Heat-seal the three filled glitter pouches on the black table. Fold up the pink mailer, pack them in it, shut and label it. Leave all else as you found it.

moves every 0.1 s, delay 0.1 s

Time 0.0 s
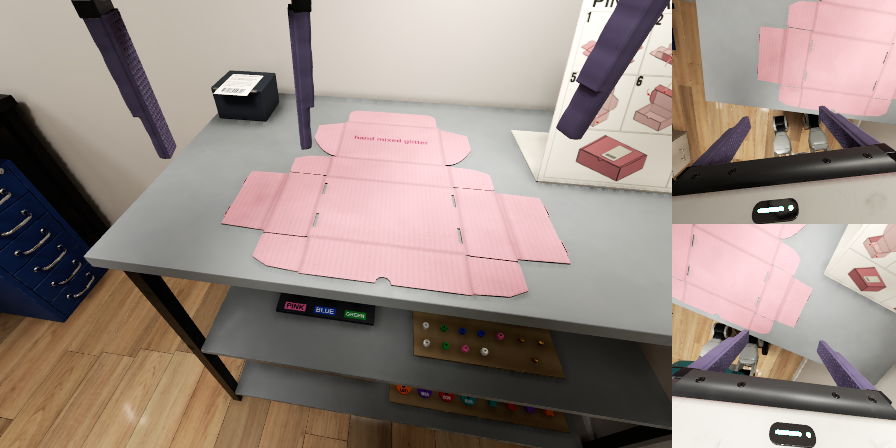C546 R570538318500600500599500512128e609485255 L472544320500600500599500512128e414490274 E493546

hold
E509498
E531492
E563483
E596474
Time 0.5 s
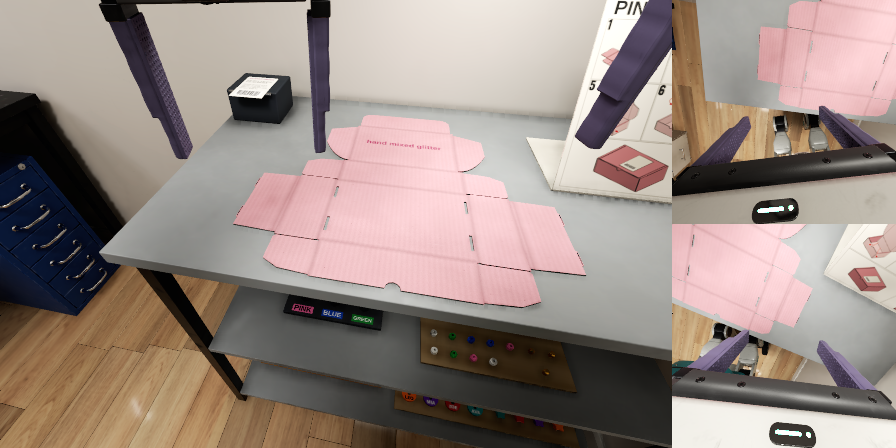C545 R576538312500600500600500505128e610485247 L479544321500600500600500505128e417490279 E497545

E623466
E640462
E643461
E633464
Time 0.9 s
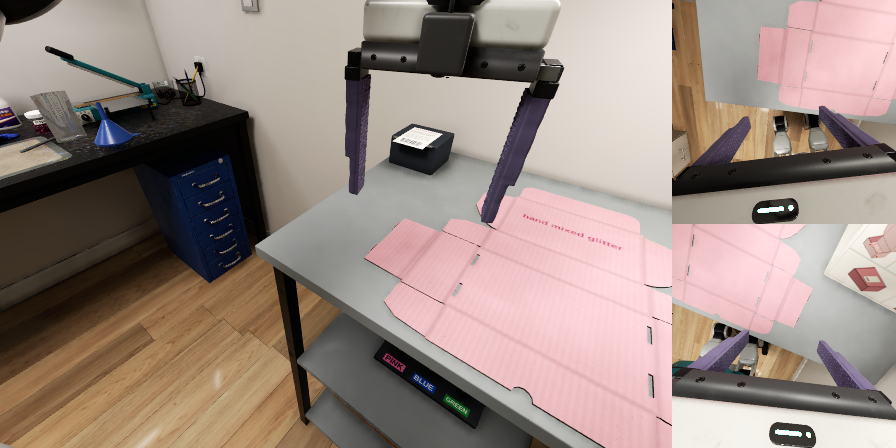C536 R607541260500600500589500454128e604488186 L527547317500600500589500454128e453493312 E527536

E611470
E579479
hold
hold
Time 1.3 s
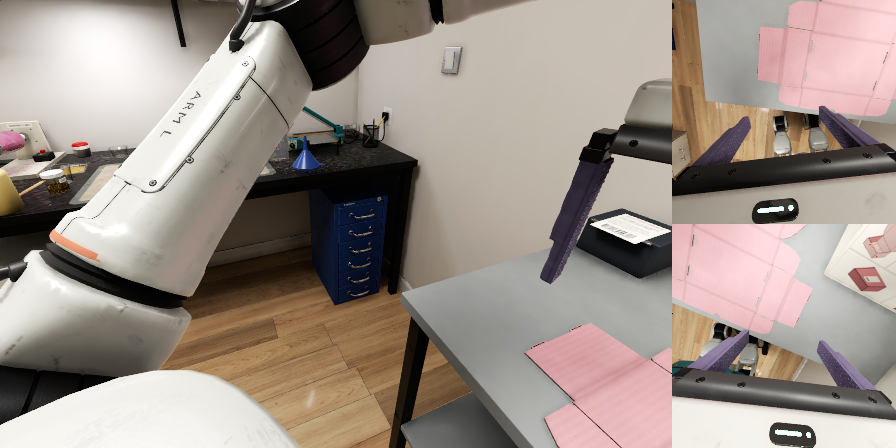C529 R610544207500600500559500419128e574491143 L563550293500600500559500419128e495496322 E554529

hold
hold
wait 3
R500499500 L500499500
R500495500e500495500 L500495500e500495500
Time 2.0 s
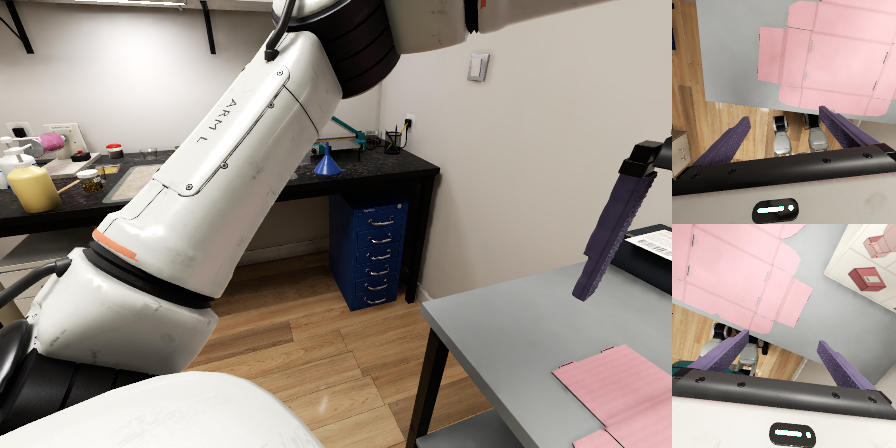C529 R609544202500600500555500417128e570491140 L566550291500600500556500417128e498496322 E556529

R500490500e500489500 L500490500e500489500
R500484500e500483500 L500484500e500483500
R500479500e500480500 L500479500e500480500
R500474500e499478501 L500474500e500478499
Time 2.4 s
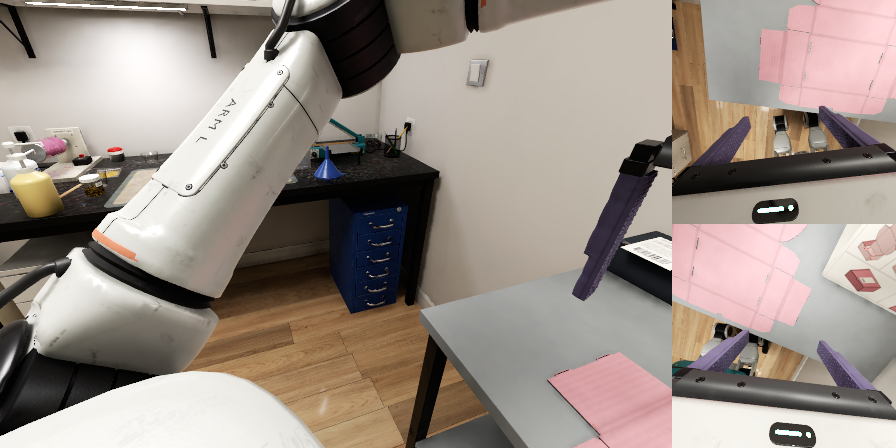C529 R609544202500600500555500417128e570492140 L566550291500600500555500417128e498497322 E556529

R500475500e499478501 L500475500e500479499
R500478500e500479500 L500478500e500479500
R500479500e500479500 L500479500e500479500
R500479500e500479500 L500479500e500479500
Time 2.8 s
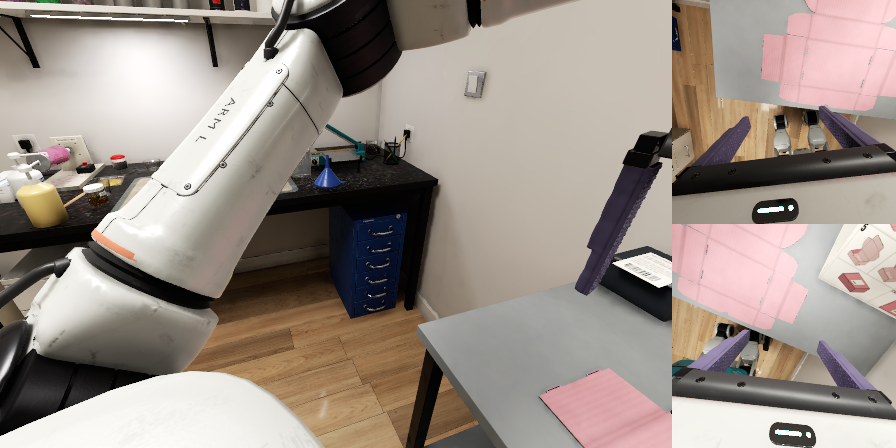C529 R609543202500600500555500417128e570492140 L566548291500600500555500417128e499497321 E556529

R500479500e500479500 L500479500e500479500
R500479500e500479500 L500479500e500479500
R500480500e500480500 L500480500e500479500
R500481500e500480500 L500480500e500480500
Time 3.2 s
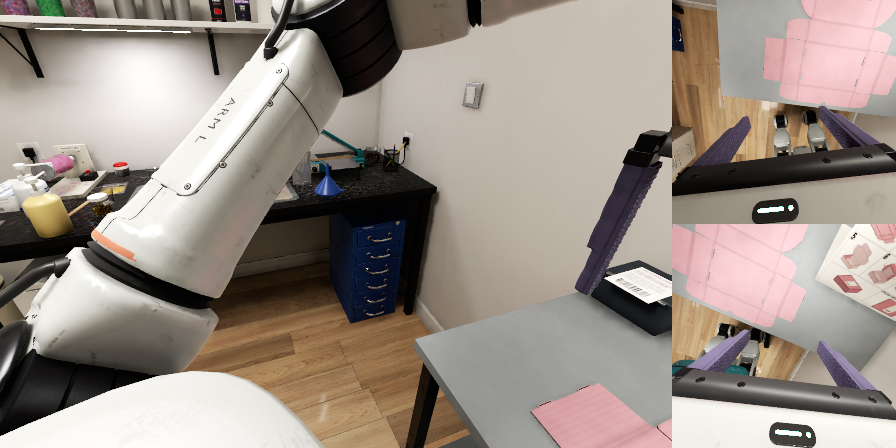C529 R609542202500600500555500417128e570491140 L566548291500600500555500417128e499497321 E556529

R500481500e500480500 L500481500e500480500
R500480500e500480500 L500481500e500480500
R500481500e500480500 L500481500e500480500
R500480500e500480500 L500480500e500480500
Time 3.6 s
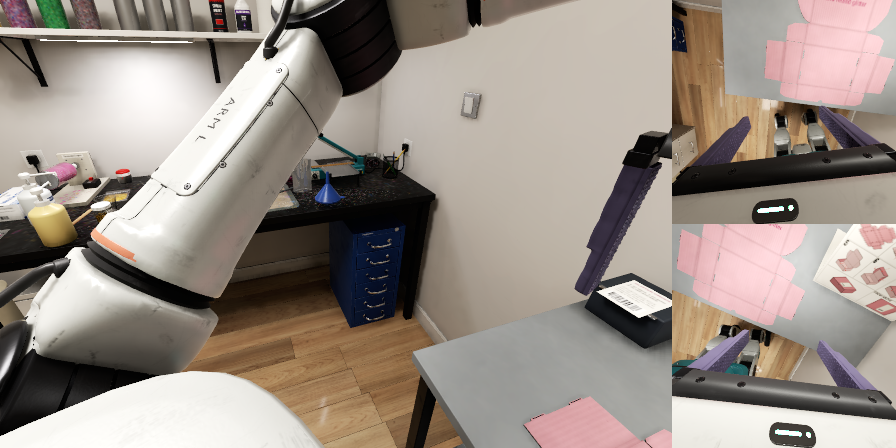C529 R609542202500600500555500417128e570491140 L566548291500600500555500417128e499496321 E556529

R500481500e500480499 L500481500e500480500
R500484500e501481498 L500484500e500481502
R500490500e501486498 L500490500e500485502
R500496500 L500496500
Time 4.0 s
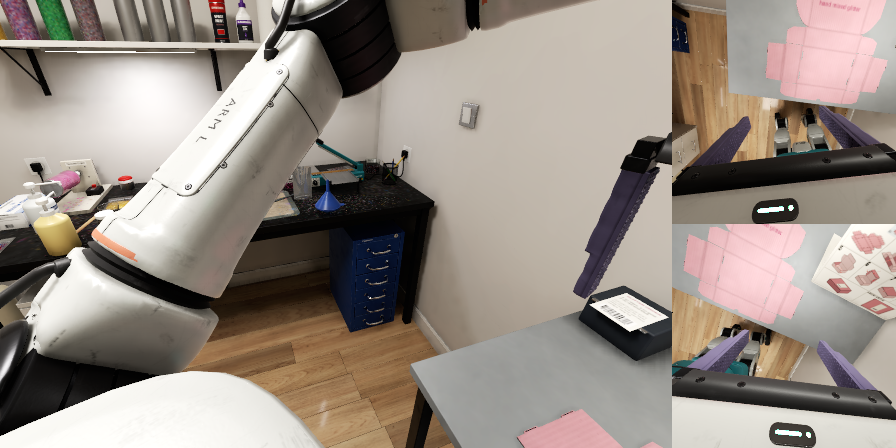C529 R609544202500600500555500417128e570492140 L566550291500600500556500417128e499497321 E556529

hold
hold
hold
hold
B500500501
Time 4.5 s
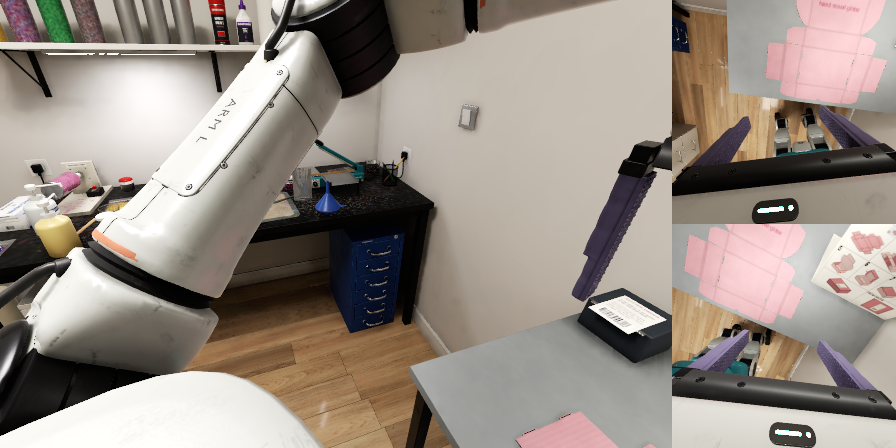C529 R609544202500600500555500417128e570491140 L566550291500600500556500417128e498496322 E556529

B500500508
B500500523
B500500539
R500500502 L499500502 B500500552
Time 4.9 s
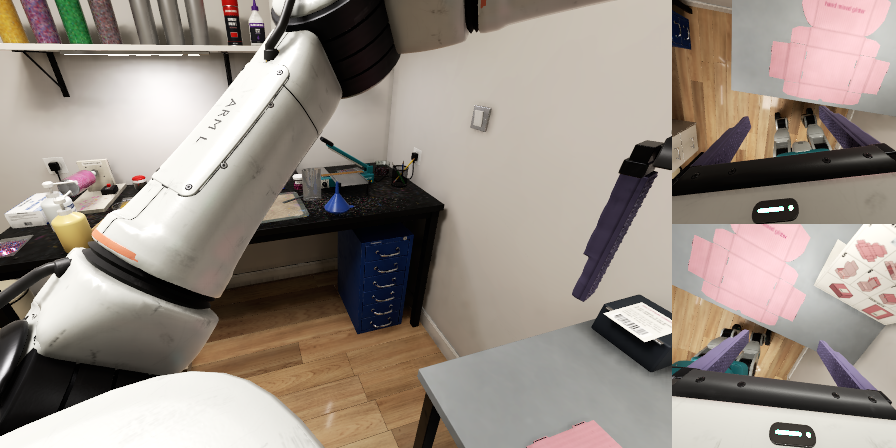C529 R609544203500600500555500417128e569491138 L566550291500600500555500417128e500496322 E556529

R500500502 B500500561
B500500567
B500500568
B500500565
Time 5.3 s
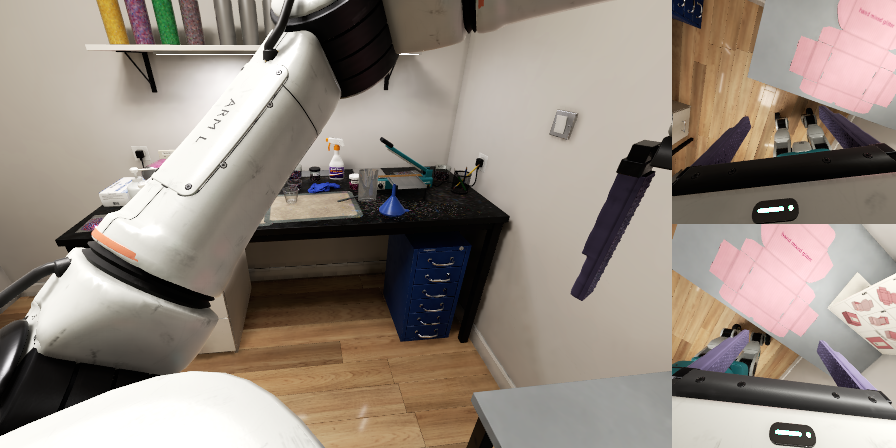C529 R609544203500600500555500417128e568491138 L565550291500600500556500417128e501496321 E556529

B500500559
B500500548
B500500534
B500500518
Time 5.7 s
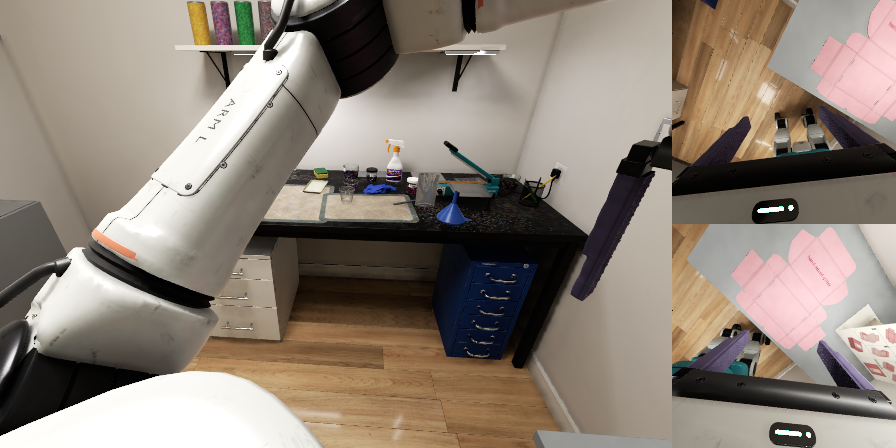C529 R609544203500600500555500417128e569491139 L565550291500600500555500417128e500496321 E556529

R500500498 L501499499
hold
hold
L500500500
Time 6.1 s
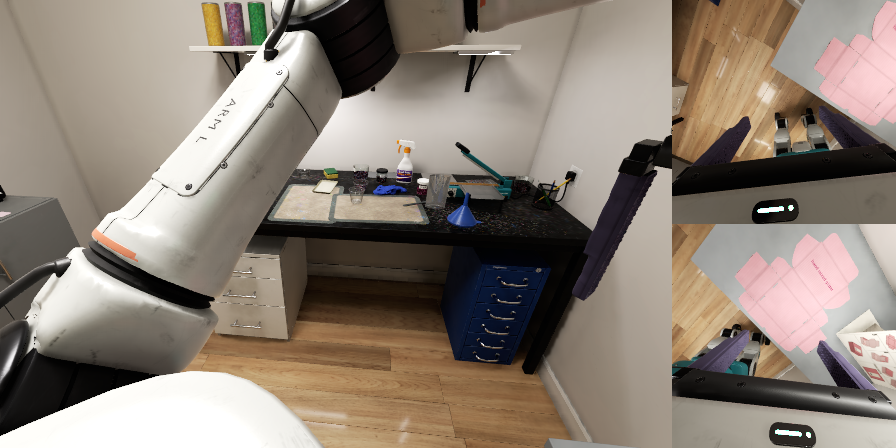C529 R609544202500600500555500417128e570491140 L566550291500600500555500417128e498496322 E556529

hold
hold
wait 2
R500500498500501500500
R501499496501502500500
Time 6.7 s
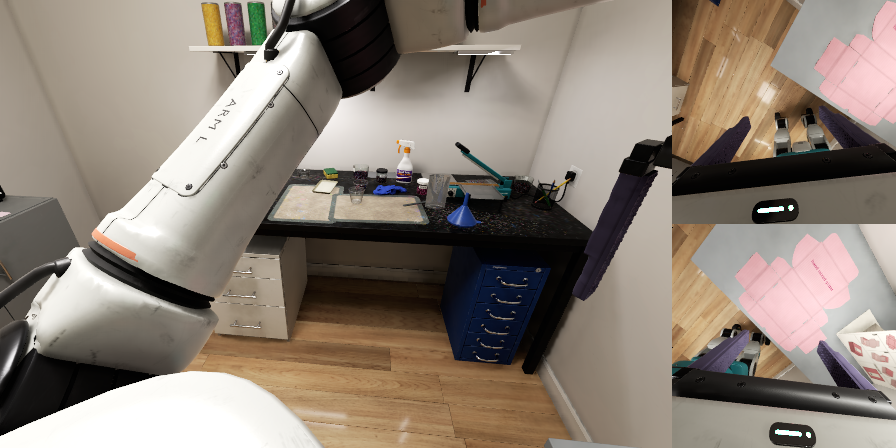C529 R609544202500600500555500417128e570491140 L566550291500600500556500417128e498496322 E556529

R502498493501503499500
R502497490502504499500
R502497487502505500500e493503488
R502497484503506500500e491503486
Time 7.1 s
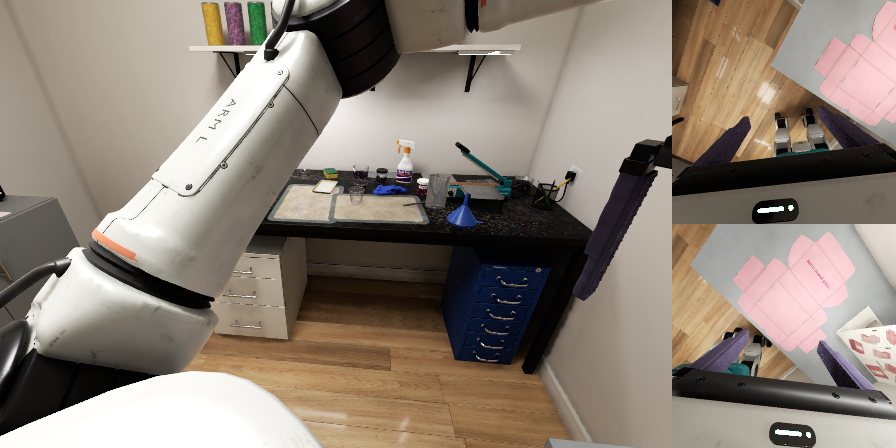C529 R609543199501600503551502414128e569492136 L566550291500600500555500417128e498496322 E556529

R502497483504507499500e491507483
R502498481504508499500e491510481
R501499480504509500500e491511481
R500500480505509501500e491513480
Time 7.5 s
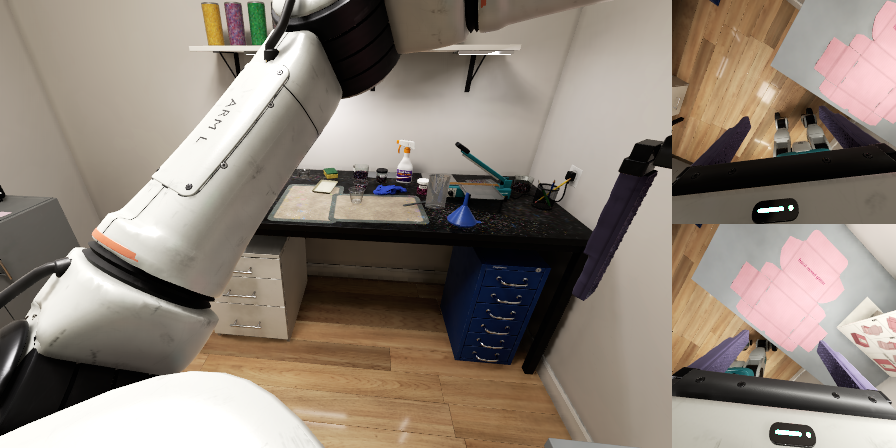C529 R610542191502600508541507409128e565495129 L566550291500600500555500417128e498496322 E556529

R499502480506509501500e491516479
R499504480506509501500e491519478
R499506482507509502500e492521479
R498507485507508503500e494524480
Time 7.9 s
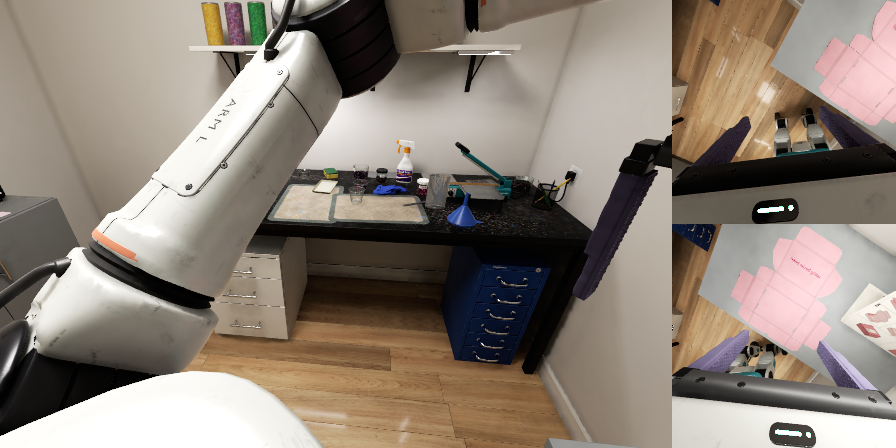C529 R610543182503598518528516405128e561503120 L566550291500600500555500417128e498496322 E556529

R497509488508507503500e496526482
R496511491508506503500
R495512496508505504500
R495512501508504504500
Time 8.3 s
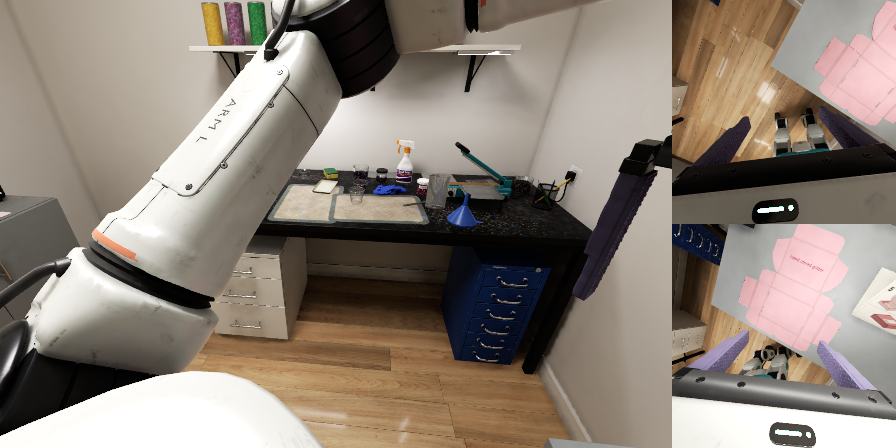C529 R608548178501595530517530406128e559515111 L566550291500600500555500417128e498496322 E556529

R495513506507503504500e506529493
R494512510507501504500e510529497
R493511515507499505500e513530500
R493511520506498505500e518528505
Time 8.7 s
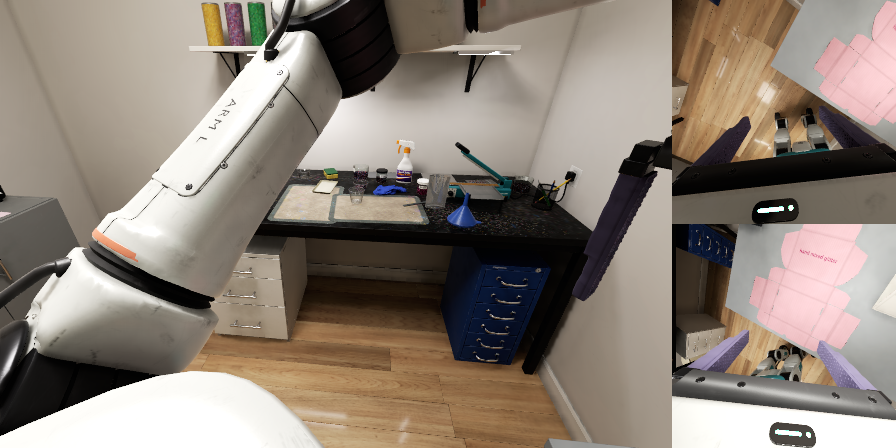C529 R606553181496591542512542410128e562529108 L566550291500600500556500417128e498496322 E556529

R492513526505496505500e522526509
R490514531504493505500e524524513
R488513534503492505500e525521517
R485511535502491504500e526515519 Le499499500
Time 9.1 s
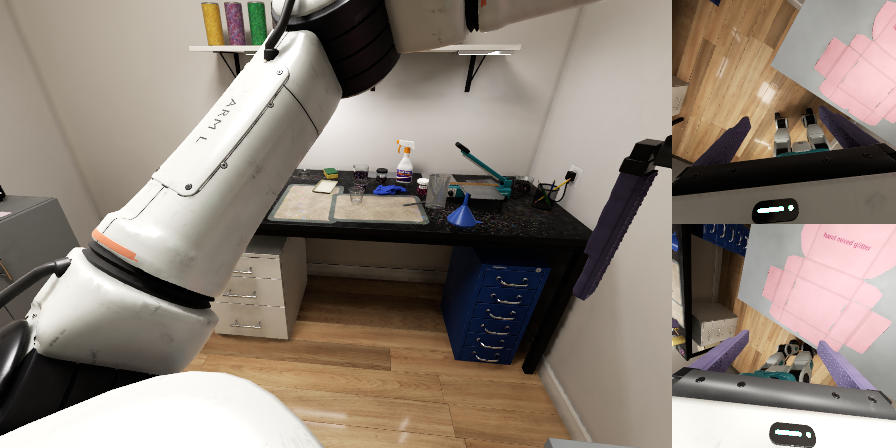C529 R603558191487587547514549414128e571540111 L566550291500600500556500417128e498496322 E556529

R483507535500490503500e525508521 Le499500500
R482504535498489501500e527503524
R482504532497489499500e524497525 Le500498500
R482504529496490498500e520492524 Le500500499
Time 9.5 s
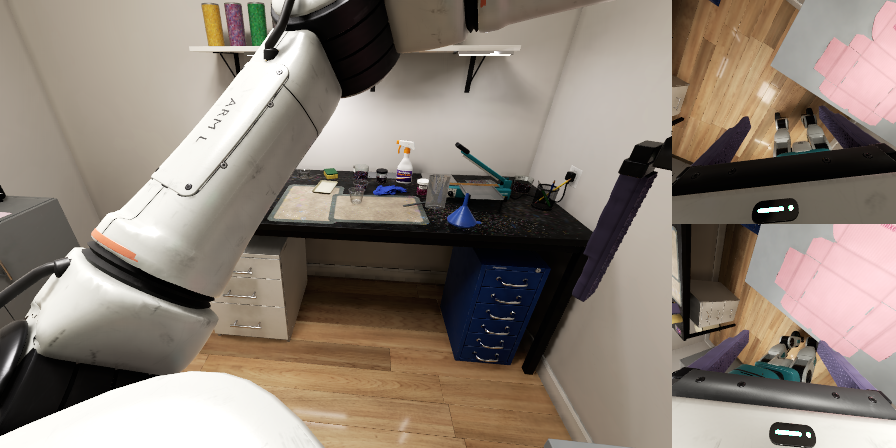C529 R595562208476587543526548417128e582545121 L566550291500600500555500417128e498496322 E556529

R482503525495491497500e518489524
R482502522494492496500e516485524
R484502518493492496500e514482524
R486502515492493495500e511478522
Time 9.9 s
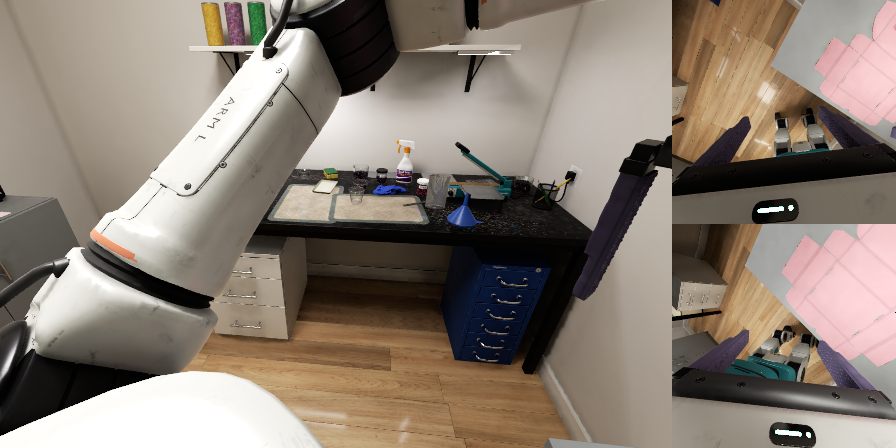C529 R587563219475592532540539417128e591539132 L566550291500600500555500417128e498495321 E556529

R488503512492494494500e508478519
R490503508493495493500e505478518
R492502506493496493500e503478516
R494502504493497493500e501478515
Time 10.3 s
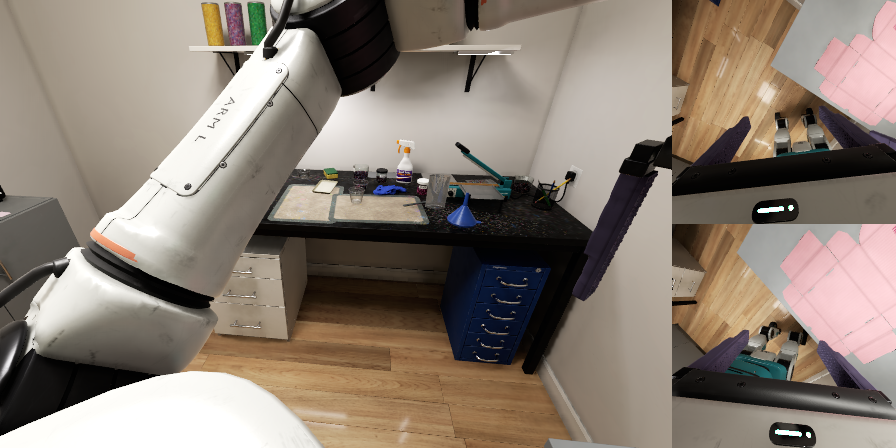C529 R582564223481596519549526417128e595530141 L566550291500600500555500417128e498495321 E556529

R496502502493498493500e499478514
R497501500494499493500e498480512
R498501500494499494500e498483510
R499501499495499495500e497485509
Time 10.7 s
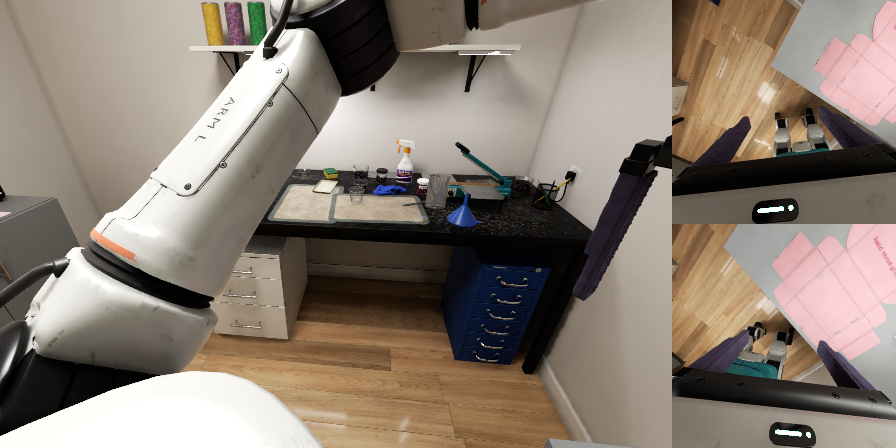C529 R580565224492599507554510417128e595520148 L566550291500600500555500417128e498495321 E556529

R500501499496500495500
R501500498497500496500e497489504
R501500499498500497500
R500500499
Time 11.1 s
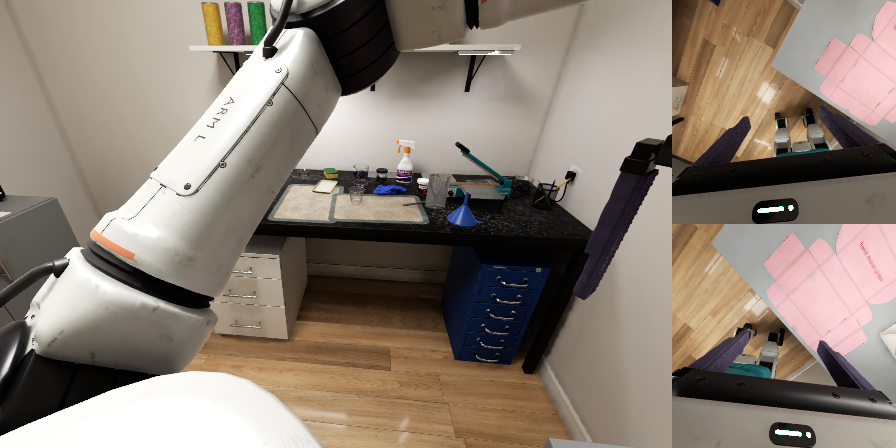C529 R580565224499600501555501417128e594514151 L566550291500600500555500417128e498495321 E556529

R500501500499500500500
hold
R500500500
hold
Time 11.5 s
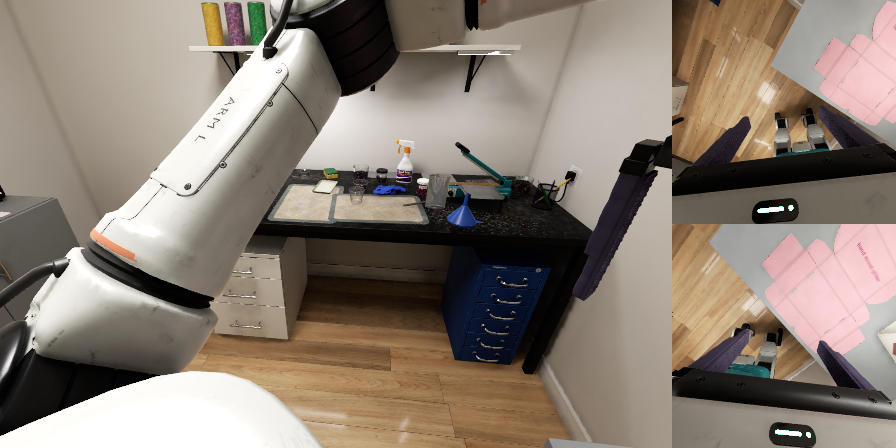C529 R580565224500600500555500417128e594513152 L566550291500600500555500417128e498495321 E556529

hold
L485510518
L469520536
L462524543
L462523542
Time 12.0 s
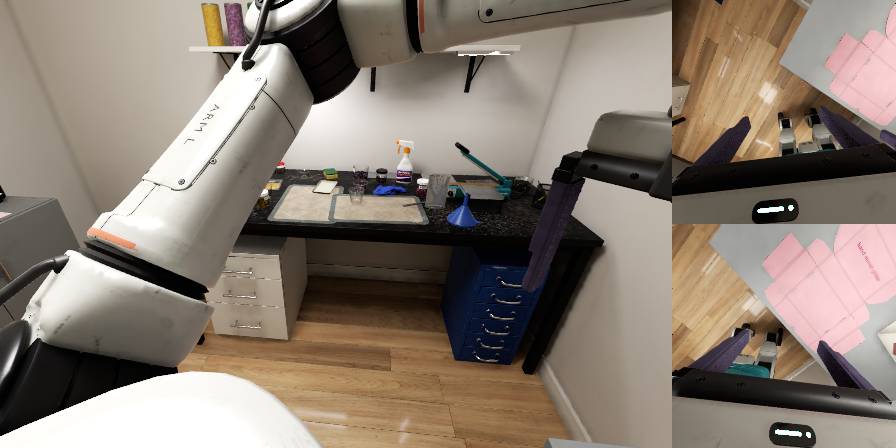C529 R580565224500600500555500417128e594514151 L557556301500600500555500417128e491498329 E556529

L464523541e458517527
L467522538e461516521
L479513523
L492505508
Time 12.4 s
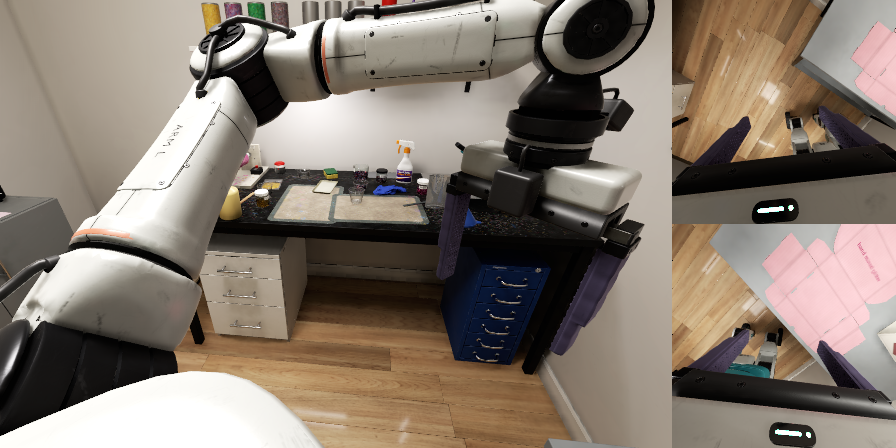C529 R580566224500600500555500417128e594514151 L543565317501600500556499417128e473506341 E556529

hold
hold
hold
hold
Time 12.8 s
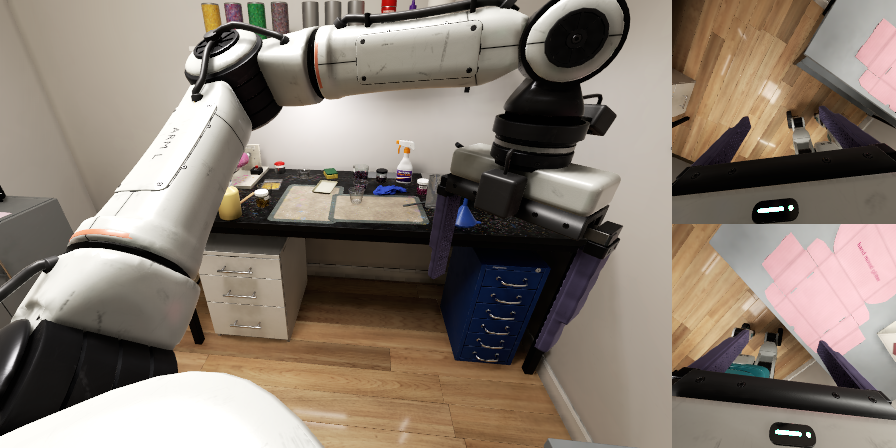C529 R580566224500600500555500417128e594514151 L542566318500600500555500417128e471507343 E556529

B500500502
B500500508
B500500516
B500500525
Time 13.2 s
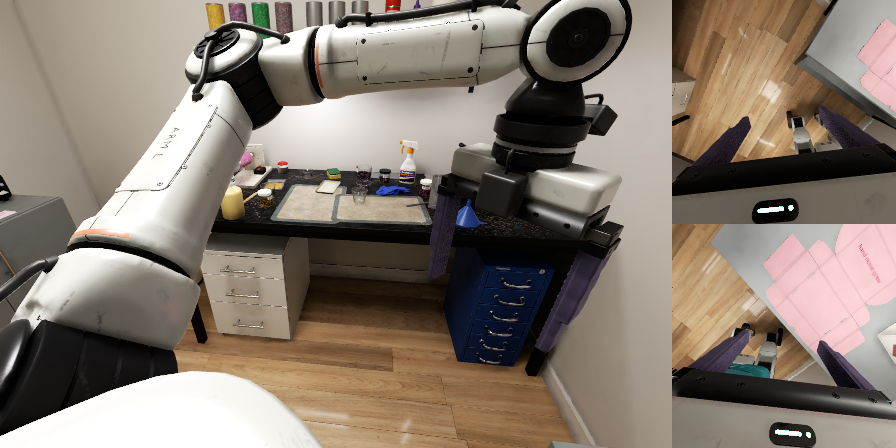C529 R580566224500600500555500417128e593514151 L542566318500600500555500417128e472507343 E556529

B500500533
R500500501 B500500541
L499500501 B500500549
B500500556
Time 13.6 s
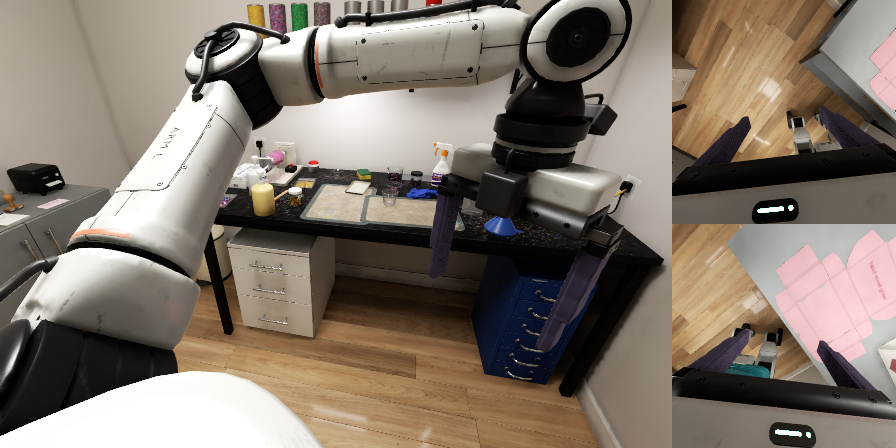C529 R580566224500600500555500417128e592514150 L542566318500600500556500417128e473507343 E556529

B500500562
B500500567
B500500571
B500500575
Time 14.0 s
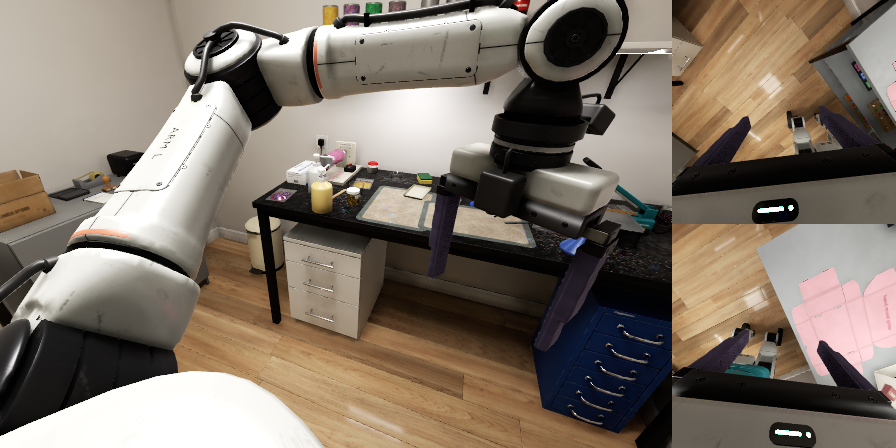C529 R580566224500600500555500417128e594514152 L541566318500600500556500417128e471507343 E556529

B500500578
B500500580
B500500581
B500500582
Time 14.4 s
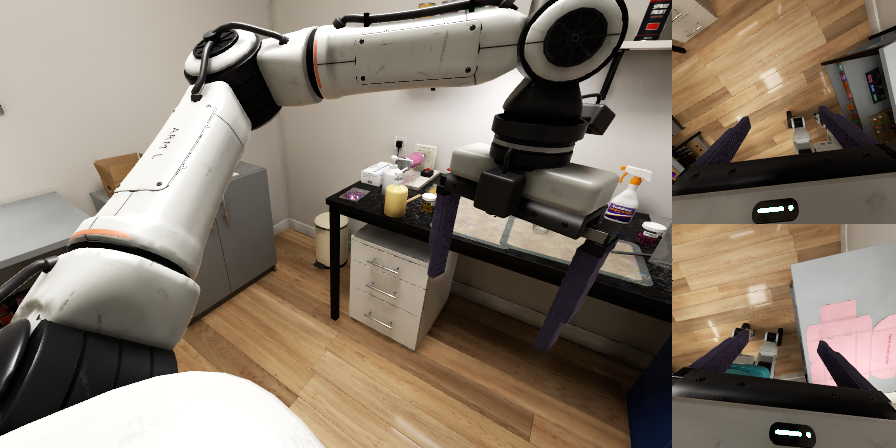C529 R580566224499600500555500417128e592514148 L542566318500600500556500417128e475507343 E556529

L499500500 B500500581
B500500579
B500500576
R500500500 B500500572
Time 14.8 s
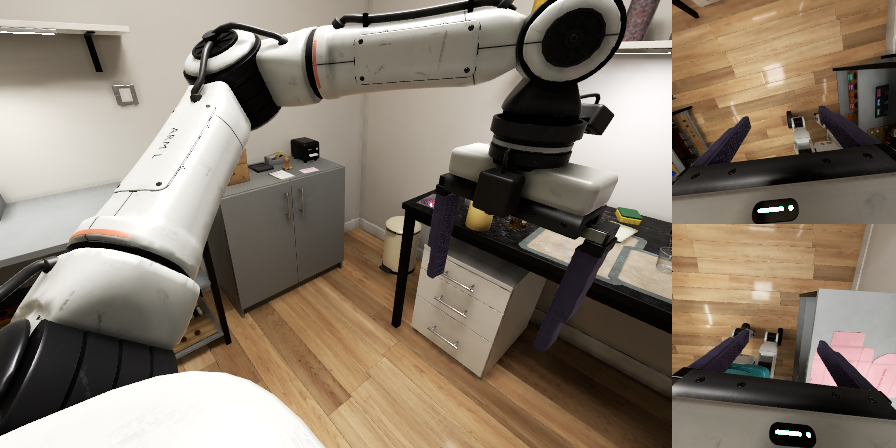C529 R580566224500600500555500417128e592514148 L541566318500600500556500417128e474507343 E556529

B500500568
B500500563
B500500557
L501500499 B500500550
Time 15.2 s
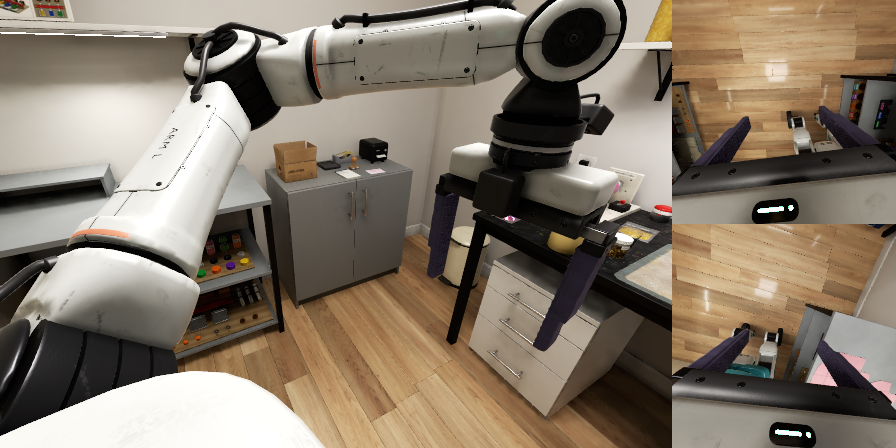C529 R580566224500600500555500417128e592514149 L541566318500600500555500417128e473507343 E556529

B500500543
B500500536
B500500528
R500500499 B500500519
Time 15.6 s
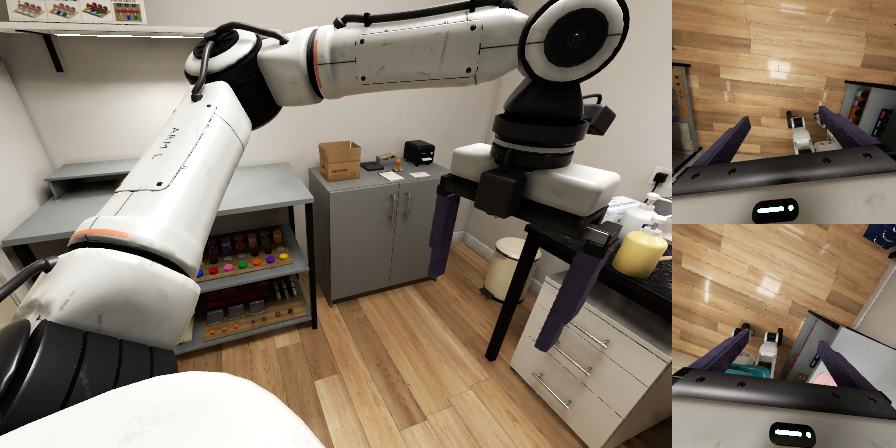C529 R580566224500600500555500417128e593514151 L542566318500600500555500417128e472507343 E556529

B500500510
L501499499 B501500503
B505500500
L501500500 B511500499
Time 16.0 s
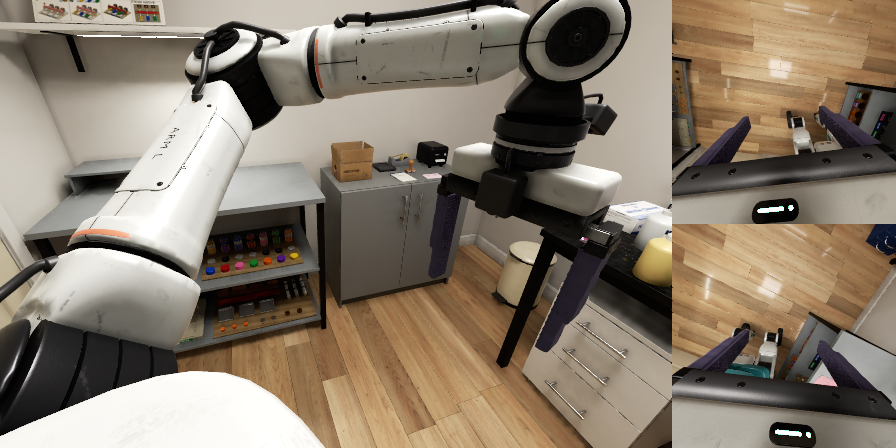C529 R580566224500600500555500417128e594514152 L542566318500600500555500417128e471507342 E556529

B517500500
B523500500
B528500500
B534500499
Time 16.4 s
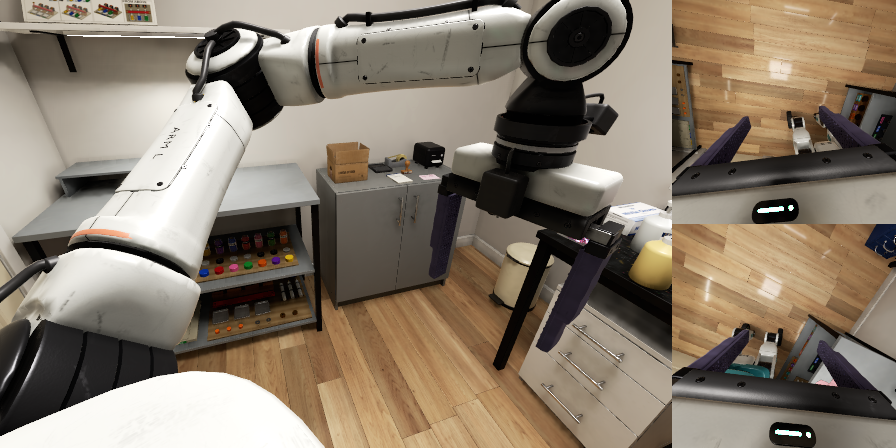C529 R580566224500600500555500417128e593514151 L542566318500600500555500417128e470507342 E556529

B539500499
B544500499
B548500499
B553500499
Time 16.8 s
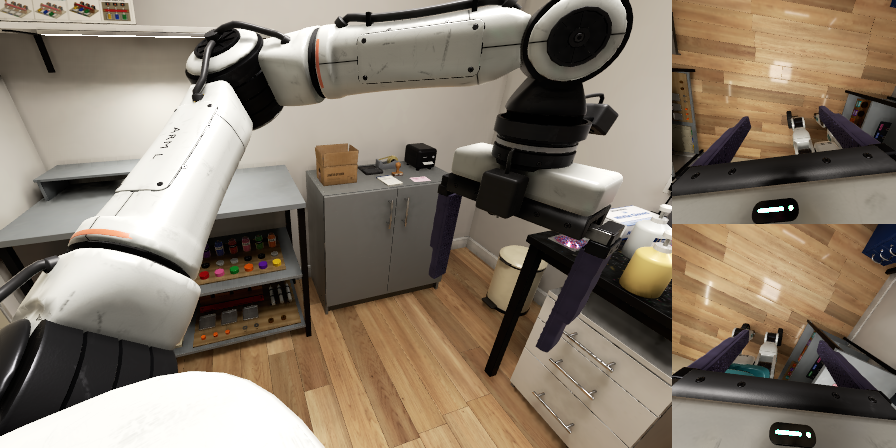C529 R580566224500600500555500417128e592514150 L542566318500600500555500417128e469507341 E556529

B557500499
B560500499
B563500499
B566500499
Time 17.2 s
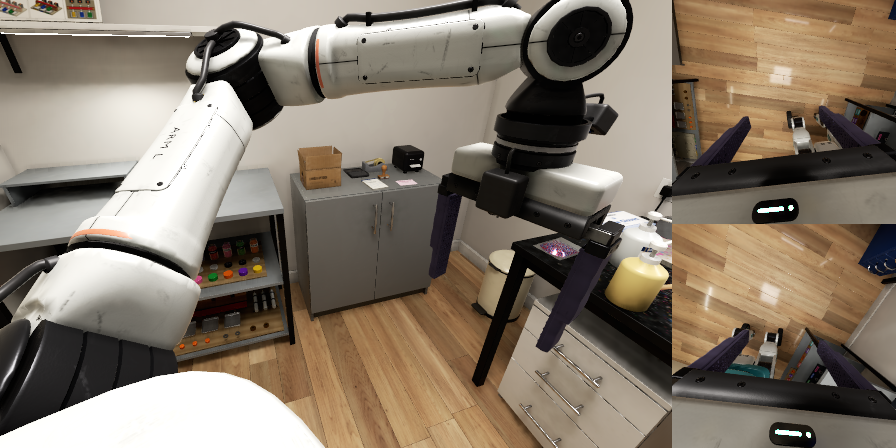C529 R580566224500600500555500417128e591514150 L542566318500600500555500417128e468507340 E556529

B569500499
B571500499
B572500499
B572500499
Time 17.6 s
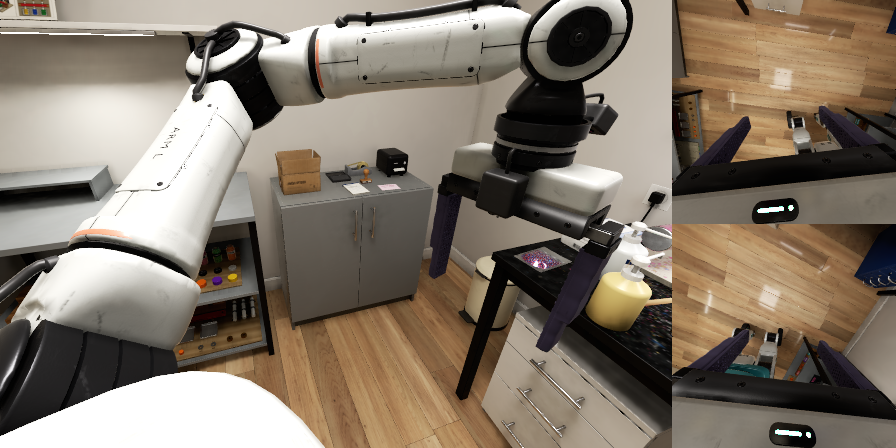C529 R580566224500600500555500417128e590514149 L542566318500600500555500417128e468507340 E556529

B573500499
B573500499
B572500498
B571500498
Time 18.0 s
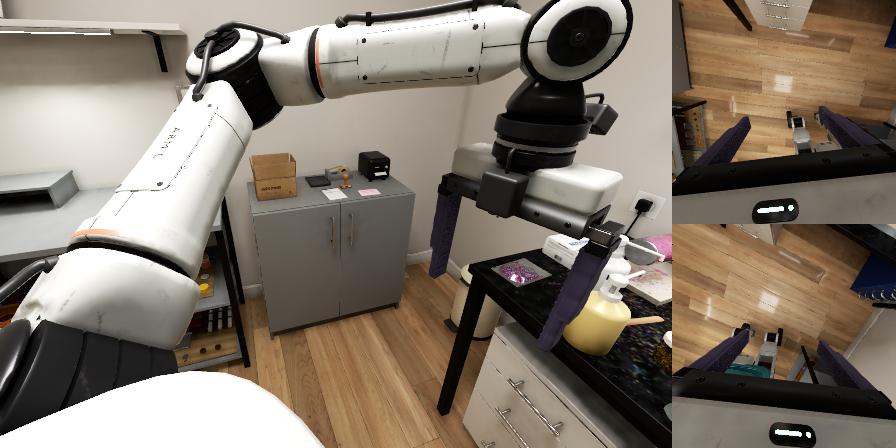C529 R580566224500600500555500417128e590514149 L542566318500600500555500417128e468507340 E556529

B570500499
B568500499
B565499499
B562499499
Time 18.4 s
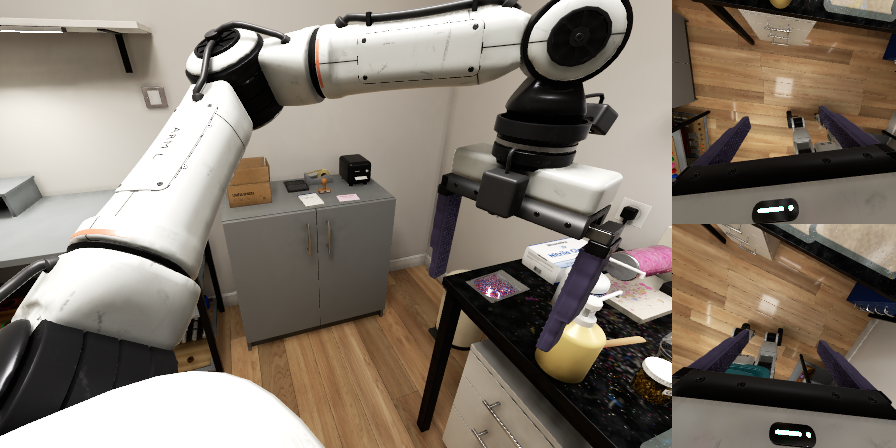C529 R580566224500600500555500417128e591514149 L542566318500600500555500417128e468507340 E556529

B559500499
B555500499
B551500499
B546500499
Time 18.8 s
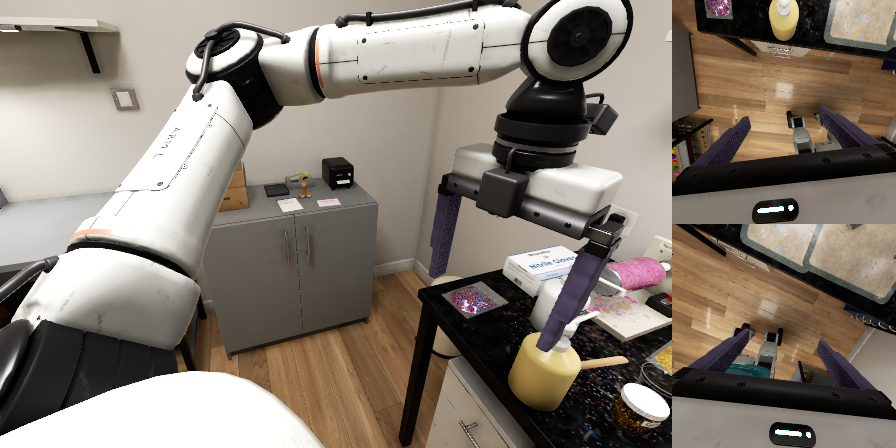C529 R580566224500600500555500417128e591514150 L542566318500600500555500417128e469507341 E556529

B541500499
B536500499
B532500500
B526500500
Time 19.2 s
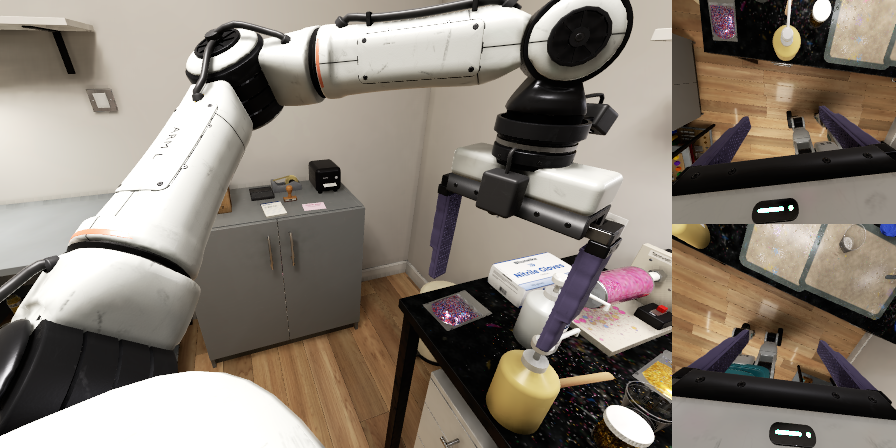C529 R580566224500600500555500417128e592514150 L542566318500600500555500417128e470507341 E556529

B520500500
B514500500
B508500500
hold
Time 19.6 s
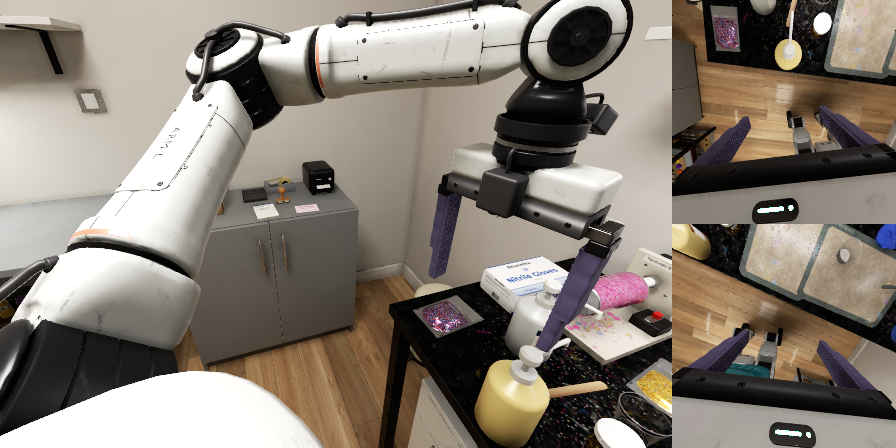C529 R580566224500600500555500417128e593514151 L542566318500600500555500417128e471507342 E556529

hold
hold
B504500493
B512500478
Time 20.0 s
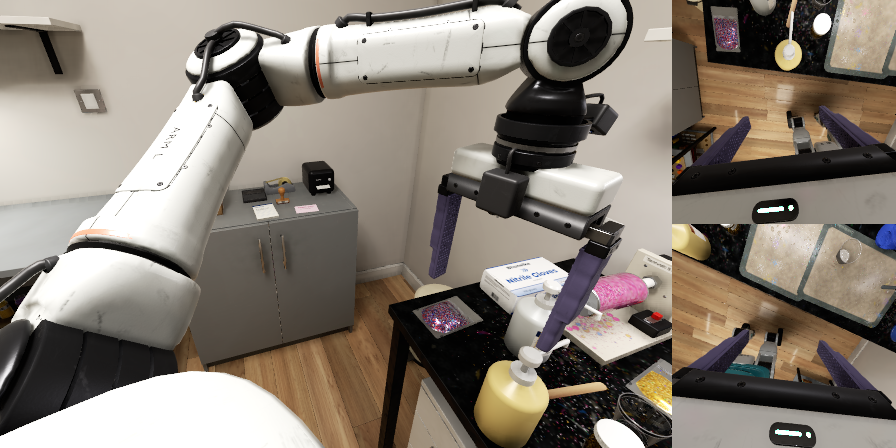C529 R580566224500600500555500417128e594514152 L542566318500600500555500417128e471507342 E556529

B520499461
L503501500 B527499448
R501501499 B530499441
B529499442
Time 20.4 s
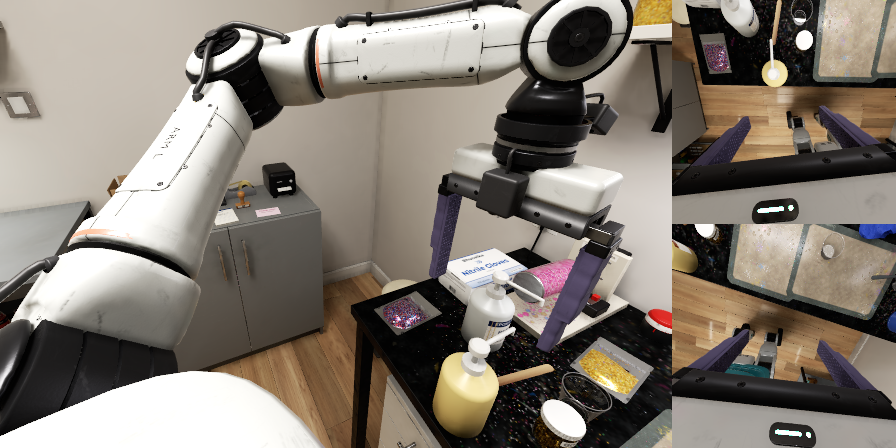C529 R580566224500600500555500417128e594514153 L542566318500600500555500417128e467507341 E556529

R500500499 B524498451
B517499467
R499499500 B507500485
hold
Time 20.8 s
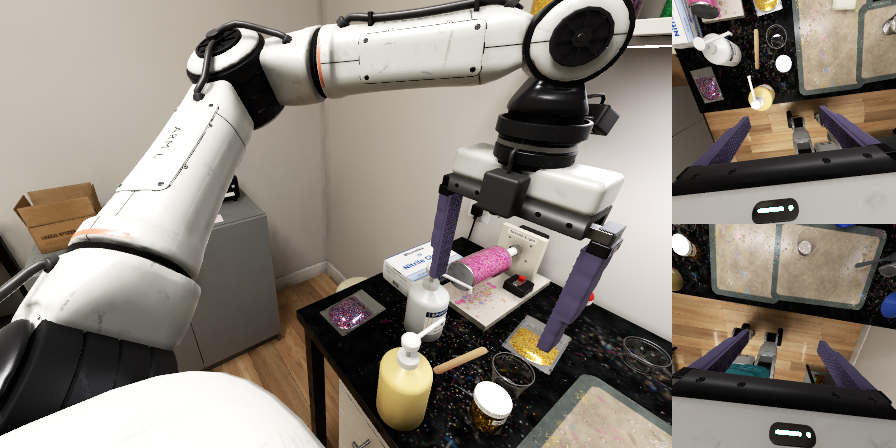C529 R580566224499600500555501417128e593514152 L542566318500600500555500417128e470507342 E556529

L497499500
hold
hold
hold
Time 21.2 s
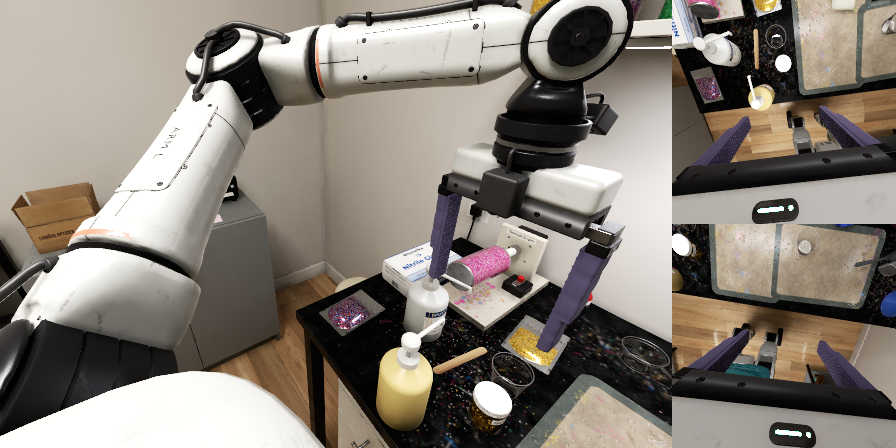C529 R580566224500600500555500417128e594514152 L542566318500600500555500417128e471507342 E556529

hold
L491513519500500500496
L483525538500499500491
L479531546
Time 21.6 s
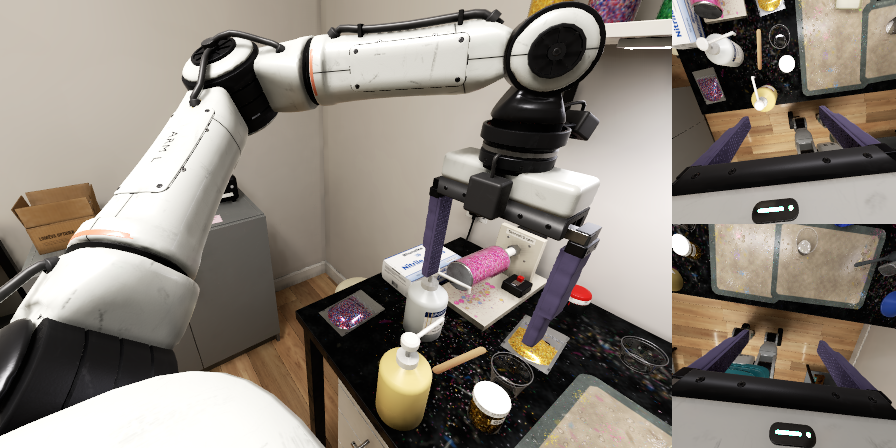C529 R580566224500600500555500417128e593514152 L539569324500600500556500417128e469509344 E556529

L479530546500499500488e472522510
L480529544e473519507
L480529544501499500500
L479530545
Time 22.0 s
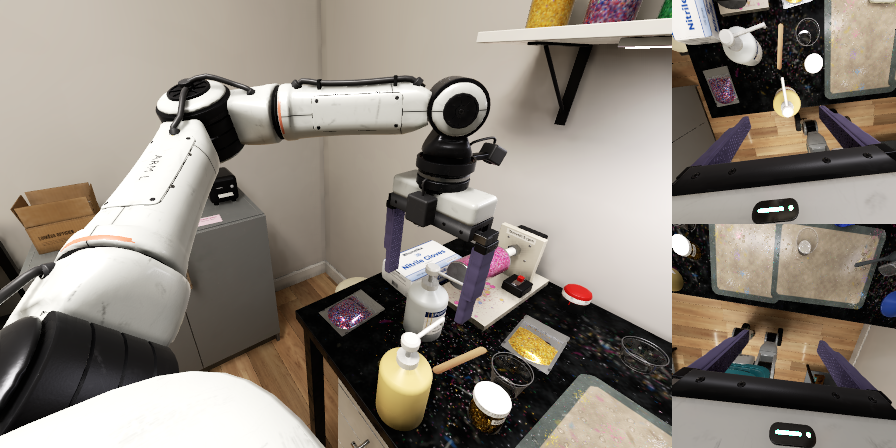C529 R580566224500600500555500417128e594514152 L531582343500600500557499418128e457519349 E556529

L479530545500499500500
L480529545500499500500
L480530545501498500500e487513501
L480530545e489510500
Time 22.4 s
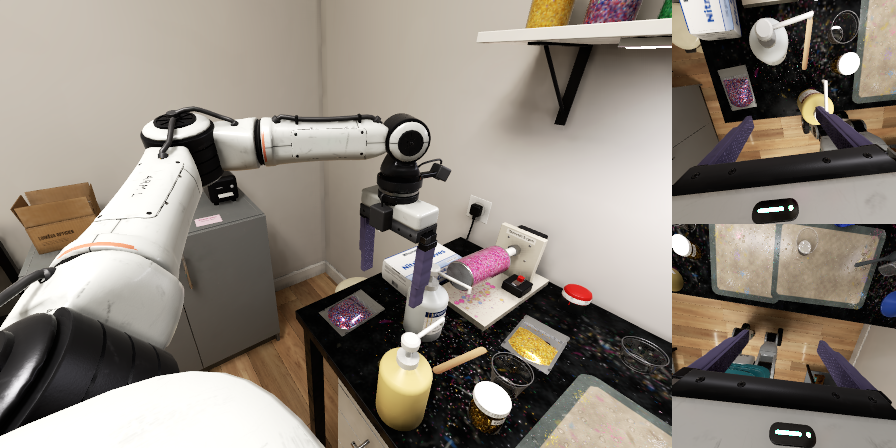C529 R580566224500600500555500417128e594514151 L522596363500600499558499419116e448528350 E556529

L480529545501499500500
L480530544
L481530545501499500500
L481530545
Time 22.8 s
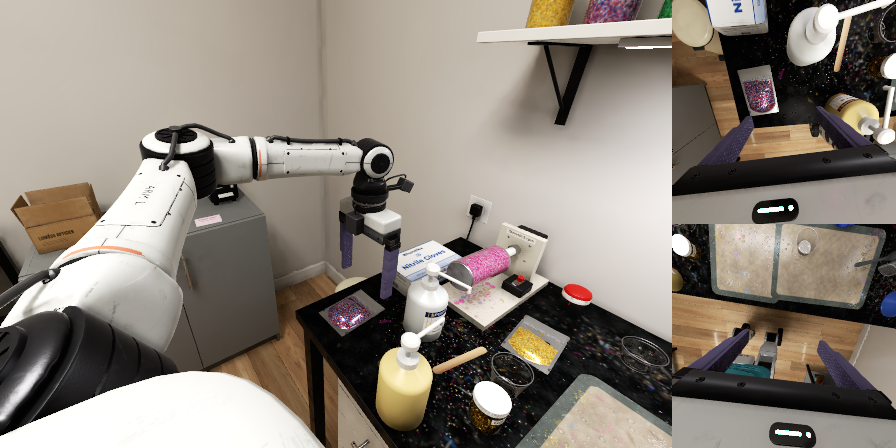C529 R580566224500600500555500417128e594514151 L513609383500600499559499419116e445533351 E556529

L482527541501499500500
L489516526
L497505509
hold
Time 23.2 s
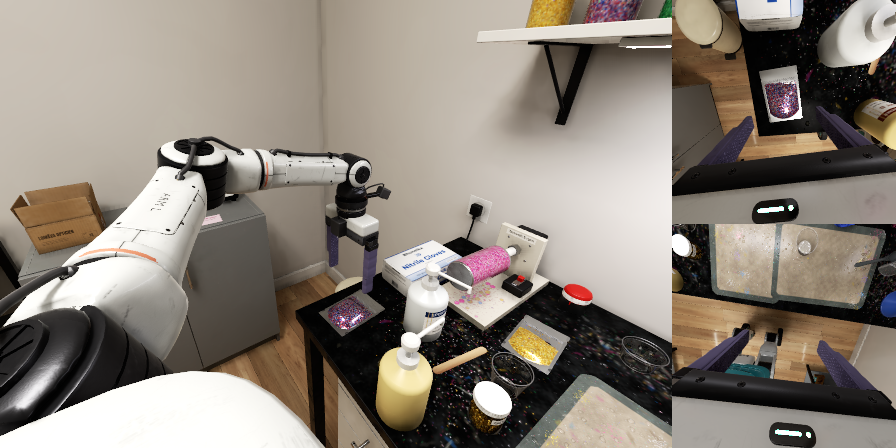C529 R580565224500600500555500417128e594514151 L506618397500600499560499420116e448537352 E556529

hold
hold
hold
L500518500e504502501
L499537500e506506501
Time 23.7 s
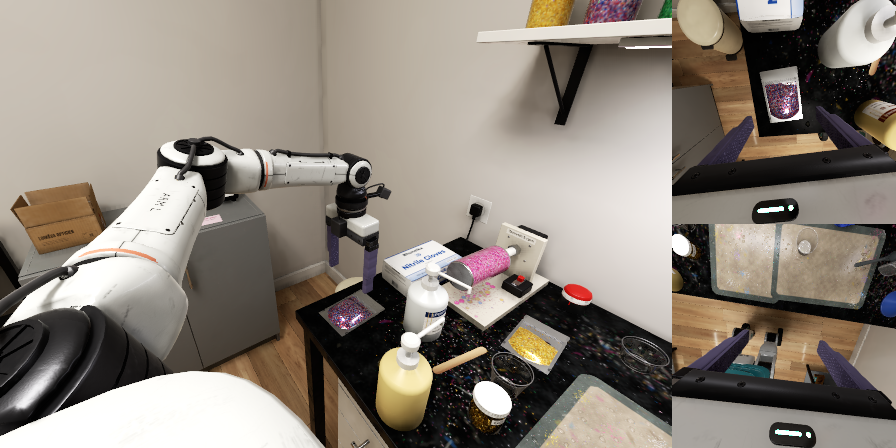C529 R580566224500600500555500417128e594514151 L507618397500600500560500420116e448537352 E556529

L498545501
L498544501
L498541501
L498536500
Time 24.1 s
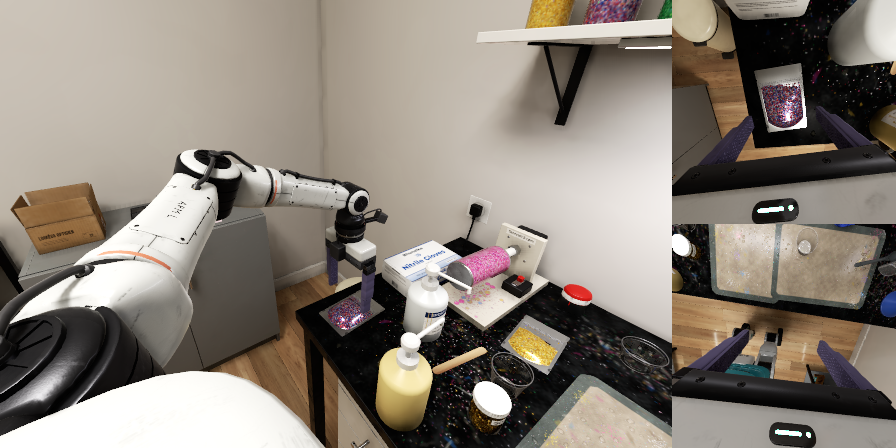C529 R580566224500600500555500417128e594514151 L506636397500600500560500420116e452542352 E556529

L499528500
L500520500
L501510500
hold
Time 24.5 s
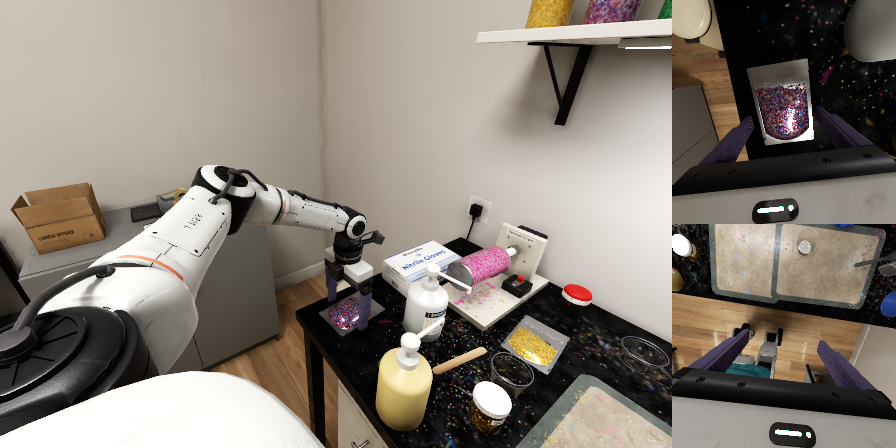C529 R580566224500600500555500417128e594514151 L505649397500600500560500420116e455548353 E556529

hold
L500502500500500500460
L500501500500500500460
L500500501500500500460
hold
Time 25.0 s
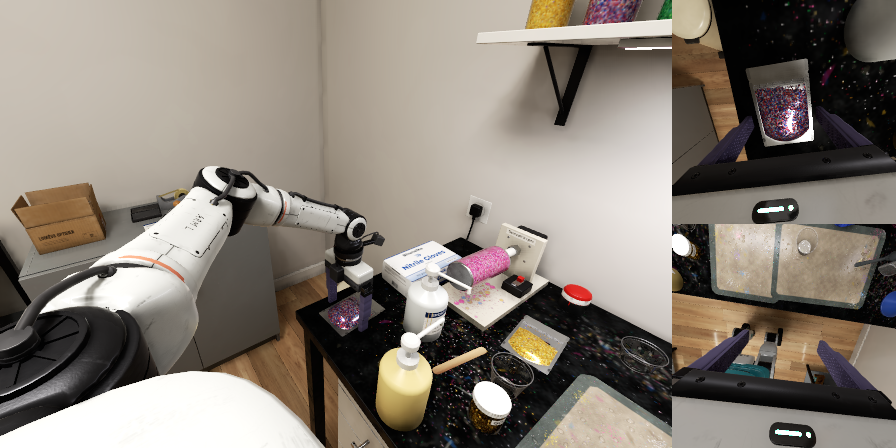C529 R580566224500600500555500417128e594514152 L506649397500600500560500420116e456548353 E556529

L500500500500500500462
hold
hold
L499498500
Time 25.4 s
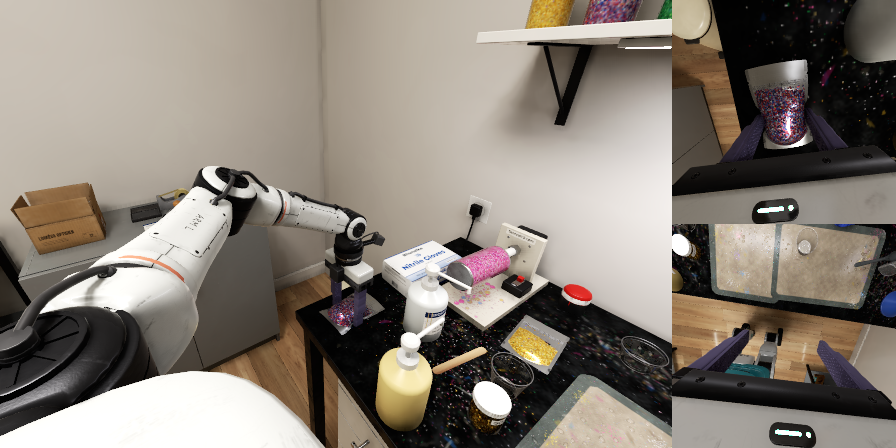C529 R580566224500600500555500417128e594514151 L506649397500600500560500420075e455548353 E556529

L499488500
Re500501500 L500474500e492487500
L501459500e490481499
L501450499
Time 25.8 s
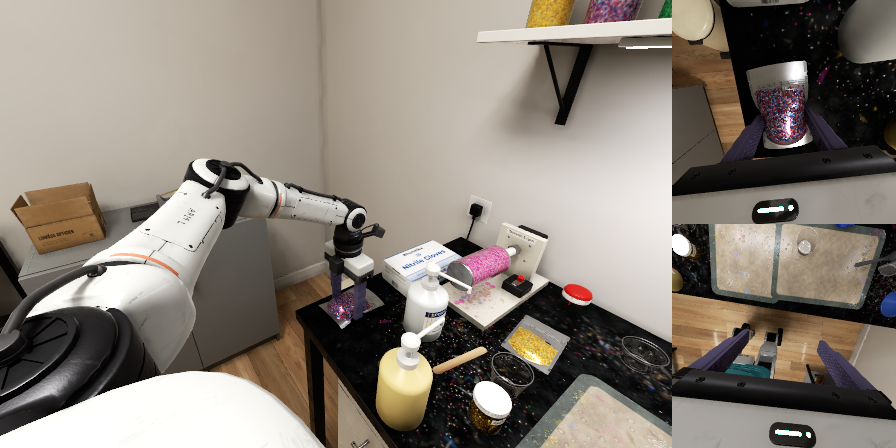C529 R580565224500600500555500417128e594514151 L505641397500600500560500420075e453545353 E556529

L501446496500501500500
L501447492500504500500
L504449482499510500500
L507452471499515501500
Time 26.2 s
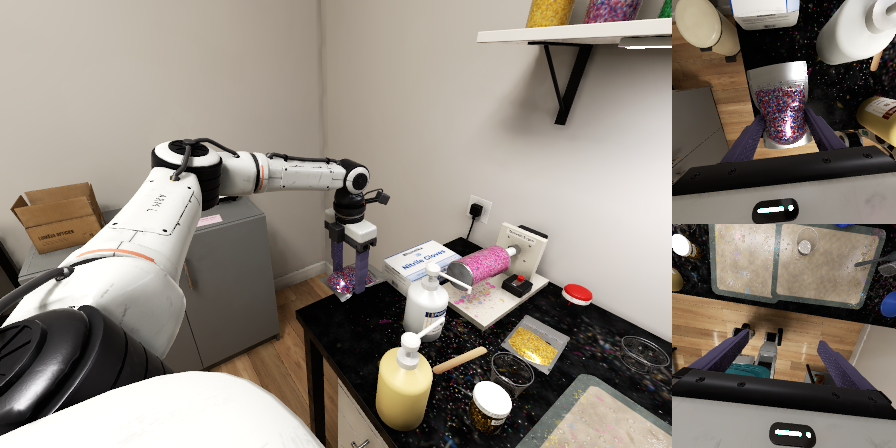C529 R580565224500600500555500417128e594514151 L506618395501600501557500418075e446538351 E556529

L508454467500517501500e489488496
L508454467500517500500e491487496
L508454467499517500500
L509453467499517501500
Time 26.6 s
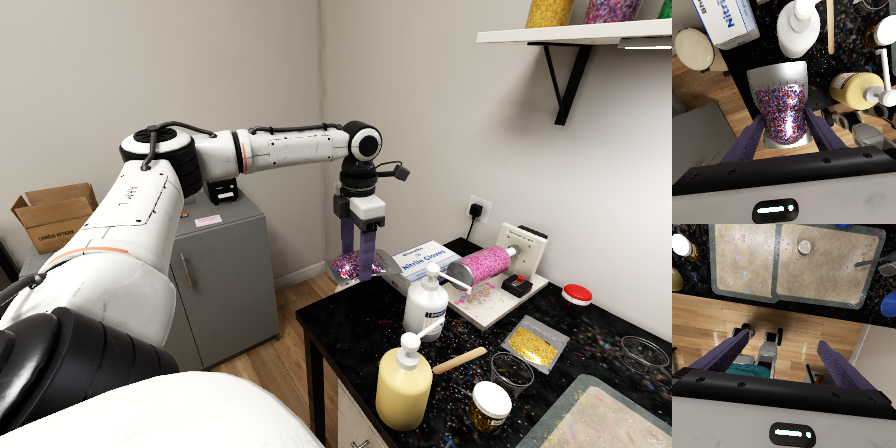C529 R580566224500600500555500417128e594514152 L509597381501600501534501406075e440533350 E556529

L510453466499517501500
L510457468499516501500
L506474481499510500500
L502491494
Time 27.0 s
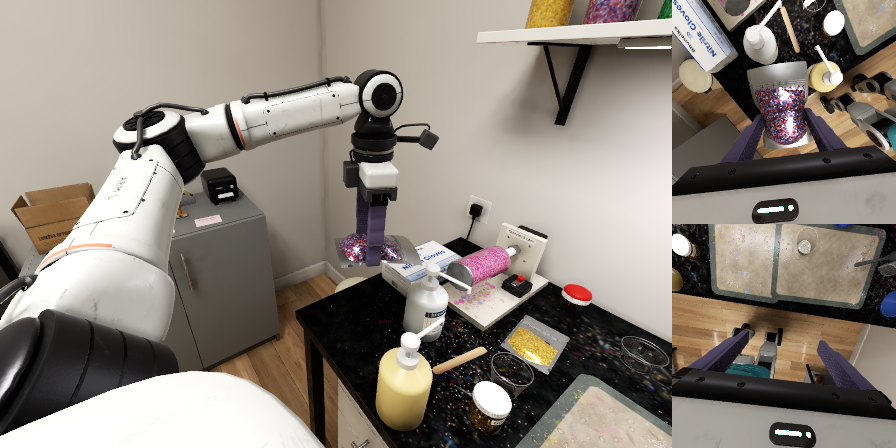C529 R580566224500600500555500417128e594514152 L513578367500600501511501401075e441528349 E556529

hold
hold
hold
hold
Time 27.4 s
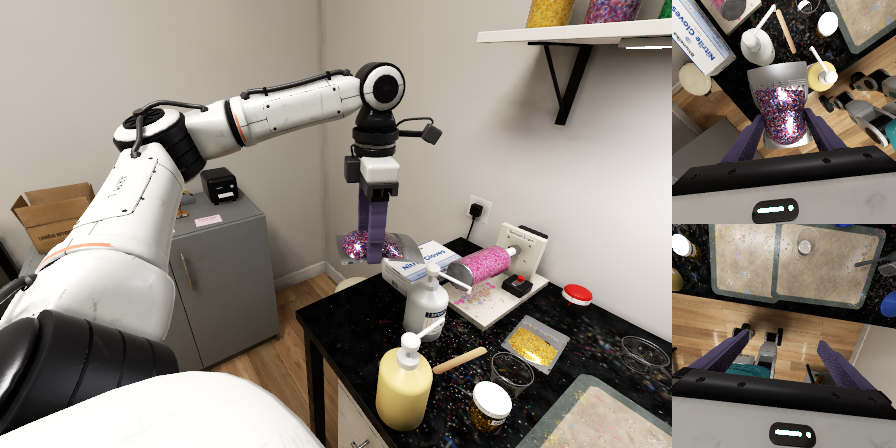C529 R580566224500600500555500417128e594514151 L513577367500600500510500400075e442527349 E556529

hold
B500500498
B500500493
B501500484
B503500474
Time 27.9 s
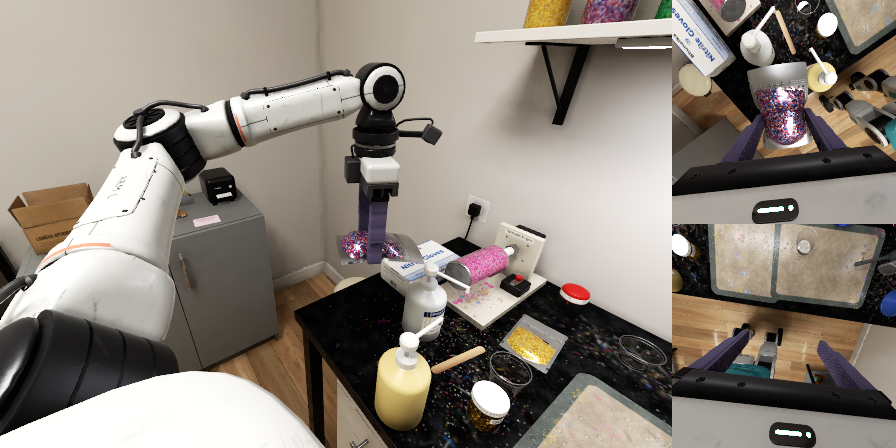C529 R580566224500600500555500417128e594514151 L513578367500600500510500401075e442527349 E556529

L502500499 B504500465
B504500457
R500500499 B505500450
B506499443
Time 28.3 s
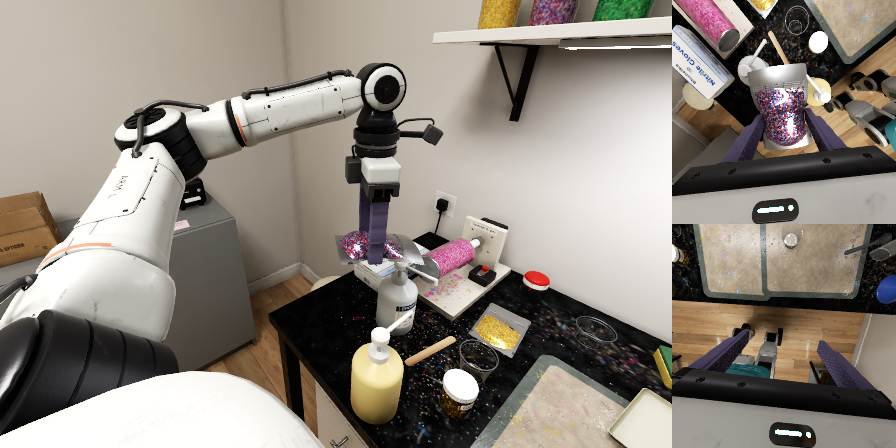C529 R580566224500600500555500417128e594514151 L513578366500600500510500401075e442527349 E556529

B506499436
L501500500500501500500 B506500431
R500500499 B507500427
L500500500 B508499423
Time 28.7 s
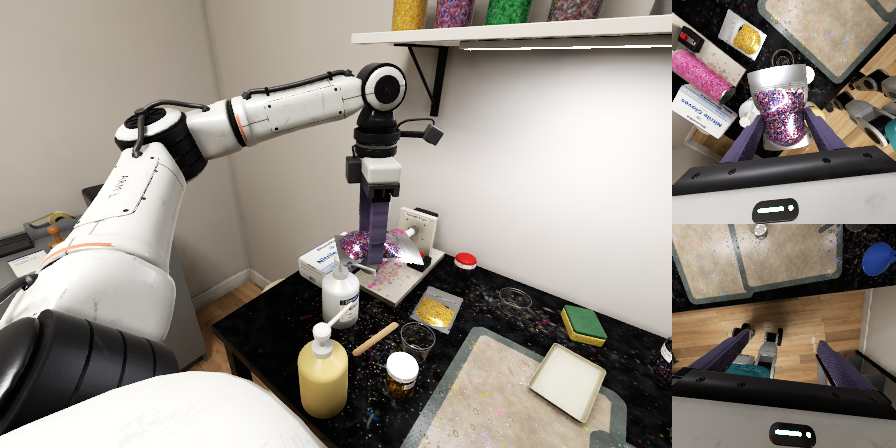C529 R580566224500600500555500417128e594514151 L513578367500600500509500400075e442527349 E556529

L501500500 B508499421
B508500420
B507500419
B507499420
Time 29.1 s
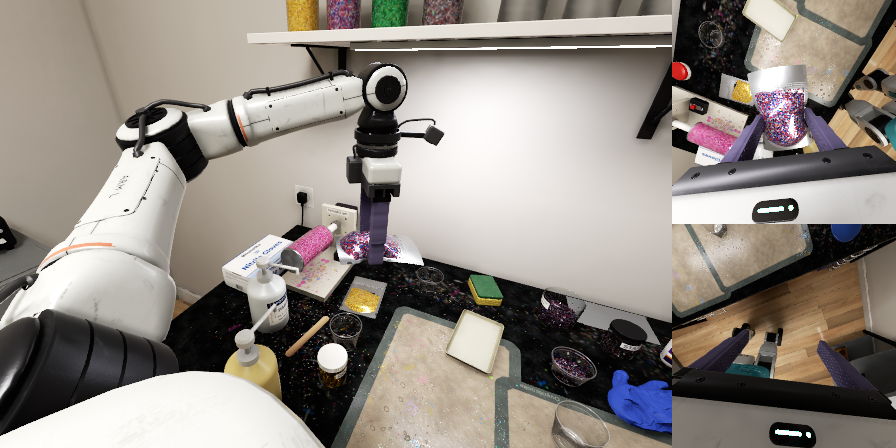C529 R580566224500600500555500417128e593514151 L514578367500600500509500400075e442527349 E556529

R500500499 B508499422
B508500426
B507500430
B506499434
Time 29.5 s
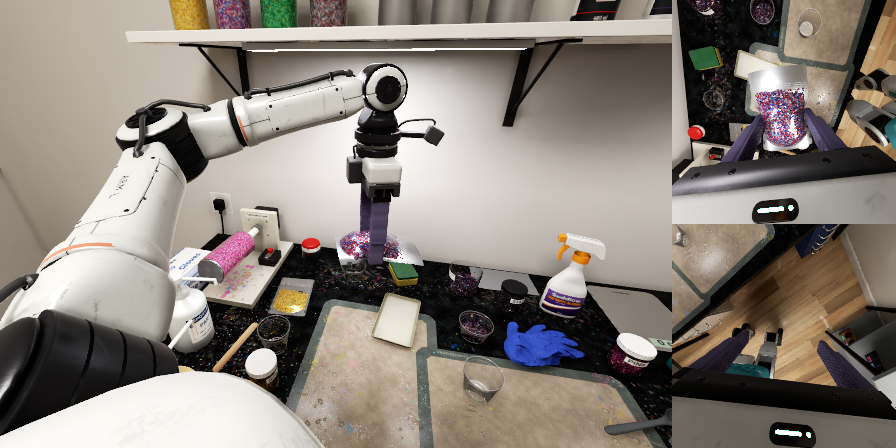C529 R580566223500600500555500417128e592514148 L514578367500600500509500400075e446527350 E556529

B505499440
B505500447
R500500501 L499500500 B505500455
L498500501 B504500462
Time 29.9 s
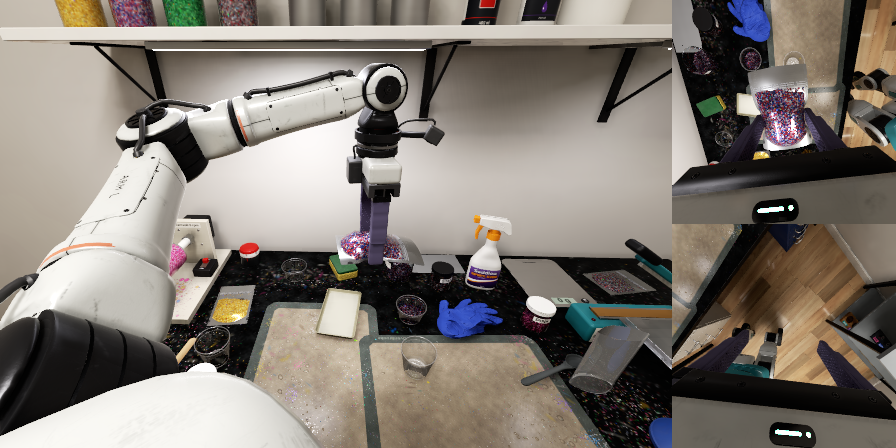C529 R580566223500600500555500417128e593514151 L514578367500600500509500400075e442527349 E556529

B503500471
B502500480
B501500489
R499500501 L499500501500499500500 B502500494
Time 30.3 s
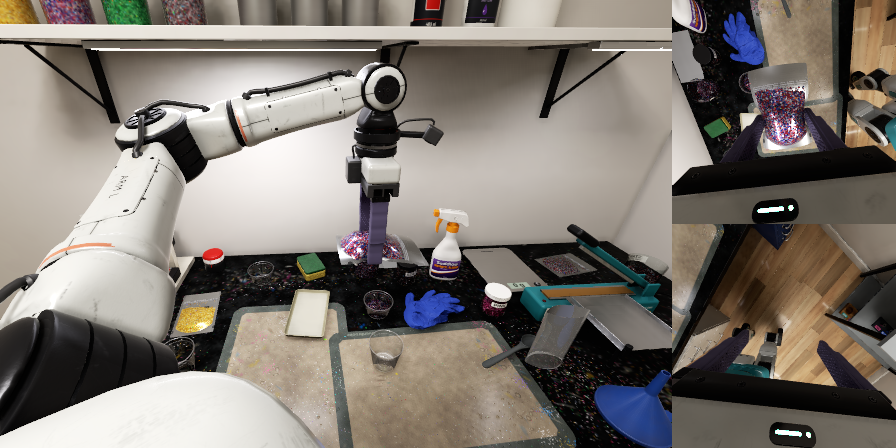C529 R580566224500600500555500417128e594514151 L513578367500600500509500400075e442527349 E556529

B510500489
B522499477
L503501500 B534499463
L504501500 B544498452
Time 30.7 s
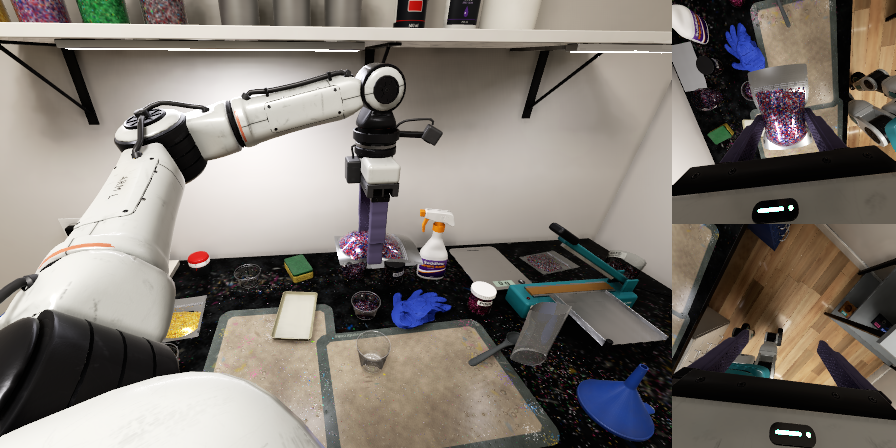C529 R581565224500600500555500417128e595514151 L513577367501600500510500401075e446527351 E556529

B553498443
R501500499 B559497436
L502500500 B563496431
B564495430
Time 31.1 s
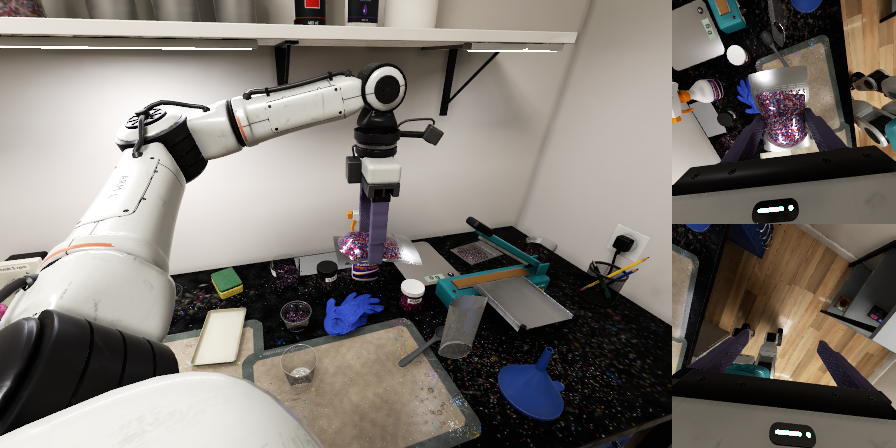C529 R580566224500600500555500417128e594514151 L514578367500600500510500401075e443527349 E556529

B563496431
B560496435
B554497441
B546498450
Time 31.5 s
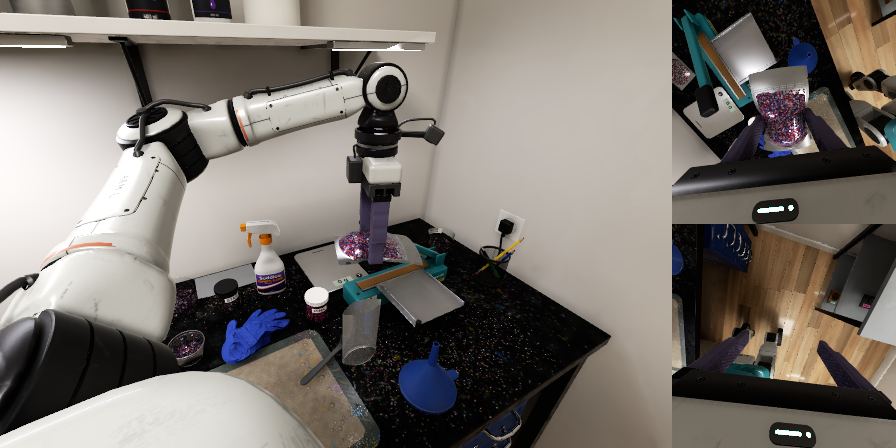C529 R580566223500600500555500417128e594514151 L514578366500600500510500400075e442527349 E556529

B536498460
B525499472
L497499499 B513500485
R498499501 L496499500
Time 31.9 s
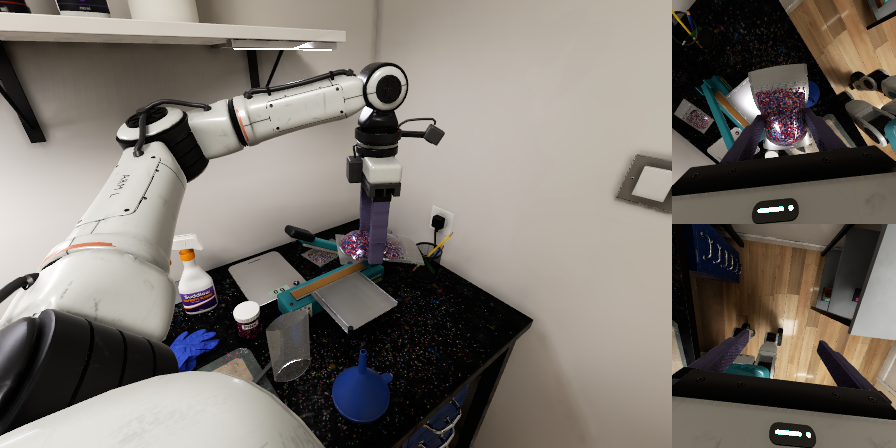C529 R580566223499600500555500417128e593514151 L513578367499600500510500401075e442527349 E556529

hold
hold
hold
hold
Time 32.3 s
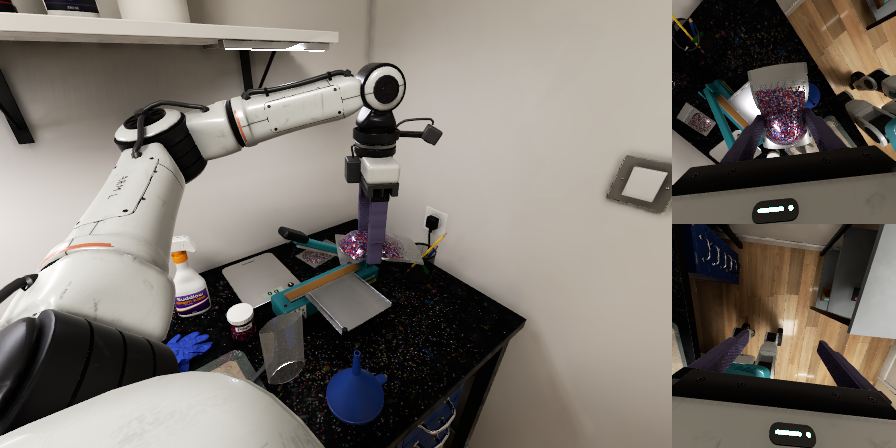C529 R580566224500600500555500417128e594514152 L513578367500600500510500401075e442527349 E556529

hold
hold
L498507502500487500500
L497515503500474500500
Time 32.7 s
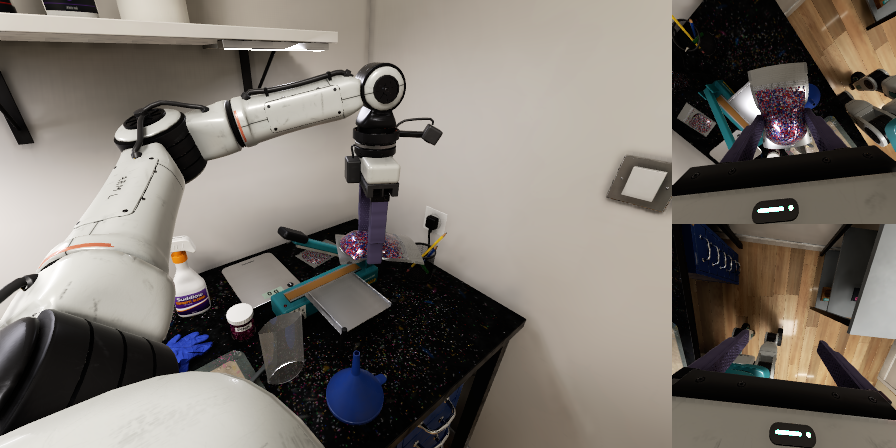C529 R580566224500600500555500417128e594514152 L513578367500600500512500401075e442527349 E556529

L495519504500470500500
L496518505500470500500
L496518504500470500500
L496517504500469500500
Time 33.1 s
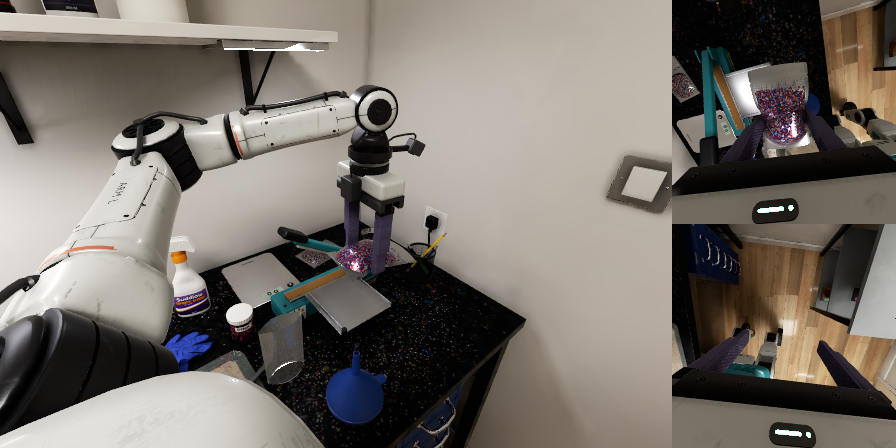C529 R580566224500600500555500417128e594514152 L511586369500600500555500416075e440530349 E556529

L495517504500469500500e495503499
L496518504500470500500
L496517504500470500500
L496518504500470500500
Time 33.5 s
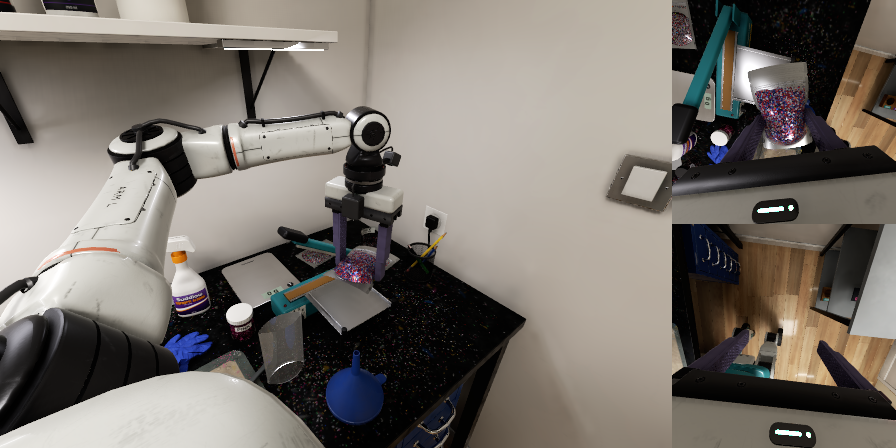C529 R580565224500600500555500417128e594514152 L509594371500600500586500450075e438532349 E556529

L496518504500470499500
L496517504500470499500
L496517504500469500500
L495518504500469500500
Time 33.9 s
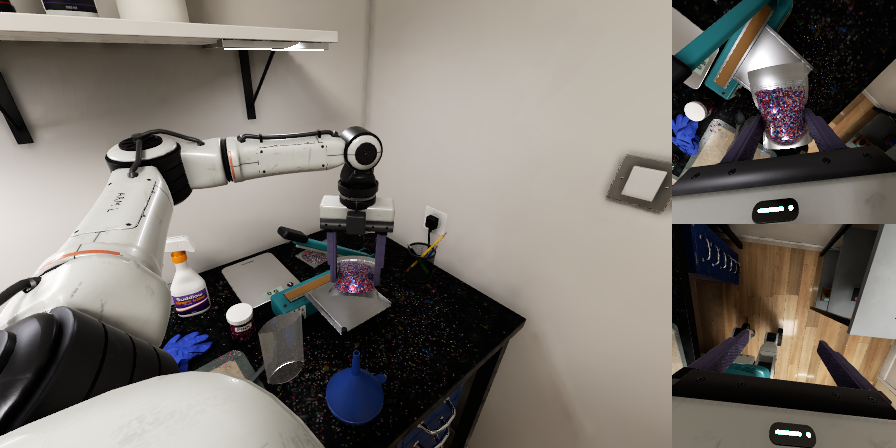C529 R580565224500600500555500417128e594514152 L508601372500600500600500494075e436535349 E556529

L496518505500470500500e497501499
L495517504500470500500
L496516504500470500500
L496517503500472500500
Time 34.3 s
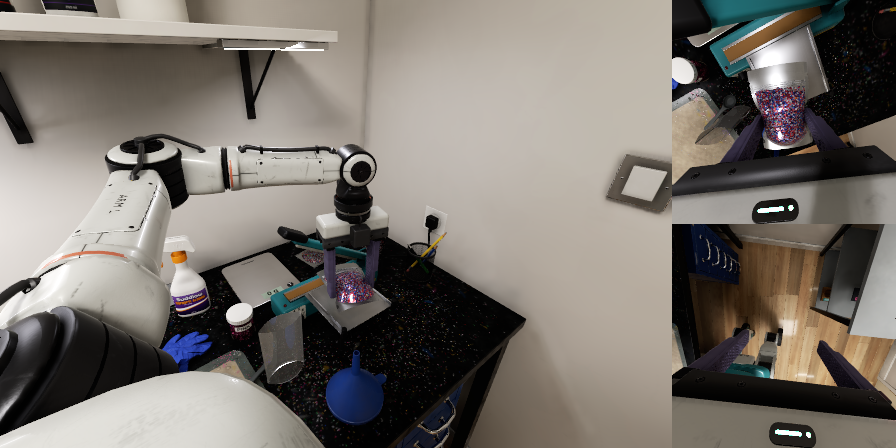C529 R580565224500600500555500417128e594514152 L506609374500600500592500539075e435536349 E556529

L498510502500482500500
L499503501
hold
hold
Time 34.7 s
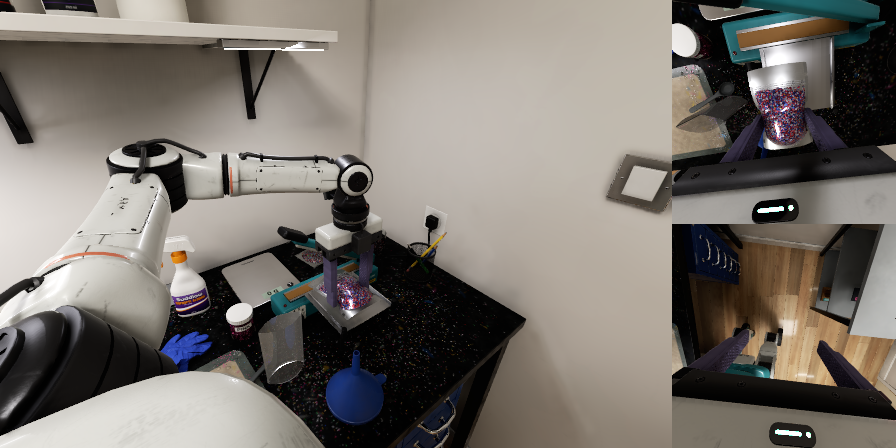C529 R580565224500600500555500417128e594514152 L505613375500600500581500558075e435538349 E556529

hold
L504511513
L507523526
L506528531
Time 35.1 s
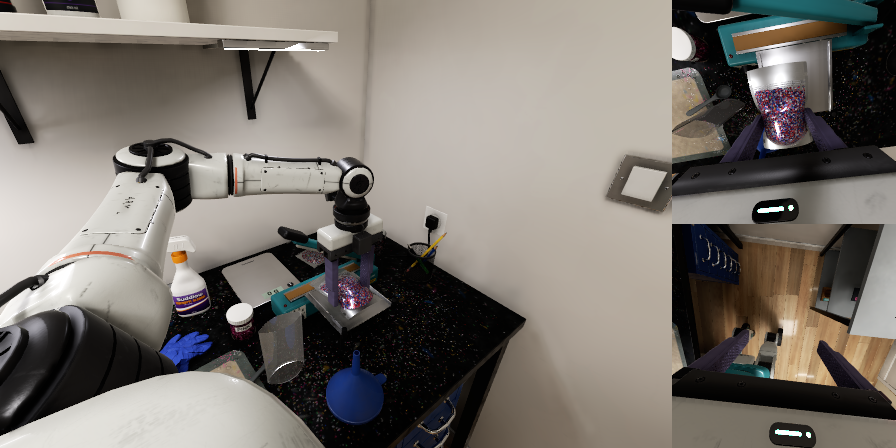C529 R580565224500600500555500417128e594514152 L506616379500600500582500558075e436538349 E556529

L503525531
L497519527501499500500
L492514522
L491512517
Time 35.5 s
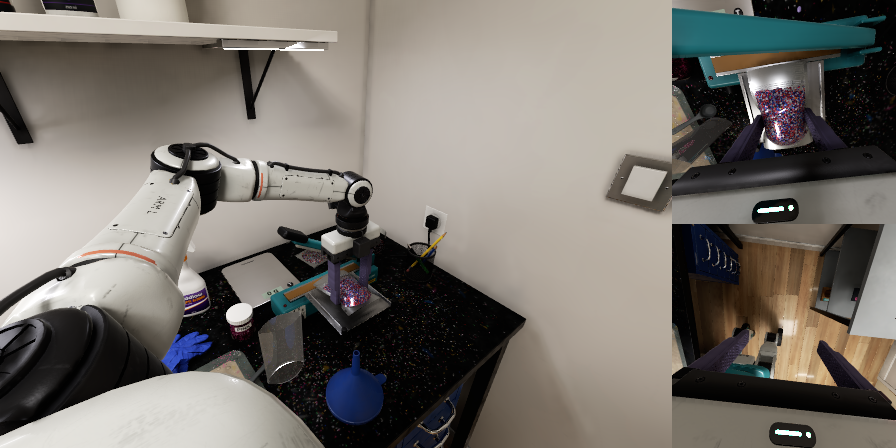C529 R580565224500600500555500417128e594514152 L506626391500600500581501558075e445539351 E556529

L492511513500500499529
L495509507
L498507502501500500500
hold
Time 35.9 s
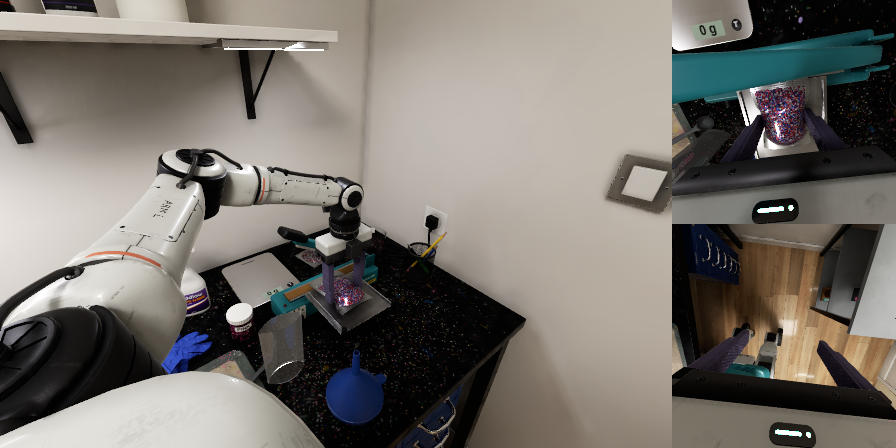C529 R580565224500600500555500417128e594514151 L503631396500600499581500558075e446541352 E556529

L500501499
hold
hold
hold
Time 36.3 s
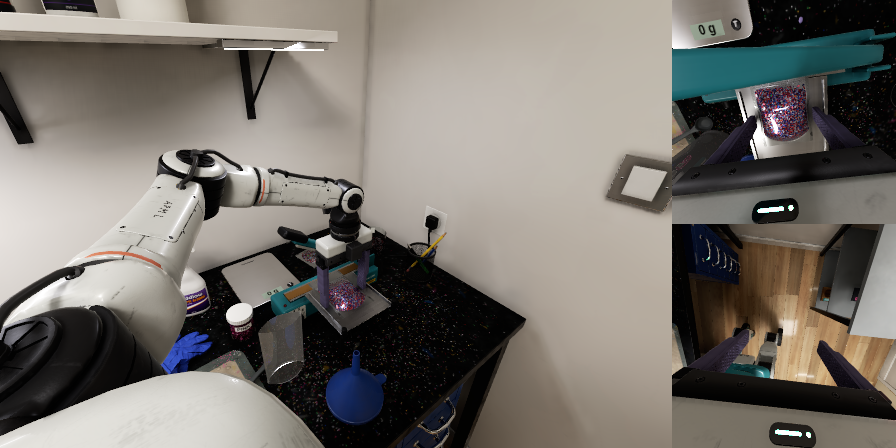C529 R580565224500600500555500417128e594514152 L503632396500600500581500558104e446541352 E556529

L500498500
L500490500
L501479499
L503470497
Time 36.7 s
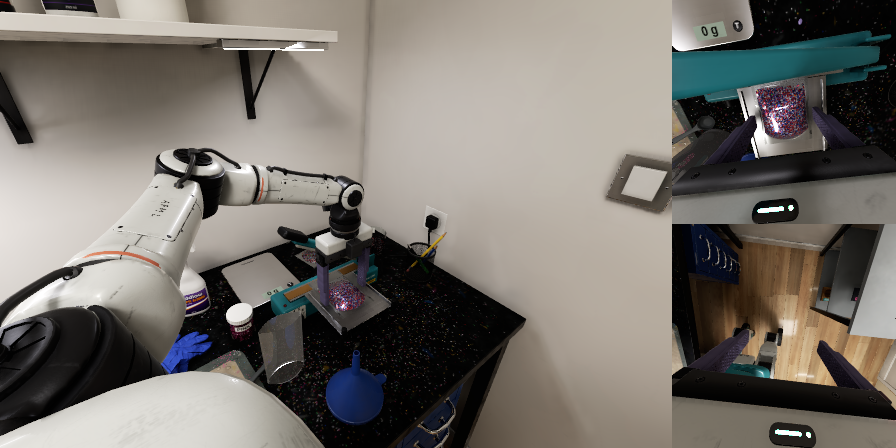C529 R580565224500600500555500417128e594514152 L503628395500600500581500558104e446541352 E556529

L503467495
L503478496
hold
L500500500
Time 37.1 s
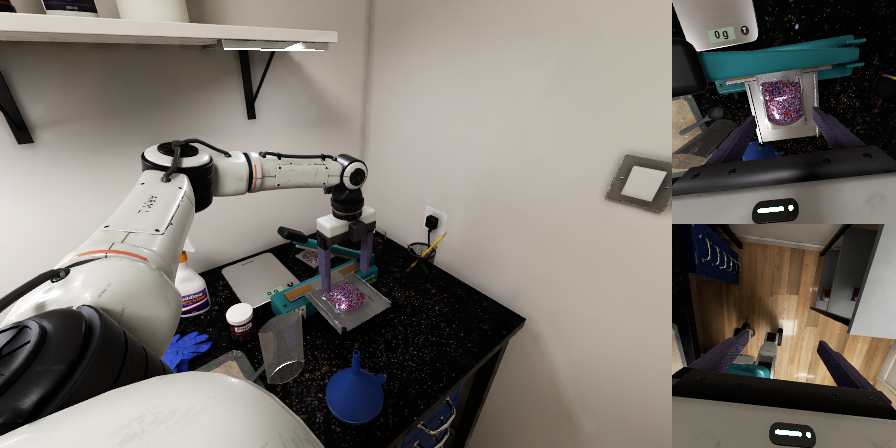C529 R580565224500600500555500417128e594514152 L504618394500600500581500558104e443538351 E556529

hold
L499496500500500500460
L497474498500500500460
L493451495500500500460
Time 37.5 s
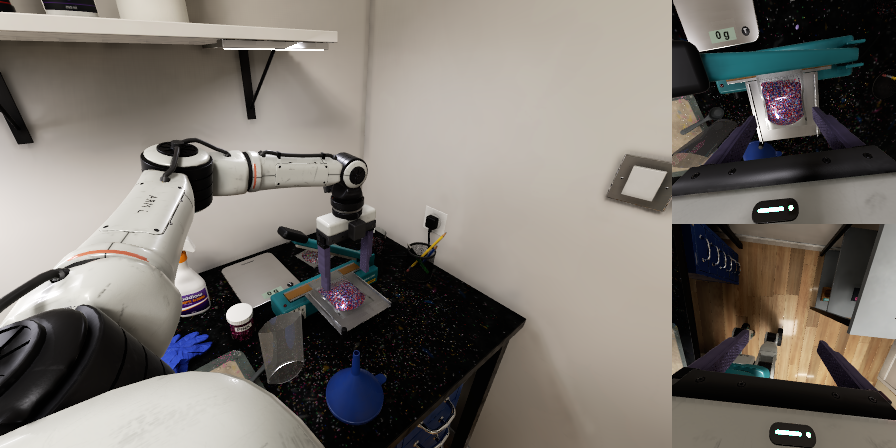C529 R580565224500600500555500417128e594514152 L504616394500600500581500558104e443538351 E556529

L485442492502500502460
L478444492504500503460
L470451497505500504460
L462460504505500505460
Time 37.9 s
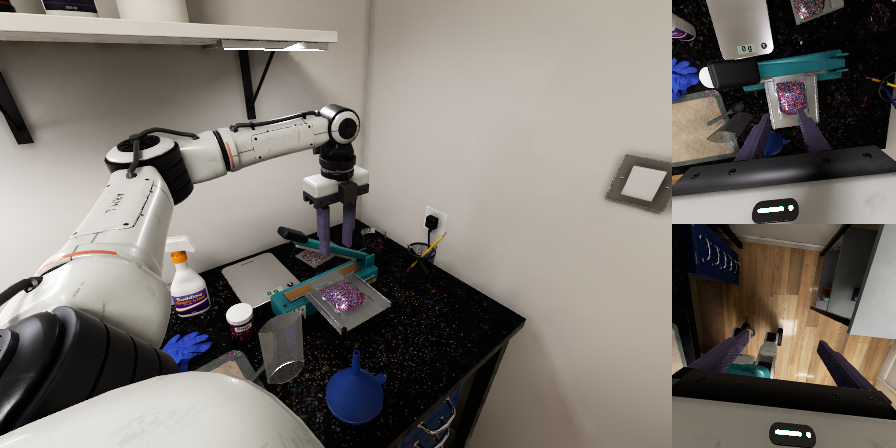C529 R580565224500600500555500417128e594514152 L497591391498600505581499558039e436535349 E556529

L458475516504500505472
L458491526503500504500
L464506521501500502500
L472517509
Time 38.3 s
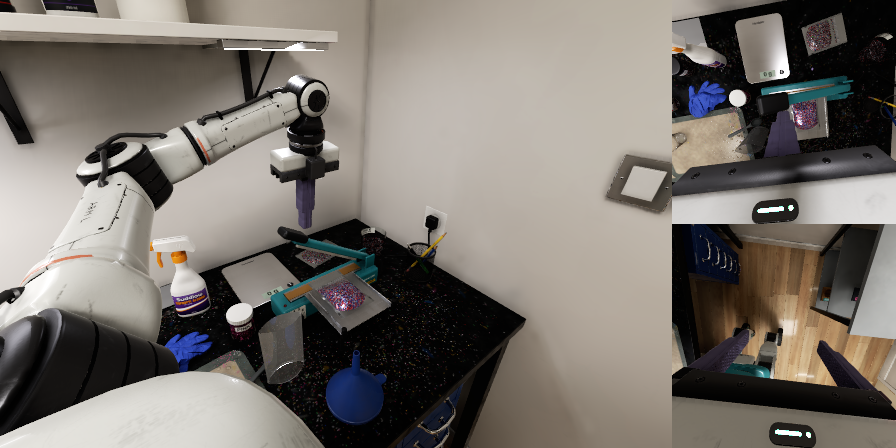C529 R580565224500600500555500417128e594514152 L479583399493599510581500558000e429537346 E556529

L479525498499500499500
L483530492498500499500
L482537490497500499500
L483540490496500499500
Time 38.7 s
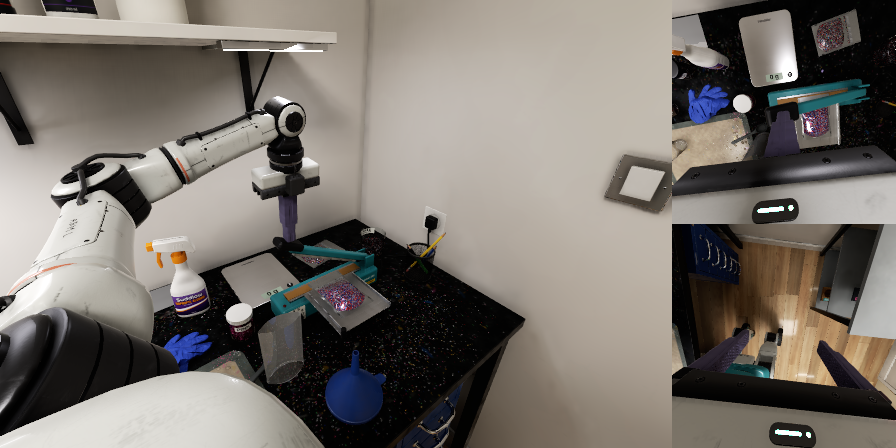C529 R580566224500600500555500417128e594514152 L471593398495600509581499558000e421543343 E556529

L484541491496500499500
Re500499500 L486540493496500499500e488513491
L489537494496500499500
L491534495496500499500
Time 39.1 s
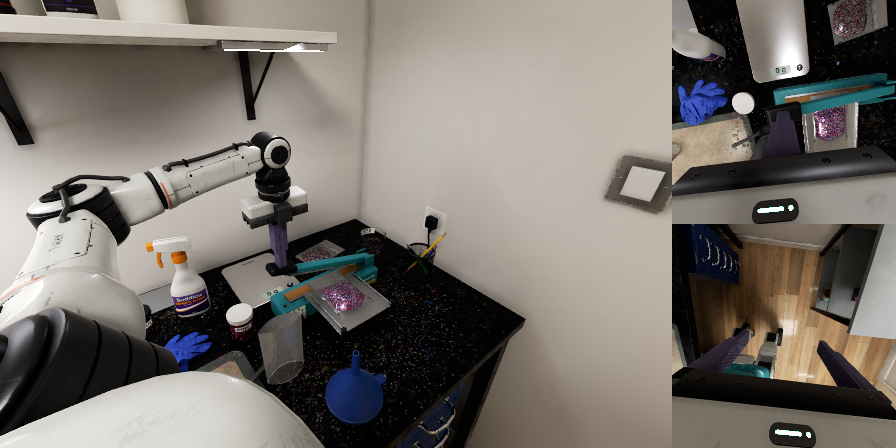C529 R580566224500600500555500417128e594514152 L466608394499600503581499558000e415548339 E556529

L492530496497500499500
L494525497
L495523498
L495522498
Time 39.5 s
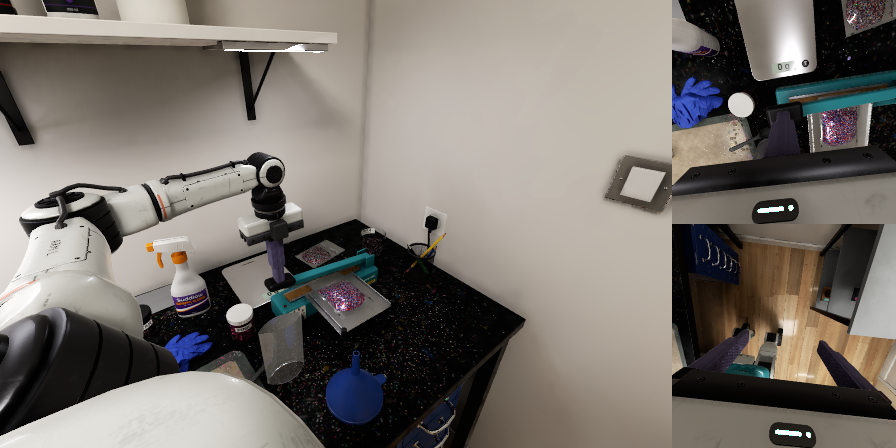C529 R580566224500600500555500417128e594514152 L464617393501600501581499558000e413550337 E556529

L495520499
L496518499
L496516499
L496515499
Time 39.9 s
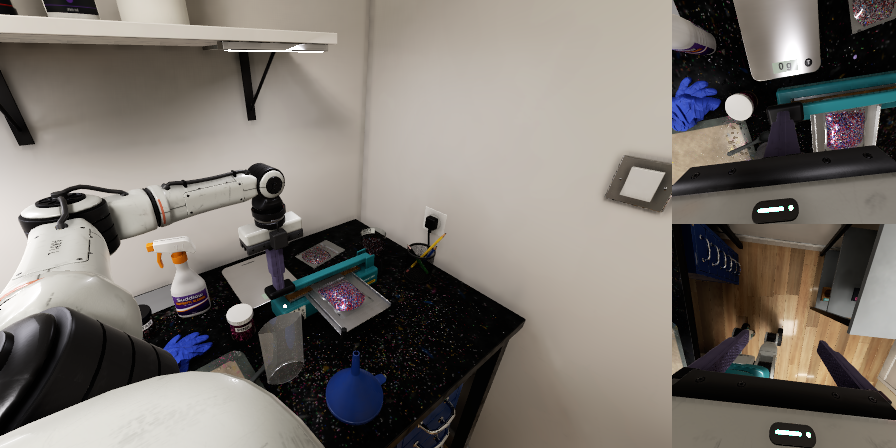C529 R580566224500600500555500417128e594514152 L464621393501600501581499558000e412551337 E556529

L497516499
L496518499
hold
hold
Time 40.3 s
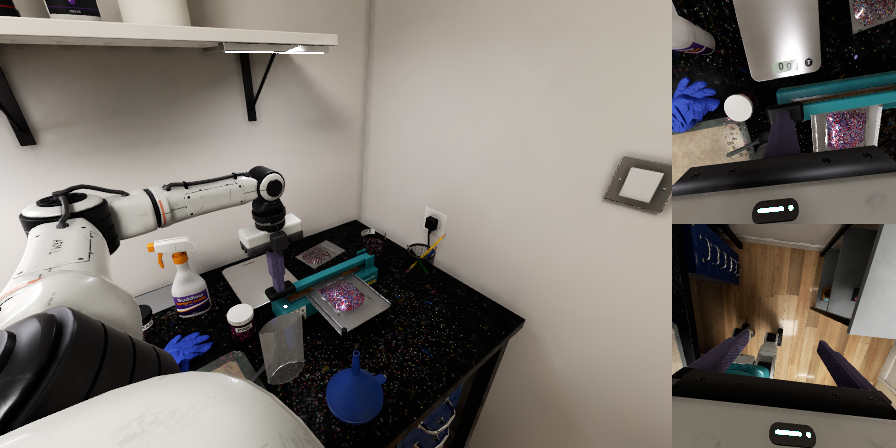C528 R580566224500600500555501417128e594514153 L464623393501600501581498558000e412551338 E556529

hold
L497517500
hold
hold
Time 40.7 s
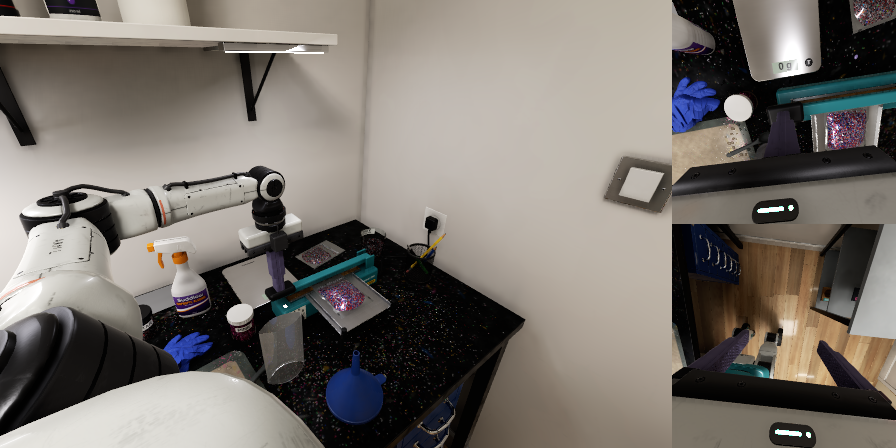C528 R580566224500600500555501417128e594514153 L464623393501600501581498558000e412550338 E556529

hold
hold
hold
hold
hold
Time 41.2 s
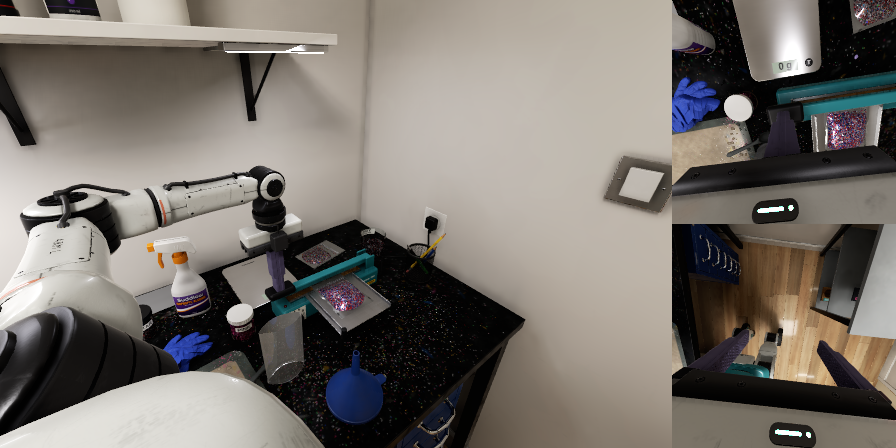C528 R580566224500600500555501417128e594514153 L464623393501600501581499558000e412550338 E556529

hold
hold
hold
hold
hold
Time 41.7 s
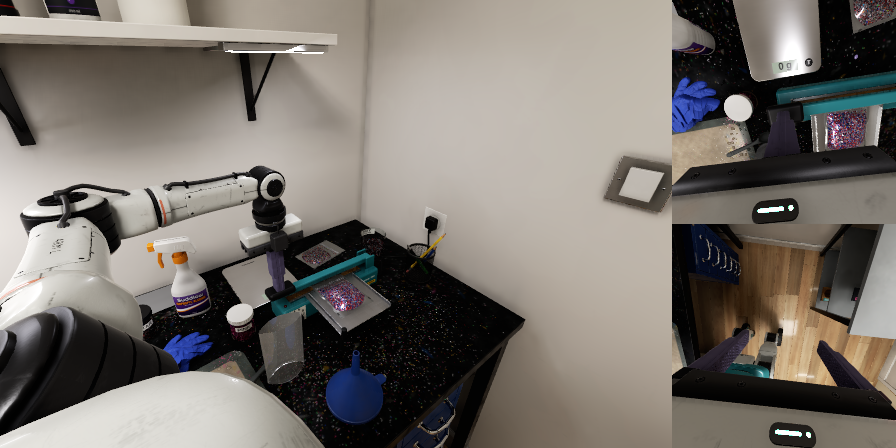C528 R580566224500600500555501417128e594514153 L464623393501600501581499558000e412550338 E556529

hold
hold
hold
hold
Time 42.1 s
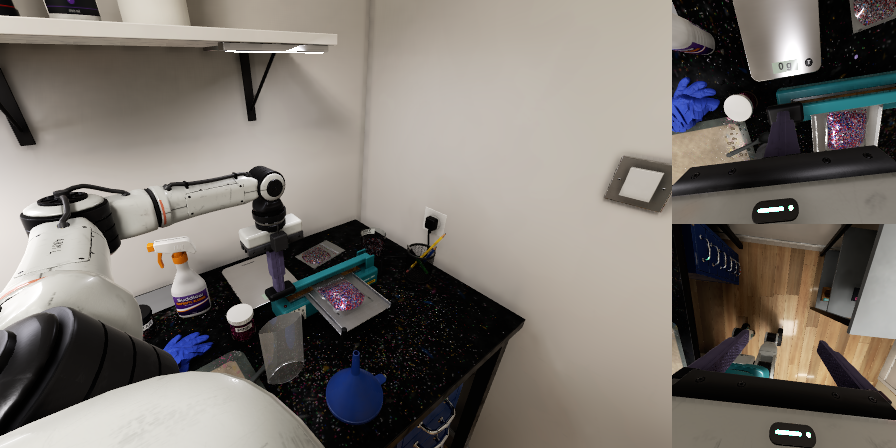C528 R580566224500600500555501417128e594514153 L464623393501600501581499558000e412550338 E556529

hold
hold
hold
hold
hold
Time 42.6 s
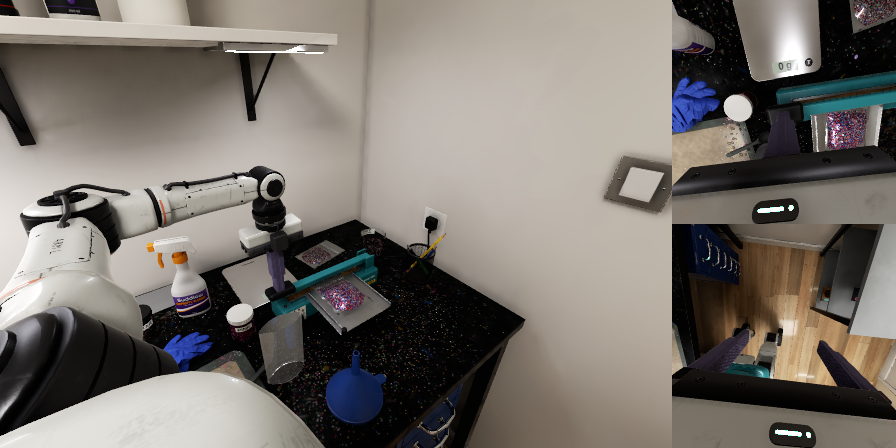C528 R580566224500600500555501417128e594514153 L464623393501600501581499558000e412550338 E556529

hold
L496516499
L497507500
L498497500
L499485501500500502500
L501476503502500502500
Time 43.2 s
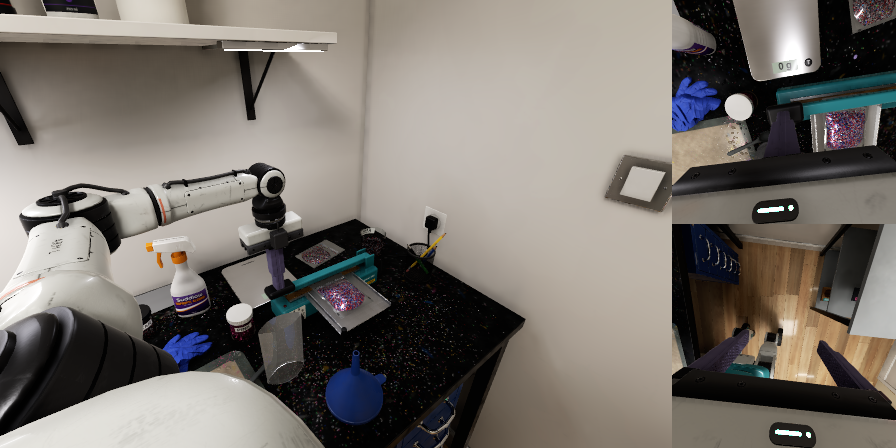C529 R580566224500600500555500417128e594514152 L464620392501600500581499558000e412550337 E556529

L503472505503500503500
L505470506503499504500
L507469508503499504500
L508471509503500503500
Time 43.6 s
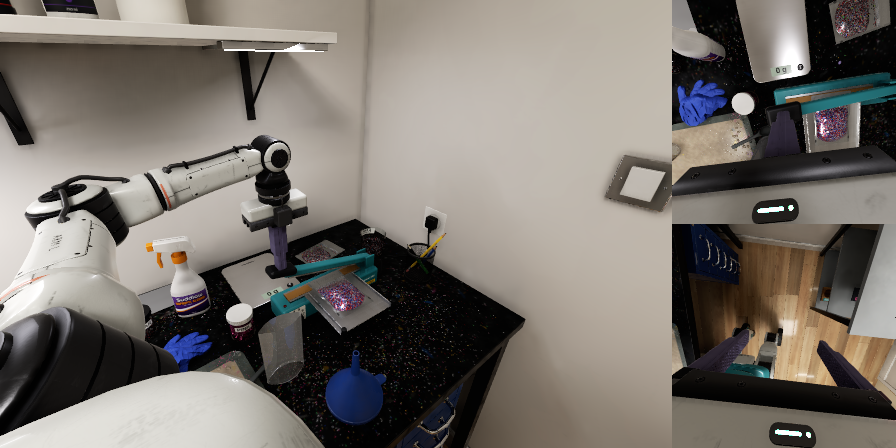C529 R580566224500600500555500417128e594514152 L466606394498600504581499558000e415548339 E556529

L508474509503500502500
L508477509502499502500
L508478510502499502500
L510479509502500503500
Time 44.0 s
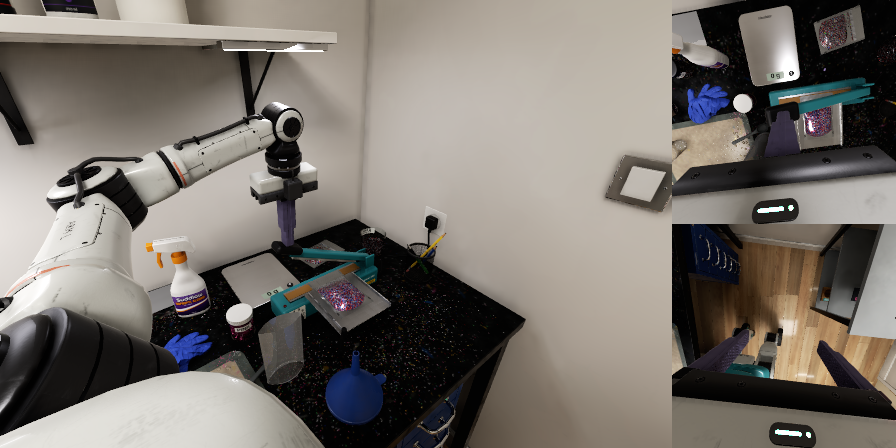C529 R580566224500600500555500417128e594514152 L471592398495600508581499558000e421543343 E556529

L515481503
L523485494501500501510
L535492482500500499509
L541503474498500499540e515489505
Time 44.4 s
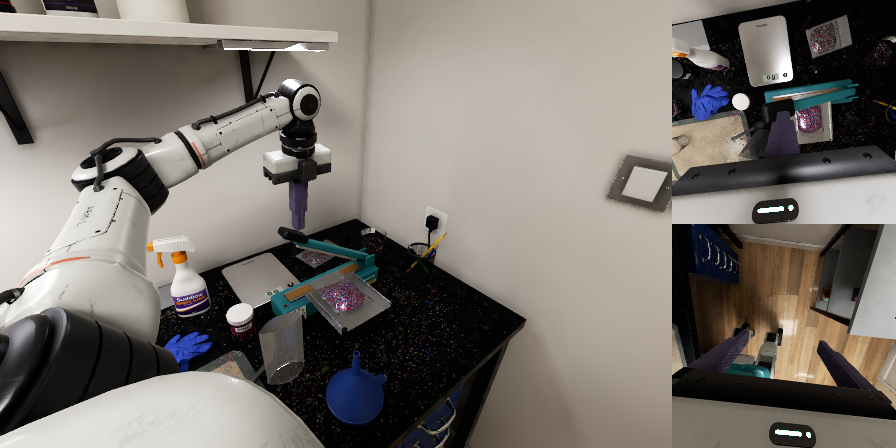C529 R580566224500600500555500417128e594514151 L479584398493599510581500558000e428538346 E556529

L542521481496500497540
L539535493494500495540
L532548503494500495540
L524554508495500496540
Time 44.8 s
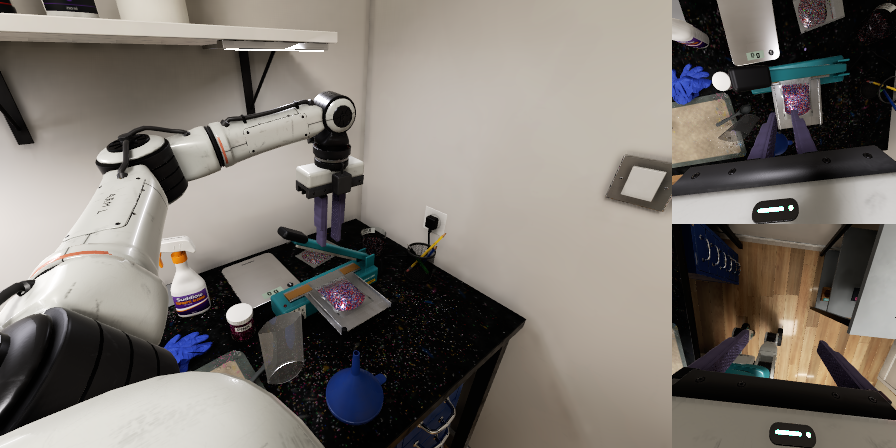C529 R580565224500600500555500417128e594514152 L496591391497600504581500558037e435535349 E556529

L516558509497500498540
L510555508500500499528e514508504
L504535505501500499500
L501512502
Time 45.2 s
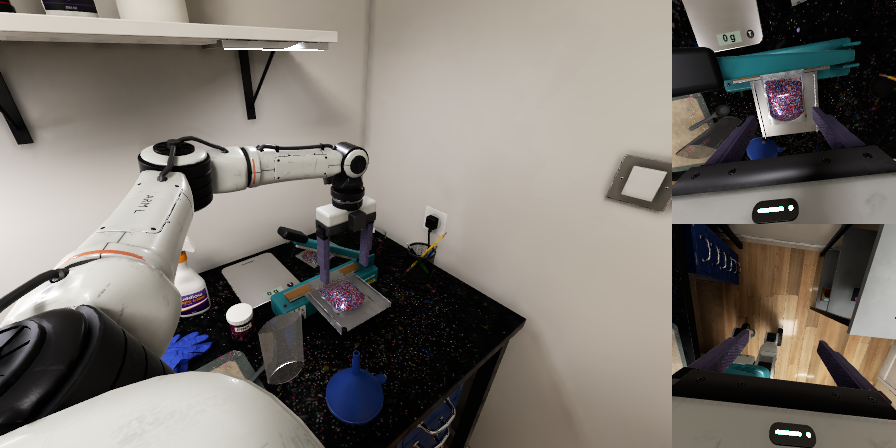C529 R580565224500600500555500417128e594514151 L504615394499600500581501558104e444538351 E556529

hold
hold
hold
hold
L498519503
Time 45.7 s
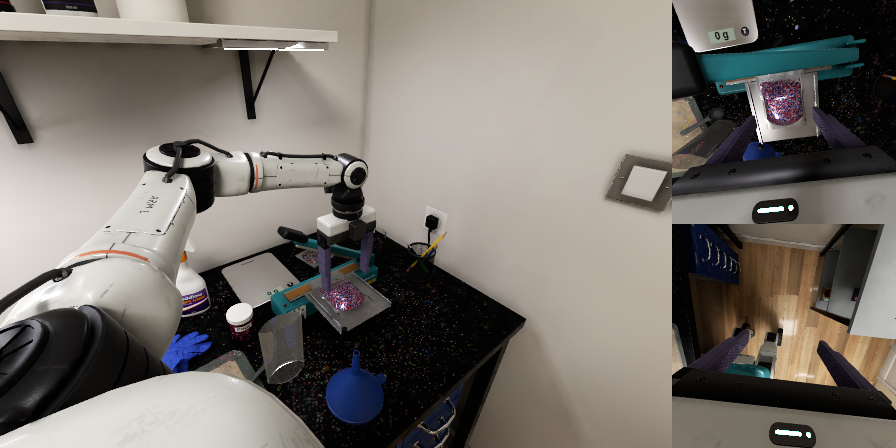C529 R580565224500600500555500417128e594514152 L504618394500600500581500558104e444538351 E556529

L497536504
L497533503
L499520502500500499469
L500511500
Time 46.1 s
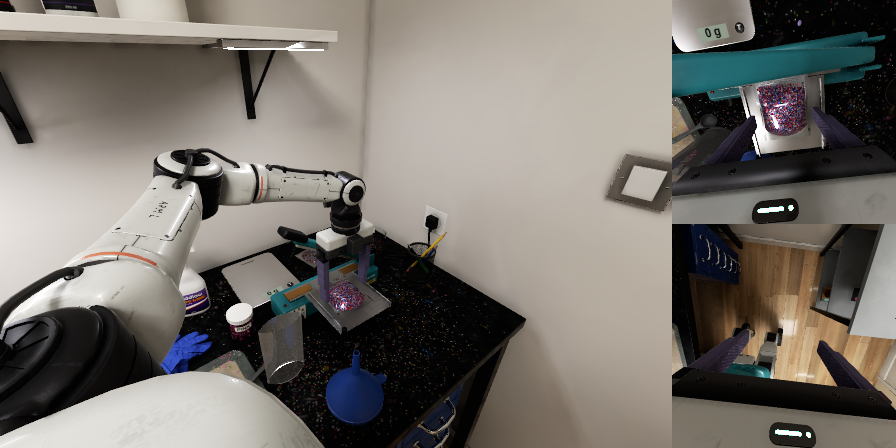C529 R580565224500600500555500417128e594514151 L503628395500600500581500558104e446541351 E556529

L500508500500500500500
hold
L500501500
hold
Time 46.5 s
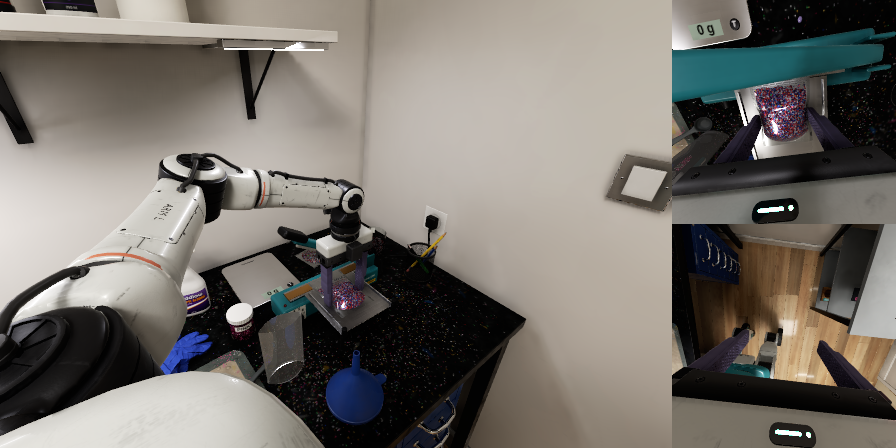C529 R580565224500600500555500417128e594514152 L503632396500600500581500558086e446542352 E556529

L500501500500500500497
hold
L501500499
L504492495
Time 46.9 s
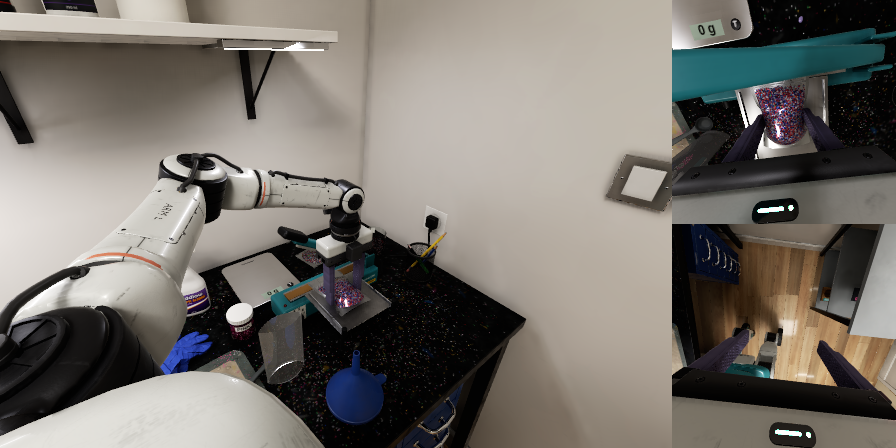C529 R580565224500600500555500417128e594514152 L503632396500600500581500558072e446542352 E556529

L508482490
L514476482
L518474475500501500500e499488499
L519473471500506500500e499488499
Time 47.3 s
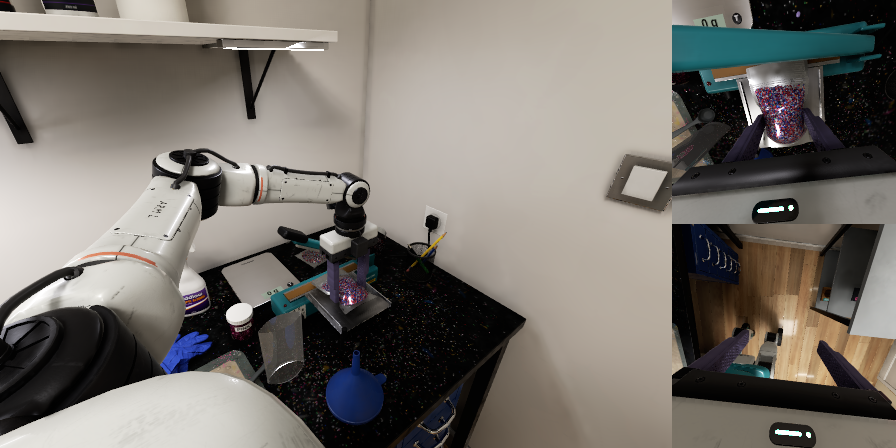C529 R580565224500600500555500417128e594514152 L507626391500600500581500558072e445541351 E556529

L517473471500512500500
L512481474499520500500
L508489476499528500500
L507493477500531500500
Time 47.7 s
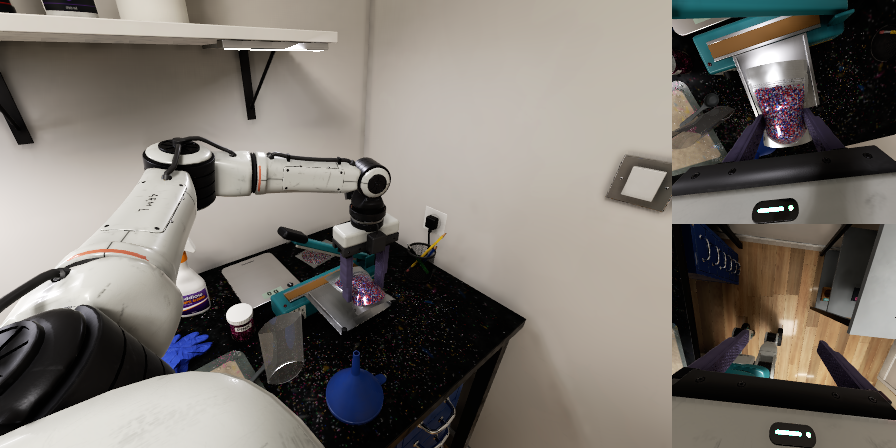C529 R580566224500600500555500417128e594514152 L514615379500600500590500543072e444537351 E556529

L506493478500532500500
L506492478499532500500
L506492478499531500500
L506493478500531500500e502496500
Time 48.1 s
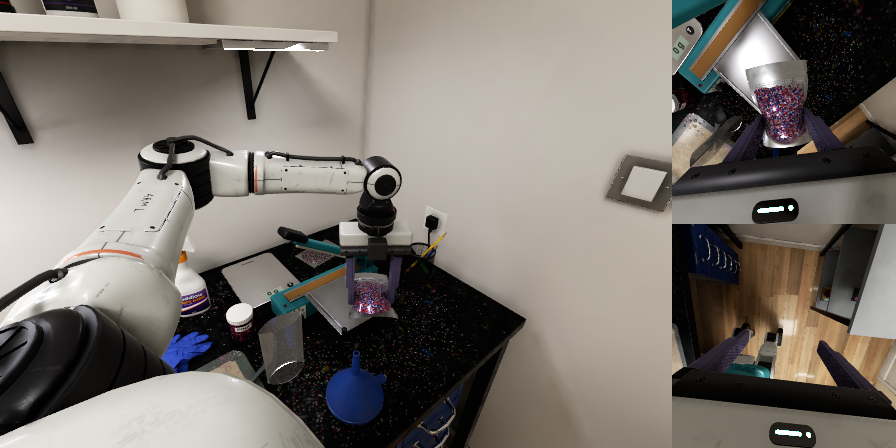C529 R580566224500600500555500417128e594514152 L516612369500600500600500496072e443537351 E556529

L506493478500531500500e503494500
L506492477500531500500
L506493477499532500500
L506493478499532500500
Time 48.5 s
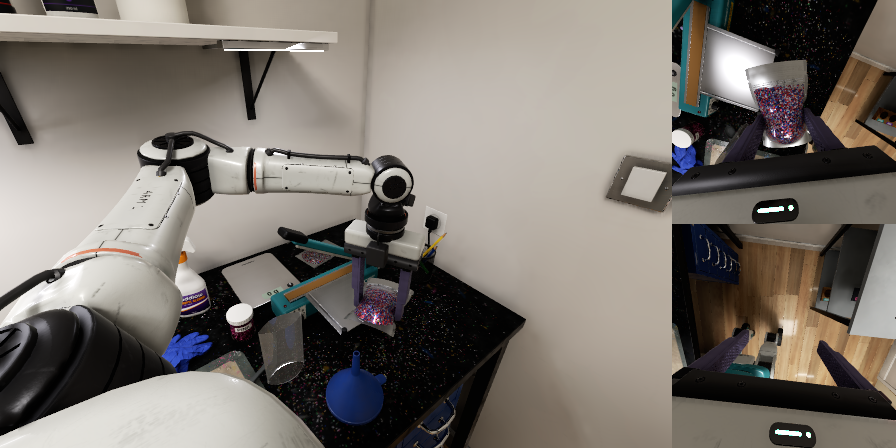C529 R580566224500600500555500417128e594514152 L519609359500600500587500450072e444535351 E556529

L506493478500531500500
L506492478500531500500
L506492478500531500500e508493500
L506493478500532500500
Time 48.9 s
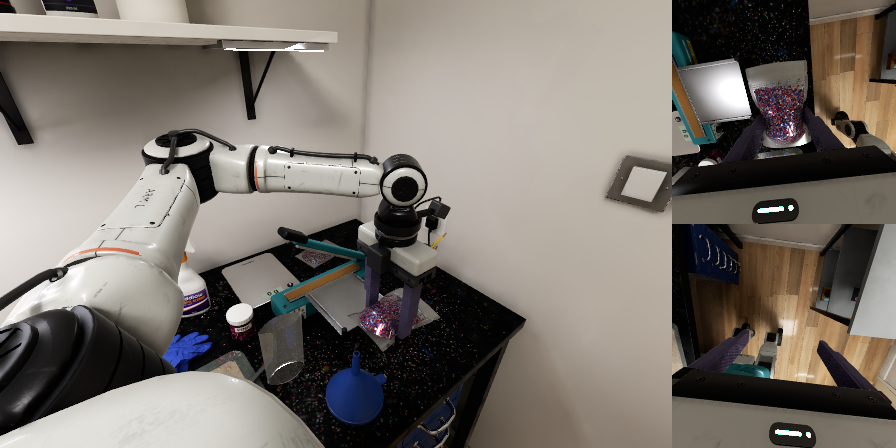C529 R580566224500600500555500417128e594514152 L522605349500600500554500416072e446535351 E556529

L506493479500530500500
L503496487500518500500
hold
L500500500
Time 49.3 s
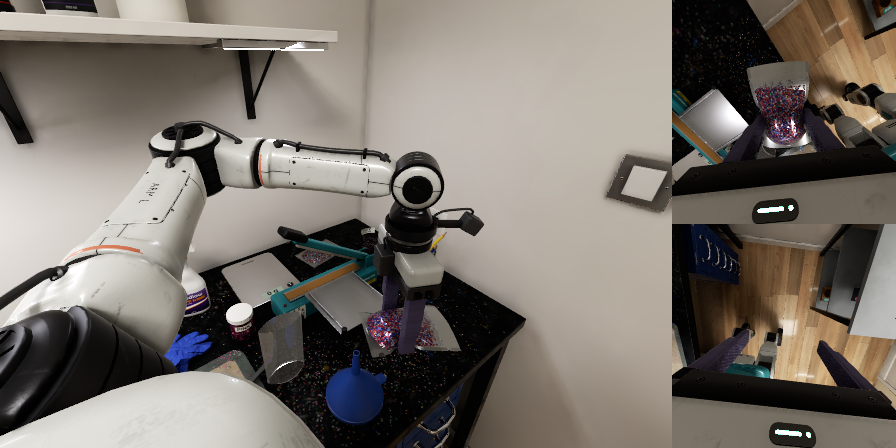C529 R580565224500600500555500417128e594514152 L524603341500600501516500401072e449532351 E556529

hold
hold
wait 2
B500500499
B501500496
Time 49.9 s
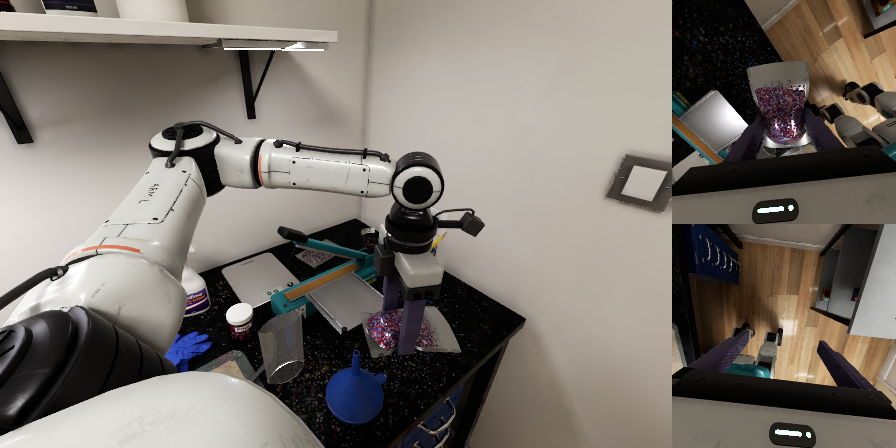C529 R580565224500600500555500417128e594514152 L524603341500600500516500401072e449532351 E556529

B502500494
B504500492
B505500490
B505500488
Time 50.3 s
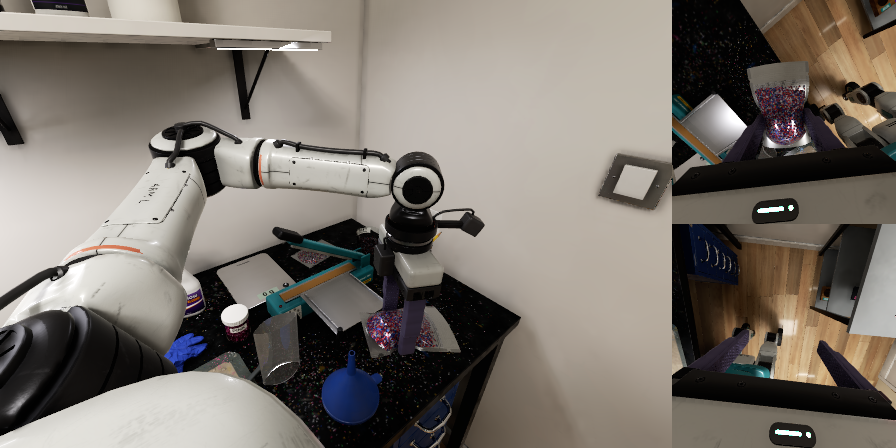C529 R580565224500600500555500417128e594514152 L524603341500600500516500401072e449532351 E556529

B505500486
B506500485
B507500484
B507500483
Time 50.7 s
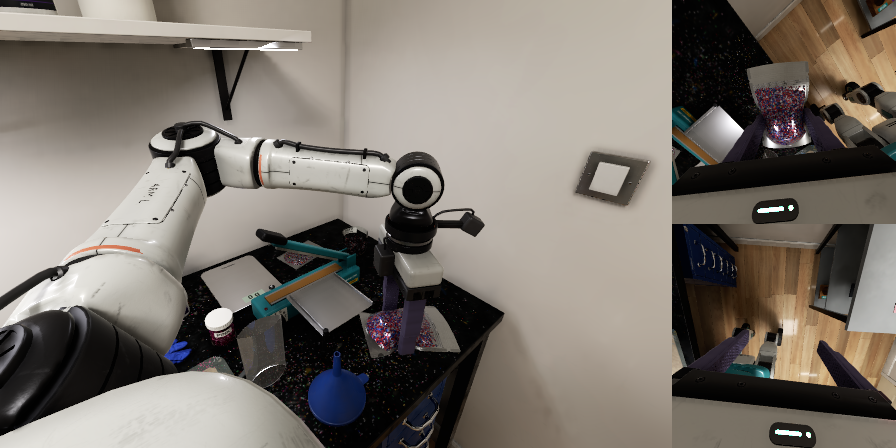C529 R580565224500600500555500417128e594514152 L524603341500600500516500401072e449532351 E556529

B507500483
B507500483
B507500484
B507500485
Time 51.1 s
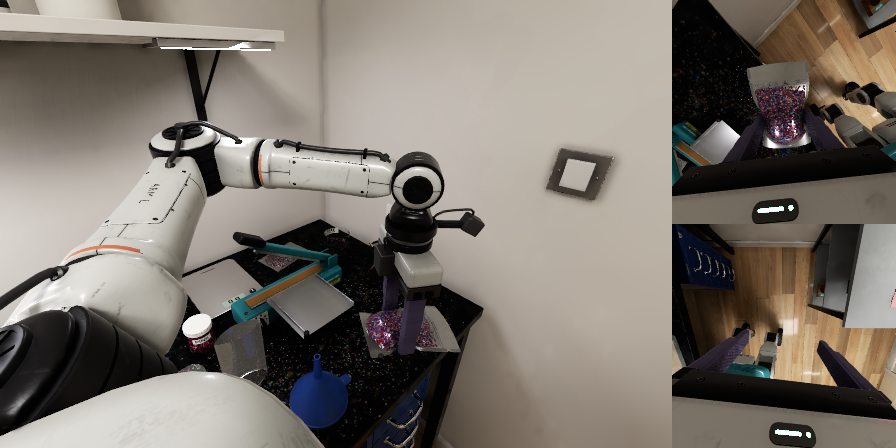C529 R580565224500600500555500417128e594514151 L524603341500600500516500401072e450532352 E556529

B506499485
B506499486
B505500488
B504500490
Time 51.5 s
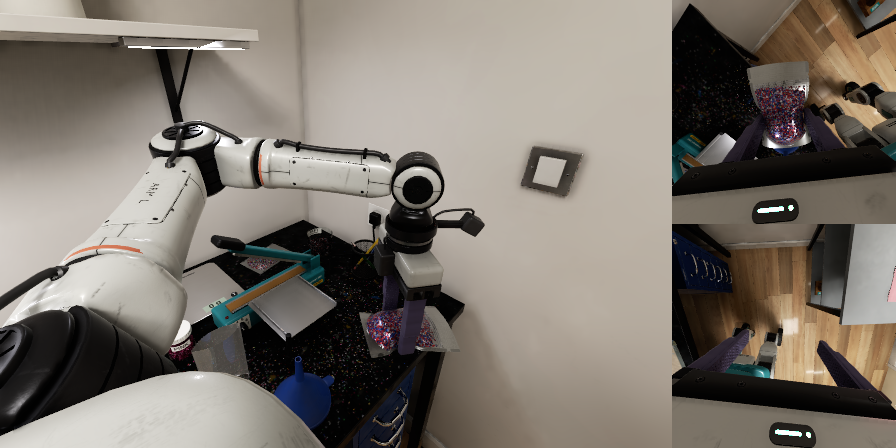C529 R580565224500600500555500417128e594514152 L524603341500600500516500401072e449532351 E556529

B503500492
B503500494
B502500496
hold
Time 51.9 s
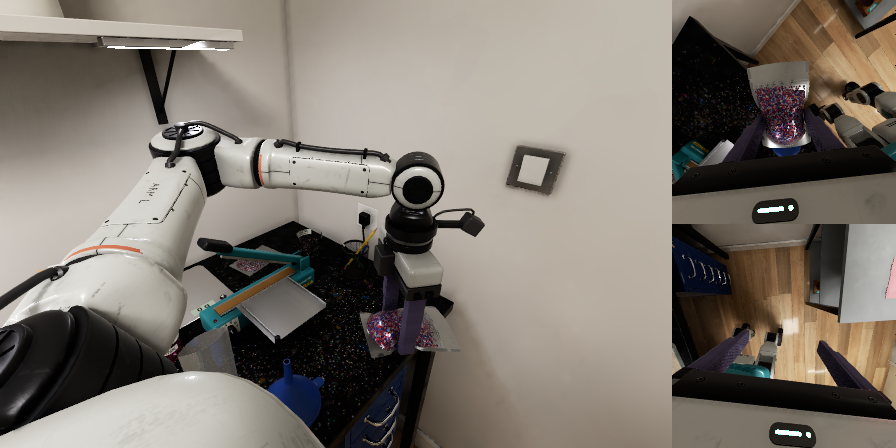C529 R580565224500600500555500417128e594514151 L524603341500600500516500401072e449532351 E556529

B500500499
B501500497
B502500494
B504500492
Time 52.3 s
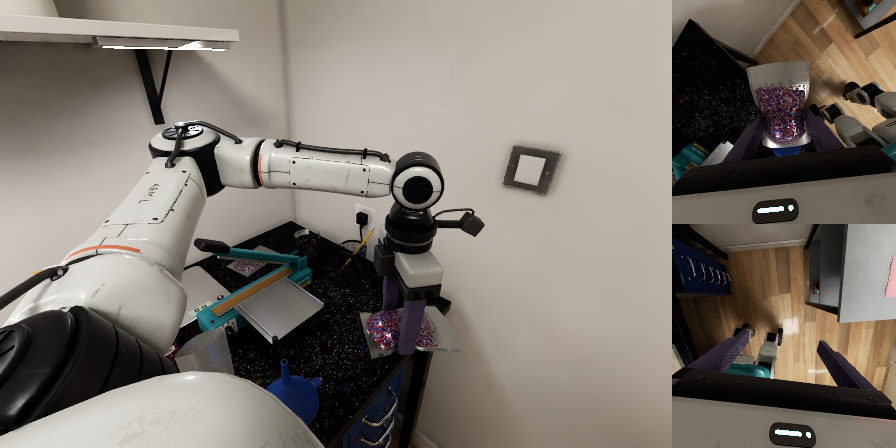C529 R580565224500600500555500417128e594514152 L524603341501600500516500401072e449532351 E556529

B505500490
B505500488
B505500486
B506500485
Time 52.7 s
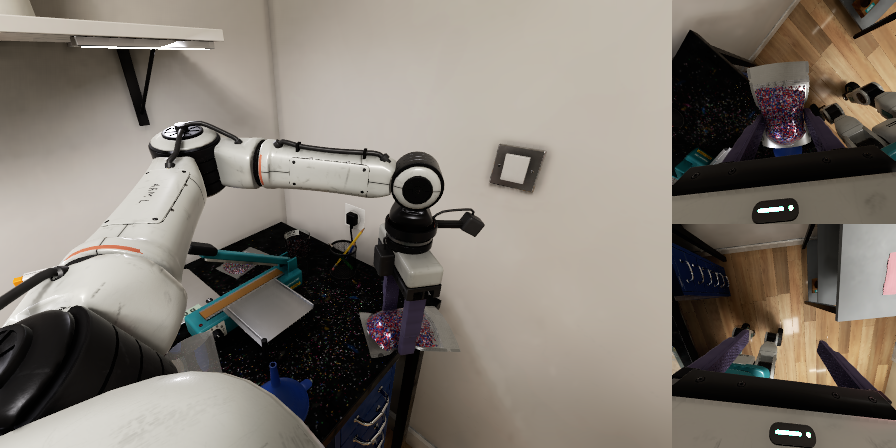C529 R580565224500600500555500417128e594514151 L524603341500600500516500401072e449532351 E556529

B507500484
B507500484
B507500484
B507500483
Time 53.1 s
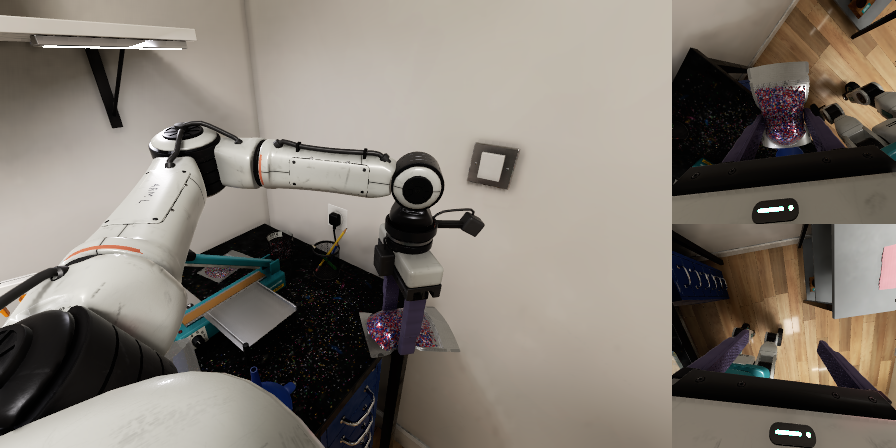C529 R580565224500600500555500417128e594514151 L524603341500600500516500401072e449532351 E556529

B507500483
B507500484
B506500486
B505500487
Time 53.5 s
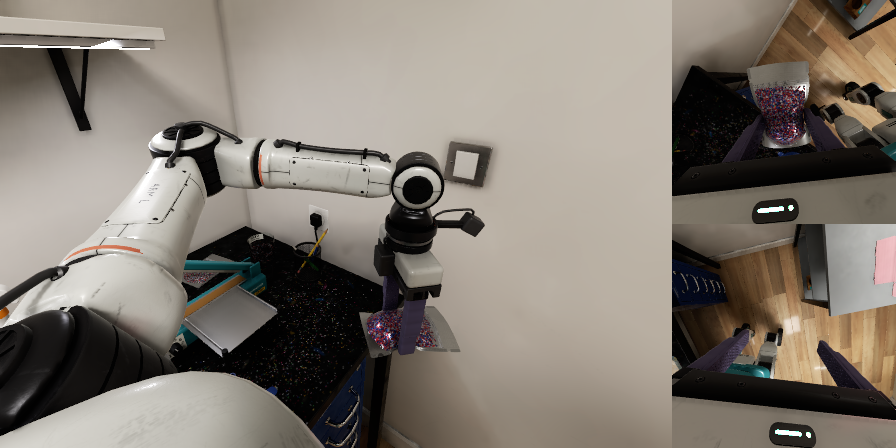C529 R580565224500600500555500417128e594514152 L524603341500600500516500401072e449532351 E556529

B505500488
B504500490
B503500492
B502500495
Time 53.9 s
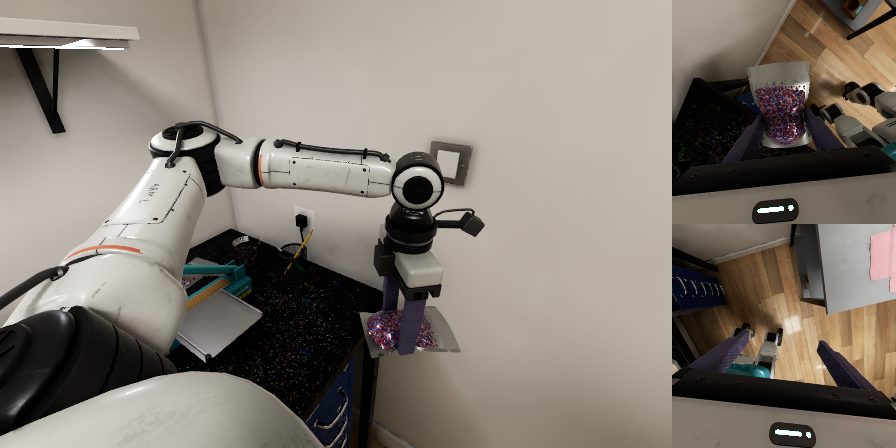C529 R580565224500600500555500417128e594514152 L524603341500600500516500401072e449532351 E556529

B501500497
B501500497
B504500490
B510500478
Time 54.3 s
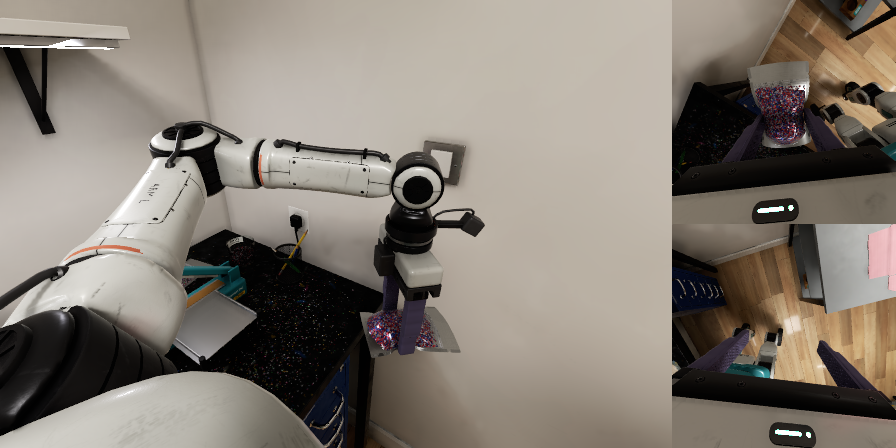C529 R580565224500600500555500417128e594514152 L524603341500600500516500401072e449532351 E556529

L502500500 B515499465
R502501500 B520499454
B524499444
R500500499 B527499436
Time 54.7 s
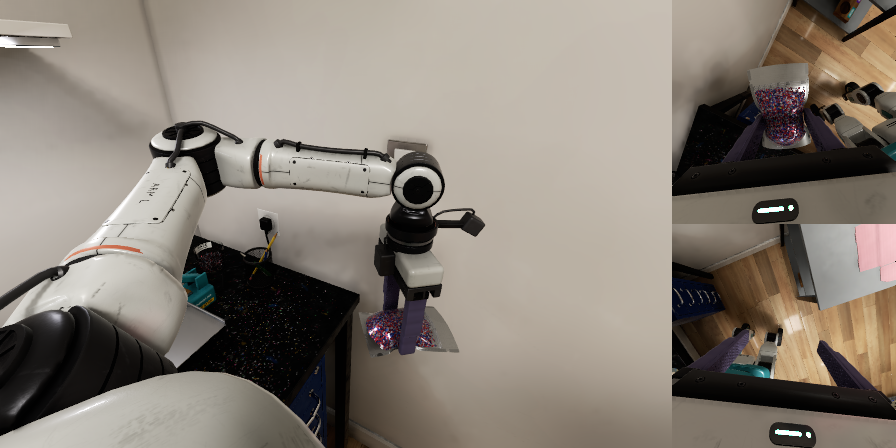C529 R580565224500600500555500417128e594514151 L524603341501600500516500401072e449532351 E556529

L501500500 B529498430
B531498426
L501499499500501500500 B532498425
B531498426
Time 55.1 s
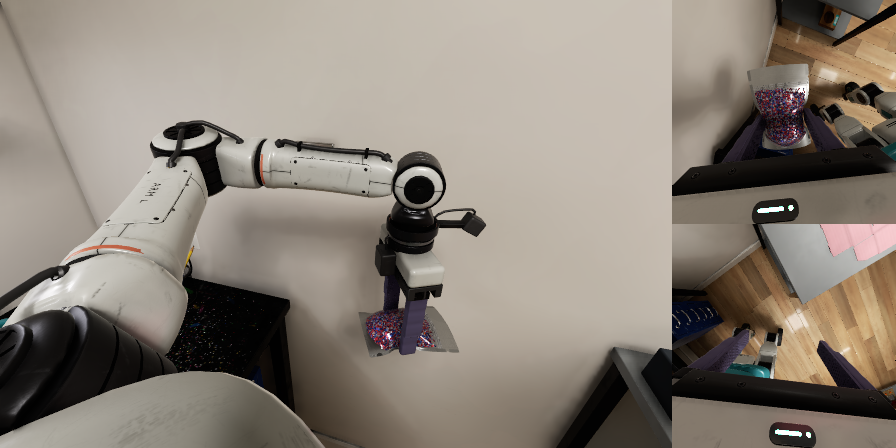C529 R580565224500600500555500417128e594514151 L524603341500600500516500401072e449532351 E556529

L500500500500500500500 B529498430
R500500499 B526498436
B523498444
B519499454
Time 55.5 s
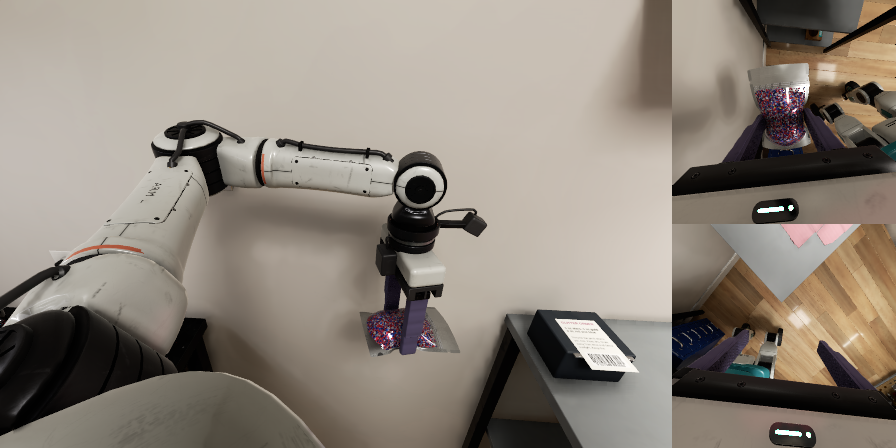C529 R580565224500600500555500417128e593514151 L524603341500600500516500401072e450532351 E556529

L499499500 B515500466
L498499500 B509500478
R499499501 B504500490
L498500500
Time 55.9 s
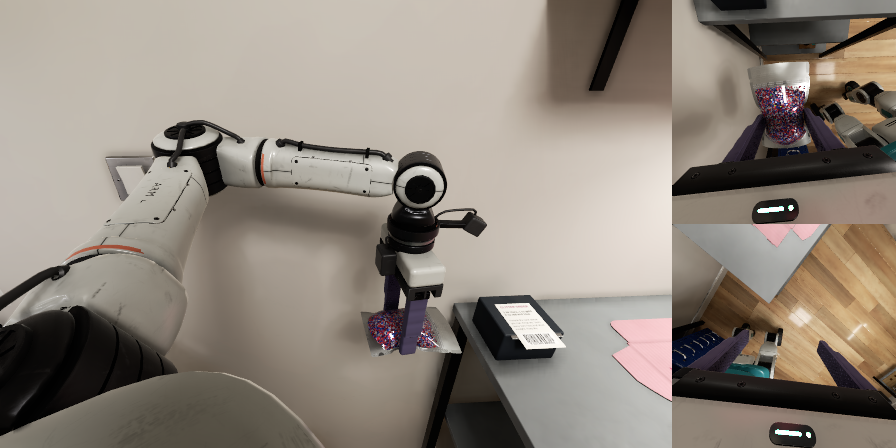C529 R580565224499600500555500417128e593514151 L524602341500600500516500401072e449532351 E556529

hold
hold
R500501500
hold
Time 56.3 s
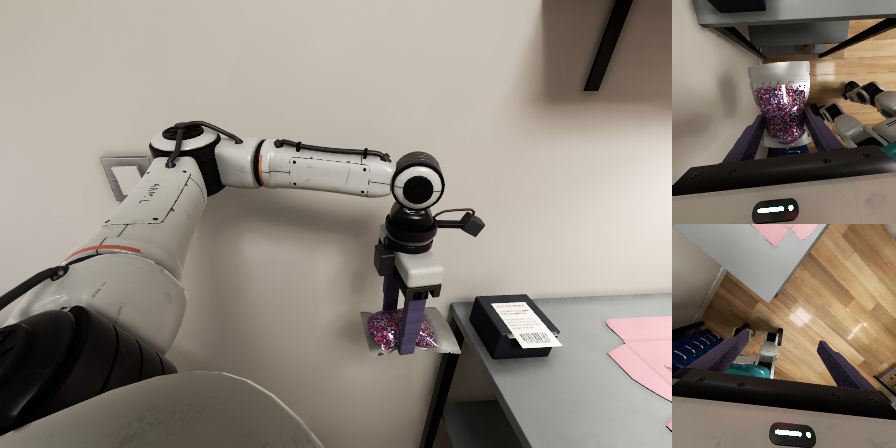C529 R580565224500600500555500417128e594514151 L524603341500600500516500401072e449532351 E556529

hold
hold
L503501498500498500500
L521503486500487500500
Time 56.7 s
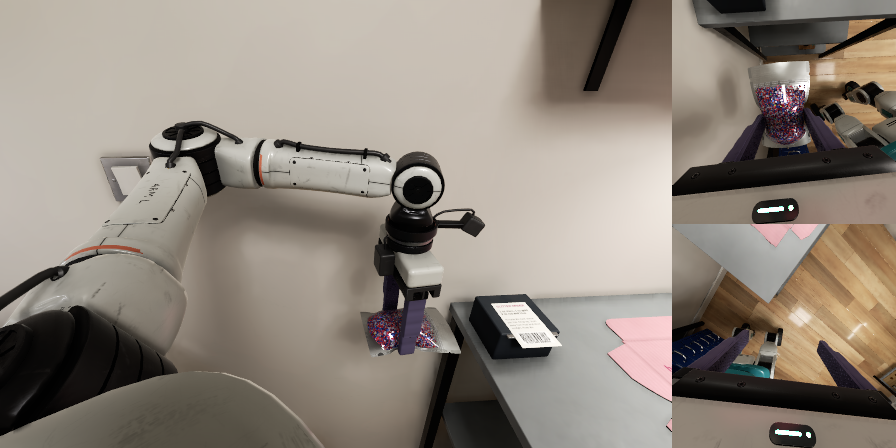C529 R580565224500600500555500417128e594514151 L524603341500600500516500401072e449532351 E556529

L541506473500475500500
L550509466500470500500
L550509465500470500500e558491493
L548509466500470500500e557492488
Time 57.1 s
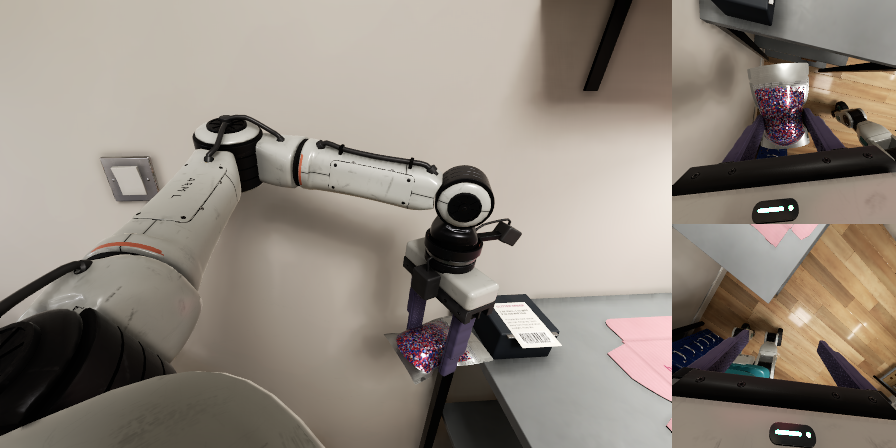C529 R580566224500600500555500417128e594514152 L538605331500600500545500411072e466530351 E556529

L549510467500469499500e556496484
L551511468500469499500e554500480
L552511470500469499500e553504476
L553512474500469499500e551507472
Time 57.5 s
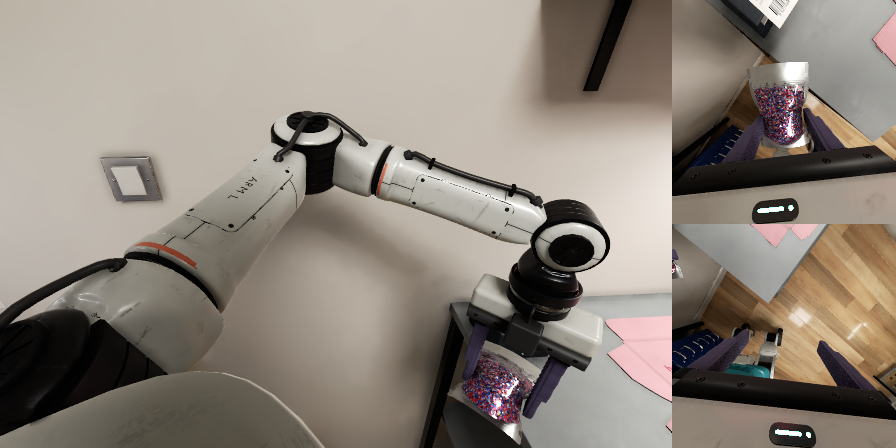C529 R580565224500600500555500417128e594514152 L560610317499600501580501440072e492528344 E556529

L555511478500470499500e548509468
L557511484500470499500e545513464
L556514490500471499500e543518460
L543525496500477499500e533524466
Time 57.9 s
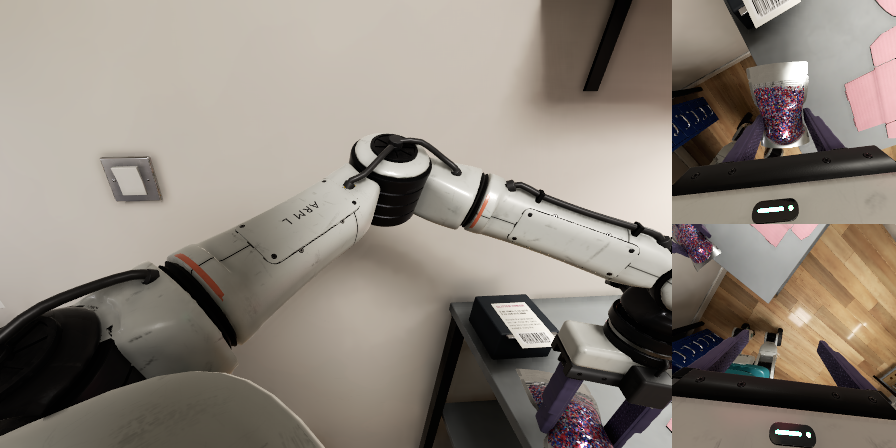C529 R580565224500600500555500417128e594514152 L580614307499600500597501476072e514532329 E556529

L527536500500485498500e521526477
L513539503
L505535503501498499538
L501525502501500499500
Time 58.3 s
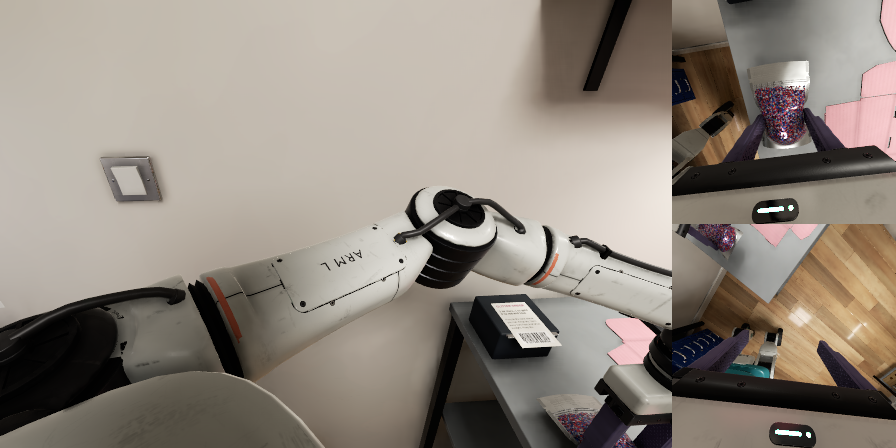C529 R580565224500600500555500417128e594514152 L596628305499600499600501506072e525543317 E556529

L500514501
L500505502
hold
hold
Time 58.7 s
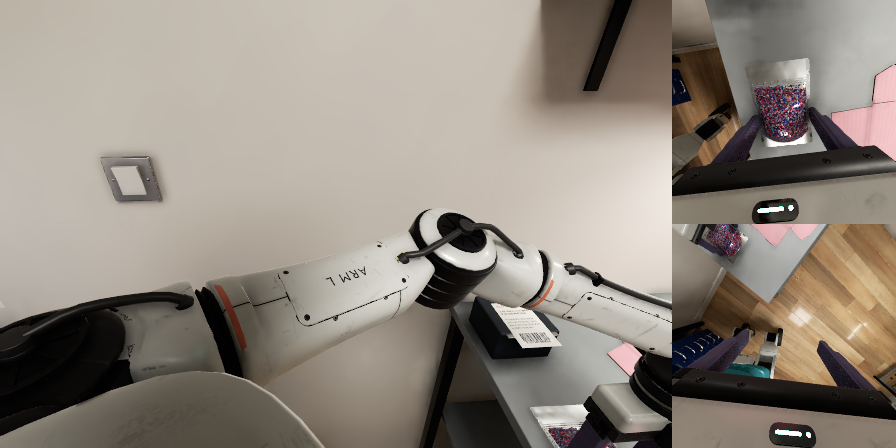C529 R580565224500600500555500417128e594514152 L597636305500600500600500506103e525548316 E556529

hold
L500500500
L500496500500500500505
L500477500
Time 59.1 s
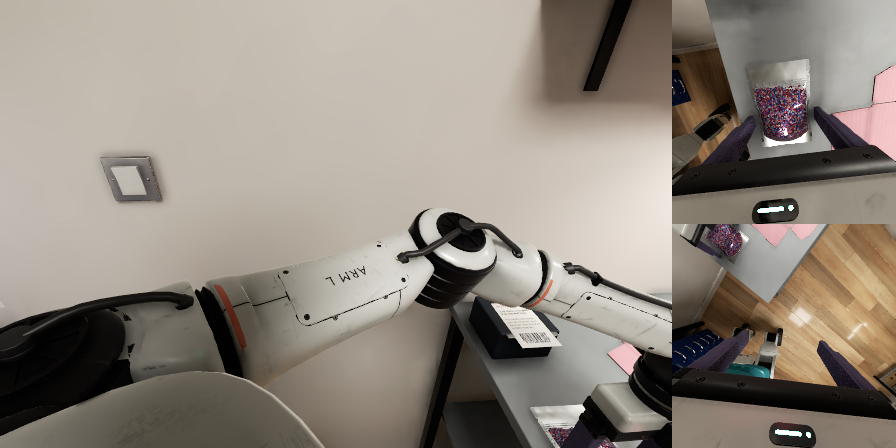C529 R580565224500600500555500417128e594514152 L597636305500600500600500506110e525548316 E556529

L498458500500500500506
L485455499e487467517
L470464498
L456475498
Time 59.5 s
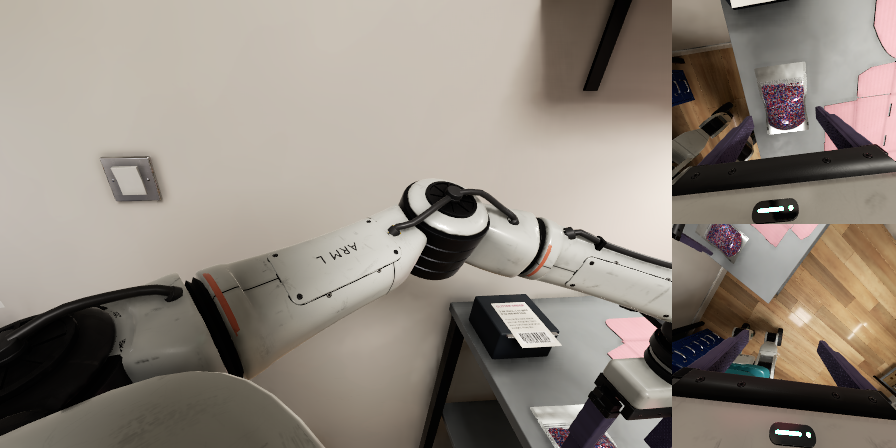C529 R580565224500600500555500417128e594514152 L594622305500600500600500506116e522538321 E556529

L451484497
L467492498
L488498499
hold
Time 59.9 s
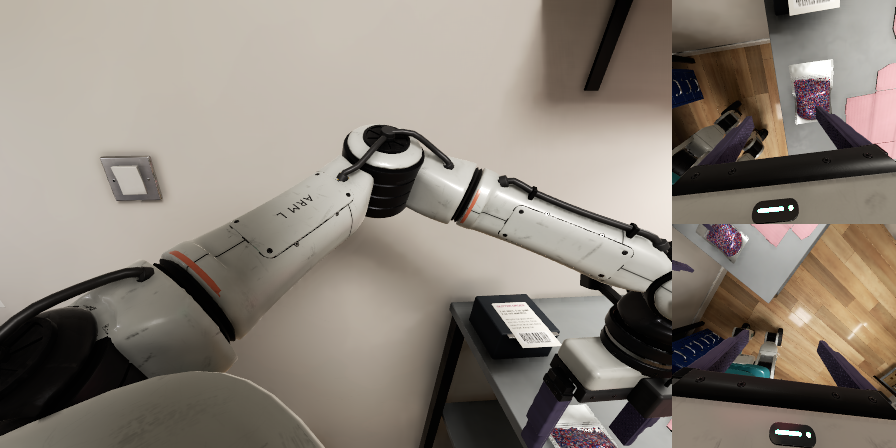C529 R580565224500600500555500417128e594514151 L578614305501600501600499506116e509529333 E556529

hold
hold
hold
B500500504
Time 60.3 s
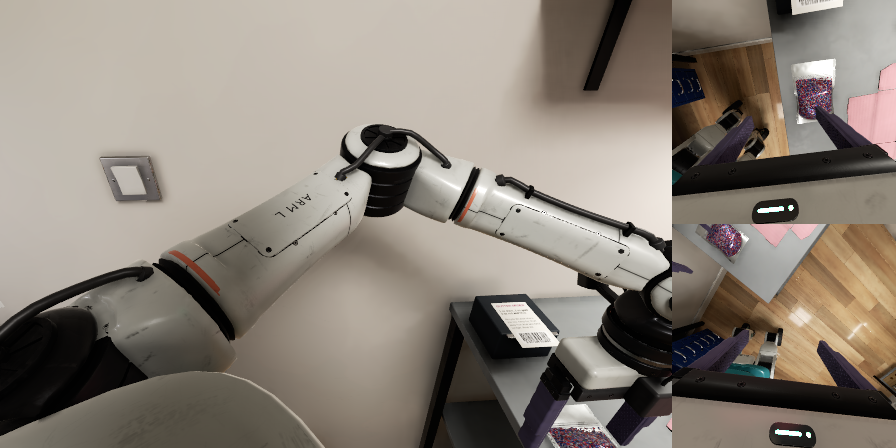C529 R580565224500600500555500417128e594514152 L577613305500600500600500506116e509529333 E556529

B499500514
B498500528
L499500501 B497500542
R499500501 B496500555
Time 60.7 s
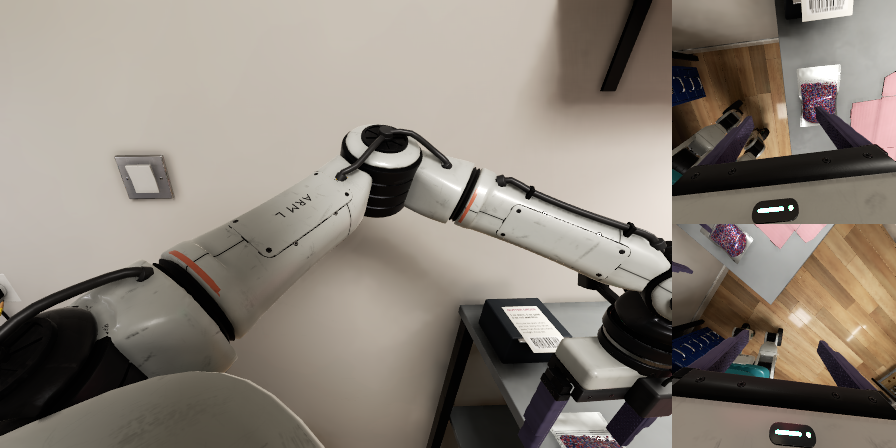C529 R580565224500600500555500417128e594514152 L577614305500600500600500506116e509529333 E556529

R500500501 L499500501 B496500564
R500500501 B496500569
R500500501 B495499571
B495499570
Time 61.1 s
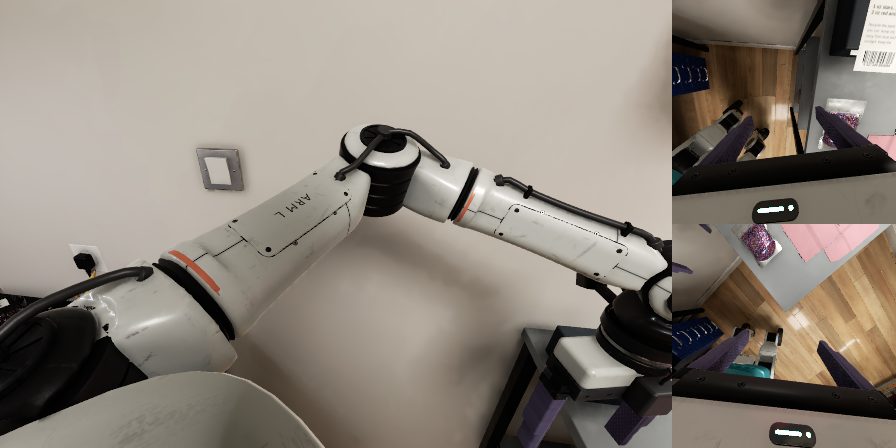C529 R580565224500600500555500417128e594514152 L576614305500600500600500506116e509529333 E556529

B496500565
B497500558
B497500547
R500500499 B497500534
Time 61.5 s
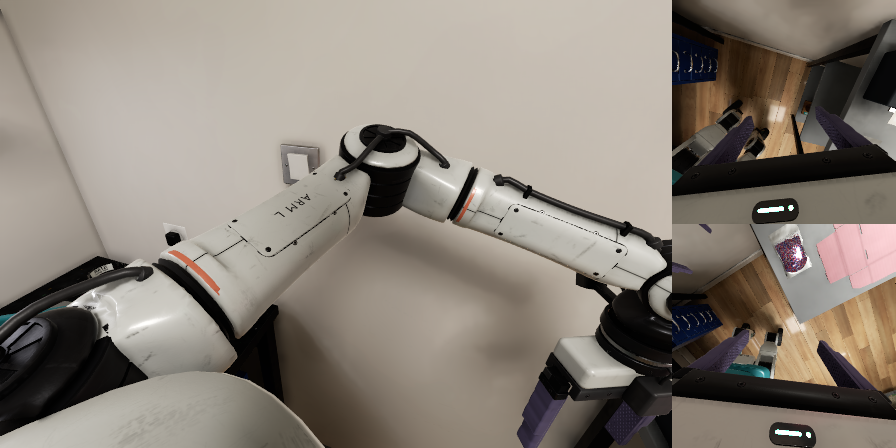C529 R580565224500600500555500417128e594514152 L577614305500600500600500506116e509529333 E556529

B498500520
L501500499 B499500508
R501500499 B495500505
L501500499 B487500511
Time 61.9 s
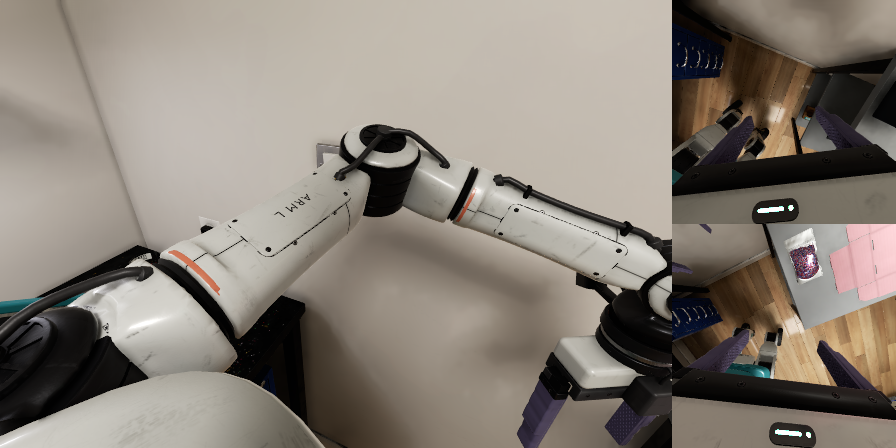C529 R580565224500600500555500417128e594514152 L577614305500600500600500506116e509529333 E556529

B478499521
B470499529
L498500500 B463499535
B456499541
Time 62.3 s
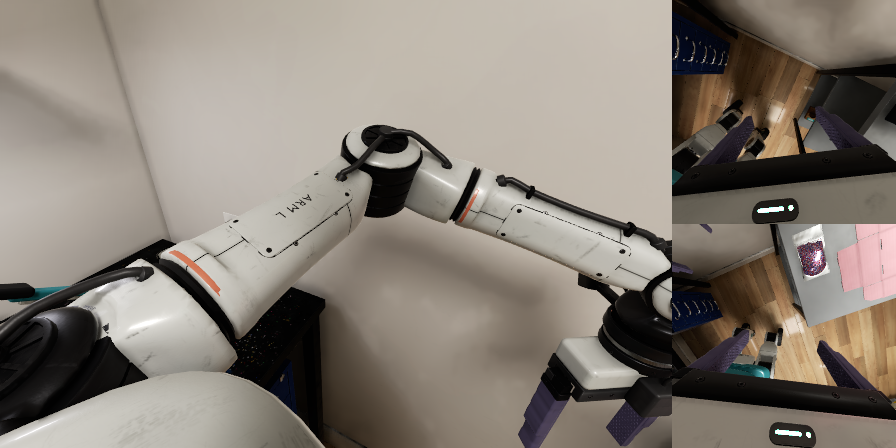C529 R580565224499600500555500417128e594514152 L577614304500600500600500506116e509529333 E556529

R499500500 B450498547
L499499500 B445497552
B440497556
R500500500 L500499500 B436497560
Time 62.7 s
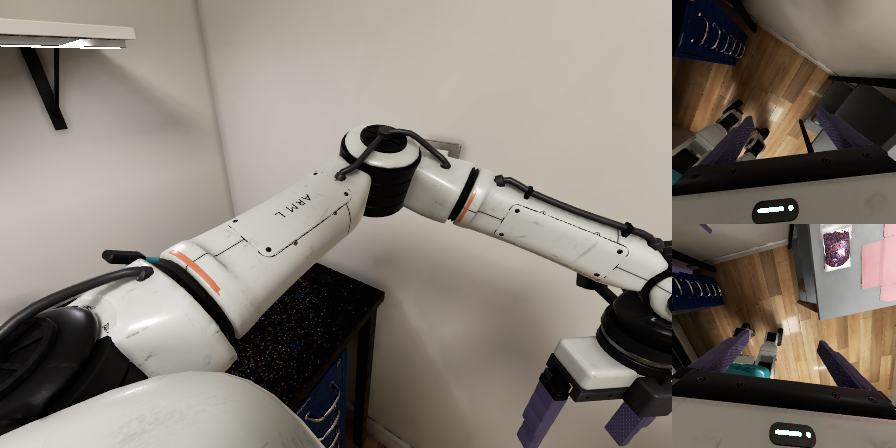C529 R580565224499600500555500417128e593514152 L576614304500600500600500506116e504529332 E556529

B434496563
B432495565
B430496566
B429496567
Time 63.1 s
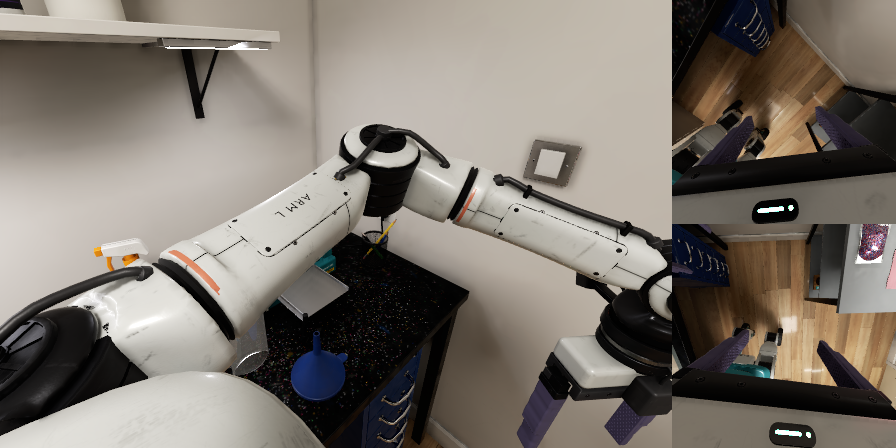C529 R580565224500600500555500417128e594514152 L577614305500600500600500506116e509529333 E556529

L499500500 B430496566
B432496564
B435496562
B438496559
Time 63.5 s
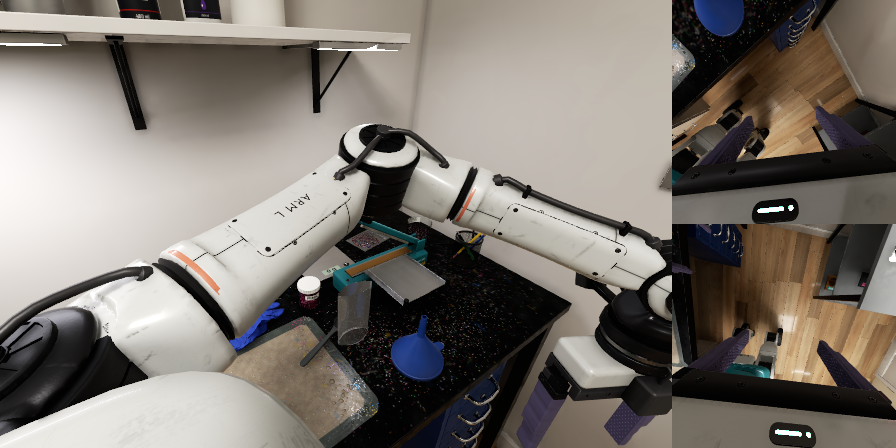C529 R580565224500600500555500417128e594514152 L576614305500600500600500506116e509529333 E556529

B442497555
B447497550
B453498545
B459499539
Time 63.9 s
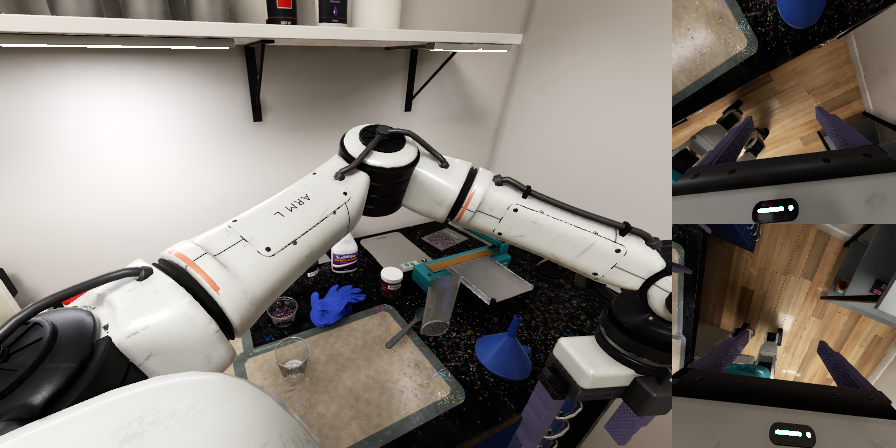C529 R580565224500600500555500417128e594514152 L577613305500600500600500506116e509529333 E556529

R501500500 B466499532
L501500500 B473499525
L502500499 B481500518
B489500511
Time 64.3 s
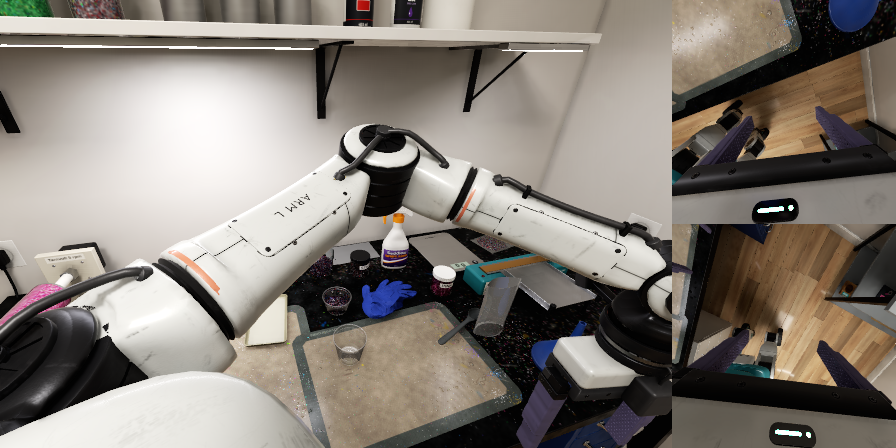C529 R580565224500600500555500417128e594514152 L577613305500600500600500506116e509529333 E556529

R501501500 L501501500
hold
L501501500
hold
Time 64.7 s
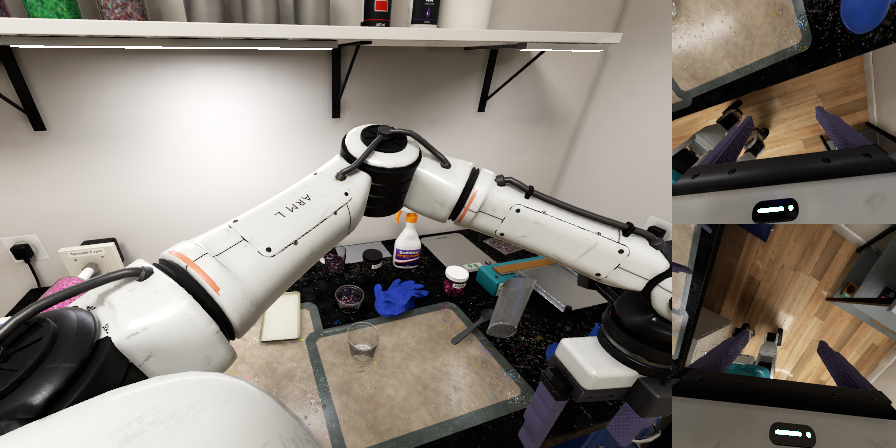C529 R580565224500600500555500417128e594514152 L577613304500600500600500506116e509529333 E556529

hold
hold
hold
L477500510500499500500
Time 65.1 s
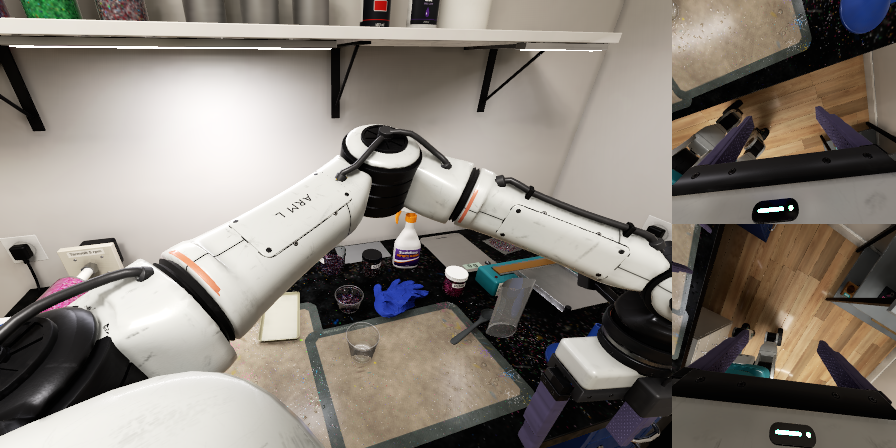C529 R580565224500600500555500417128e594514152 L577614304500600500600500506116e509529333 E556529

L453501520500498500500
L443501524500497500500
L444501523500497500500e448495525
L444501522500497501500e445496521
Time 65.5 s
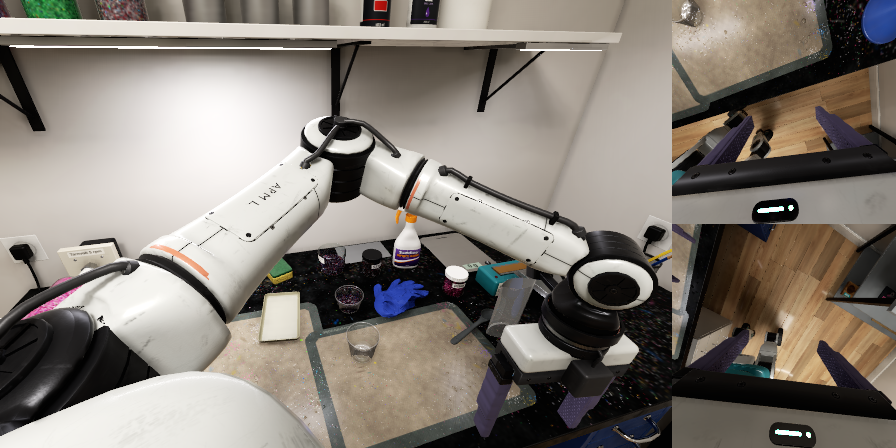C529 R580565224500600500555500417128e594514151 L561614311501600500600499509116e495528342 E556529

L444500522500497501500e444500517
L443501523e439505514
L443501524500498501500e437508509
L444501523500497501500e437511503
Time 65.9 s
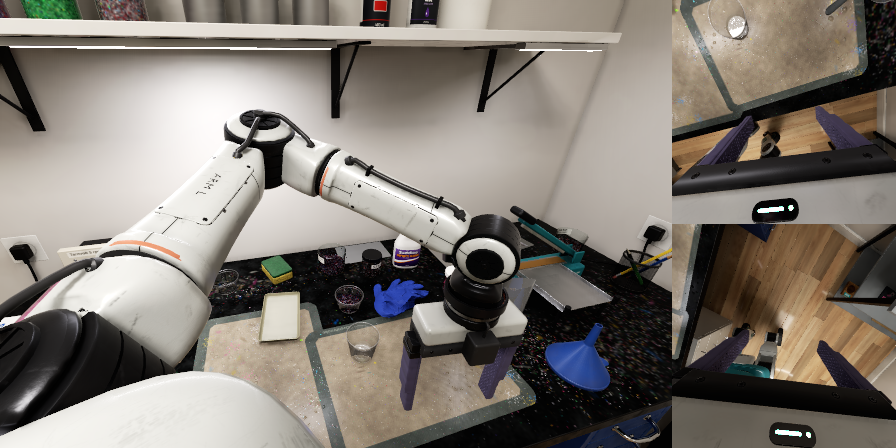C529 R580565224500600500555500417128e594514151 L536614321501600500599499513116e469528351 E556529

L444501522500497501500
L444502522500497501500
L444501522500497501500
L443501523500497501500
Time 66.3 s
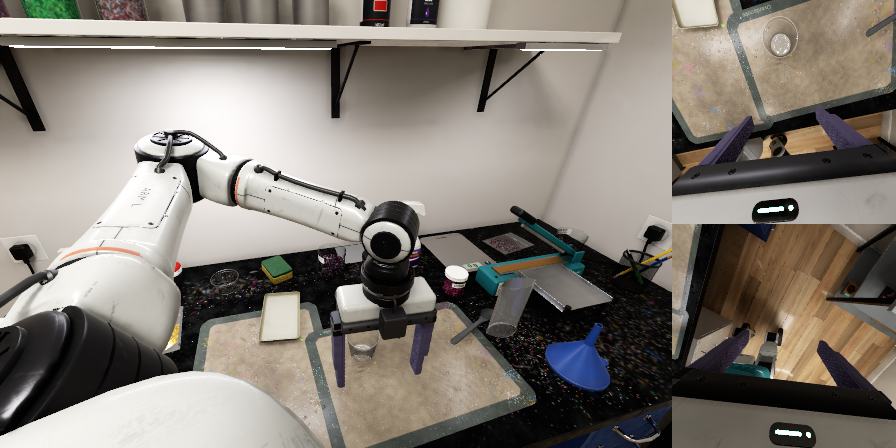C529 R580565224499600500555500417128e594514151 L512615331501600500599499517116e440536350 E556529

L443501523
L443501522501498501500
L443501522501497501500e453535458
L443502522500497502500e460531457
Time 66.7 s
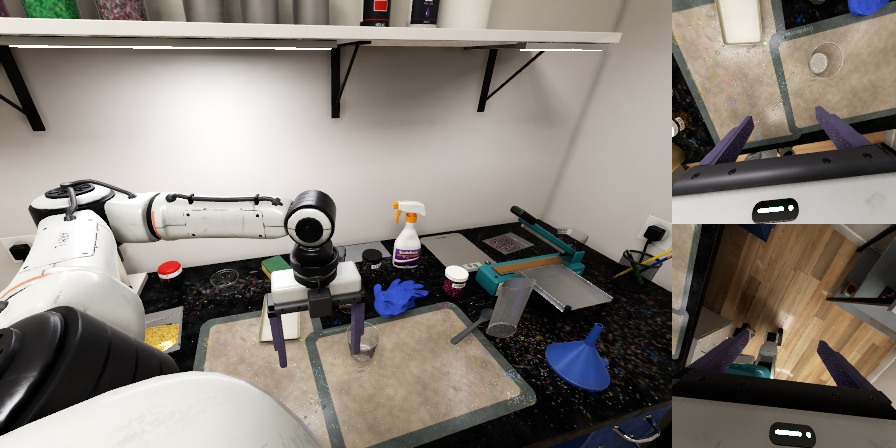C529 R580565224499600500555500417128e594514151 L491615339501600500598499520116e412550336 E556529

L443502522500497502500
L442502522500497502500e471510459
L442501522500497501500e474496462
L442501522501497501500e479494465
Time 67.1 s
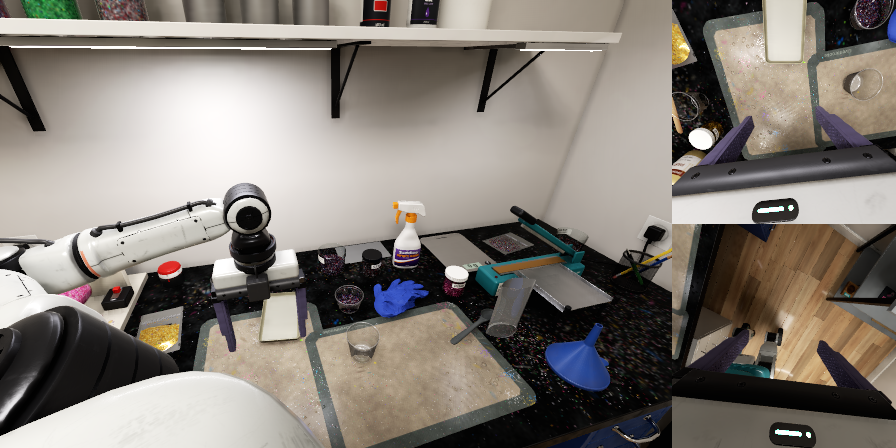C529 R580565224500600500555500417128e594514151 L463616350501600499597499525116e396561317 E556529

L442500522501497501500
L442501521500497501500
L442502521500497501500e490488480
L443501521501497501500
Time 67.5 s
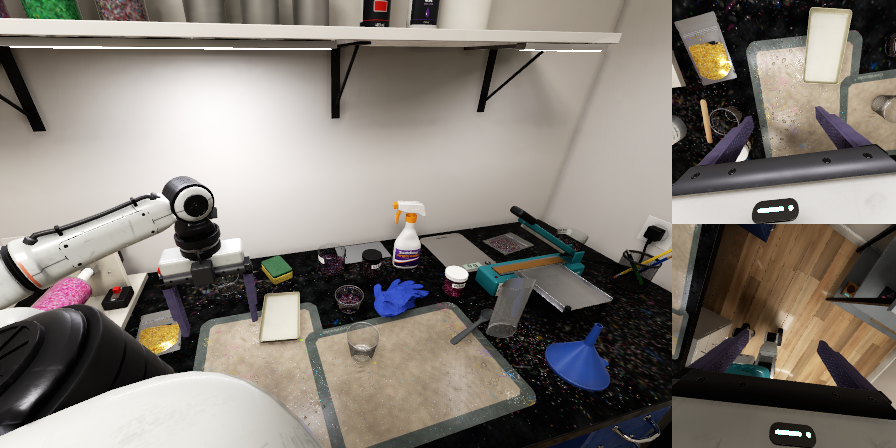C529 R580565224500600500555500417128e594514152 L439617359501600499596499529116e389559303 E556529

L443500520501498501500
L443501520501498501500
L442502520500497501500e499498498
L442501520500497501500e501500503
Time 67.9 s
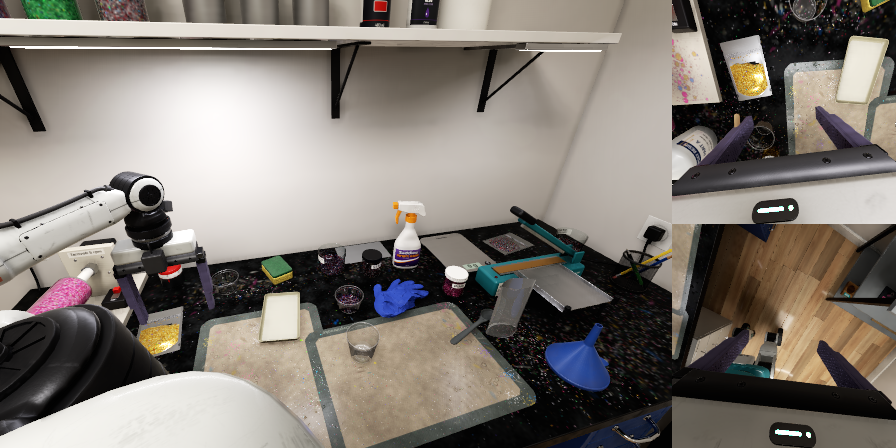C529 R580566224500600500555500417128e594514152 L414617368501600500595499532116e386555298 E556529

L447501518501498501500
L468501511
L489500505
hold
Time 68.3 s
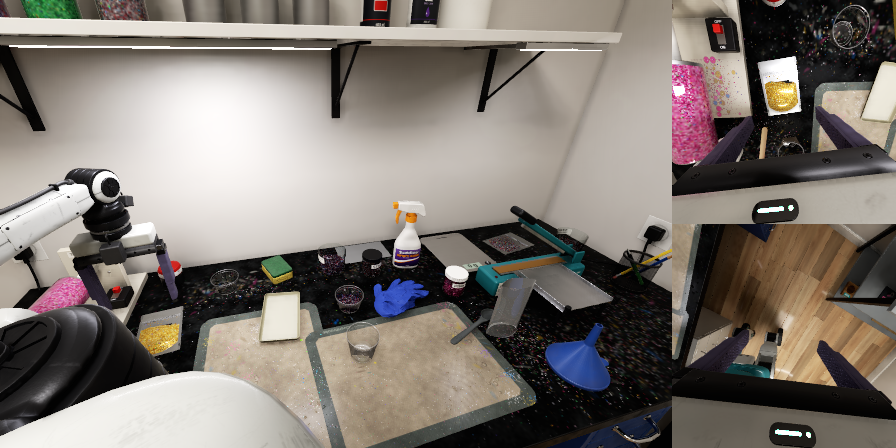C529 R580565224500600500555500417128e594514151 L393618374501600500594499535116e387554300 E556529

L501500501500499501500
hold
L500500500
L500503500
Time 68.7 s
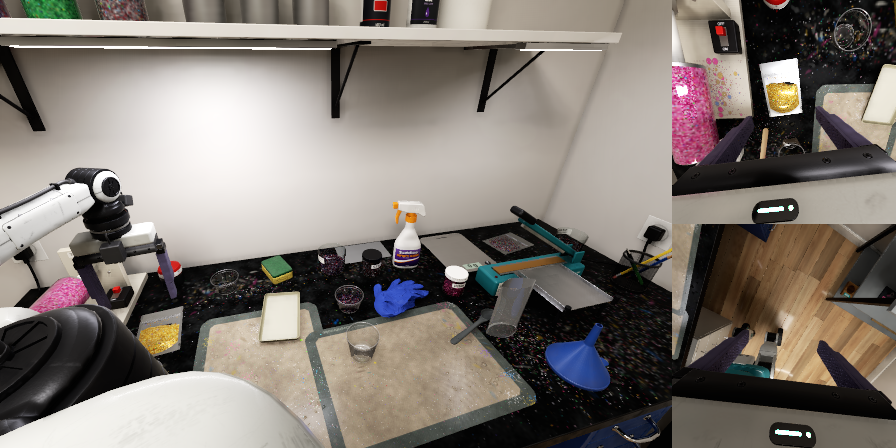C529 R580565224500600500555500417128e594514152 L393618375500600500593500536116e387554300 E556529

L499522503500501500500
L497542505
L497551507500502500500
L497550506e506516506
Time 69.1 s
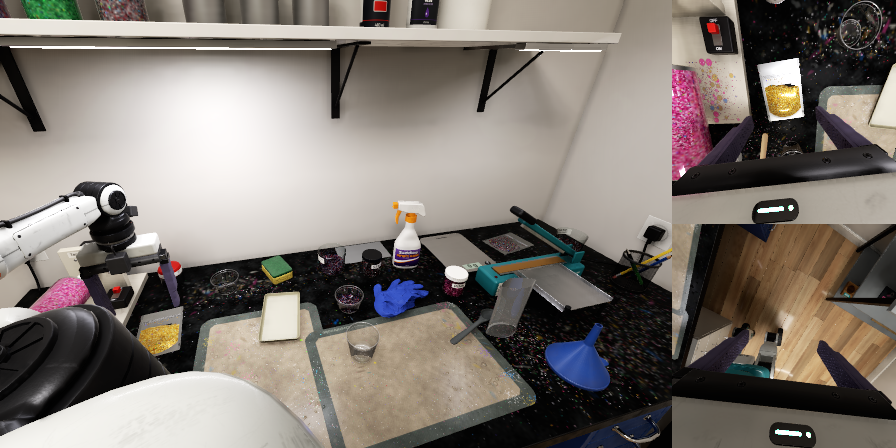C529 R580565224500600500555500417128e594514152 L392627376500600500594500535116e387556302 E556529

L498542504e506517506
L499532502501501500460
L499521501
L499512500
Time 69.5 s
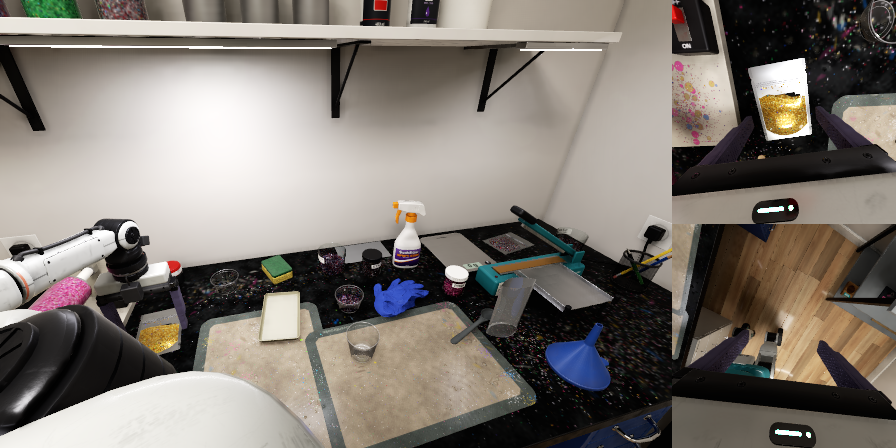C529 R580565224500600500555500417128e594514151 L391644378500600499594500534116e390563305 E556529

L500506500
hold
L498503498499499501497
hold
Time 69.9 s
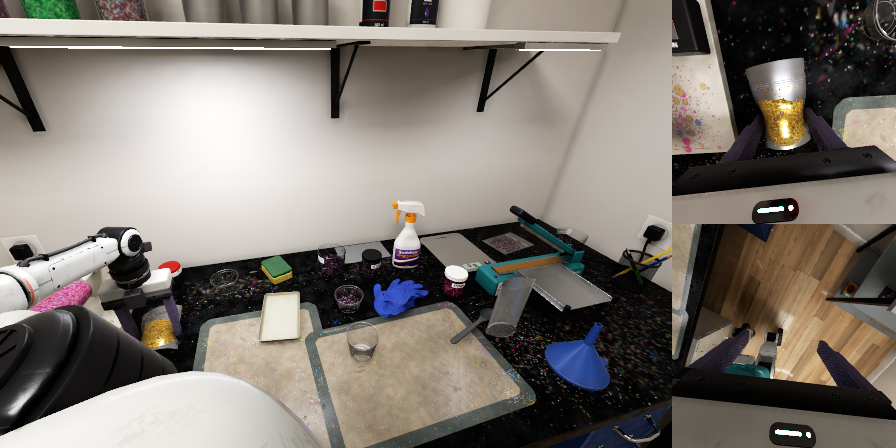C529 R580565224500600500555500417128e594514152 L391648379501600501594499533076e390564305 E556529

L497503498
L497501498
L497491498
L498478499
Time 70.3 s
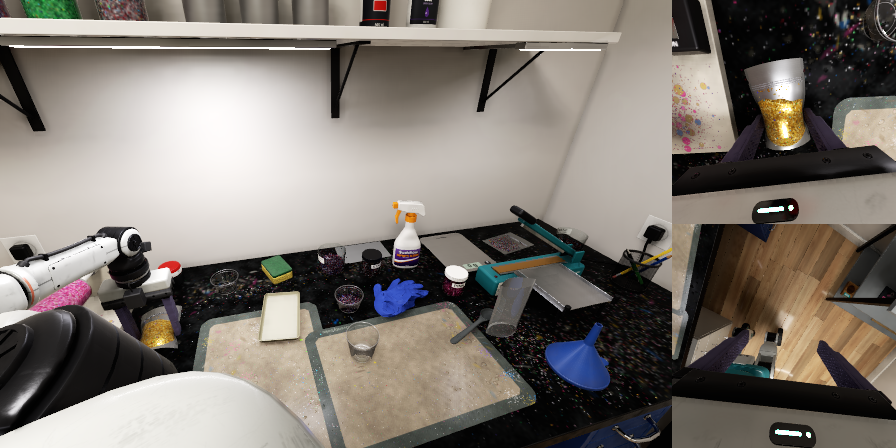C529 R580565224500600500555500417128e594514152 L391648379501600500594499534074e390564305 E556529

L500463500
L500454500
L502450499500501500500e496486497
L506452499500505500500e497487498
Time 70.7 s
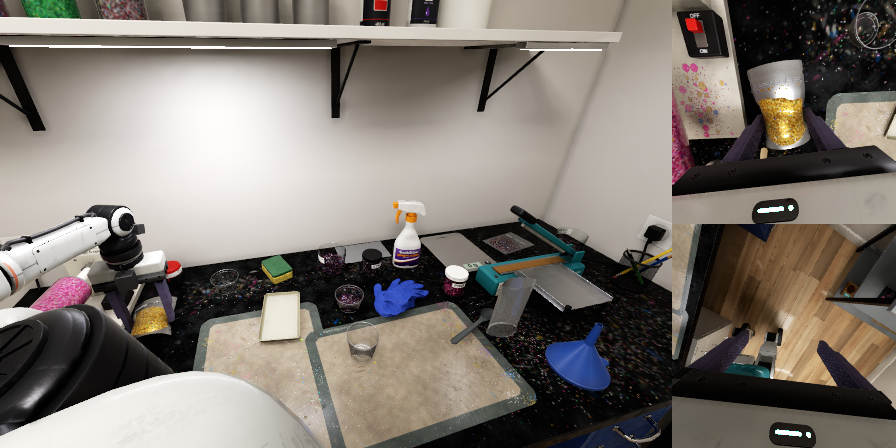C529 R580565224500600500555500417128e594514152 L391634378500600500594500534074e388558303 E556529

L521464496500515500500e498491499
L536476493499526500500
L543482493499531500500
L544484493500531500500
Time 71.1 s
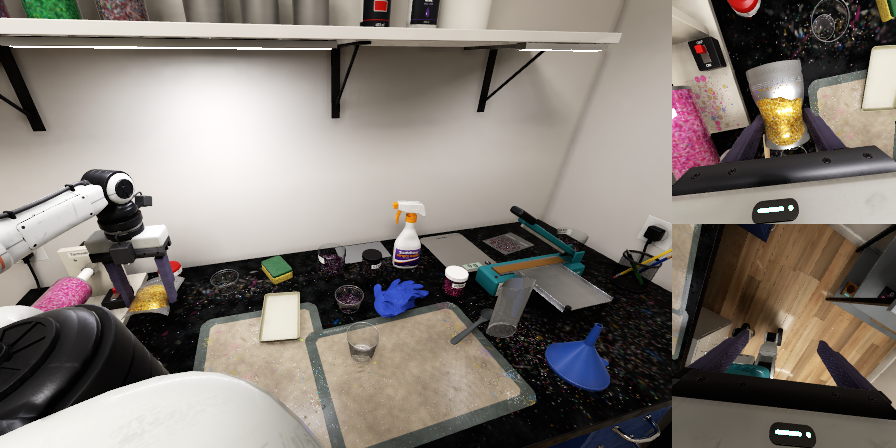C529 R580565224500600500555500417128e594514152 L400618377500600500599500512074e387554302 E556529

L544484492500531500500
L544484492499531499500e504497511
L543483492499531499500e505500512
L543483492500531500500e506497514
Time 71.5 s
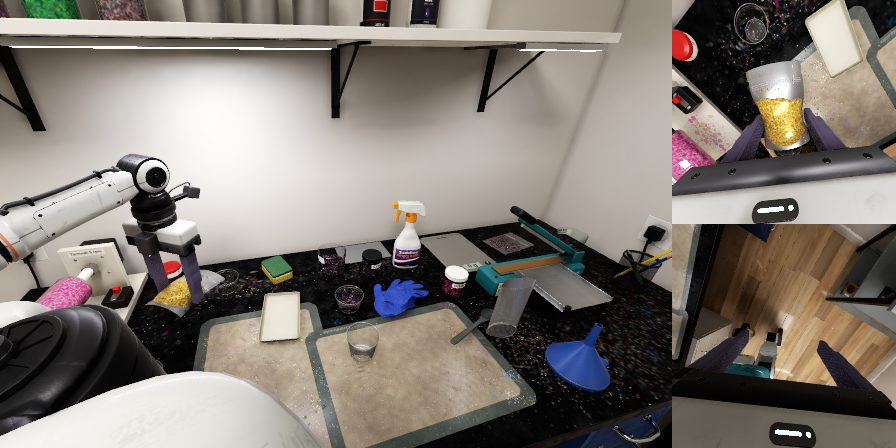C529 R580565224500600500555500417128e594514152 L419611373500600500594500465074e388552305 E556529

L543483493500530500500e506485516
L541485493499528499500
L526491495499518499500
hold
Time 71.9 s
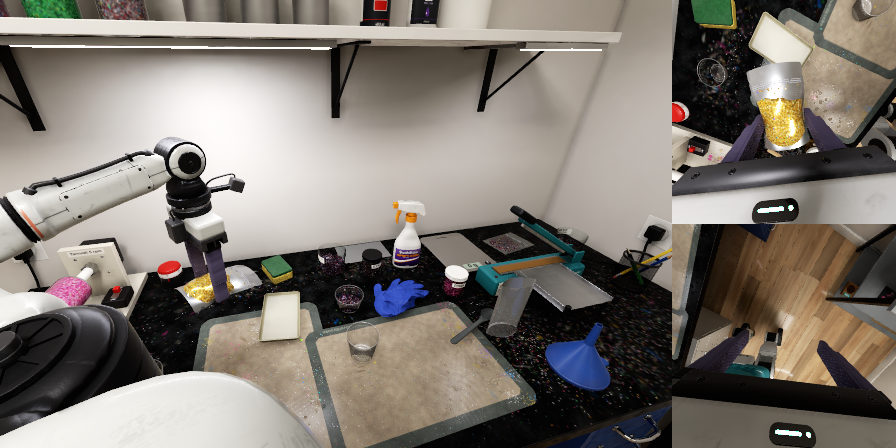C529 R580565224500600500555500417128e594514152 L435604370499600500572501431074e391548312 E556529

hold
hold
hold
hold
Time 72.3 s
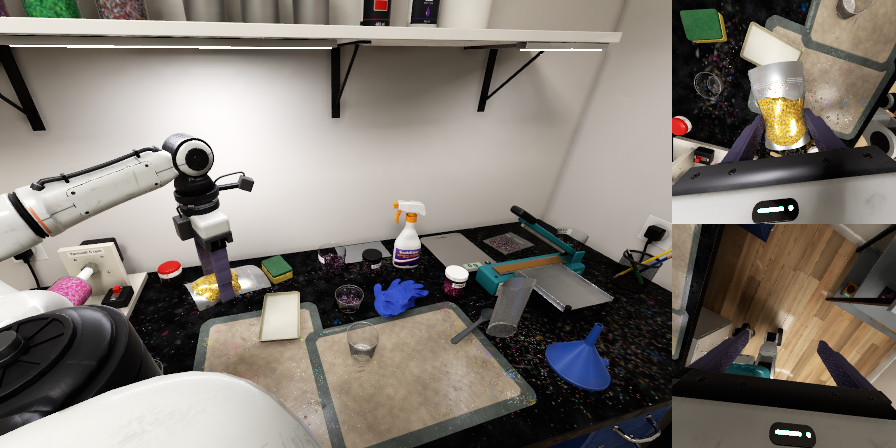C529 R580565224500600500555500417128e594514152 L439602369500600500565500424074e392547313 E556529

hold
B502500499
B509500496
B519500490
B530500484
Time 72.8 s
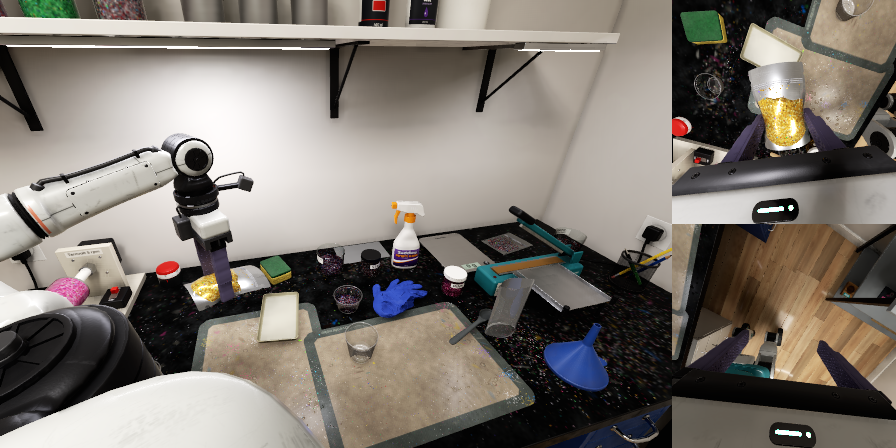C529 R580565224500600500555500417128e594514152 L440602369500600500565500424074e392547313 E556529

B540499479
L502500501 B549499474
B556498470
B561498468
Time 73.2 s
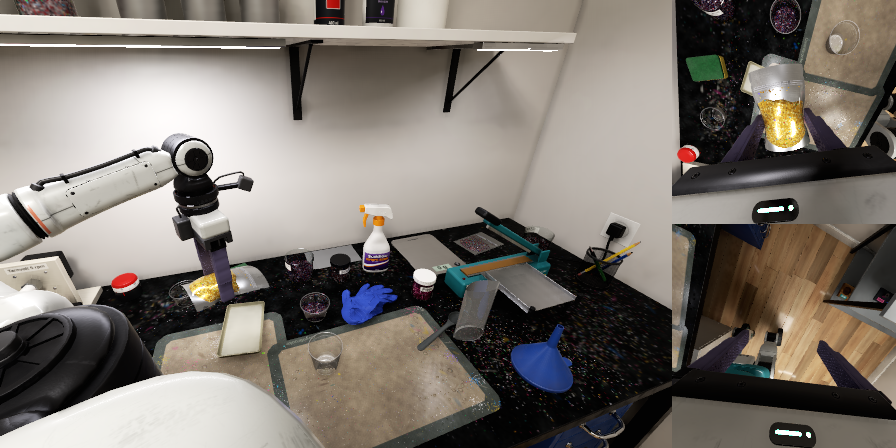C529 R580565224500600500555500417128e596514152 L440602369501600500565500424074e395547315 E556529

B564498467
B565498465
R500500499 B565498465
B563498467
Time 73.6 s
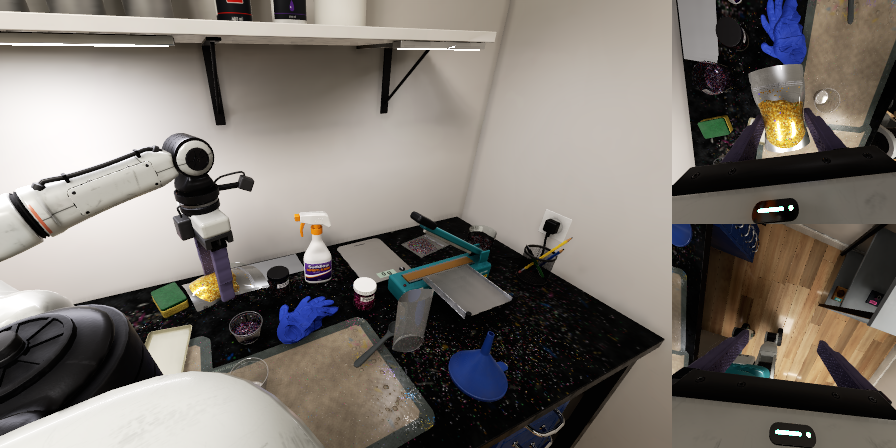C529 R580565224500600500555500417128e594514151 L440602369500600500565500424074e392547313 E556529

B558498469
B552499472
B544499476
B535499482
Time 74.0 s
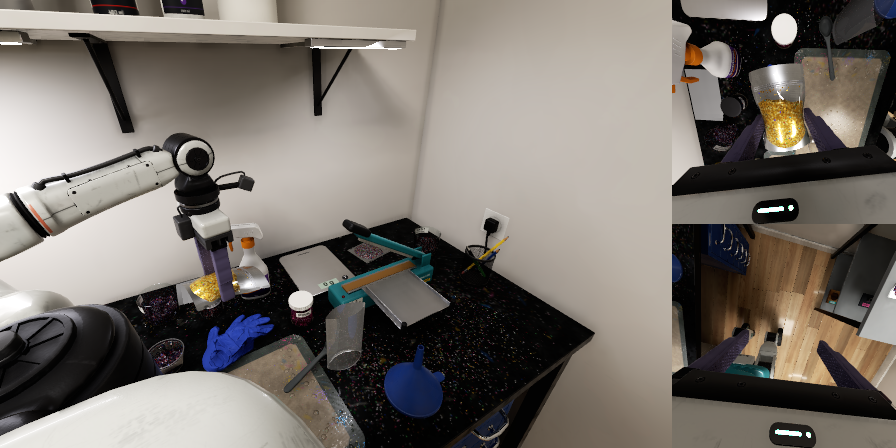C529 R580565224499600500555500417128e593514151 L439602369500600500565500424074e391547313 E556529

R499500500 B525499487
L498499499 B515500492
hold
hold
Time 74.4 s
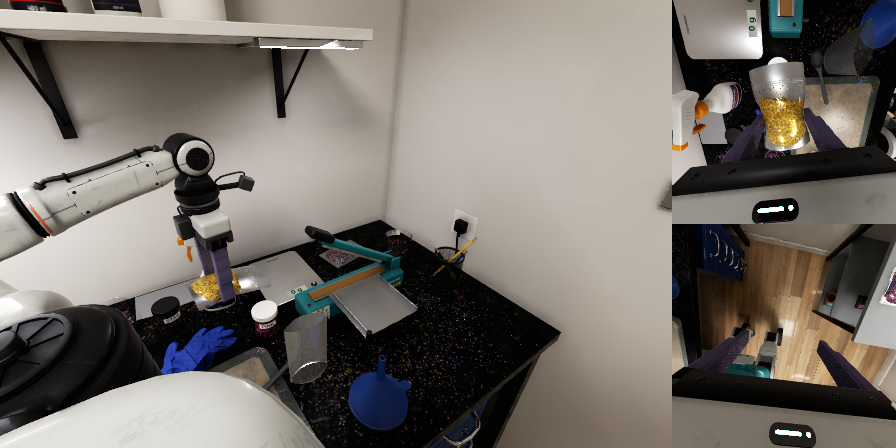C529 R580565224499600500555500417128e593514151 L439602369500600500565500424074e391547313 E556529

L499500499
hold
hold
hold
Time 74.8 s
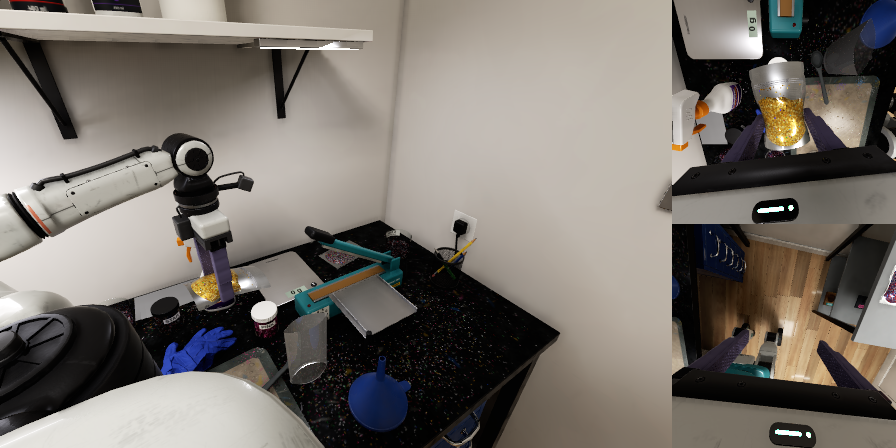C529 R580565224500600500555500417128e594514152 L439602369500600500565500424074e392547313 E556529

hold
L525500502500489500500
L550501504500478500500
L560501504500474500500
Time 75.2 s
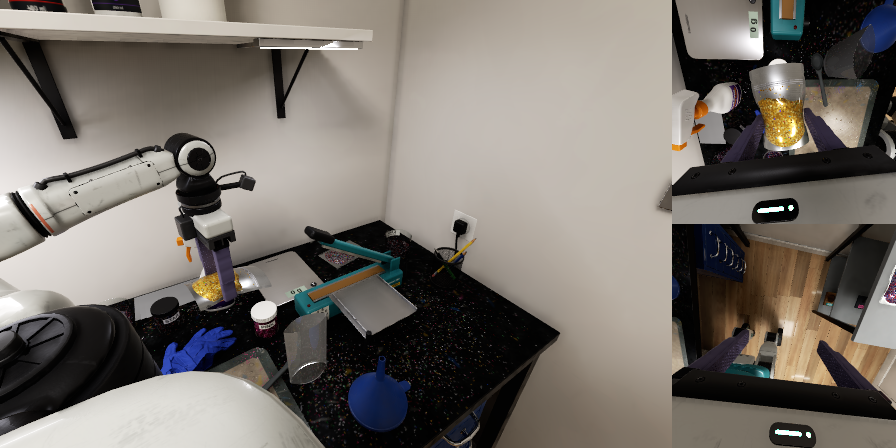C529 R580565224500600500555500417128e594514152 L444602370500600500570500428074e393547315 E556529

L558500503500473500500
L558498502500473500500
L559499502500473500500
L558501503500473499500
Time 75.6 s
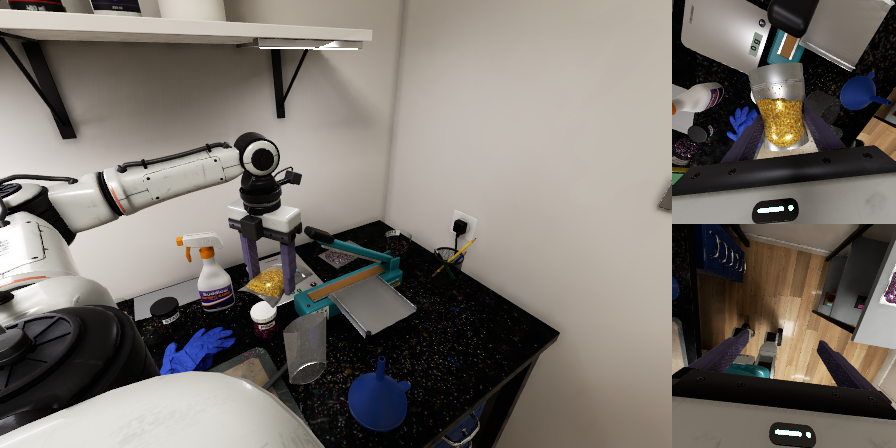C529 R580565224500600500555500417128e594514152 L469602371500600500592500461074e406544332 E556529

L558502504500473499500
L558503505500473499500
L557506506501473500500
Re500500501 L556510509501474500500e549498519
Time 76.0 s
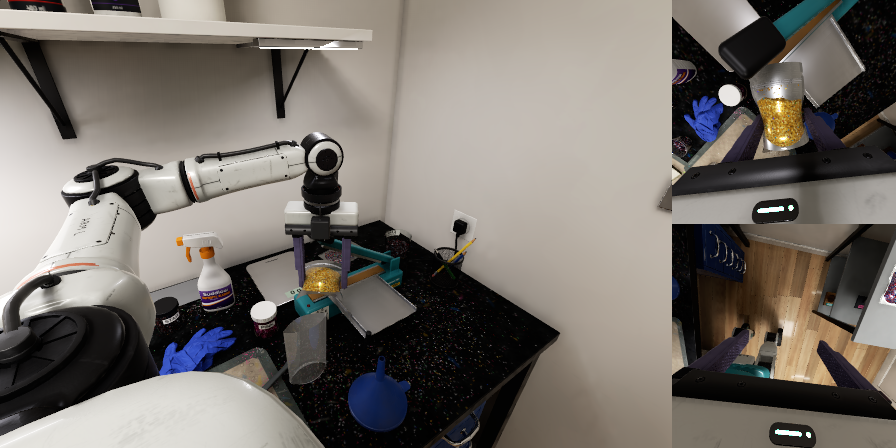C529 R580565224500600500555500417128e594514152 L495603372500600499600500501074e426544345 E556529

L555514511501474499500e550497515
L553518514501473499500
L547521515500475499500
L529514510501485499500
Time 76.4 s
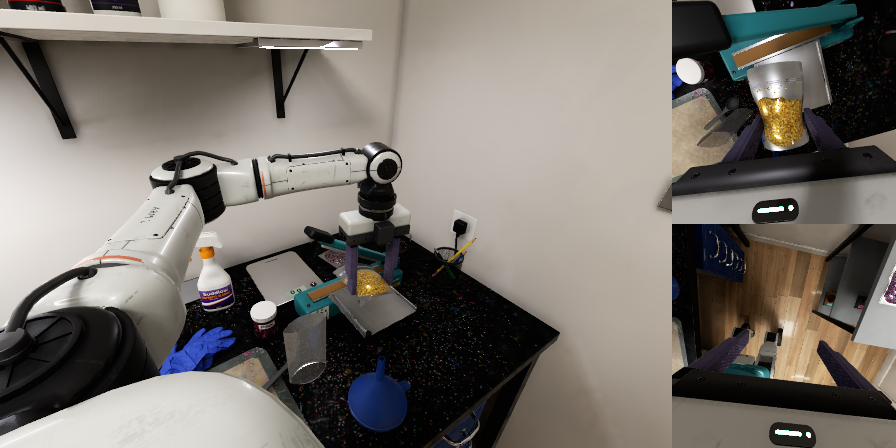C529 R580565224500600500555500417128e594514152 L519609377499600500592501540074e449544352 E556529

L509504504501495499500
hold
hold
L500500500
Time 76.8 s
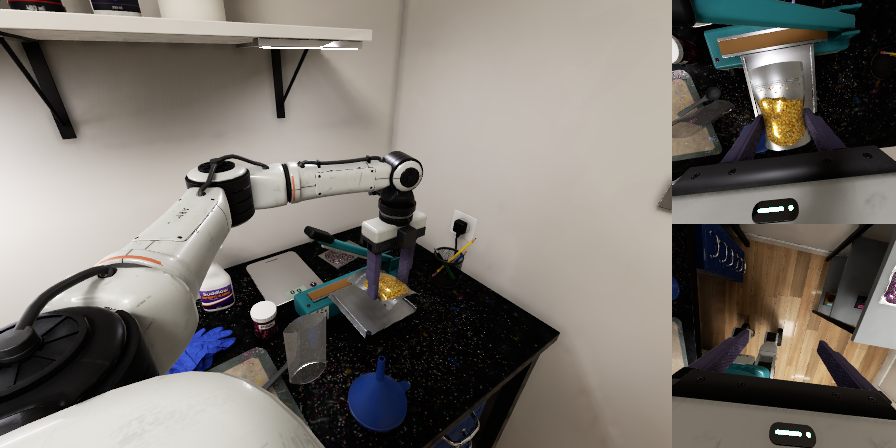C529 R580565224500600500555500417128e594514152 L526613379500600500585500552074e456545353 E556529

hold
L497509505
L491526514
L487534521
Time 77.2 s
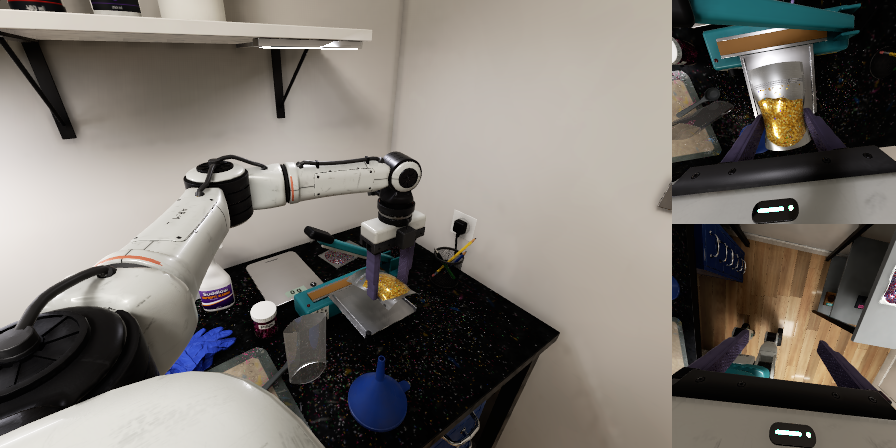C529 R580565224500600500555500417128e594514152 L526614380500600500585500552074e456545353 E556529

L486530524
L486521522
L488515519
L491512514501499500530
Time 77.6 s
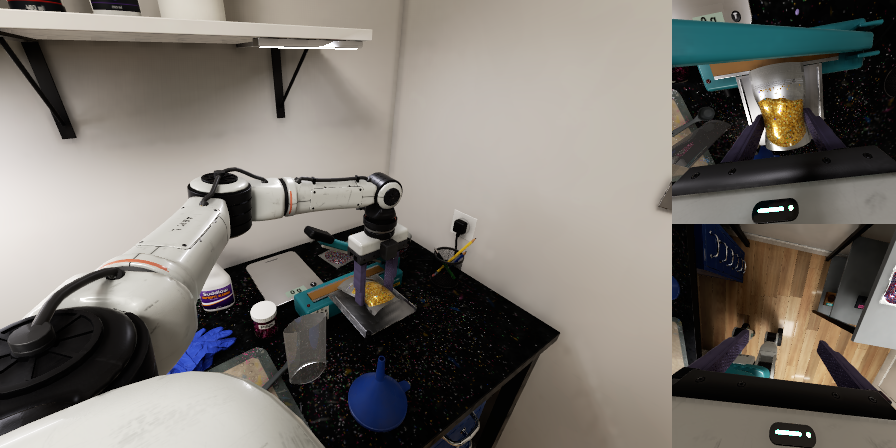C529 R580565224500600500555500417128e594514151 L520627389500600499585500552074e455550353 E556529

L496510506
L499507502
hold
hold
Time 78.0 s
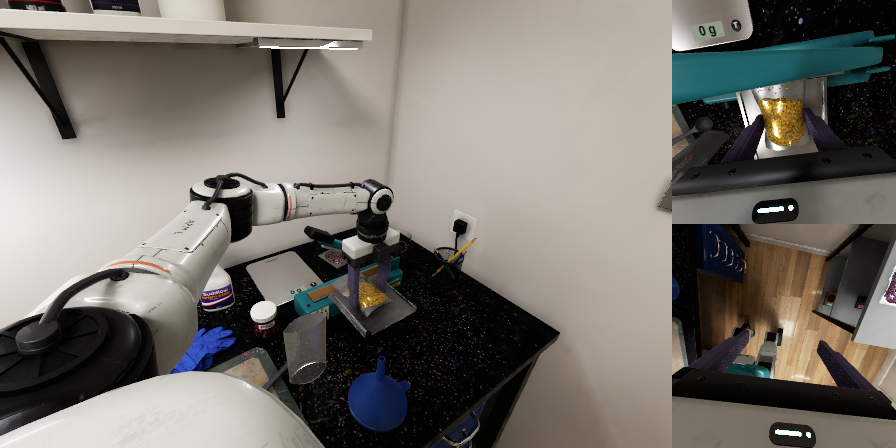C529 R580565224500600500555500417128e594514152 L518631393500600500585500553079e456551353 E556529

hold
hold
hold
L500494499
L501484499
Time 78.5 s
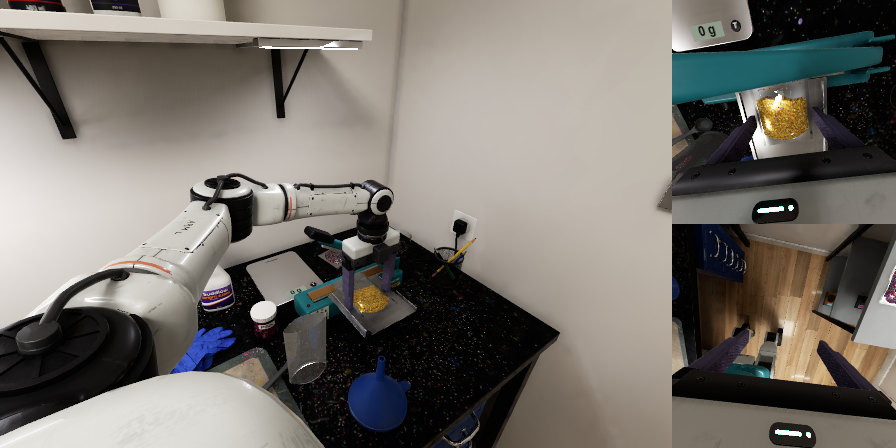C529 R580565224500600500555500417128e594514152 L518631393500600500585500553104e456551353 E556529

L502474498e499490501
L503467495e498486501
L503472495
L501486498
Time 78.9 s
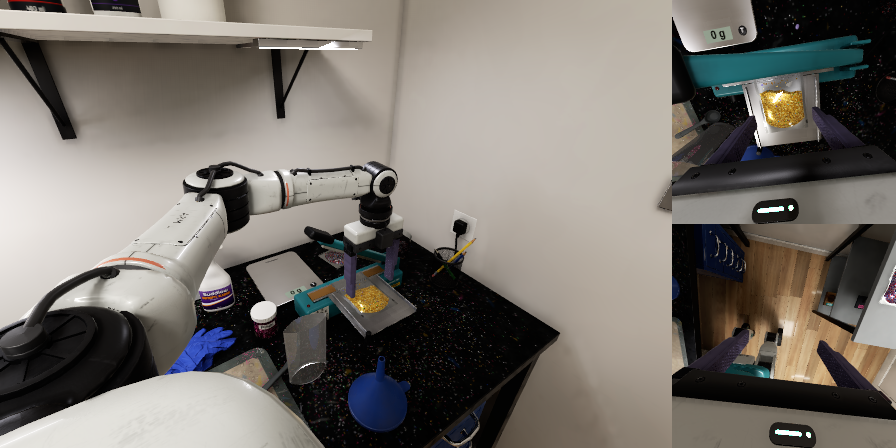C529 R580565224500600500555500417128e594514152 L519619392500600501585499553104e454547353 E556529

hold
hold
hold
L497474496500500500460
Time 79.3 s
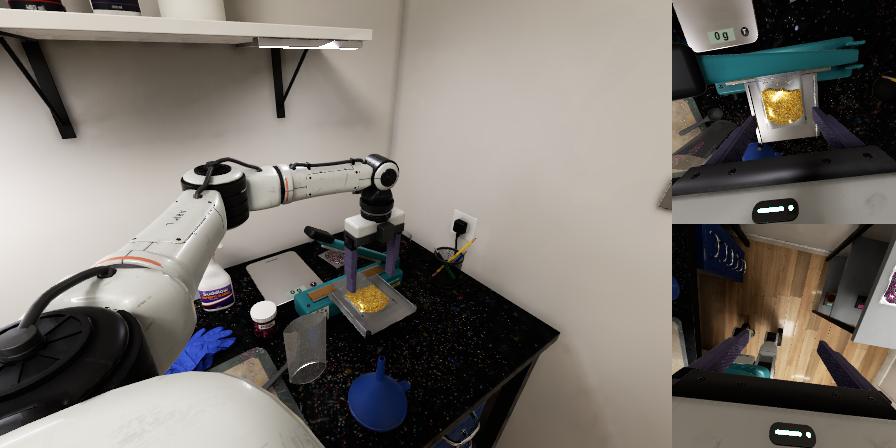C529 R580565224500600500555500417128e594514151 L519617391500600500585500553104e454546353 E556529

L492449494500500500460
L485440493502500502460
L478444493504500503500
L469451498505500504460
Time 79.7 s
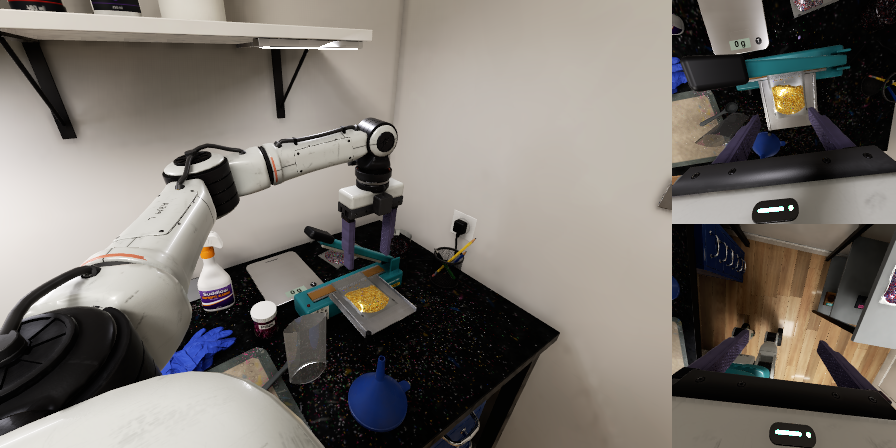C529 R580565224500600500555500417128e594514152 L516600389500600502585499553089e450542352 E556529

L461460506505500505460
L459475520505500504460
L461491529503500503460e485497496
L467506523501500501460
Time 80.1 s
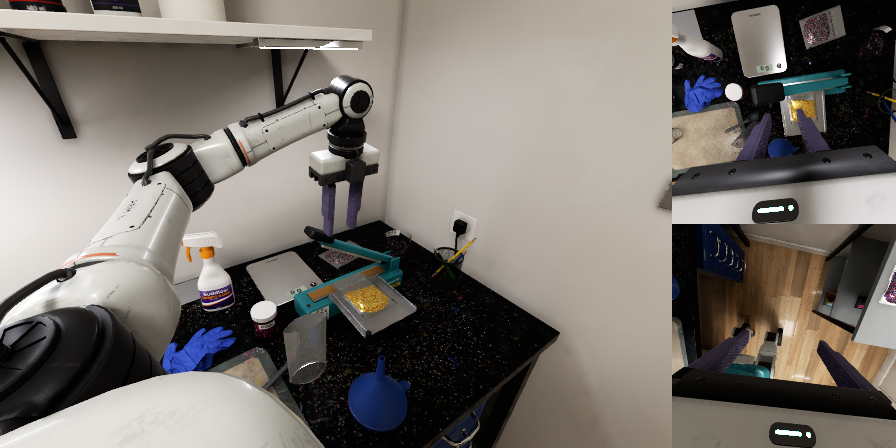C529 R580565224500600500555500417128e594514152 L498582394494599511585499553036e442538351 E556529

L474517511500500500474
L479525500499500500500
L480532494498500500500
L483539492497500499500
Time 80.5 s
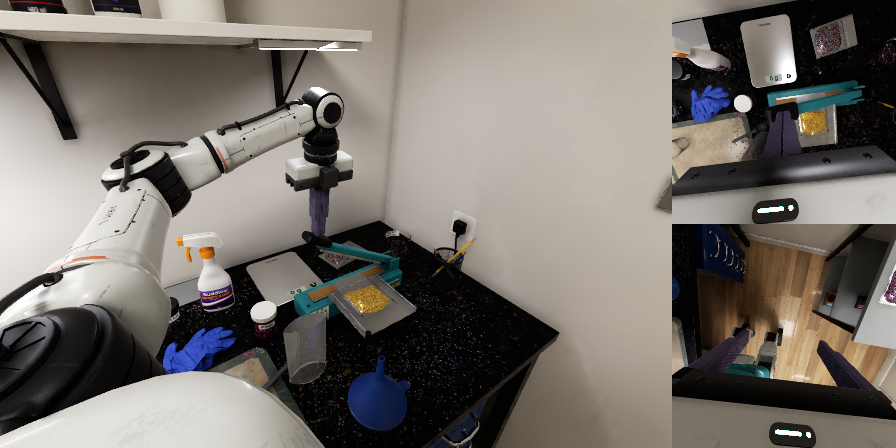C529 R580565224500600500555500417128e594514152 L487589398495599510585500553000e434540349 E556529

L484542492497500498500
L487541493497500498500
L489540495497500499500
L491537496496500499500
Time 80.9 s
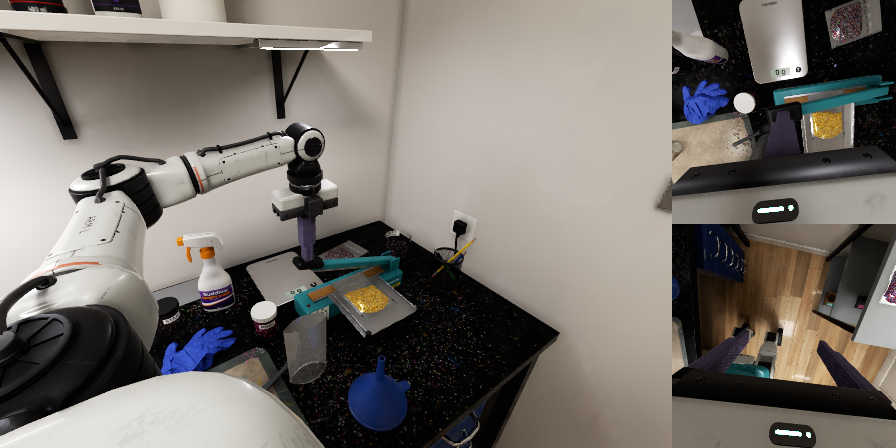C529 R580565224500600500555500417128e594514152 L481604394498600505585499553000e425544345 E556529

L493534497496500498500
L495530498
L496525499
L497522499
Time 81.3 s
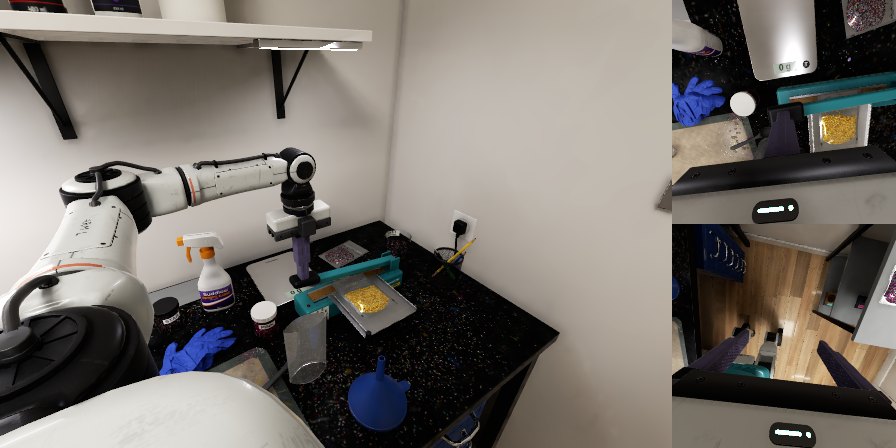C529 R580565224500600500555500417128e594514152 L479615393500600500585500553000e422545344 E556529

L498521499
L498520500499500500500
L499518500
L499516500
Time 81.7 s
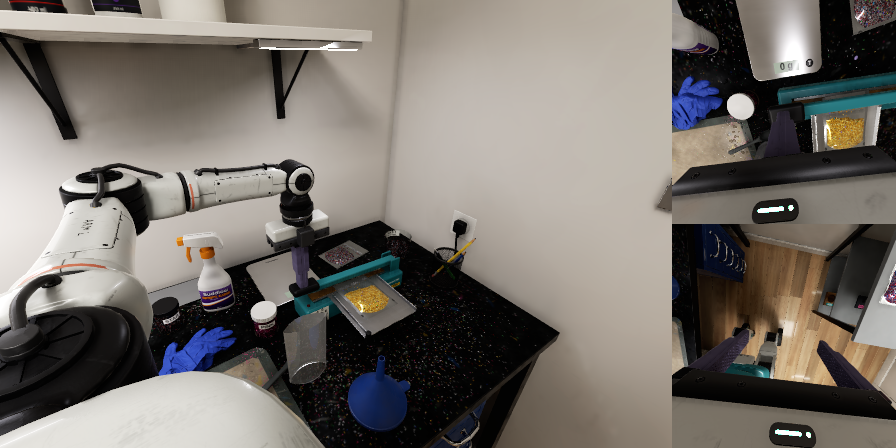C529 R580565224500600500555500417128e594514152 L478620392501600500585500553000e421545343 E556529

L499516500
L499516500
L499517500
L499517500
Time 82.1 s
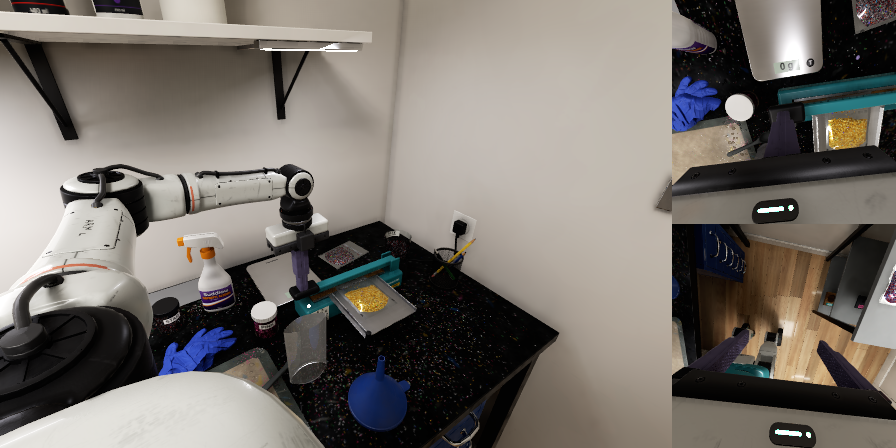C528 R580565224500600500555501417128e594514153 L478622393501600501585499553000e421545344 E556529

hold
hold
hold
hold
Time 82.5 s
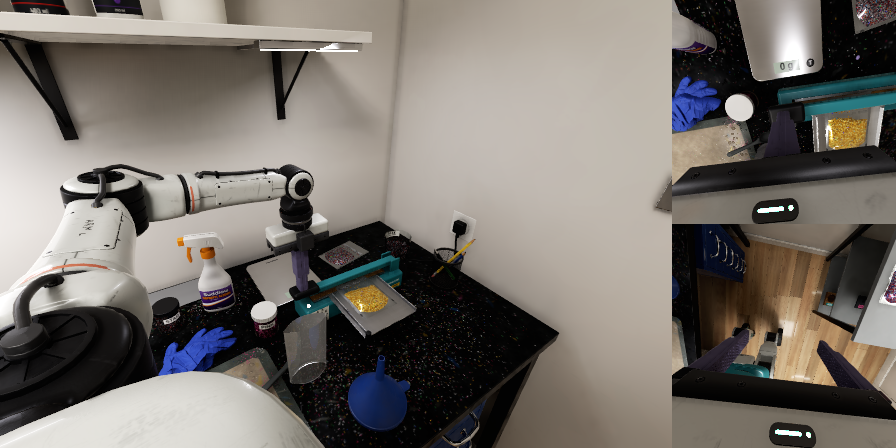C528 R580565224500600500555501417128e594514153 L478622393501600501585499553000e421545344 E556529

hold
hold
L499517500
hold
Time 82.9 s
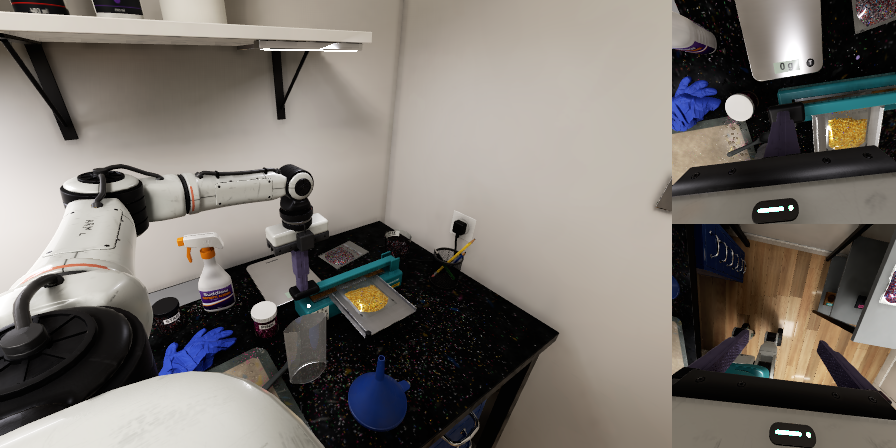C528 R580565224500600500555501417128e594514153 L478622393501600501585499553000e421545344 E556529

hold
hold
hold
hold
hold
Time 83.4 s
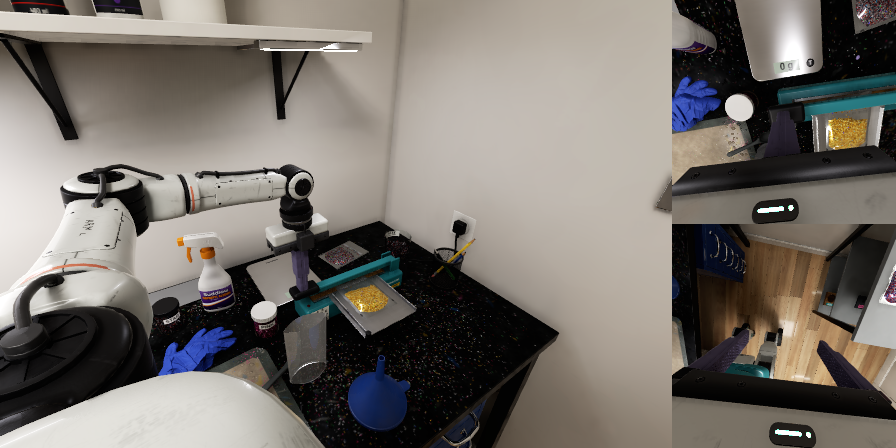C528 R580565224500600500555501417128e594514153 L478622393501600501585499553000e421545344 E556529

hold
hold
hold
hold
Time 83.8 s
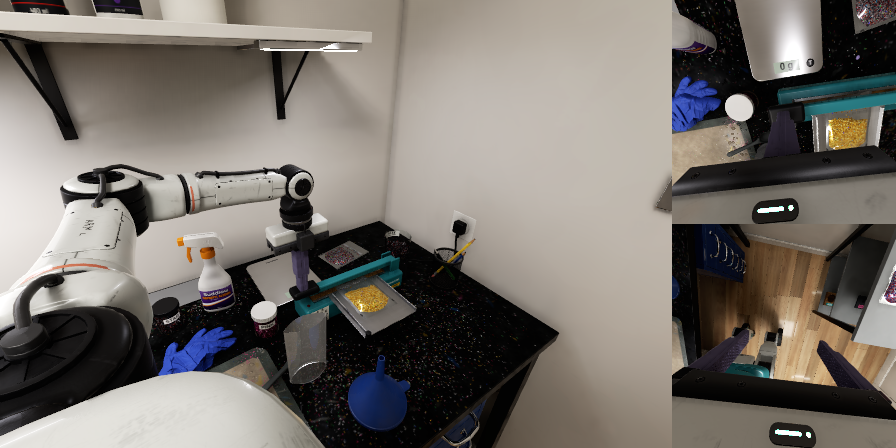C528 R580565224500600500555501417128e594514153 L478622393501600501585499553000e421545344 E556529

hold
hold
hold
hold
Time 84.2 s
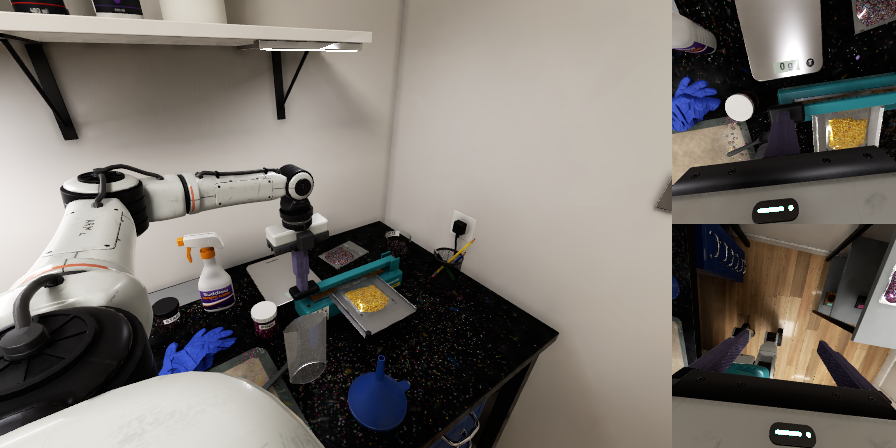C528 R580565224500600500555501417128e594514153 L478622393501600501585499553000e421545344 E556529

hold
hold
hold
hold
hold
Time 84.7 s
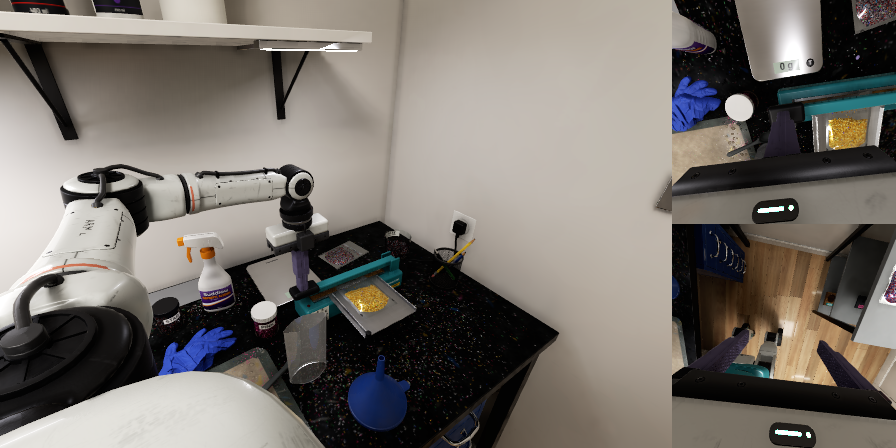C528 R580565224500600500555501417128e594514153 L478622393501600501585499553000e421545344 E556529

hold
hold
hold
L499515500
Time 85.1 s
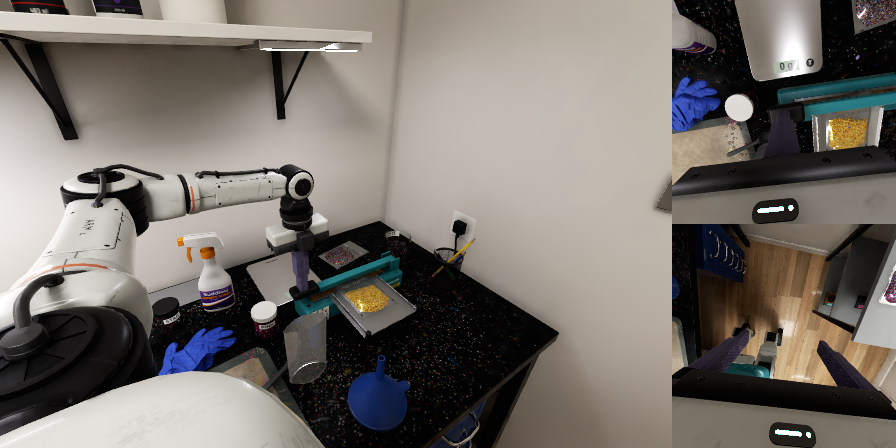C528 R580565224500600500555501417128e594514153 L478622393501600501585499553000e421545344 E556529

L499507501
L500496501
L502484502501500501500
L504476503503500502500
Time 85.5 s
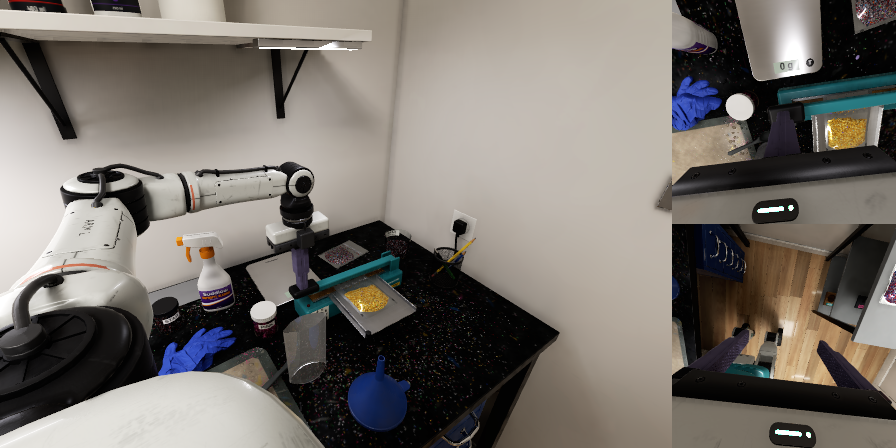C529 R580565224500600500555500417128e594514152 L478620392500600500585500553000e421545343 E556529

L506472505503500503500
L508469507504500503500
L510469508504500502500
L511471509503500502500
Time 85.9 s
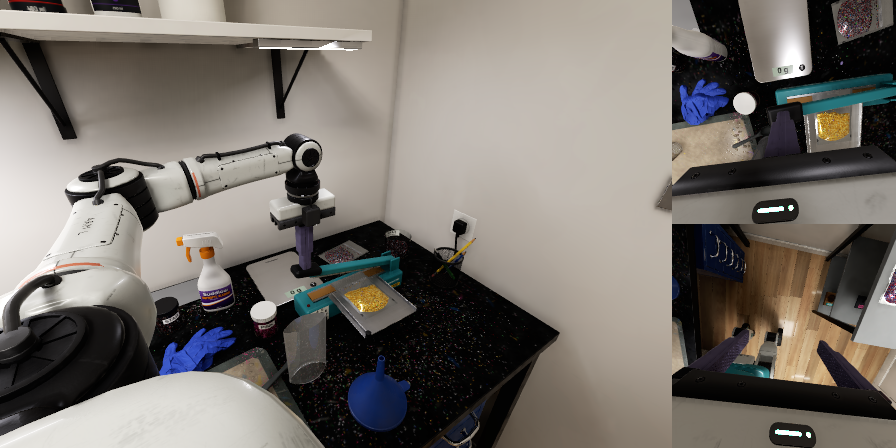C529 R580565224500600500555500417128e594514152 L481605394497600505585500552000e424544345 E556529

L511475509502500502500e516493506
L511478510503500501500e515492505
L511479510503499501500e516492506
L513479509503499501500
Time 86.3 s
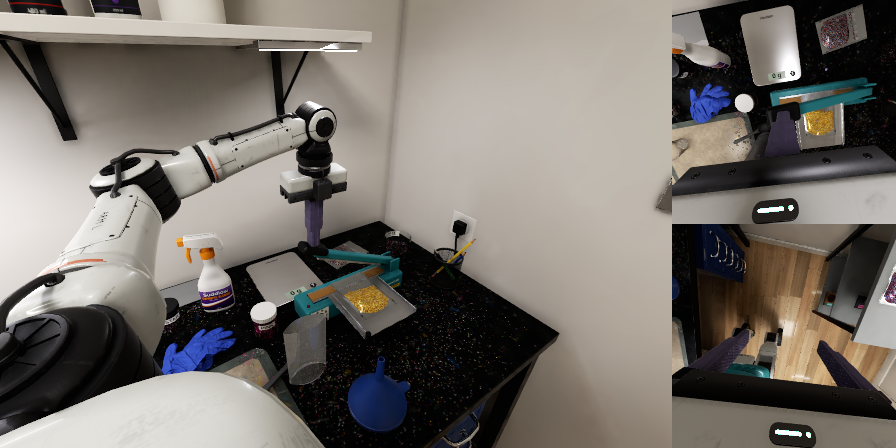C529 R580566224500600500555500417128e594514152 L486592397495600508586500552000e431542348 E556529

L518482502
L525486493501500501510
L534493480500500500509
L539503472498500498540
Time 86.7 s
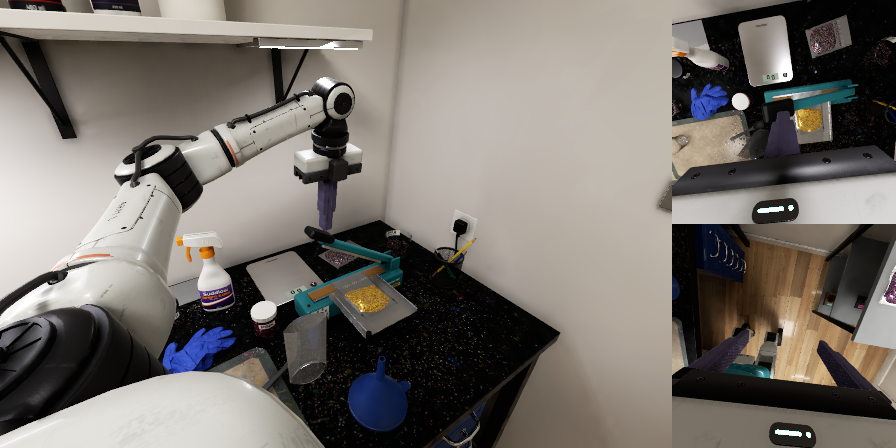C529 R580565224500600500555500417128e594514151 L494583397493599510585500553000e439538350 E556529

L540521478496500497540
L539536490494500496540
L533548500494500496540
L525553506495500496540e518510503
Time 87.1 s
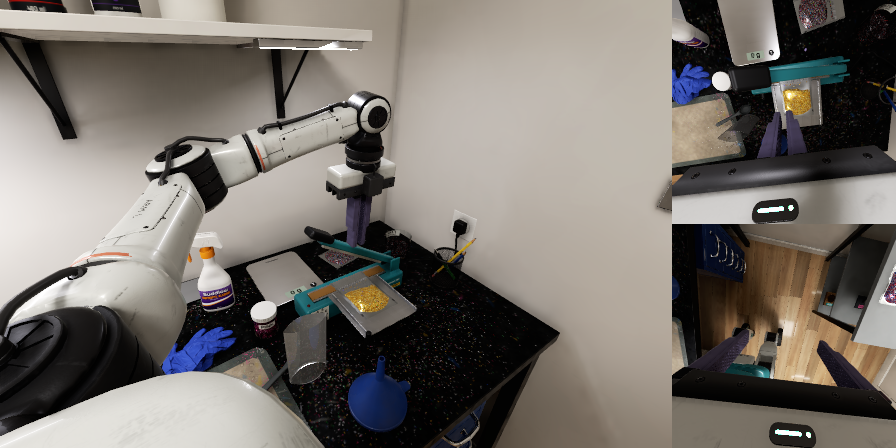C529 R580565224500600500555500417128e594514152 L511591388497600505585500553020e448540352 E556529

L516557508497500497540
L509554507499500499540
L504535504500500499523
L501512502501500499500
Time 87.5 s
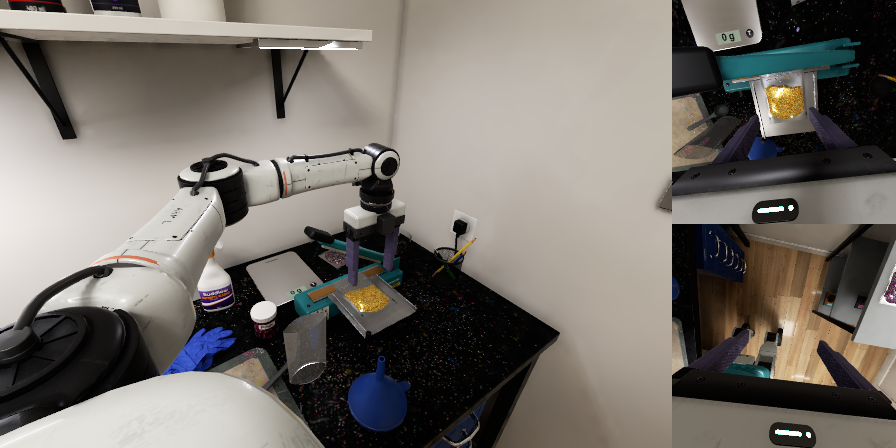C529 R580565224500600500555500417128e594514152 L519614391499600499585501553101e455545353 E556529

L500500501
hold
L499503501
L497519504
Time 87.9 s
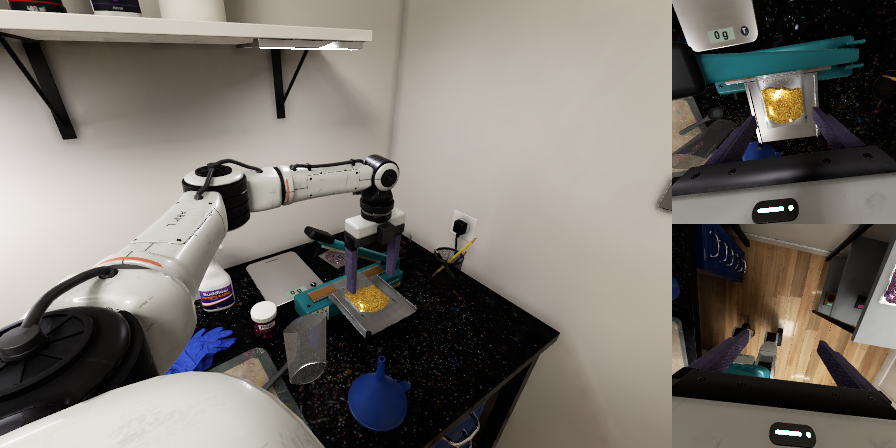C529 R580565224500600500555500417128e594514152 L519617391500600500585500553104e455546353 E556529

L495534506
L497531505
L499520502500500500469
L500511500
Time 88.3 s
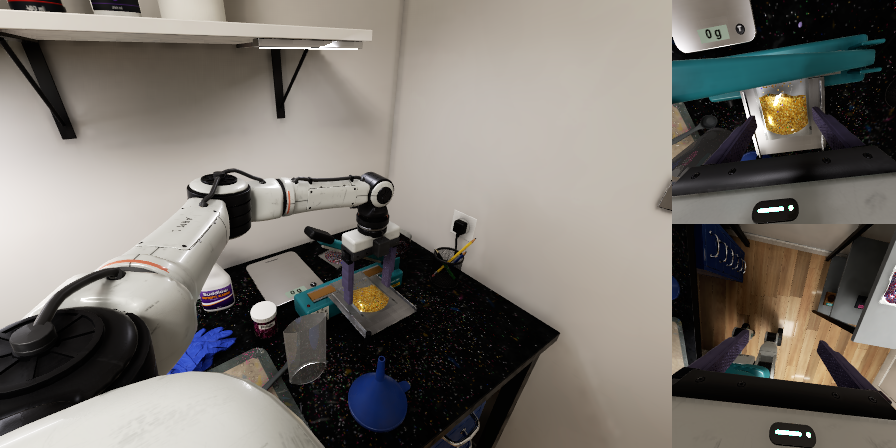C529 R580565224500600500555500417128e594514151 L518628393500600500585500553104e455550352 E556529

L500508500
hold
L500502500
hold
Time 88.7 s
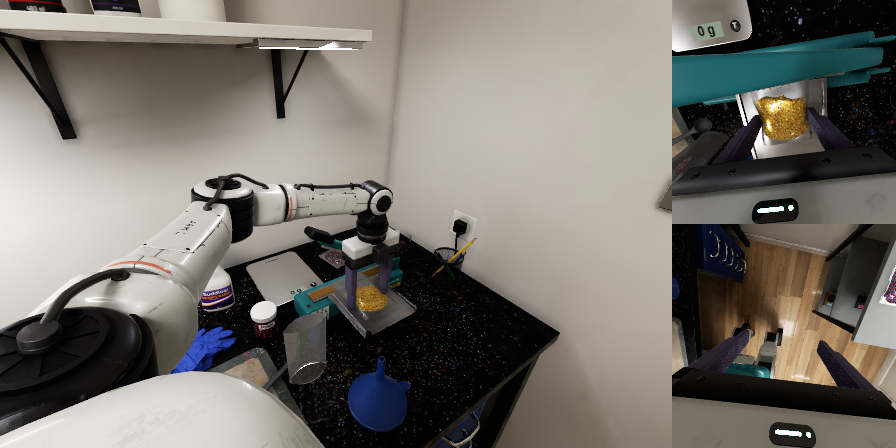C529 R580565224500600500555500417128e594514152 L518632393500600500585500553077e456551353 E556529

hold
hold
L499500499
L502492494
L507483488
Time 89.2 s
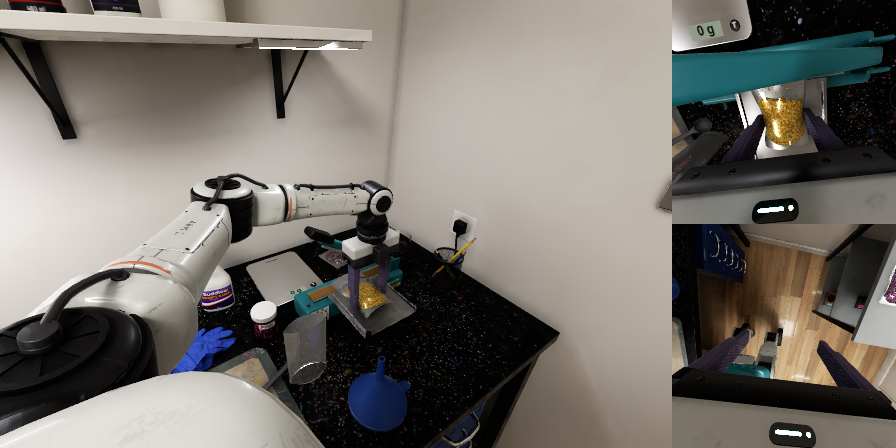C529 R580565224500600500555500417128e594514152 L518631393501600500585500553073e456551353 E556529

L514477480
L517475473500501500500e501488501
L518472470500505500500
L516471469500511500500
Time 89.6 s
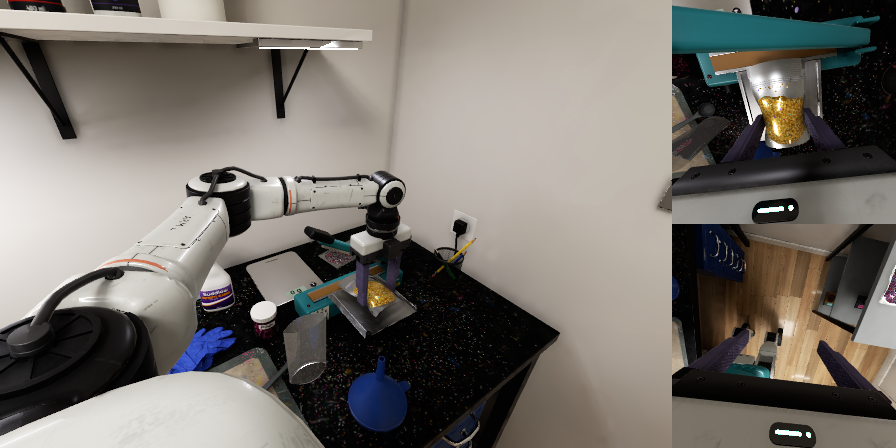C529 R580565224500600500555500417128e594514152 L523623385500600500585500552073e455548353 E556529

L513478471499520500500
L509485474499528500500
L507488475499532500500
L506488476500532500500
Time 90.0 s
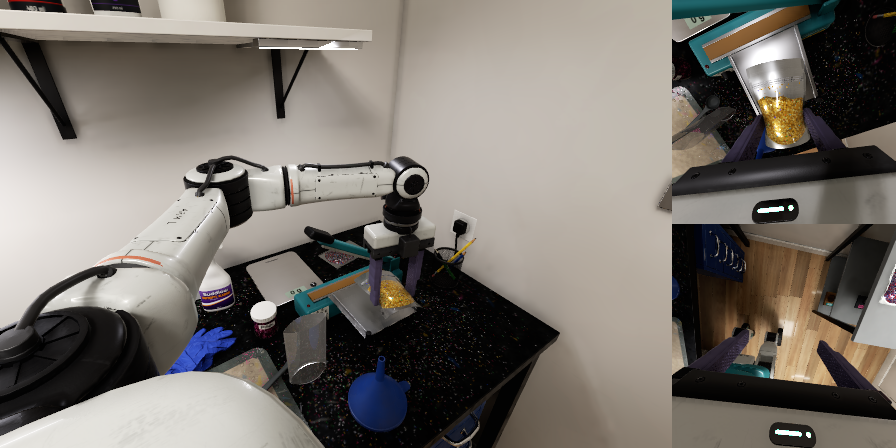C529 R580565224500600500555500417128e594514152 L528613374500600500595500532073e456545353 E556529

L507488476500532500500
L506488476500532501500
L507488475499532500500e506494500
L507488475499531500500e506494500
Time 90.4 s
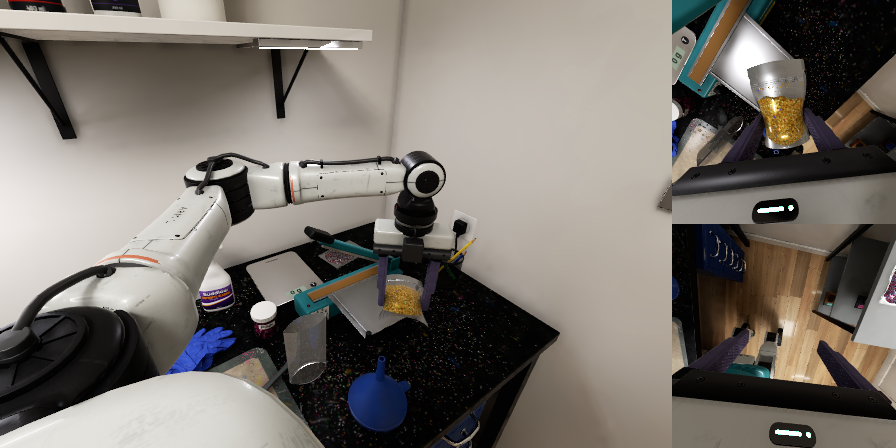C529 R580565224500600500555500417128e594514152 L531607362500600501597500477073e457544353 E556529

L506488475500531500500e506495500
L506489476500532500500e507497500
L507488476499532500500e508497500
L507488475499532500500e509496500
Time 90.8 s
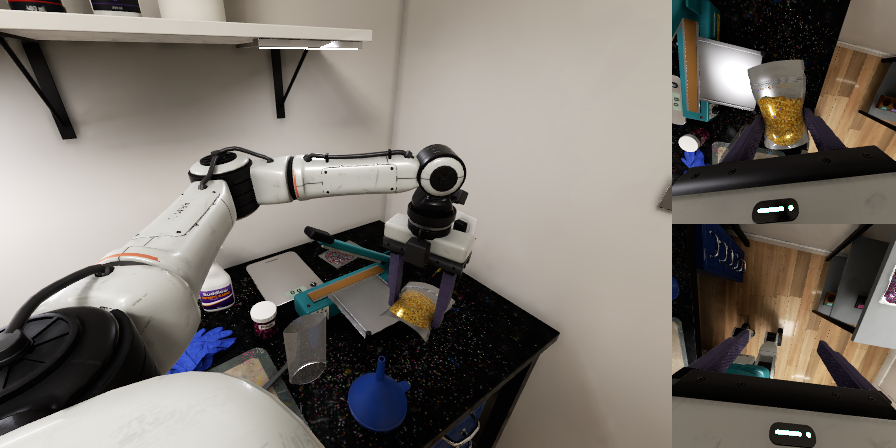C529 R580565224500600500555500417128e594514152 L534602351500600500575500434073e459542353 E556529

L507488475500532500500e510496500
L506489476500532501500e512494499
L506489476500531500500
L506488476500531500500
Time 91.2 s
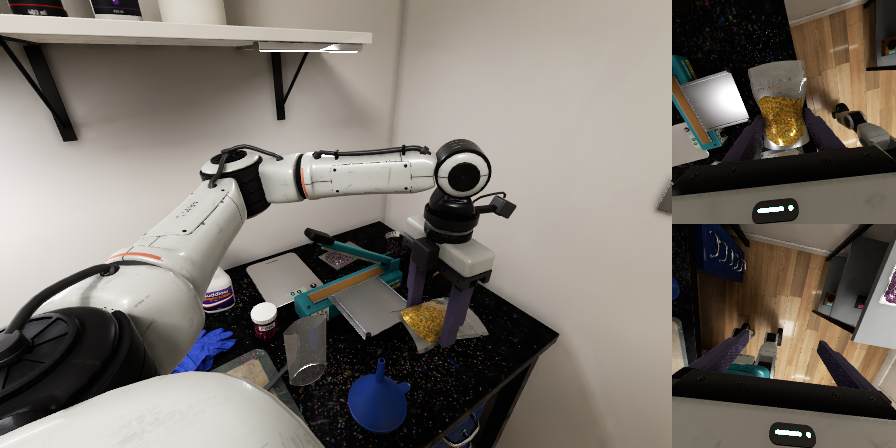C529 R580566224500600500555500417128e594514152 L537597340500600500535500406073e464540353 E556529

L506487475500532500500
L506489477500530500500
L504493486500518500500
L501498496499506500500
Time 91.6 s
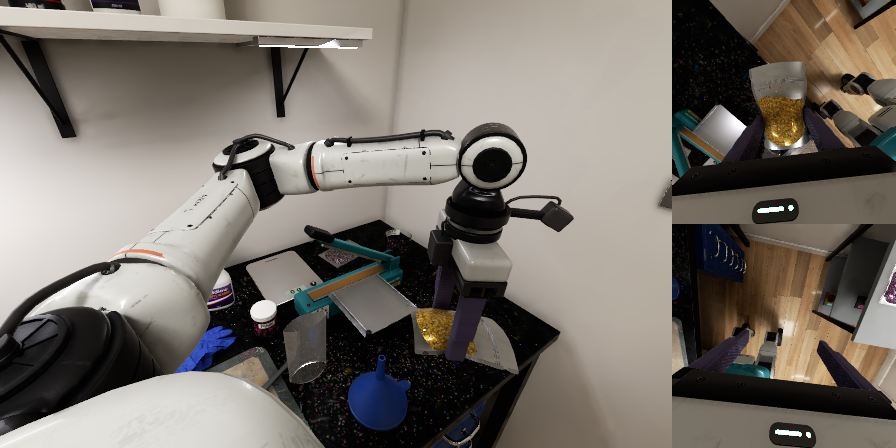C529 R580565224500600500555500417128e594513152 L540591329500600500489501401073e469537352 E556529

L500500500
hold
hold
hold
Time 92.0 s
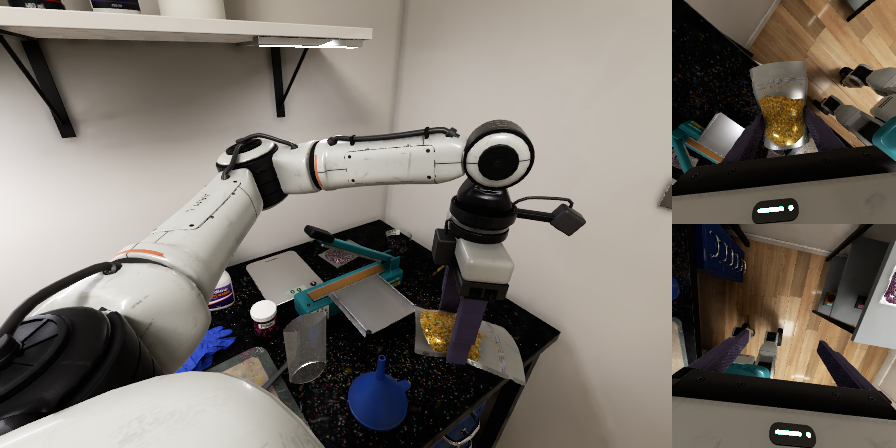C529 R580565224500600500555500417128e594514152 L540591328500600500483500401073e470537352 E556529

hold
B500500499
B502500495
B505500487
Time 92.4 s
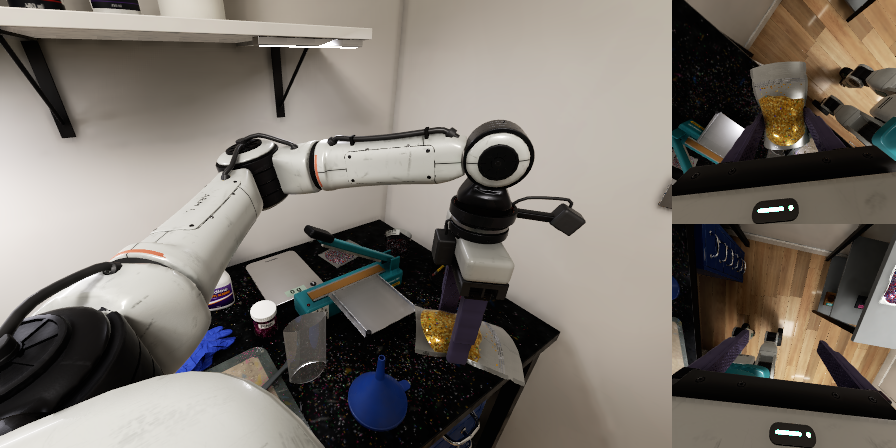C529 R580565224500600500555500417128e594514152 L540591328500600500484500401073e470537352 E556529

B508500477
B511500469
L501500499 B514499461
R500500499 B516499454
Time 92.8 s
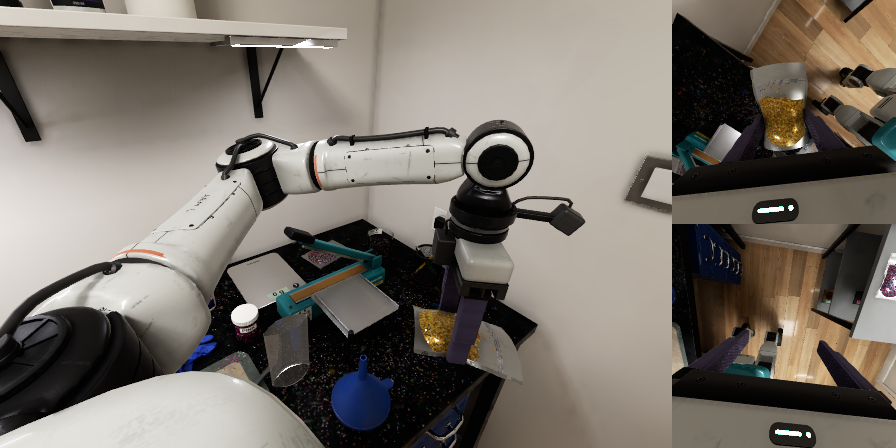C529 R580565224500600500555500417128e594514152 L540591328500600500484500401073e470537352 E556529

B519499447
L501500500 B521499441
L501500500 B523499435
B525499431
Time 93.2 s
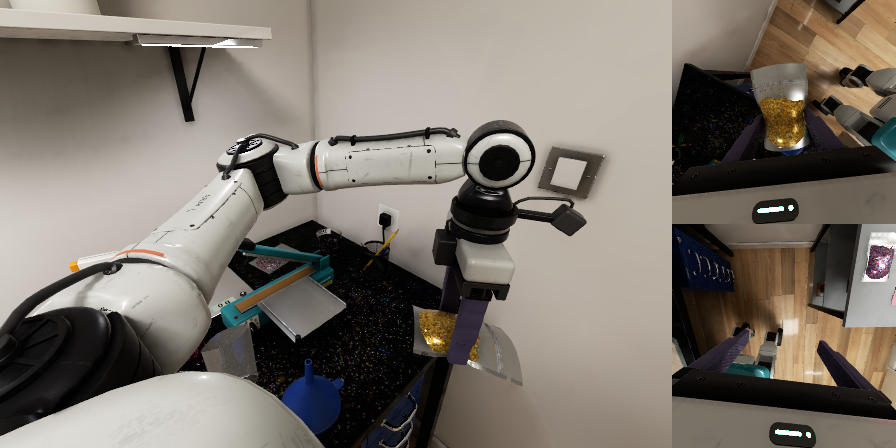C529 R580565224500600500555500417128e594514151 L540591328500600500484500401073e470537352 E556529

B526498427
B527498423
B528498420
B529498419
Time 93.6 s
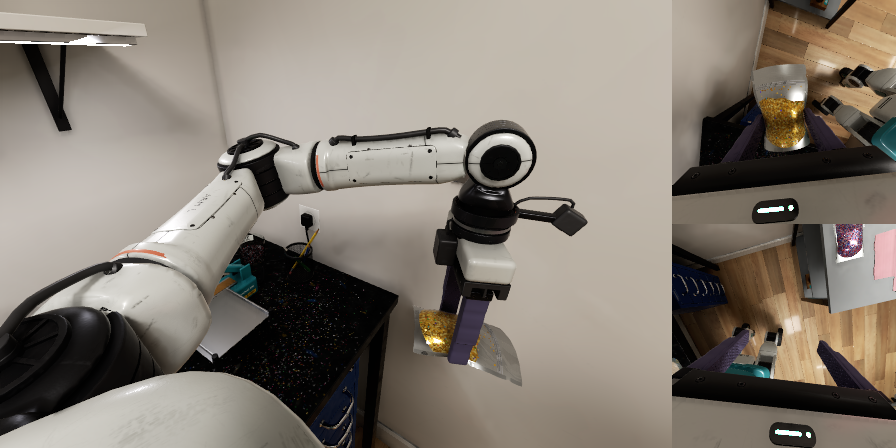C529 R580565224500600500555500417128e594514151 L540591328500600499484499401073e470537352 E556529

L501500500 B529497419
B529497419
B528498420
R500500499 B528498422
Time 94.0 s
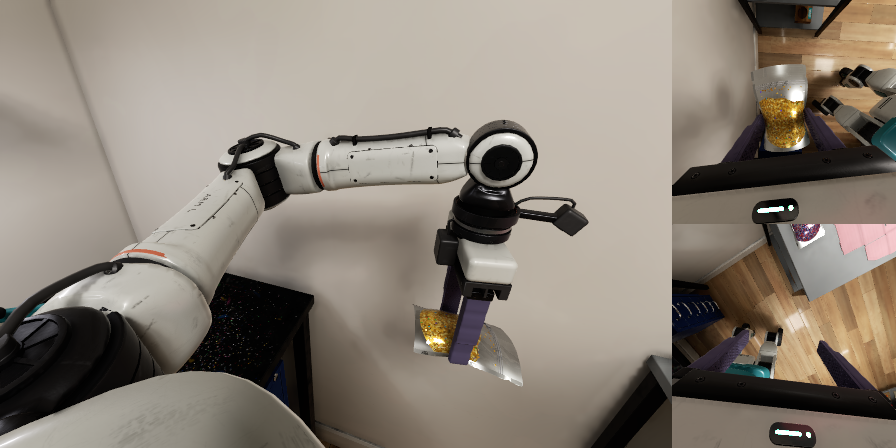C529 R580565224500600500555500417128e594514151 L540591328500600499484499401073e470537352 E556529

B527498425
B525499429
B523499434
B521499440
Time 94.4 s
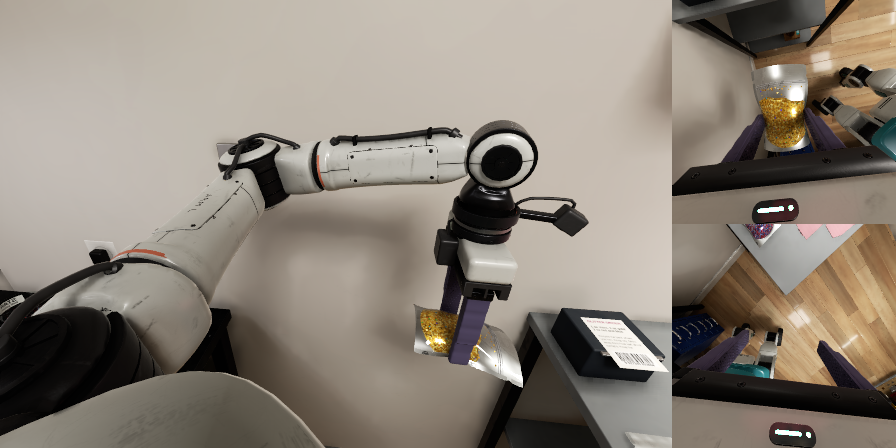C529 R580565223500600500555500417128e593514149 L540591328500600499484499401073e475537353 E556529

L499499500 B519499446
B517499452
L499500500 B515499459
R500500501 L499500500 B512500467
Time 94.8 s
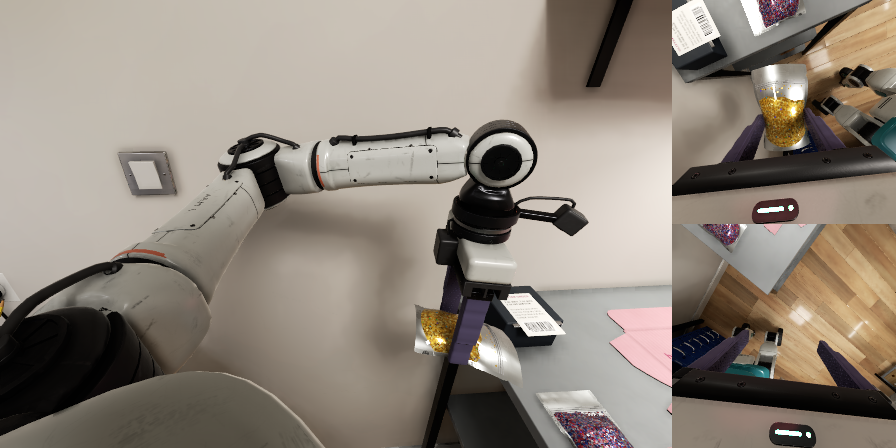C529 R580565223500600500555500417128e593514151 L540591328500600500484500401073e470537352 E556529

B509500475
B506500484
L499500501 B502500493
hold
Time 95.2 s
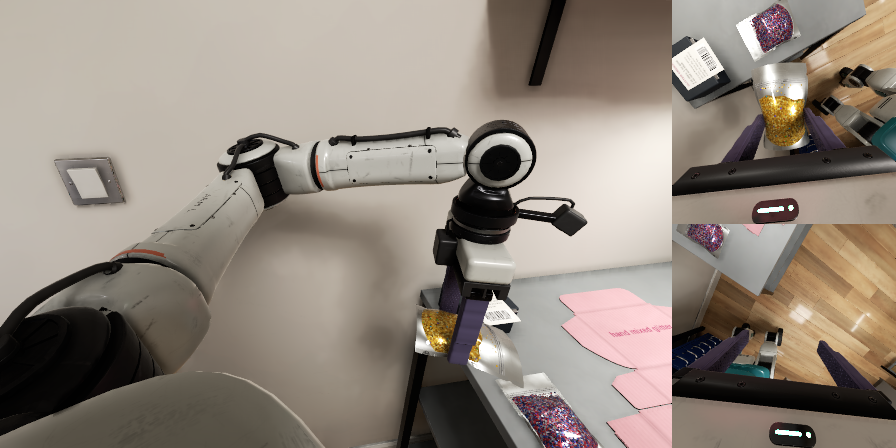C529 R580565224500600500555500417128e594514151 L540591328500600500484500401073e470537352 E556529

hold
hold
hold
hold
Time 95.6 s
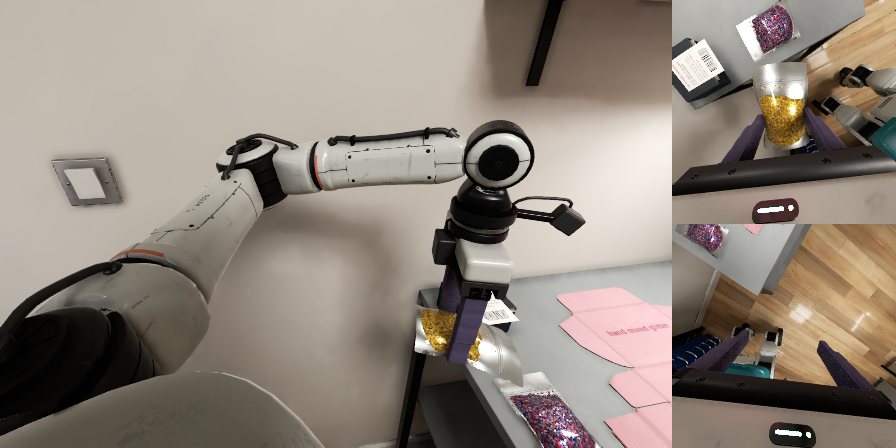C529 R580565224500600500555500417128e594514151 L540591328500600500484500401073e470537352 E556529

hold
hold
hold
hold
hold
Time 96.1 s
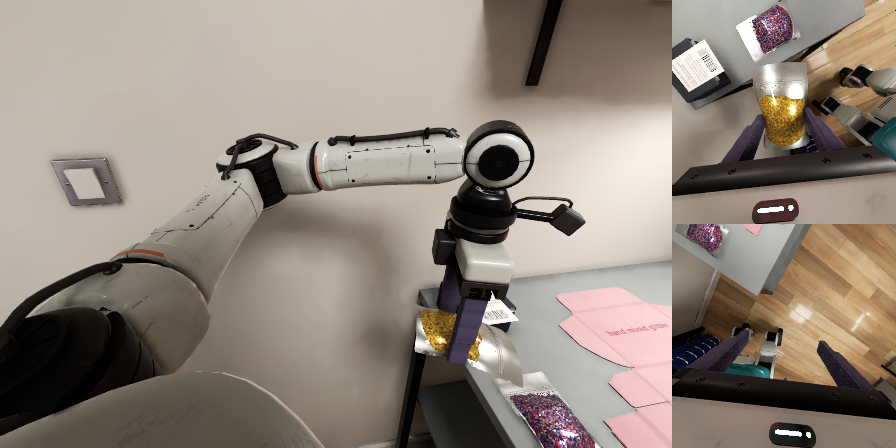C529 R580565224500600500555500417128e594514152 L540591328500600500484500401073e470537352 E556529

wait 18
L502501498500498500500
L514507487500486500500
L528513476500473500500
L535515470500467500500
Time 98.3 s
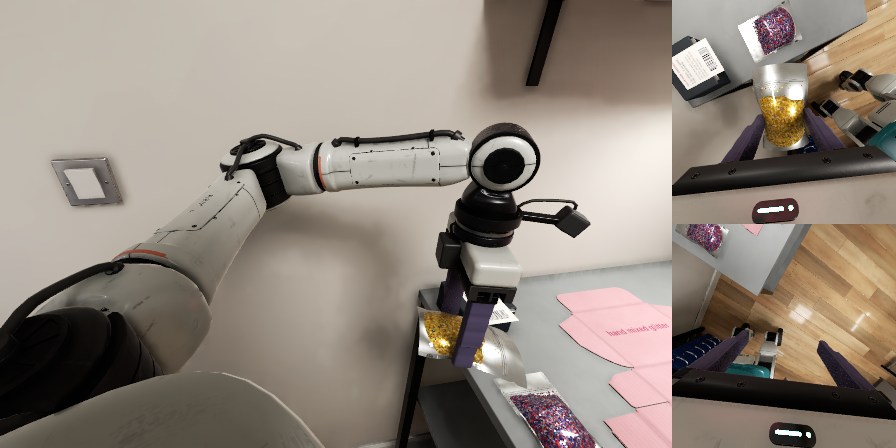C529 R580565224500600500555500417128e594514151 L541591327500600500488500401073e473538351 E556529

L535515470500466500500
L534516470500467500500
L534515470500467500500e537501484
L534515470500466499500e537500481
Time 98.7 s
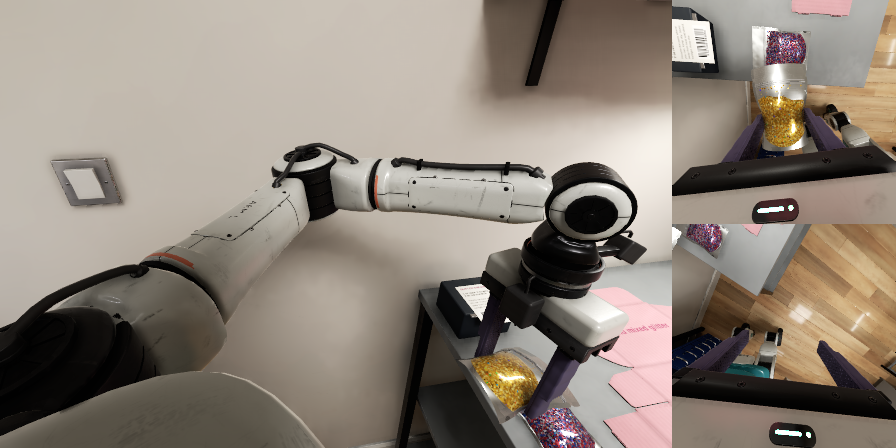C529 R580565224500600500555500417128e594514152 L557599313500600500541500409073e491539346 E556529

L534515470500466499500
L534516470500466499500
L534516470500467499500
L535515470500467499500
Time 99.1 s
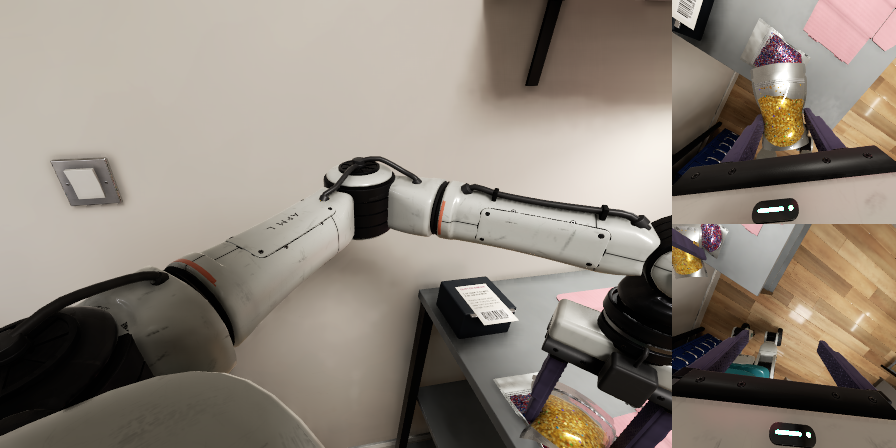C529 R580565224500600500555500417128e594514152 L572606300499600500581501441073e507541336 E556529

L534515470500466499500
L534515470500466499500
L533517472500468499500e528505464
L527527477500474499500
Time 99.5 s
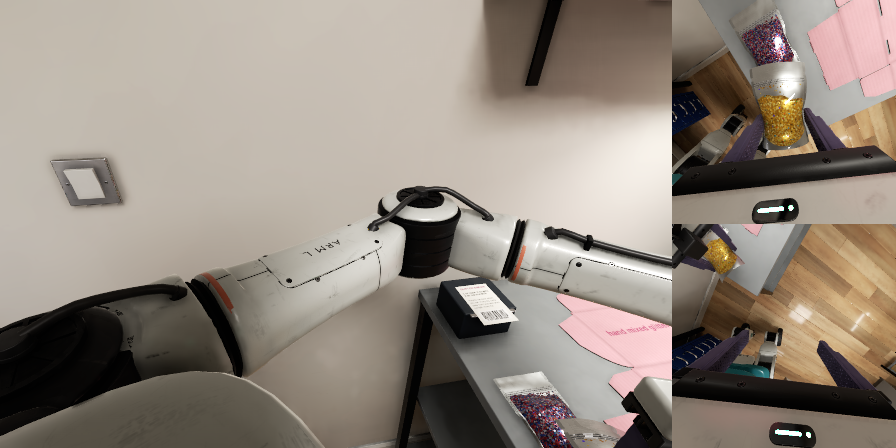C529 R580565224500600500555500417128e594514152 L587612286499600500599501488073e522545322 E556529

L519536484500482499500
L509540493500491499500
L503537499500497499537
L500527500
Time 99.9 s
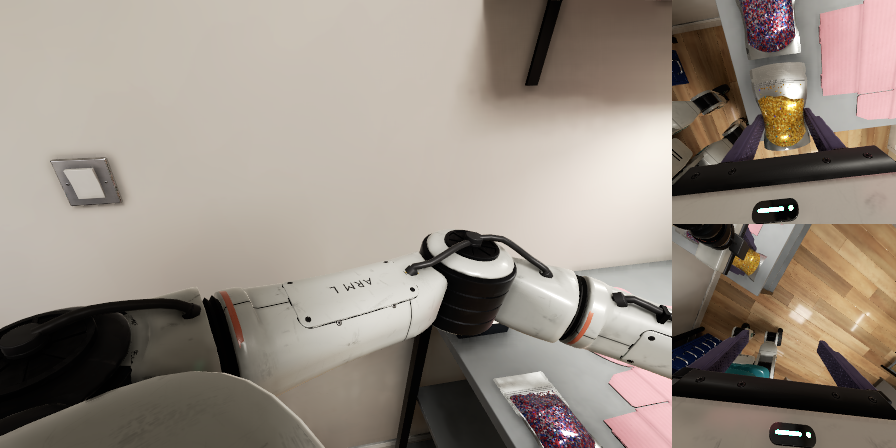C529 R580565224500600500555500417128e594514152 L596627279499600500599501517073e528551310 E556529

L500515500
L500506500
hold
hold
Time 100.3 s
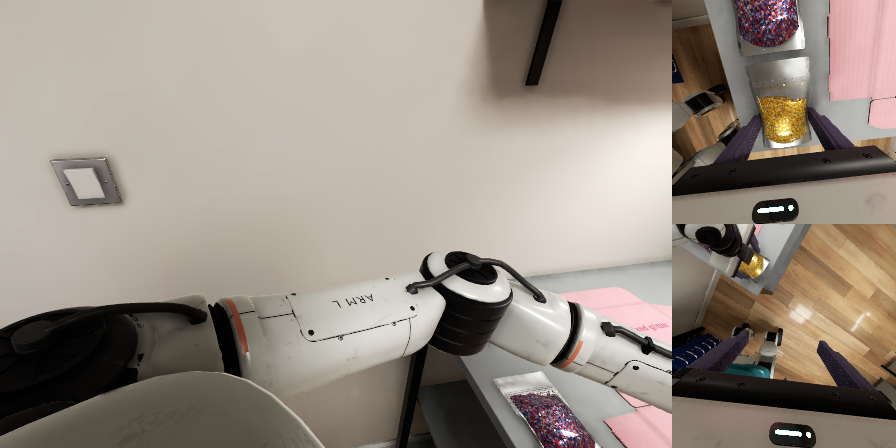C529 R580565224500600500555500417128e594514152 L596635279500600500599500517098e528556310 E556529

hold
hold
L500496500500500500504
L500480500
L499463501500500500506e498479507
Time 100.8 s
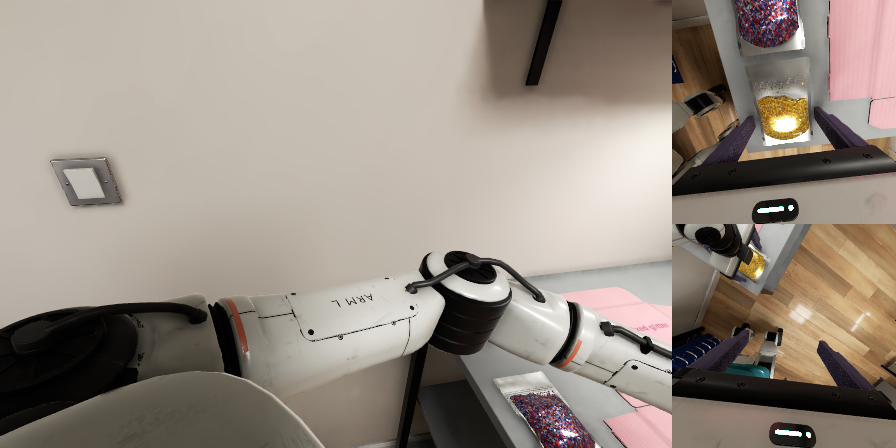C529 R580565224500600500555500417128e594514151 L596634279500600500599500517110e528556310 E556529

L492460505e495476514
L481468510
L469483516
L460494522
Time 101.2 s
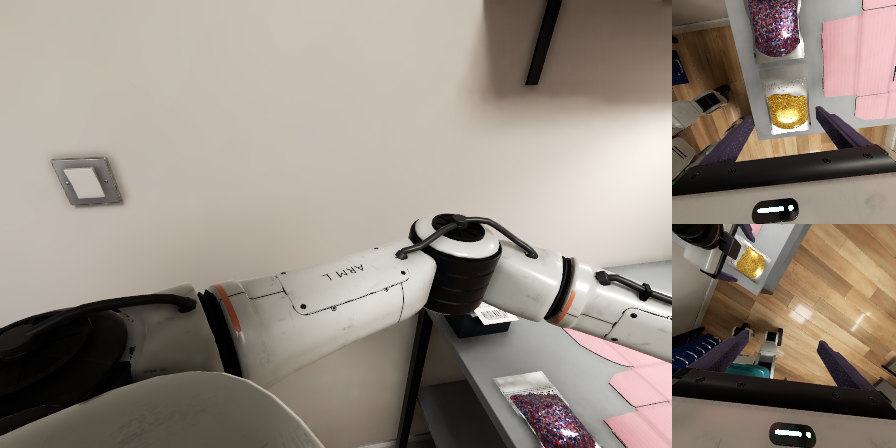C529 R580564224500600500555500417128e594514152 L592619281500600500599500517116e525547316 E556529

L455500524
L454500524e463497537
L454501523
L454501523
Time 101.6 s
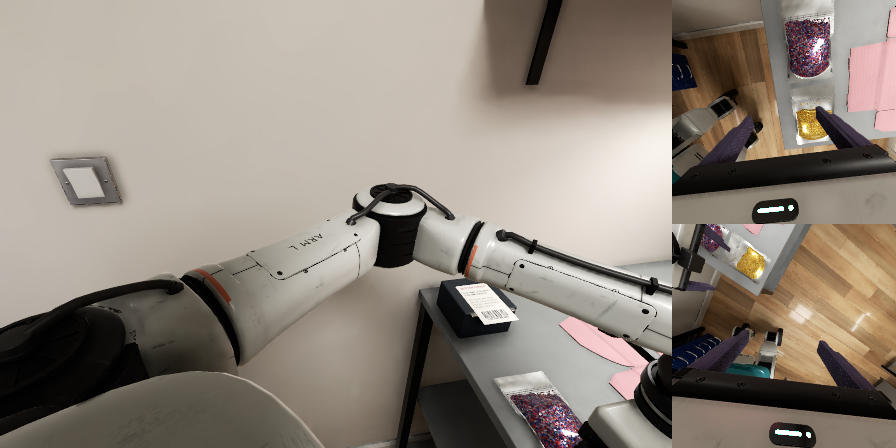C529 R580564224500600500555500417128e594514151 L573617291501600500599499517116e511546333 E556529

L454501524
L457500523
L473501514
hold
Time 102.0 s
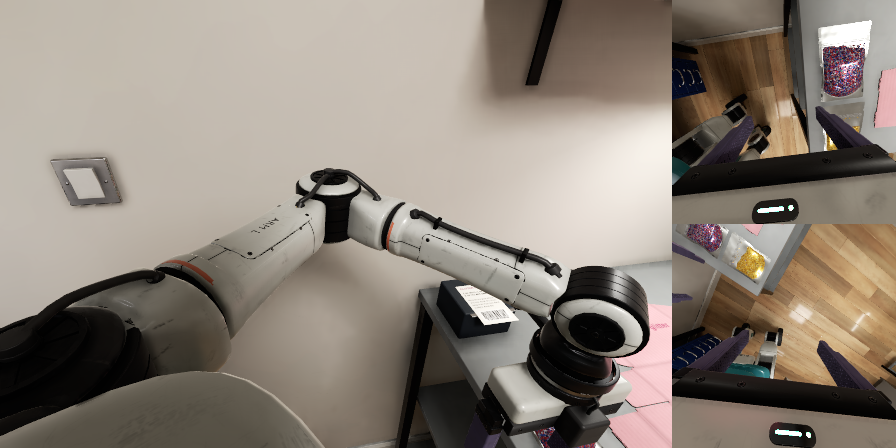C529 R580564224500600500555500417128e594514151 L554617301501600500599499517116e493546345 E556529

hold
hold
hold
B498500505
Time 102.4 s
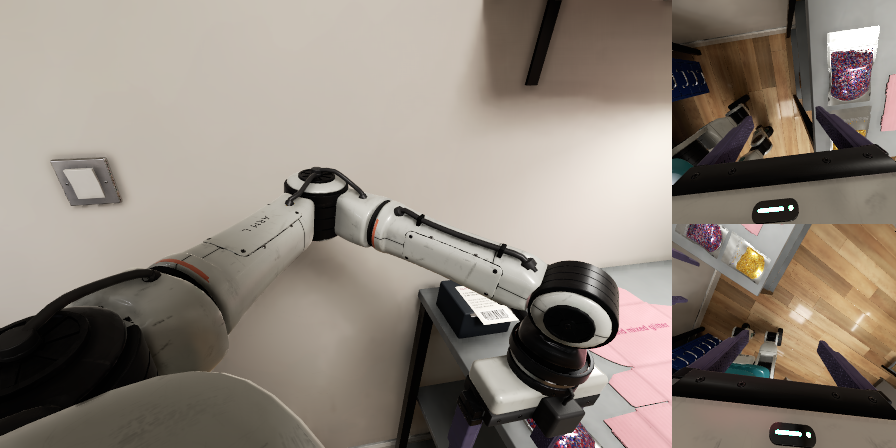C529 R580565224500600500555500417128e594514152 L552618302500600500599500517116e491546346 E556529

L500500500 B495500512
B491500521
B488500529
B485499537
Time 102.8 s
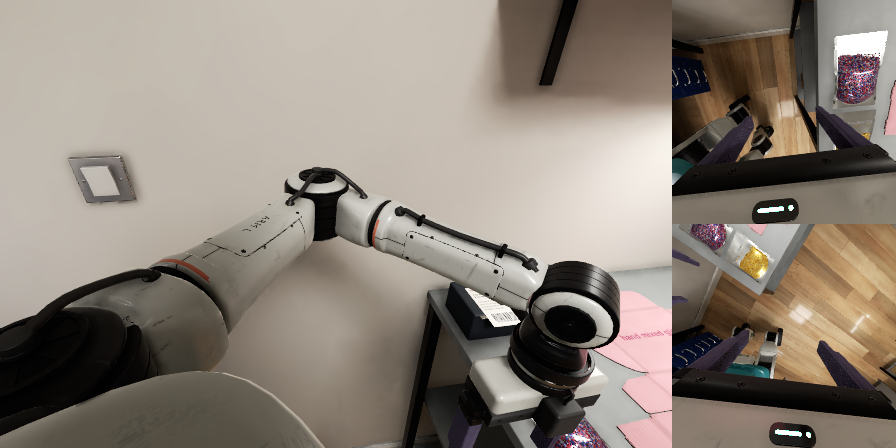C529 R580565224500600500555500417128e594514152 L552618302500600500599500517116e489546346 E556529

R500500501 L499500501 B482499544
B479499552
B477499558
B475499564
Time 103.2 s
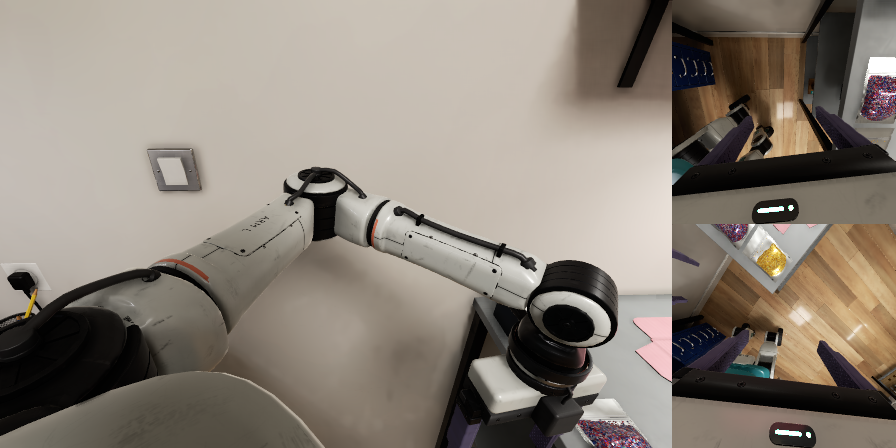C529 R580565224499600500555500417128e594513152 L551618303500600500599500517116e490546346 E556529

B472498569
B470498573
B469498576
R499500500 B469498579
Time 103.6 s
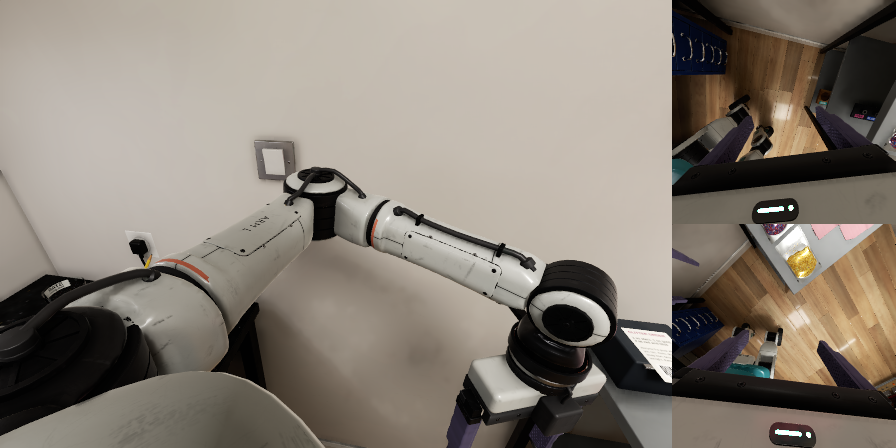C529 R580565224499600500555500417128e594513152 L551618302500600500599500517116e490546346 E556529

L500500500 B468497581
R500500500 B468497581
B467497581
B468498580
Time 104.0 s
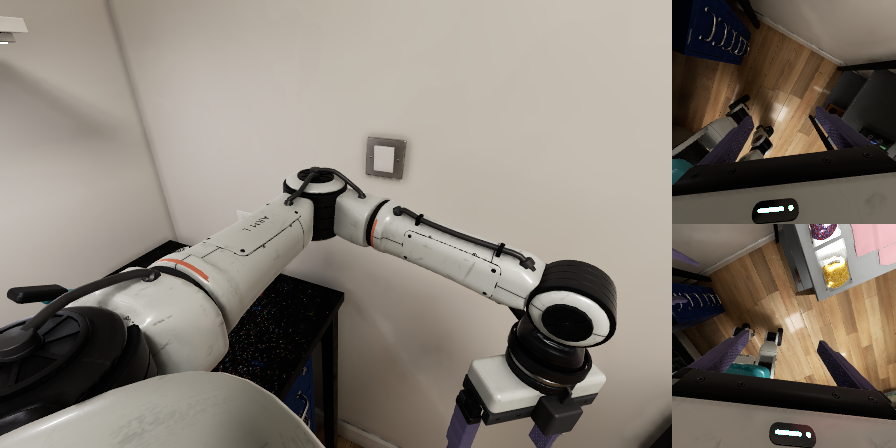C529 R580565224500600500555500417128e594513152 L551618302500600500599500517116e490546346 E556529

B469498578
B470498575
B471498571
B473498567
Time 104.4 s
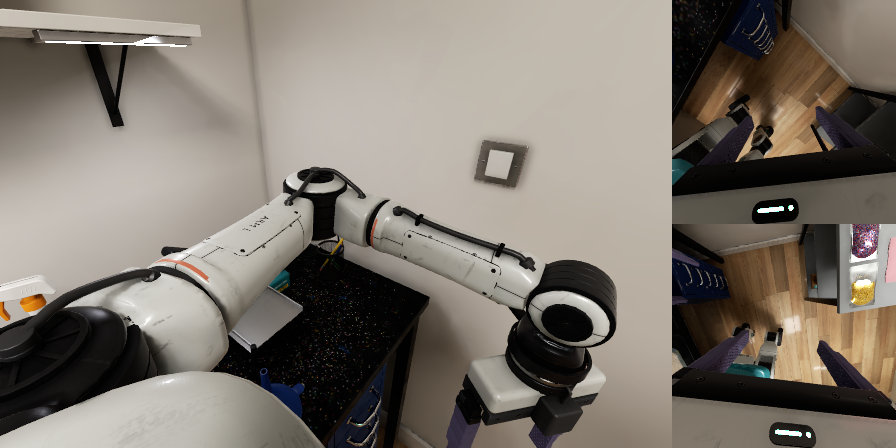C529 R580564224500600500555500417128e594513154 L551618302500600500599500517116e486546346 E556529

B476499561
B478499555
B481499549
B483499542
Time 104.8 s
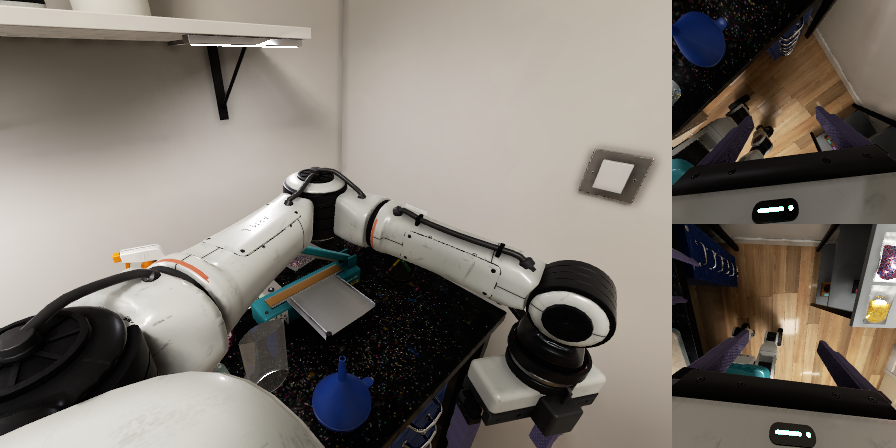C529 R580565224500600500555500417128e594513152 L551618302500600500599500517116e491546346 E556529

B487500533
R501500499 B490500525
L501500500 B493500517
L501500499 B496500509
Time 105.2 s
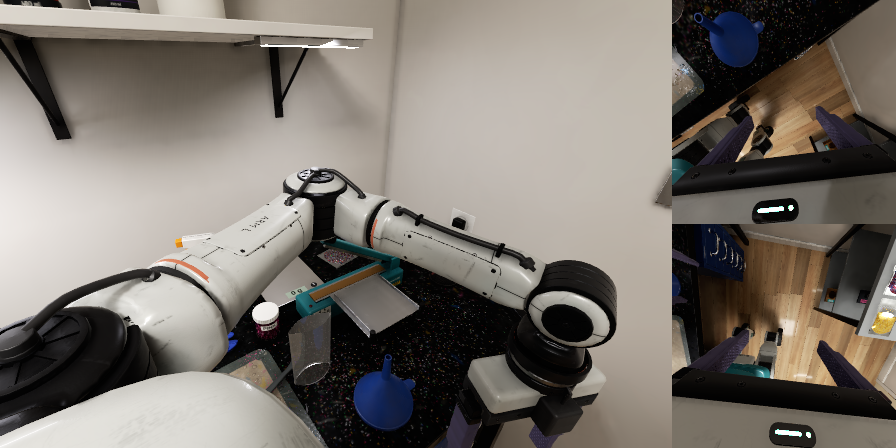C529 R580564224500600500555500417128e594513152 L551618302500600500599500517116e491546346 E556529

R500500499 L501500499 B502500502
B512500498
B524500497
B536500497
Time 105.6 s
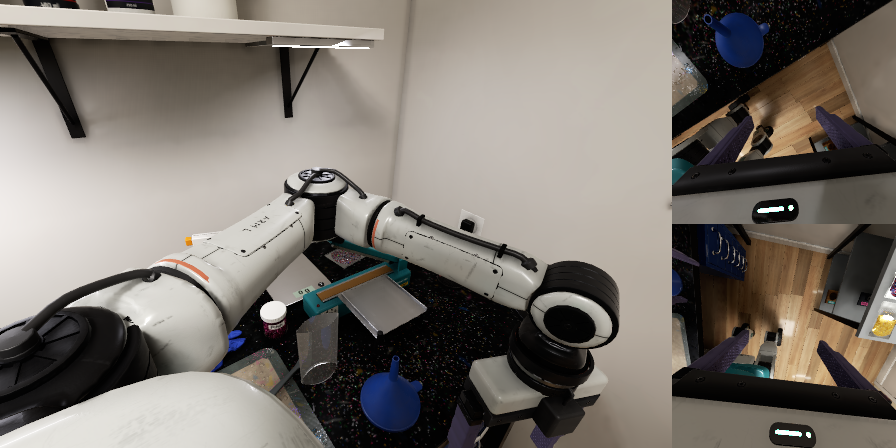C529 R581564224500600500555500417128e594514152 L552617302500600500599500517116e491546347 E556529

B546500496
B553500495
B559499494
B563499494
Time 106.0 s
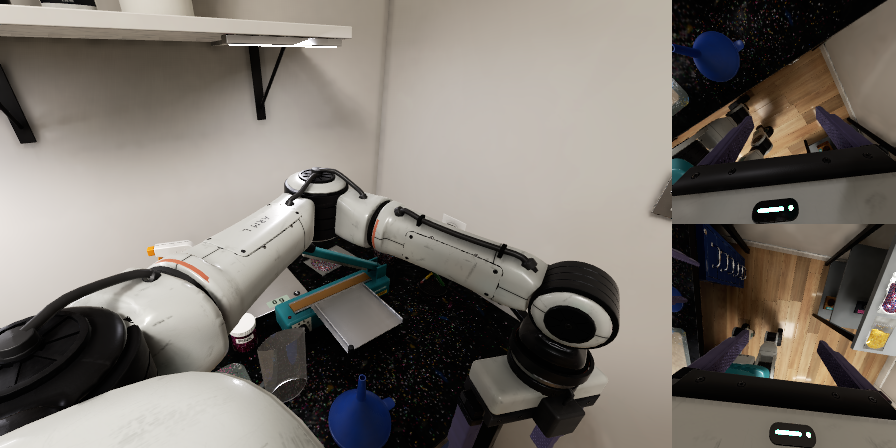C529 R580564224500600500555500417128e594514152 L552618302500600500599500517116e491546346 E556529

B565500494
B564500494
B560500494
B555500495
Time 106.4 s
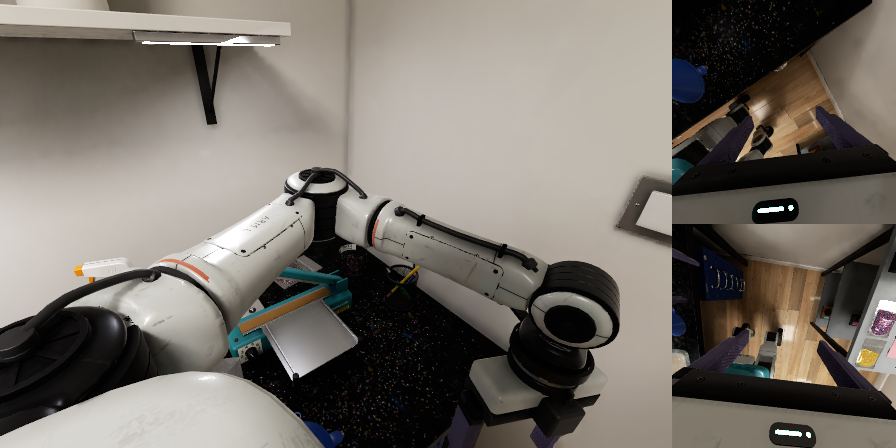C529 R580564224500600500555500417128e594514151 L552618302500600500599500517116e491546346 E556529

B548500496
B539499496
B529500497
B518500498
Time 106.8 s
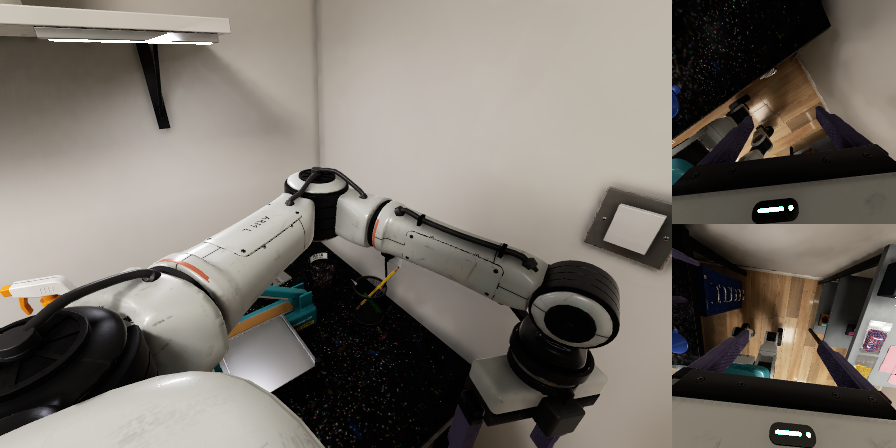C529 R580565224499600500555500417128e593514151 L551618302500600500599500517116e491546346 E556529

hold
hold
L496498502 B500500500
L482494518501504500500
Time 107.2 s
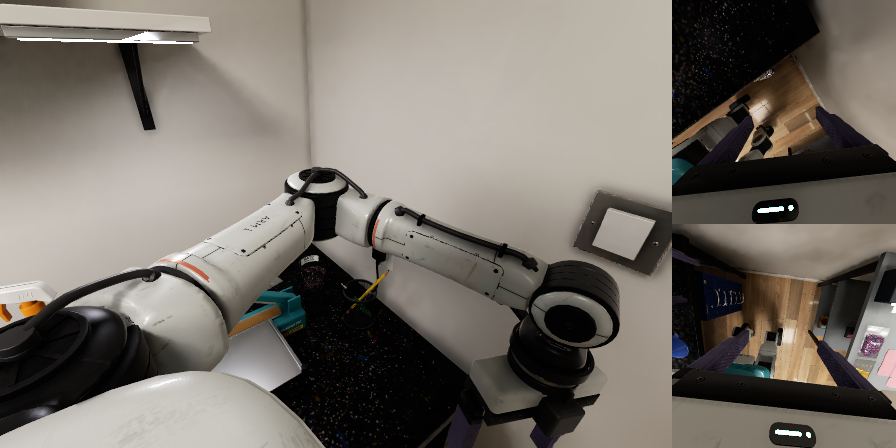C529 R580564224499600500555500417128e594514152 L552618302500600500599500517116e491546346 E556529

L467490535501508500500
L458487541501510500500
L456486541501510500500
L458486542502509501500
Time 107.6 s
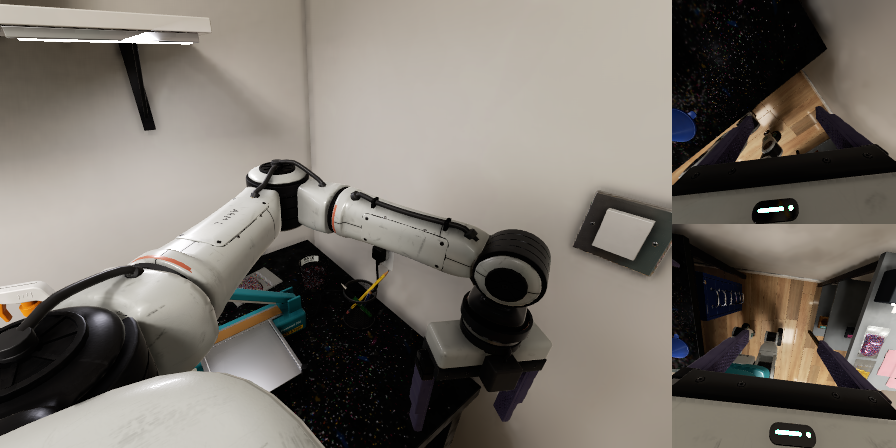C529 R580564224500600500555500417128e594514151 L540614314501600501600499507116e474544351 E556529

L459486543502509501500e444494500
L459486543502510501500e444494496
L459486542502510501500
L459486542502509501500
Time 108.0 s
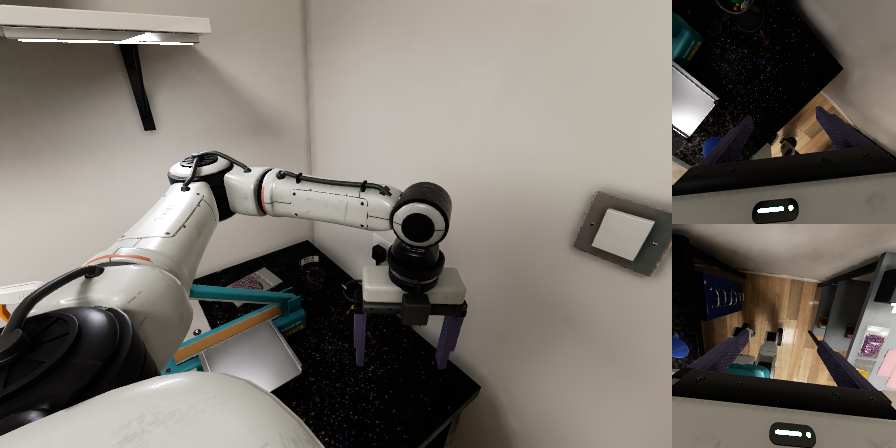C529 R580565224499600500555500417128e594514151 L523608331501600503600499494116e448542352 E556529

L459487543501509501500
L459488544501510500500
L459489543502510500500
L459490543503510500500
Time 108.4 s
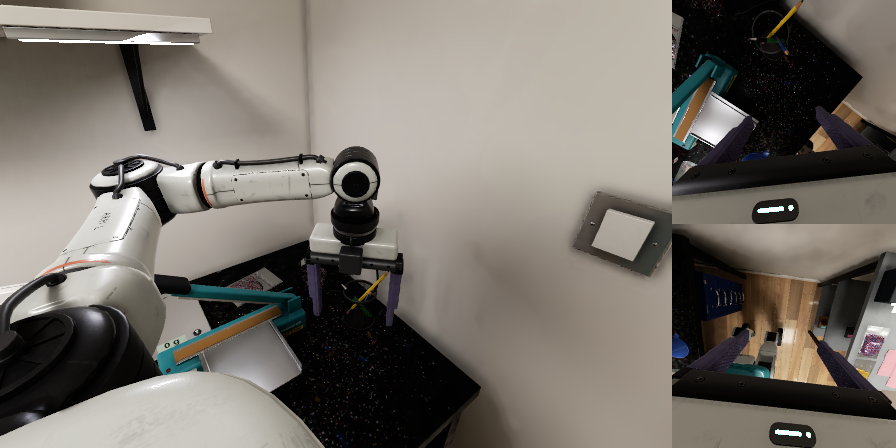C529 R580565224500600500555500417128e594514151 L503602352502600505598499478116e427543346 E556529

L458491543502510501500
L458493543502510501500
L458496543502509500500e480504486
L457499542502509500500e483505487
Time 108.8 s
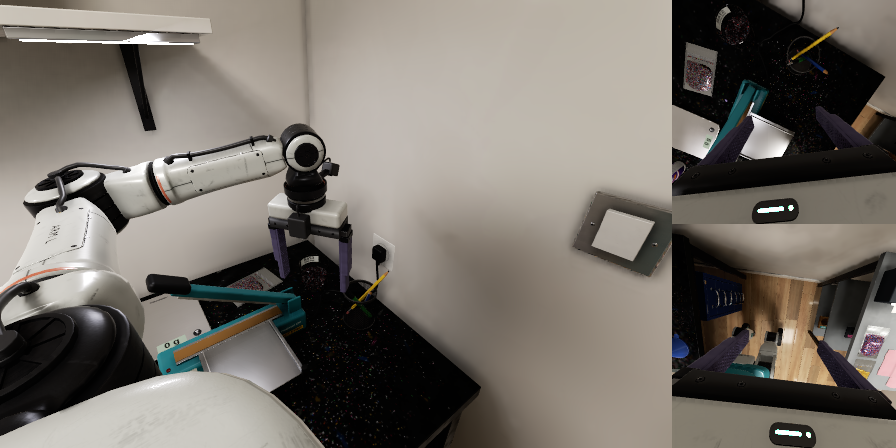C529 R580565224500600500555500417128e594514151 L485598371503600507593500464116e414544338 E556529

Re501501501 L457501542502510500500e487505489
L457503542502510500500
L456507541502510500500
L455512539502510500500
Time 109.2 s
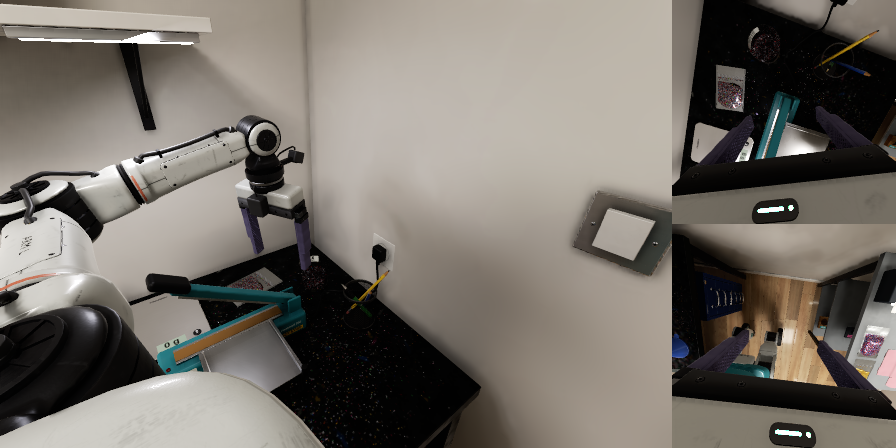C529 R580564224500600500555500417128e594514152 L466598390506600508587499451116e409546334 E556529

L456516538502510499500
L457521536502510499500
L458525534503509500500
L458529532503509500500
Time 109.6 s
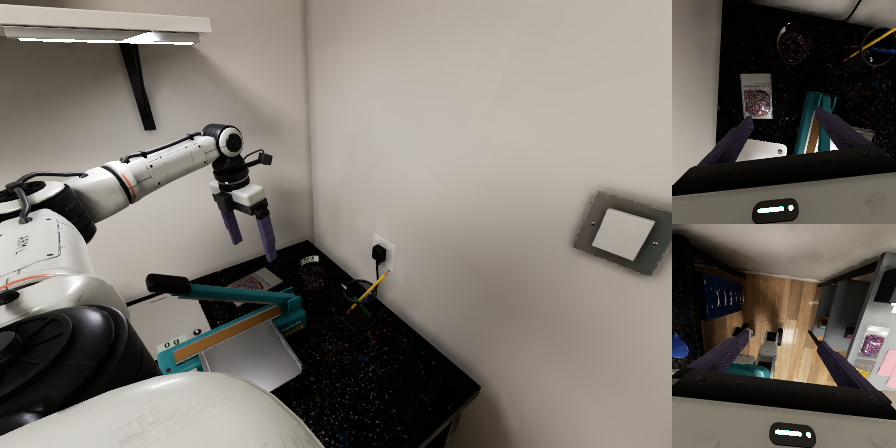C529 R580564224500600500555500417128e594514152 L447605406509599508579498438116e408545333 E556529

L462530528502509500500
L477519518502506500500
L493507507
hold
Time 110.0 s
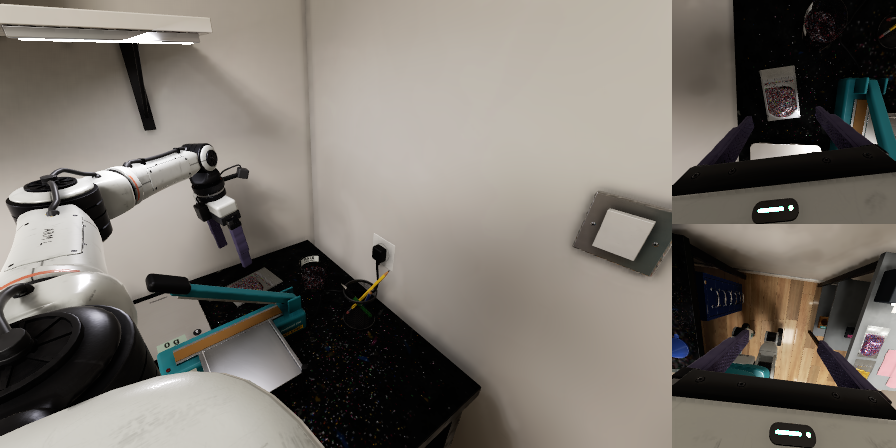C529 R580564224500600500555500417128e594514151 L431615417511599509571499429116e412545336 E556529

hold
L501500500
hold
L502512502
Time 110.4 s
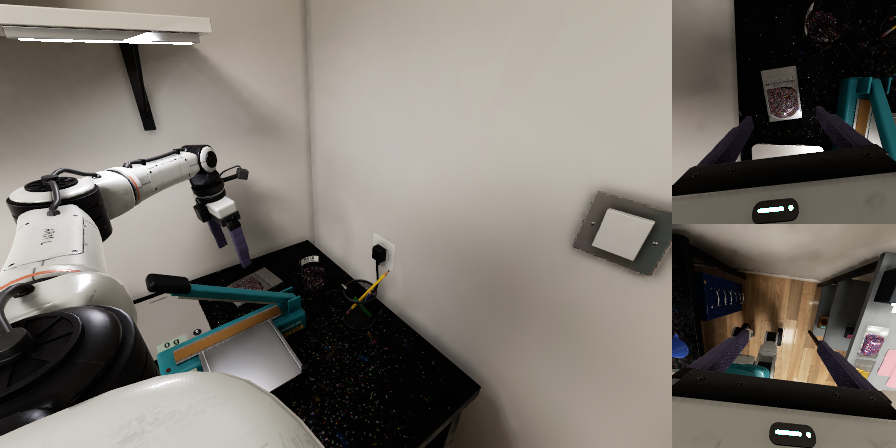C529 R580564224500600500555500417128e594514152 L431616417510599510571500429116e412545336 E556529

L504533505
L506548508499500500500
L506552509
L505546507500500501500
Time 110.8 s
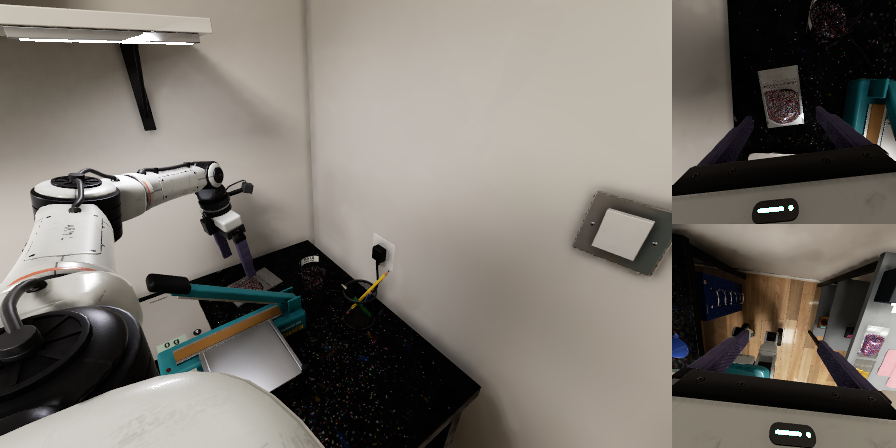C529 R580564224500600500555500417128e594514152 L433628419510599509571499429116e417546340 E556529

L502538505
L501528503501500500460
L500517501501500500460
L500508500500500500460
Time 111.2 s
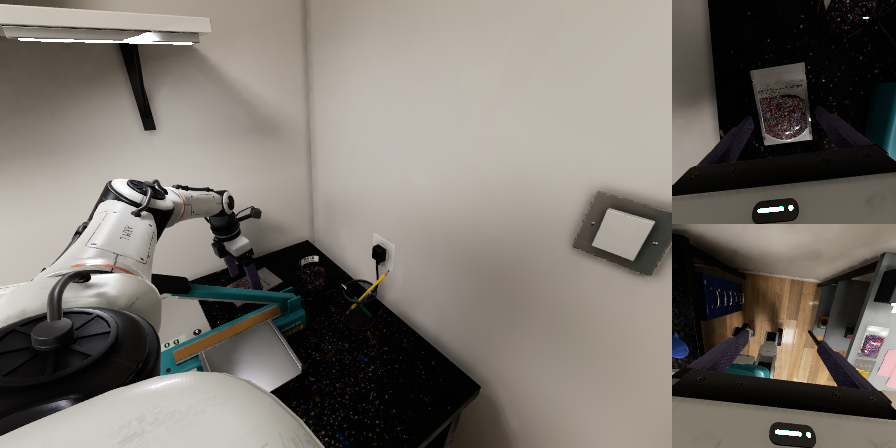C529 R580564224500600500555500417128e594514152 L434644421509599509571500429116e427550346 E556529

L500503500
hold
L501501500500500500479
hold
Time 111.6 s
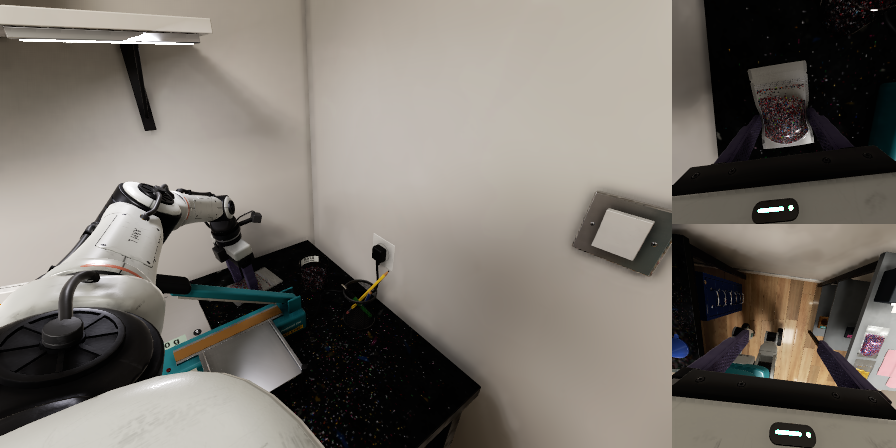C529 R580564224500600500555500417128e594514152 L434647422510599510571500429077e428551346 E556529

L500501500500500500497
L501494500
L501481500
L501466500
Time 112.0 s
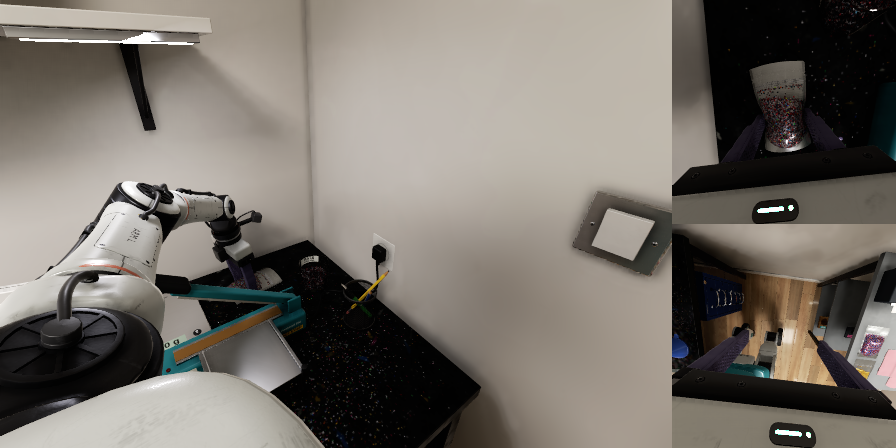C529 R580564224500600500555500417128e594514152 L434646422509599509571500429073e428550346 E556529

L500453500
L501447499
L503446498500499500503
L508448492500497500500
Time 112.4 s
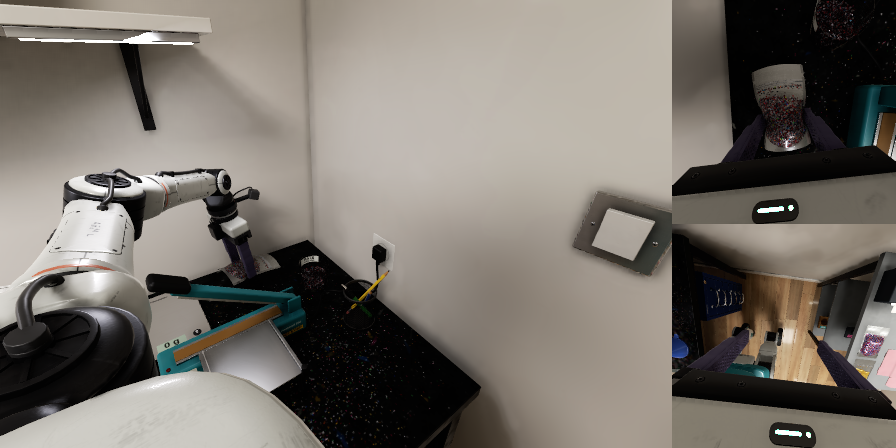C529 R580564224500600500555500417128e594514152 L434628422509599510571500429073e419546342 E556529

Re500500499 L516451485499494500500e484503489
L523454478499491500500
L530457472500488500503
L532465466500486500497
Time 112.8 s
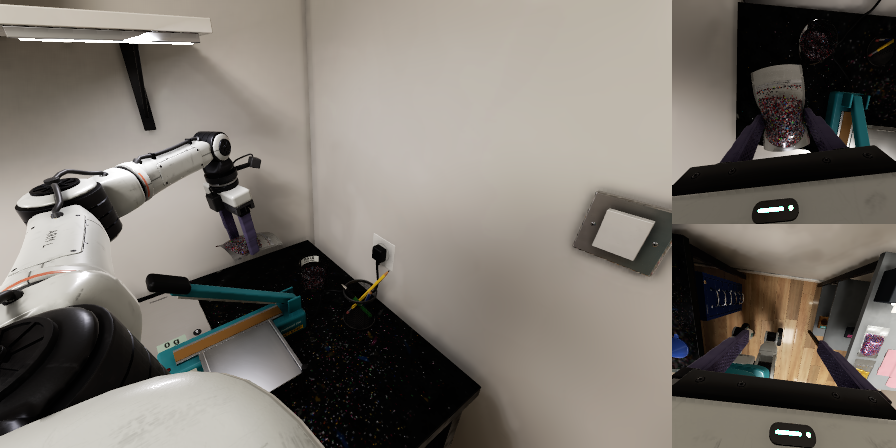C529 R580564224500600500555500417128e594514152 L441606416509599511576500435076e413546337 E556529

L535473462499485500500
L536480459498483500500
L537487456498481499509
L537493453499479499500
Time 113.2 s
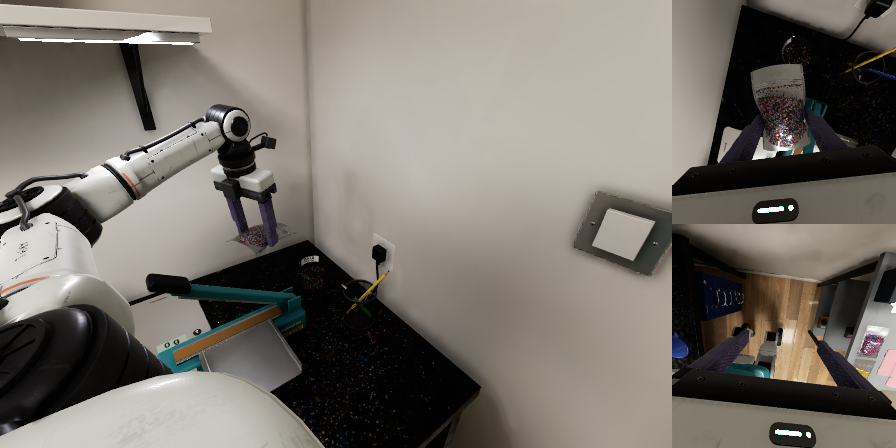C529 R580564224500600500555500417128e594514152 L455593400505599514589502455075e408547333 E556529

L536498451499477499500
L534504451498475499500e505502503
L532510450498474499500
L530513449498473499500
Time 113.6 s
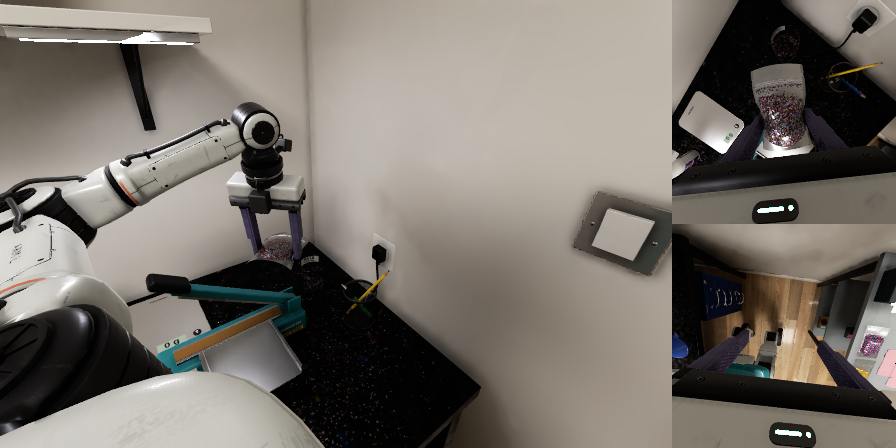C529 R580564224500600500555500417128e594514152 L470592380501599515599501488075e408548333 E556529

L526517447498472500500
L517522450498472500500
L503529456498474499500
L489535462498477499500
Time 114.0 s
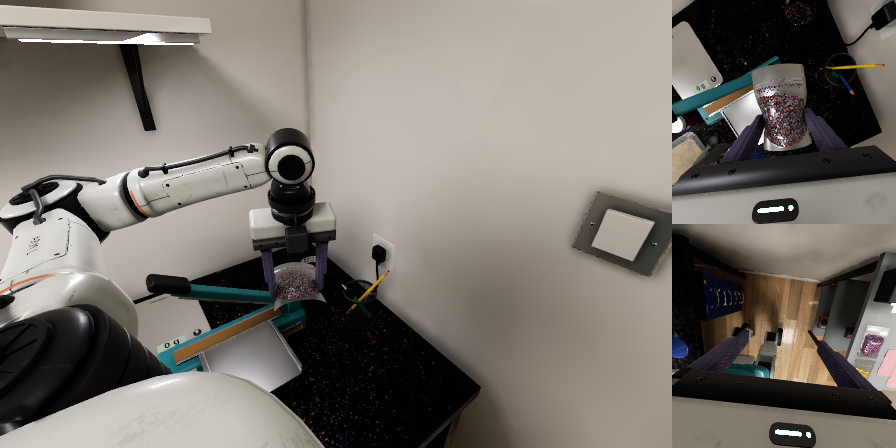C529 R580565224500600500555500417128e594514152 L480598359495599515595500530075e411546336 E556529

L479536469498480500500e480508482
L481528478498486500500e483505484
L491513490e491503491
L498503497e498501498
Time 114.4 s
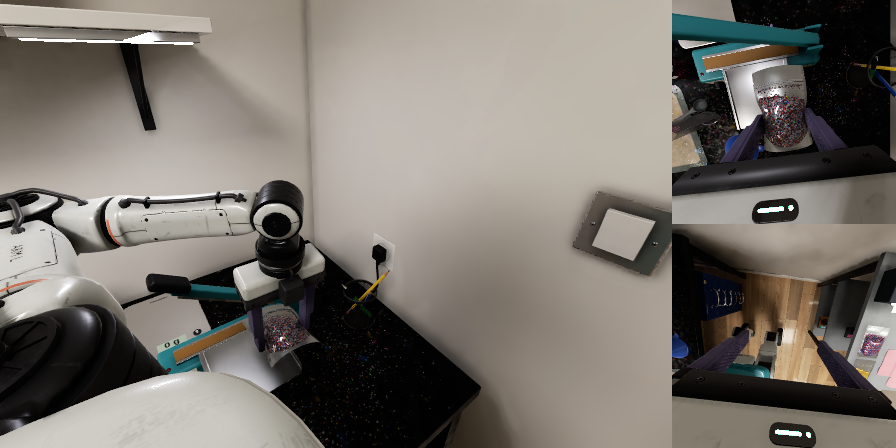C529 R580564224500600500555500417128e594514152 L473612346492599512583500556075e404548330 E556529

hold
hold
L500499500500500500500
hold
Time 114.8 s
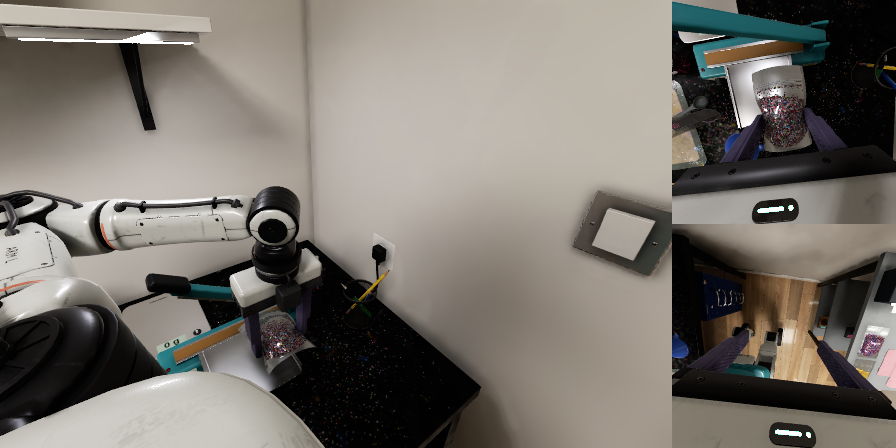C529 R580564224500600500555500417128e594514152 L473613345492599511582501557075e404548329 E556529

L500500500
L492507500
L478518499
L469524499
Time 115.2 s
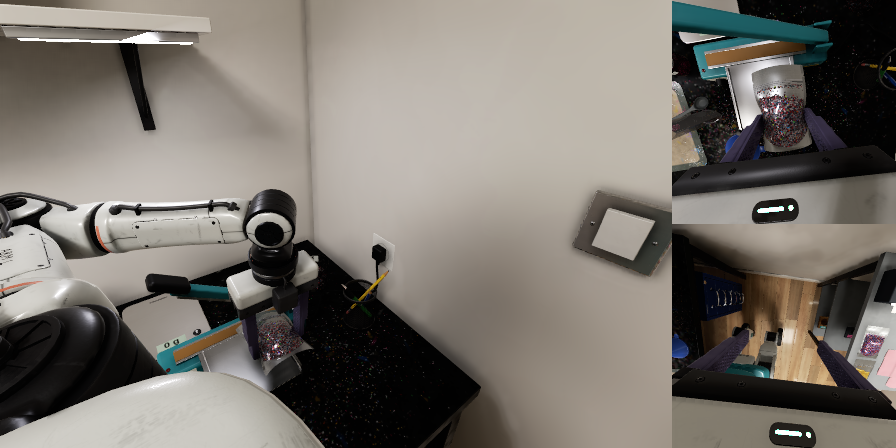C529 R580564224500600500555500417128e594514152 L470615345492599511582501557075e402549328 E556529

L469524501
L474520507
L480515513e490502484
L485512514
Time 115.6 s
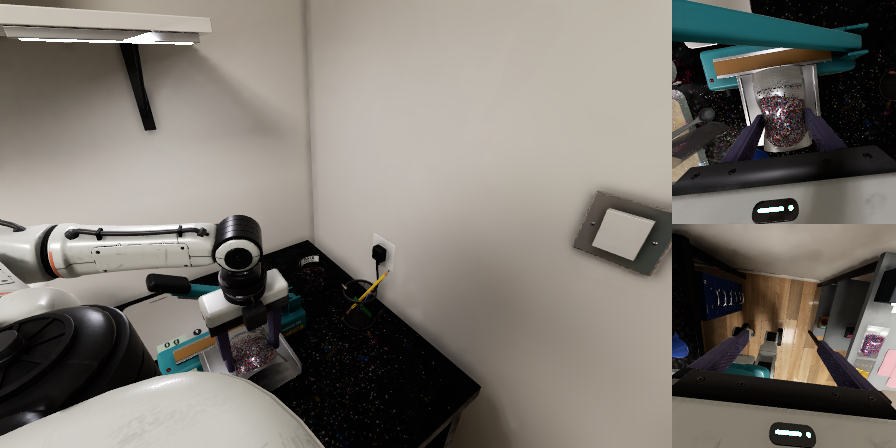C529 R580564224500600500555500417128e594514152 L459624346492599511582501557075e393548316 E556529

L490511513500499500529
L494509508
L499507503
L500505501
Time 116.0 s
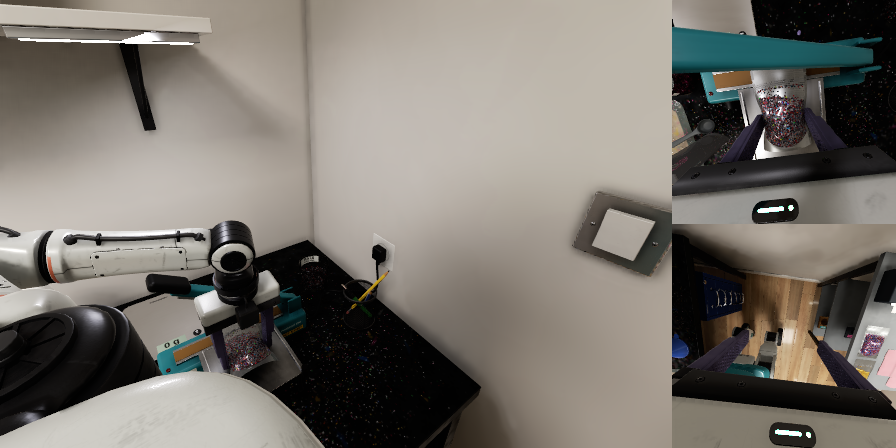C529 R580564224500600500555500417128e594514152 L454629352492599511582501558081e392549314 E556529

L500502500
hold
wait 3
L500494500
L501484499499500499500
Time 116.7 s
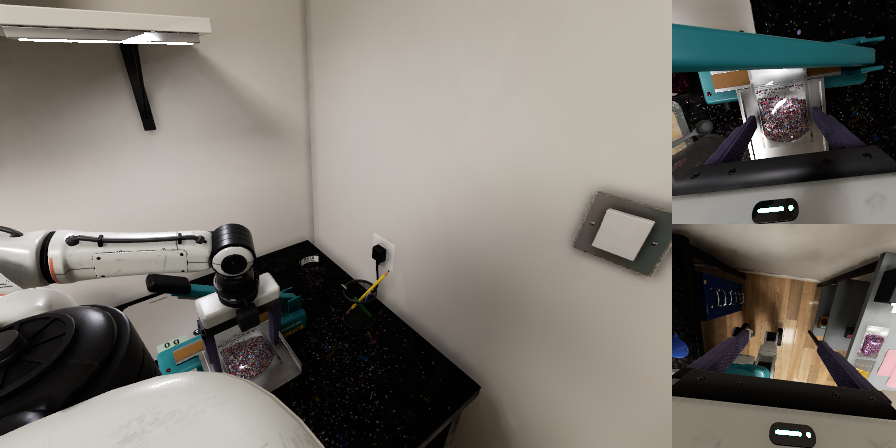C529 R580564224500600500555500417128e594514152 L454630352492599511582501558104e392549314 E556529

L502474498495500496500
L503468496491500493500e497506493
L503474496491500494500e498507496
L502488498
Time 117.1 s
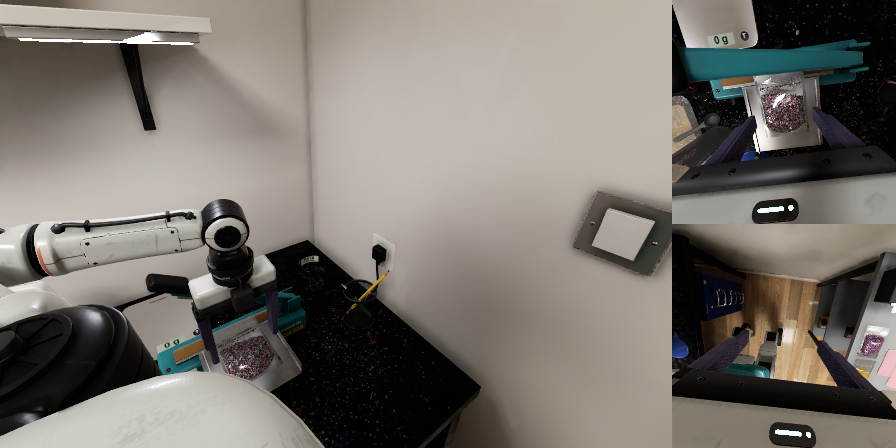C529 R580564224500600500555500417128e594514152 L455619351497600504582500558104e391549312 E556529

hold
hold
L502496500500500500464
L513477500500501500500
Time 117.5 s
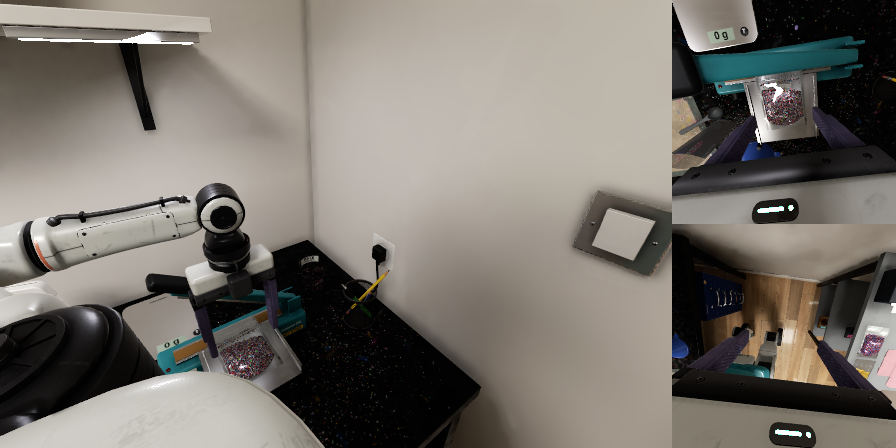C529 R580564224500600500555500417128e594514152 L455617350499600500582501558104e391550312 E556529

L527457502500502500460
L538452506500503500460
L544457510500504500460
L548462513500505500460
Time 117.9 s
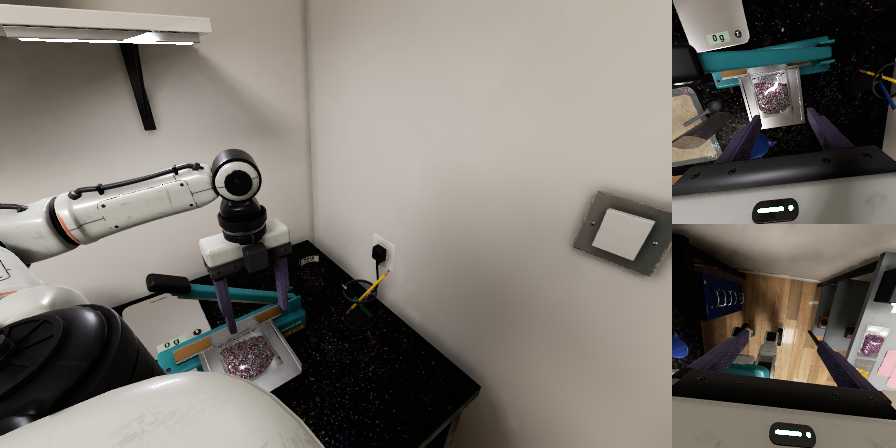C529 R580564224500600500555500417128e594514152 L465602351500600500583500555075e398548322 E556529

L551465515500506500460
L552466515500507500460
L548469514500506500460
L530481509500503500460
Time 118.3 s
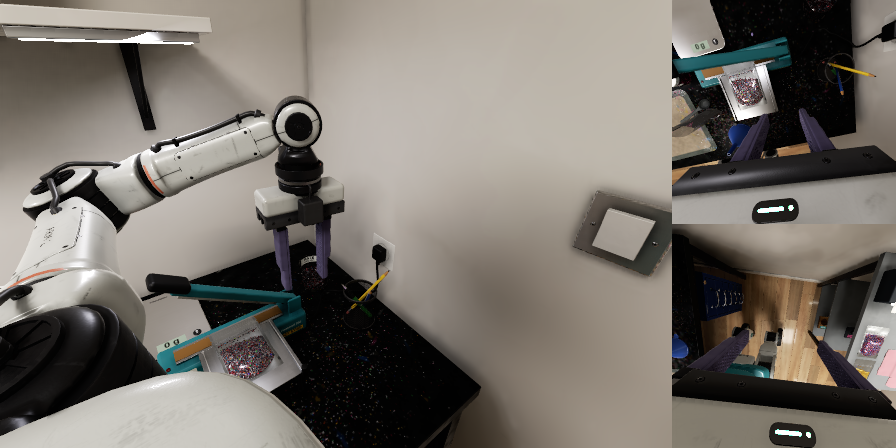C529 R580564224500600500555500417128e594514152 L487586357499600500588501548046e419543341 E556529

L510494503500501499475
hold
hold
L500500500
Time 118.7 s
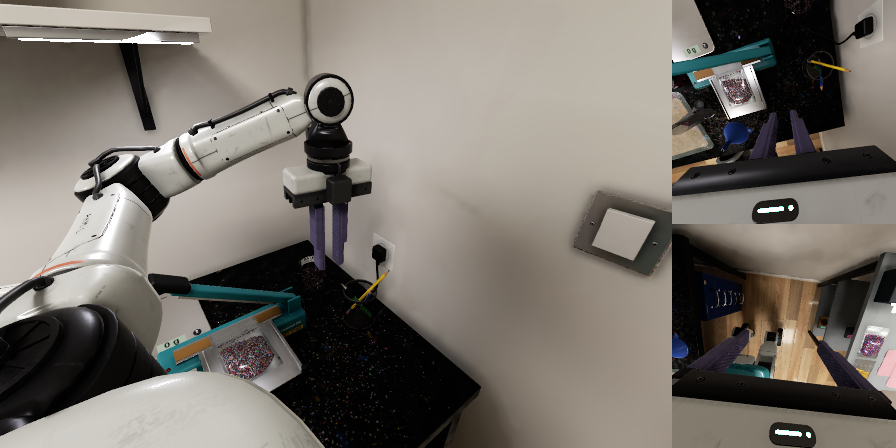C529 R580564224500600500555500417128e594514152 L495581359500600499589501545014e427541346 E556529

hold
hold
hold
B494500502
B483500504
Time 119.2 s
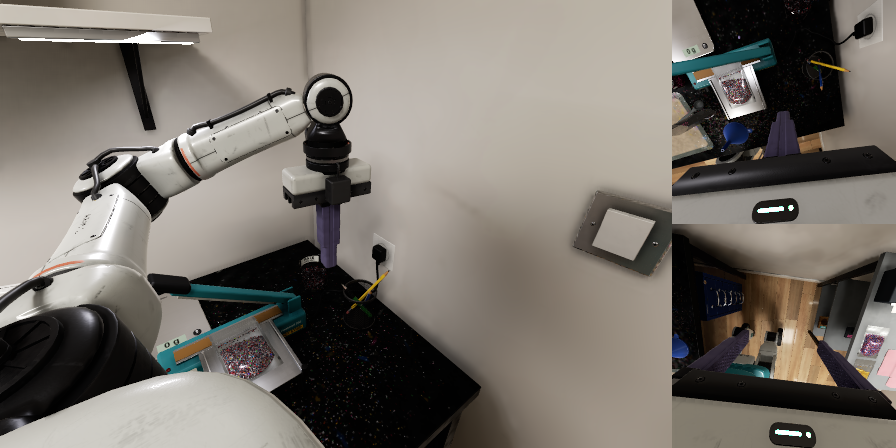C529 R580564224500600500555500417128e594514152 L495581359500600500589500545000e427541346 E556529

B471500507
B460500510
B451499513
B444499514
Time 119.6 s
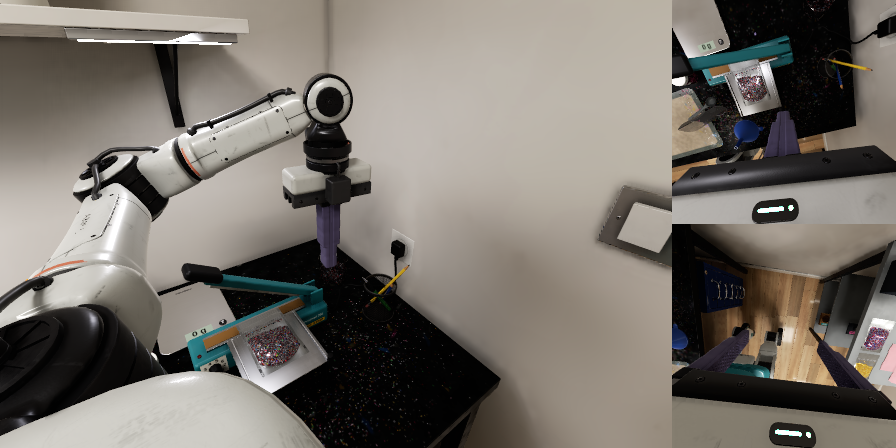C529 R580564224499600500555500417128e596514152 L495581359500600499589501545000e429541347 E556529

B439499515
B436499516
B435499517
B437499517
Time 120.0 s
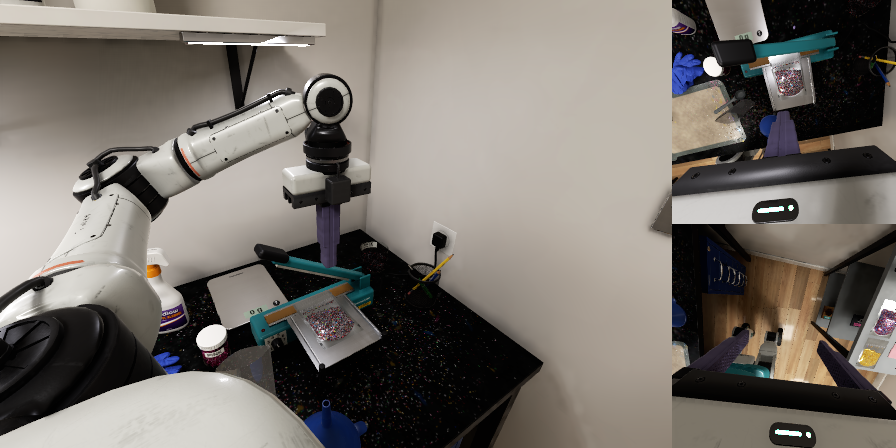C529 R580564224500600500555500417128e597514153 L495581359500600500589500545000e430541348 E556529

B442499515
B448499513
B456500511
B465500509
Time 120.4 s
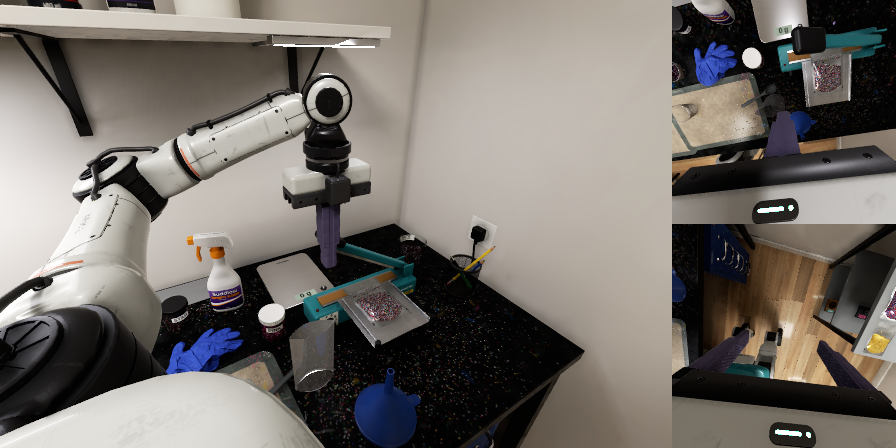C529 R580564224500600500555500417128e596514153 L495581359500600500589500545000e429541347 E556529

B476500506
B488500503
hold
hold
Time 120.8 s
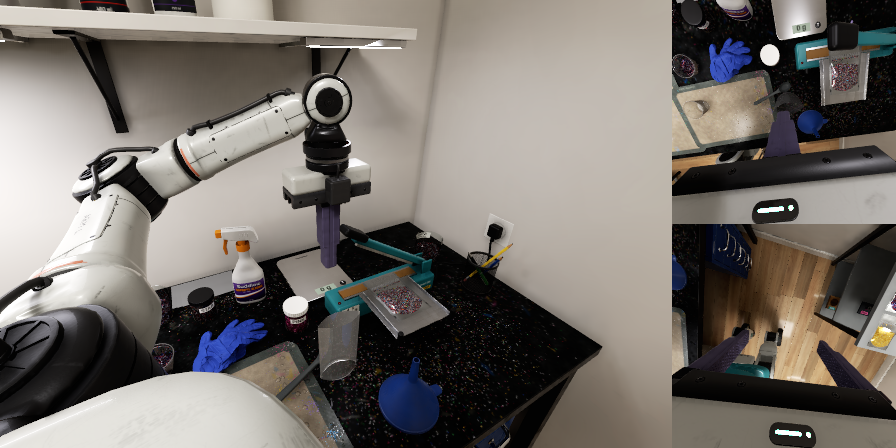C529 R580564224500600500555500417128e594514152 L495581359500600500589500545000e427541346 E556529

hold
hold
hold
hold
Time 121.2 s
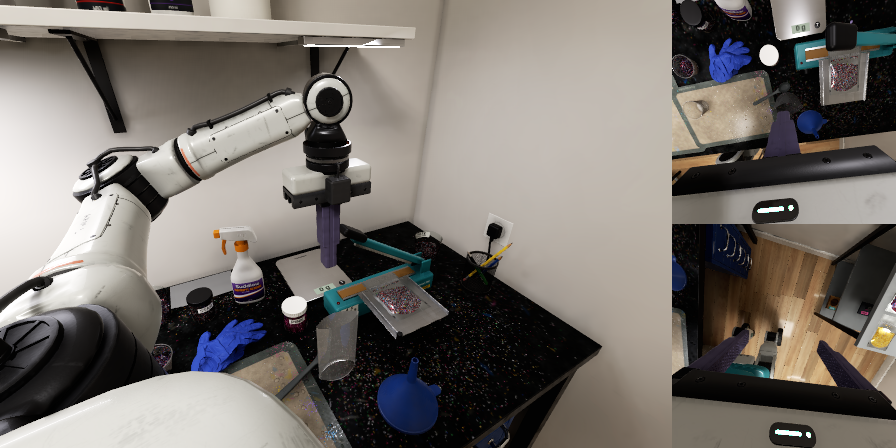C529 R580564224500600500555500417128e594514152 L495581359500600500589500545000e427541346 E556529

L503500503
L518499518502500501500
L534499535504500502500
L542499543505500502500
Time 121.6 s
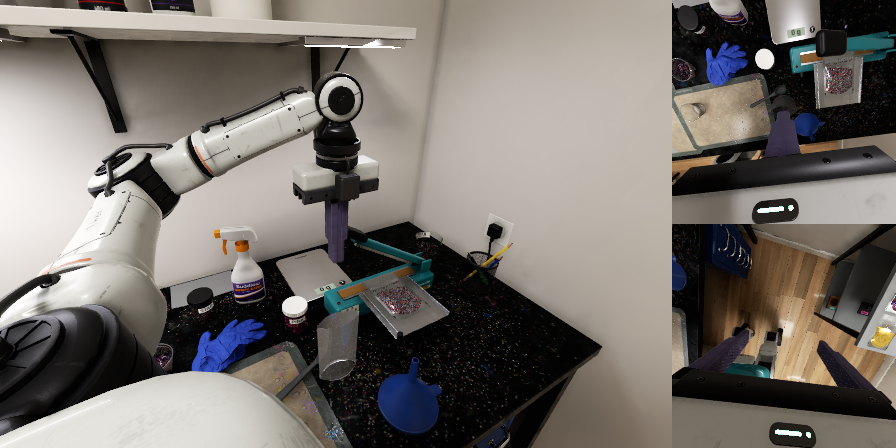C529 R580564224500600500555500417128e594514152 L500580365499600501589500545000e431541347 E556529

L540499545506500502500
L529499549506500502500
L515501552505500502500e530492503
L497503550505500502500
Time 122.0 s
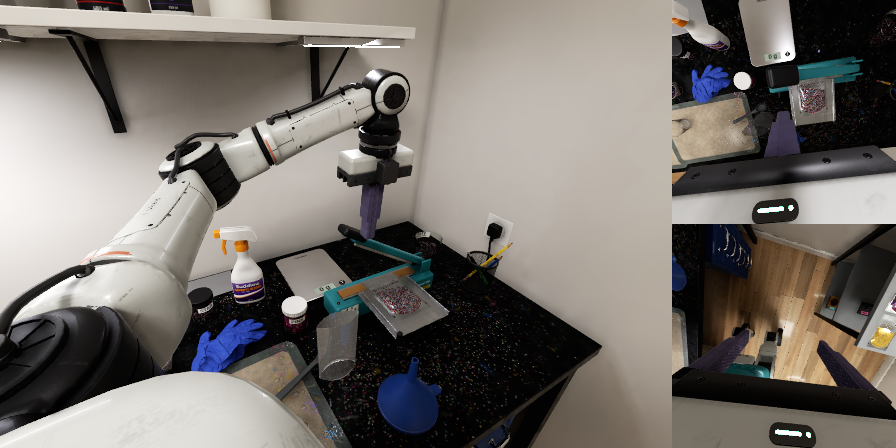C529 R580564224500600500555500417128e594514152 L514580382496600507589501545000e451538352 E556529

L483505544
L479514526
L482523508500500499500
L483529496499500499500
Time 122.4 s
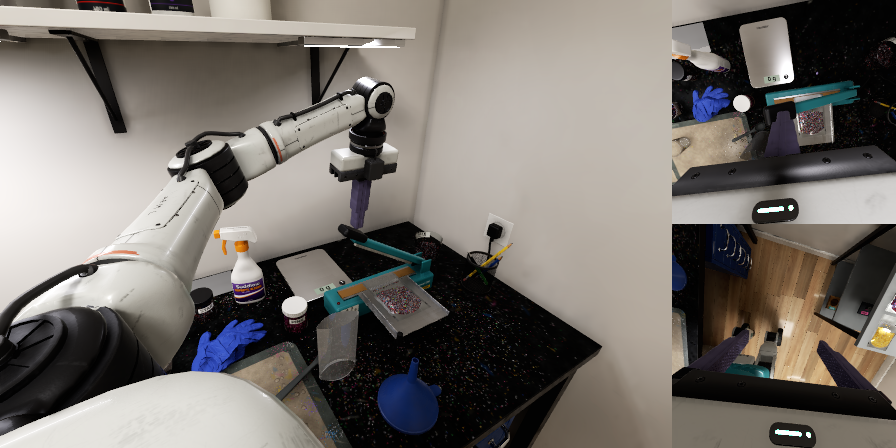C529 R580565224500600500555500417128e594514152 L509585399494599510589501545000e454538352 E556529

L482534493498499499500
L482538493497499499500
L484539493497500499500
L486539494496500499500
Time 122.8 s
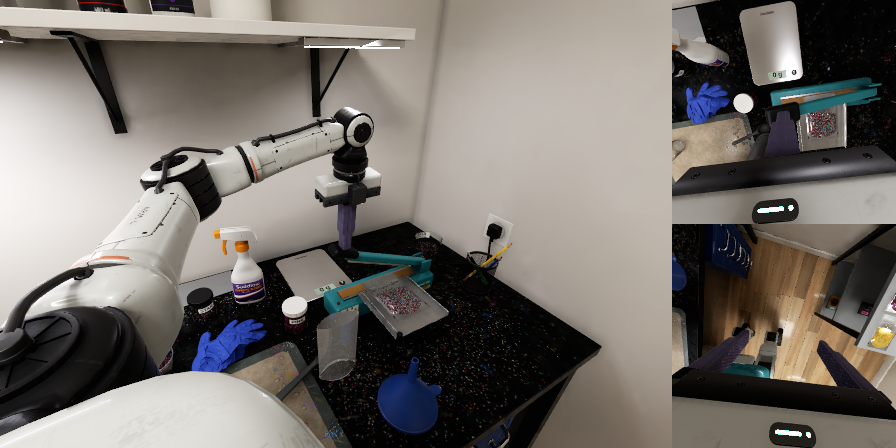C529 R580565224500600500555500417128e594514152 L503597396497600507589499546000e444543352 E556529

L488538495496500499500
L490535496496500499500
L492532497496501499500
L494527498
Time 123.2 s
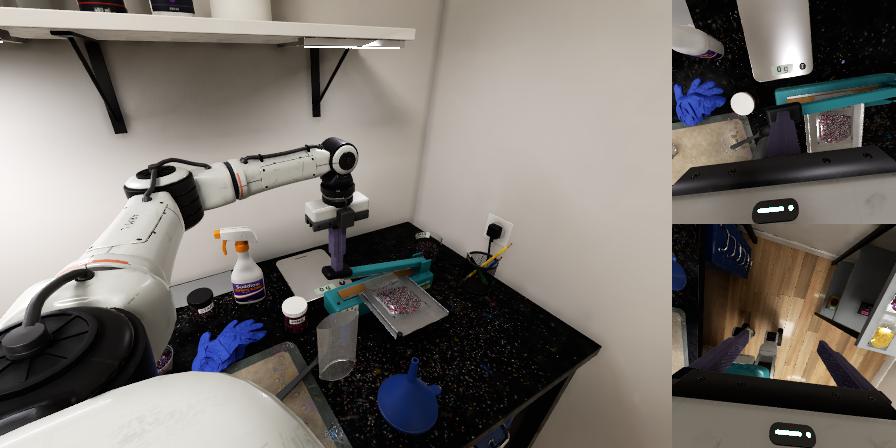C529 R580565224500600500555500417128e594514152 L499609395500600503589499546000e437546350 E556529

L495523498
L496521499499500501500
L496521499
L496520499
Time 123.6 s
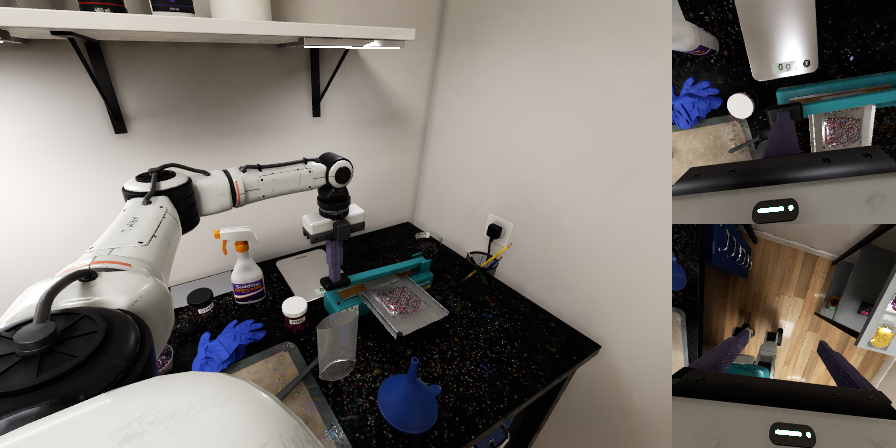C529 R580565224500600500555500417128e594514152 L497617394501600500589499546000e436547350 E556529

L497517499
L497516499
L497515499
L497516499
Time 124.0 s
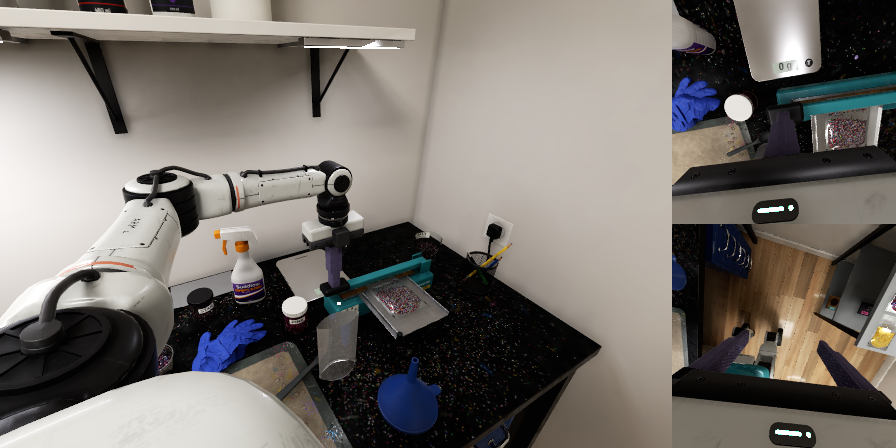C529 R580565224500600500555500417128e594514152 L497621394501600501589499546000e436548350 E556529

L497518499
L497518499499500501500
hold
hold
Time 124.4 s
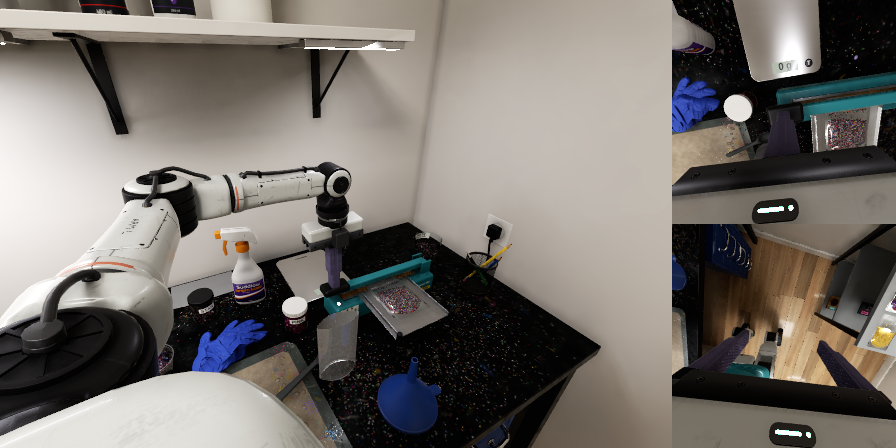C528 R580565224500600500555500417128e594514153 L497621394502600501589498546000e436548350 E556529

L498517500
hold
hold
hold
hold
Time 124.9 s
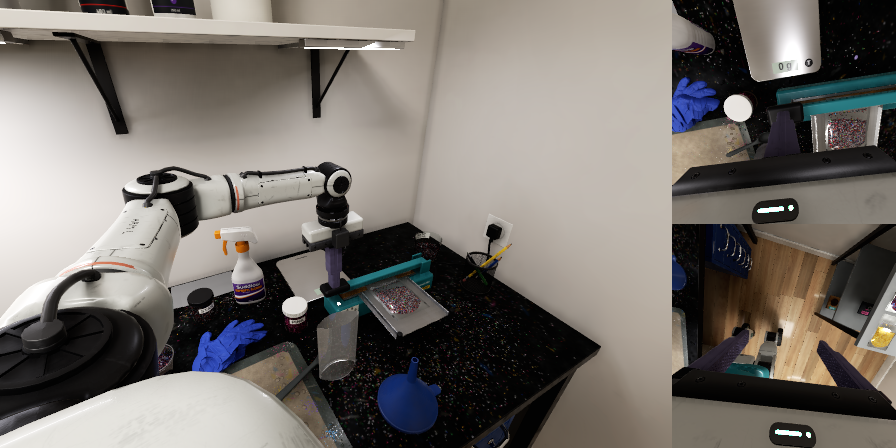C528 R580565224500600500555500417128e594514153 L497621394501600501589498546000e436548350 E556529

hold
hold
hold
hold
hold
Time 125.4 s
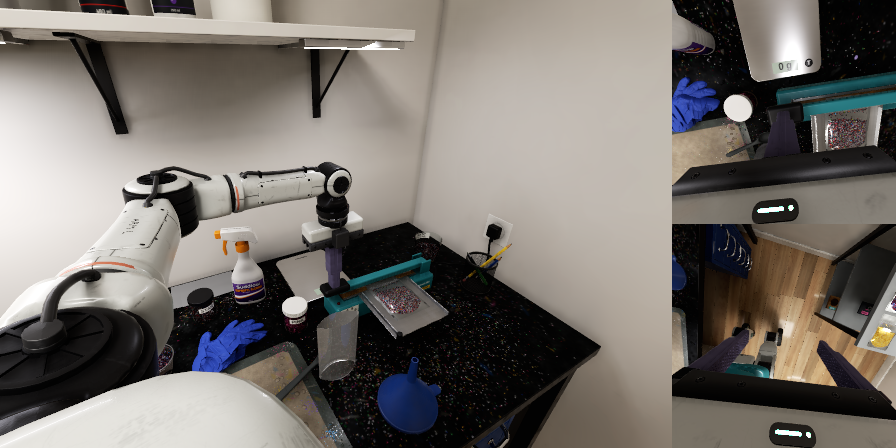C528 R580565224500600500555501417128e594514153 L497621394501600501589498546000e436548350 E556529

hold
hold
hold
hold
hold
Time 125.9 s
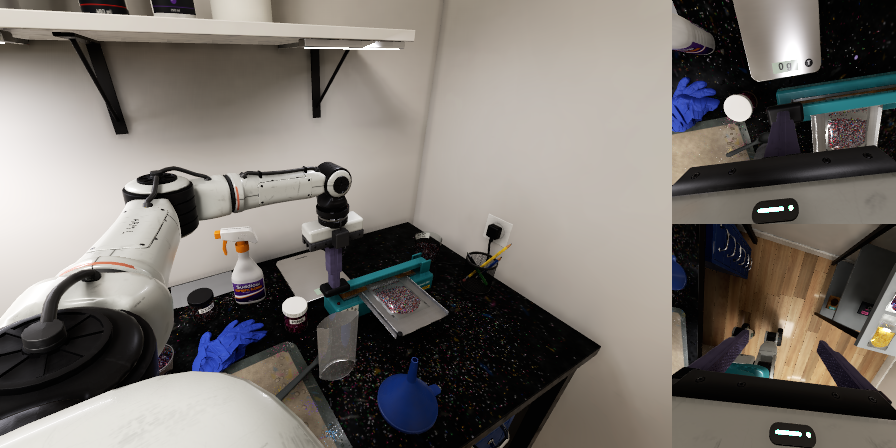C528 R580565224500600500555500417128e594514153 L497621394501600501589498546000e436548350 E556529

hold
hold
hold
hold
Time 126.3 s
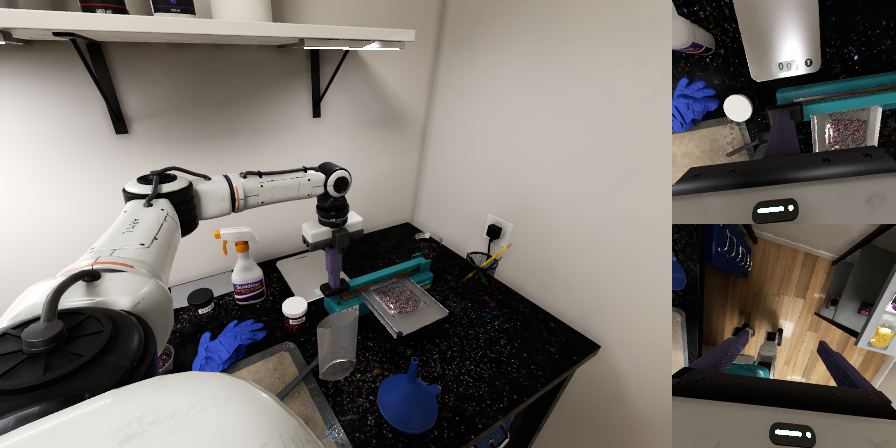C528 R580565224500600500555500417128e594514153 L497621394501600501589498546000e436548350 E556529

hold
hold
hold
hold
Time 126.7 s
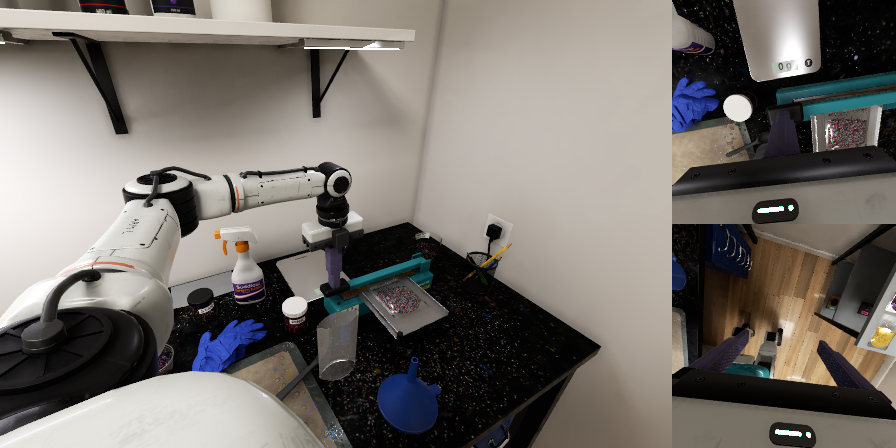C528 R580565224500600500555500417128e594514153 L497621394501600501589498546000e436548350 E556529

L497516499
L497507500
L498497500
L500485501501500502500
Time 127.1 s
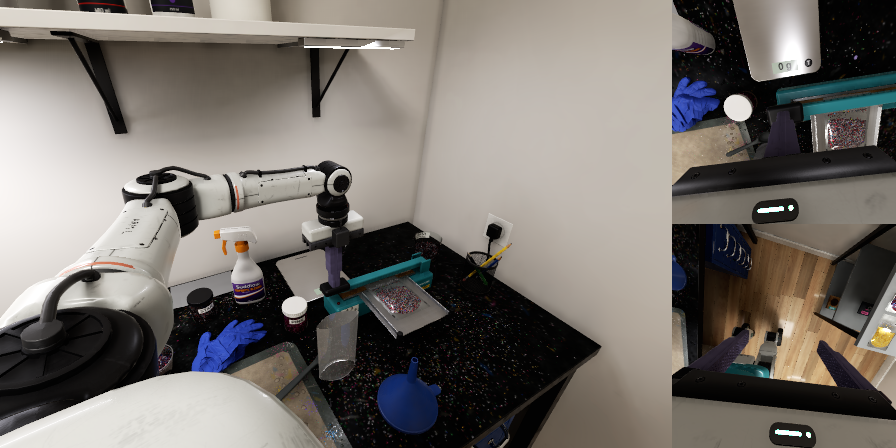C529 R580565224500600500555500417128e594514152 L497620394501600500589499546000e436548350 E556529

L502476502502500502500e503492502
L504471504503500503500e507492503
L506469505504500503500e510493504
L508469506503500503500e513493503
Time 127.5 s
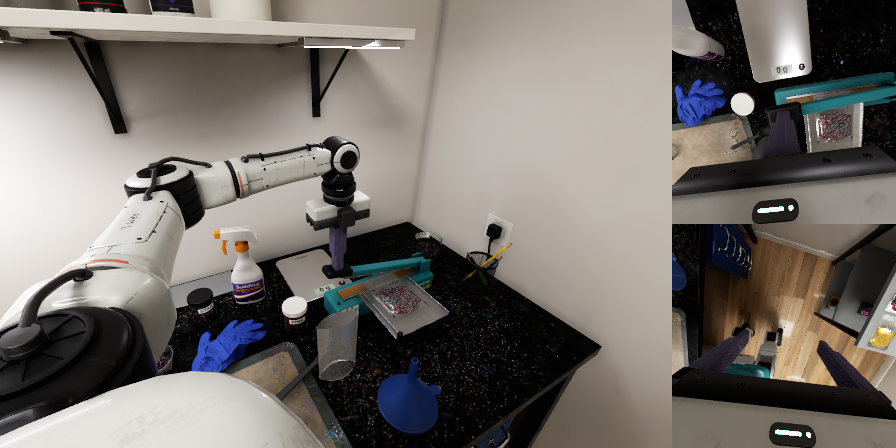C529 R580565224500600500555500417128e594514152 L500606395498600505589499545000e438545350 E556529

L510471507503500502500e517491504
L510474507502499502500
L510476508502499502500
L510478508503500502500
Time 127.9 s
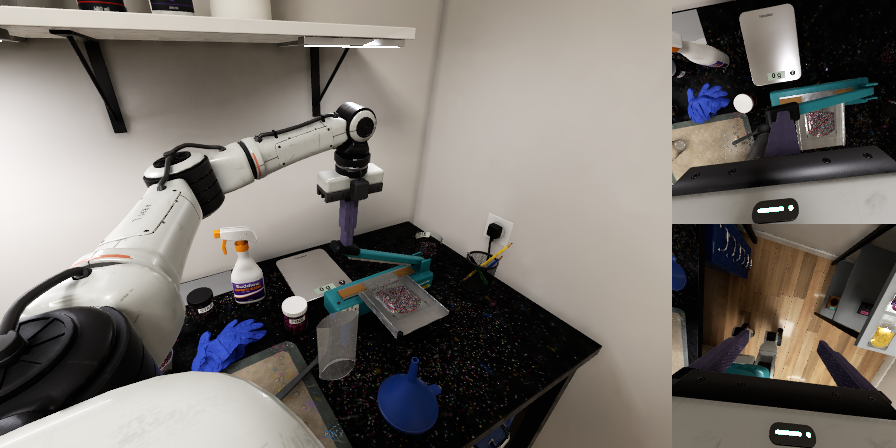C529 R580564224500600500555500417128e594514152 L505592397496600508589500546000e445541352 E556529

L512479507
L516481500502500501500
L523484490501500501510
L532492477500500499509
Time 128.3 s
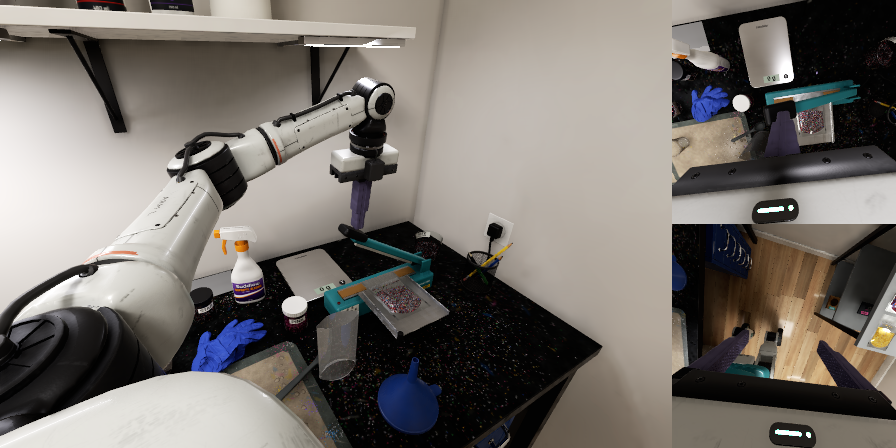C529 R580564224500600500555500417128e594514151 L511583398494599511589500545000e453538352 E556529

L536503469498500498540
L538521475495500498540
L537536487493500497540e524507500
L532548498493500497540
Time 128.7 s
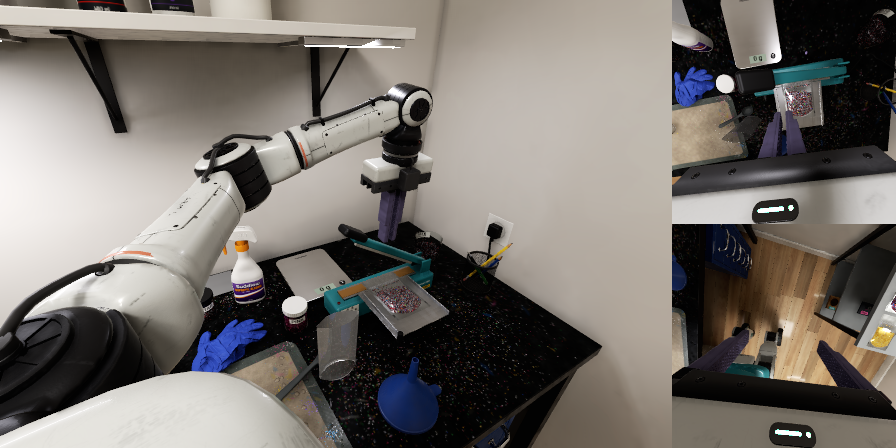C529 R580564224500600500555500417128e594514152 L527587388496600506589500545008e462539353 E556529

L525553504495500497540
L517557506497500497540
L510554507500500498540
L504534505501500499540
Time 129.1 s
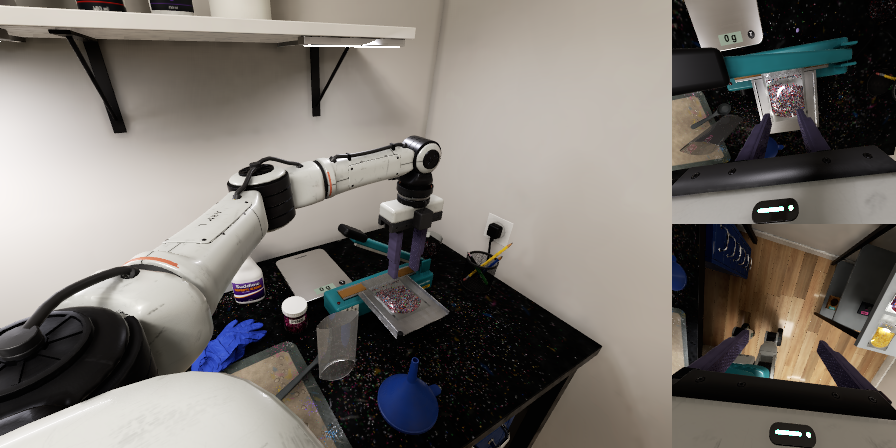C529 R580564224500600500555500417128e594514152 L537611389500600499589501545048e471546352 E556529

L501512502500500500540
L501500500500500500540
L500499500500500500535
hold
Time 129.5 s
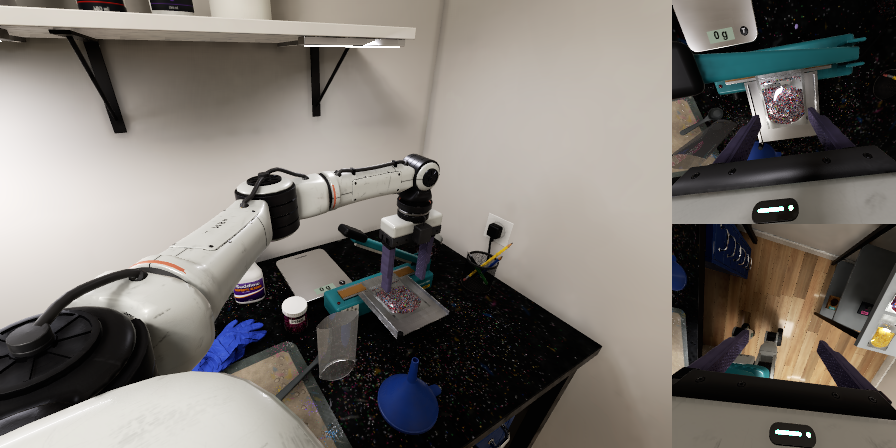C529 R580564224500600500555500417128e594514152 L538617389500600500589500545088e473550352 E556529

hold
L500500500
hold
hold
L498519504
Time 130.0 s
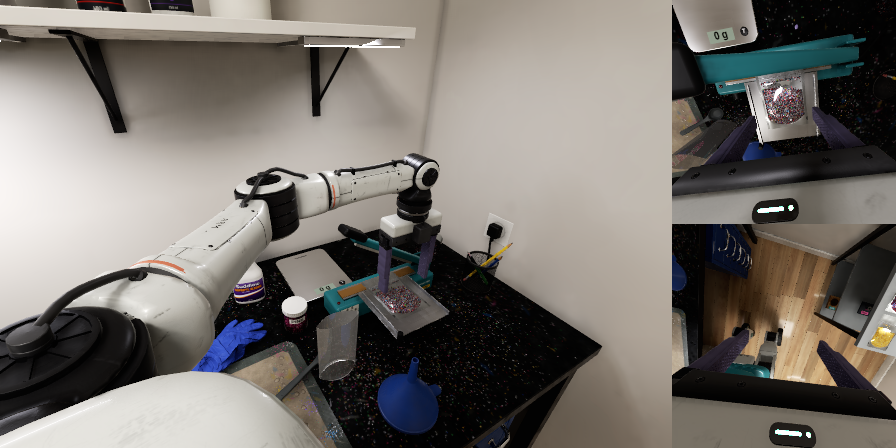C529 R580564224500600500555500417128e594514152 L538616389500600500589500545104e473550352 E556529

L496536508
L497534506
L499520503501500499469
L500511500
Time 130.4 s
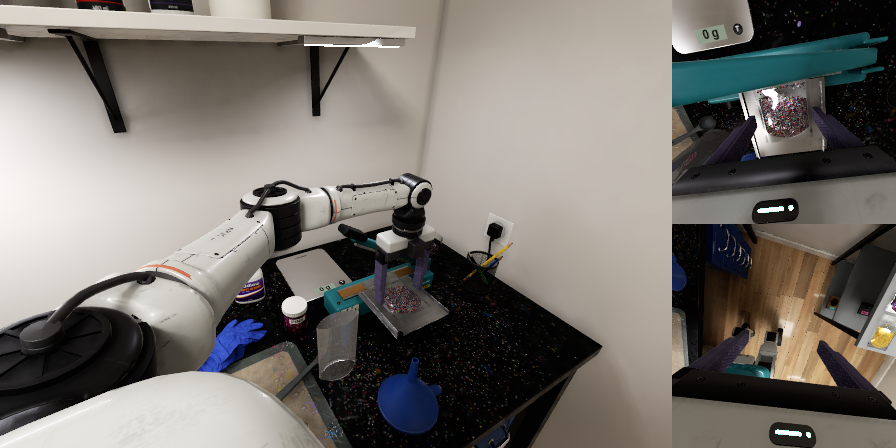C529 R580564224500600500555500417128e594514151 L536628392500600499589501545104e474554351 E556529

L500507500
hold
L500502500
hold
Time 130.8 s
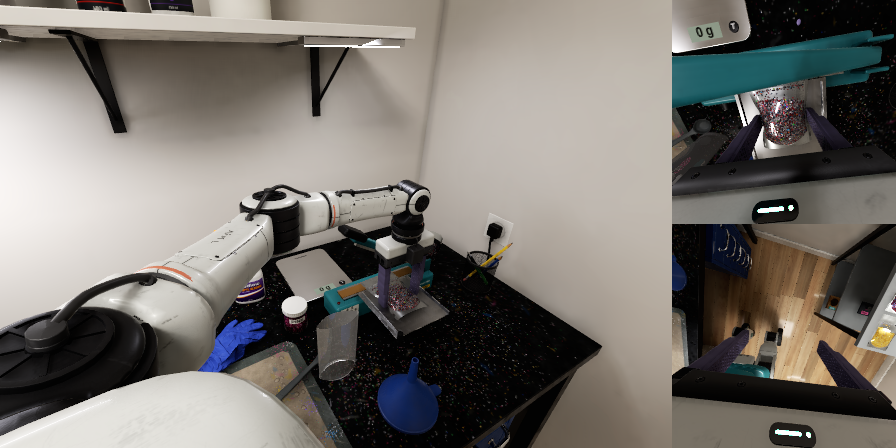C529 R580564224500600500555500417128e594514152 L537631392501600500589499545074e473556351 E556529

hold
hold
L499500499
L502492494e500494501
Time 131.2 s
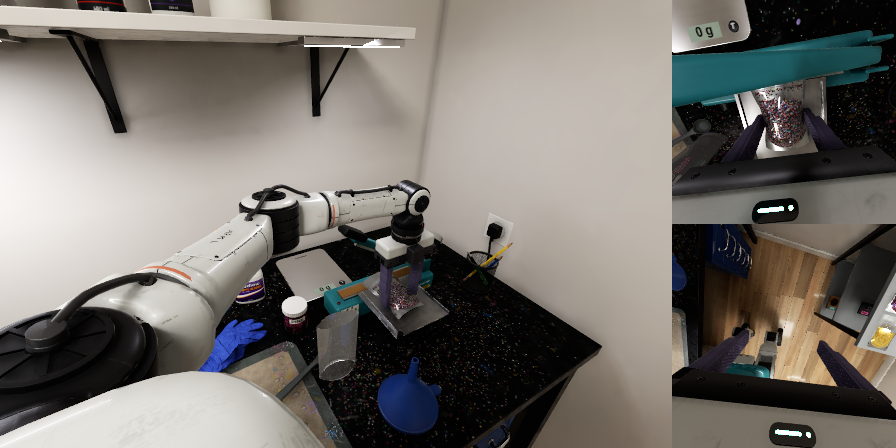C529 R580564224500600500555500417128e594514152 L537631392501600501589499545073e473556351 E556529

L506482486e498490502
L512476477e499490502
L514475471499501501500e499490500
L513471469499506500500
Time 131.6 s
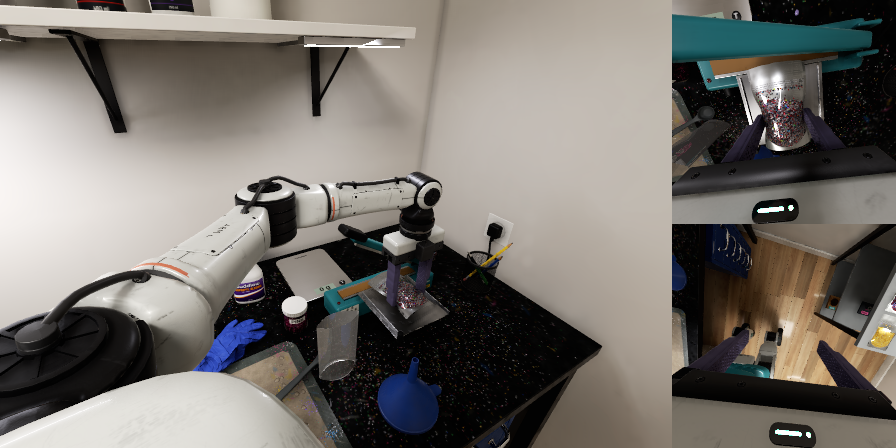C529 R580564224500600500555500417128e594514152 L540623384500600500589500545073e472553352 E556529

L509470470500513500500
L500475475500522500500
L493481480499529500500
L491484484499532500500
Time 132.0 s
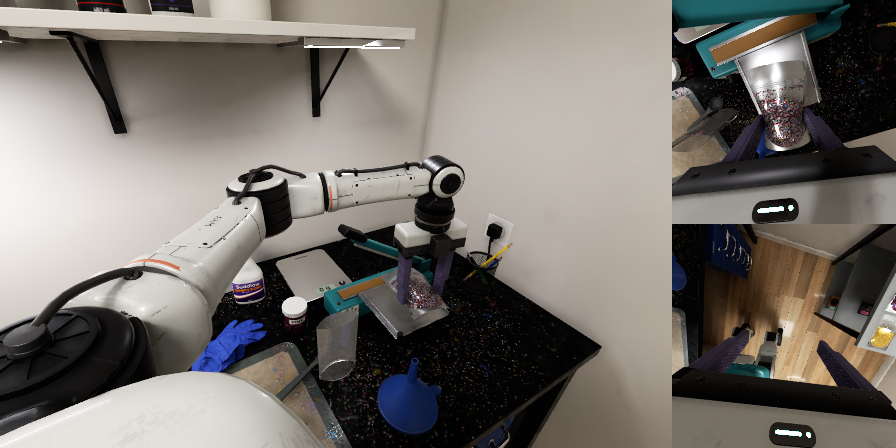C529 R580565224500600500555500417128e594514152 L542612372500600501598499522073e470549352 E556529

L491484484500533501500
L490484483500533501500
L490484483499533500500e488493501
L490484483499533500500e489492502
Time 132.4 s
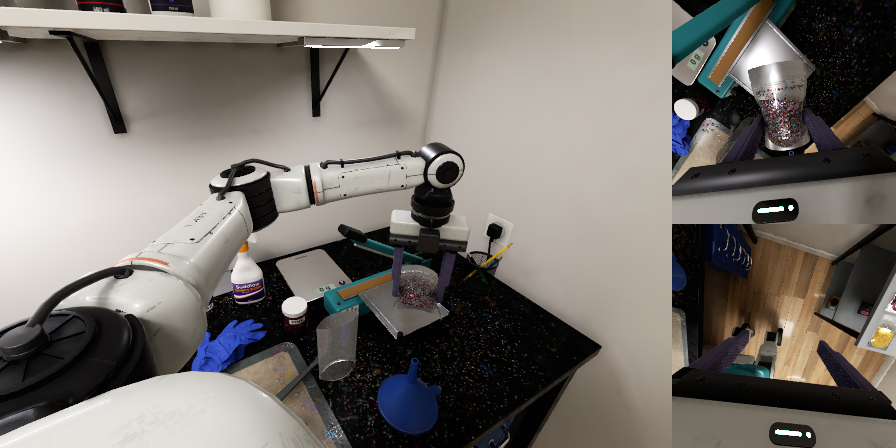C529 R580565224500600500555500417128e594514152 L538605365500600501596500472073e465547353 E556529

L491485483500533500500e491493500
L491484482500533501500
L490484483500532501500
L491484483499532500500
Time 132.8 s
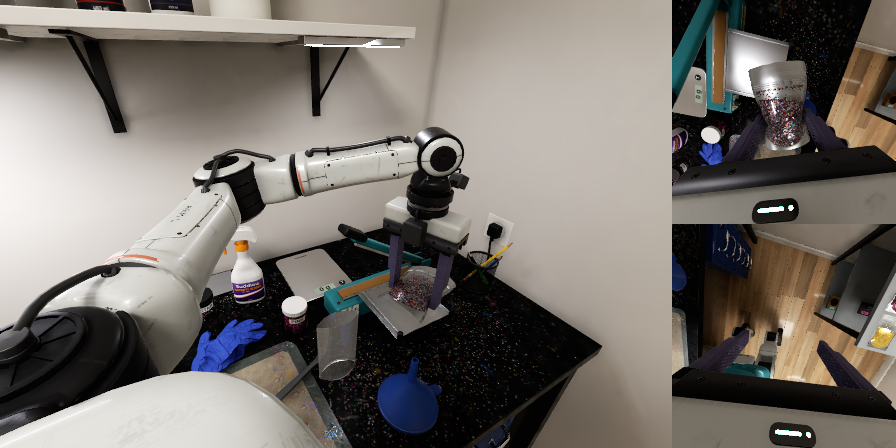C529 R580564224500600500555500417128e594514152 L534597358500600501570500429073e460543353 E556529

L491484483499533500500
L490484483500533501500
L490484483500533501500
L491485483500533500500
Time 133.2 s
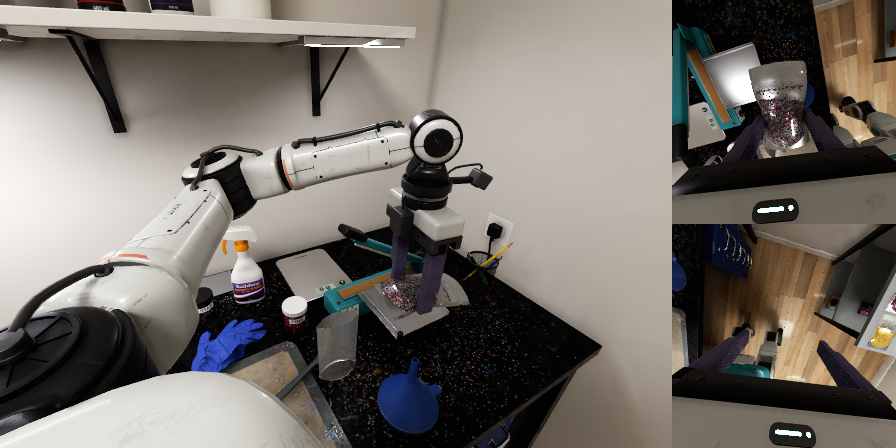C529 R580564224500600500555500417128e594514152 L529590350500600501528501404073e457542353 E556529

L492486485499530500500
L494491491499519501500
hold
hold
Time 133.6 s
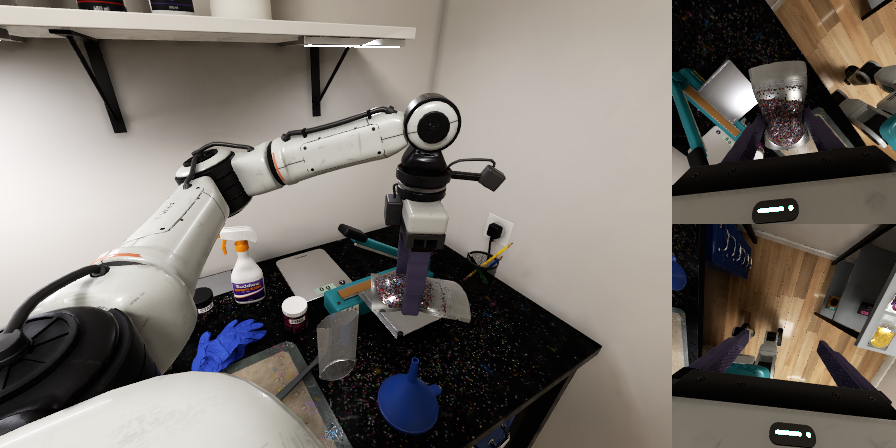C529 R580564224500600500555500417128e594514152 L526586345500600500492500400073e455541353 E556529

hold
hold
hold
hold
E495501
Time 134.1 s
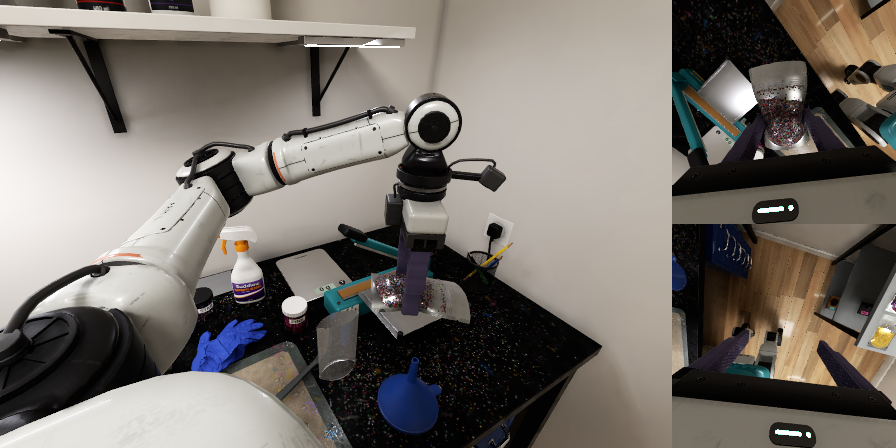C529 R580564224500600500555500417128e594514152 L526586345500600500492500400073e455541353 E556529

E476507
E446517
E411527
E383536
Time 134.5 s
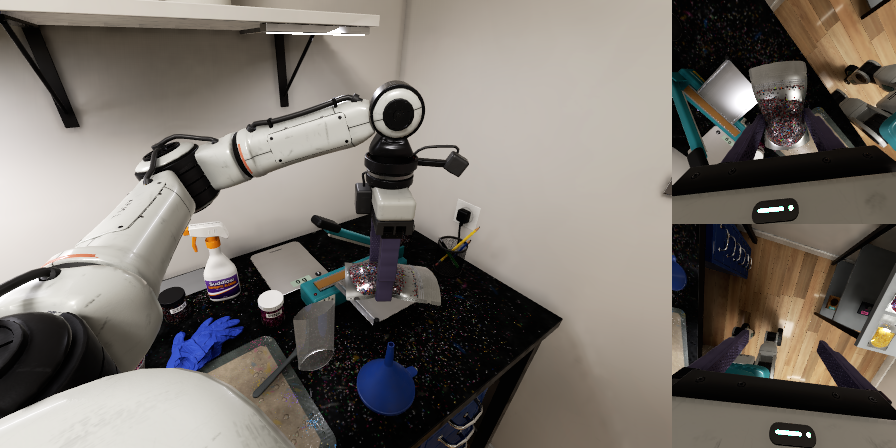C531 R580563235500600500566500425128e603513165 L511585348500600500506500400073e439540346 E548531

E367541
E365542
E377538
E403530
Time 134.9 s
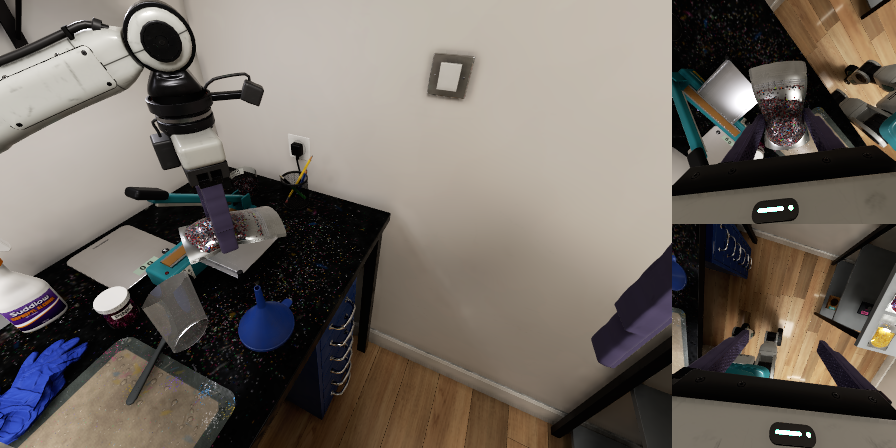C541 R564560279500600500596500471128e620509233 L445581338500600500558500418073e385536298 E516541

E438519
hold
hold
hold
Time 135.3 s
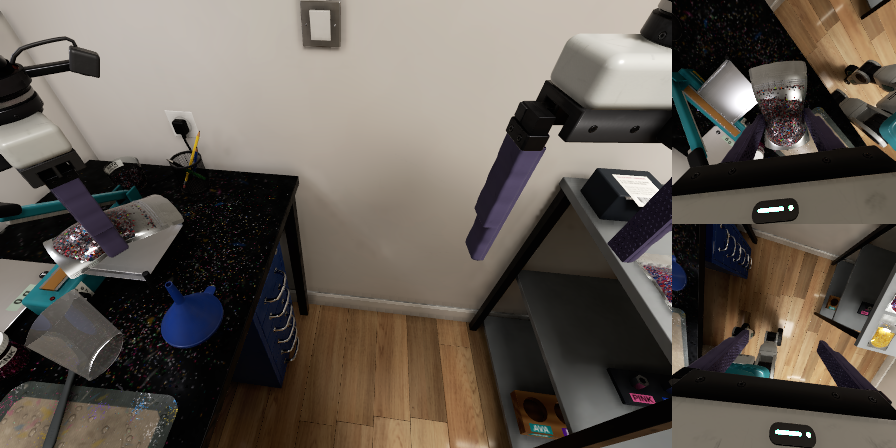C546 R548558296500600500600500498128e615508267 L417579321500600500578500437073e371535266 E500546

hold
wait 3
B501500498
B502500494
B503500490
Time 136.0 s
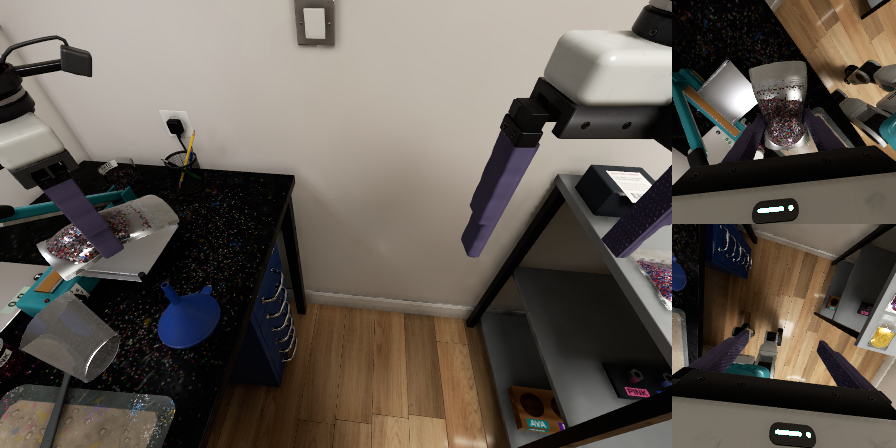C546 R547558297500600500600500499128e615508268 L417579320500600500578500438073e370535266 E500546

B505500485
B506500480
L501500500 B507500475
R501500500 Le499496498 B509500471
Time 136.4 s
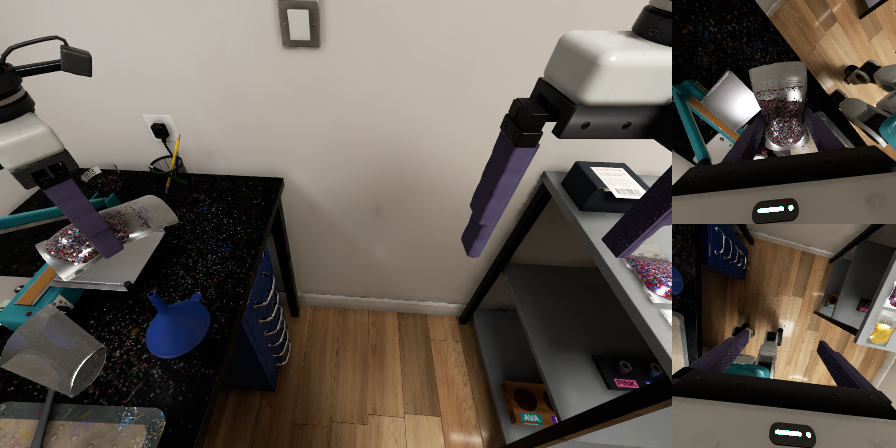C546 R547558297500600500600500499128e615508268 L417579320500600500578500438073e370535265 E500546

B511500467
L500500501 B512499463
L501500501 B512499458
B513499454
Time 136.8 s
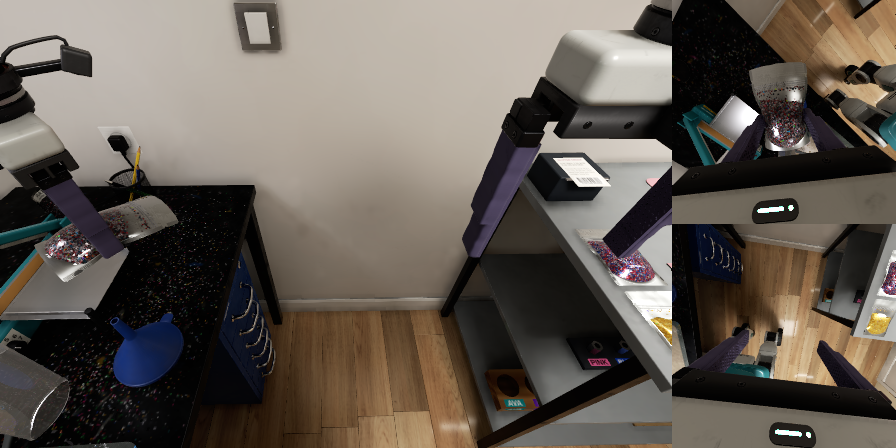C546 R548558297500600500600500499128e615508267 L417579320500600500578500438073e370533265 E500546

B515500450
B517499446
B518499443
L501500501 B518499439
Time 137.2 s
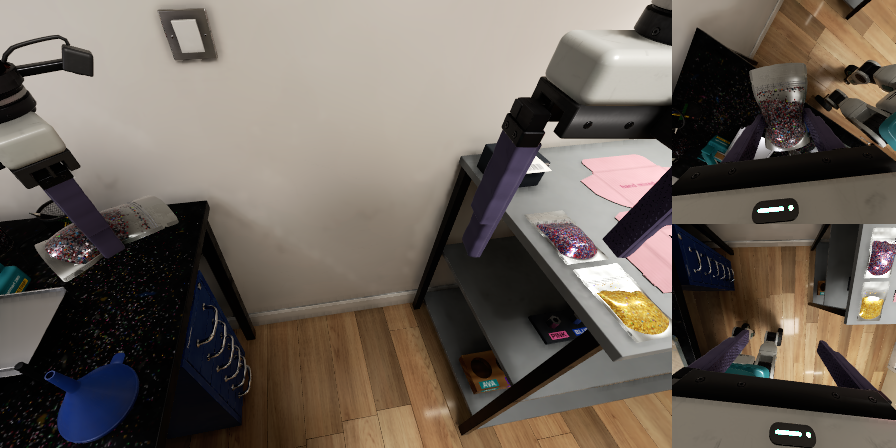C546 R548558297500600500600500499128e615508267 L417579320500600499578500438073e371533265 E500546

R501500499 B519499436
L500500500501501500500 B520499433
B521499430
B522498427
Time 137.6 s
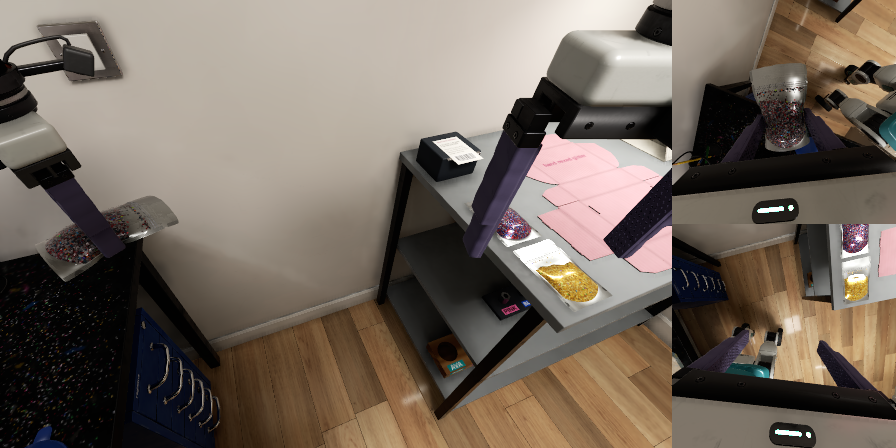C546 R548558296500600500600500499128e615508267 L417579320500600500578500437073e370533265 E500546

B523498425
B523498423
B524498421
B524498419
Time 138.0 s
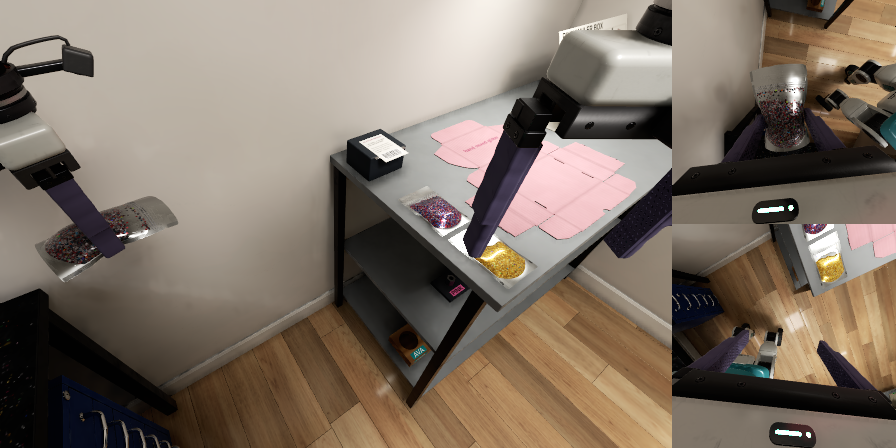C546 R548558296500600500600500499128e615508267 L417579320500600500578500437073e370533265 E500546

B525499418
B525498416
B525498415
L501499500 B526498415
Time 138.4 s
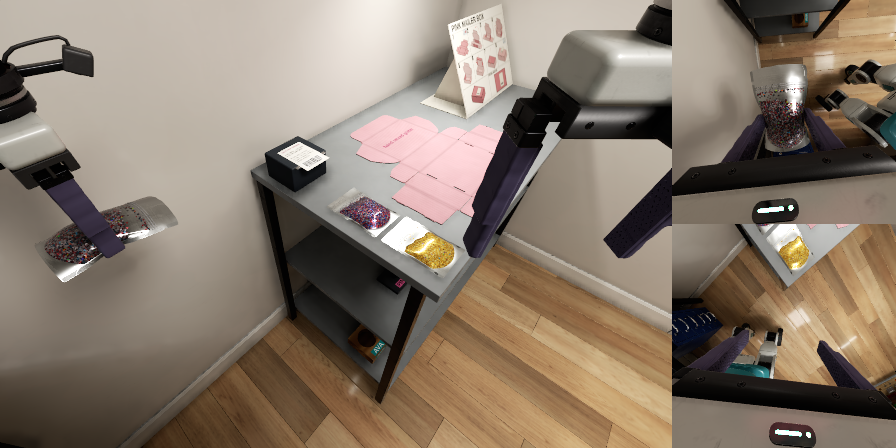C546 R548558296500600500600500499128e615508267 L417579320500600500578500437073e370533265 E500546

B526498414
B526498414
B526498414
B526498415
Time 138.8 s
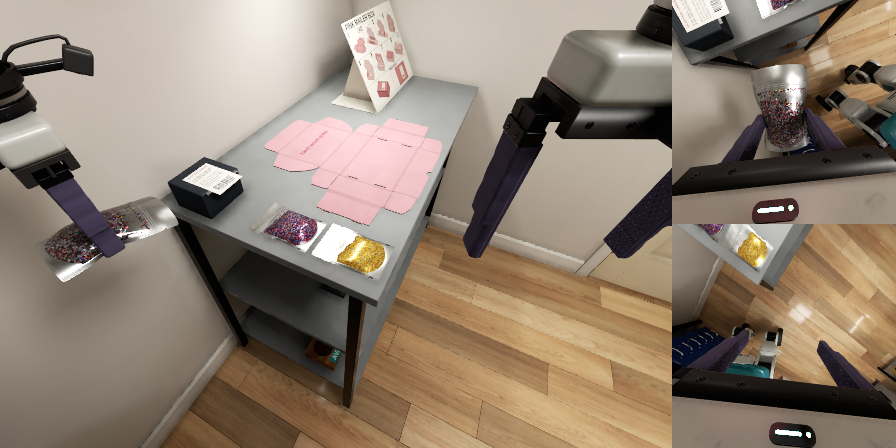C546 R548558296500600500600500499128e617508265 L417579320500600500578500437073e372533271 E500546

B525498415
B525498416
B525498417
B525498418
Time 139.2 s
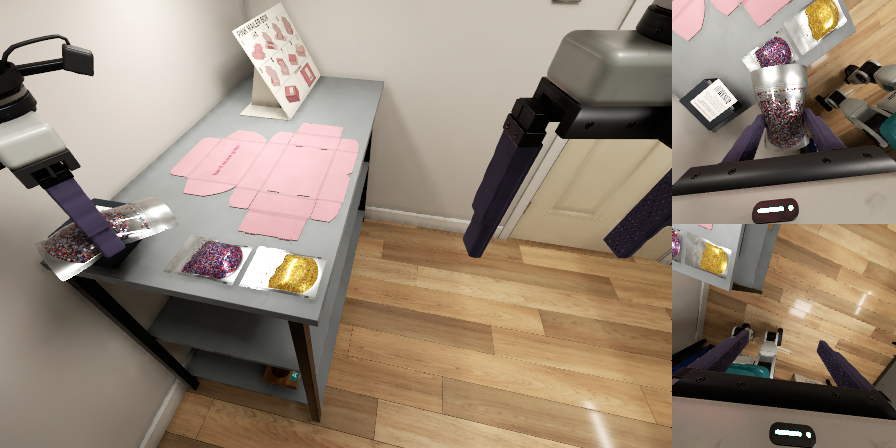C546 R548558296500600500600500499128e615508267 L417579320500600500578500437073e370533265 E500546

B524498419
B524498421
B523499424
L500500500 B522499426
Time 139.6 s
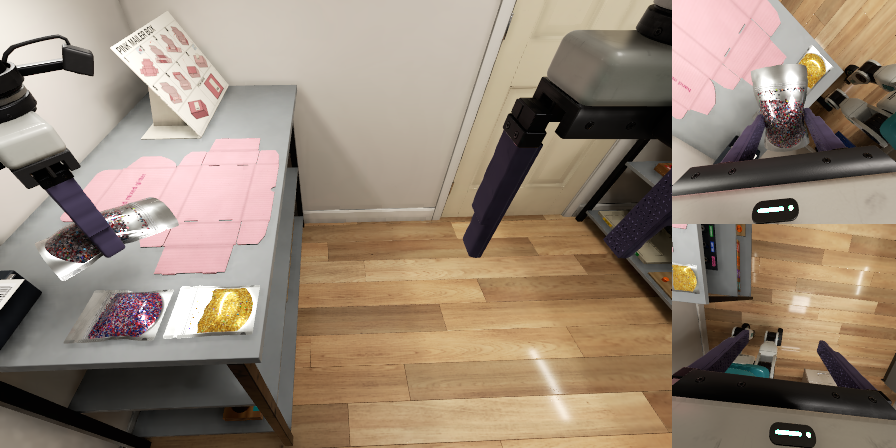C546 R548558296500600500600500499128e615508267 L417579320500600500578500437073e370533265 E500546

B521499429
B521498431
B520498434
B519499437
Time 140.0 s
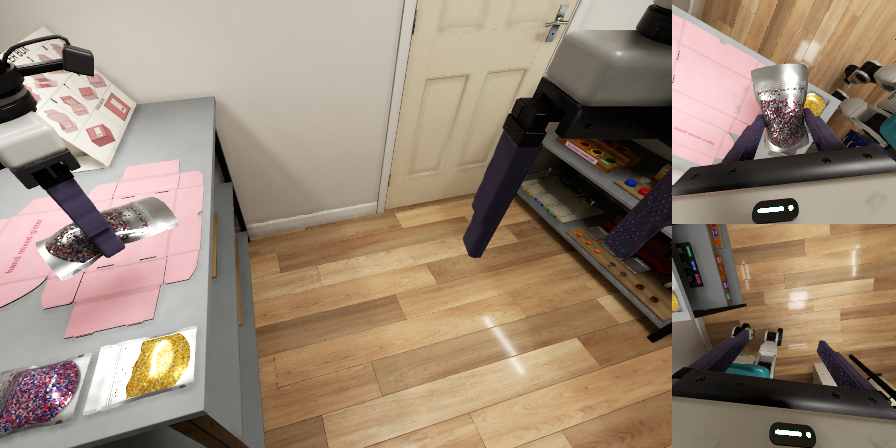C546 R548558296500600500600500499128e615508267 L417579320500600500578500437073e370533265 E500546

B518499441
B517499445
B516499448
B514500452
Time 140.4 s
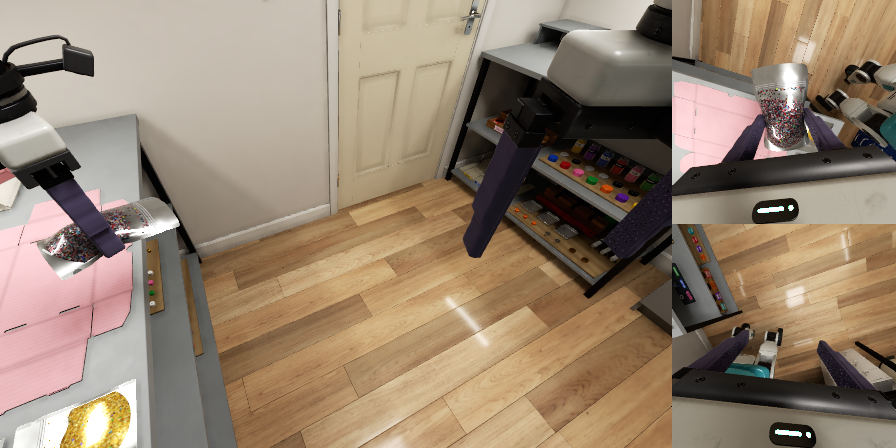C546 R548558296500600500600500499128e615508267 L417579320500600500578500437073e370533265 E500546

B513500456
L499500499 B512500460
B511499464
L500500500500499500500 B509499468
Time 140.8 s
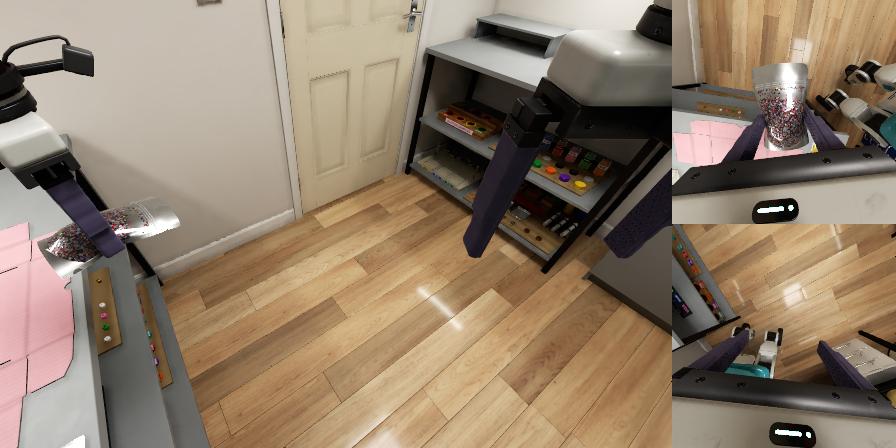C546 R548558296500600500600500499128e615508267 L417579320500600500578500437073e370533265 E500546

R500500500 B508500473
R499500500 B507500478
L499500499 B506500482
L499500499 B504500487
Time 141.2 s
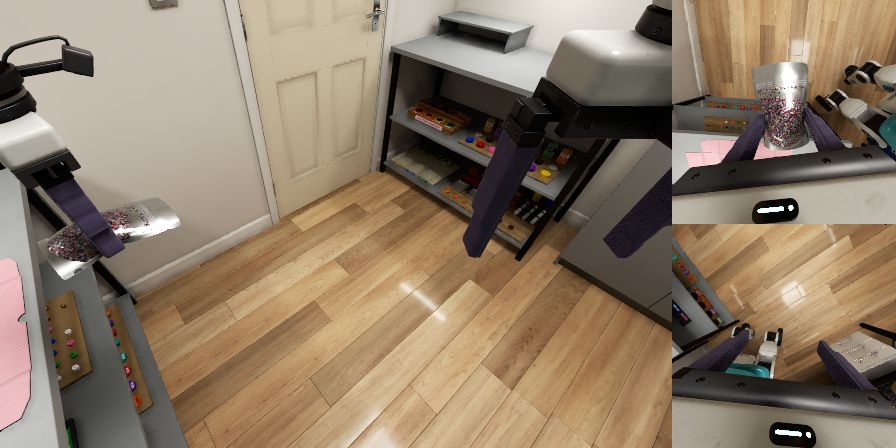C546 R548558297500600500600500499128e615508267 L417579320500600500578500438073e370533265 E500546

B502500492
B501500496
hold
hold
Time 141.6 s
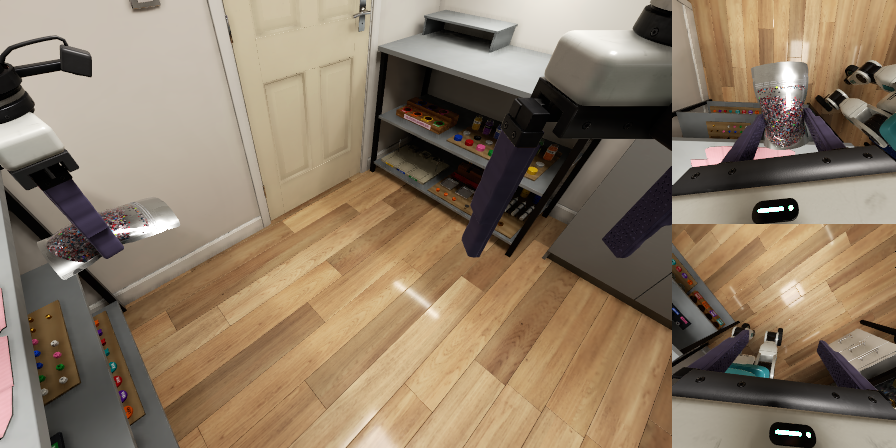C546 R547558297500600500600500499128e615508267 L417579320500600500578500438073e370534265 E500546

hold
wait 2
L496508497500486500500
L493516493500473500500
L491519491500468500500
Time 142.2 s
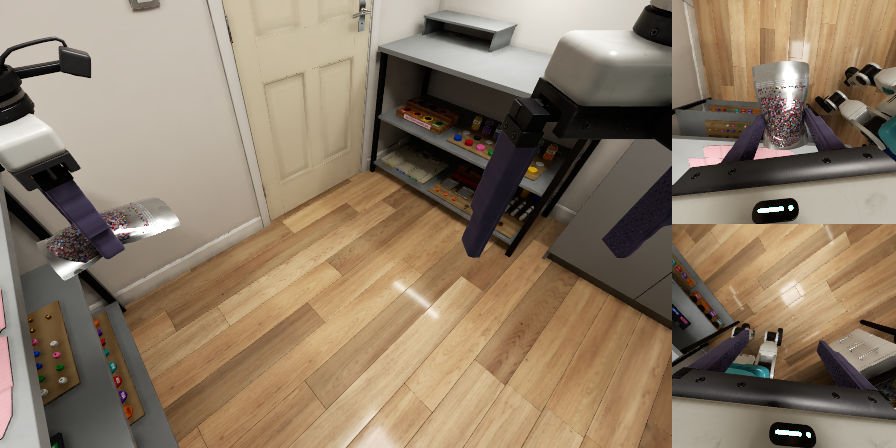C546 R547558297500600500600500499128e614508267 L416580319500600500583500444073e369534264 E500546

L491518492500468500500
L491518492500468500500
L492518492500467500500
L492518492500468500500
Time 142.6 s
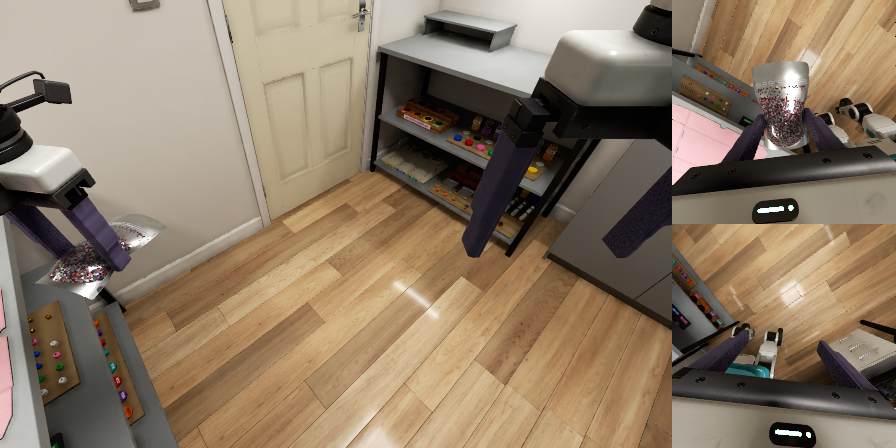C546 R547558297500600500600500499128e615508267 L412589316500600500599500490073e366537258 E500546

L491518492500468500500
L491518492500468500500
L492518493500468500500
L492518492500468500500
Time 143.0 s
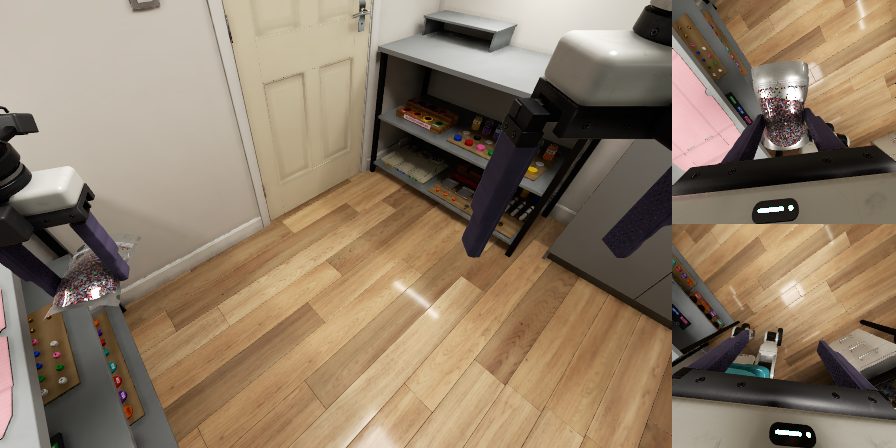C546 R547558297500600500600500499128e615508267 L408597312500600500592500538073e364539252 E500546

L492517492500470500500
L495510495500481499500
hold
L500500501
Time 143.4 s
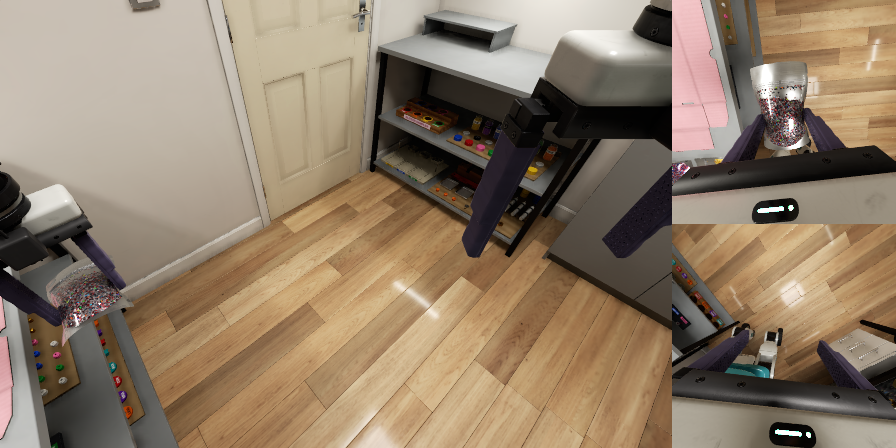C546 R547558297500600500600500499128e615508267 L405603309500600500571500570073e362540248 E500546

hold
L500500500
hold
hold
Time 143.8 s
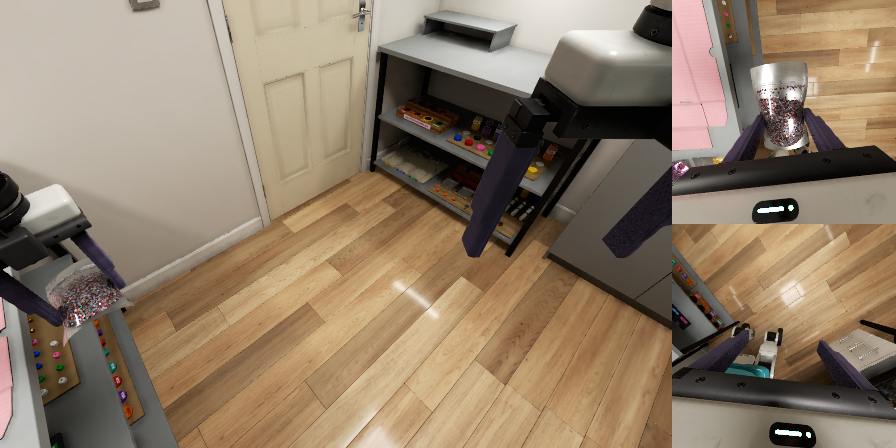C546 R547558297500600500600500499128e615508267 L405604310500600500570500572073e362540248 E500546

B502500502
B507500506
B514500511
B520500516
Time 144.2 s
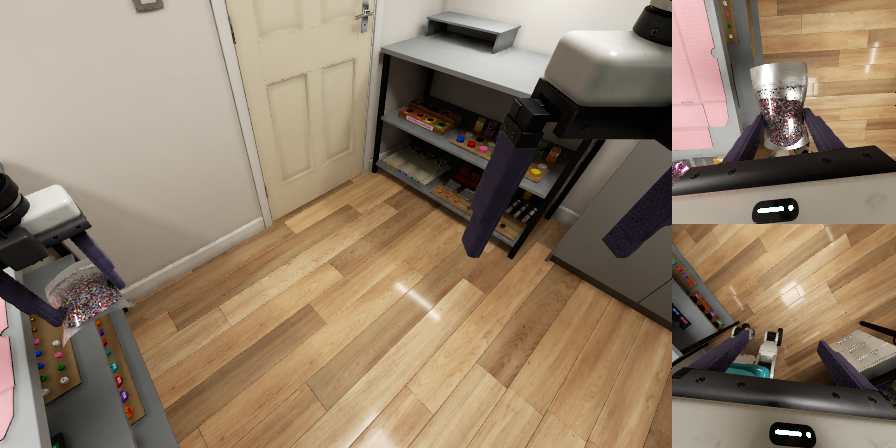C546 R547558297500600500600500499128e615508267 L405603310500600500570500572073e362540248 E500546

B526501521
B532501526
R499500501 L499500500 B538501530
B544501534
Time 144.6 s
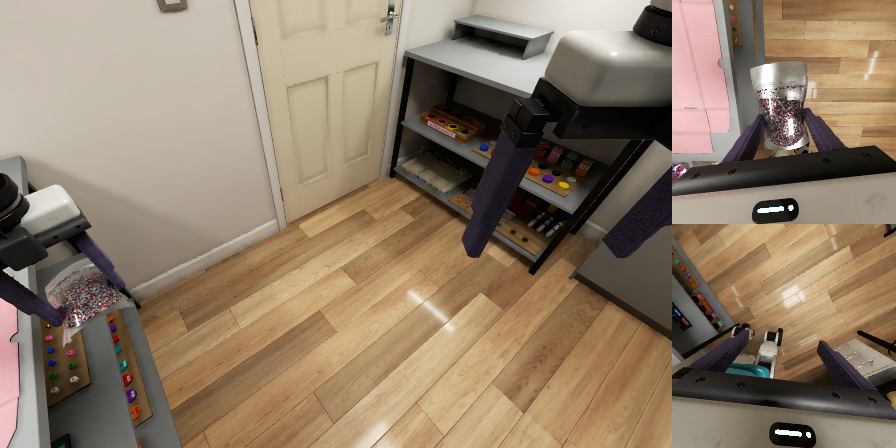C546 R547558297500600500600500499128e615508264 L405603310500600500570500572073e363540247 E500546

B549502539
L500501500 B553502543
B557502546
B561503549
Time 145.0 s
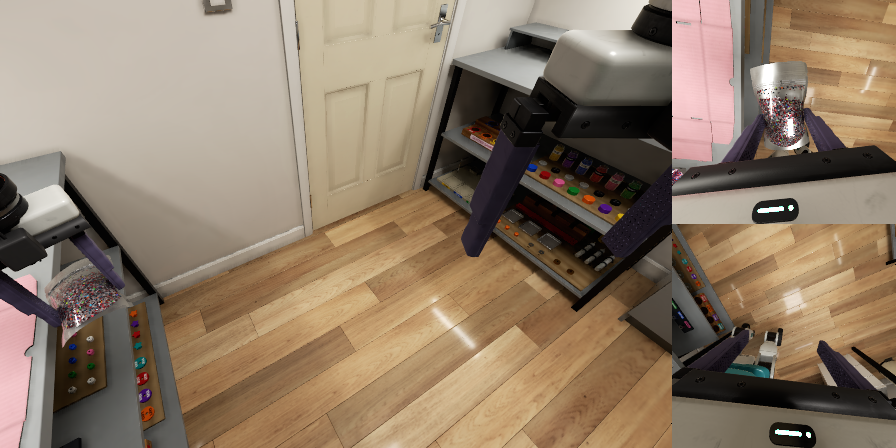C546 R547558297500600500600500499128e615508262 L405603309500600500570500572073e363540247 E500546

B564503551
B566503554
L499500500 B569504556
L499500500500499500500 B571504557
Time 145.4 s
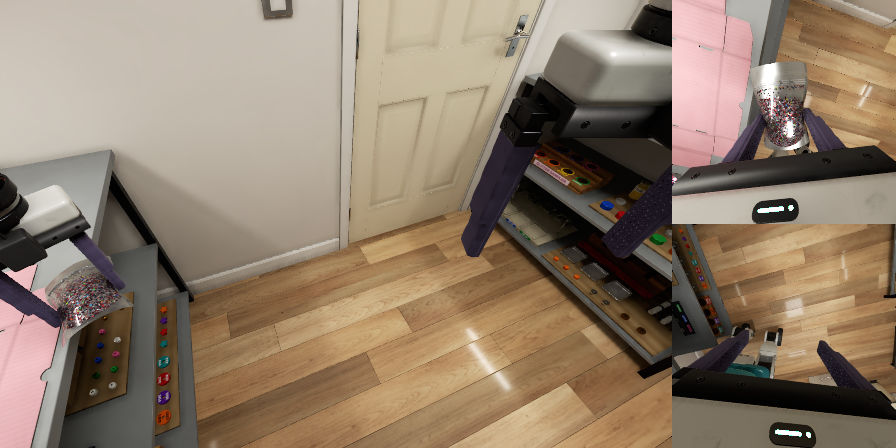C546 R547558297500600500600500499128e615508261 L405603309500600500570500572073e363540246 E500546

B572504557
B572504558
B572504558
R499500500 B571504557
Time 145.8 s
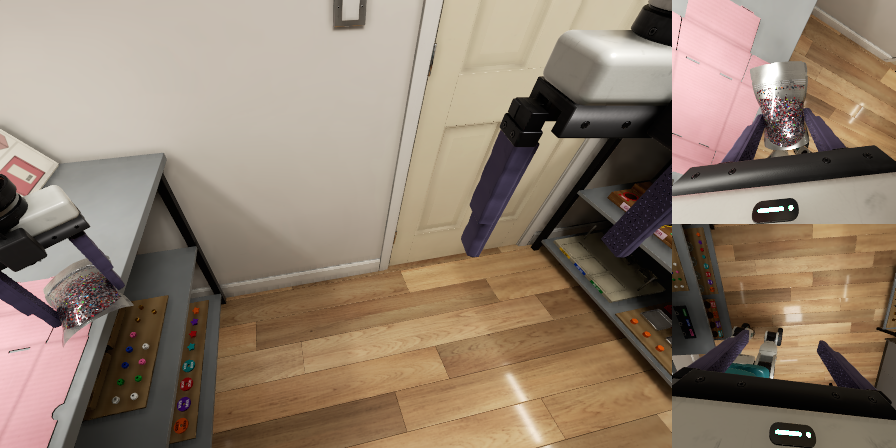C546 R547558297500600500600500499128e614508267 L405603309500600500569500572073e362540247 E500546

B570503556
B568503555
B566503553
B563503551
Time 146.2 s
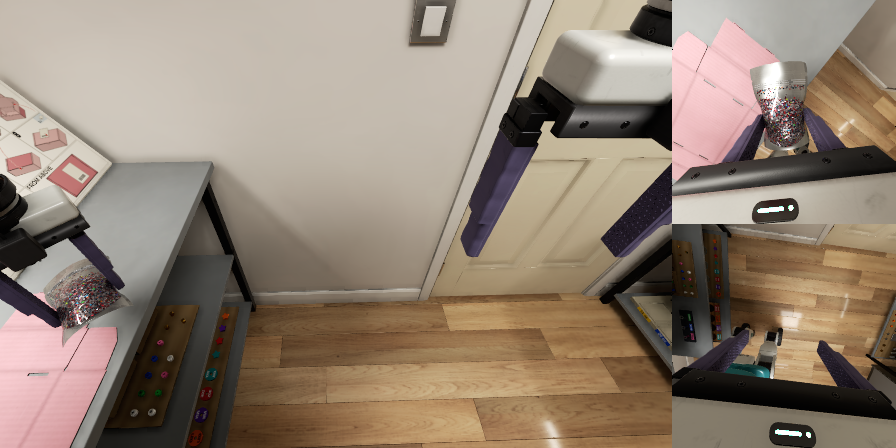C546 R547558297500600500600500499128e615508261 L405604309500600500569500572073e363540246 E500546

B559503548
B555503545
B551502541
B547501538
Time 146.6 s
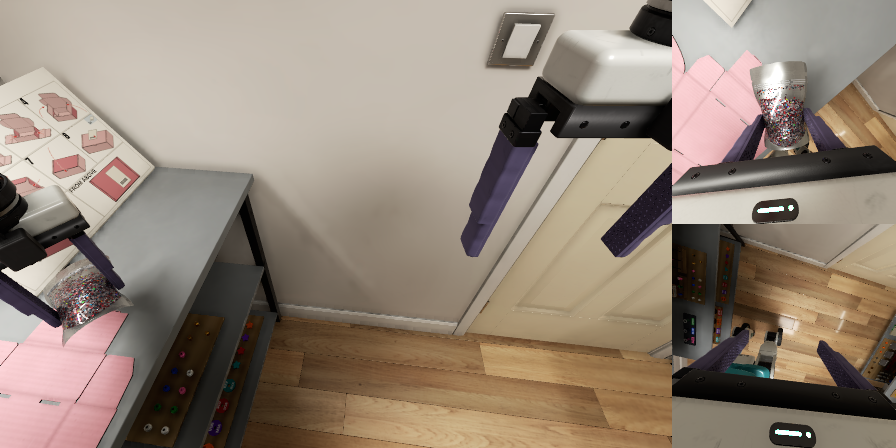C546 R547558297500600499600500499128e615508263 L405604309500600500569500572073e363540246 E500546

B542501533
B536501529
B530501524
B524501520
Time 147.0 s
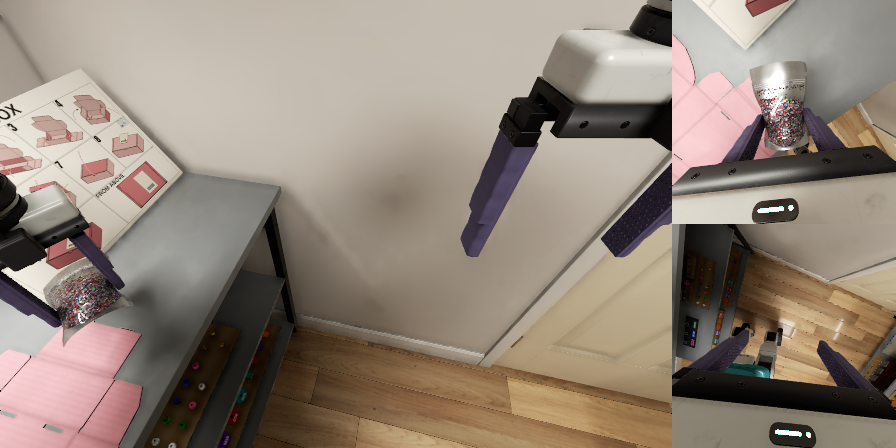C546 R547558297500600499600500499128e615508265 L405604309500600500569500572073e363540246 E500546

L501499500 B518500514
R501500499 B511500509
B505500504
hold
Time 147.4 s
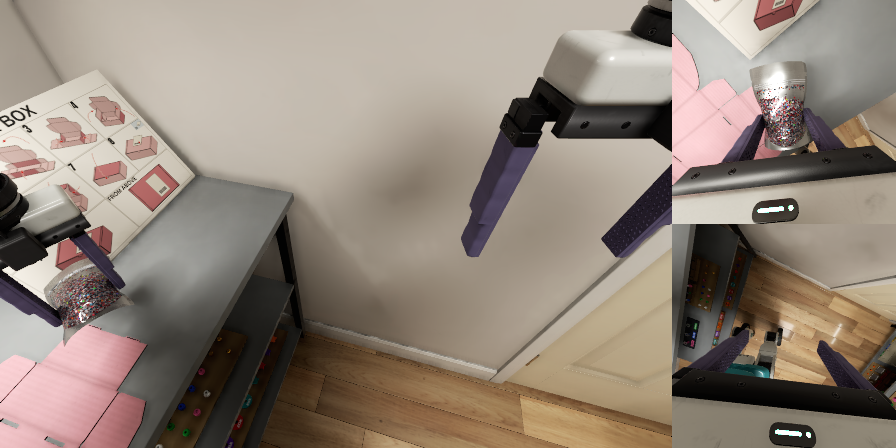C546 R547558297500600499600500499128e615508267 L405604309500600500569500572073e362540247 E500546

hold
hold
R500500500
hold
hold
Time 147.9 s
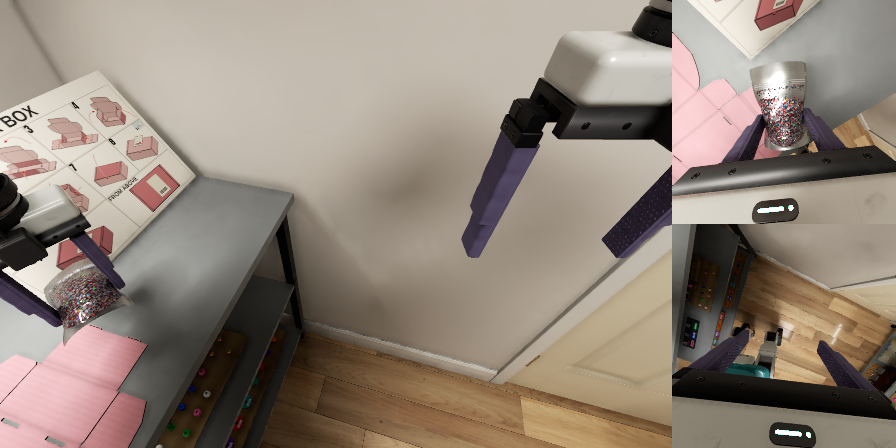C546 R547558297500600500600500499128e615508267 L405603309500600500569500572073e362540247 E500546

hold
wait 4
L510502508500514500500
L520505516500527500500
L522507520500532500500
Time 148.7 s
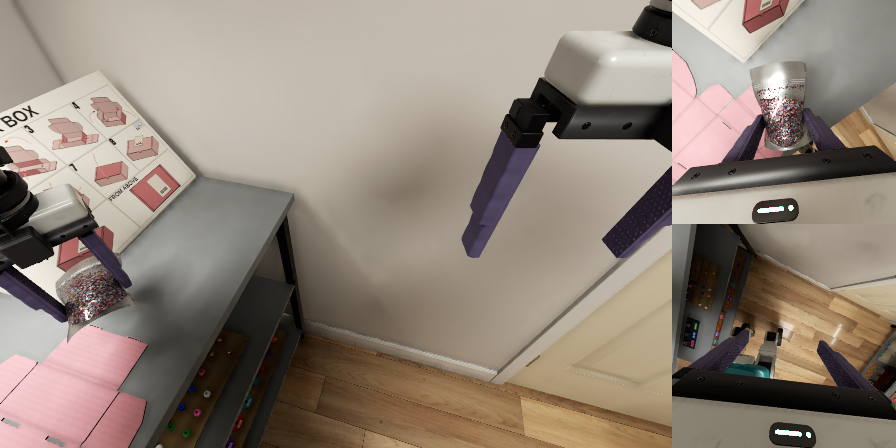C546 R547558297500600500600500499128e615508268 L408604312501600500579499562073e363541250 E500546

L521506521500533500500
L519506522500533500500
L518506523501532500500
L517507524501532500500
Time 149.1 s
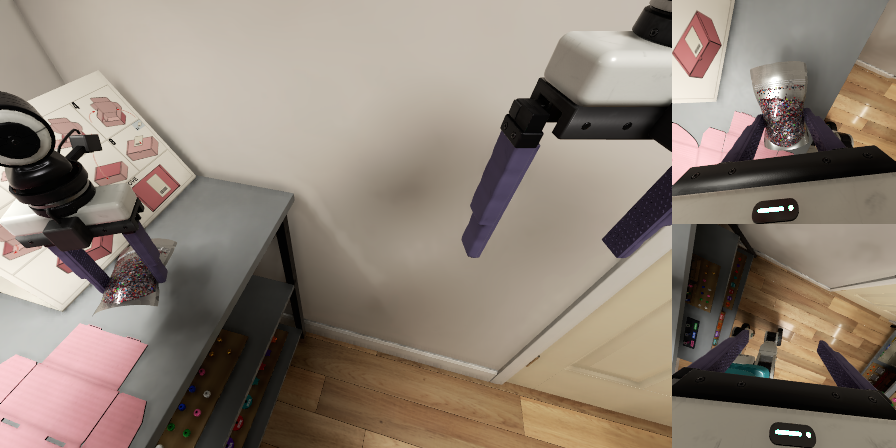C546 R547558297500600500600500499128e615508267 L417607321500600499599500517073e368543262 E500546

L516509523501531500500e514501522
L513521517500524500500
L508533511501515500500
L504539505501507500500
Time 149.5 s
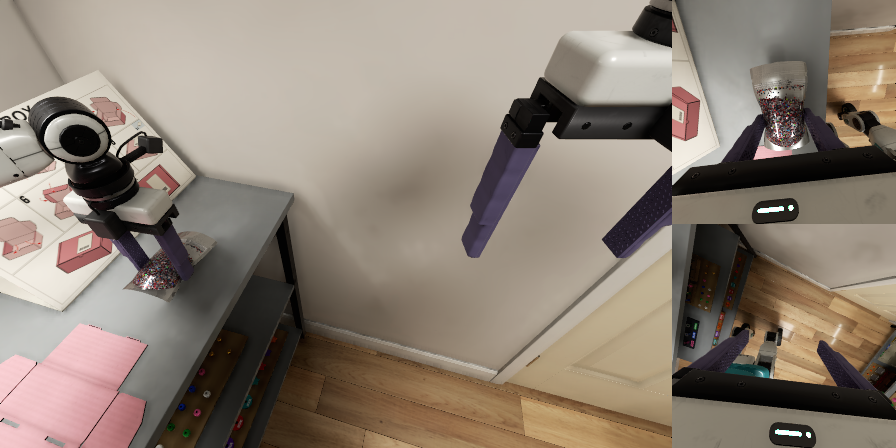C546 R547558297500600500600500499128e614508267 L423614330500600499597500477073e375545272 E500546

L501535501501502500537
L500524500
L499513500
L500506500
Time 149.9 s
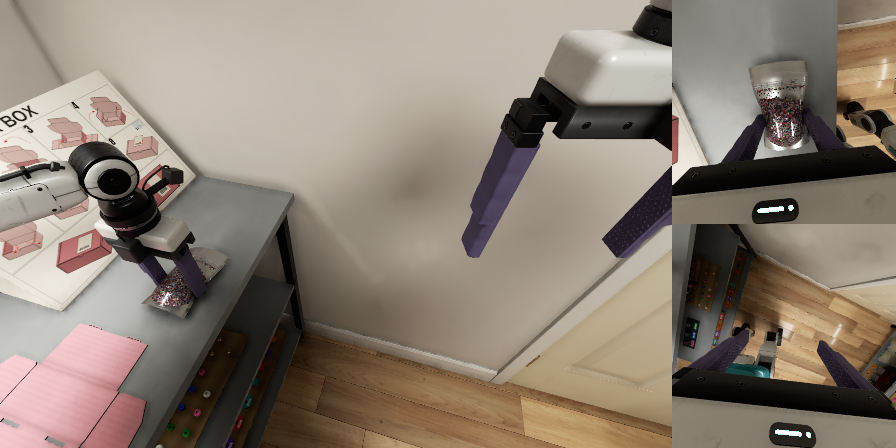C546 R547558297500600500600500499128e615508267 L424627330500600500596500473074e376550273 E500546

hold
hold
hold
hold
L500496500500500500503
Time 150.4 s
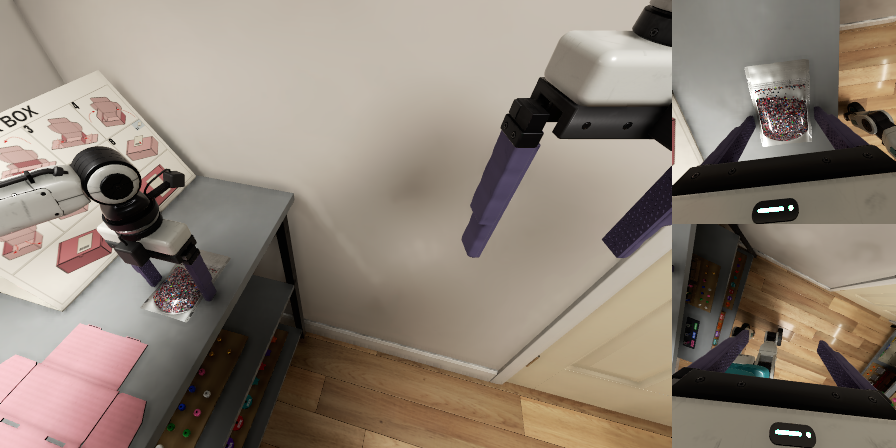C546 R547558297500600500600500499128e615508267 L424628330500600500596500473110e376551273 E500546

L500482500
L501466500
L505459498500498500500
L513459495499495500486e502485505
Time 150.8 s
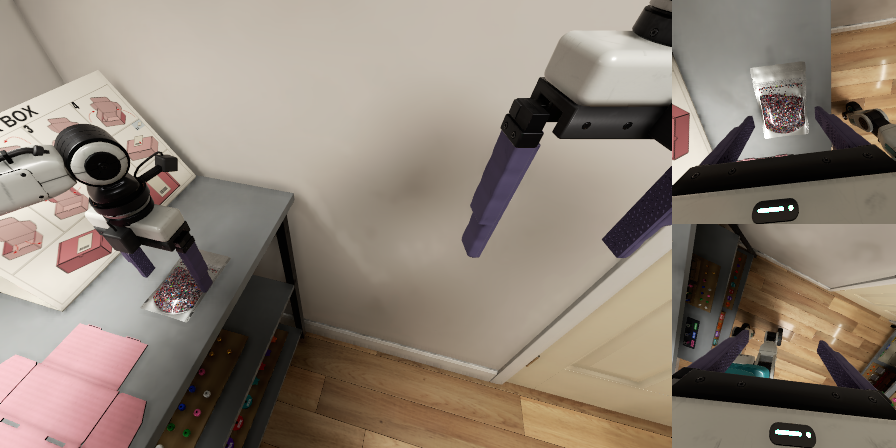C546 R547558297500600500600500499128e615508267 L424620330500600501596500473113e376549272 E500546

L524465491499491500500e506485510
L534471488500487500472
L538475486500485501500
L537476487499486500500
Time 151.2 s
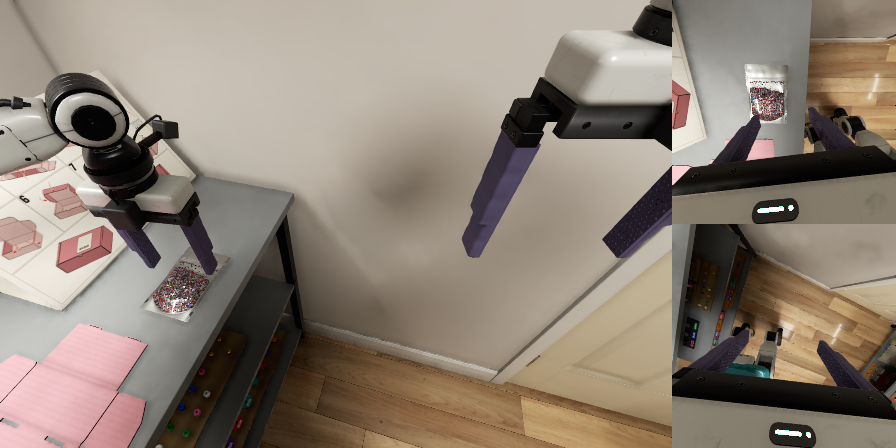C546 R547558297500600500600500499128e615508267 L436603326500600501599500489085e378543276 E500546

L523486491499492500500
hold
L500500500500499499500
hold
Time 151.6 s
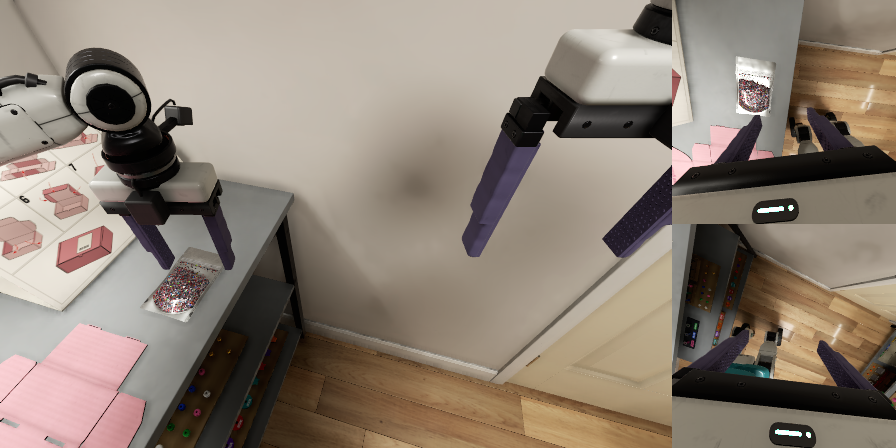C546 R547558297500600500600500499128e615508267 L444598323499600500600501499085e383541281 E500546

hold
hold
B500500504
B500500511
B500500519
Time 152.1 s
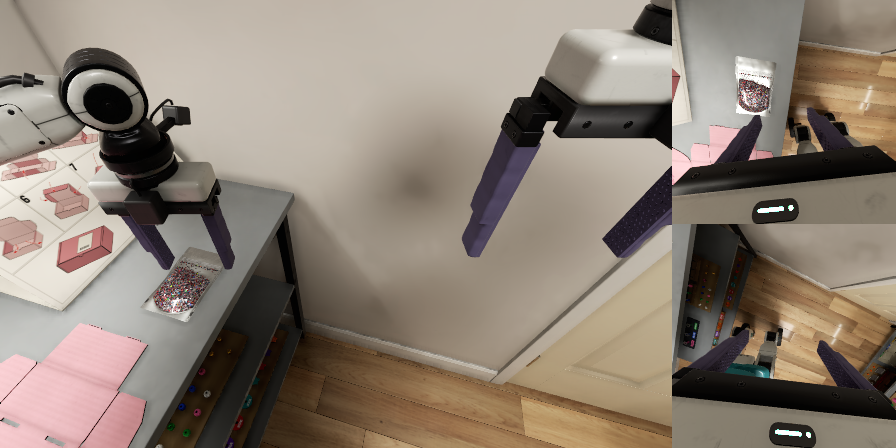C546 R547558297500600500600500499128e614508267 L444598323500600500600500500085e382541281 E500546

B500500527
B500500534
R499500500 L499500500 B500500541
B500500548
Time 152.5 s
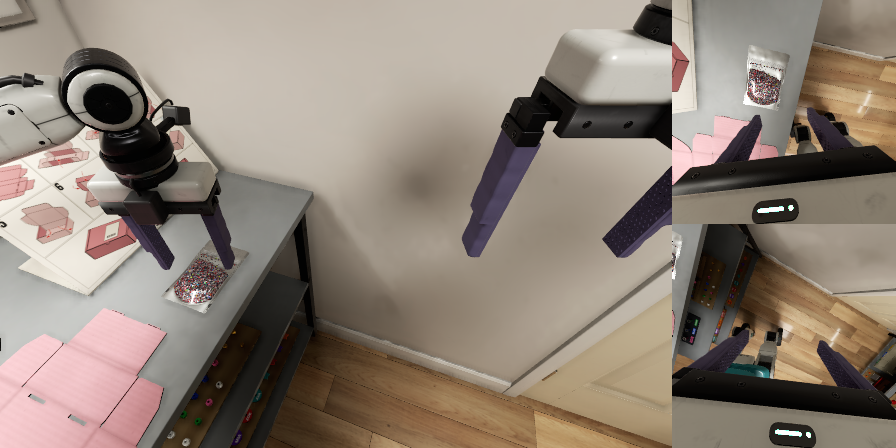C546 R547558297500600500600500499128e615508267 L444598323500600500600500500085e382541281 E500546

B500500555
B500500560
L500500499 B500500565
R500500501 B500500570
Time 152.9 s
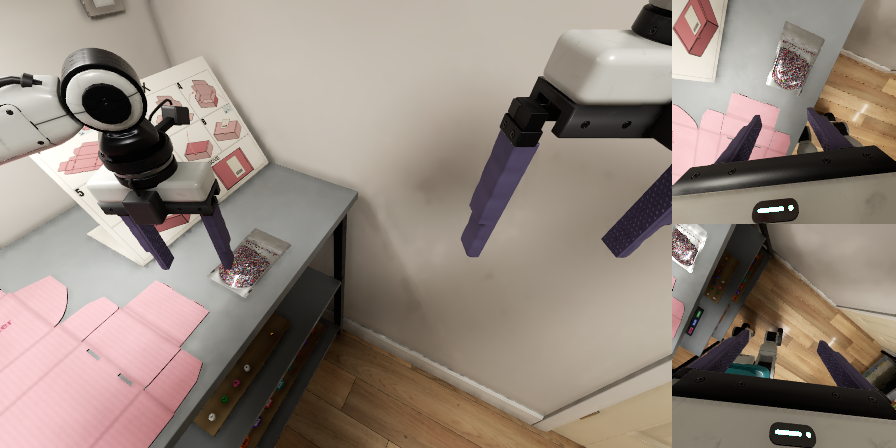C546 R547558297500600500600500499128e614508268 L444598323500600500600500500085e382541280 E500546

B500500574
R499500500 L499500500 B500500577
B500500579
B500500581
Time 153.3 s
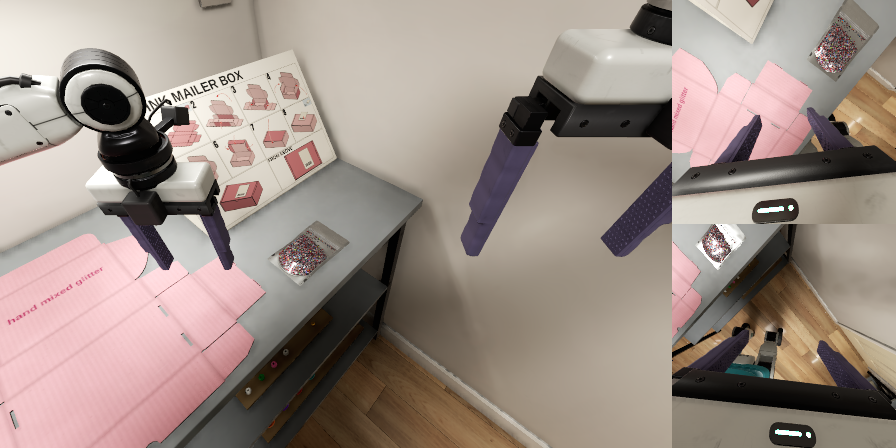C546 R547558297500600499600500499128e614508268 L444598323500600500600500500085e382541280 E500546

B500500582
B500500582
B500500582
B500500581
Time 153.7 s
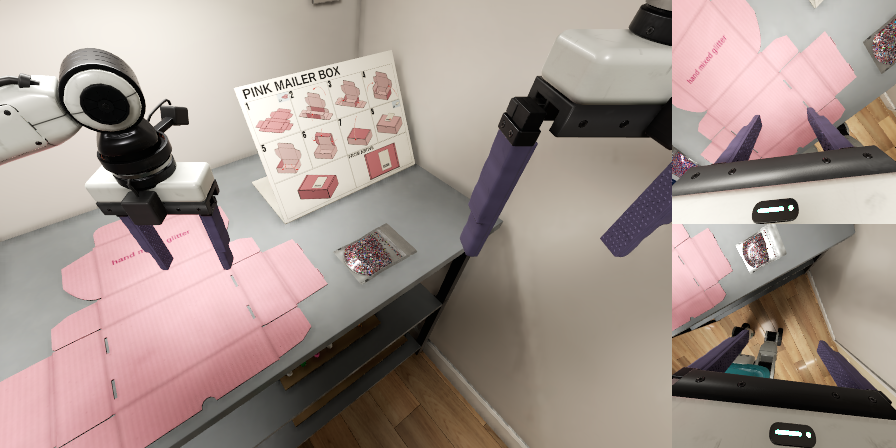C546 R547558297500600499600500499128e614507268 L443598323500600500600500500085e382541280 E500546

B500500578
B500500575
B500500572
B500500567
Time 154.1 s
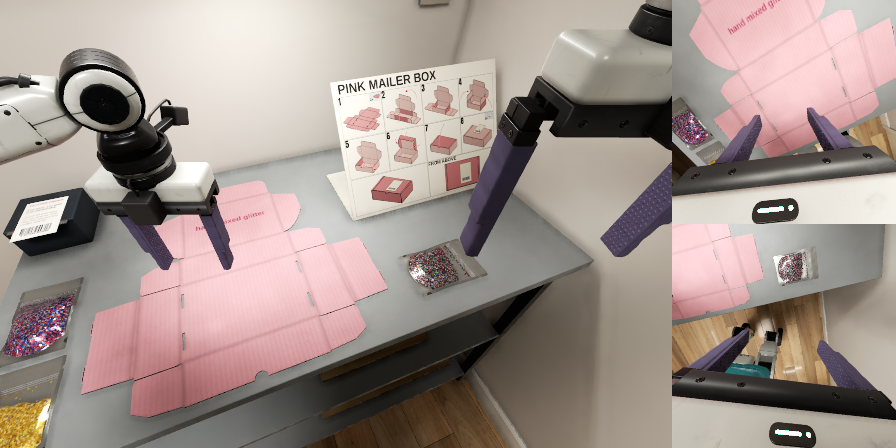C546 R547558297500600499600500499128e614507268 L443598323500600500600500500085e382541280 E500546

B500500562
B500500557
B500500551
R501500500 L501500500 B500500545
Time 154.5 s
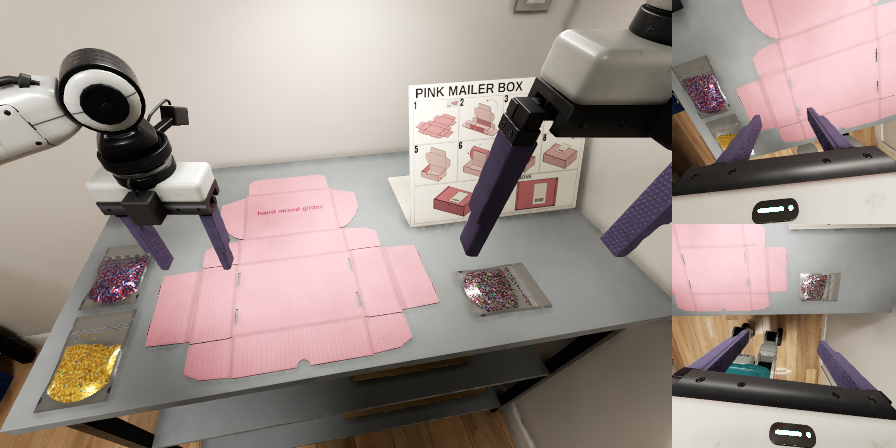C546 R547558297500600500600500499128e614507268 L443598323500600500600500500085e382541280 E500546

B500500538
B500500530
B500500522
B500500515
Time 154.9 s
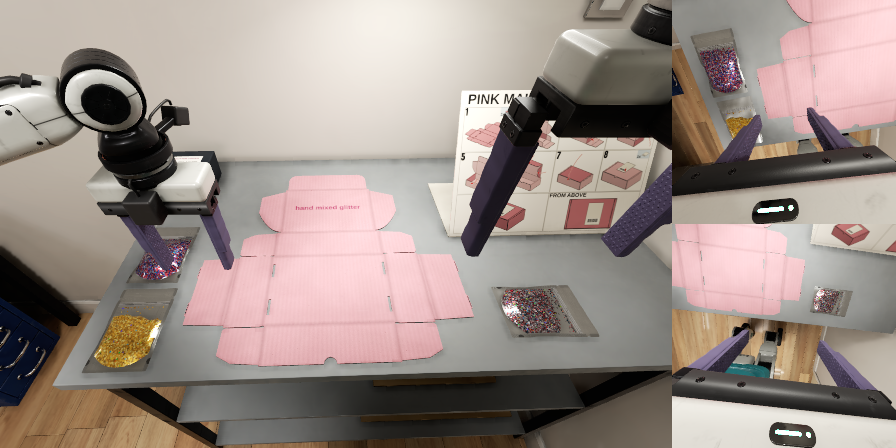C546 R547558297500600500600500499128e614508268 L444598323500600500600500500085e382541280 E500546

R501500499 L501500501 B500500507
hold
hold
hold
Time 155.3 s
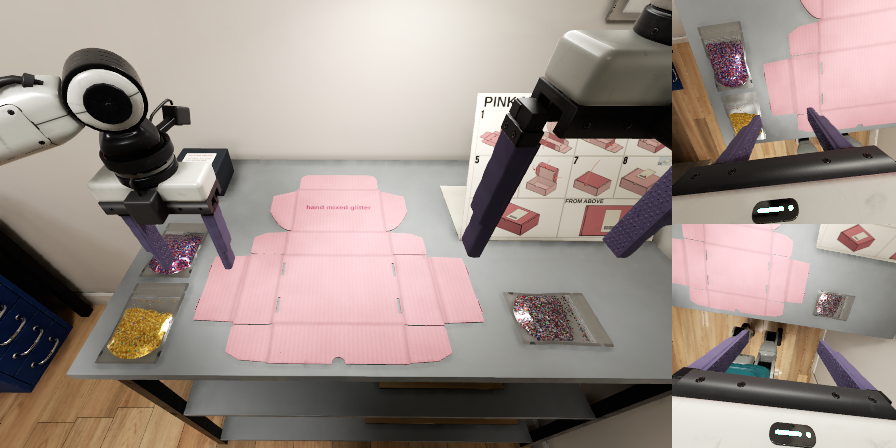C546 R547558297500600500600500499128e615508267 L444598323500600500600500500085e382541281 E500546

hold
R497516518500500500493 L505504512
R494532537500500501486 L511507523500500499500
R493539545 L513510528
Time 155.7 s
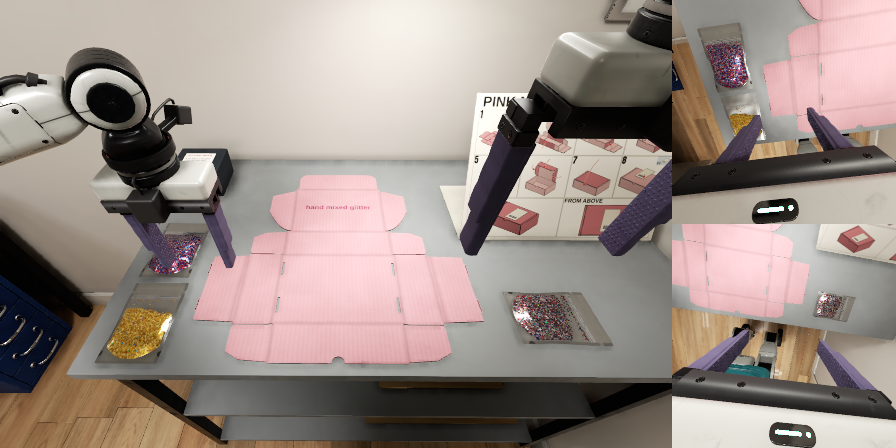C546 R547558298500600500600500499128e614509269 L444598324500600500600500500085e384541282 E500546

R493538545500500501485e487513521 L513509528500500499500
R492537543501500501500e485512520 L513508527
R492537544501500501493e484513520 L512509527501501499500
R492538545501500501500 L513510527501501498500
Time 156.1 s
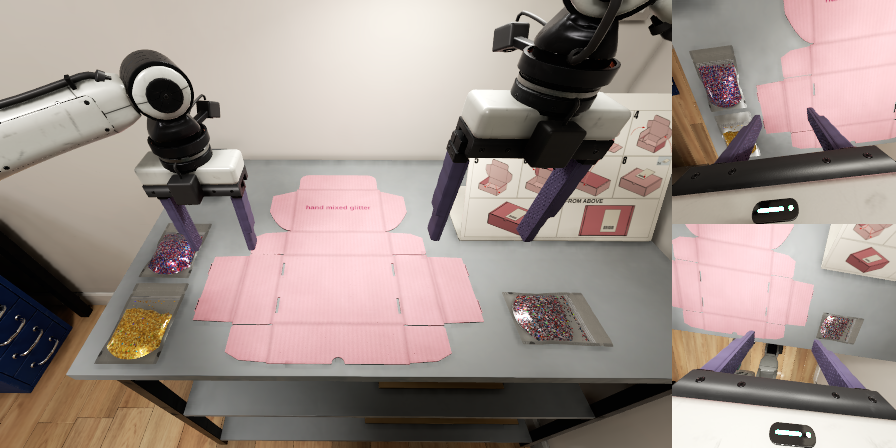C546 R544577319498600499600502499107e608515279 L451602337501600499600498500085e392543289 E500546

R492538544502500501493 L513509527
R493538544502500501500 L512508527
R493538544501500501493 L512509526501500499500
R492538544501500501500 L510514521
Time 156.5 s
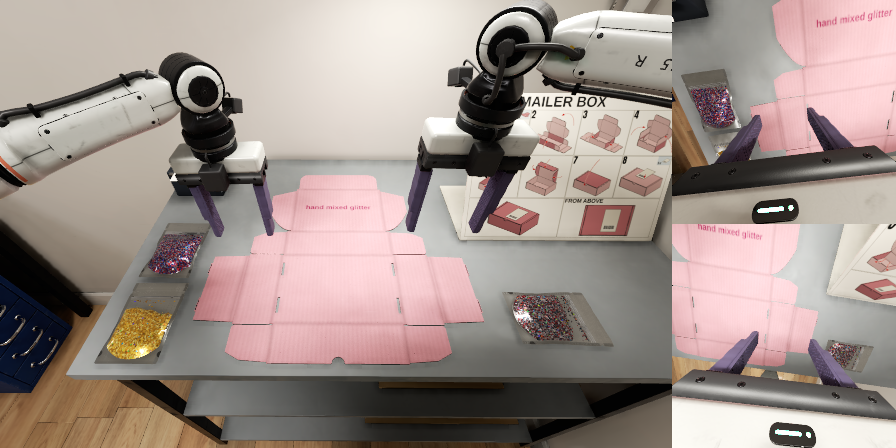C546 R541593338497600499600503499093e599523288 L456607349503600500600497499085e402545295 E500546

R492539542 L506519515
R495542530502500501500 L504522510
R497543517 L503522508
R499528508 L503514504
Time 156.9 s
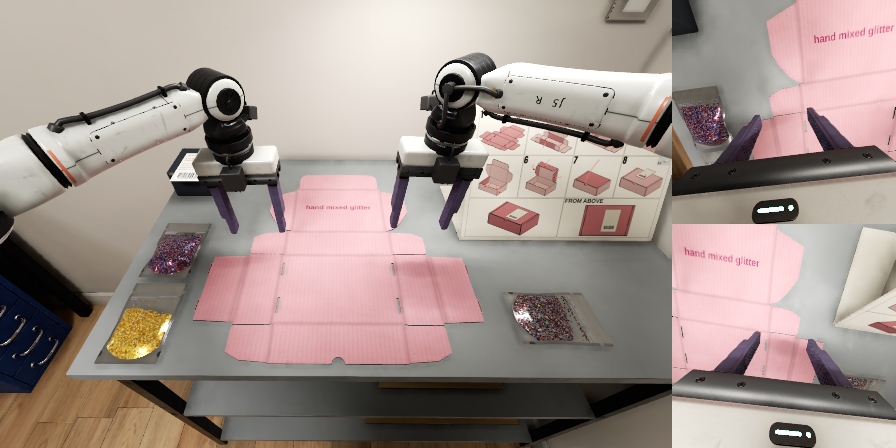C546 R538611354496600499600504499086e587533296 L459614356504600500600496499085e409548297 E500546

R500510502
L500499500500500499500
R500500500
L500500500500500500500
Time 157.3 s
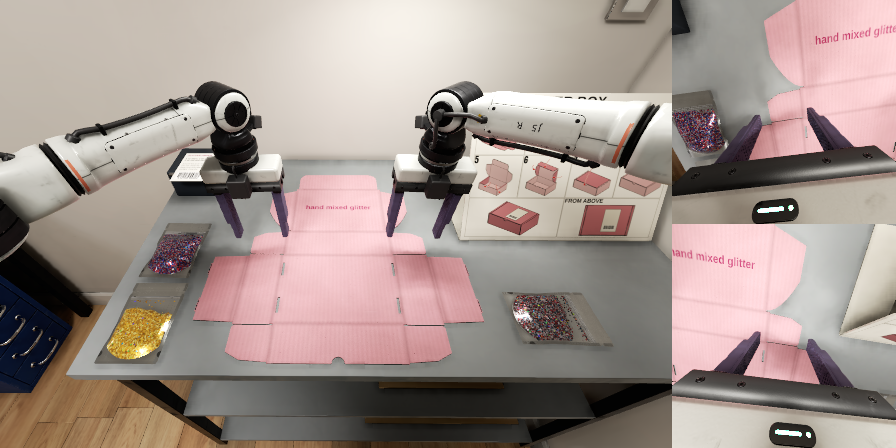C546 R538618356495600500600505499086e586537297 L460618357505600500600495499085e411550298 E500546

hold
R500502500 L500502500
R498516500 L502516501e504502500
R497529501 L504529502e508509500
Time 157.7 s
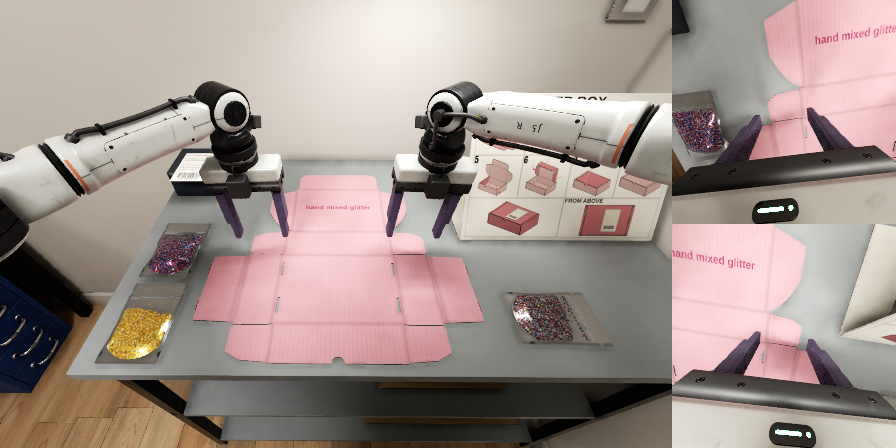C546 R538618356495600500600505499086e586537297 L460618357505600500600495499085e411550298 E500546

R497526502 L504527501
R498516501 L502516500
R500506500 L501505500
hold
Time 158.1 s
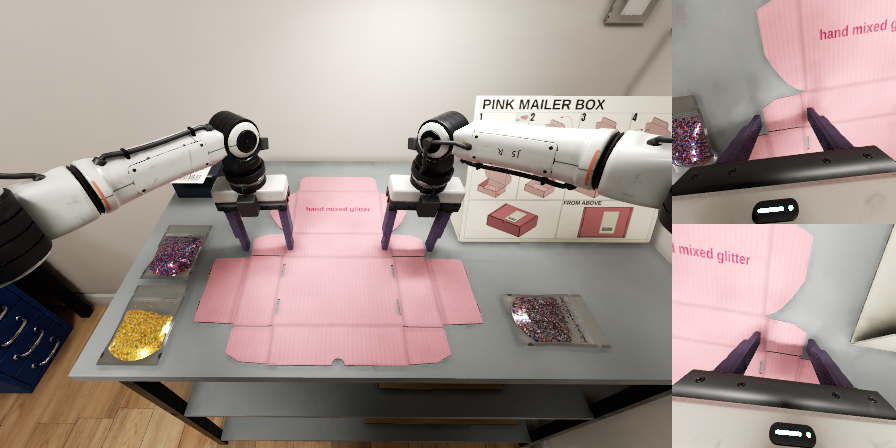C546 R537629356495600500600505499086e583543298 L461629357505600500600495499085e413555297 E500546

hold
R495501499 L506501500
R491500499 L510500500
R492500499499500501497 L510500499
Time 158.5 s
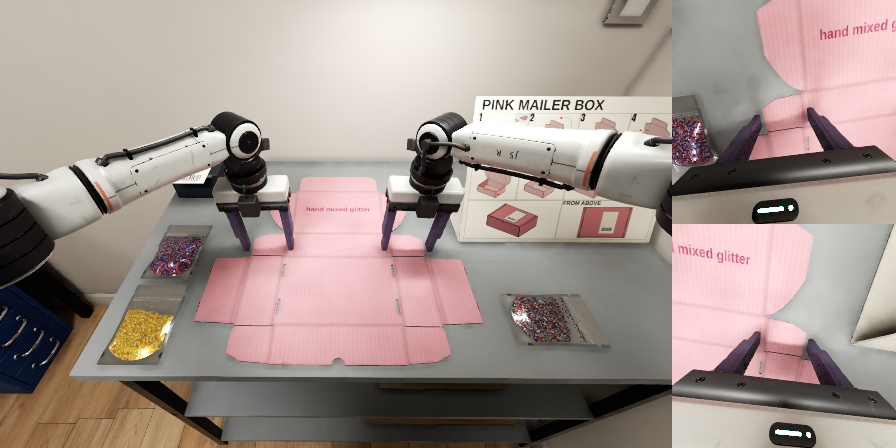C546 R536629357496600501600504499087e582543298 L462629357504600500600496499086e414555298 E500546

hold
R496497499500500501500 L505498499
R495495500 L505495499
R494491500 L506491500
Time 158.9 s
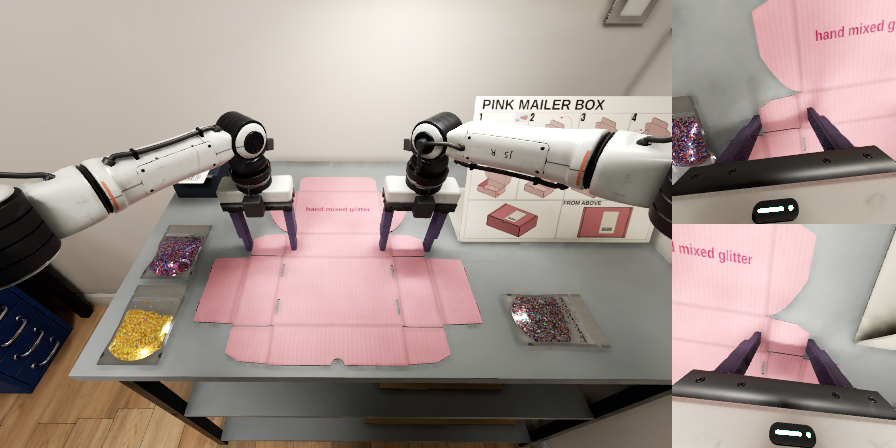C546 R535629356497600500600503499085e581543298 L463629357503600500600497499086e415555298 E500546

R493488500 L507488500
R492485500 L509484500
R489482500 L511482499
R485481499 L515481499
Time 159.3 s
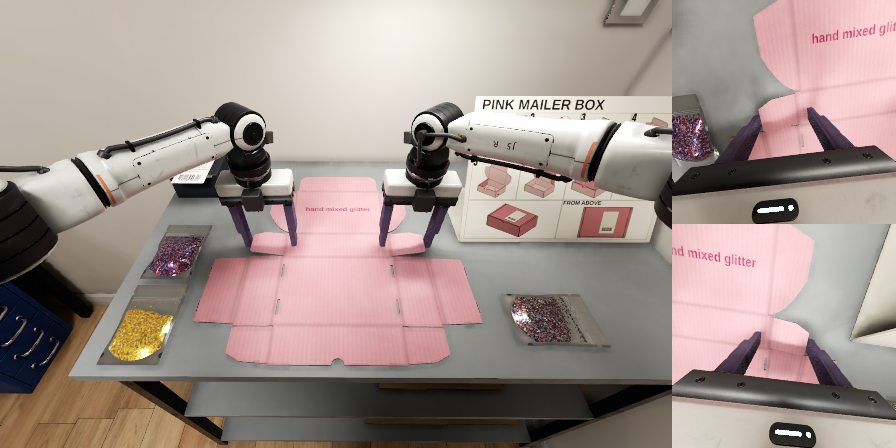C546 R535625356497600500600503498085e581541299 L464625357503600500600497499086e415553299 E500546

R482481499 L518481499
R479483499 L522483499
R477487500500500503485 L523487499500501498484
R478492500 L522491499
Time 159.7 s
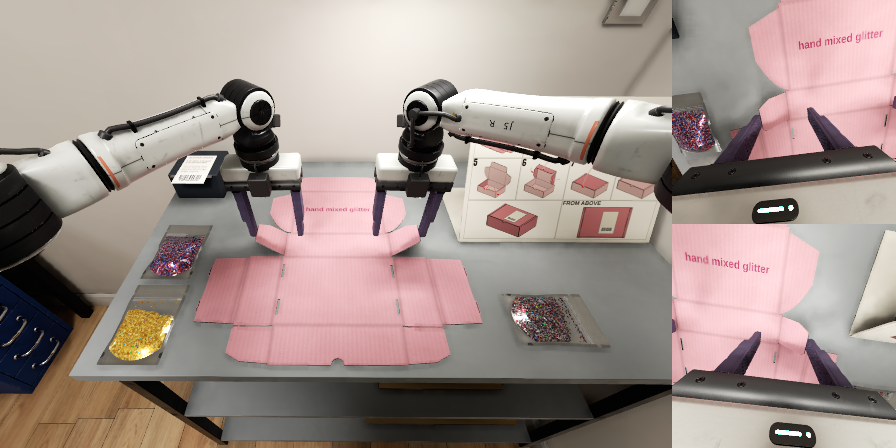C546 R530616357498600500600502498085e579537300 L469617357502600500600498499086e418549300 E500546

R480497500500499503465 L520497500500500496464
R480505500500499509500 L519505500499500491500
R482516500499500514483 L518514500499500486460
R487525500498500516500 L517525500499500484480
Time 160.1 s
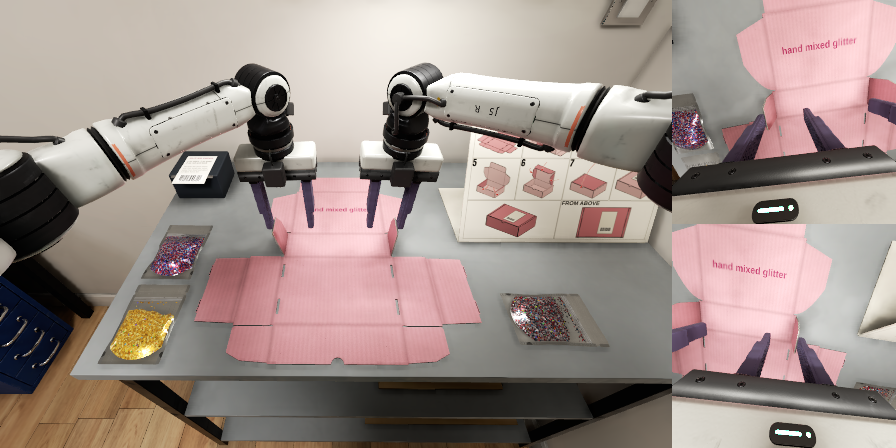C546 R522612358493600502600507499050e575536301 L476612358506600501600494499060e422548302 E500546

R490530500499500515500 L511531500498500485500e483522491
R494534500499500512500 L505534500498500487500e485521492
R488522502500500512500 L513521502500500487500
R488513499501500508500 L514513499501500492500
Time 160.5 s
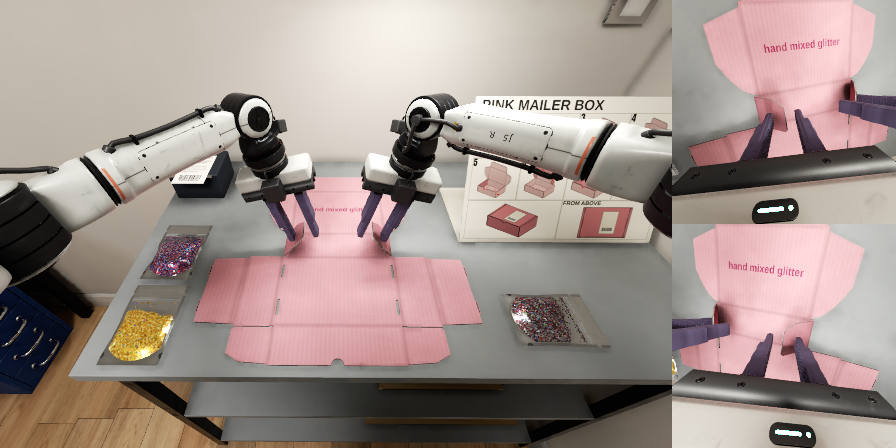C546 R517619356475597500597525498040e581544299 L482619357525597499597475499040e417555299 E500546

R488514499 L512514499
R492511500 L507511500
R498502500500500499500 L501501500500500501500
R506483500500500495500 L494483500500500505500
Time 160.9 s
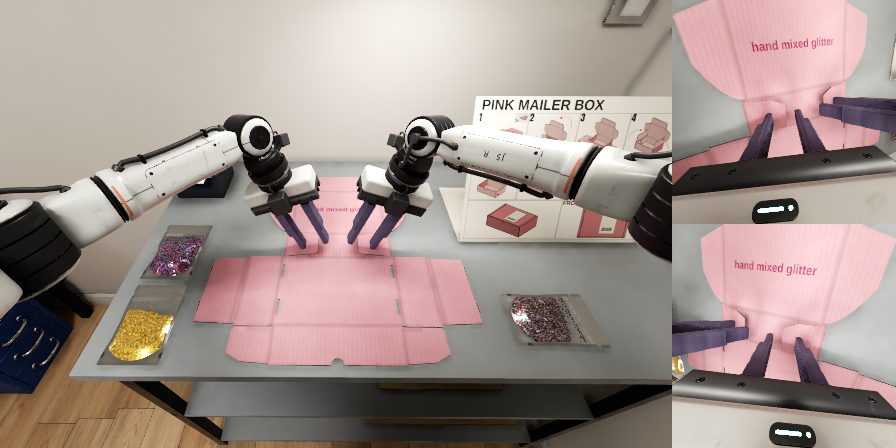C546 R512626357466594501594534499040e580548298 L487625357534594500594466499041e418559298 E500546

R515464500500500491510 L486464500500500509510
R521454500500500488500 L479454500500500512500
R523458496499500488521 L477458496500500513521
R522475480499500491500e514474495 L478475480500500509500
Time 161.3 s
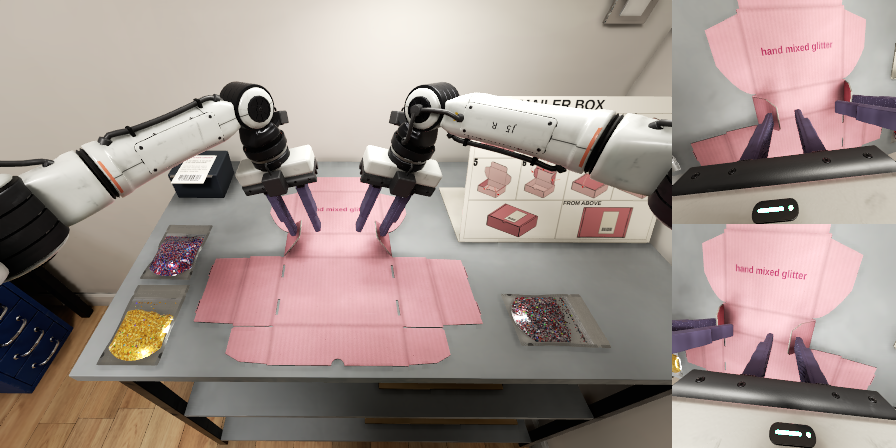C546 R517613356478597501597522499040e580539299 L481613357522597500597478499040e418551300 E500546

R521492462500500494510e531483488 L479493462500500506524e465494489
R519502453500500496500e537493484 L480503453499500504500
R518507452500500496505e534496483 L482507452499500503506
R516512452499500497500e529499484 L483513452499500503500
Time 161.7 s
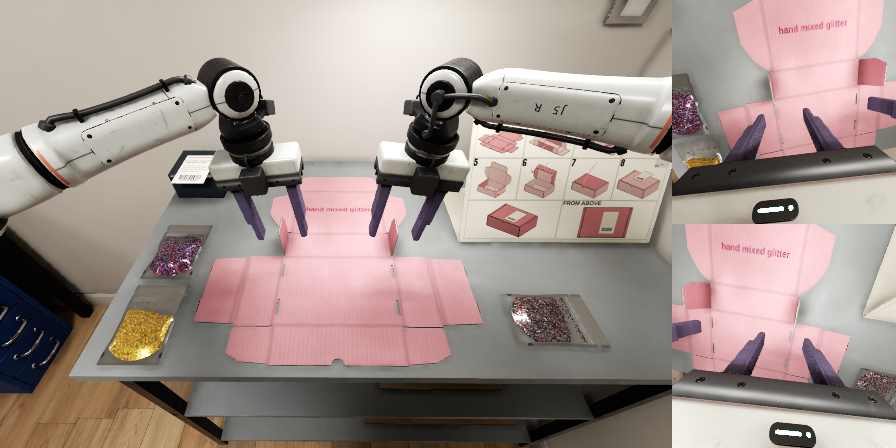C546 R526607343488599501599512499070e591531294 L472607344512599501599488499070e406547296 E500546

R514515452499500497505e525501485 L484516452499500503505
R514517453499500498500e521503486 L485517452
R514519454499500498504e520505486 L486519453498500502504
R514518454499500498500e518505486 L486519453498500503500
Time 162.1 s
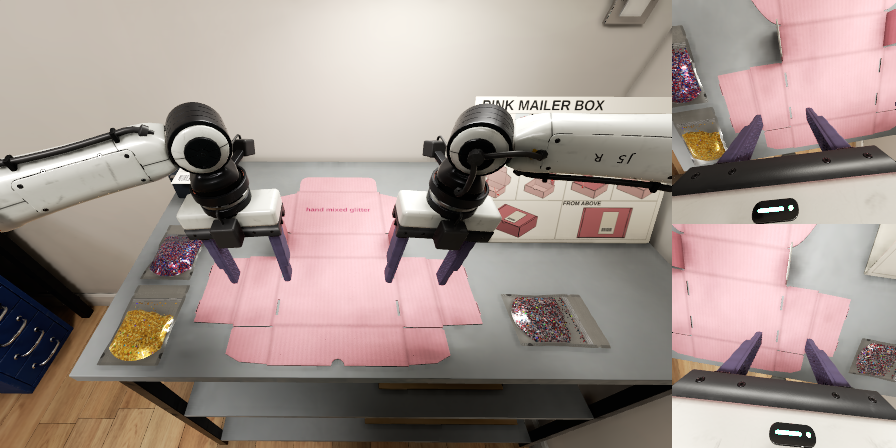C546 R532612324492600501600508499080e603531287 L466612326508600501600492499081e393550288 E500546

R513517457499500498500 L487517457
R508510473 L492511473499501501500
L497504491
R500501500
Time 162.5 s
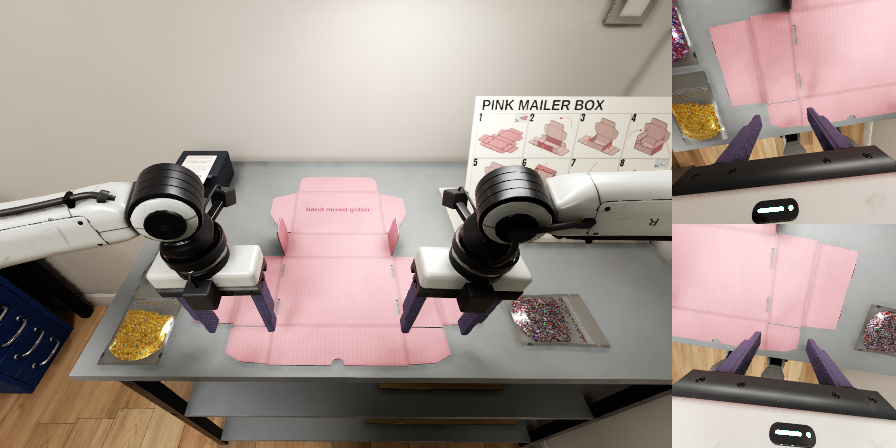C546 R537619305495600501600505499084e610533282 L460619306505600501600495499085e385553282 E500546

L500500500
R499503500 L500502499
R498516499 L502516499
R497529499 L504530499
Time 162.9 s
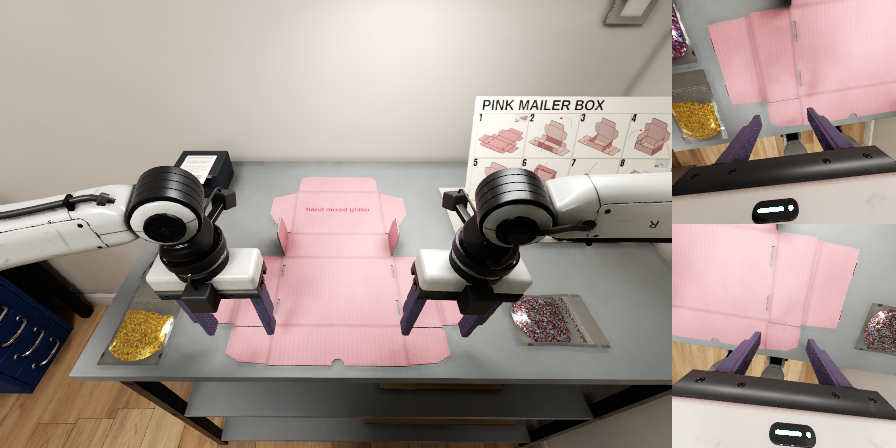C546 R537620305495600500600505499084e610534282 L460620306505600500600495498085e385553282 E500546

R497526500 L504526499
R497515500 L503515499
R494505500 L506505500
R491500500 L509500500
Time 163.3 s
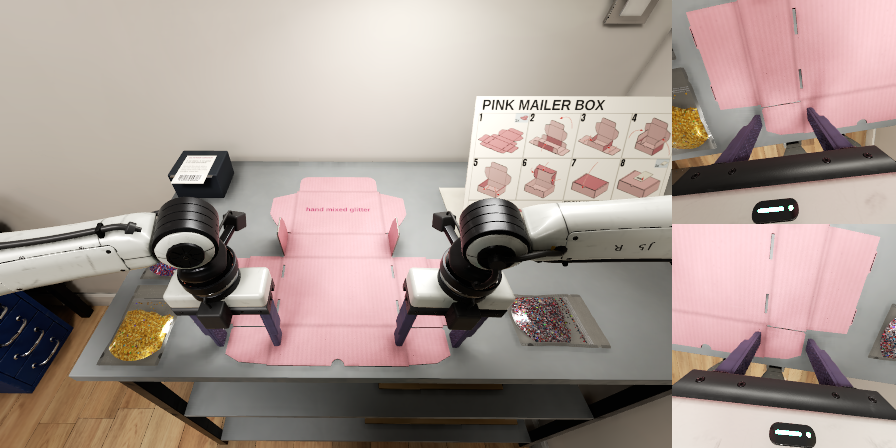C546 R536630304495600500600505499084e608539284 L461630305505600500600495498085e387558281 E500546

R492500500 L508500500
hold
R495497500 L505497500
R495495500 L505495500
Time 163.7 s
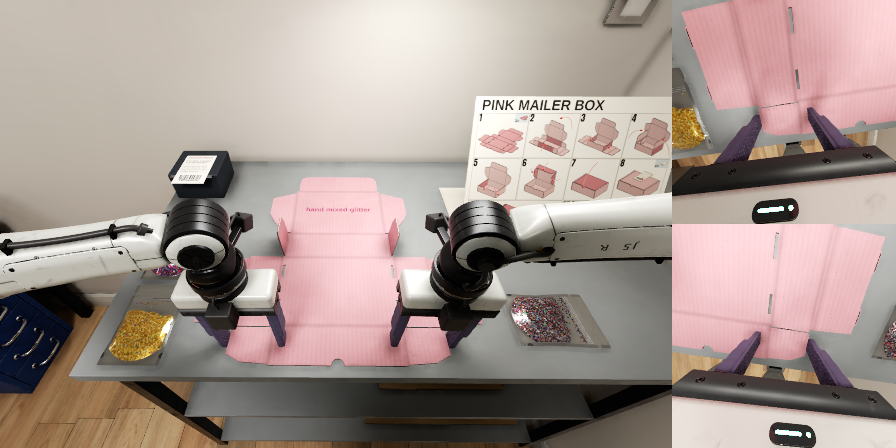C546 R535630305497600500600503498086e606539286 L463630305503600500600497498086e389559283 E500546

R495491500 L505491501
R494488500 L506488500
R492485500 L508485500
R490483500 L511483500
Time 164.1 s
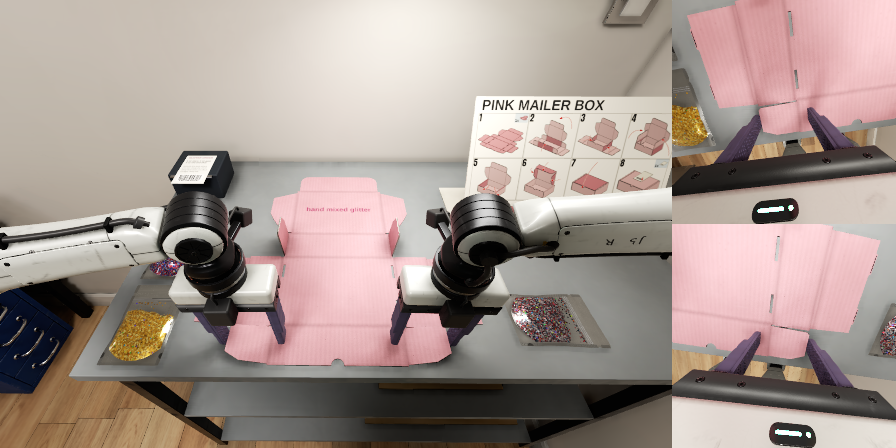C546 R534627304497600500600503498086e606537285 L463627305503600500600497499086e389557284 E500546

R486481500 L514481500
R483481500500499502500e491487506 L518481500
R480483500e487489508 L521484500
R478487500500500503484 L522487500500500497484
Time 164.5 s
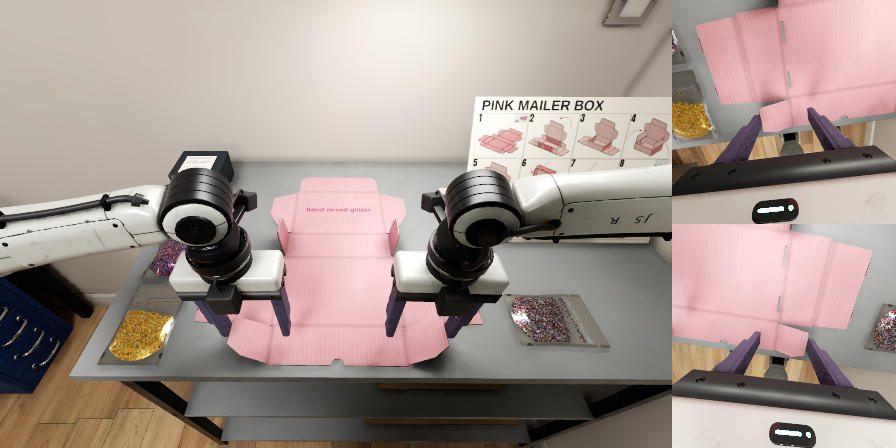C546 R531619305498600500600502498086e603533287 L466619306502600500600498499087e392555287 E500546

R479492500500500503500 L522491500
R481497500500499504464 L520497500500500496464
R479505500500499510500 L518505500500500491500
R482516500499500514488 L518514500500501485461
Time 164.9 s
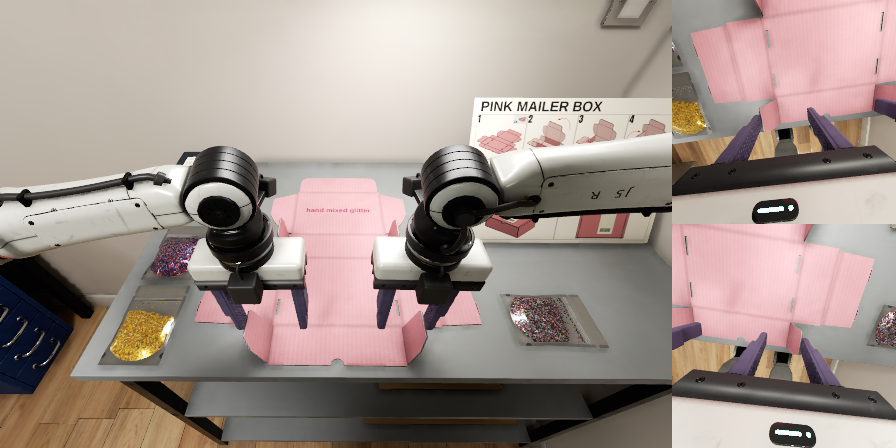C546 R524613305498600501600502498063e597530291 L473614306502600500600498499086e398553292 E500546

R487524500499500516500 L517524500499501483500
R491529500499500515500 L512530500499500484500
R495533500499500513500 L506534500499500487500
R487520502501500513500 L512520502500500487500
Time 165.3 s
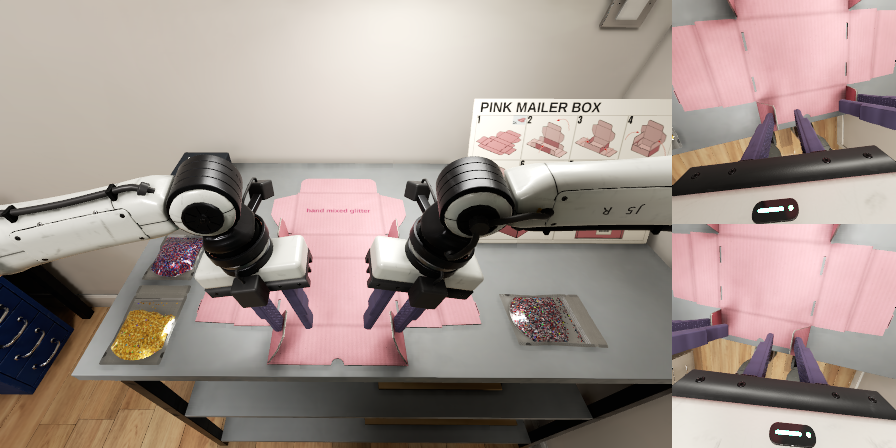C546 R516618305478598500598522498039e603537288 L481618305522597500597478499040e393559287 E500546

R487514499501500508500 L513513499501500492500
R488515500 L512515499
R493510501 L507511501
R499500500500500499500 L501500501500500501500
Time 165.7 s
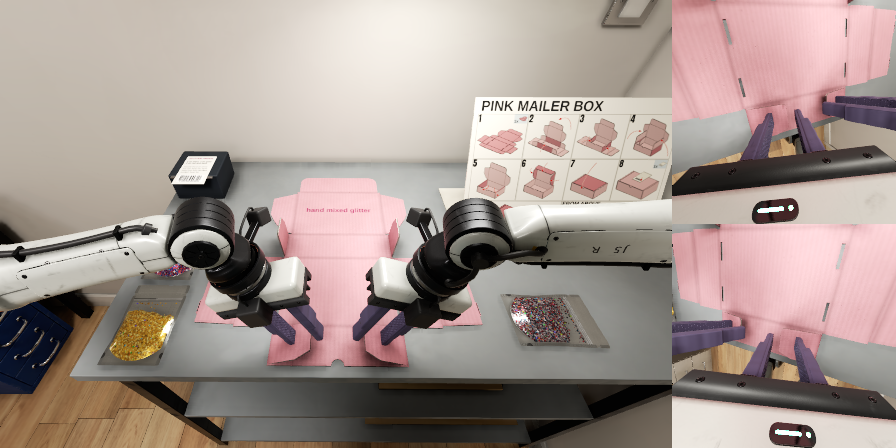C546 R511626305466594500594534499040e605544286 L486626305534594500594466499040e391565283 E500546

R506483500500500496500 L495483501500500504500e502487508
R514464501500500491510e498472503 L486464501500500509510e503475513
R520455500500500488500e497464502 L480455500500500512500e505470514
R525458501500500487526 L475458502500500513526e505470512
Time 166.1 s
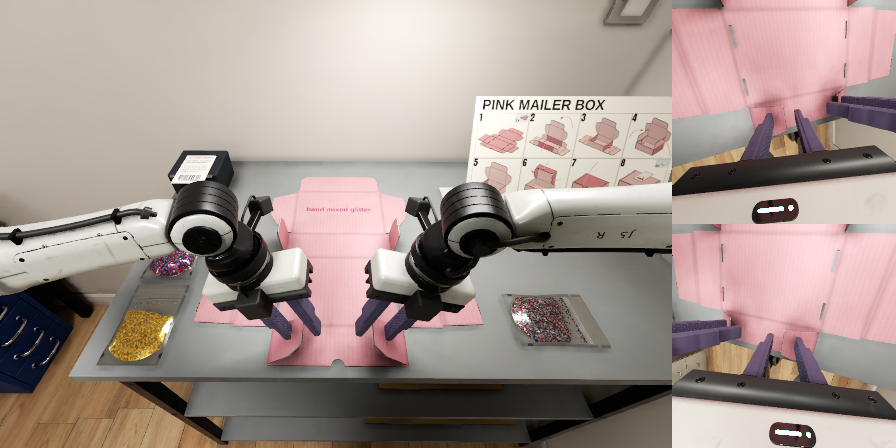C546 R514618305473596501596527499039e604538287 L483618305527596500596473499040e392559285 E500546

R533475513500500490500 L467476513500500510500
R540493525499500494523 L460494525500500506513
R543504531499500495500 L457504531499500504500
R543508531500500495506 L457507532500500504506
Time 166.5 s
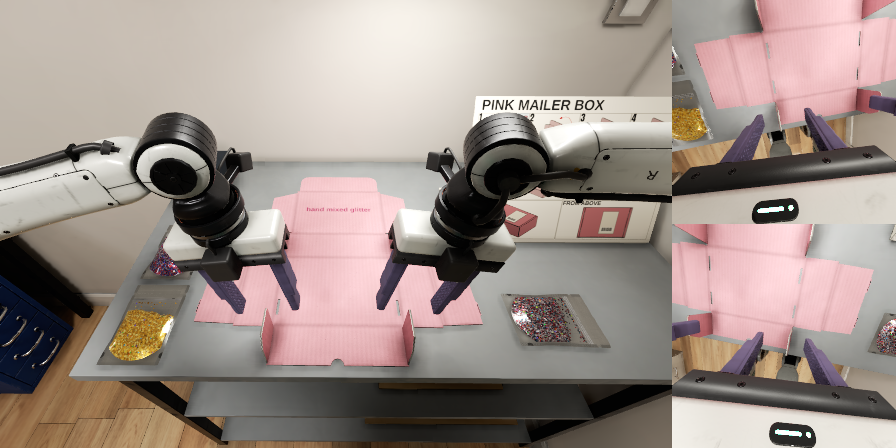C546 R528606310486599500599514499079e607530284 L469607311513599500599487499079e390550286 E500546

R542513530500500496500 L459513530500500504500
R540518529500500496500 L461518529500500504500
R538525527500500496500e505507496 L463524528501500504500
R534527525501500497500 L466527525501500504500
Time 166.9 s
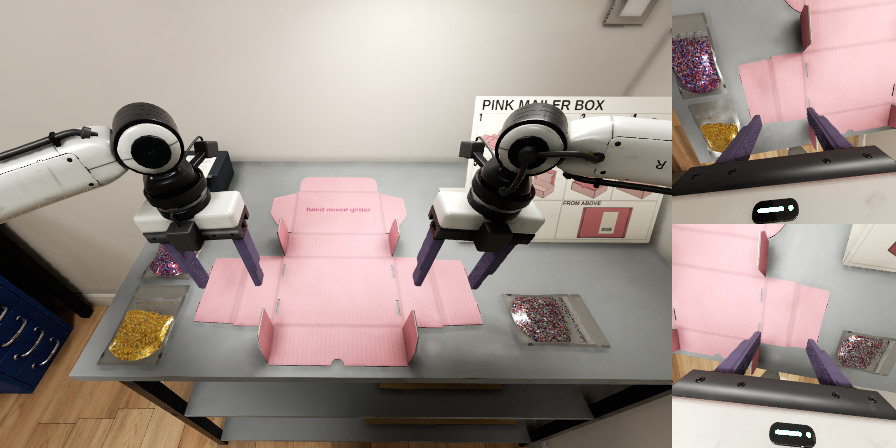C546 R546612323492600499600508499085e611533280 L452612324508600499600492499085e385551282 E500546

R521517515501500498500 L479518515
hold
L500500500
R499500500
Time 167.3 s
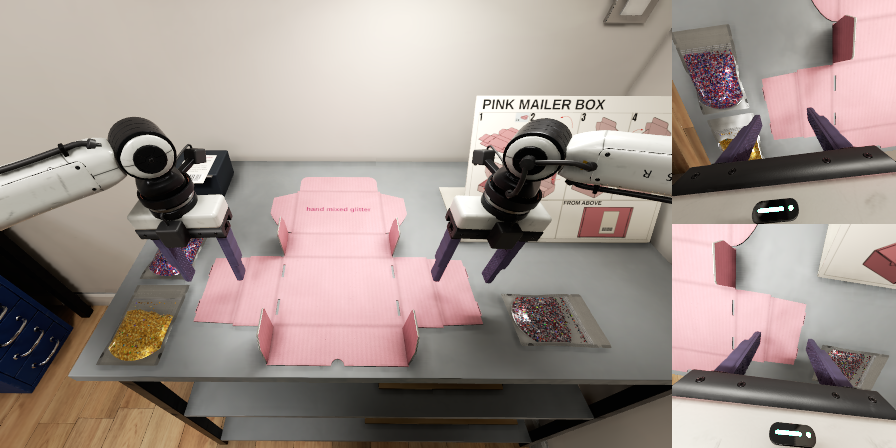C546 R556619330495600500600505499085e612535279 L442619331505600500600495498085e384552280 E500546

R499503501 L501503500
R497516499 L502517501
R495529498500501500500 L503529502500501500500e504509501
R496526499 L502526502e503506501
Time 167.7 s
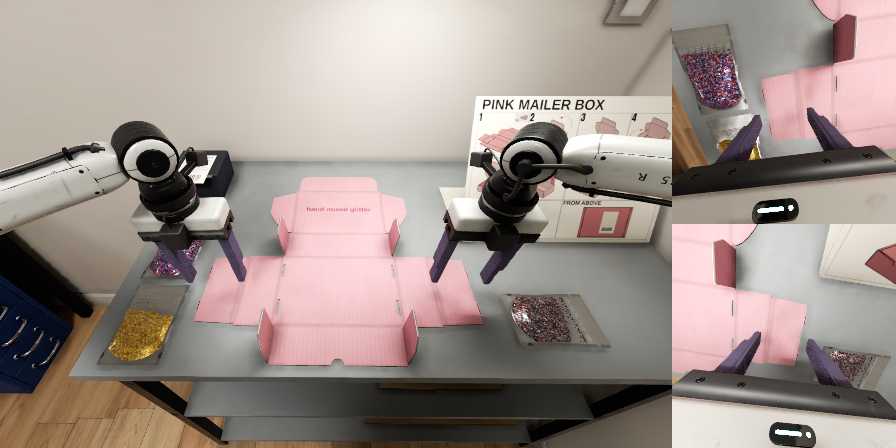C546 R555622330495600500600505499085e612536280 L443622331505600500600495498085e384554281 E500546

R497515500 L502515501
R494505500 L506505500
R490500500 L510500500
R492500500 L508500500
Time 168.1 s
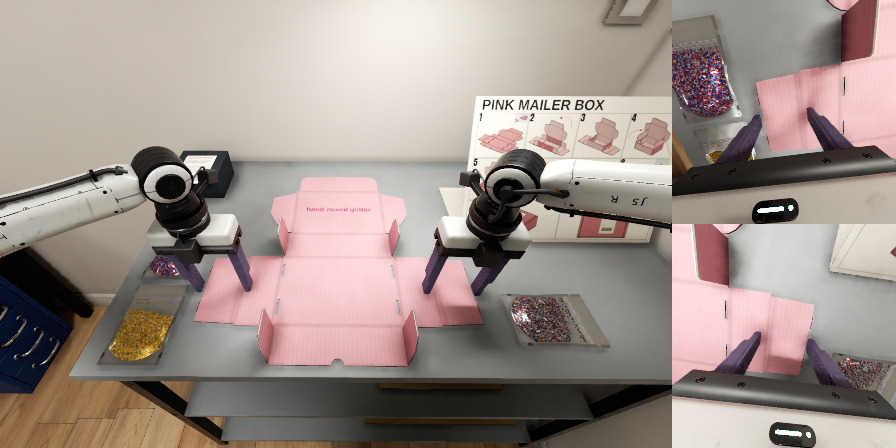C546 R554629329496600500600504498085e610540282 L443629332504600500600496498085e386556281 E500546

R494499500
R494497500 L506497500
R494495500 L506495500
R494492500 L507492500
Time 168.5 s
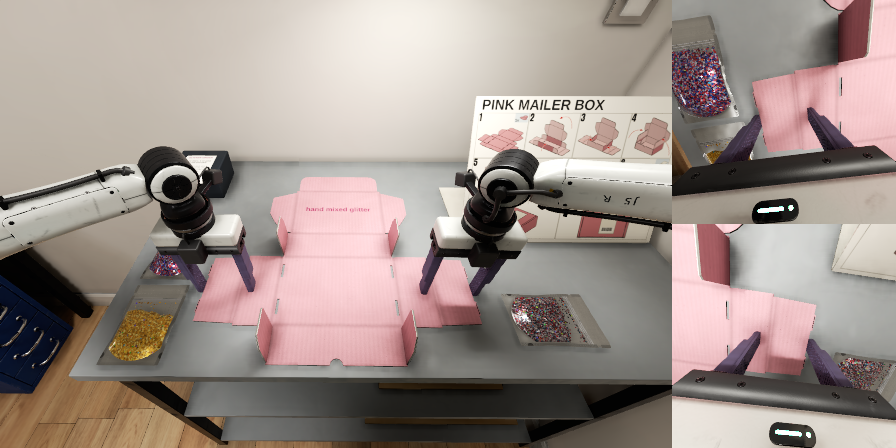C546 R552630329497600500600503498086e609539283 L445630332503600500600497498086e387556282 E500546

R493489500 L507489499
R491485500 L509486499
R488483500 L511483500
R485482500 L515482500
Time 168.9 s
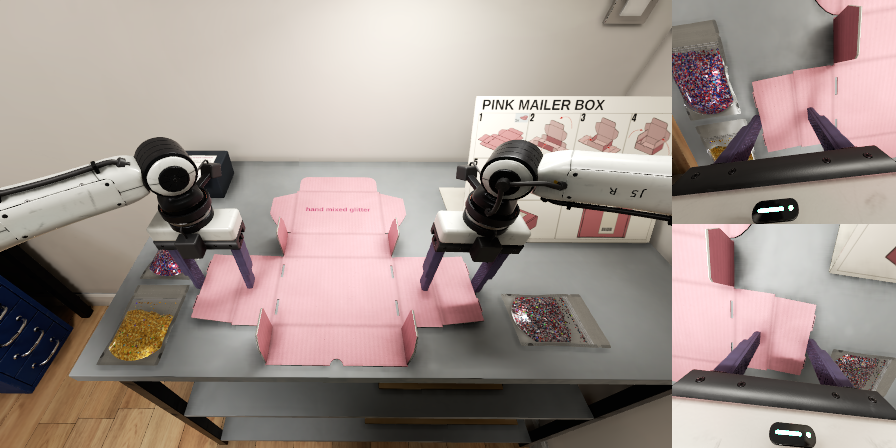C546 R552625329497600500600503498087e609538283 L445625332502600500600498498087e387554283 E500546

R482483500 L518482500
R479484501 L521484499
R477487501500500503483 L523487499500501497483
R478492501 L522493499
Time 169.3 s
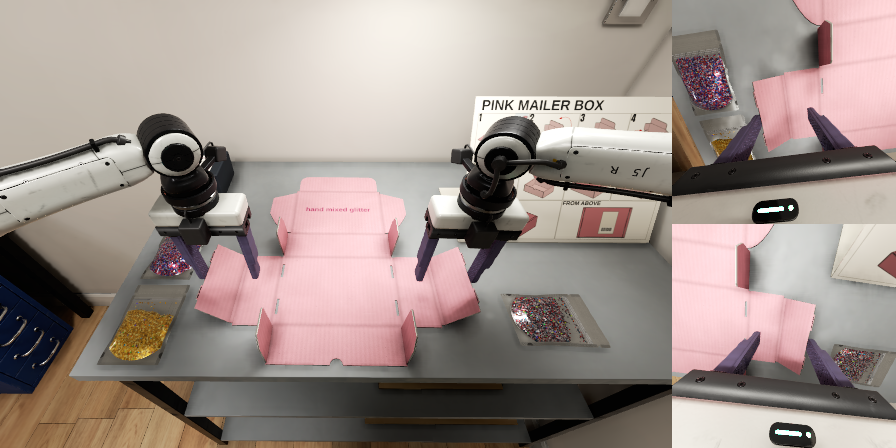C546 R547617330498600500600502497087e607535285 L450617332502600500600498498087e389552286 E500546

R481497500500499504463 L520497499500500496464
R482503501500499509500 L518503500499500491500
R482510501500499515466e511509492 L517509500499501485460
R486518501500499517500 L516518500499501483471
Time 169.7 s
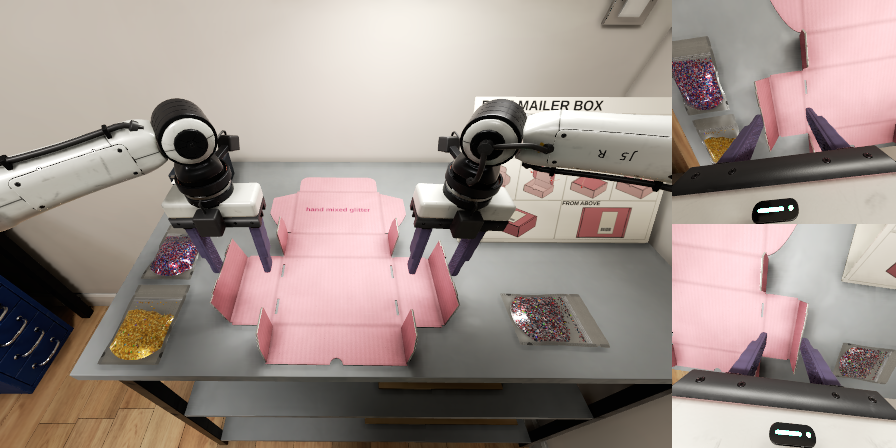C546 R540613330494600500600506497051e604534288 L457613333506600501600494498069e392551289 E500546

R490523501500500515500 L514525500499500484500
R492527501500500513500 L509528500499499487500
R487520502500500513500 L511523500499500488500
R487512500501500508500 L512513499500500492500
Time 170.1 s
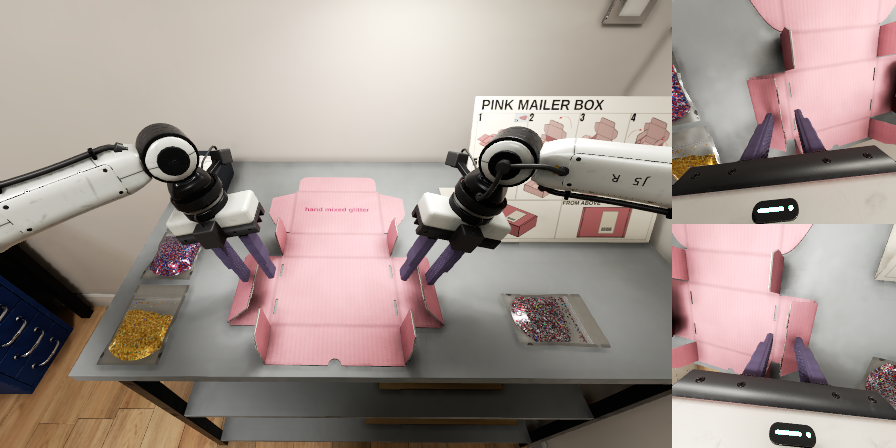C546 R534620330472596500596528498040e609540282 L463620331527596499596473498040e388557282 E500546

R489511499 L512511499
R492508500 L508507500
R498500500500500499500 L502500500
R505483500500500496500 L495484500500501504500e500486505
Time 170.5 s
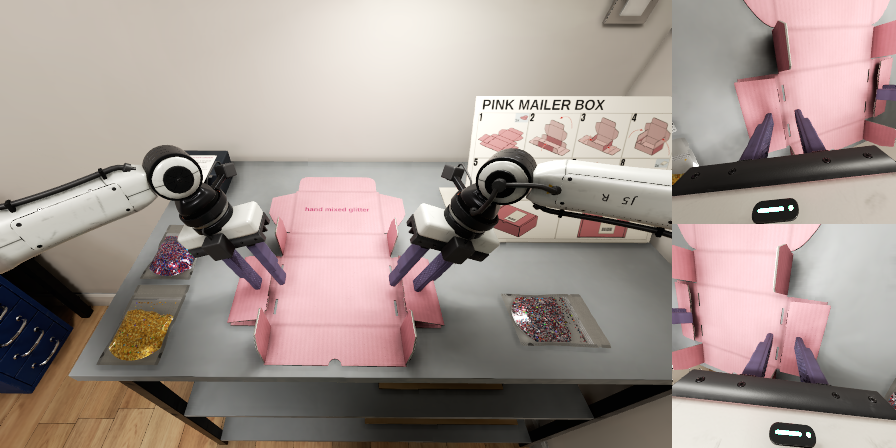C546 R530624330466594501594534498040e609543283 L467624331533594499594467498041e388561282 E500546

R512468500500500491510 L488467500500500509510e501476509
R519459500500500488500 L481458501501500512500
R521459498500500488507 L479459500501502512518
R512474491501500491500 L488473500502512510500
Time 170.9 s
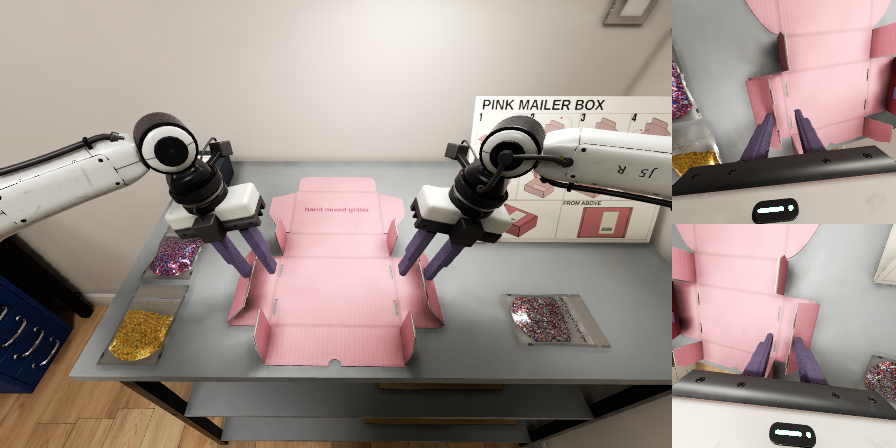C546 R535613330477597501597523498048e608536283 L462613331522597500597478498040e388553285 E500546

R500491483503500494494 L500489499503523507508
R494499480504500496500 L506498500504529505500
R493500479504500497491 L507498500505530504509
R493500479504500497500e500493499 L507497499504529504500
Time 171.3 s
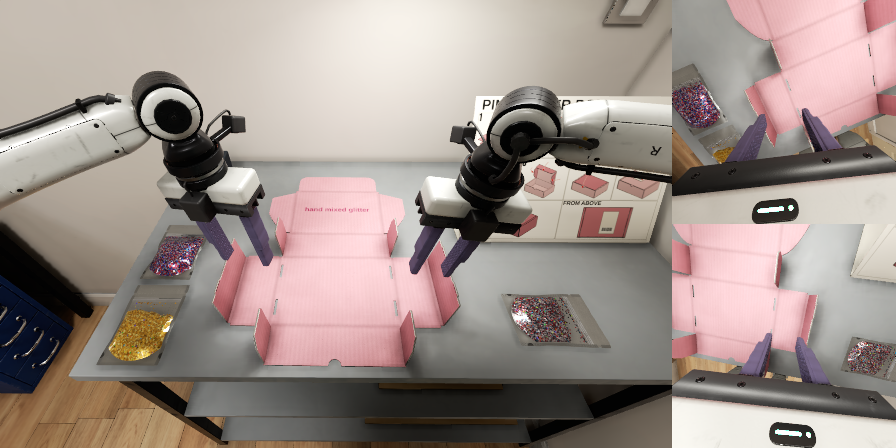C546 R536606324488599505599513498044e609531282 L460605331511599500594490468067e392548288 E500546

R494500479504501497497 L506497499504529504508
R493500479503501497500 L507498500505529504500
R493500479503500497497 L507498500505529504509
R493500479504500497500 L507497500504529505500
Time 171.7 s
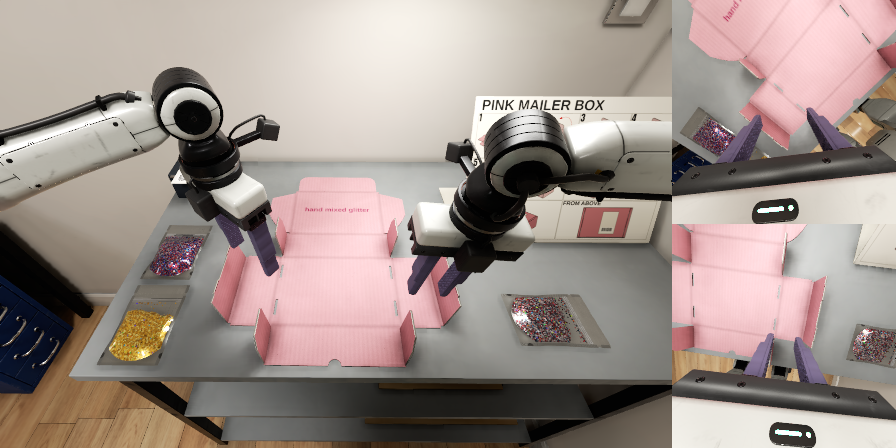C546 R533606314492599511600508498038e609528282 L463604331506600503572498430083e395547291 E500546

R493500479504500497500 L507497500504529505508e507493505
R493500479504500497500 L507497500505529504500e506493504
R493500479504500497494 L507497500505529504509e504494503
R493500479504500498500 L507498500504529504500
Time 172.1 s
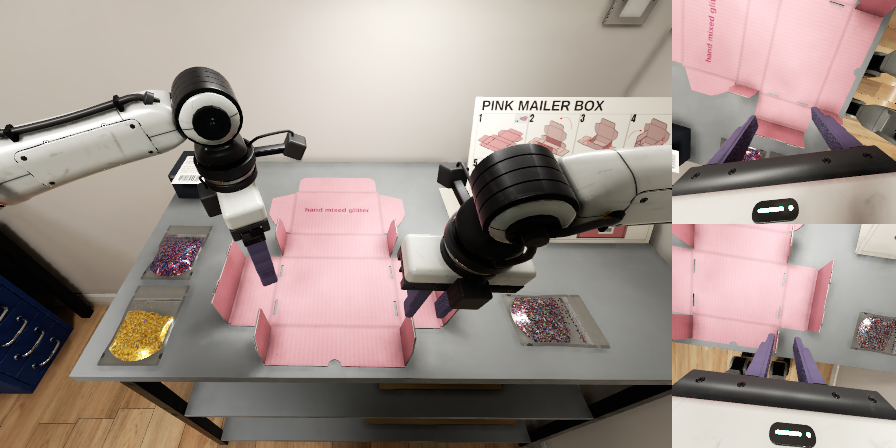C546 R530606305497598518600503498035e606527284 L466603331501600509534508406100e398545293 E500546

R494499480503500498500 L507497501504527504500
R497499488 L505498500503516502500
R499500496500500499500 L502500500501505500500
hold
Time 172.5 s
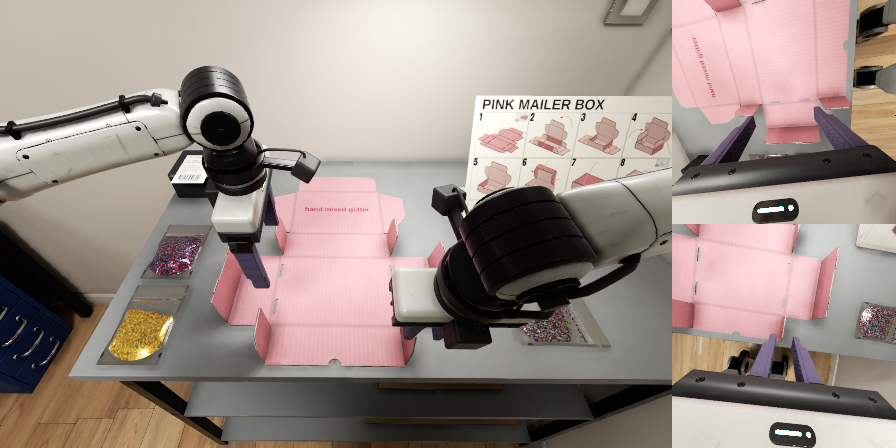C546 R528605298500597522600500498029e602525287 L469602331500599514499514401109e400543293 E500546

R500501500500500500500
L500500500500500500500
R500500500
R500503501
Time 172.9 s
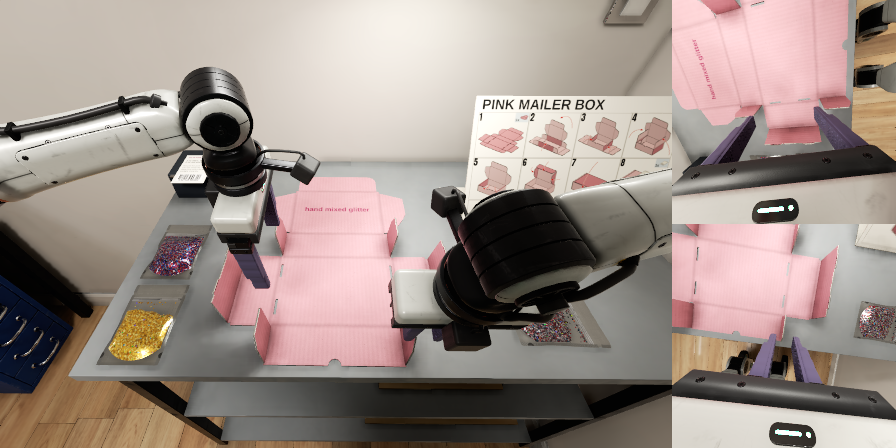C546 R528606297500597523600500498029e601525287 L469602331501599514498514401109e399543293 E500546

R499518504e495508504
R498533507500500500493e493516507
R499535508
R500528506500500500471
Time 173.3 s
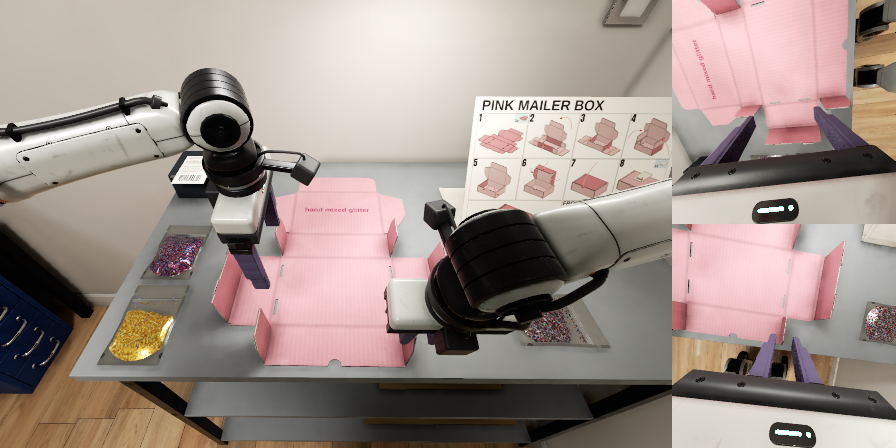C546 R528611299501597523600500498029e600529289 L469602331501599514498514401109e399543293 E500546

R500515503
hold
R500500501
hold
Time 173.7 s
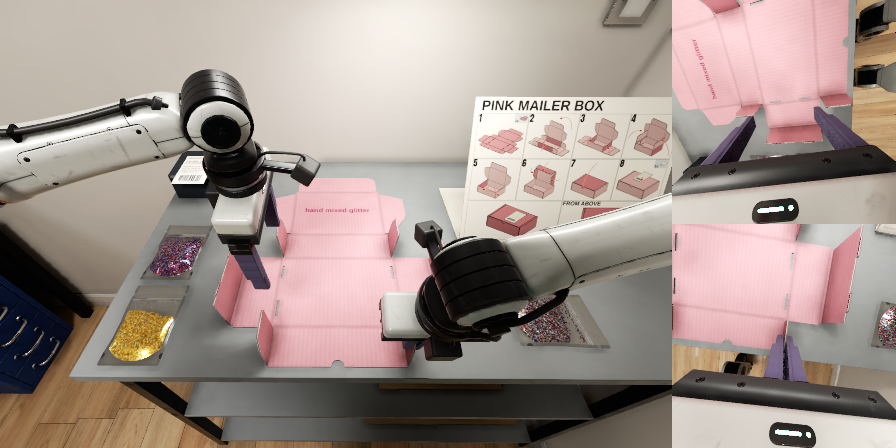C546 R528621301501597522600500498002e599534290 L469602331501599514498514401109e400543293 E500546

hold
hold
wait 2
R500499501496500500500 L499500500
R500498503492500500500 L498500499
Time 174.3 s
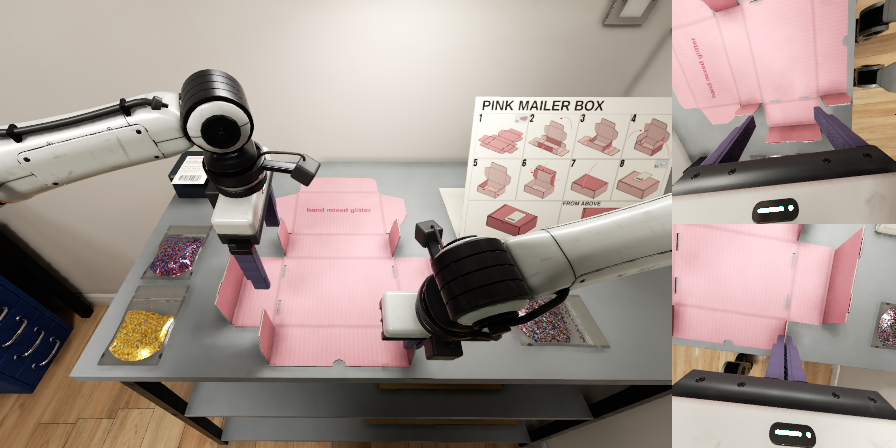C546 R528621301501597522600500498002e599534290 L469602331501599514498514401109e399543293 E500546

R500497505487500500500
R499496506483500500500
R499496508479501500500
R499497509476501500500
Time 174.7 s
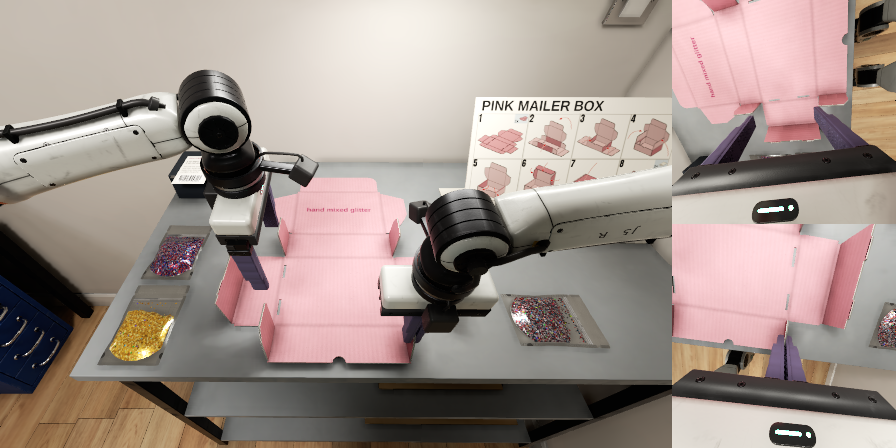C546 R528620303500600504600500499002e599533290 L469602331501599514498514401109e399543293 E500546

R499498510473500500500
R499499511472500500500
R499500512473500500500
R499502512474500500500
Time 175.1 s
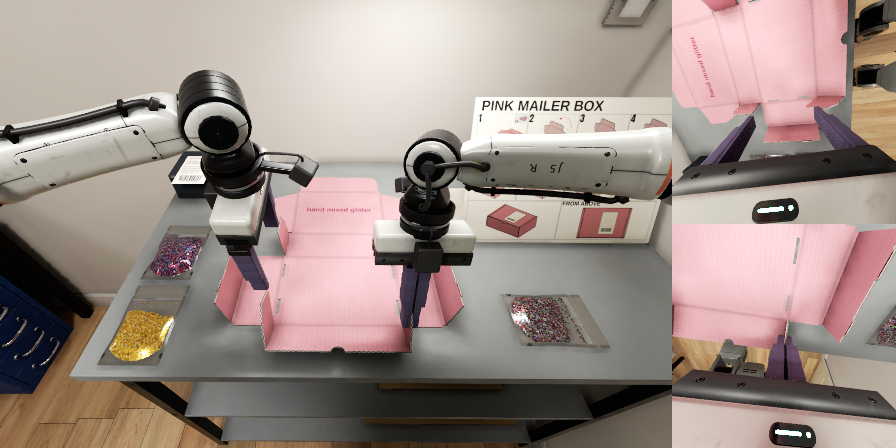C546 R527617308500594465600499498002e591537295 L469602331500599514498514401109e399543293 E500546

R499503510477500500500 L500504500
R499504509479500500500 L500508500
R499504506485500501500 L500510500
L500511501
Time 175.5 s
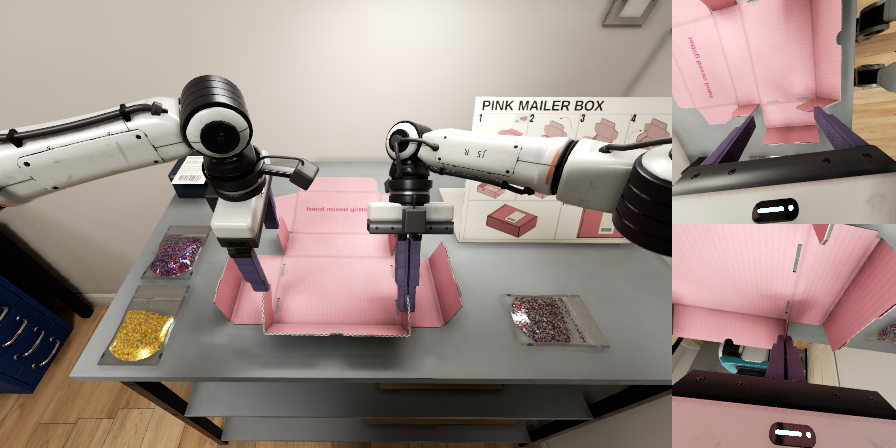C546 R527616313499575434600500498002e572547300 L469604331500599514498514401109e399544293 E500546

R500504499499500500520 L500511500
L500509500
L499506500
L500504501
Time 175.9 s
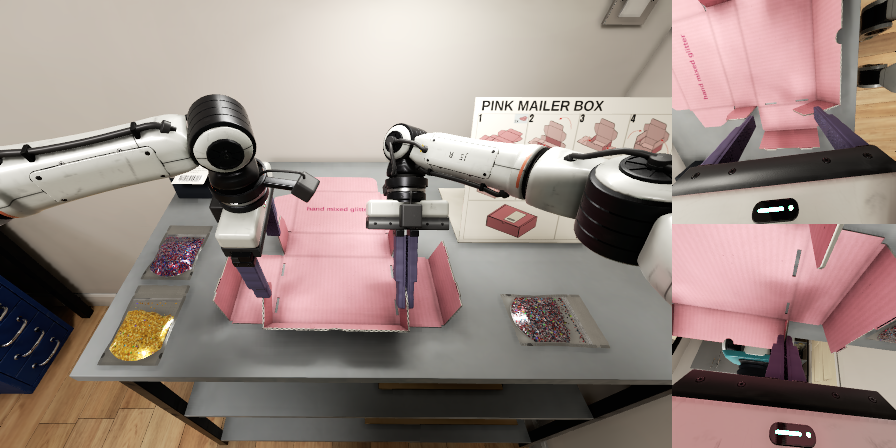C546 R527617314499571429600500498002e568549301 L469608331501599514497514401110e399546293 E500546

R500500500
R500495505
R500489512503500500500
R500482519507500500500
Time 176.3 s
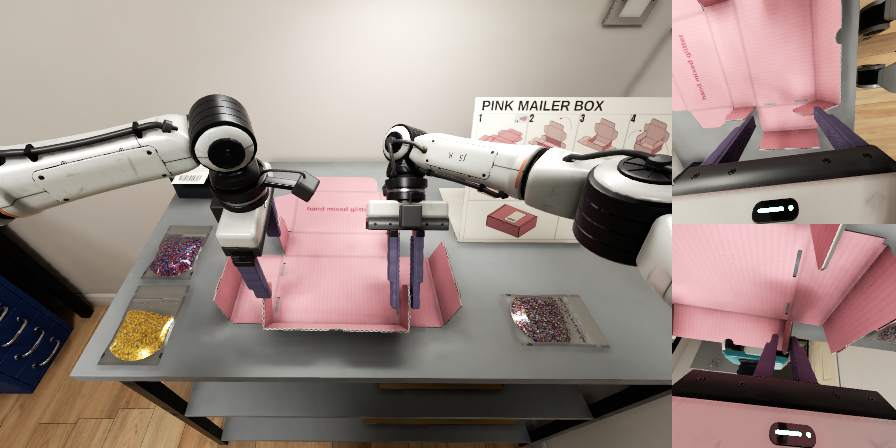C546 R526616314499571429600500498022e567549301 L469608331501599513497513401110e399546293 E500546

R501478523511500500500
R501477524514500500500
R501483530517500500503
R501493543520500499500
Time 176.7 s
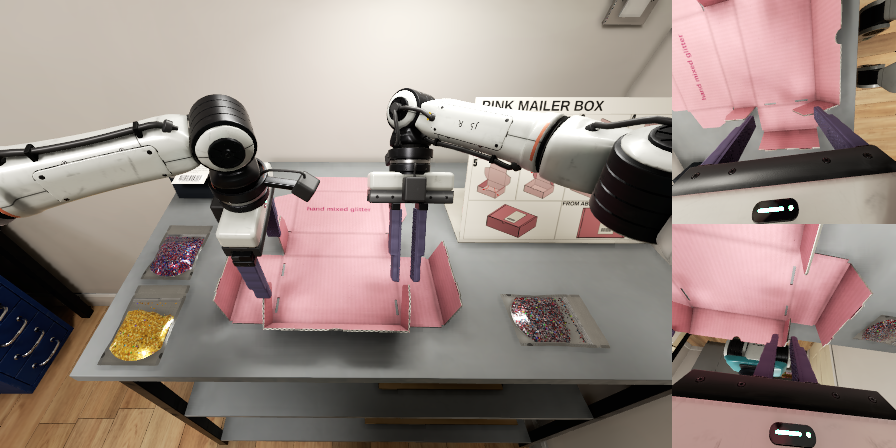C546 R527607323499581441600500498022e569541302 L469608331501599513497513401110e399546293 E500546

R501500552521500499506e493485500
R502502555521500500500e492486500
R503502555522500500505e494489501
R502501555522500500500e495494501
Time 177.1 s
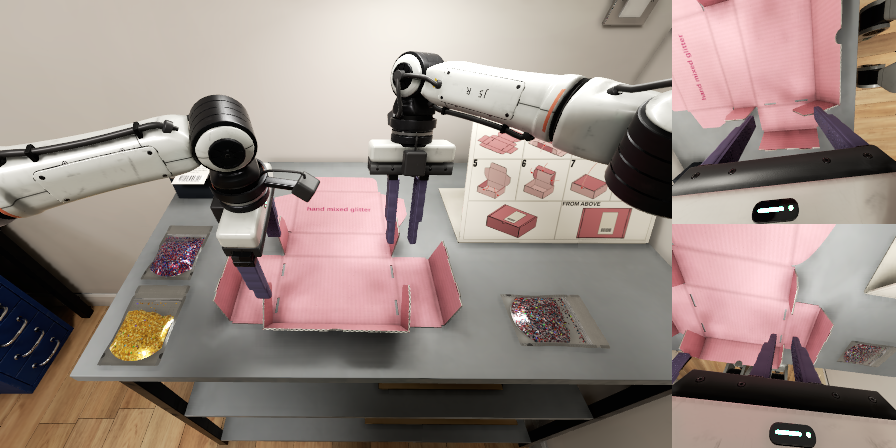C546 R528606344499595468600500498028e567534302 L469608331501599513497513401110e399546293 E500546

R501500543517500500500
R501500521509500500500
hold
R500501501
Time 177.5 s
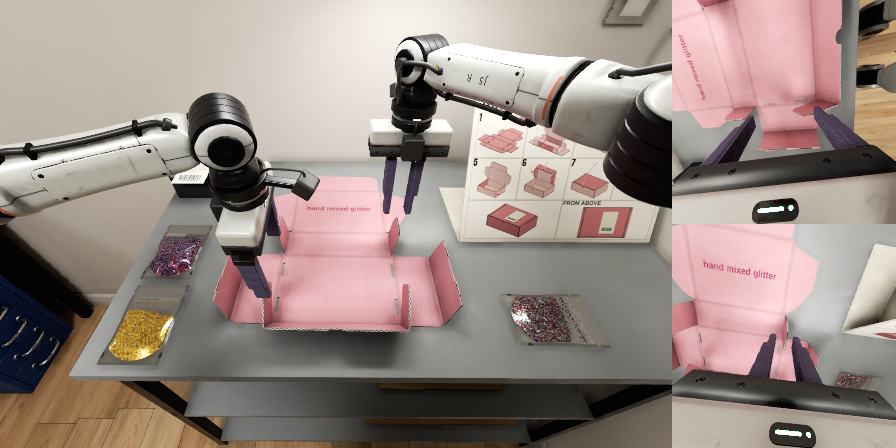C546 R528605360500600491600500498030e566532302 L469608331501599513497513401110e399546293 E500546

hold
hold
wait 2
R500502500
hold
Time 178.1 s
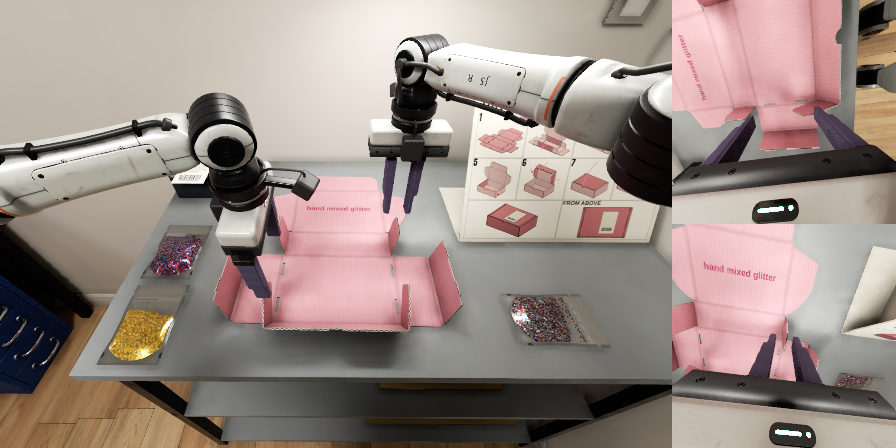C546 R528605361500600492600500498030e566532302 L469608331501599513497513401110e399546293 E500546

hold
hold
R502519501
R504536501500501500492
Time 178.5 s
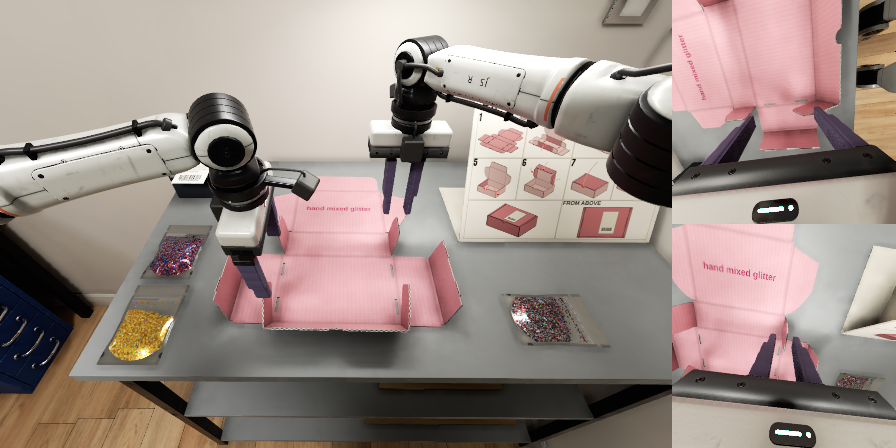C546 R528606361500600492600500498030e566532302 L469608331501599513497513401110e399546293 E500546

R503538500
R501528500500500500470
R500516499
hold
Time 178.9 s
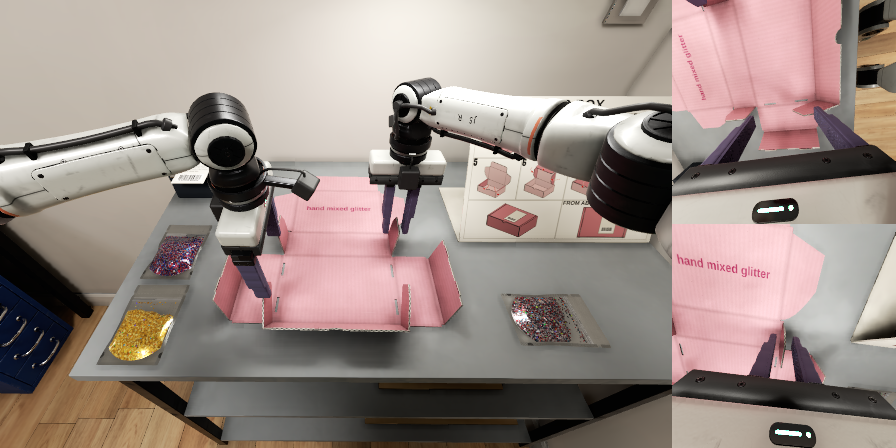C546 R529621360500600491600500498018e566539302 L469608331501599513497513401110e399546293 E500546

hold
hold
hold
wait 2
R501500501
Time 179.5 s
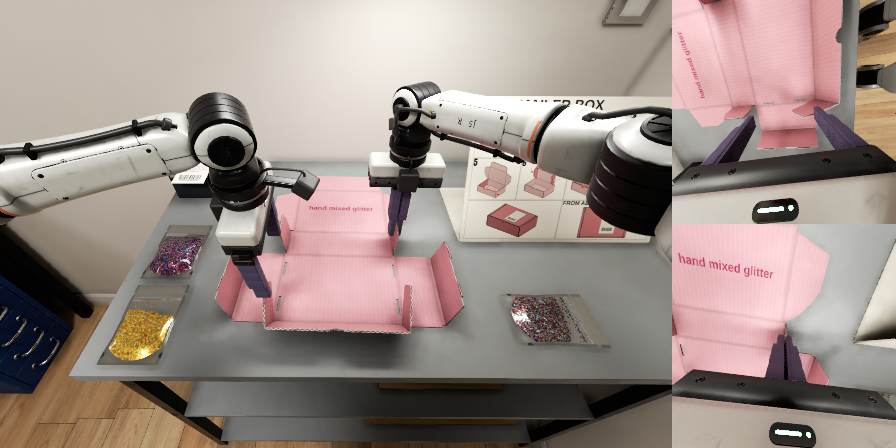C546 R529621360499600491600501497002e566540302 L469608331501599513497513401110e399546293 E500546

R501499501504500499500
R501498499508500499500
R501497497513499499500 L499504501
R500496495517499499500
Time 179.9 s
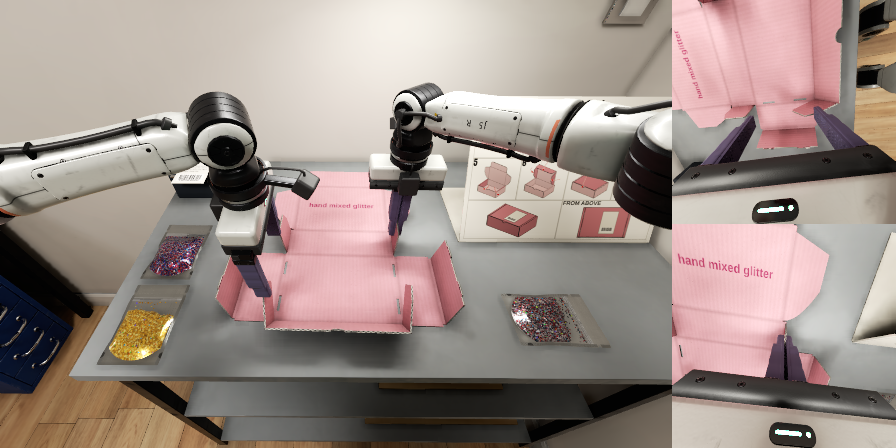C546 R529620360500600500600500496002e571538301 L469608331501599513498513401109e399546293 E500546

R500496493521499499500
R500497491524499499500
R499498489526499499500
R499499487526499499500
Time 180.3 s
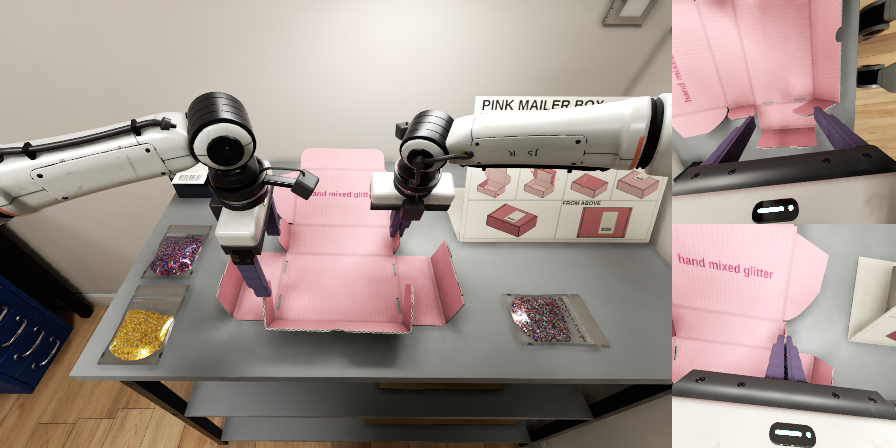C546 R529618357502596528600499496002e586530297 L469608331501599513498513401109e399546293 E500546

R498501486525499500500
R498502485525498500500
R497504486524498499500
R496504487521499499500 L500505501500500500500
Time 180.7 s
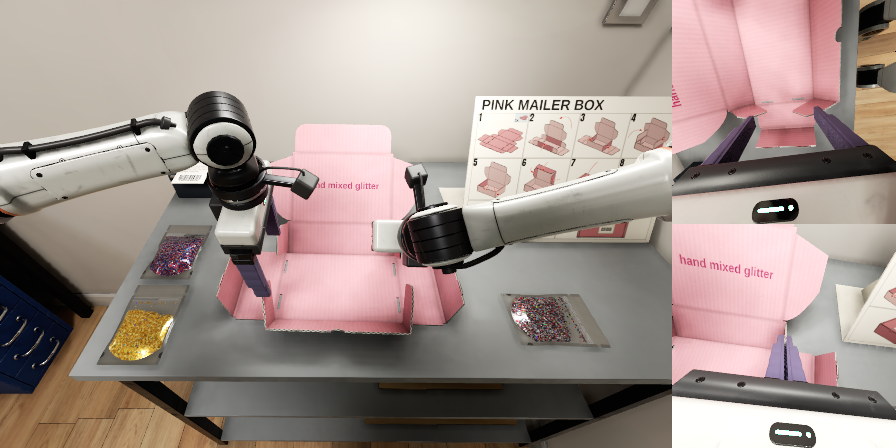C546 R529616351503572569600500496002e592530294 L469608331501599513497513401109e399546293 E500546

R496504492512499500500 L501508504496500500500
R496504496 L502510507493500500500
L502510506493500500500
L500509503494500500500
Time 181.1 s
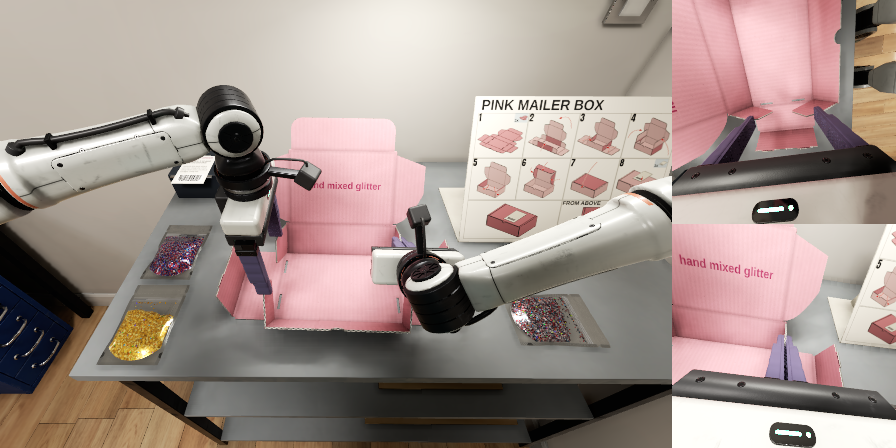C546 R529616349504559581600499496002e590537295 L469609332500600506497506400110e402546295 E500546

L500508501
hold
hold
R498504500498499501520 L501507504501501500500
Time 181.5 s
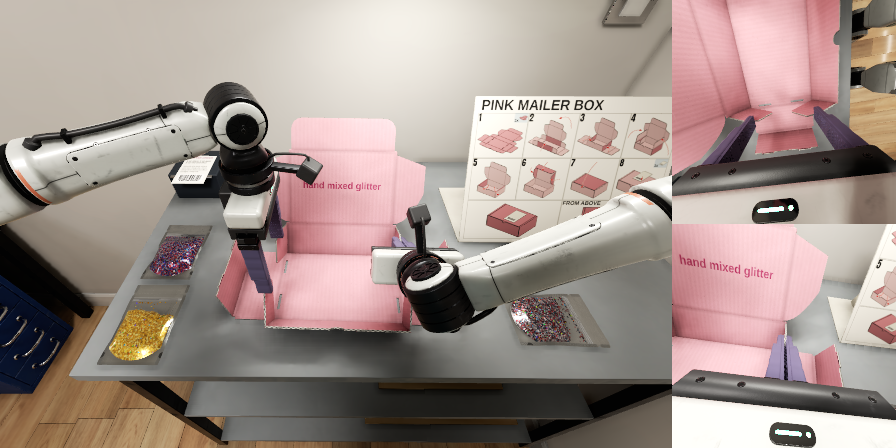C546 R529616349504559581600499495002e590537295 L469610333500600500497500400109e404547296 E500546

R499504501 L502507507
R500504501499500500500 L501507507500501500500
L500507504500501500484
hold
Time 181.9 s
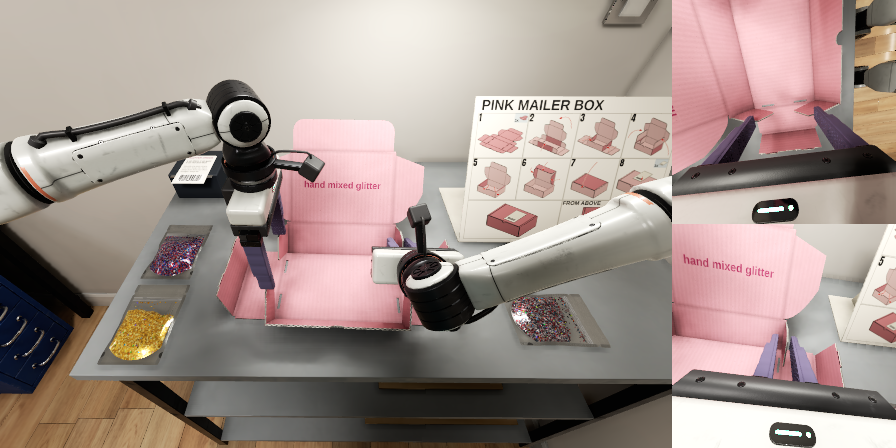C546 R529617349504560580600500495022e590537295 L470609335500600501496501400110e405547296 E500546

R499499500 L499509499498500501469
R499496495 L499510499498500501500
R499491488 L499511499498500500460
R499483478 L499510499499500500479
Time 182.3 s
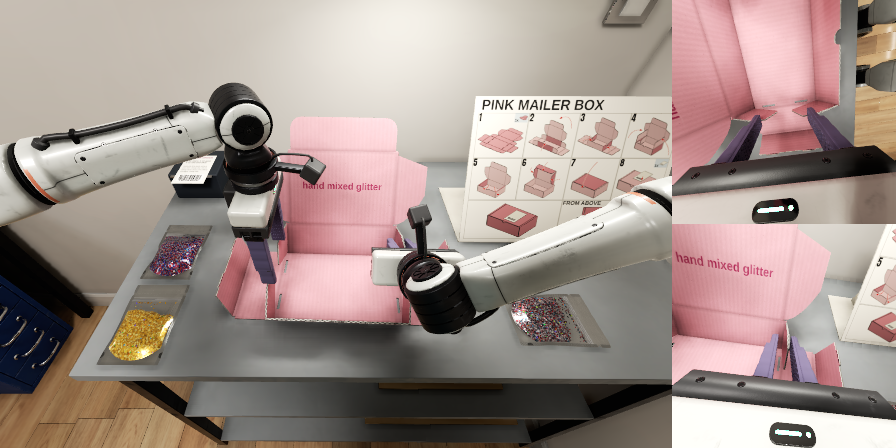C546 R529616347504560580600500495022e590537295 L470611334500600501495501400074e405547296 E500546

R501478471498500501525 L499509499499500500483
R507483478487499503500 L499511499
R513490489475498505540 L499510500499500500487
R515493493470497507540 L499512500499500501500
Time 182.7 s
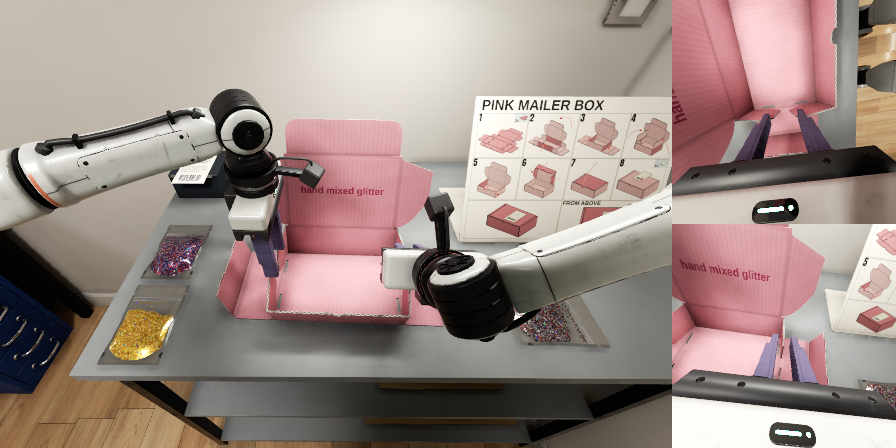C546 R530608338502566575600501496022e596531292 L470612335501600501495501400050e405548296 E500546

R514492493470497508540 L499511500499500501488
R514490493470497508540 L499512500
R513489493469497508540 L500509500
R513489492469497508539 L499509500500500500500
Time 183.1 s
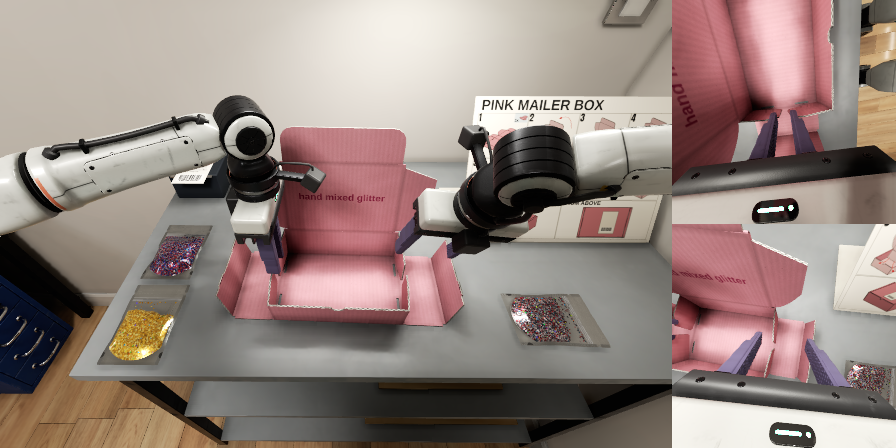C546 R537604334489593534599513497090e609521280 L470614335500600500495500400024e406549296 E500546

R512489491471496508500
R507493494482497505500
hold
hold
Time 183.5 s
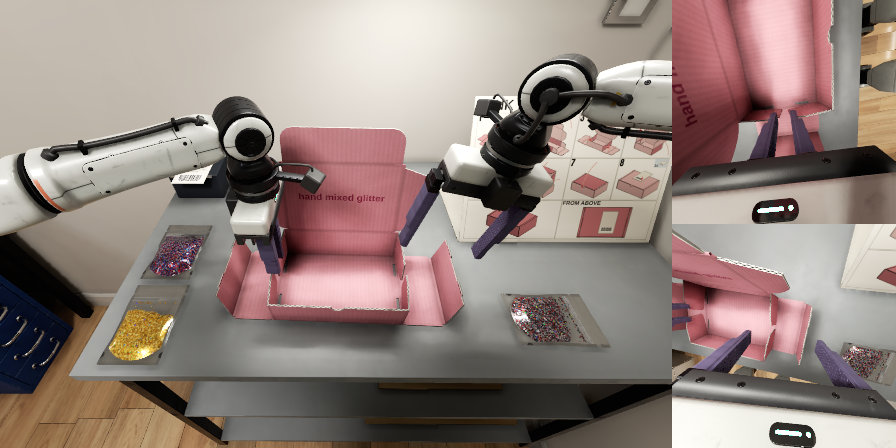C546 R541600331479598501598521496119e610522280 L470614335500600501495501400023e405549296 E500546

R500502500499500500500
hold
hold
R499500501
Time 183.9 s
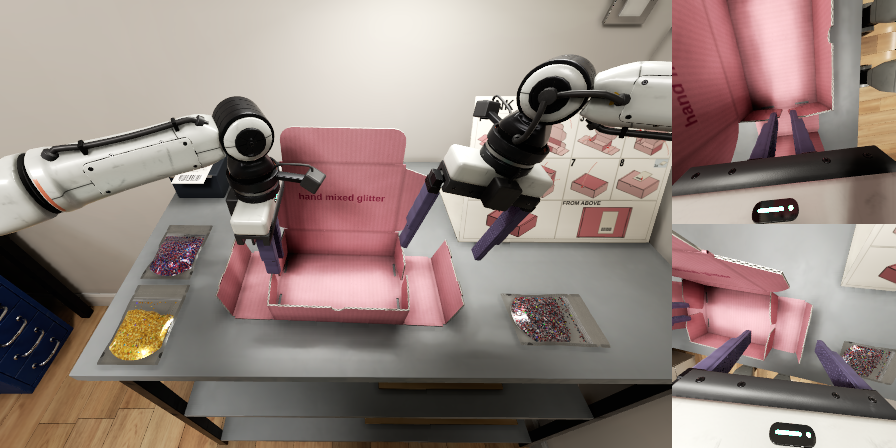C546 R542600331479598501598521496119e610522280 L470614335500600501495501400023e405549296 E500546

hold
hold
R499500502
hold
hold
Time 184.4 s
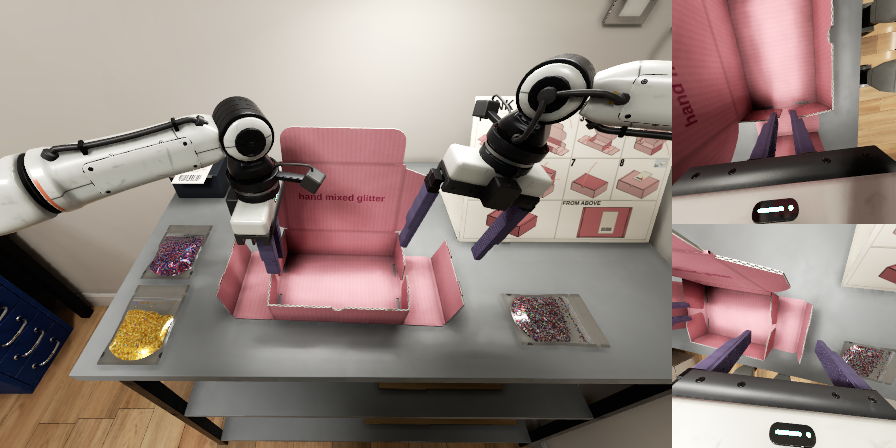C546 R541600331479598501598521496119e609522280 L470614335500600501495501400023e405549296 E500546

hold
R497523500e497505504 L499509499
R493545499500501500500 L499510499499500500497
R490554499
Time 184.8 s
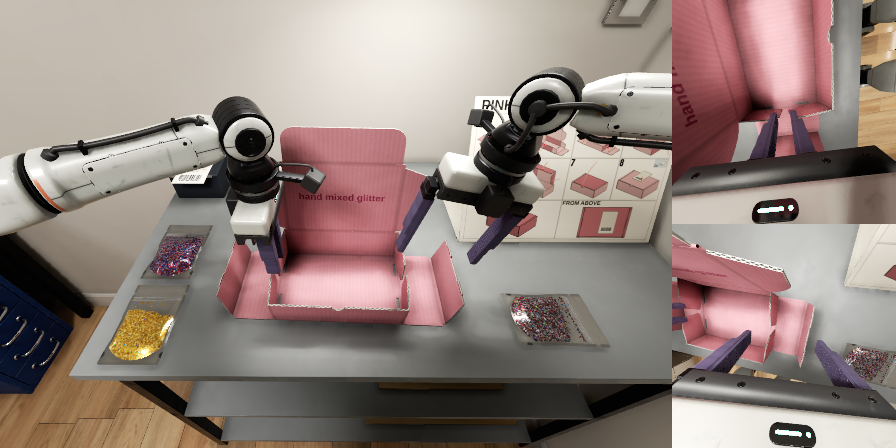C546 R541603331479598501598521496119e609523281 L470614335500600501495501400023e405549296 E500546

R489550500 L499511499
R491538501
R494525502
R491512502
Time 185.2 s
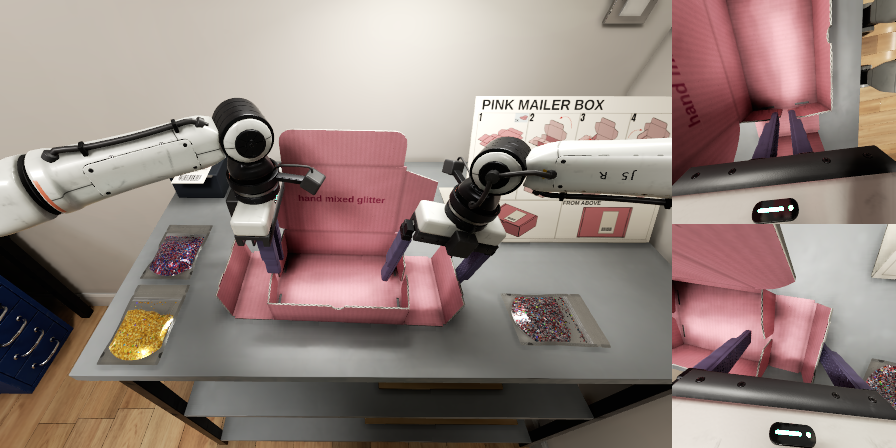C546 R536625331479598501598521495119e605531286 L470615335500600501495501400019e405549296 E500546

R487504501
R489502501 L499509500499501500500
hold
R496499501
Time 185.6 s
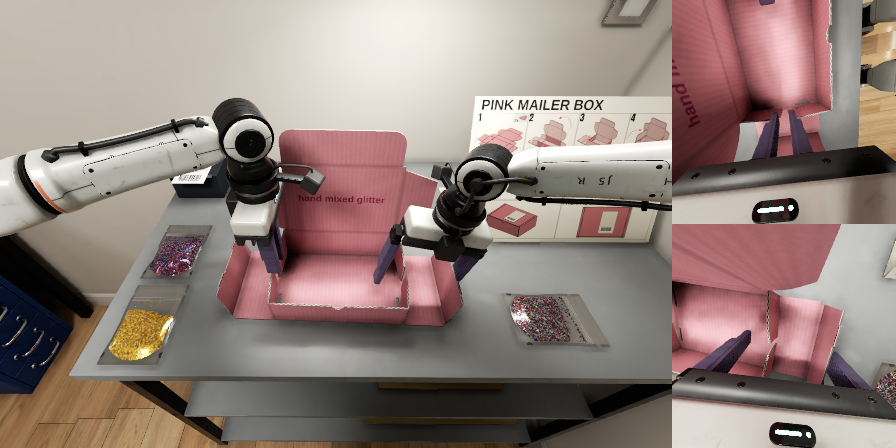C546 R533627331481598501598519495120e602533289 L470615335500600501495501400019e405549296 E500546

R496496501e501496499
R495491501
R494487501
R492483501
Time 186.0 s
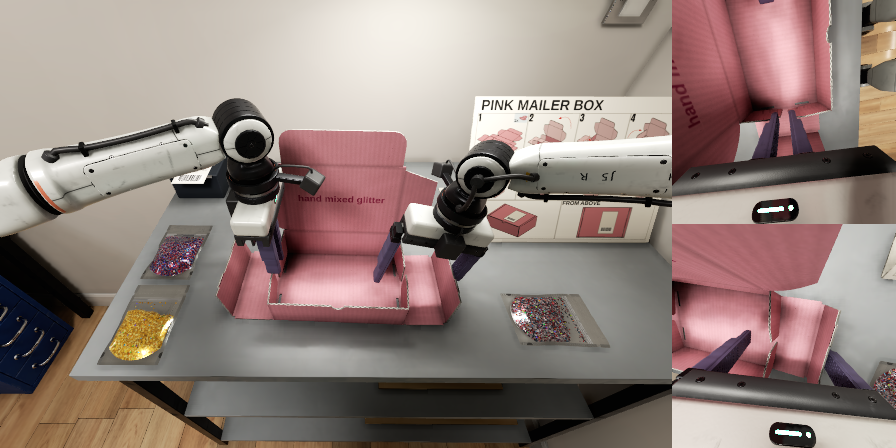C546 R533625331481598501598520495121e601531289 L470615335500600501494501400019e405549296 E500546

R489480501
R486479502
R482479502
R479480502
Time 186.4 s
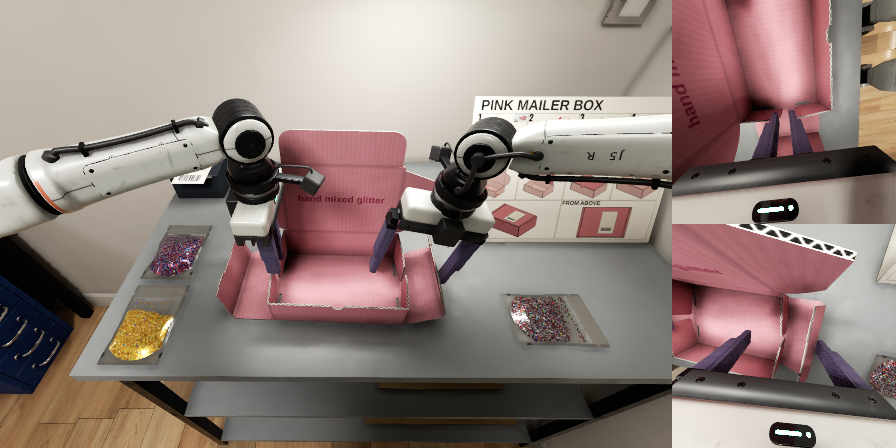C546 R530616331481598501598519495121e601528289 L470615335500600501494501400019e405550296 E500546

R477484502
R477492502
R479499502501499505485
R486501501501499512500
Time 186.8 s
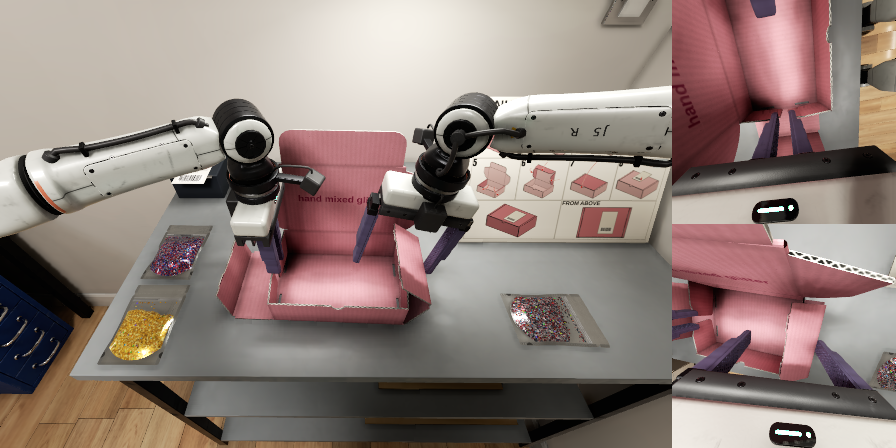C546 R522610332481598501598519495120e596525291 L470615335500600501494501400019e405550296 E500546

R492501501500499519464e528515485
R498504501500500522500
R501507501501500522460
R506511501501500521474
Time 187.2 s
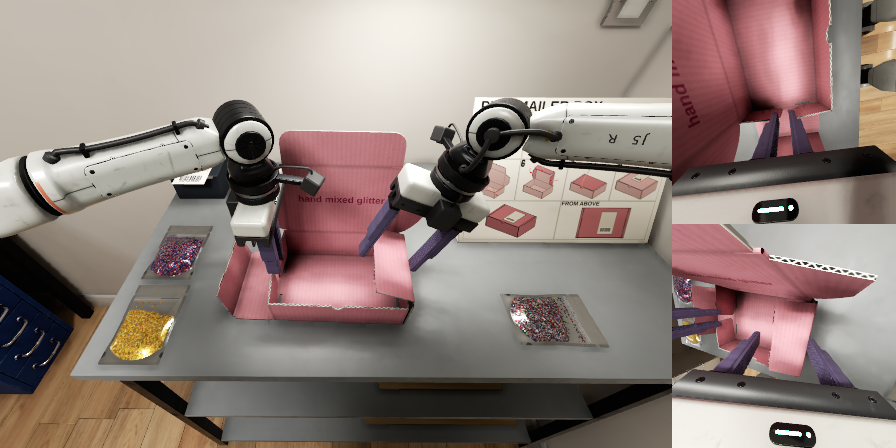C546 R521608332460592502591540495077e603528287 L470615335501600501494501400019e405550296 E500546

R508512501501500519479
R508515501501500512500
R505516501
R503521501500500496500
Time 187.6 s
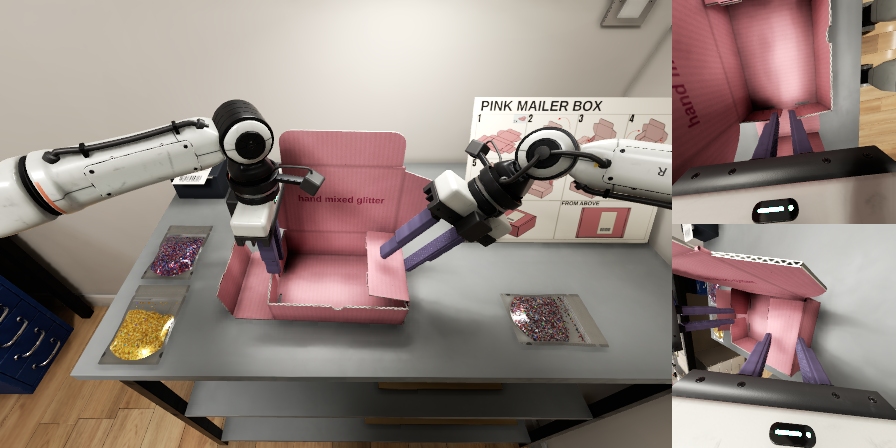C546 R524608332441581503581559496046e614538278 L470615335501600501494502400019e405550296 E500546

R501525501499499487500
R500529501499499482500
R500532501499500480500
R500536501499500480500
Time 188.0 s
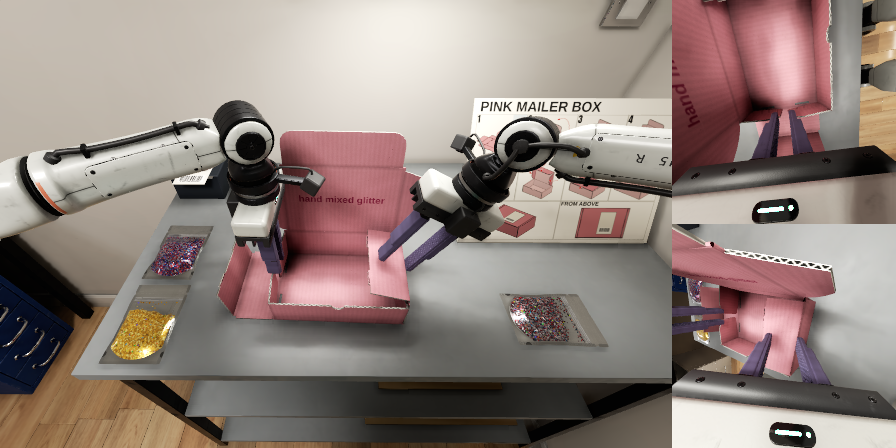C546 R524609333456590502590544496045e610534283 L470615336501600502494502400019e405550297 E500546

R501540501499500481500e465493524
R500503504499500500500 L500503504499500500500
R496477506501500508500
R500484502502500504497
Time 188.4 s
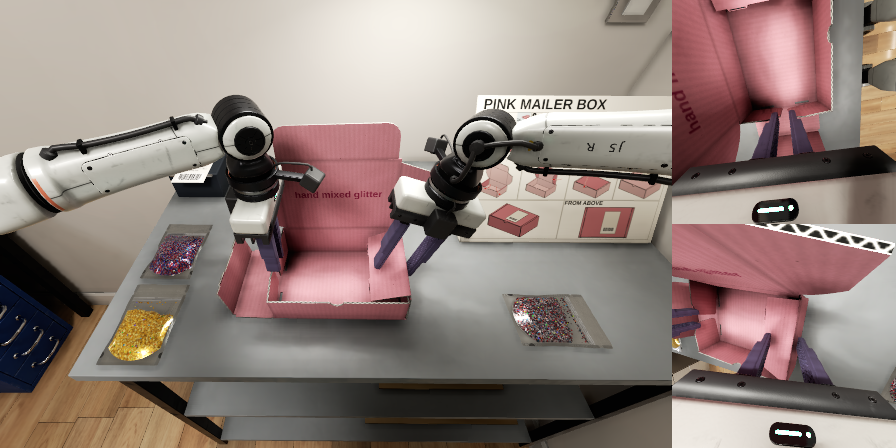C546 R524610332468595500595532494048e601529288 L470614335500600501495501400020e405549295 E500546

R499500499501500500500
hold
hold
R501505501
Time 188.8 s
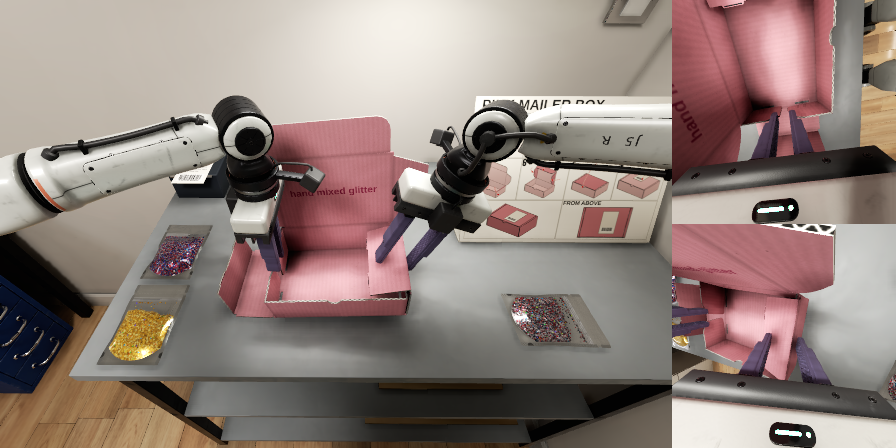C546 R523610332468595501595532495046e603528287 L470614335500600501495501400020e405549296 E500546

R502509501501500500500
R503511501
R503511500
R502511500
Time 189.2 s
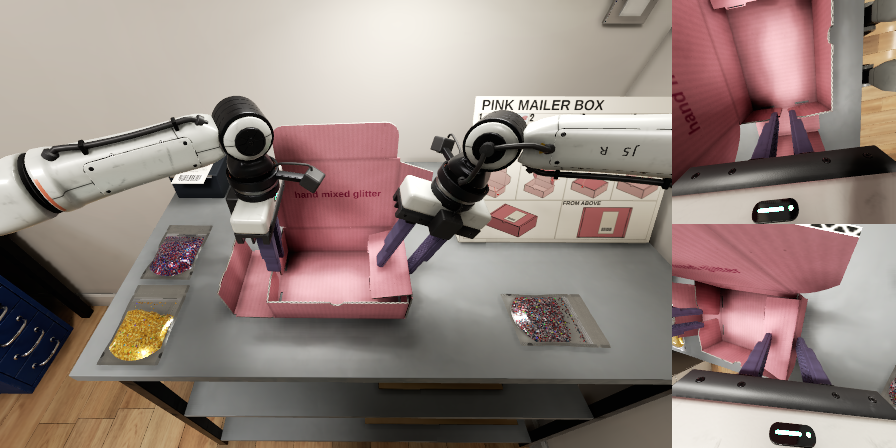C546 R524614332468595502595532495046e603529287 L470614336501600502495502400020e405549296 E500546

R502510500
hold
hold
hold
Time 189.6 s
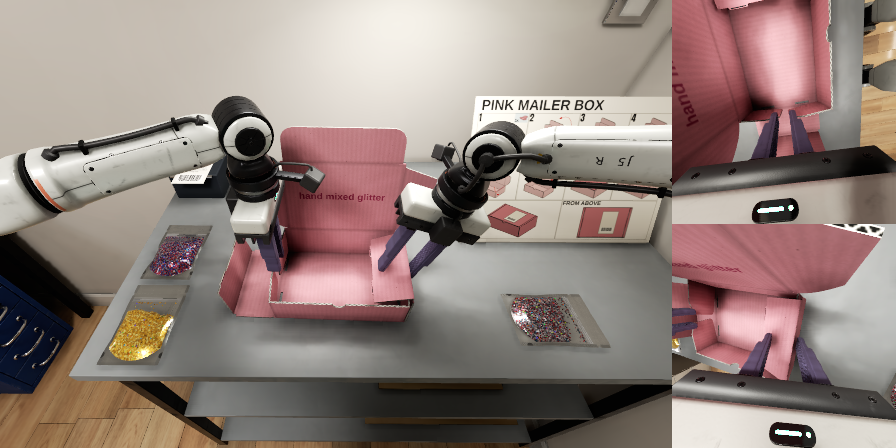C546 R525616332468595502595532495046e603531287 L470614336501600501494502400020e405549296 E500546

hold
hold
R500502500
hold
R501502500
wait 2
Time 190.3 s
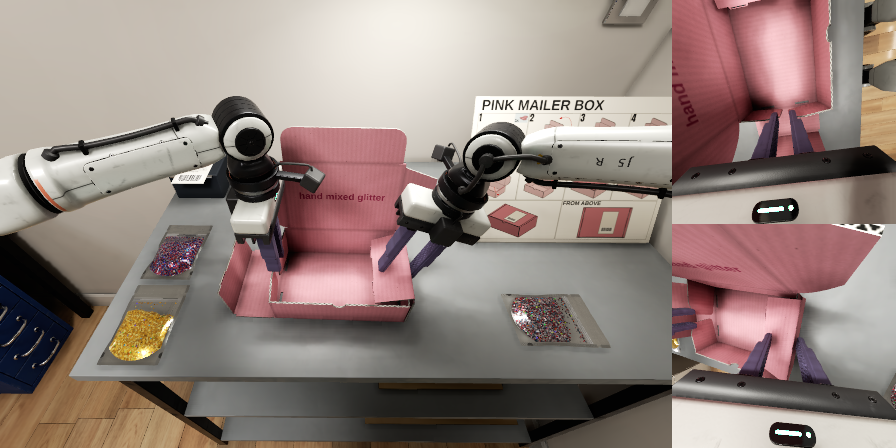C546 R525617332468595502595532495046e604531287 L470614336501600502494502400020e405549296 E500546

hold
R499505502500500495500 L500505499499500500497
R499510503500499489500 L500506499499499501494
R499512503499499486500 L500508499
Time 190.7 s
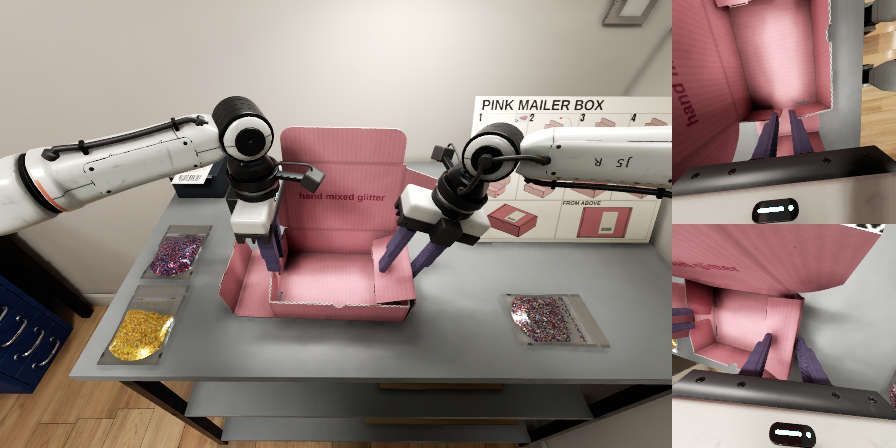C546 R525618332471596502595529495046e602531288 L470614336501600501495501400020e405549296 E500546

R500513502499500484496 L500508498498500500500
R500514501499501484500 L500508498498500500500
R500513501500500485485
R502508500500500490500
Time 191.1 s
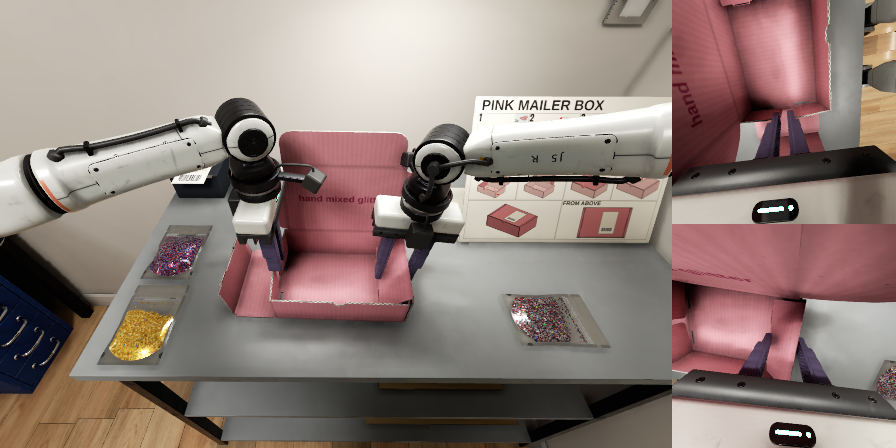C546 R525623333493600500600507495046e589529295 L470615335500600500495500400014e406550296 E500546

R501503500500500497490
R503502500500500500490
R503502500500500500490
R505502500500500500490
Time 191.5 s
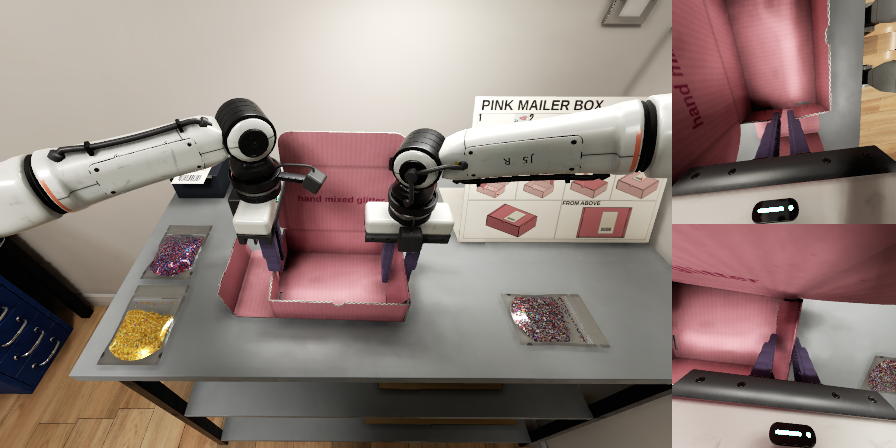C546 R526624333502600501600498495027e585528297 L470615336500600501495501400014e406550296 E500546

R505502500500500500490
R506502500500500499490
R505502500499500499491
R505502500499500499492
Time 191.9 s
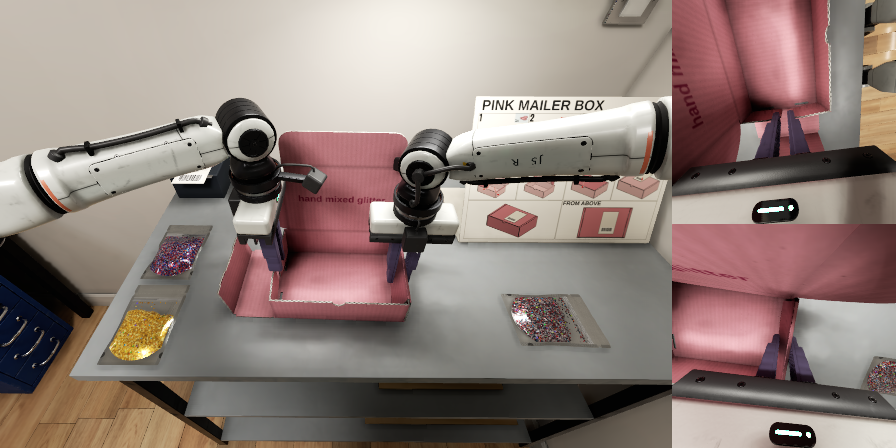C546 R528624333500600501600500496017e586528296 L471615335500600501495501400014e406550296 E500546

R504502500500500499492
R504502500500500498493
R503501500500500498494
R503501500500500499494
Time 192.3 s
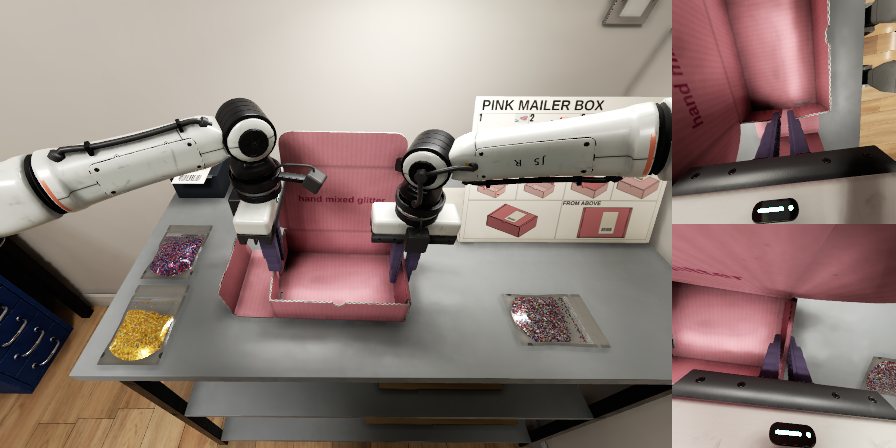C546 R528624333500600501600500496012e587528296 L470615335500600501495501400014e406550296 E500546

R502501500499500499494
R502501500
hold
hold
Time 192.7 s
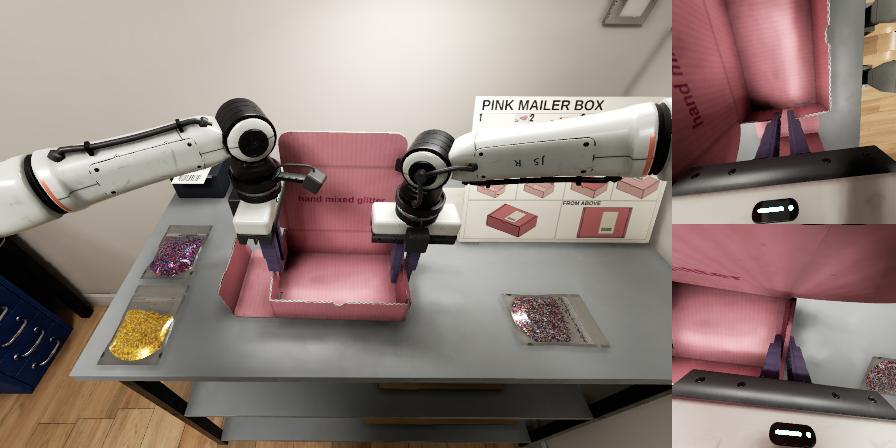C546 R528624333500600501600500496010e587528296 L470615335500600500495500400014e406550296 E500546

hold
hold
hold
hold
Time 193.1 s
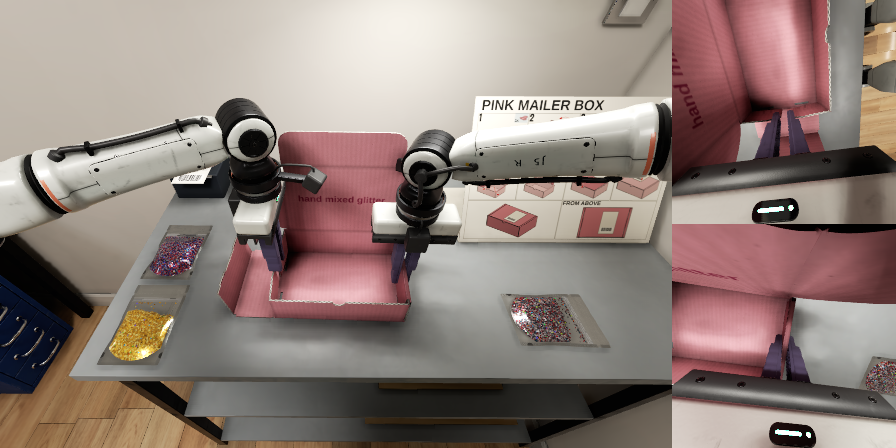C546 R529624333500600500600500496008e587528296 L470615335500600500495500400014e406550296 E500546

hold
hold
hold
R501500500500500499500
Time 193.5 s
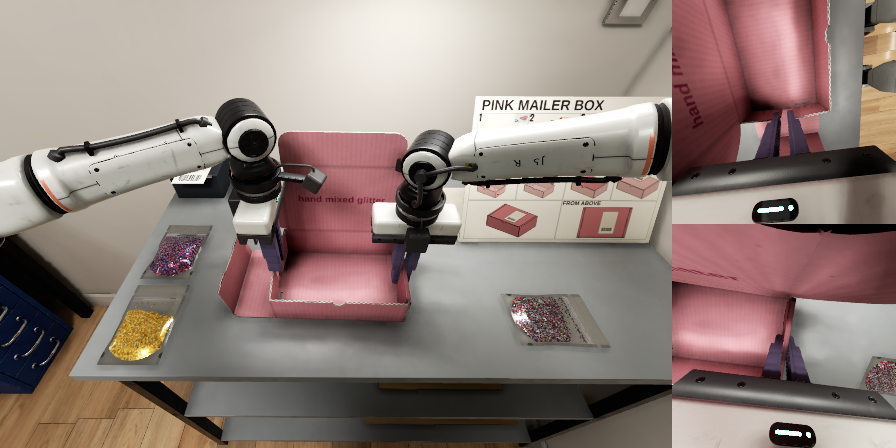C546 R529625333501600500600499496008e587528296 L470615335500600500495500400014e406550296 E500546

L501501499499500500509
L504485498500498498500
L511470496501494495506
R500500500 L526474493503486488500
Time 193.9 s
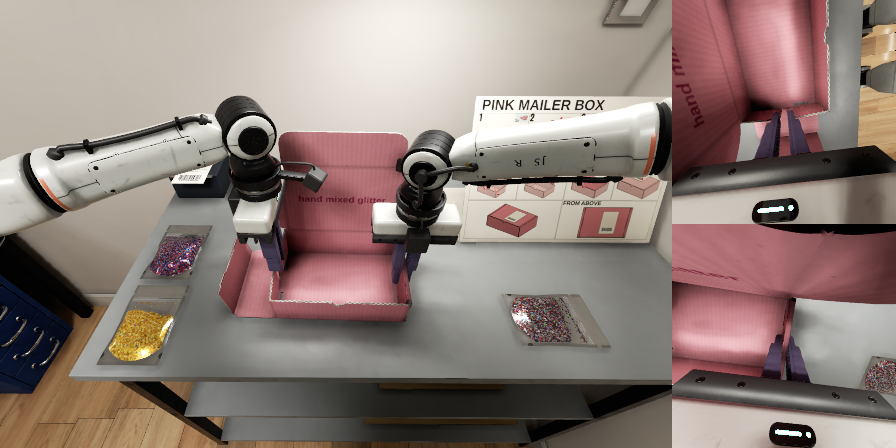C546 R529624333501600500600499496008e587528296 L471613335501600500496500400014e406549296 E500546

L541489488505479481500
L547498487506475478495e488515491
L547499488506475478491
L546499489506475478500
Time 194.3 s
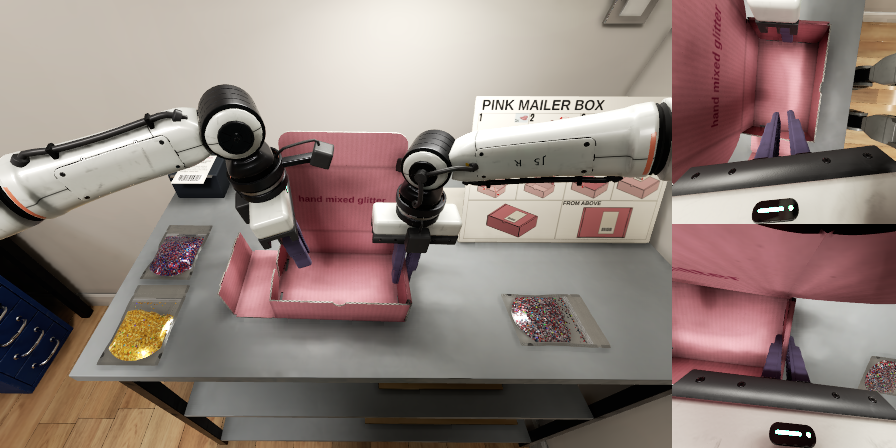C546 R529624333501600500600499496008e587528296 L484606331520598509520504402014e402551294 E500546

L545499489506475477500
L545498489506475477500
L544497488505475477490
L544497489506475477500
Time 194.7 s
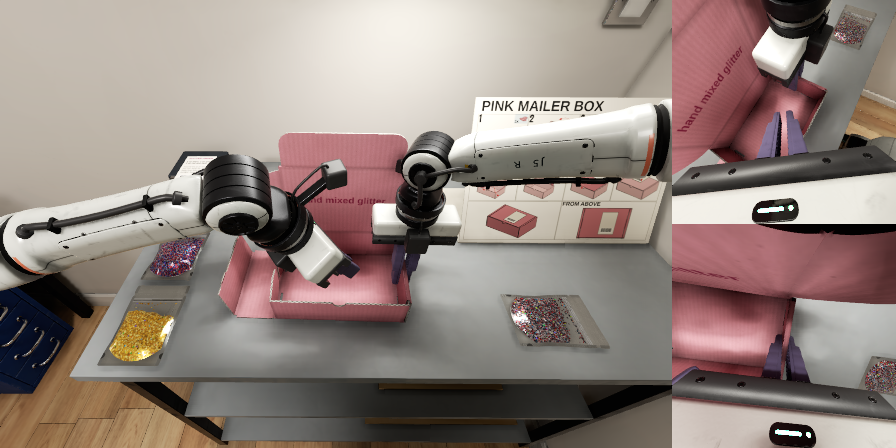C546 R529625333501600500600499496008e587528296 L506606325546583533560499420010e402563291 E500546

L542499491506476479500
L536507493504482484500
L528514496503489490500
L514511499502495495500
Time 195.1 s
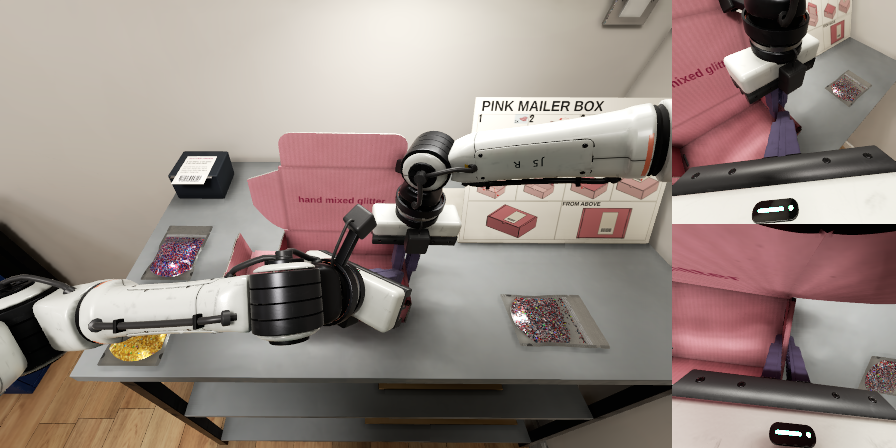C546 R529625333501600500600499496008e587528296 L523605321553566553579484441000e415581287 E500546

hold
L499500500
L500500500500500500500
hold
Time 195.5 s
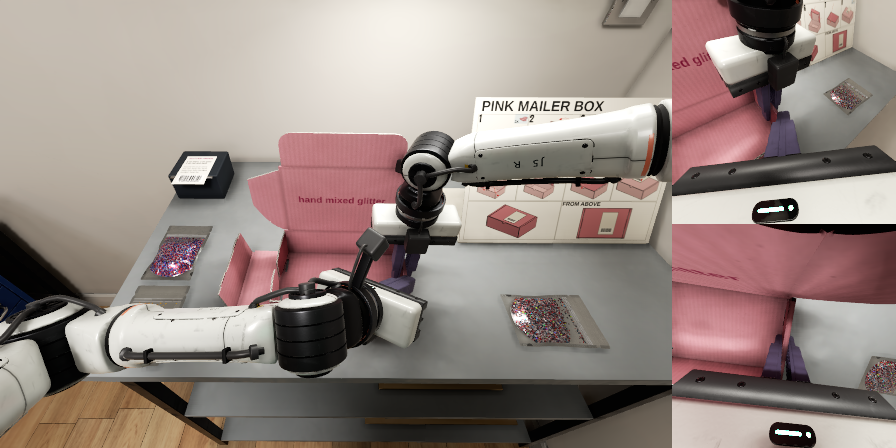C546 R529625333501600500600499496008e587528296 L528609320554561558582479446000e419585285 E500546

R500501500 L500501501
R500503500 L499504501
R500504500 L499508501501500500500
R500507500 L498512501e496503497
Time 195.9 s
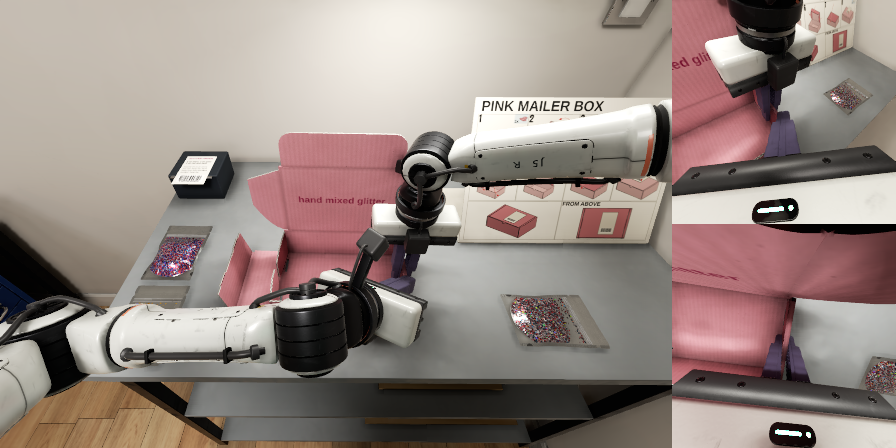C546 R529625333501600500600499496008e587529296 L528610320554561558582479446000e419585285 E500546

R500509500 L497517501e496503497
R500512500 L497522501e496504496
R500514500 L498525500
R500514500500500499506 L498526500
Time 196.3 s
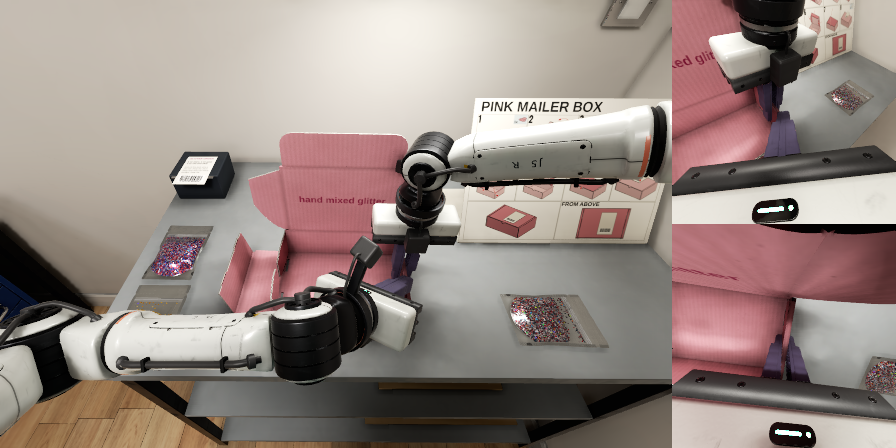C546 R529625334501600500600499496008e587529297 L528610322555557561581479445000e417586284 E500546

hold
hold
hold
hold
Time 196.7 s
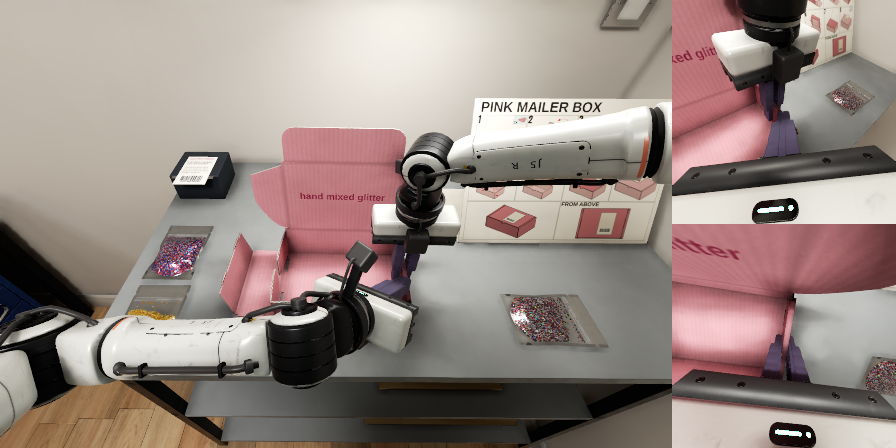C546 R529625334501600501600499496008e587529297 L527611322556556561581479445000e416587283 E500546

R500511500499501499506 L501522499
hold
hold
hold
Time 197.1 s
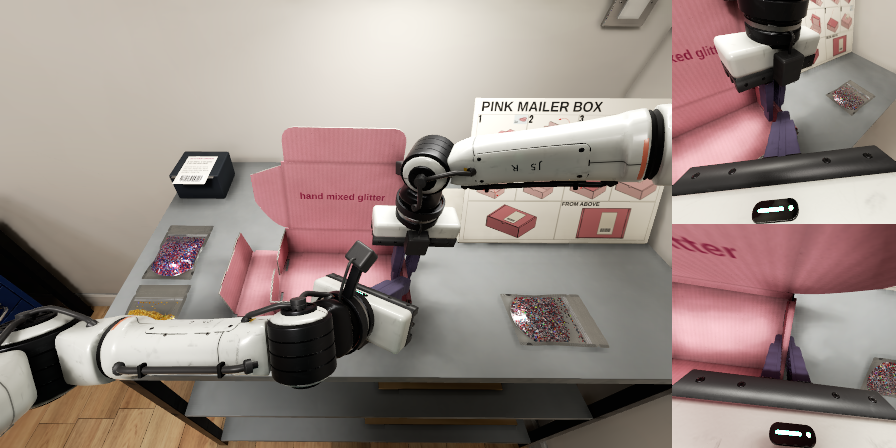C546 R529626334501600501600499495009e587530297 L527611322556556561581479446000e416587283 E500546

hold
R500511500 L501525499
R500513500 L500529499
R500514499 L500532499
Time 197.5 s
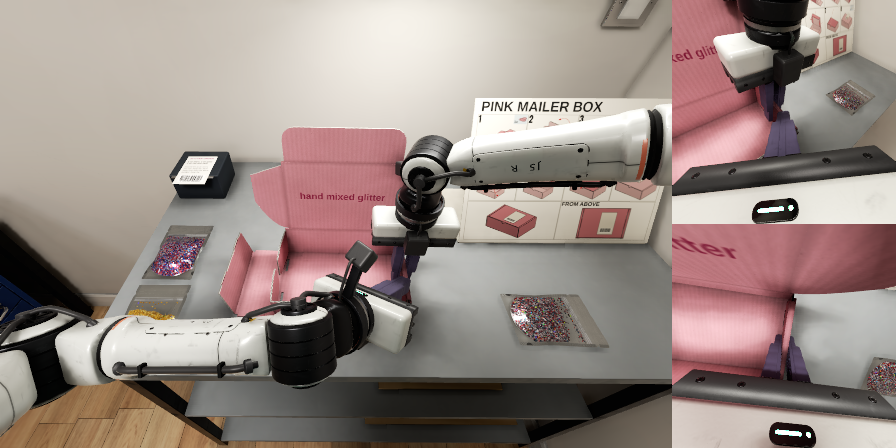C546 R529626334501600501600499495009e587530297 L527611322556556561581479446000e416587283 E500546

R500515499 L499534498
R500515499 L499534498494500505500
R500515499
hold
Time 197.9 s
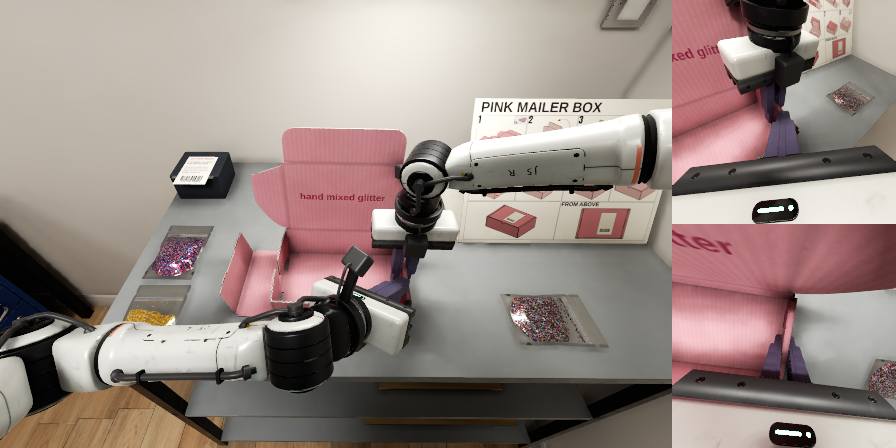C546 R529628334501600501600499496009e587531298 L527612322557554562581478445000e415588282 E500546

hold
hold
hold
hold
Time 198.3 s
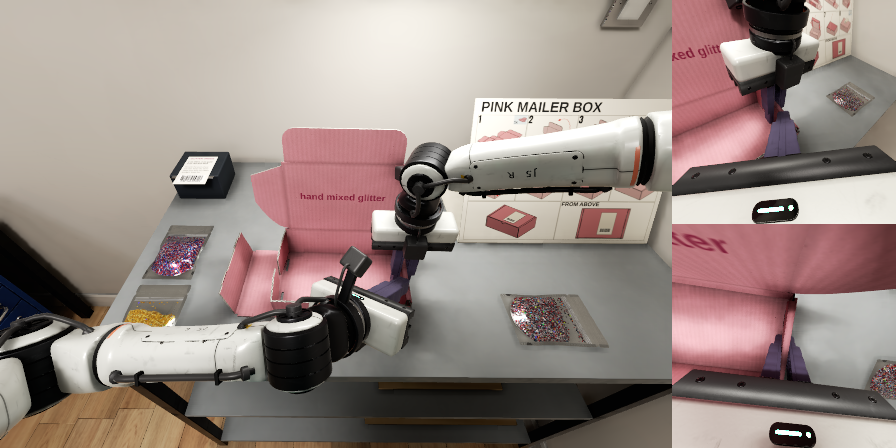C546 R529629334501600501600499495009e587531298 L527612322557554562581478445000e415588282 E500546

L502514498
R500509500 L500496499492500507511e511487515
R500508500 L492481500488498507500e508478521
R500507500 L483470502484496506531e505472522
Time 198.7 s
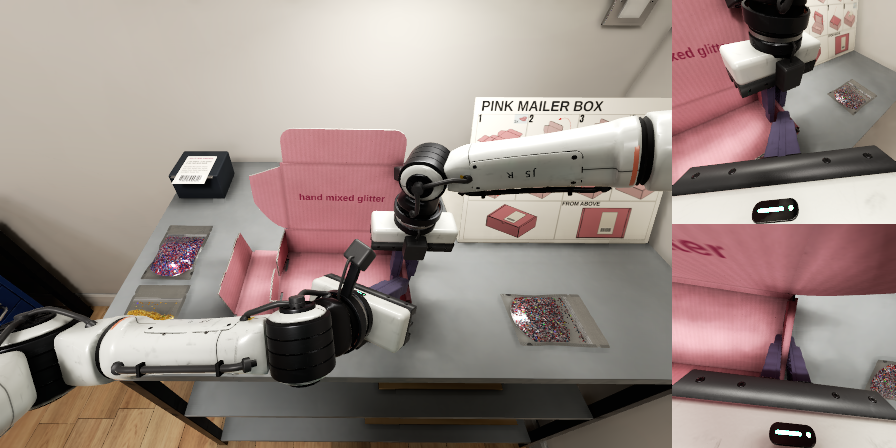C546 R529629333501600501600499496009e586531297 L525611321554560560582479447000e416586283 E500546

R500506500 L465475505478492507500e496469518
L453483505473490509534
R500505500 L445489508473491509500
L441494511475492508525
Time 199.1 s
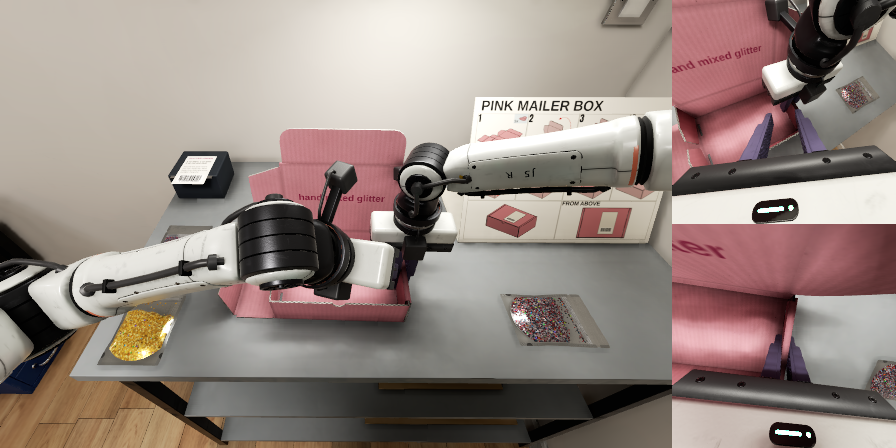C546 R529629333501600501600499495009e586531297 L512601323541580543589474464052e415574291 E500546

R500504500 L439498514479492506500
R500504500499500500505 L440501515483493505523
R500503500 L441503516486494505500
L441504517487495505523
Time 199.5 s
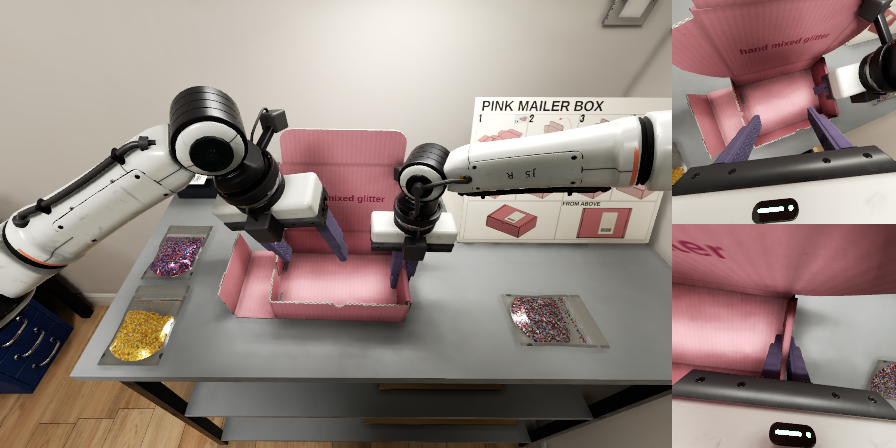C546 R529629333501600501600499496009e586531297 L486599328529594519595474482098e403567289 E500546

R500502500 L441504517486495505500
L445504515487495505500e485483497
L467502510493497503500e489486498
L489501503
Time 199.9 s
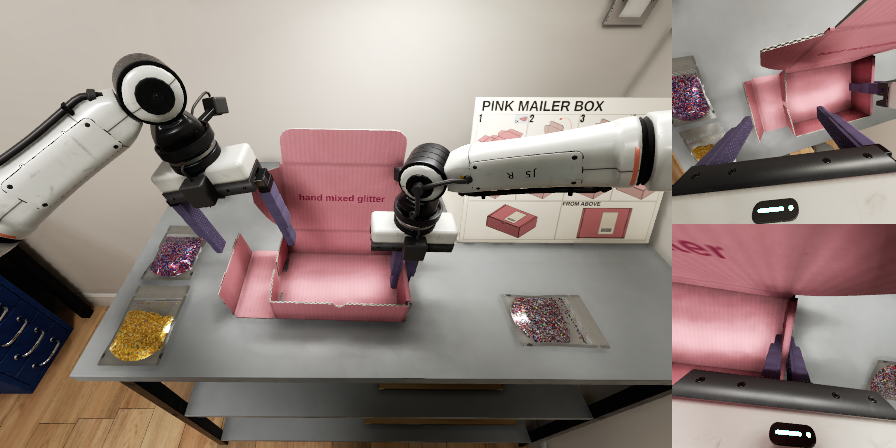C546 R529629333501600501600499496009e586531296 L461600335522598501597478494121e395562287 E500546

L500501500500500501500
hold
R500502500499500499490 L501505501
L503523500
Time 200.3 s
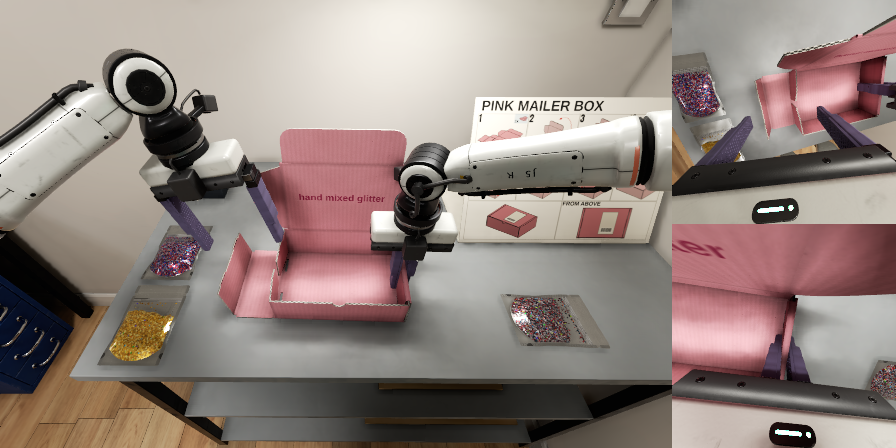C546 R529629333501600501600499496009e586531296 L458600336521598499598479496121e394560287 E500546

L506543500500499500500
L510552500
L511550500
L509539500
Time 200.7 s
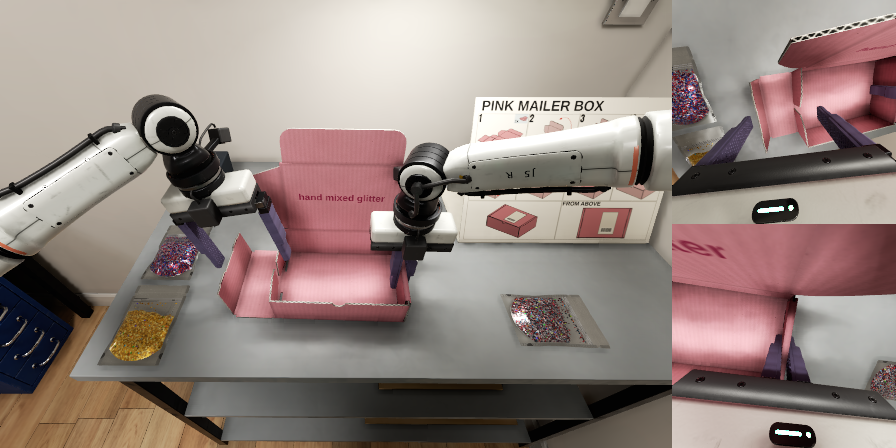C546 R529629333501600501600499496009e586531297 L461615336521598499598479496121e395567285 E500546

L506525500
L508512500
L511504500
L510502500
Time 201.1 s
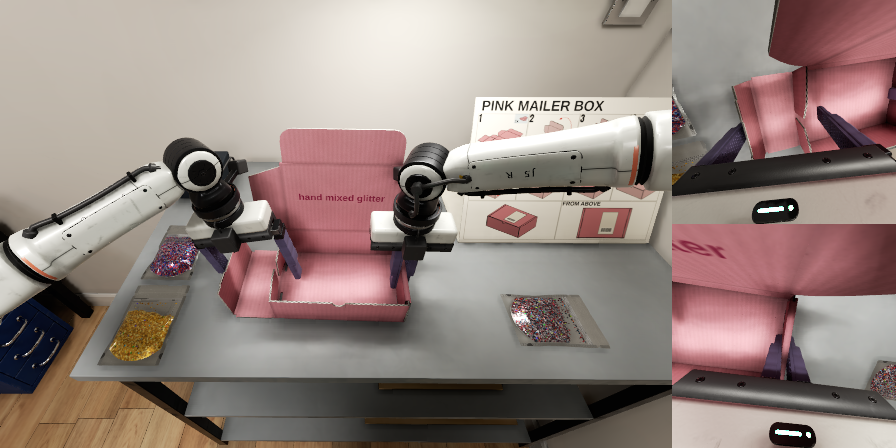C546 R529629333501600501600499496009e586531297 L464627336520598499598480497121e398572284 E500546

hold
L504499500
L504496500
L504492500
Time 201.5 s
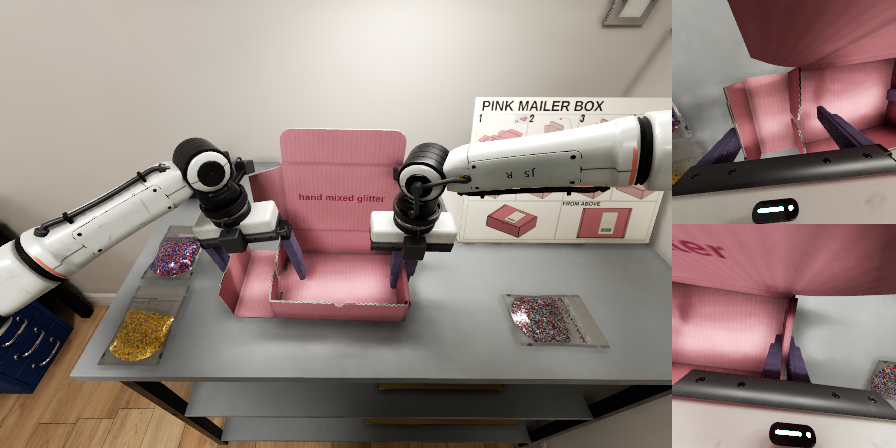C546 R529629333501600501600499496009e586531297 L466627336519598499598481496121e399572285 E500546

L504487500
L506483500
L509480500
L512478500
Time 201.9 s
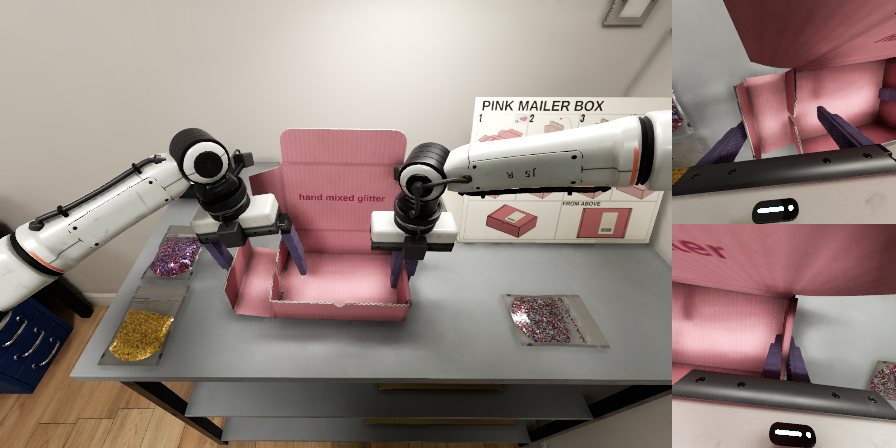C546 R529629333501600501600499496009e586531297 L467622335520598499598480497121e399570285 E500546

L515478500
L519480500
L521484499
L521491499500500498500
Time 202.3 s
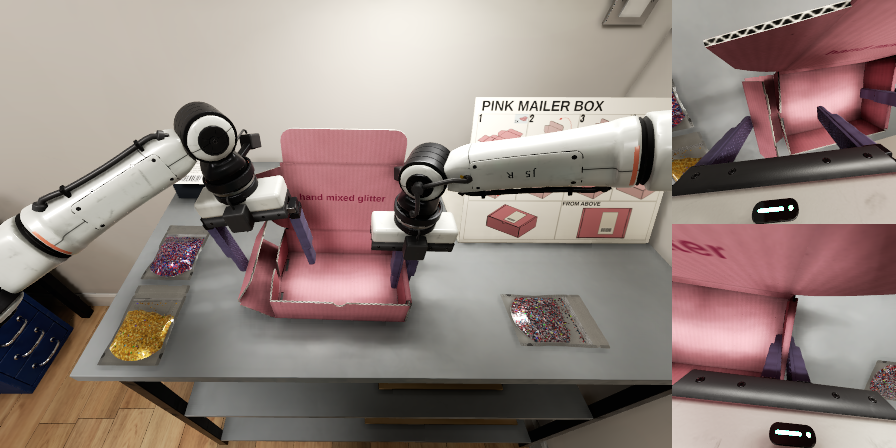C546 R529629333501600501600499496009e586531297 L472614335520598499598480497121e403567289 E500546

L519498499500500496484
L514499499500500489500
L509500500499501482463e480510485
L502503500498501478500e474515478
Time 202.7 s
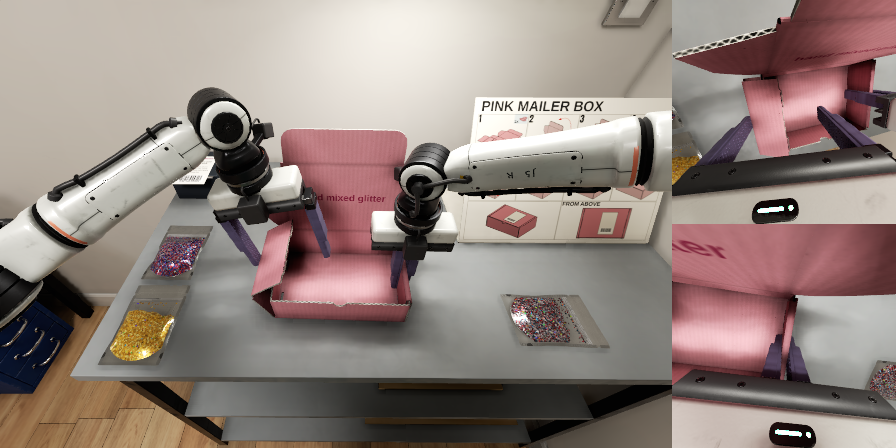C546 R529629333501600501600499496009e586531297 L478610335522598500598478497122e406567291 E500546

L499506500499500477460
L496511500499500478464
L492514500499500481469
L490515501500500487500
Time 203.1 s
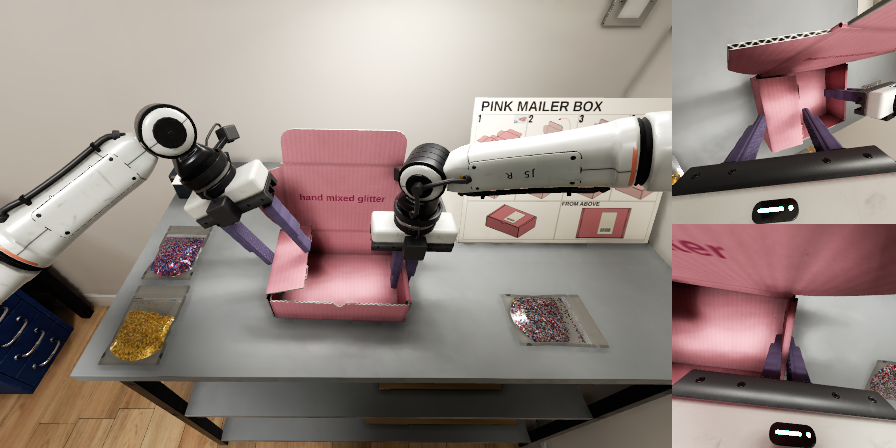C546 R529629333501600501600499496009e586531297 L477608335550586498586450497060e396572283 E500546

L493516500500500495500
L496521500500500506500
L500525500500500514500
L502529500500500518500
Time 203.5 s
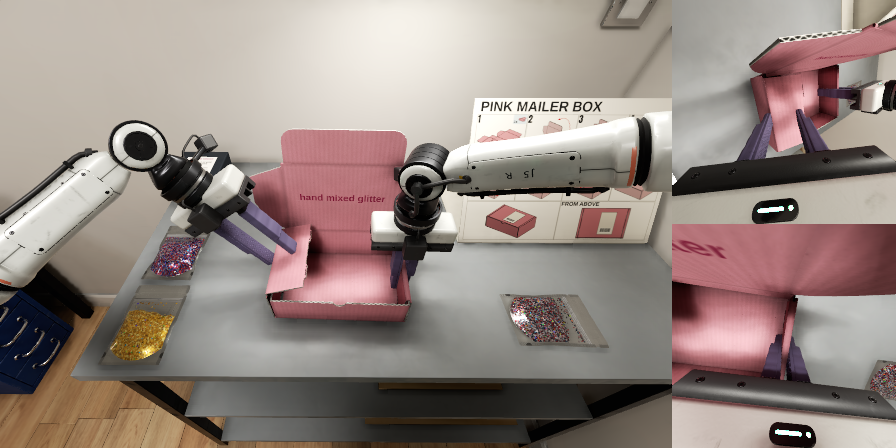C546 R529629334501600501600499495009e586531297 L474609336558582498582442496045e392574279 E500546

L501532500500500519500
L500536500500500520500
L500540500500499520500
L500544500500499519500
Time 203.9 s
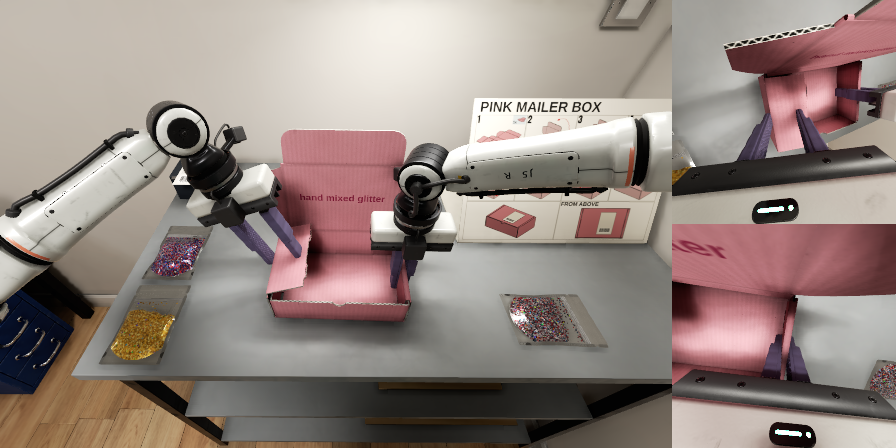C546 R529629334501600501600499495009e586531298 L475610336534594499594466496045e400569288 E500546

L503523502502500517494
L501511500502500517500
L500511500501500515490
L499508501501500509490
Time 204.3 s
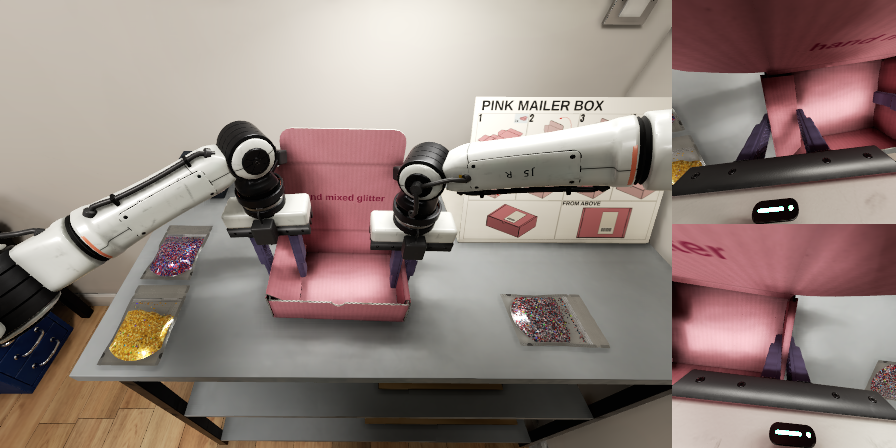C546 R528629333501600501600499496009e586531297 L475623335506600500600494497042e411569292 E500546

L498504501500500502490
L497503500500500499490
R499502499500500500527 L496503500500500500490
L496503500500500501490
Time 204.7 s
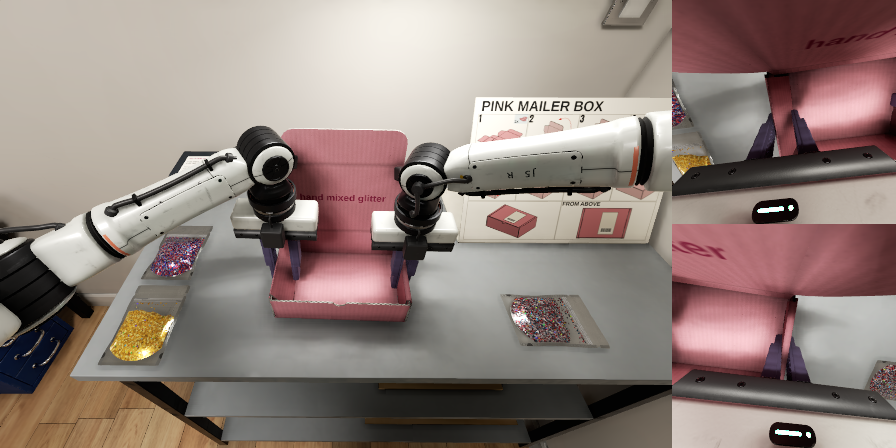C546 R529629333501600501600499496009e586531297 L474624335499600500600501496028e413569293 E500546

L495503500500500501490
L495502500500499501490
L494502500500499501490
R499500500 L496502500500500501491
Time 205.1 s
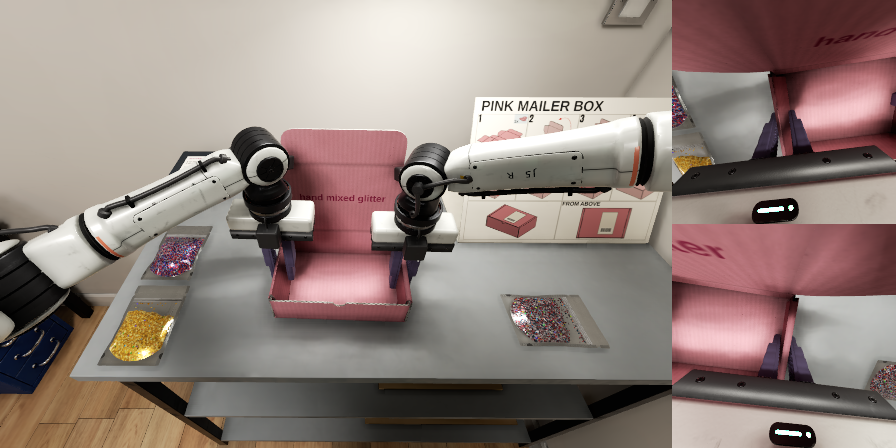C546 R529629333501600501600499496014e586531297 L473624335499600501600501496019e412569293 E500546

L497502500500500501492
L498502500500500501492
L498502500500500502493
L499502500499499502494
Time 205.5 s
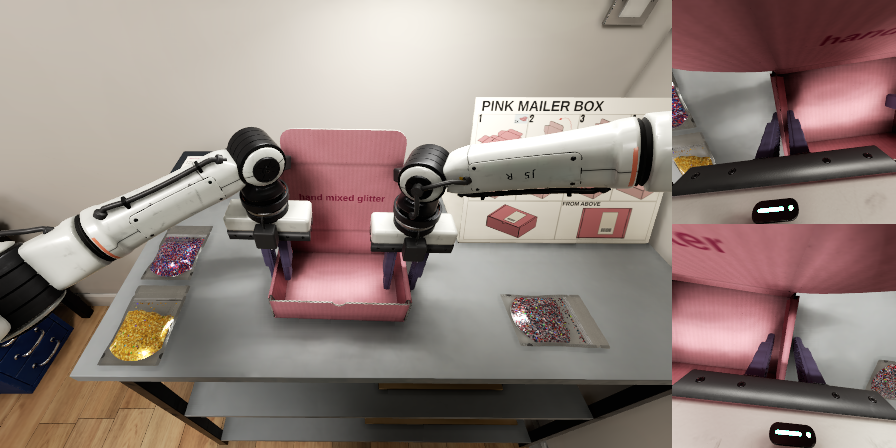C546 R529629333501600501600499496036e586531297 L472625335500600501600500496013e411569292 E500546

L499502500499499501494
L499501500500500501494
hold
L499501500500500501495
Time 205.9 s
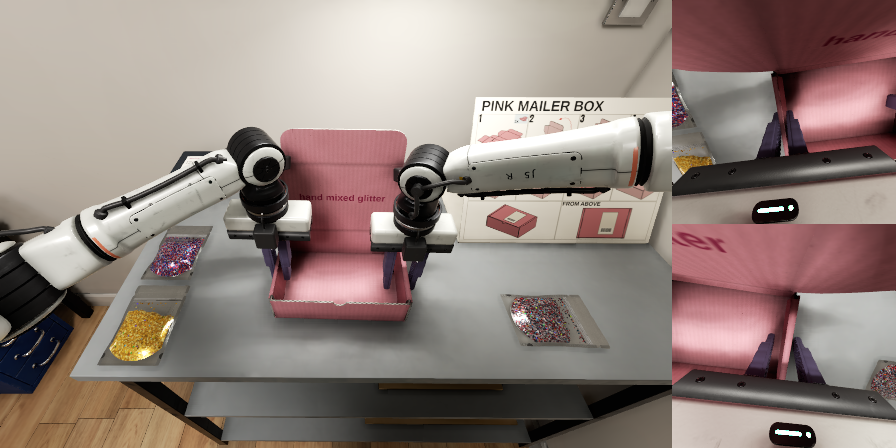C546 R529629333501600501600499496036e586531297 L472625335500600500600500496010e411569292 E500546

L499501500500500501495
hold
hold
hold
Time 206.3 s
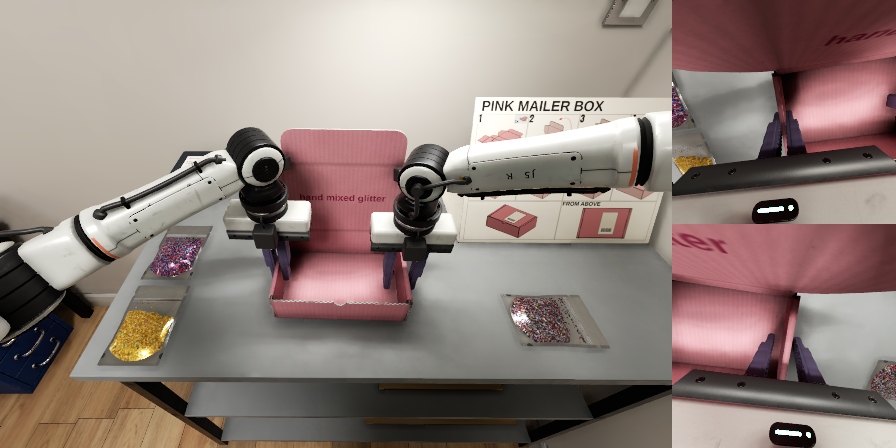C546 R529629333501600501600499496036e586531297 L472625335500600500600500496009e411569292 E500546

hold
hold
hold
hold
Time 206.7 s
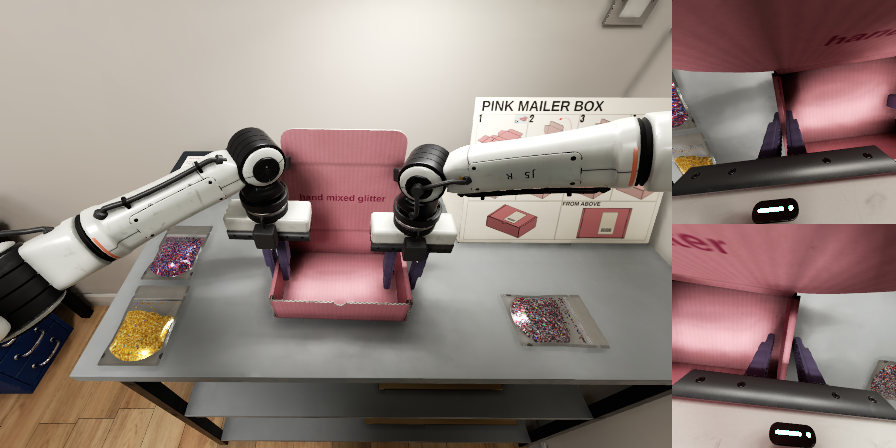C546 R529629333501600501600499496036e586531296 L471625335499600500600501496008e411569292 E500546

R500497500
R500482501
R500466501
R500458500
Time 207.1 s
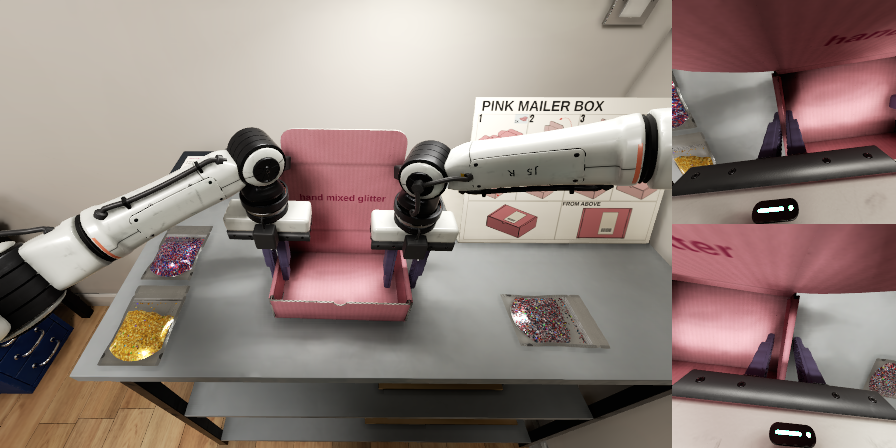C546 R529628333501600501600499496036e587529296 L471625335499600500600501496008e411569292 E500546

R498458500500498500495
R486466499505493504500
R471475496511488509488e509485492
R459487494516484513500
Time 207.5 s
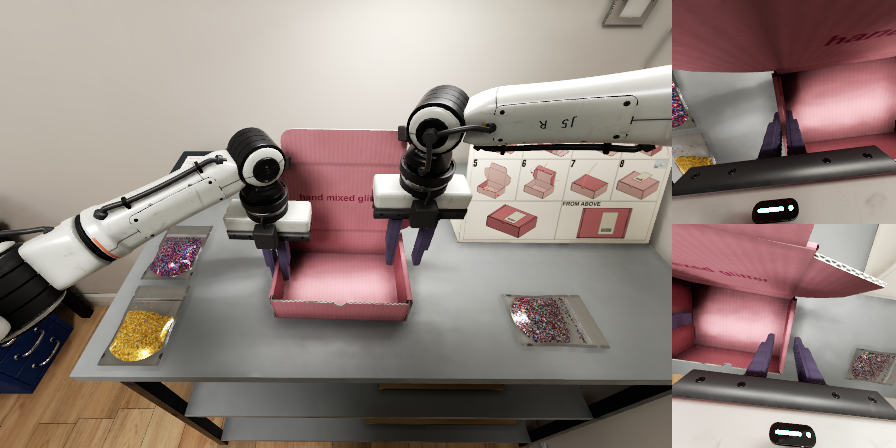C546 R526609333498600504600502500036e590521293 L472625335499600500600501496008e411569292 E500546

R453496493518481515481
R450499492519480515500
R449498491520480516490
R449498490519480516500
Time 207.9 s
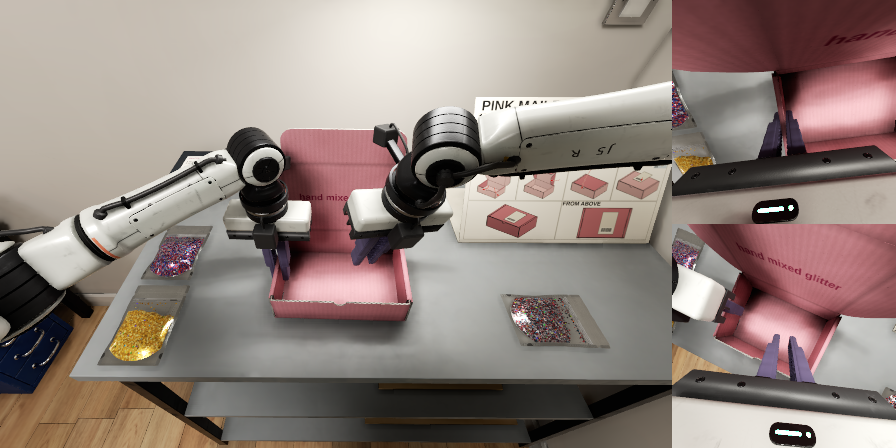C546 R507605330475593527594517530017e593521292 L471625335499600500600501496008e411569292 E500546

R450498489519480516491
R449497488519479517500
R451498488519480516500
R459507492514486512500
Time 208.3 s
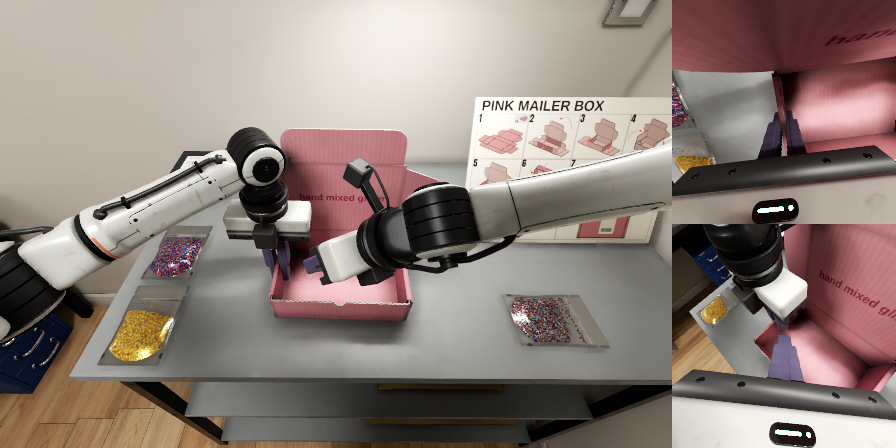C546 R484604325444573538574524563000e593531293 L471625335499600500600501496008e411569292 E500546

R469515495508492507500
R483512499504496504500
hold
hold
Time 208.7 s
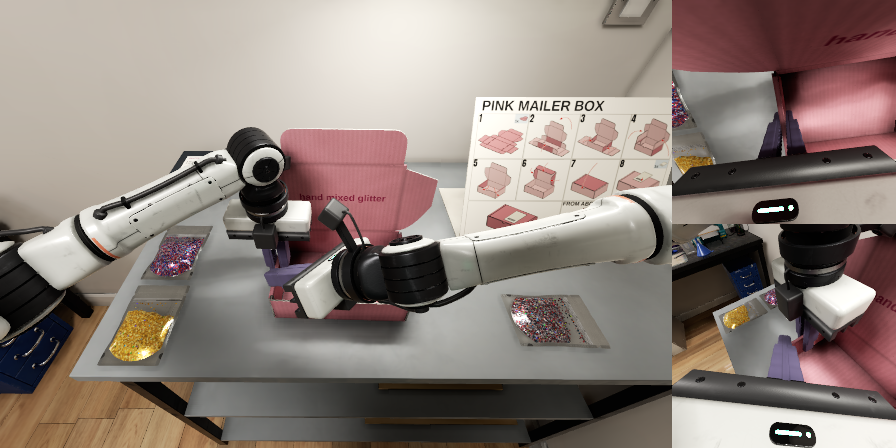C546 R470608322430560538561522576000e590546295 L472625335499600500600501496008e411569292 E500546

hold
hold
hold
R501506500 L500502500500500501506
R501512500 L500504500
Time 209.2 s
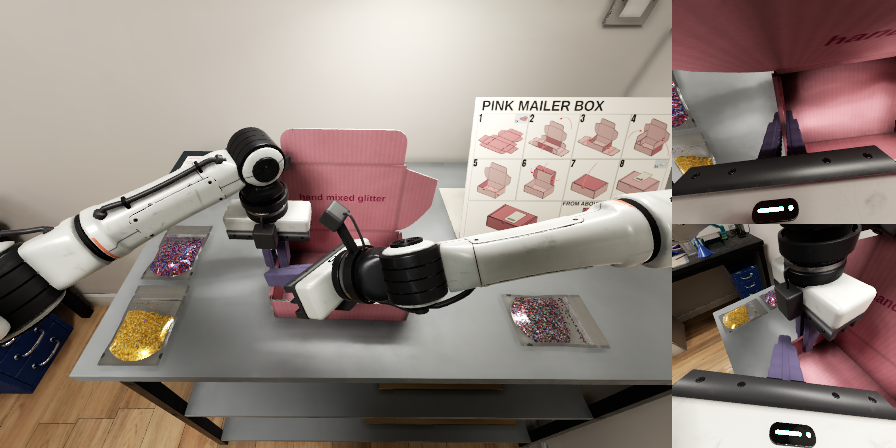C546 R470608323429559539561522576000e590546295 L471625335499600500600501496008e411569292 E500546

R502514500 L500507500
R502517501 L500509500
R503522501 L500512500
R504526501498501497500 L500514500
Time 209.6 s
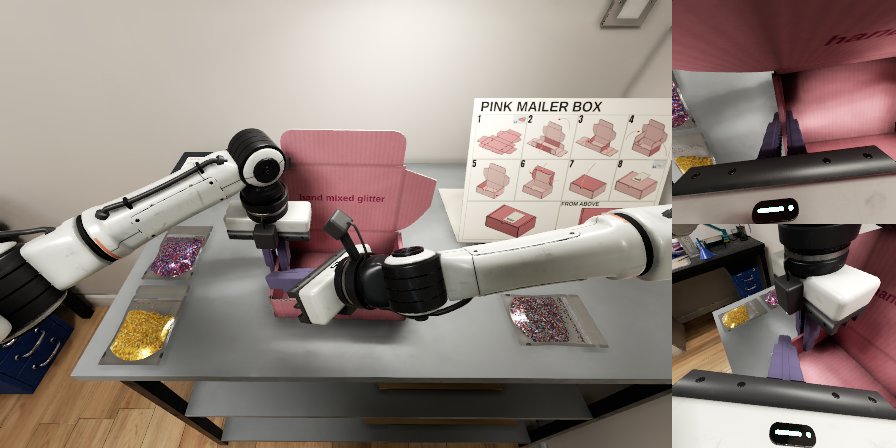C546 R470610323428557539560522577000e591551295 L471625336499600501600501496009e411569293 E500546

L500513500499500501506
R503523501
hold
hold
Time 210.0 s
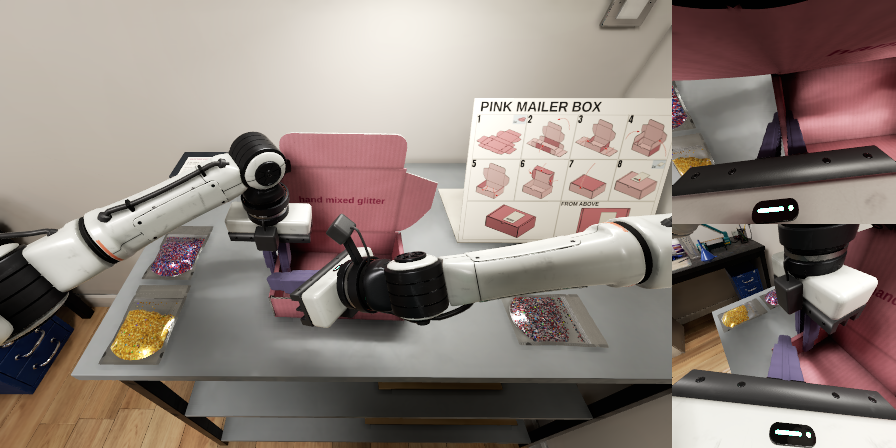C546 R471611324427556540559522577000e592553294 L471626337499600501600501496010e411570293 E500546

hold
L499502502500500500500
hold
hold
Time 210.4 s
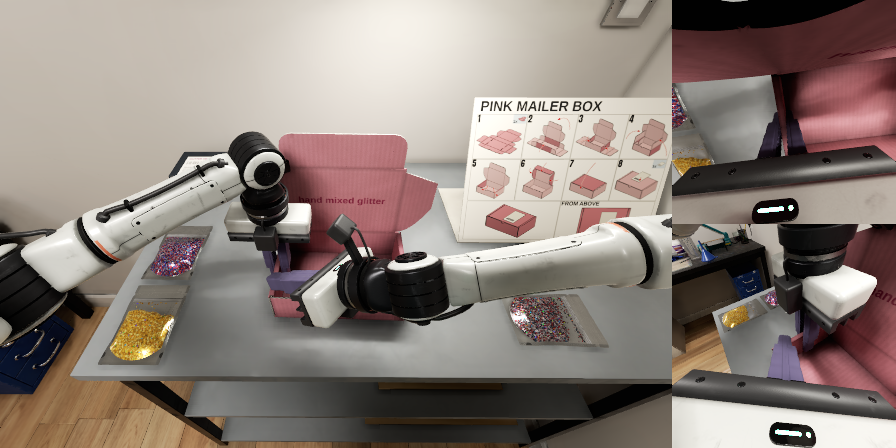C546 R471611323427556540559522578000e592553293 L471626336499600501600501496009e411570293 E500546

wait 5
R502515501 L499502502500500500527
R501507501
R501497501
R503486501498502497510 L499500501
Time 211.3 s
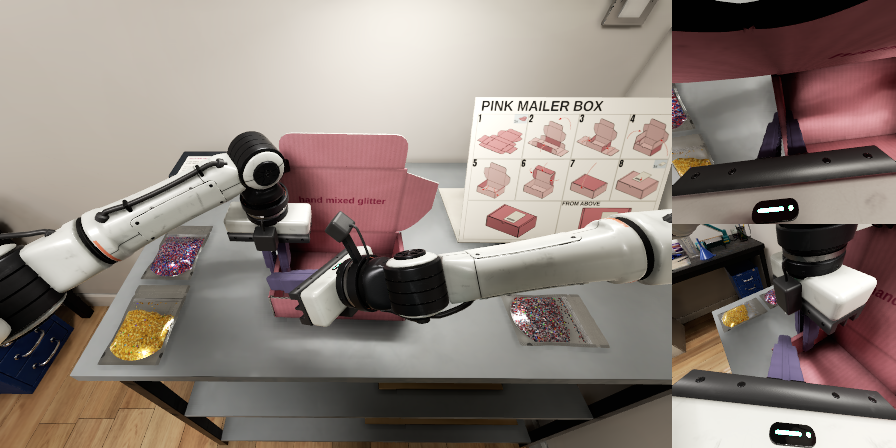C546 R471611323428558539560522577000e591551294 L471626336500600501600500496009e411570292 E500546

R507480501494511500508 L500495500499500501500
R513483502489521501514 L501486498
R517489502485527502500 L501480499
R518493502484529502515e492501504 L500477500e499485506
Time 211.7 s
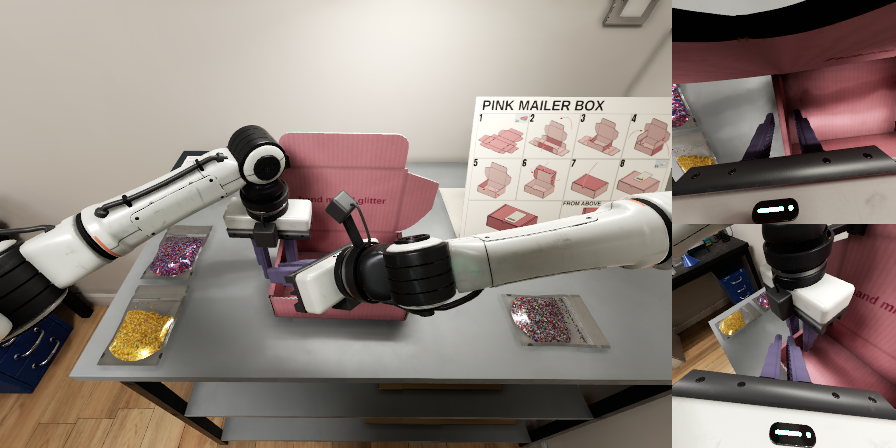C546 R474604323436562545572529563006e591547294 L471623335499600500600501496036e412568293 E500546

R519495501484530502500e488499505 L500475500e496478507
R519494501485530502511 L499476499500500500504e494476506
R520495501485530502500 L494479497e490478503
R522496500484529502509 L488483495500500500511e485481499
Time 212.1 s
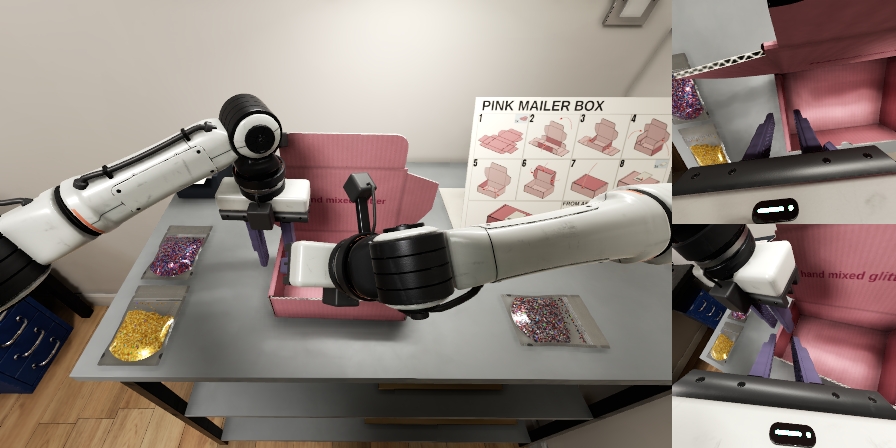C546 R482601324456572553589542518029e587547296 L471613335499600501600501496036e410560295 E500546

R526496499484529502500 L482486492e480484495
R531497498484530502512 L477489490500500500510e476484492
R539499497484530502500 L473493488e471488487
R548500496485529502511 L470497486499501500510
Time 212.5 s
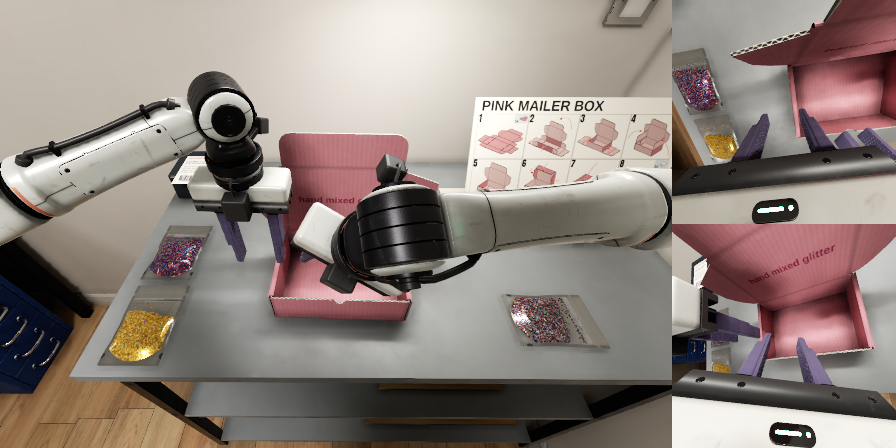C546 R494599323476584549584543467050e585546297 L464606332499600501600501496057e401552293 E500546

R557503495487525501500 L469500486
R563505495488521501511 L469501486499501500510
R565506494489520501500 L469500485
R564506494490519501511 L468500485500500500509
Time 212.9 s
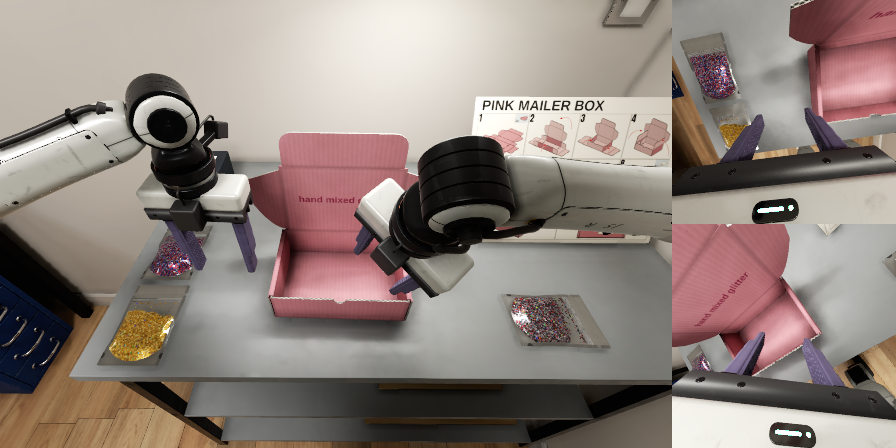C546 R518600321491592537562535430072e599546290 L450605326499600501600501495077e389551285 E500546

R563506494490518501500 L467501486500500500500
R563506494490519501511 L468501486499501500510
R564505494490519501500 L468501486499501500500
R564505494490519500511 L468500486499500500510
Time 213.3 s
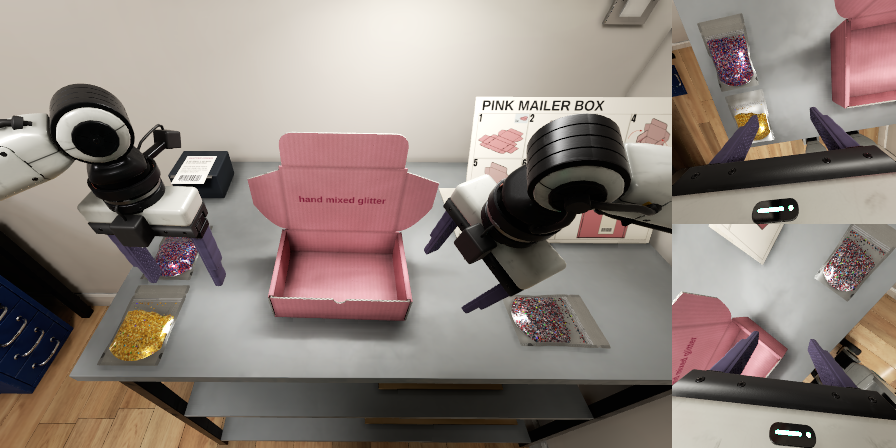C546 R546602318497597524538524411094e617546273 L436605320500600501600500494096e378550274 E500546

R563505493490519500500 L468500486500500500500
R562505493490518501511 L468500485500501500510
R562505494490518501500 L468500485
R558505494490517501500 L471500487
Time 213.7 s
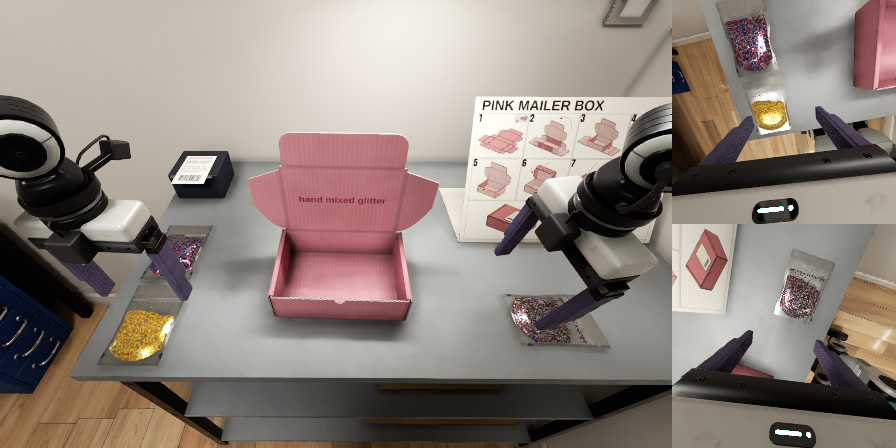C546 R574604315500600510511510401116e628544256 L422605313500600501600500493116e369548261 E500546

R536503496494511500500 L482501492
R512501499
hold
L500500501
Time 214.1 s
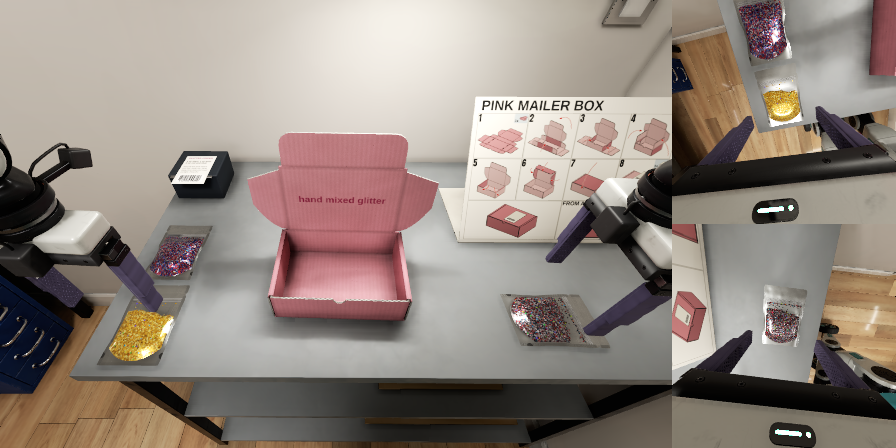C546 R590605313499600500494500400116e631543249 L414605310500600501600500493116e365546253 E500546

hold
R500500500 L500500500
hold
R500499500
hold
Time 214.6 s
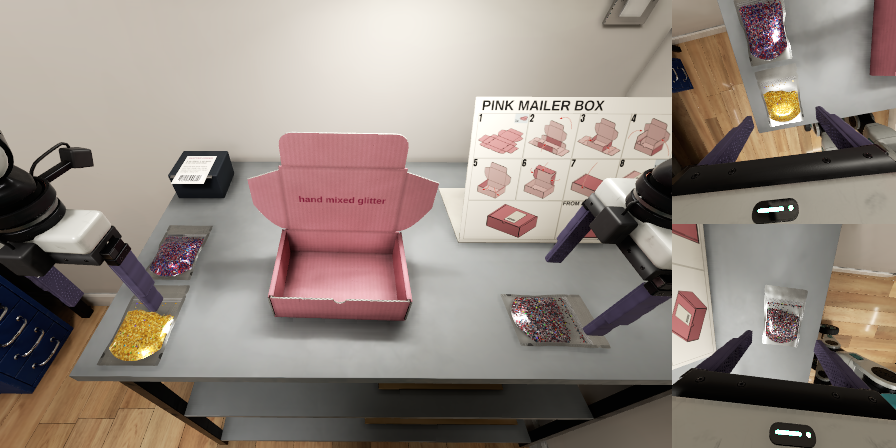C546 R590605313500600500494500400116e631543250 L414605310500600500600500493116e365546253 E500546

hold
hold
R501519501e500500500 L499519500500501500500
R503538503500499500500 L498538500
R504544504 L497545500500501500500
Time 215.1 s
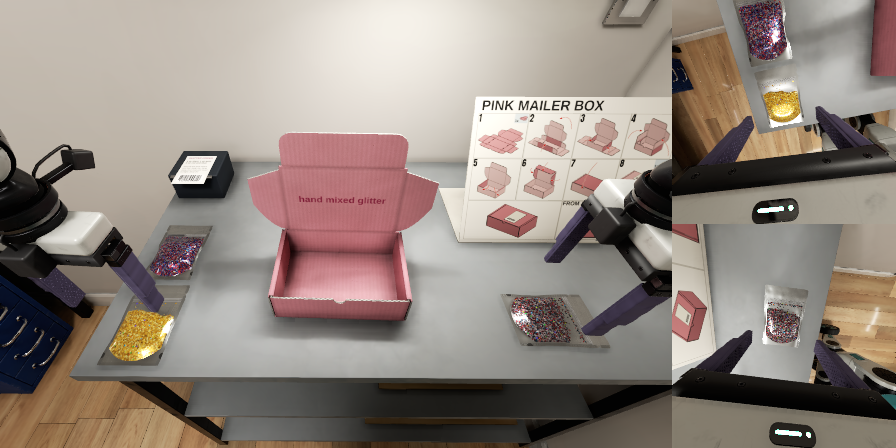C546 R590608313500600500494500400116e631543250 L414608310500600500600500492116e365547253 E500546

R503542503500499500500 L497542499e500507497
R502534501 L498533499e500505498
R501523501501500500460 L499523500500501500460e501504501
R500514500501500500460 L500514500500501500460
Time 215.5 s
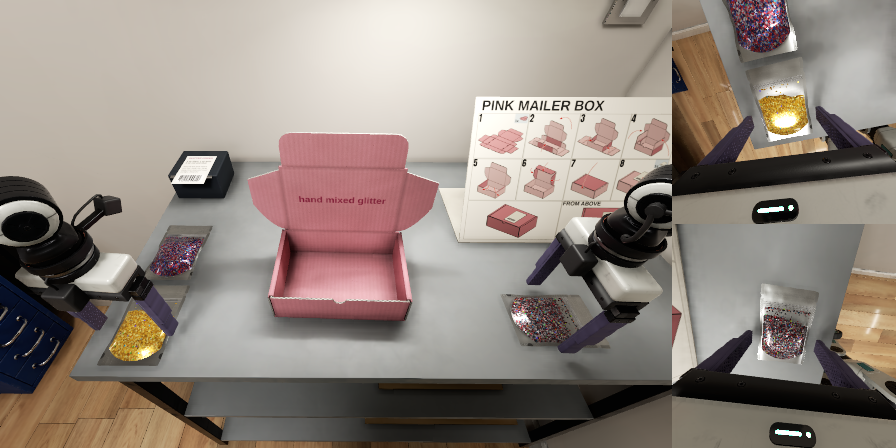C546 R591626314500600500496500400116e630547251 L412626310500600500600500492116e365550252 E500546

R500508500500500500460 L500507500501500500460
L500503500501500500462
L500502500500500500500
R500500500500500500478
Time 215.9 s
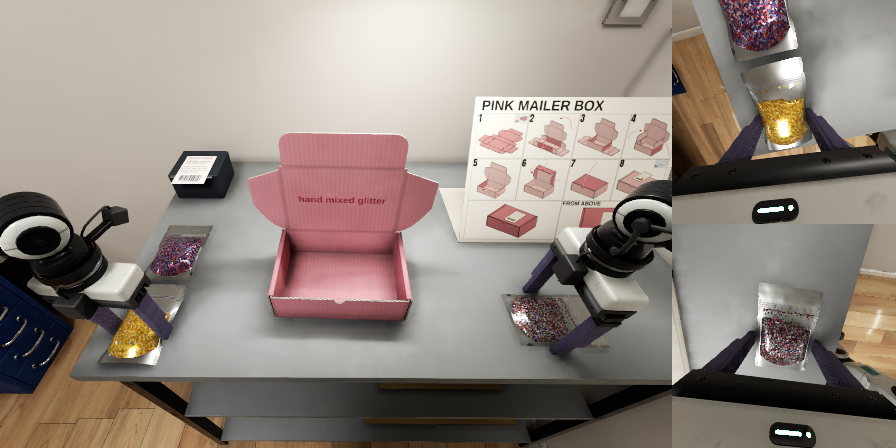C546 R591630314500600500496500400095e630548251 L413630310500600501600500491076e365551252 E500546

hold
hold
R500498500500500500497 L499500499
R500490500 L499492499
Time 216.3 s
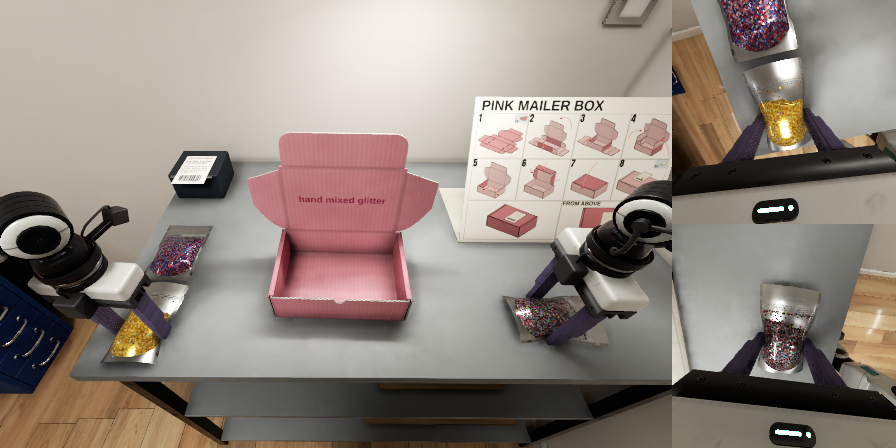C546 R591630314500600500496500400073e630548251 L413630310501600500600499491073e365551252 E500546

R499481500 L499481499500502501500
R499475501 L500469501501514501500
R499472501501500500500 L502463502501526501500
R496473502 L507466505501532501500
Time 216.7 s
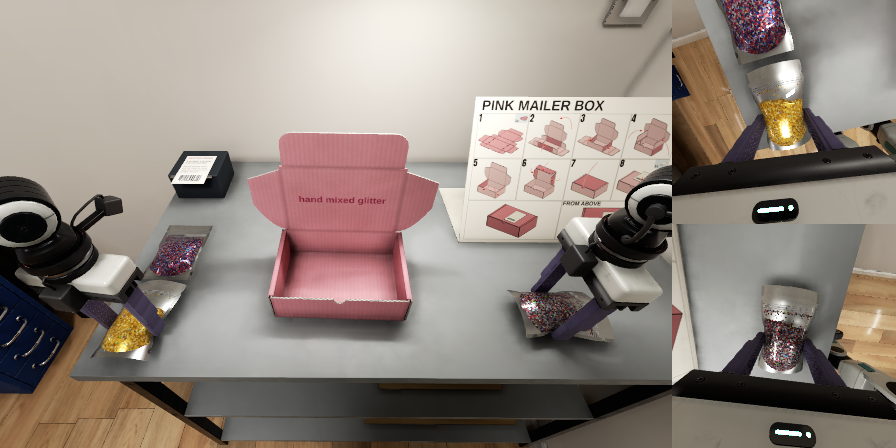C546 R591623314500600501496501400073e630546250 L413622310500600501598500482073e365549252 E500546

R493474505501500500500 L513472508501533501500
R488476508501500500500 L521478513501533501500
R484478510502500500500 L525483516501533502500
R480482512 L528486518501533502500e515500530
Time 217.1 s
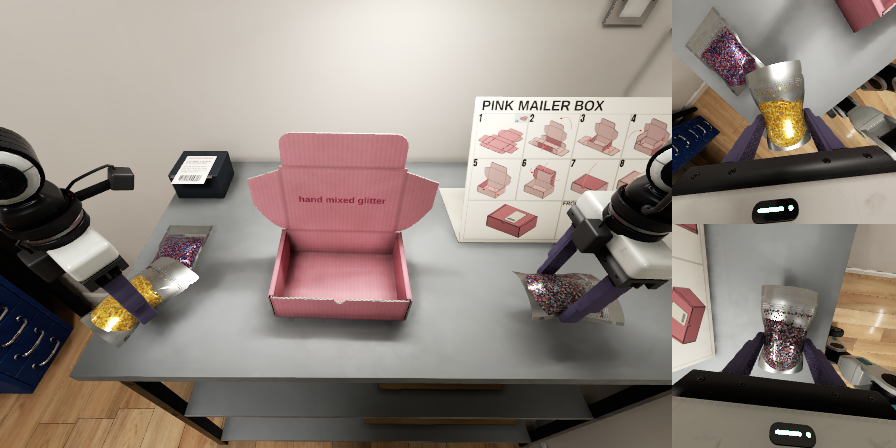C546 R588612316500600503496503400073e630544252 L418609313499600503578503438073e367548257 E500546

R477485513501500500500 L529487518501533501500
R476487515502500500500 L529488518501533501500
R476487515 L530488518501533501500
R477487515502500500500 L530487518502533501500
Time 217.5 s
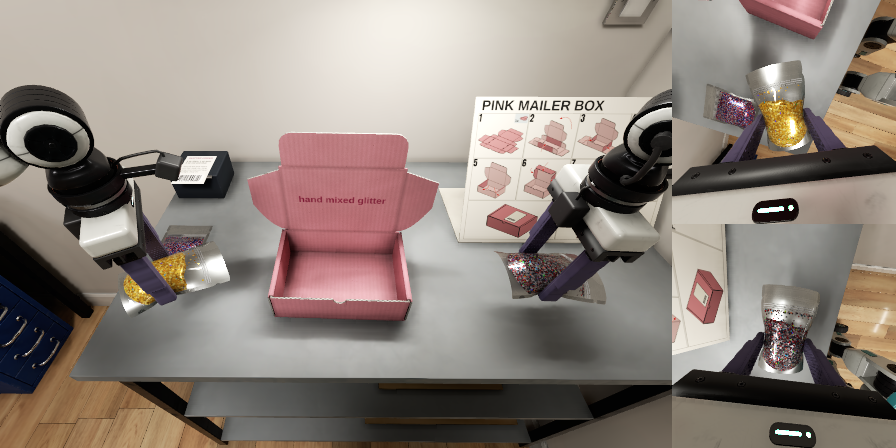C546 R579605322500600505496505400073e626544261 L431604321499600505538505408073e374548270 E500546

R478488514 L528488517502531501500
R486492508e492494513 L517492511501519500500
Re498496504 Le504497504
hold
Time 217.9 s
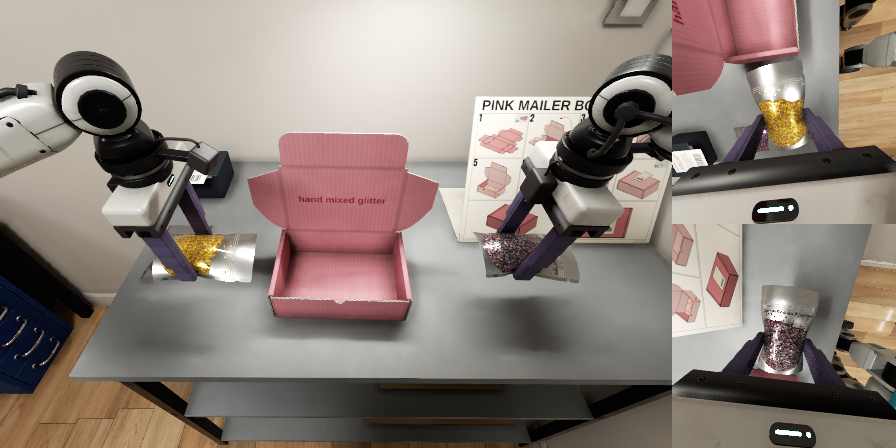C546 R570599327500600507496507400073e621543269 L442599327500600507497507400073e382547280 E500546

L500500499501500500500
R500501500
hold
hold
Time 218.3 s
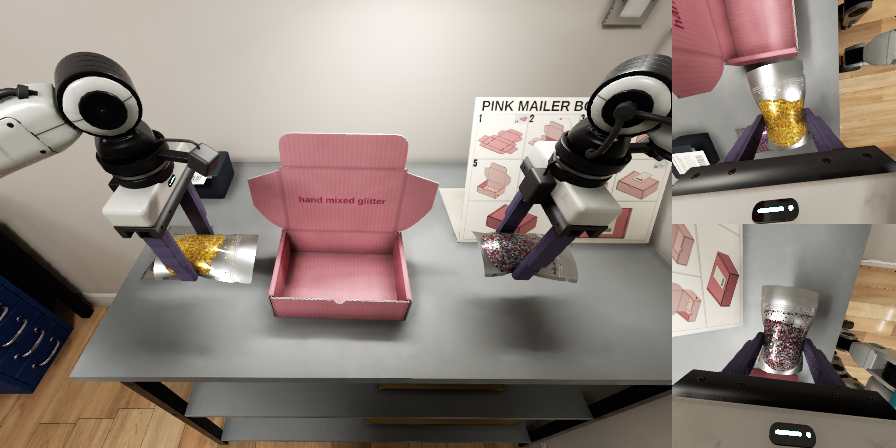C546 R570600328500600507496507400073e621543269 L442599327500600507496507400073e382547280 E500546

hold
hold
hold
hold
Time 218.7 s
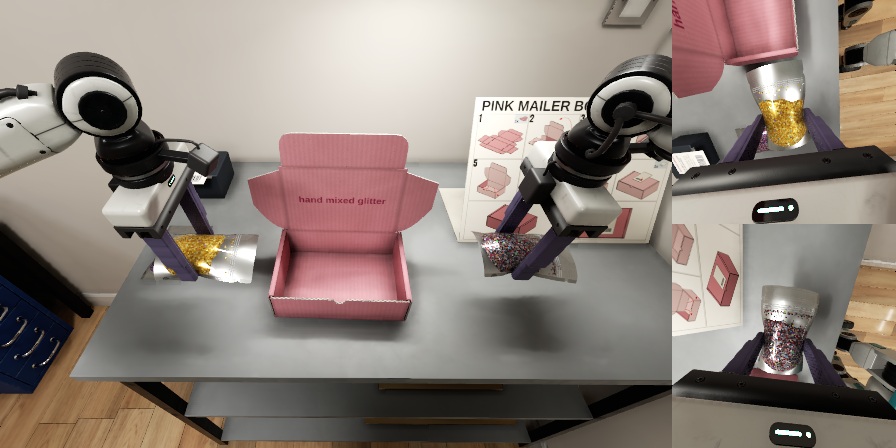C546 R570600328500600507496507400073e621543269 L442599327500600507496507400073e382547280 E500546

hold
hold
hold
hold
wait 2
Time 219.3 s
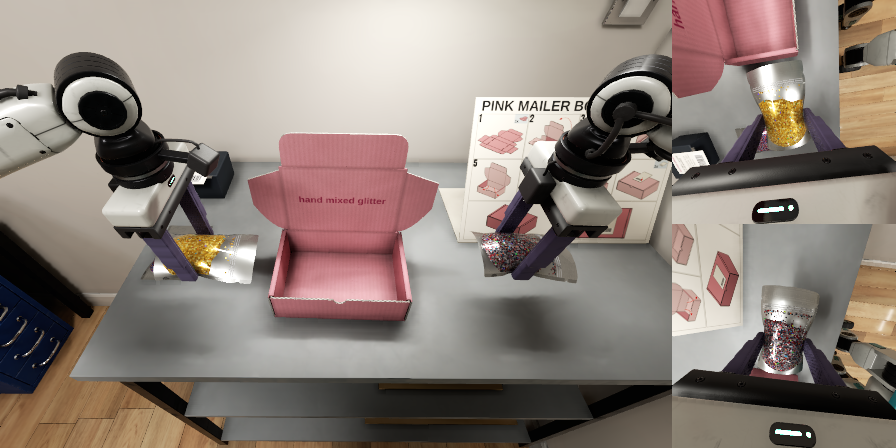C546 R570600328500600507496507400073e621543269 L442599327500600507496507400073e382547280 E500546

hold
L524500503
L548500505
L559500506
L558500506
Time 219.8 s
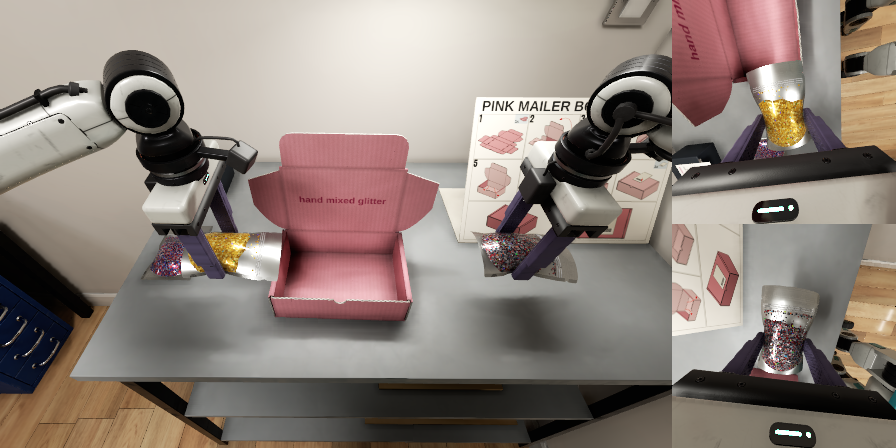C546 R570600328500600507496507400073e621543269 L455599329500600507496507400073e389548286 E500546

L557499506
L557499506e548496523
L557500506e549496519
L554504506e547499514
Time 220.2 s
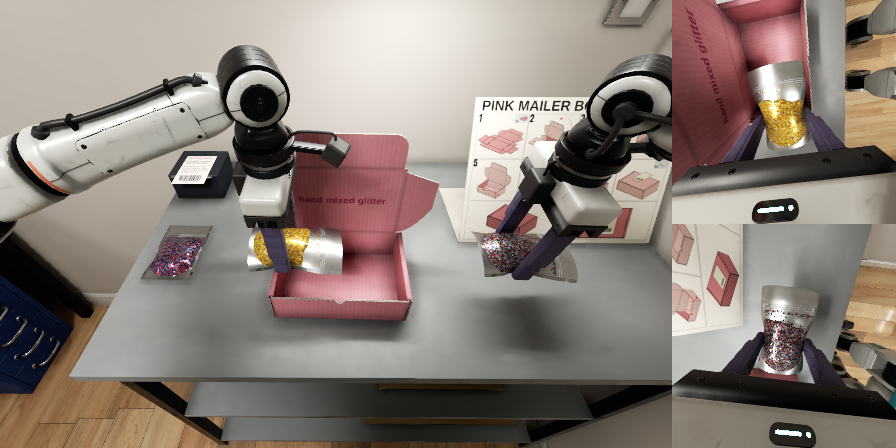C546 R570600328500600507496507400073e621543269 L480599331500600507496507400073e410547298 E500546

L539519506e533506507
L523535505
L509545505
L502547504
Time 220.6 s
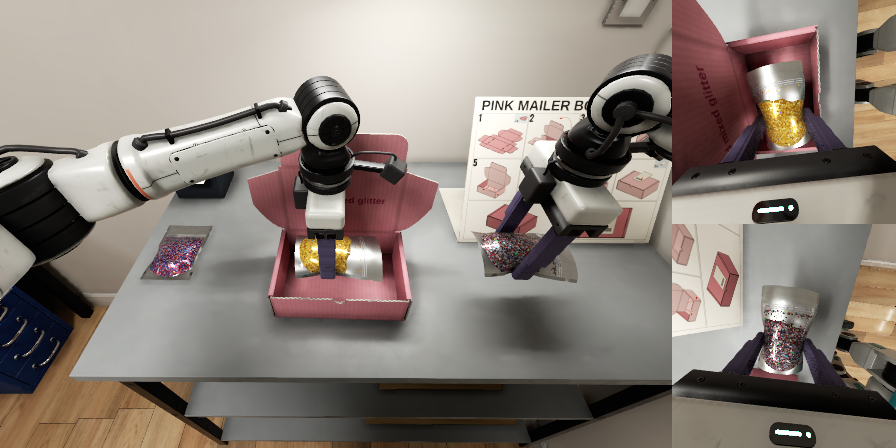C546 R570600328500600507496507400073e621543269 L496609333500600507496507400073e426550301 E500546

L500543503
L500535502500500499531
L500524501
L499514500
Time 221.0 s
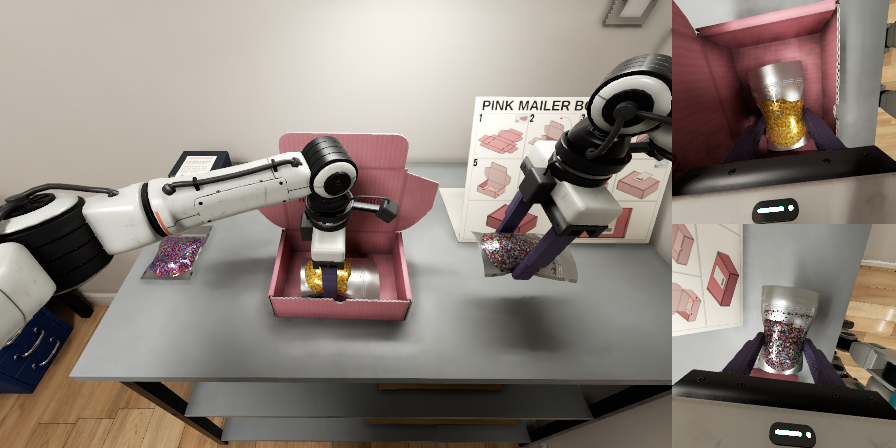C546 R570600328500600507496507400073e621543269 L496627335500600507496507400073e427559300 E500546

L499506500
hold
hold
hold
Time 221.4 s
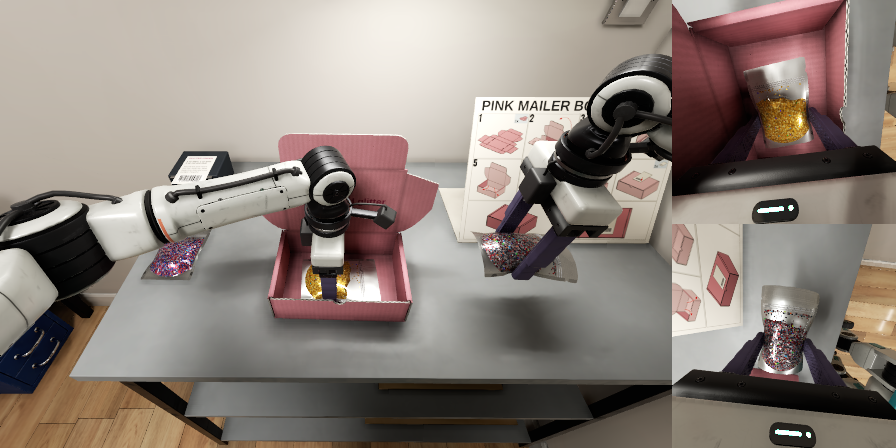C546 R570600328500600507496507400073e621543269 L496629335501600507496507400101e427561299 E500546

hold
hold
hold
L500498500
L500485500
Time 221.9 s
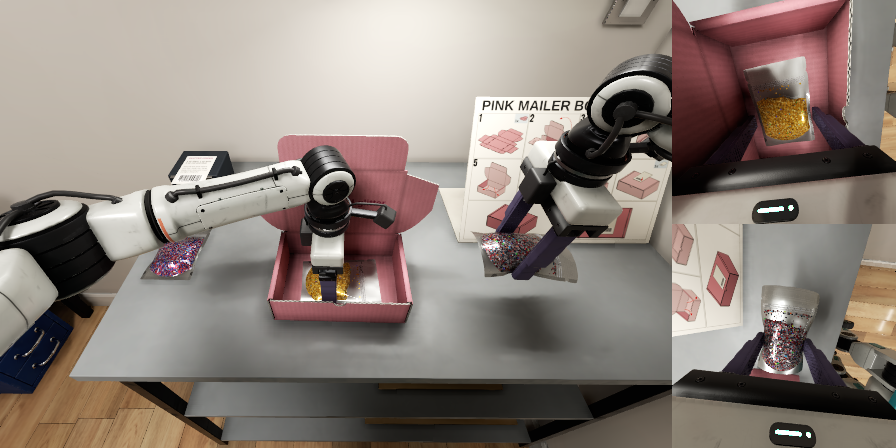C546 R570600328500600507496507400073e621543269 L495629335501600507496507400104e427561299 E500546

L500470500
L500462500e499480505
L500462500e500478505
L500463500
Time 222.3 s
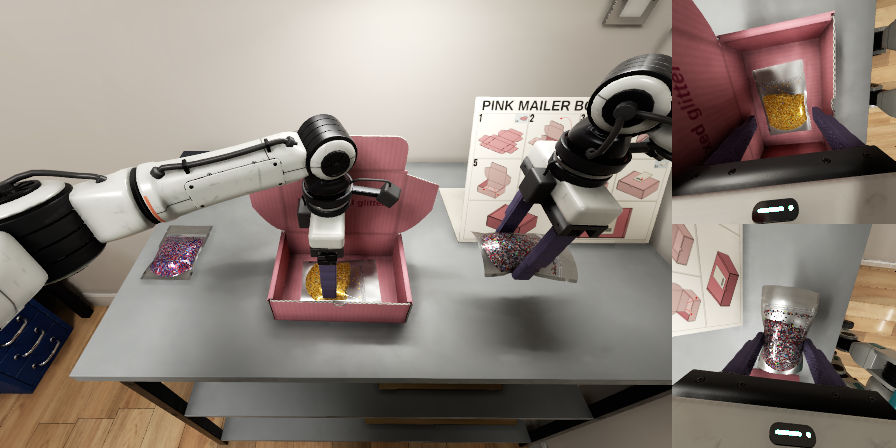C546 R570600328500600507496507400073e621543269 L496616335501600507496507400104e426555300 E500546

R497500500 L496465499500500500503
R478500501 L475478496
R458499503 L453493493
R448499504 L441501491
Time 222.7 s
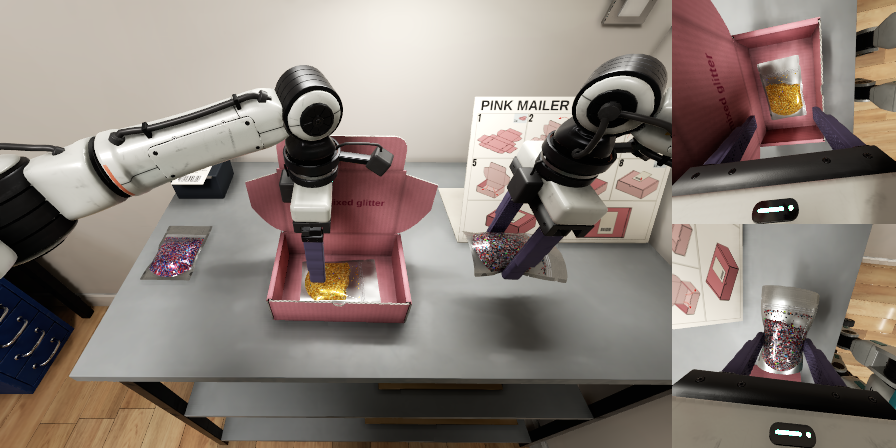C546 R563600328500600507496507400073e619543271 L488604334501600508496508400107e421549301 E500546

R448499503 L441501490
R450499502 L443500490
R450499503 L442500491499499501504e453495473
R449499503 L442501496499493501500
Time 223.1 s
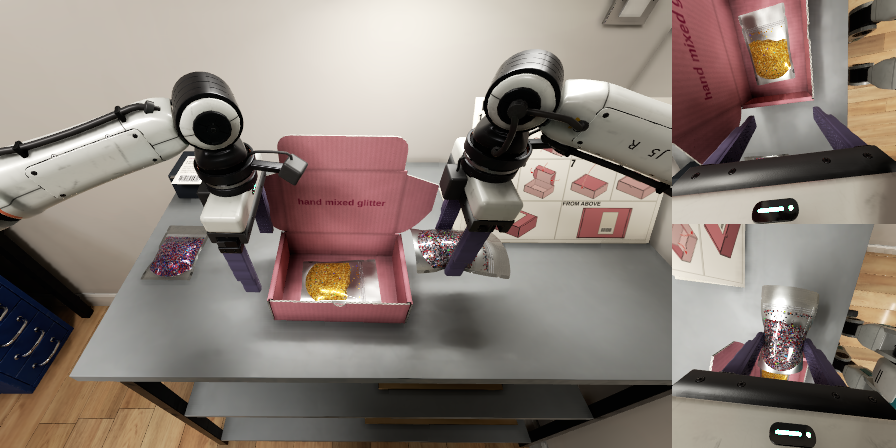C546 R541599330500600507496507400073e606544285 L463604330501600508496508400111e399550292 E500546

R449499503 L445501501499485500500
R449499503 L455501507499477499500
R449499503 L465501512498471499500
R450501504 L472501515498469500500
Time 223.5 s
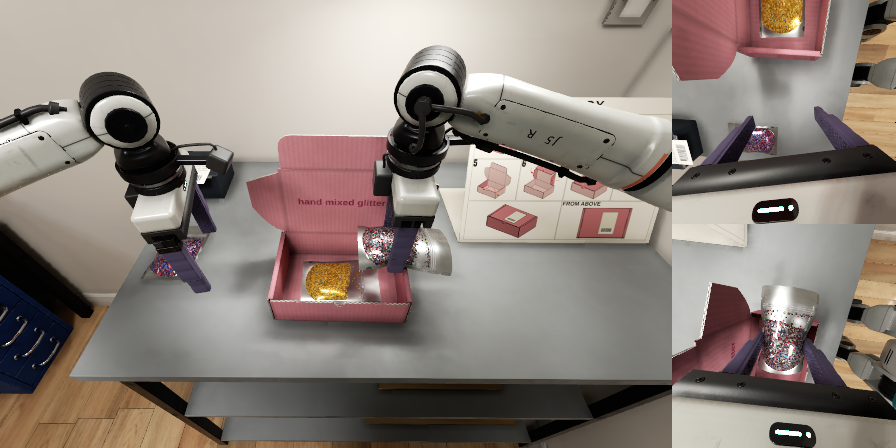C546 R519599331500600507496507400073e589544296 L441605331500600506523506403111e383549281 E500546

R452504504 L475500517499469500503
R459510504 L477500516499469500500
R467518503 L477501516499469499500
R481530504 L477501516499469499500
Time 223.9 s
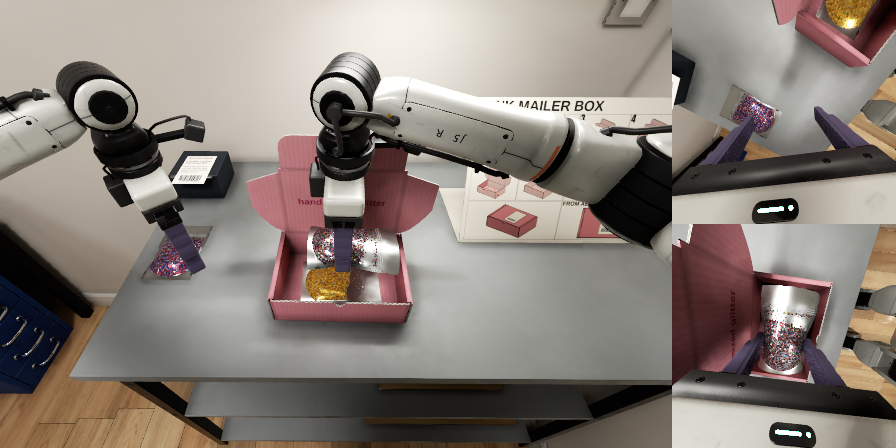C546 R499602333501600507496507400073e570544301 L430605338499600503565503424111e382549280 E500546

R493538504 L477501516499469499504
R499540504 L477501516499469500500
R500536503 L477500516499469500500e502495503
R499528502 L477500516500469499500
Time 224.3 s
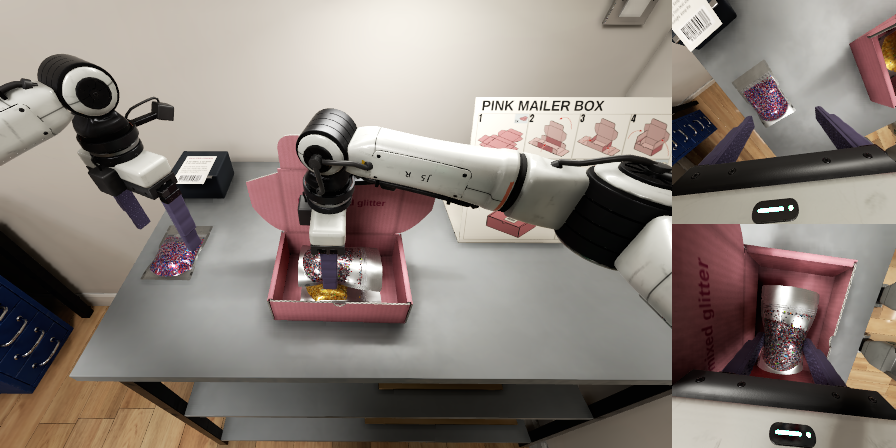C546 R496618334500600507496507400073e565551301 L419605345499600501593501463115e383549280 E500546

R500519501501500500531 L478500515500471499500
R500510500 L486501509500482500500
L496500503500494500500
hold
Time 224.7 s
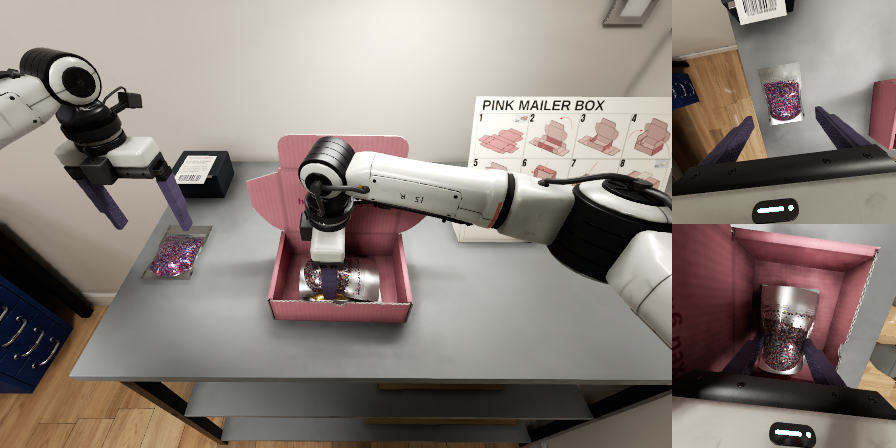C546 R496625335500600507496507400073e564556300 L412605350500600500600500497115e384548281 E500546

hold
hold
hold
hold
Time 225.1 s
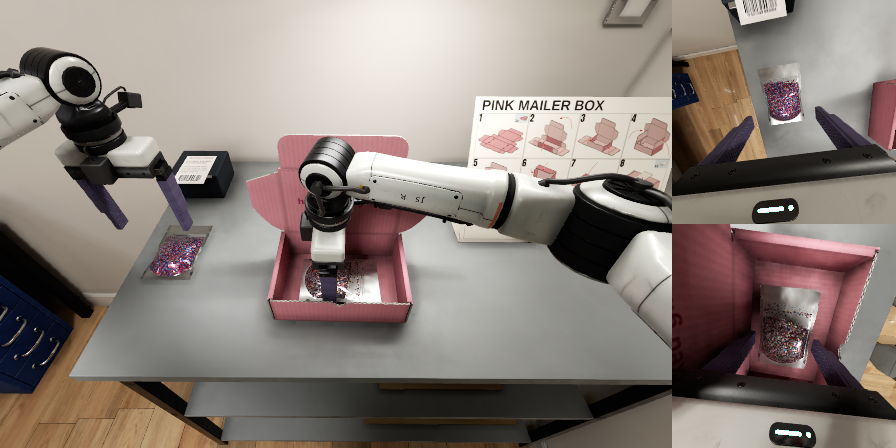C546 R496625335500600508496508400104e565556300 L412605350500600500600500496115e384548281 E500546

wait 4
R500496500
R500478500
R501458500500500500496
R508450499
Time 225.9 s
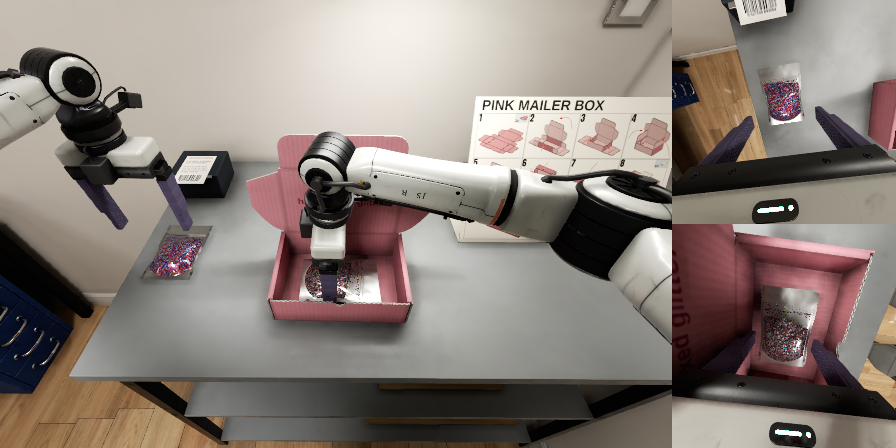C546 R496621335500600508496508400104e565554300 L412605350500600500600500496115e384548281 E500546

R518452499499500500486
R535463499498500500500
R550474498497500500490
R557480497497500500500
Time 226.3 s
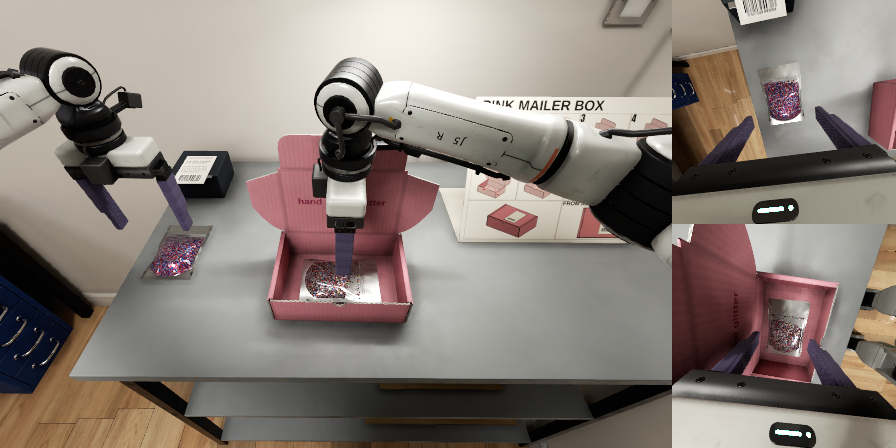C546 R501603334500600507496507400090e573544301 L412605350500600500600500496115e384548281 E500546

R558481497498500500489
R558480498498500499500
R558480498497500499490e540488480
R557481498497500500500e538481477 Le500499500
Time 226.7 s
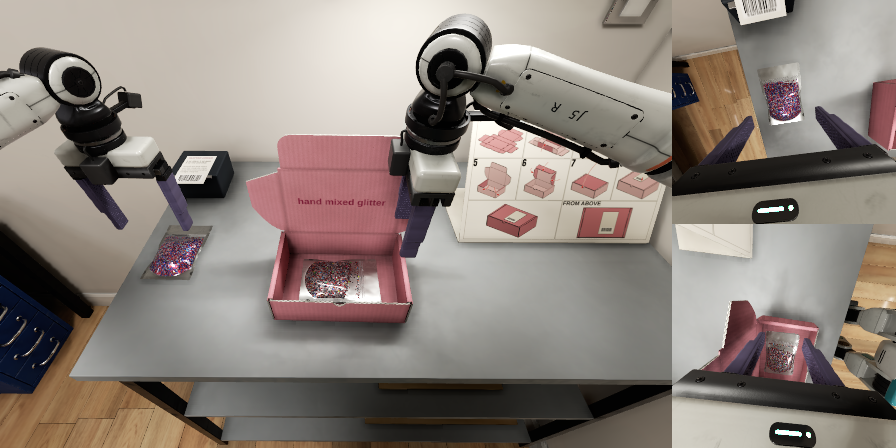C546 R529592333500600504496504400069e593541294 L412605350500600500600500496115e384548281 E500546

R553482497497500500500e532483478
R533488498
hold
hold
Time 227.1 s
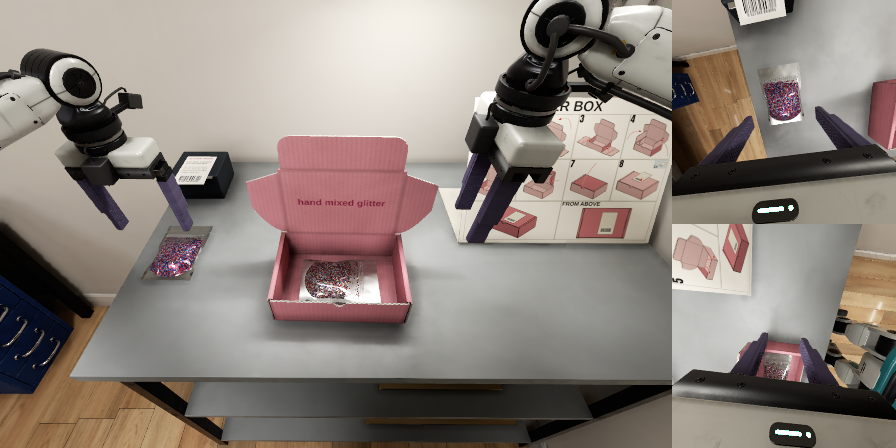C546 R550585332499600501496501400059e606535285 L412605350500600500600500496115e383548281 E500546

hold
L500519501
R501500500 L500537502500499500500
L499545502
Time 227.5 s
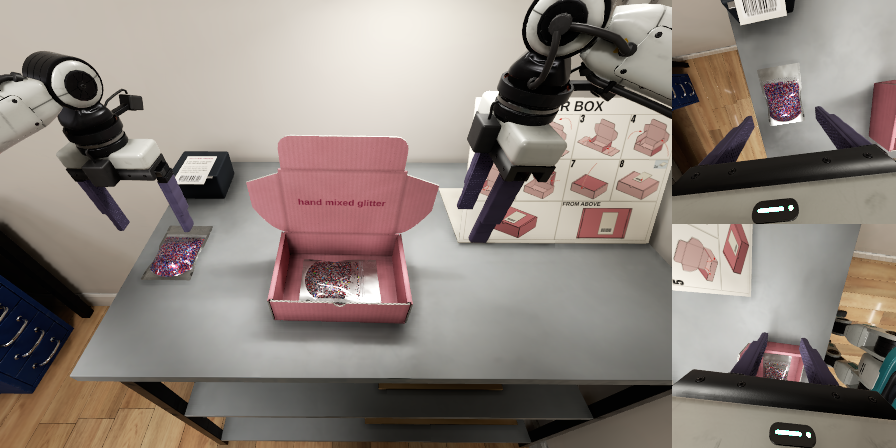C546 R550585332499600500496500400059e606535285 L412608351500600500600500496115e384549281 E500546

L499542502500499500500
L500533501
L500523501501499500460
L500514500501500500460
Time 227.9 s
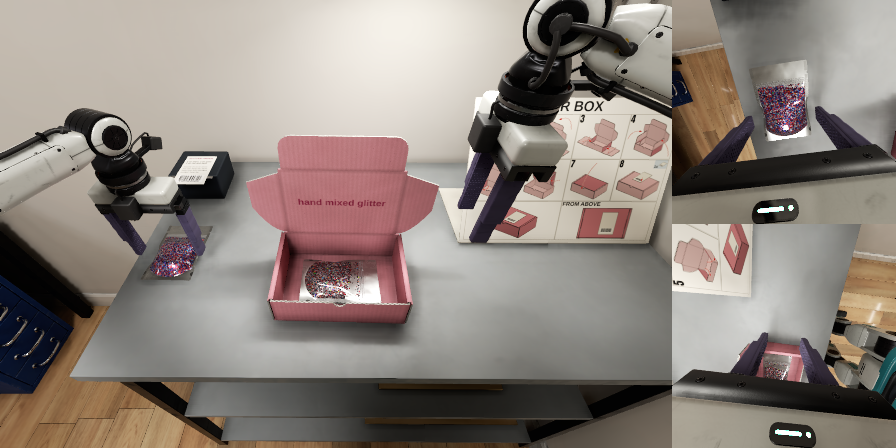C546 R550585332500600500496500400059e607535285 L412626351500600500600500498115e386556281 E500546

L500508500500500500460
hold
L500501500500500500475
hold
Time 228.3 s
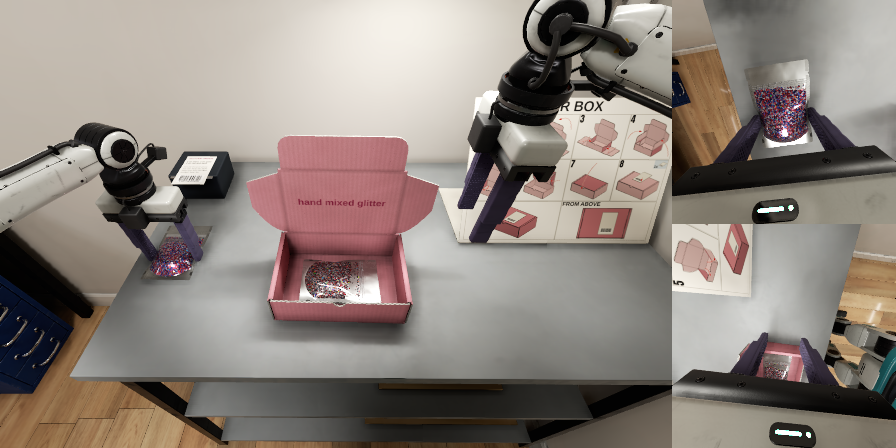C546 R550585332500600500496500400059e607535285 L412630351501600500600499498077e386558281 E500546

L499501499500500501500
hold
L499499500
L499488500500503500497
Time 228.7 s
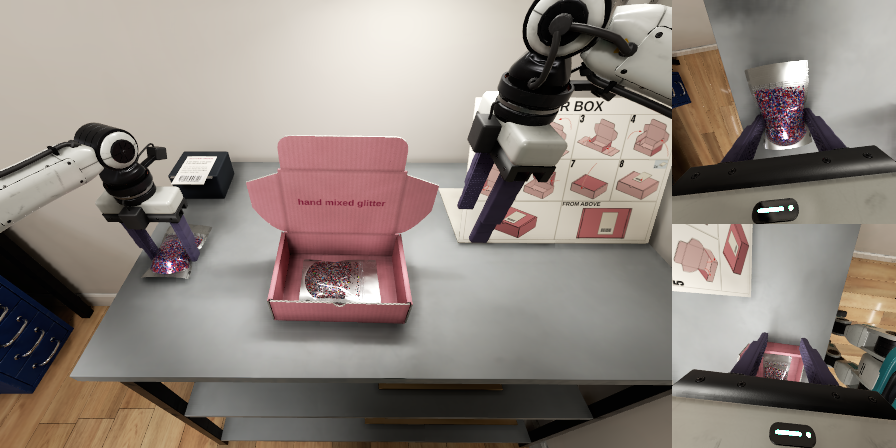C546 R550585332500600500496500400059e606535285 L412630351500600500600500498074e386558281 E500546

L500475500500507500496
R500500500 L501465500501518501500
L503463498501528501500
L509468493501533501503e494484499
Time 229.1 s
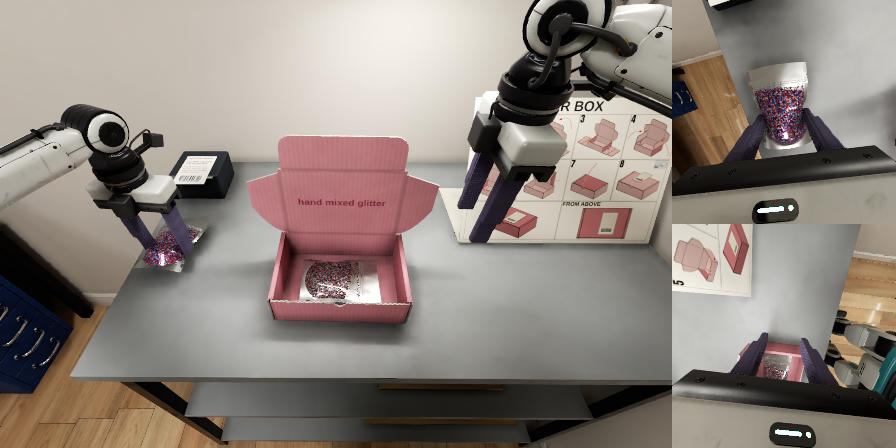C546 R550585332500600500496500400059e607535285 L412621351500600501599500484071e385555281 E500546

L515475488501534501500
L522480483501534501500
L526484479501533502500
L529487477501533501500
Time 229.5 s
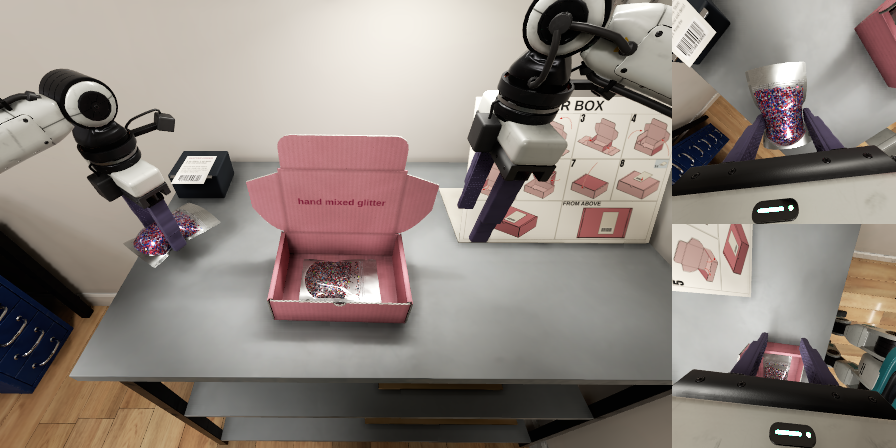C546 R550585332500600500496500400059e606535285 L418609346499600503578503438070e382549279 E500546

L529488477501533501497
L529487477500533501500
L530487477500533501500
L530488477501533501500e502494503
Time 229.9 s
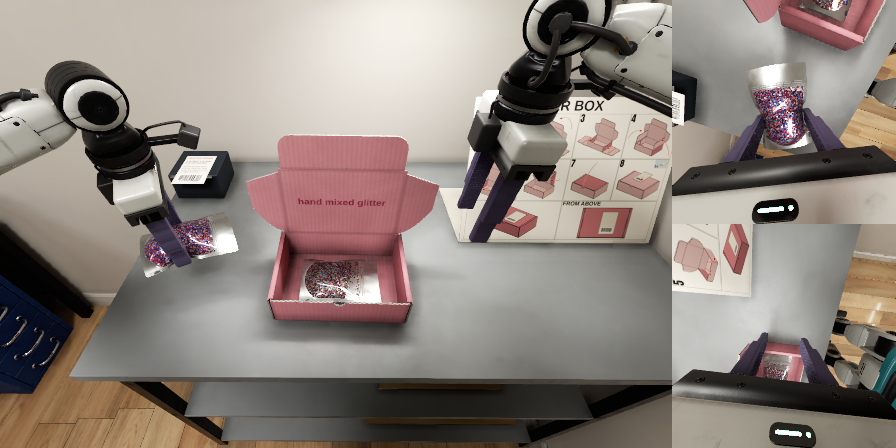C546 R550585332500600500496500400059e607535285 L431603336499600506538506408071e381548278 E500546

L527489478501531501500e503493504
L517493486500519500500
hold
hold
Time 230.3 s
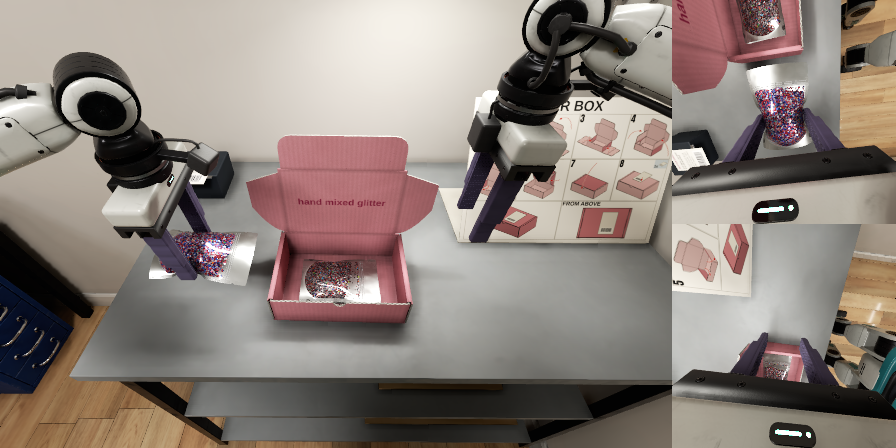C546 R550585332500600500496500400059e606535285 L441599327500600508497508400071e381546279 E500546

hold
L500500500500500500500
hold
hold
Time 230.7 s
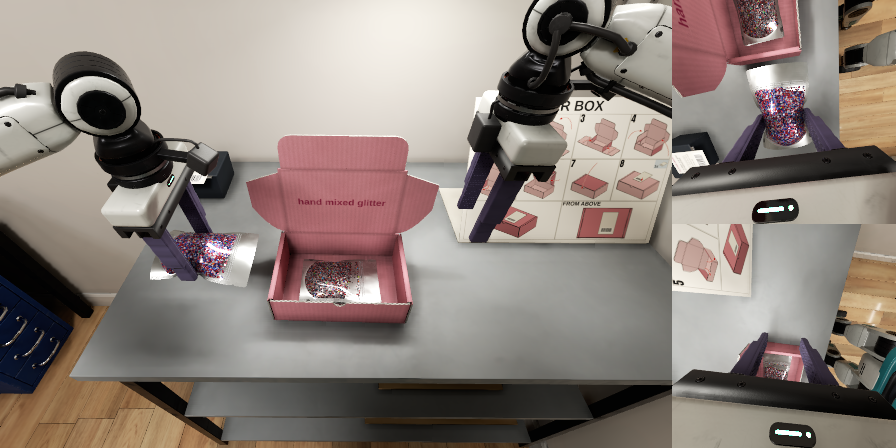C546 R550585332500600500496500400059e606535285 L442599327500600507496507400071e381546279 E500546

L522500502
L545500504
L555499505
L553499505
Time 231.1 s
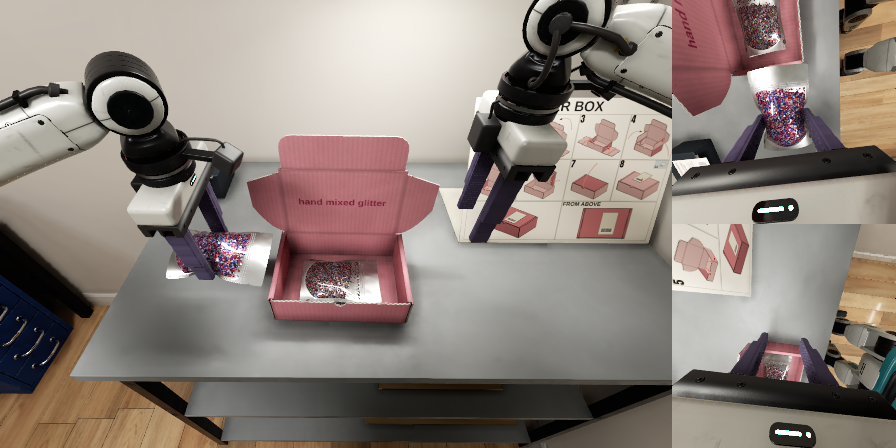C546 R550585332500600500496500400059e607535285 L451599328500600507496507400071e388547285 E500546

L552499504
L552500504
L553500504e544497519
L552501505e545496516
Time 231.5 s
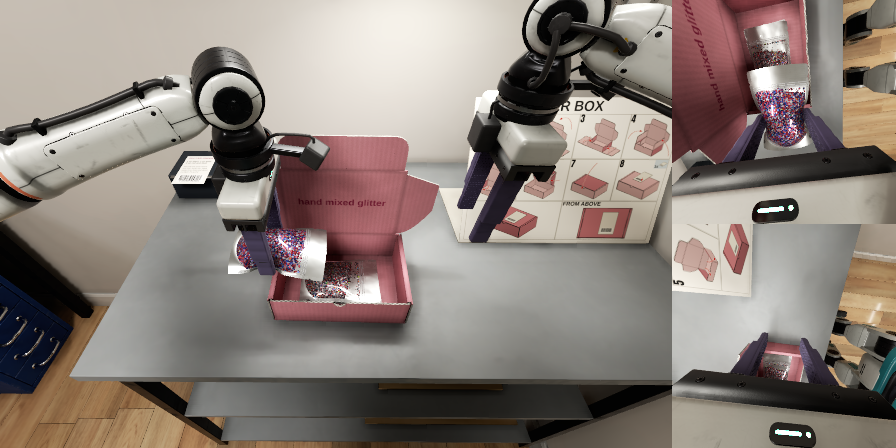C546 R550585332500600500496500400059e607535285 L474599330500600507496507400071e407547297 E500546

L545510505e540502511
L535521505e531508506
L519533505e516514501
L506539505
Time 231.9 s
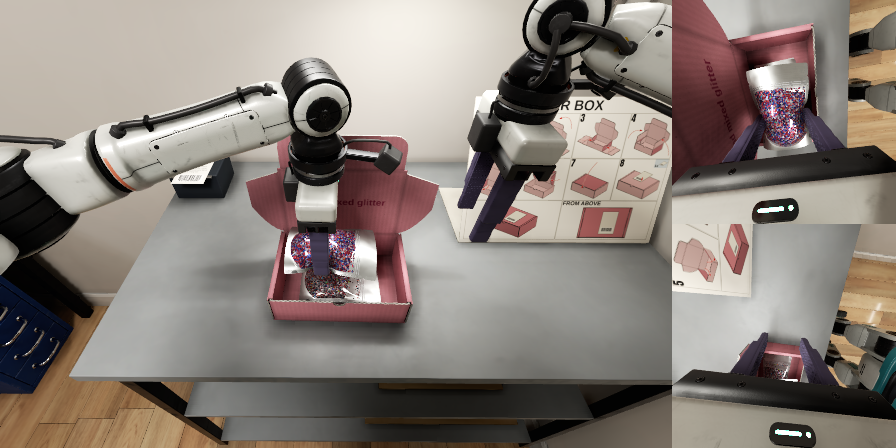C546 R550585332500600500496500400059e606535285 L494603332499600507497507400071e424548302 E500546

L499537503
L499529502500500499533
L500520501
L500511501
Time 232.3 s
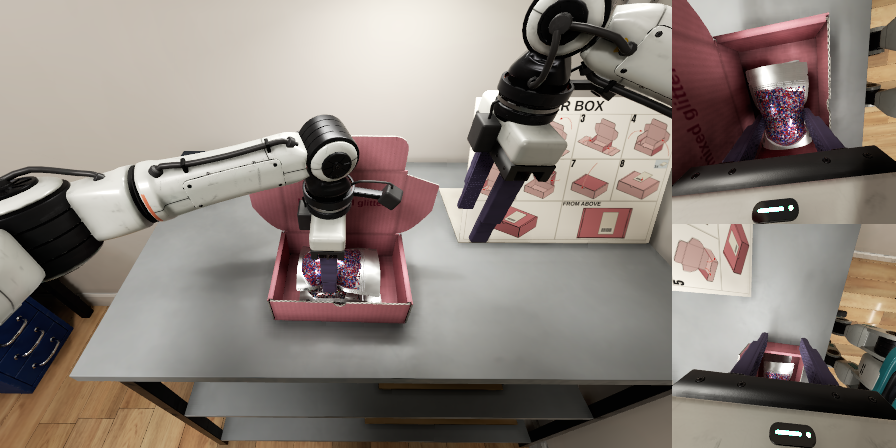C546 R550585332500600500496500400059e607535285 L495619333500600507497507400071e426555300 E500546

L500505500
hold
hold
hold
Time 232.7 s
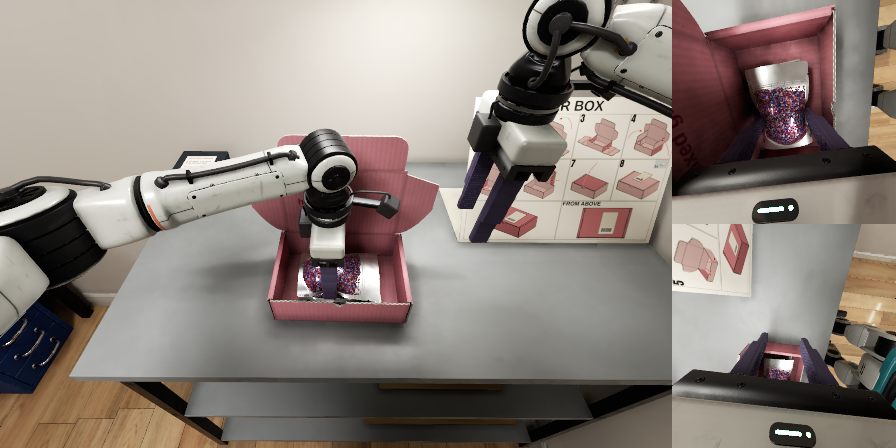C546 R550585332500600500496500400059e606535285 L496622333500600507497507400090e426557300 E500546

hold
L500497500
L500483500
L500467500
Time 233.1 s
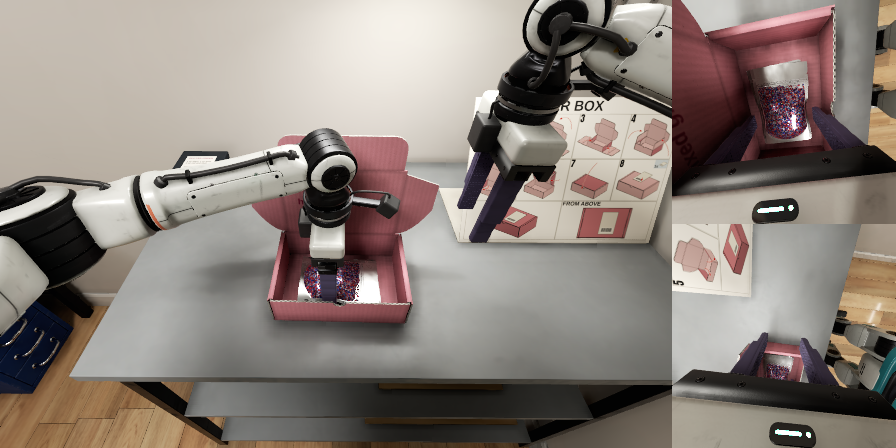C546 R550585332500600500496500400059e607535285 L495621333500600507497507400104e426557300 E500546

L500460500
R499499501 L497460500500500500486
R494494505 L485461498499500500500
R488487510500500500497e487488509 L471461497497499500473e477478498
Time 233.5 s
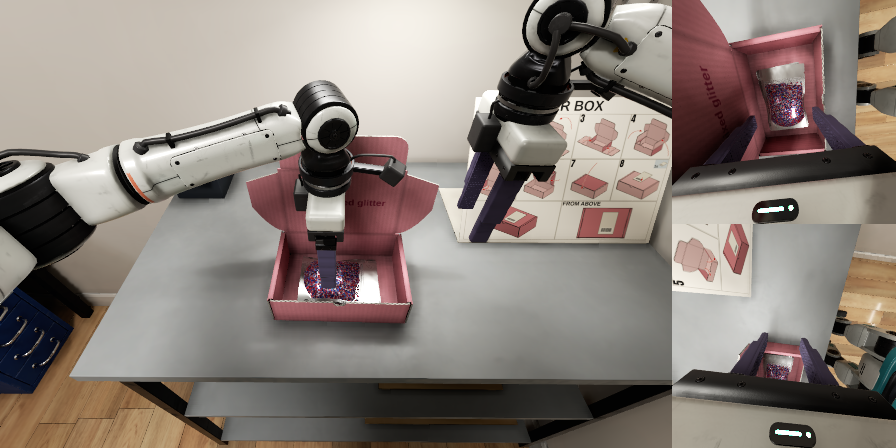C546 R550585332500600500496500400059e606535285 L495606333501600507497507400104e425550301 E500546

R485484512e483485511 L464462496497500500500e473473496
R485485513e483485510 L463462497497500501460e471466493
R488488515500500500500e482487510 L464463500497500501480e474463491
R489490517500500500484 L465464507497500500481e478467490
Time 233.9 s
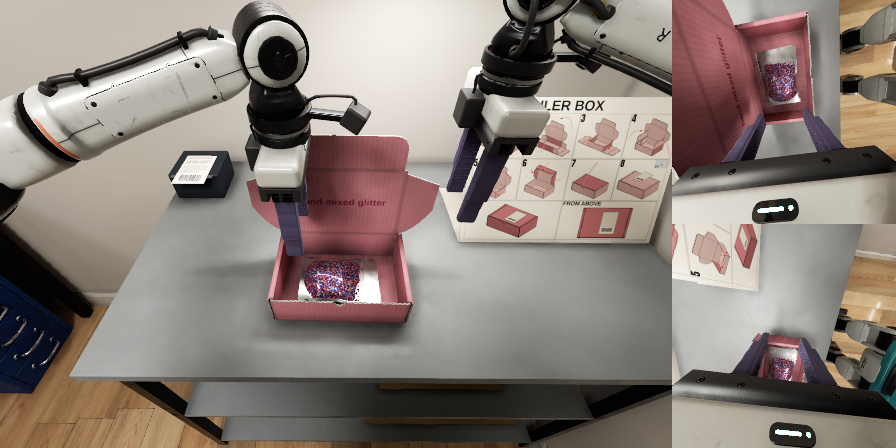C546 R545579337500600500496500400056e600530289 L481589332500600504497504400063e414538300 E500546

R490494519 L469473522497500500500e492478495
R491496521500500500489 L474482536497500500486
R492498523499499500500 L480491545
R493498521 L485496546499500501500
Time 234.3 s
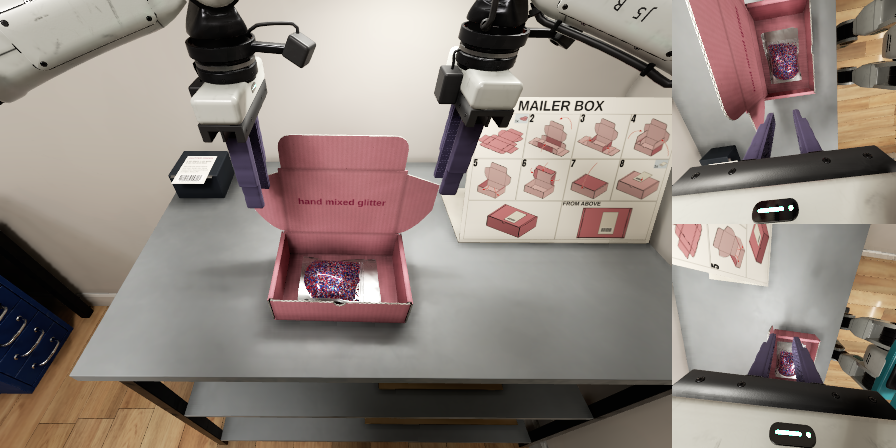C546 R540576345500600499496499400029e591526294 L467576341501600499497499400030e409528297 E500546

R495498512500500500500 L491500530
R499499504
L500500501
hold
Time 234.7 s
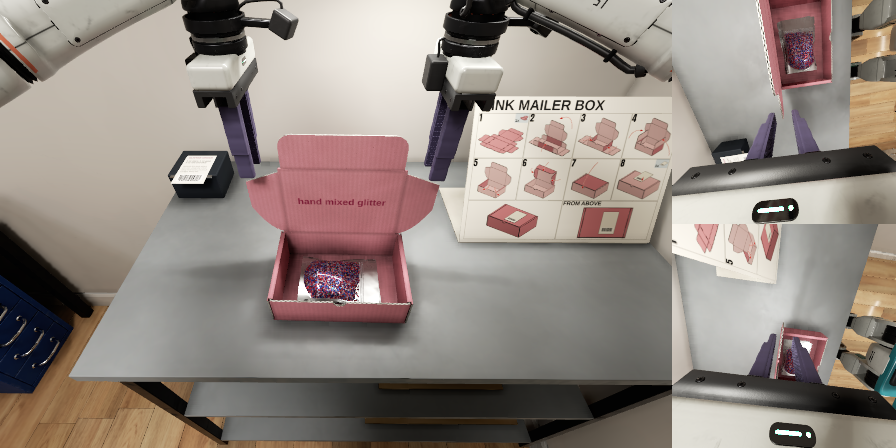C546 R538575351500600498497498400029e585526296 L463575354500600498497498400030e416526299 E500546

hold
hold
L501500500
L501500501
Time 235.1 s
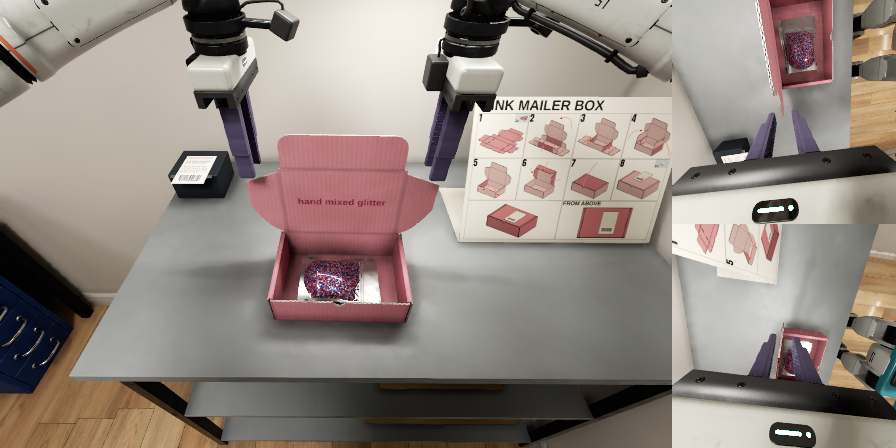C546 R538575351500600498497498400029e585526296 L463575354500600498497498400030e416526299 E500546

hold
hold
hold
R499518500500501500500 L500518499500498500500
R499535501500502500495 L500536499499497500494
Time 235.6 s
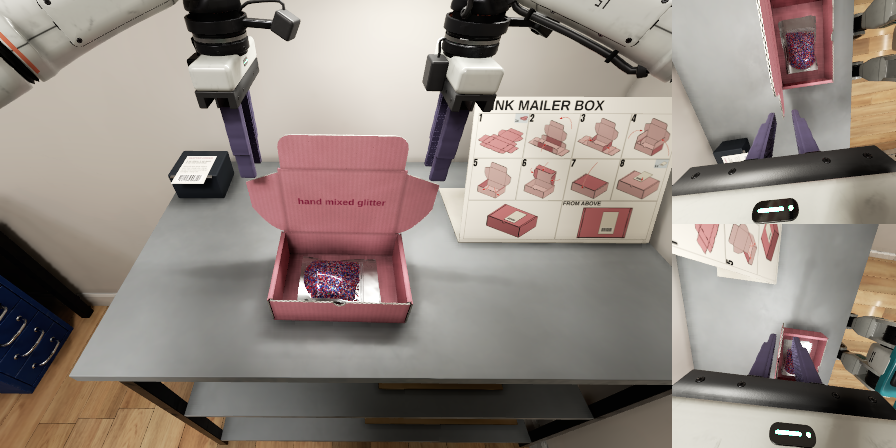C546 R538575351500600498497498400029e585526296 L463575354500600498497498400030e416526299 E500546

R500540501 L500540500499498500500
R500533500500500500471 L500533500500499500470e494513499
R500518499500500500500 L500519499
R500505499
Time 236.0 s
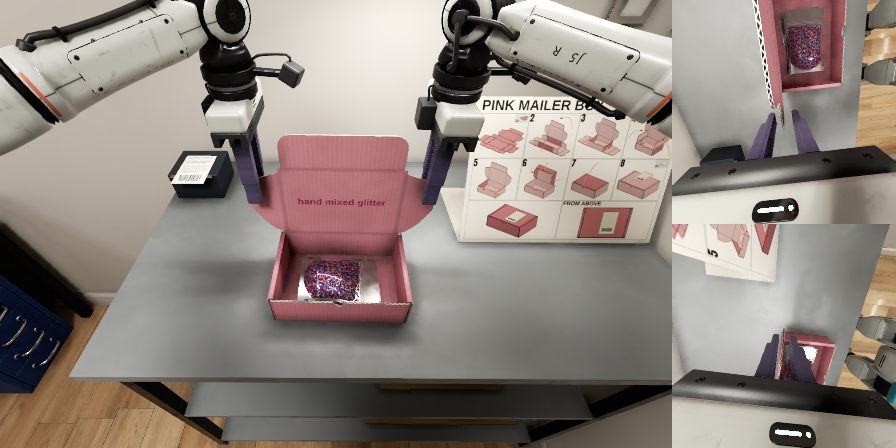C546 R538591351500600498495498400008e587533296 L463591354500600498500498400030e414534299 E500546

hold
R500503500
hold
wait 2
R500503499500502500500 L500500499499498500500
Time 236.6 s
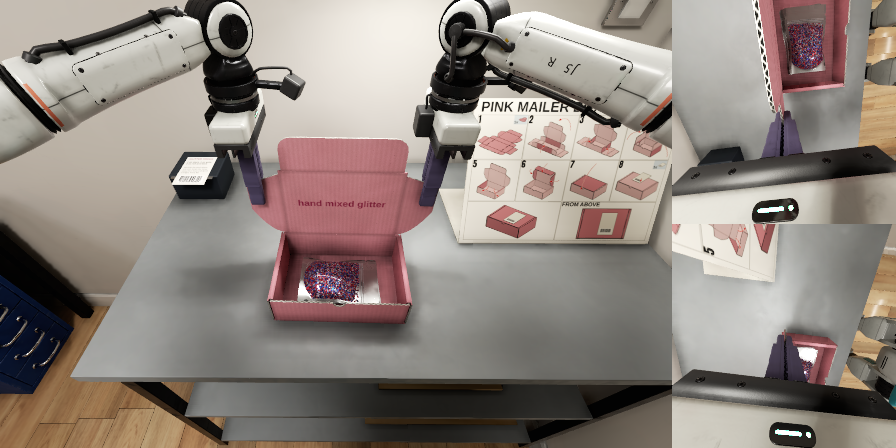C546 R538592351500600498495498400002e587534296 L463592354500600498500498400002e414535300 E500546

R499503496500510500500 L500500496499490500500
R499503493500520500500 L501500493499481500500
R497503490500526500500 L502500491499474500500
R496503489500529500500 L503500490500471500500
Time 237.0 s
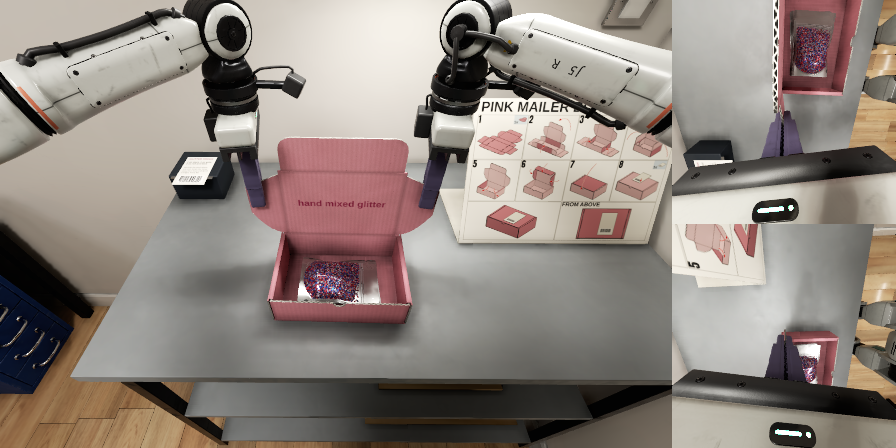C546 R538592349500600499475499403002e588534296 L464592352500600499520499402002e412535299 E500546

R495503488502530500500 L505500488501470500500
R494504488503531501500 L506501487503470499500
R493504488504531501500 L507501487504470499500e490500496
R492504488505531501500 L508502489504470498500e491499496
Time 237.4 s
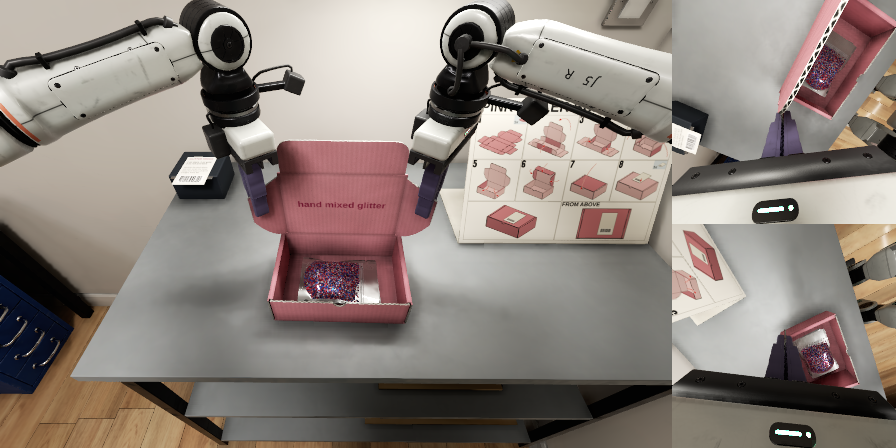C546 R536592345500600502440502420002e592534294 L465593347500600502556502417002e408537298 E500546

R491505489505531502500 L509502489505470497500e491500496
R490505489506530503500 L509503489506470497500e493502497
R490506490507530504500 L510504490507470496500e493503497
R489507490509530504500 L510505490508470495500e493504497
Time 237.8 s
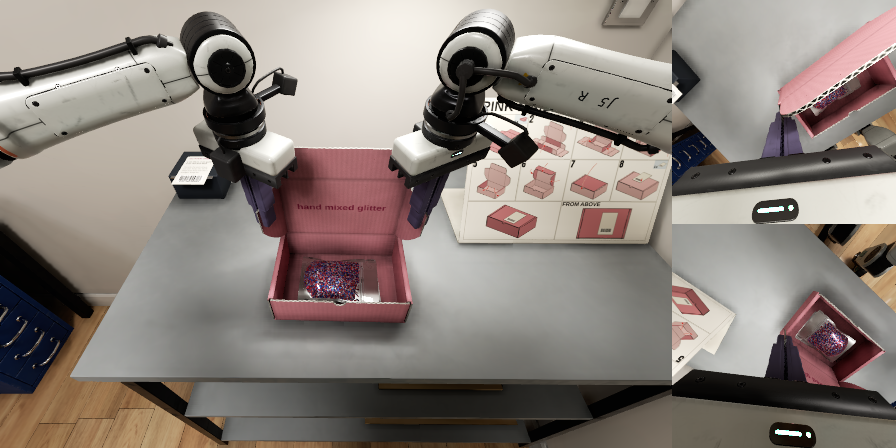C546 R531593339500599513408505460002e595535292 L469594341500599513589506455002e404537296 E500546

R490508490510528505500 L510505490509472494500e493505497
R491509491511525506500e503505498 L509506491510476494500e494505497
R493510491513519505500e506507497 L507507492512481494500
R496511491515513504500 L505509491514487495500
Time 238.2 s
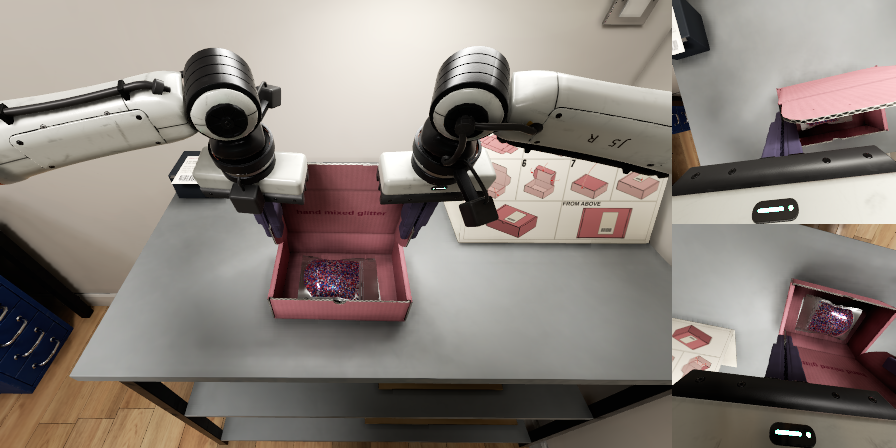C546 R527595335501595530400501499002e598535291 L473596337501595530600502493002e401538295 E500546

R498513490517506502500 L502511490517494497500
R500515490518501499500 L500513490518500499500
R502515491518498498500 L498513492518502501500
R502514493516497497500 L498512493516503502500
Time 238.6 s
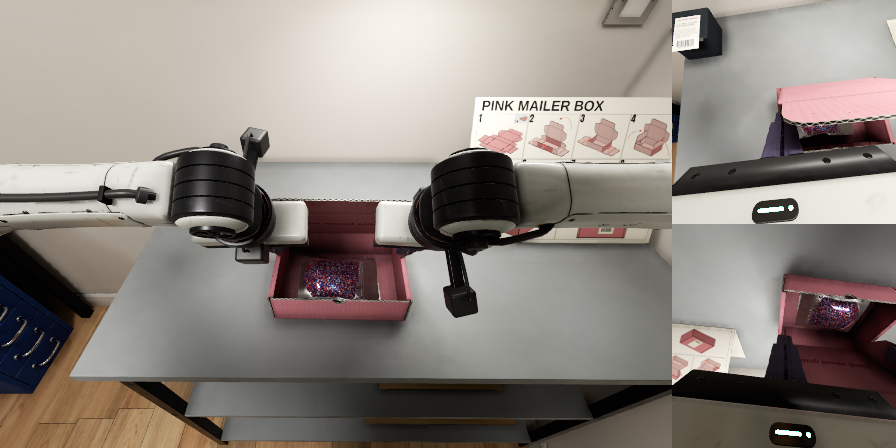C546 R526600331501584554400498505002e600540290 L473601333502584554600498500002e398542292 E500546

R502513494514497497500 L498511494514504502500
R502511496512498497500 L499509496512503502500
R502507497507499498500 L500505498507502501500
L500501499
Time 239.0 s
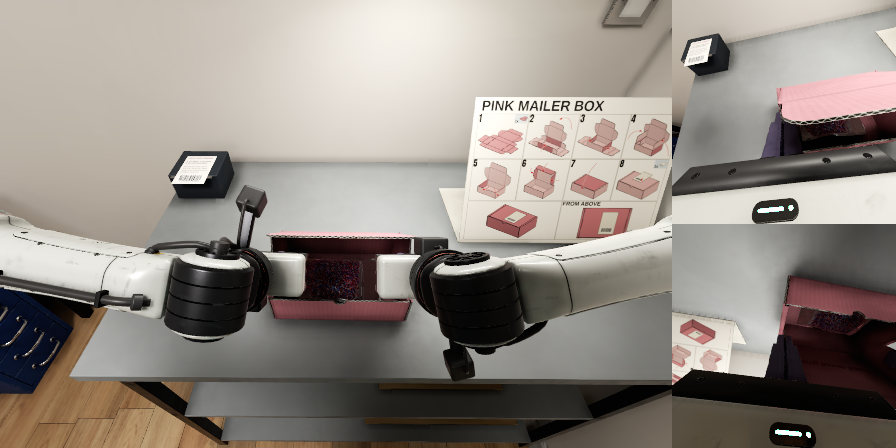C546 R527605329502571570400501501002e600546289 L473605331502571570600502495002e397549292 E500546

hold
hold
R501501501500500500500
hold
hold
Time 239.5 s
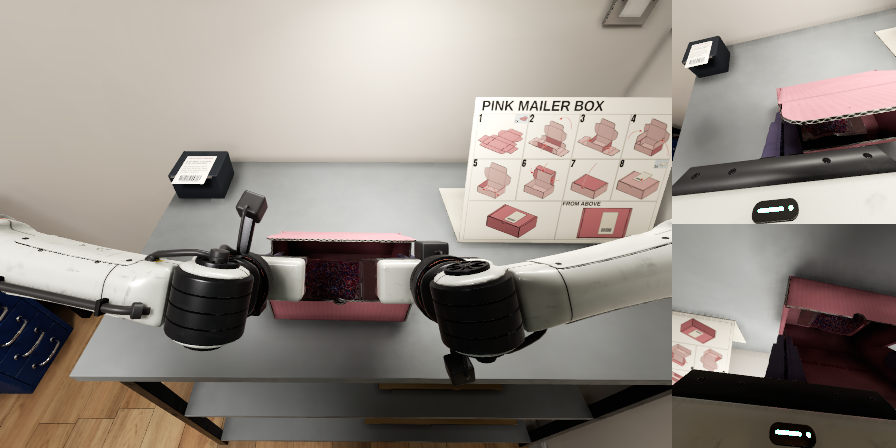C546 R527605329502571571400502501002e600547289 L473606331502571571600503495002e397549291 E500546

L500499499
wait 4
R500500500500500500500
hold
hold
hold
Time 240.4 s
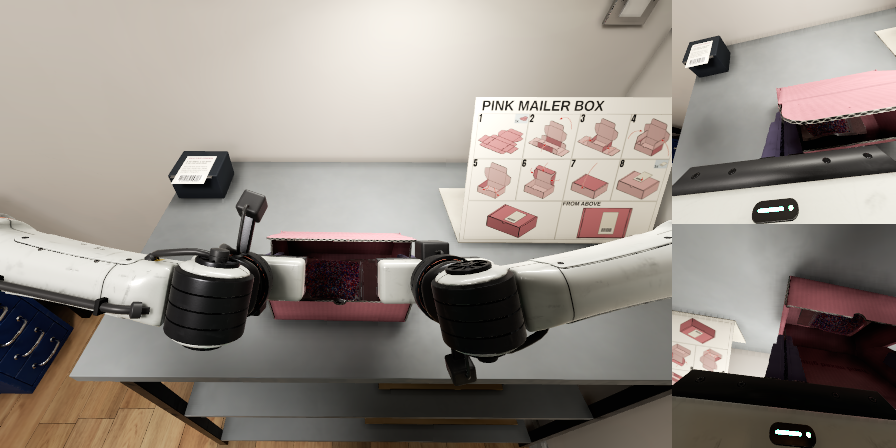C546 R527605328501571571400502500002e600547289 L473605330502571571600503495002e397549291 E500546

R500500500
hold
L500500500
hold
R500500500500500500522
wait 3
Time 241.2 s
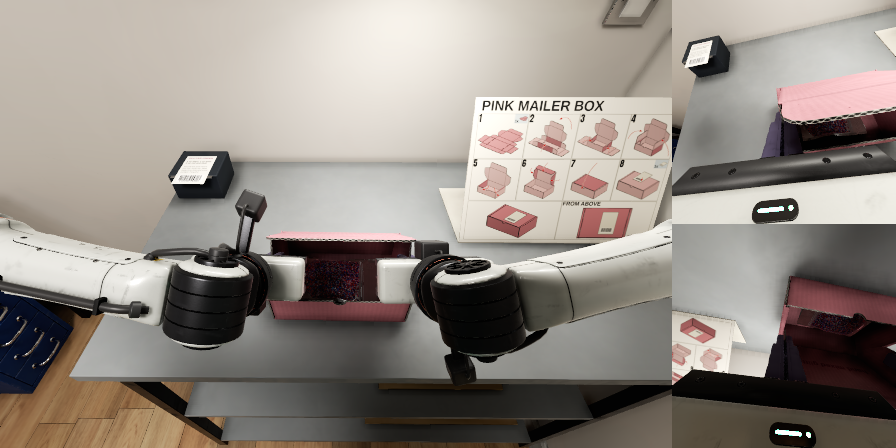C546 R527605328502571570400502500012e600546289 L473605330502571570600502495002e397549291 E500546

L500500500501500500500
hold
R500499499
R500490489493501500500
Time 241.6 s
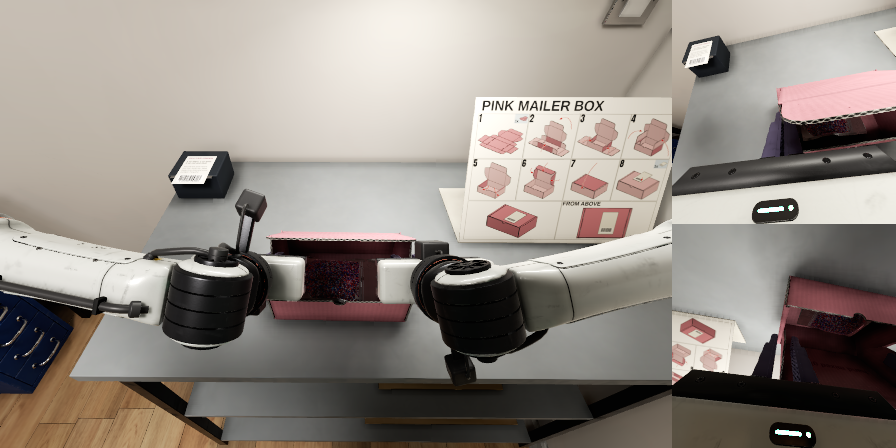C546 R527605328502571571400502500024e600547289 L473605330502571570600503495002e397549291 E500546

R501479476485501500500
R510475472481500500500
R522478474481500500503 L500500500
R531484481481500505500
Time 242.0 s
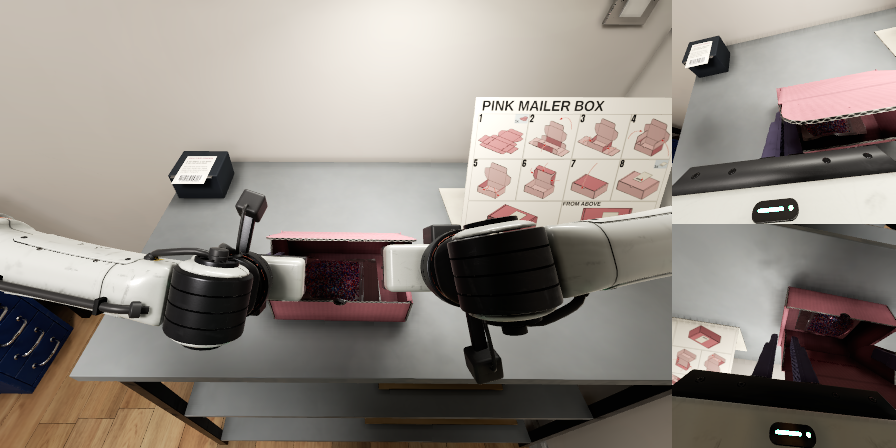C546 R529598320502582557400502501024e602540288 L473605330502571571600503495002e397549291 E500546

R536490488481501510507
R526495493483503517500
R509496497484504523504
R498496499484505526500
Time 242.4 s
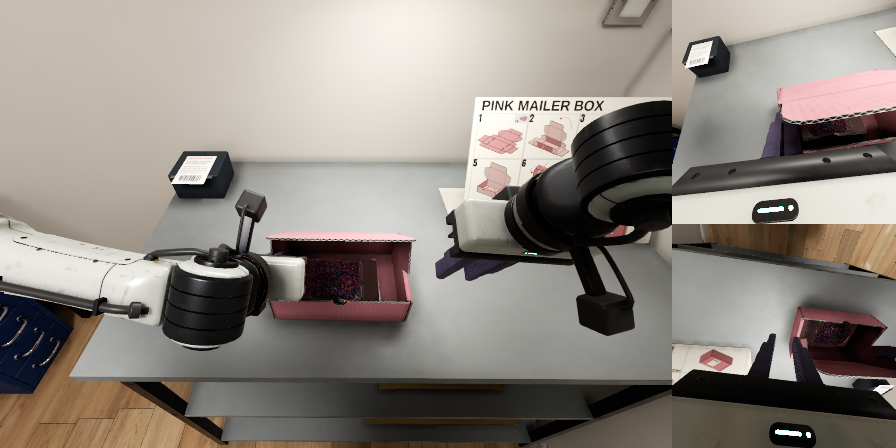C546 R541593314489594533401487503031e620538270 L473605330502571571600503495002e397549291 E500546

R495496500485506527504
R495495500485506527500
R495493500485506527505
R495492500485505527500
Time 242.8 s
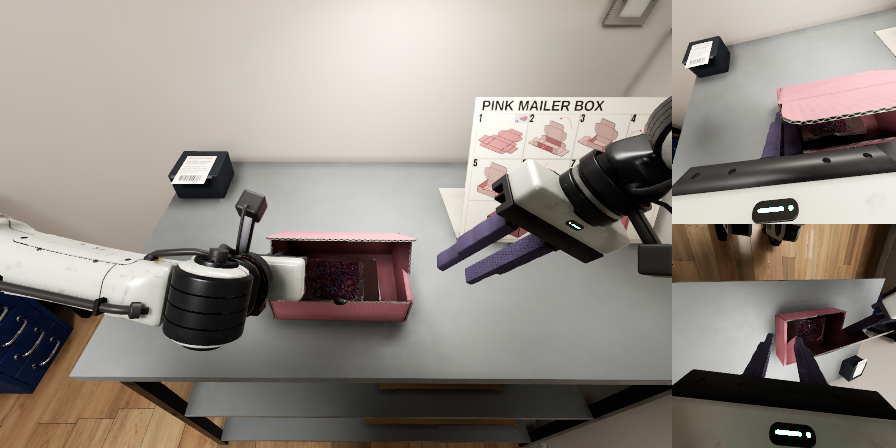C546 R540591314453587514415451518039e628542256 L473605330502571571600503495002e397549291 E500546

R495493500485505527504
R496492501486506527500
R497491502486506526505e502506492
R497490502485505527500e501507495
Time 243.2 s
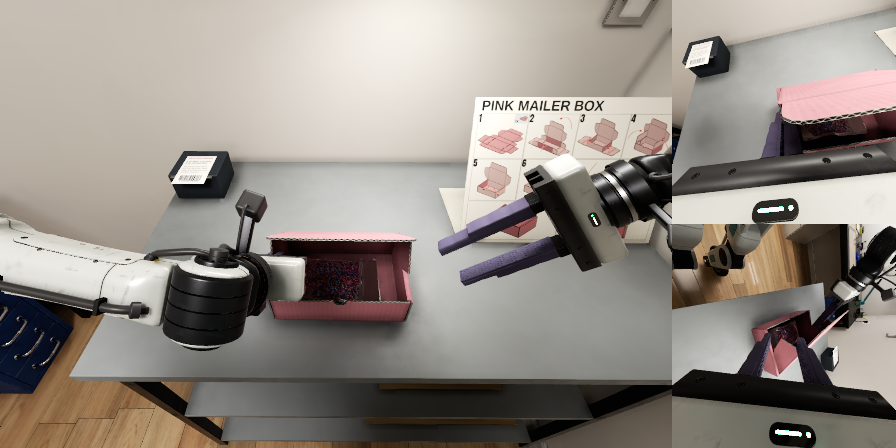C546 R538587314422563503443428538048e631545249 L473605330502571571600503495002e397549291 E500546

R497489502485505527504
R498489503485505527500
R497488504485505527503
R490490504487505523500
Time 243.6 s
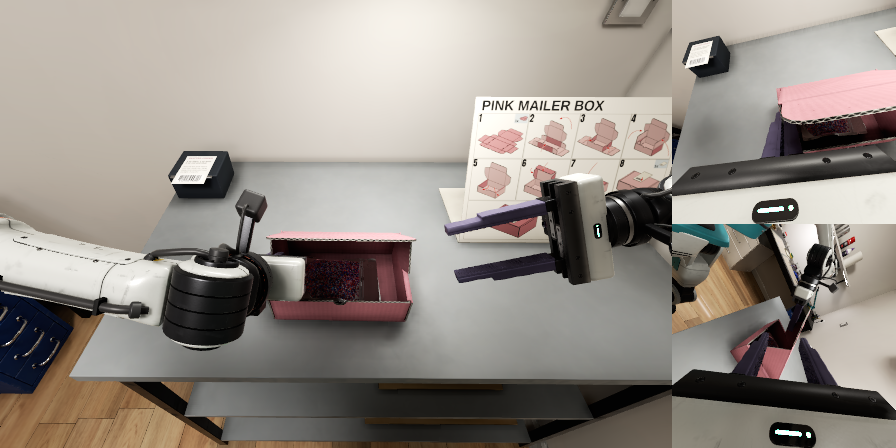C546 R537583315404527499478422558057e631550248 L473605330502571571600503495002e397549291 E500546

R479492503490504518484
R471495502494502511500
R467498501498501504464
R470499501
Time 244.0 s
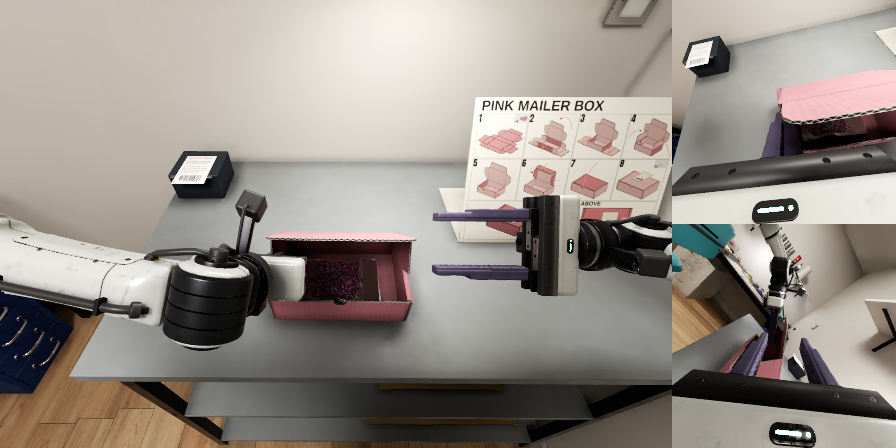C546 R531580317400501503501429570060e628557251 L473605330502571571600503495002e397549291 E500546

R475500500500500499460
R485500500500500500460
hold
hold
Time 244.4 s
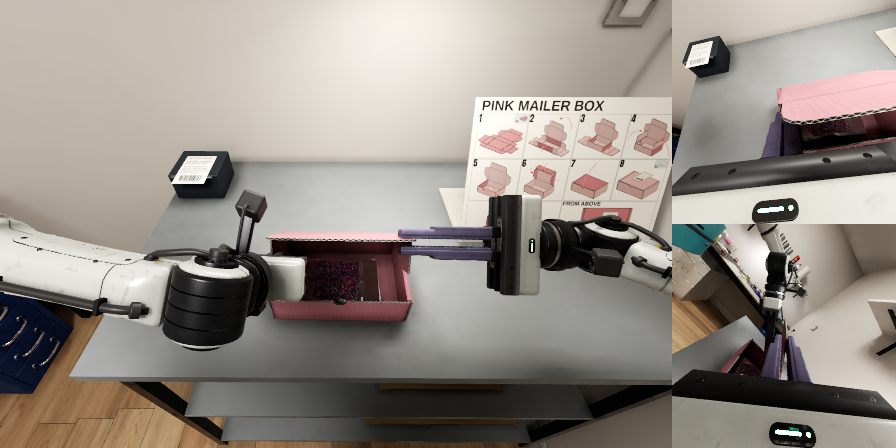C546 R519579317400499503503429570003e626560254 L473605330502571571600503495002e397549291 E500546

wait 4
L500499500500500500522
hold
hold
hold
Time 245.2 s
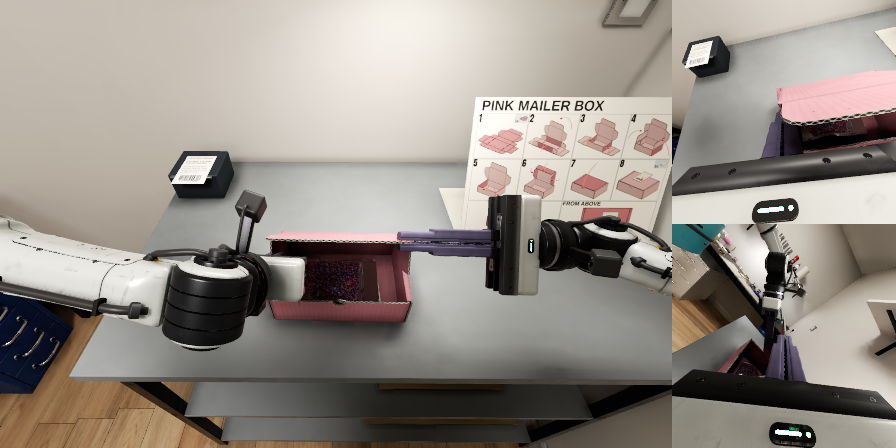C546 R519579317400499503503429570002e626560254 L473605330502571571600503495002e397549291 E500546

hold
hold
L500501500
hold
L500496494496500500500
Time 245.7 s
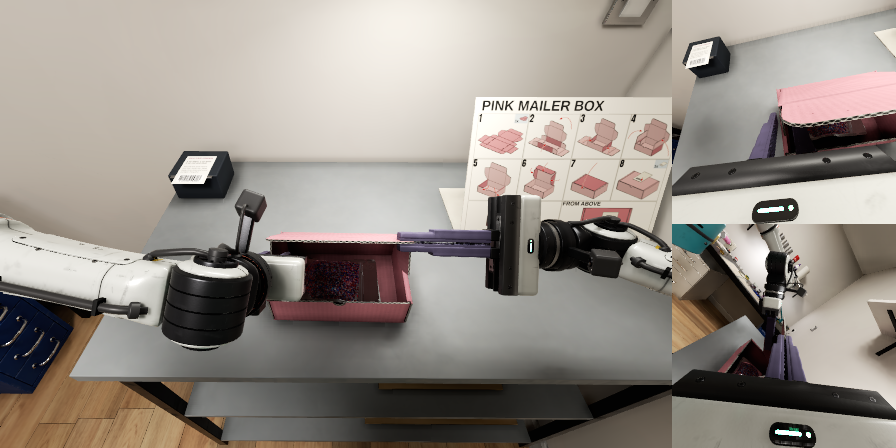C546 R519579317400499503503429570002e626560254 L473605330502571571600503495024e397549291 E500546

L499482480488500500500
L493473471480500501500
L479475472474501501500
L469481481474506503518
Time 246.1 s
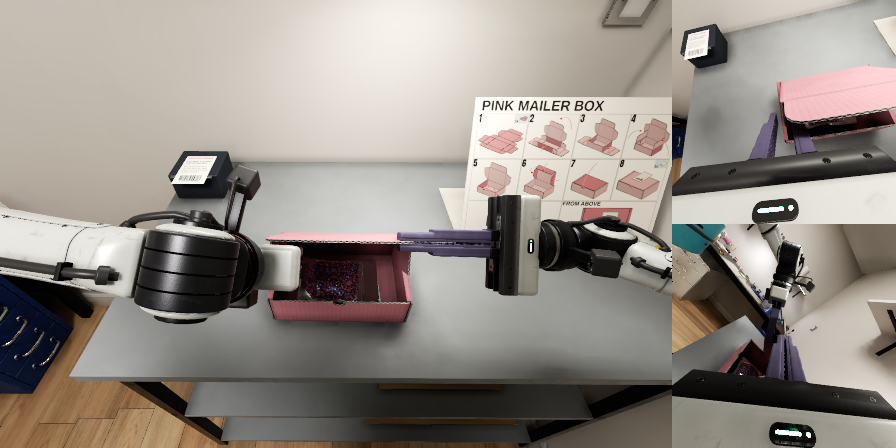C546 R519579317400499503503429570002e626560254 L471599323502581558600502494024e395544291 E500546

R499500500 L470487492480518505500
L476492500486527506536
L481495504491531506500
L485496505493533506540
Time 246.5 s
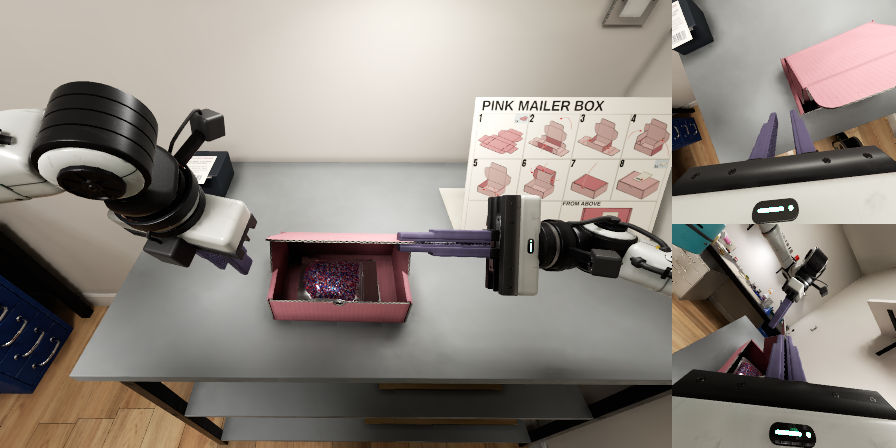C546 R519579317400499503503429570002e626560254 L459592319505595530595505470025e383538282 E500546

L487497505494533507531e494495494
L490497505495533507530e499494499
L496498504495533506500
L505500504494533506515
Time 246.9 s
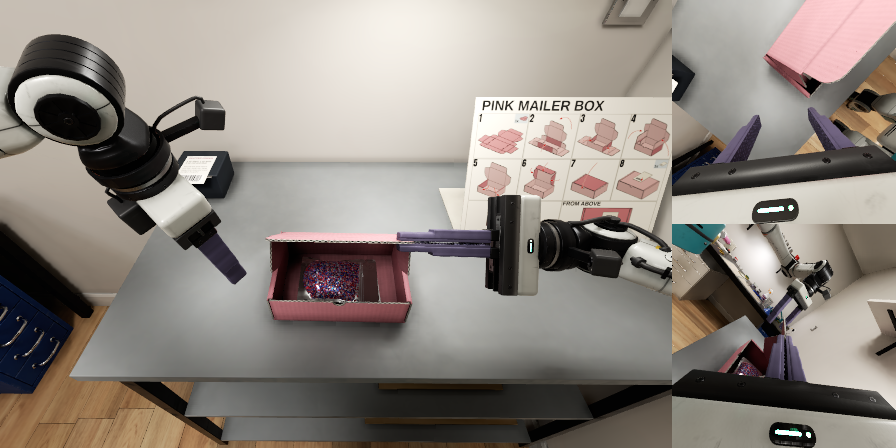C546 R519579317400499503503429570002e626560254 L454591320508598519573507432088e380536279 E500546

L515502503494533506500
L525503503495533506515
L533504502495532506500
L541503502496527505500
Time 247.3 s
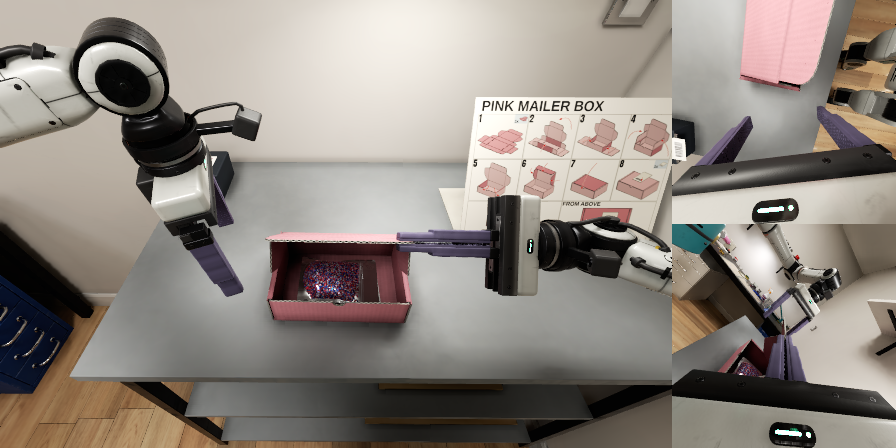C546 R519579317400499503503429570002e626560254 L460591322505600505525504403126e389536287 E500546

L550502501498516503500e547495526
L557502500500507501500e551494523
L559502499
L558501499
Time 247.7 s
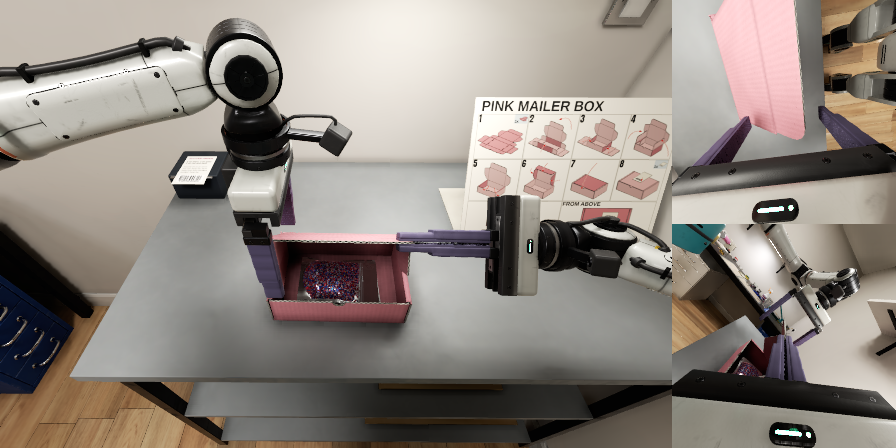C546 R519579317400499503503429570002e626560254 L481593322500600500497500400126e410534298 E500546

L558501499
L553506499
L540515499
L524519499
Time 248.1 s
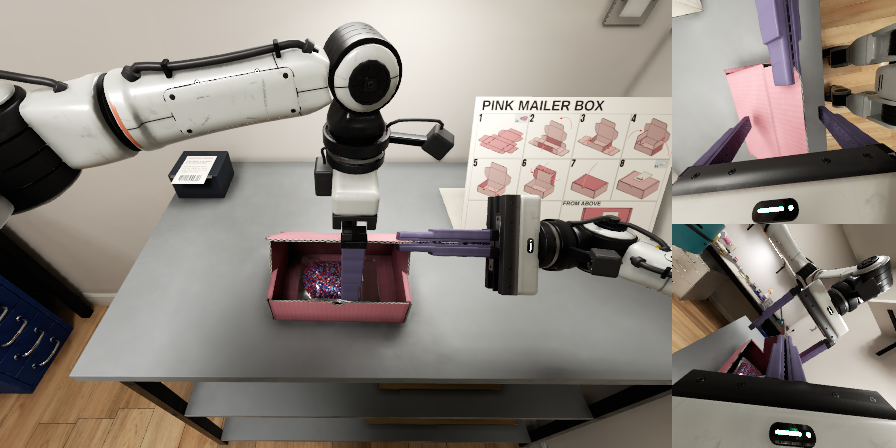C546 R519579317400499503503429570002e626560254 L506594321500600500497500400126e433534303 E500546

L510512500
hold
L501503499499500500500
L500502499e500499500
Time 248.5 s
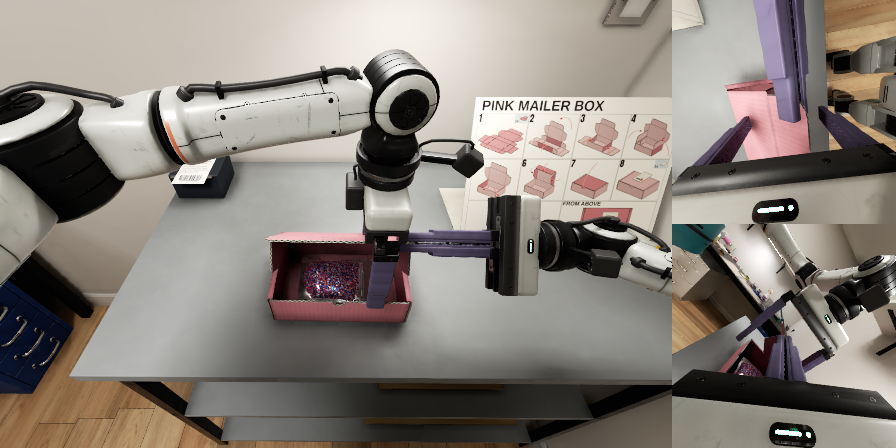C546 R519579317400499503503429571002e626560254 L512598321500600501497501400126e439537303 E500546

Le499498500
hold
hold
R499505497514500499500 L499502499
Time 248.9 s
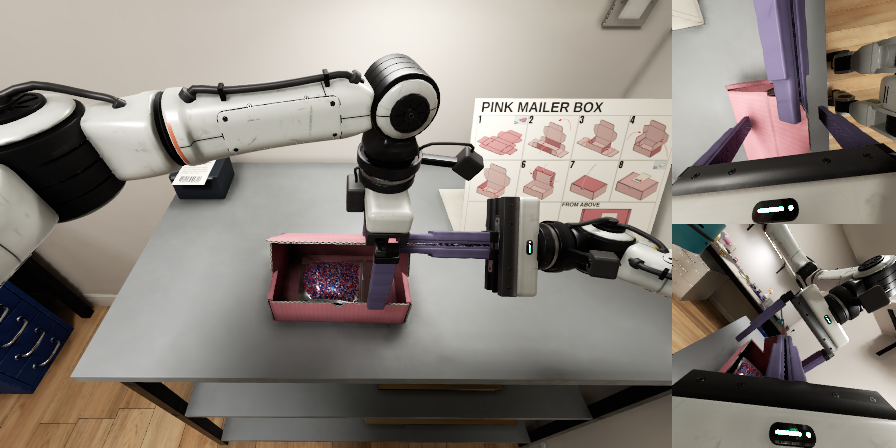C546 R519580317400499503503429571002e626560255 L512599321500600501498501400126e439537303 E500546

R498511493527499498500 L499503500
R498515491533500498500 L499504499
R498516492535500499500 L499504498
R499517494537500499500 L499503497
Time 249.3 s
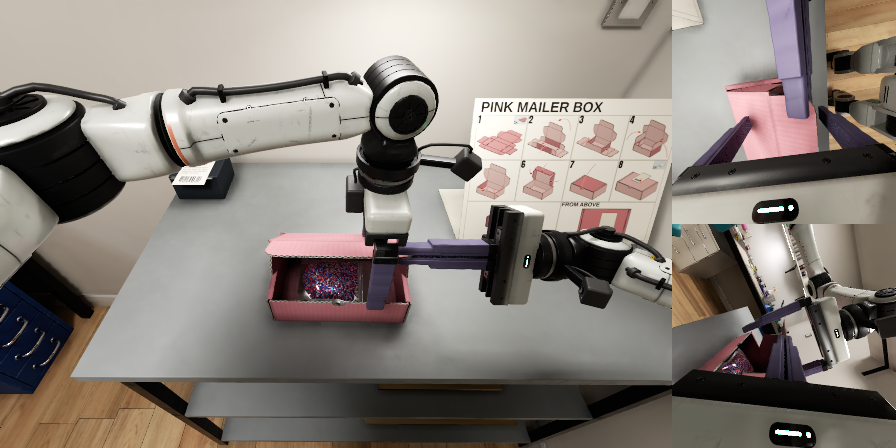C546 R518584315400500503501411545002e626563253 L512600321500600501497501400126e439537303 E500546

R499518495538500499500 L499503497
R499519496539500498500e497512497 L500504497
R500520498540500499500e497511498 L500505496
R500518500539500499500e495513498 L500504497
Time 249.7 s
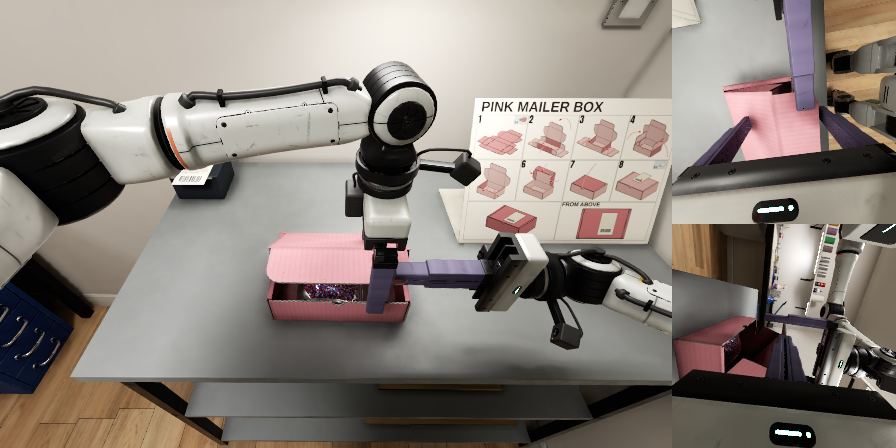C546 R518590312400500502500400499002e624568250 L512601321500600501497501400126e439538303 E500546

R500516502537500499500 L499504499499500500482
R500515504536500499500 L499504503
R499514505535500499500 L499505506499500500464
R500513506535501499500 L500504507
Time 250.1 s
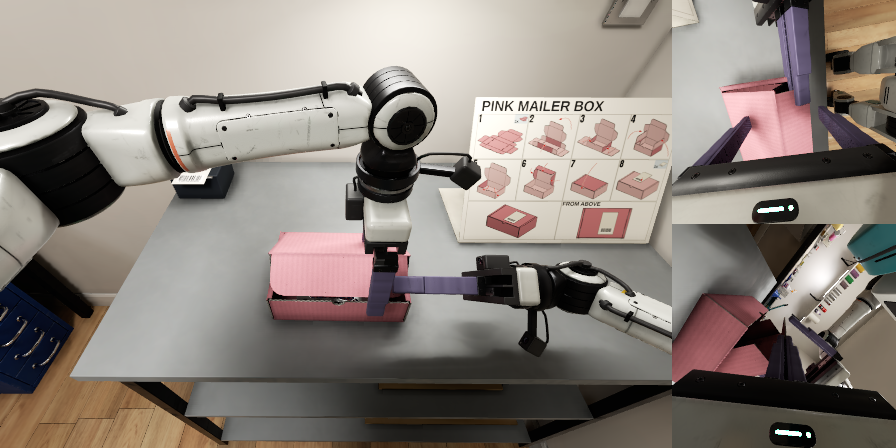C546 R518598312400500502499420440002e622574250 L512602321500600501498501400119e439538303 E500546

R500511508532501499500 L501505504498500500486
R500507507520501499500 L500505503
R500502504507501500512 L500504502
hold
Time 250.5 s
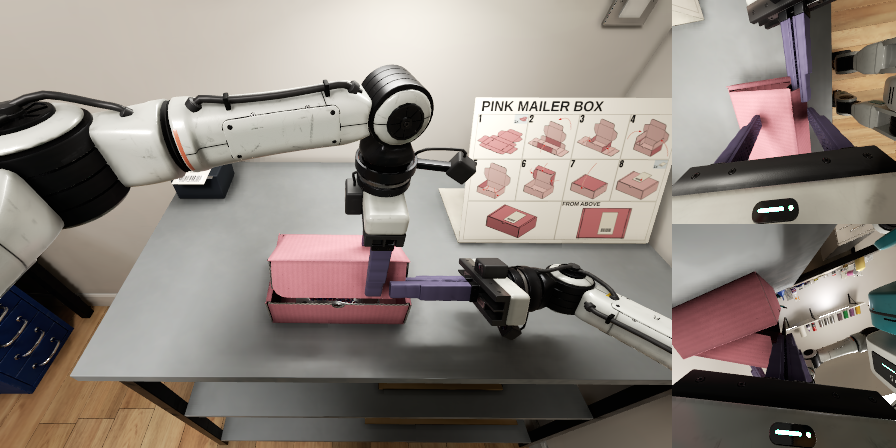C546 R518603314400500502498453412002e618579250 L512602324500600501498501400086e439538303 E500546

hold
hold
hold
hold
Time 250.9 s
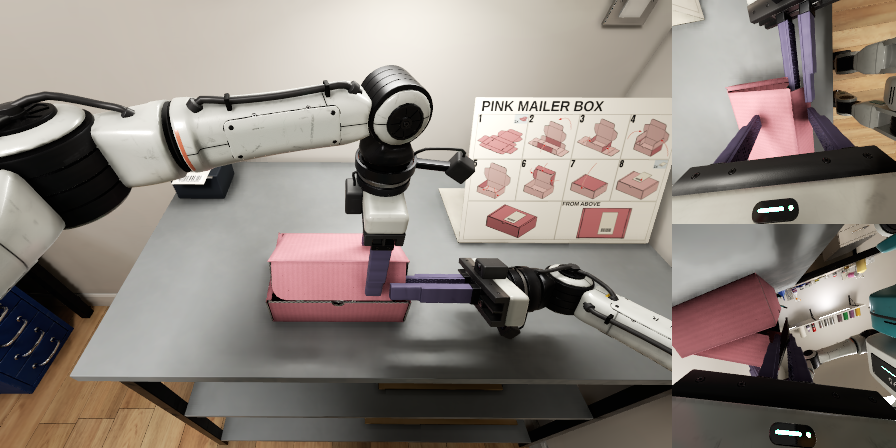C546 R518603314400500502498453412013e618579250 L512602324500600501498501400087e440538303 E500546

hold
hold
R503499501
R519499501
R535500502501500498500 L499502500
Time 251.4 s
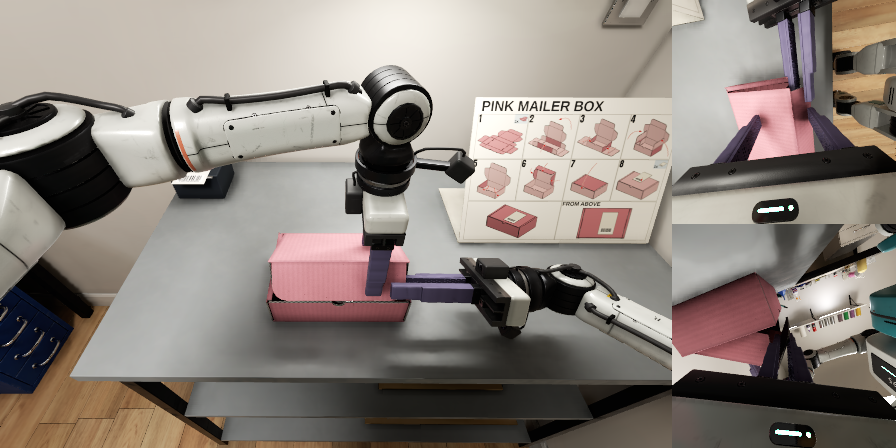C546 R519603314400500502498453412013e619579249 L512602324500600500498500400087e440539303 E500546

R535501514507498491500
R526501529514496484500
R516500539518495478500
R509501544519494475500
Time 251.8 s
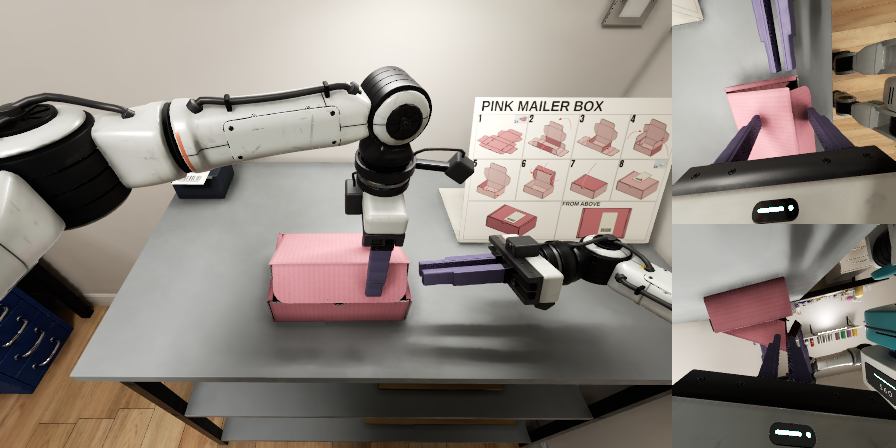C546 R533603323401517500495467406014e621574252 L512603324500600500498500400087e440539303 E500546

R503501548519494474500e486480541
R498502551517495472500e481477544
R490504554512496471500e471474549
R481506554507497472500e458475553
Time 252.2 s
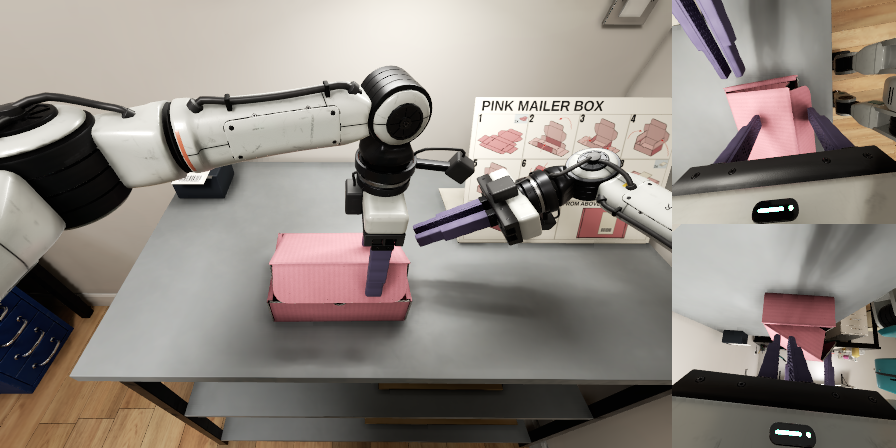C546 R534603344416554500496495400014e615565270 L512603324500600500498500400087e440539303 E500546

R471512546504499479500
R463520534502501488500
R459528517501501502500
R460531503500501513500
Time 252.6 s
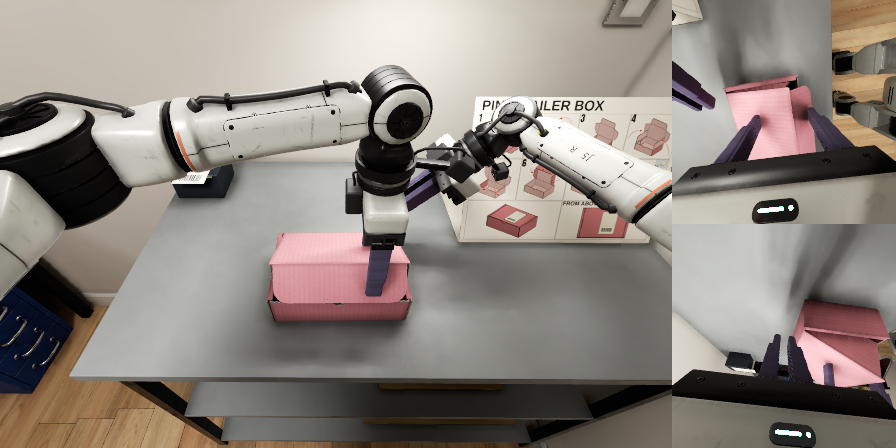C546 R520609362432574502498501400014e595558289 L512602324500600500498500400087e440539303 E500546

R476522498500501512500
R492508499
hold
hold
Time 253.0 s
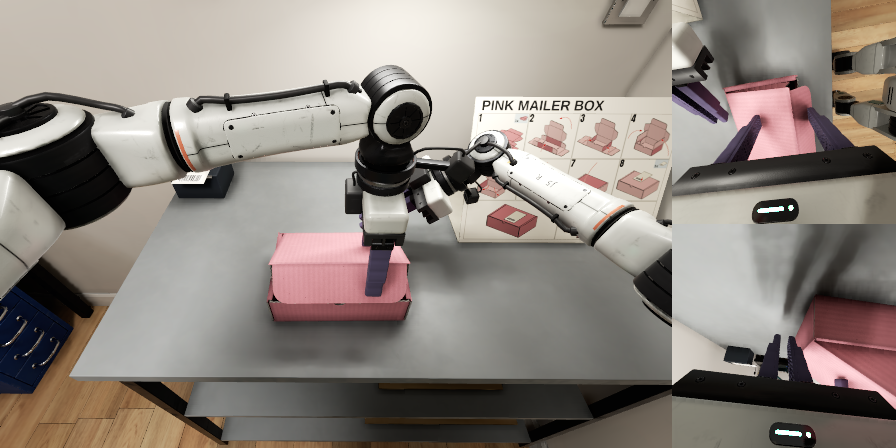C546 R512616362424564502497500400014e589566290 L512603324500600500498500400087e440539303 E500546

hold
R497501494500498500500
R495500489500497500500
R496500489
R499501491 L499502502500500500509
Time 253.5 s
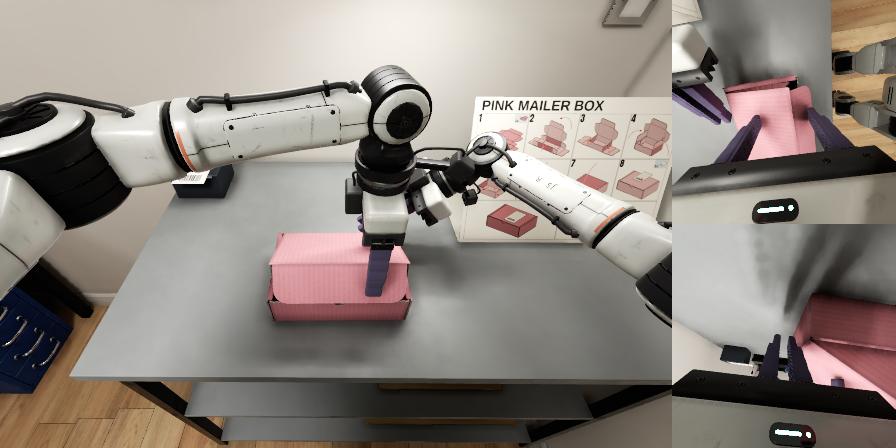C546 R511616359424564501500501400014e590566289 L512603324500600500498500400087e440539303 E500546

R500501494 L499504505500499500500
L498506508500497500517
R499500499499499500500 L498507509
L499506508501499500488
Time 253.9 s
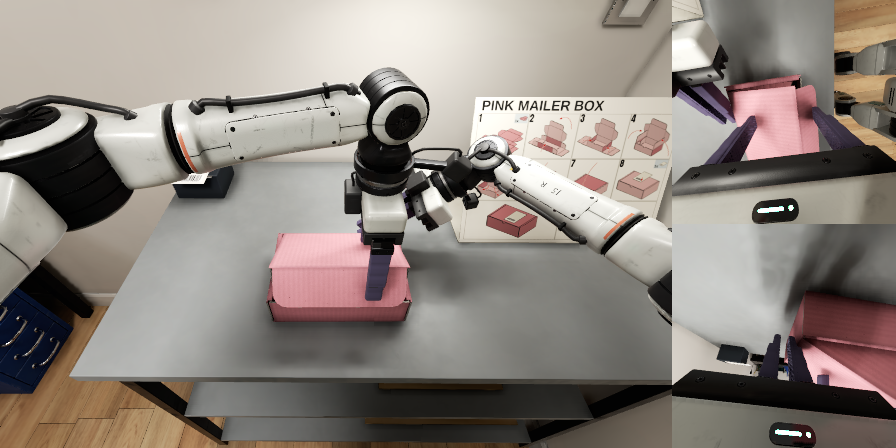C546 R511616357424564501500501400013e592567288 L512604325500600499500499400105e440539303 E500546

L499504509
L499502510501500500480
L499502511
L500503508
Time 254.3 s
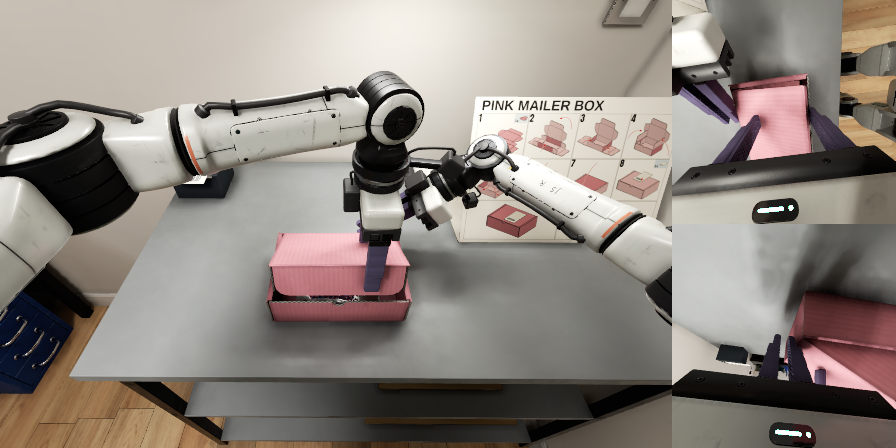C546 R510616357424565500500500400013e592567288 L512605328500600499501499400085e441540303 E500546

L499502507
hold
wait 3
L499501502
L499502500
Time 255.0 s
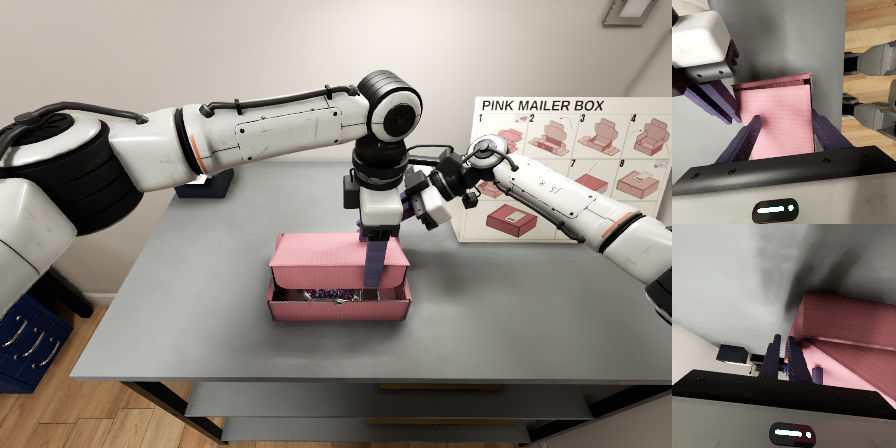C546 R510616357424565500500501400013e592567288 L512606330500600499500499400085e441540303 E500546

L499503499
L499504497501500500500
L499505495
L499506493e497500500
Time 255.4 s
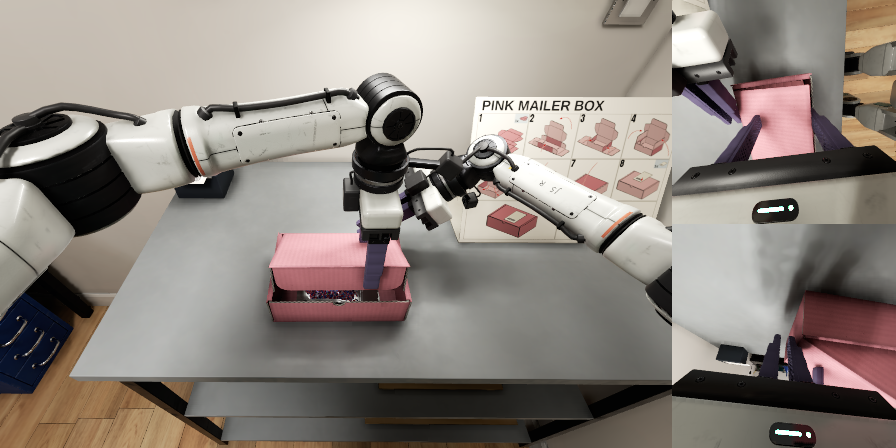C546 R510616357424565500500500400013e592567288 L512606329500600500501500400086e441541303 E500546

L499507491e497501500
L500509489498501500518e498504500
L500511489e498505500
L500512489497500500533e499505500
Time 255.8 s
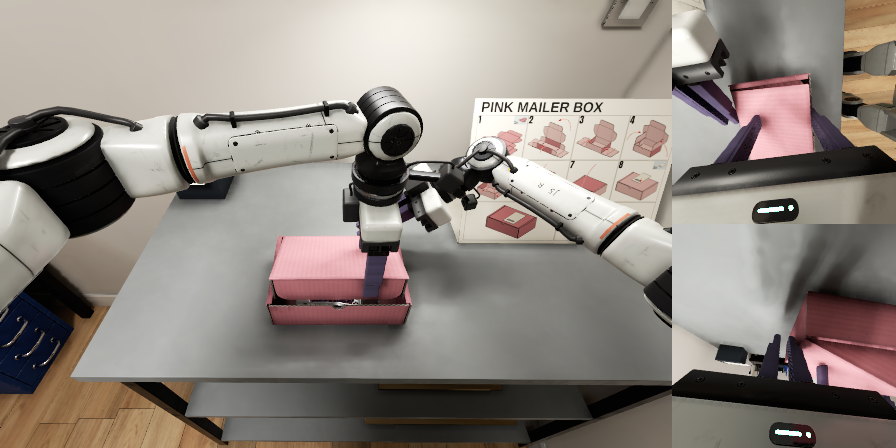C546 R510617357424565500500500400014e592567288 L512608327500600502500502400087e439541303 E500546

R501500501 L500513487e500507500
L499510491498500500518e499506500
L499510491498500500500e499506500
L499511493e498509499
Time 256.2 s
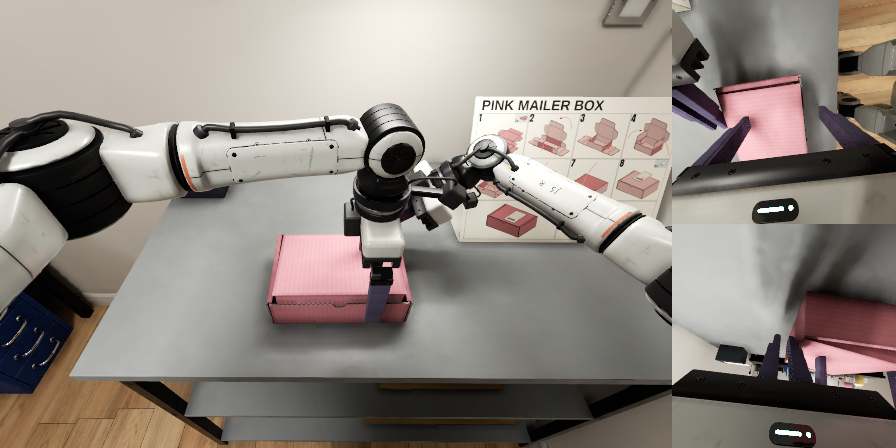C546 R510616357424565500500500400014e592567288 L512611322500600502500502400128e439542303 E500546

L499508495e501506500
R500500502 L499501498
R500501511 L499486498
R500499519 L499470500
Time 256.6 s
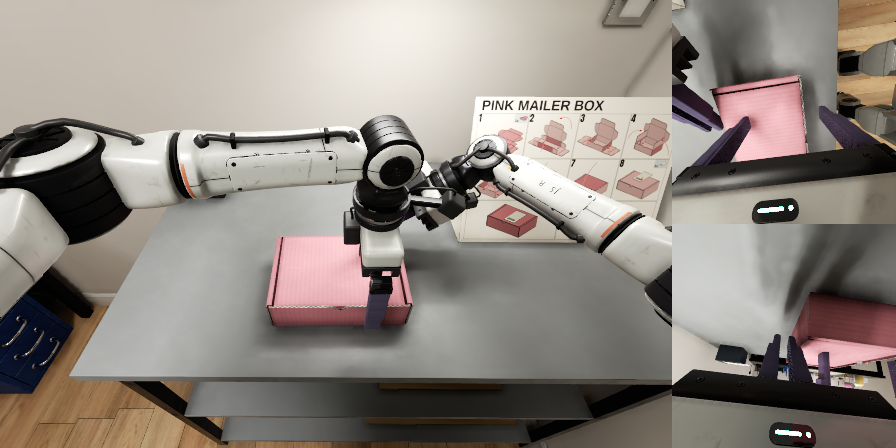C546 R511616357424565500500500400014e592567288 L512613321500600502500502400128e438543303 E500546

R499500513 L500475500
L500491500
hold
L500500500
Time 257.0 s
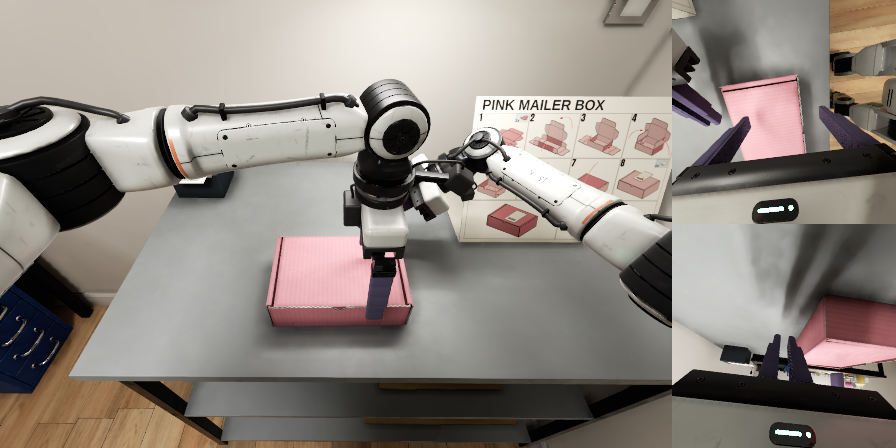C546 R510616362424564499501500400014e586565292 L512605321500600501500501400128e438539303 E500546

R501498500500501499500 L500500500499500498494
R506486500501500494500 L503504501499498486500
R511473501502497489500 L506507503499495474487
R511470499502494487500 L501505507501493468500
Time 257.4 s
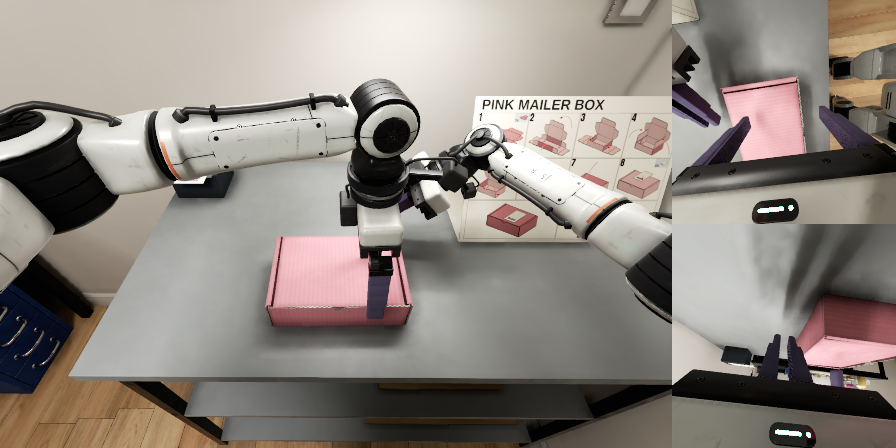C546 R511614362426567500500501400014e587563292 L512605321509600500501499400127e433542303 E500546

R511474496503491488503 L494501514503491468493e433531478
R510480494505487489500 L483497523507489470500
R509485492506484489505 L472492530512487473491
R507491490506482491500 L460489535516485478500
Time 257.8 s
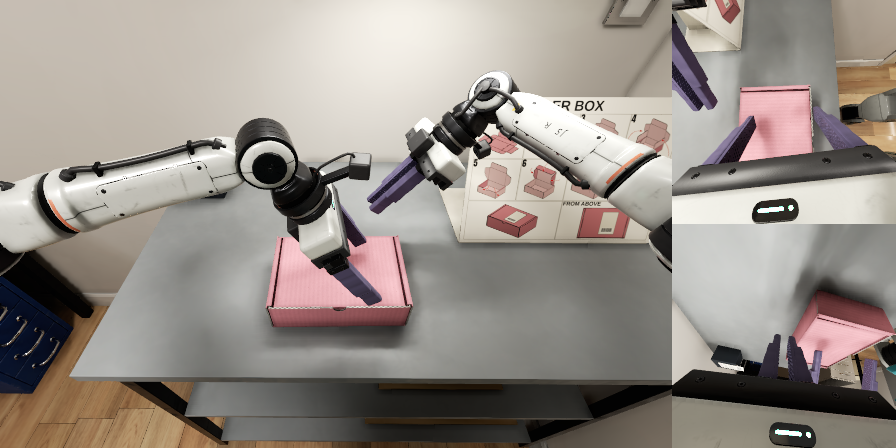C546 R517602361440580495514505401014e587552295 L509606327552585509514501401108e404555294 E500546

R506495489507481492500 L452487537518485482492
R507497489507481493500 L449487536520486487500
R506496490506482493505 L446486534521487492492
R505498489506482493500 L445484532522489495500
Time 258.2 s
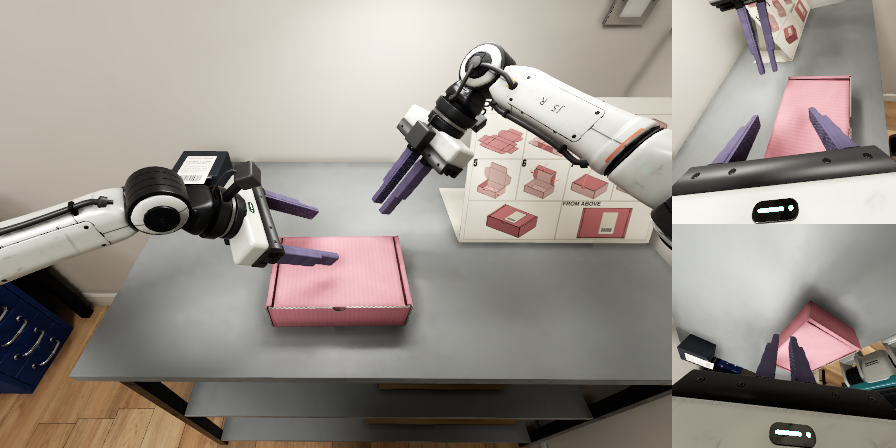C546 R519600357451587490538511408019e585547297 L493602341567564537535516408091e381561274 E500546

R505498490506481494503 L444484531523490498491
R506498490506481494500 L443484530524492501500
R506498490506481493500 L443485529525493503490
R506498490506481493500 L442488528525495505500
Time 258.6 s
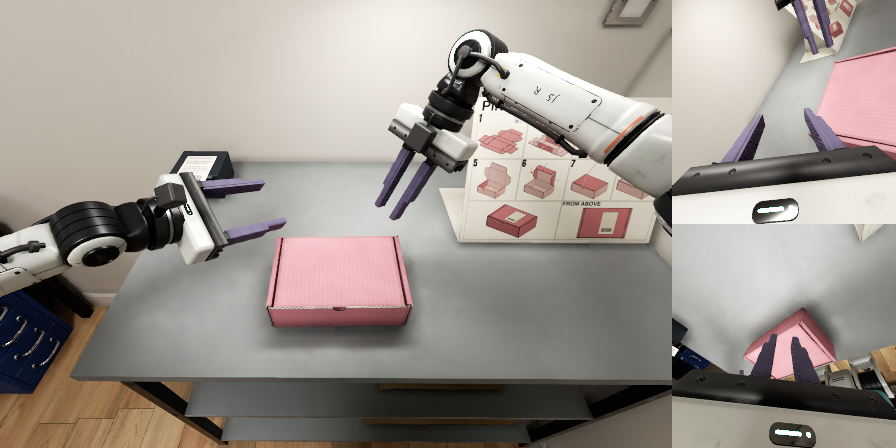C546 R522598352465593486566514426027e584544297 L465594356561539569551547428074e370561258 E500546

R505498491507481494505 L442491526525496507490
R505498491507482494500 L441497525524498510500
R506498491506482494503 L442505523522499512490
R506498491506481493500 L443511521521500514500
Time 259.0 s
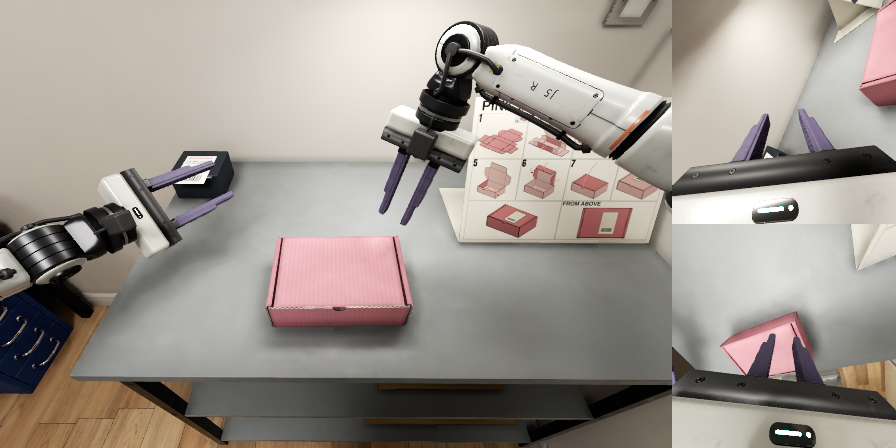C546 R524597348479597488586513450032e585542297 L440591368555517582548574453054e367563248 E500546

R506498491506481493500 L446520517518502516490
R505497491506481494500 L448525514516505519500
R505497492506482494505 L449528512514506521490
R505498492506483494500 L452527510510508523500
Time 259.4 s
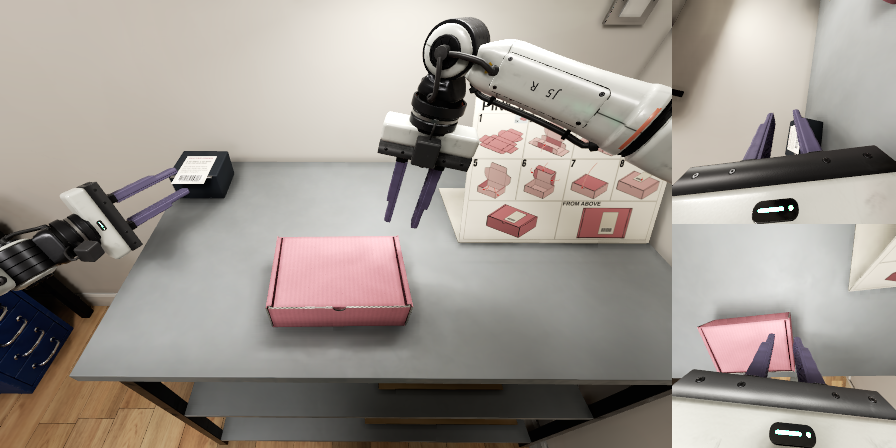C546 R527596344491599493597507478035e587539297 L416598376556507583525594476034e369567250 E500546

R504498493505484494500 L454524509508508525500
R503498495503489496500 L468515506505506518500
R501499498501495499500 L487507502
L497502501
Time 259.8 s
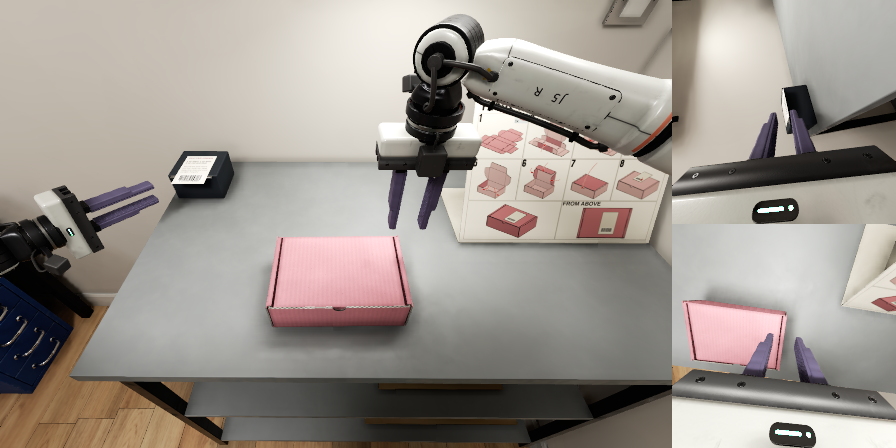C546 R528595341500600500600500500040e588538296 L398608379562515577492599488024e375569261 E500546

R500500500500500500500 L499500501500499500500
hold
hold
L506503507
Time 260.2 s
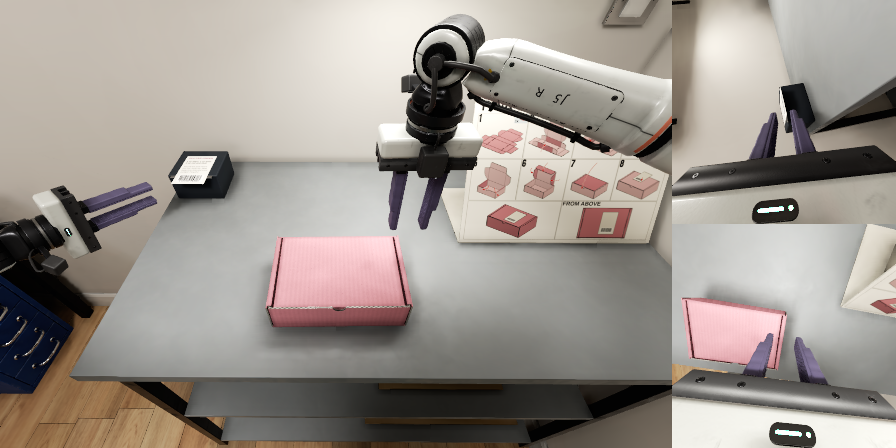C546 R529595341500600500600500502040e588538296 L397609379562515577490599488024e375569261 E500546

L516507517500499500500
L520507522
L516505519
L512502515
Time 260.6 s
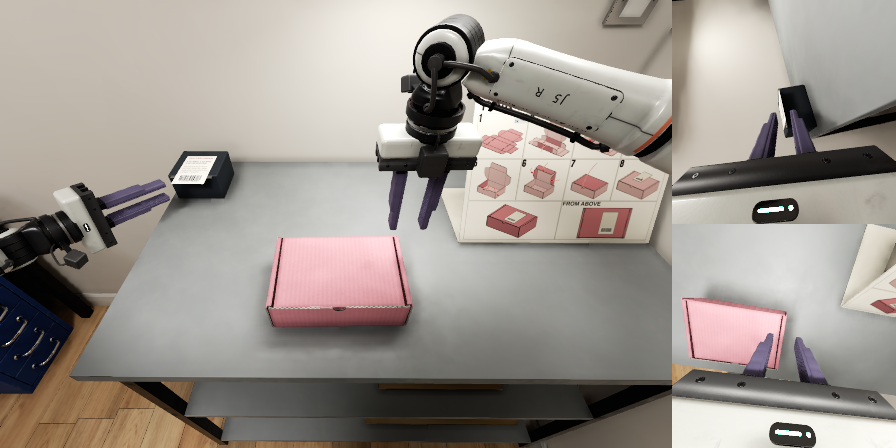C546 R529595341500600500600500501040e588537296 L403611385561515577491599488024e379571266 E500546

L510501513500500500476
L509500512
L507500509
L504499505
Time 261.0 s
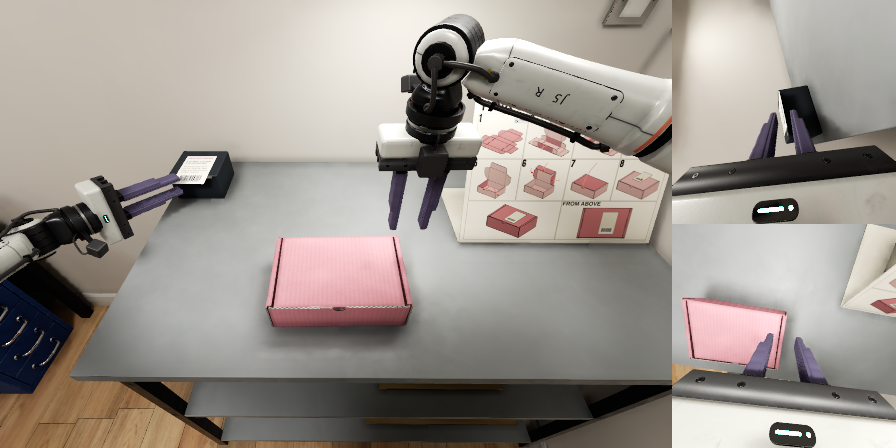C546 R529595341500600500600500501040e588538296 L407611391562515577491599488024e385572272 E500546

hold
hold
hold
L499495499
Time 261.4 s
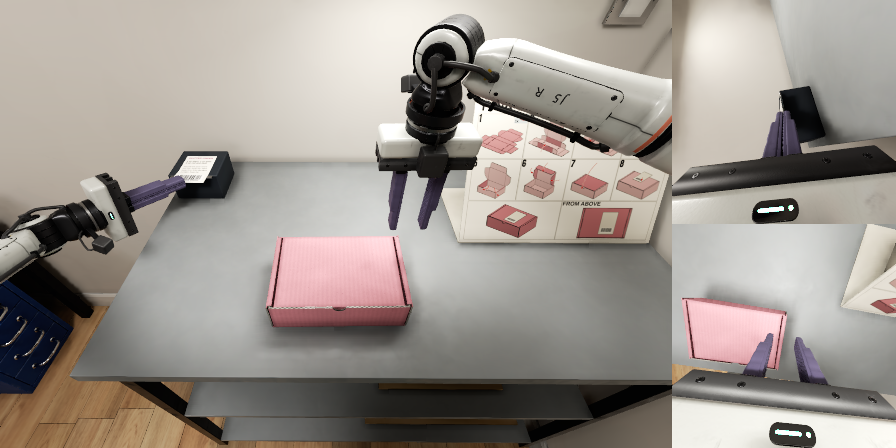C546 R529595341500600500600500501040e588538296 L408611393562515577491599488000e386572274 E500546

L498485498
L499476490
L501471480
L515478474
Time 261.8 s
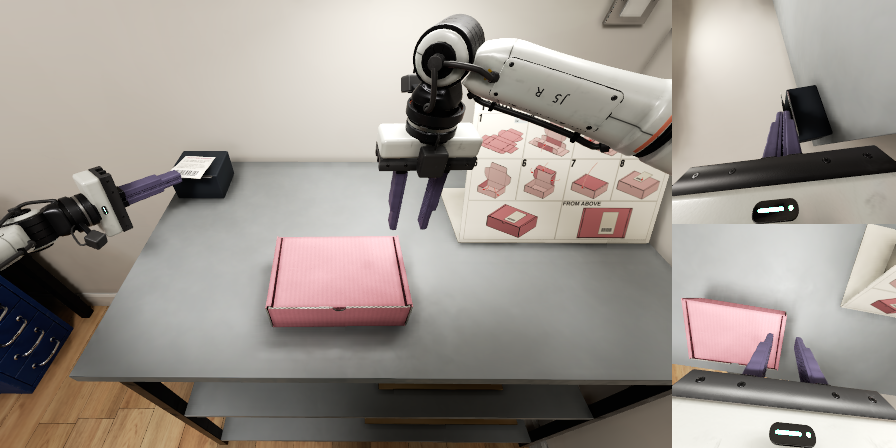C546 R529595341500600500600500501040e588538296 L408605391561515578491599488000e381569269 E500546

L531490471500500500500
L542498470500500500500
L543499469
L543499469
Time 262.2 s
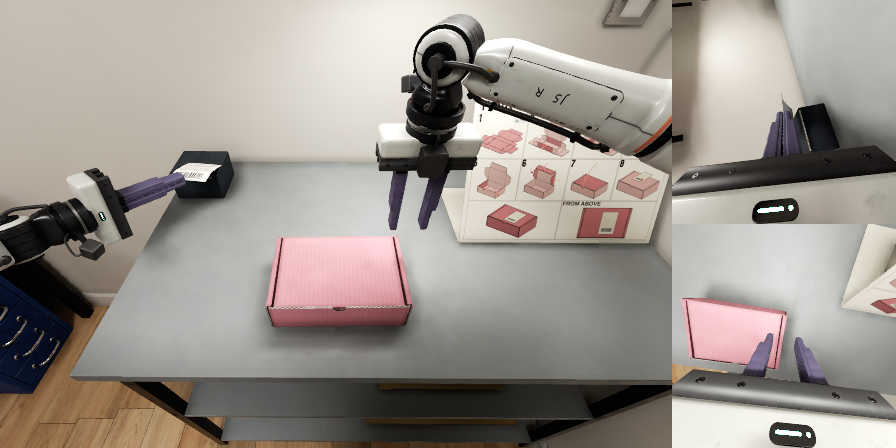C546 R529595341500600500600500501040e588538296 L419600379560516578490599487000e370565255 E500546

L543500470
L544500470
L543500470
L543500470
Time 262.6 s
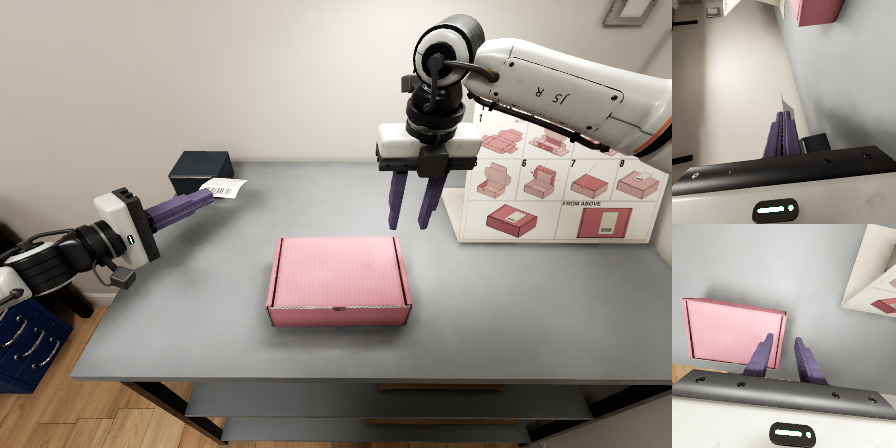C546 R529595341500600500600500501040e588538296 L437600365560516578490599487000e368568246 E500546

L543500470500500500500
L542500470
L542499470
L542500470
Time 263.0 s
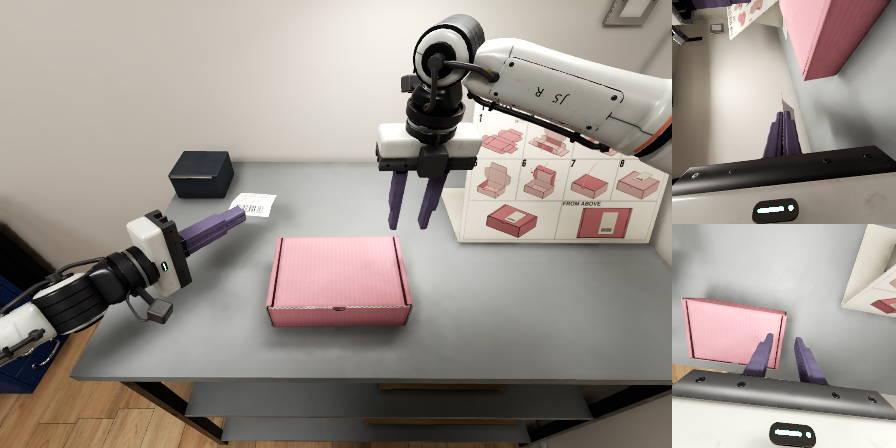C546 R529595341500600500600500501040e588538296 L456600352560516578490599487000e371576240 E500546

L542500471
L542500470e523532487
L542500470500500499500e526532486
L542500470
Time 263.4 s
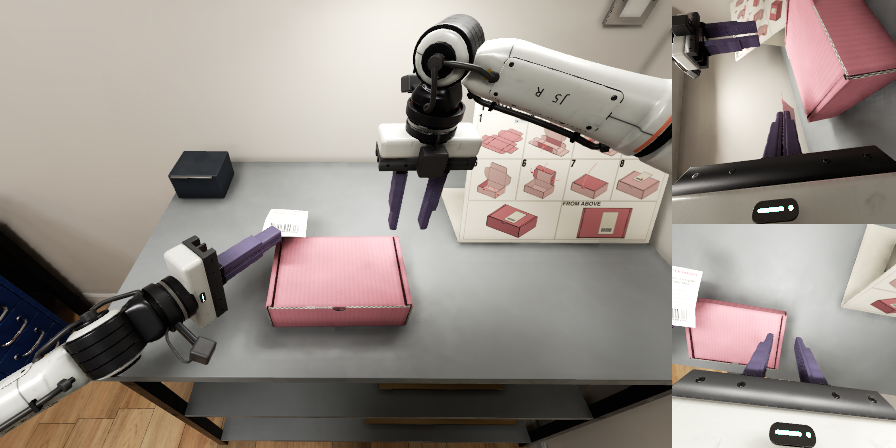C546 R529595341500600500600500501040e588537296 L474600338560516578490599487000e379589234 E500546

L542500470
L542501470500500500500
L541501471
L529500479
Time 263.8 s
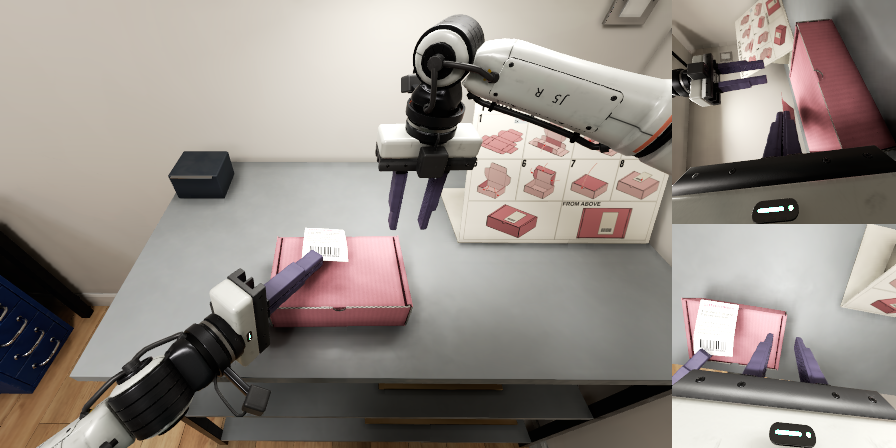C546 R529595341500600500600500501040e588538296 L493600325560516579491599487000e392601229 E500546

L512500491
hold
hold
hold
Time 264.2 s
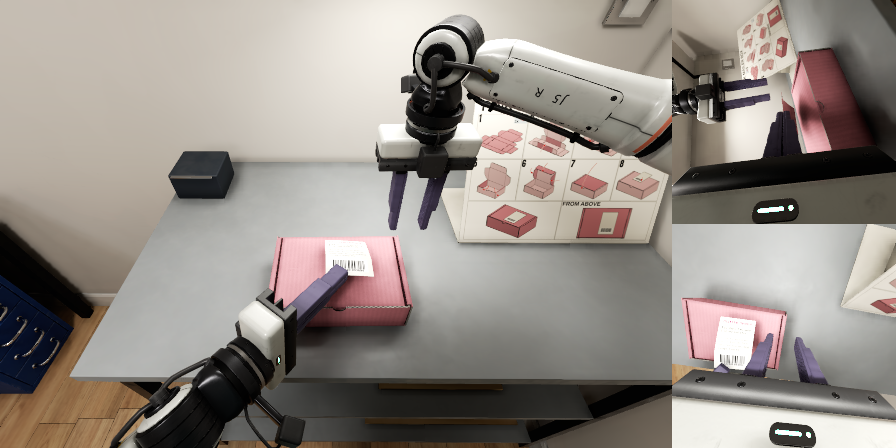C546 R529595341500600500600500501040e588538296 L500600320559515579491599487000e399606226 E500546

hold
hold
L500501501
hold
hold
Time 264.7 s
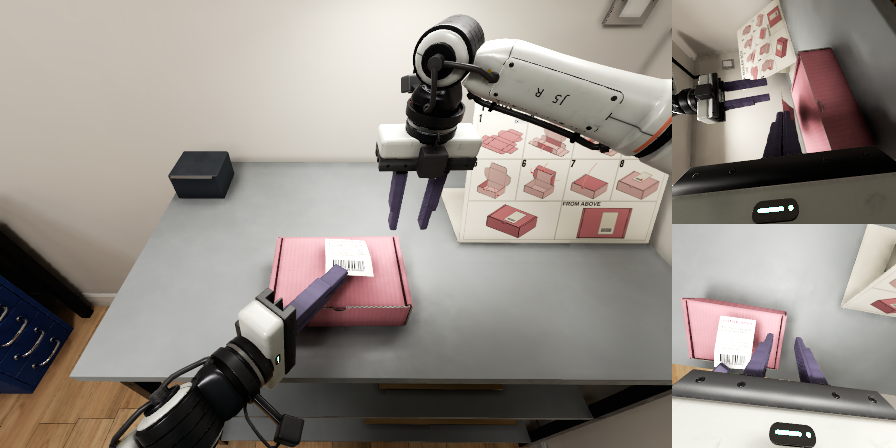C546 R529595341500600500600500501040e588538296 L500600320560515579491599487000e399606226 E500546

R484508500 L501505499500501500500
R468516499 L502510498500502500500
R461519498 L501515498
R462518499500501500500 L500516497
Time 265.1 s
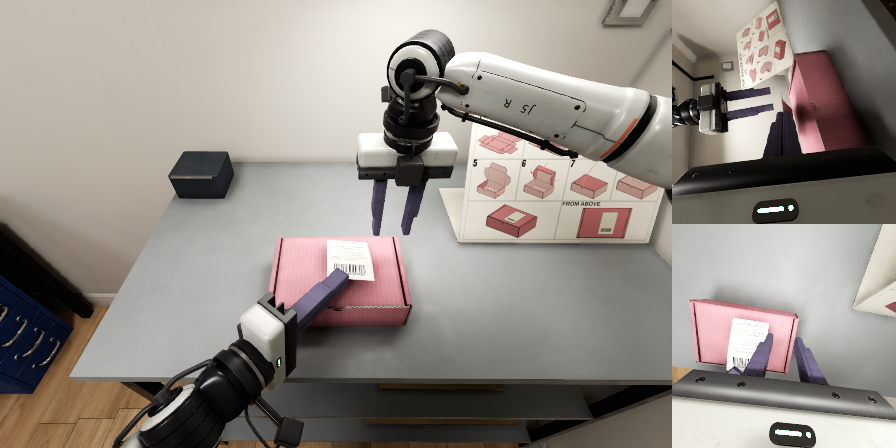C546 R520600340500600500600500502040e583539298 L501603319561515578491599488000e398605225 E500546

R463518499 L501516496
R465518499 L500514496
R478519499 L500509497
R493519500
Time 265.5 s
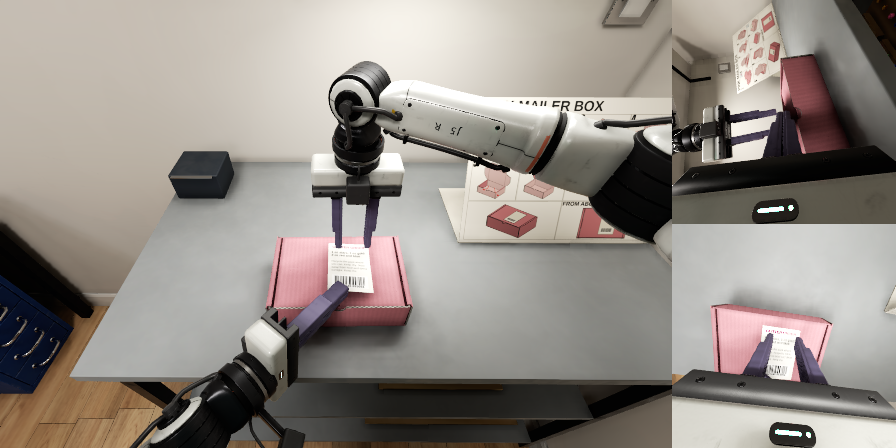C546 R506607340501600500600499501040e569543301 L501609318561515578491599488000e400606220 E500546

R500515501
R500511500
R500506500
L500500500500500500514
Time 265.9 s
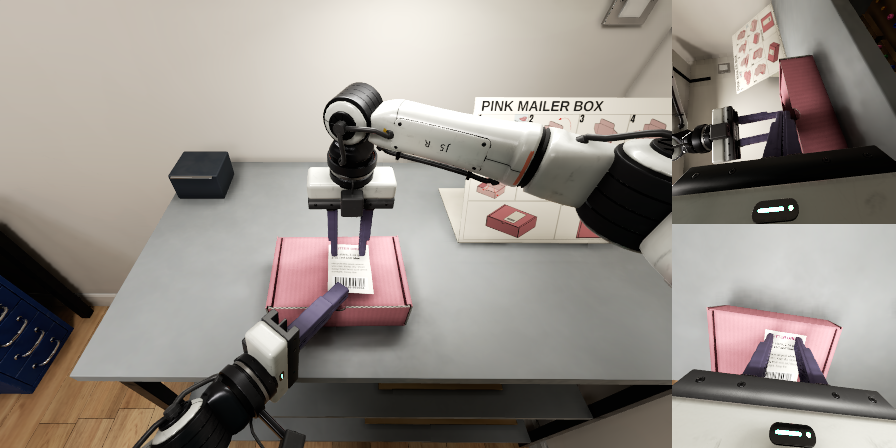C546 R504613340500600500600500501039e568546302 L501610318561515578491599488000e400606220 E500546

hold
L500499500
L500497500
L500497500
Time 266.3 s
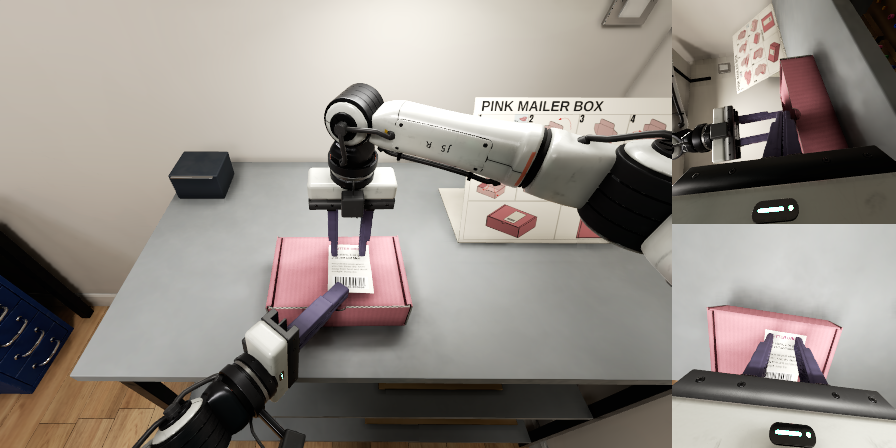C546 R504613340500600500600500501039e568546301 L501609318561515578491599488006e400606220 E500546

L499498500
L498499499
L492500496
L485499491
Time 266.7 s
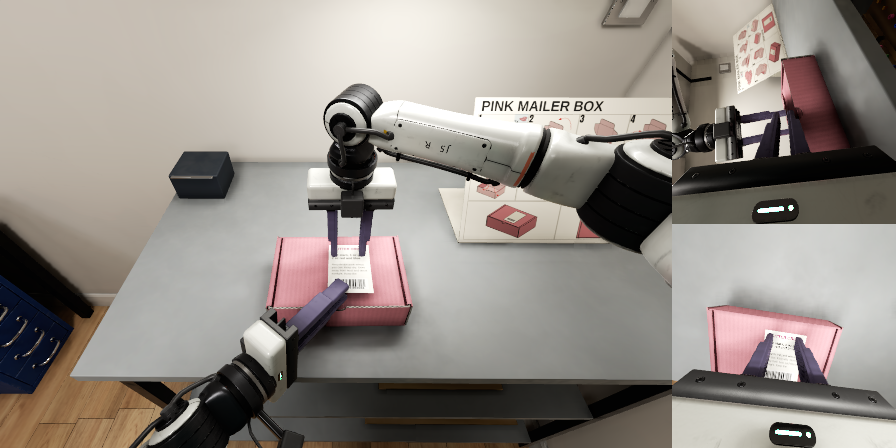C546 R504613340500600500600500501040e568546301 L500609317561515578491599488014e399606220 E500546

L475499486
L471499483
L481499488
hold
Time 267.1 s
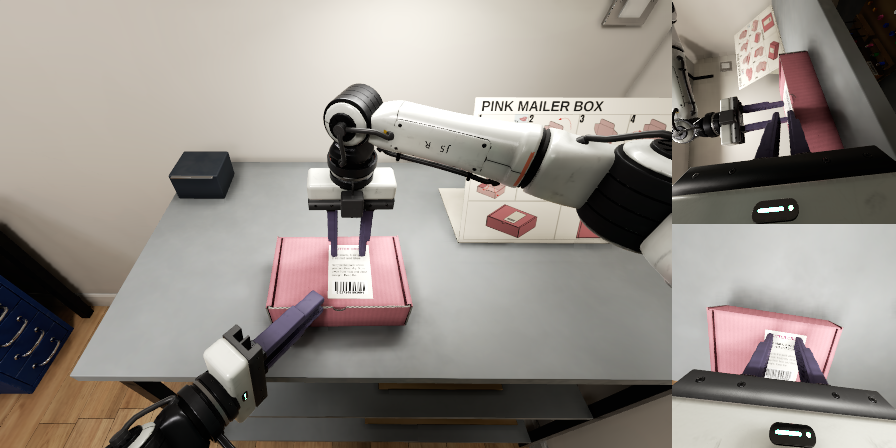C546 R504613340500600500600500501040e568546302 L490608311561516577491599488014e391600212 E500546

L499500501
hold
R501503500 L498500501
R501499500 L492499502
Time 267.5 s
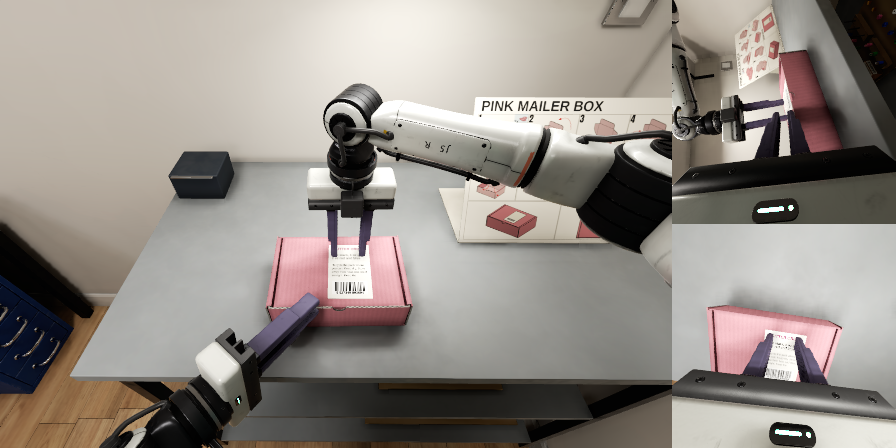C546 R504613340500600500600500501040e568546301 L489608311561515578491599488014e390598210 E500546

R501494498 L484498502500500500503
R500491486 L480497502
R500492474 L479497501500500500504
R501499477 L479497502
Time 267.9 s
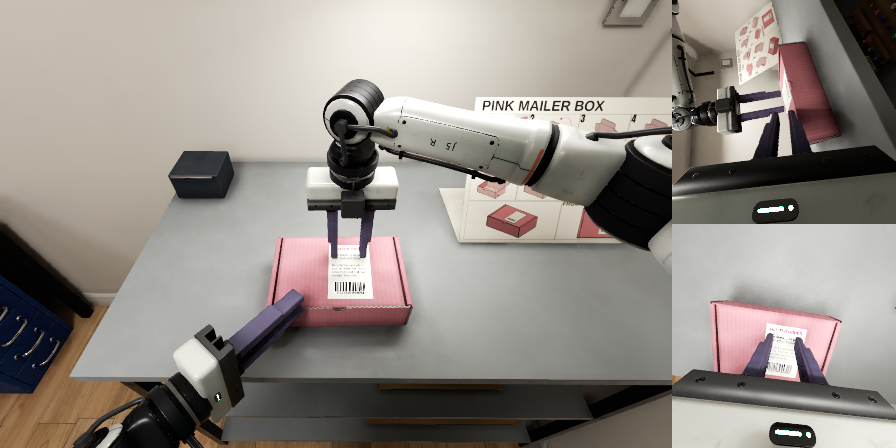C546 R504611336500600500600500501040e569545301 L482607311561515578491599488018e386594209 E500546

R501505486 L479497502500500500504
R500510494 L479497503
R500511498 L480497503500500500503
R500508500 L480497503
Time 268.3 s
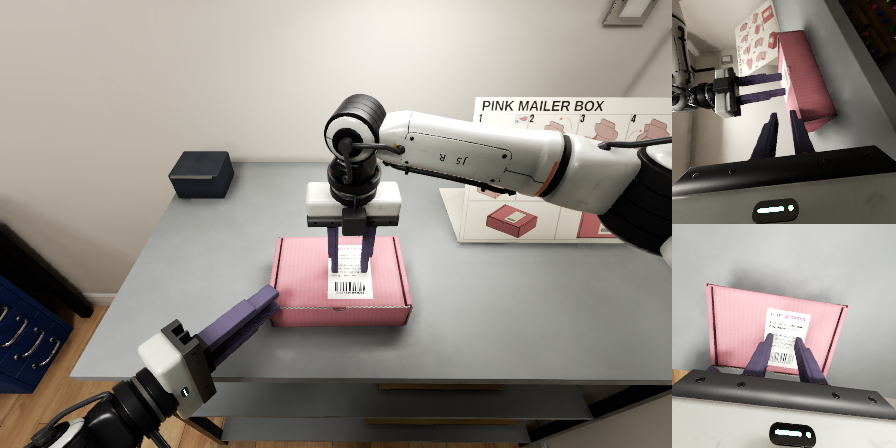C546 R504613331500600500600500501040e573546300 L473605312562516577491599488025e380587207 E500546

R500503500 L479497503500499500518
R500498500 L480497505
R500493498 L481497507500500500518
R500490486 L481496508
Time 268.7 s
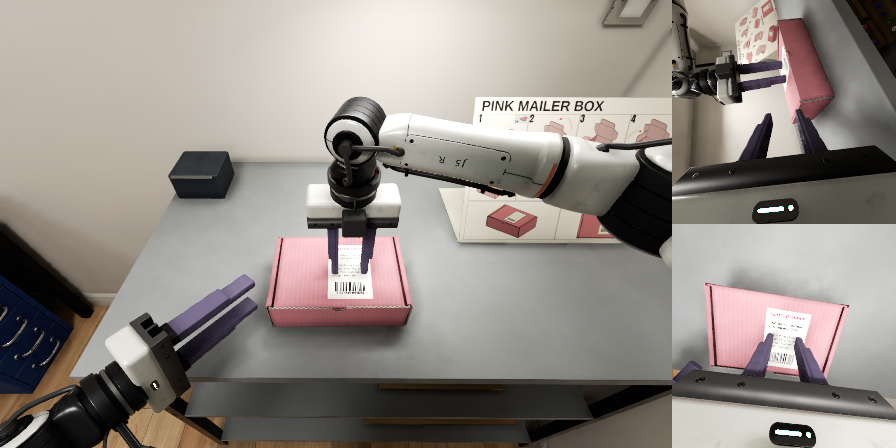C546 R504613330500600500600500501040e573546300 L465604314561516578491599487043e376581205 E500546

R501492474 L481495508500500500520
R501499477 L481495508
R500505487 L481496509501499500523
R500510494 L481496510
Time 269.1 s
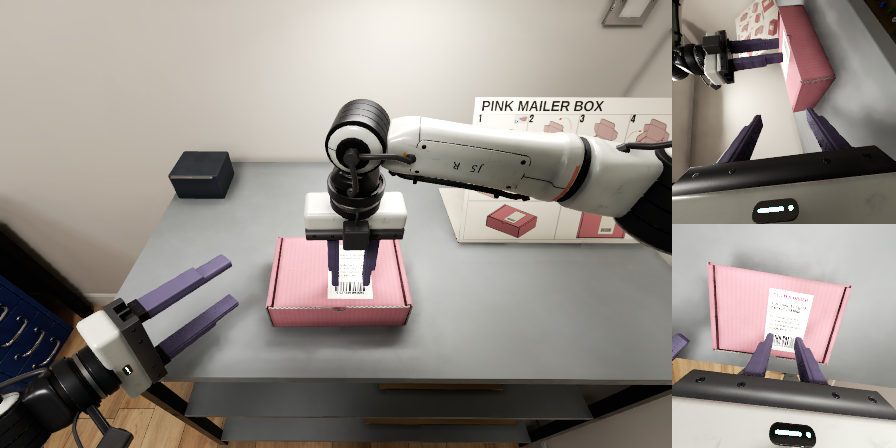C546 R504610323500600501600500501040e575545300 L456602317562516577491599487082e372576206 E500546

R500511498 L482496510500500500526
R500508500 L482495509
L483496509
L490498506
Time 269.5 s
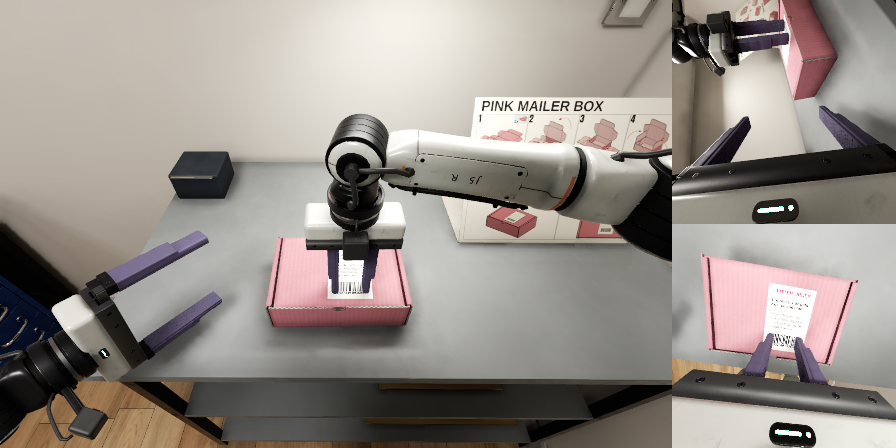C546 R504614321500600500600500501040e576547300 L447600322562515577490599488128e369571207 E500546

hold
hold
L500500500
R501500501500500500507
R508484500
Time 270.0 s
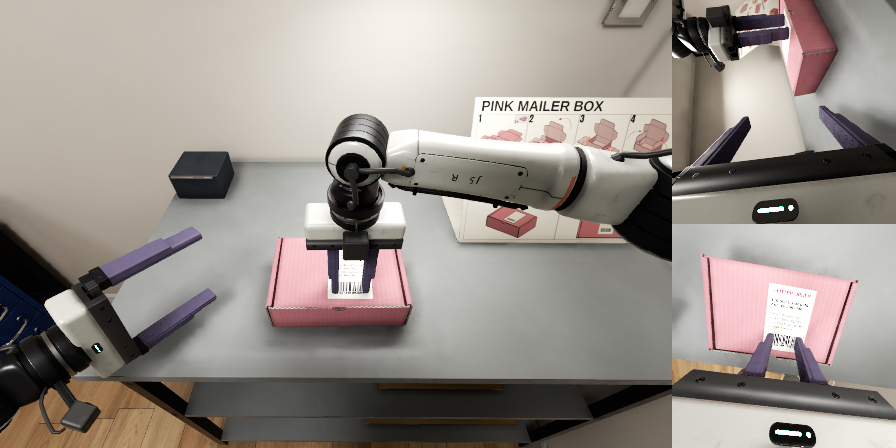C546 R504614321500600500600500501040e576547300 L446599323561515577490599488128e368570207 E500546

R518467500500500500527
R534467498
R549478498500500500535
R556484498
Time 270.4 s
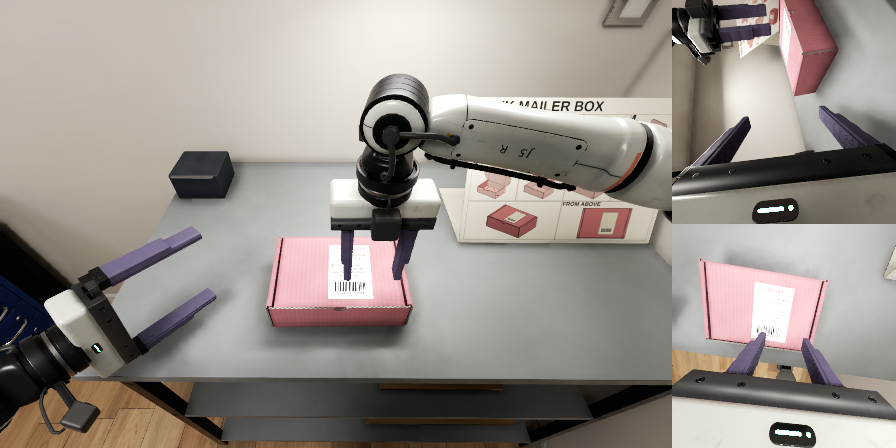C546 R515602320500600501600500501077e584542298 L446599323561515577490599488128e369570207 E500546

R557484497499500499521
R556484497
R556484497499500499521
R557485497
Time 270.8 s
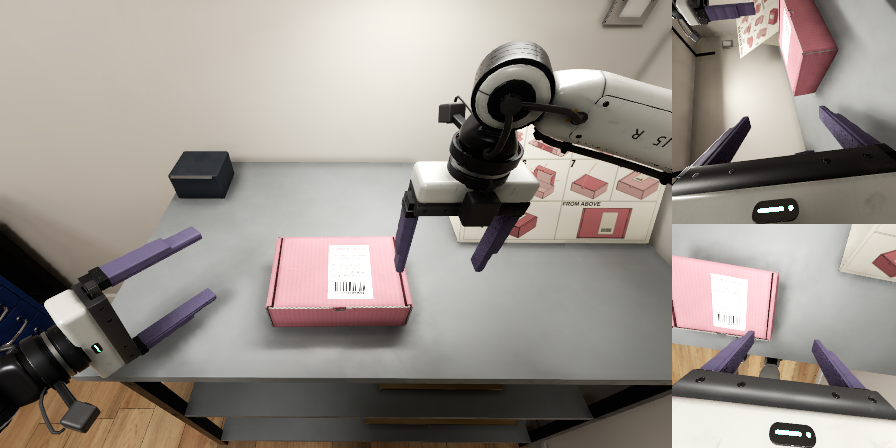C546 R540595319500600500600500501118e604539287 L446599323561515577490599488128e369570207 E500546

R553486497
R532491499e519495480
R510496500e505495494
hold
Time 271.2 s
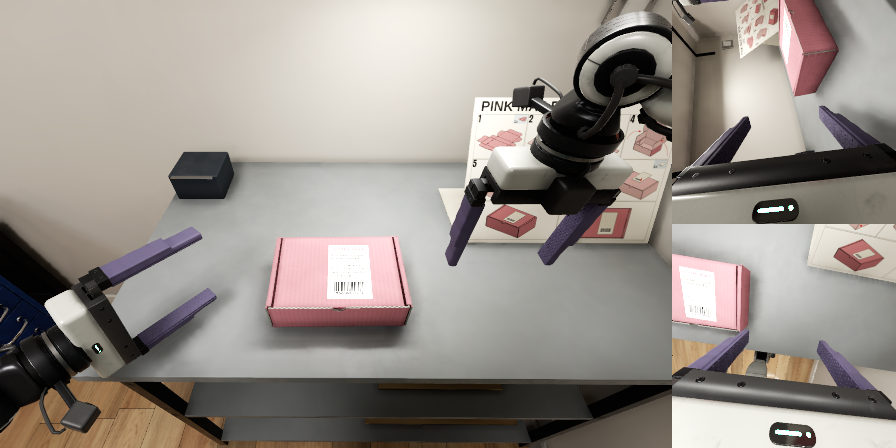C546 R558590318500600500600500501128e617537275 L446600323561515577490599488128e368570207 E500546

hold
hold
R501501500
hold
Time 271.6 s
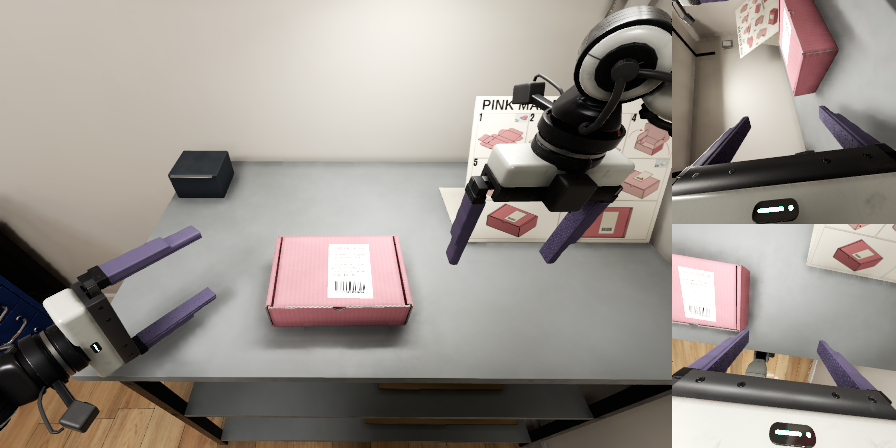C546 R557590318500600500600500501128e617536275 L446599323561515577490599488128e368570207 E500546

hold
hold
hold
hold
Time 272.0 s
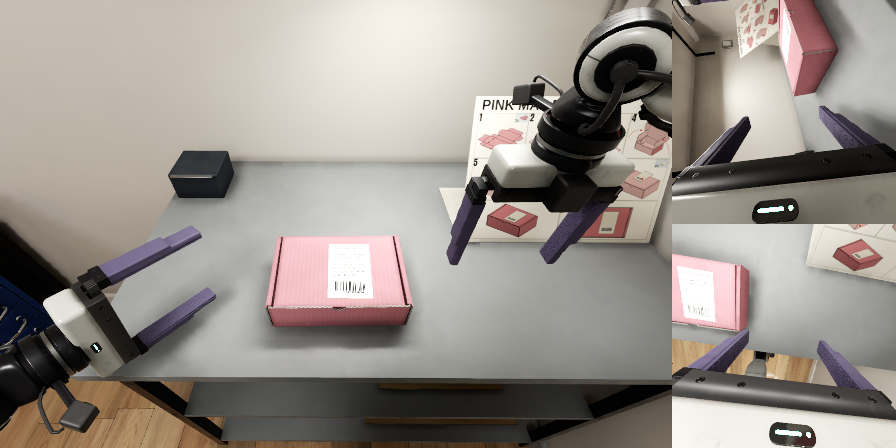C546 R558590318501600500600499500128e617536275 L446599323561515577490599488128e368570207 E500546

hold
hold
hold
hold
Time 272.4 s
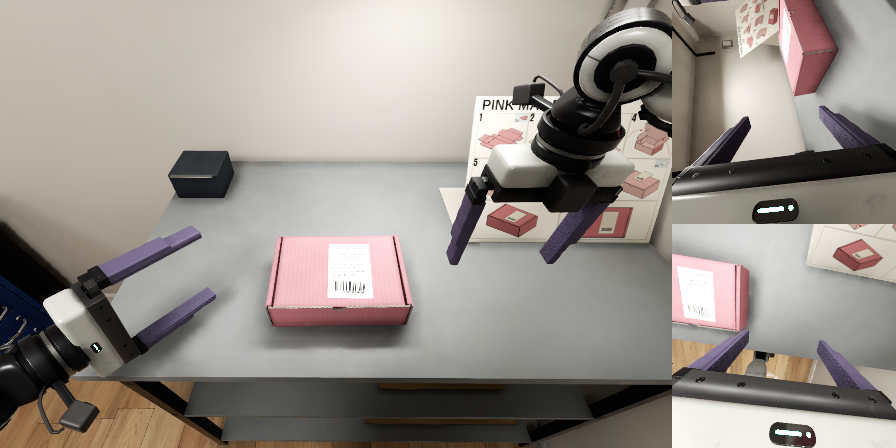C546 R558590318501600500600499500128e617536275 L446599323561515577490599488128e368570207 E500546

done
